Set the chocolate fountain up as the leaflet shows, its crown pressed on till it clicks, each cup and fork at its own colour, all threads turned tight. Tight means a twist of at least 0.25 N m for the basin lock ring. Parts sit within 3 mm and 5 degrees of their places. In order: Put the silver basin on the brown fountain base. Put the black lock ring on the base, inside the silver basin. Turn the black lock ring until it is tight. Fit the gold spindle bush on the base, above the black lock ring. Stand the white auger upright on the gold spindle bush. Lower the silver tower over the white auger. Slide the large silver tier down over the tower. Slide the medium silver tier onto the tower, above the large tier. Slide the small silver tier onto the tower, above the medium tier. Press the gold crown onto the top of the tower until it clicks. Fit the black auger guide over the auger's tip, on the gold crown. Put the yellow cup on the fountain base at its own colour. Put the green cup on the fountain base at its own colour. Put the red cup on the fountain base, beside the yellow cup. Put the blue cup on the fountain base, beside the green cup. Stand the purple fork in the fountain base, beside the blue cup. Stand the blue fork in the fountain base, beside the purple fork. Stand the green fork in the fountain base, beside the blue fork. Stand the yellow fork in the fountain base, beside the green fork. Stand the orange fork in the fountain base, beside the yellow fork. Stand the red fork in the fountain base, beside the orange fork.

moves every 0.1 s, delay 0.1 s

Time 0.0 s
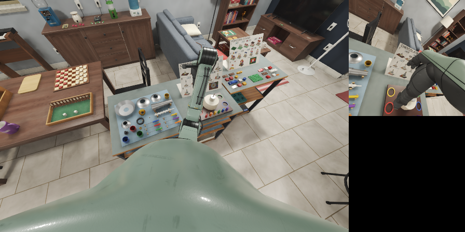C559 R531632401500600500503500600115t519487648i527625649m505626650r484626645e518636313 E502559

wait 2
Ri501500500m501500500r500488501
Ri502500500m502500500r500451492
Ri503500500m502500500r502430465
Rm502500500r503441438
Rr503473445
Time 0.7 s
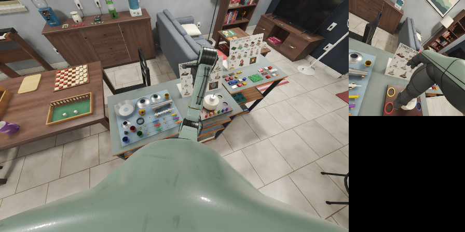C559 R531632401500600500503500600115t519487648i529625649m507626650r483575635e518636313 E502559

Rr501495471
Rr500500491
Rr500500498
R500502500
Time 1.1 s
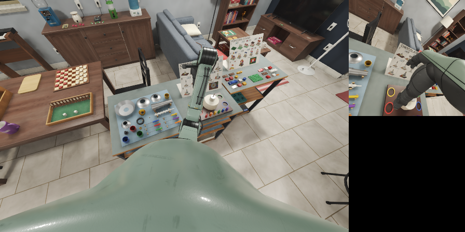C559 R531632401500600500503500600115t519487647i530625649m508626650r486548581e518636313 E502559

R500507500e500508500
R500515500e500516501
R500521500e500521500
R500525500e499523498
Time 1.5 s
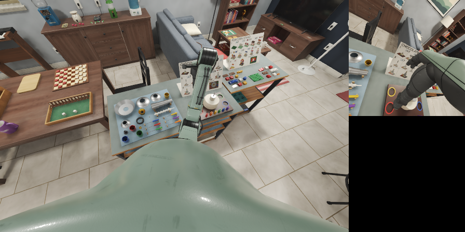C559 R531632401500600500503500600115t519487647i530625649m508626650r486548580e518636313 E502559

R500526500e499524497
R500523500e500522499
R500521500e500521500
R500520500e500521500
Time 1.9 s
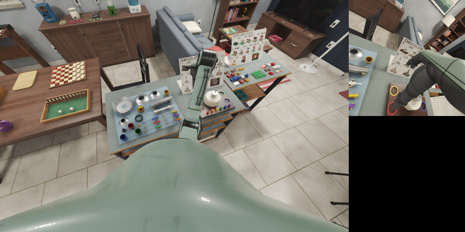C559 R531634401500600500503500600115t519487647i530625649m508626650r486548580e518637312 E502559

R500520500e500521500
R500520500e500521500
R500521500e500521500
R500519500e500520501
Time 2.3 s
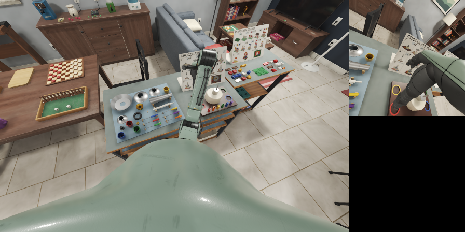C559 R531634401500600500503500600115t519487647i530625649m508626650r486548580e518637312 E502559

R500514500e501517503
R500507500e501510503
hold
hold
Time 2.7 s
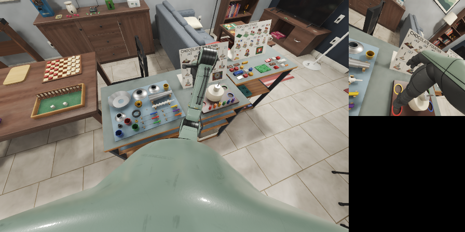C559 R531632401500600500503500600115t519487647i530625649m508626650r486548580e518636313 E502559

hold
hold
R493502499t500501500i500498501m500499500
R484503497501500500500t500504501i500493501m500496500
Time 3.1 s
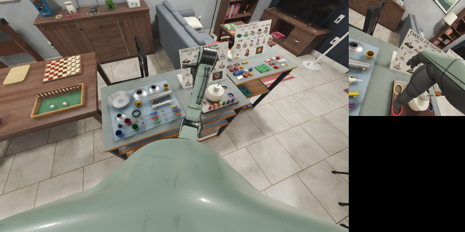C559 R530632401500600500503500600115t519487647i530625649m508626650r486548580e518636313 E502559

R473506495503501499500t500507501i500490501m500492500
R464508494503502499500t500509501i500489500m500490500
R456509493503502499500t500510500i500490499m500490500
R451510492504502499500t500510500i500490500m500490500
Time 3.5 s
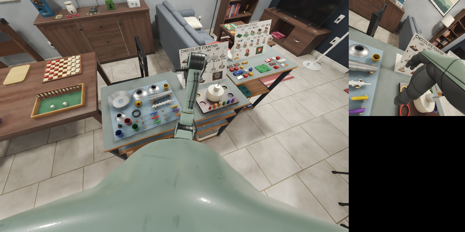C559 R517635399501600504505496600099t520496649i530612650m508616650r486548580e511641310 E502559

R450511491505502499500t500511500i500490500m500489500
R450510491505502499500t500511500i500490500m500489500
R449510491505502499500t500511500i500490500m500489500
R449510491505503499500t500511500i501490500m500489500
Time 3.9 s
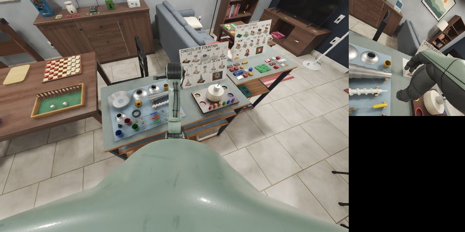C559 R495639396503599511508488599072t520510649i530599650m508603650r486548580e499648301 E502559

R450511490505503499500t500510500i500489500m500489500
R450511489505502499500t500510500i500489500m500489500
R450510489505502500500t500509500i500489500m500489500
R450510489506502500500t500509500i500489500m500489500
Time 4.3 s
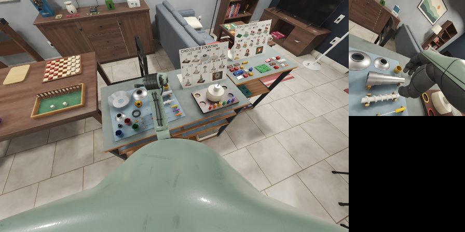C559 R473644391506598519512480597045t520522649i530585650m508588650r486548580e488653292 E502559

R450511488506502499500t500510500i500494500m500489500
R450511488506502499500t500510500i500495500m500495500
R450512488506502499500t500502499i500497499m500498499
R450512487506502499500t501513497i499492498m500493498r500501497
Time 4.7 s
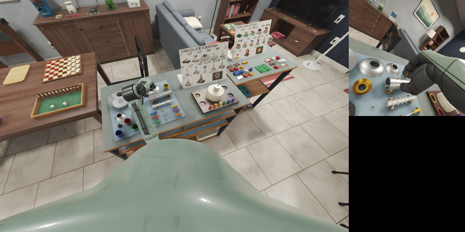C559 R451648387508596528516471594024t520534649i531576650m508577650r486548580e480655283 E502559

R451512486507501499500t500502500i501500500m500498500r500501500
R451513486507501499500t500503500i500499500m500499500
R451513486507501500500t501510497i499496499m500496498r500500498
R451513486507501500500t499498501i500502501m500501501r500499501
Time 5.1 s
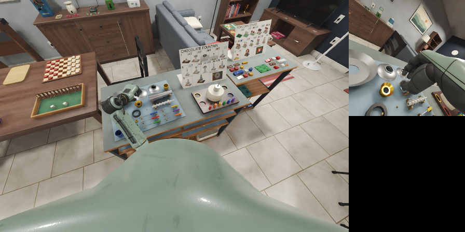C559 R429654381511592538518461590016t520538648i531573649m508574649r486549579e472656277 E502559

R452514486507501499500r500499501
R452515486507501499500t499493502i501505501
R452516486507501500500
R453517486507501500500m500501500
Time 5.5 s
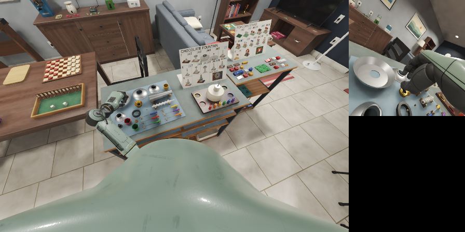C559 R408660375513587547519451585019t519537649i531576650m508575650r486548580e464654273 E502559

R456517488507501499500
R460518490506501499500
R468517494505500500500
R477516497504500500500
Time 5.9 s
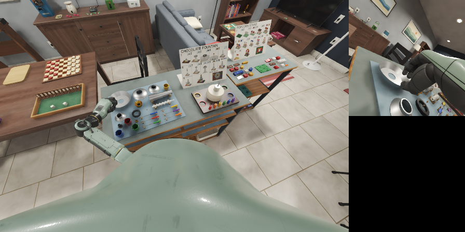C559 R389667371515582556520442579020t519537648i531576650m508576650r486548580e454650272 E502559

R488513500
R495510503
R499505503500499501500
R500501501
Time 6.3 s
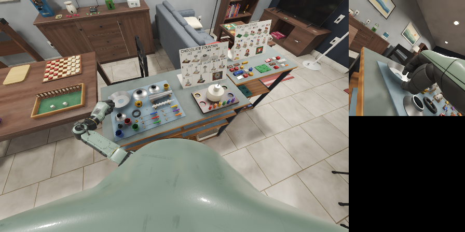C559 R384672371516580558520440577020t519537648i531576650m508576650r486548580e449647272 E502559

hold
hold
R501504504
R502507507500501500500
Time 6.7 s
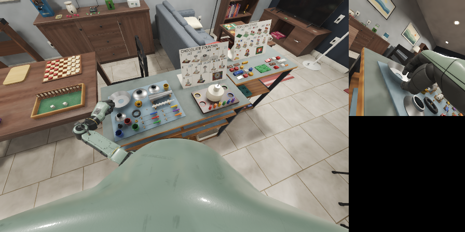C559 R384673372515580558520440577020t519537648i531576650m508576650r486548580e449647272 E502559

R502509508
R502509507
R502508506
R502506505
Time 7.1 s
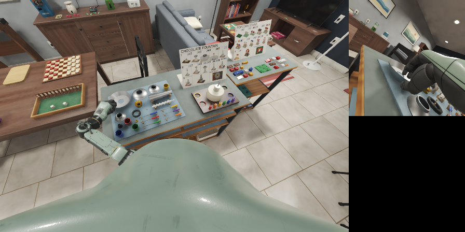C559 R385677375515580558520440577020t519537648i531576650m508576650r486548580e449647274 E502559

R501504503
hold
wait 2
Rt500503500i500496500m500496500
R501500499t500505500i500495500m500494500
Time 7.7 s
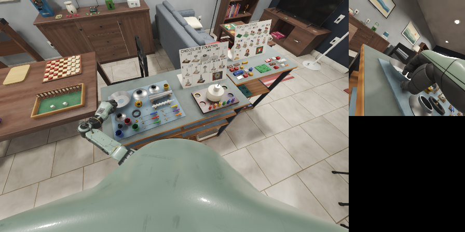C559 R385678376515580558520440577020t519537648i531576650m508576650r486548580e449646275 E502559

Ri500495500
Rt500504500i500494500m500494500
Rt500504500i500495500m500494500
Rt500504500i500494500m500494500
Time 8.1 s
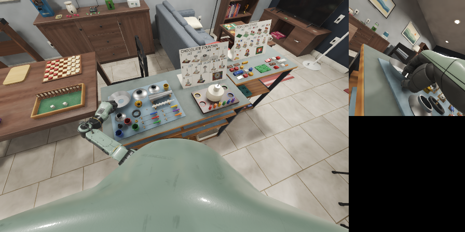C559 R385678376515580558520440577009t520542649i531570650m508570650r486548580e449646274 E502559

Rt500504500i500499499m500499499
R500500500t500504500
Rt500504500
Rt500501500i499500500
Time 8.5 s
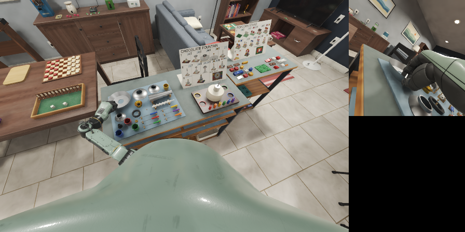C559 R385678376515580558520440577001t520546649i531568650m508566650r486548580e449646274 E502559

Rt501508497i499495499m500495498r500500498
Rt502517493i498490497m499491496r500500496
Rt502523490i498488496m499488495
Rm499490495r500500496
Ri498489496m499490495r500500497
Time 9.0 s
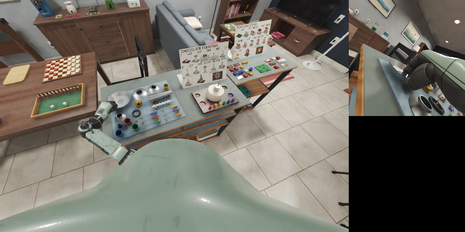C559 R385678376515580558520440577000t520549648i531566650m508564649r486548576e449646274 E502559

R500497500502500499500r500500497
R500493499505500499500r500501497
R500488498508500498500m500490495r500501497
R500484498512500497500
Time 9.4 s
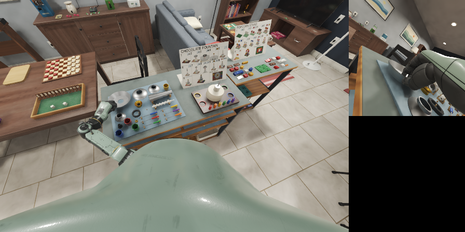C559 R385676376516577562520436574000t520550648i531566650m507564649r486549572e449647274 E502559

R500481498514500496500i497489495r500501497
R499480498515499496500
R499480498514499496500
R500482498513500497500i498487495m499488494r500502499
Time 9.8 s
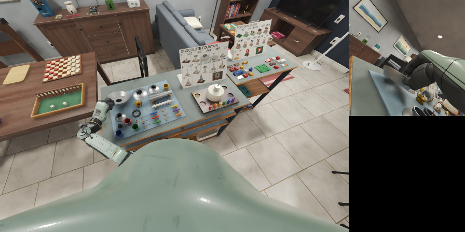C559 R385667376520561576515421560000t520550647i530567650m508566650r486550569e449647272 E502559

R500486499511500498500
R500490499508500498500
R500494500505500499500
R500497500
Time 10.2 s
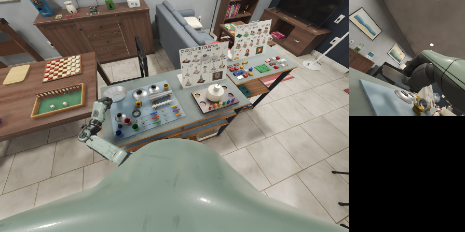C559 R385661375521550584512413548000t520550647i531567650m509566650r486552568e449647272 E502559

Rt502520492m498487493
hold
hold
R505493500501500499500
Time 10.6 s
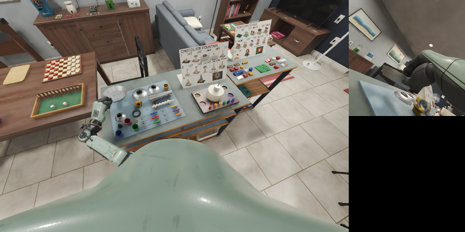C559 R385661375521549585512413547000t520550648i531567650m510566650r486552568e449647272 E502559

R511487501501499499500
R522484503501497500500
R533483505501496499500
R542482506501496499500
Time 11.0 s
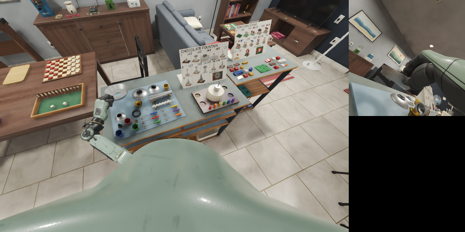C559 R392655377519549585510413548000t520550648i531566650m510566650r486552568e455651270 E502559

R547482506501496499500
R550484506502495499500
R552485506502496499500m497486492
R552485507501496499500
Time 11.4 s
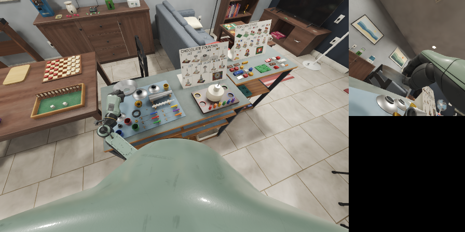C559 R413648379514549586505413548000t520550648i531566650m510566650r486552568e473659264 E502559

R552486507501497500500
R552487506501498500500
R552487506501498500500
R552487506501498500500
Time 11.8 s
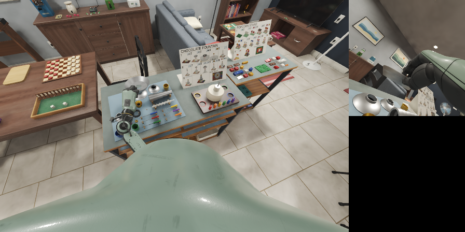C559 R435642382510549587502413549000t519550648i531566650m507566650r486552568e488663257 E502559

R552488506t504519492
R552489506501500500500
R552489506501500500500
R552489505
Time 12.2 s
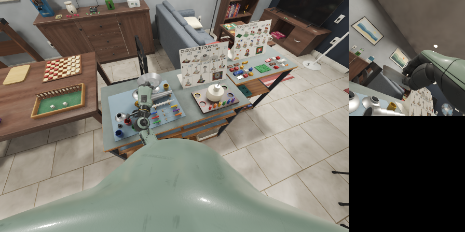C559 R458638385508549587501413549000t520550648i531566650m507566650r486552568e496664250 E502559

R552490505501501501500
R550491504
R548492503500502501500
R545493503
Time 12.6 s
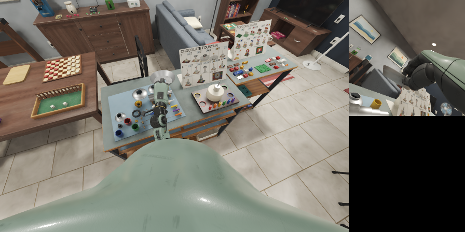C559 R481634387507549587502413549000t520550647i531566650m507565650r486552568e499664245 E502559

R543493503501502500500
R541494502501503501500
R540495501
R540496501501502500500
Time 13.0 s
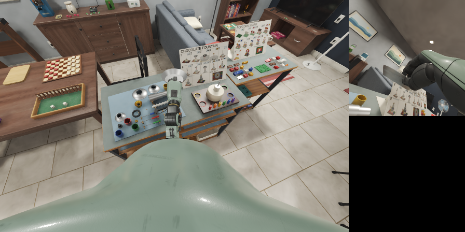C559 R499631388509550586505413550000t520550647i531566650m507565650r486552568e499664245 E502559

R540497501502502500500
R540497501502502500500
R539497500501502500500
R540498500501502501500
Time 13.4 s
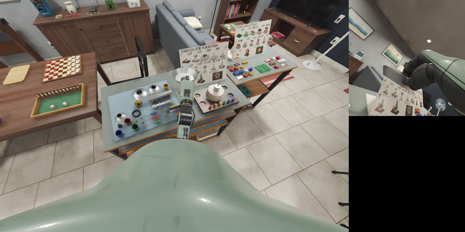C559 R517630389510548587506413548000t520550647i531566650m507565650r486552568e499664247 E502559

R541499500502502501500
R541500500
R542500500502501500500
R545500499502501499500
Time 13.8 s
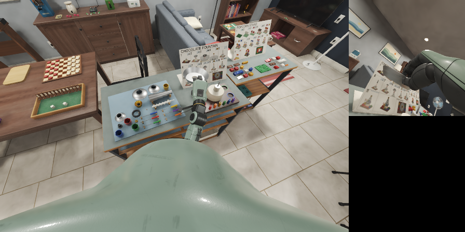C559 R535630389511547587508412547000t520550648i531566650m507565650r486552568e501664251 E502559

R547502499502501499500
R548503499503501500500t503519493m500485491
R549504499503501500500
R548505498503500499500
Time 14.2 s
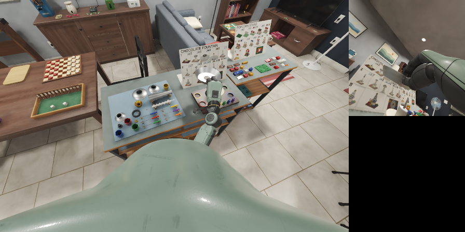C559 R556631389512544589507410544000t520550648i531566650m510565650r486552568e506663257 E502559

R545505498
R538506499502499499500
R528508499502499499500
R517512499
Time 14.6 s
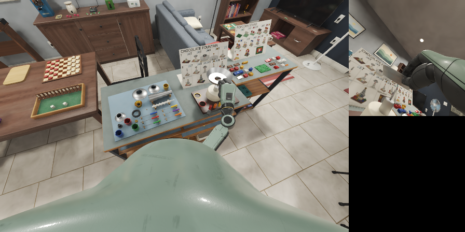C559 R573633388511542590506409541000t521549648i531566650m512565649r486552568e515662263 E502559

R508515500
R503520500
R500524499
R500521499
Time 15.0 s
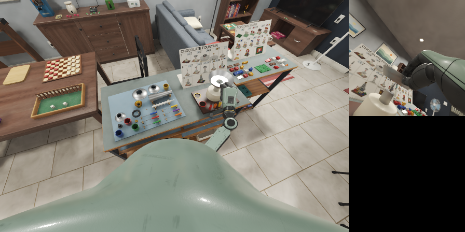C559 R578641388511541591505409541000t521549648i531566650m512565649r486552568e517661263 E502559

R500514500
R500506500
hold
hold
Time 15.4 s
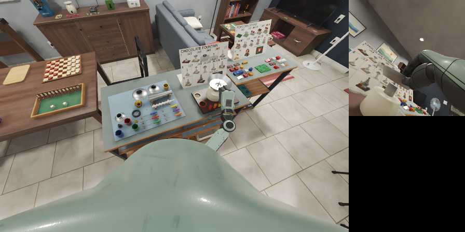C559 R578647388511541591505409541000t521549648i531566650m512565649r486552568e516661262 E502559

hold
hold
R499499500501500500500
R499498500
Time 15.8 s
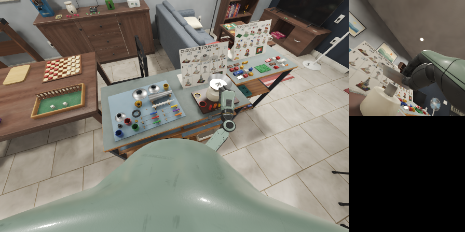C559 R578647388511541590505409541000t521549648i531566650m512565649r486552568e516661262 E502559

Rt503519493m495485491
hold
hold
R500503500500500500500
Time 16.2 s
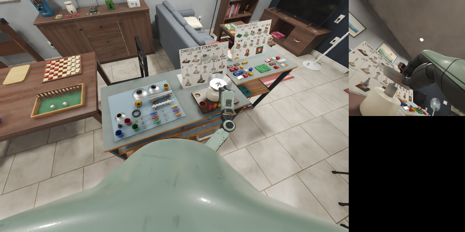C559 R578647388511541591505409541000t520549648i531566650m507565649r486552568e515661262 E502559

R500507500499500500500
R500507500
R500506500
R500506500
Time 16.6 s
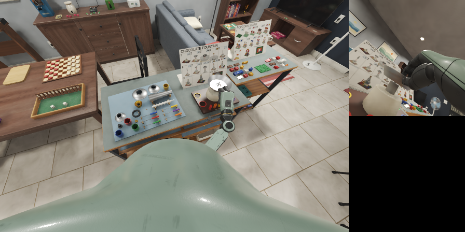C559 R578649388511542590505409542000t520549648i531566650m507565649r486552568e515661262 E502559

R500505499
R500503499
hold
hold
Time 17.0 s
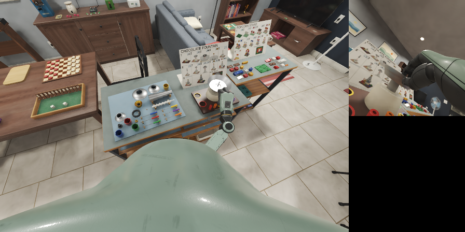C559 R578651388511542590505409541000t520549648i531566650m507564649r486552568e515662262 E502559

R500500501
R500499501
R500497501
R500494501
R500495500
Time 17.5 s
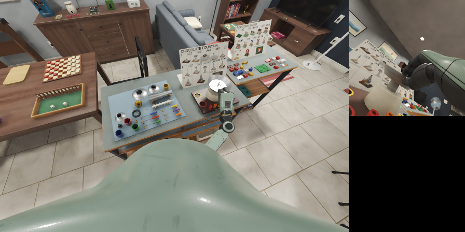C559 R578651388511542590505409542000t520549648i531566650m507564649r486552568e515661262 E502559

hold
hold
hold
R499496500499500499500
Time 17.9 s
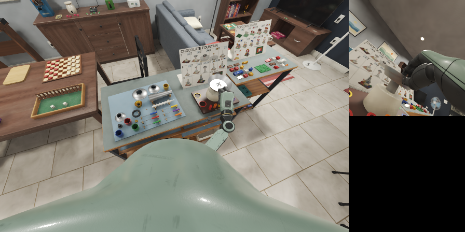C559 R578650388511542590505409542000t520549648i531566650m507564649r486552568e515661262 E502559

R498493500498500499500
R498493500498500500500
R498495500
R499496500500500500500t504518493i497487494
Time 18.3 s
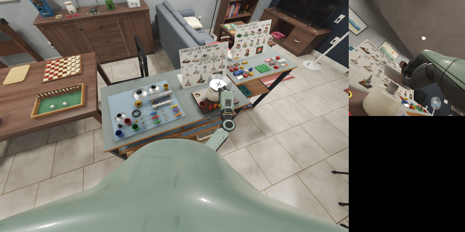C559 R578648388511545589505411544000t520549648i531566650m507564649r486552568e515661263 E502559

hold
hold
R500502499
R500505499
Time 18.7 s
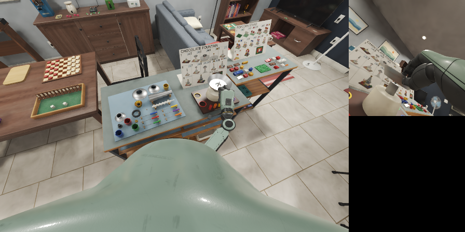C559 R577647388511545588505411545000t520549648i531566649m507564649r486552568e515661263 E502559

R499506500
R499505500
R500505500
R500504499
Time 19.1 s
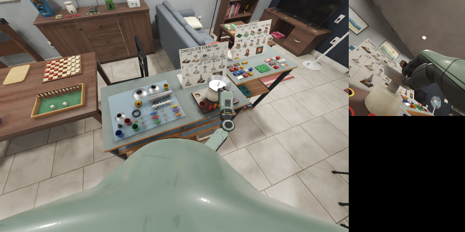C559 R577650388511545589505411545000t520549648i531566649m507564649r486552568e515662262 E502559

R500502499
hold
hold
hold
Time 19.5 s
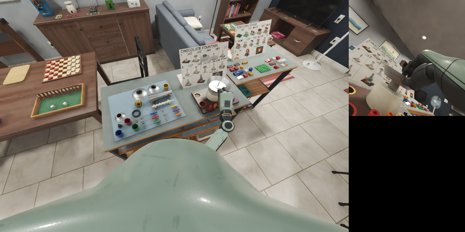C559 R577651388511545589505411545000t520549648i531566649m507564649r486552568e515662262 E502559

R500505500500500499500
R500511501499500499500
R500514501
R500514500
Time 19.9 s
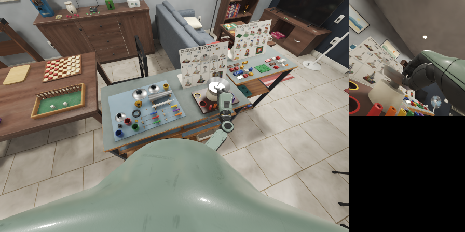C559 R578654389512546588504411546000t520549648i531566649m507564649r486552568e515662262 E502559

R500512499
R500508499
Rt503518493
hold
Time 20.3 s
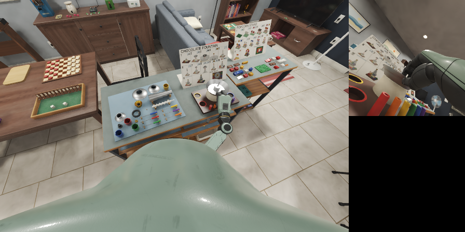C559 R578659388512546588504411546000t520549648i531566649m507564649r486552568e515662262 E502559

R500500500
hold
R500500500500500499500t502514495i498490496m500489493
Rt501505499i499497499m500496498
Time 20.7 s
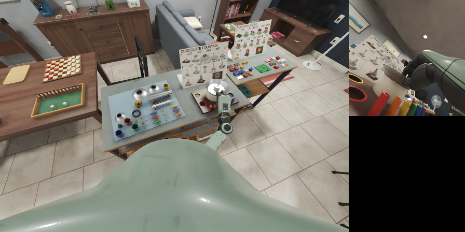C559 R578659389512546588504411546000t519549648i531566649m507564649r486552568e515662262 E502559

R499500500500500500500t500499500i500501500m499500500
Rm499500500
R500500500t500499500m500500499
Rt500499500i500500499m500501500
Rt500497500i500502500m500503500
Rt500492500i500507500m500508500r500499503
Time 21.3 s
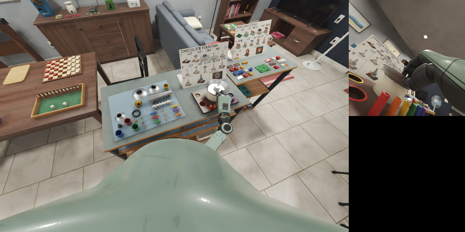C559 R578659389512546588504411546001t519547648i531568650m507566650r486552568e515662262 E502559

Rt500489500i500510500m501509499r500499506
Rt500492500i500506500m501506500r500499506
Rt500497500i500502500r500499506
Ri500499500r500498505
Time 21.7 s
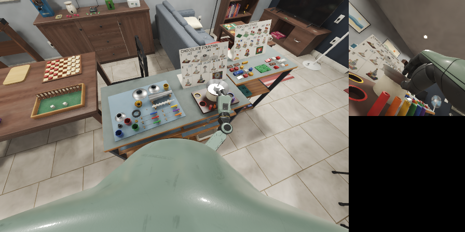C559 R578659389512546588504411546020t519537648i531577650m508575649r486551573e515662262 E502559

R500499499r500498505
R499495496
R498490492
R498486488
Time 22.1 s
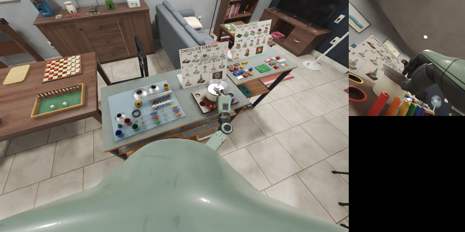C559 R577658388512546588504411546020t519537648i531576650m508576650r486548579e514662261 E502559

R498484487
R499487490
R499492494
R500496497
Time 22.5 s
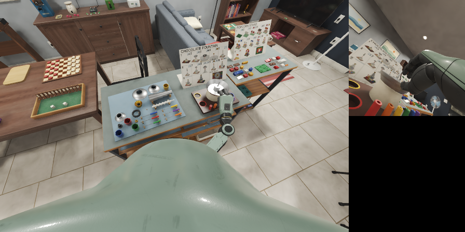C559 R577653383512546588504411546020t519537648i531576650m508576650r486548580e512663259 E502559

hold
hold
hold
R494497496499498499500t500495500i500504500m500505500
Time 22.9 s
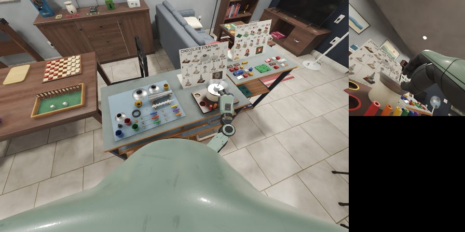C559 R577651382512546588504411546020t519537648i531576650m508576650r486548580e512663258 E502559

R487494493498496499500t500492500i500508500m500508500
R475494492495494497500t500489500i500511500m500511500
R464497494493491495500t500489500i500511500m500511500
R455501495491488495500t500489500i500511500m500511500
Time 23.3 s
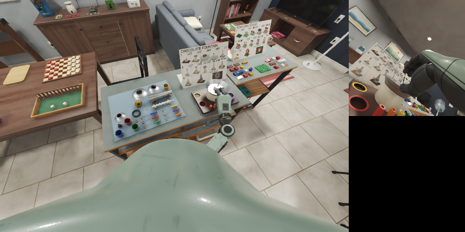C559 R568650379507551586497414551039t519528648i531585650m508585650r486548580e510663256 E502559

R449504497490486494500t500488500i500511500m500511500
R447506498490485494500t500488500i500511500m500511500
R447507498490485494500t500489500i500510500m500511500
R447508499490485494500i500507500m500507500
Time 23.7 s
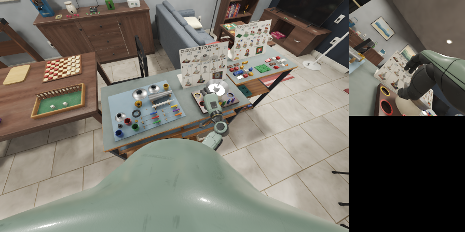C559 R546652377496563578478424561067t519513648i531600650m508600650r486548580e506664253 E502559

R446508499490484494500
R446508499490484494500
R447508500490485494500
R446509500490485494500
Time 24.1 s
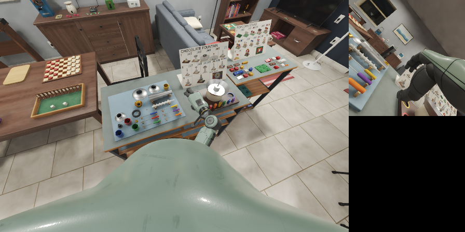C559 R522656376487575565457436564077t519508648i531605650m508605650r486548580e504664254 E502559

R446509499490485494500
R446508498490485494500
R445507498490485494500
R445507498490486494500
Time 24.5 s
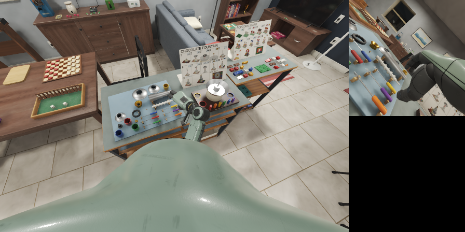C559 R501660375483584552440450562077t519508648i531605650m508605650r486548580e504663258 E502559

R445507498490486494500
R445507497490486494500
R444507497490486494500
R444507496490486494500
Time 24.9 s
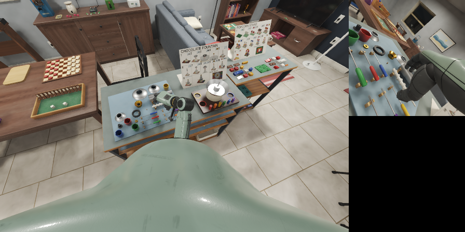C559 R474665373484593533422468553077t519508648i531605650m508605650r486548580e502662266 E502559

R444507496490487493500
R444508495490487493500
R445508495491487493500
R448509495491488494500
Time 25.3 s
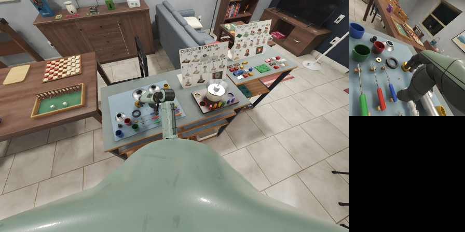C559 R450669370491598515410485541077t519508648i531605650m508605650r486548580e496659278 E502559

R452509495492489495500
R461509496493491496500
R470509497495493497500
R481509498497496498500
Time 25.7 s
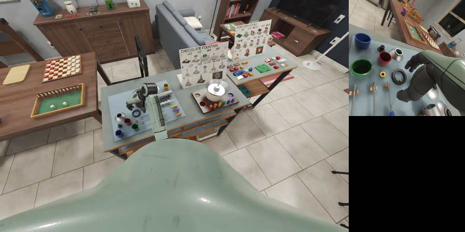C559 R433672368498600504404497529077t519508648i531605650m508605650r486548580e487654288 E502559

R489508499498498499500
hold
R499501500
hold
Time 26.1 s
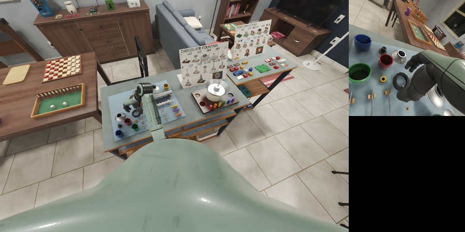C559 R427676367500600500403500525077t519508648i531605650m508605650r486548580e483653290 E502559

hold
R499506500
R499512500
R499513500
R500510500
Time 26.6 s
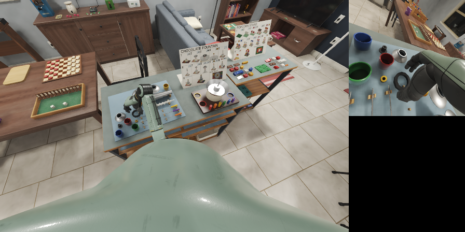C559 R427677367500600500403500525077t519508648i531605650m508605650r486548580e484653289 E502559

R500506499
hold
hold
hold
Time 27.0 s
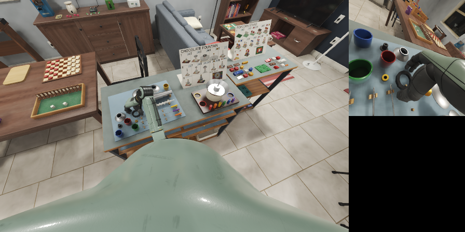C559 R427681367500600500403500525077t519508648i531605650m508605650r486548580e484654288 E502559

Rt500506500i500495500m500497500
Rt500507500i500494500m500495500
Rt500507500i500494500m500495500
Rt500505500i500494500m500495500
Rt500504500i500495500m500495500
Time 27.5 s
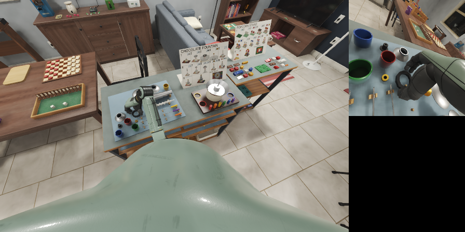C559 R427681367500600500403500525066t519514648i531599650m508600650r486548580e484654288 E502559

Rt500504500i500495500m500495500
Rt500499500i500500501m500495500
Rt501503500i500499500m500499500
Rt501511499i499495499m500496499r500500497
Rt501519498i499491499m500493498r500500496
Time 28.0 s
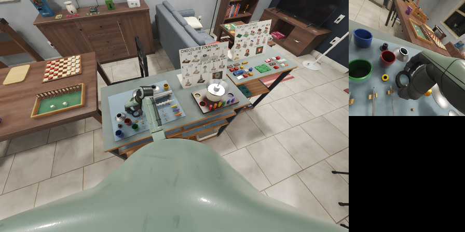C559 R427681367500600500403500525060t519515648i531595650m508595650r486548580e484654288 E502559

Rt501520498i499491499m500492498
Rt501520497i499490499m500490498r500500497
Ri499489499r500500497
Rr500500497
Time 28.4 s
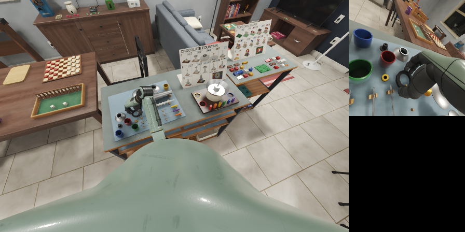C559 R427681367500600500403500525057t519518649i531594650m508595650r486548575e484654288 E502559

Rr500501497
Ri499490499r500501497
hold
R500501501r500501497
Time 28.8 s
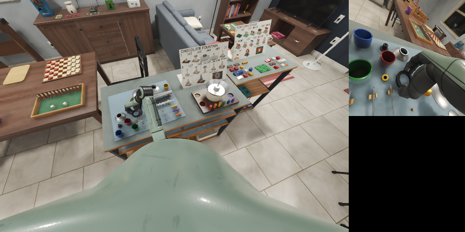C559 R427681367500600500403500525057t519518648i531594650m508595650r486549571e484654288 E502559

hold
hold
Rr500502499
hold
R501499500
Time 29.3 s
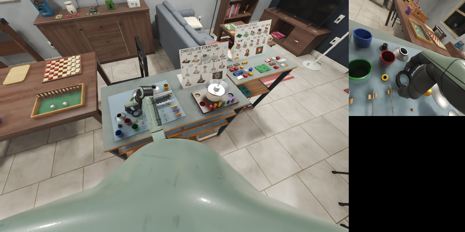C559 R427681367500600500403500525057t520518648i531594650m508595650r486551568e484654289 E502559

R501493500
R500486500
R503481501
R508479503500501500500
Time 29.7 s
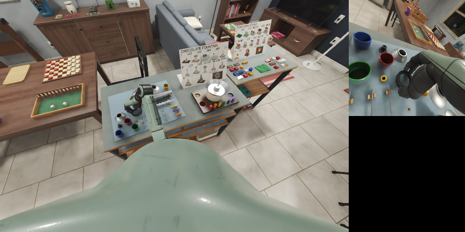C559 R427677367500600500403500525057t519518648i531594650m508595650r486552568e484653289 E502559

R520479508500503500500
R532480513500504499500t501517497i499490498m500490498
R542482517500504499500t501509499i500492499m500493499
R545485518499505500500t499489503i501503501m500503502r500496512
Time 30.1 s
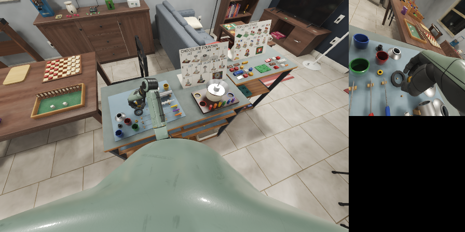C559 R438668372500600501404500529025t521539645i530582648m508584648r486552568e486652293 E502559

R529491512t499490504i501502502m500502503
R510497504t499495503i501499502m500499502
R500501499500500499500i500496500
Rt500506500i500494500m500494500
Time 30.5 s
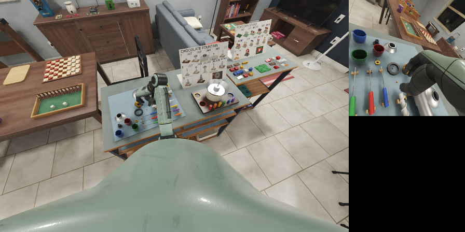C559 R448665376500600500405500533031t520532649i531581650m508583650r486548579e490650297 E502559

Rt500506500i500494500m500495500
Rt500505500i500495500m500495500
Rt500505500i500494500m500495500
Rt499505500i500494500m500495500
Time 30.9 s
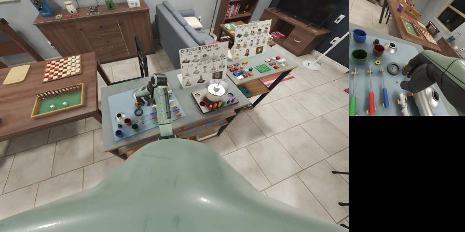C559 R448665376500600500405500533018t520538649i531575650m508577650r486548580e490650297 E502559

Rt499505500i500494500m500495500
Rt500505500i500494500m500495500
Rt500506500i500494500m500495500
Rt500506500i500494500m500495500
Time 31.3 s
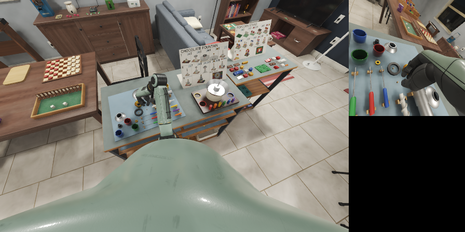C559 R448665376500600500405500533005t519544649i531567650m508570650r486548580e490650297 E502559

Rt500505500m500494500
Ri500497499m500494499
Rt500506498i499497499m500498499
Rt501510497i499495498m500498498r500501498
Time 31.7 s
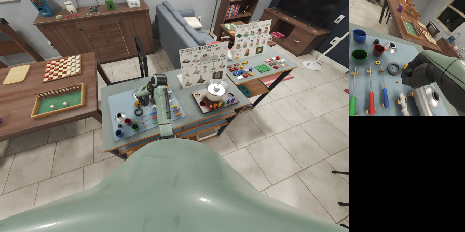C559 R448665376500600500405500533000t519550649i531562650m508563650r486548580e490650297 E502559

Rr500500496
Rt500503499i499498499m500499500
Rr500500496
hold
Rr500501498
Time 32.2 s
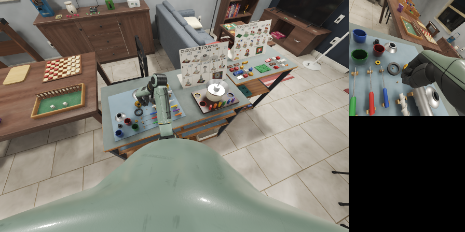C559 R448665376500600500405500533000t519551649i531562650m508564650r486548575e490650297 E502559

Rt501503499m500500499
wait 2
R499500500i500497499m500499500
R493503498500499500500t500498500i501502500m500504501r500500501
R486507495500498500500t500480502i501514502m500517502r500500503
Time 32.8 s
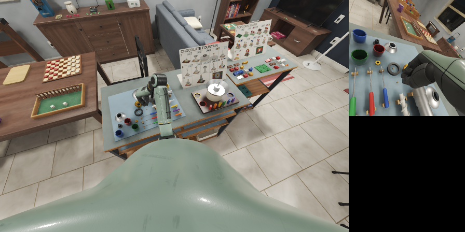C559 R447665376500600500405500533000t519551649i531562650m508565649r486549573e490650297 E502559

R477511492500497500500t501468502i501536501m501531501r500499505
R470514491500496500500t500461500i500533500m500533500r500499505
R471515491500496500500i498521499m500523499
R477515492500497500500i499512498
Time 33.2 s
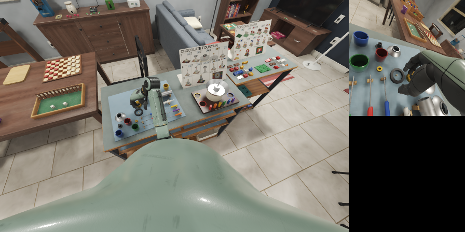C559 R437670372500600500404500528062t520516650i532596651m509598651r486548579e487651295 E502559

R486513495500498501500
R493510497
R498505499
R499502500
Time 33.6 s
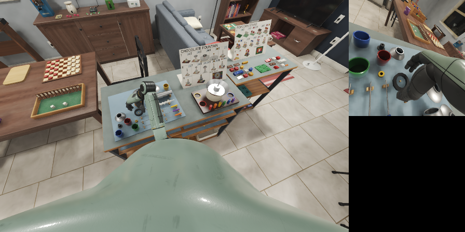C559 R431676370500600500403500525078t519507649i531604650m508604650r486548579e485652292 E502559

hold
hold
R501506500
R501511500
R501513500
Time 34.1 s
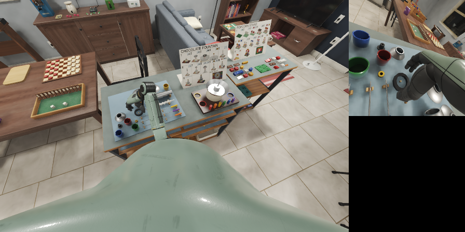C559 R431677370500600500403500525078t519507649i531604650m508604650r486548579e485652292 E502559

R500510500
R500506500
hold
hold
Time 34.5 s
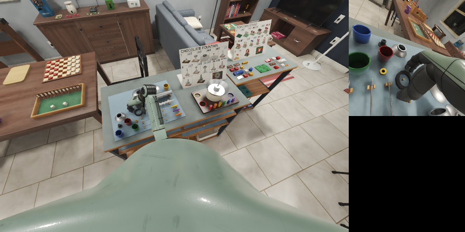C559 R431681370500600500403500525078t519507649i531604650m508604650r486548579e485653290 E502559

hold
Rt500502500i500495501m500496500
R500501500t500504500i500494501m500495500
Ri500494500m500495500
Rt500503500i500496500m500495500
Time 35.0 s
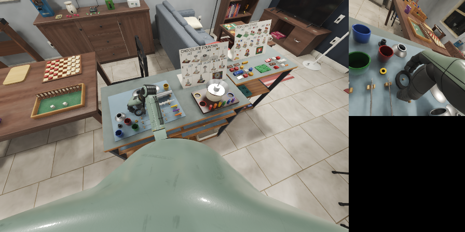C559 R431681370500600500403500525073t519509649i531601650m508601650r486548579e485653290 E502559

Rt500503500i500495500m500495500
Rt500503500i500495500m500495500
Rt500503500i500495500m500495500
Rt500504500i500495500m500495500
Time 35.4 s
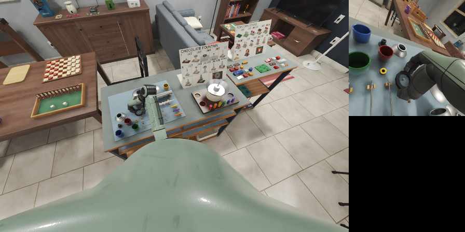C559 R431681370500600500403500525063t519512649i531594650m508595650r486548579e485653290 E502559

Ri500499500m500495500
Rt500499500m500495500
Rt501506499i499496499m500497499r500500499
Rt501514499i499492499m500494498r500500497
Rt501522498i499490499m499492498r500500496
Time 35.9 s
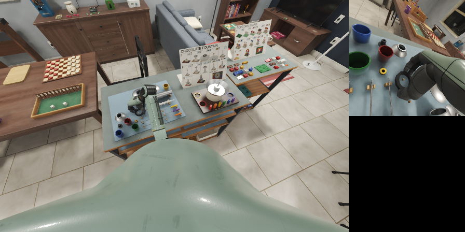C559 R431681370500600500403500525060t519512649i531592650m508591650r486548579e485653290 E502559

Rt501520498
Rt501521497i499488498m500490498r500500497
R500499500r500500497
R500493500r500500497
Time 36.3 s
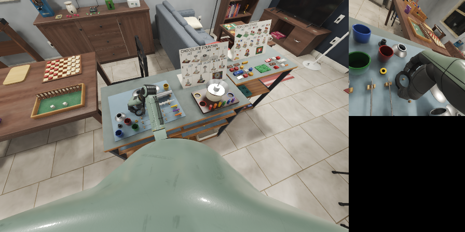C559 R431681370500600500403500525057t519514649i531591650m508591650r486548574e485653290 E502559

R500486500r500501497
R503481501r500501497
R507480503
R518480507500502500500r500501497
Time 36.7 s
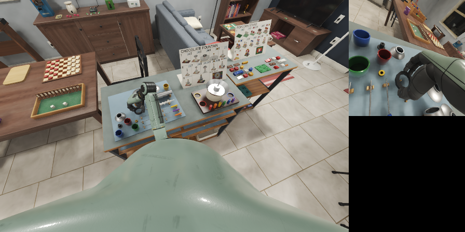C559 R432676370500600500403500525057t519514648i531590650m508591650r486549571e485652292 E502559

R530481512500503500500
R540483515500504500500
R546484517499505500500r500502499
R548485519499506500500
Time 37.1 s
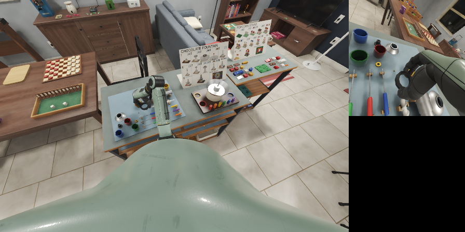C559 R446667376499600500405499530057t519514648i531590650m508591650r486550568e489650296 E502559

R548487519500506500500
R549487519500506500500
R549487519500506500500
R548487518500505499500
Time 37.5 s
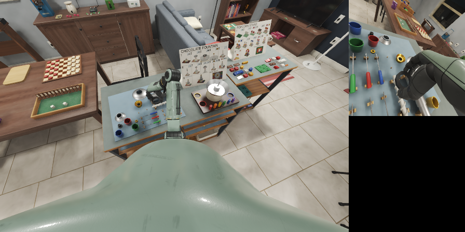C559 R468661384498600500408498539057t519514648i531590650m508591650r486552567e498647302 E502559

R548487518500505499500
R549486517500506499500
R549486517500506499500
R549485516500506500500
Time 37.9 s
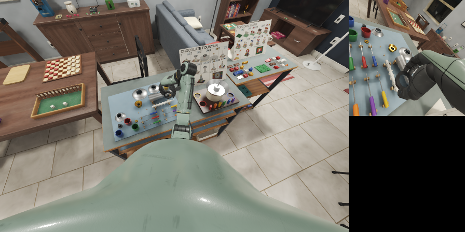C559 R487656391499600500411499546057t519514648i531590650m508591650r486552567e507642308 E502559

R548485515500506500500
R549485515500505499500
R549485514501505499500
R550484513501506499500
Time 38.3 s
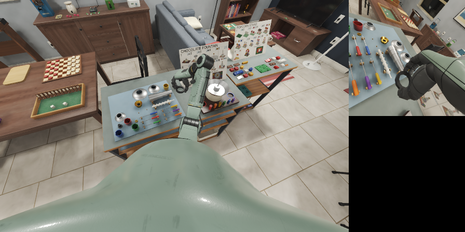C559 R511649399498600500416499554057t519514648i531590650m508591650r486552567e518635314 E502559

R550485512500505499500
R550485511500505499500
R550486510500505499500
R551486509500505499500
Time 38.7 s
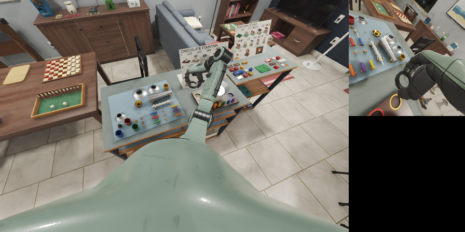C559 R534642404499600500420499560057t519514648i531590650m508591650r486552567e530626319 E502559

R551487509501504499500
R552489508501504499500
R551490507500504499500
R549492506500504499500
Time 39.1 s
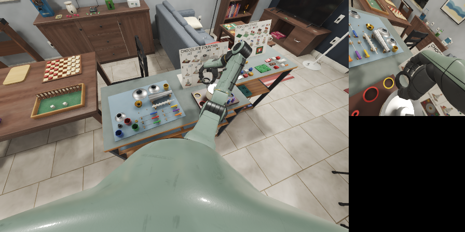C559 R557637408499600500424499565057t519514648i531590650m508591650r486552567e542614322 E502559

R546496506501504499500
R539500504501503499500
R530504503500502499500
R518511502
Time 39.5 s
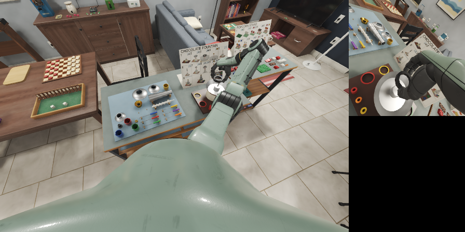C559 R575636410499600500427500569057t519514648i531590650m508591650r486552567e553599324 E502559

R508517502501501499500
R503522501
R501525500
R500521500
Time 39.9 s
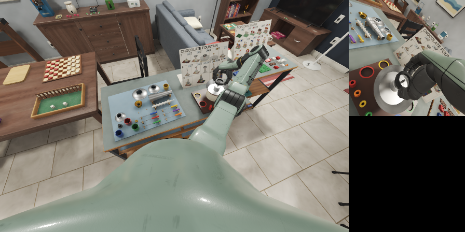C559 R579644410500600500428500570057t519514648i531590650m508591650r486552567e555596324 E502559

R499514500
R499506500
hold
hold
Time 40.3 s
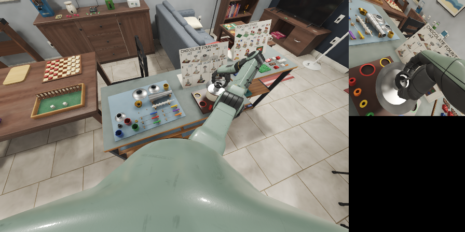C559 R579650410500600500428500570057t519514648i531590650m508591650r486552567e555598323 E502559

hold
R500503501
R500506501
R500506500
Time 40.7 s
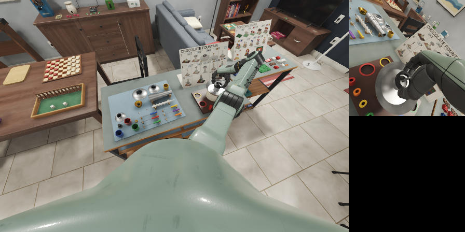C559 R579651410500600500428500570057t519514648i531590650m508591650r486552567e555598323 E502559

R500505500
R500505500
R500505500
hold
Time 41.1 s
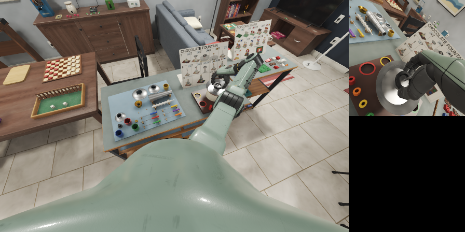C559 R579653411500600500428500570057t519514648i531590650m508591650r486552567e555598323 E502559

hold
hold
R500506500500499500500
R500512500500497500500
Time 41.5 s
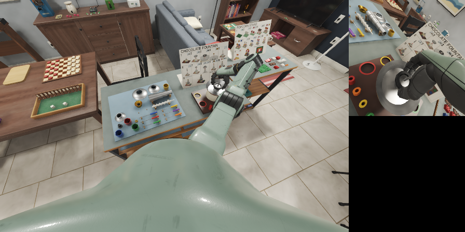C559 R579654411500600500428500570057t519514648i531590650m508591650r486552567e555598323 E502559

R500512500500497500500
R500510500500498500500
R500508500500499499500
R500505500
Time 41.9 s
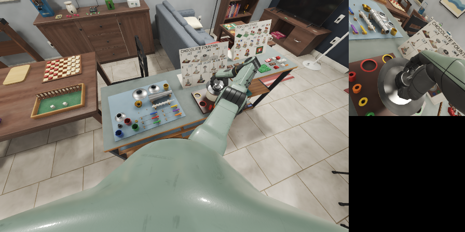C559 R579659410500600500426500567057t519514648i531590650m508591650r486552567e555594324 E502559

R500503500
hold
hold
R501501500499504500500
R500501500499509500500
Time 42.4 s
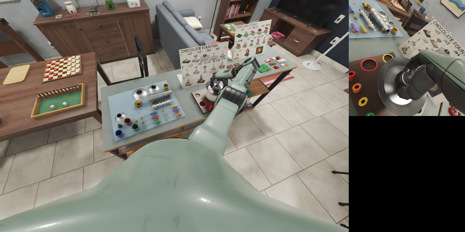C559 R579660411500600500426500567057t519514648i531590650m508591650r486552567e555594325 E502559

R500500500500511499500
R500500500500511499500
R500501500500510500500
R500501500500510500500
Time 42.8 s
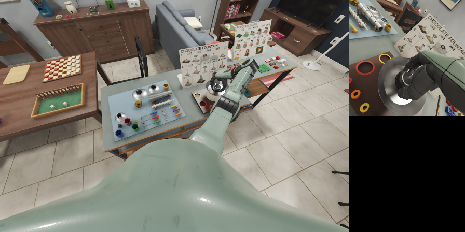C559 R579660411500600500436500577057t519514648i531590650m509591650r486552567e553606321 E502559

R500500499499515500500
R500500499499521500500
R500500500500524499500t503521498
R500500499500525499500
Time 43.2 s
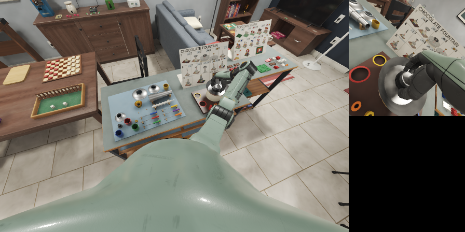C559 R579660411500600500456500590057t518514648i531590650m509591650r486552567e549616316 E502559

R500500499499529500500
R500501500499534500500
R499501499500537499500
R499500499500536499500
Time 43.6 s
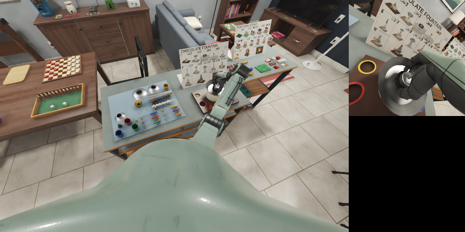C559 R580660411500600500499500600057t519514649i531591650m509591650r486552567e541628311 E502559

R499500500499536500500
R499500500499536500500
R498500500499536499500
R498500500499537499500
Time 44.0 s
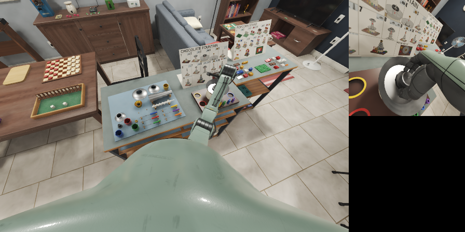C559 R580660411499600500552500585057t519515649i531591650m509591650r486552567e532633311 E502559

R498500500499537500500
R498500500499537500500
R498500500499537500500
R498500501499536500500
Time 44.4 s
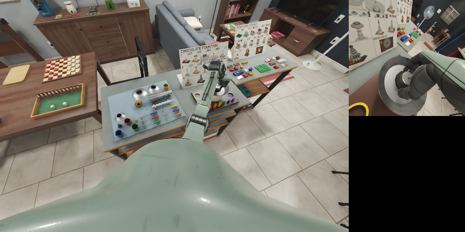C559 R580660411500600501590500544057t519515649i531591650m509591650r486552567e526630316 E502559

R497500501499536500500
R497499501499532500500t504521498m499489497
R497500501499526500500
R497500501499523501500
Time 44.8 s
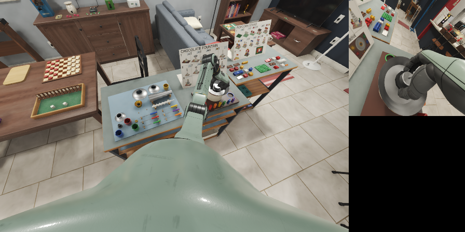C559 R580660410500600501600500493057t518515649i531591650m508591650r486552567e524618327 E502559

R497499501499517501500
hold
hold
hold
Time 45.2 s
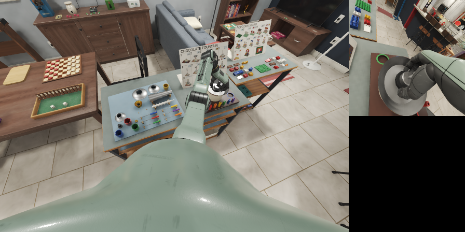C559 R580660410500600500595500469057t519515649i531591650m508591650r486552567e525608333 E502559

Rt502514499i499491499m500492498
Rt500504500i500497500m500498500
Rt500499500i500501500m500501500
R497500502500497501500
R498500502500488501500t500499500
R498500501500480500500t500499500i500500499m500500499
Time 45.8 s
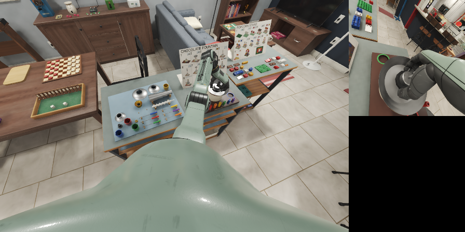C559 R580660410500600500595500470061t519514649i531594650m508594650r486552567e525608333 E502559

R498500501500476500500t500496500i500502500m500502500
R498500501500471500500i500507500m500507500r500498504
R499500501500466500500t500499500i500507500m501507500r500497507
R500501500500464500500t500501500i500504500r500497508
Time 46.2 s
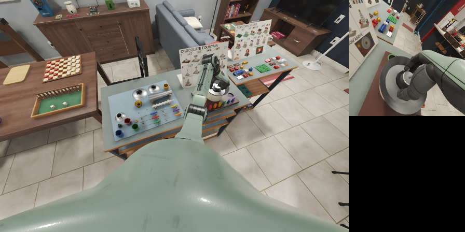C559 R579660411500600500599500512069t519510649i531599650m508599650r486550570e524622325 E502559

R500501500500463501500m500501500r500499507
R500500499500463501500t500502500i500499500m500498500r500500505
R500500500500463500500r500500503
R500500500501463500500
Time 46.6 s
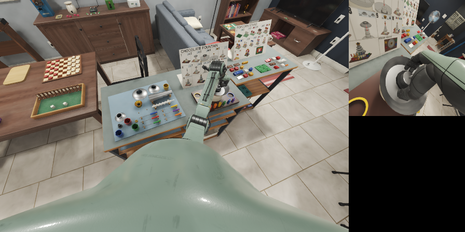C559 R579660411500600499577500564069t519512649i531601650m508601650r486549578e527632315 E502559

R501500500501464501500r500500501
R501500500500464501500
R501500500500464501500
R500500500500464502500
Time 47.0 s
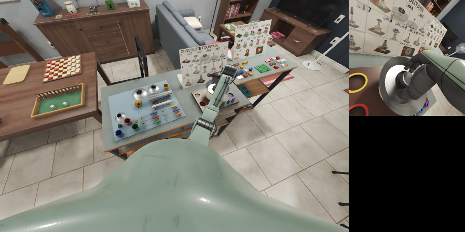C559 R579660411501600499531500595068t519512649i531600650m508600650r486549580e534633311 E502559

R500500499500464502500
R500500500500464501500
R500500500500467501500
R500499500500471502500
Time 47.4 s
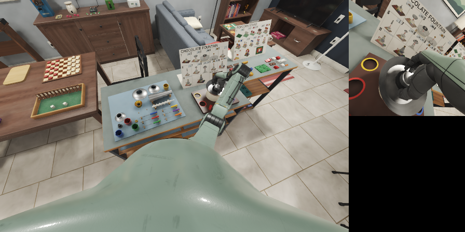C559 R579660411501600499484501599068t519512649i531600650m508600650r486549580e543625313 E502559

R500499499500473502500
R500499499500476501500
R500500500500483500500
R500500500500489500500
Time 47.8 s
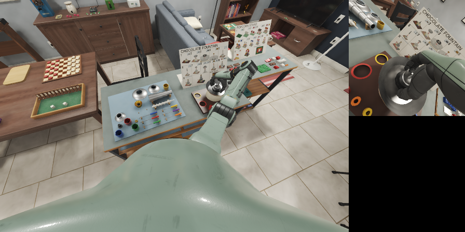C559 R579660411501600500445500584068t519512649i531600650m508600650r486549580e550612318 E502559

R500499499500491501500
R501499499500491501500
R500500500500491500500
R500500501500491500500
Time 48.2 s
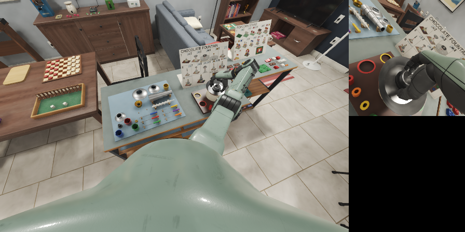C559 R579660411500600500431500572068t519512649i531600650m508600650r486549580e554602322 E502559

R499499500500492500500
hold
R500500499499499500500
Rt501500500
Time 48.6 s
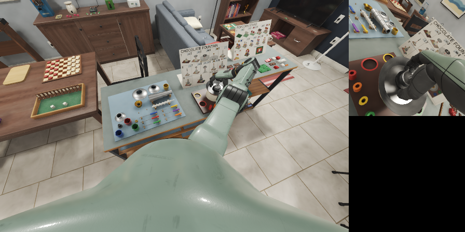C559 R579660410500600500425500566068t519512649i531600650m508600650r486549580e556592325 E502559

hold
hold
Rt500501500i500498500m500498500
Rt500505500i500495500m500495500
R500500501500501500500i500495500m500495500
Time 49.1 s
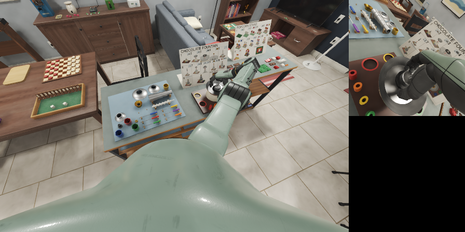C559 R579660410500600499425500566067t520513649i531599650m508599650r486549580e556589326 E502559

Rt499500500i500495500m500495500
R499499500501501500500t500499500i500495500m500495500
R499499500501502500500i500495500m500495500
R500501500500505500500i500495500m500499500
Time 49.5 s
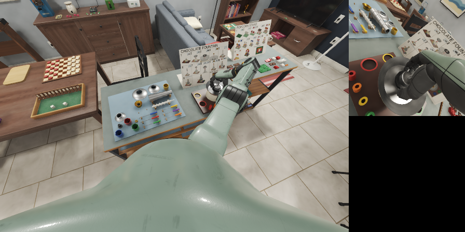C559 R579660411500600500426500567061t520513649i531593650m508593650r486549580e556592325 E502559

R501501500499509500500t500505500i500499500m500498499
R501500499500511500500t500513499i499497499m500495498r500500497
R500500499500511500500t501520498i499493499m500491498r500500496
R500500500500511500500t501520498i499491499m499490498
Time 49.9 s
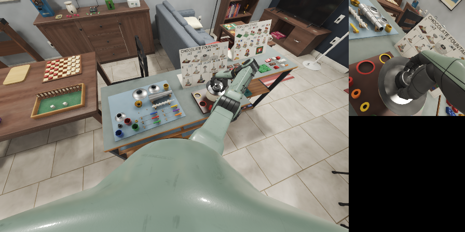C559 R579660410500600500436500577058t519515649i531592650m508592650r486549578e553603321 E502559

R500500500500512500500t502520498i499489499m499488498r500500497
R500500500500517500500r500500497
R500500500500522500500t502520497m500488497r500500497
R500500500500525499500m500489497r500501497
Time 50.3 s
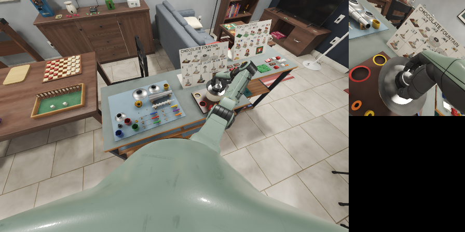C559 R579660411500600500455500589057t519515649i531591650m508592650r486549574e550614317 E502559

R500501500500527499500r500501497
R499501500500531500500
R499500500499535500500r500501497
R500500500499536500500
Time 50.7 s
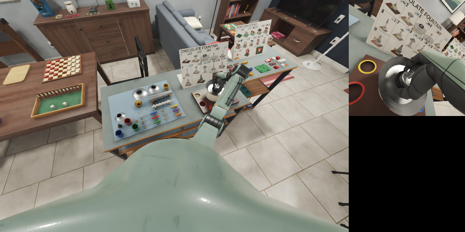C559 R580660411500600500499500600057t519515649i531591650m508592650r486550570e542627312 E502559

R499501500500536499500
R499500500500536499500r500501498
R499500500499536500500
R499501500499536500500
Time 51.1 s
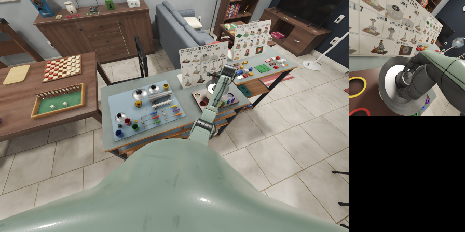C559 R580660411499600501552500586057t519515649i531591650m508592650r486551568e533634310 E502559

R499501500499537499500
R499500500498537499500
R499500501498536500500
R498501501499536500500
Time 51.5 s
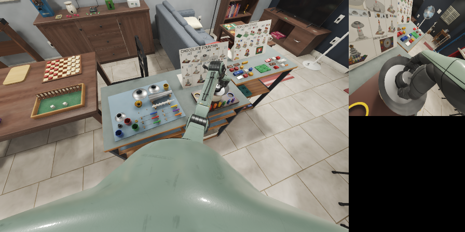C559 R580660410500600501589500545057t519515649i531591650m508592650r486551567e526631315 E502559

R498501500499535500500
R498500501499534500500
R498500501498529500500
R498500501498524500500
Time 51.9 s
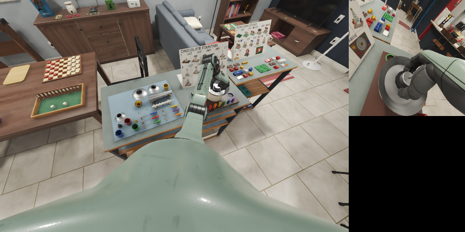C559 R580660411500600501600500494057t518515648i531591650m508592650r486551567e524621325 E502559

R499500501499521501500t504521497
R498500501500514501500
R498500501
R498500501499501501500
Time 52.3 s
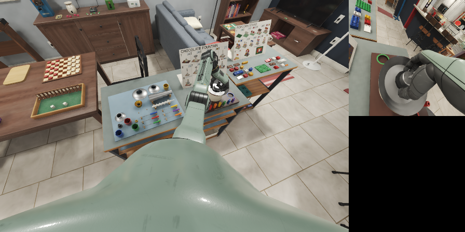C559 R580660410500600501595500468057t518515648i531591650m508592650r486551567e525608333 E502559

hold
hold
Rt504517499i499491499m500490498
R498500501500498501500t501507499i499496499m500496499
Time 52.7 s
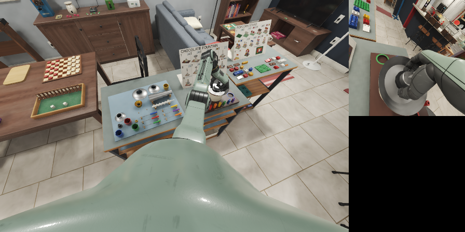C559 R580660410500600500595500467057t519515648i531591650m508592650r486551567e525607334 E502559

Rt499500500i500501500m500501500
R498500502499497501500t500499500
R499500502499490501500
R499500501500481500500t500499500i500501500m500501500
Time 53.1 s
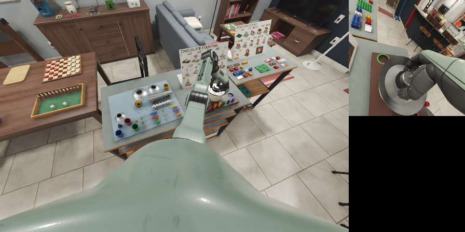C559 R580660410500600500595500470060t518514648i531593650m508594650r486551567e525608333 E502559

R499501500500476500500t500498500i500502500m500501500
R499501500500472500500t500495500i500507500m500506500r500499502
R499501500500467501500t500497500i500507500m500507500r500499506
R500501499500464500500t501500500i500504500m501506499r500499506
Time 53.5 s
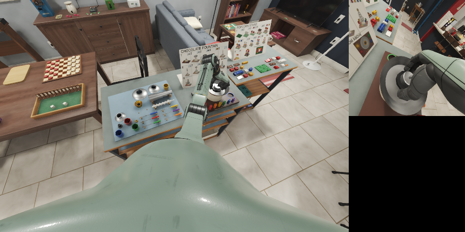C559 R580660411500600500599500510068t519511649i531598650m508598650r486551568e524621325 E502559

R500500499500464500500m500501500r500499507
R500500499500464501500t500502500r500499506
R500500500501463501500m500498500r500499506
R501501500501463501500t500501500
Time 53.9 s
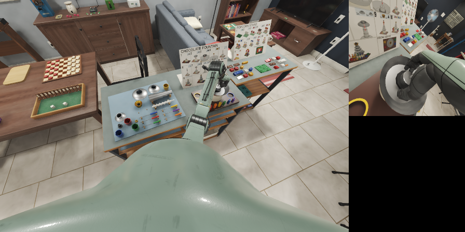C559 R580660411500600499579501562070t519512649i531600650m508601650r486549577e527631315 E502559

R500501500500463501500
R500500500500464501500
R500500500501465501500
R500500500501464501500
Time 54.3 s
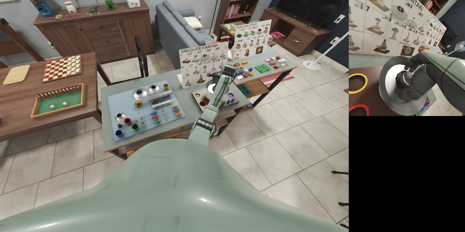C559 R579660411501600499534501594069t519512649i531600650m508600650r486549580e533633310 E502559

R500500500500463501500
R501500500500463502500
R501500500500467502500
R500499499500471501500
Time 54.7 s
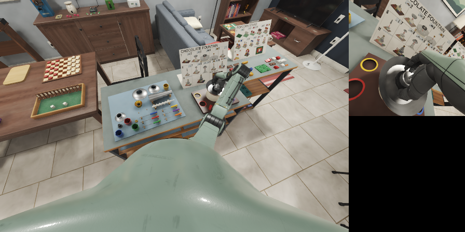C559 R580661411501600500479500598069t519512649i531600650m508600650r486549580e543626312 E502559

R499499499500473501500
R499499500500476501500
R500500500499483501500
R501500499499488500500
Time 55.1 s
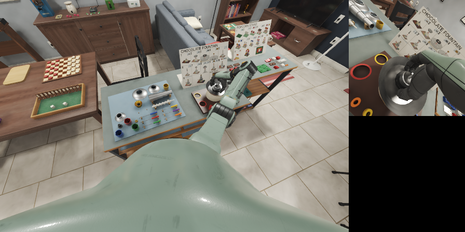C559 R579661411501600500444500583069t519512649i531600650m508600650r486549580e550613318 E502559

R500499499500490500500
R500499500500491500500
R500500500500491500500
R500500500500490500500
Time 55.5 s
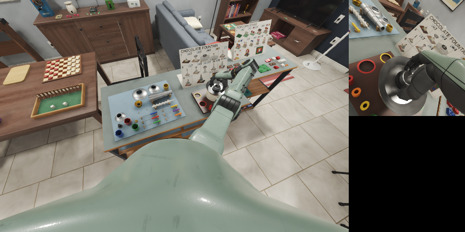C559 R579660411501600500432501573069t519512649i531600650m508600650r486549580e553603322 E502559

R500499500500492500500
R500498500500496500500
hold
hold
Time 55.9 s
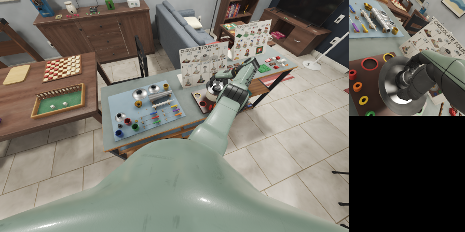C559 R579660410500600500425501566069t519512649i531600650m508600650r486549580e556591325 E502559

hold
Rt500503500i500498500m500497500
R500500500500501500500t500505500i500496500m500495500
Rt500505500i500496500m500495500
R500500500500501500500t500499500i500495500m500495500
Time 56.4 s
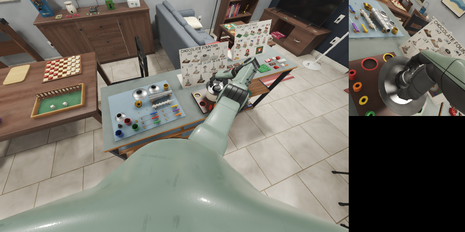C559 R579660410501600500425501566065t519514649i531598650m508597650r486549580e556592325 E502559

Rt500499500i500495500m500495500
R499500500500502500500i500494500m500499500
R500500500500506500500i500494500m500501500
R500500500500510500500t501506500i499498499m500498499
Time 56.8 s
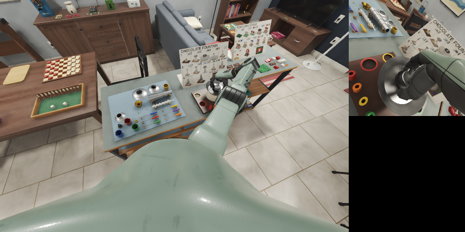C559 R579660410501600500427501568061t519513649i531593650m508593650r486549580e555595324 E502559

R500500500500511500500t501514499i499496499m500494499r500500497
R500501500500511500500t502521498i499492498m500490498
R500500500500512500500i499491499r500500496
R500500500500514500500t501521498i499489499m500490498r500500497
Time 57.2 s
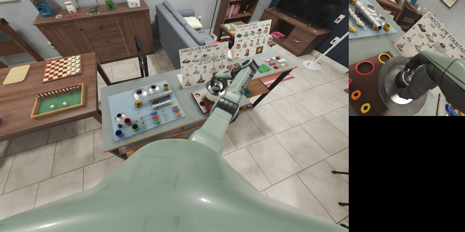C559 R579660411500600499438501579058t519515649i531592650m508593650r486549577e552607320 E502559

R500500500500519500500r500500497
R500500500500523500500r500500497
R500500500501525500500m499489498r500501497
R500500500500528500500
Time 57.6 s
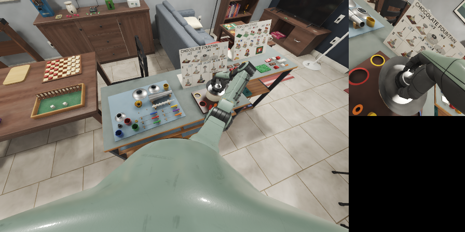C559 R579660411500600499463501593057t519516649i532592650m509593650r486549573e547619315 E502559

R500501500500533500500t502520497r500501497
R500501500500536500500
R499501500500536499500r500501497
R499501500500536499500
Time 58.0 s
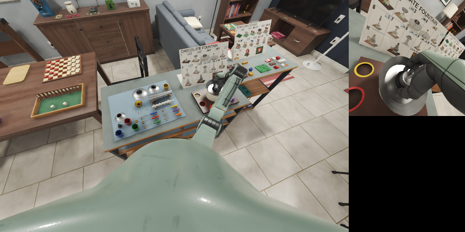C559 R580660411499600500511500599057t519516649i531592650m508592650r486550570e539630311 E502559

R499500500499536500500
R499501500499536500500
R499501500499536499500
R499500500499537499500
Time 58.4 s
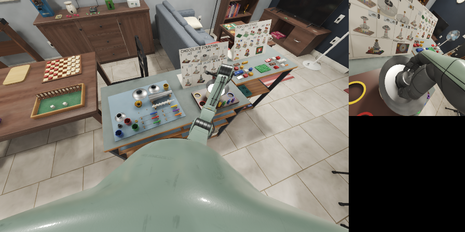C559 R580661410499600500561501579057t519516649i531592650m508592650r486551568e530634311 E502559

R499501500499537500500
R499501501499537500500
R499500501499536500500
R499501501499535499500
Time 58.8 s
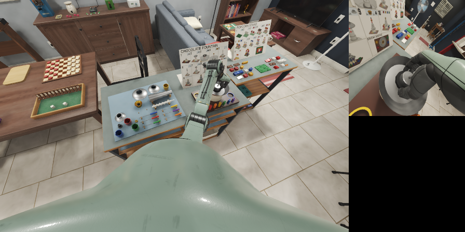C559 R580661411499600501594501534057t519516649i531591650m508592650r486551568e525629319 E502559

R499501500498532500500
R499500501499527500500
R499500501499524500500t504521497i498490498r500501499
R499500501499520501500
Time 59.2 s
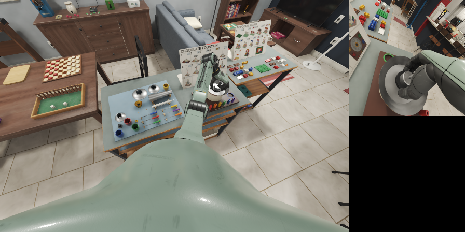C559 R580661410500600501599500486057t518516648i531591650m508592650r486551568e524616329 E502559

R499500501499511501500
hold
hold
Rt504519498
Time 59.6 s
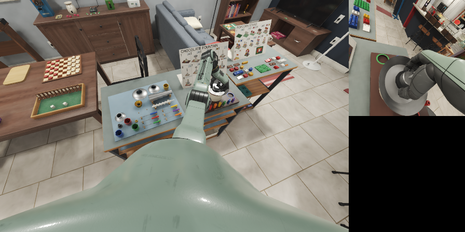C559 R580661410500600500594500467057t518516648i530591650m507592650r486552567e525606334 E502559

Rt502509499i500495499m500495499
Rt499500500i500501500m500500501
R498500501500499500500t500499500m500501500
R498500501500497500500
R499501501499489501500t501500500i500501500m500500499
R499501500499481501500t500499500i500501500m500501500
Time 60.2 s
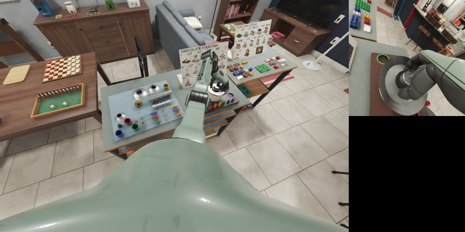C559 R580661411500600501595500469061t518514649i531594650m507595650r486552567e525608333 E502559

R499501500500477500500t500495500i500506500m500505500r500499501
R500500500500472500500t500496500i500507500m501507500r500498506
R500500500500467500500t501498500i500505500m501505499r500497508
R500501499500465500500t501501500i500501500m501501500r500497508
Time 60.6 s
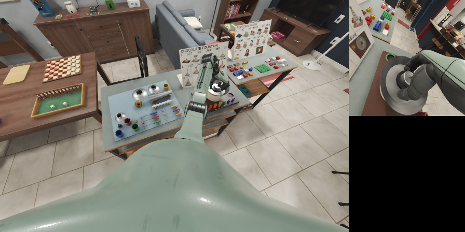C559 R580661411500600499600500503069t518511649i531599650m507599650r486551569e524621325 E502559

R500501499501464500500t501502500m500499500r500499506
R500500499501463501500r500500504
R500500500500463501500
R501500500500464501500
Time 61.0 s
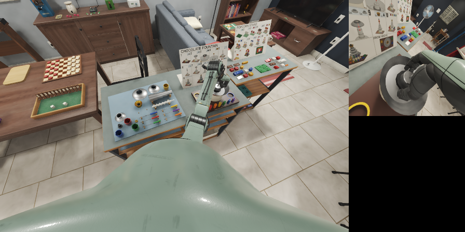C559 R579661411500600499583500556069t519512649i531600650m508600650r486548578e527632315 E502559

R501501500501465501500r500500501
R500500500501465501500
R500500500500465501500
R500500500500464501500
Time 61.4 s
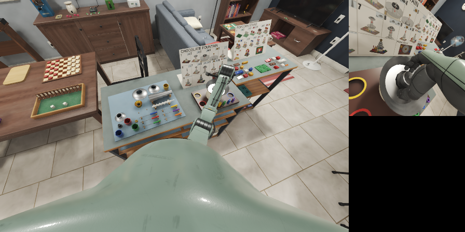C559 R579661411501600499542500591069t519512649i531600650m508600650r486548580e533633310 E502559

R500500499500463501500
R501500499500463502500
R501500500500466502500
R500500500500471501500
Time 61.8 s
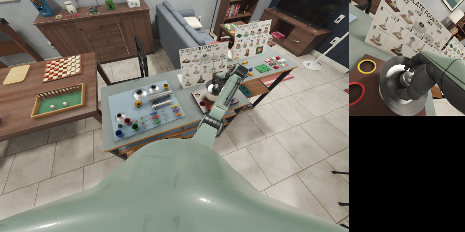C559 R579661411501600499487501599069t519512649i531600650m508600650r486548580e542626312 E502559

R500500499500473501500
R500499499500475501500
R500499500500482501500
R500500500500488501500
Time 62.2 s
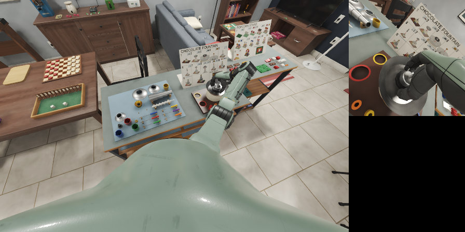C559 R579661411501600500447501585069t519512649i531600650m508600650r486548580e550613318 E502559

R500500499500490500500
R500499499500490500500
R500499500500490500500
R500499501500490500500
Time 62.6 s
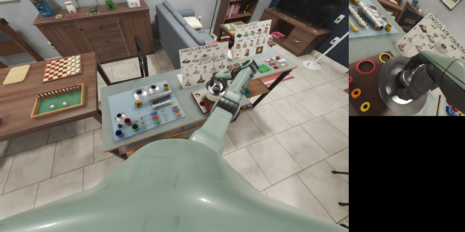C559 R579661410500600500433500574069t519512649i531600650m508600650r486548580e553603321 E502559

R500499500500492500500
hold
hold
R500500500t500501500
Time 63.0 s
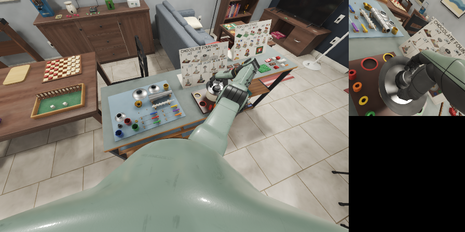C559 R579661410500600500425500566069t519512649i531600650m508600650r486548580e556592325 E502559

Rt500504500i500497500m500496500
R500500500500501500500t500505500i500496500m500495500
Rt500505500i500496500m500495500
R499500500500501500500t500499500i500495500m500495500
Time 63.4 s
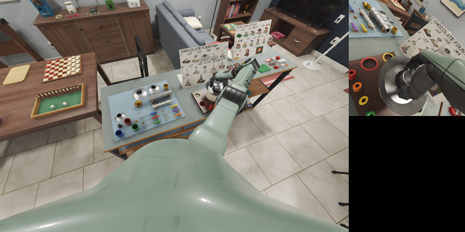C559 R580661410500600500426500567063t520514649i531597650m508596650r486548580e556593325 E502559

Rt500499500i500495500m500495500
R499500500500502500500i500495500m500499500
R500500500500506500500i500499500
R501500500500510500500t501509500i500497500m500496499r500500499
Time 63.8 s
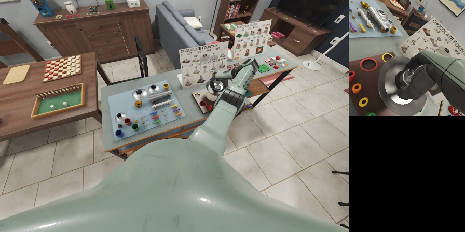C559 R579661410500600500428500569061t519513649i531592650m508593650r486548580e555596324 E502559

R501500500500512500500t501516499i499494499m500492498r500500496
R500500500500513500500t501521497i499490498m500490497
R500500500500512500500r500500496
R500500500500515500500t501520497i499489498m500489497r500500497
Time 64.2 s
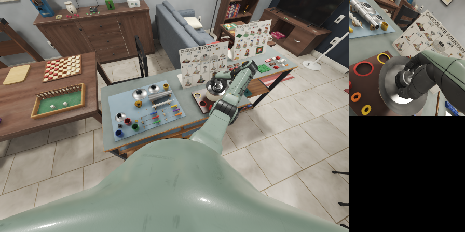C559 R579661410500600500442500581057t519516649i531592650m508592650r486548576e552608320 E502559

R500500500500521500500m500489498r500500497
R500500500500525500500r500501497
R500500500500526500500
R500500500500529500500r500501497
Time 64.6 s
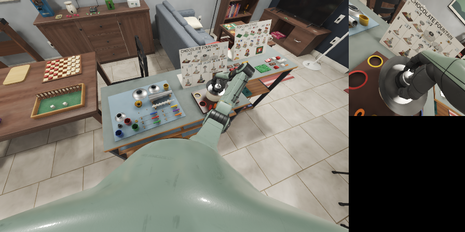C559 R580661410500600500466500594057t519516648i531592650m508592650r486549573e547620314 E502559

R499500500500533500500
R499500500500535500500r500501497
R499500500500535499500
R500500500499535499500
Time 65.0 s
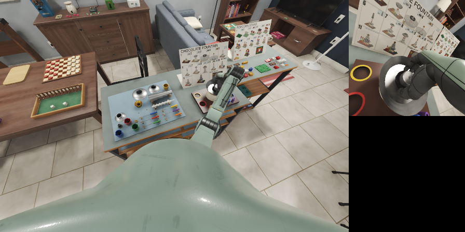C559 R580661410499600500521500598057t519516648i531592650m508592650r486550569e538631310 E502559

R500500500499535500500t503520498r500501499
R499500500499536500500
R499500500499536499500
R499500501499536499500
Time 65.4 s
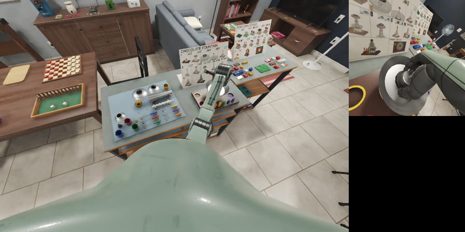C559 R580661410499600500569501572057t519516649i531592650m508592650r486551568e530634311 E502559

R499500501499536499500
R499500500499536500500
R499500501499536500500
R499500501499535499500
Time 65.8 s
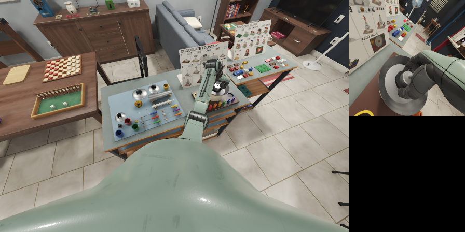C559 R580661410499600501597501525057t519515649i531591650m508592650r486551568e525628319 E502559

R499499501499532499500
R499499501499527500500
R499500501499522500500
R499499501499519500500
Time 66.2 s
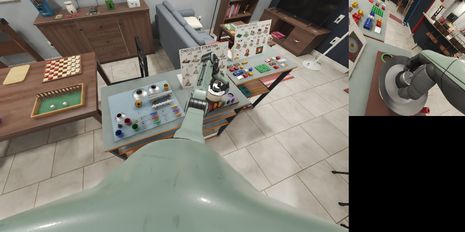C559 R580661410500600500599500484057t518515649i531591650m508592650r486551568e524615329 E502559

R499499501499511500500t505521498
hold
hold
Rt503515498i499493499m500492498
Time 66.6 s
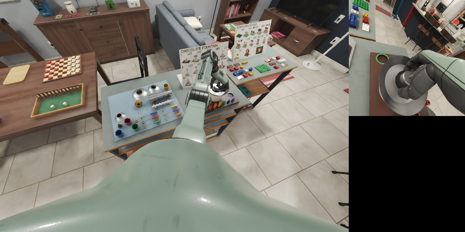C559 R580661410500600500594500467057t519516649i531591650m508592650r486551568e525606334 E502559

R499499501500499500500t500504500i500498500m500498500
Rt499500500i500501500m500501500
R499500501500497501500t500499500
R499500501500489501500i500501500m500501500
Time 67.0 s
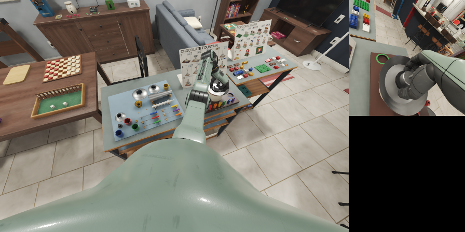C559 R580661410500600500595500467060t518514649i531593650m508594650r486551568e525606334 E502559

R499500501500482500500t500499500
R499500500499478500500t500497500i500503500m500503500
R499501499499473500500t500495500i500507500m500506500r500499504
R500501500500468500500t500497500i500507500m500506499r500499506
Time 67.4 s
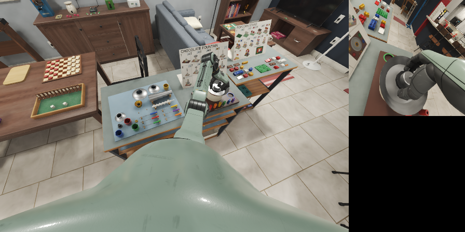C559 R580661411500600499600500495064t518512649i531595650m508596650r486551568e524616328 E502559

R500501499500466500500t501500500i500503500m500503499r500499506
R500500499501465500500t501502500r500499506
R500500500501464501500m500499500r500499506
R500500500500464501500r500499505
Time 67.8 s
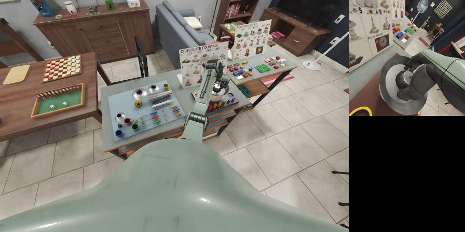C559 R580661411500600499589500546070t519511649i531600650m508601649r487550576e525629318 E502559

R500501500500464501500
R500501500500464501500r500499501
R500500500501464501500
R500500500501465501500
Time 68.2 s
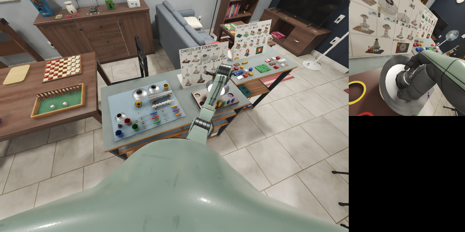C559 R579661411501600499551501586069t519512649i531600650m508600650r487548580e531633311 E502559

R500500499500465501500
R501500500500465501500
R501501500500464502500
R500500500500466502500
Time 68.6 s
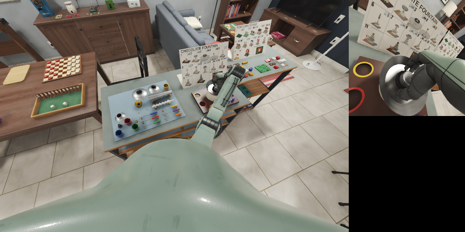C559 R580661411502600499506501600069t519512649i531600650m508600650r487548580e539630311 E502559

R500499499500470501500
R500499499500472501500
R499499500500473501500
R500500500500479501500
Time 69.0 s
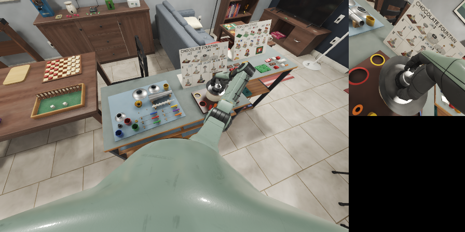C559 R579661411501600500459501591069t519512649i531600650m508600650r487548580e548618316 E502559

R501500500500486501500
R500499499500489501500
R500499499500490500500
R500500500500490500500
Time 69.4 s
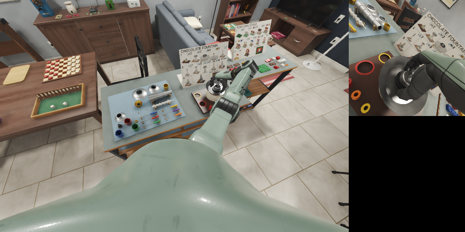C559 R579661410500600500435500576069t519512649i531600650m508600650r487548580e553606320 E502559

R500500500500489500500
R500499500500492500500
hold
hold
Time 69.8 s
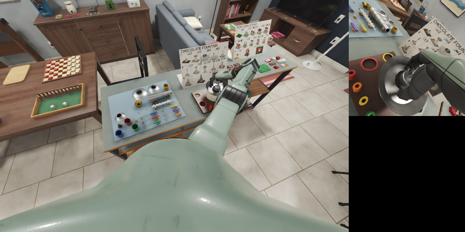C559 R579661410500600500426500567069t519512649i531600650m508600650r487548580e556593325 E502559

hold
R500500500500501500500t500504500i500496500m500496500
Rt500505500i500495500m500495500
R500500500500501500500i500495500m500495500
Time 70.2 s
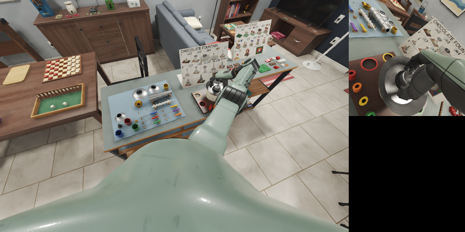C559 R579661410500600500426500568065t519513649i531598650m508598650r487548580e556593324 E502559

R499500500500501500500t500499500i500495500m500495500
R499500500500502500500i500495500m500495500
R500500501500506500500i500495500m501500500
R500500500500511500500t501505500i499499500m500499500
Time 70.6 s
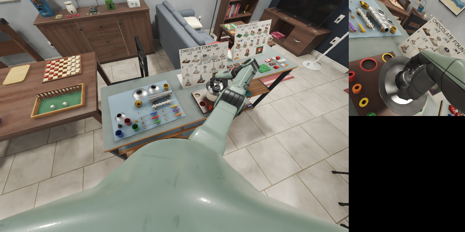C559 R579661410500600500427500569061t519513649i531593650m508593650r487548580e555596324 E502559

R500500499500513500500t501514499i499497499m500496499r500501497
R500500500500513500500t502521498i499493499m500492498r500500496
R500500500500513500500t501520498i499491499m500491498
R500500500500516500500t501521498i499489499m500489498r500500497
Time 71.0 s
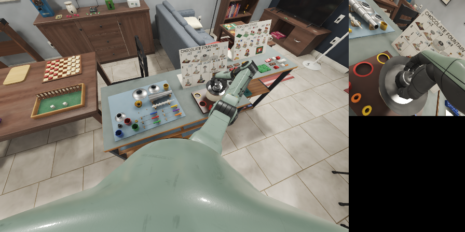C559 R579661410500600500441500581058t519516649i531592650m508593650r486549577e551609319 E502559

R500500501500522500500t501520497r500500497
R500500501500526500500r500500497
R500500500500528500500r500501497
R500500500500530499500r500501497
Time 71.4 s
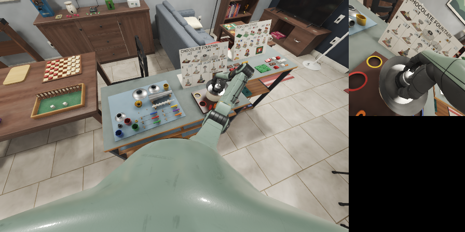C559 R580661411500600500475500597057t519516649i531592650m508592650r487548573e546621314 E502559

R500500500500533499500
R500500500500536500500t502521497r500501497
R500500500499537500500
R499500500499536500500
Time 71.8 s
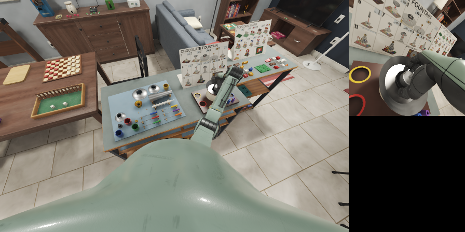C559 R580661410499600500526500597057t519516649i531592650m509593650r486550569e537632310 E502559

R499500500499536499500r500502498
R499499500499536499500
R499499500499533499500
R499499501499527500500
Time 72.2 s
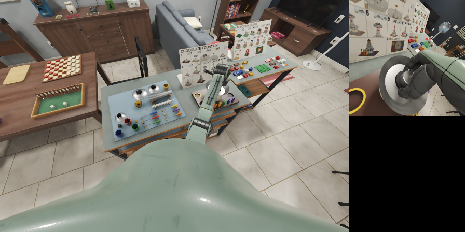C559 R580661410499600500568500573057t519516649i531592650m508593650r486552567e529634312 E502559

R499499501499522500500
R499499500499523500500
R499499501499525500500
R499499501499526500500
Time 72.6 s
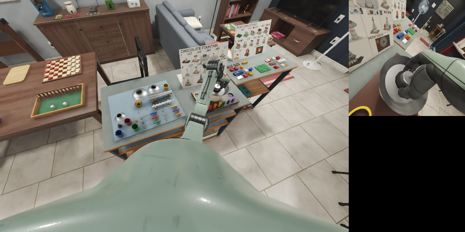C559 R580661410499600501593500537057t519516649i531592650m508593650r486552567e525630317 E502559

R499499501499526500500
R499499501499523500500
R499499501499517500500t504521497
R499499501499509500500
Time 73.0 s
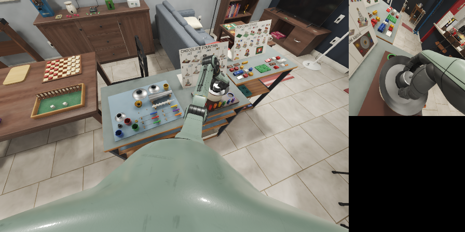C559 R580661410500600501600500502057t518516649i531592650m508593650r486552567e524622324 E502559

hold
hold
R499499501500503501500
R499499501500506501500t505520497m499489497
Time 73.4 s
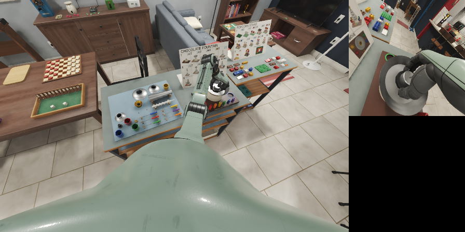C559 R580661411500600500600500496057t518516649i531592650m508593650r486552567e524620326 E502559

R499499501499508501500
R499499501499508501500
hold
hold
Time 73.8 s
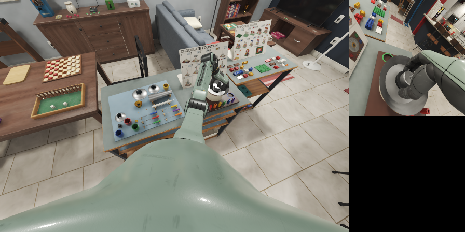C559 R580661411500600500599500485057t517516648i531591650m508593650r486552567e524615329 E502559

R499499500500504500500t507520498i498490498
R499499500500507500500
R499499501499508501500
R499499501499508501500
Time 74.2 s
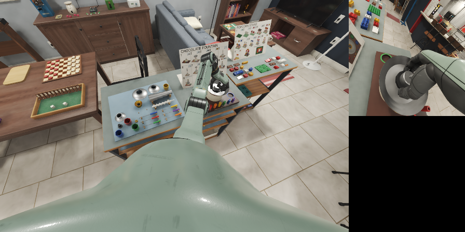C559 R580661410501600500598500479057t518516649i531591650m508593650r486552567e524614330 E502559

R499499501500505501500
hold
hold
R498499501499504500500
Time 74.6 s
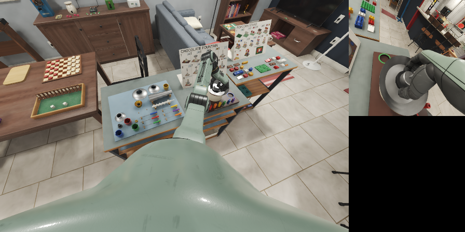C559 R580661411500600500596500473057t518516649i531591650m508593650r486552567e525610332 E502559

R498499501499507500500
R499499501500509501500
R498499501500508501500t509521497
R498499500500505501500
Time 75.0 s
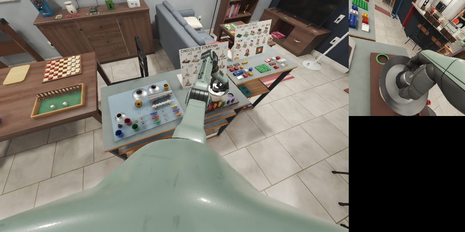C559 R580661411500600500593500464057t516516648i531591650m508593650r486552567e525605335 E502559

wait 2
Rt506510500i499495500m500494499
Rt499500500i500499500m500499500
R498499500499501500500t500499500i500501500m500501500
R498499500499499500500
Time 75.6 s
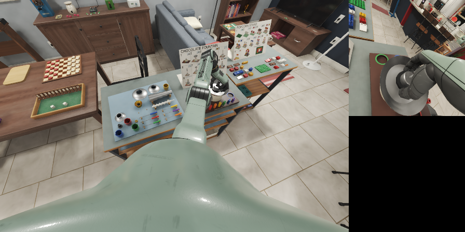C559 R580661411500600501593500462058t516516649i531592650m508594650r486552567e525603335 E502559

R498499500500492501500t501499500i500501500
R499500499500486501500m500500499
R499500499500482500500t500495500i500504500m500504500r500500501
R500500500500477500500t502496500i499507500m500505500r500498505
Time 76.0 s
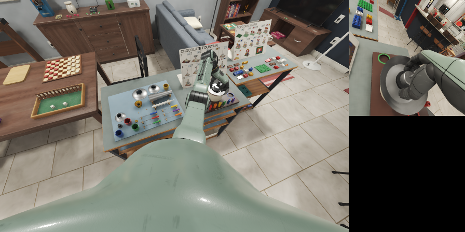C559 R580661411499600500596501473061t516514648i531594650m508596650r486552567e525609333 E502559

R500501500500474500500t503498500r500496508
R500501499500474500500t503501500i500503500m500501500r500497508
R500500499500474500500r500499506
R500500499500479500500i500499500m500499500r500500505
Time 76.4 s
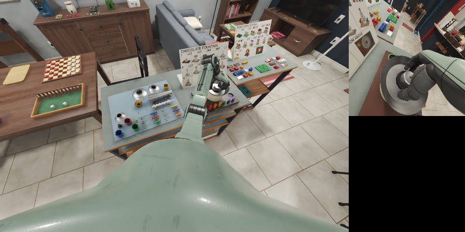C559 R580661411500600500599500510070t518511648i531601650m508601650r487549575e524623324 E502559

R500500500500490500500
hold
hold
hold
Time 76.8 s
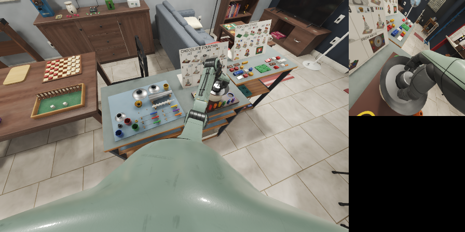C559 R580661411500600499596500529068t519512648i531600650m508600650r487548579e525627320 E502559

Rt500503500i500497500m500497500
Rt500505500i500496500m500495500
R500501500500501500500t500505500i500496500m500495500
Rt501500500i500495500m500495500
R500500500500501500500i500495500m500495500
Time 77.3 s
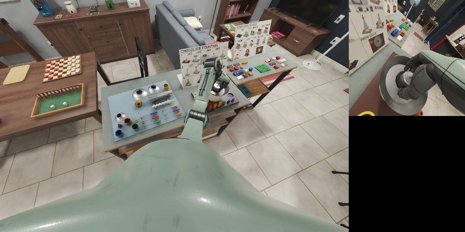C559 R580661411500600500596500529062t519515648i531596650m508596650r486549579e525627320 E502559

R500500500500502500500i500495500m500500499
R500500500500507500500t500502500i500499499m500499499
R499500499500513500500t500510500i500497499m500496499r500500499
R499499499500516500500t501517499i499494499m500492499r500500496
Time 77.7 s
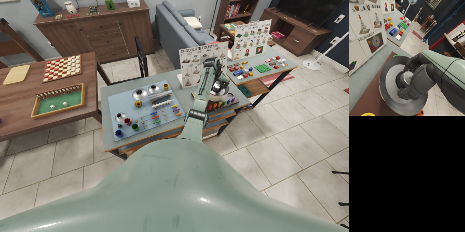C559 R580661411500600500597501523060t519514648i531592650m508595650r486549579e524626321 E502559

R500499499500515500500t502520498i499490499m499489498
R500499499500510500500t504518498r500500496
Rt507518498i498491499r500500497
Rt508518498m499488498r500500497
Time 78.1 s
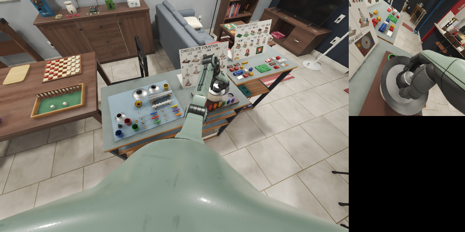C559 R580661411499600500600501505057t515517648i532592650m509595650r487549576e524621325 E502559

Rt509518498r500501497
Rr500501497
R500500498500505500500
R500500498500508500500t509518498m499488497r500501497
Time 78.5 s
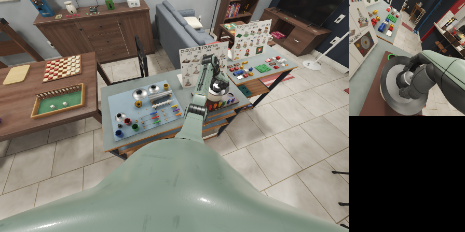C559 R580661411499600500600501504057t516517649i532592650m509595650r486549571e524621325 E502559

R500500498499509500500
R500500498499509500500
R500499498500507500500t511518498r500501498
hold
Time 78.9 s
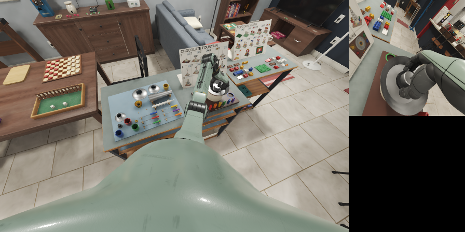C559 R580661411500600500600500495056t515517648i532591650m509595650r486550568e524618327 E502559

Rt513519498r500501499
hold
hold
R499500498500506500500t514519497m498488497
R499500498500510500500
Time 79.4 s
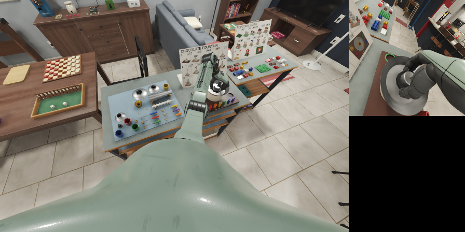C559 R580661411499600500600501494056t516517649i532591650m510595650r486552567e524618327 E502559

R500500498499511500500
R500500497499510500500
R499500497500508499500
hold
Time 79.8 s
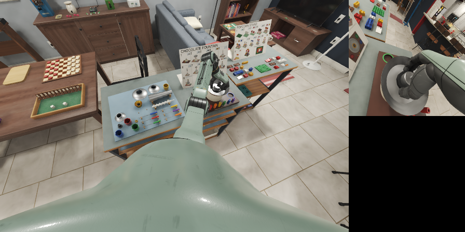C559 R580661411499600500599501483057t517517648i532591650m510596650r486552567e524613330 E502559

hold
Rt510514499i497494499m498489498
Rt503505500i499498500m500496500
Rt500499500i500501500m501500500
Rm501501500
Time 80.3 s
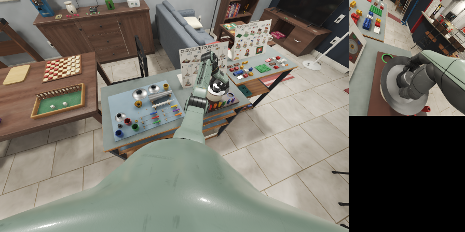C559 R580661411500600500598500482057t517517648i533591650m509596650r486552567e524613330 E502559

Rt500499500i499501500
Ri499500500m500501500
R500500499t500497500i499502500m500503500
Rt501495500i499506500m499505500r500499504
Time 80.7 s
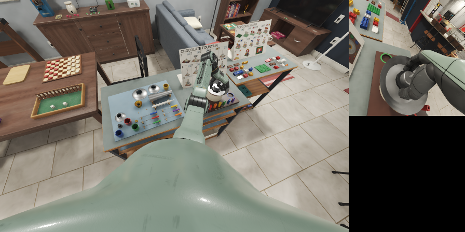C559 R580661411500600500598500479061t516515648i533594650m510598650r486552567e524612331 E502559

Rt502496500i498507499m499503499r500499506
Rt502499500i498504499m499500499r500499506
R500498500t502501500i499501500r500499507
R500493501r500499506
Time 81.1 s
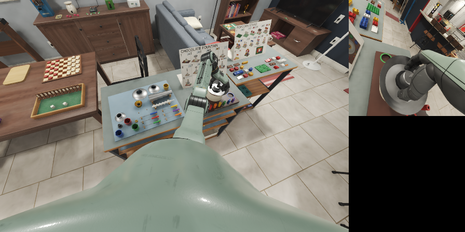C559 R580661410500600500598500479070t518511648i531600649m509601649r487550573e524612331 E502559

R500487501r500498505
R500480500
R500475499500500501500
R500472500
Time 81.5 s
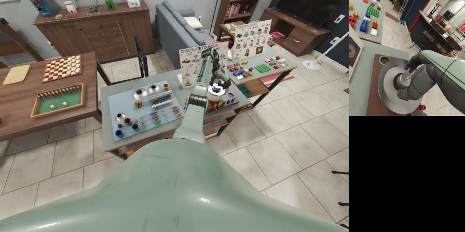C559 R580654411500600500598500479069t519512648i531600650m508600649r487548579e524611331 E502559

R500472500
R500475500
R500478500
R500484500
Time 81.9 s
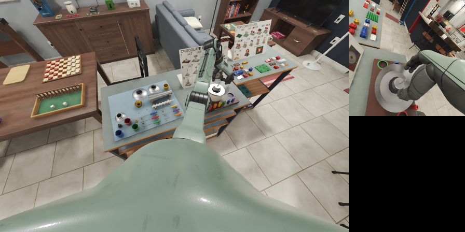C559 R580643411499600500598501479069t519512648i531600650m508600649r487548579e525608333 E502559

R500489500
R500495500
hold
hold
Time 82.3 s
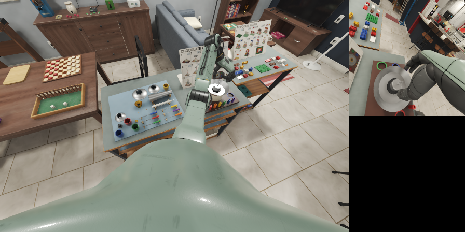C559 R580639411499600500598501479069t519512648i531600650m508600649r487548579e525606334 E502559

Ri499501500m500499500
Rt500494501i497507501m499487497
Rt500485501i493515501m498462476
Rt500479500i493521499m499456454
Rt501482498i493515498m501470449
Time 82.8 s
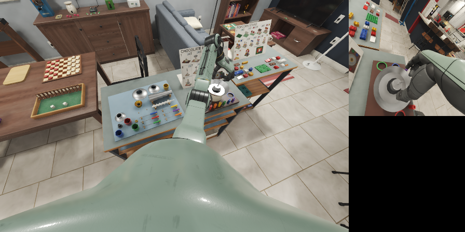C559 R580639411499600500598501479071t519505649i527609651m507582643r487548579e525606334 E502559

Ri495508497m501489471
Rm501497489
Rm500500494
Rm500501495
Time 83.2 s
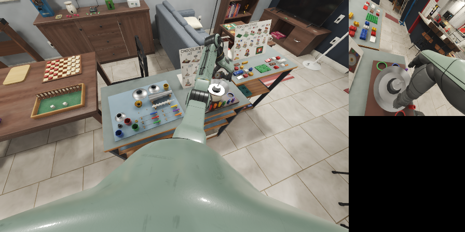C559 R580639411499600500598501479079t520488647i520620650m508551594r487548579e525606334 E502559

hold
hold
hold
R494496498500498499500t500506501i500501500
R486494495500496498500t500509501i500497500
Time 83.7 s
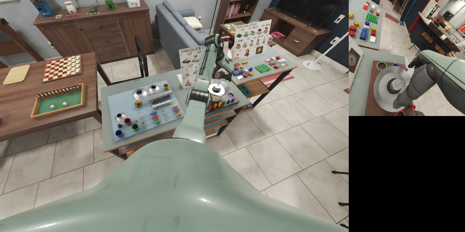C559 R580638411500600500598500479079t520488647i520620650m508553590r487548579e525606334 E502559

R476496492501493497500t500511501i500494500
R468500489501490496500t500511501i500491500
R461504486501488496500t500511500i500491500
R457506485501487496500t500511500i500490500
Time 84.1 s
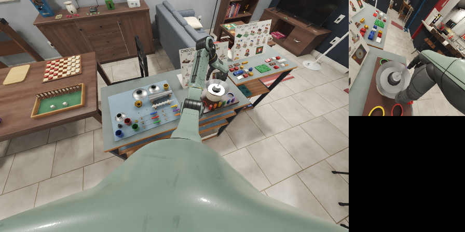C559 R568637407505600502600496492061t520501649i520611650m508553590r487548579e519617329 E502559

R454508484501486497500t500509497i500490496
R451510484501485497500t500509491i500490491
R450512484501485498500t501511484i501491486
R450513484501486498500t501509484i502491484
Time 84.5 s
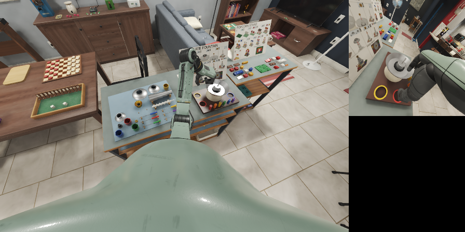C559 R548641400509599506599490513040t520515643i520597644m508553590r487548579e507633318 E502559

R451514484501487499500t501506489i502491490
R452515484500487500500t501506495i502491495
R452515484499487500500i501497499
R452514484499487501500t500505499i500497499
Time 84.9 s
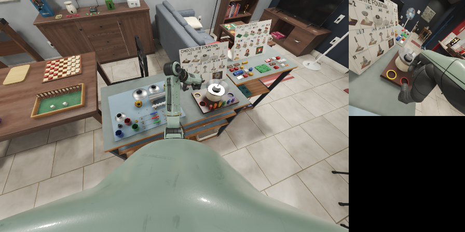C559 R529646394510599510594488531026t522524629i522586631m508553590r487548579e497645306 E502559

R452514484499488502500t500504500i500499500
R452514483499488502500t500500499i500494499m500500499
R452514483499488502500t501500500i500499500m501500500
R453514483499489502500t500503500i500498500m500500501
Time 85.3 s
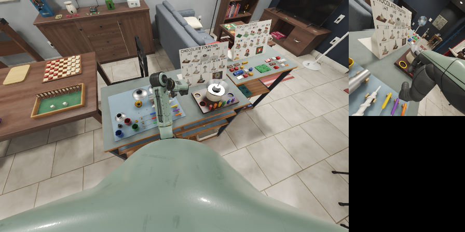C559 R505653385507599511586489550020t522528628i523581630m508553589r487548579e490651295 E502559

R453514482498489502500t500503499i500498499m500500499
R453513482497489502500t500499500i500500501m499500500
R453512481497489502500t500501500
R454513480497489502500t500503500i500497500m500500499r500500499
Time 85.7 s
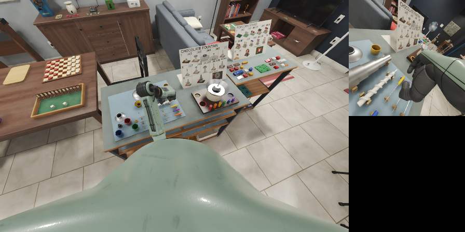C559 R484659377503600509577492564018t522529628i523581630m508553589r487548579e485655285 E502559

R454513480497489502500t500500501i500500499m501500500r500501500
R454512480497490502500t500501500i500501500m500500501r500500501
R454512479497490502500i500502500m500500501r500500501
R454513478497490501500
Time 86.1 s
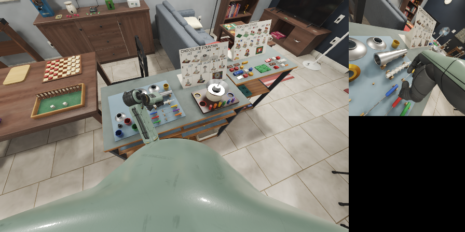C559 R463664368500600505565496575016t522531629i523581630m508552589r487548580e481657278 E502559

R455514478498489501500
R455515478498489501500
R458516479497490501500
R463518481497491500500
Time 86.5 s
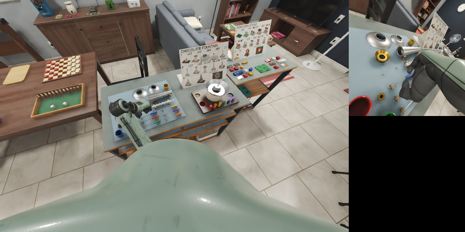C559 R446670360500600503554498584016t522532628i523581630m508552590r487548580e478658272 E502559

R471519485498493500500
R479519489499495500500
R487516493
R494513497500499501500
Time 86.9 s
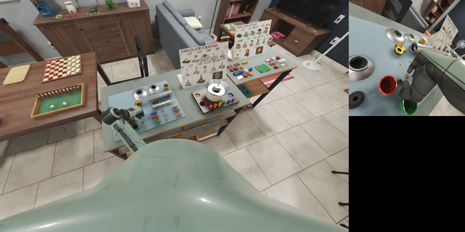C559 R432679352501600500544500590016t522532628i523581630m508552590r487548580e476659268 E502559

R499508499500499501500
hold
R500500500
hold
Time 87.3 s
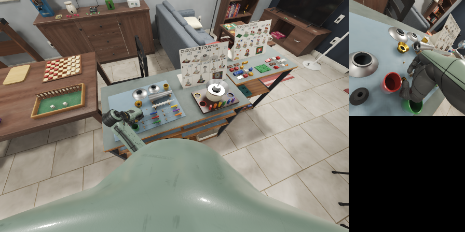C559 R431682352500600500543500590016t522532628i523581630m508552590r487548580e477660267 E502559

hold
R500504500
R500509499
R500512499
R500511499
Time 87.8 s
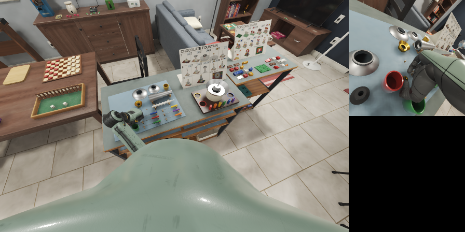C559 R431684351500600500543500590016t522532628i523581630m508552590r487548580e478660266 E502559

R500507500
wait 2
R501501500
Rt500504500i500497501
R501500500t500505500i500496501
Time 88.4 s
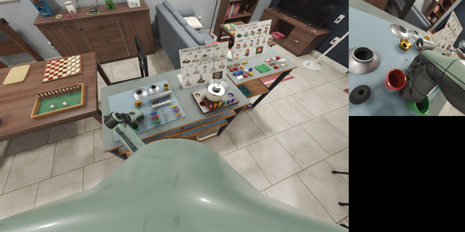C559 R431687351500600500543500590015t522532628i523581630m508552590r487548580e479660266 E502559

Ri500496501
Ri501495500
R500501500i501495500
Rt500501500i501495500
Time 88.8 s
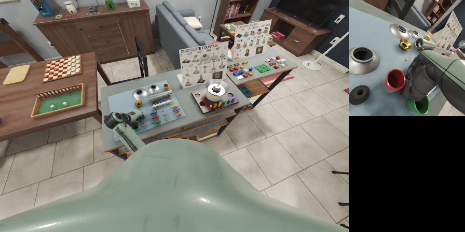C559 R431687351500600500543500590008t522537628i524576630m508552589r487548580e479660266 E502559

Rt500502500i500496500
Rt500499500i500499500
Rt500504498i500496498m500500497r500500497
Rt501509496i501492496m500500496r500500496
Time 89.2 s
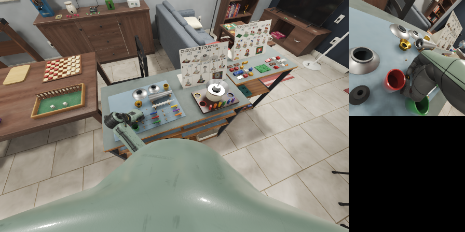C559 R431687351500600500543500590006t522537629i524572630m508552589r487548580e479660266 E502559

Rt501510495i501491495m500500496
Rt501511496i502490496m500500496r500500496
Rm500500496
Rm500500496r500500497
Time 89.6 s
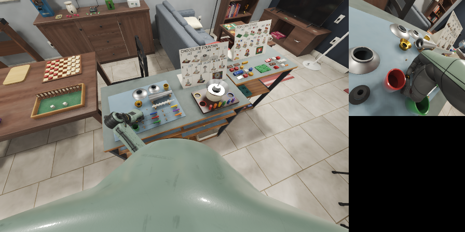C559 R431687351500600500543500590004t522539628i524571630m508553585r487548575e479660266 E502559

R500500500m500500496r500501497
R500497500
R500493500m500500497r500501497
R500490500t502511495m500500497r500501497
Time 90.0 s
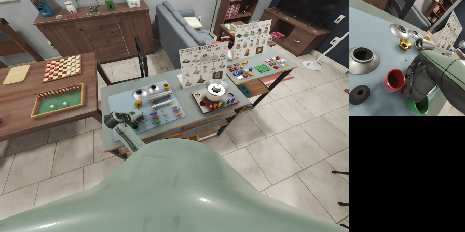C559 R431686351500600500543500590004t522539628i525571630m508553580r487549571e478660266 E502559

R501489501
R505483505m500501498r500501498
R511477510500501499500
R520474517
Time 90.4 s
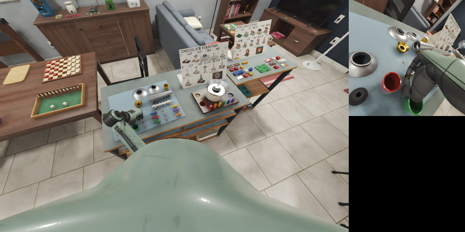C559 R431682352500600500543500590004t522539628i525571630m508553577r487550568e477660267 E502559

R529473522500502499500t501507497i501493497r500501499
R535474525t501506497i501494497
R539476525499502500500t501507497i501493497
R542478524499502499500t501509496i501492496
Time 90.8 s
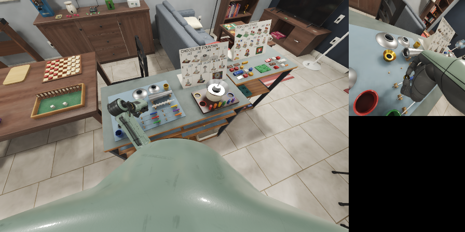C559 R444669361501600500545500589004t522539628i525571630m508554576r486551567e477658274 E502559

R543480523500502499500t501510495i501491495
R544481521t502511495i502490495
R545482520
R547483519t502512495i502488495
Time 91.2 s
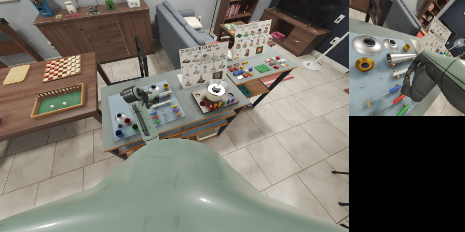C559 R460661370501600499547501588004t522539628i524571630m508554576r486552567e481656282 E502559

R548483518
R548485516500501500500
R548486515
R549486515
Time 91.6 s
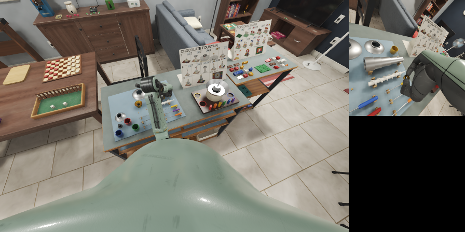C559 R481654378501600498548501588004t522539629i524570631m508554576r486552567e488653290 E502559

R549486514
R549487514
R550488514501499500500
R550489513
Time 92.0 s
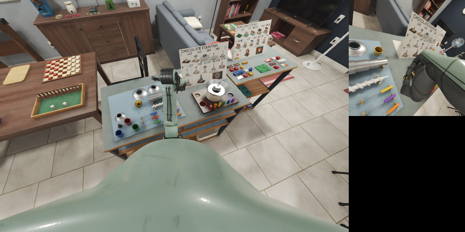C559 R505647386500600498548501588004t522539629i524570631m508554576r486552567e497650297 E502559

R550490513
R550490514
R550491514500499500500
R550492514
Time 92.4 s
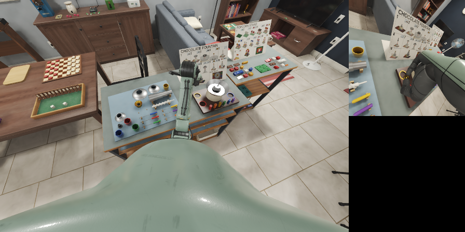C559 R528642392500600498547501588004t522539629i524570631m508554576r486552567e508645304 E502559

R551493515501499500500
R550494515
R550495516501499499500
R549497517
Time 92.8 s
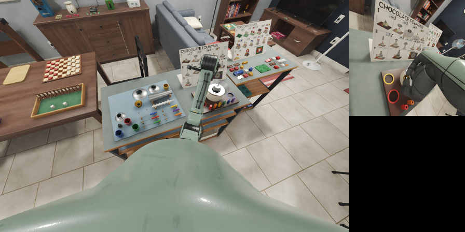C559 R550639398499600498545502589004t522539629i524570631m508554576r486552567e520639310 E502559

R547498518502499499500
R543500517
R538503516
R528507513501499499500
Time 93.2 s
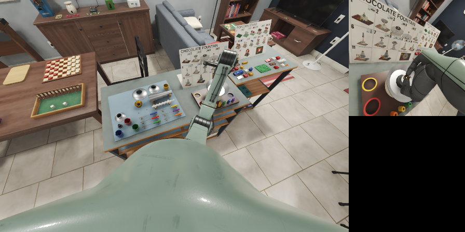C559 R569638405500600499544501590004t522539629i524570631m508554576r486552567e532630314 E502559

R519509510
R509510506
R502510502
R499507500t501511495i502490494
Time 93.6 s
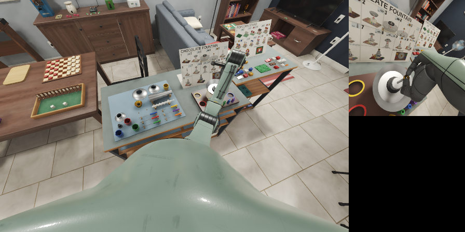C559 R581642410500600499543501590004t522539629i524570631m508554576r486552567e536626315 E502559

Rt500507497i501494496
Rt500506498i501495497
Rt501506498
hold
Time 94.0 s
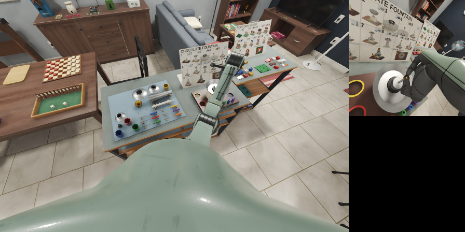C559 R581644410500600499543500590004t522538629i524571631m508554576r486552567e536627315 E502559

R499503500503500499500
R499507500505500499500
R500508499t501507497i501494497
R500506500t501506497i501495497
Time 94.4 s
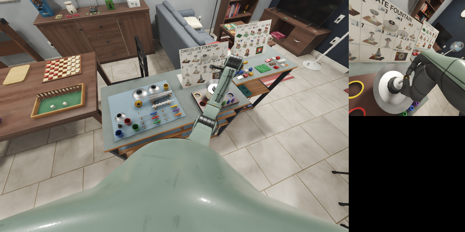C559 R580645410501600503543496590004t522538629i524570631m508554576r486552567e535630313 E502559

R500504500t501507497i501494497
Rt501506497i501495497
hold
hold
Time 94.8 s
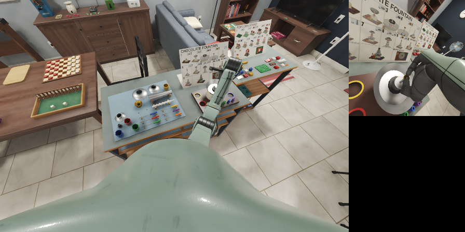C559 R580647410501600504543496590004t522538629i524570630m508554576r486552567e535631312 E502559

R500504500
R500508500
R500514500
R500519501t501507497i501494497
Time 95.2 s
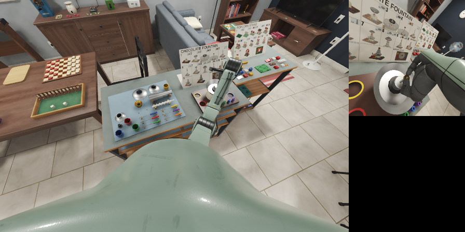C559 R581648411501600504543496590005t522538629i524571630m508554576r486552567e535631312 E502559

R500519501t501508497i502492497
R499512500t500506498i501495498
R499509500t501508497i501494497
R500507500t501506498i501495498
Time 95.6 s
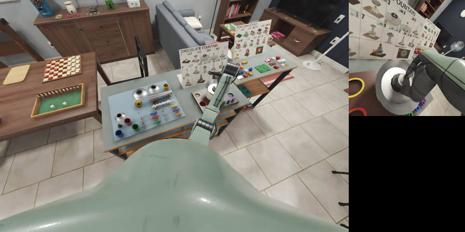C559 R581655410501600504543496590004t522539629i525571631m508554576r486552567e534634310 E502559

R500504500
Ri501494497
Rt501508497i501493496
Rt501509497i501492496
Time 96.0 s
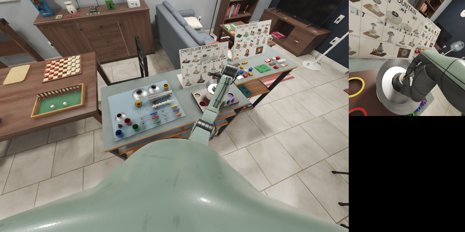C559 R581656411501600504543496590004t522539629i525571631m508554576r486552567e533634309 E502559

Rt501507498i501493497
Rt500502499i500498499
Rt500499500i500501500
hold
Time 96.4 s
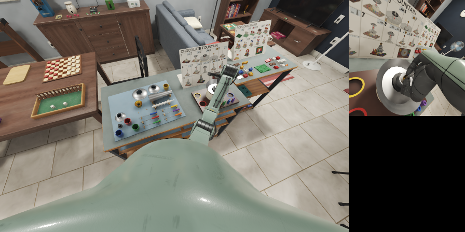C559 R581656411501600504543496590004t522538628i525571631m508554576r486552567e533634309 E502559

Rt500499500i500501500
Rt500498500i500501500
Rt501496501i500503500
Rt501492501i499509499m500499504r500499504
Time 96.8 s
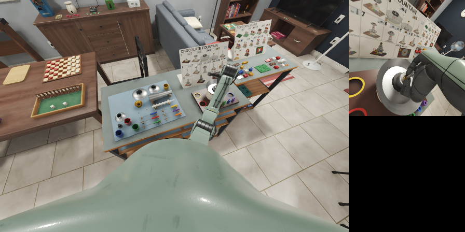C559 R581657410501600504543496590007t522537628i525573631m508554576r486552567e533634309 E502559

Rt500495500m500498508r500498506
Rt500499500i499505500m500498509r500499506
R500499500i499501500m500500508r500499507
R500494500m500501505r500499506
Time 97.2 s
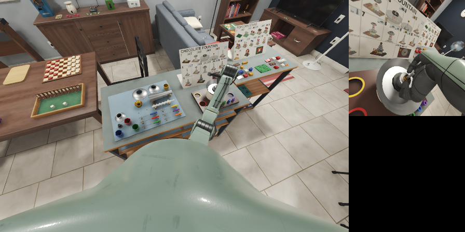C559 R581657410501600504543496590015t522532629i524581630m508551585r487550573e533634309 E502559

R500488500m500501503r500499505
R500482500m500500502r500499503
R500478500
R500478500m500500501
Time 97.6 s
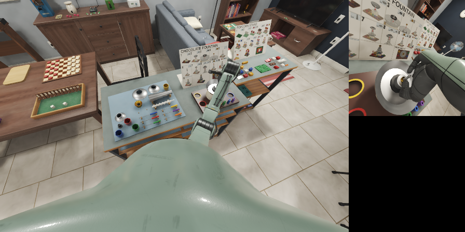C559 R581651410501600504543496590015t522532629i523581630m508552589r487548579e534633310 E502559

R500482500
R500487500
R500491500
R500495500
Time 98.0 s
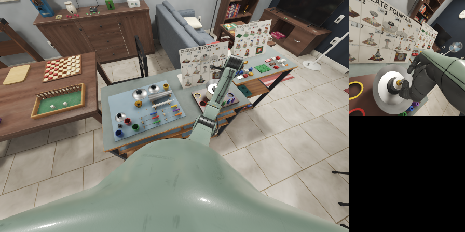C559 R581644410501600504543496590015t522532629i523581630m508552589r487548580e535630313 E502559

hold
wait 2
Rt500499501i500501503m500500501
Rt500492510i500510513m499501514
Rt500476518i501527519m498513537
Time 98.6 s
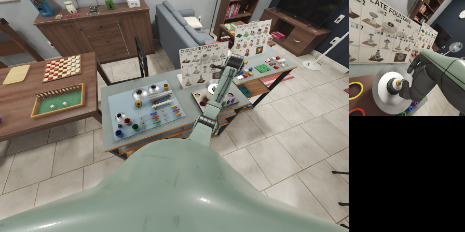C559 R581643410501600504543496590016t522532630i523582633m508552590r487548580e535629313 E502559

Rt501464517i505537514m499546554
Rt499467509i507527506m501562544
Rt498480501i506512501m502552520
Rt497491499i504506499m502532503
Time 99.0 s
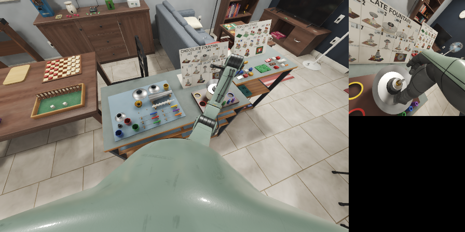C559 R581643410501600504543496590100t522493649i528621650m507604650r487548580e535629313 E502559

Rt498496499m501515499
hold
hold
hold
R494496499500499500500t500503501i500497501m500496500
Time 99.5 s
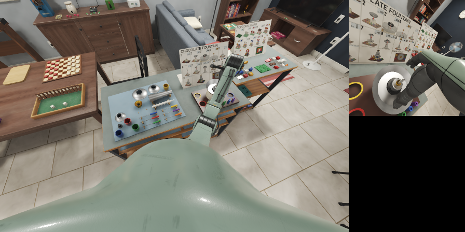C559 R581643410501600504543496590115t520487648i531625649m508626650r487548580e535629313 E502559

R486493497500498500500t500506501i500493501m500493500
R475496495501495500500t500509501i500490500m500490500
R464500493501492500500t499510500i500490499m500489500
R455504491501490500500t499510499i500491499m500489500
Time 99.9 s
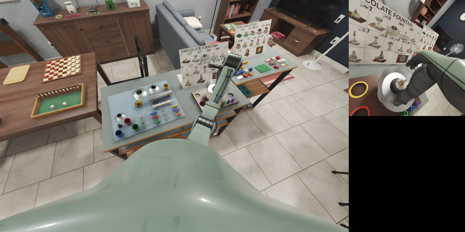C559 R576641409501600504541495591108t520492649i531619651m508620650r487548580e533632312 E502559

R451508490501489500500t499510500i500491500m500489500
R449511490500488500500t500511500i500490500m500489500
R449511490500488500500t500511500i500489500m500489500
R449512490501488501500t500511500i500489500m500489500
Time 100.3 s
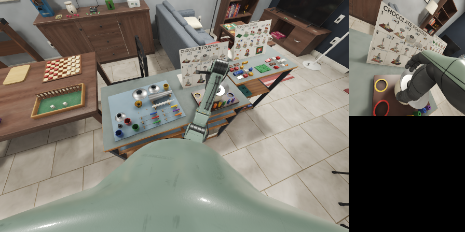C559 R554644405501600507524493597079t519507649i531605650m508604650r487548580e524640307 E502559

R449513490501488501500t500510500i500489500m500489500
R449514489501488501500t500510500i500489500m500489500
R450515489501487501500t500509500i500489500m500490500
R450515489501487501500t500509500i500496500m500495500
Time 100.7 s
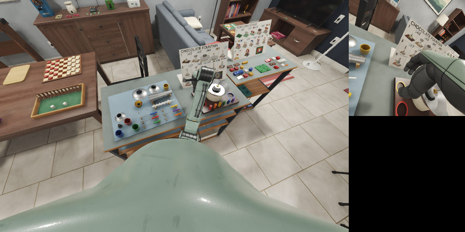C559 R531650401500600509506491599051t519520649i531591650m508590650r487548580e515647299 E502559

R451514489501488500500t500508500i500496500m500495500
R451515489501488500500t500503500i500497500
R451515489501488501500t500499500i500500501m500499500
R451516489501488501500t501505499i500498500m500497499r500500499
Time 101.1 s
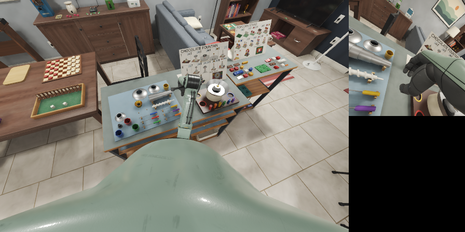C559 R509656396499599511487489599035t519529649i531583650m508583650r487548580e507653292 E502559

R452516488501489501500t500501500i500499500m500499500r500501500
R455516488501490501500t500503500i500497500m500499500r500501500
R459516490501491501500t500507499i499495499m500497499r500500498
R467516492501493501500t500500501i500499500m500501500r500499500
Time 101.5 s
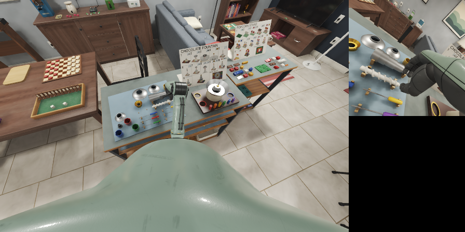C559 R488663391496599512471487595032t519531648i531582650m508581650r487549579e501657284 E502559

R476515494501494500500t500498500i500501500
R485512496
R492510498500498501500
R497506499
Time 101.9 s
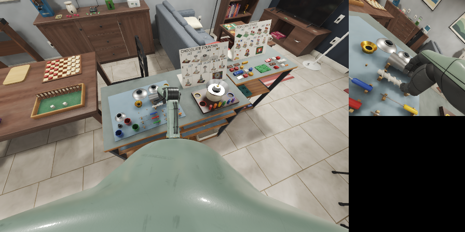C559 R477670388496599513463486592031t519531649i531581650m508582649r487548579e498658279 E502559

hold
hold
hold
R501505500
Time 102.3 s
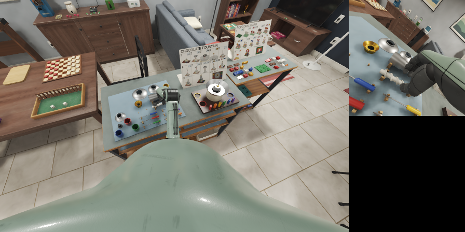C559 R476671388495599513462486591032t519531648i531581650m508582649r487548579e498659279 E502559

R501510500
R500513499
R500513499
R500511500
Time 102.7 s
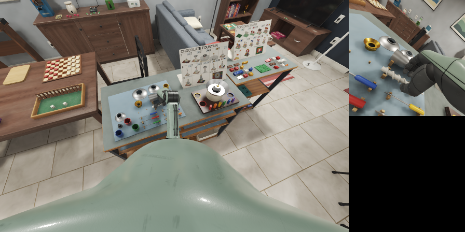C559 R476676388494599513462486592032t519531648i531581650m508582649r487548579e498659277 E502559

R500508500
R500504500
hold
R500500500
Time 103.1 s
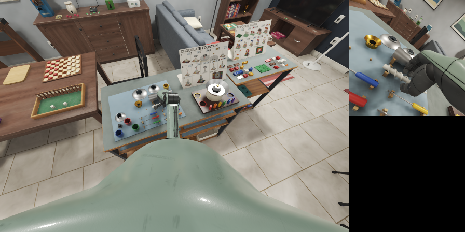C559 R476679388494599513462486592032t519531648i531581650m508582649r487548579e498660276 E502559

hold
Rt500501500i500498500m500499500
Rt500504500i500495500m500496500
Ri500495500
Rt500504500i500495500m500496500
Rt500503500i500495500m500496500
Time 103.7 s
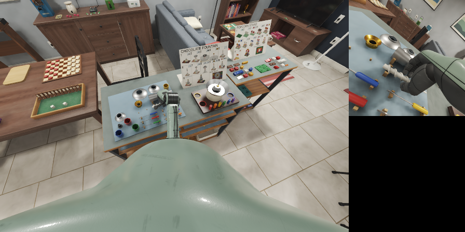C559 R476679388494599513462486592024t519534648i531577650m508578649r487548579e498660275 E502559

Rt500503500i500499500m500496500
Rt500498500m500496500
Rt500503499i500496499m500499499
Rt501511497i499492498m500497498r500501498
Rt502518495i499490497m499494497r500500496
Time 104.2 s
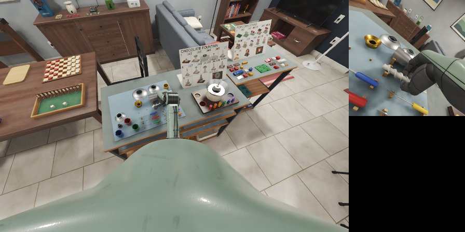C559 R476678388494599513462486592021t519534648i531575650m508575649r487548579e498660275 E502559

Rt502519495i498490497m499493497
Rm499492497r500500497
Ri498489497r500500497
Rr500500497
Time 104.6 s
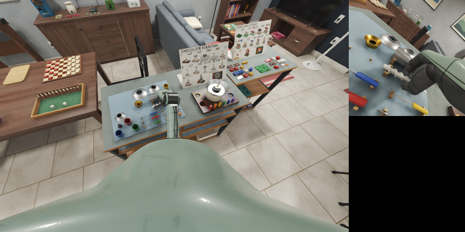C559 R476679388494599513462486592018t519537648i531574650m508575649r487548575e498660275 E502559

Rm500492497r500501497
R500499500r500501497
R500493500
R500486500r500501497
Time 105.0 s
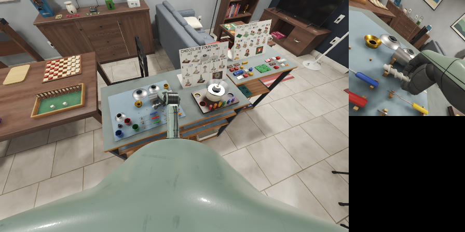C559 R476678388494599513462486592018t519537648i531574650m508575649r487549571e498660276 E502559

R503479501501500499500
R508476502501500497500
R518473504503500493500r500502499
R527471507504500488500
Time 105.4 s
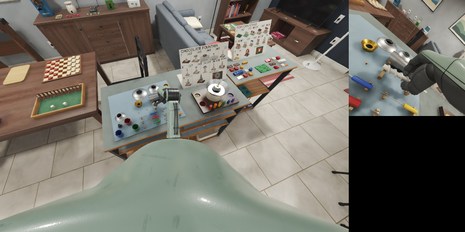C559 R479669388498599515462486591018t519537648i531574650m508575649r487550568e498659279 E502559

R534471508505501485500
R538473509506501484500
R539476509506501483500
R539477509507502483500
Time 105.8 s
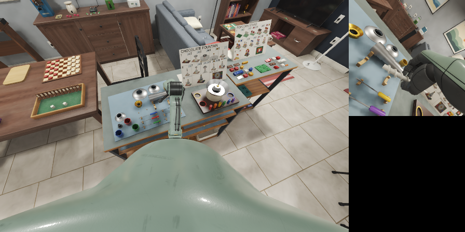C559 R495656392520595523460487590018t519537648i531574650m508575649r487552568e499657284 E502559

R538478508507502483500
R537479508506501482500
R537480508506501482500
R537481509506502482500
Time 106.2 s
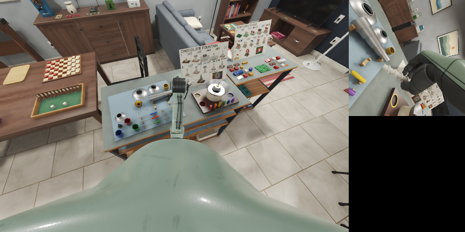C559 R511648396541586530458488590018t519537648i531574650m508575649r487552568e501655288 E502559

R537481508506502482500
R536482508506501483500
R537482508506501483500
R537482508506502482500
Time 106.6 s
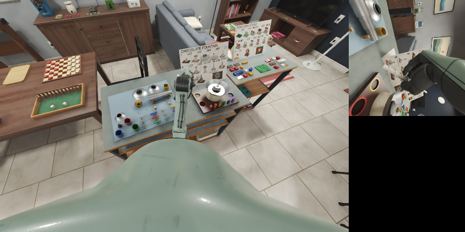C559 R531637400565567537457491590018t519537648i531574650m508575649r487552568e503655289 E502559

R537483507506502482500
R537483507506501482500
R538483508506501482500
R539484508506502483500
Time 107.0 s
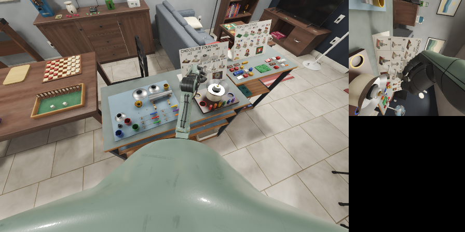C559 R548628404580544540458495590018t519537648i531574650m508575649r487552568e506654289 E502559

R539485508506502483500
R539487508506501482500
R538489507505501483500
R535492506505501485500
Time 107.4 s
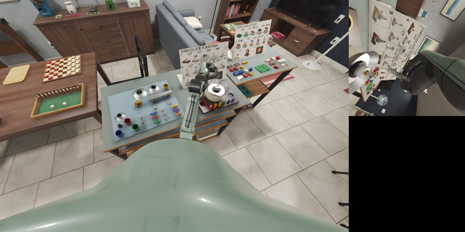C559 R566621407590518540459499591018t519537648i531574650m508575649r487552568e509654288 E502559

R528497506504501488500
R520504504503501491500
R511508502
R503510501
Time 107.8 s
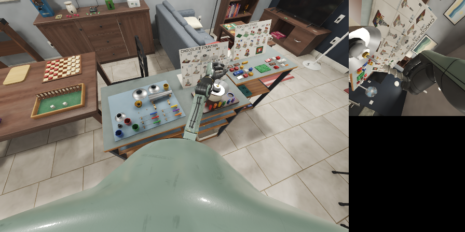C559 R577620409592502539461501592018t519537648i531574650m508575649r487552568e513654288 E502559

R499506500
hold
hold
hold
R501503500500500501500
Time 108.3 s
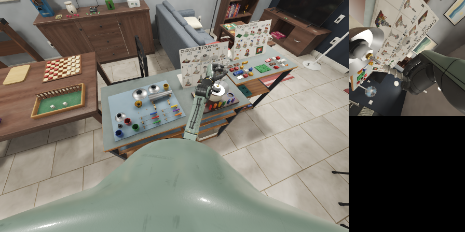C559 R578622410592501539461500592018t519537648i531574650m508575649r487552568e513655286 E502559

R501506500500500502500
R500507500
R500506500
R500505500
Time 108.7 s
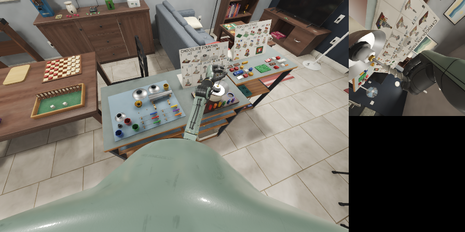C559 R578625410592503539461500592018t519537648i531574650m508575649r487552568e512655286 E502559

R500504500
R500503500
hold
hold
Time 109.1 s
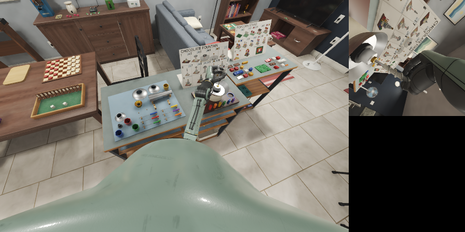C559 R578626410592503539461500592018t519537648i531574650m508575649r487552568e512655285 E502559

hold
R500504500
R500509500500500501500
R500514500
R500515500
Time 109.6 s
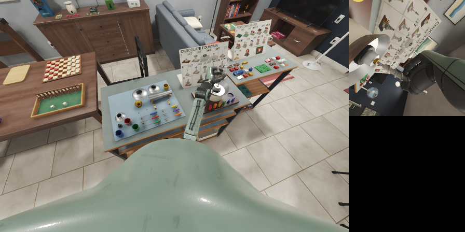C559 R578628410592504539461499592018t519537648i531574650m508575649r487552568e512656285 E502559

R500512500
R500508500
R500503500
R500501500
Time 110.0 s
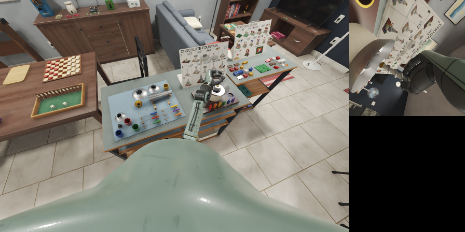C559 R578633410592504539461499592018t519537648i531574650m508575649r487552568e512656283 E502559

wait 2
Rt501508498i499494498m500496499
Rt501500500i500499500m500499500
Rt500499500i500501500m500501500
hold
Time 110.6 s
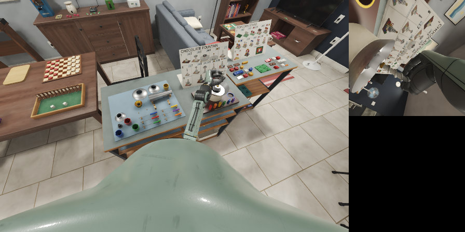C559 R578634410592504539461499592020t519535648i531575651m508575650r487552568e512656283 E502559

Rt500500499i500501500m500501500
Rt500499500i500501500m500501500
Rt500495500i500505500m500505500r500500501
Rt500491500i500510499m500508500r500498505
Rt500493500i500508499r500497508
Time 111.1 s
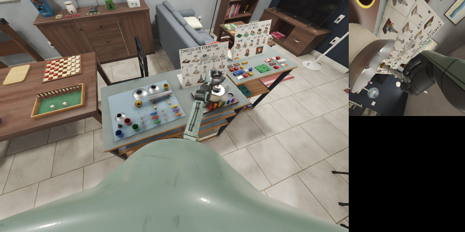C559 R578634410592504539461499592025t519533648i531577651m508578650r487552568e512656283 E502559

Rt500498500r500497508
Rr500499506
Rr500500504
R497499499
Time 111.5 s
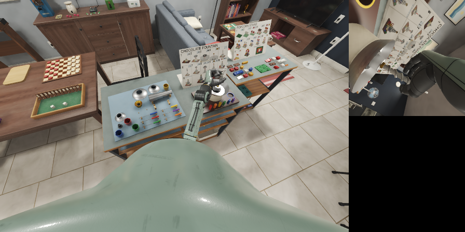C559 R578634410592504539461499592038t519527648i531585650m508584650r487548577e512656283 E502559

R492497496
R488494494
R484493494
R485494494
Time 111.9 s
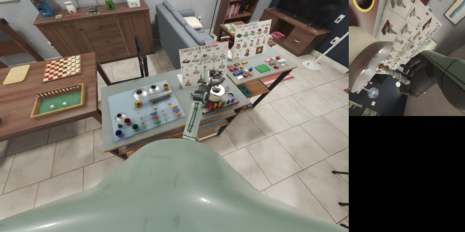C559 R575632408592504539461499592038t519528648i531585650m508584650r487549579e510657282 E502559

R489496495
R494497498
hold
R500499500
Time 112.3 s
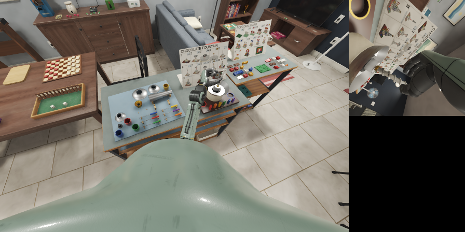C559 R570631406592504539461499592038t519528648i531585650m508584650r487549579e508658280 E502559

hold
hold
R493498498499500501500t500495500i500504500m500505500
R484497496499500503500t500492500i500507500m500508500
R472499495498500506500t500489500i500510500m500511500
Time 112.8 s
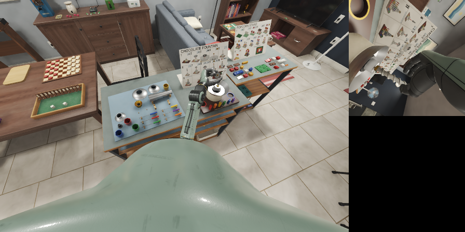C559 R569630406592505539461500592039t519527648i531586650m508586650r487549579e508658280 E502559

R463502496496499510500i500508500m500508500
R458506498494499515500
R457509500493499517500
R458511502493499518500
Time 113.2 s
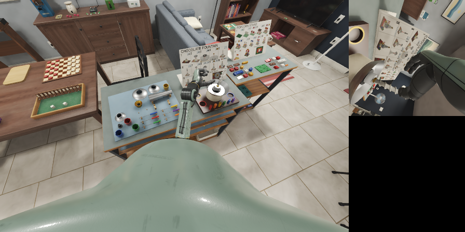C559 R554632404590520539460499592060t519517648i531596650m508596650r487549579e504658281 E502559

R459512502493499518500
R460513502493499518500
R460512502493500518500
R461512503493500519500
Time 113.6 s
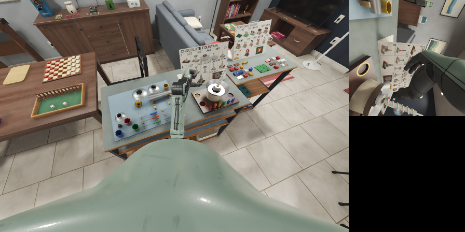C559 R535638405580547537459497591061t519516648i531597650m508597650r487549579e501656286 E502559

R461513502493499519500
R461513502492499518500
R461512502492499517500
R461512501492500518500
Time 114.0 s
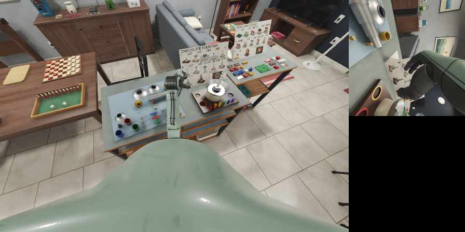C559 R517645406564570531459496591061t519516648i531597650m508597650r487549579e498653292 E502559

R461512501492500518500
R461512501492500518500
R462512501492500517500
R463513501491500517500
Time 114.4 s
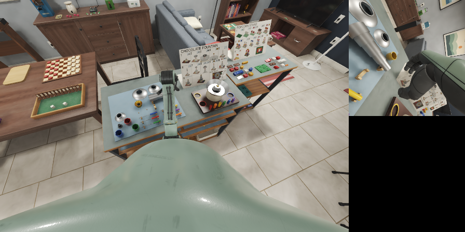C559 R498651406543588522460497592061t519516648i531597650m508597650r487549579e495650298 E502559

R463513501492500518500
R464514501492500518500
R466515501492500517500
R471514502493500514500
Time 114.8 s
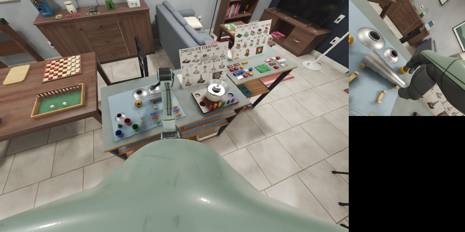C559 R480658405518598509461498592061t519516648i531597650m508597650r487549579e493647302 E502559

R477514501495500511500
R486512501497500508500
R493510500498500505500
R497505500
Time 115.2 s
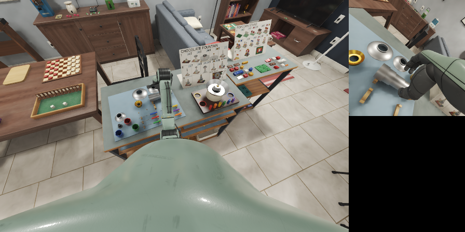C559 R470663405503600501461500592061t519516648i531597650m508597650r487549579e493646303 E502559

hold
R500500500
hold
R501501500
R501506500
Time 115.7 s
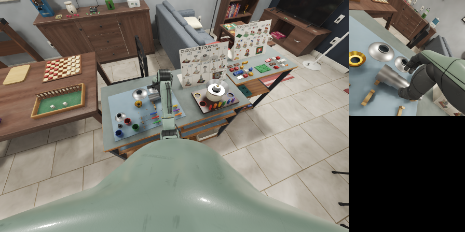C559 R468665406500600500461500592061t519516648i531597650m508597650r487549579e493646303 E502559

R500512500
R499514499
R499514499500499500500
R500513500
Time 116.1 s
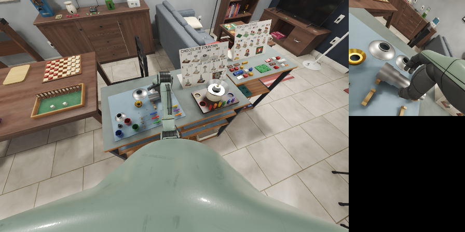C559 R468669406500600500461500592061t519516648i531597650m508597650r487549579e493647302 E502559

R501512500
R500511500
R500510500
hold
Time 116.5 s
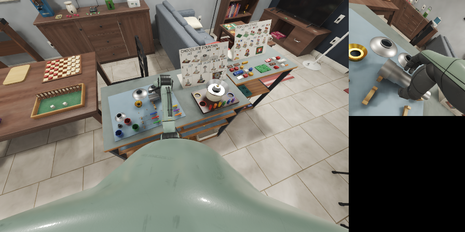C559 R468675405500600500461500592061t519516648i531597650m508597650r487549579e493648300 E502559

hold
hold
R500500500
Rt500503500i500498500m500498500
Rt500506500i500495500m500495500
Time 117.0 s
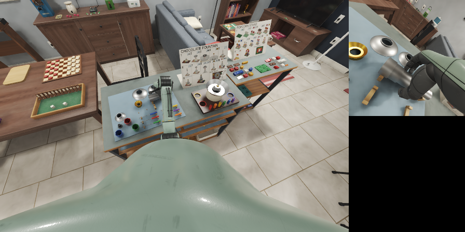C559 R468676405500600500461500592061t519516648i531597650m508597650r487549579e493649299 E502559

hold
Rt500504500i500495500m500495500
Rt500503500i500495500m500495500
Ri500495500m500495500
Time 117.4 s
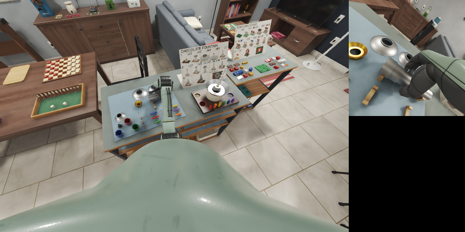C559 R468676405500600500461500592049t519522648i531591650m508591650r487549579e493649299 E502559

Rt500503500i500496500m500495500
Ri500496500m500495500
Rt501500500i499500500m500499500
Rt501511498i499495499m500495498r500500499
Rt502524495i499490498m499490496r500500496
Rt503531492i499485497m499486495
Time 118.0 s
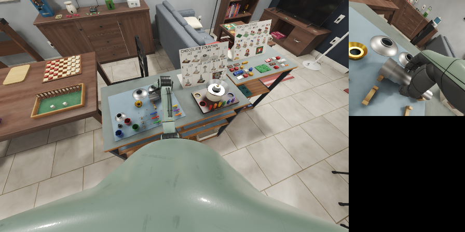C559 R468676405500600500461500592043t519524648i530586650m508586650r487549579e493649299 E502559

Rr500500496
Rt502531492i499484496m500484495r500500497
Rr500500497
Rr500501497
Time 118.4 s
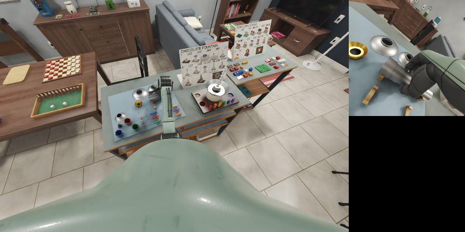C559 R468676405500600500460500592040t520526648i530585650m508585649r487549575e493649299 E502559

Rm499485495r500501497
hold
Rr500501497
R500499500
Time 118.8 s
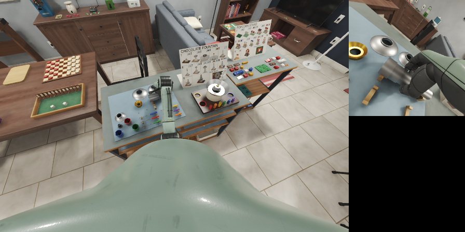C559 R468676405500600500461500592040t519526648i531585650m508585649r487550570e493649299 E502559

hold
Rr500501499
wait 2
R500491500
R500483500
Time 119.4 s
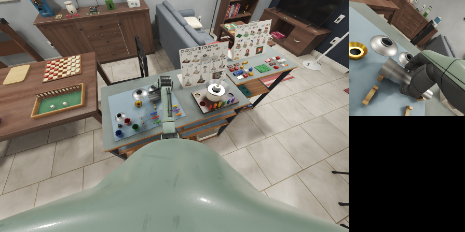C559 R468676405500600500461500592040t519526648i531585650m508585649r487552568e493649299 E502559

R501477500501500499500
R504472500501500498500
R512464500501501496500
R520459501502501493500
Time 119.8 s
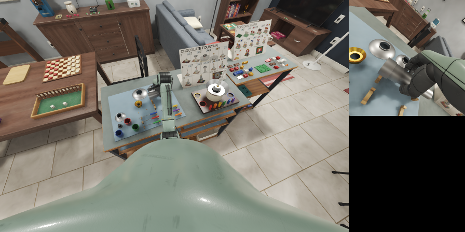C559 R469667405501600501461499592040t519526648i531585650m508585649r487552568e493647302 E502559

R526457501503500490500
R530457501504500487500
R533460501505501486500
R535461501505501485500
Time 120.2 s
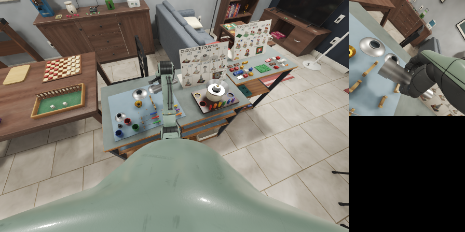C559 R481649406516599506461500592040t519526648i531585650m508585649r487552568e494643308 E502559

R536462501504501485500
R537463501505501485500
R538465502505501484500
R538466501505502483500
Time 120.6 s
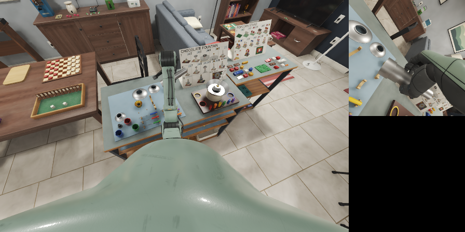C559 R497632407537592514463501593040t519526648i531585650m508585649r487552568e495639313 E502559

R539467501506502483500
R539467501506501483500
R540468501505501483500
R540468501506502482500
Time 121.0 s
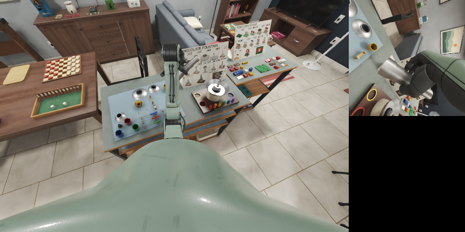C559 R515617408558579520465501594040t519526648i531585650m508585649r487552568e497636316 E502559

R541469501506502482500
R541471501506501482500
R542472501506501482500
R543473501506501482500
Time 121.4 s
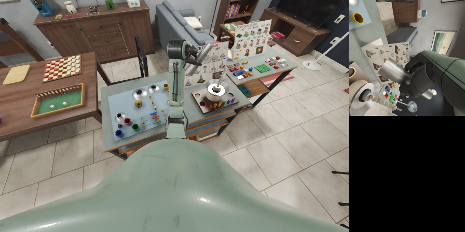C559 R532605409575562525467502595040t519526648i531585650m508585649r487552568e501635317 E502559

R543473501506501482500
R543475501506502482500
R543477501506502482500
R543479501506501483500
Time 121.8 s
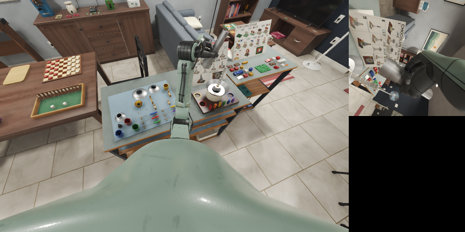C559 R552592409589537527470502595040t519526648i531585650m508585649r487552568e507636316 E502559

R540483501506501484500
R536489501506501485500
R529497501504500488500
R521504500503500491500t504531491m499485496
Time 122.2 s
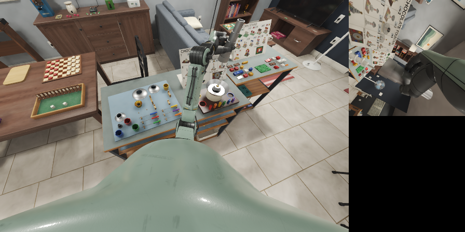C559 R572582410596509527473501596040t519526648i531585650m508585649r487552568e514638312 E502559

R510509500502500495500
R502510500
R500506500
hold
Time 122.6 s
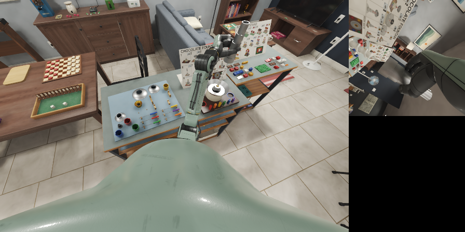C559 R578584410596500527473500596040t521526648i531585650m508585650r487552568e516641308 E502559

hold
hold
R499505499499500499500
R499511499498500497500t501531491
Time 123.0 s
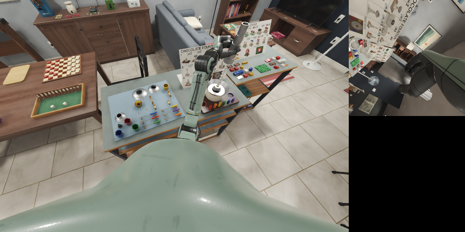C559 R578585410596500527473500596040t521526648i531585650m508585650r487552568e516641307 E502559

R500518500
R500523500
R500526499
R499527499
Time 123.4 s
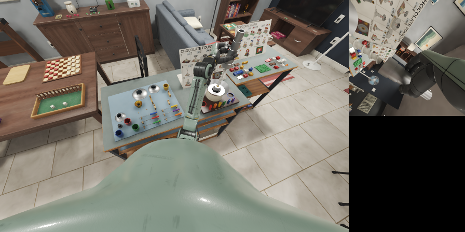C559 R578594410596498527473503596040t520526648i531585650m508585650r487552568e514645303 E502559

R499527500
R500526500
R500526500
R500527499
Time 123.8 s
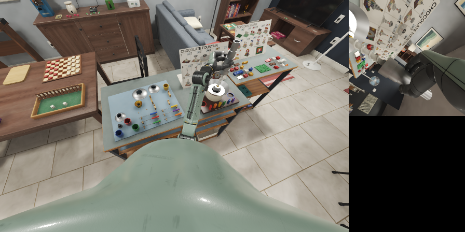C559 R578606410596498527473503596040t520526648i531585650m508585650r487552568e513649297 E502559

R500526500
R500527500
R500526500
R499527499
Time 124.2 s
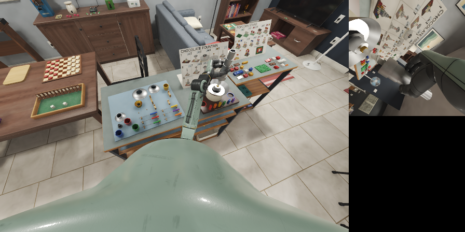C559 R578618410596498527473503596040t520526648i531585650m508585650r487552568e511652292 E502559

R500526499
R500526500
R500522500
R499518500
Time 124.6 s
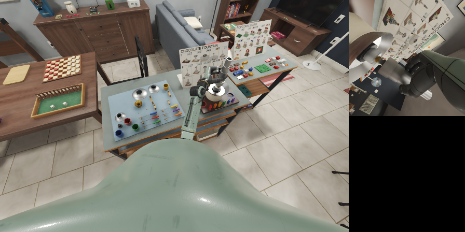C559 R578630410596498527473503596040t520526648i531585650m508585650r487552568e510654288 E502559

R499514499
R500509499t500531491i498485497
R500506500
R500505500
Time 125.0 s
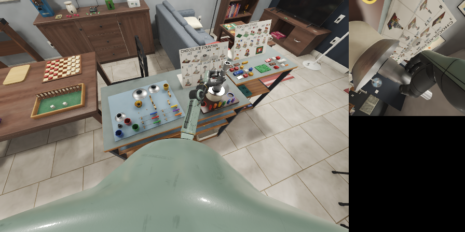C559 R578636410596498527473503596040t519526648i531585650m508585650r487552568e510655286 E502559

R500503500
hold
hold
R500502499
R500506499501500501500
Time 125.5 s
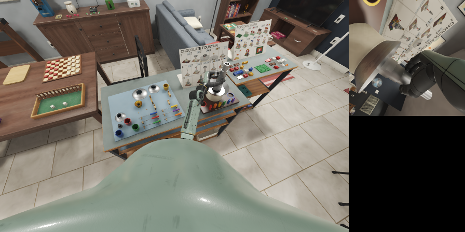C559 R578637410596498527473503596040t519526648i531585650m508585650r487552568e510655285 E502559

R500508500
R500508500
R500507499
R500505499
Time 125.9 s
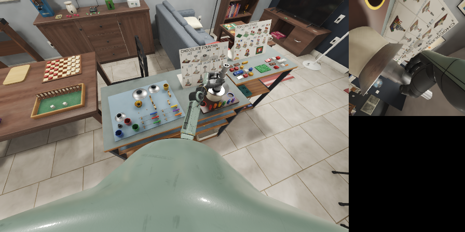C559 R578640410596499527473502596040t519526648i531585650m508585650r487552568e509656285 E502559

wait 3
R499500500t500516497i499492499m500492498
Rt501500500i500499500m500499500
Rt500499500i500501500m500501500
hold
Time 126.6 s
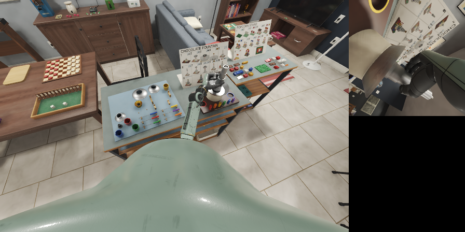C559 R578642410596499527473501596042t519525649i531586650m508586650r487552568e509656284 E502559

Rt499500500i500501500m500501500
R500500500501500500500i500501500m500501500
Rt499496500i500505500m500505500r500500501
Rt500493500i500508500m500508500r500498505
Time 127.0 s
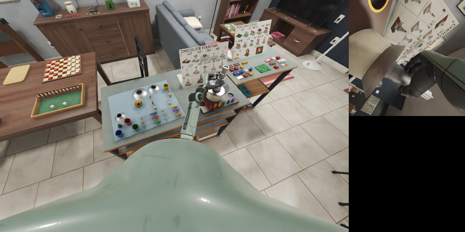C559 R578642410596499527473501596046t519523649i531588650m508588651r487552568e509656284 E502559

Rt500492500r500499506
Rt500496500m500504499r500499506
Rr500499506
Rt500501500r500498505
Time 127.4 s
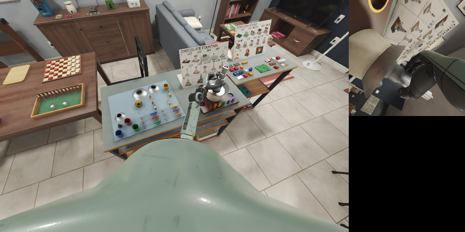C559 R578642410596499527473501596060t519516649i531595650m508595650r487550575e509656284 E502559

R496499499r500499504
R489497497
R482495495
R477493493
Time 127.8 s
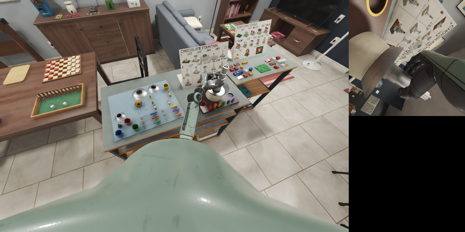C559 R575641409596499527473501596060t519516649i531595650m508596650r487549579e508656283 E502559

R478494493
R483496495
R491498498
R497499499
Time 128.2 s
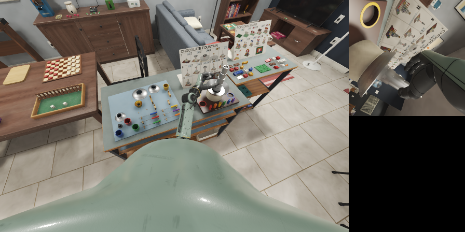C559 R567639407596499527473501596060t519517649i531595650m508596650r487549579e505658281 E502559

hold
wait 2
Rt500499500i499502500m500499500
Rt500493501i497509501m499488496
Rt500483501i494518501m498466475
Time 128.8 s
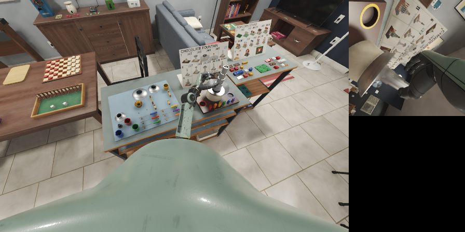C559 R566639406596499527473501596060t519516649i531596650m508596650r487549579e505658280 E502559

Rt501476500i492524499m499460453
Rt501478498i493517498m501475454
Ri495510497m501490471
Rm501499487
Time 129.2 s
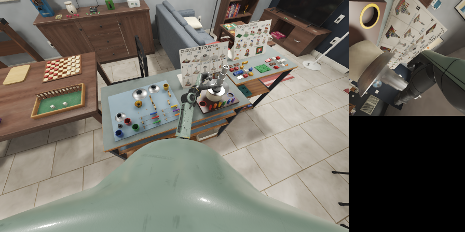C559 R566639406596499527473501596076t520492649i522621650m507554605r487549579e505658280 E502559

Rm500499493
hold
Rm500500498
hold
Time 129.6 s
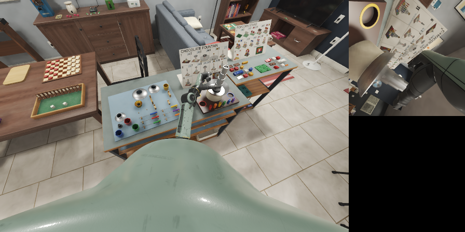C559 R566639406596499527473501596080t520487647i520621650m508552590r487549579e505658280 E502559

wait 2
R492499499499500501500t500505501i499500500
R483498497499500502500t500508501i500496500
R472498497499500505500t500511501i500493500
R463499498498500509500t500511500i500491500
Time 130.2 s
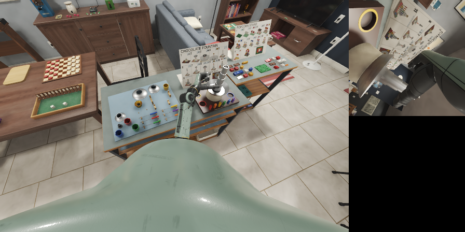C559 R563638406596500527473501596075t520492648i519619650m508553590r487549579e504658280 E502559

R457502500496499513500t500511500i500491500
R455504502495499516500t500510500i500490500
R457505504495499518500t500509499i500490497
R460506506495499519500t500510493i500490491
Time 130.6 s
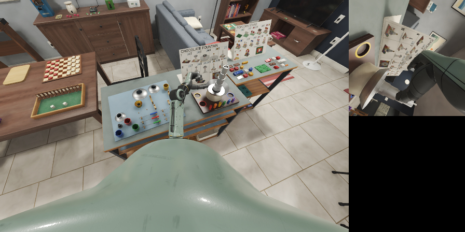C559 R545640406594519528471501596055t520505649i520607650m508553590r487549579e499658282 E502559

R463507506494499518500t500508491i500495495
R464507506494499518500t499503495i500496493
R465508506494499519500t499499499
R466508506494499519500t500501498i499500500
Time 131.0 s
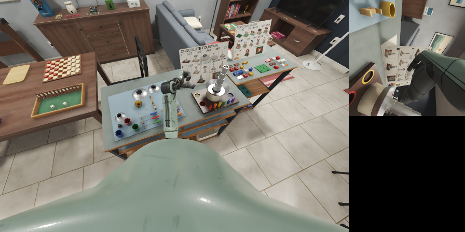C559 R527644408585546527470501595039t520516641i520597643m508553590r487549579e496654289 E502559

R467508506494499518500t501506496i500498502m500500498r500500499
R467508506494499518500t500501497i500500499m500500499r500500501
R467508506494499518500t500501501i501498499r500499500
R467508506494498518500t500503501i501496498m500500498r500500498
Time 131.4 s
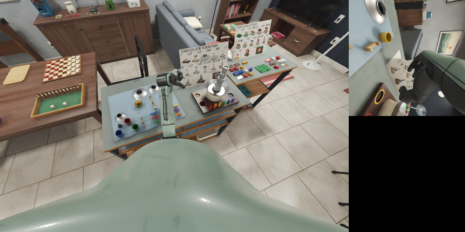C559 R511649410569569522468501595035t520519638i520594641m508553589r487549579e493650297 E502559

R467508505494498518500t500499499i500501499m500500501r500500501
R468508505494499519500r500500501
R468508505494499519500
R468508505494499518500
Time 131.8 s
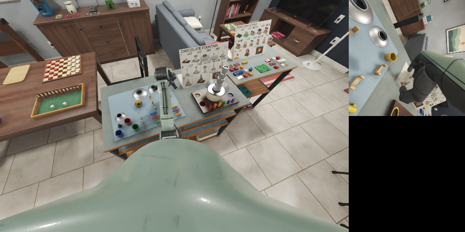C559 R496654413547587516466500594036t520518638i520594640m508553589r487548580e492646303 E502559

R467508505494498518500
R467508504493498518500
R468507504493499518500
R468508504494499518500
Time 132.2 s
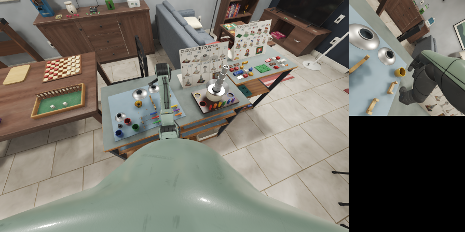C559 R480658414522597508464501593038t520517638i520595639m508553590r487548580e491642309 E502559

R468508504494499518500
R468508503493499518500
R468508503493499518500
R469509503494500518500
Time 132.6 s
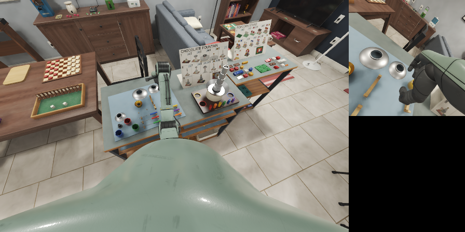C559 R464661415496600497462501593038t520517638i520595639m508553590r487548580e491639313 E502559

R469509504494500518500
R469509503493500518500
R469510503493500518500
R469511503494500518500
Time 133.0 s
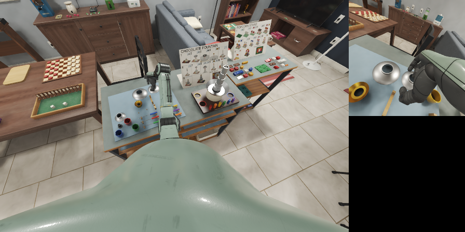C559 R449665416470594486461501592038t520517638i520595639m508553590r487548580e491636316 E502559

R469512504494501518500
R470513503494501518500
R474514503495500516500
R479514503496500513500
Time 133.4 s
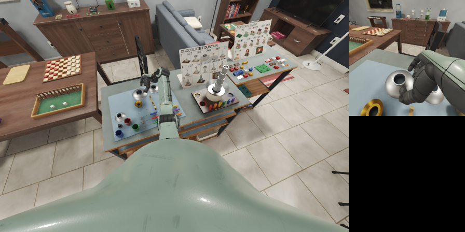C559 R434669417446581476461501592038t520517638i520595639m508553590r487548580e490633319 E502559

R485513501497501509500
R492510501498501505500
R497506500500501502500
hold
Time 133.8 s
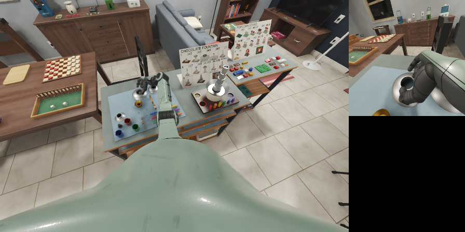C559 R426674417436571472460501592038t520517638i520595639m508553590r487548580e489629322 E502559

hold
hold
hold
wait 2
R500501500
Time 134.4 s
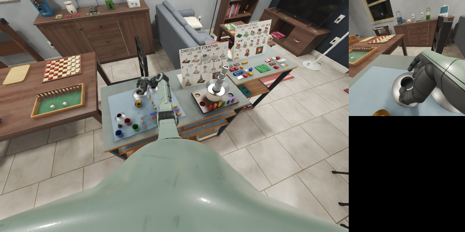C559 R426674417435571473461500592038t520517638i520595639m508553590r487548580e489630321 E502559

hold
hold
hold
R501505500
R501510500499500501500
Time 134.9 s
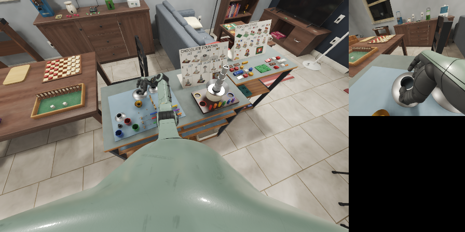C559 R426675417435571473461500592038t520517638i520595639m508553590r487548580e489630321 E502559

R501512500
R500510500500500500500
hold
hold
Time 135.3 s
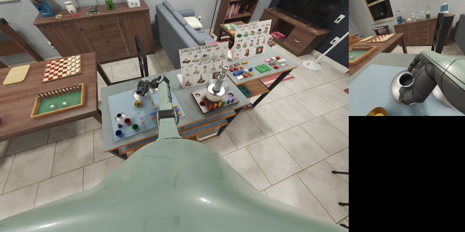C559 R426679417435570472461500592038t520517638i520595639m508553590r487548580e489629322 E502559

R500500500
hold
Rt501502497i501498497
R499501499t502505492i502495492
Rt502505492i502495492
R498502499t501504495i501496495
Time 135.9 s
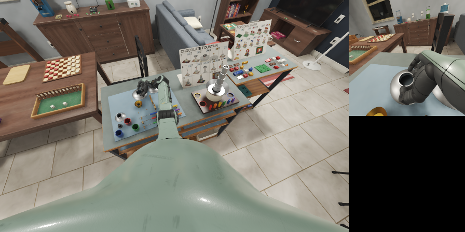C559 R426680417435571472461500592034t521520634i521592636m508553590r487548580e489629322 E502559

Rt500504498i500496498
R498502499t500503499i500496499
Rt499499502i500499500
R499502499t499502501i500497499m500500497r500500498
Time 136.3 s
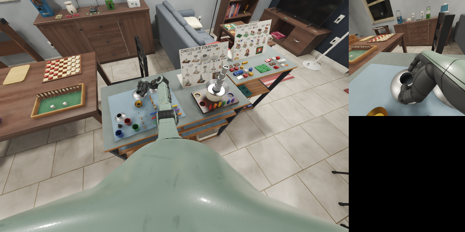C559 R425680417435571473461500592029t522523630i522589631m508553590r487548580e489629322 E502559

Rt500505501i501495499m500499496r500500496
hold
Rt501506497i501494498m500500496r500500496
Rm500500496r500500497
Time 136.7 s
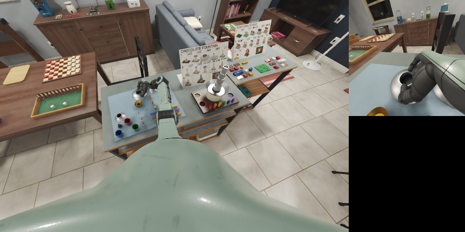C559 R425680417435571473461500592028t522523631i522589631m508552586r487548577e489629322 E502559

Rt500506497m500500496r500500497
R500500500m500500496r500501497
R500497500
R500493500m500500496r500501497
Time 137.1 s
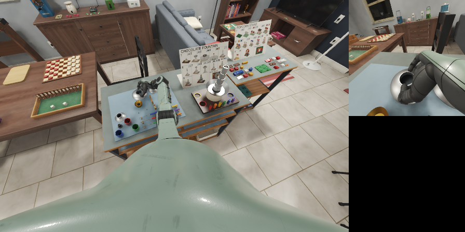C559 R425681417435571473461500592029t522523630i522589630m508552582r487548573e489629322 E502559

R500489500
R502487500m500501497r500501497
R507481500
R515474501
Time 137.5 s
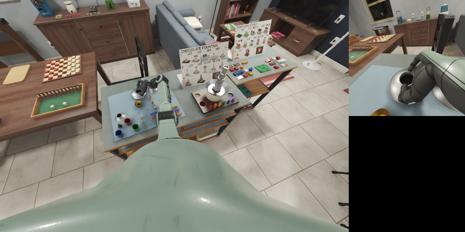C559 R425677417435571473461500592029t522523630i522589630m508553577r487550569e489630321 E502559

R527469502500501500500m500501499r500502499
R537467502500502500500
R543467501500502500500
R546469501499502500500
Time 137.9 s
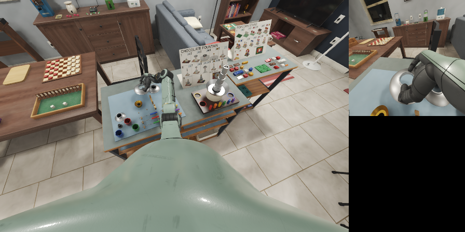C559 R436664417434571474463500593029t522523630i522589630m508554576r487552568e494632320 E502559

R547471501499502501500
R547472501499502501500
R548472501499502500500
R549472500500502500500
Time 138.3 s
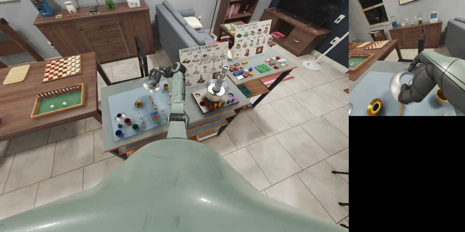C559 R456651418433570477467500594030t522523630i522589630m508554575r487552567e503632320 E502559

R549472500500502500500
R548472500499503500500
R548471499499503500500
R548472498499503500500
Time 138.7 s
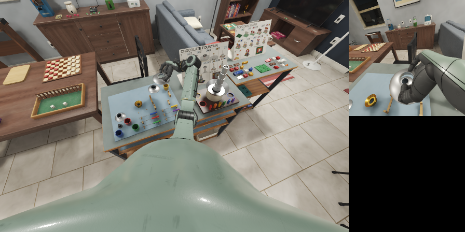C559 R478639418432571480471500596030t522523630i522589630m508554575r487552567e513629321 E502559

R548472498499504500500
R548472497500504500500
R547472497500504499500
R548472497499505499500
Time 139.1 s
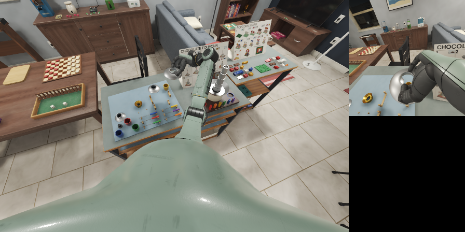C559 R499627417431570483477501597030t522523630i522589630m508554575r487552567e524624323 E502559

R548472497499505500500
R548473496500505500500
R548474495500505500500
R548475495500506500500
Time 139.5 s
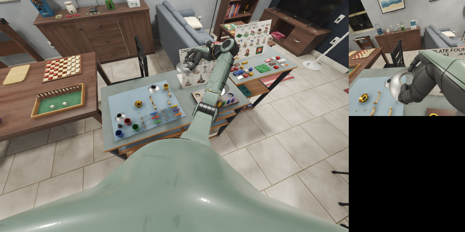C559 R520614416430571489485501599030t522523630i522589630m508554575r487552567e536616324 E502559

R549476495500506499500
R550478494500506499500
R551480494500507499500
R551483494500507499500
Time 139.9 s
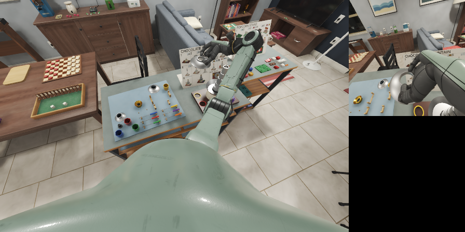C559 R542604414430571495494501600030t522523630i522589630m508554575r487552567e548608323 E502559

R552486494500507500500
R552490493501507500500
R548498494501507499500
R542506495500506499500
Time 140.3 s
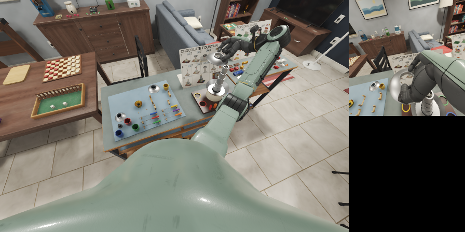C559 R565598411429571503505501600030t522523630i522589630m508554575r487552567e559599319 E502559

R530514497500504499500
R518519498501503499500
R507518499
R502513500
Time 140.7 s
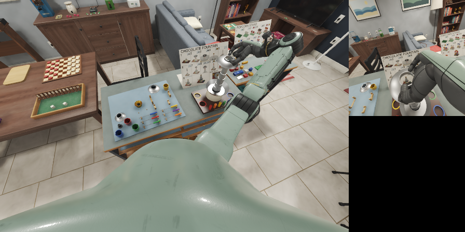C559 R579603410430571508511500599030t522523630i522589630m508554575r487552567e564596316 E502559

R499507500
hold
hold
hold
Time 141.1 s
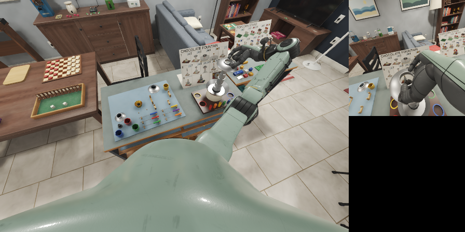C559 R580607410431572508512500599030t521523630i522589630m508554575r487552567e564598315 E502559

R500499500
R500500500500500499500
R499503500500500497500
R498507500500500495500
R499515500500500496500
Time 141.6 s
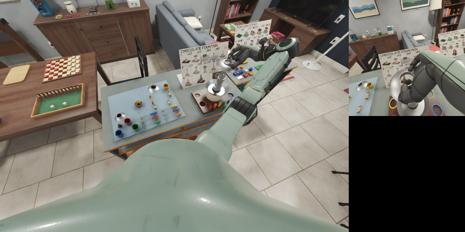C559 R580608410433574508512500599030t521523630i522589630m508554575r487552567e564599315 E502559

R500521500t501507497i500494499
R500524500
R500525500
R500526500
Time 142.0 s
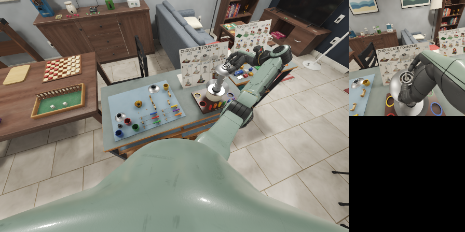C559 R579618410435575508512499599029t522524629i522590631m508554575r487552567e562603314 E502559

R500525500
R500524499
R500523499
R500517500
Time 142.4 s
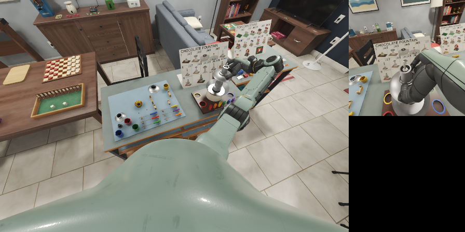C559 R580629410435575508512499599029t522524629i522590631m508554575r487552567e561608313 E502559

R500512500
R500507500
R500505500
R500504500
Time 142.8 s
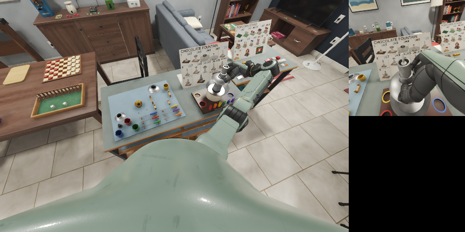C559 R580634410435575508512499599029t522524629i522590631m508554575r487552567e560609312 E502559

R500503500
hold
Rt500505499i501493498
hold
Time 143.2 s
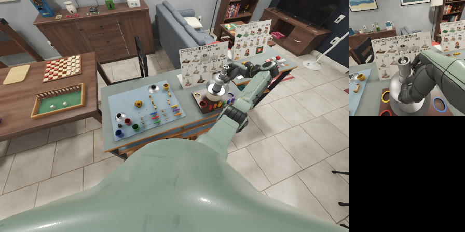C559 R580635410435575508512499599029t522524629i522590631m508554575r487552567e560610312 E502559

hold
R499504499501500498500
R499509499503500497500
R499514499
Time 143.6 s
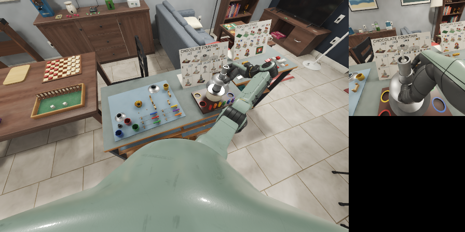C559 R579636410436576509512498599029t522524630i522590631m508554575r487552567e559611312 E502559

R500517500
R501517500
R500513500
R500509500
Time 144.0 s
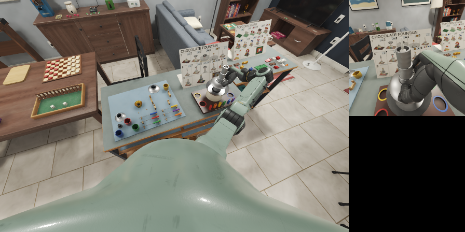C559 R580644410437577510512497599029t522524630i522590631m508554575r487552567e558613311 E502559

R500506500
hold
hold
R501499499t500504499i501495498
R502498499t500501500i500498500
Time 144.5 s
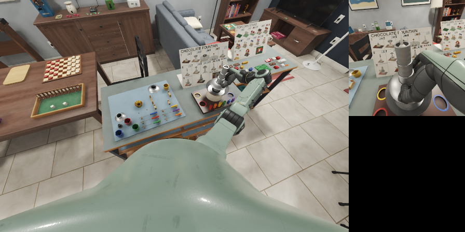C559 R580645410437577510512496599029t522523630i522590631m508554575r487552567e558614310 E502559

R502497499t500499500i500500501
R503496499i500501502
R503496500t500498500i500502503
R503496500t499496503i499503504m500499503r500499502
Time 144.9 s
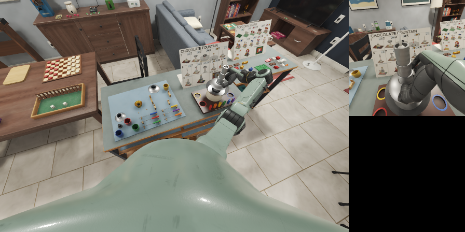C559 R581645409437577510512496599030t522523630i522590632m508554575r487552567e559613310 E502559

R504496499t495494510i498504508m500498508r500497507
R506495499t496495509i498505508m500498509r500497508
R512492498i499503504m500499508r500498508
R516490497m500500506r500499505
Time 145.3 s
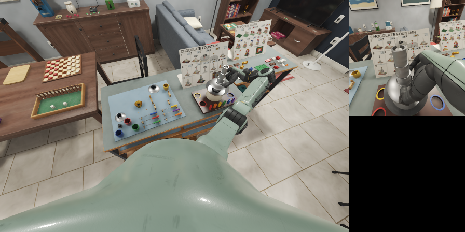C559 R582643409437577510512496599036t519518636i520595640m508552581r487550572e560611311 E502559

R514491498t500500501m500501504r500500503
R510494498t502499501r500500502
R505496499
Rm500500501
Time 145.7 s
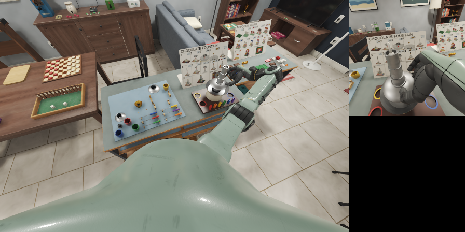C559 R589639408437577510512496599039t518516640i520596642m508552589r487549579e564605311 E502559

hold
hold
R505494500t501504494i501497494
R510486501500501500500t500503499i500498500
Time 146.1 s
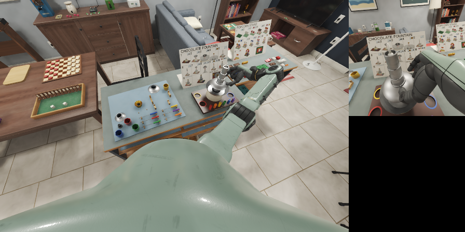C559 R589639408437577510512496599040t520516640i520596642m508552590r487548580e565604311 E502559

R512473505499503500500t500505499i500495499m500500497r500500498
R511464509498505500500t501501496i501498496m501500500r500500501
R505456514497507499500t500501498i500499498m501500500r500500501
R496452518496509499500t500503499i500498499m500500498r500500498
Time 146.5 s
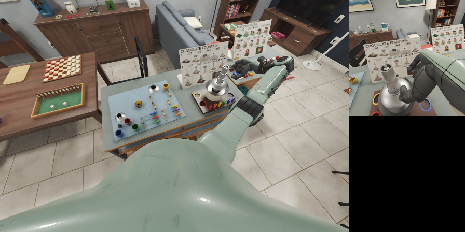C559 R594628410437577512516498599032t520521637i520591638m508552588r487548579e568596313 E502559

R485452522496510500500t500499500i500501500m499500501r499500500
R476457523496511500500t500501499i500498498m499500500r500500499
R466466523496511500500t501503498i501497498m500500498r500501498
R458474522497511500500t500499499i500501500m500500501r500500501
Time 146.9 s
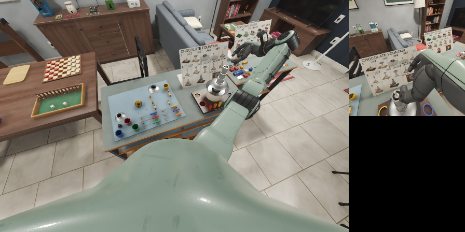C559 R587606421440578517533505594031t521521635i521591636m508552589r486548579e563592319 E502559

R452484519498510500500t500498498i500502499r500500502
R448493516498510501500
R447500514499509501500i500501499
R446505512499508501500
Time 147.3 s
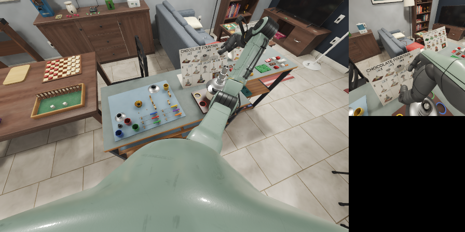C559 R565600429443578524548508587032t521520633i521592635m508552590r486549580e550601325 E502559

R446511509499507501500
R447515507500507500500
R447517506501507500500
R448519504501506501500
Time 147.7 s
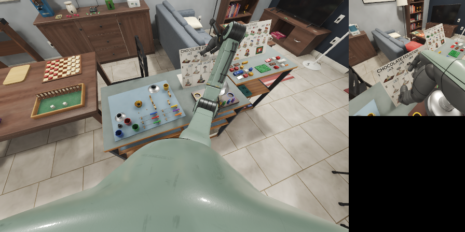C559 R542605433446578531558508581033t521520633i521592635m508552590r486549580e534613327 E502559

R449522503501506501500
R450523503501506501500
R450525502501505501500
R451526500501505500500
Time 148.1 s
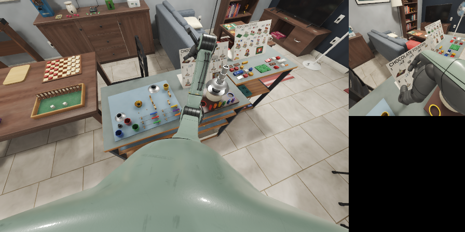C559 R522613435448577537565508576033t521520633i521592635m508552590r486549580e519624324 E502559

R452527499502506500500
R452528499502506500500
R452530499502506500500
R454530498502506500500
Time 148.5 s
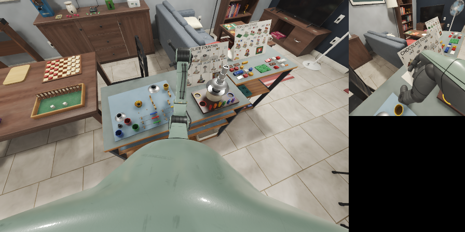C559 R498627435452576544572506569033t521520633i521592635m508552590r486549580e504634318 E502559

R454532497502506501500
R455533497503506501500
R456535496503506500500
R457536496502506500500
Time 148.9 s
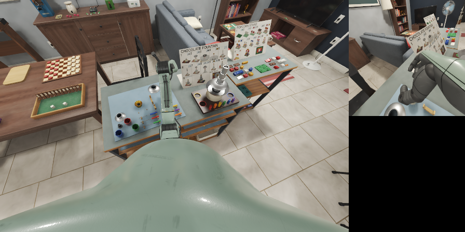C559 R479641434456574551578504562033t521520633i521592635m508552590r486549580e492641310 E502559

R460537496503506500500
R462539495503506500500
R467541495502505500500
R473540496502504500500
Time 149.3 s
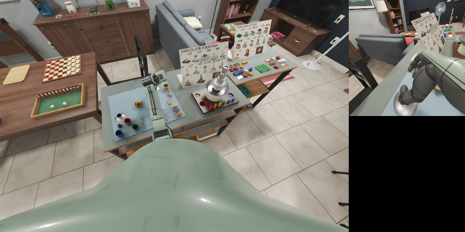C559 R461658432461572558584501555033t521520633i521592635m508552590r486549580e483646302 E502559

R482536497502503500500
R490531498501502500500
R496522499
R499513500500501500500
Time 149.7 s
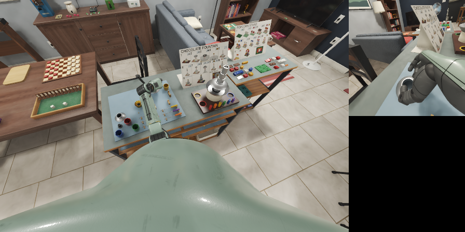C559 R454673432464571561586500551033t521520633i521592635m508552590r486549580e480647299 E502559

R500506500
hold
hold
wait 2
R500505500
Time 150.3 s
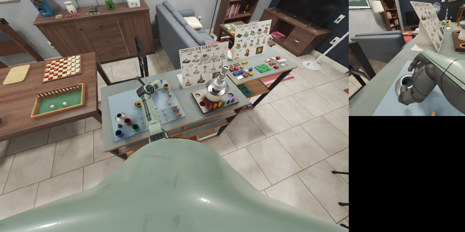C559 R454675432464571561586500551033t521520633i521592635m508552590r486549580e479647298 E502559

R499511500
R499512500
R500510500
hold
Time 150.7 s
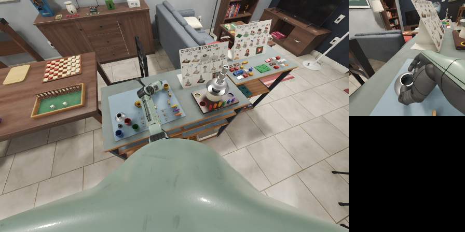C559 R454679432464571561586500551033t521520633i521592635m508552590r486549580e479647298 E502559

hold
R500500500
hold
Rt501502497i501499497
R500500501t501505496i501496496
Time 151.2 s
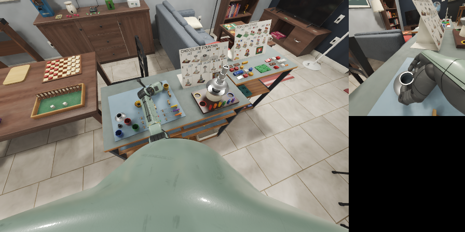C559 R454681432464571561586500551033t521520633i521592635m508552590r486549580e479648298 E502559

Ri501496497
R500501501t501503498i501496498
Ri500497499
R499501501t500499501i500495500
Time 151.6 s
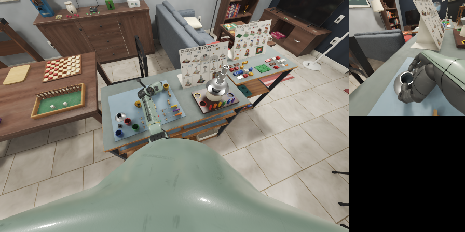C559 R454681432464571561586500551026t522525629i522587630m508552590r486549580e479647298 E502559

Ri500498500
Rt499501501i500497499m500500497r500500497
Rt500505500i501496498m500500496r500500496
hold
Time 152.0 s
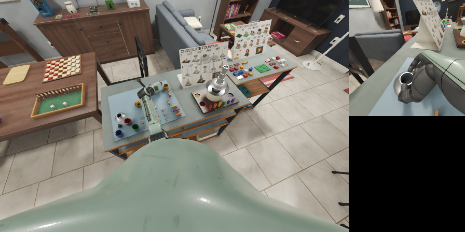C559 R454681432464571561586500551025t522524630i522585630m508552588r486549578e479647299 E502559

Rt500507497i501493498m500500496r500500497
Rm500500496r500500497
Rt500507497r500500497
Rm500500496r500501497
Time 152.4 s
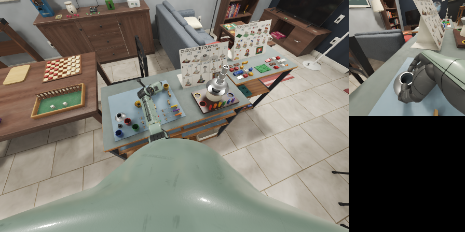C559 R454681432464571561586500551025t522525630i523586630m508552583r486549574e479647299 E502559

R500497500r500501497
R500493500m501500496r500501497
R500490501
R501487500m500501497r500501497
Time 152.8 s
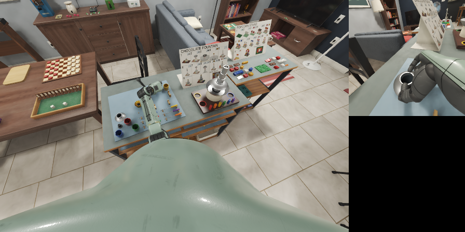C559 R454679432464571561586500551025t522525629i522586631m508553578r486550570e479647299 E502559

R505479499
R512472499
R522465498500500501500
R531462497
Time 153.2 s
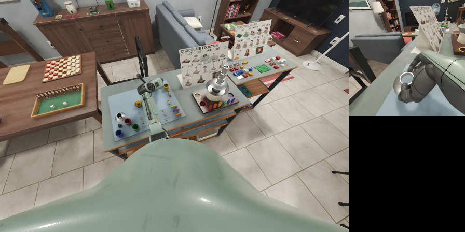C559 R458669432464571561586500551025t522525629i522586631m508554576r486551568e480647299 E502559

R538463496501500501500
R542465495
R543467495
R544467495
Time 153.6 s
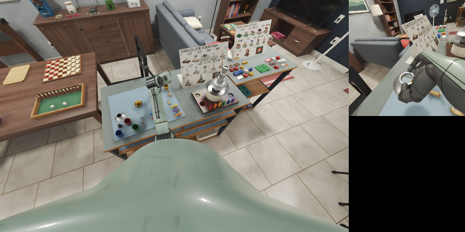C559 R472655430463570562586501550025t522525629i522586631m508554576r486551568e486649298 E502559

R545467495500501501500
R545468494
R544468494
R544468494500500499500
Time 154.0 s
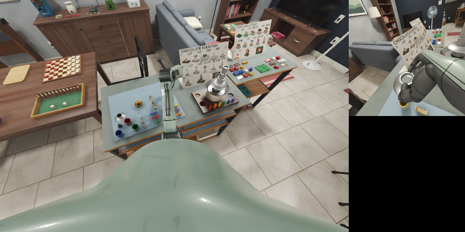C559 R494639427463569562587502550025t522525629i522586631m508554576r486551568e494648301 E502559

R544468494
R544468494
R545468493
R545469493500501499500
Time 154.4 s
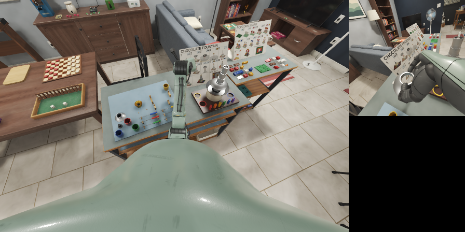C559 R511626425463569562587501550025t522525629i522586631m508554576r486551568e503645306 E502559

R545469492
R545471491500500499500
R546472491
R548473491
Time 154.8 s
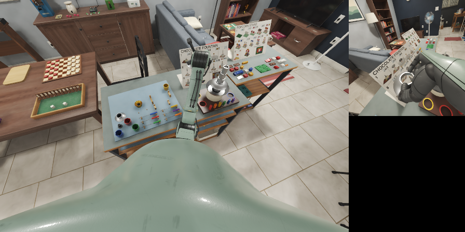C559 R534612421464570562587500550025t522525629i522586631m508554576r486551568e514639311 E502559

R548476490499500499500
R549479489
R551483489
R552487488500499500500
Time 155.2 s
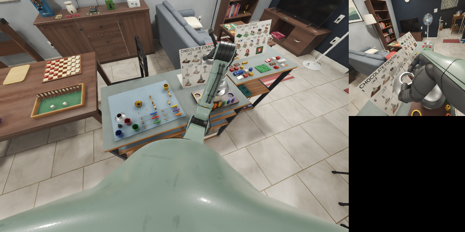C559 R556601416465571561587500550025t522525629i522586631m508554576r486551568e527632314 E502559

R549495488500499501500
R543503489
R532511492
R520517495
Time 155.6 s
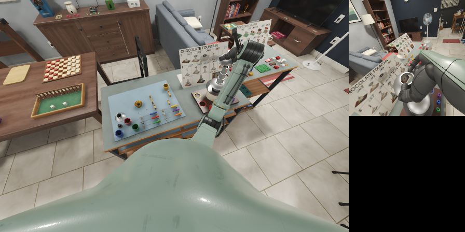C559 R576601411463570561586501551025t522525629i522586631m508554576r486551568e540628312 E502559

R509517497
R503513499500500500500
R500507500
hold
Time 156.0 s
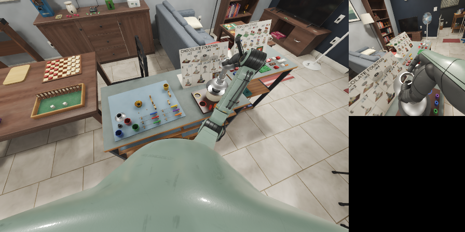C559 R580607410463570561586501551025t522525629i522586631m508554576r486551568e542631308 E502559

hold
hold
hold
R499503500501500496500
R498507500502500493500
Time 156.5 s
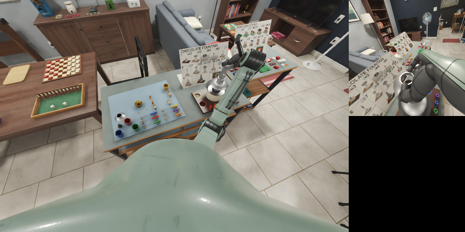C559 R580607410464571561586500551025t522525629i522586631m508554576r486551568e542631307 E502559

R498514500501500495500
R499520500
R501525499
R501526499
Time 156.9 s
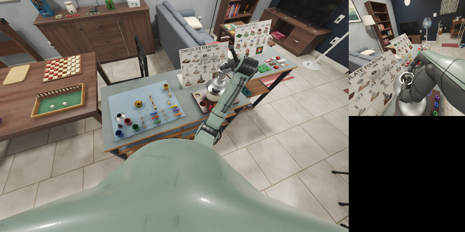C559 R579613411468572562586494551025t522525629i522586631m508554576r486551568e539635305 E502559

R500521500
R499515500
R499510500
R500507500
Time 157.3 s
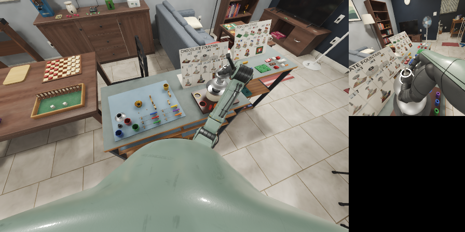C559 R579623410468572562586494551025t522525629i522586631m508554576r486551568e536640301 E502559

R501504500
R500504499
hold
R500500500
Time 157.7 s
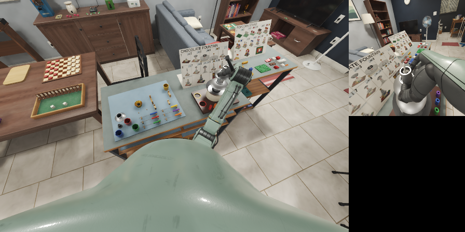C559 R579625410468572562586494551025t522525629i522586631m508554576r486551568e535641300 E502559

hold
Rt499504498i501495499r500501500
R500501500t499503498i500496499m500500501r500500501
R500506500499500501500i501496499m500500502r500500502
R500512499498500503500m500500503r500499503
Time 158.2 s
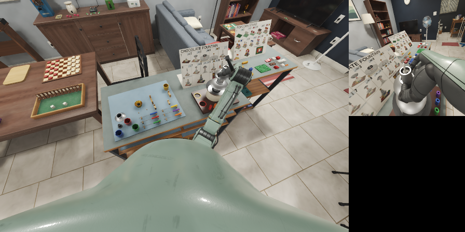C559 R580625410468572562586494551025t522525629i522586631m508554576r486551568e535641300 E502559

R500516499i501495499
R500518500i501494498
R500514500t500504499m500500499r500500499
R500508500t500502499i500495498r500500499
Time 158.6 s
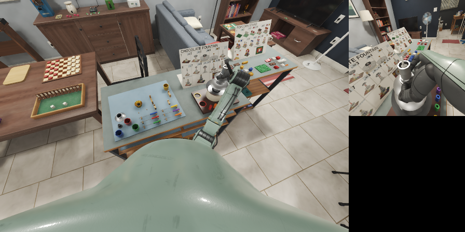C559 R580632410466572560586498551025t522526629i523587631m508554579r486550571e534642298 E502559

Rm500500501r500500501
hold
R500500500
hold
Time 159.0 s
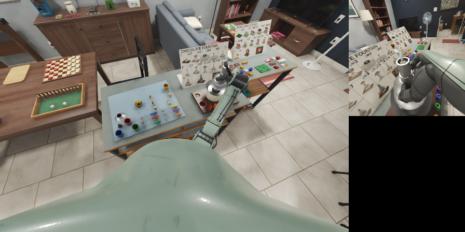C559 R580634410466572561586497551025t522526629i522587631m508553580r486550571e534643297 E502559

Ri501496499
R500499499t500501500i500499500
R501498498t500499500i500501500
R501497497
R501496497t500498500i500502500
R501497497t499496502i499504501m500499504r500499503
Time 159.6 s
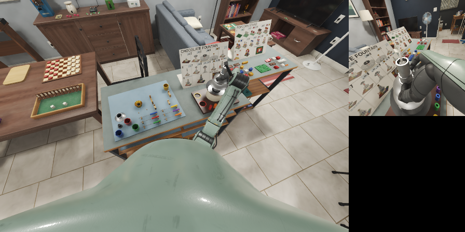C559 R580634410466572561586497551026t522525629i522587631m508554580r486550571e534643297 E502559

R502497497t497495506i498507506m500499506r500498505
R503496496t498496505m500500507r500499506
R503495494i499502503m500500505r500499505
R506492489t500499501m500500503
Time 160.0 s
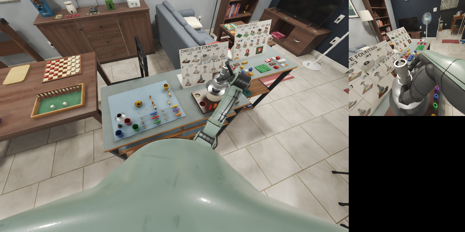C559 R581632408466572561586497551034t520520634i520594636m508553586r486549576e535643297 E502559

R508490485t500499501m500500502
R507491487
R504495492t501500500
R502497496
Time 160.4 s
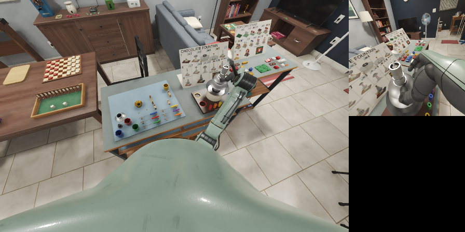C559 R583629403466572561586497551035t520518635i520594637m508553589r486548579e537643295 E502559

hold
hold
hold
R498498494t501503494i501497494
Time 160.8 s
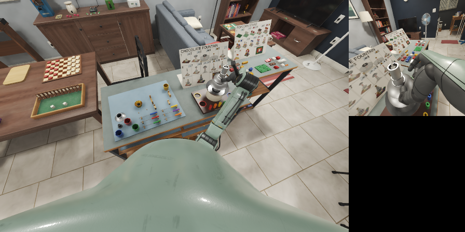C559 R584628402466572561586497551035t521519635i520594637m508553589r486548579e537643295 E502559

R493495488500499500500t500502500i500498500
R481496484500497500500t500504499i500496499m500500498r500500499
R469500482501495500500t501502497i501498497m500500501r500500501
R458504482501494500500t500501499i500499498m500499500r500500501
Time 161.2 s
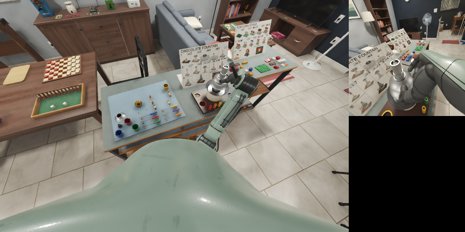C559 R580626397465572560585497553031t521521633i521591635m508553589r486548579e535645293 E502559

R451507483500494500500t500502500i500498500m500500498r500501498
R448509485500493500500t500499499i500501500m500500501r500501500
R448510487500492500500t500501499i500499498m500501500
R448511488499492501500t501502499i501497498m500500498r500500498
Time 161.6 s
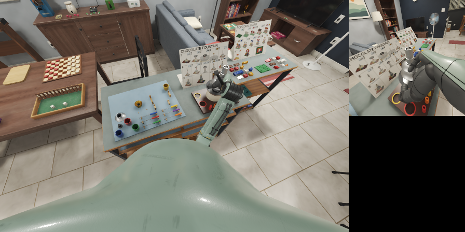C559 R557630389460572557579496561028t521523631i522589632m508552589r486549579e525653285 E502559

R448512489499493501500t501500498i500501498m500500501r500499501
R448513490500492501500t500500499i500500499m500500501r500499501
R448513491500492501500t500498499i500502500m500500502
R448512491500492501500i500501500
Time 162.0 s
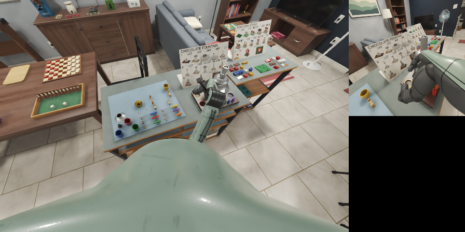C559 R534635384454572552572496569027t522524629i522589630m508553589r486548580e515658277 E502559

R448513492499492501500
R448514493499492501500
R448514493500491501500
R449514493500491501500
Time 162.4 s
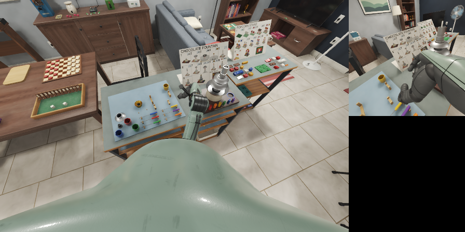C559 R510641380448572546564497577029t522523629i522590630m508553590r486548580e506661269 E502559

R449513493499492501500
R449513493499492501500
R448514493499492501500
R448514494500492501500
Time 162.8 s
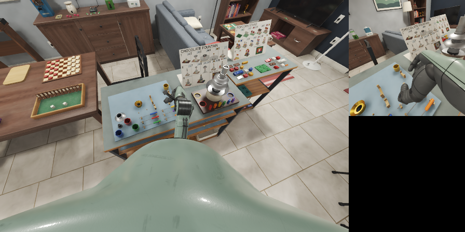C559 R488647377442572539554499584029t522523629i522590630m508553590r486548580e501663261 E502559

R449514494500491501500
R449513493499491501500
R449514493499492501500
R449514493500492501500
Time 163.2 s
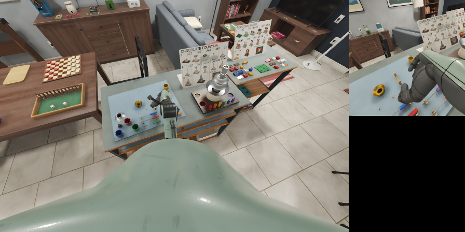C559 R464653374438572530544500590029t522523629i522590630m508553590r486548580e498664257 E502559

R449513492500492501500
R449513492500492501500
R449513492500492501500
R448514492500492501500
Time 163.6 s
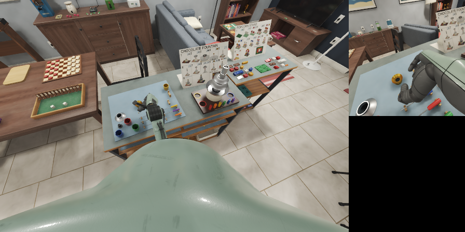C559 R441659370434572523533500595029t522523629i522590630m508553590r486548580e496664256 E502559

R449514491500493501500
R449514491500493501500
R450515491500493501500
R453516491500493501500
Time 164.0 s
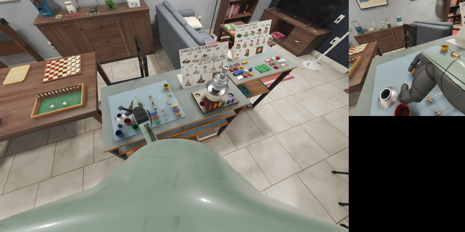C559 R418666365432571515522500598029t522523629i522590630m508553590r486548580e493663257 E502559

R457516491500494501500
R465516492500495501500
R474515494500496501500
R484512497
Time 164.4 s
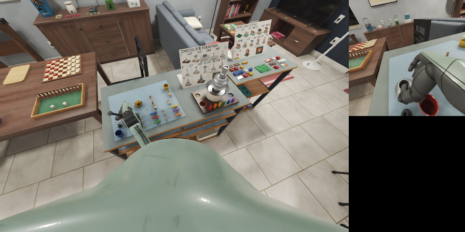C559 R401673361430571509513501599029t522523629i522590630m508553590r486548580e489663259 E502559

R493509499501499500500
R498506500
hold
R500500500
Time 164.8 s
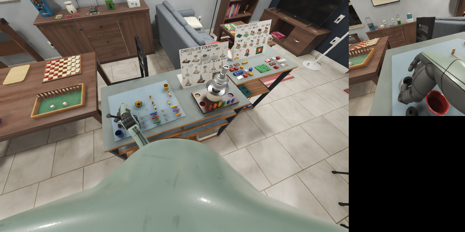C559 R397677360430571509512500599029t522523629i522590630m508553590r486548580e488663259 E502559

hold
R500501500
R500505500
R501510500
R500511500
R500509500
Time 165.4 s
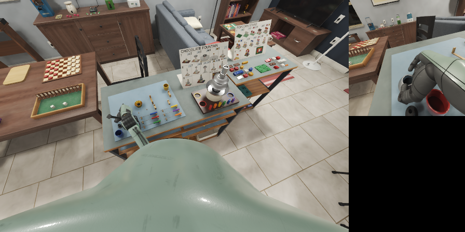C559 R397679360430571509512500599029t522523629i522590630m508553590r486548580e488663259 E502559

R500505500
hold
hold
Rt500501500i500498500
Rt500504500i500495500
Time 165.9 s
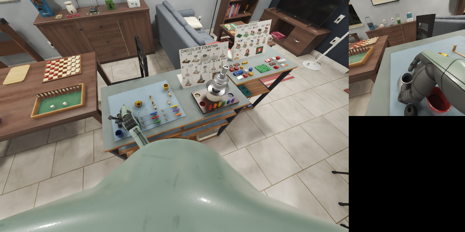C559 R397681360430571509512500599029t522523629i522590630m508553590r486548580e489663259 E502559

hold
Rt501505499i501495500
Ri501495500
Rt500499500i500499500
Rt500501500i500498499m500500499r500500499
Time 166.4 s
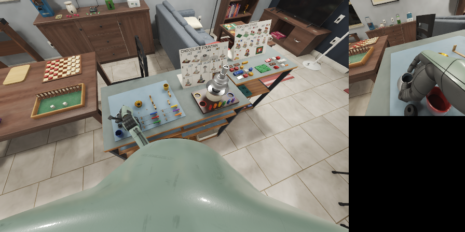C559 R397681360430571509512500599022t522527629i523584631m508553590r486548580e489663259 E502559

R500501500t500504499i500496498m500500496r500500496
Rt500505498i501495498
Rm500500496r500500496
Rt500506498i501494498m500500496r500500497
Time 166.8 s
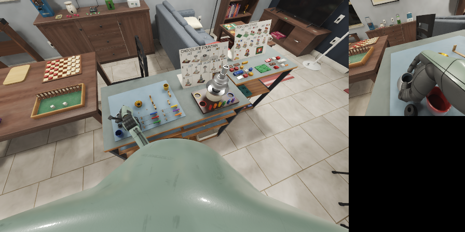C559 R397681360430571509512500599021t523527629i523583630m508553586r486548576e489663259 E502559

Rm500500496r500500497
Rm500500496r500501497
Rm500500496r500501497
hold
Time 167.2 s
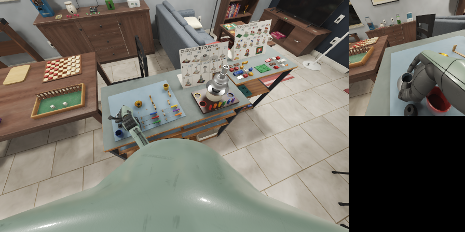C559 R397681360430571509512500599021t523528629i523584630m508553581r486549572e489663259 E502559

Rm500500497r500501497
hold
Rm500501498r500501498
hold
R500500500m500501499r500502499
R500497500
R500493500
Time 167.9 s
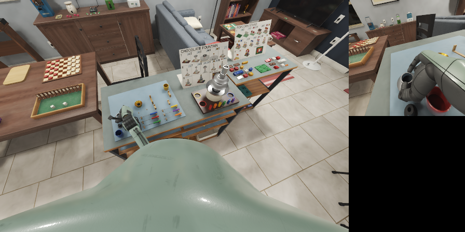C559 R397681360430571509512500599022t523528629i523584630m508554576r486551568e489663259 E502559

R500490500
R501488501
R507482503
R514476505
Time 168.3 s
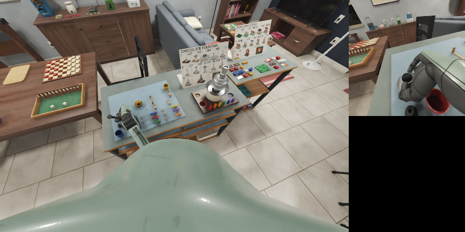C559 R398678360430571509512500599022t523528629i523584630m508554576r486552568e488663259 E502559

R525472509499499500500
R534470512
R540471514
R543474515
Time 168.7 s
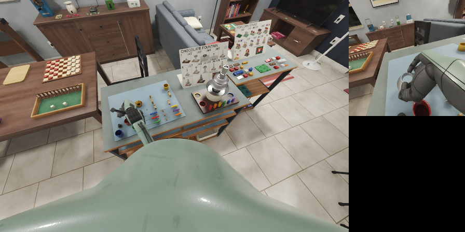C559 R408666364430571508511501599022t523528629i523584630m508554576r486552568e489663261 E502559

R545475516
R546476517
R546477517500499499500
R546478516
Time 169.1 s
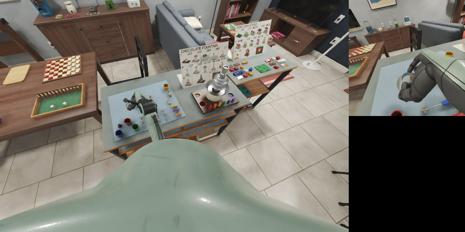C559 R428655371429570508511501599022t523528629i523584630m508554576r486552568e492662266 E502559

R547478516
R547478515
R547478515
R547478516500500499500
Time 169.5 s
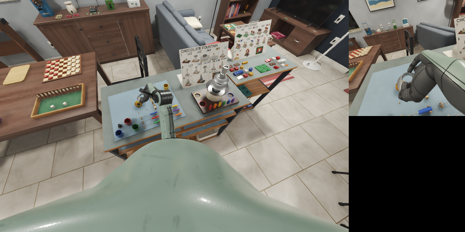C559 R448645377430571507510500599022t523528629i523584630m508554576r486552568e496660275 E502559

R546479516
R546479515
R547478514500500499500
R547477514
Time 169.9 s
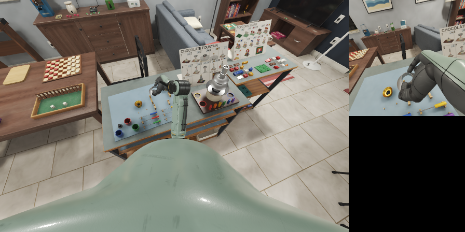C559 R469636384430571507510500599022t523528629i523584630m508554576r486552568e503656286 E502559

R547478514
R547479513
R547479513501501499500
R547478513
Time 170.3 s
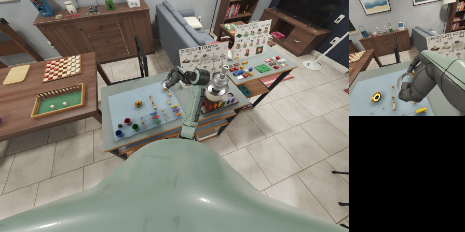C559 R490626390431572507510500599022t523528629i523584630m508554576r486552568e513649297 E502559

R547478512
R548479512
R548479512
R548479511
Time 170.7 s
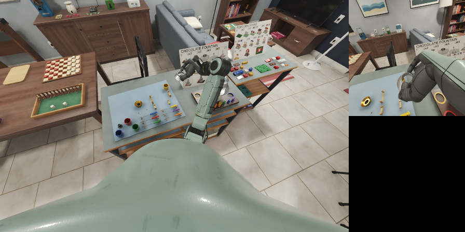C559 R508617395431572508511499599022t523528629i523584630m508554576r486552568e526640306 E502559

R548480511
R549480511
R549482510
R549483510
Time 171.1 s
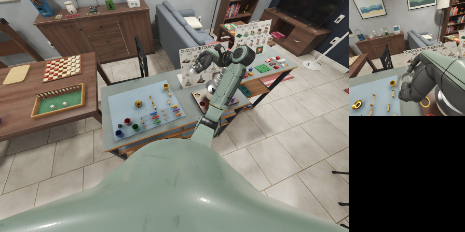C559 R532607401431572508511499599022t523528629i523584630m508554576r486552568e540628312 E502559

R549484510501501500500
R550486510
R551490510
R551494510
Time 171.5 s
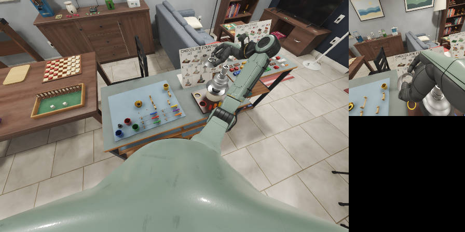C559 R554600405431571508511499599022t523528629i523584630m508554576r486552568e552614315 E502559

R546500509
R539507508500502500500
R528515505
R516520503500501499500
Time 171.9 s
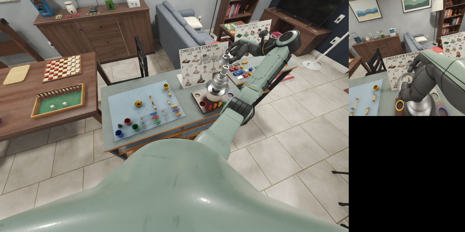C559 R575600409430571508511499599022t522528629i523584630m508554576r486552568e563599316 E502559

R507518502
R502513501
R499507500
R499502500
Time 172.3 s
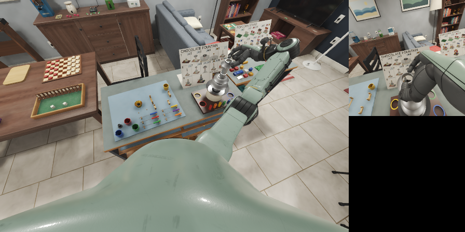C559 R579607410430571509512499599022t523528629i523584630m508554576r486552568e564599315 E502559

hold
hold
R500504500501500500500
R499509500
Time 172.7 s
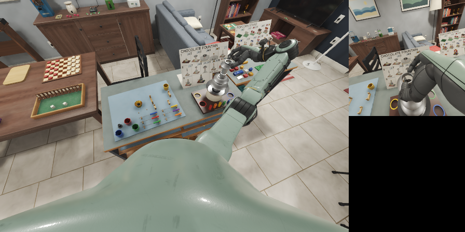C559 R579608410431572509512499599022t523528629i523584630m508554576r486552568e564599315 E502559

R499512500
R500511500
R500507500
R500505500
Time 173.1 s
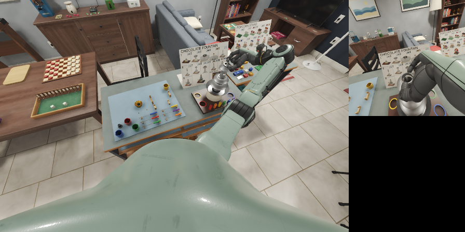C559 R579613410431571510512498599022t522528629i523584630m508554576r486552568e563602314 E502559

R500504500
R500504500
hold
hold
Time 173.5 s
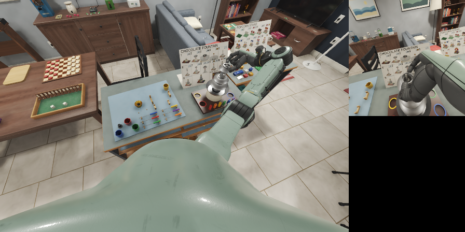C559 R579615410431571510512498599022t522528629i523584630m508554576r486552568e563602314 E502559

hold
R499504500
R499508500
R500514500
R500517500
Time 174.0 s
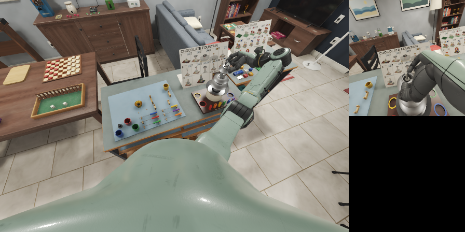C559 R579617410431571510512498599022t523528629i523584630m508554576r486552568e563604314 E502559

R500516500
R500512500
R500509500
R500507499
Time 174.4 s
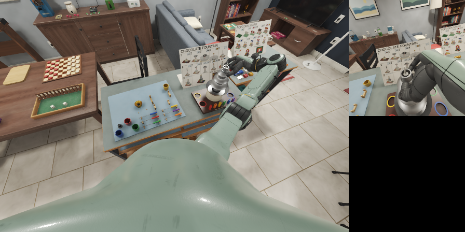C559 R579623410431571509512498599022t523528629i523584630m508554576r486552568e562606313 E502559

hold
hold
hold
R501499500t499504499i501495499
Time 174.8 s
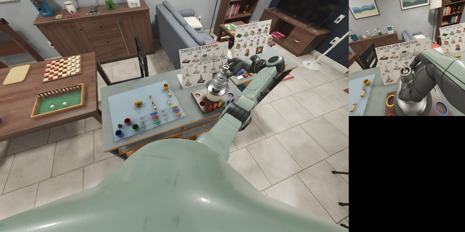C559 R579625410431571510512498599022t523528629i523584630m508554576r486552568e562607313 E502559

R502498500t499501500i500498500
R503497500t500499500i500501500
R503496499
R503496499t501498500i500502500
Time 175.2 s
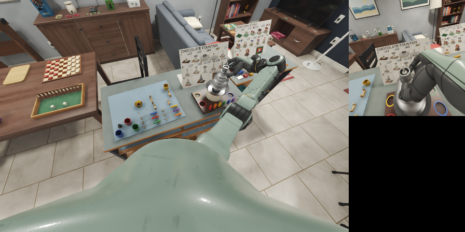C559 R580624410431571510512498599022t522528629i523584630m508554576r486552568e562606313 E502559

R503497500t500496500i499505500m500499506r500498505
R504496500t499495501i499506501m500500507r500497508
R507495499m500500507r500497508
R512492498t499498501m500500507r500499506
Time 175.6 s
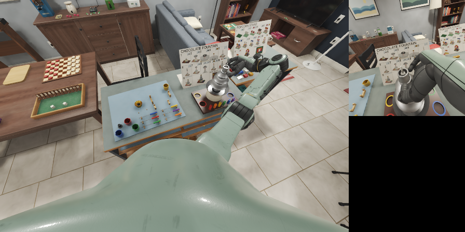C559 R582623410431571510512498599029t522523629i522589631m508554582r486549574e563604313 E502559

R516490497m500499506r500500504
R514491498r500500503
R510494499
Rm500500501
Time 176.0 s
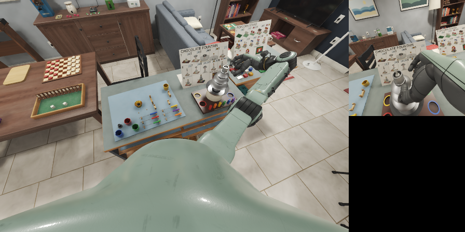C559 R588619409430571510512498599031t521522630i522590631m508553589r486549579e567597313 E502559

R501499500
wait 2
Rt500499502i500502503m500500501
Rt501494509i500509511m499501514
Rt500483516i502521517m498515539
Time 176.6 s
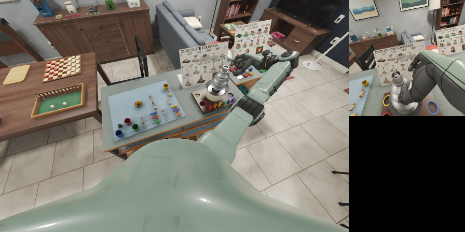C559 R589619409431571510512498599031t521521631i522591632m508553590r486549579e568595313 E502559

Rt500472515i505528513m499551555
Rt501474508i508522506m501567543
Rt499483501i507510501m502549518
Rt498494499i504504500m502528502
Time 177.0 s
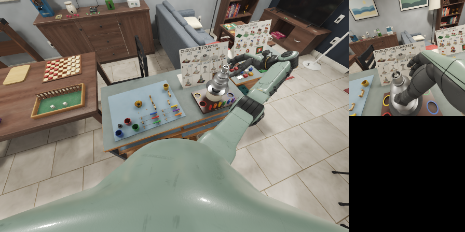C559 R589619409431571510512498599097t522494648i526622649m506598648r486549579e568595313 E502559

Rt497498500
Rt499499500
hold
hold
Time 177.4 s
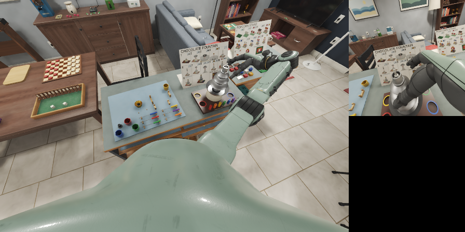C559 R589619409431571510512498599115t520487648i530624650m508625650r486549579e568595313 E502559

R499492498500500498500t500503501i500497500m500497500
R496485497500500495500t500506501i500494500m500493500
R489481497501500493500t500509501i501492500m500490500
R481481497501500492500t499510500i501493499m500489500
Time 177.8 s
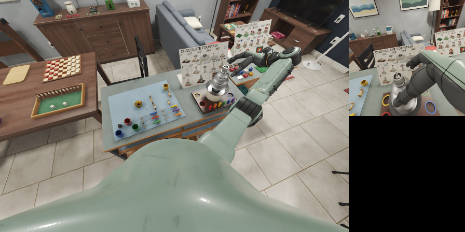C559 R588614408434575510512497599108t520492649i530617651m508620650r486549579e567597313 E502559

R474482497500500491500t499510500i500492499m500489500
R469484496500500491500t500511500i500491500m500490500
R463487496500499491500t500511500i500490500m500490500
R456491497499499491500t500503500i500499500m500499500
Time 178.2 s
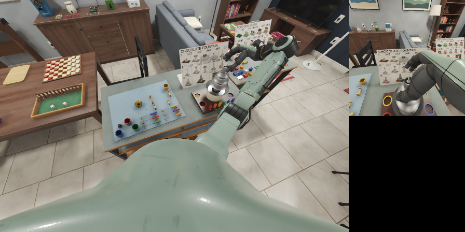C559 R576607406446583511512494599082t519505649i531606650m508607650r486549579e560607314 E502559

R450495497498499490500t500499500i500501500m500499500
R447501497498499491500t500501500i500498500m500497500
R445506497498498492500t500500499i500500499m500499500
R445510497498498493500t500505500i500498500m500498500r500500499
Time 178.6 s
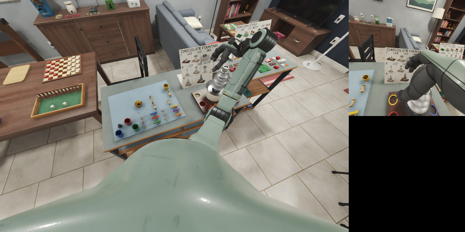C559 R555606405459591510511494599076t519508649i531604650m508603650r486549579e548617317 E502559

R445514497498499494500t500501500i500499500m500499500r500500501
R446517496498499495500t500501500m500499500
R447518496497499496500t500504500i500497500m500498500r500500499
R448520496497499496500t500501500i500499500r500500499
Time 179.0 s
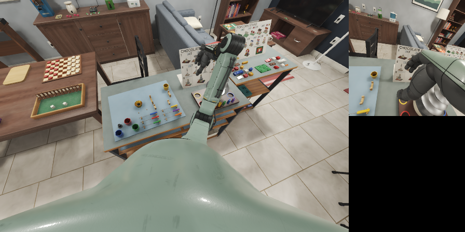C559 R531613403467594507510496599073t520510649i531602650m508602650r486549580e532626318 E502559

R449521496498499496500t500503500i500499500
R450522495498500496500t500499500r500500501
R450523495498500496500
R450523494498500497500t500499500
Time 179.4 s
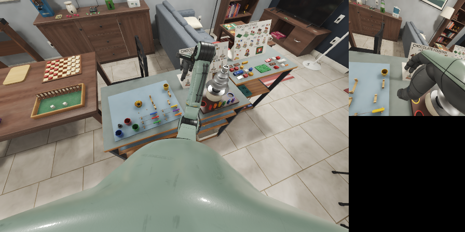C559 R509622401473596504510498600069t520512649i531601650m508601650r486549579e516634315 E502559

R451523494498500497500
R451523494499500496500
R451524494499500496500
R450524493498500497500
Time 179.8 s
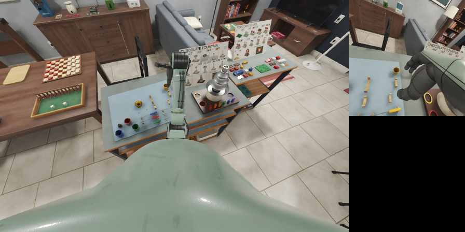C559 R487633398479598502510500600070t520512649i531601650m508601650r486549580e502641310 E502559

R450524493499500497500
R451525492499500496500
R451524491499500496500
R451524491500500495500
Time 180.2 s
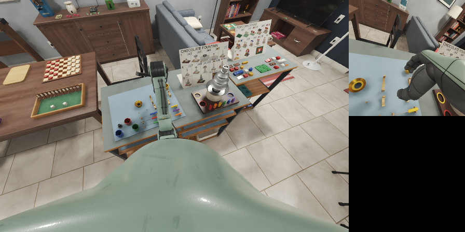C559 R466644395485599500510502599070t520512649i531601650m508601650r486549580e489646303 E502559

R452525491500501495500
R452527490500501495500
R453527490500500495500
R457528491500500495500
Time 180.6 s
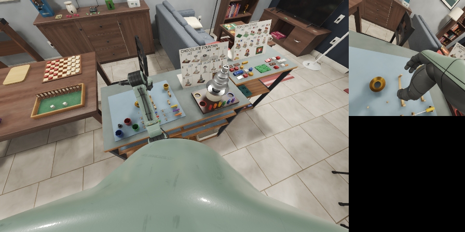C559 R445655391493600500511501599070t520512649i531601650m508601650r486549580e479648297 E502559

R463528492500500496500
R473527493501500497500
R482525495501500498500
R491519497
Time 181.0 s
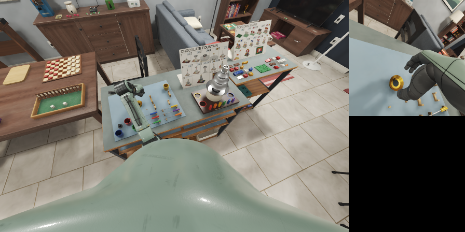C559 R431668387499600500512500599070t520512649i531601650m508601650r486549580e472649292 E502559

R497513499500500500500
R499507500
hold
hold
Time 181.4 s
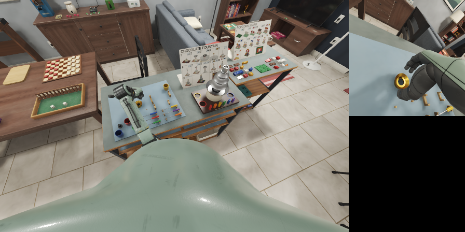C559 R429673387500600500512500599070t520512649i531601650m508601650r486549580e471650290 E502559

hold
R500505499
R500511499
R500512500
R500510500
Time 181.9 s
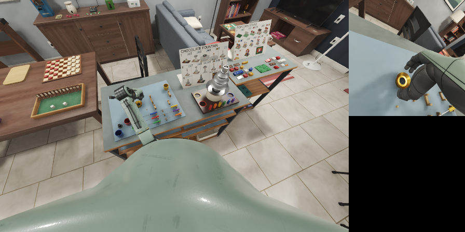C559 R429676387500600500512500599070t520512649i531601650m508601650r486549580e472651289 E502559

R500505500
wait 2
Rt500502500i500498500m500498500
Rt500505500i500495500m500495500
Rt500505500i500495500m500495500
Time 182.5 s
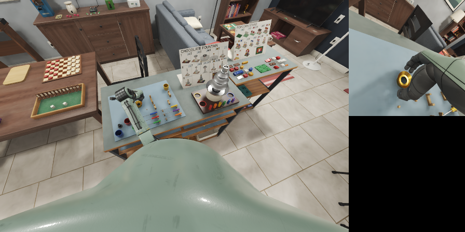C559 R429678387500600500512500599069t520512649i531601650m508600650r486549580e472651288 E502559

Rt500505500i500495500m500495500
Rt500504500i500495500m500495500
Rt500504500i500495500m500495500
Rt500504500i500495500m500495500
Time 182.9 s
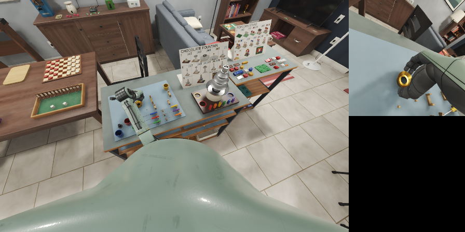C559 R429678387500600500512500599057t520518649i531594650m508594650r486549580e472651288 E502559

Rt500504500i500495500m500499500
Rt500499500i500499500
Rt500509499i500497500m500495499r500500499
Rt501519497i499492498m500490497r500500496
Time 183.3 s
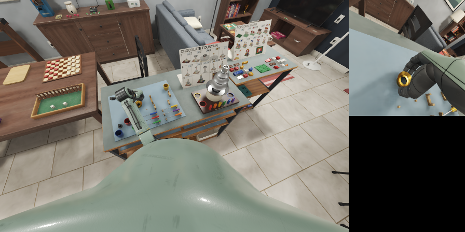C559 R429678387500600500512500599053t520519649i531590650m508592650r486549580e472651288 E502559

Rt502527495i499488498m500487496
Rt502525495r500500496
Rt501526495i499488498m500486497r500500497
Rr500500497
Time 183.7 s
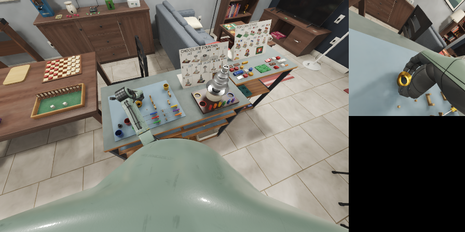C559 R429677387500600500512500599049t520522649i531589650m508590650r486549576e472651288 E502559

Rr500501497
hold
R500501500t502526494m499487496r500501497
R501495500
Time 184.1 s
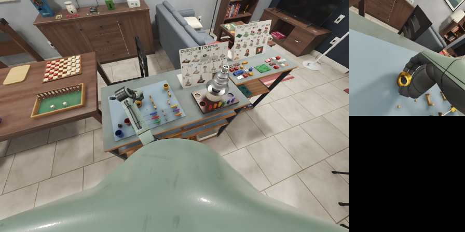C559 R429677387499600500512500599048t520521649i531588650m509589650r486549572e472651289 E502559

R502487501r500501497
R508479503t501520495i499490498m500490497
R517471504
R529468506r500501499
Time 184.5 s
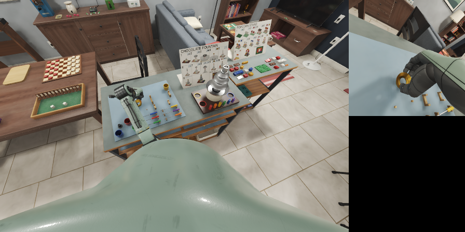C559 R430672387500600500512500599034t520530647i530584649m508583648r486551569e472650290 E502559

R538469509t501508498i500493499m500493500
R542472512t498485506i501507503m500506504r500497512
R527483508t498487506i501505503m500504504r500497512
Rt498492505i501501502m500501503
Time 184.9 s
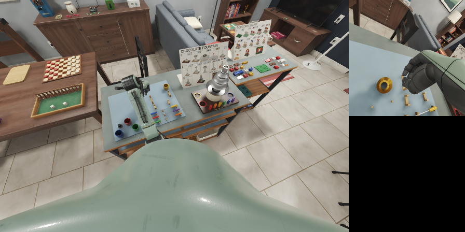C559 R445658391499600500512500599007t521547644i530574648m508573647r487550570e476648295 E502559

Rt500502501
R499500500500500500500t500506500i500494500m500495500
Rt500506500i500495500m500495500
Ri500495500m500495500
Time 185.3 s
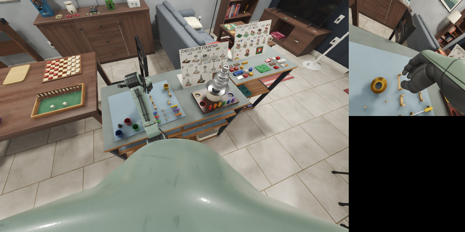C559 R448657392499600500512500599015t520540649i531575650m508574650r486548580e477648296 E502559

Rt500504500i500494500m500495500
Rt500505500i500494500m500495500
Rt500505500i500494500m500495500
Rt500505500i500494500m500495500
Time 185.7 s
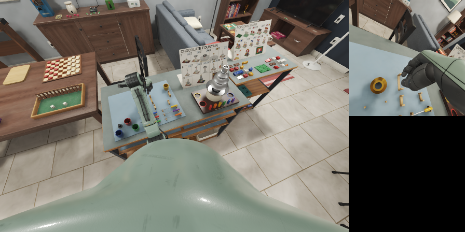C559 R448657392499600500512500599003t520546649i531568650m508568650r486548580e477648296 E502559

Rt500506498i499496499m500497499
Rt501516494i498491496m500492496r500500497
Rt502522491i497489495m499489494r500500496
Rt502515495i498492497m499492497
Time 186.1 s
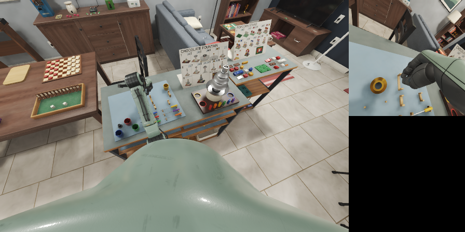C559 R447657392499600500512500599000t519552648i531562650m508563649r486548579e477648296 E502559

Rt501507498i499496499m500497499r500500497
R498502499t500500499i500501500m500502500
R493506497t500482501i502517502m500516501r500500501
R487511495t500465501i504533501m500531502r500500504
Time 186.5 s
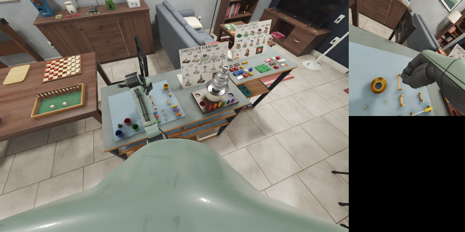C559 R447657392499600500512500599000t519552648i531563650m508563649r486549575e477648296 E502559

R481516493t500462501i501534500m500533501r500500505
R478520491i498523498m500523499
R477521491500500499500i497509499
R479520492
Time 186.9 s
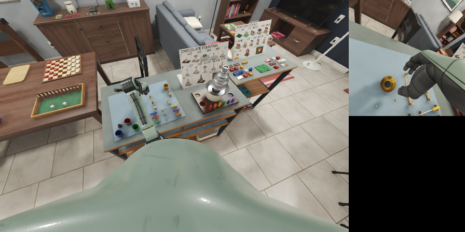C559 R440664389499600500512500599064t519515649i532598650m508597650r486548579e475650292 E502559

R484518493
R490514496
R495510498
R498506499
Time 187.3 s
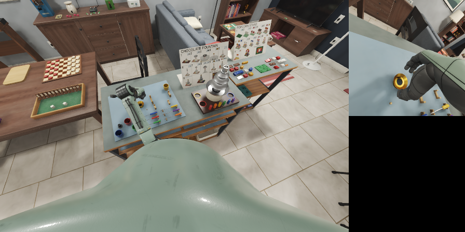C559 R432672386500600499512500599071t519511649i531601650m508601650r486548580e473651289 E502559

hold
hold
R501501500
R501506500
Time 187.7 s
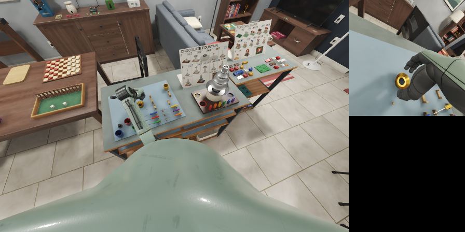C559 R432673386500600500512500599071t519511649i531601650m508601650r486548580e473651288 E502559

R501510500
R500511500
R500510500
R500506500501500500500
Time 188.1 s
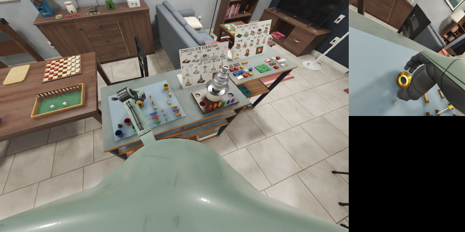C559 R432678386500600499512501599071t519511649i531601650m508601650r486548580e474652287 E502559

hold
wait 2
Rt500502500i500499500m500498500
Rt500506500i500496500m500495500
hold
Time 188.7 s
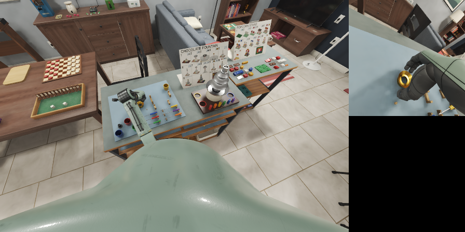C559 R432678386500600500512500599070t519511649i531601650m508601650r486548580e474652286 E502559

Rt500505500i500496500m500495500
Rt500504500i500495500m500495500
Rt500504500i500495500m500495500
Rt500504500i500495500m500495500
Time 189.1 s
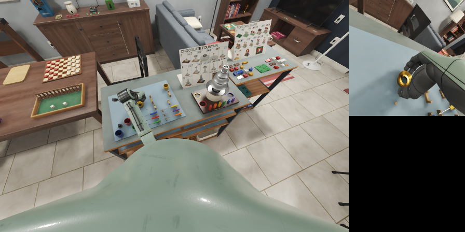C559 R432678386500600500512500599058t520518649i531595650m508594650r486548580e474652286 E502559

Rt500504500i500494500m500495500
Rt500499500i500494500m501500500
Rt500500499i500499500m500499500
Rt500511499i500496499m500496499r500500499
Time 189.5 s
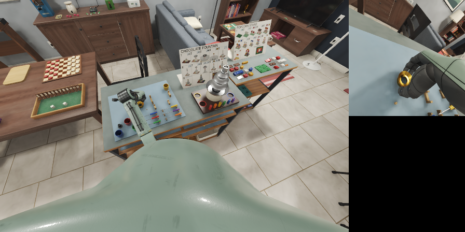C559 R432678386500600500512500599052t520519649i531589650m508590650r486548580e474652286 E502559

Rt501522496i499492498m499491497r500500496
Rt502527494i499488497m500487496
Rt502525495r500500496
Rt502526495i499487498m500487497r500500497
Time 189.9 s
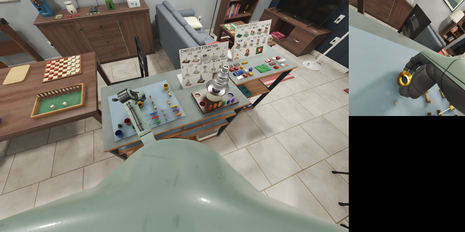C559 R432679386500600500512500599048t519522648i531588650m508590649r486549576e474652286 E502559

Rt502525495r500500497
Rr500501497
R500498500
R500492500r500501497
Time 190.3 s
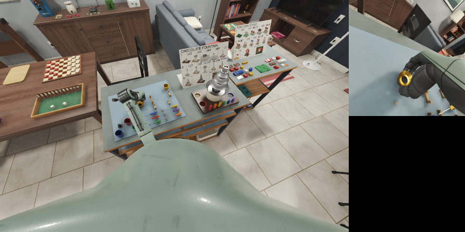C559 R432679386500600500512500599047t519522648i531588650m508589649r486549573e474652286 E502559

R502485500
R508478502r500501497
R516472504
R528469507499500500500
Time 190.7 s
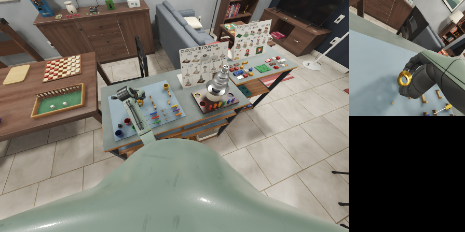C559 R434673386500600500512500599047t519522648i531587650m508589649r486550569e474652288 E502559

R537470510t503526495r500501499
R542472512499500500500
R544473513
R545474513
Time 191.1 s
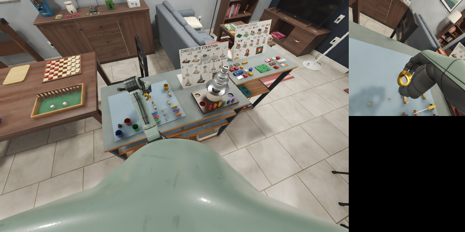C559 R448659390500600500512500599047t520522648i531587650m508589649r486551568e478650294 E502559

R545475513t502524494i498487497m499487496
R545476513
R545476513
R545476513500501499500
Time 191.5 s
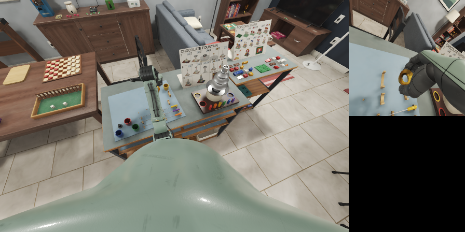C559 R468648396500600499512501599042t520525648i531586650m508587649r486551568e485646302 E502559

R544475513
R545475513
R545475513
R545475512501500499500
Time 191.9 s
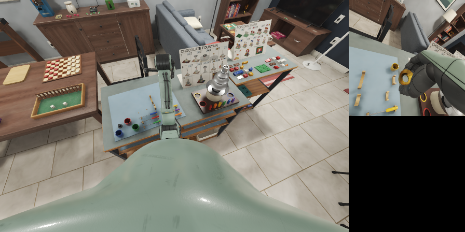C559 R488638401500600499512501599042t520525648i531586650m507587649r486551568e494641311 E502559

R545475511
R545474510
R545474509501501499500
R545474508
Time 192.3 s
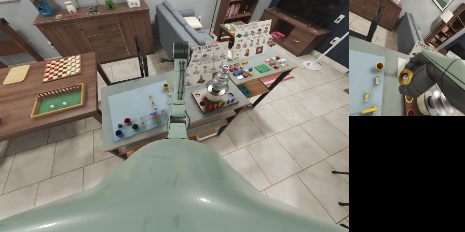C559 R508627407501600500512500599042t520525648i531586650m507587649r486551568e504633319 E502559

R545475507
R546475505501500500500
R546476504
R547476503t501524495m500488497
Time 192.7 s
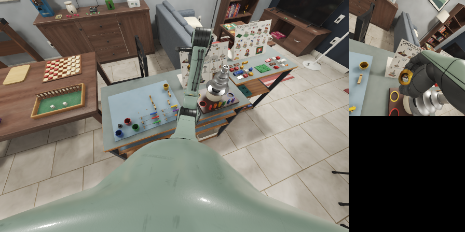C559 R528615410501600501513499599042t520525648i531586650m507587649r486551568e517624325 E502559

R547476503
R548478502500500499500
R548479501
R548481499
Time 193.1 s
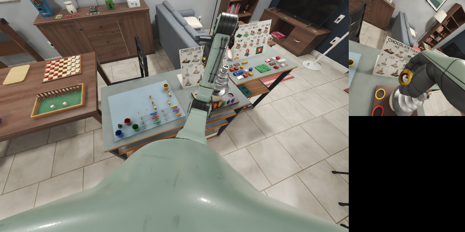C559 R549605411502600501513499599042t520525648i531586650m508587649r486551568e530614328 E502559

R547483498500500500500
R543486498
R537490499500500500500
R528496499
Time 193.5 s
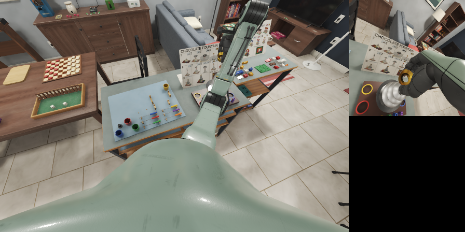C559 R570598410502600500512500599042t519525648i531586650m508587649r486551568e542603328 E502559

R521501498
R511506499500500499500
R503508500
R499506500
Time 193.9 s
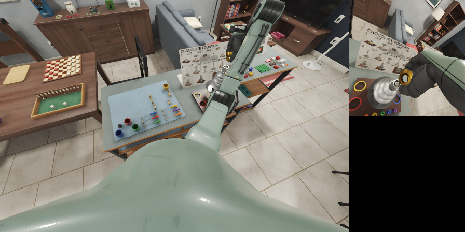C559 R580598410502600500512500599042t519525648i531586650m508587649r486551568e548600327 E502559

hold
hold
hold
R500502500495500500500
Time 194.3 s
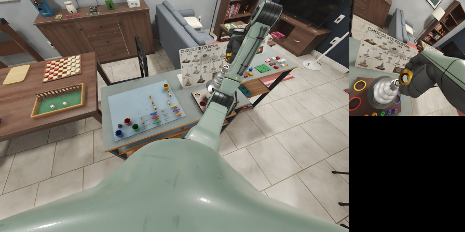C559 R579600410502600500512500599042t519525648i531586650m508587649r486551568e547601326 E502559

R499505500490500500500
R499509500492500499500
R500513500
R500516499499500500500
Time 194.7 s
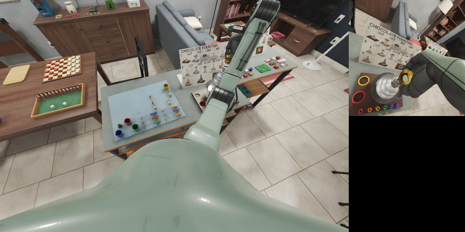C559 R579602409502599490512510599042t519525648i531586650m508587649r486551568e547598328 E502559

R500515499
R500512500
R500507500
R500504500
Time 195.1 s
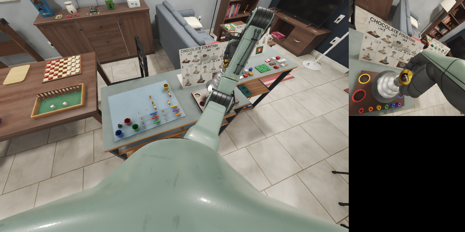C559 R579608409502599489512511599042t519525648i531586650m508587649r486551568e546602327 E502559

R500503500
R500503500
R500504500
hold
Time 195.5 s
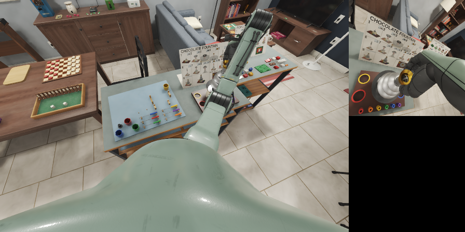C559 R579610409502599489512511599040t519526648i531585649m508586649r486551568e546602327 E502559

hold
R500500500
R500497500
R500496500
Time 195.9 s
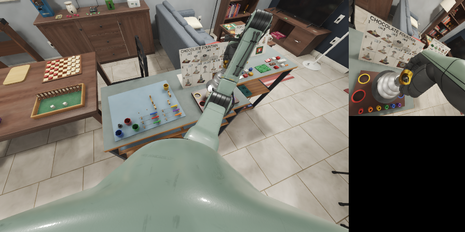C559 R579610409502599489512511599040t519526648i531584649m508586649r486551568e546603327 E502559

R500495500
hold
hold
hold
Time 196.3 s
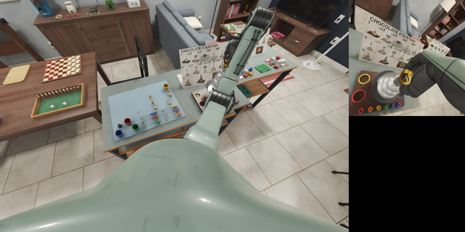C559 R579608409502599489512511599040t519526648i531584649m508586649r486551568e546602327 E502559

R499503500502500499500
R499505500504500499500
R499505500504500499500
R500503500
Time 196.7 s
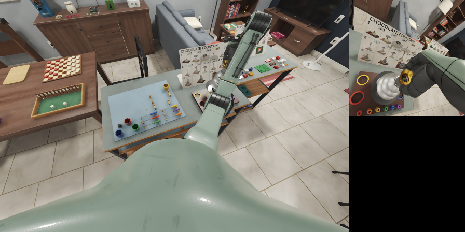C559 R579610410503600493512507599040t519526648i531584649m508586649r486551568e545604326 E502559

R500503500
R500504500
Rt501523494i498487497m501486496
hold
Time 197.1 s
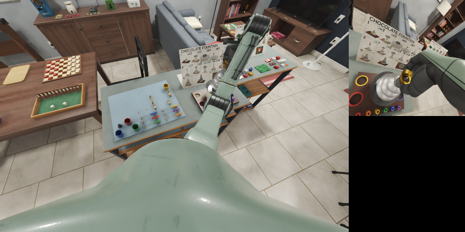C559 R579611410504600494512506599036t520529648i531583649m508585649r486551568e545606325 E502559

hold
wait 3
R500499499
hold
hold
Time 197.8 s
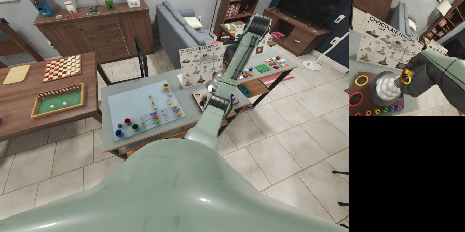C559 R579611410504600494512506599036t519529648i531583649m509585649r486551568e545606325 E502559

hold
R499502500
R499504499
R500504499
R500504500
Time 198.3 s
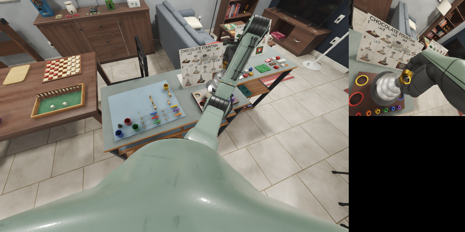C559 R579612410504600494512506599036t519529648i531583649m509585649r486551568e545607325 E502559

R500504500
R500504500
R500505499
R499506499500500501500
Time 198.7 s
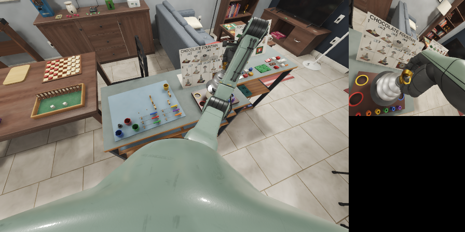C559 R579613410504600494512506599036t519529648i531583649m509585649r486551568e545608325 E502559

hold
R500505499
R500503499
R500500499
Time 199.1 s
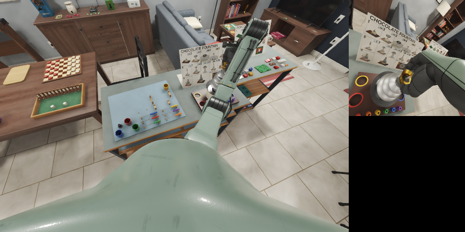C559 R579613410503600495512505599036t519529648i531583649m509585649r486551568e545608324 E502559

R500498499
R500496499t503521495i498488498m499486496
hold
R500498500
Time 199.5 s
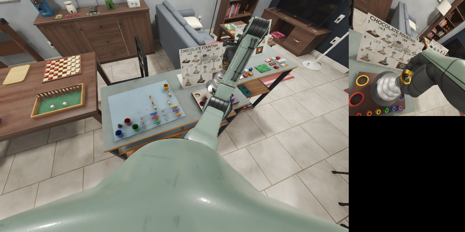C559 R579612409503600494512506599036t520529648i530583649m508585650r486551568e545608324 E502559

hold
hold
R500495500
R500491499
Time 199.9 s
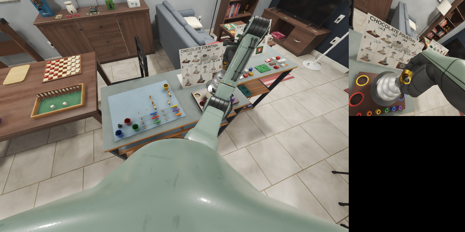C559 R579612409503600494512506599036t520529648i530583650m508585650r486551568e545607325 E502559

R500490499
R500491499
R500495500
hold
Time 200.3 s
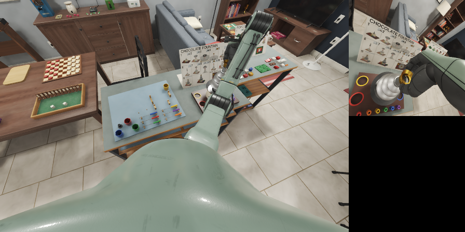C559 R579608409503600494512506599036t520529648i530583650m508585650r486551568e546605326 E502559

hold
Rt501522494
hold
R499502500
R499504500
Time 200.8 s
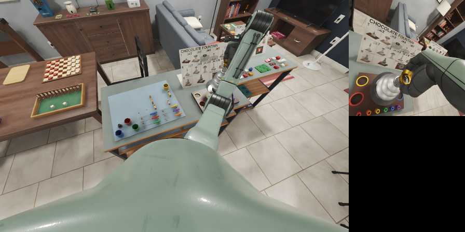C559 R579608409503600494512506599036t520529648i530583650m508584650r486551568e546605326 E502559

R499504501
R499503500
R500503500
R500502500
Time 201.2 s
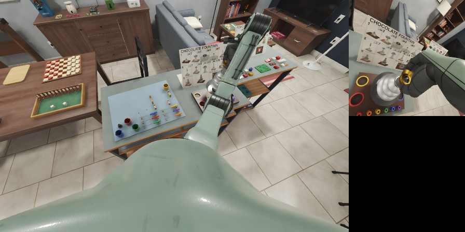C559 R579610409503600494512506599036t520529648i530583650m508584650r486551568e545606325 E502559

hold
R500502500
hold
hold
R500499500
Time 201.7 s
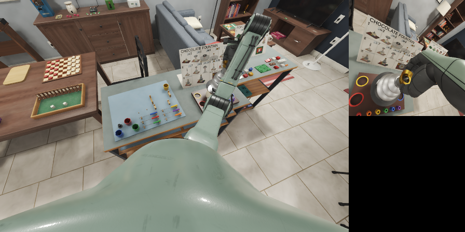C559 R579610410503600494512505599036t520528648i530583649m508584650r486551568e545606325 E502559

R500496500
R500495500
R500495499
hold
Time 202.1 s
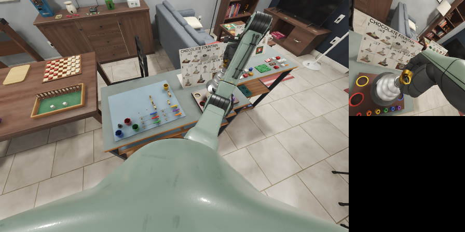C559 R579609409503600494512506599036t520528648i530583649m508584650r486551568e545605326 E502559

hold
Rt500522494
hold
hold
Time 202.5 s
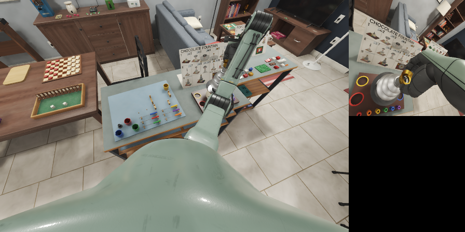C559 R579609409503600494512506599036t519528648i530583649m508584650r486551568e545605326 E502559

R500502501
R500504501499500500500
R500504501
R500503500
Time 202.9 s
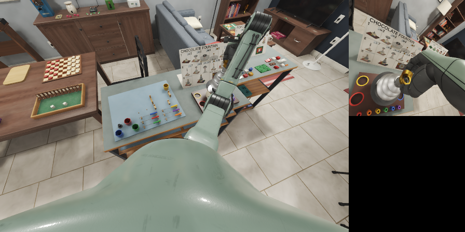C559 R579610410503600493512507599036t519528648i530582649m508584650r486551568e545605326 E502559

R499502500
R499502500
R500502500
hold
hold
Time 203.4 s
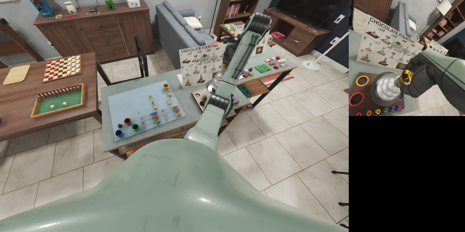C559 R579610410503600493512506599036t518528648i530582649m508584650r486551568e545605326 E502559

R500499499
R500497499
R500495500t503522495m500487495
R500495500
hold
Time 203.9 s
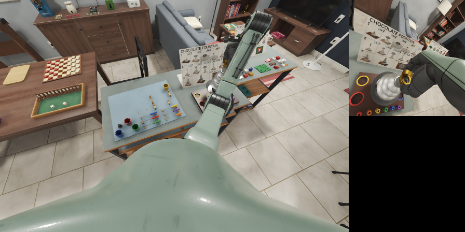C559 R579609410503600493512507599036t519528648i530582649m508584650r486551568e545605326 E502559

R500498500
hold
hold
R500503500502500501500
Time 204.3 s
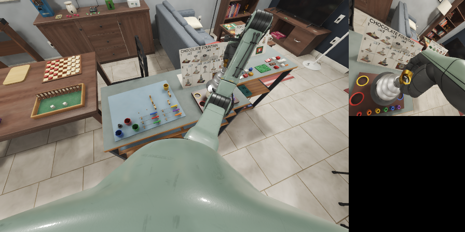C559 R579608410503600493512507599036t519528648i530582649m508584649r486551568e545604326 E502559

R500505500503500502500
R501505500
R500503500
R499503500
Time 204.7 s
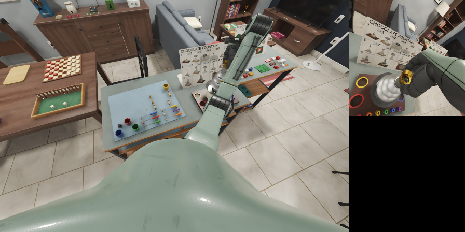C559 R579610410501600496512504599036t519528648i530582649m508584649r486551568e546606325 E502559

R499503500
hold
hold
R500500501
R500498500
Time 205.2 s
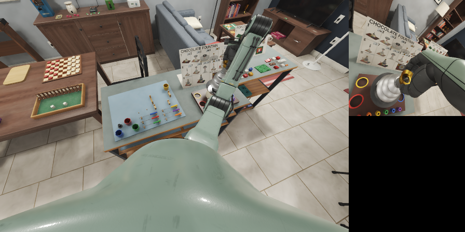C559 R579610410501600496512504599036t519528648i530582649m508584649r486551568e546607325 E502559

R500496500
R500495500
hold
hold
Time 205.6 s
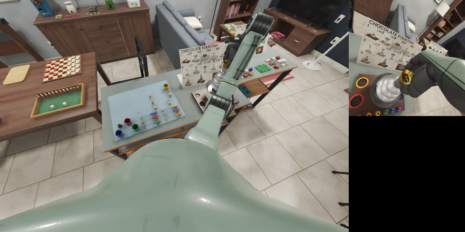C559 R579609410501600496512504599036t519528648i530582649m508584649r486551568e546605325 E502559

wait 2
R499502500
R499504500
R499504500
R499503500
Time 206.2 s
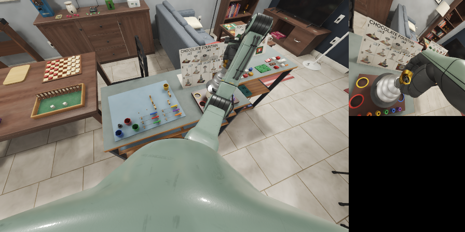C559 R579610410501600495512504599036t519528648i530582649m508584649r486551568e546606325 E502559

R500502500
R500503500
hold
hold
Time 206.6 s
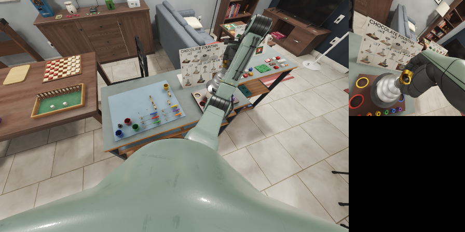C559 R579610410501600496512504599036t519528648i530582649m508584649r486551568e546606325 E502559

R500500500
R500498500
R500496500
R500495500
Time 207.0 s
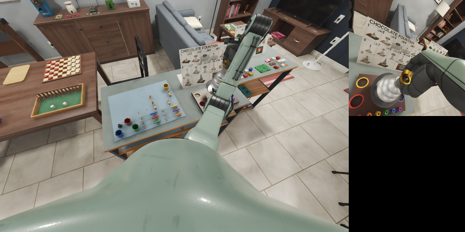C559 R579610410501600496512504599036t519528648i530582649m508584649r486551568e546606325 E502559

R500496500499500500500
hold
hold
hold
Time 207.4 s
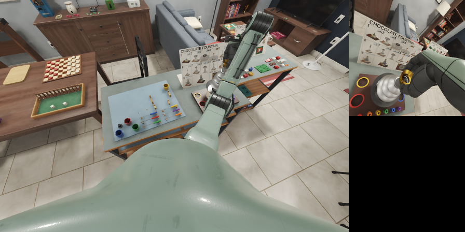C559 R579609410501600495512505599036t519528648i530582649m508584649r486551568e546605326 E502559

R499502499
R499504499500500499500
R499504499
R500503500
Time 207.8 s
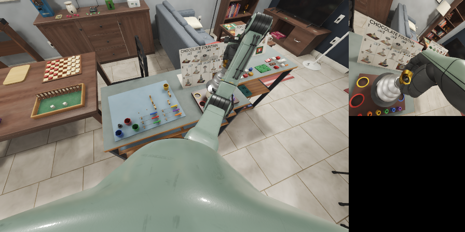C559 R579610410502600495512505599036t519528648i530582649m508584649r486551568e545606325 E502559

R500503500
hold
R500503500
hold
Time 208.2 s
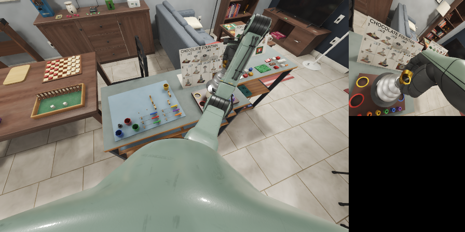C559 R579610410502600495512505599036t519528648i530582649m508584649r486551568e545606325 E502559

hold
R501500500
R501497500
R500496500
R500495500
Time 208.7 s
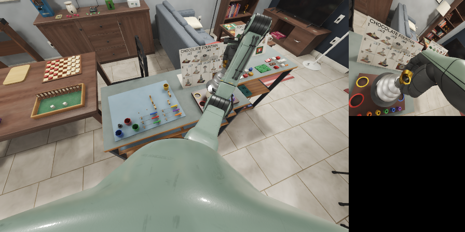C559 R579610410502600495512505599036t519528648i530582649m508584649r486551568e545606325 E502559

hold
hold
hold
hold
hold
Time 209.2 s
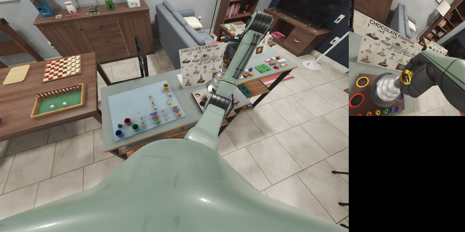C559 R579609410502600495512505599036t519528648i530582649m508584649r486551568e545605326 E502559

R500502500
R501504501
R501504501499499500500
R500503500
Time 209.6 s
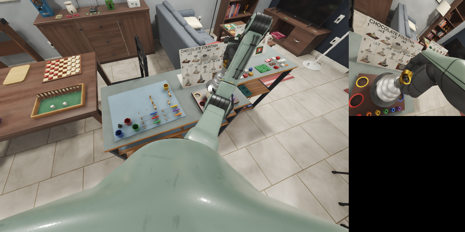C559 R579610410502600495512505599036t519528648i530582649m508584649r486551568e546605325 E502559

R500502500500500500500
R500503500
hold
R500503500
hold
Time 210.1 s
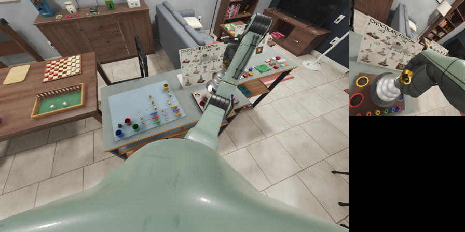C559 R579610410502600494512505599036t519528648i530582649m508584649r486551568e546605326 E502559

hold
R500500500
R500498500
R500496500
R500494500
hold
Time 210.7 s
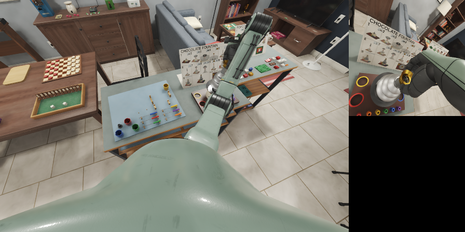C559 R579610410502600494512506599036t519528648i530582649m508584649r486551568e546605325 E502559

hold
hold
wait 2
R500502499
R500504498
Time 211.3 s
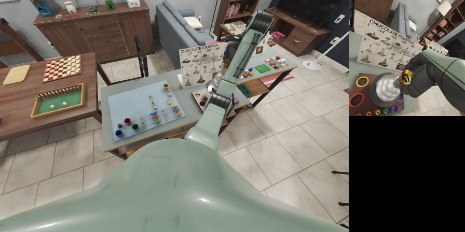C559 R579609410502600494512506599036t519528648i530582649m508584649r486551568e546604326 E502559

R500505498
R500503499
R500503500t501523495i499490498
R500504500
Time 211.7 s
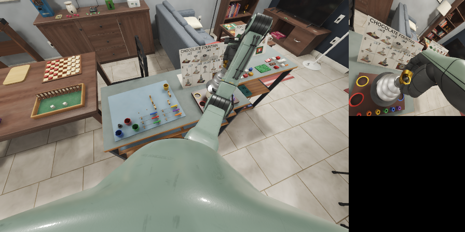C559 R579610410502600494512506599036t519528648i530582649m508584649r486551568e546606325 E502559

R500504500500500500500
hold
hold
R500501500
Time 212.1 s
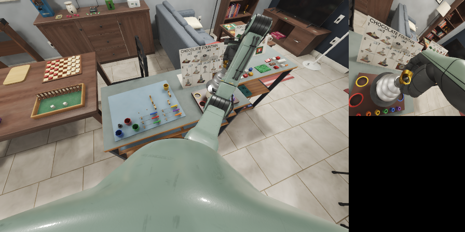C559 R579610410502600495512505599036t519528648i531582649m508584649r486551568e546606325 E502559

R500498500
R500496501
R499495500
R499496499
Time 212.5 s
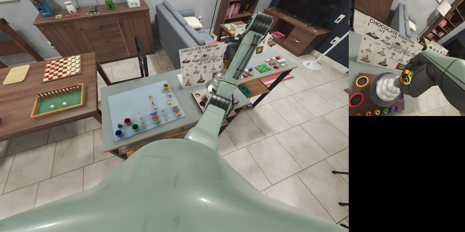C559 R579610410502600494512505599036t519528648i531582650m508584649r486551568e546605325 E502559

hold
hold
hold
hold
R500502500503500498500
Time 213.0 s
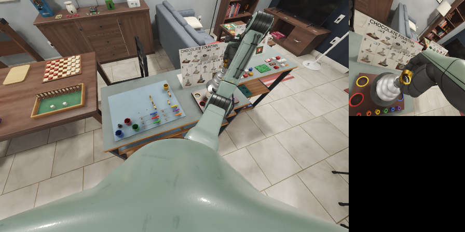C559 R579609410502600494512506599036t519528648i531582650m508584649r486551568e546605325 E502559

R500504500505500497500
R499505499
R500503500
R500503500
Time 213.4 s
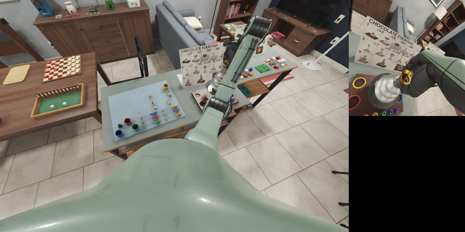C559 R579610410505600499512501599036t519528648i531582650m508584649r486551568e545609324 E502559

R500502500
R500503500
R500504500500500500500
hold
R500504500
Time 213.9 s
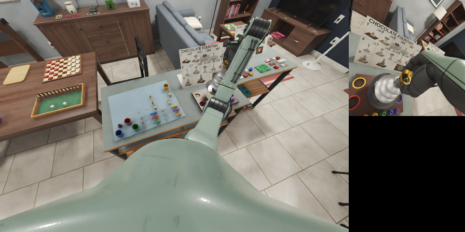C559 R579611410505600499512500599036t519528648i531582650m508584649r486551568e545609324 E502559

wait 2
R500501500
R500498500
R500496500
R500494500
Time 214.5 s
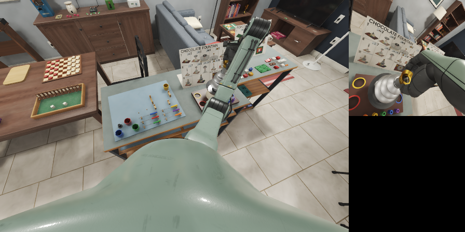C559 R579610410505600499512500599036t519528648i531582650m508584649r486551568e545609324 E502559

hold
hold
hold
hold
hold
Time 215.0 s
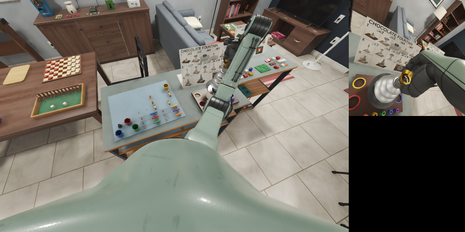C559 R579609410505600499512501599036t519528648i531582650m508584649r486551568e545608324 E502559

R498500499504500497500t503522494
R497501499507500495500
hold
R500500500501500499500
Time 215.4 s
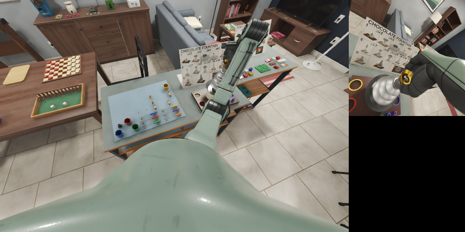C559 R579609410509600504512495599036t520528648i531582650m508584649r486551568e544612323 E502559

hold
hold
hold
hold
R500502499
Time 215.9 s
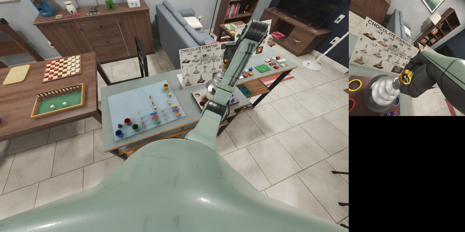C559 R579609410509599505512494599036t520528648i531582650m508584649r486551568e543613322 E502559

R500505499
R500504500
R500502500
R500502500
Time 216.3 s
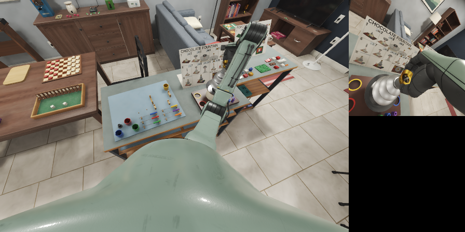C559 R579611410509599505512494599036t520528648i531582650m508584649r486551568e543614322 E502559

R500503500
hold
hold
R500499500499500501500
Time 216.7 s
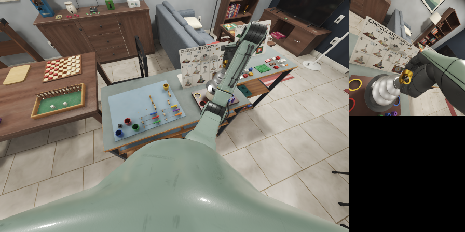C559 R579611410509599505512494599035t520529648i531582650m508584649r486551568e543614322 E502559

R501496500499500502500t501522495
R502496501498500504500
R502497501497500505500
R502498502497500506500
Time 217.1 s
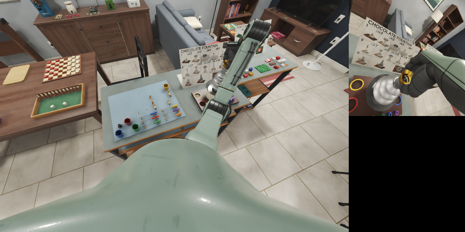C559 R579610410505600502512497599036t520528648i531582650m508584649r486551568e545611322 E502559

R502499502498500505500
R501501501499500503500
R500503499
R500502499
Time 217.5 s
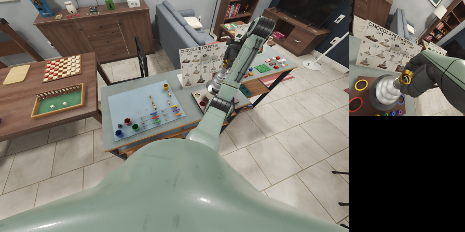C559 R580610410499600500512501599036t520528648i531582650m508584649r486551568e547607323 E502559

R500502500
hold
R500501500
R499501499
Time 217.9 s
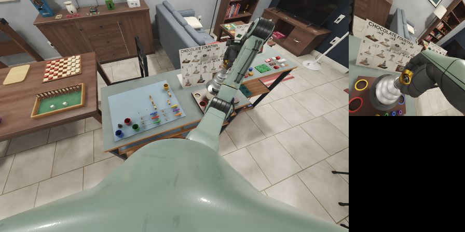C559 R580611410499600500512500599036t520528648i531582650m508584649r486551568e547608323 E502559

R498501499
R498501499
R498501499
R498500499500500499500
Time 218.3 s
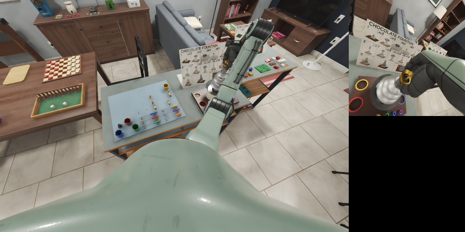C559 R579611410499600500512500599036t520528648i531582650m508584649r486551568e546609323 E502559

R499500499501500497500
R499501499502500496500
R498501499503500495500
R499501500503500494500
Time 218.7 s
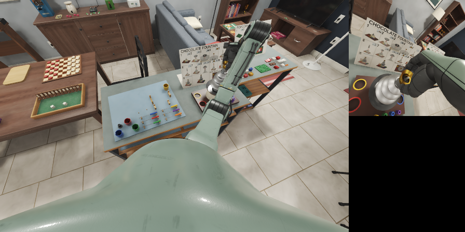C559 R579612410503600502512498599036t520528648i531582650m508584649r486551568e545611322 E502559

R499501500502500495500
R499500500501500497500
hold
hold
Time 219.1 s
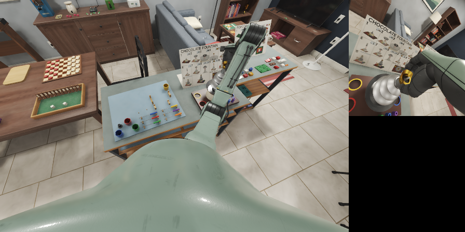C559 R579612410510599505512494599036t520528648i531582650m508584649r486551568e543614321 E502559

hold
R500502500
R500504500
R500504500
R500504500
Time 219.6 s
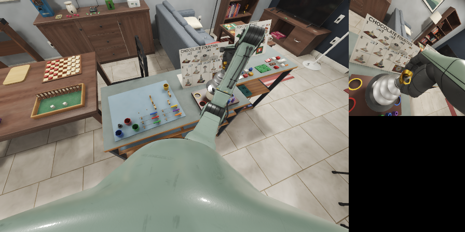C559 R579613410510599505512494599036t520528648i531582650m508584649r486551568e543615321 E502559

R500504499
R500505499
R500507500500500501500
R500508500
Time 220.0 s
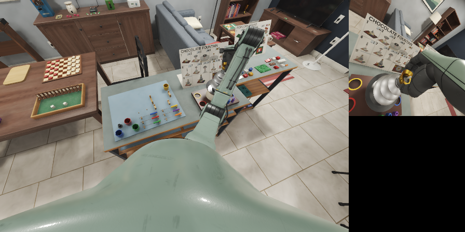C559 R579614410510599505512493599035t519529648i531582650m508584649r486551568e543616321 E502559

hold
hold
R500505500
R501502500
R501500500
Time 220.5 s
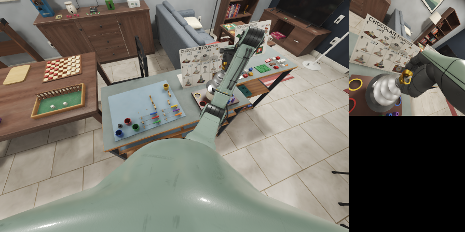C559 R579614410509599506512493599035t519529648i531582650m508584649r486551568e543616321 E502559

R500498500
R500497500
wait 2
R500499499
R500500500
hold
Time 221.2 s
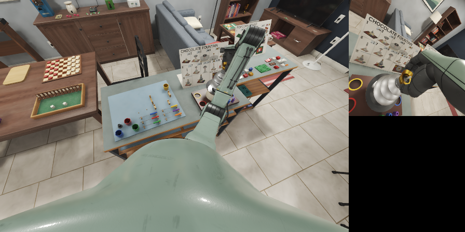C559 R579614410509599505512494599035t519528648i531582650m508584649r486551568e543615321 E502559

hold
Rt501517496i499492498m499490496
Rt500506499i500497499m500496499
Rt500499500i500501500m500501500
hold
Ri500501500m500501500
Rt500499500i500501500m500501500
Rt500498500i500503500m500503500
Rt500493500i500509500m500507500r500499503
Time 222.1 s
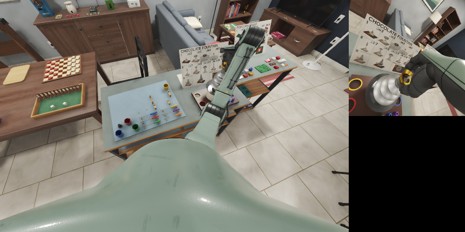C559 R579614410509599505512494599041t520526648i531584650m508587650r486551568e543615321 E502559

Rt500490500i500512500m500510500r500497507
Rt500488500i500512500m500511500r500497508
Rt500493500m500507500r500499507
Rr500500505
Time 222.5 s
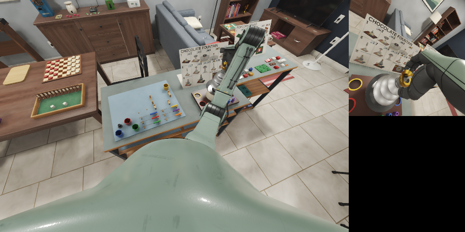C559 R579614410509599505512494599064t519514648i531598650m508598650r486548575e543615321 E502559

hold
Rr500500502
hold
R499496499
R499491499
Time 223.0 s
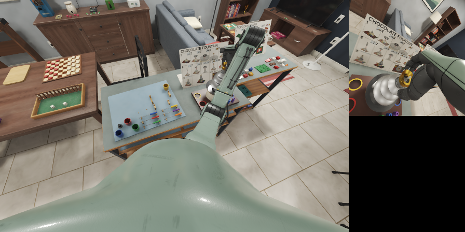C559 R579614410509599505512494599067t519513648i531599650m508600650r486549579e543615321 E502559

R500487500
R500486500
R500489500
R500492500
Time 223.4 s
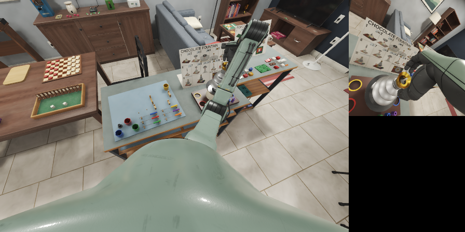C559 R579608410509599505512494599067t519513648i531599650m508600650r486549579e544612322 E502559

hold
R500499500
hold
hold
R495496499501499500500t500505500i500496500m500497500
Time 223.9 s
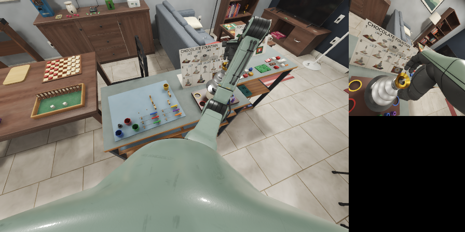C559 R579607410509599505512494599067t519513648i531599650m508600650r486549579e544611323 E502559

R487492497501498500500t500508500i500493500m500493500
R475493494502496500500t500511500i500490500m500490500
R465497492503494500500t500511500i500489500m500489500
R456502490503492500500t500510500i500489500m500489500
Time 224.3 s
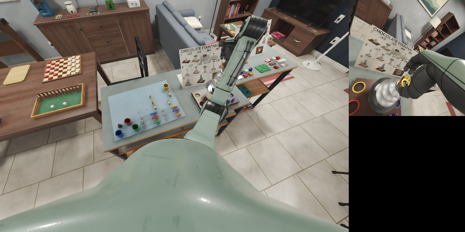C559 R571605408509599508507491599050t519522648i531591650m508591650r486549579e542613323 E502559

R451506489503491500500t501500500i500499500m500499500
R449509488503490500500t501508499i499496499m500496499r500500498
R449511487502490500500t500499500i500498500m500498500r500500501
R450513486501491500500t499502500m500496500r500500501
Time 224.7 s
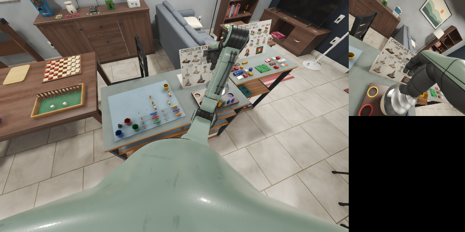C559 R553607404508599514496486599039t520527648i531585650m508586649r486549579e533623320 E502559

R450514486501491501500t500502500m500499500r500500501
R451516486501490501500t501514498i499495499m500495499r500500497
R452517485501490501500t500500501i500499500m500499500r501500500
R452517484500491501500t500502500i500498500m500498500r501500500
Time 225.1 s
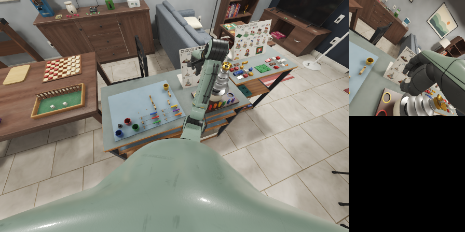C559 R528614397506598519480483597024t520537647i530580649m508580649r486549578e523633315 E502559

R452517484499491501500t499494501i500502501m500502501r500500502
R453518484499490500500
R454519483499490500500
R454520482498491501500
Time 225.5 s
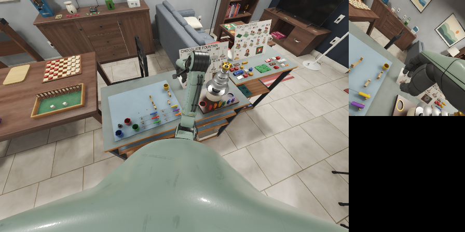C559 R507621390504598519467483593030t520532648i530581650m508581650r487549580e512641309 E502559

R455520482498491501500
R456519481498491500500
R456519481497491500500
R456520480497491500500
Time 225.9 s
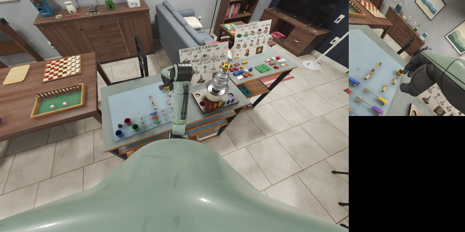C559 R487630382501599517455485588031t519531648i530581650m508582650r487549580e503648301 E502559

R456520480497491500500
R456519479497491500500
R456519479497491500500
R457519479497491500500
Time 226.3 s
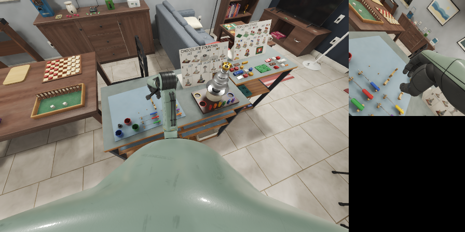C559 R468639372500599513443490581031t519531648i530581650m508582650r487549580e495653293 E502559

R457519479497491500500
R456518479497491500500
R456518478497491500500
R456518478497491501500
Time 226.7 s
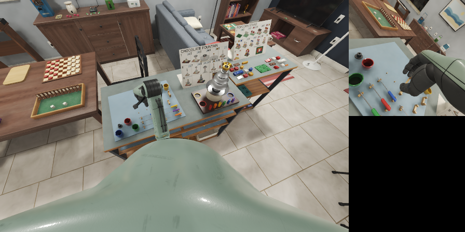C559 R451646364500600509433493574031t519531648i530581650m508582650r487549580e488656285 E502559

R457519478497491501500
R457518479497491500500
R456518479497491500500
R456520479498492500500
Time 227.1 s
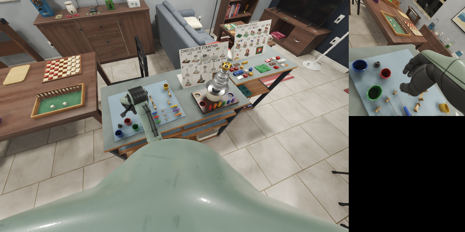C559 R429655353500600504423498564031t519531648i530581650m508582650r487549580e483657280 E502559

R457521479498492500500
R461520481498492501500
R465520483499493501500
R472519487499495501500
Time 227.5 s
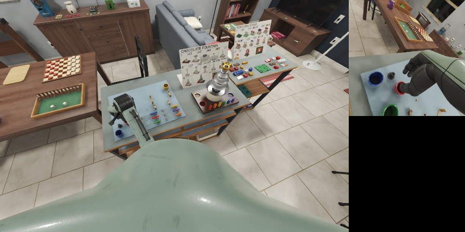C559 R411664344500600501416500554031t519531648i530581650m508582650r487549580e479658275 E502559

R480518491500496501500
R489515495
R495511498500499501500
R499506500
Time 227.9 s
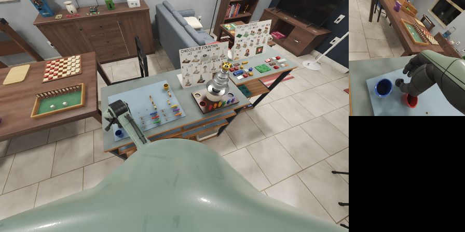C559 R403672340500600501413500549031t519531648i530581650m508582650r487549580e478658272 E502559

hold
hold
R500499500
R500500500
R501504500
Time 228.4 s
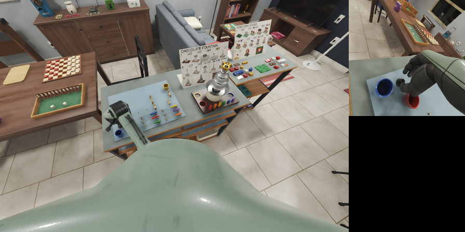C559 R403673340500600500413500549031t519531648i530581650m508582650r487549580e478659272 E502559

R501508501
R501510501
R500510500
R500509500
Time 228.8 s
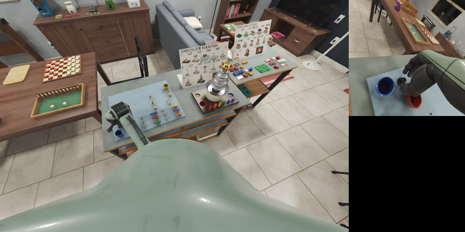C559 R403676341500600500413500549031t519531648i530581650m508582650r487549580e479659271 E502559

R500507500
hold
hold
hold
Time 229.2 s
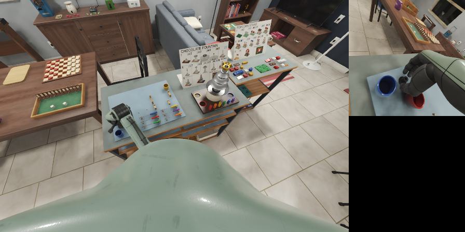C559 R403679341500600500413500549031t519531648i530581650m508582650r487549580e480660270 E502559

Rt500503500i500496500m500497500
R501501500t500505500i500494500m500495500
Ri500494500m500495500
Rt500504500i500494500m500495500
Rt500503500i500494500m500495500
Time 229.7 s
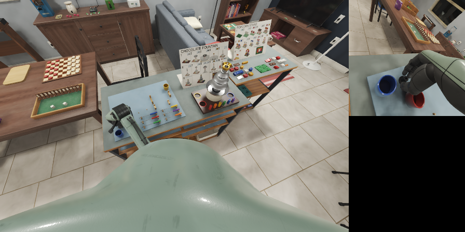C559 R403679341500600500413500549021t520536648i530575650m508577650r487549580e480660269 E502559

Rt500503500i500494500m500495500
Rt500503500i500494500m500495500
Rt500504500i500494500m500495500
Rt500504500i500493499m500495500
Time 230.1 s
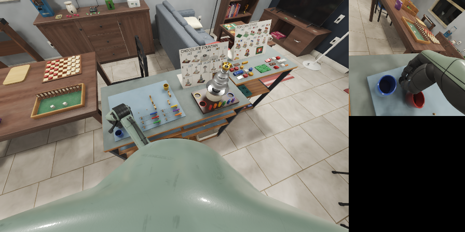C559 R403679341500600500413500549011t520539649i531568651m508570650r487549580e480660269 E502559

Rt500499500i500499499m500498500
Rt500504499i500497499m500499499r500500499
Rt501509497i499496498m500498498r500500497
Rt501512497i499495499m500496498r500500496
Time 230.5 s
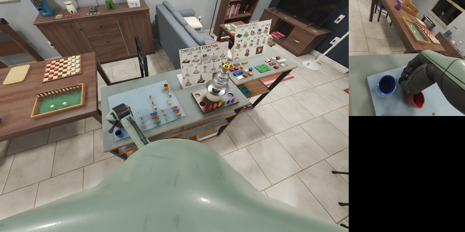C559 R403679341500600500413500549009t520539649i531566650m508569650r487549579e480660269 E502559

Ri499495498
Ri499494498m499495498r500500497
Rr500500497
Rr500500497
Rr500500497
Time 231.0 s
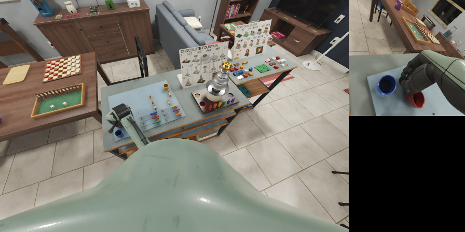C559 R403679341500600500413500549007t520541648i532565650m508568650r487549574e480660269 E502559

Rr500501497
hold
Rr500501497
R500496500
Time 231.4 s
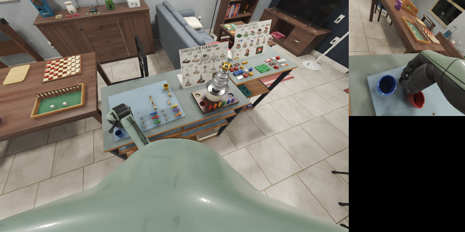C559 R403679341500600500413500549007t520541648i532565650m508568650r487549571e480660269 E502559

R500489500
R502480501r500501498
R505471503
R511465508500501500500
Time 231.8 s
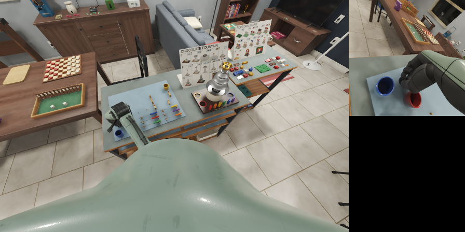C559 R403674341500600501413499549007t520541648i532565650m508568650r487550568e479659271 E502559

R520462515
R529465522499502500500
R535470527500503501500
R537476529500503501500
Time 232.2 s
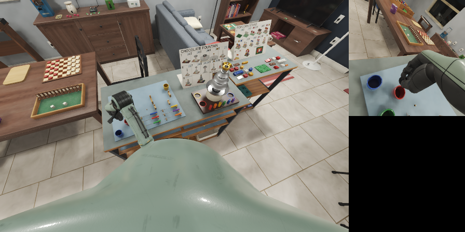C559 R412659347499600501414499551007t520541648i532565650m508568650r487551567e477656280 E502559

R539480530500503500500
R540482531500503500500
R540484532501503500500
R540486532501503500500
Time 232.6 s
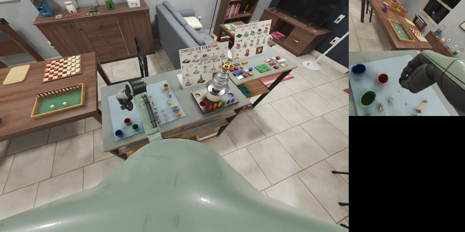C559 R426650358497600501416497554007t520541648i532565650m508568650r487551567e481652290 E502559

R540487531500504500500
R540487531501504500500
R541487531501503500500
R541487531501503500500
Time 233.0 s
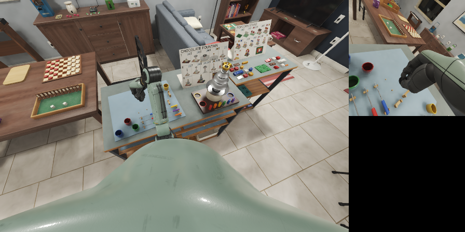C559 R446643374497600502419496559007t520541648i532565650m508568650r487551567e488648300 E502559

R542487530501504500500
R542487529501504500500
R543487528501503500500
R543487527501503500500
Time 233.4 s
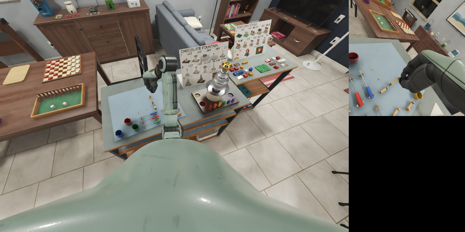C559 R465637387496600503423495563007t520541648i532565650m508568650r487551567e496642309 E502559

R544486526501503500500
R544485525501503499500
R544485524
R545485522501502500500
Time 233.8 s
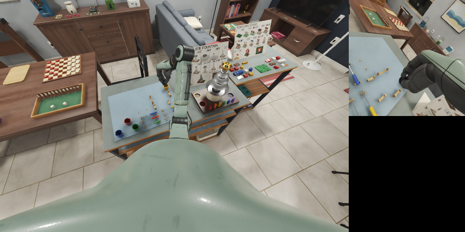C559 R484631399496600504425494566007t520541648i532565650m508568650r487551567e506634318 E502559

R546484520501502500500
R547483518t502510497i498494498m500495498r500501500
R547482517
R547482515500501500500
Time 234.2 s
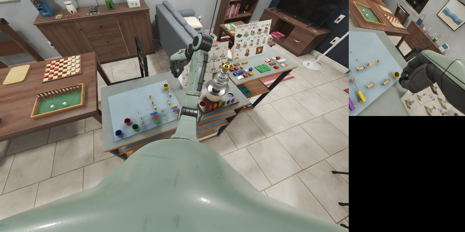C559 R502625407496600505427494568007t520541648i531565650m508568650r487551567e518624325 E502559

R547481513
R548480510
R549480507501500499500
R549481505500499499500
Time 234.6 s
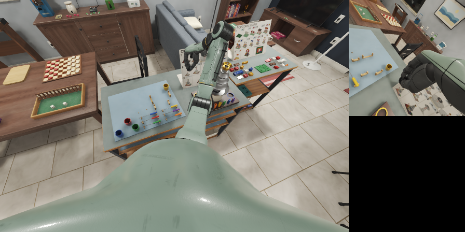C559 R526616414496600504427494568007t520541648i531565650m508568650r487552567e530611330 E502559

R548480503500499499500
R549480501500498499500
R549480498500498499500
R549480496500498499500
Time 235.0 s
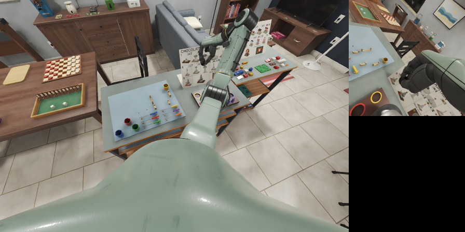C559 R548608416496600503425495566007t520541648i531565650m508568650r487552567e542596331 E502559

R548481493500497499500
R543483492499497499500
R537487492499497499500
R530492492500497499500
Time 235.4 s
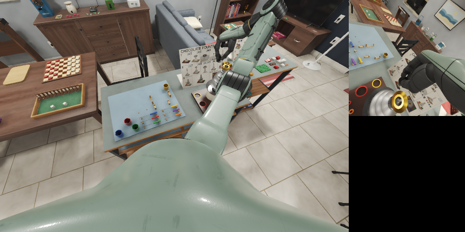C559 R568599413497600502423496563006t520541648i531565650m508568650r487552567e554577330 E502559

R523497493500498499500
R515501495500499499500
R507506498500499499500
R502508500
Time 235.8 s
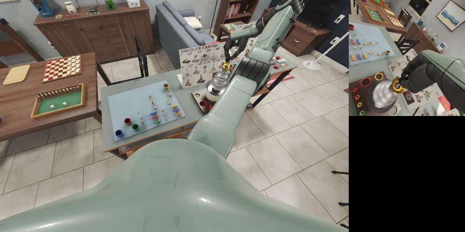C559 R579598410497600502420497560006t520541648i531565650m508568650r487552567e559565328 E502559

hold
hold
hold
hold
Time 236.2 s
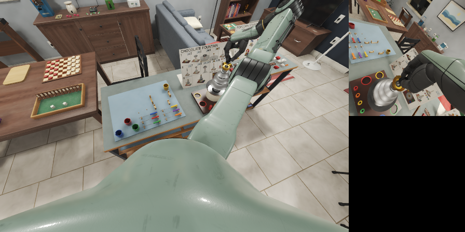C559 R580600410498600502420497560006t520541648i531565650m508568650r487552567e559565328 E502559

R498503500
R498507500
R499508500
R500505500
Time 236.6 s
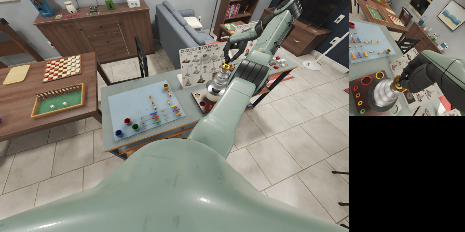C559 R579601410498600501420497560006t520541648i531565650m508568650r487552567e559568328 E502559

R500503500
hold
hold
hold
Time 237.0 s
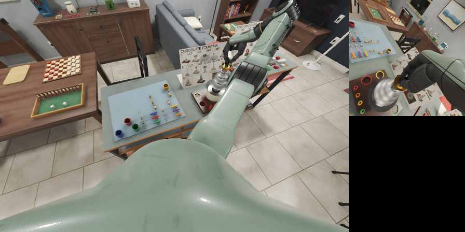C559 R579603410498600502420497560006t520541648i531565650m508568650r487552567e559569328 E502559

R500505500
R500509500499500501500
R500510500
R500507500t500510497m500496498
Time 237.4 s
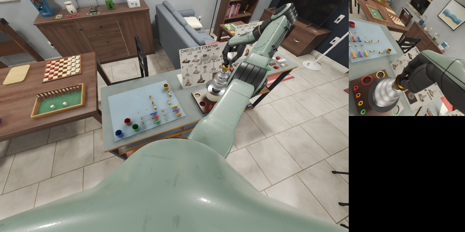C559 R579606410497600501420497560006t520541648i531565650m508568650r487552567e559569328 E502559

hold
hold
Rt500507498i499495498m500497499
Rt500502499i500498499m500499499
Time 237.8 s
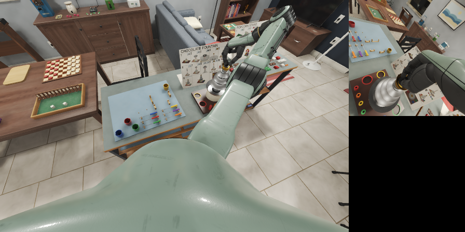C559 R579607410497600501420497560006t520541648i531565650m508568650r487552567e559570328 E502559

Rt500499500i500501500m500500499
Rm500501500
Ri500501500
Rt500499500i500501500m500501500
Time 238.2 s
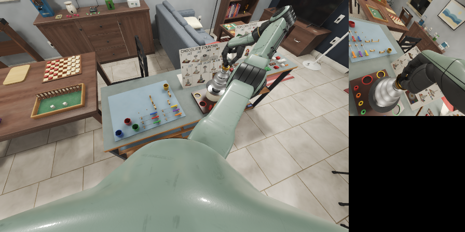C559 R579607410497600501420497560009t520539648i531566650m508569649r487552567e559570328 E502559

Rt500497500i500503500m500503500
Rt500493500i499510500m500508500r500499504
Rt500491500i499515499m500512500r500498506
Rt500489500i500515500m500512500r500499506
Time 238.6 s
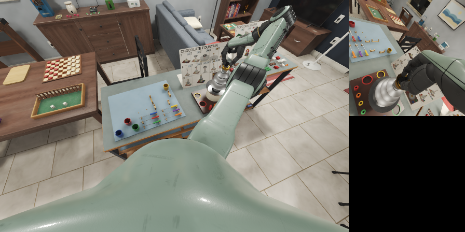C559 R579607410497600501420497560020t520534648i531573650m508575649r487551569e559570328 E502559

Rt500489500i500512500m500511500r500499507
Rt500489500i500510500m500510500r500499506
Rt500489500i500510500m500510500r500498505
Rt500493500
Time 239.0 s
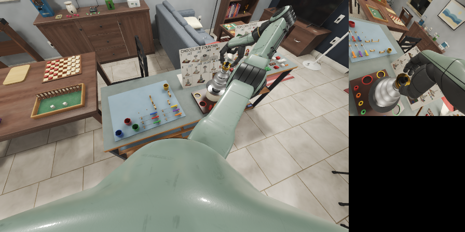C559 R579607410497600501420497560049t519521649i531589650m508589649r487549578e559570328 E502559

Rt500497500
Rt500501500
R499499500
R499493500
R500486500
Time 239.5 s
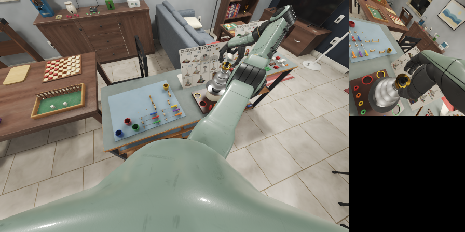C559 R579607410497600501420497560058t519517648i531594650m508594649r487548579e559570328 E502559

R499481500
R496481501
R486487505500500499500
R474494509500500498500
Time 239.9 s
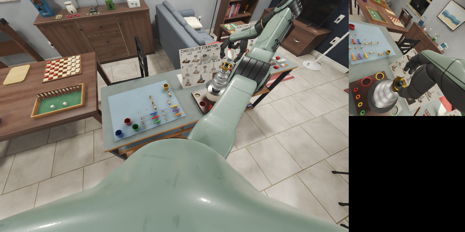C559 R578600410497600501420497560057t519518648i531594650m508594649r487548579e559565328 E502559

R463503513499500498500
R456509515499499498500
R453514514500499498500
R454519514500499498500
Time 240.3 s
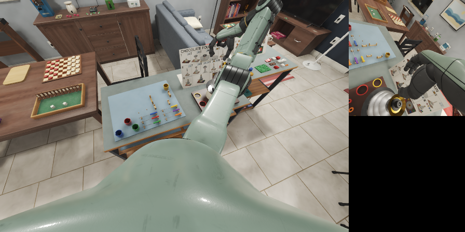C559 R561601416501600500420500559057t519518648i531594650m508594649r487548579e551575333 E502559

R456524513500499498500
R456526512501499499500
R458528511501499499500
R459530510502499499500
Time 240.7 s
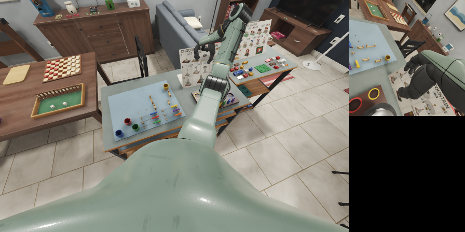C559 R542611422503600501419502559057t519518648i531594650m508594649r487548579e539588336 E502559

R460532508502500499500
R461533507502500499500
R460533507503500499500
R460534506503500499500
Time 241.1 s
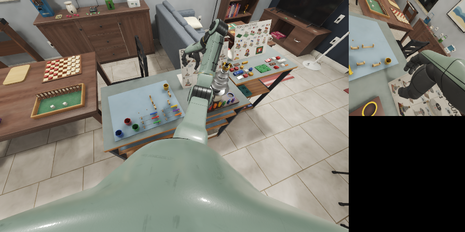C559 R524625425505600504419502558057t519518648i531594650m508594649r487548579e527601335 E502559

R461534505503500498500
R461533505504500498500
R460533504504500499500
R460534504504500499500
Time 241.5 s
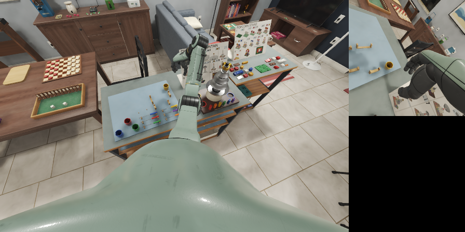C559 R507640428508599508419502559057t519518648i531594650m508594649r487548579e516614332 E502559

R461534504504501498500
R462534503504501498500
R465533503504501499500
R470532503503501499500
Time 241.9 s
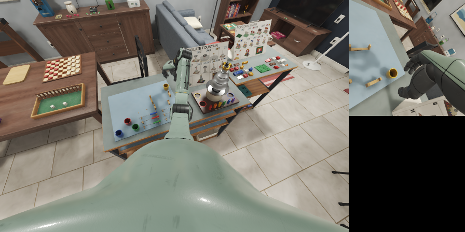C559 R490655430511598514420501560057t519518648i531594650m508594649r487548579e506623327 E502559

R478528502502500499500
R487524501502500499500
R493518500
R497512500
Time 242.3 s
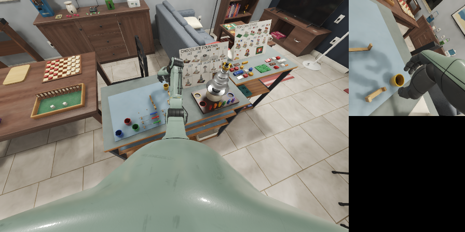C559 R481667431513598516420500560057t519518648i531594650m508594649r487548579e500628324 E502559

R499506500
hold
hold
hold
R500504501
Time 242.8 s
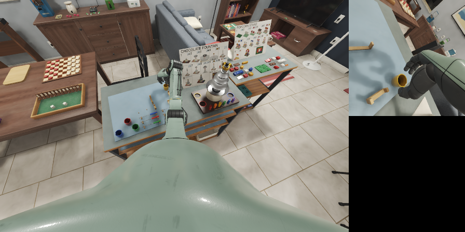C559 R481670431513598517420500560057t519518648i531594650m508594649r487548579e500629323 E502559

R500509501
R500511501
R500512500
R500510500
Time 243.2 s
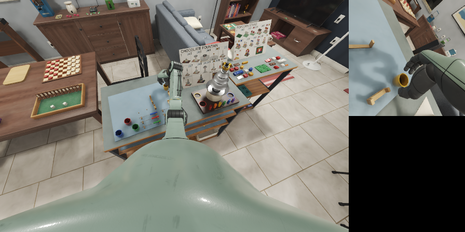C559 R481673431512598516420500560057t519518648i531594650m508594649r487548579e500629323 E502559

R500507500
R500504500
hold
hold
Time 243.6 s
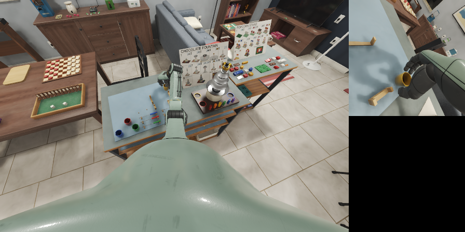C559 R481676431512598516420500560057t519518648i531594650m508594649r487548579e500629322 E502559

hold
Rt500504500i500496500m500497500
Rt500505500i500495500m500496500
Rt500505500i500495500m500496500
Rt500504500i500495500m500496500
Rt500504500i500495500m500496500
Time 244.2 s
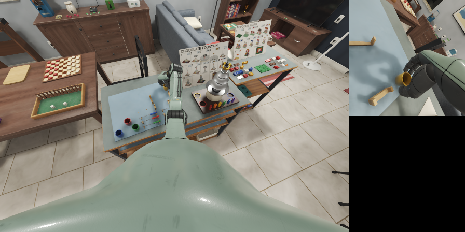C559 R481676432512598517420500560049t519522649i531590650m508591649r487548579e500629322 E502559

Ri500495500m500496500
Rt500504500i500495500m500496500
Rt500499500i500498500m500496500
Ri499500500m500496500
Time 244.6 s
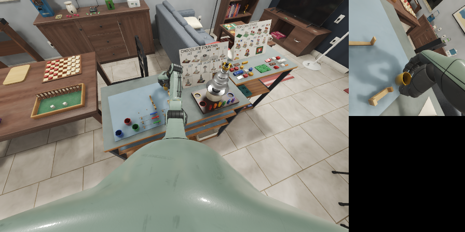C559 R481676432512598517420500560040t519525649i531584650m508585649r487548579e500629322 E502559

Rt500501500i500499500m500501500
Rt501511498i499494499m500498499r500501499
Rt502521496i499490498m500494498r500500497
Rt502526494i499487497m500489497r500500496
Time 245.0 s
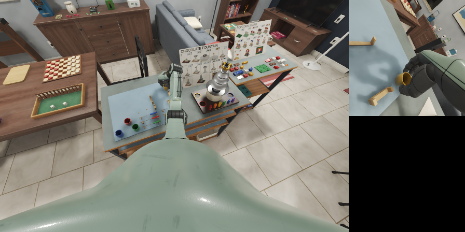C559 R481676432512598517420500560039t519526648i531583650m508584649r487548579e500629322 E502559

Rt502524495
Rt502524494i498486496m500488496r500500497
Rr500500497
Rr500500497
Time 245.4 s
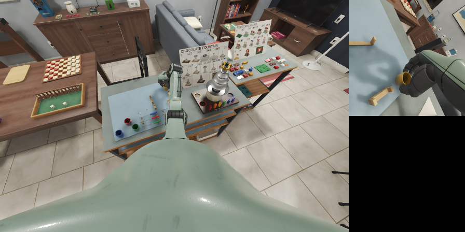C559 R481676432512598517420500560037t519527649i531583650m508584649r487548574e500629322 E502559

Rr500501497
Rr500501497
R500496500
R500489500r500501497
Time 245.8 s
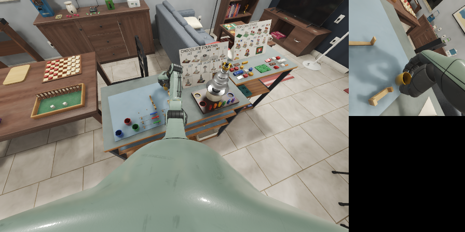C559 R481676431512598516420500560037t519527649i531583650m508584649r487549570e500629322 E502559

R503481499
R509474496500501500500
R516467493500503501500r500502499
R522462489500506501500
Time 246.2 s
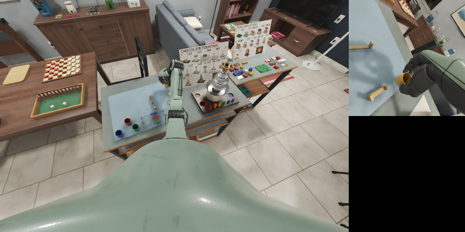C559 R483667430513598517421500561036t519527648i531582650m508584649r487550568e501629322 E502559

R526460486500508500500
R527462482499509499500
R530469481499510499500
R534480481499510499500
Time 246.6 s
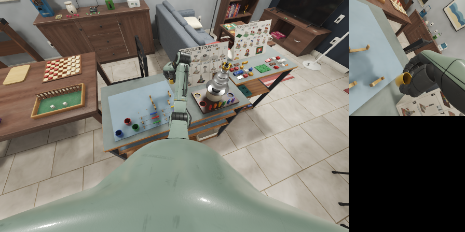C559 R494650424514598516429499570036t519527648i531582650m508584649r487552567e504631320 E502559

R540492481498510499500
R545503483498509500500
R548511485499507500500
R547517487499506500500t502521495i499490498m499490497
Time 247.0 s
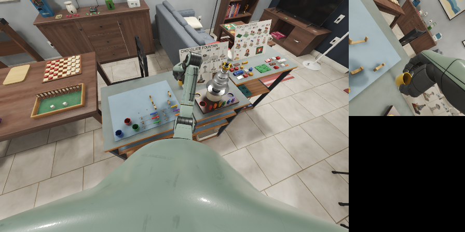C559 R513648416517598513439500580036t519527648i531582650m508584649r487552567e511635316 E502559

R546520489500506500500t502517497i499492499m499492498
R545524490500505500500
R542524491500504500500
R537524493500503500500
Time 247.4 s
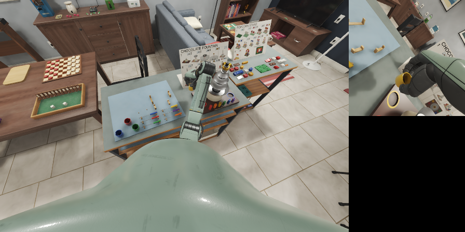C559 R533657411517598511446500584036t520527649i531582650m508584650r487552567e519639310 E502559

R530521495500503500500
R521519496500502500500
R513516498
R505513499
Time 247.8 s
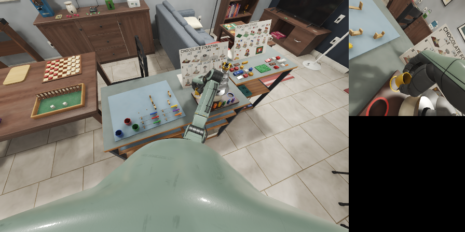C559 R545667409516598510449499586036t520527649i531582650m508584650r487552567e524641306 E502559

R501508499
R500503500
hold
hold
hold
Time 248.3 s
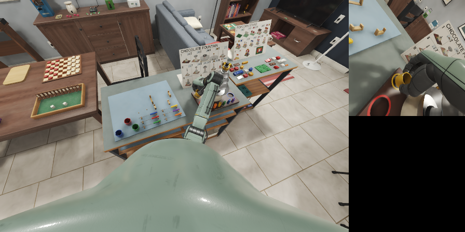C559 R546670409517598511449499586036t520527649i531582650m508584650r487552567e524642304 E502559

R499503500
R499506500500500499500
R499506500
R499504500
R500503500
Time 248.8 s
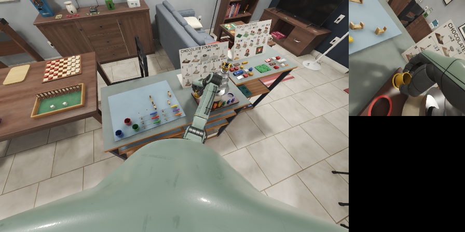C559 R545672409518598511449500586036t520527649i531582650m508584650r487552567e523642304 E502559

R500503500
R500503500
R500505500
R500506500
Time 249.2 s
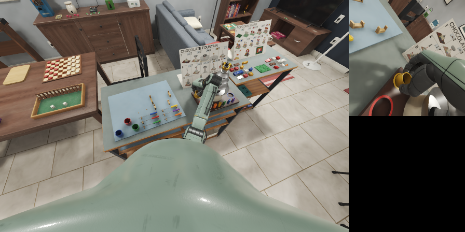C559 R545673409518598511449500586036t520527649i531582650m508584650r487552567e523642304 E502559

R500505499
R500503499
hold
hold
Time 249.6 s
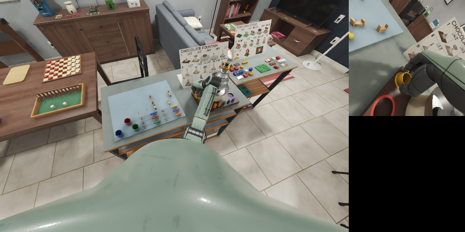C559 R545675409518598511449500586036t520527649i531582650m508584650r487552567e523643303 E502559

Rt501517496
Rt500512497i499493498m500494498
Rt500504499i500498499m500498499
Rt501500500i500501500m500501500
Rt501500500
Rt501500500i500501500m500501500
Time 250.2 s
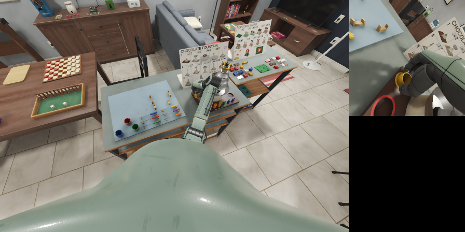C559 R545675409518598511449500586040t520525649i531583650m508585650r487552567e523643303 E502559

Rt500499500i500501500m500501500
Rt500497500i500503500m500503500
Rt500494500i500508500m500506500r500498503
Rt500493500i500510500m500508500r500499506
Rt500496500i500507500m500505500r500499506
Rr500499507
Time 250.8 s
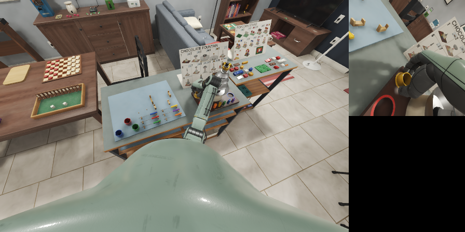C559 R545675409518598511449500586052t520520649i531591650m508591650r487550570e523643303 E502559

Rr500499506
R500499500r500498505
R499495500
R498490499
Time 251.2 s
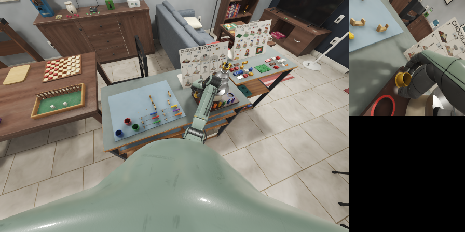C559 R545675409518598511449500586056t520518649i531594650m508593650r487549578e523643303 E502559

R498487498
R498486499
R498488499
R498492499
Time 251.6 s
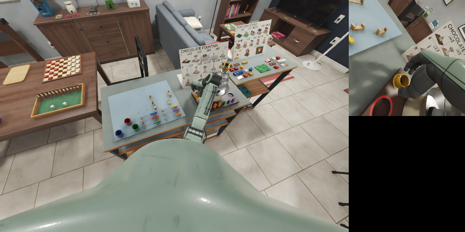C559 R544670408518598511449500586056t520518649i531594650m508593650r487548579e523642304 E502559

hold
hold
hold
hold
R495495500500502500500t500499500m500501500
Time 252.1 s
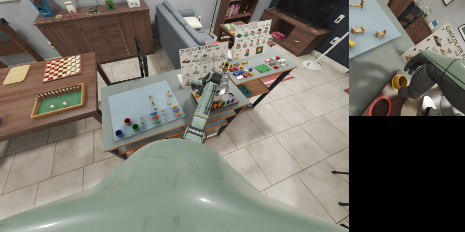C559 R544668408518598511449500586056t520518649i531594650m508593650r487548579e523642304 E502559

R487490499500505499500
R476488498499509499500
R468489497499513499500
R466490497499515499500
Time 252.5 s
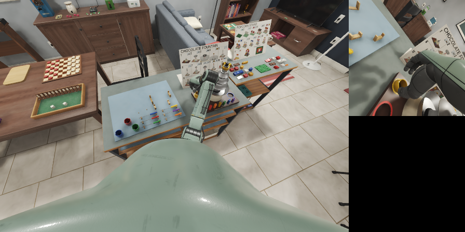C559 R538665407519598509456501590057t520518649i531594650m508594650r487548579e519643304 E502559

R468491497500517500500
R473493498500518501500
R478493498500518502500
R484494497500517502500
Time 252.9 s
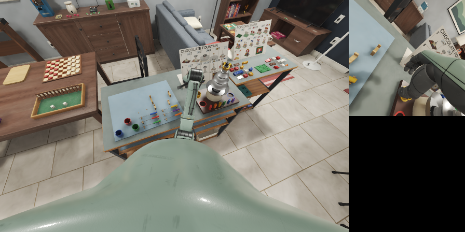C559 R525661406520598503480501598057t520518649i531594650m508594650r487548579e510646302 E502559

R488495496500517503500
R492495496501518503500
R494495496501517503500
R496495496501517504500
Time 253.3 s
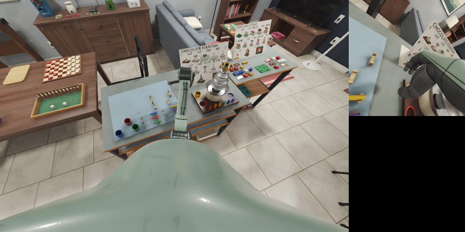C559 R519658404516599499507500600057t520518649i531594650m508594650r487548579e505647302 E502559

R498495497502517504500
R498495496502517504500
R497495495502518504500
R496495495502518503500
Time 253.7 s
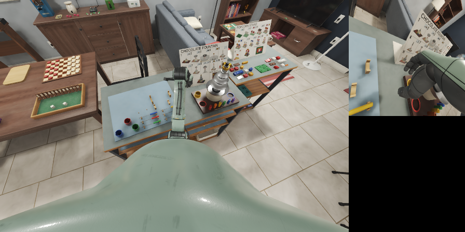C559 R517656402509600499533498594057t520518649i531594650m508594650r487548579e502647302 E502559

R494495496501517503500
R492495496501517503500
R490495495501518502500
R488495495501517502500
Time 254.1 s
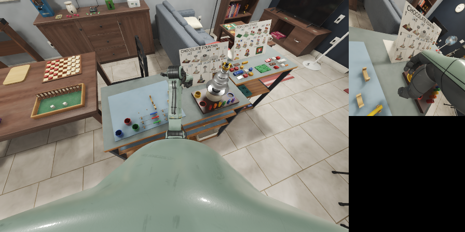C559 R515654400504600500558498581057t520518649i531594650m508594650r487548579e499647303 E502559

R487495495500517502500
R490496495500514502500
R493496497500510501500
R497498498
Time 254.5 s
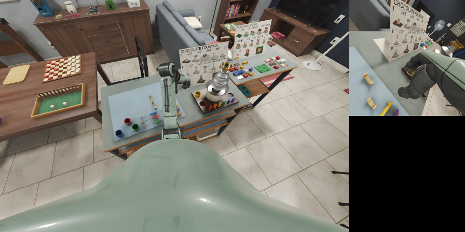C559 R509652398500600501576499564057t520518649i531594650m508594650r487548579e494645305 E502559

R499500499499501500500
hold
hold
hold
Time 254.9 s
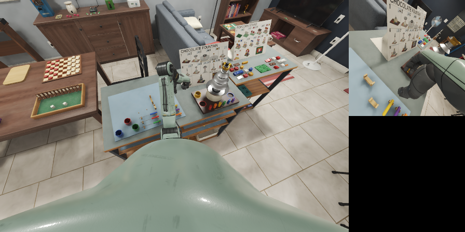C559 R509651397500600500579500561057t520518649i531594650m508594650r487548579e493644306 E502559

B500500502
B500500505
B500500509
B500500513
B500500516
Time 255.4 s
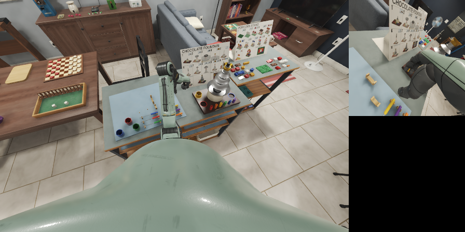C559 R509651397500600500579500561057t520518649i531594650m508594650r487548579e493644306 E502559

B500500519
B500500523
R499499500 B500500527
B500500530
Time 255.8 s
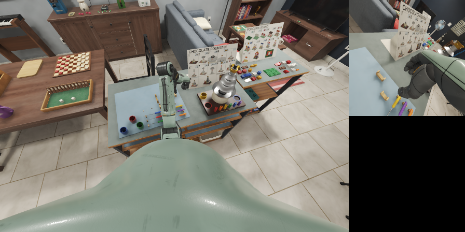C559 R508651398500600500579500561057t520518649i531594650m508594650r487548579e493644306 E502559

R499500500 B500500533
B500500536
B500500539
B500500542
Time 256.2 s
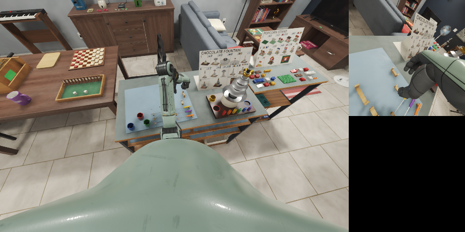C559 R508651398500600500579500561057t520518649i531594650m508594650r487548579e493644306 E502559

B500500545
B500500548
R499500500 B500500551
B500500553
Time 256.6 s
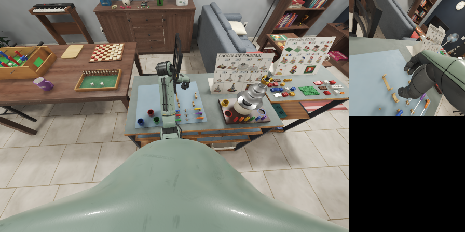C559 R508651398500600500579500561057t520518649i531594650m508594650r487548579e493644306 E502559

B500500555
B500500557
B500500560
B500500562
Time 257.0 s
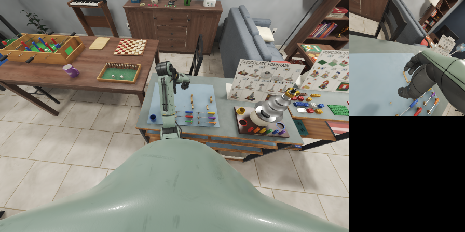C559 R508651398500600500579500561057t520518649i531594650m508594650r487548579e491644306 E502559

B500500563
B500500564
B500500566
B500500568
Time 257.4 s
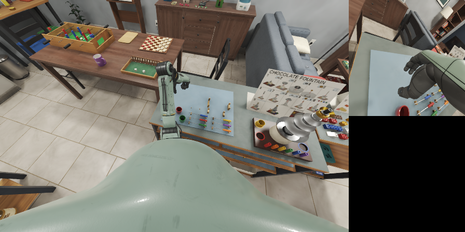C559 R508651398500600500579500561057t520518649i531594650m508594650r487548579e493644306 E502559

B500500569
B500500570
B500500571
B500500571
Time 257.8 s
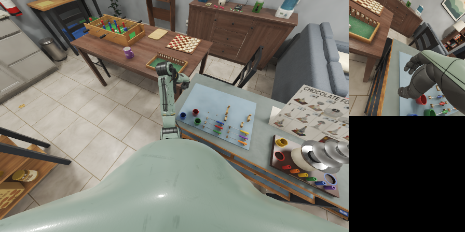C559 R508651398500600500579500561057t520518649i531594650m508594650r487548579e493644306 E502559

B500500571
B500500571
B500500572
B500500572
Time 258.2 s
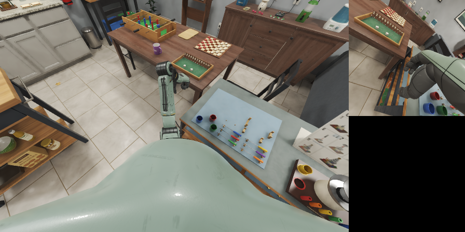C559 R508651398500600500579500561057t520518649i531594650m508594650r487548579e493644306 E502559

B500500571
B500500570
B500500570
B500500568
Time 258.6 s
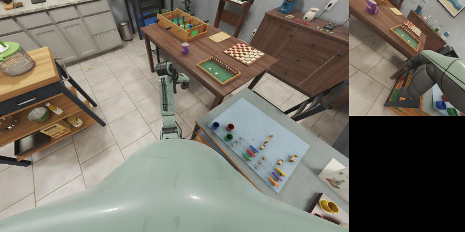C559 R508651398500600500579500561057t520518649i531594650m508594650r487548579e493644306 E502559

B500500567
B500500566
B500500565
B500500564
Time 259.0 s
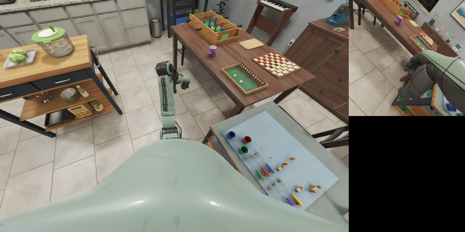C559 R508651398500600500579500561057t520518649i531594650m508594650r487548579e493644306 E502559

B500500562
B500500560
B500500557
B500500555
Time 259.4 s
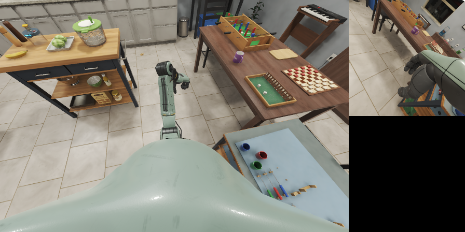C559 R508651398500600500579500561057t520518649i531594650m508594650r487548579e493644306 E502559

B500500553
B500500551
B500500548
B500500545
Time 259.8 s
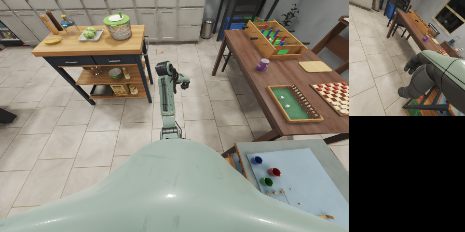C559 R508651398500600500579500561057t520518649i531594650m508594650r487548579e491644306 E502559

B500500542
B500500540
R501500500 B500500537
B500500533
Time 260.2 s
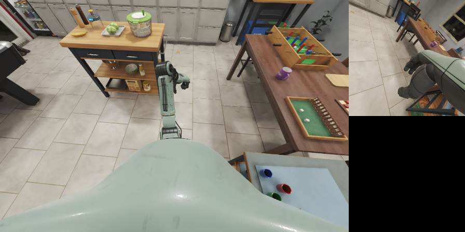C559 R508651398500600500579500561057t520518649i531594650m508594650r487548579e493644306 E502559

B500500529
B500500526
B500500523
B500500520
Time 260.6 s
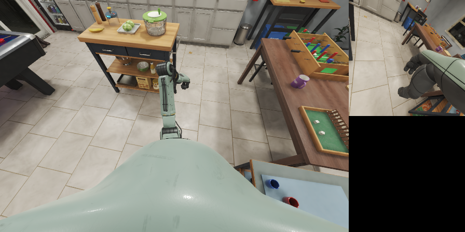C559 R508651398500600500579500561057t520518649i531594650m508594650r487548579e493644306 E502559

B500500516
R501499500 B500500513
B500500509
R501500500 B500500505
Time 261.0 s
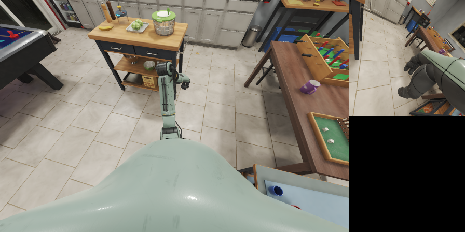C559 R508651398500600500579500561057t520518649i531594650m508594650r487548579e493644306 E502559

hold
B498500497
B494500491
B490500484
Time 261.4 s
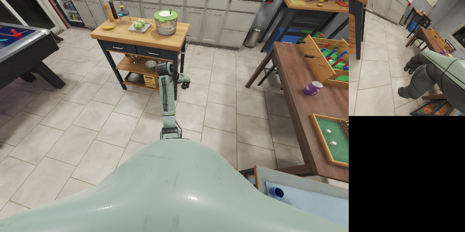C559 R509651397500600500579500561057t520518649i531594650m508594650r487548579e493644306 E502559

B486500477
R501499499 B482500471
B478501466
B475501460
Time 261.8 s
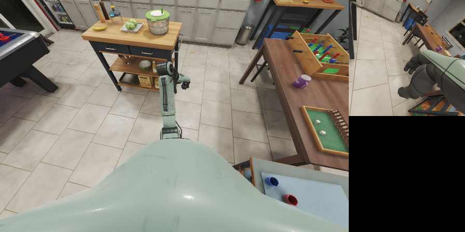C559 R509651398500600500579500561057t520518649i531594650m508594650r487548579e494644305 E502559

R501499499 B472501456
B469501452
B466502447
B463502443
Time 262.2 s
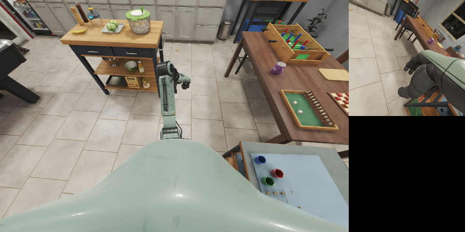C559 R509651397500600500579500561057t520518649i531594650m508594650r487548579e493644306 E502559

B461502441
B460502438
B458503435
R500500500 B457503433
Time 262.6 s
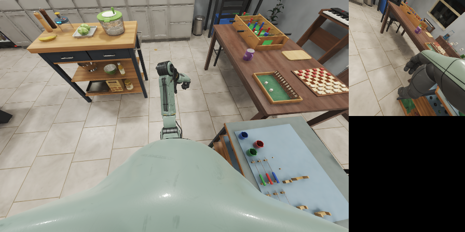C559 R509651398500600500579500561057t520518649i531594650m508594650r487548579e493644306 E502559

B456503433
B456503434
B456503433
B457503433
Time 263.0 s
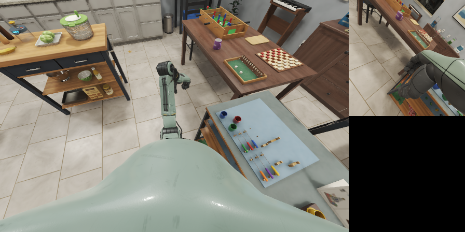C559 R509651398500600500579500561057t520518649i531594650m508594650r487548579e493644306 E502559

R500500500 B457503434
B458503436
B460503438
B462503442
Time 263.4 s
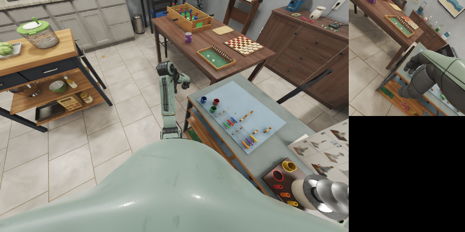C559 R509651398500600500579500561057t520518649i531594650m508594650r487548579e493644306 E502559

B464502446
B466502449
R499500500 B469502452
B472502457
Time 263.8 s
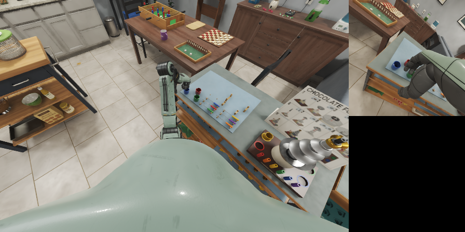C559 R509651398500600500579500561057t520518649i531594650m508594650r487548579e493644306 E502559

B476502463
B479501469
B482501474
R498500500 B486501478
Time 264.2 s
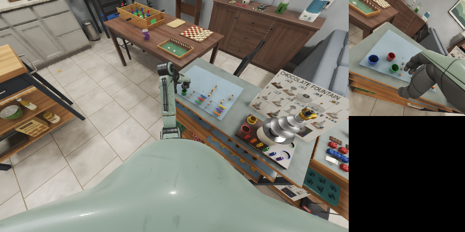C559 R509651398500600500579500561057t520518649i531594650m508594650r487548579e493644306 E502559

R499500500 B490501483
R499501501 B494501490
R499501501
hold
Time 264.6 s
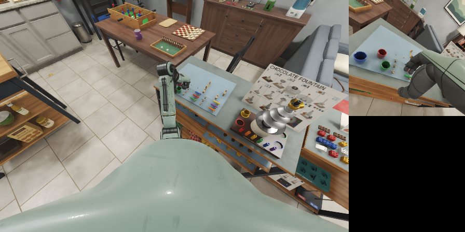C559 R509651398500600500579500561057t520518649i531594650m508594650r487548579e493644306 E502559

hold
hold
hold
hold
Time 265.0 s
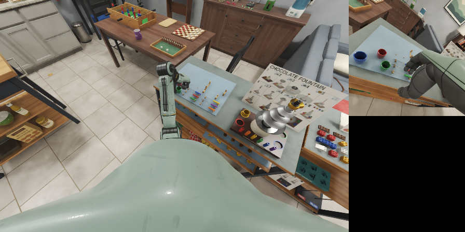C559 R508651397500600500579500561057t520518649i531594650m508594650r487548579e493644306 E502559

hold
B500500500
E490495
E465484
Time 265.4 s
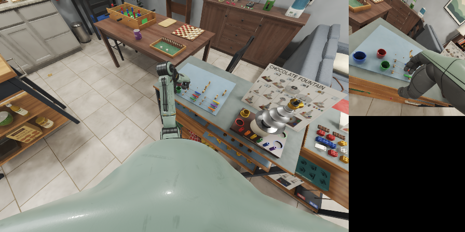C559 R508651398500600500579500561057t520518649i531594650m508594650r487548579e493644306 E502559

E432470
E407458
E399454
E411460
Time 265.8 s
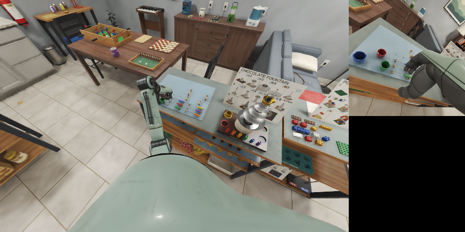C553 R470653394500600500563500578057t520518649i531594650m508594650r487548579e477646301 E488553

E441474
hold
hold
hold
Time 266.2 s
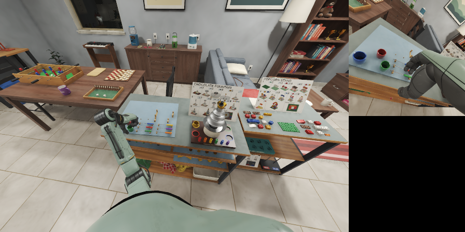C545 R422656376500600500536500593057t520518649i531594650m508594650r487548579e456649289 E471545

hold
hold
hold
R496504506
R491508513
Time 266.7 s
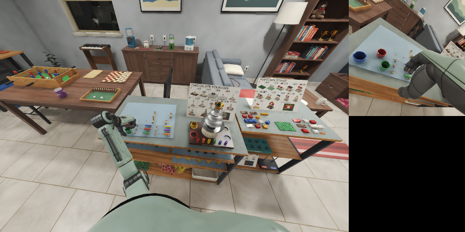C544 R420656375500600500535500594057t520518649i531594650m508594650r487548579e456649289 E470545

R485513521
R481518528500499500500
R479521532
R478523532501499500500
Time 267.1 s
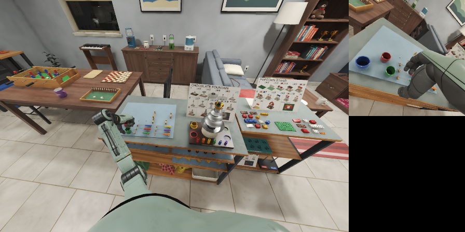C544 R413663385501600499534501594057t520517649i531594650m508594650r487548579e453645293 E470545

R481522527
R486519520501499501500
R492515511
R497511505
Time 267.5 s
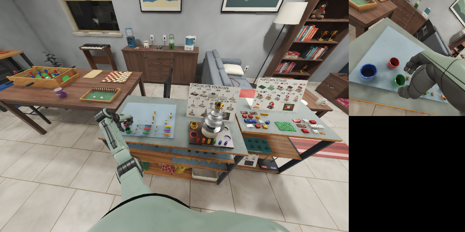C544 R406672396501600499533501594057t520517649i531594650m508594650r487548579e449638299 E470545

R499506501
R500502500
hold
hold
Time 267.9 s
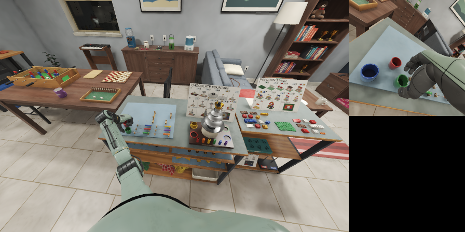C544 R405675396500600499533500594057t520517649i531594650m508594650r487548579e449638299 E470545

hold
R500504501
R500509501
R501512500
R501512500501500500500
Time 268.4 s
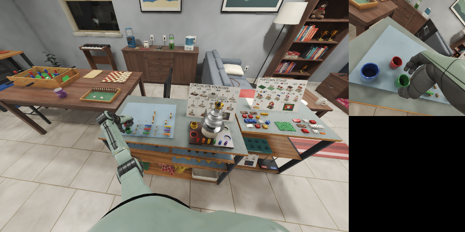C544 R405677397500600500533500594057t520517649i531594650m508594650r487548579e449638299 E470545

R500510500
R500508499
hold
hold
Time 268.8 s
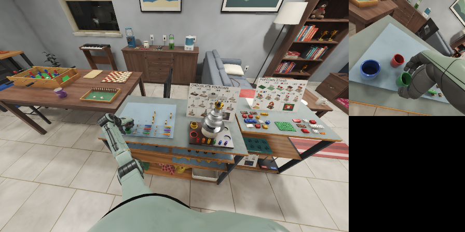C544 R405681397500600500533499594057t520517649i531594650m508594650r487548579e449639298 E470545

hold
R500500500t500504500i500496500m500497500
Rt500505500i500494500m500495500
Rt500505500
Rt500505500i500494500m500495500
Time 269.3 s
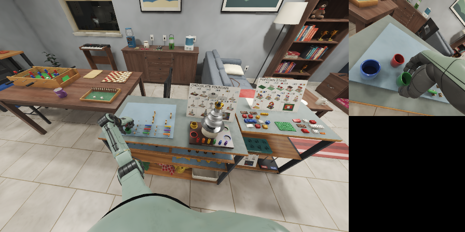C544 R405681397500600501533499594050t520521649i531590650m508591650r487548579e450640298 E470545

Rt500504500i500494500m500495500
Rt500504500i500494500m500495500
Rt500504500i500494500m501495500
Rt500499500i500499500m501495500
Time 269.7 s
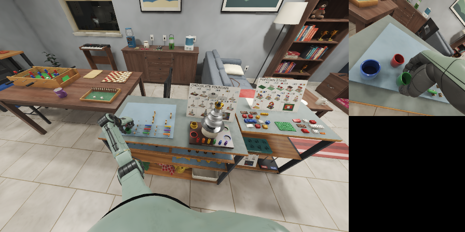C544 R405681397500600501533499594040t520525649i531584650m508585650r487548579e450640298 E470545

Rt500501499i500497499m501500500
Rt501511498i499494498m500497499r500500499
Rt501520496i499491498m499494498r500500496
Rt501520496i499491498m499493497
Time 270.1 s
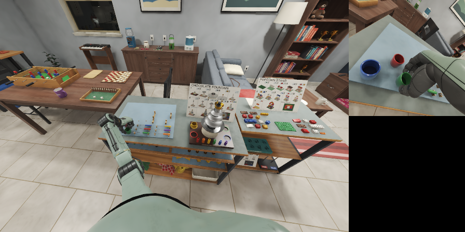C544 R405681397500600500533499594038t520525649i531582650m509583650r487548579e450640298 E470545

R500500500i499490498r500500496
Rt502517497r500500497
Rm500493498r500500497
Rr500501497
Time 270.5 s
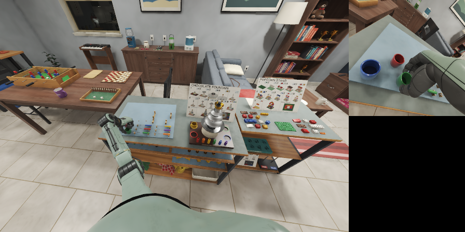C544 R405681397500600501533499594037t519526649i531582650m508583649r487548574e449640298 E470545

Rr500501497
R500496500
R500489500r500501497
R505480503500499500500
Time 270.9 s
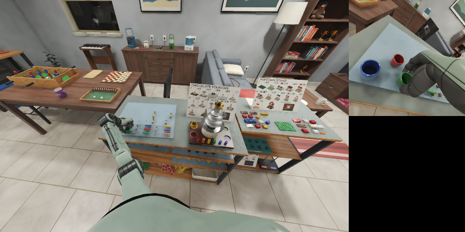C544 R405680397500600500533499594037t519526649i531582650m508583649r487549570e450639298 E470545

R513475508
R525474513500498499500r500502499
R537475518
R544478520499498499500
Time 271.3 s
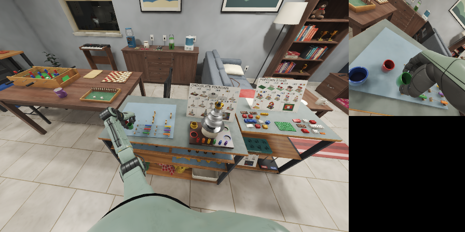C544 R413669401501600501531499595037t519526649i531582650m508583649r487551568e452638301 E470545

R547480520499498499500t503520495i498488497m499492497
R549483519500498499500t504523495i498487497m499491497
R550485518t504525494i498486497m500489497
R551487517i498486496m500490497
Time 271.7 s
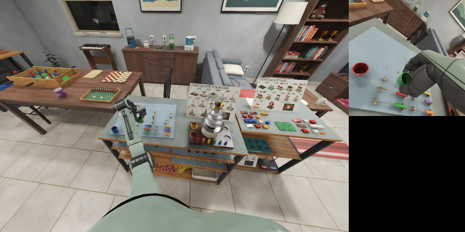C544 R432662408502600500528499596037t520527649i531582650m508583649r487552568e460638306 E470545

R551487517500499500500
R551488516t502525494
R552488515
R552490514501499499500
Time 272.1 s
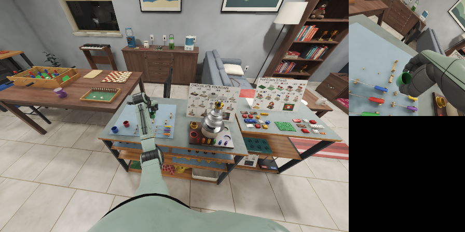C544 R457656417502600500527499596036t520527649i531582650m508582649r487552568e471637311 E470545

R553490514
R553490513500500500500
R553491512
R553491512500499500500
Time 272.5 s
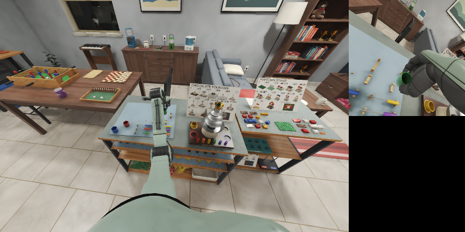C544 R481652423502600500526499596036t520527649i531582650m508582649r487552568e482635316 E470545

R553491511
R553491510
R554492509501499501500
R554492508
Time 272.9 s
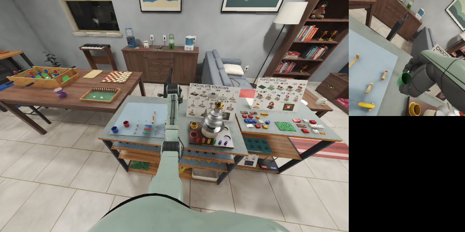C544 R504648428502600500525499597036t520527649i531582650m508582649r487552568e495631320 E470545

R554493507
R554493506500499500500
R554493505
R555493504501499500500
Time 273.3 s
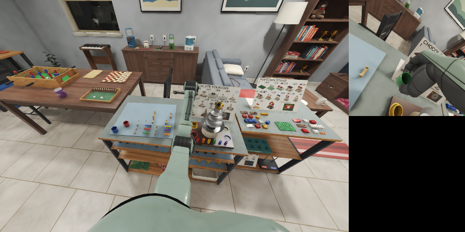C544 R529645431501600500523500597036t520527649i531582650m508582649r487552568e508624323 E470545

R555494503501499500500
R555494502501499501500
R555494500501498501500
R555495498501498500500
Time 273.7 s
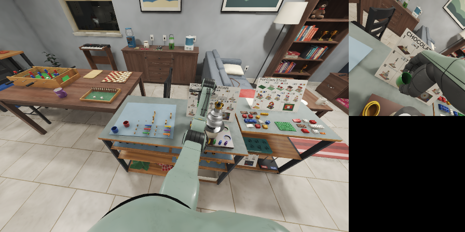C544 R553643432500600500521500598036t520527649i531582650m508582649r487552568e521616325 E470545

R554496496501498500500
R554497493500497500500
R554498490500497500500
R553500486501496500500
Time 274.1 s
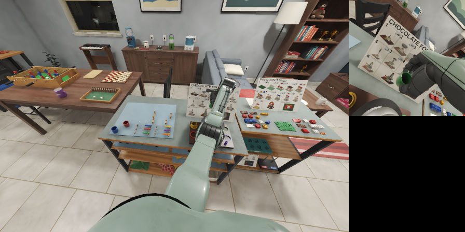C544 R577641430499600500517500599036t520527649i531582650m508582649r487552568e536604325 E470545

R551504480501495500500
R546509474501494500500
R538514469501493499500
R528522466501492499500
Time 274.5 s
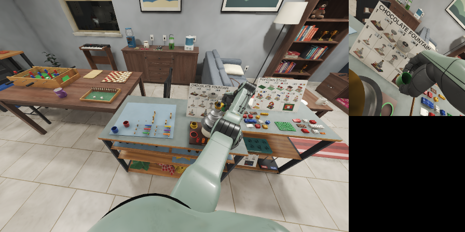C544 R598644420499600501508499600036t520527649i531582650m508582649r487552568e549594321 E470545

R515532464500492499500
R505539467500493499500
R499543474500495499500
R496540483500497500500
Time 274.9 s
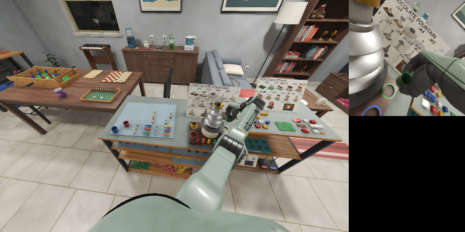C544 R604659405501600502497498600036t520527649i531582650m508582649r487552568e553608311 E470545

R497535491499498500500
R498527496
R499518499t501525494
R499510500
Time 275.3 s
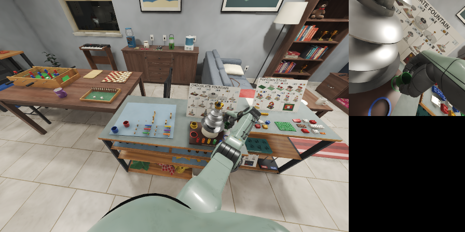C544 R603673402501600501494499600036t520527649i531582650m508582649r487552568e552616307 E470545

hold
Rt502521495i499488497m500491497
Rt502517497i499490498m500493498r499500499
hold
R500502500
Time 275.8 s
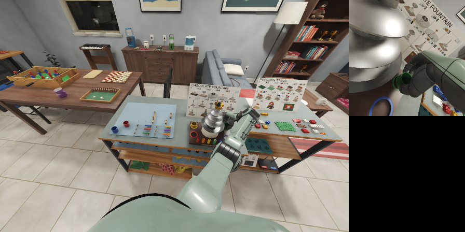C544 R603675402501600501495499600037t519526649i531582650m508583650r486552567e552616307 E470545

R500505499t502518496
R500506499
R500505500
R499503500
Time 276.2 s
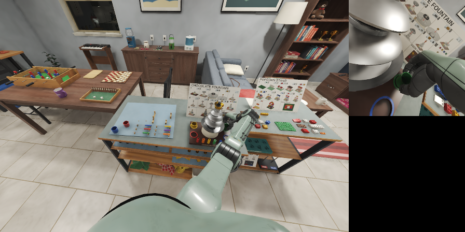C544 R603677401501600501495499600037t519526649i531582650m508583650r486552567e552616307 E470545

R499502500501500500500
R500503500
R501504500
R500504500
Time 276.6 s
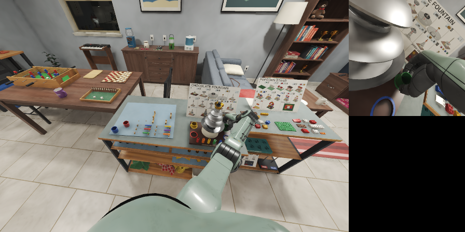C544 R603678402501600502495498600037t519526649i531582650m508583650r486552567e552616307 E470545

R499506499
R499505500
R500502500
hold
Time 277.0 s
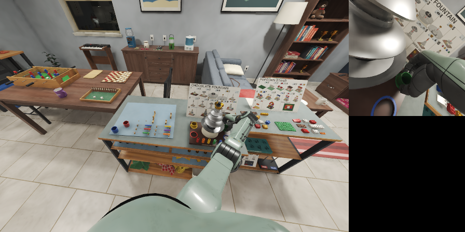C544 R603680402501600502495498600037t519526649i531582650m508583650r486552567e552616307 E470545

hold
Rt501509499i499495499m500496499
Rt499500500i500499500m500499500
Rt500499500i500501500m500501500
hold
Rt500500499i500501500m500501500
Rt500499500i500501500m500501500
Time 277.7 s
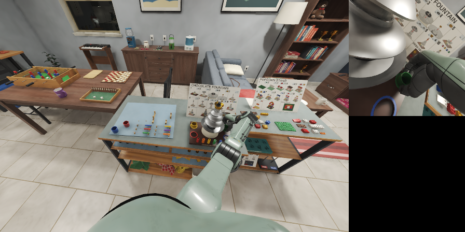C544 R603680402501600502495498600041t519524649i532584650m508584650r486552567e552616307 E470545

Rt500495500i500505500m500506500r500500501
Rt500492500i499510499m500509499r500498506
Ri499510500m500509500
Rt500497500i499506500r501499506
Rr501499506
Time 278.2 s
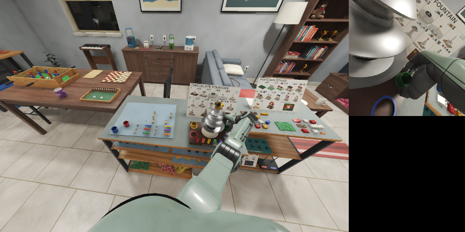C544 R603681402501600502495498600056t519517649i531593650m508593649r486550572e552616307 E470545

Rt501501500r501499506
R500495500
R500488500
R499481499r500500501
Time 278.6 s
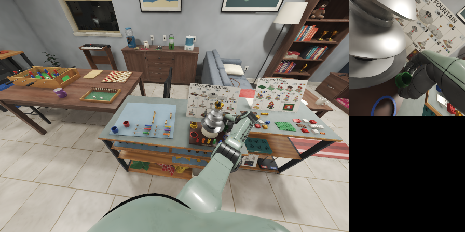C544 R603680402501600502495498600058t520517649i530595650m508595650r487549579e552616307 E470545

R499475499
R499468500
R499459502
R496453504499499500500
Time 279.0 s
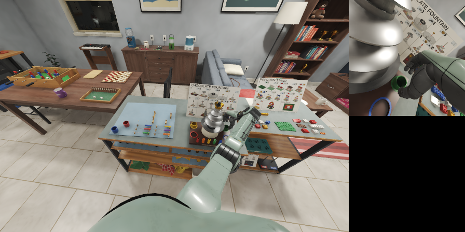C544 R603669401501600502495498600058t520517649i530595650m508595650r487549579e552617306 E470545

R494449507
R491449510498498500500
R487449514498497500500
R481453519498497500500
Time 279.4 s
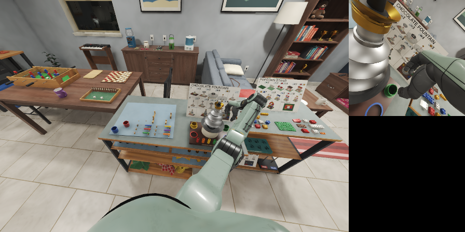C544 R600647404501600501493499600058t520517649i530595650m508595650r487549579e552610310 E470545

R475457522498496499500
R468464524498496498500
R462471525497496498500
R457480524497495498500
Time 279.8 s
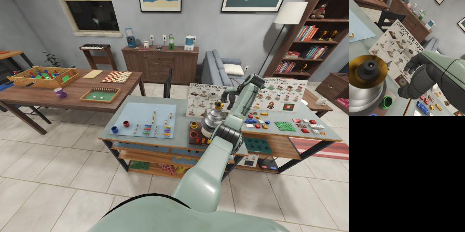C544 R590629414503600498487502599058t520517649i530595650m508595650r487549579e549598319 E470545

R453487522498495498500
R450494519499496498500
R448498516499496499500
R447503512499496499500
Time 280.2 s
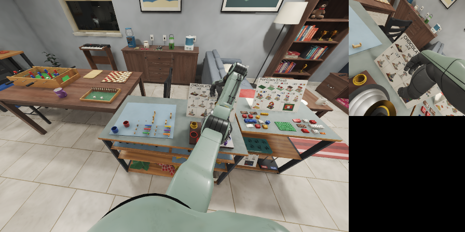C544 R572622422506600495481506598058t520517649i530595650m508595650r487549579e539595327 E470545

R447505509499497498500
R447508507499497498500
R447509505499497499500
R447510502500497499500
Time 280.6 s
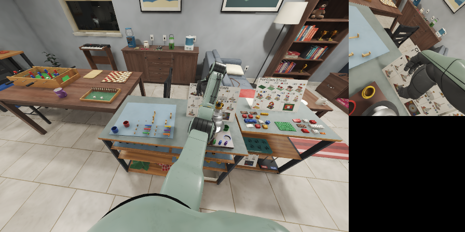C544 R546624428509599494476508597058t520517649i530595650m508595650r487549579e526601330 E470545

R447511500500498499500
R447513499500498499500
R447513498500498499500
R448513497500498499500
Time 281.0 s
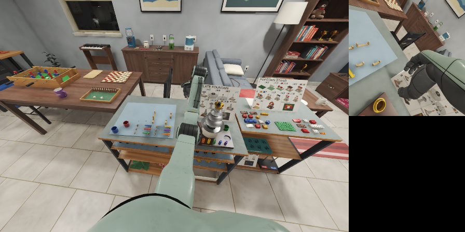C544 R523629428512599495473508596058t520517649i530595650m508595650r487549579e512611330 E470545

R448513496500498499500
R448513495501498499500
R448513494501498499500
R448513493501498500500
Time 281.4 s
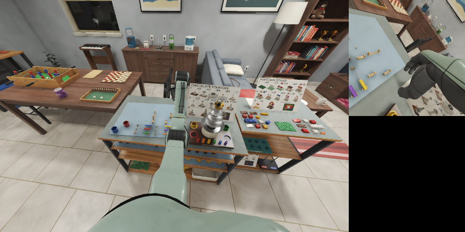C544 R500635427514599496470508595058t520517649i530595650m508595650r487549579e499619328 E470545

R448514493501498500500
R448515493501498499500
R448514493501498499500
R448514492501498499500
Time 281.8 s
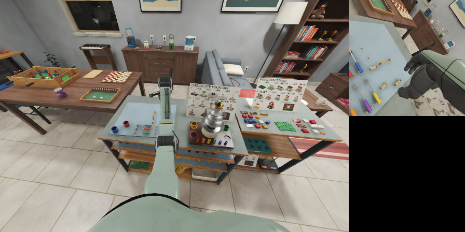C544 R477641424515599498468507594058t520517649i530595650m508595650r487549579e487625324 E470545

R449514492502498499500
R449515492
R449515492501498500500
R449515492502498500500
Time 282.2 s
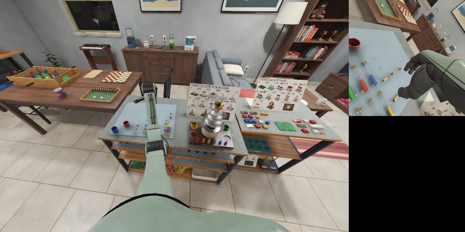C544 R454648420516599500466505594058t520517649i530595650m508595650r487549579e475629319 E470545

R449516492502498499500
R449516492502498499500
R450516493502497500500
R450518494502497500500
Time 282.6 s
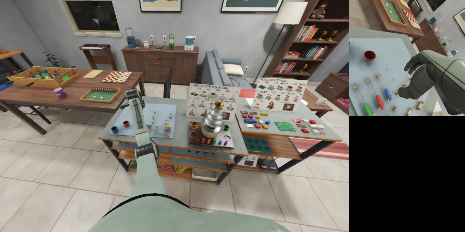C544 R431655417518598503463504593058t520517649i530595650m508595650r487549579e464631315 E470545

R450519494502498500500
R452520494502498500500
R456521496503497500500
R464521497
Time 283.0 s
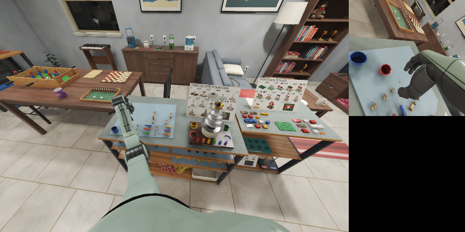C544 R410663415518598506460502591058t520517649i530595650m508595650r487549579e454629312 E470545

R473521498502498500500
R483518499
R492514500
R497508501
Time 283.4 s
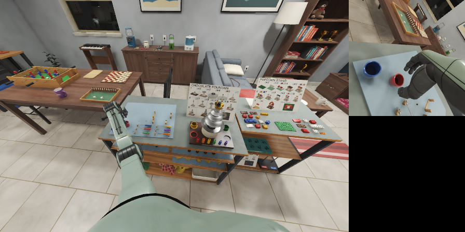C544 R397672414519598509457501590058t520517649i530595650m508595650r487549579e448626311 E470545

R500504500
hold
hold
hold
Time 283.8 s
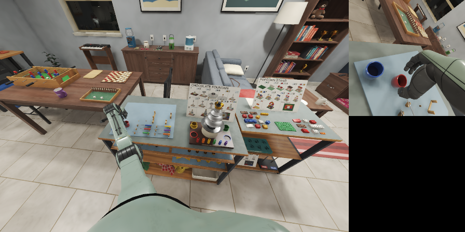C544 R396675414519598509457500590058t520517649i530595650m508595650r487549579e448626311 E470545

hold
hold
R500500501
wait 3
R501505499
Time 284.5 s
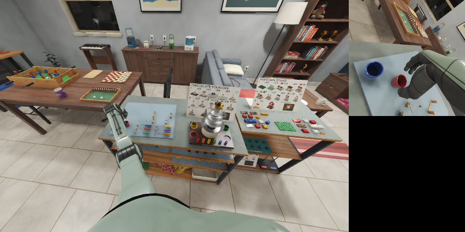C544 R396675414519598509457500590058t520517649i530595650m508595650r487549579e448626311 E470545

R501510499
R501512499
R500511500
R500510500
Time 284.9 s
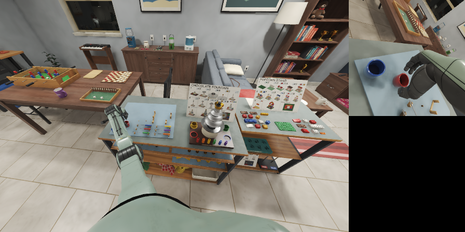C544 R396678414519598509457500590058t520517649i530595650m508595650r487549579e448627310 E470545

R500508500
hold
hold
hold
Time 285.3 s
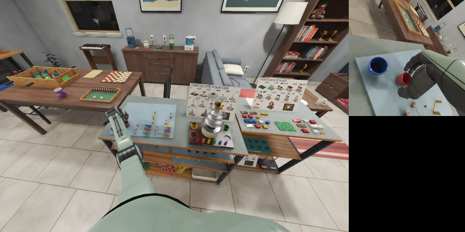C544 R396681414519598509457500590058t520517649i530595650m508595650r487549579e448627310 E470545

Rt500503500i500496500m500496500
Rt500505500i500495500m500495500
Ri500495500m500495500
Rt500504500i500494500m500495500
Rt500504500i500494500m500495500
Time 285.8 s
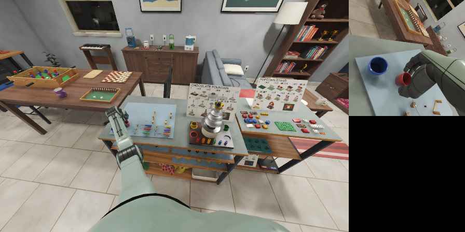C544 R396681414519598509457500590050t520521649i530591650m508590650r487549579e448627310 E470545

Ri500494500m500495500
Rt500504500i500494500m500495500
Rt500504500i500498500m500495500
Rt500499500m500495500
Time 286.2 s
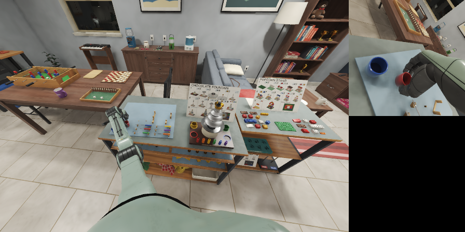C544 R396681414519598509457500590040t520524649i531584651m508584650r487549579e448627310 E470545

Rt500508499i500494499m500497499r500500499
Rt501517496i499490497m500493497r500500496
Rt501516497i499492498m500495498
Rt501517497i499492498m500494498r500500496
R500500500t501517497i499491498r500500497
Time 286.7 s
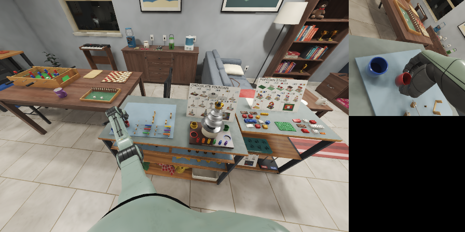C544 R396681414519598509457500590037t520525648i531582650m508582650r487549576e449627310 E470545

Rr500500497
Rr500500497
Rr500501497
R500496500r500501497
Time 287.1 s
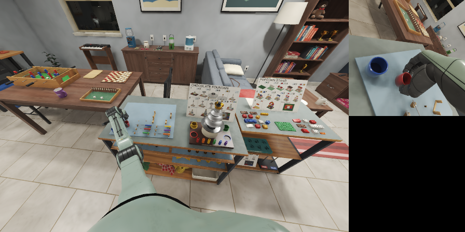C544 R396681414519598509457500590037t519526649i531582650m508582650r487549572e448627310 E470545

R500490500
R505485499500499500500t502517497r499501498
R513482498
R524484497499499500500t502518496i499490498m499493497r500501498
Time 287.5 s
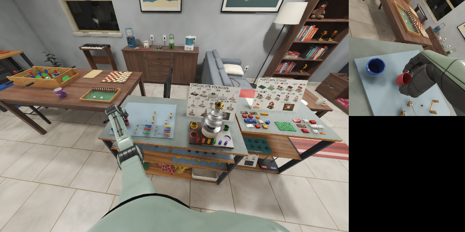C544 R398677413519598509456500590037t519526649i531582650m508582650r486550569e449628310 E470545

R536486496499498500500t502520495i499489497m499492496r500501499
R545489494t503523494i498488497m500490496
R549491492499498500500t503524494i498487497
R551493491499498500500
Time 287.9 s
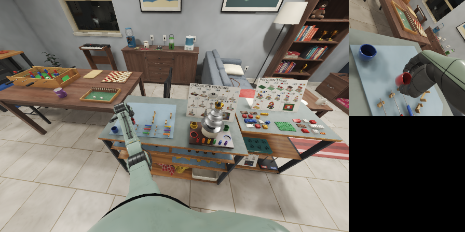C544 R414671411518598510454500589037t520526648i531582650m508582649r486551568e458636307 E470545

R552495491499498500500
R552496491499498500500
R552496491499498499500
R551496490499498499500
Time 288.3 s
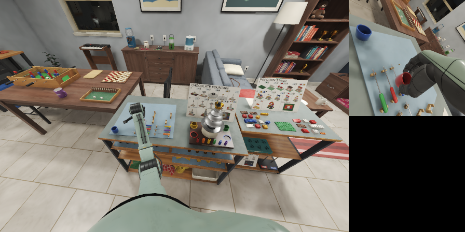C544 R437669407517598510451499587037t520526648i531582650m508582649r486551568e470645303 E470545

R551497490
R552497490500499500500
R552498489500498499500
R552498489499498499500
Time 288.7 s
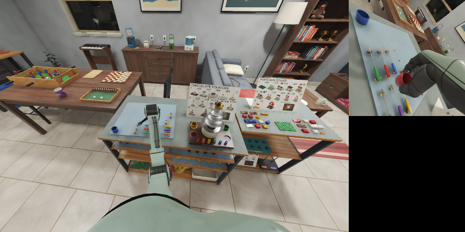C544 R456667403517598511449499586037t520526648i531582650m508582649r486551568e481650298 E470545

R552498489499498500500
R552499489499498500500
R551499489500498499500
R551500489500497499500
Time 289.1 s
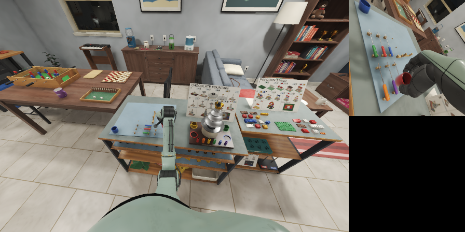C544 R482666397517598512446499584037t520526648i531582650m508582649r486551568e491653295 E470545

R551500490
R551501490499498500500
R550501490500497500500
R550502490500496499500
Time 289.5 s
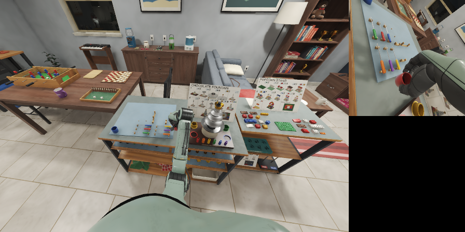C544 R504667393516598513442499582037t520526648i531582650m508582649r486551568e501654292 E470545

R551504490499496499500
R549505491499497500500
R544506492500497500500
R536508494500497500500
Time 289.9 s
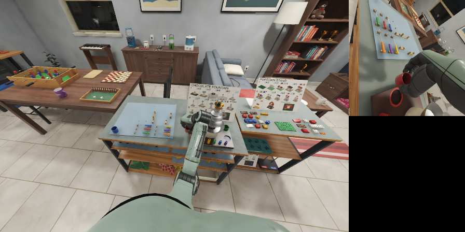C544 R524668389516598513438499578037t520526648i531582650m508582649r486551568e511654291 E470545

R527511496499497500500
R516512498
R507511499500500499500
R501508500
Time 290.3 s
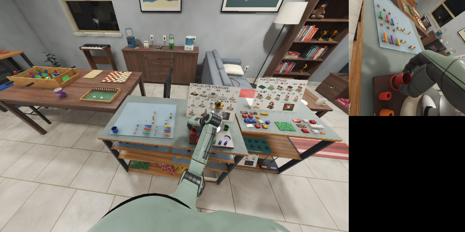C544 R536673387515598513435499576037t520526648i531582650m508582649r486551568e517652290 E470545

hold
hold
R500500500
hold
R500502500499500501500
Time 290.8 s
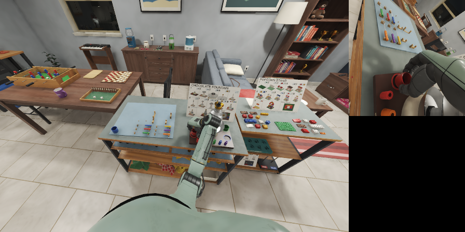C544 R537675387515598514435500576037t520526648i531582650m508582649r486551568e516653289 E470545

R500504500498500502500
R500505501498500502500
R500505501
R500503500
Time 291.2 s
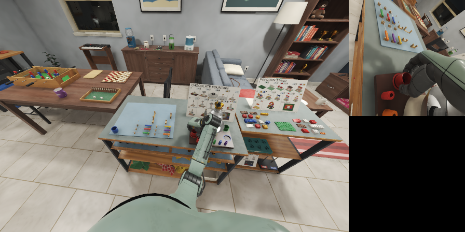C544 R536677387513599511435500576037t520526648i531582650m508582649r486551568e517652290 E470545

R500502499
R500503500m499491497
R500504500
R500505500
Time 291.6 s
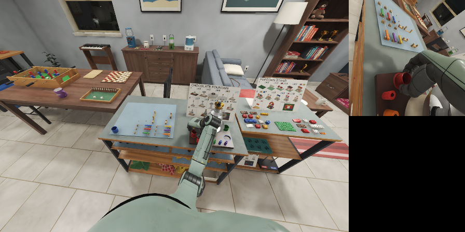C544 R537678387513598511435500576037t520526648i531583650m508582649r486551568e517653290 E470545

R500506500
R500505499
hold
hold
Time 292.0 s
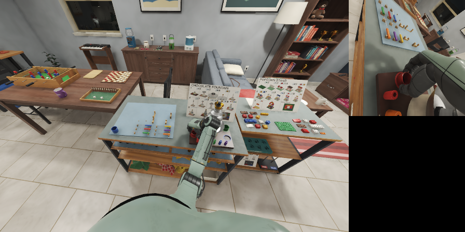C544 R537680387513599511435500576036t520526648i531583650m508582649r486551568e517653289 E470545

hold
Rt501512498i499493499m500495499
Rt501500500i500499500m500499500
Rt500499500i500501500m500501500
hold
Rt500500499i500501500m500501500
Rt500499500i500501500m500501500
Rt500496500i500505500m500505500r500500501
Rt500492500i500511499m500510500r500498505
Ri500509499m500509500r500499506
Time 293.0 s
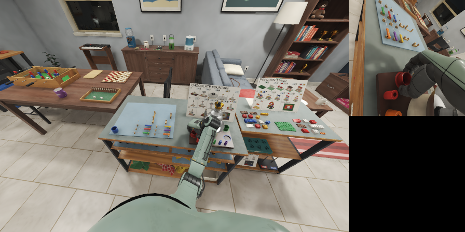C544 R537680387513599511435500576046t520522648i531588650m508587650r486551568e517653289 E470545

Rt500497500r500499506
Ri500501500r500499506
Rr500499505
R499496500r500499504
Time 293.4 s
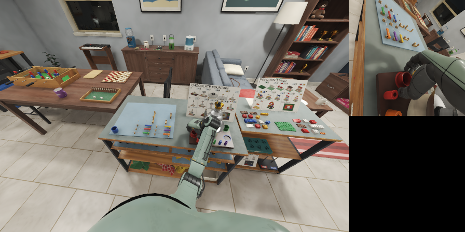C544 R537681387513599511435500576058t520517648i531595650m508594650r486549577e517653289 E470545

R498488499
R497482498
R496481498
R489484499
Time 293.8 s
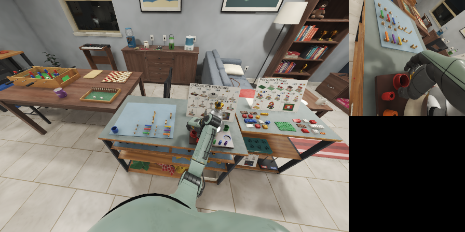C544 R536675387513598512435500576058t520517648i531595650m508594650r486549579e517653290 E470545

R479489501499502501500
R467494503498503501500
R456497505498504501500
R449499506498505501500
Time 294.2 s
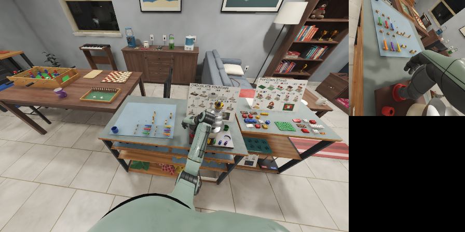C544 R524671387513599509437500578058t520517648i531595650m508594650r486549579e513653291 E470545

R447499506498505501500
R446499507498505502500
R445501507499505502500
R446502506499504501500
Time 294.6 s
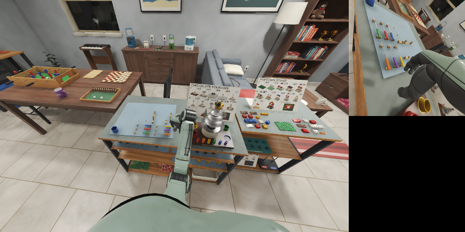C544 R501670390511599505444502583058t520517648i531595650m508594650r486549579e503655291 E470545

R446501505499504502500
R446500506499505502500
R446501505499505502500
R446501505499504502500
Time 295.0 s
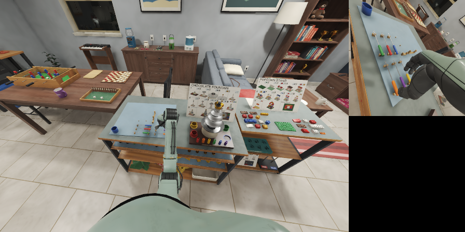C544 R477671393510600502450503587058t520517648i531595650m508594650r486549579e493655293 E470545

R446500505499504502500
R446499505499505502500
R446500504500505502500
R446500504500505502500
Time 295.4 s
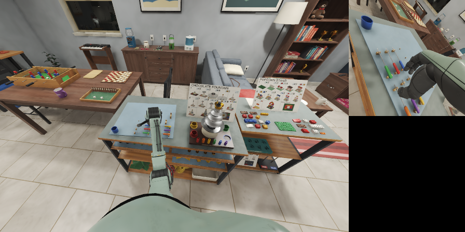C544 R453671395507600499457504590058t520517648i531595650m508594650r486549579e482653295 E470545

R446499503500505502500
R446499503501505502500
R446499503501505501500
R446499502501505501500
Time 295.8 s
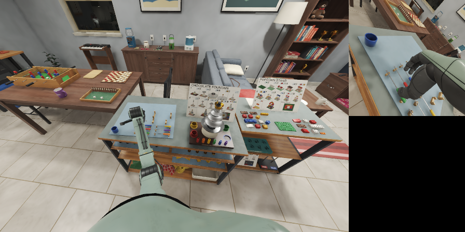C544 R429671396505600499464503593058t520517648i531595650m508594650r486549579e471649297 E470545

R446498502501505502500
R446499502501505502500
R446500502501505502500
R448501502501505502500
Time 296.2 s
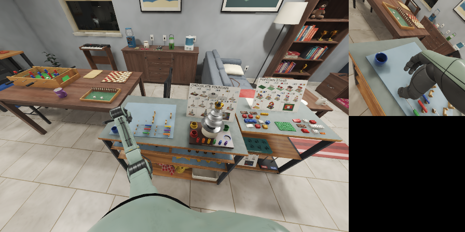C544 R404671397503600499472502596058t520517648i531595650m508594650r486549579e458642300 E470545

R451502502501505502500
R457503501501505502500
R465504501501504501500
R476506501501503501500
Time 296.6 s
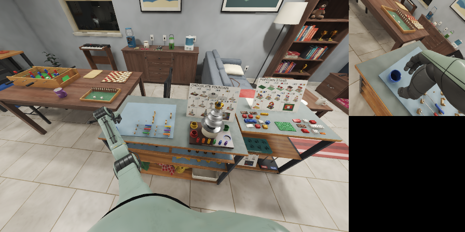C544 R384672398501600499479501598058t520517648i531595650m508594650r486549579e446633303 E470545

R486507501
R493505500
R498502500
hold
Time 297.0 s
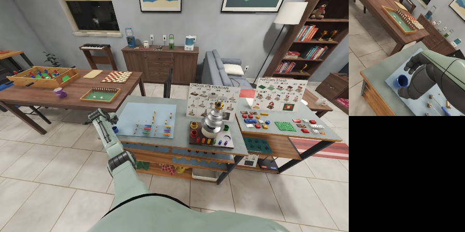C544 R378674398500600499481501598058t520517648i531595650m508594650r486549579e441629303 E470545

hold
hold
R500505500
R500510500
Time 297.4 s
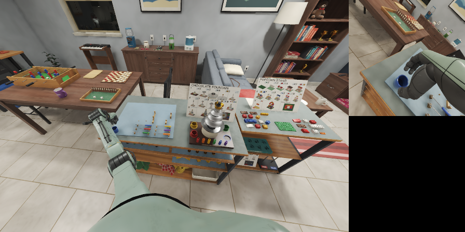C544 R378675398500600500481500598058t520517648i531595650m508594650r486549579e441629303 E470545

R501512499
R501512500
R500510500
R500507500
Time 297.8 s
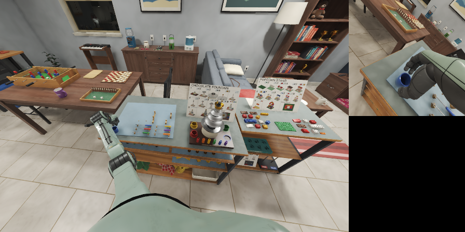C544 R378680398500600500481500598058t520517648i531595650m508594650r486549579e442630303 E470545

R500504500
hold
R500500500
hold
Rt499502500i500498500m501499500
Rt499505500i500495500m501495500
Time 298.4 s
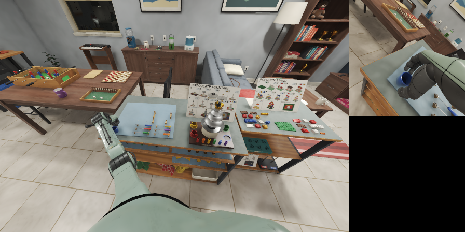C544 R378681398500600500481500598058t520517648i531595650m508594650r486549579e442630303 E470545

hold
Rt500504500i500495500m500495500
Rt500504500i500495500m500495500
Ri500495500m500495500
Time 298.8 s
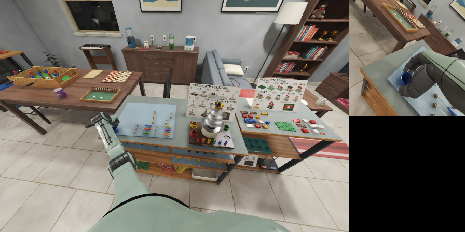C544 R378681398500600500481500598047t519522648i531589650m509588650r486549579e442630303 E470545

Rt500503500i500495500m500495500
Rt500504500i500496500m500495500
Rt500499500i500496500m500501500
Ri500495500
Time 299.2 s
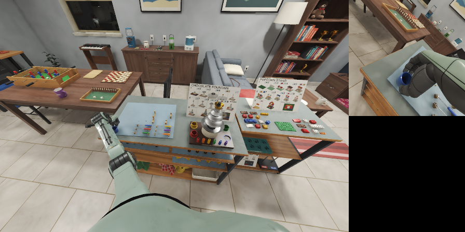C544 R378681398500600500481500598040t519525649i531583650m509584650r486549579e442630303 E470545

Rt500505499i499499499m499497499
Rt501516497i499496499m499492498r500500497
Rt502525495i499492498m499488497
Rt502525494i499489497m500488496r500500496
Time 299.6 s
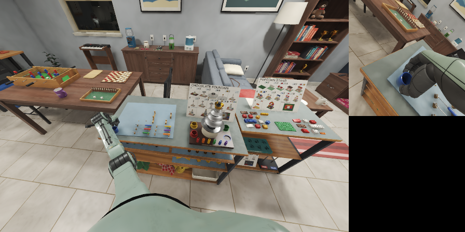C544 R378681398500600500481500598037t519526648i531582650m508583650r486549578e442630303 E470545

Rt501517497i499492498m500491497r500500497
Rt501515497r500500497
Rr500501497
Rt502516497r500501497
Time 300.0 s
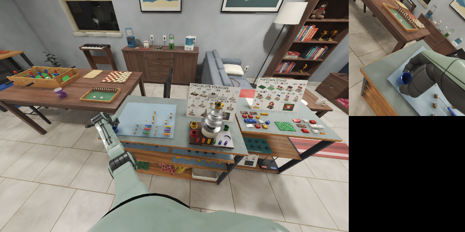C544 R378681398500600500481500598037t519527648i531582650m508583650r486549574e442630303 E470545

hold
R500499500r500501497
R500492500
R501485499501501500500r500501497
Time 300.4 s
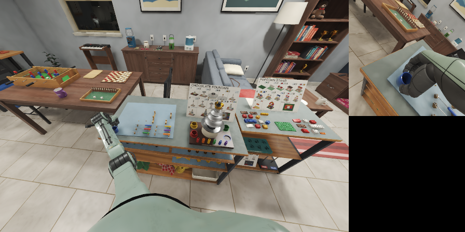C544 R378681398500600500481501598037t520526648i531582650m508583649r486550570e442630303 E470545

R508484495
R516486490
R527488487500501499500t501518496m500491497r500501499
R537491483500502499500t501521495i499490498m500489497
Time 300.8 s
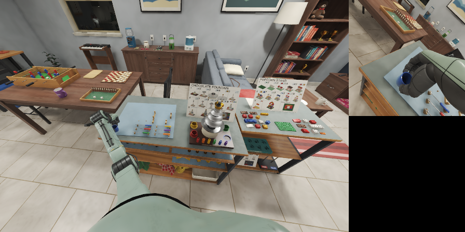C544 R381675396500600501482499598037t520526648i531582650m508583649r486551568e444634301 E470545

R545494480500502499500t501524494i499489497m500488496
R549494480499503499500
R551494480499504499500
R551495481499504499500t503524494
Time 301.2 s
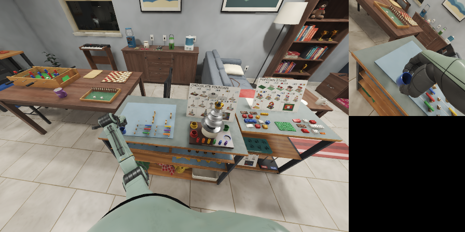C544 R400671388500600502485498599036t519527648i531581649m509583650r486552567e455646293 E470545

R551495482499504499500
R552494483500505499500
R552493483500505498500
R552493483499505498500
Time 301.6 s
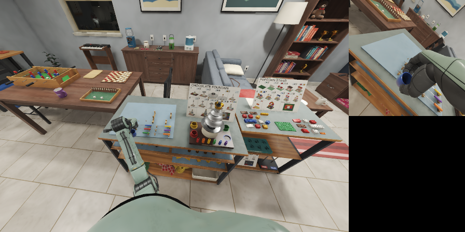C544 R425668379501600503493497600036t519527648i531581649m509583650r486552567e466655284 E470545

R552493484499505499500
R552493485499505499500
R553493485499505499500
R553493486500505499500
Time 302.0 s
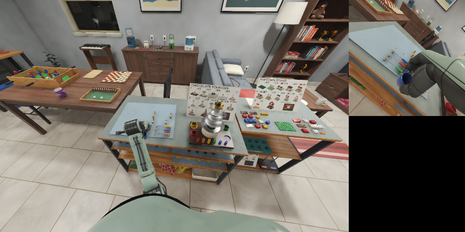C544 R447665372502600503500497600036t519527648i531581649m509583650r486552567e476660278 E470545

R553492486500505499500
R553492487499505499500
R553492488499505500500
R553492488500505500500
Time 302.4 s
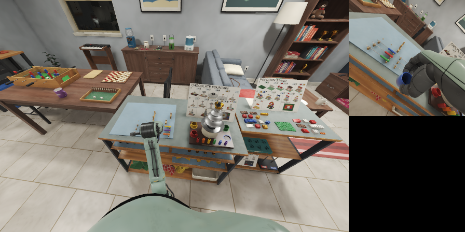C544 R470661366502600503507497600036t519527648i531581649m509583650r486552567e484663273 E470545

R553492488500505499500
R553492489500505499500
R553492490500505499500
R553492491500505499500
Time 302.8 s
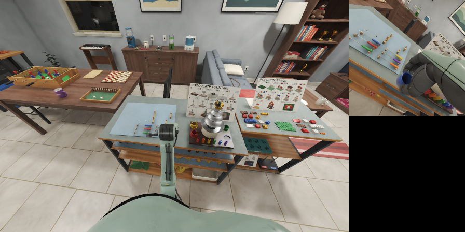C544 R494658361502600504514496599036t519527648i531581649m509583650r486552567e492665270 E470545

R553492491499505500500
R553492491500505500500
R553492492500505499500
R553493493500505499500
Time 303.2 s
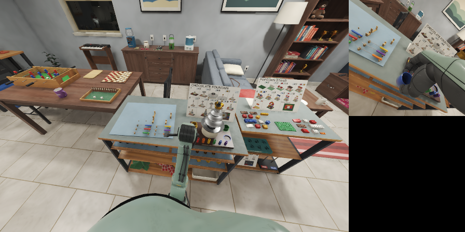C544 R517654357501600504521496598036t519527648i531581649m509583650r486552567e499664271 E470545

R553493494500505500500t504524495i498490498m499487496
R553493495500505500500
R554493496500504499500
R554494497500504499500
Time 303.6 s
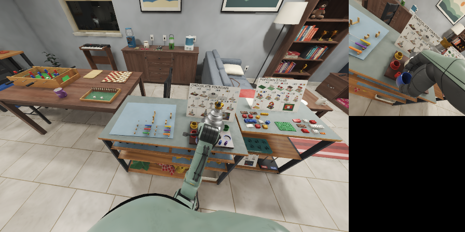C544 R538652354501600504528496596036t520527649i531582650m508583650r486552567e509662273 E470545

R554495498500504500500
R554496500500504500500
R554497502500504499500
R553499504500503499500
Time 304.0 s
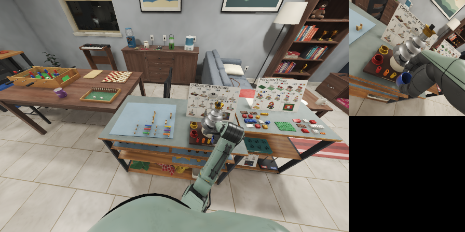C544 R562649354501600503533497594036t521527649i531582650m508583650r486552567e521658277 E470545

R553501507t501523494
R552504510500501499500
R549509516500500499500
R545514522500499499500
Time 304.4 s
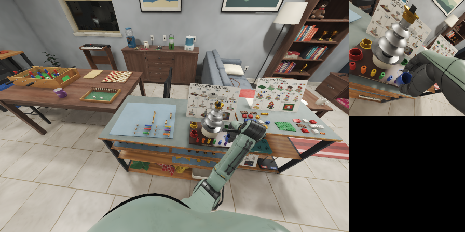C544 R588651357501600502535497593036t520527649i531582650m508583650r486552567e533651280 E470545

R534521528500497499500
R523527532500494499500
R510530533500493498500
R499531531500493498500
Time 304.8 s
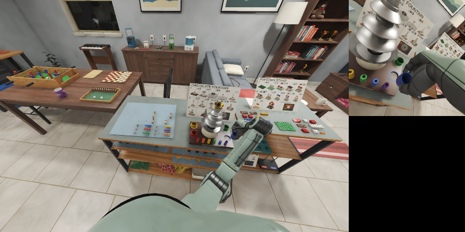C544 R603661369500600501529499596036t520527649i531582650m508583650r486552567e542644286 E470545

R493529525500494498500
R491524518500495499500
R493518510501497499500
R496513504
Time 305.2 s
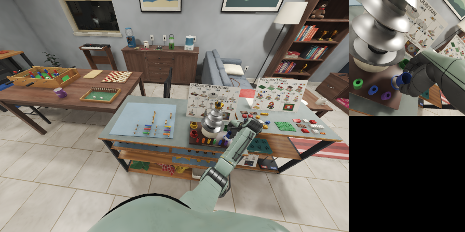C544 R601672379501600500521500598036t520527649i531582650m508583650r486552567e541641290 E470545

R498508501t500521495i499490498m500489496
Rt499516496i499493498m500491497
hold
hold
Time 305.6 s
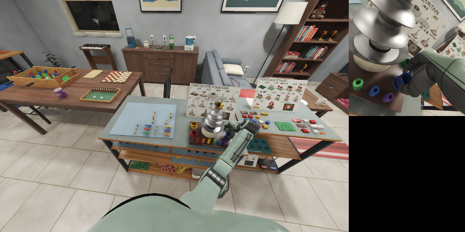C544 R600675379502600501521499598037t519527649i531582650m508583650r486552567e540642289 E470545

Rt501517497
hold
R499499499
hold
hold
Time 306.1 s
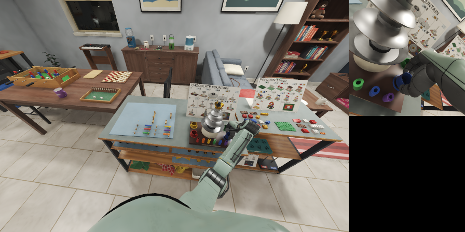C544 R600675379502600501521499598037t519526649i531581650m508583650r486552567e540643289 E470545

hold
R499503501499500500500
R499506501
R499506501
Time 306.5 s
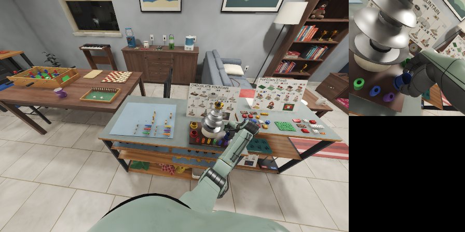C544 R600675379502600500521499598037t519526649i531581650m508583650r486552567e540643289 E470545

R499504500
R500502500
R500502500t502517496
R500503500
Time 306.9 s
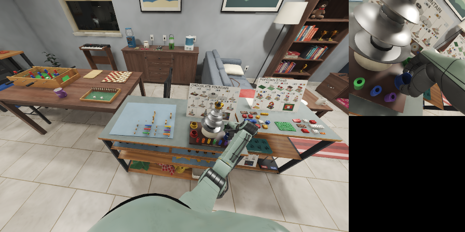C544 R600678379502600500521500598037t519526649i531581650m508583650r486552567e540643289 E470545

R500505500
R500506500
R499505500
R499503500
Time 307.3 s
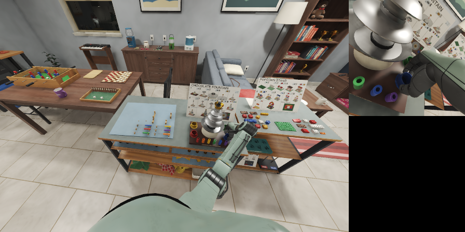C544 R600680379502600500521500598037t519526649i531582650m508583650r486552567e539643289 E470545

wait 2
Rt501508499i500497500m500495499
Rt500499500i500499500m500499500
Ri500501500m500501500
hold
Rt500500499i500501500m500501500
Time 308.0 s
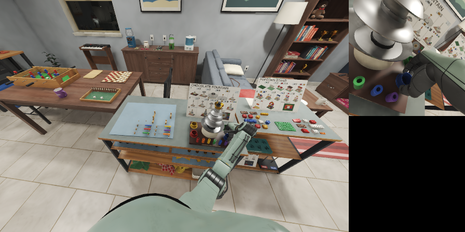C544 R600680380502600500521500598040t519524649i531583650m508584650r486552567e539643289 E470545

Rt500499500i500502500m500501500
Rt500495500i500505500m500505500r500500501
Rt500492500i500509500m500510499r500498505
Rt500495500i500508500m500508500r500497508
Rm500504500r500497508
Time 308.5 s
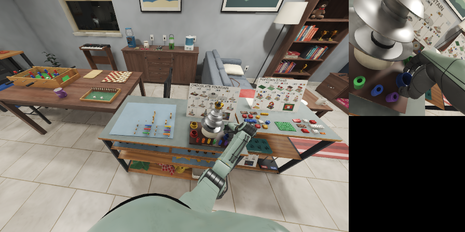C544 R600681379502600500521500598050t519520648i531588650m508590650r486551569e539644289 E470545

Rt501501500r500499506
Rr500500504
R500497500r500500503
R500493500
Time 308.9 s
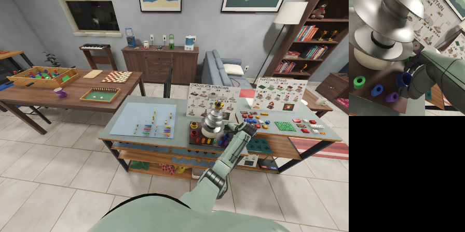C544 R600680379502600500521500598056t520519648i531593650m508594650r486549578e539644289 E470545

R500488500
R499485499
R500486500
R500490500
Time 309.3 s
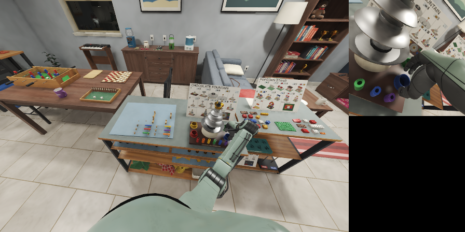C544 R599675379502600500521500598056t520519648i531593650m508594650r486548579e540643289 E470545

R500494500
hold
hold
hold
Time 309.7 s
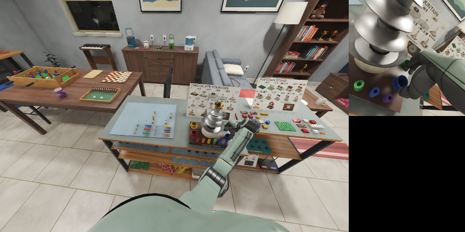C544 R600673379502600500521500598056t520519648i531593650m508594650r486548579e540642290 E470545

R503494497t500503500i500497500m500496500
R508487494501501501500t500507500i500493500m500493500
R516481487502503503500t500510500i500490500m500490500
R521477479503504505500t500511500i500489500m500490500
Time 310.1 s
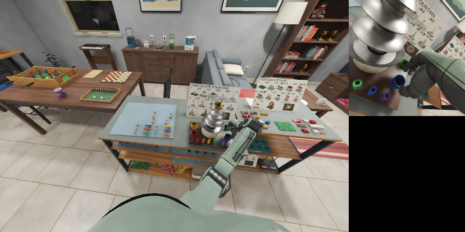C544 R602669378501600501522499598046t520523648i531588650m508589650r486548580e542641290 E470545

R518474472504505506500t500510500i500489500m500489500
R512472468504505506500t500509500i500495500m500495500
R499475468503503505500t500502500i500495500m500495500
R486479471503502504500t500503500m500497500
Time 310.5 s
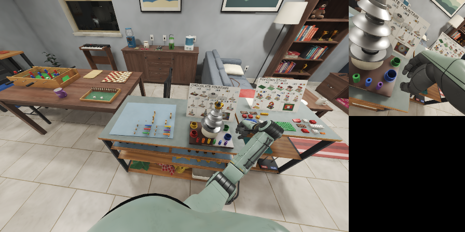C544 R608658365493599507529495596023t520535649i531577650m508578650r486548580e547641284 E470545

R471485475503501503500t500501499m500498499
R458489479503500502500t501510498i499495499m500495498r500500498
R451494484501498501500t500501500i499500500m500499500r500500501
R447497490501497500500t500502500i499498499m500499500r501500500
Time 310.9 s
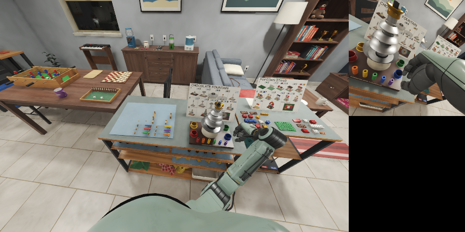C544 R594651355491599513530491595013t520540647i531573650m508573649r486548579e542648277 E470545

R446500495500497499500t499497501i500502500m500502501r500500501
R446502498500497499500
R446503501500497499500
R445505503500497499500
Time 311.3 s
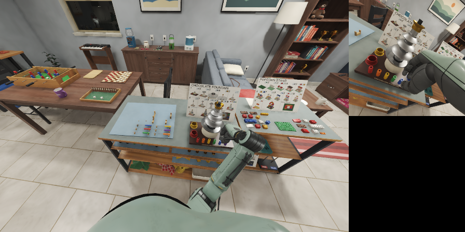C544 R571651353493599514526488596017t520538648i530574649m508575650r486548580e528657273 E470545

R446506506499496499500
R447506508499496499500
R448507509500497499500
R449508511500497498500
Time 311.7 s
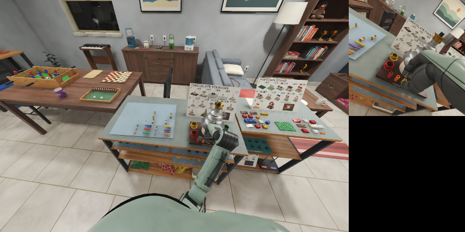C544 R548653356495599513521488597017t520538648i530574649m508575650r486548580e515662270 E470545

R449508513500496498500
R450509515500496498500
R451510517499497498500
R451510519499497499500
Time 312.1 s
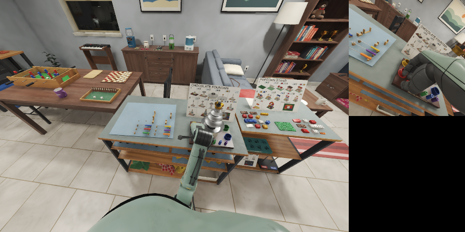C544 R528657361498599512517488598017t520538648i530574650m508575650r486548580e505664268 E470545

R452511521500497499500
R454512523500497498500
R456513525499497499500
R458514528499497499500
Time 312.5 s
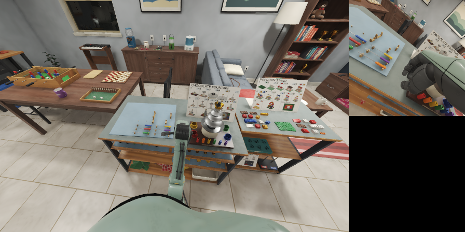C544 R505662372501599510512490599017t520538648i530574650m508575650r486548580e497665270 E470545

R461515532
R464516534500498500500
R471517534499498500500
R478518534
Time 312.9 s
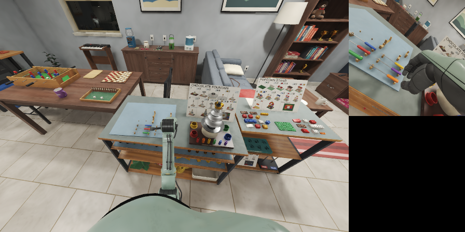C544 R488669385502600508508492599017t520538648i530574650m508575650r486548580e492662277 E470545

R486517529500500501500
R492515523
R498513515
R500510507501500501500
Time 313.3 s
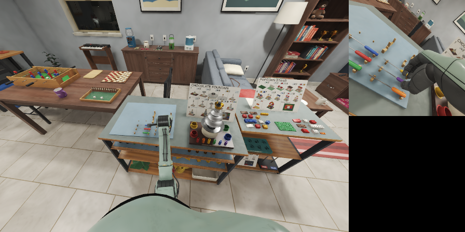C544 R482677397501600507508493599017t520538648i530574650m508575650r486548580e489659285 E470545

R501505503
hold
hold
hold
hold
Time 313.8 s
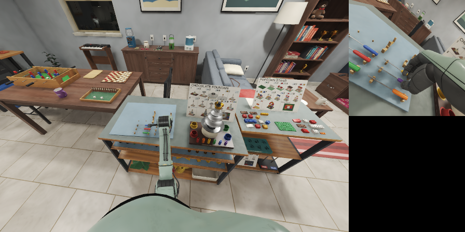C544 R482679398500600507508493599017t520538648i530574650m508575650r486548580e489659285 E470545

R501504500
R500509499
R500512499
R500511500
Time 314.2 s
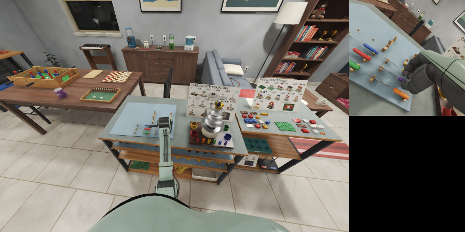C544 R482681398500600507508493599017t520538648i530574650m508575650r486548580e489659284 E470545

R500509500
R500508500
hold
R500503499
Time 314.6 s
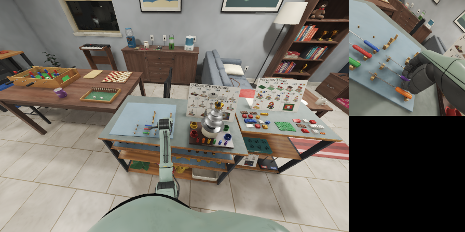C544 R482685399500600508508492599017t520538648i530574650m508574649r486548580e489660283 E470545

hold
hold
Rm500501501
Rt500501501m500500501
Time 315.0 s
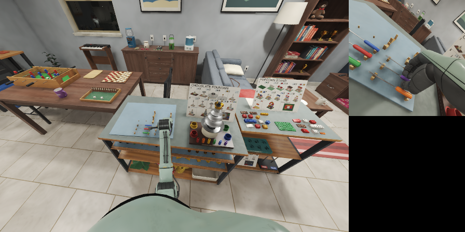C544 R482685398500600508508492599017t520538648i530574650m508574649r486548580e489660283 E470545

R500503500t500504500i500496500m500496500
R500504501t500505500m500495500
Rt500506499i500496500m500496500
Rt500499500i500496500m500502501
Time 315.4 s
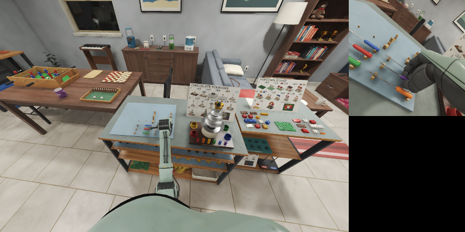C544 R482685399501600508508492599010t520541649i530571650m508569649r486548580e489660283 E470545

Rt500499500
Rt500501500i500501500m500501500
Rt501509498i500499499m500497499r500500499
Rt501516495i499496498m500495498r500500496
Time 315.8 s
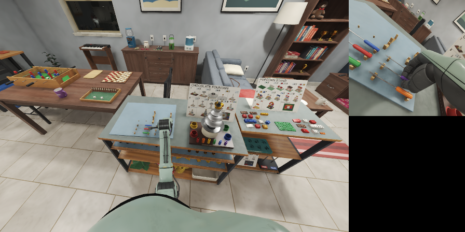C544 R482685399500600508508492599010t520540649i531570650m508569649r486548580e489660283 E470545

Rt502522492i498490496m499491496
R500502500t504532486i497485494m499486493r500500496
Rt505536483i497482493m498483492r500500497
Rr500500497
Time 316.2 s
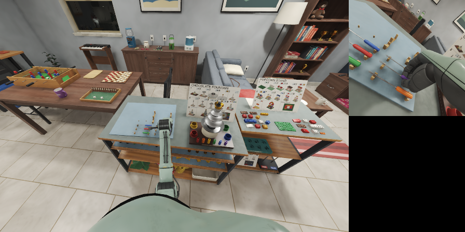C544 R482685399501600508508492599006t520544648i530569649m508569649r486548575e489660283 E470545

Rm499483491r500501497
Rt505536483r500501497
Rr500501497
R500500500
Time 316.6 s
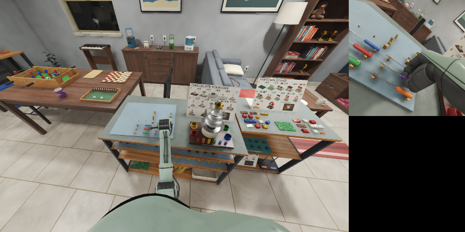C544 R482685398500600508508492599005t520544648i530568649m509568649r486549571e489660283 E470545

R500494500r500501497
R500487500
R501481500499500498500
R503478499498500494500i497482492r500501499
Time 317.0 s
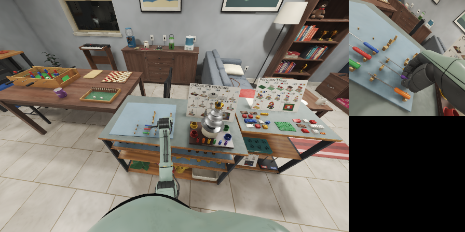C544 R482682398501600507508493599005t520544648i530569649m509568649r486550568e489659284 E470545

R507478498498501489500
R510479498498502485500
R511482497497502483500
R511483497497502482500
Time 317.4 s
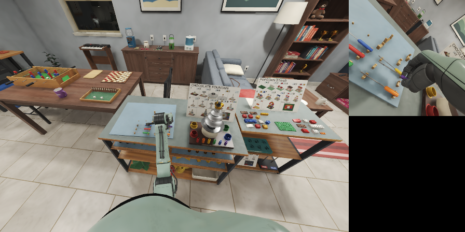C544 R486672397519598504509494599005t520544648i531568649m509568649r486551567e487657288 E470545

R512484497496502482500
R512484496496502483500
R513484496497503483500
R513485496497503482500
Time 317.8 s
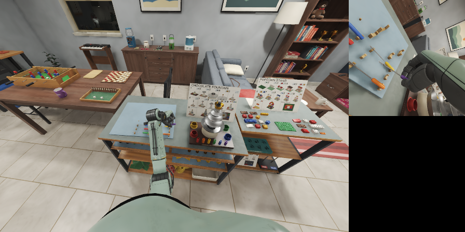C544 R493665395543590499511496599005t520544648i531568649m509568649r486551567e483655292 E470545

R513485496496502482500
R512485496496502482500
R512484496496503483500
R513485496496503483500
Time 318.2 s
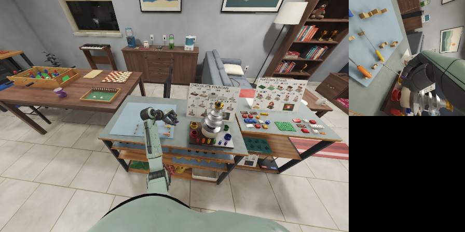C544 R500657393565575492514498599005t520544648i531568649m509568649r486551567e480653294 E470545

R513485496496502482500
R513485496497502482500
R513485496497503483500
R513485495496503483500
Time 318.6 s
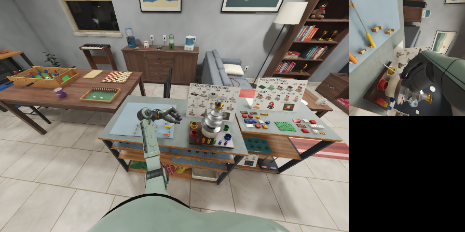C544 R506650391582555486518499598005t520544648i531568649m509568649r486551567e477652295 E470545

R513485495496502484500
R513487495497502486500
R510490497498501490500
R507493498499501494500
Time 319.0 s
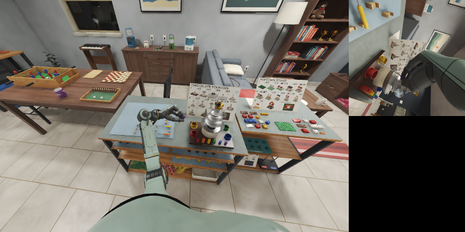C544 R512643389591537481521500598005t520544648i531568649m509568649r486551567e477652294 E470545

R504496499499501497500
hold
R500500500500500499500
hold
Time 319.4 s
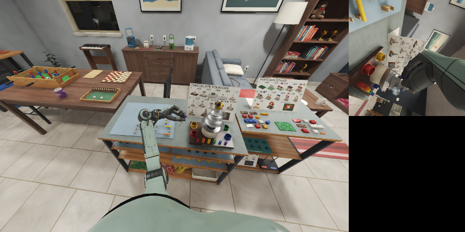C544 R514641388593531479522500598005t520544648i531568649m509568649r486551567e477652294 E470545

hold
R506498497500498500500
R514495494500496499500
R524493490500492499500
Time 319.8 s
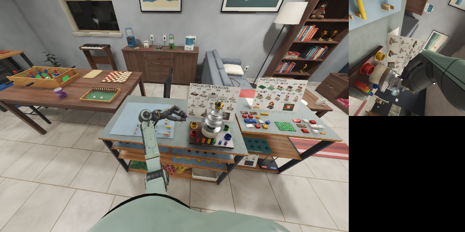C544 R516640388593530481520500598005t520544648i531568649m509568649r486551567e478653293 E470545

R532492487500489499500
R538490483500486498500
R541489481500484497500t506536483i496483493m497482491
R541489481499483498500
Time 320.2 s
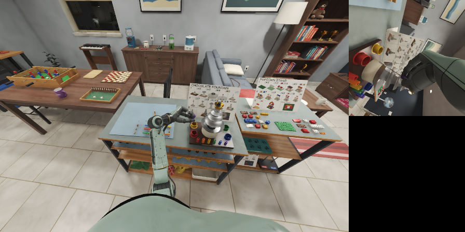C544 R530636382596529499501500600005t520544648i531568649m509568649r486551567e485660283 E470545

R538489482498484498500
R534490484499485497500
R531492485499487498500
R529493486500488498500
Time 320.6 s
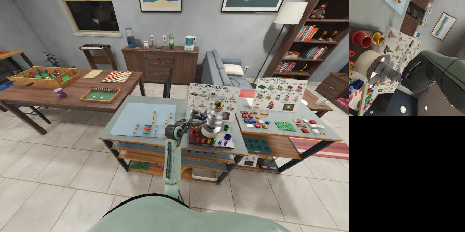C544 R546632376594526521477503597005t520544648i530569650m507567649r486551567e494665269 E470545

R528494487500489498500
R527496487500489497500
R525497488501490497500t504536483i497481492m500484491
R524499489501491498500
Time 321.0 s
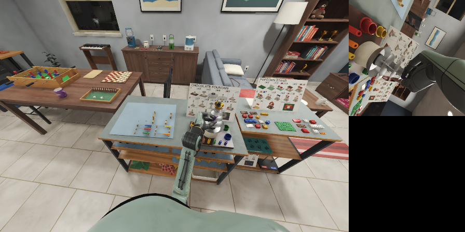C544 R557629371591523536462504593005t520544648i530569650m507567649r486551567e499667261 E470545

R524500490502491497500
R524502491503491497500
R523504492503491497500
R523505493503492497500
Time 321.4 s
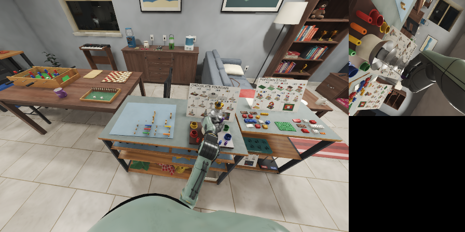C544 R569629367585517551448503586005t520544648i530569650m507568649r486551567e501667256 E470545

R522507494503492497500
R521509495504492497500
R521510495504492497500
R520513496504493497500
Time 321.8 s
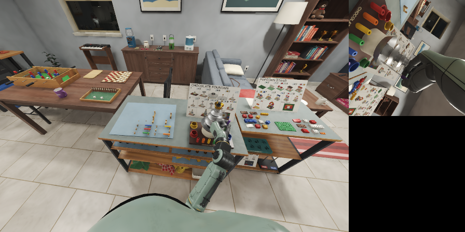C544 R578632365578510562438501578005t520544648i530569650m507568649r486551567e503668253 E470545

R520515497505493497500
R520518498505493497500t503535483
R519520498505493497500
R515522499504494498500
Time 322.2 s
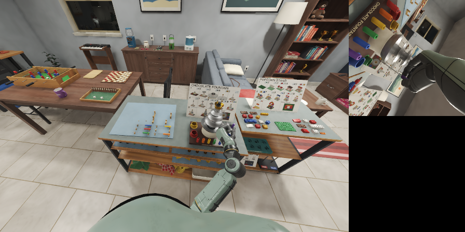C544 R587639364571502571429498571005t520544648i530569650m507568649r486551567e506667252 E470545

R510523499503496499500
R505519499501498499500
R501513500
R499506500
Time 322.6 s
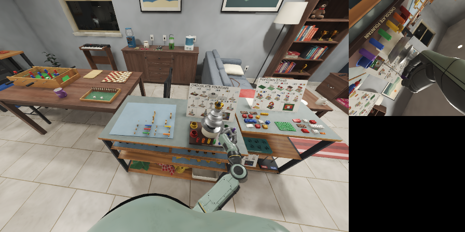C544 R591648363567498574426497567005t520544648i530569650m507568649r486551567e508667252 E470545

hold
hold
hold
R500502500498500498500
R500503500496500495500
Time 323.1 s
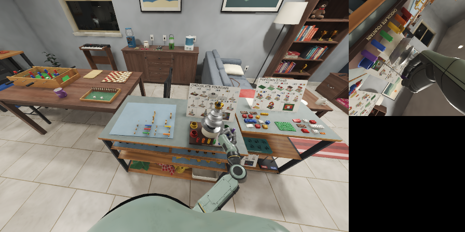C544 R590649363567498574426497567005t520544648i530569650m507568649r486551567e508667252 E470545

R500502501
R500501500499500499500
R500500500t502535484
hold
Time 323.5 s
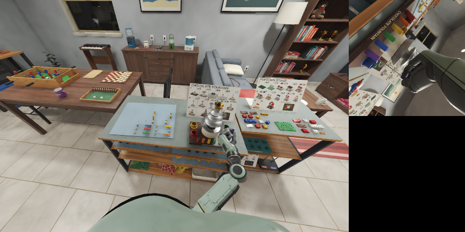C544 R590650364567498574426503567005t520544648i530569650m507568649r486551567e508667252 E470545

hold
R500502500500500499500
R500505500
R500506500
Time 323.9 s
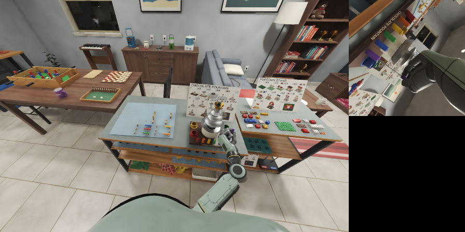C544 R590650364567498574426504567005t519544648i530569650m507568649r486551567e508667252 E470545

R500504500
hold
hold
R500501500
R500498500499500500500
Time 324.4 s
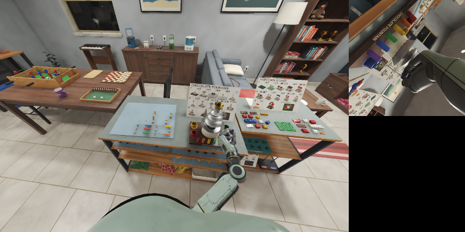C544 R591651364567497574426504567005t519544648i530569650m507568649r486551567e508667252 E470545

R500497500
R500497500499500501500
hold
hold
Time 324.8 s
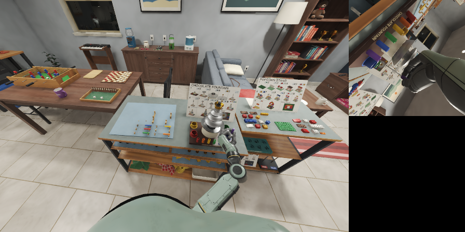C544 R590650364567499574426504567005t519544648i530569649m507568649r486551567e508667252 E470545

hold
R500503500
R499506500501500500500
R499505500
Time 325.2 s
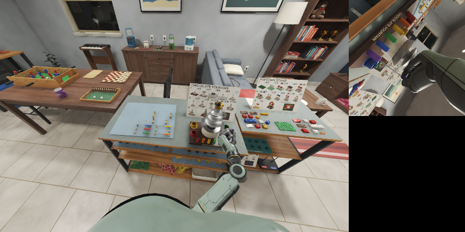C544 R590651364567499574426504567005t519544648i530569649m507568649r486551567e508667252 E470545

hold
R500504500
hold
R500503500
R500501500
R500498500
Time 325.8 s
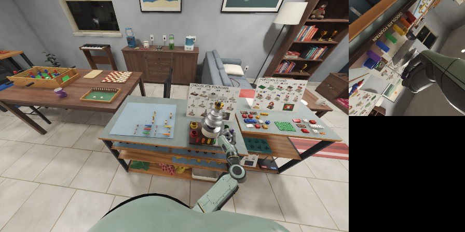C544 R590651364567498574426503567005t518544648i529569649m507568649r486551567e508667252 E470545

R501497501500499502500
R501497500500499503500
R501499500500500502500
hold
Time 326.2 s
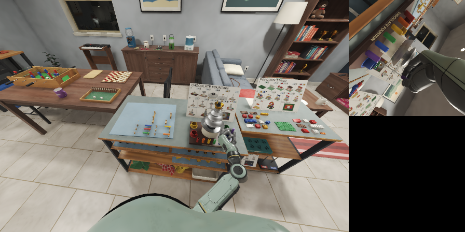C544 R590650364566500575425502566005t519544648i530569649m507568649r486551567e508667252 E470545

hold
hold
hold
R500501499
R500503499
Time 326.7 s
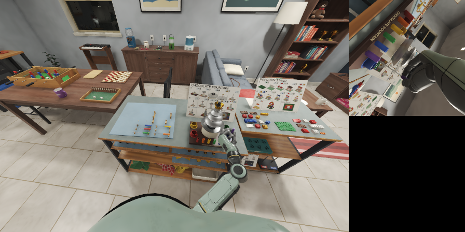C544 R591650364566500575425501566005t519544648i530569649m507568649r486551567e508667252 E470545

R500505500
hold
hold
hold
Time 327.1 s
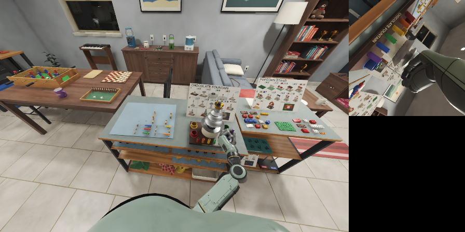C544 R591652364566500575425501566005t519544648i530569649m507568649r486551567e508667252 E470545

R500504500501500501500
R500508500502500503500
R499511500504500505500
R499512500505500506500
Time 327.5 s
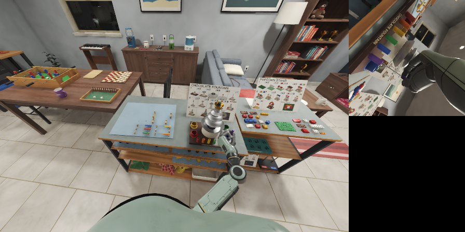C544 R591654364567500575425497566005t518544648i530568649m507568649r486551567e508667252 E470545

R499511500
R499510501
R499509501
R499508501
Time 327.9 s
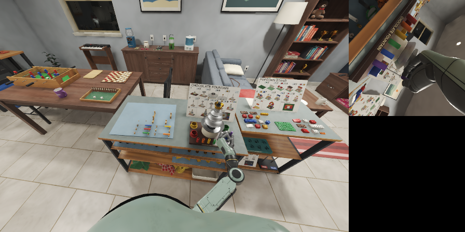C544 R590659364566500575426492566005t517544648i530567649m507569649r486551567e507667251 E470545

R499506501499500499500
R498504501498500498500
hold
hold
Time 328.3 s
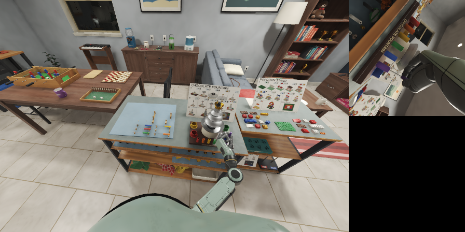C544 R590661364567500575425494566005t517544648i530567649m507569649r486551567e506667251 E470545

hold
Rt502518494i499491497m500490496
Rt501500500i500499500m500499500
Rt500499500i500501500m500501500
hold
Rt500501499i500501499m500501499
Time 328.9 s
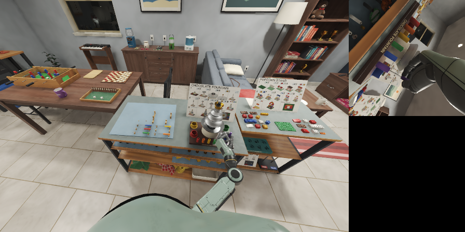C544 R590661364567500575425494566009t517541648i530569650m507570650r486551567e506667251 E470545

Rt500500499i500501500m500501500
Rt500497500i500505500m500504500
Rt501496500m500504500
Ri500502500r500499501
Rt501498500i500501500m500501500r500498506
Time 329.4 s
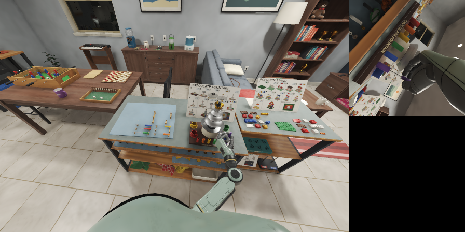C544 R590661364567501575425494566016t517539648i530573649m507574649r486551567e506667251 E470545

Rt501500500i501501500m501500500r500498509
Rt502500501i501501501r500498509
Ri501501501r500499506
hold
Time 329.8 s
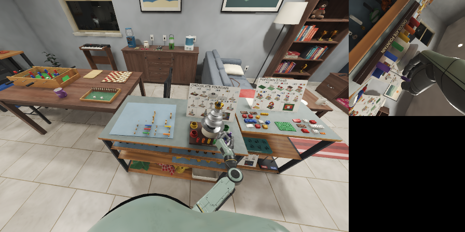C544 R590661364567501575425494566018t518537648i530574650m508575649r486549576e506667251 E470545

Rr500500502
R498498498500500499500
R493496493498500498500
R488493487497500498500
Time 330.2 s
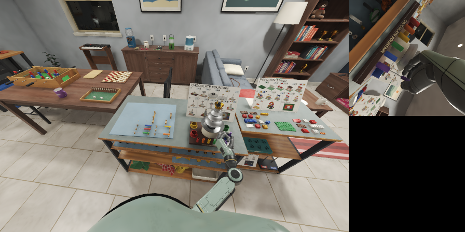C544 R590661364567500575425494566019t519537649i531575650m508575649r486548579e506668250 E470545

R484491483498500498500
R478491482497501500500
R469494484495501505500
R463498488494501509500
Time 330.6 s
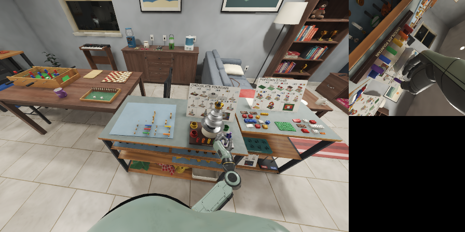C544 R582658357567502574426499567019t519537649i531575650m508575649r486548579e499669245 E470545

R462502494493501510500
R463505500492502511500
R465506504492502512500
R467507507493501512500
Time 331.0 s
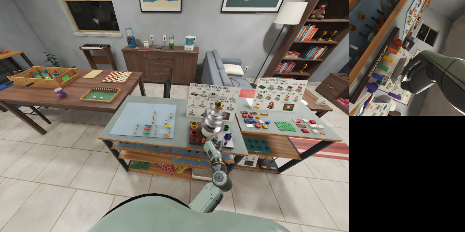C544 R568659354567518572427496569019t519537649i531575650m508575649r486548579e490669238 E470545

R468507509493501512500
R468506510493502512500
R467505511493502512500
R467506513493502512500
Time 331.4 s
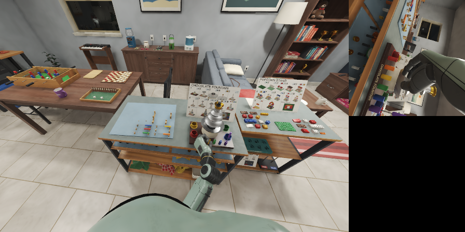C544 R551663358564540566431491572019t519537649i531575650m508575649r486548579e488669236 E470545

R467505515494503512500
R466504517494503512500
R464504519493503513500
R463504521493504513500
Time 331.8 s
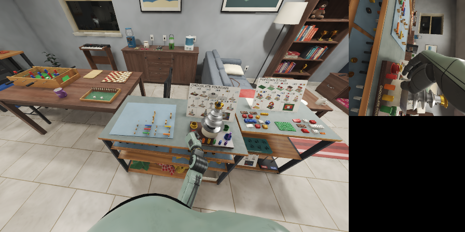C544 R536666364558557558437487577019t519537649i531575650m508575649r486548579e491669238 E470545

R461503522494505513500
R459502524494505513500
R457502526493506513500
R455502527493507513500
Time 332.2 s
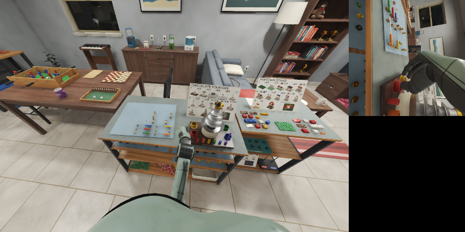C544 R519668373550573547446484583019t519537649i531575650m508575649r486548579e494669249 E470545

R454501527493508513500
R454500527493508513500
R454500527494508513500
R454500527494509512500
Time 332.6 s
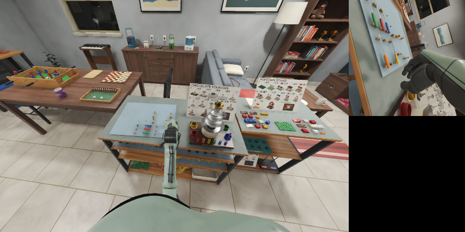C544 R498669384540586532460485591019t519537649i531575650m508575649r486548579e492666266 E470545

R454501527493510512500
R454501526493510512500
R454502525493510511500
R453503524493510511500
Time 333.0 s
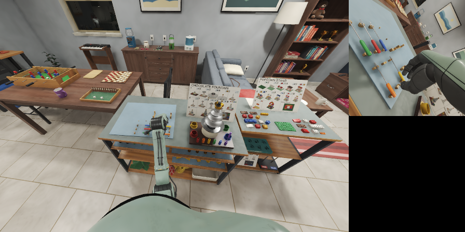C544 R480670394529594519475488596019t519537649i531575650m508575649r486548579e485659283 E470545

R454505524493511512500
R456506522494511511500
R459507519494510510500
R465509516495508510500
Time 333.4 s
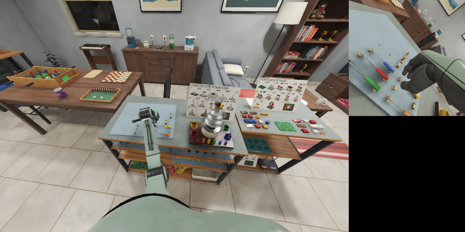C544 R457673406513599502495498600019t519537649i531575650m508575649r486548579e476650298 E470545

R472510513496506508500
R481510508497505506500
R489509505499503504500
R495507502500501502500
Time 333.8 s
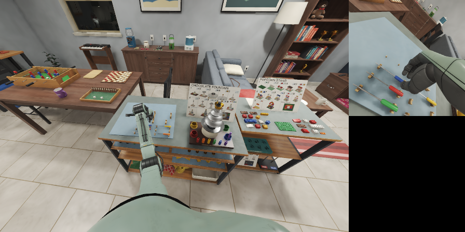C544 R443677411501600494506506600019t519537649i531575650m508575649r486548579e471642306 E470545

hold
hold
hold
hold
hold
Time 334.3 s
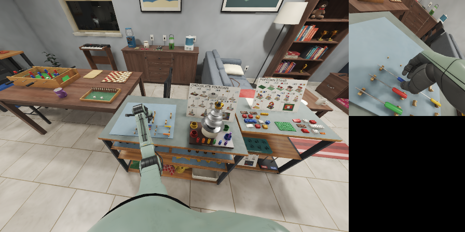C544 R442679411499600494507506600019t519537649i531575650m508575649r486548579e471642306 E470545

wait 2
R500504500
R500509500499501500500
R500512500
R499510501
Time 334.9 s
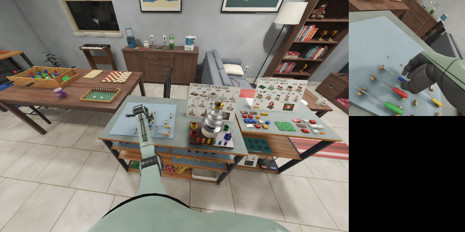C544 R442681411499600493508507599019t519537649i531575650m508575649r486548579e471642306 E470545

R500509500
R500507500
R500504500
hold
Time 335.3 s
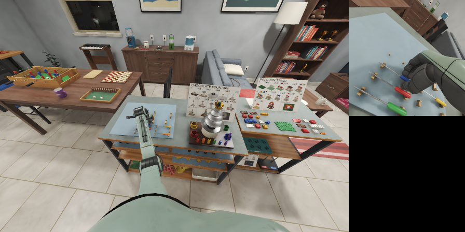C544 R442685412499600493508507599019t519537649i531575650m508575649r486548579e471643305 E470545

hold
Rt500504500i500496500m500498501
R499500499t500506500i500494500m500496501
Ri500494500m500495500
Rt500505500i500494500m500494500
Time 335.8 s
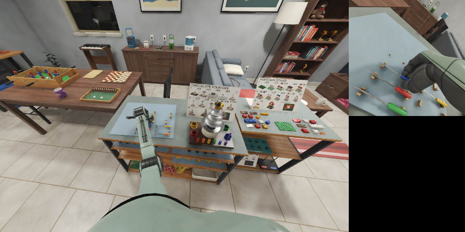C544 R441685412499600493508507599013t520540649i531572650m508573650r486548579e471643305 E470545

Rt500500499i500499500m500494500
Rt500504499i499496499m500499499
Rt501511496i498493497m500497497r500501498
Rt502518495i498490497m500494496r500500496
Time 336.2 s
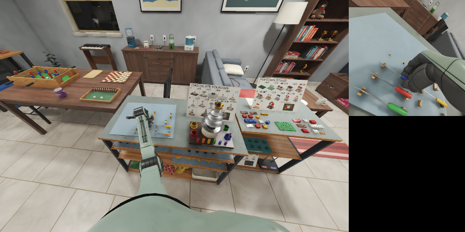C544 R441685412499600493508507599009t519541649i531569651m508569651r486548579e471643305 E470545

Rt502519493i498490496m499492496
Rt502518494r500500497
Rr500500497
Rr500500497
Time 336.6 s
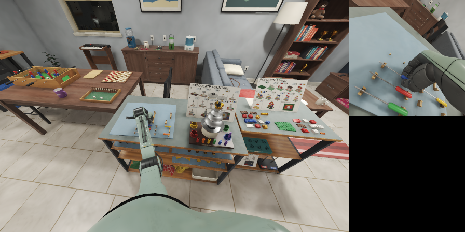C544 R441685411499600493508507599006t519544648i531568650m508569649r486548575e471643305 E470545

Rr500501497
Rr500501497
hold
Rt503527489i497485494m500488494r500501497
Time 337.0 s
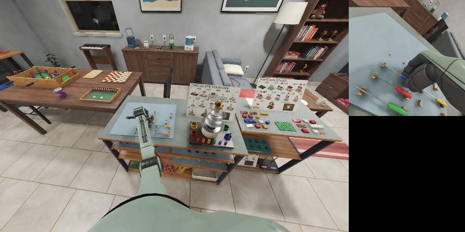C544 R441685411499600493508507599006t519544648i531568650m507569649r486549571e471643305 E470545

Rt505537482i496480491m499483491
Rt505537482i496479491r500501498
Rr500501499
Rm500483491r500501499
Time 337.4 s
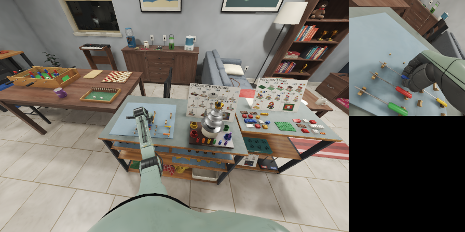C544 R441685411499600493508507599004t519545648i530568650m507569649r486550568e471643305 E470545

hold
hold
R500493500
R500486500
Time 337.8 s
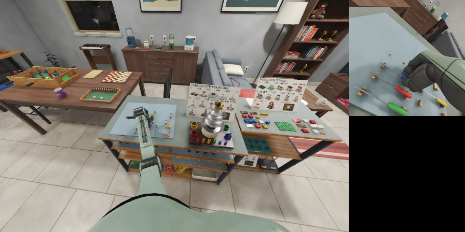C544 R441685411499600493508507599004t519545648i530568650m509569649r486551568e471643305 E470545

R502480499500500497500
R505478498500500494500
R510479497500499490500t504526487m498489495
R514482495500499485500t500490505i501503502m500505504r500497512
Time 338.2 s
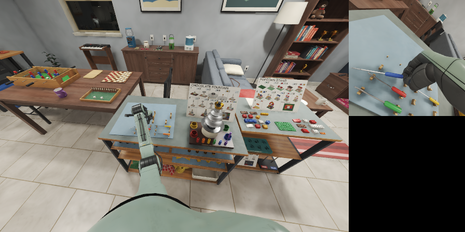C544 R443677411504600493508506599000t520555644i529563648m509563646r486551568e470642306 E470545

R516485494500499482500t500493504i501499501m500501503
R516487494500499482500t500496504i501498501m501500503
R516488494499499482500t500500501m500497501
R515490494499499483500t502515495i498493497m499494497r500500499
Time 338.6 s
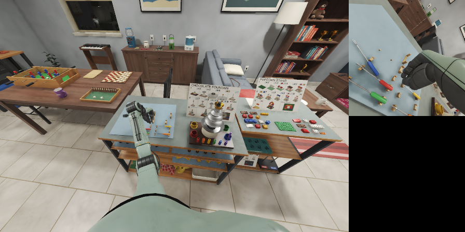C544 R450670409527596494508504600000t519549649i531563650m508565650r486548579e467641306 E470545

R508494497500499490500t502521492i497489496m499490495r500500497
Rt504530486i496485493m499486492r500500496
R500500500t504527487i497486494m499488493r500500496
R500500500t502515494i498492497m499493497r500500497
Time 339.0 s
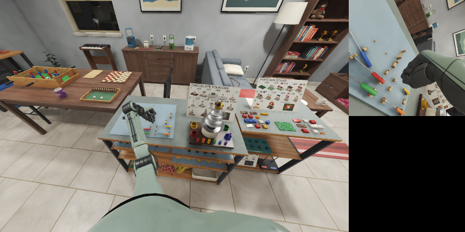C544 R455667407542591494507503600000t519553648i530561650m508562649r486548577e465641305 E470545

Rt502509496i499495498m499497498r500500497
Rt501502499i500499500m499500500r500501497
Rt501500500i501500500m500501501r500501497
Rt500501499r500500497
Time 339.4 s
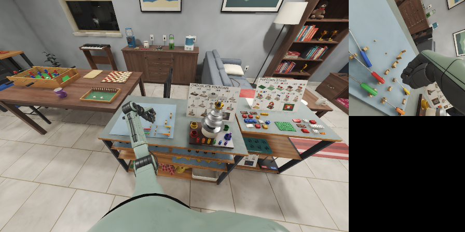C544 R455667407542591494507503600000t519552648i531562650m507562649r486549572e465641305 E470545

Rt500495501i501507502m500499499r500500498
Rt500480504i500525505m499489484r500500501
Rt498457504i496544503m498485462r500500504
Rt500451501i489549497m500491452r500499507
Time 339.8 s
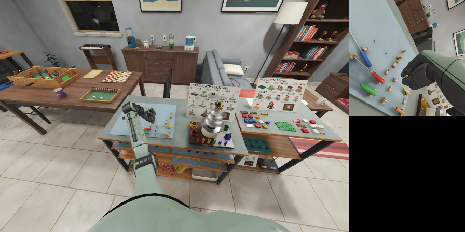C544 R455667407542591494507503600001t520545649i533572653m507559645r486549570e465641305 E470545

Rt501461497i490535494m501500463r500499507
Rt501474495i492520494r500500506
hold
Ri498507498m501502495
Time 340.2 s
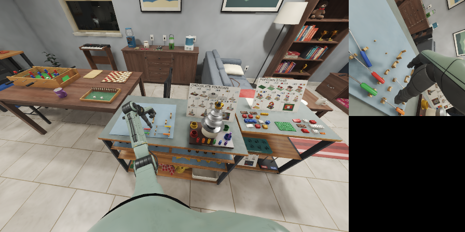C544 R455667407542591494507503600072t520494649i522618651m507551595r486548578e465641305 E470545

hold
Rm500501497
Rt500506501i500499500
R495501501501501501500t500509501i500496501
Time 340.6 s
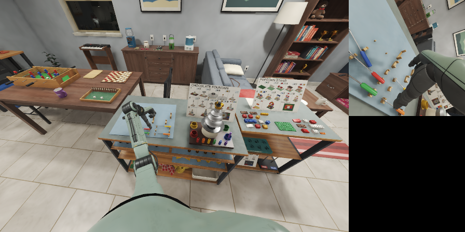C544 R455667407542591494507503600082t519487647i520625648m508552590r486549580e465641305 E470545

R488504502501502503500t500511501i500493502
R479506503501504505500t500511500i500491501
R472508504502506507500t500511500i500489500
R465510505503507510500t500511500i500489500
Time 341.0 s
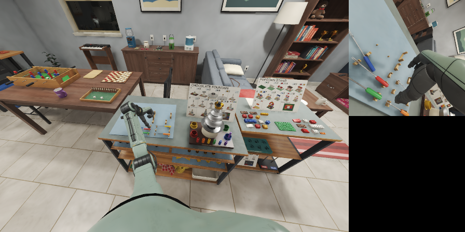C544 R451669408539592494509503600069t520498649i520619650m508552590r486549580e463639306 E470545

R461512505504508512500t500509498i499490500
R460513505505509513500t500510491i499490496
R461514504505510514500t502511483i500490490
R464513504504509513500t502509483i502490486
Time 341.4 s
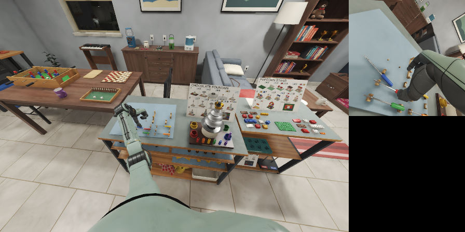C544 R435674410523597495521500598048t520511648i519605650m508552590r486549580e457635308 E470545

R467513504503508511500t502506489i503491485
R474514503503506509500t501506495i502491490
R481515501503504507500t500508498i501491495
R489512501502503504500t500510499i501490499
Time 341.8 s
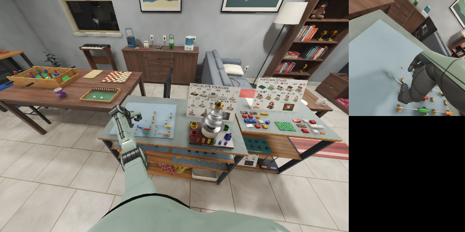C544 R418680412505600498534500594029t522523630i522590633m508552590r486549580e452631309 E470545

R495509501501501502500t500507500i501490500
R499505500t500505500i500495500
Rt500505500i500496500
R500500500t500499499i501495498m500500499r500500499
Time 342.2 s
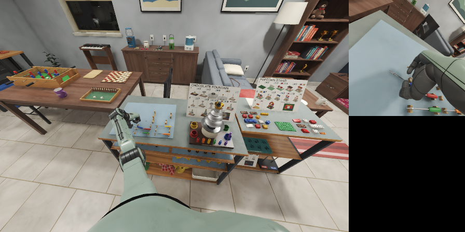C544 R414685412500600500537500593012t522534628i523577631m508552589r486549580e451630309 E470545

Rt500496500i500499500m500501500r500499500
Rt500498500i500499500r500499500
Rt500503501i500501501m500500501r500500501
hold
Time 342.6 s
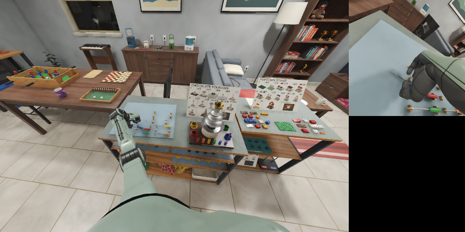C544 R414685412500600500537500593012t522533628i524575630m508553589r486548580e451631309 E470545

Rt500502499i500497499r500501500
Rt500500499i500499500
Rt500502499i500498499
Rt501507498i501494498m500500497r500500497
Rt500501501i500501501m500501500r500499500
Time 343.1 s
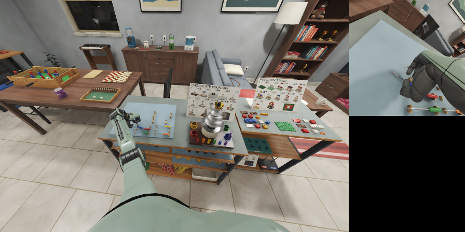C544 R414685412500600500537500593007t522536628i524574630m508552590r486549580e451631309 E470545

Rm500500501r500500501
Ri499504501
hold
R499503500500499500500
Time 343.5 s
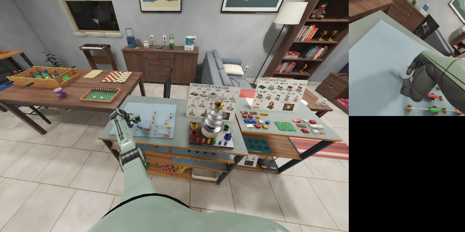C544 R414685412500600500537500593006t522538629i524574631m508552590r486549580e451631309 E470545

R499507500500498500500
R499509500
R500510500500499500500
R500508500
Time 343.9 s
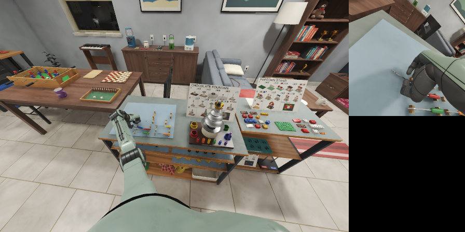C544 R414688413500600500535500594007t522537629i524575630m508552590r486549580e451631309 E470545

R500506500
R500504500
hold
hold
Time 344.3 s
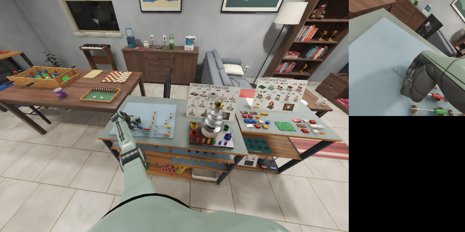C544 R414691413500600500535500594007t522537629i524575630m508552590r486549580e451631309 E470545

hold
Rt500505500i500497500
R501501500t500506500i501495500
Rt500506500
Ri501495500
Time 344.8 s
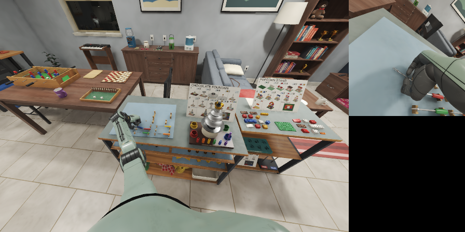C544 R414691413500600500535500594001t522542629i524571630m508552590r486549580e451631309 E470545

Rt500502500i500495500
Rt500502500i500495500
Rt500503500i500495500
Rt500504500
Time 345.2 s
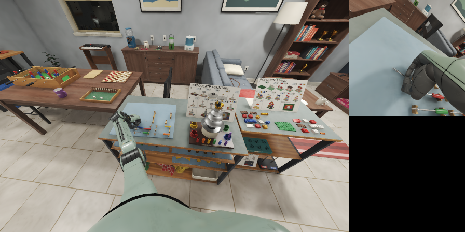C544 R414691413500600500535500594000t522545629i525566631m508552590r486549580e451631309 E470545

Rt500500499i500500499
R497499500t500502498i500498498m500500499r500500499
R495499500t501503498i501497498m500500497r500500496
R493498501m500499496
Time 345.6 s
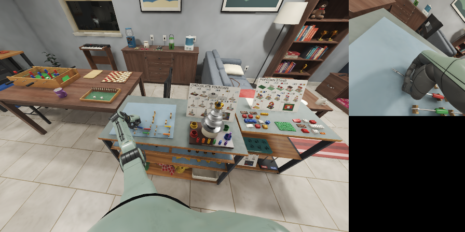C544 R413691413500600500535500594000t522546628i525565630m508552589r486549580e451631309 E470545

R493499501t501504498i501496498m500500496r500500496
R491499502500500501500i500495498m500500496r500500497
R488500504500500502500t500505498m500500496r500500497
R487500505501500502500m500500496r500501497
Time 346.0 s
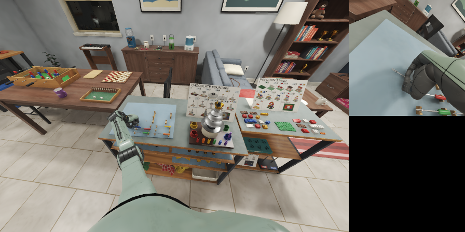C544 R409690413499600500535500594000t522547628i525564630m508552584r486549574e449628310 E470545

R487500505i501495497m500500496r500501497
R487499505501500502500m500500496r500501497
R488499504
R489500504m500501497r500501497
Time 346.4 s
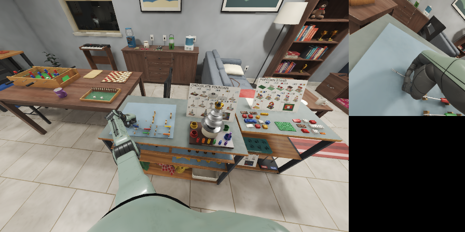C544 R404690416497600501535500594000t522547629i525564631m508552579r486550571e445621313 E470545

R491499503501500501500
R495500501
hold
hold
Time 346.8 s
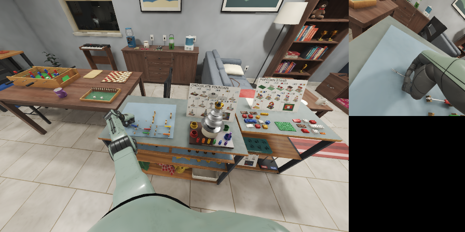C544 R400690417496600502535500594000t522547629i525564631m508553577r486551568e443616315 E470545

hold
Rt501504498i501496498m500501499r500501499
Rt500501499i500499499m500501500r500501500
Rt500499500i500501500m500499500r500499500
Rm500499501r500499501
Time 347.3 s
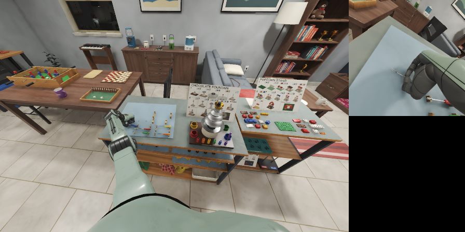C544 R400690417496600502535500594000t522547629i525564631m508554576r486552568e443616315 E470545

Rt500499500i500501500
Rt500498500i500503500m500500501r500500501
Rt500494500i499506500m500499506r500498506
Rt500491500i499509500m500500507r500498507
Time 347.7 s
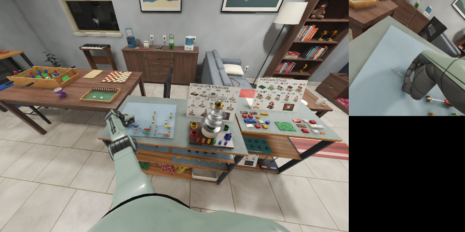C544 R400690417496600502535500594000t522545629i525566631m508553577r486551569e443616315 E470545

Rt500490500i499510500m500500507r500498507
Rt500494500i499507500m500500507r500500505
Rt500498500r500500504
hold
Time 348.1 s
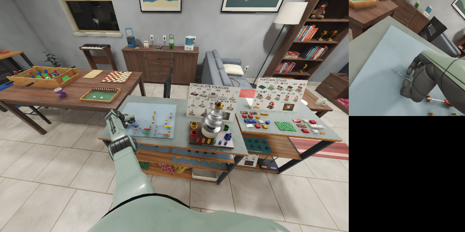C544 R400690417496600502535500594010t522535628i524577631m508552586r486548577e443616315 E470545

R500499500m500501502
R503495500
R506492498m500500501
R508493497
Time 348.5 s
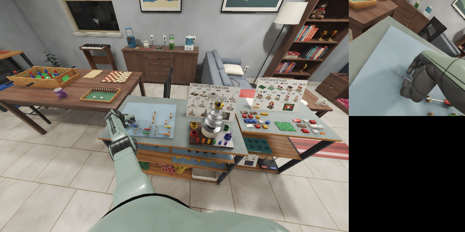C544 R401689417496600502535500594011t522535628i523578631m508553590r486548579e443617315 E470545

R510494496499499499500
R515495494499499498500
R520497493499500497500
R518498494498500498500
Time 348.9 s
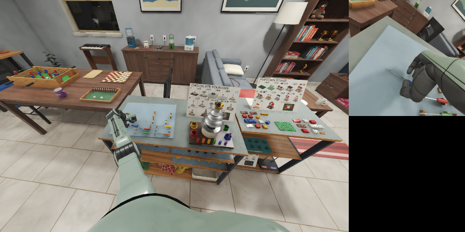C544 R406687415497600501534500594011t522535628i523578631m508552590r486548579e447625311 E470545

R512498496499499498500
R505499498
hold
R500500500
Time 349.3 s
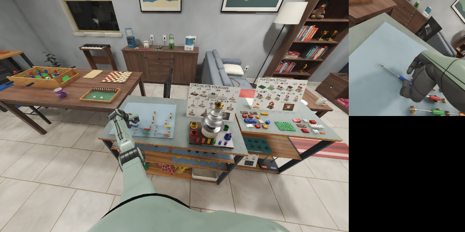C544 R411686413500600500533500594011t522535628i523578631m508552590r486548579e450630309 E470545

hold
hold
R502503498499501500500
R503506497
R503507498
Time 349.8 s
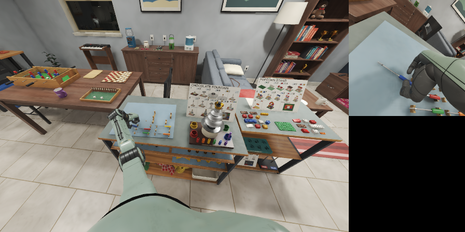C544 R412687412500600499534501594011t522535628i523578631m508552590r486548579e450630309 E470545

R502507499
R501507500
R500507500
hold
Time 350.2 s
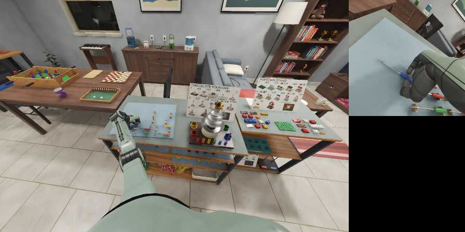C544 R413690412500600499534501594011t522535628i523578631m508552590r486548579e451631308 E470545

hold
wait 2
Rt500501500i500498500
Rt500505500i501495500
Ri501495500
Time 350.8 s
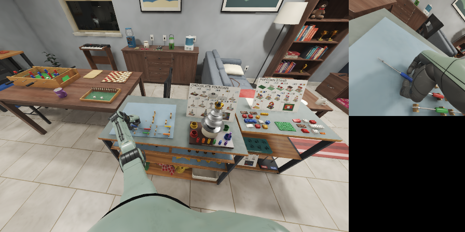C544 R413691412500600499534501594010t522535628i523578631m508552590r486548579e451631308 E470545

Ri501495500
Ri500495500
Ri500495500
Rt500501500i500495500
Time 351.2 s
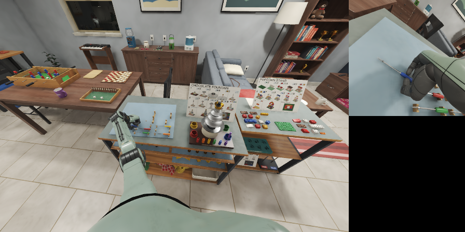C544 R413691412500600499534501594002t522540628i524571631m508552590r486548579e451631308 E470545

Rt500503500i501495500
Rt500504500i501495500
Rt500501499i500499499
Rt501504498i501496497m500500497r500500498
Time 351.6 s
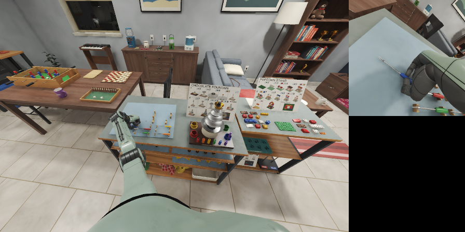C544 R413690412500600499534501594000t522541629i525566632m508552590r486548579e451631308 E470545

Rt501506496i501494495m500499496r500500496
Rt501507496
Rt501508496i501493496m500500496r500500496
Rt501508497m500500496r500500497
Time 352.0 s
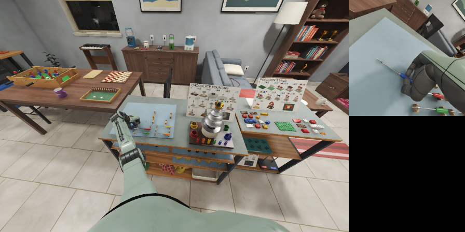C544 R413691412500600499534501594000t522541628i525566630m508551586r486548576e451631308 E470545

Rm500500496r500501497
Rm500500496r500501497
hold
R500497500m500500496r500501497
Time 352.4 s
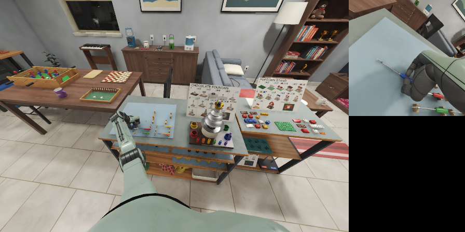C544 R413691412500600499534501594000t522541629i525566631m508552581r486549572e451631308 E470545

R500493500
R500491500
R500491500m500502498r500501498
R500490500
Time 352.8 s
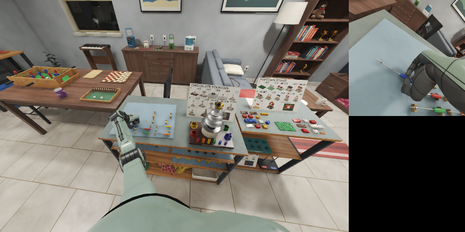C544 R413688412500600499534501594000t522541629i525566631m508552577r486550569e451631308 E470545

R502489499500500499500
R507486498499500496500
R514482497498499493500
R523479495498498488500
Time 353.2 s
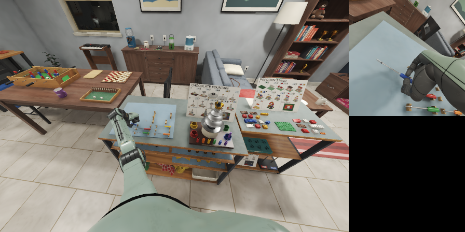C544 R414683411502600499534500594000t522541629i525566631m508554576r486551568e451631308 E470545

R530480493497498484500
R533481492496498482500
R534482492495497482500
R534484491495497482500
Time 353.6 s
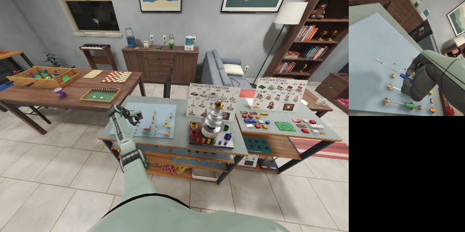C544 R427674409523597496531497595000t522541629i525566631m508554576r486551567e452632308 E470545

R534485491495498481500
R533486492496498481500
R533486492496497481500
R534487491495498481500
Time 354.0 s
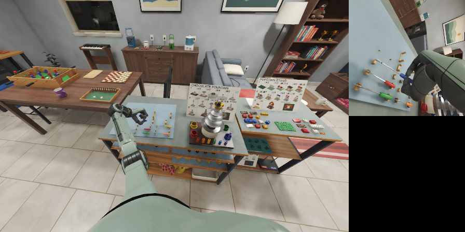C544 R443667405548587491526495597000t522541629i525566631m508554576r486551567e453634307 E470545

R534487491495498481500
R534487491495498482500
R535488491495498482500
R535488491495498481500
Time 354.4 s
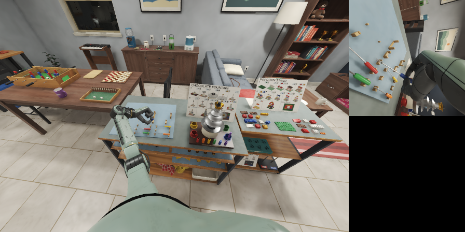C544 R459660400570570488521496598000t522541629i525566631m508554576r486551567e456638304 E470545

R536489490495498481500
R537489490495498482500
R536489490495499484500
R531490491496499487500
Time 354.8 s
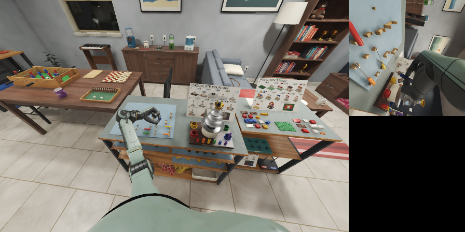C544 R473655397585550486517498598000t522541629i525566631m508554576r486551567e461644300 E470545

R525492493498499490500
R518494495499499493500
R511496497499500495500
R505498498
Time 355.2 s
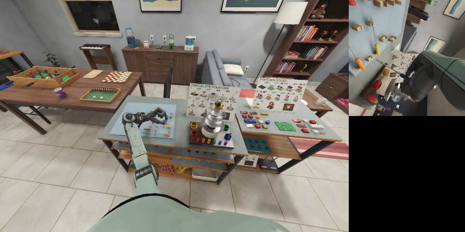C544 R487649393593533486515499599000t522541629i525566631m508554576r486551567e466649296 E470545

hold
hold
R506498497500499499500t502509496i501493497r500501500
R514495493500497499500
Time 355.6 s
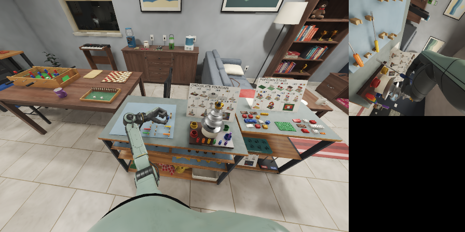C544 R488649392594531486515500599000t522541629i525566631m508554576r486551567e466649295 E470545

R524493490500495499500
R533491489500493499500
R541490488500490499500
R546489486499488498500
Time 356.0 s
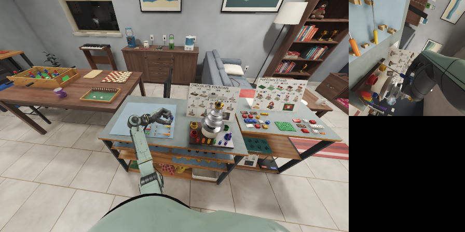C544 R498646389595530493508500600000t522542629i525566631m508554576r486552567e473655288 E470545

R548488482499487498500
R547486479500487499500
R545485476500487499500
R542484473501487499500
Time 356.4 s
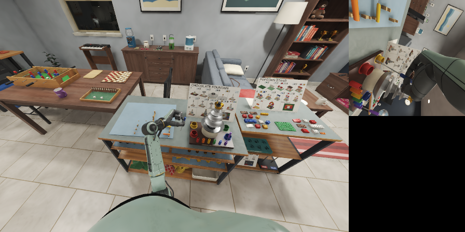C544 R516641383595529509491501600000t522542629i525567631m508554576r486552567e485663274 E470545

R539484471501488499500
R537484471501489499500
R534486473502491498500
R531488476502492498500
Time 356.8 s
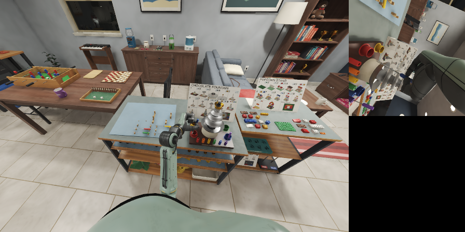C544 R536633371591528530469500595000t522542629i525567631m508554576r486552567e493667259 E470545

R529490479502492498500
R528491481502493498500
R527493483502493498500
R527496487502493497500
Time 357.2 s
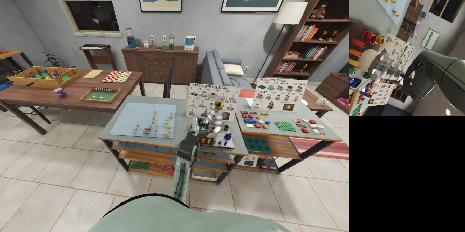C544 R548629362588524541458498591000t522542629i525567631m508554576r486552567e495668250 E470545

R527499491502494497500
R527502494503494497500
R528506498503494496500
R530509502503494495500
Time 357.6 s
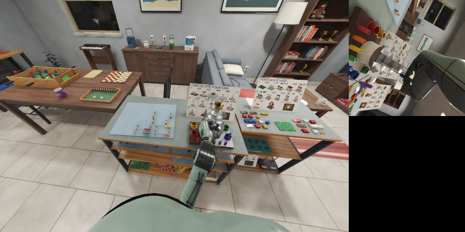C544 R560627357584519551449497586000t522542629i525567631m508554576r486552567e496669247 E470545

R530513508503494495500
R529518513504494495500
R527524516503494495500
R523526517503496495500
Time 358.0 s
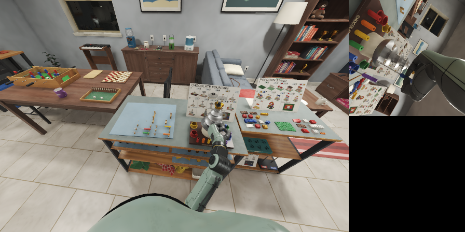C544 R574633361579510561439497580000t522542629i525567631m508554576r486552567e499668248 E470545

R516525514502497496500
R509524510501498498500
R504518505
R501513501
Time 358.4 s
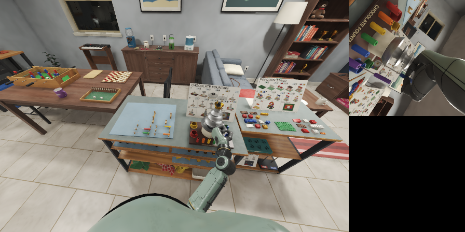C544 R582643367576503565435498576000t522542629i525567631m508554576r486552567e502668250 E470545

hold
R499502500
hold
hold
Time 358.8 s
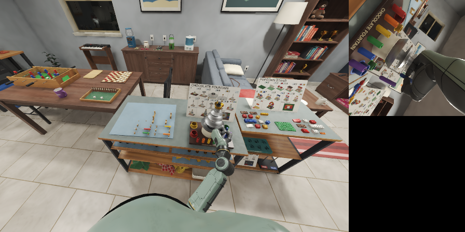C544 R582647367576503565435498576000t522542629i525567631m508554576r486552567e501668250 E470545

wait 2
R500502500
R500504500
R500505500500499500500
R500506500
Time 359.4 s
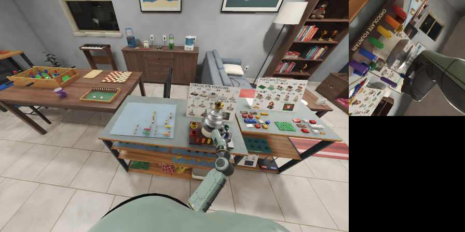C544 R582648367576503565435498576000t522542629i525567631m508554576r486552567e501668249 E470545

R500504500
hold
hold
R500500501
R500498500
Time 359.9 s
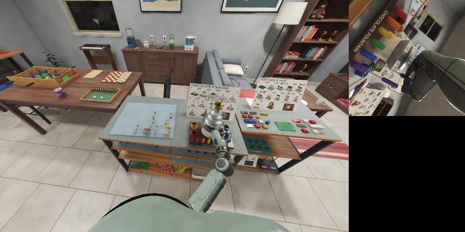C544 R582649368576503565435498576000t522542628i525567631m508554576r486552567e501668249 E470545

hold
R499499500
R499500500
R499502500
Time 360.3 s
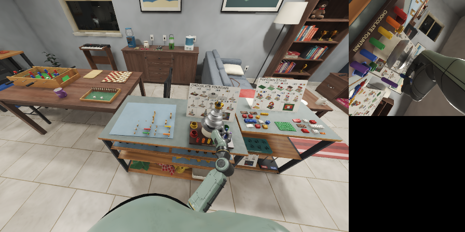C544 R582648368576503565435498576000t522542628i525566631m508554576r486552567e501668249 E470545

R500503500
R500503500
hold
R500503500
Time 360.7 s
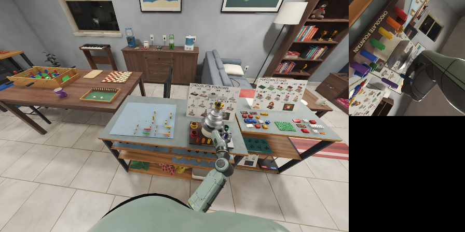C544 R582649368576503565435498576000t522542628i525566631m508554576r486552567e501668249 E470545

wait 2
R500500500
R500498500
R501497500
R501496500
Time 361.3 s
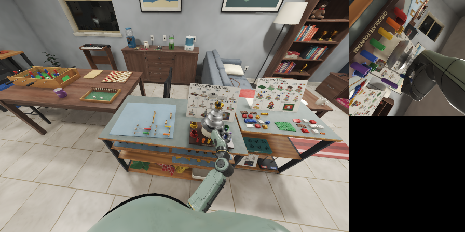C544 R582649367576504565435498576000t522542628i525566631m508554576r486552567e501668249 E470545

R500497500499500501500t501507497
R500498500497500503500
R501498501497500504500
R501498501497500504500
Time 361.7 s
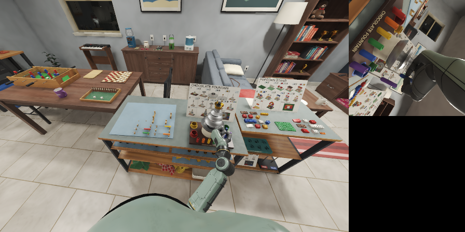C544 R582648367575506565435498576000t522542629i525566631m508554576r486552567e502668250 E470545

R501499500
hold
hold
hold
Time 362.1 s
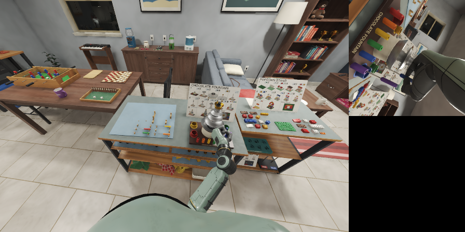C544 R582648368575511565435498576000t522542629i525566631m508554576r486552567e503668251 E470545

R499501501
R498501501
R498502501
R499502500
R499503500
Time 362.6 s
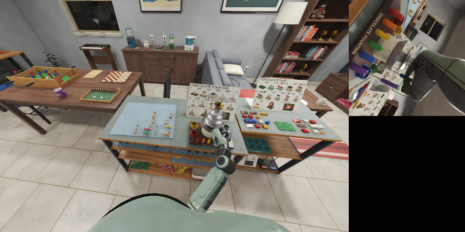C544 R582648368575511565435498576000t522542629i525566631m508554576r486552567e503668251 E470545

R500504500
hold
hold
R500500500
R500498500
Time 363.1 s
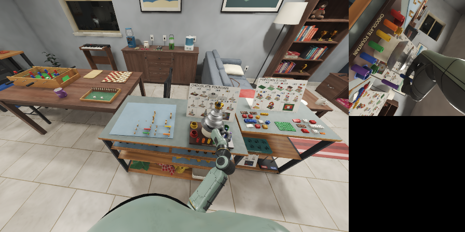C544 R582649368575510565435498576000t522542629i525566631m508554576r486552567e502668251 E470545

R500497500
R500497499
R499499497
R499500497
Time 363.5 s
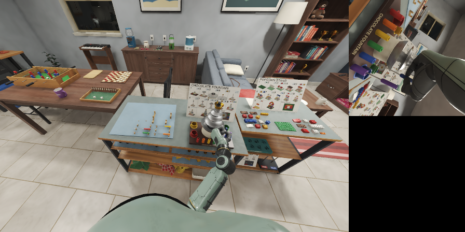C544 R582648368575511565435498576000t522542629i525566631m508554576r486552567e502668251 E470545

R499501498
R500502499
R500503500
R500503500
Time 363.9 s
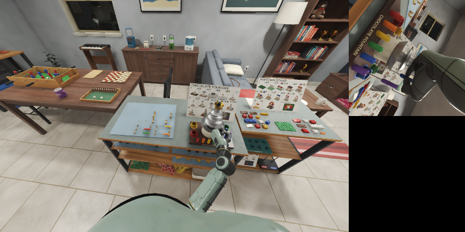C544 R581648367575511565435498576000t522542629i525566631m508554576r486552567e502668250 E470545

R500502500
R500501500
hold
hold
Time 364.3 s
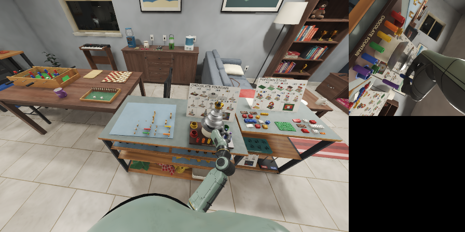C544 R581650367575511565435498576000t522542629i525566631m508554576r486552567e502668250 E470545

R502502501499500503500
R504505502499500505500
R503509503502500506500
R500512502505500506500
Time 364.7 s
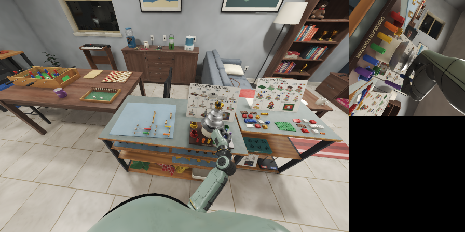C544 R582651367575514565435496576000t522542629i525566631m508554576r486552567e503668251 E470545

R499513500504500504500
R500511499502500501500t503507497i502492495
R499510500
R499509501
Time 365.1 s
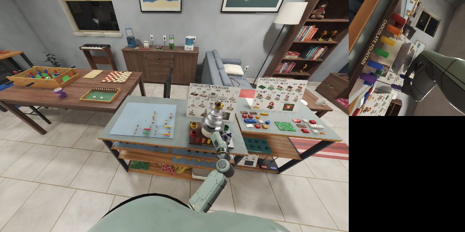C544 R582657368574515566435488575000t522542629i525566632m508554576r486552567e501668249 E470545

R498507502499500499500
R498504502498500498500
hold
hold
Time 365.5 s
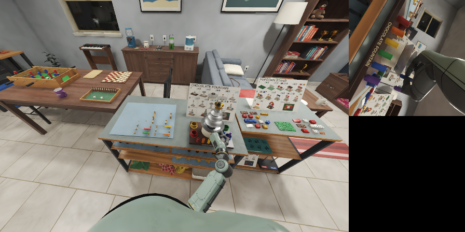C544 R582659368574515565435491576000t522542629i525566631m508554576r486552567e501668249 E470545

hold
Rt501504499i500496498
Rt500499500i500499500
Ri500501500
hold
Rt500499500i500502500
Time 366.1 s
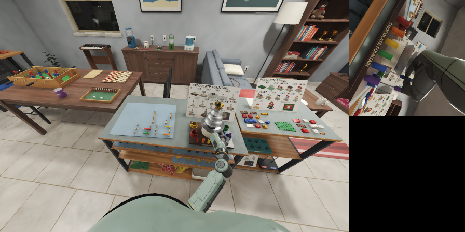C544 R582659368574515566435491575000t522541629i525567632m508554576r486552567e501668249 E470545

R500500500t500498500i500502500m500500501r500500501
Rt500495500i499507499m500499506r500498505
Rt501492501i499509499m500500507r500499506
Rt500494500i498508499m500500507r500499506
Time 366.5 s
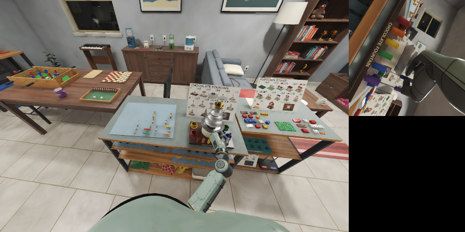C544 R582659368574515566435491576005t522538629i525572631m508553580r486551571e501668249 E470545

Rt500498500i499504500m500500507r500499506
Rt500501499m500499506r500498505
Rr500498504
R497498498499500499500
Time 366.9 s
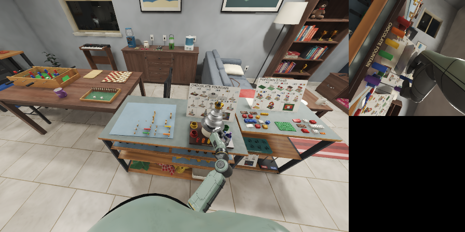C544 R582659368574515565435491576011t522535629i523578631m508552588r486549578e501668249 E470545

R493494494497500498500
R489491490496500497500m500500501
R486490488496500496500
R482493489495500499500
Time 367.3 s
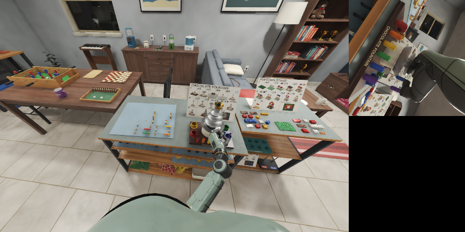C544 R578656365575515565435497576011t522535628i523578631m508552589r486548579e499669247 E470545

R477499491495501504500
R472505494495502508500
R467508496494502511500
R463510498493502513500
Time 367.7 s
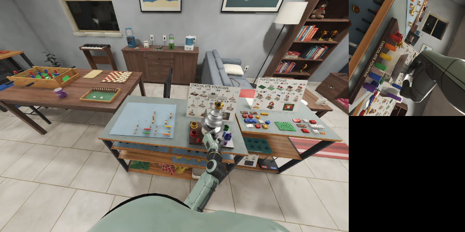C544 R567657361574526562437498577011t522535628i523578631m508552590r486548579e494669242 E470545

R462511500493502514500
R462511502494502514500
R461510505494502515500
R460508508494503515500
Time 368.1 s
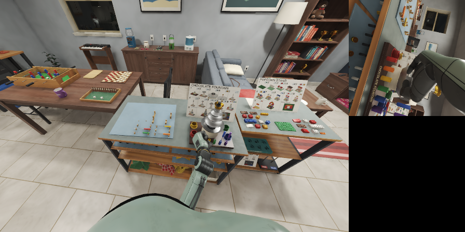C544 R550663361569547556440493580011t522535628i523578631m508552590r486548579e491669239 E470545

R458508510494503515500
R457507512495503515500
R456506514495504515500
R454505515495505515500
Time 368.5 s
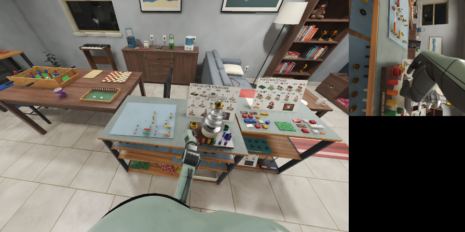C544 R531667366559565547447487584011t522535628i523578631m508552590r486548579e492669241 E470545

R452504517496505515500
R452503519497506515500
R452503520497506515500
R452502520497506514500
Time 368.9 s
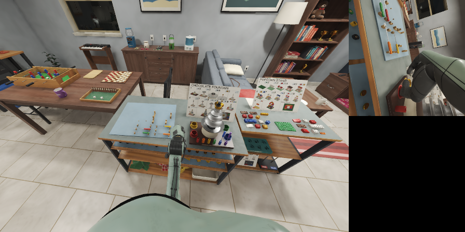C544 R510670373547580538459482589011t522535628i523578631m508552590r486548579e493669249 E470545

R452502519497507514500
R452502519498507514500
R452503518498507513500
R452504517497508513500
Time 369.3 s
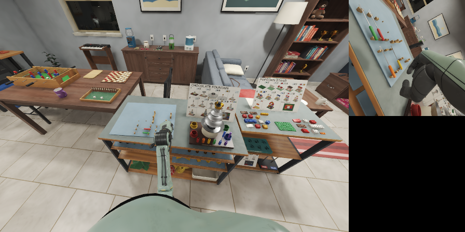C544 R488671381534589530473479594011t522535628i523578631m508552590r486548579e490667261 E470545

R452505516497508513500
R452506515497508513500
R451508513497508513500
R453509511497508513500
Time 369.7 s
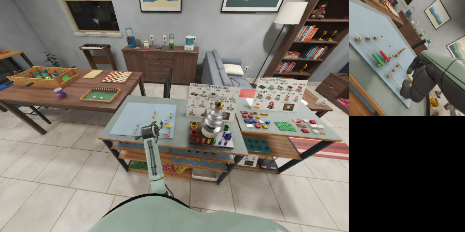C544 R466674388519596521490480598011t522535628i523578631m508552590r486548579e484664272 E470545

R457511509497508512500
R465512507498507510500
R472512505498505508500
R480511502498503506500
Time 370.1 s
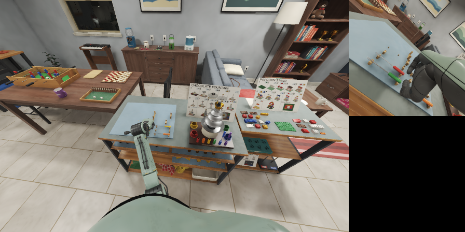C544 R447679391506599516504484599011t522535628i523578631m508552590r486548579e477661278 E470545

R489510501
R495507500500500502500
hold
R500500500
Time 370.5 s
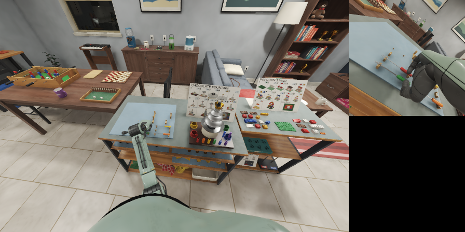C544 R443683392501599514507486599011t522535628i523578631m508552590r486548579e476660279 E470545

hold
hold
R499505500
R499510500
R499512500
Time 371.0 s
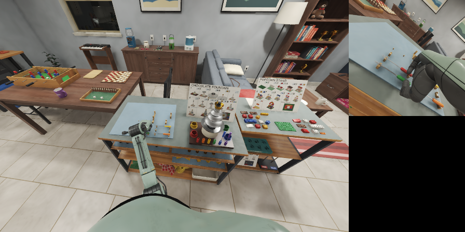C544 R442684392501599514507486599011t522535628i523578631m508552590r486548579e476660279 E470545

R499510500
R500505499
hold
R500500500
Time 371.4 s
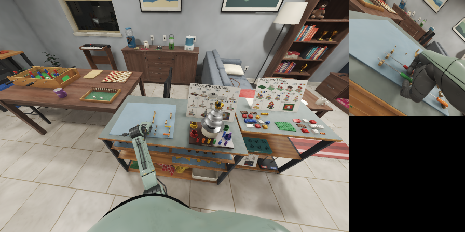C544 R442688392501599514507486599011t522535628i523578631m508552590r486548579e476660278 E470545

hold
Rt500501500i500498500
Rt500505500i500495500
hold
Ri501495500
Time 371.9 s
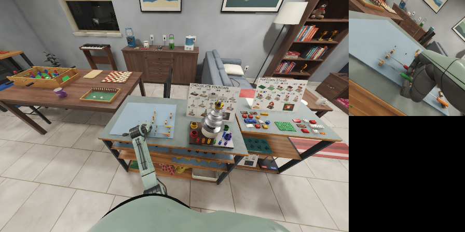C544 R442688392501599514507486599008t522536628i523576631m508552590r486548579e476661278 E470545

Ri501495500
Ri501495500
Rt500501500i500495500
Rt500503500i500495500
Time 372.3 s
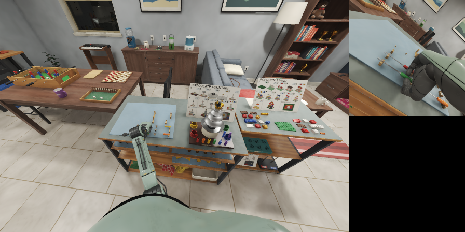C544 R442688392501599514507486599001t522540628i525569631m508552590r486548579e476661278 E470545

Rt500504500i500498500
Rt500504500i500500499
Rt501502499i501497498m500500499
Rt501504498i502493497m500500497r500501497
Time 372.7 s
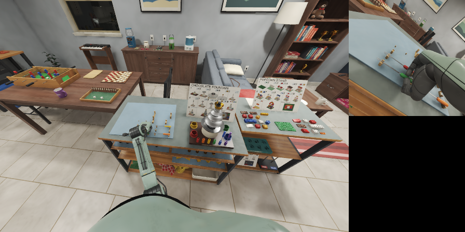C544 R442688392501599514507486599000t522542629i524568631m508552590r486548579e476660278 E470545

Rt501506496i502491495m500499496r500500496
Ri501492496m500500496
Rt500508496i501491496m500500496r500500497
Rm500500496r500500497
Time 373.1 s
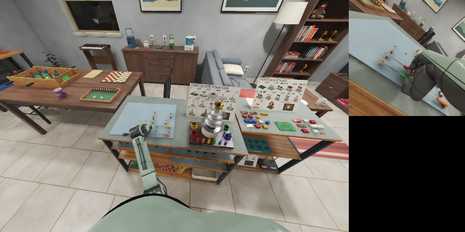C544 R442688392501599514507486599000t522541629i525566631m508552585r486548575e476660278 E470545

Rm500500496r500501497
Rm500500496r500501497
R500497500
R500493500m500500496r500501497
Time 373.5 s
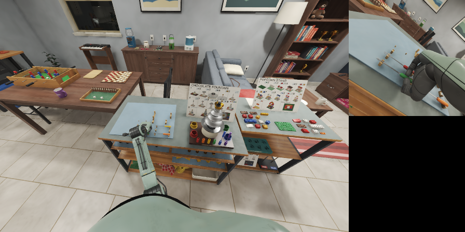C544 R442688392501599514507486599000t522542629i525566632m508552580r486549571e476660278 E470545

R500490500
R500490500
R500490500t501508496m500502499r500501498
R501489500500500499500
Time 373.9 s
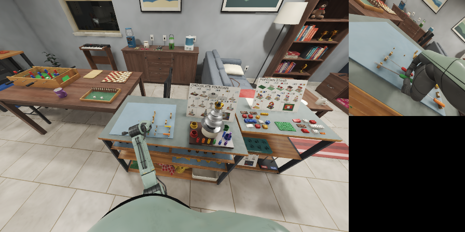C544 R442684392501599514507486599000t522542629i525566632m508552577r486550569e476660279 E470545

R505483499499500494500
R509478499499500489500
R512477499498500485500
R514478498498501482500
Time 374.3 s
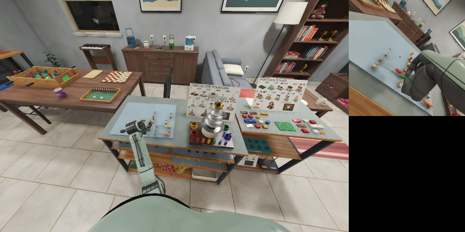C544 R446676391512598513505486599000t522542629i525566632m508554576r486551568e474659281 E470545

R515479497498501481500
R516481497497501481500
R517481498497501481500
R517481498497501481500
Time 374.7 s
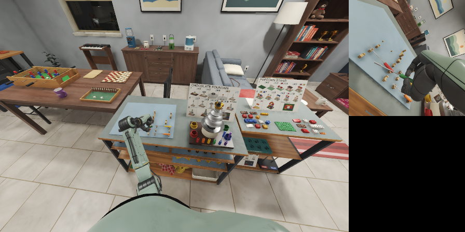C544 R454667390539592509503488599000t522542629i525566632m508554576r486551568e470656286 E470545

R517481497497501481500
R517481497497501480500
R516481497497501480500
R517481497497501481500
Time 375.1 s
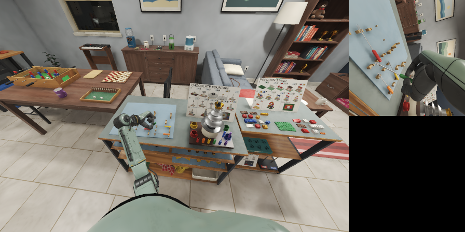C544 R462658389564577505502492600000t522542629i525566632m508554576r486551568e466653288 E470545

R517481497497501481500
R517482497497501481500
R517482497497502482500
R518482497497502482500
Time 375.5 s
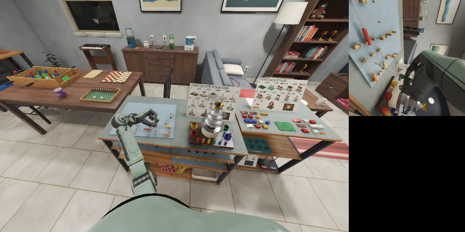C544 R471649387583556501501496600000t522542629i525566632m508554576r486551568e464652289 E470545

R518483497497501483500
R516484496497501485500t503508497i501492495r500501500
R512487497498501489500
R508492498499500493500
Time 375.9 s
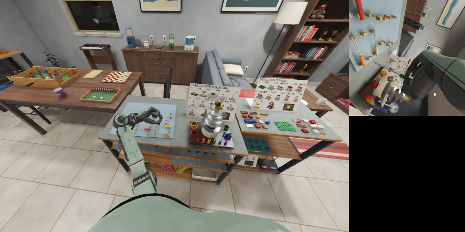C544 R478641386593537497503500600000t522542629i525566632m508554576r486551567e464652289 E470545

R504496499500500496500
hold
hold
R507499498500499500500
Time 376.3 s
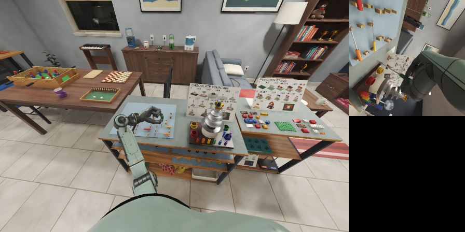C544 R480638385595531497503500600000t523541629i525566631m508554576r486552567e465653289 E470545

R516497495500497500500
R527495494500495499500
R537494494500492499500
R545494495500489499500
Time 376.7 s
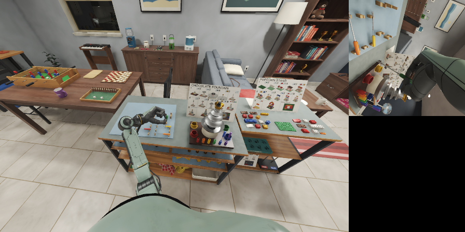C544 R489637384595530503497500600000t523541629i525566631m508554576r486552567e469656285 E470545

R550493494500487499500
R552492490500487498500
R551491485500487497500
R549490480500487497500
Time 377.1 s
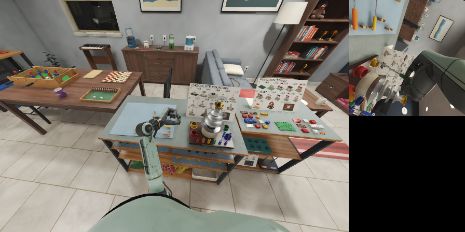C544 R511634381594528521478501598000t523541629i525566631m508554576r486552567e482663274 E470545

R546488476500488497500
R543489473500489497500
R540490473500490497500
R537492475501492497500
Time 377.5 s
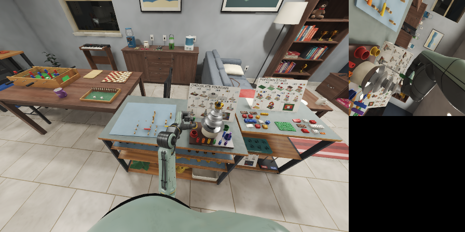C544 R531629371589525538460503592000t523541629i525566631m508554576r486552567e492667260 E470545

R533494478501493497500
R530496481501493497500
R529498484501493498500
R528500487501493498500
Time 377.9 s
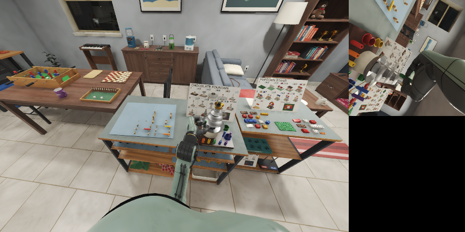C544 R543626363585521548451503587000t523541629i525566631m508554576r486552567e495668250 E470545

R527503490501493498500
R527506495501493498500
R527509499501492498500
R527514505501491499500t500508496
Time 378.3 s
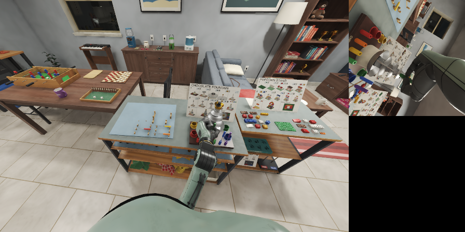C544 R557627359579517559440504580000t523541629i525566631m508554576r486552567e496669247 E470545

R527519510502491499500
R526524516502491499500
R523527519502492499500
R516527517501494500500
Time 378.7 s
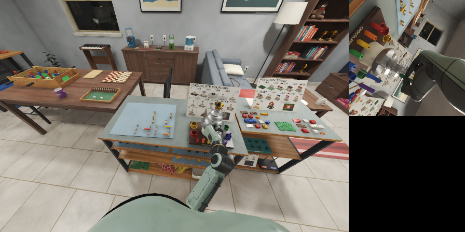C544 R568636364570514570429503571000t523541629i525566631m508554576r486552567e500668249 E470545

R509524512500496500500
R504518506
R500513502
R499507500
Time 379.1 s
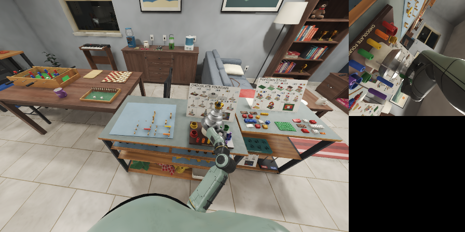C544 R572646369567513573426502567000t523541629i525566631m508554576r486552567e503668251 E470545

hold
hold
R499501500
R498502499
R499503499
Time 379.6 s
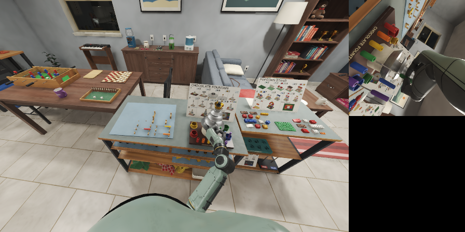C544 R572647369567514573426502567000t523541629i525566631m508554576r486552567e502668251 E470545

R500503500
R500504500
R499504500
R499502500500499500500
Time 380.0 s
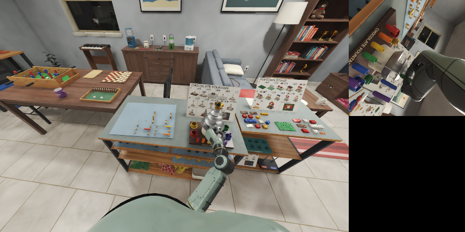C544 R571649369567514573426502567000t523541629i525566631m508554576r486552567e501668250 E470545

R500501500
hold
hold
R501503501500500502500
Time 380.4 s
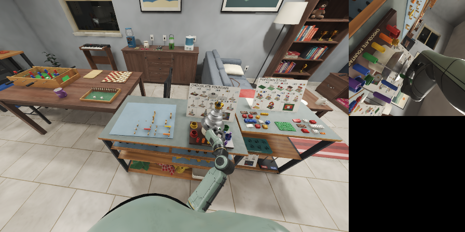C544 R571649369566514574425502566000t523541629i525566631m508554576r486552567e501668250 E470545

R502507501500500504500
R501510501503500506500
R500512501505500506500
R499513500503500504500
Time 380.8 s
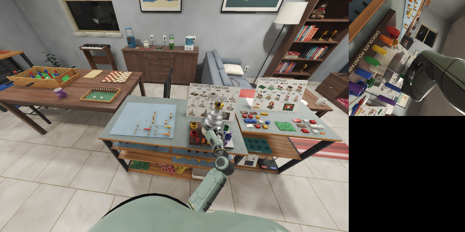C544 R572653369565516574425495566000t522541629i525566632m508554576r486552567e501668250 E470545

R500511499
R500509500
R499507501499500499500
R498505501499500498500
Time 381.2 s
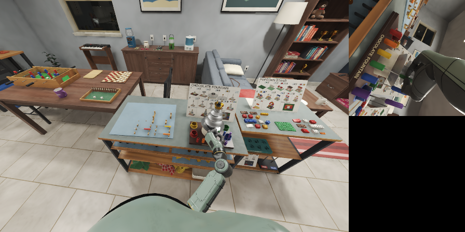C544 R572657369565516575425493566000t522541629i525566632m508554576r486552567e500668248 E470545

R498504501499500498500
R498502501499500499500
R499501501
hold
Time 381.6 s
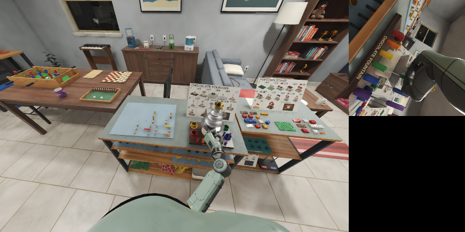C544 R571659370565516574425496566000t522541629i525566632m508554576r486552567e500668248 E470545

hold
Rt501507497i501495497
Rt500502499i500498499
Rt500499500i500501500
R500500500
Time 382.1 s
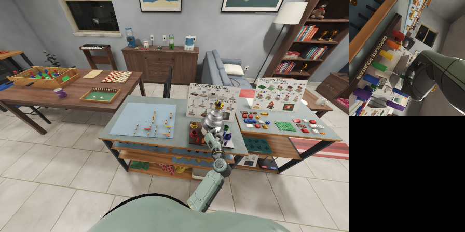C544 R571659370565516574425496566000t521541629i525566632m508554576r486552567e500668248 E470545

Rt501498500i500501500
Ri500502500m500500501r500499501
Rt500495500i499507499m500499506r500498505
Rt500492501i499510499m500500507r500497508
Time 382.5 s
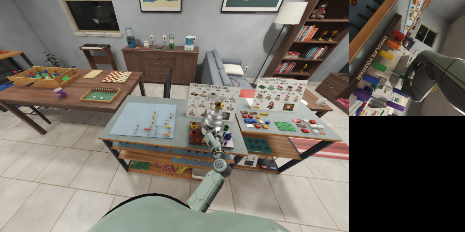C544 R571659370565516574425496566002t522540629i525567632m508554576r486552568e500668248 E470545

Rt500494500m500500507r500497508
Rt500498500m499500507r500499506
Rm499499506r500500504
Rt500502500
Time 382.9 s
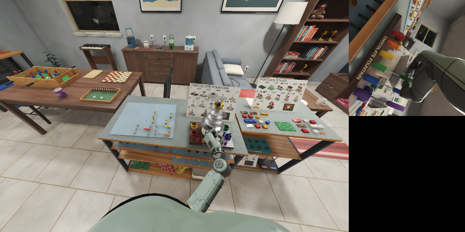C544 R571659370565516574425496566013t522533629i524577631m508553585r486548577e500668248 E470545

hold
Rr500500501
hold
Rt500501500i500498500
R503500502t500504500i500495500
R506500504i500495500
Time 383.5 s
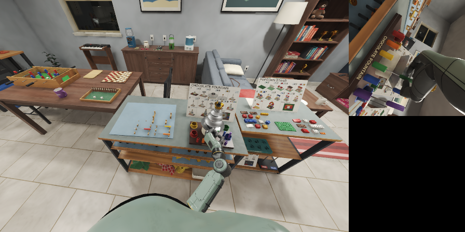C544 R571659370565516574425496566010t522535629i524577631m507553589r486549580e500668248 E470545

Rt500504500i500494500
Ri501494500
Ri501494500
Rt500502499i501494499
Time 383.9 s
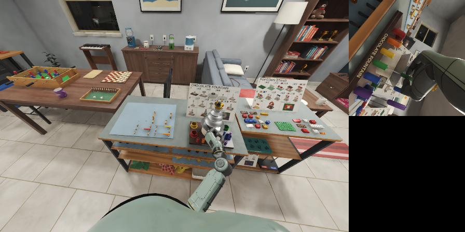C544 R573659371565516574425496566002t522540629i524570631m507553589r486549580e501668249 E470545

Rt500499499i500499499
Rt500502498i500498498m500500499r500500499
Rt501504497i501496497m501500496r500500496
R501500498503500502500t501506498
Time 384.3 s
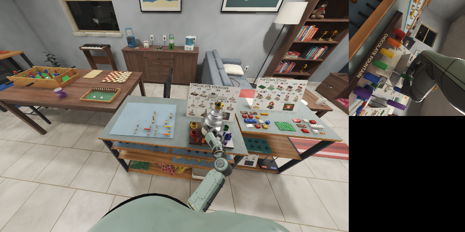C544 R573659371565516574425496566001t522540628i525567630m508553588r486549579e501668249 E470545

R503500496505500504500i501496498m500500496r500500496
R504501495506500504500i501495498m500500496r500500497
R504501495505500503500m500500496r500500497
R502500497503500502500t501505499i501494498m500500496r500501497
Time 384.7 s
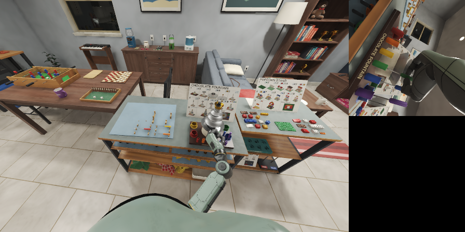C544 R574659369564514575426487566000t522541628i525567630m508553583r486549574e500668248 E470545

Rt501505498m500500496r500501497
R499500501499500498500
R497500503497500497500m500501497r500501497
R496500504497500496500
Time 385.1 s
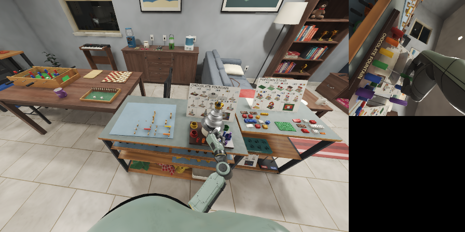C544 R574659369564513576426487566000t522541628i525567631m508553578r486550571e500668248 E470545

R496500504497500496500
Rm500500499r500501498
R499500500499500499500
hold
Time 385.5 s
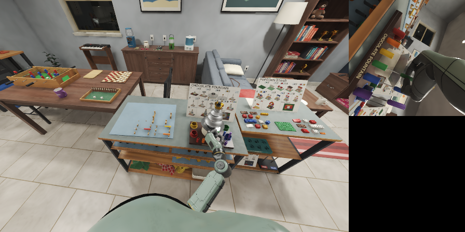C544 R573659370565513575425493566000t522541628i525567631m508554576r486551568e500668248 E470545

hold
Rt500504499i500496498
Rt500501499i500498499
Rt500499500i500501500
hold
Rt500499500i500501500
Ri500501500
Rt500497500i500503500
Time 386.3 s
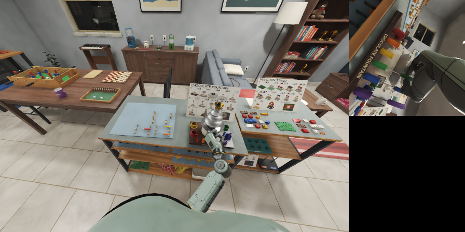C544 R572659370565513575425493566003t522539628i525568631m508554576r486551567e500668248 E470545

Rt500493500i499509499m500499504r500499504
Rt500495500m500499508r500499506
Rt500498500m500498509r500499507
Rt500501500i499501500m500500507r500499507
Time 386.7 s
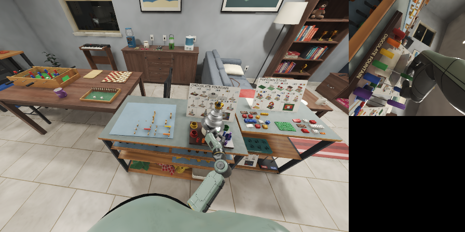C544 R572659370565513575425493566012t522533628i524577630m508552582r486550572e500668248 E470545

Rt500502500m500500505r500499506
Rm500501504r500499504
Rr500499502
hold
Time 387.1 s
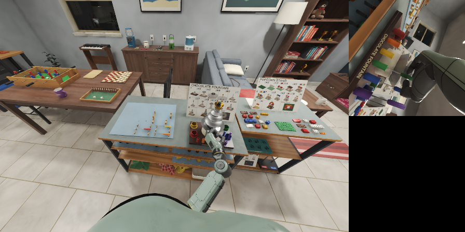C544 R572659370565513575425493566010t522535628i523577630m508552589r486549579e500668248 E470545

Rr500500501
R496497495t500501499i500498499r500500499
R491493490t500501500i500499500r500500501
R488489486
R487487485500500502500t500500501i500501501r500500501
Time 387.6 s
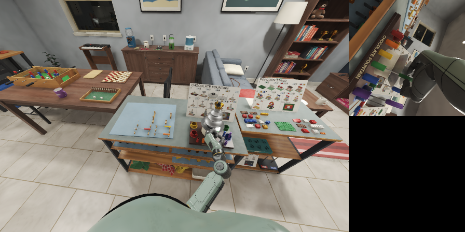C544 R571657368565513575425493566009t522536628i524576630m508553589r486548579e498669246 E470545

R491487487499502506500
R496489491498505510500
R500490495497506513500
R503491497497507514500
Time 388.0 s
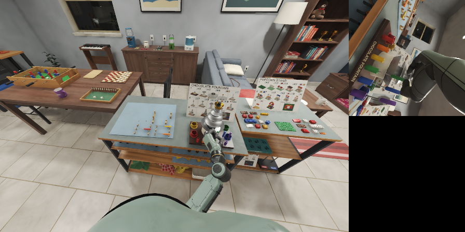C544 R567652362566520572428488569009t522536629i524577631m508553589r486548580e495669243 E470545

R505491498497507514500
R506492499497507515500
R507493500497508515500
R508493500497508516500
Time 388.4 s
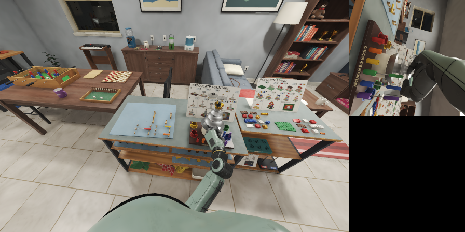C544 R569649361567538564440477577009t522536629i524577631m508553589r486548580e498669246 E470545

R508493500497509516500
R509494500497509516500
R509495501498509515500
R509495502498510515500
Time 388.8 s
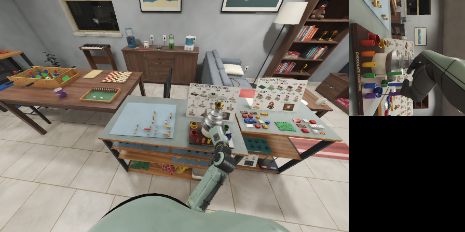C544 R572648360563557553458468585009t522536629i524577631m508553589r486548580e503668252 E470545

R509495503498510515500
R509496503497510515500
R508497503497510515500
R508497504498510515500
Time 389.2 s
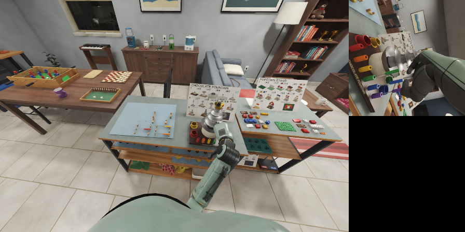C544 R576646361555572542479463591009t522536629i524577631m508553589r486548580e509666259 E470545

R507497504498511514500
R507497504497511514500
R507498505497511514500
R507498505497511514500
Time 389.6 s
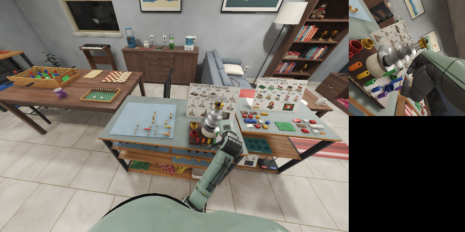C544 R579646362543585531503465594009t522536629i524577631m508553589r486548580e516663267 E470545

R506499505497511514500
R505499506497511514500
R505500506496511513500
R504501506496510513500
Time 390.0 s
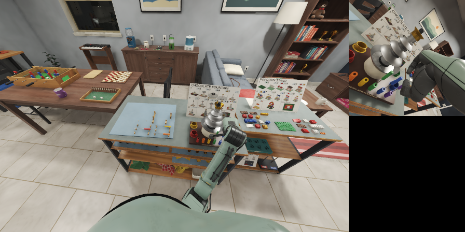C544 R581646364528594521526472592009t522536629i524577631m508553589r486548580e521658275 E470545

R504504506497510514500
R504506506497510513500
R503508504497508509500
R502508502499504505500
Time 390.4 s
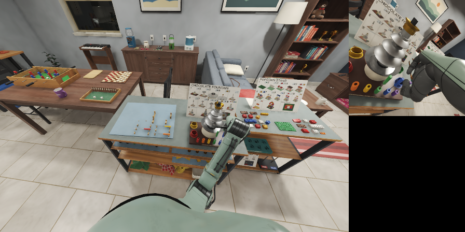C544 R582648366510599513545484588009t522536629i524577631m508553589r486548580e527654282 E470545

R501505501500501502500
hold
hold
R499505501
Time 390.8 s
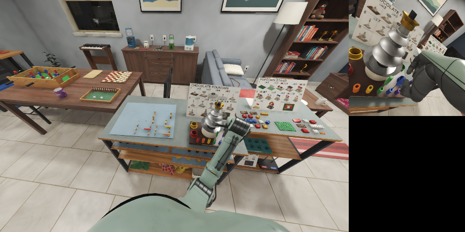C544 R583650367506599511548488587009t522536629i524577631m508553589r486548580e527653282 E470545

R499510501
R500512501
R500511501
R500510501
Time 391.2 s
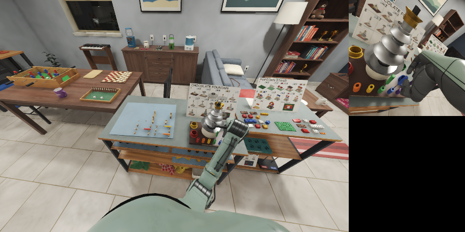C544 R583654367506599511548488587009t522536629i524577631m508553589r486548580e526654281 E470545

R499508501
R499505500
hold
hold
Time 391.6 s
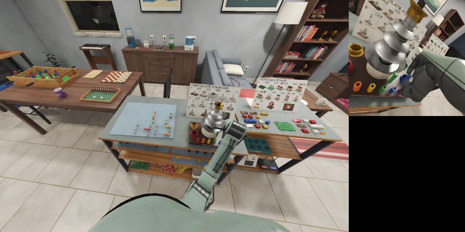C544 R582657368506599511548488587009t522536629i524577631m508553589r486548580e525655280 E470545

hold
R499499498
R498499495
R498500494
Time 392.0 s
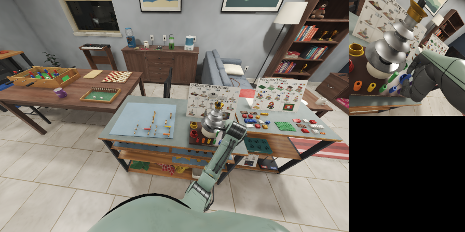C544 R582657367506599511548487587009t522536629i524577631m508553589r486548580e524655279 E470545

R498500495
R498500496
R498500497
R498500497
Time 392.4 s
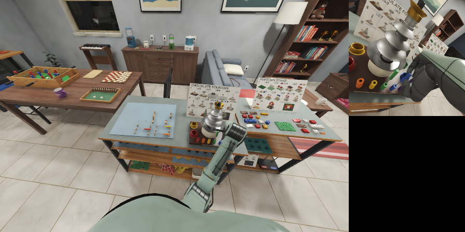C544 R581657365506599511548487587009t522536629i524577631m508553589r486548580e524656278 E470545

hold
R499500499
hold
hold
hold
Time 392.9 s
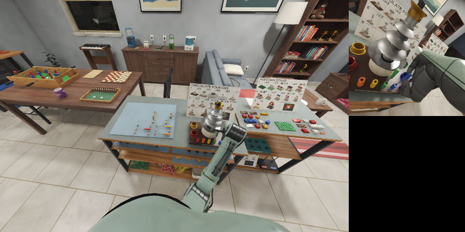C544 R581657364506599511548487587009t522536629i524577631m508553589r486548580e523657277 E470545

R500500498
hold
hold
R499499499
hold
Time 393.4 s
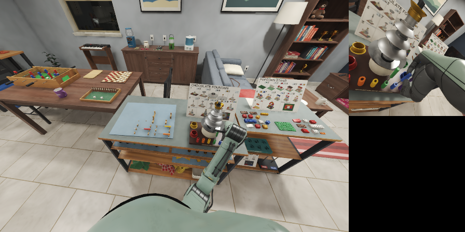C544 R581657364506599511548487587009t522536629i524577631m508553589r486548580e523657277 E470545

R500500500
hold
hold
hold
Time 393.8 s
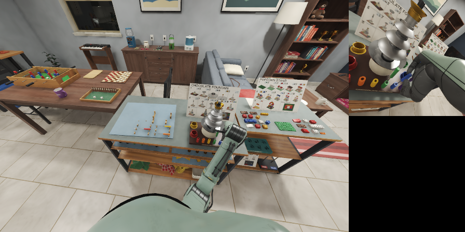C544 R581657364506599511548487587009t522536629i524577631m508553589r486548580e523657277 E470545

hold
R503500502t500501500i500498500
R506500503t500504500i500495500
R505500503i500495500
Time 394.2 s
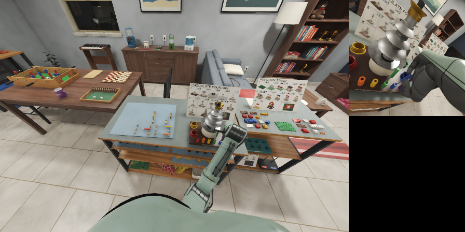C544 R581657364506599511548487587009t522536629i524577631m508553589r486548580e524657277 E470545

Rt500503500i501495500
Ri501495500
Rt500501500i501495500
Rt500503500i500495500
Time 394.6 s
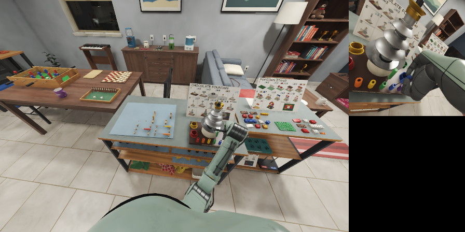C544 R583657365506599511548488587002t522540629i524570631m508553589r486548580e524656278 E470545

Rt500504500i500495500
Rt500501499i500499499
R499500501499500500500t501502498i501497497m500500497r500500497
R499500502497500499500m500499496r500500496
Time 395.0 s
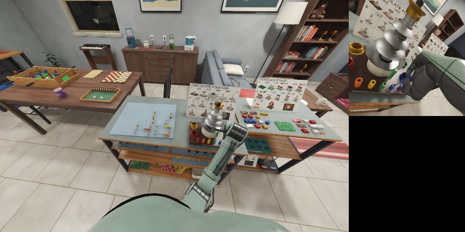C544 R582657365506599511548487587000t522541630i524567632m508553589r486548580e524656278 E470545

R499500504497500499500t501504498i501495498
R499499504497500499500m500500496r500500496
R499499503496500499500t500503499i500496499m500500496
R499500503497500499500m500500496r500500497
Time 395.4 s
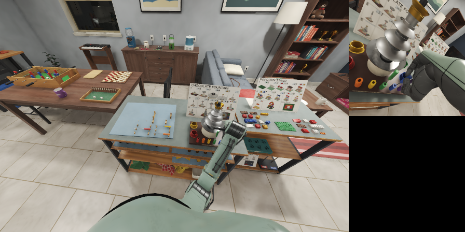C544 R582657366507600507548491587000t522541629i525567631m508552585r486548576e525655280 E470545

R499500504497500499500m500501497r500501498
R499500503497500500500t500504499
R500500502498500500500
hold
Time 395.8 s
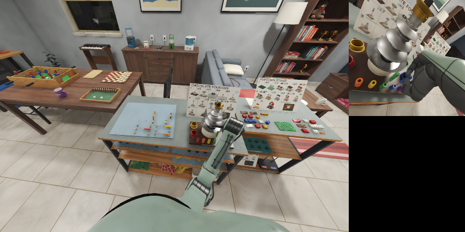C544 R582657367508600502548494587000t522541629i525567631m508553580r486549572e525654283 E470545

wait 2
Rt500502499i500498499
Rt500500499i500499500
Rt500499500i500501500
Rt500499500
Rt500499500i500502500
Rt500498500i500502500
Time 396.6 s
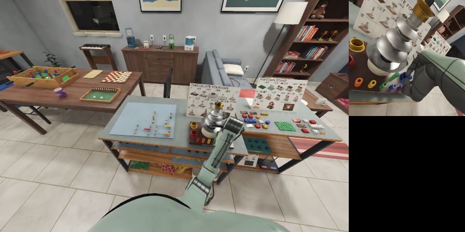C544 R582657367508600501548495587001t522540629i524568632m508553580r486549572e525653284 E470545

Rt500495500i499505500
Rt501493500i499510499m500499504r500499504
Rt500495500i499508499m500499506r500499505
Rt500499500m500500507r500499506
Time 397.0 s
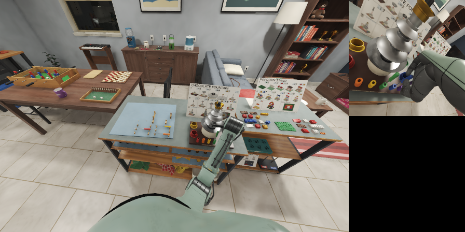C544 R582657367508600501548495587008t522535629i524573631m508553581r486549573e525653284 E470545

Rm500500505
Rr500500502
Rt500501500
Rm500500501r500500501
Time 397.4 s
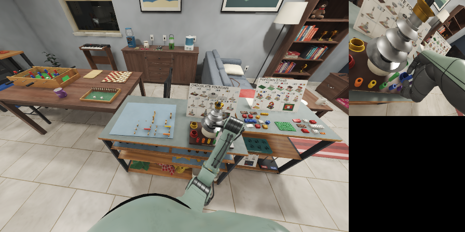C544 R582657367508600501548495587011t522535629i523578631m508552589r486548580e525653284 E470545

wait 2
R502500497
R505500495
R504500494
R501499495
R499500496
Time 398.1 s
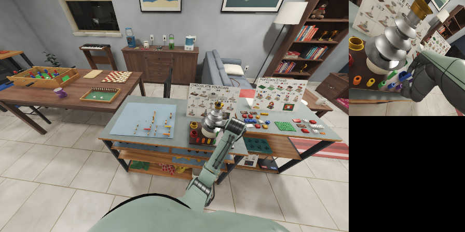C544 R583657366508600501548495587011t522535629i523578631m508552589r486548580e526654283 E470545

R498500497
R497500497
R497499497
R498500498
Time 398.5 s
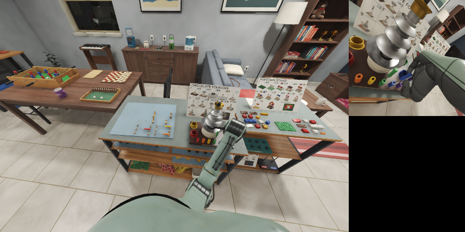C544 R583657364508600501548495587011t522535629i523578631m508552589r486548580e525654282 E470545

R498500499
R499500499
hold
hold
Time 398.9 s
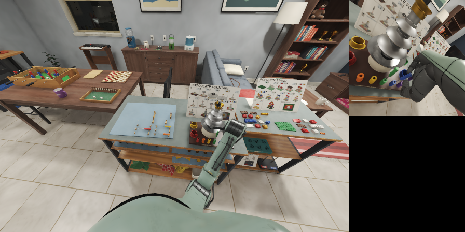C544 R582657363508600501548495587011t522535629i523578631m508552589r486548580e525655281 E470545

hold
hold
hold
R500493501
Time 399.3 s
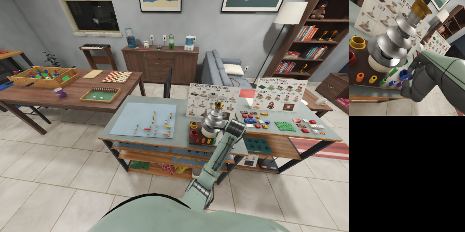C544 R582657363508600501548495587011t522535629i523578631m508552589r486548580e525655281 E470545

R501485502
R500478502
R497475502501500500500
R488473499502499500500
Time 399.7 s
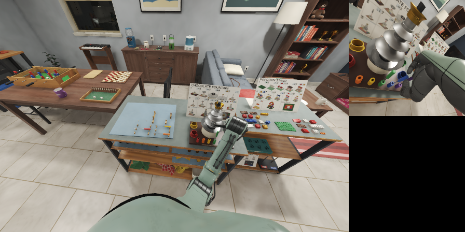C544 R582652364508600501548495587011t522535629i523578631m508552589r486548580e527652284 E470545

R477474497503498500500
R464481498503496500500
R454489502503495501500
R449499509502494501500
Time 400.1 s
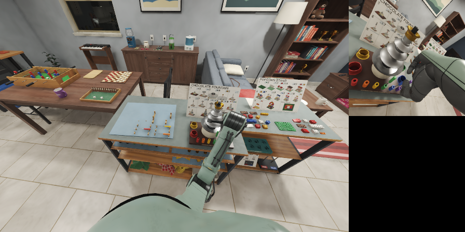C544 R572641364509599506545491589011t522535629i523578631m508552589r486548580e525652286 E470545

R449507515501494501500
R450513519499494501500
R453516522499494501500
R455518524499494501500
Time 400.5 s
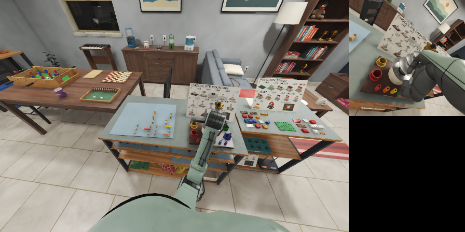C544 R550643370507599508537489592011t522535629i523578631m508552589r486548580e515655286 E470545

R456520526498493501500
R457521527498493502500
R458521527499494502500
R459522527499494501500
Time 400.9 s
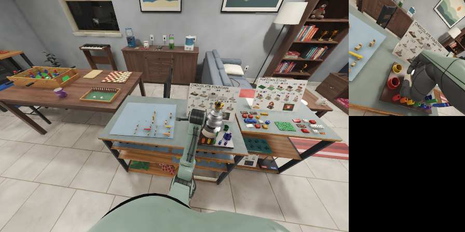C544 R531652381505600506528493596011t522535629i523578631m508552589r486548580e506656288 E470545

R459522528498494501500
R459522528498494501500
R459522527499494501500
R459524526500495502500
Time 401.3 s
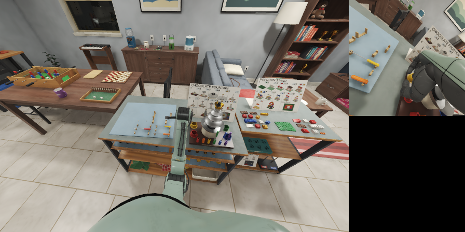C544 R512661393504600502520497598011t522535629i523578631m508552589r486548580e499655292 E470545

R459524525500495502500
R462524523500495501500
R465524519500495501500
R473524514500496502500
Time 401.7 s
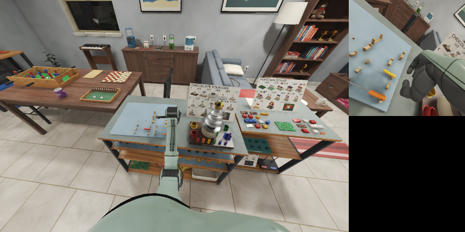C544 R494672404502600500512499599011t522535629i523578631m508552589r486548580e493653296 E470545

R481522509
R490517504501499501500
R497512501
R500506501
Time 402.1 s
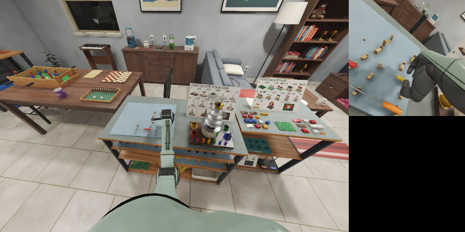C544 R485682408500600500508500600011t522535629i523578631m508552589r486548580e490652296 E470545

R500502500501500500500
hold
hold
R500505500
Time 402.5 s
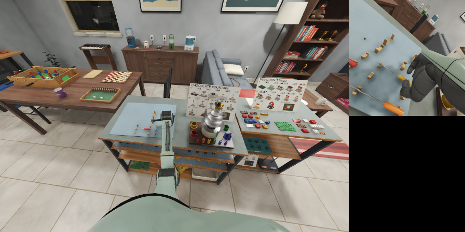C544 R485683408500600501508499600011t522535629i523578631m508552589r486548580e490653296 E470545

R501510500
R501512500
R500509500
R500505499
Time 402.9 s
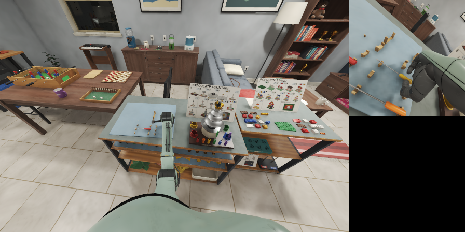C544 R485687408500600501508499600011t522535629i523578631m508552589r486548580e490653295 E470545

hold
R500500500
hold
Rt500501500i500498500
Rt500504500i500495500
hold
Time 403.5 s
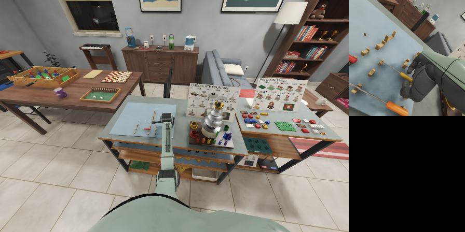C544 R485688408500600501508499600010t522535629i523578631m508552589r486548580e490653294 E470545

Ri501495500
R500500501t500502500i501495500
Ri501495500
Rt500502500i500495500
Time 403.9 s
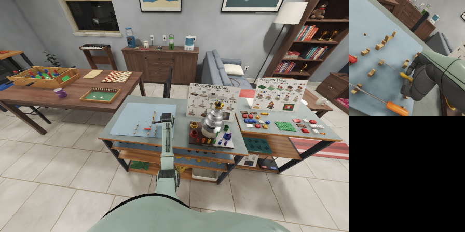C544 R485688409500600501508499600003t522539629i524571631m508552589r486548580e490653295 E470545

Rt500503500i500495500
Rt500504500i500495500
Rt500501499i500499499
Rt501503497i501497497m500500498r500500498
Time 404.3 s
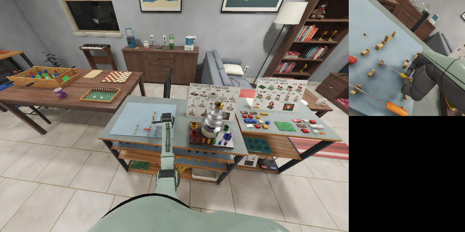C544 R485688409500600501508499600000t522541629i524567632m508552589r486548580e490653295 E470545

Rt501506496i501494495m500499496r500500496
Rt501507497i501493496
Rm500500496r500500496
Rm500500496r500500497
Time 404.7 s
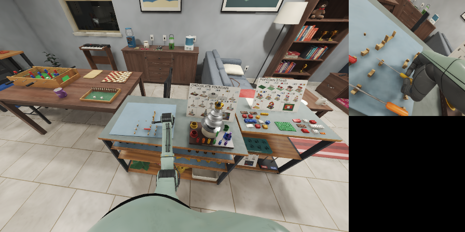C544 R485688409500600501508499600000t522541628i525566630m508551586r486548576e490653295 E470545

Rt501507497m500500496r500500497
Rm500500496r500501497
hold
Rm500500496r500501497
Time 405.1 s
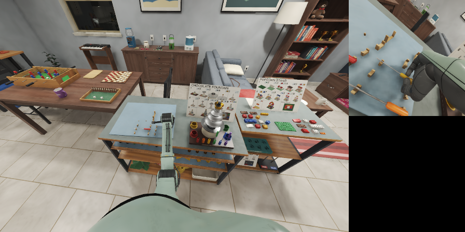C544 R485688409500600501508499600000t522541628i525566631m508552581r486549573e490653295 E470545

R500499500
R500496500m500501497r500501497
R500492500
R500491499
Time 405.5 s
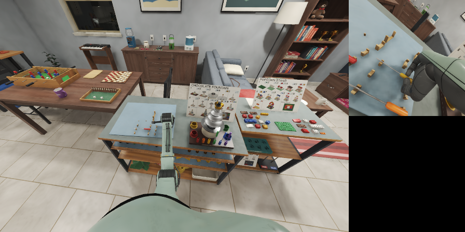C544 R485687409500600501508499600000t522541628i525566631m509552577r486550569e490653295 E470545

R500491499499500500500i502492496m500501499r500502499
R500490500
R501488500499500499500
R504483498499501494500
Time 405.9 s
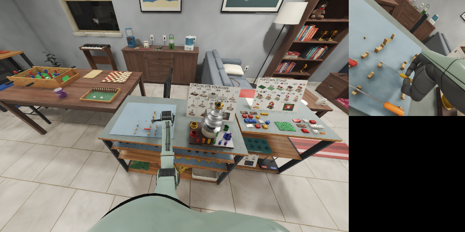C544 R485683408500600500508500600000t522541628i525566631m508554576r486552567e490653296 E470545

R508478496498502489500
R511477495497502485500
R513479494497502482500
R514480493496503481500
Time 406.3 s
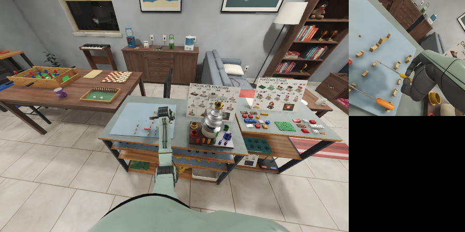C544 R489675407515599498510501599000t523541628i526566631m508554576r486552567e488651299 E470545

R514481493496503481500
R514481493496503481500
R514481492496503481500
R515481492496503481500
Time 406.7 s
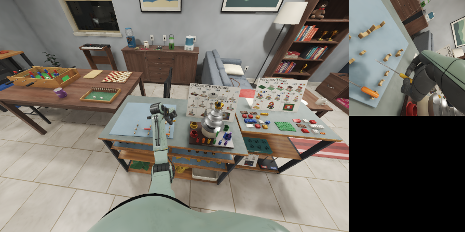C544 R496666403541591492515502599000t523541628i526566631m508554576r486552567e484649301 E470545

R515481492496503481500
R515482492496503481500
R515482492496503480500
R516482491496503480500
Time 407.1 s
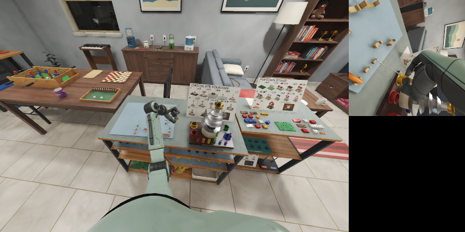C544 R504657400564576485520503598000t523541628i526566631m508554576r486552567e480647302 E470545

R515481491496503481500
R516482491496504482500
R516482492496504482500
R516483492496503482500
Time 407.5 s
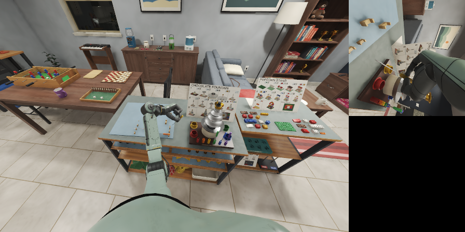C544 R512648395581554477526502597000t523541628i526566631m508554576r486552567e478647302 E470545

R514484492496502484500
R511488494497502489500
R507492496499501494500
R504496498500501497500
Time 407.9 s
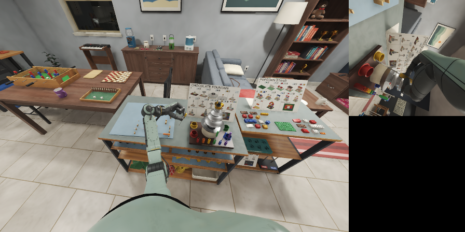C544 R519640392590534472530501595000t523541628i526566631m508554576r486552567e478648301 E470545

hold
hold
hold
R504499493500498499500
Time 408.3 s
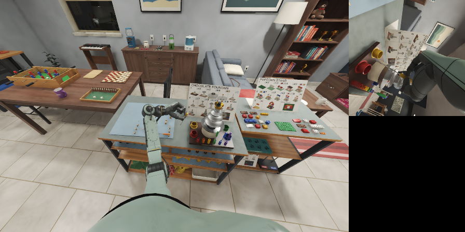C544 R520639391590531471531500595000t523541628i526566631m508554576r486552567e478648301 E470545

R509499486500496497500
R518500481501494495500
R525500476501492494500
R525498468502490494500
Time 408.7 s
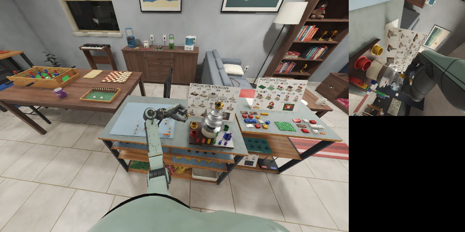C544 R524638386593528476525498597000t523541628i526566631m508554576r486552567e481653293 E470545

R520495461502489494500
R514493455502489495500
R510492451502489496500
R512493457501490496500
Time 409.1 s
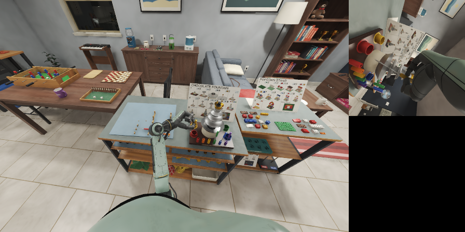C544 R533636371598521493508494599000t523541628i526566631m508554576r486552567e487664271 E470545

R516495466501491495500
R521500479501492495500
R527504492501493494500
R533509507500494493500
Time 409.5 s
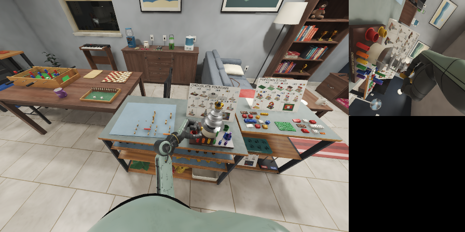C544 R540634356598515509492492599000t523541628i526566631m508554576r486552567e492669248 E470545

R537514518500495493500
R536516523500496494500
R531517524500497494500
R523516521500498496500
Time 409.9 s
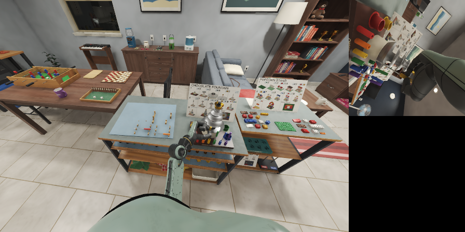C544 R555639362599505516484493598000t523541628i526566631m508554575r486552567e493669246 E470545

R516515516500498497500
R508513509
R502511503
R500507501
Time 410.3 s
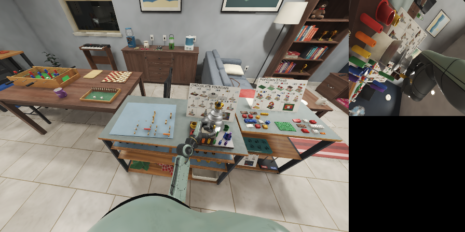C544 R563644369598500518482494598000t523541628i526566631m508554575r486552567e494669249 E470545

hold
hold
R500500500
hold
R500501499t502507497
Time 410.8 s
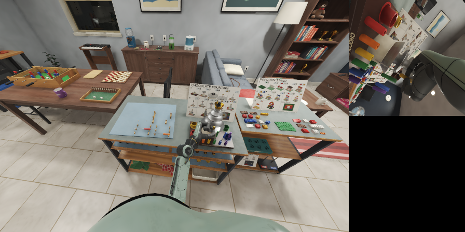C544 R563647370598500519481494598000t523541628i526566631m508554575r486552567e494669249 E470545

R501502499
R501503500
R501503500
R500503500
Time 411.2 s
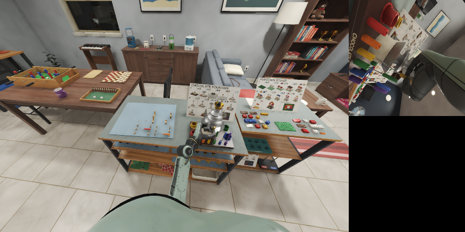C544 R563648369598501519481494598000t523541628i526566631m508554575r486552567e494669248 E470545

R500504500
hold
R500502500
hold
hold
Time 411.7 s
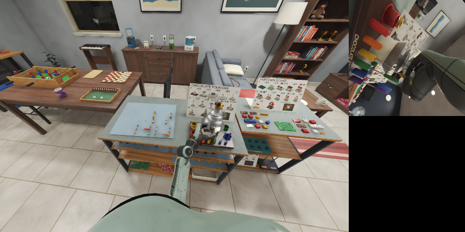C544 R563649369598500519481494598000t523541628i526566631m508554575r486552567e494669248 E470545

R500499500
R500497500
hold
hold
hold
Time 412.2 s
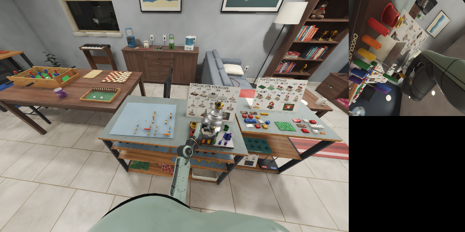C544 R563648369598501519481494598000t523541628i526566631m508554575r486552567e494669248 E470545

R500499501500505500500
R500500502499511499500
R499500502499513499500
R499499502499514499500
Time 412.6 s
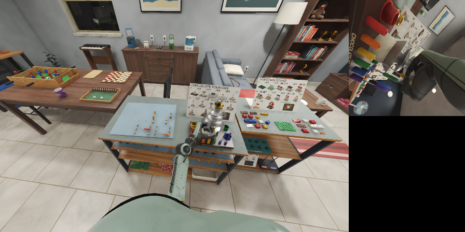C544 R563648369599500511489494599000t523541628i526566631m508554575r486552567e494668252 E470545

R499499501499515499500
R499499502499515499500
R500500502499512500500
R500499502499509500500
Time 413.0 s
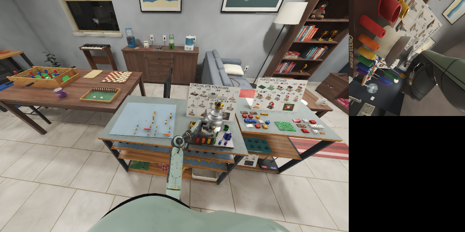C544 R563647369599498489511496599000t523541628i526565631m508554575r486552567e494667262 E470545

R500499500499505500500
hold
hold
hold
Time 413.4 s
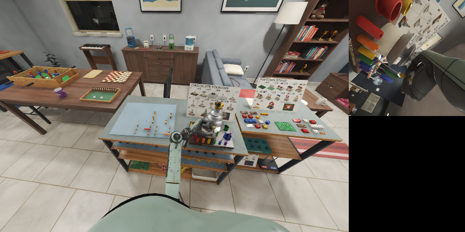C544 R563647369598498481519497598000t523541629i526565631m508554575r486552567e494665267 E470545

R500500501499500503500
R500500501499500506500
R500500500499500505500
hold
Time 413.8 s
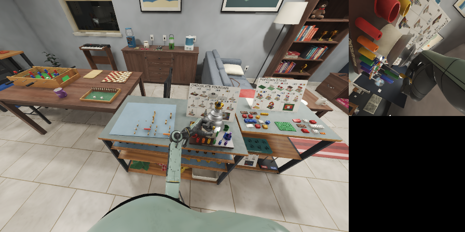C544 R563647369598502481519499598000t523541629i526566631m508554575r486552567e494665268 E470545

hold
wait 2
R500501500
hold
R500502500
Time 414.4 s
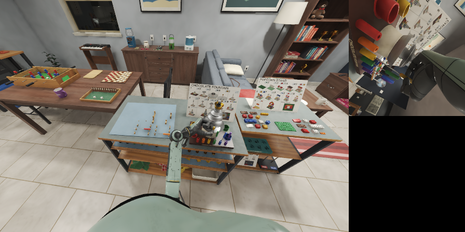C544 R563648369598504481519500598000t523541629i526566631m508554575r486552567e494665268 E470545

R500503500
R500504499
hold
hold
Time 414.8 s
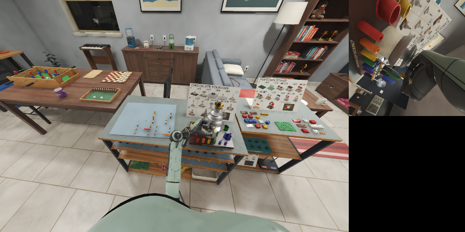C544 R563649369598504481519500598000t523541629i526566631m508554575r486552567e494665268 E470545

hold
R500505500500494500500
R499510500500488500500
R499513499499484499500
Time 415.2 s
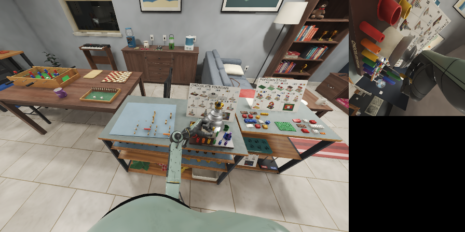C544 R563650369599504484516500599000t523541629i526566631m508554575r486552567e494666265 E470545

R499514499499483499500
R499513499499485499500
R499510499500489499500
R499508500500493499500
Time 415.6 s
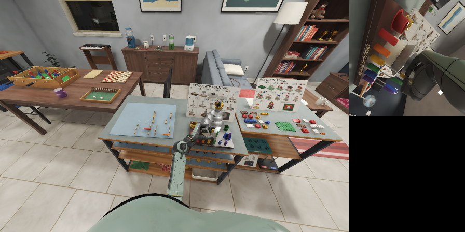C544 R563656370600503507493501600000t523541629i526566631m508554575r486552567e494668253 E470545

R499506500500495499500
R499504500
R500501500500499500500
hold
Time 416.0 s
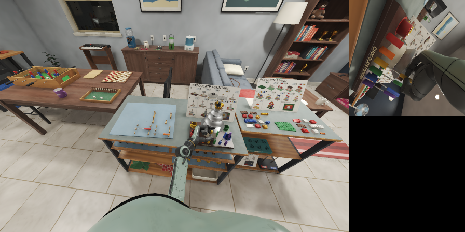C544 R562658370599502515485501599000t523541629i526566631m508554575r486552567e494669249 E470545

hold
Rt501505498i500494496
Rt500502500i500498499
Rt500499500i501500500
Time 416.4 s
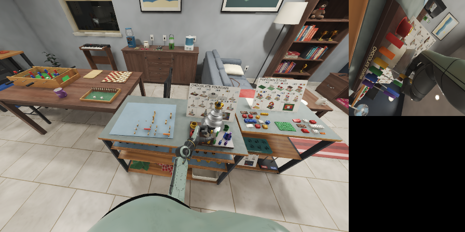C544 R562658370599502515485501599000t523541629i525566631m508554575r486552567e494669249 E470545

Ri500501500
Rt500499500i500501500
Rt500499500i500502500
Rt500497500i500503500
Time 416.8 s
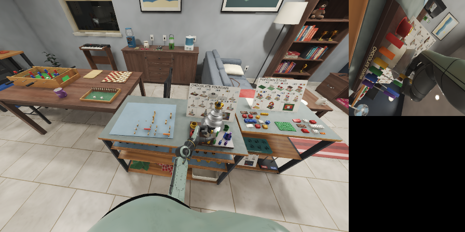C544 R562658370599502515485501599001t523540629i525567631m508554575r486552567e494669249 E470545

Rt500494500i499508500m500499504r500498503
Rt500494500i499509499m500499507r500497507
Rt499497500i498507500m499501508r500497508
Rt499500500i499503500m499500507r500498507
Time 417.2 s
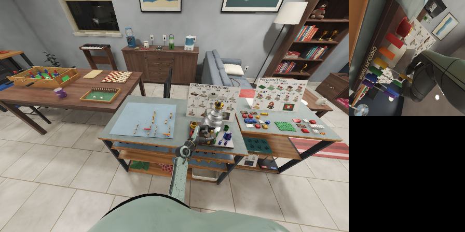C544 R562658370599502515485501599011t523534629i525575630m508553581r486549572e494669249 E470545

Rt499502500m500500506r500499505
Rm500499505
Rt500501500r500500502
hold
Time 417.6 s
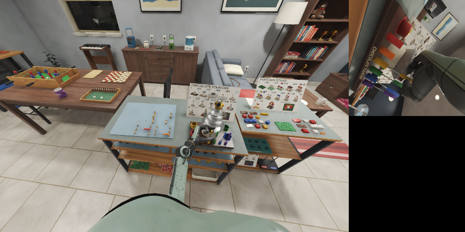C544 R562658370599502515485501599010t522535629i524577631m508553588r486548578e494669249 E470545

Rm500500501
hold
R499500500t500499500
R493497499
R486494498
R480492497500500501500
R476493498500500503500
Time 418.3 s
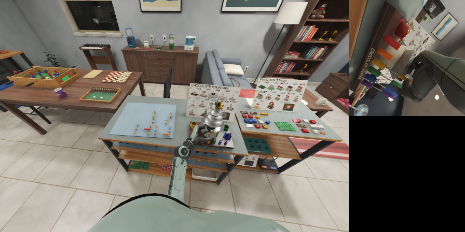C544 R559657370599502515485501599010t522535629i524577631m508552590r486548579e493669248 E470545

R472497502500501508500
R470503505500502514500
R469507508500502517500
R470509509500502518500
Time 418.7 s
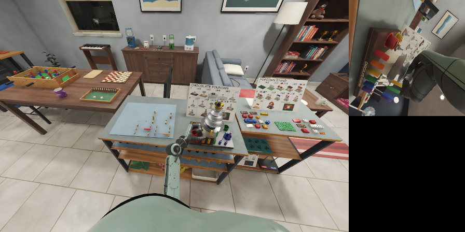C544 R549656370598511515485500599011t522535629i524577631m508552590r486548579e493669250 E470545

R471509509500502519500
R472509508500502519500
R473508509500502519500
R474509509500502520500
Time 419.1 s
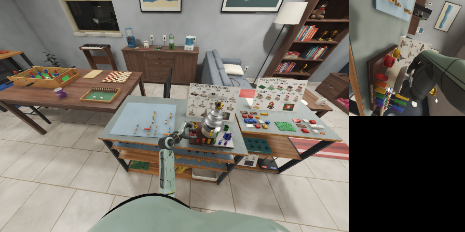C544 R534662374591540512489496599011t522535629i524577631m508552590r486548579e491668257 E470545

R474509509500502520500
R473508509500501519500
R474507508500501519500
R474506508500502519500
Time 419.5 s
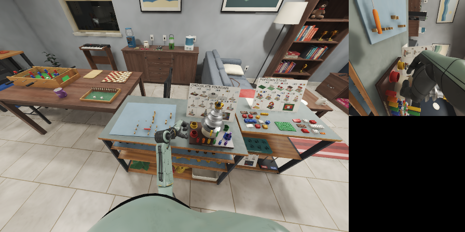C544 R521667378576565509494493600011t522535629i524577631m508552590r486548579e490666265 E470545

R474507509499502519500
R474507509499502519500
R475507508499502519500
R475507508499502519500
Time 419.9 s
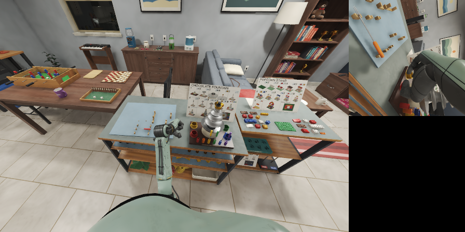C544 R509671382555583507499493600011t522535629i524577631m508552590r486548579e489664272 E470545

R475507508499502519500
R475508507498502519500
R475509508498502519500
R476510508498502519500
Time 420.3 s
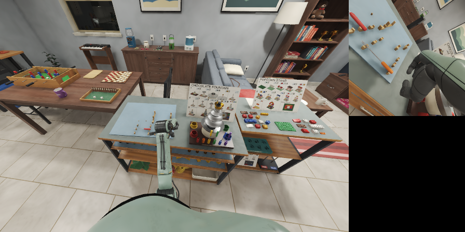C544 R496675385529596503504495600011t522535629i524577631m508552590r486548579e489662278 E470545

R479512507499502517500
R482513506499502514500
R488512504499501510500
R494510502500501506500
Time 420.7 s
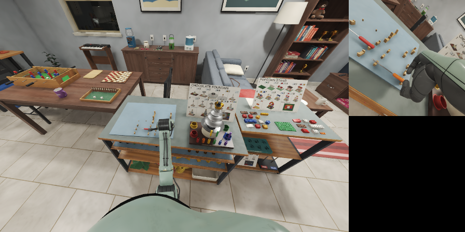C544 R485680388505600500508499600011t522535629i524577631m508552590r486548579e490661280 E470545

R498506500
hold
hold
R499505500500499500500
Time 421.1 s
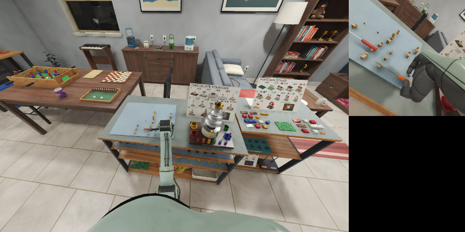C544 R484683388499600500509500600011t522535629i524577631m508552590r486548579e490661279 E470545

R499510500
R500512499500499500500
R500509500
R500506500
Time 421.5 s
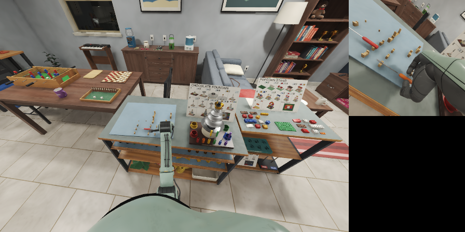C544 R483687388499600500507500600011t522535629i524577631m508552590r486548579e490662278 E470545

hold
hold
hold
Rt500504500i500496500
Rt500505500i500495500
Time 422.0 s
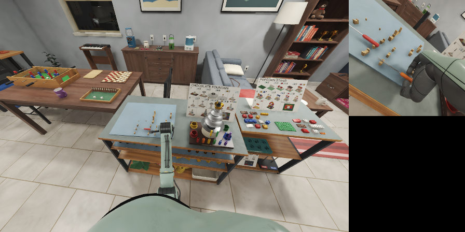C544 R483688388499600500507500600010t522535629i524577631m508552590r486548579e490662278 E470545

Ri500495500
Ri500495500
Rt500501500i500495500
Rt500501500i501495500
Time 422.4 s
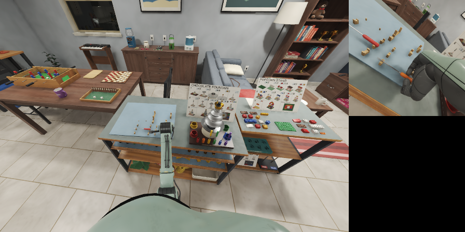C544 R483688388499600500507500600002t522540629i524571631m508552590r486548579e490662278 E470545

Rt500503500i501494500
Rt500504500i501494500
Rt500505500i500500499
Rt500502498i500497497m500500499
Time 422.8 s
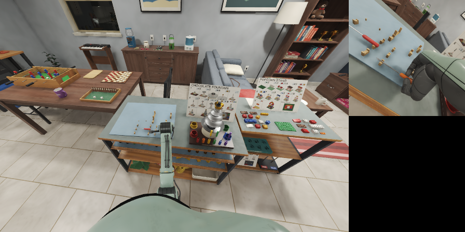C544 R483688388499600500507500600000t522541629i525567632m508552590r486548579e490662278 E470545

Rt501503497i501495496m500500497r500501497
Rt501502498m500500496r500500497
Rt501504498i501494497m500500496r500500496
Rm500500496r500500497
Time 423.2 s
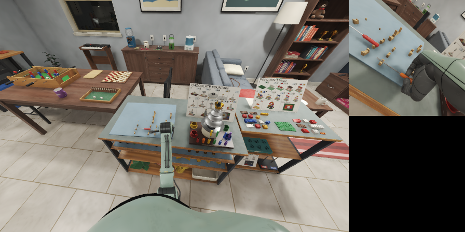C544 R483688388499600500507500600000t522542628i525567631m508552587r486549577e490662278 E470545

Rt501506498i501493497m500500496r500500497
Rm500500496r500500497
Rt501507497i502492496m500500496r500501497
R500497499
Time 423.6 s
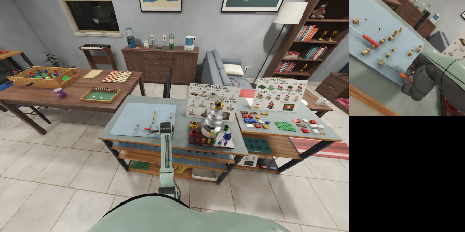C544 R483688388499600500507500600000t522542629i525566631m508553581r486548573e490662278 E470545

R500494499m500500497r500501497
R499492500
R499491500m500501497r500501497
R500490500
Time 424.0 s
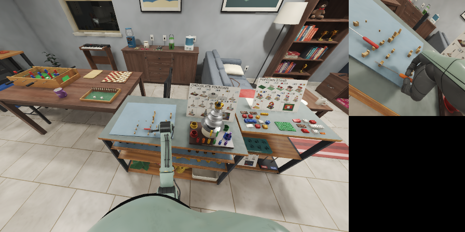C544 R483686388499600500507500600000t522542629i526566631m508553578r486550570e490662278 E470545

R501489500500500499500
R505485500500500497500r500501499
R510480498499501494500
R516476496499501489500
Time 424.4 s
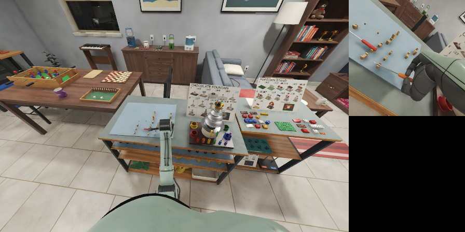C544 R485680388503600500507500600000t522542629i526566631m508554576r486551567e490661280 E470545

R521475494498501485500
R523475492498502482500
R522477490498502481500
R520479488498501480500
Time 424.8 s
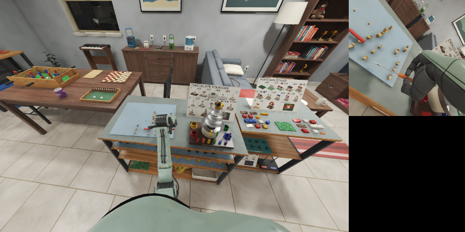C544 R495669385525597498510499600000t522542629i526566631m508554576r486551567e489659283 E470545

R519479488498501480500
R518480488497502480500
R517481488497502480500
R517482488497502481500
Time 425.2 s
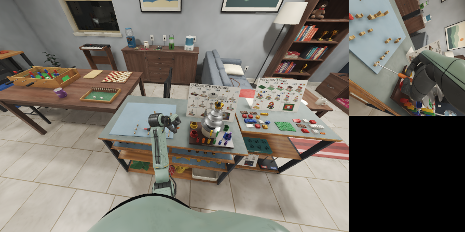C544 R503660380549587495511499599000t522542629i526566631m508554576r486551567e486659284 E470545

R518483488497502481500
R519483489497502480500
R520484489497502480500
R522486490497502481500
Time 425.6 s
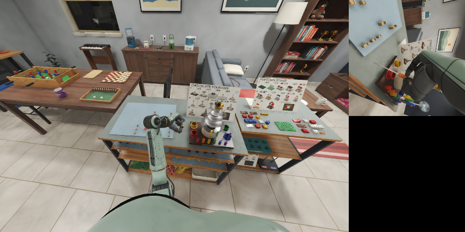C544 R514651374573567490514499599000t522542629i526566631m508554576r486551567e484660282 E470545

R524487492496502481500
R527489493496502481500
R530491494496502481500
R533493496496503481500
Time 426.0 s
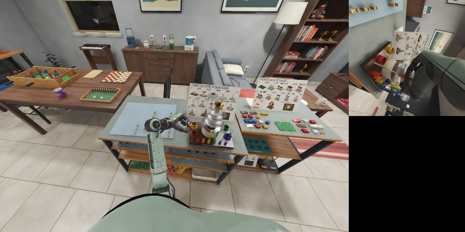C544 R526644370589543484517500598000t522542629i526566631m508554576r486551567e485661279 E470545

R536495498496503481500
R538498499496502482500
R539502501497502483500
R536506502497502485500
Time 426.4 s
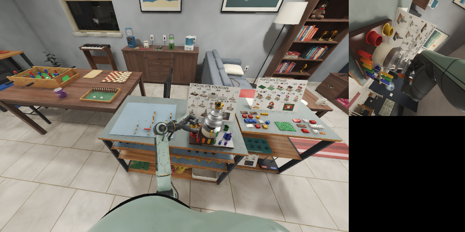C544 R542641369596517478522501598000t522542629i526566631m508554576r486551567e488663275 E470545

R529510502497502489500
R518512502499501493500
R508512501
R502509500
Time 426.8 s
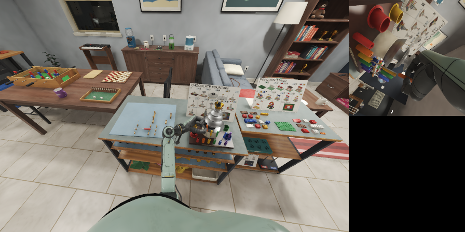C544 R553645370597502475525500597000t522542629i526566631m508554576r486551567e491664273 E470545

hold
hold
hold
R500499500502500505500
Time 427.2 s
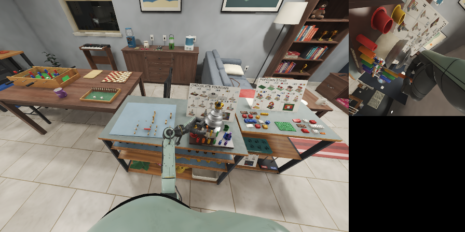C544 R553646370597502475525500597000t522542629i526566631m508554576r486551567e492664272 E470545

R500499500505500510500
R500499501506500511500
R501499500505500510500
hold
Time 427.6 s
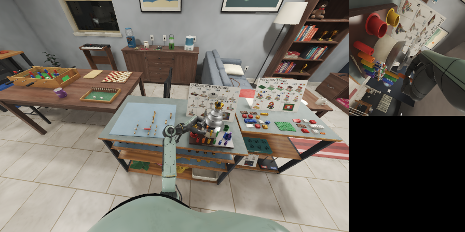C544 R553647370596514476525498597000t522542629i526566631m508554576r486551567e492664273 E470545

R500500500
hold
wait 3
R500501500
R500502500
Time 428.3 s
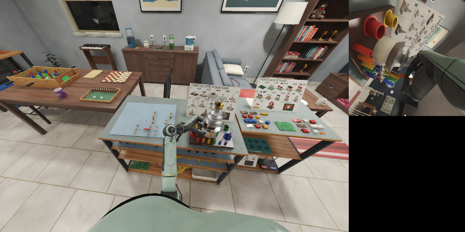C544 R553647370595519476525496597000t522542629i526566631m508554576r486551567e492663274 E470545

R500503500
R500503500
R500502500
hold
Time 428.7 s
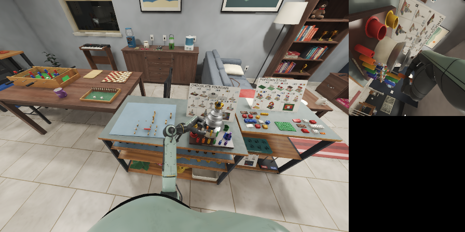C544 R553648370595519476525497597000t522542629i526566631m508554576r486551567e492663274 E470545

hold
R500505500
R500511500
R500514501
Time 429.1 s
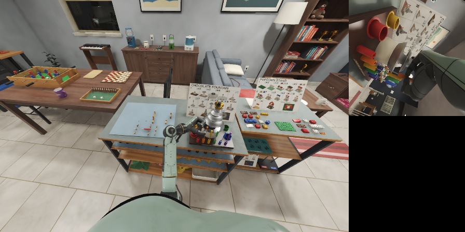C544 R553650370595519476525497597000t522542629i526566631m508554576r486551567e492664273 E470545

R500514501499500500500
R500513501
R500511501
R500508500
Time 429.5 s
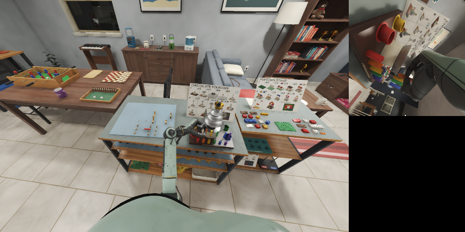C544 R553656371595519476525497597000t522542629i526566631m508554576r486551567e492664272 E470545

R499506500
R499503501499500500500
hold
R500501500t502507497
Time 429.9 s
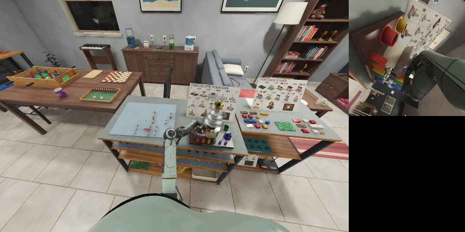C544 R553658371595518476525498597000t522542629i526566631m508554576r486551567e492664272 E470545

hold
Rt502505498i501494497
Rt500502499i500498499
Rt500499500i500501500
hold
Rt500499500i500501500
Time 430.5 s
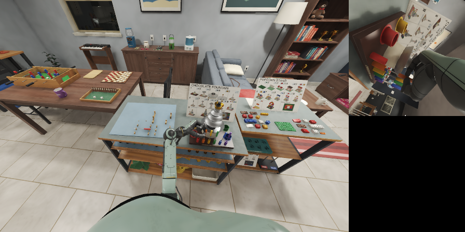C544 R553658371595519476525498597000t522541629i526567631m508554576r486551567e492664272 E470545

Rt500498500i500502500
Rt500496500i499506500m500499504r500498504
Rt500493500i498509499m500500507r500497507
Ri498508499m500500507r500497508
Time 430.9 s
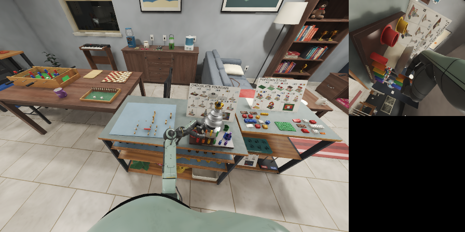C544 R553658371595519476525498597003t522539629i525569631m508553577r486551568e492664272 E470545

Rt500497500m500500507r500499507
Rt500501500m500499506r500500505
Rm500499505
Rt500501500m500500503r500500502
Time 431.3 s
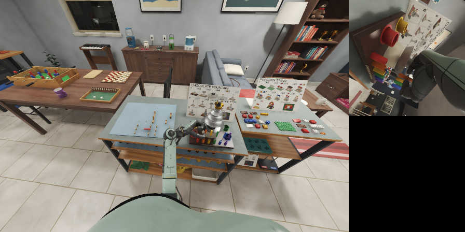C544 R553658371595519476525498597010t522535629i524577630m508552587r486548578e492664272 E470545

hold
hold
R501500499t500503500i500497500
R502500498t500504500i500495500
Rt500504500
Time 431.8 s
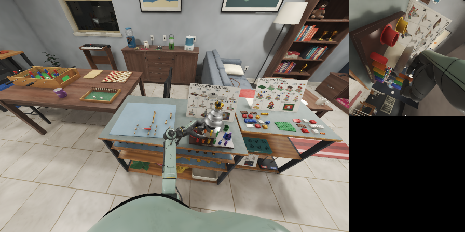C544 R553658371595519476525498597008t522537629i524576630m508552589r486548579e492664272 E470545

Ri500495500
Ri500495500
Rt500501500i500495500
Rt500503500i501495500
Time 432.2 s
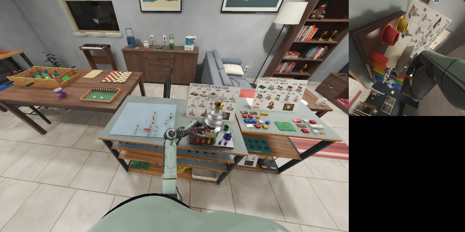C544 R554658370595519476525498597002t522540629i524570631m508552589r486548579e492664271 E470545

Rt500500499i500499500
Rt500502498i500498498m500500499r500500499
R501500500501500500500t501504497i501496497m500500496r500500496
R502499500503500501500t501505498
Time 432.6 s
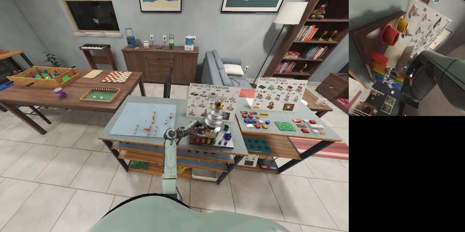C544 R554658371595519476525498597001t522540628i524568630m508552589r486548579e492664271 E470545

R502499500503500501500t501506498i501495498m500500496r500500496
R502500500503500501500m500500496r500500497
R502500499503500501500i501495498m500500496r500500497
R501500499503500501500m500500496r500501497
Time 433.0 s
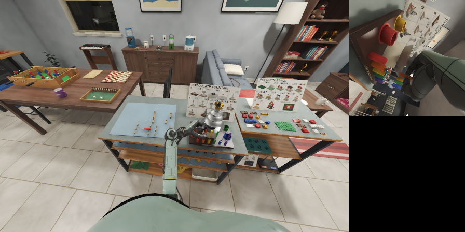C544 R555658370595521477525494597000t522542628i525568630m508553583r486548574e492664271 E470545

R501500500m500500496r500501497
hold
Rm500500497r500501497
hold
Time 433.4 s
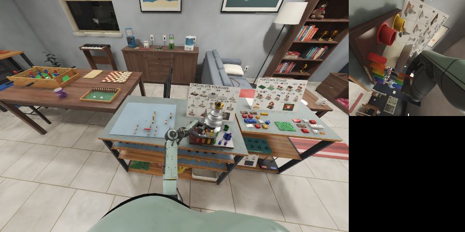C544 R555658370595522477525492596000t522542628i525568630m508553578r486549570e493664270 E470545

Rt500504499i500496498m500501499
Rt500501500i500499500m500500501r500500501
Rt500499500i500501500r500499502
hold
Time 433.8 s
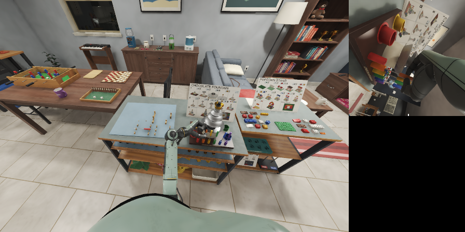C544 R555658370595522477525492596000t522541628i525568631m508553578r486550569e493664270 E470545

Rt500499499i500501499
Rt500499500
Rt501497500i500503500
Rt500494500i499508500m500500504r500500503
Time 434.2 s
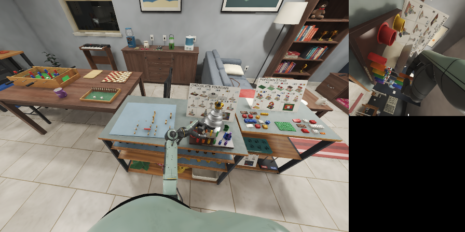C544 R555658370595522477525492596002t522539628i525570630m508553578r486549570e493664270 E470545

Rt500495500m500500507r500499506
Rt500498501m500500507r500499507
Rm500500506r500500505
Rm500500504r500500503
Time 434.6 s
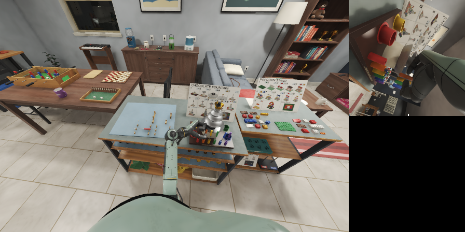C544 R555658370595522477525492596011t522535628i524577630m508552585r486548577e493664270 E470545

Rm500500503r500500502
hold
hold
R494495501
R487491503m500500501
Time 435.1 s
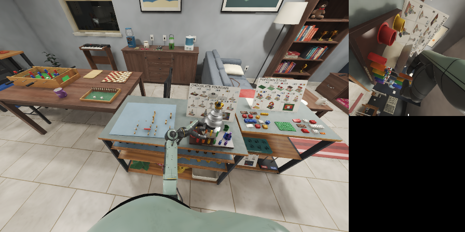C544 R555658370595522477525492596011t522535629i524577630m508552589r486548579e493664270 E470545

R482488504
R479488505500500501500
R472490507501499504500
R465493510502498507500
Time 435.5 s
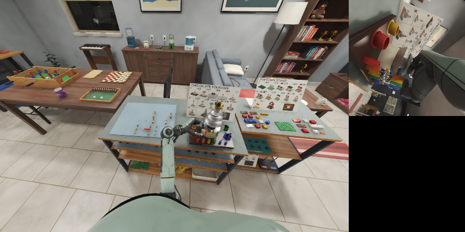C544 R548653372595523478525492597011t522535629i524577630m508552590r486548579e491664273 E470545

R458498512502498511500
R454504513502498515500
R453508514502498517500
R455510514503497518500
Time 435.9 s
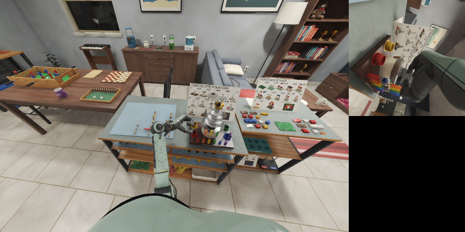C544 R530653377591538482523493597011t522535629i524577630m508552590r486548579e486661279 E470545

R456511513503497518500
R456512513502497518500
R456512513502497518500
R457512513503497519500
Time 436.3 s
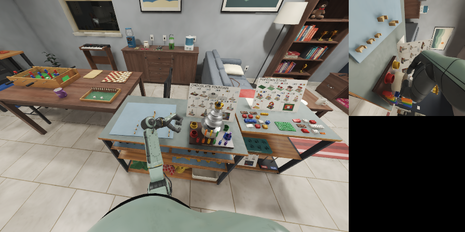C544 R509659384578561488520495598011t522535629i524577630m508552590r486548579e480658285 E470545

R457512512502497519500
R457512512502497518500
R457512512502497518500
R457512512502497519500
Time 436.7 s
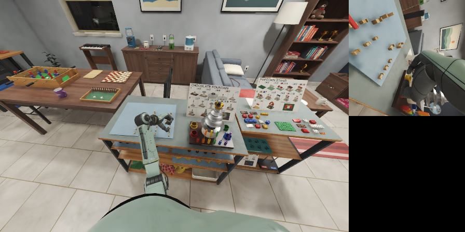C544 R489665389559580493516497599011t522535629i524577630m508552590r486548579e477655289 E470545

R457511512502497519500
R458512512501497519500
R458512511501497519500
R459513511502497518500
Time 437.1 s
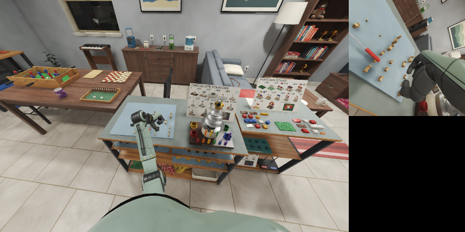C544 R468671395536593497513499599011t522535629i524577630m508552590r486548579e474653293 E470545

R462514511502497517500
R466515510501498516500
R473514508501498514500
R480513506502499511500
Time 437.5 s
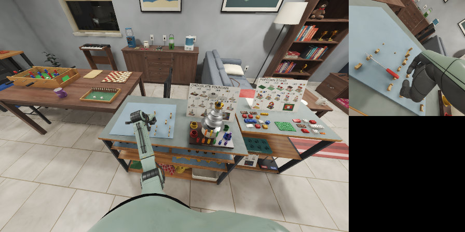C544 R452677399514599499509500600011t522535629i524577630m508552590r486548579e473651294 E470545

R488512504501499507500
R494510502501499504500
R498505501501500502500
hold
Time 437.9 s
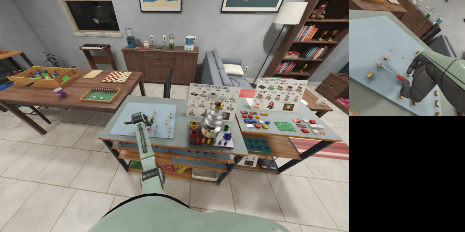C544 R443683401500600500507500600011t522535629i524577630m508552590r486548579e473652294 E470545

hold
R501506500
R500511500
R500512500
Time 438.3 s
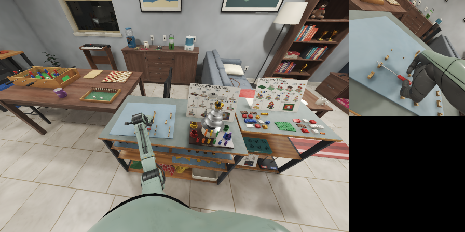C544 R443684401500600500508500600011t522535629i524577630m508552590r486548579e473652293 E470545

R500509500
R500505499
hold
R500500500
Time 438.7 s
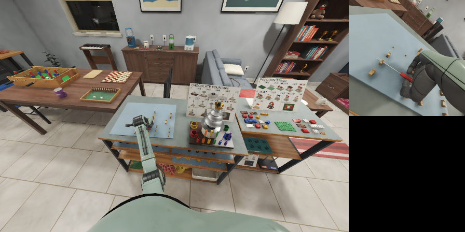C544 R443688401500600500508500600011t522535629i524577630m508552590r486548579e473653292 E470545

hold
Rt500502500i500499500
R500502500t500505500i500495501
R500504500
Ri500495500
Ri501494500
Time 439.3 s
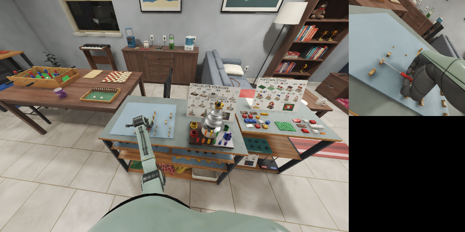C544 R443689401500600500508500600005t522539629i524574631m508552590r486548579e473653292 E470545

Rt500501500i501494500
Rt500502500i501495500
Rt500504500i500500499
Rt500500499i500498498
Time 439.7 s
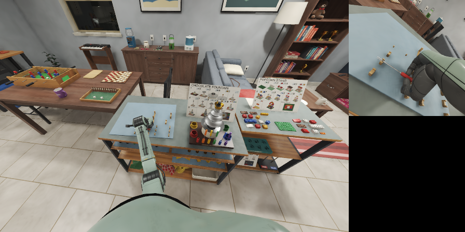C544 R443689401500600500508500600001t522540629i525569632m508552590r486548579e473653292 E470545

Rt501503498i501495497m500500498r500501499
R500496500t501505497i502492497m500499496r500500496
R500493500t501506497i502491496
R500491500t500507497m500500496r500500496
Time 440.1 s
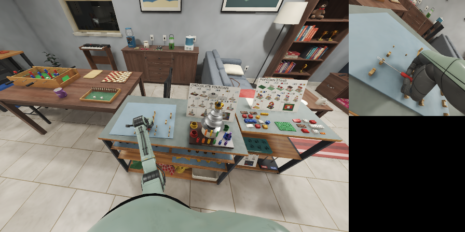C544 R443689401500600500508500600000t523541628i525568631m508552588r486549578e473653292 E470545

R500490500m500500496r500500497
R501489500t501507497m500500496r500500497
R503488500500500499500m500500496r500501497
R509484498499501496500
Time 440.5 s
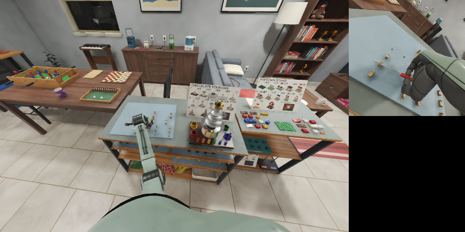C544 R443684401500600500508500600000t522542628i526567631m508552583r487548573e473652293 E470545

R517480495499501492500m500500496r500501497
R528477492498501487500
R536477490497501483500m500501497r500501497
R540479489497501482500
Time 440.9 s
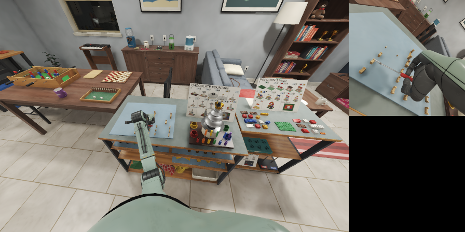C544 R451676399511599499509500600000t522542628i526567631m508552578r486550570e473652294 E470545

R540481488497502481500
R540483488497502480500m500501499r500501499
R539484489497502480500
R538485489496502480500
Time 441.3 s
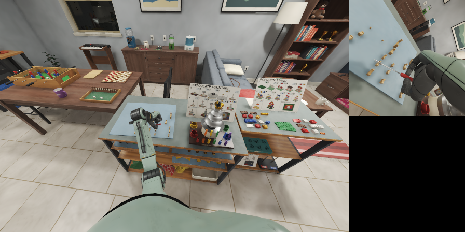C544 R470667394538593495511501599000t522542628i526567631m508553576r486551568e474652294 E470545

R538485488496502480500
R539485488496502480500
R539486489496502480500
R539487489496502480500
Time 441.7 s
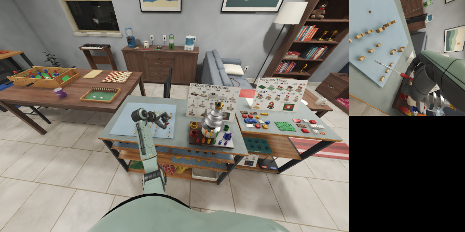C544 R488660389562578489515502599000t522542628i526567631m508554576r486551567e475653293 E470545

R539487488496502480500
R539487488497501480500
R539487488497501480500
R540488487496502480500
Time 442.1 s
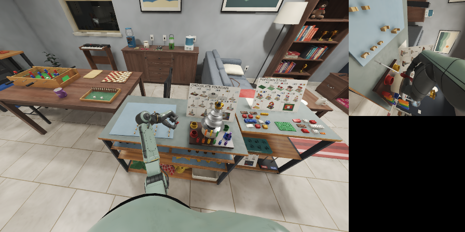C544 R504654384579559484517503598000t522542628i526567631m508554576r486551567e478655289 E470545

R541489487496502480500
R542489487496502480500
R542490487496502481500
R540492487496502482500
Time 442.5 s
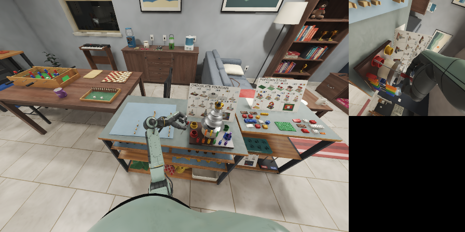C544 R525647377593530479521502598000t522542628i526567631m508554576r486551567e483659283 E470545

R537495487497501483500
R531501489497501486500t502507497i500493497
R523505492498501490500
R512508496499500494500
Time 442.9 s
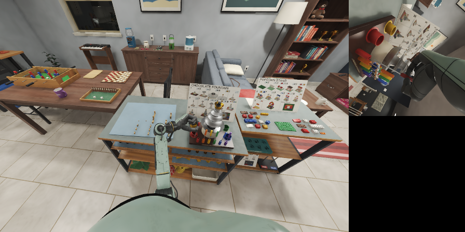C544 R541643372597505476524502597000t522542628i525567631m508554576r486551567e488663276 E470545

R504510499
R501507500
hold
hold
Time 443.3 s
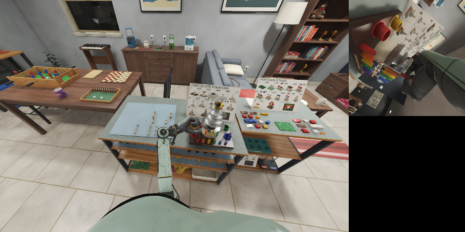C544 R545646371597500475524502597000t522542628i525567631m508554576r486551567e489664273 E470545

hold
R499502500503500501500
R498503500506500501500
R499502500
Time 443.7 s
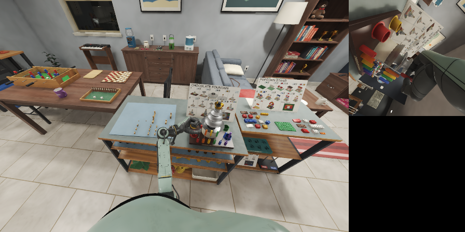C544 R544647371597502476524499597000t522542628i525567631m508554576r486551567e489664273 E470545

hold
R500500500
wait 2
R500500500
R501501500
hold
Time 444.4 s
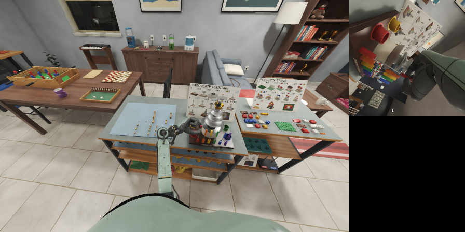C544 R544648371597502476524497597000t522542628i525567631m508554576r486551567e489664272 E470545

R500502500
R500503500
R500504500
hold
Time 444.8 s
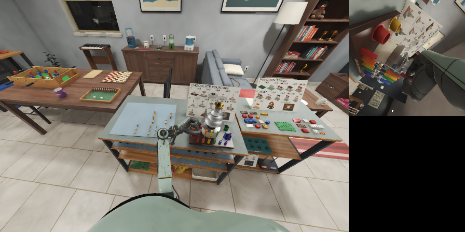C544 R544649371597502476524497597000t522542628i525567631m508554576r486551567e489664272 E470545

hold
hold
R500505500501500500500
R500511500
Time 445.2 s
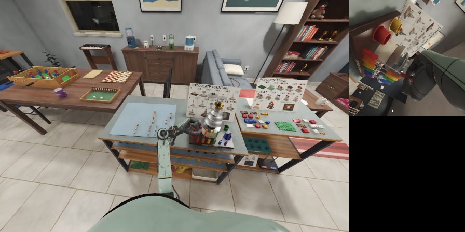C544 R544649371597502476524496597000t522542628i525567631m508554576r486551567e489664272 E470545

R500514501
R500514501501500500500
R500513500
R500510500
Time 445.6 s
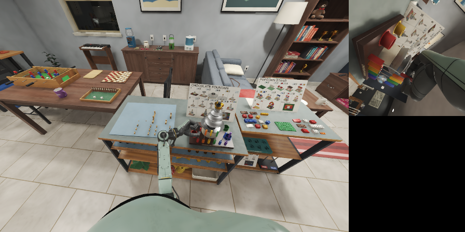C544 R544656371597502476525495597000t522542628i525567631m508554576r486551567e489664271 E470545

R500508501
R500506501501500500500
hold
hold
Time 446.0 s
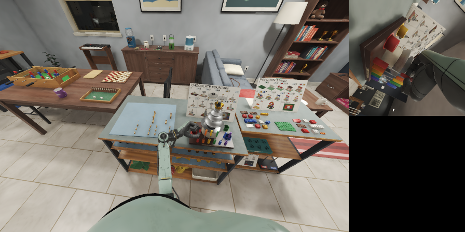C544 R544659372597502476525494597000t522542628i525567631m508554576r486551567e489664271 E470545

Rt502506498i501495498
Rt500502499i500498499
Rt500499500i500500499
Ri500501500
Rt500499500
Ri500501500
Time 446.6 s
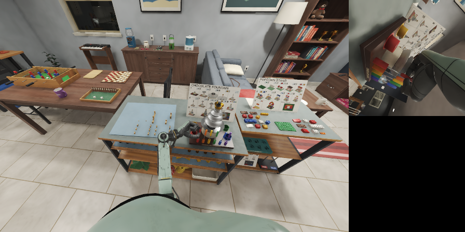C544 R544659372597503476525494597002t522540629i524568631m508554576r486551567e489664271 E470545

Rt501497500i500503500
Rt501493500i499509499m500499504r500499503
Ri499509499m500498508r500497507
Rt500497500i499505499m500498509r500498509
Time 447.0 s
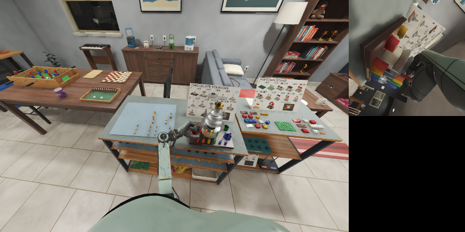C544 R544659372597503476525494597009t523535629i524574631m508553578r486551569e489664271 E470545

Rt500501500m500500507
Rm500501505r500500505
Rm500501504
Rt500501500r500500502
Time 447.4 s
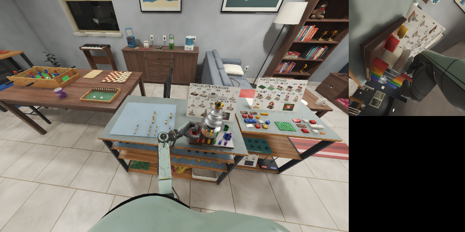C544 R544659372597503476525494597011t522535629i523577630m508552587r486549578e489664271 E470545

Rr500500501
hold
R499500500
R495498501
R491496502
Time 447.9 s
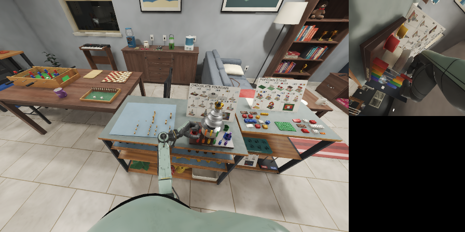C544 R544659372597503476525494597010t522535629i523577630m508552589r486549579e489664271 E470545

R488494503
R487494503
R490495503
R493496502
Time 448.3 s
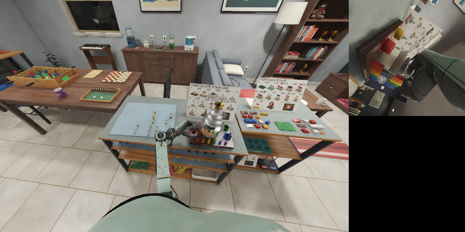C544 R540657373597503476524494597010t522535629i523577630m508552589r486549579e488664273 E470545

R496498501
hold
hold
R496495501501501503500
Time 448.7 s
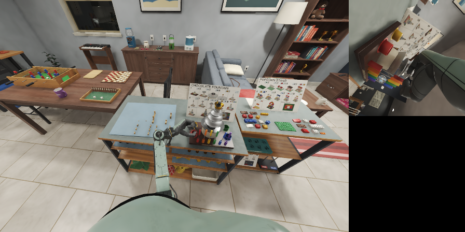C544 R538656373597503476525494597010t522535629i523577630m508552589r486549579e487663274 E470545

R492489501502501507500
R495485499504502511500
R500484496505503515500
R506483494506503517500
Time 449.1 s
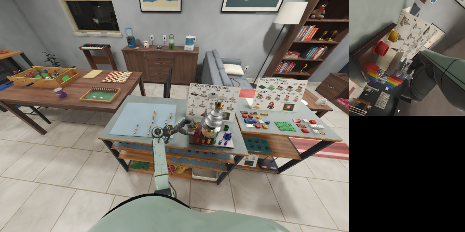C544 R536652373596513474527493596010t522535629i523577630m508552589r486549579e486662276 E470545

R510484493507502516500
R513485492507502516500
R516486491508503516500
R519487491508502516500
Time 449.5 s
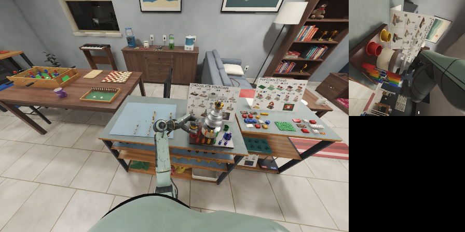C544 R539646370588539474532491594010t522535629i523577630m508552589r486549579e488661279 E470545

R521488491508502516500
R524489490509502515500
R526490490509501515500
R527491491509501515500
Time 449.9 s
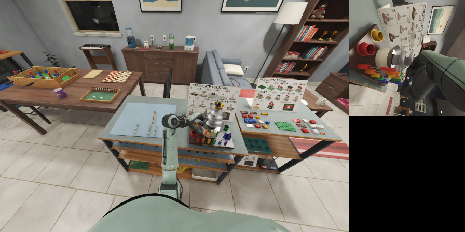C544 R548642366575562478537488592010t522535629i523577630m508552589r486549579e493660282 E470545

R529493492509501515500
R530495493508501515500
R531497493508500516500
R531499495508500516500
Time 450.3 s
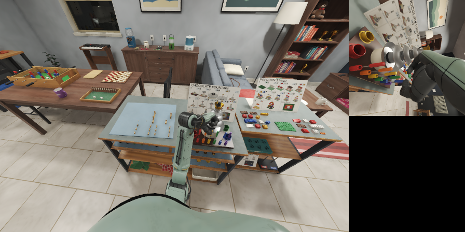C544 R560640363558580487541485590010t522535629i523577630m508552589r486549579e503658284 E470545

R530501497508501516500
R529503499508500516500
R528504500507500516500
R527507501506500517500
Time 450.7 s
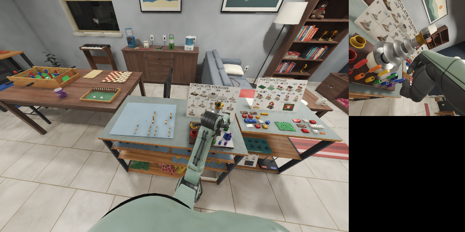C544 R572641362537593497545485588010t522535629i523577630m508552589r486549579e515656285 E470545

R525510503506500517500
R522513504506500515500
R517515505504500513500
R510514504503500508500
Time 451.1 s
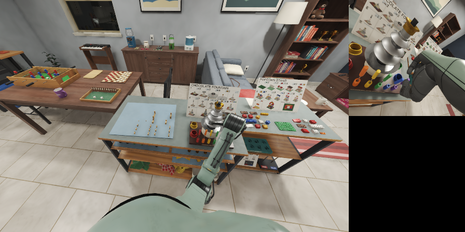C544 R582646364513599505548489587010t522535629i523577630m508553589r486549579e526652284 E470545

R504510502502500504500
R500506501
hold
hold
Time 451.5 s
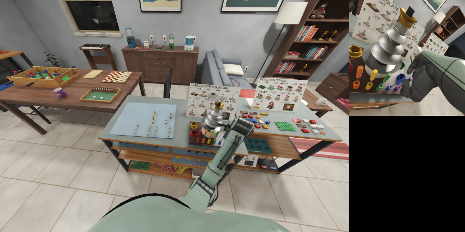C544 R584650365504600508549491587010t522535629i523577630m508553589r486549579e529652283 E470545

hold
R500505500
R500509500
R500512501
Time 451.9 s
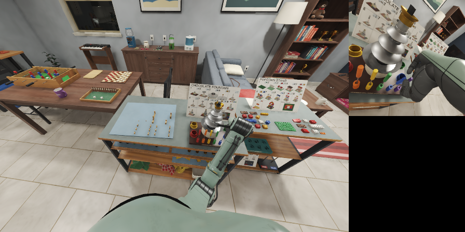C544 R584652365504600508549491587010t522535629i523577630m508553589r486549579e529652283 E470545

R500512501
R500511501
R500508501
hold
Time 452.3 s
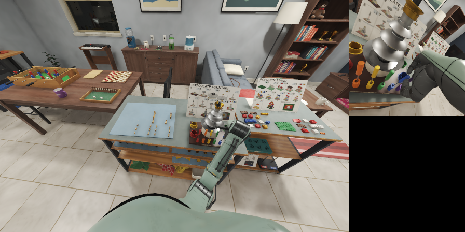C544 R584657366504600508549491587010t522535629i523577630m508553589r486549579e527654281 E470545

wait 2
Rt500503500i501497500
Rt500504500i501495500
hold
Rt500502500i500495500
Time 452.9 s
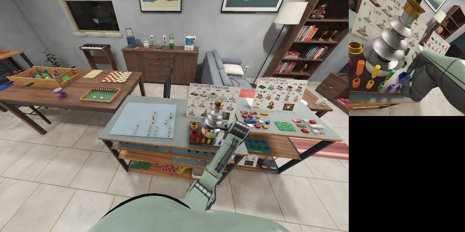C544 R584657366504600508549491587007t523538629i524575630m508553589r486549579e527654280 E470545

Ri500496500
Rt499501500i500495500
Rt500503500i501495500
Rt500501500i500498500
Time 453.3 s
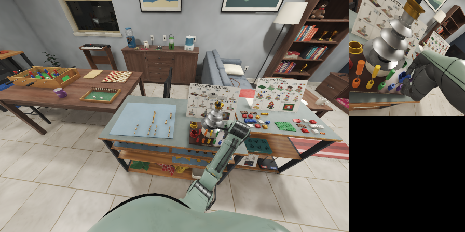C544 R584657366504600508549491587002t522540629i524569630m508553589r486549579e526654280 E470545

Rt500501499i500499499
Rt501504498i501497498m500500496r500500497
hold
Rt501505498i501496498m500500496r500500496
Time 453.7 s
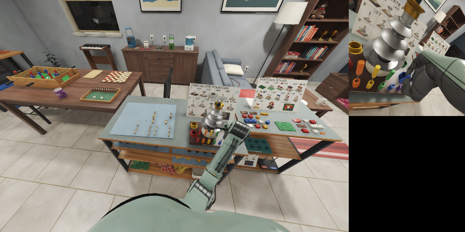C544 R584657366504600508549491587001t522540629i525568630m508553588r486549579e527654280 E470545

Rm500500496r500500497
Rm500500496r500500497
Rm500500496r500500497
R499500500m500500496r500501497
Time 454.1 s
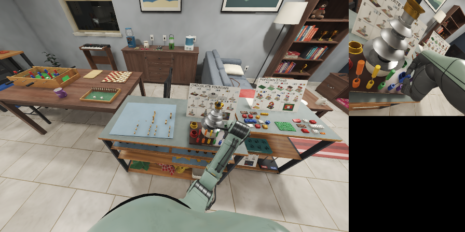C544 R584657366504600508549491587000t523541628i525568630m508553583r486549574e527654280 E470545

R499500501500500498500
R498500502m500500497r500501497
R498500502499500498500
R499500502499500497500m500501498r500501497
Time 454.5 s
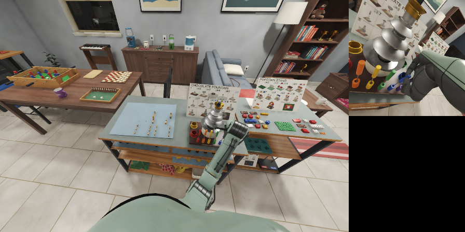C544 R584657366506600508549490587000t523541628i525568630m508553578r486550571e526655280 E470545

R499499502
R498499502500500498500
R499500501
hold
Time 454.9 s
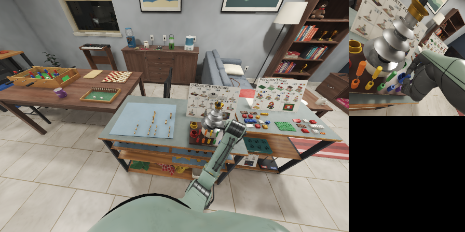C544 R584657367509599507549489587000t523541628i525568630m508554576r486551568e525655281 E470545

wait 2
Rt500502499i500498499
Rt500501500i500499500
Rt500499500i500501500
hold
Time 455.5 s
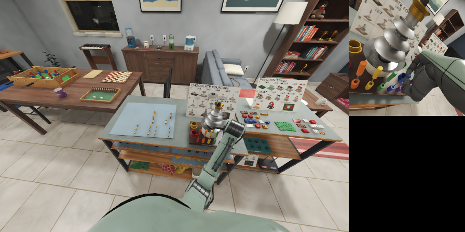C544 R584657367510599507548489587001t522541628i525569631m508554576r486551568e525655281 E470545

Rt500499500i500501500
Rt500498500i500501500
Rt500494500i499506500m500500501r500500501
Rt500494500i499508499m500499506r500498506
Rt500497500i499506500m500498509r500499506
Rm500499509r500499507
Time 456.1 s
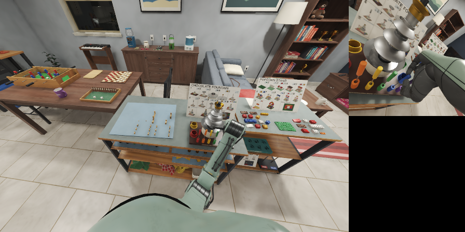C544 R584657367510599507548489587009t522535628i524574630m508553578r486550570e525655281 E470545

Rt500501500m500500506r500499506
Rm500501504r500499505
hold
hold
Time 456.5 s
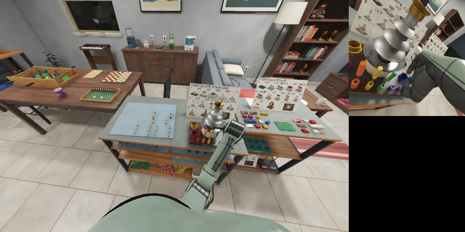C544 R584657367510599507548489587010t522535628i524577631m508552588r487548578e525655281 E470545

R500500498r500500501
R500500496
R502500495
R503499496
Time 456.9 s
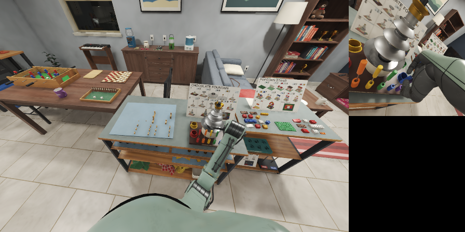C544 R584657366510599507548489587010t522535628i524577631m508553589r486548580e524655280 E470545

R502499498
R501500499
hold
hold
Rt500501500i500498500
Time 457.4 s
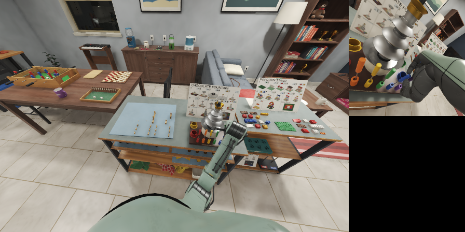C544 R584657365510599507548489587010t522535628i524577631m508553589r486548580e525655280 E470545

Rt500504500i500495500
hold
Rt500504500i501495500
Ri501495500
Ri501495500
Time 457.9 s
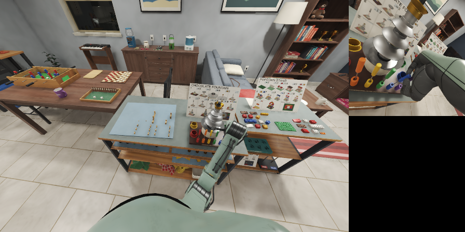C544 R584657365510599507548489587004t522539628i524572631m508553589r486548580e525655280 E470545

Rt500502500i500495500
Rt500499499i500499499
Rt500501499i500499499m500500498r500500497
Rt500503499i500497499m500500496r500500496
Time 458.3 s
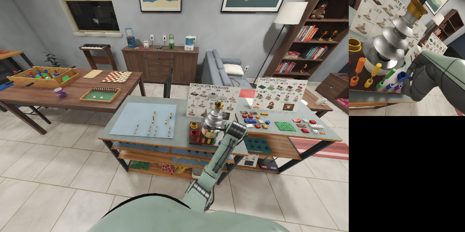C544 R584657365510599507548489587001t522540629i524568631m508553589r486548580e525655280 E470545

Ri500497499
Rm500500496r500501497
hold
Rr500501498
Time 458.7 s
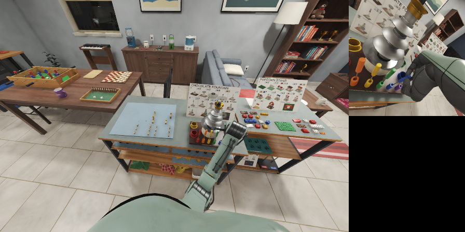C544 R584657365510599507548489587001t522540628i525567631m508553585r486549576e525655280 E470545

R499500501499500499500m500500499
R497500502
R496499503498500498500
R496499503498500498500
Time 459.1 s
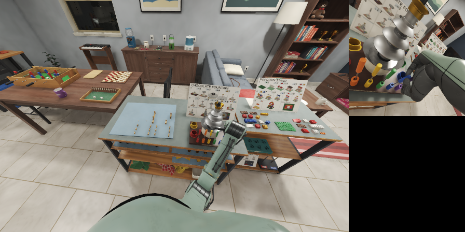C544 R584657366511599506548489587001t522540628i525567631m508553583r486550574e524655280 E470545

R496500503498500498500
R496500502498500498500
hold
R499500501
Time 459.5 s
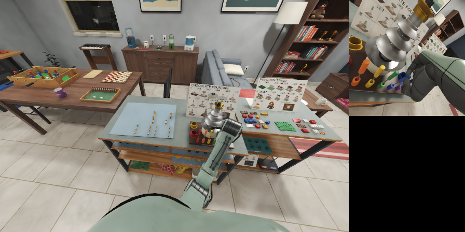C544 R582657367514599503548491587001t522540628i525567631m508553583r486550574e523655282 E470545

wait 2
Rt500502499i500499499
Rt500501500i500499500
Rt500499500i500501500
hold
Rt500499500
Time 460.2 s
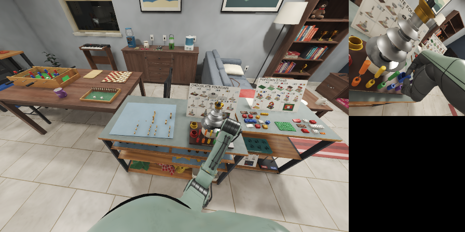C544 R582657367514599503548491587002t522540629i524568631m508553583r486550574e523655282 E470545

Rt500499500i500501500
Rt500496500i499503500
Rt500493500i499508499m500500502r500500502
Rt500495500m500500503r500499504
Rt500499500m500500505r500499504
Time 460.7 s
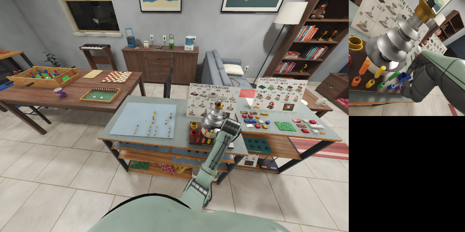C544 R582657367514599503548491587010t522534628i524574630m508553584r486549575e523655282 E470545

Rt501502500m499500504r500499503
Rm499500503r500500502
Rm500500502
Rr500500501
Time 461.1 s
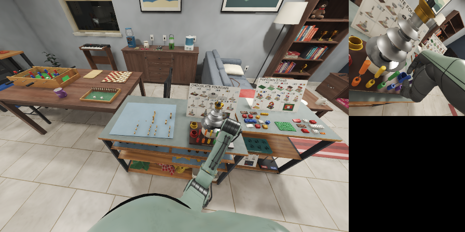C544 R582657367514599503548491587010t522535629i523577630m508553588r486548579e523655282 E470545

Rm500500501
hold
R500498500t500498500i500502500
R500493500t500494500i499506500
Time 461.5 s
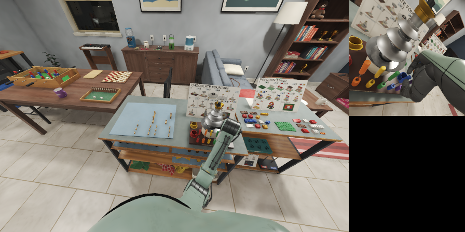C544 R582657367514599503548491587010t523535628i523577630m508553589r486548579e523655282 E470545

R500487500t500491500i499509500
R500482500t499489500i498510500
R501481498t499492502i499508502
R505483492
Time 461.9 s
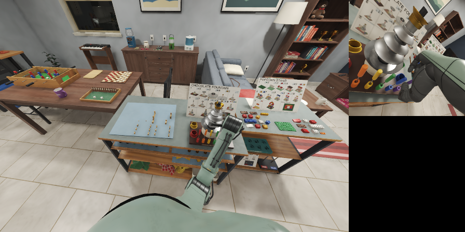C544 R582652367514599503548491587024t522526628i522586630m508553590r486548579e525653284 E470545

R510485484500501501500
R515486474500502501500
R518485468
R511479471
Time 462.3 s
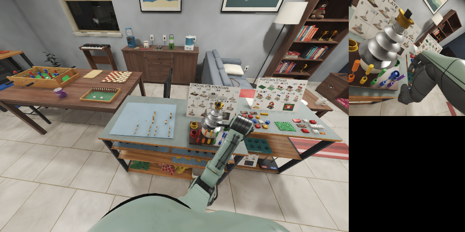C544 R587644358513599503550491586030t522522630i522591632m508553590r486548579e529652283 E470545

R503472478499499500500
R501473482499498499500
R502478484
R503484487
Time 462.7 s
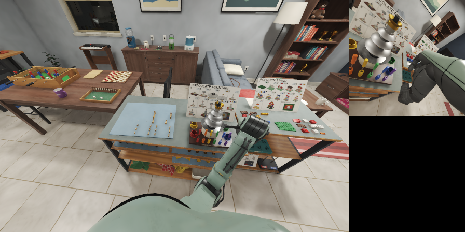C544 R590633348515599503548490587030t522522630i522591632m508553590r486548579e535649283 E470545

R502489492
R501494497
hold
hold
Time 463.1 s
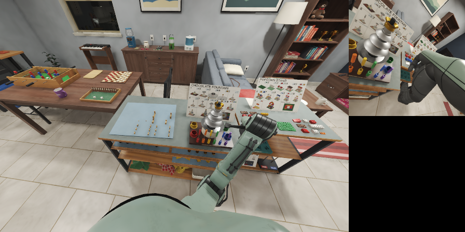C544 R590629345514599503548490587030t522522630i522591632m508553590r486548579e538647283 E470545

hold
hold
hold
hold
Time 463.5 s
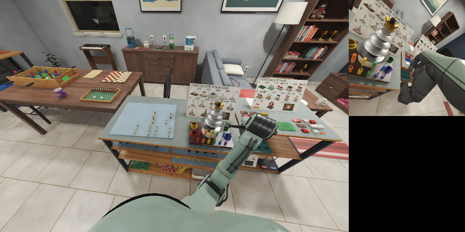C544 R590629345514599503548491587030t522522630i522591632m508553590r486548579e538647283 E470545

hold
hold
hold
hold
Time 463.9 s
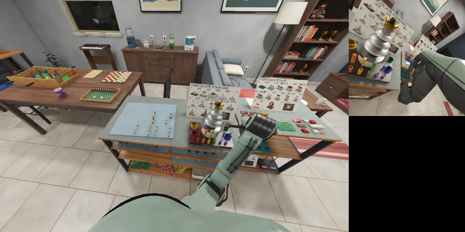C544 R590629345514599503548491587030t522522630i522591632m508553590r486548579e538647283 E470545

done
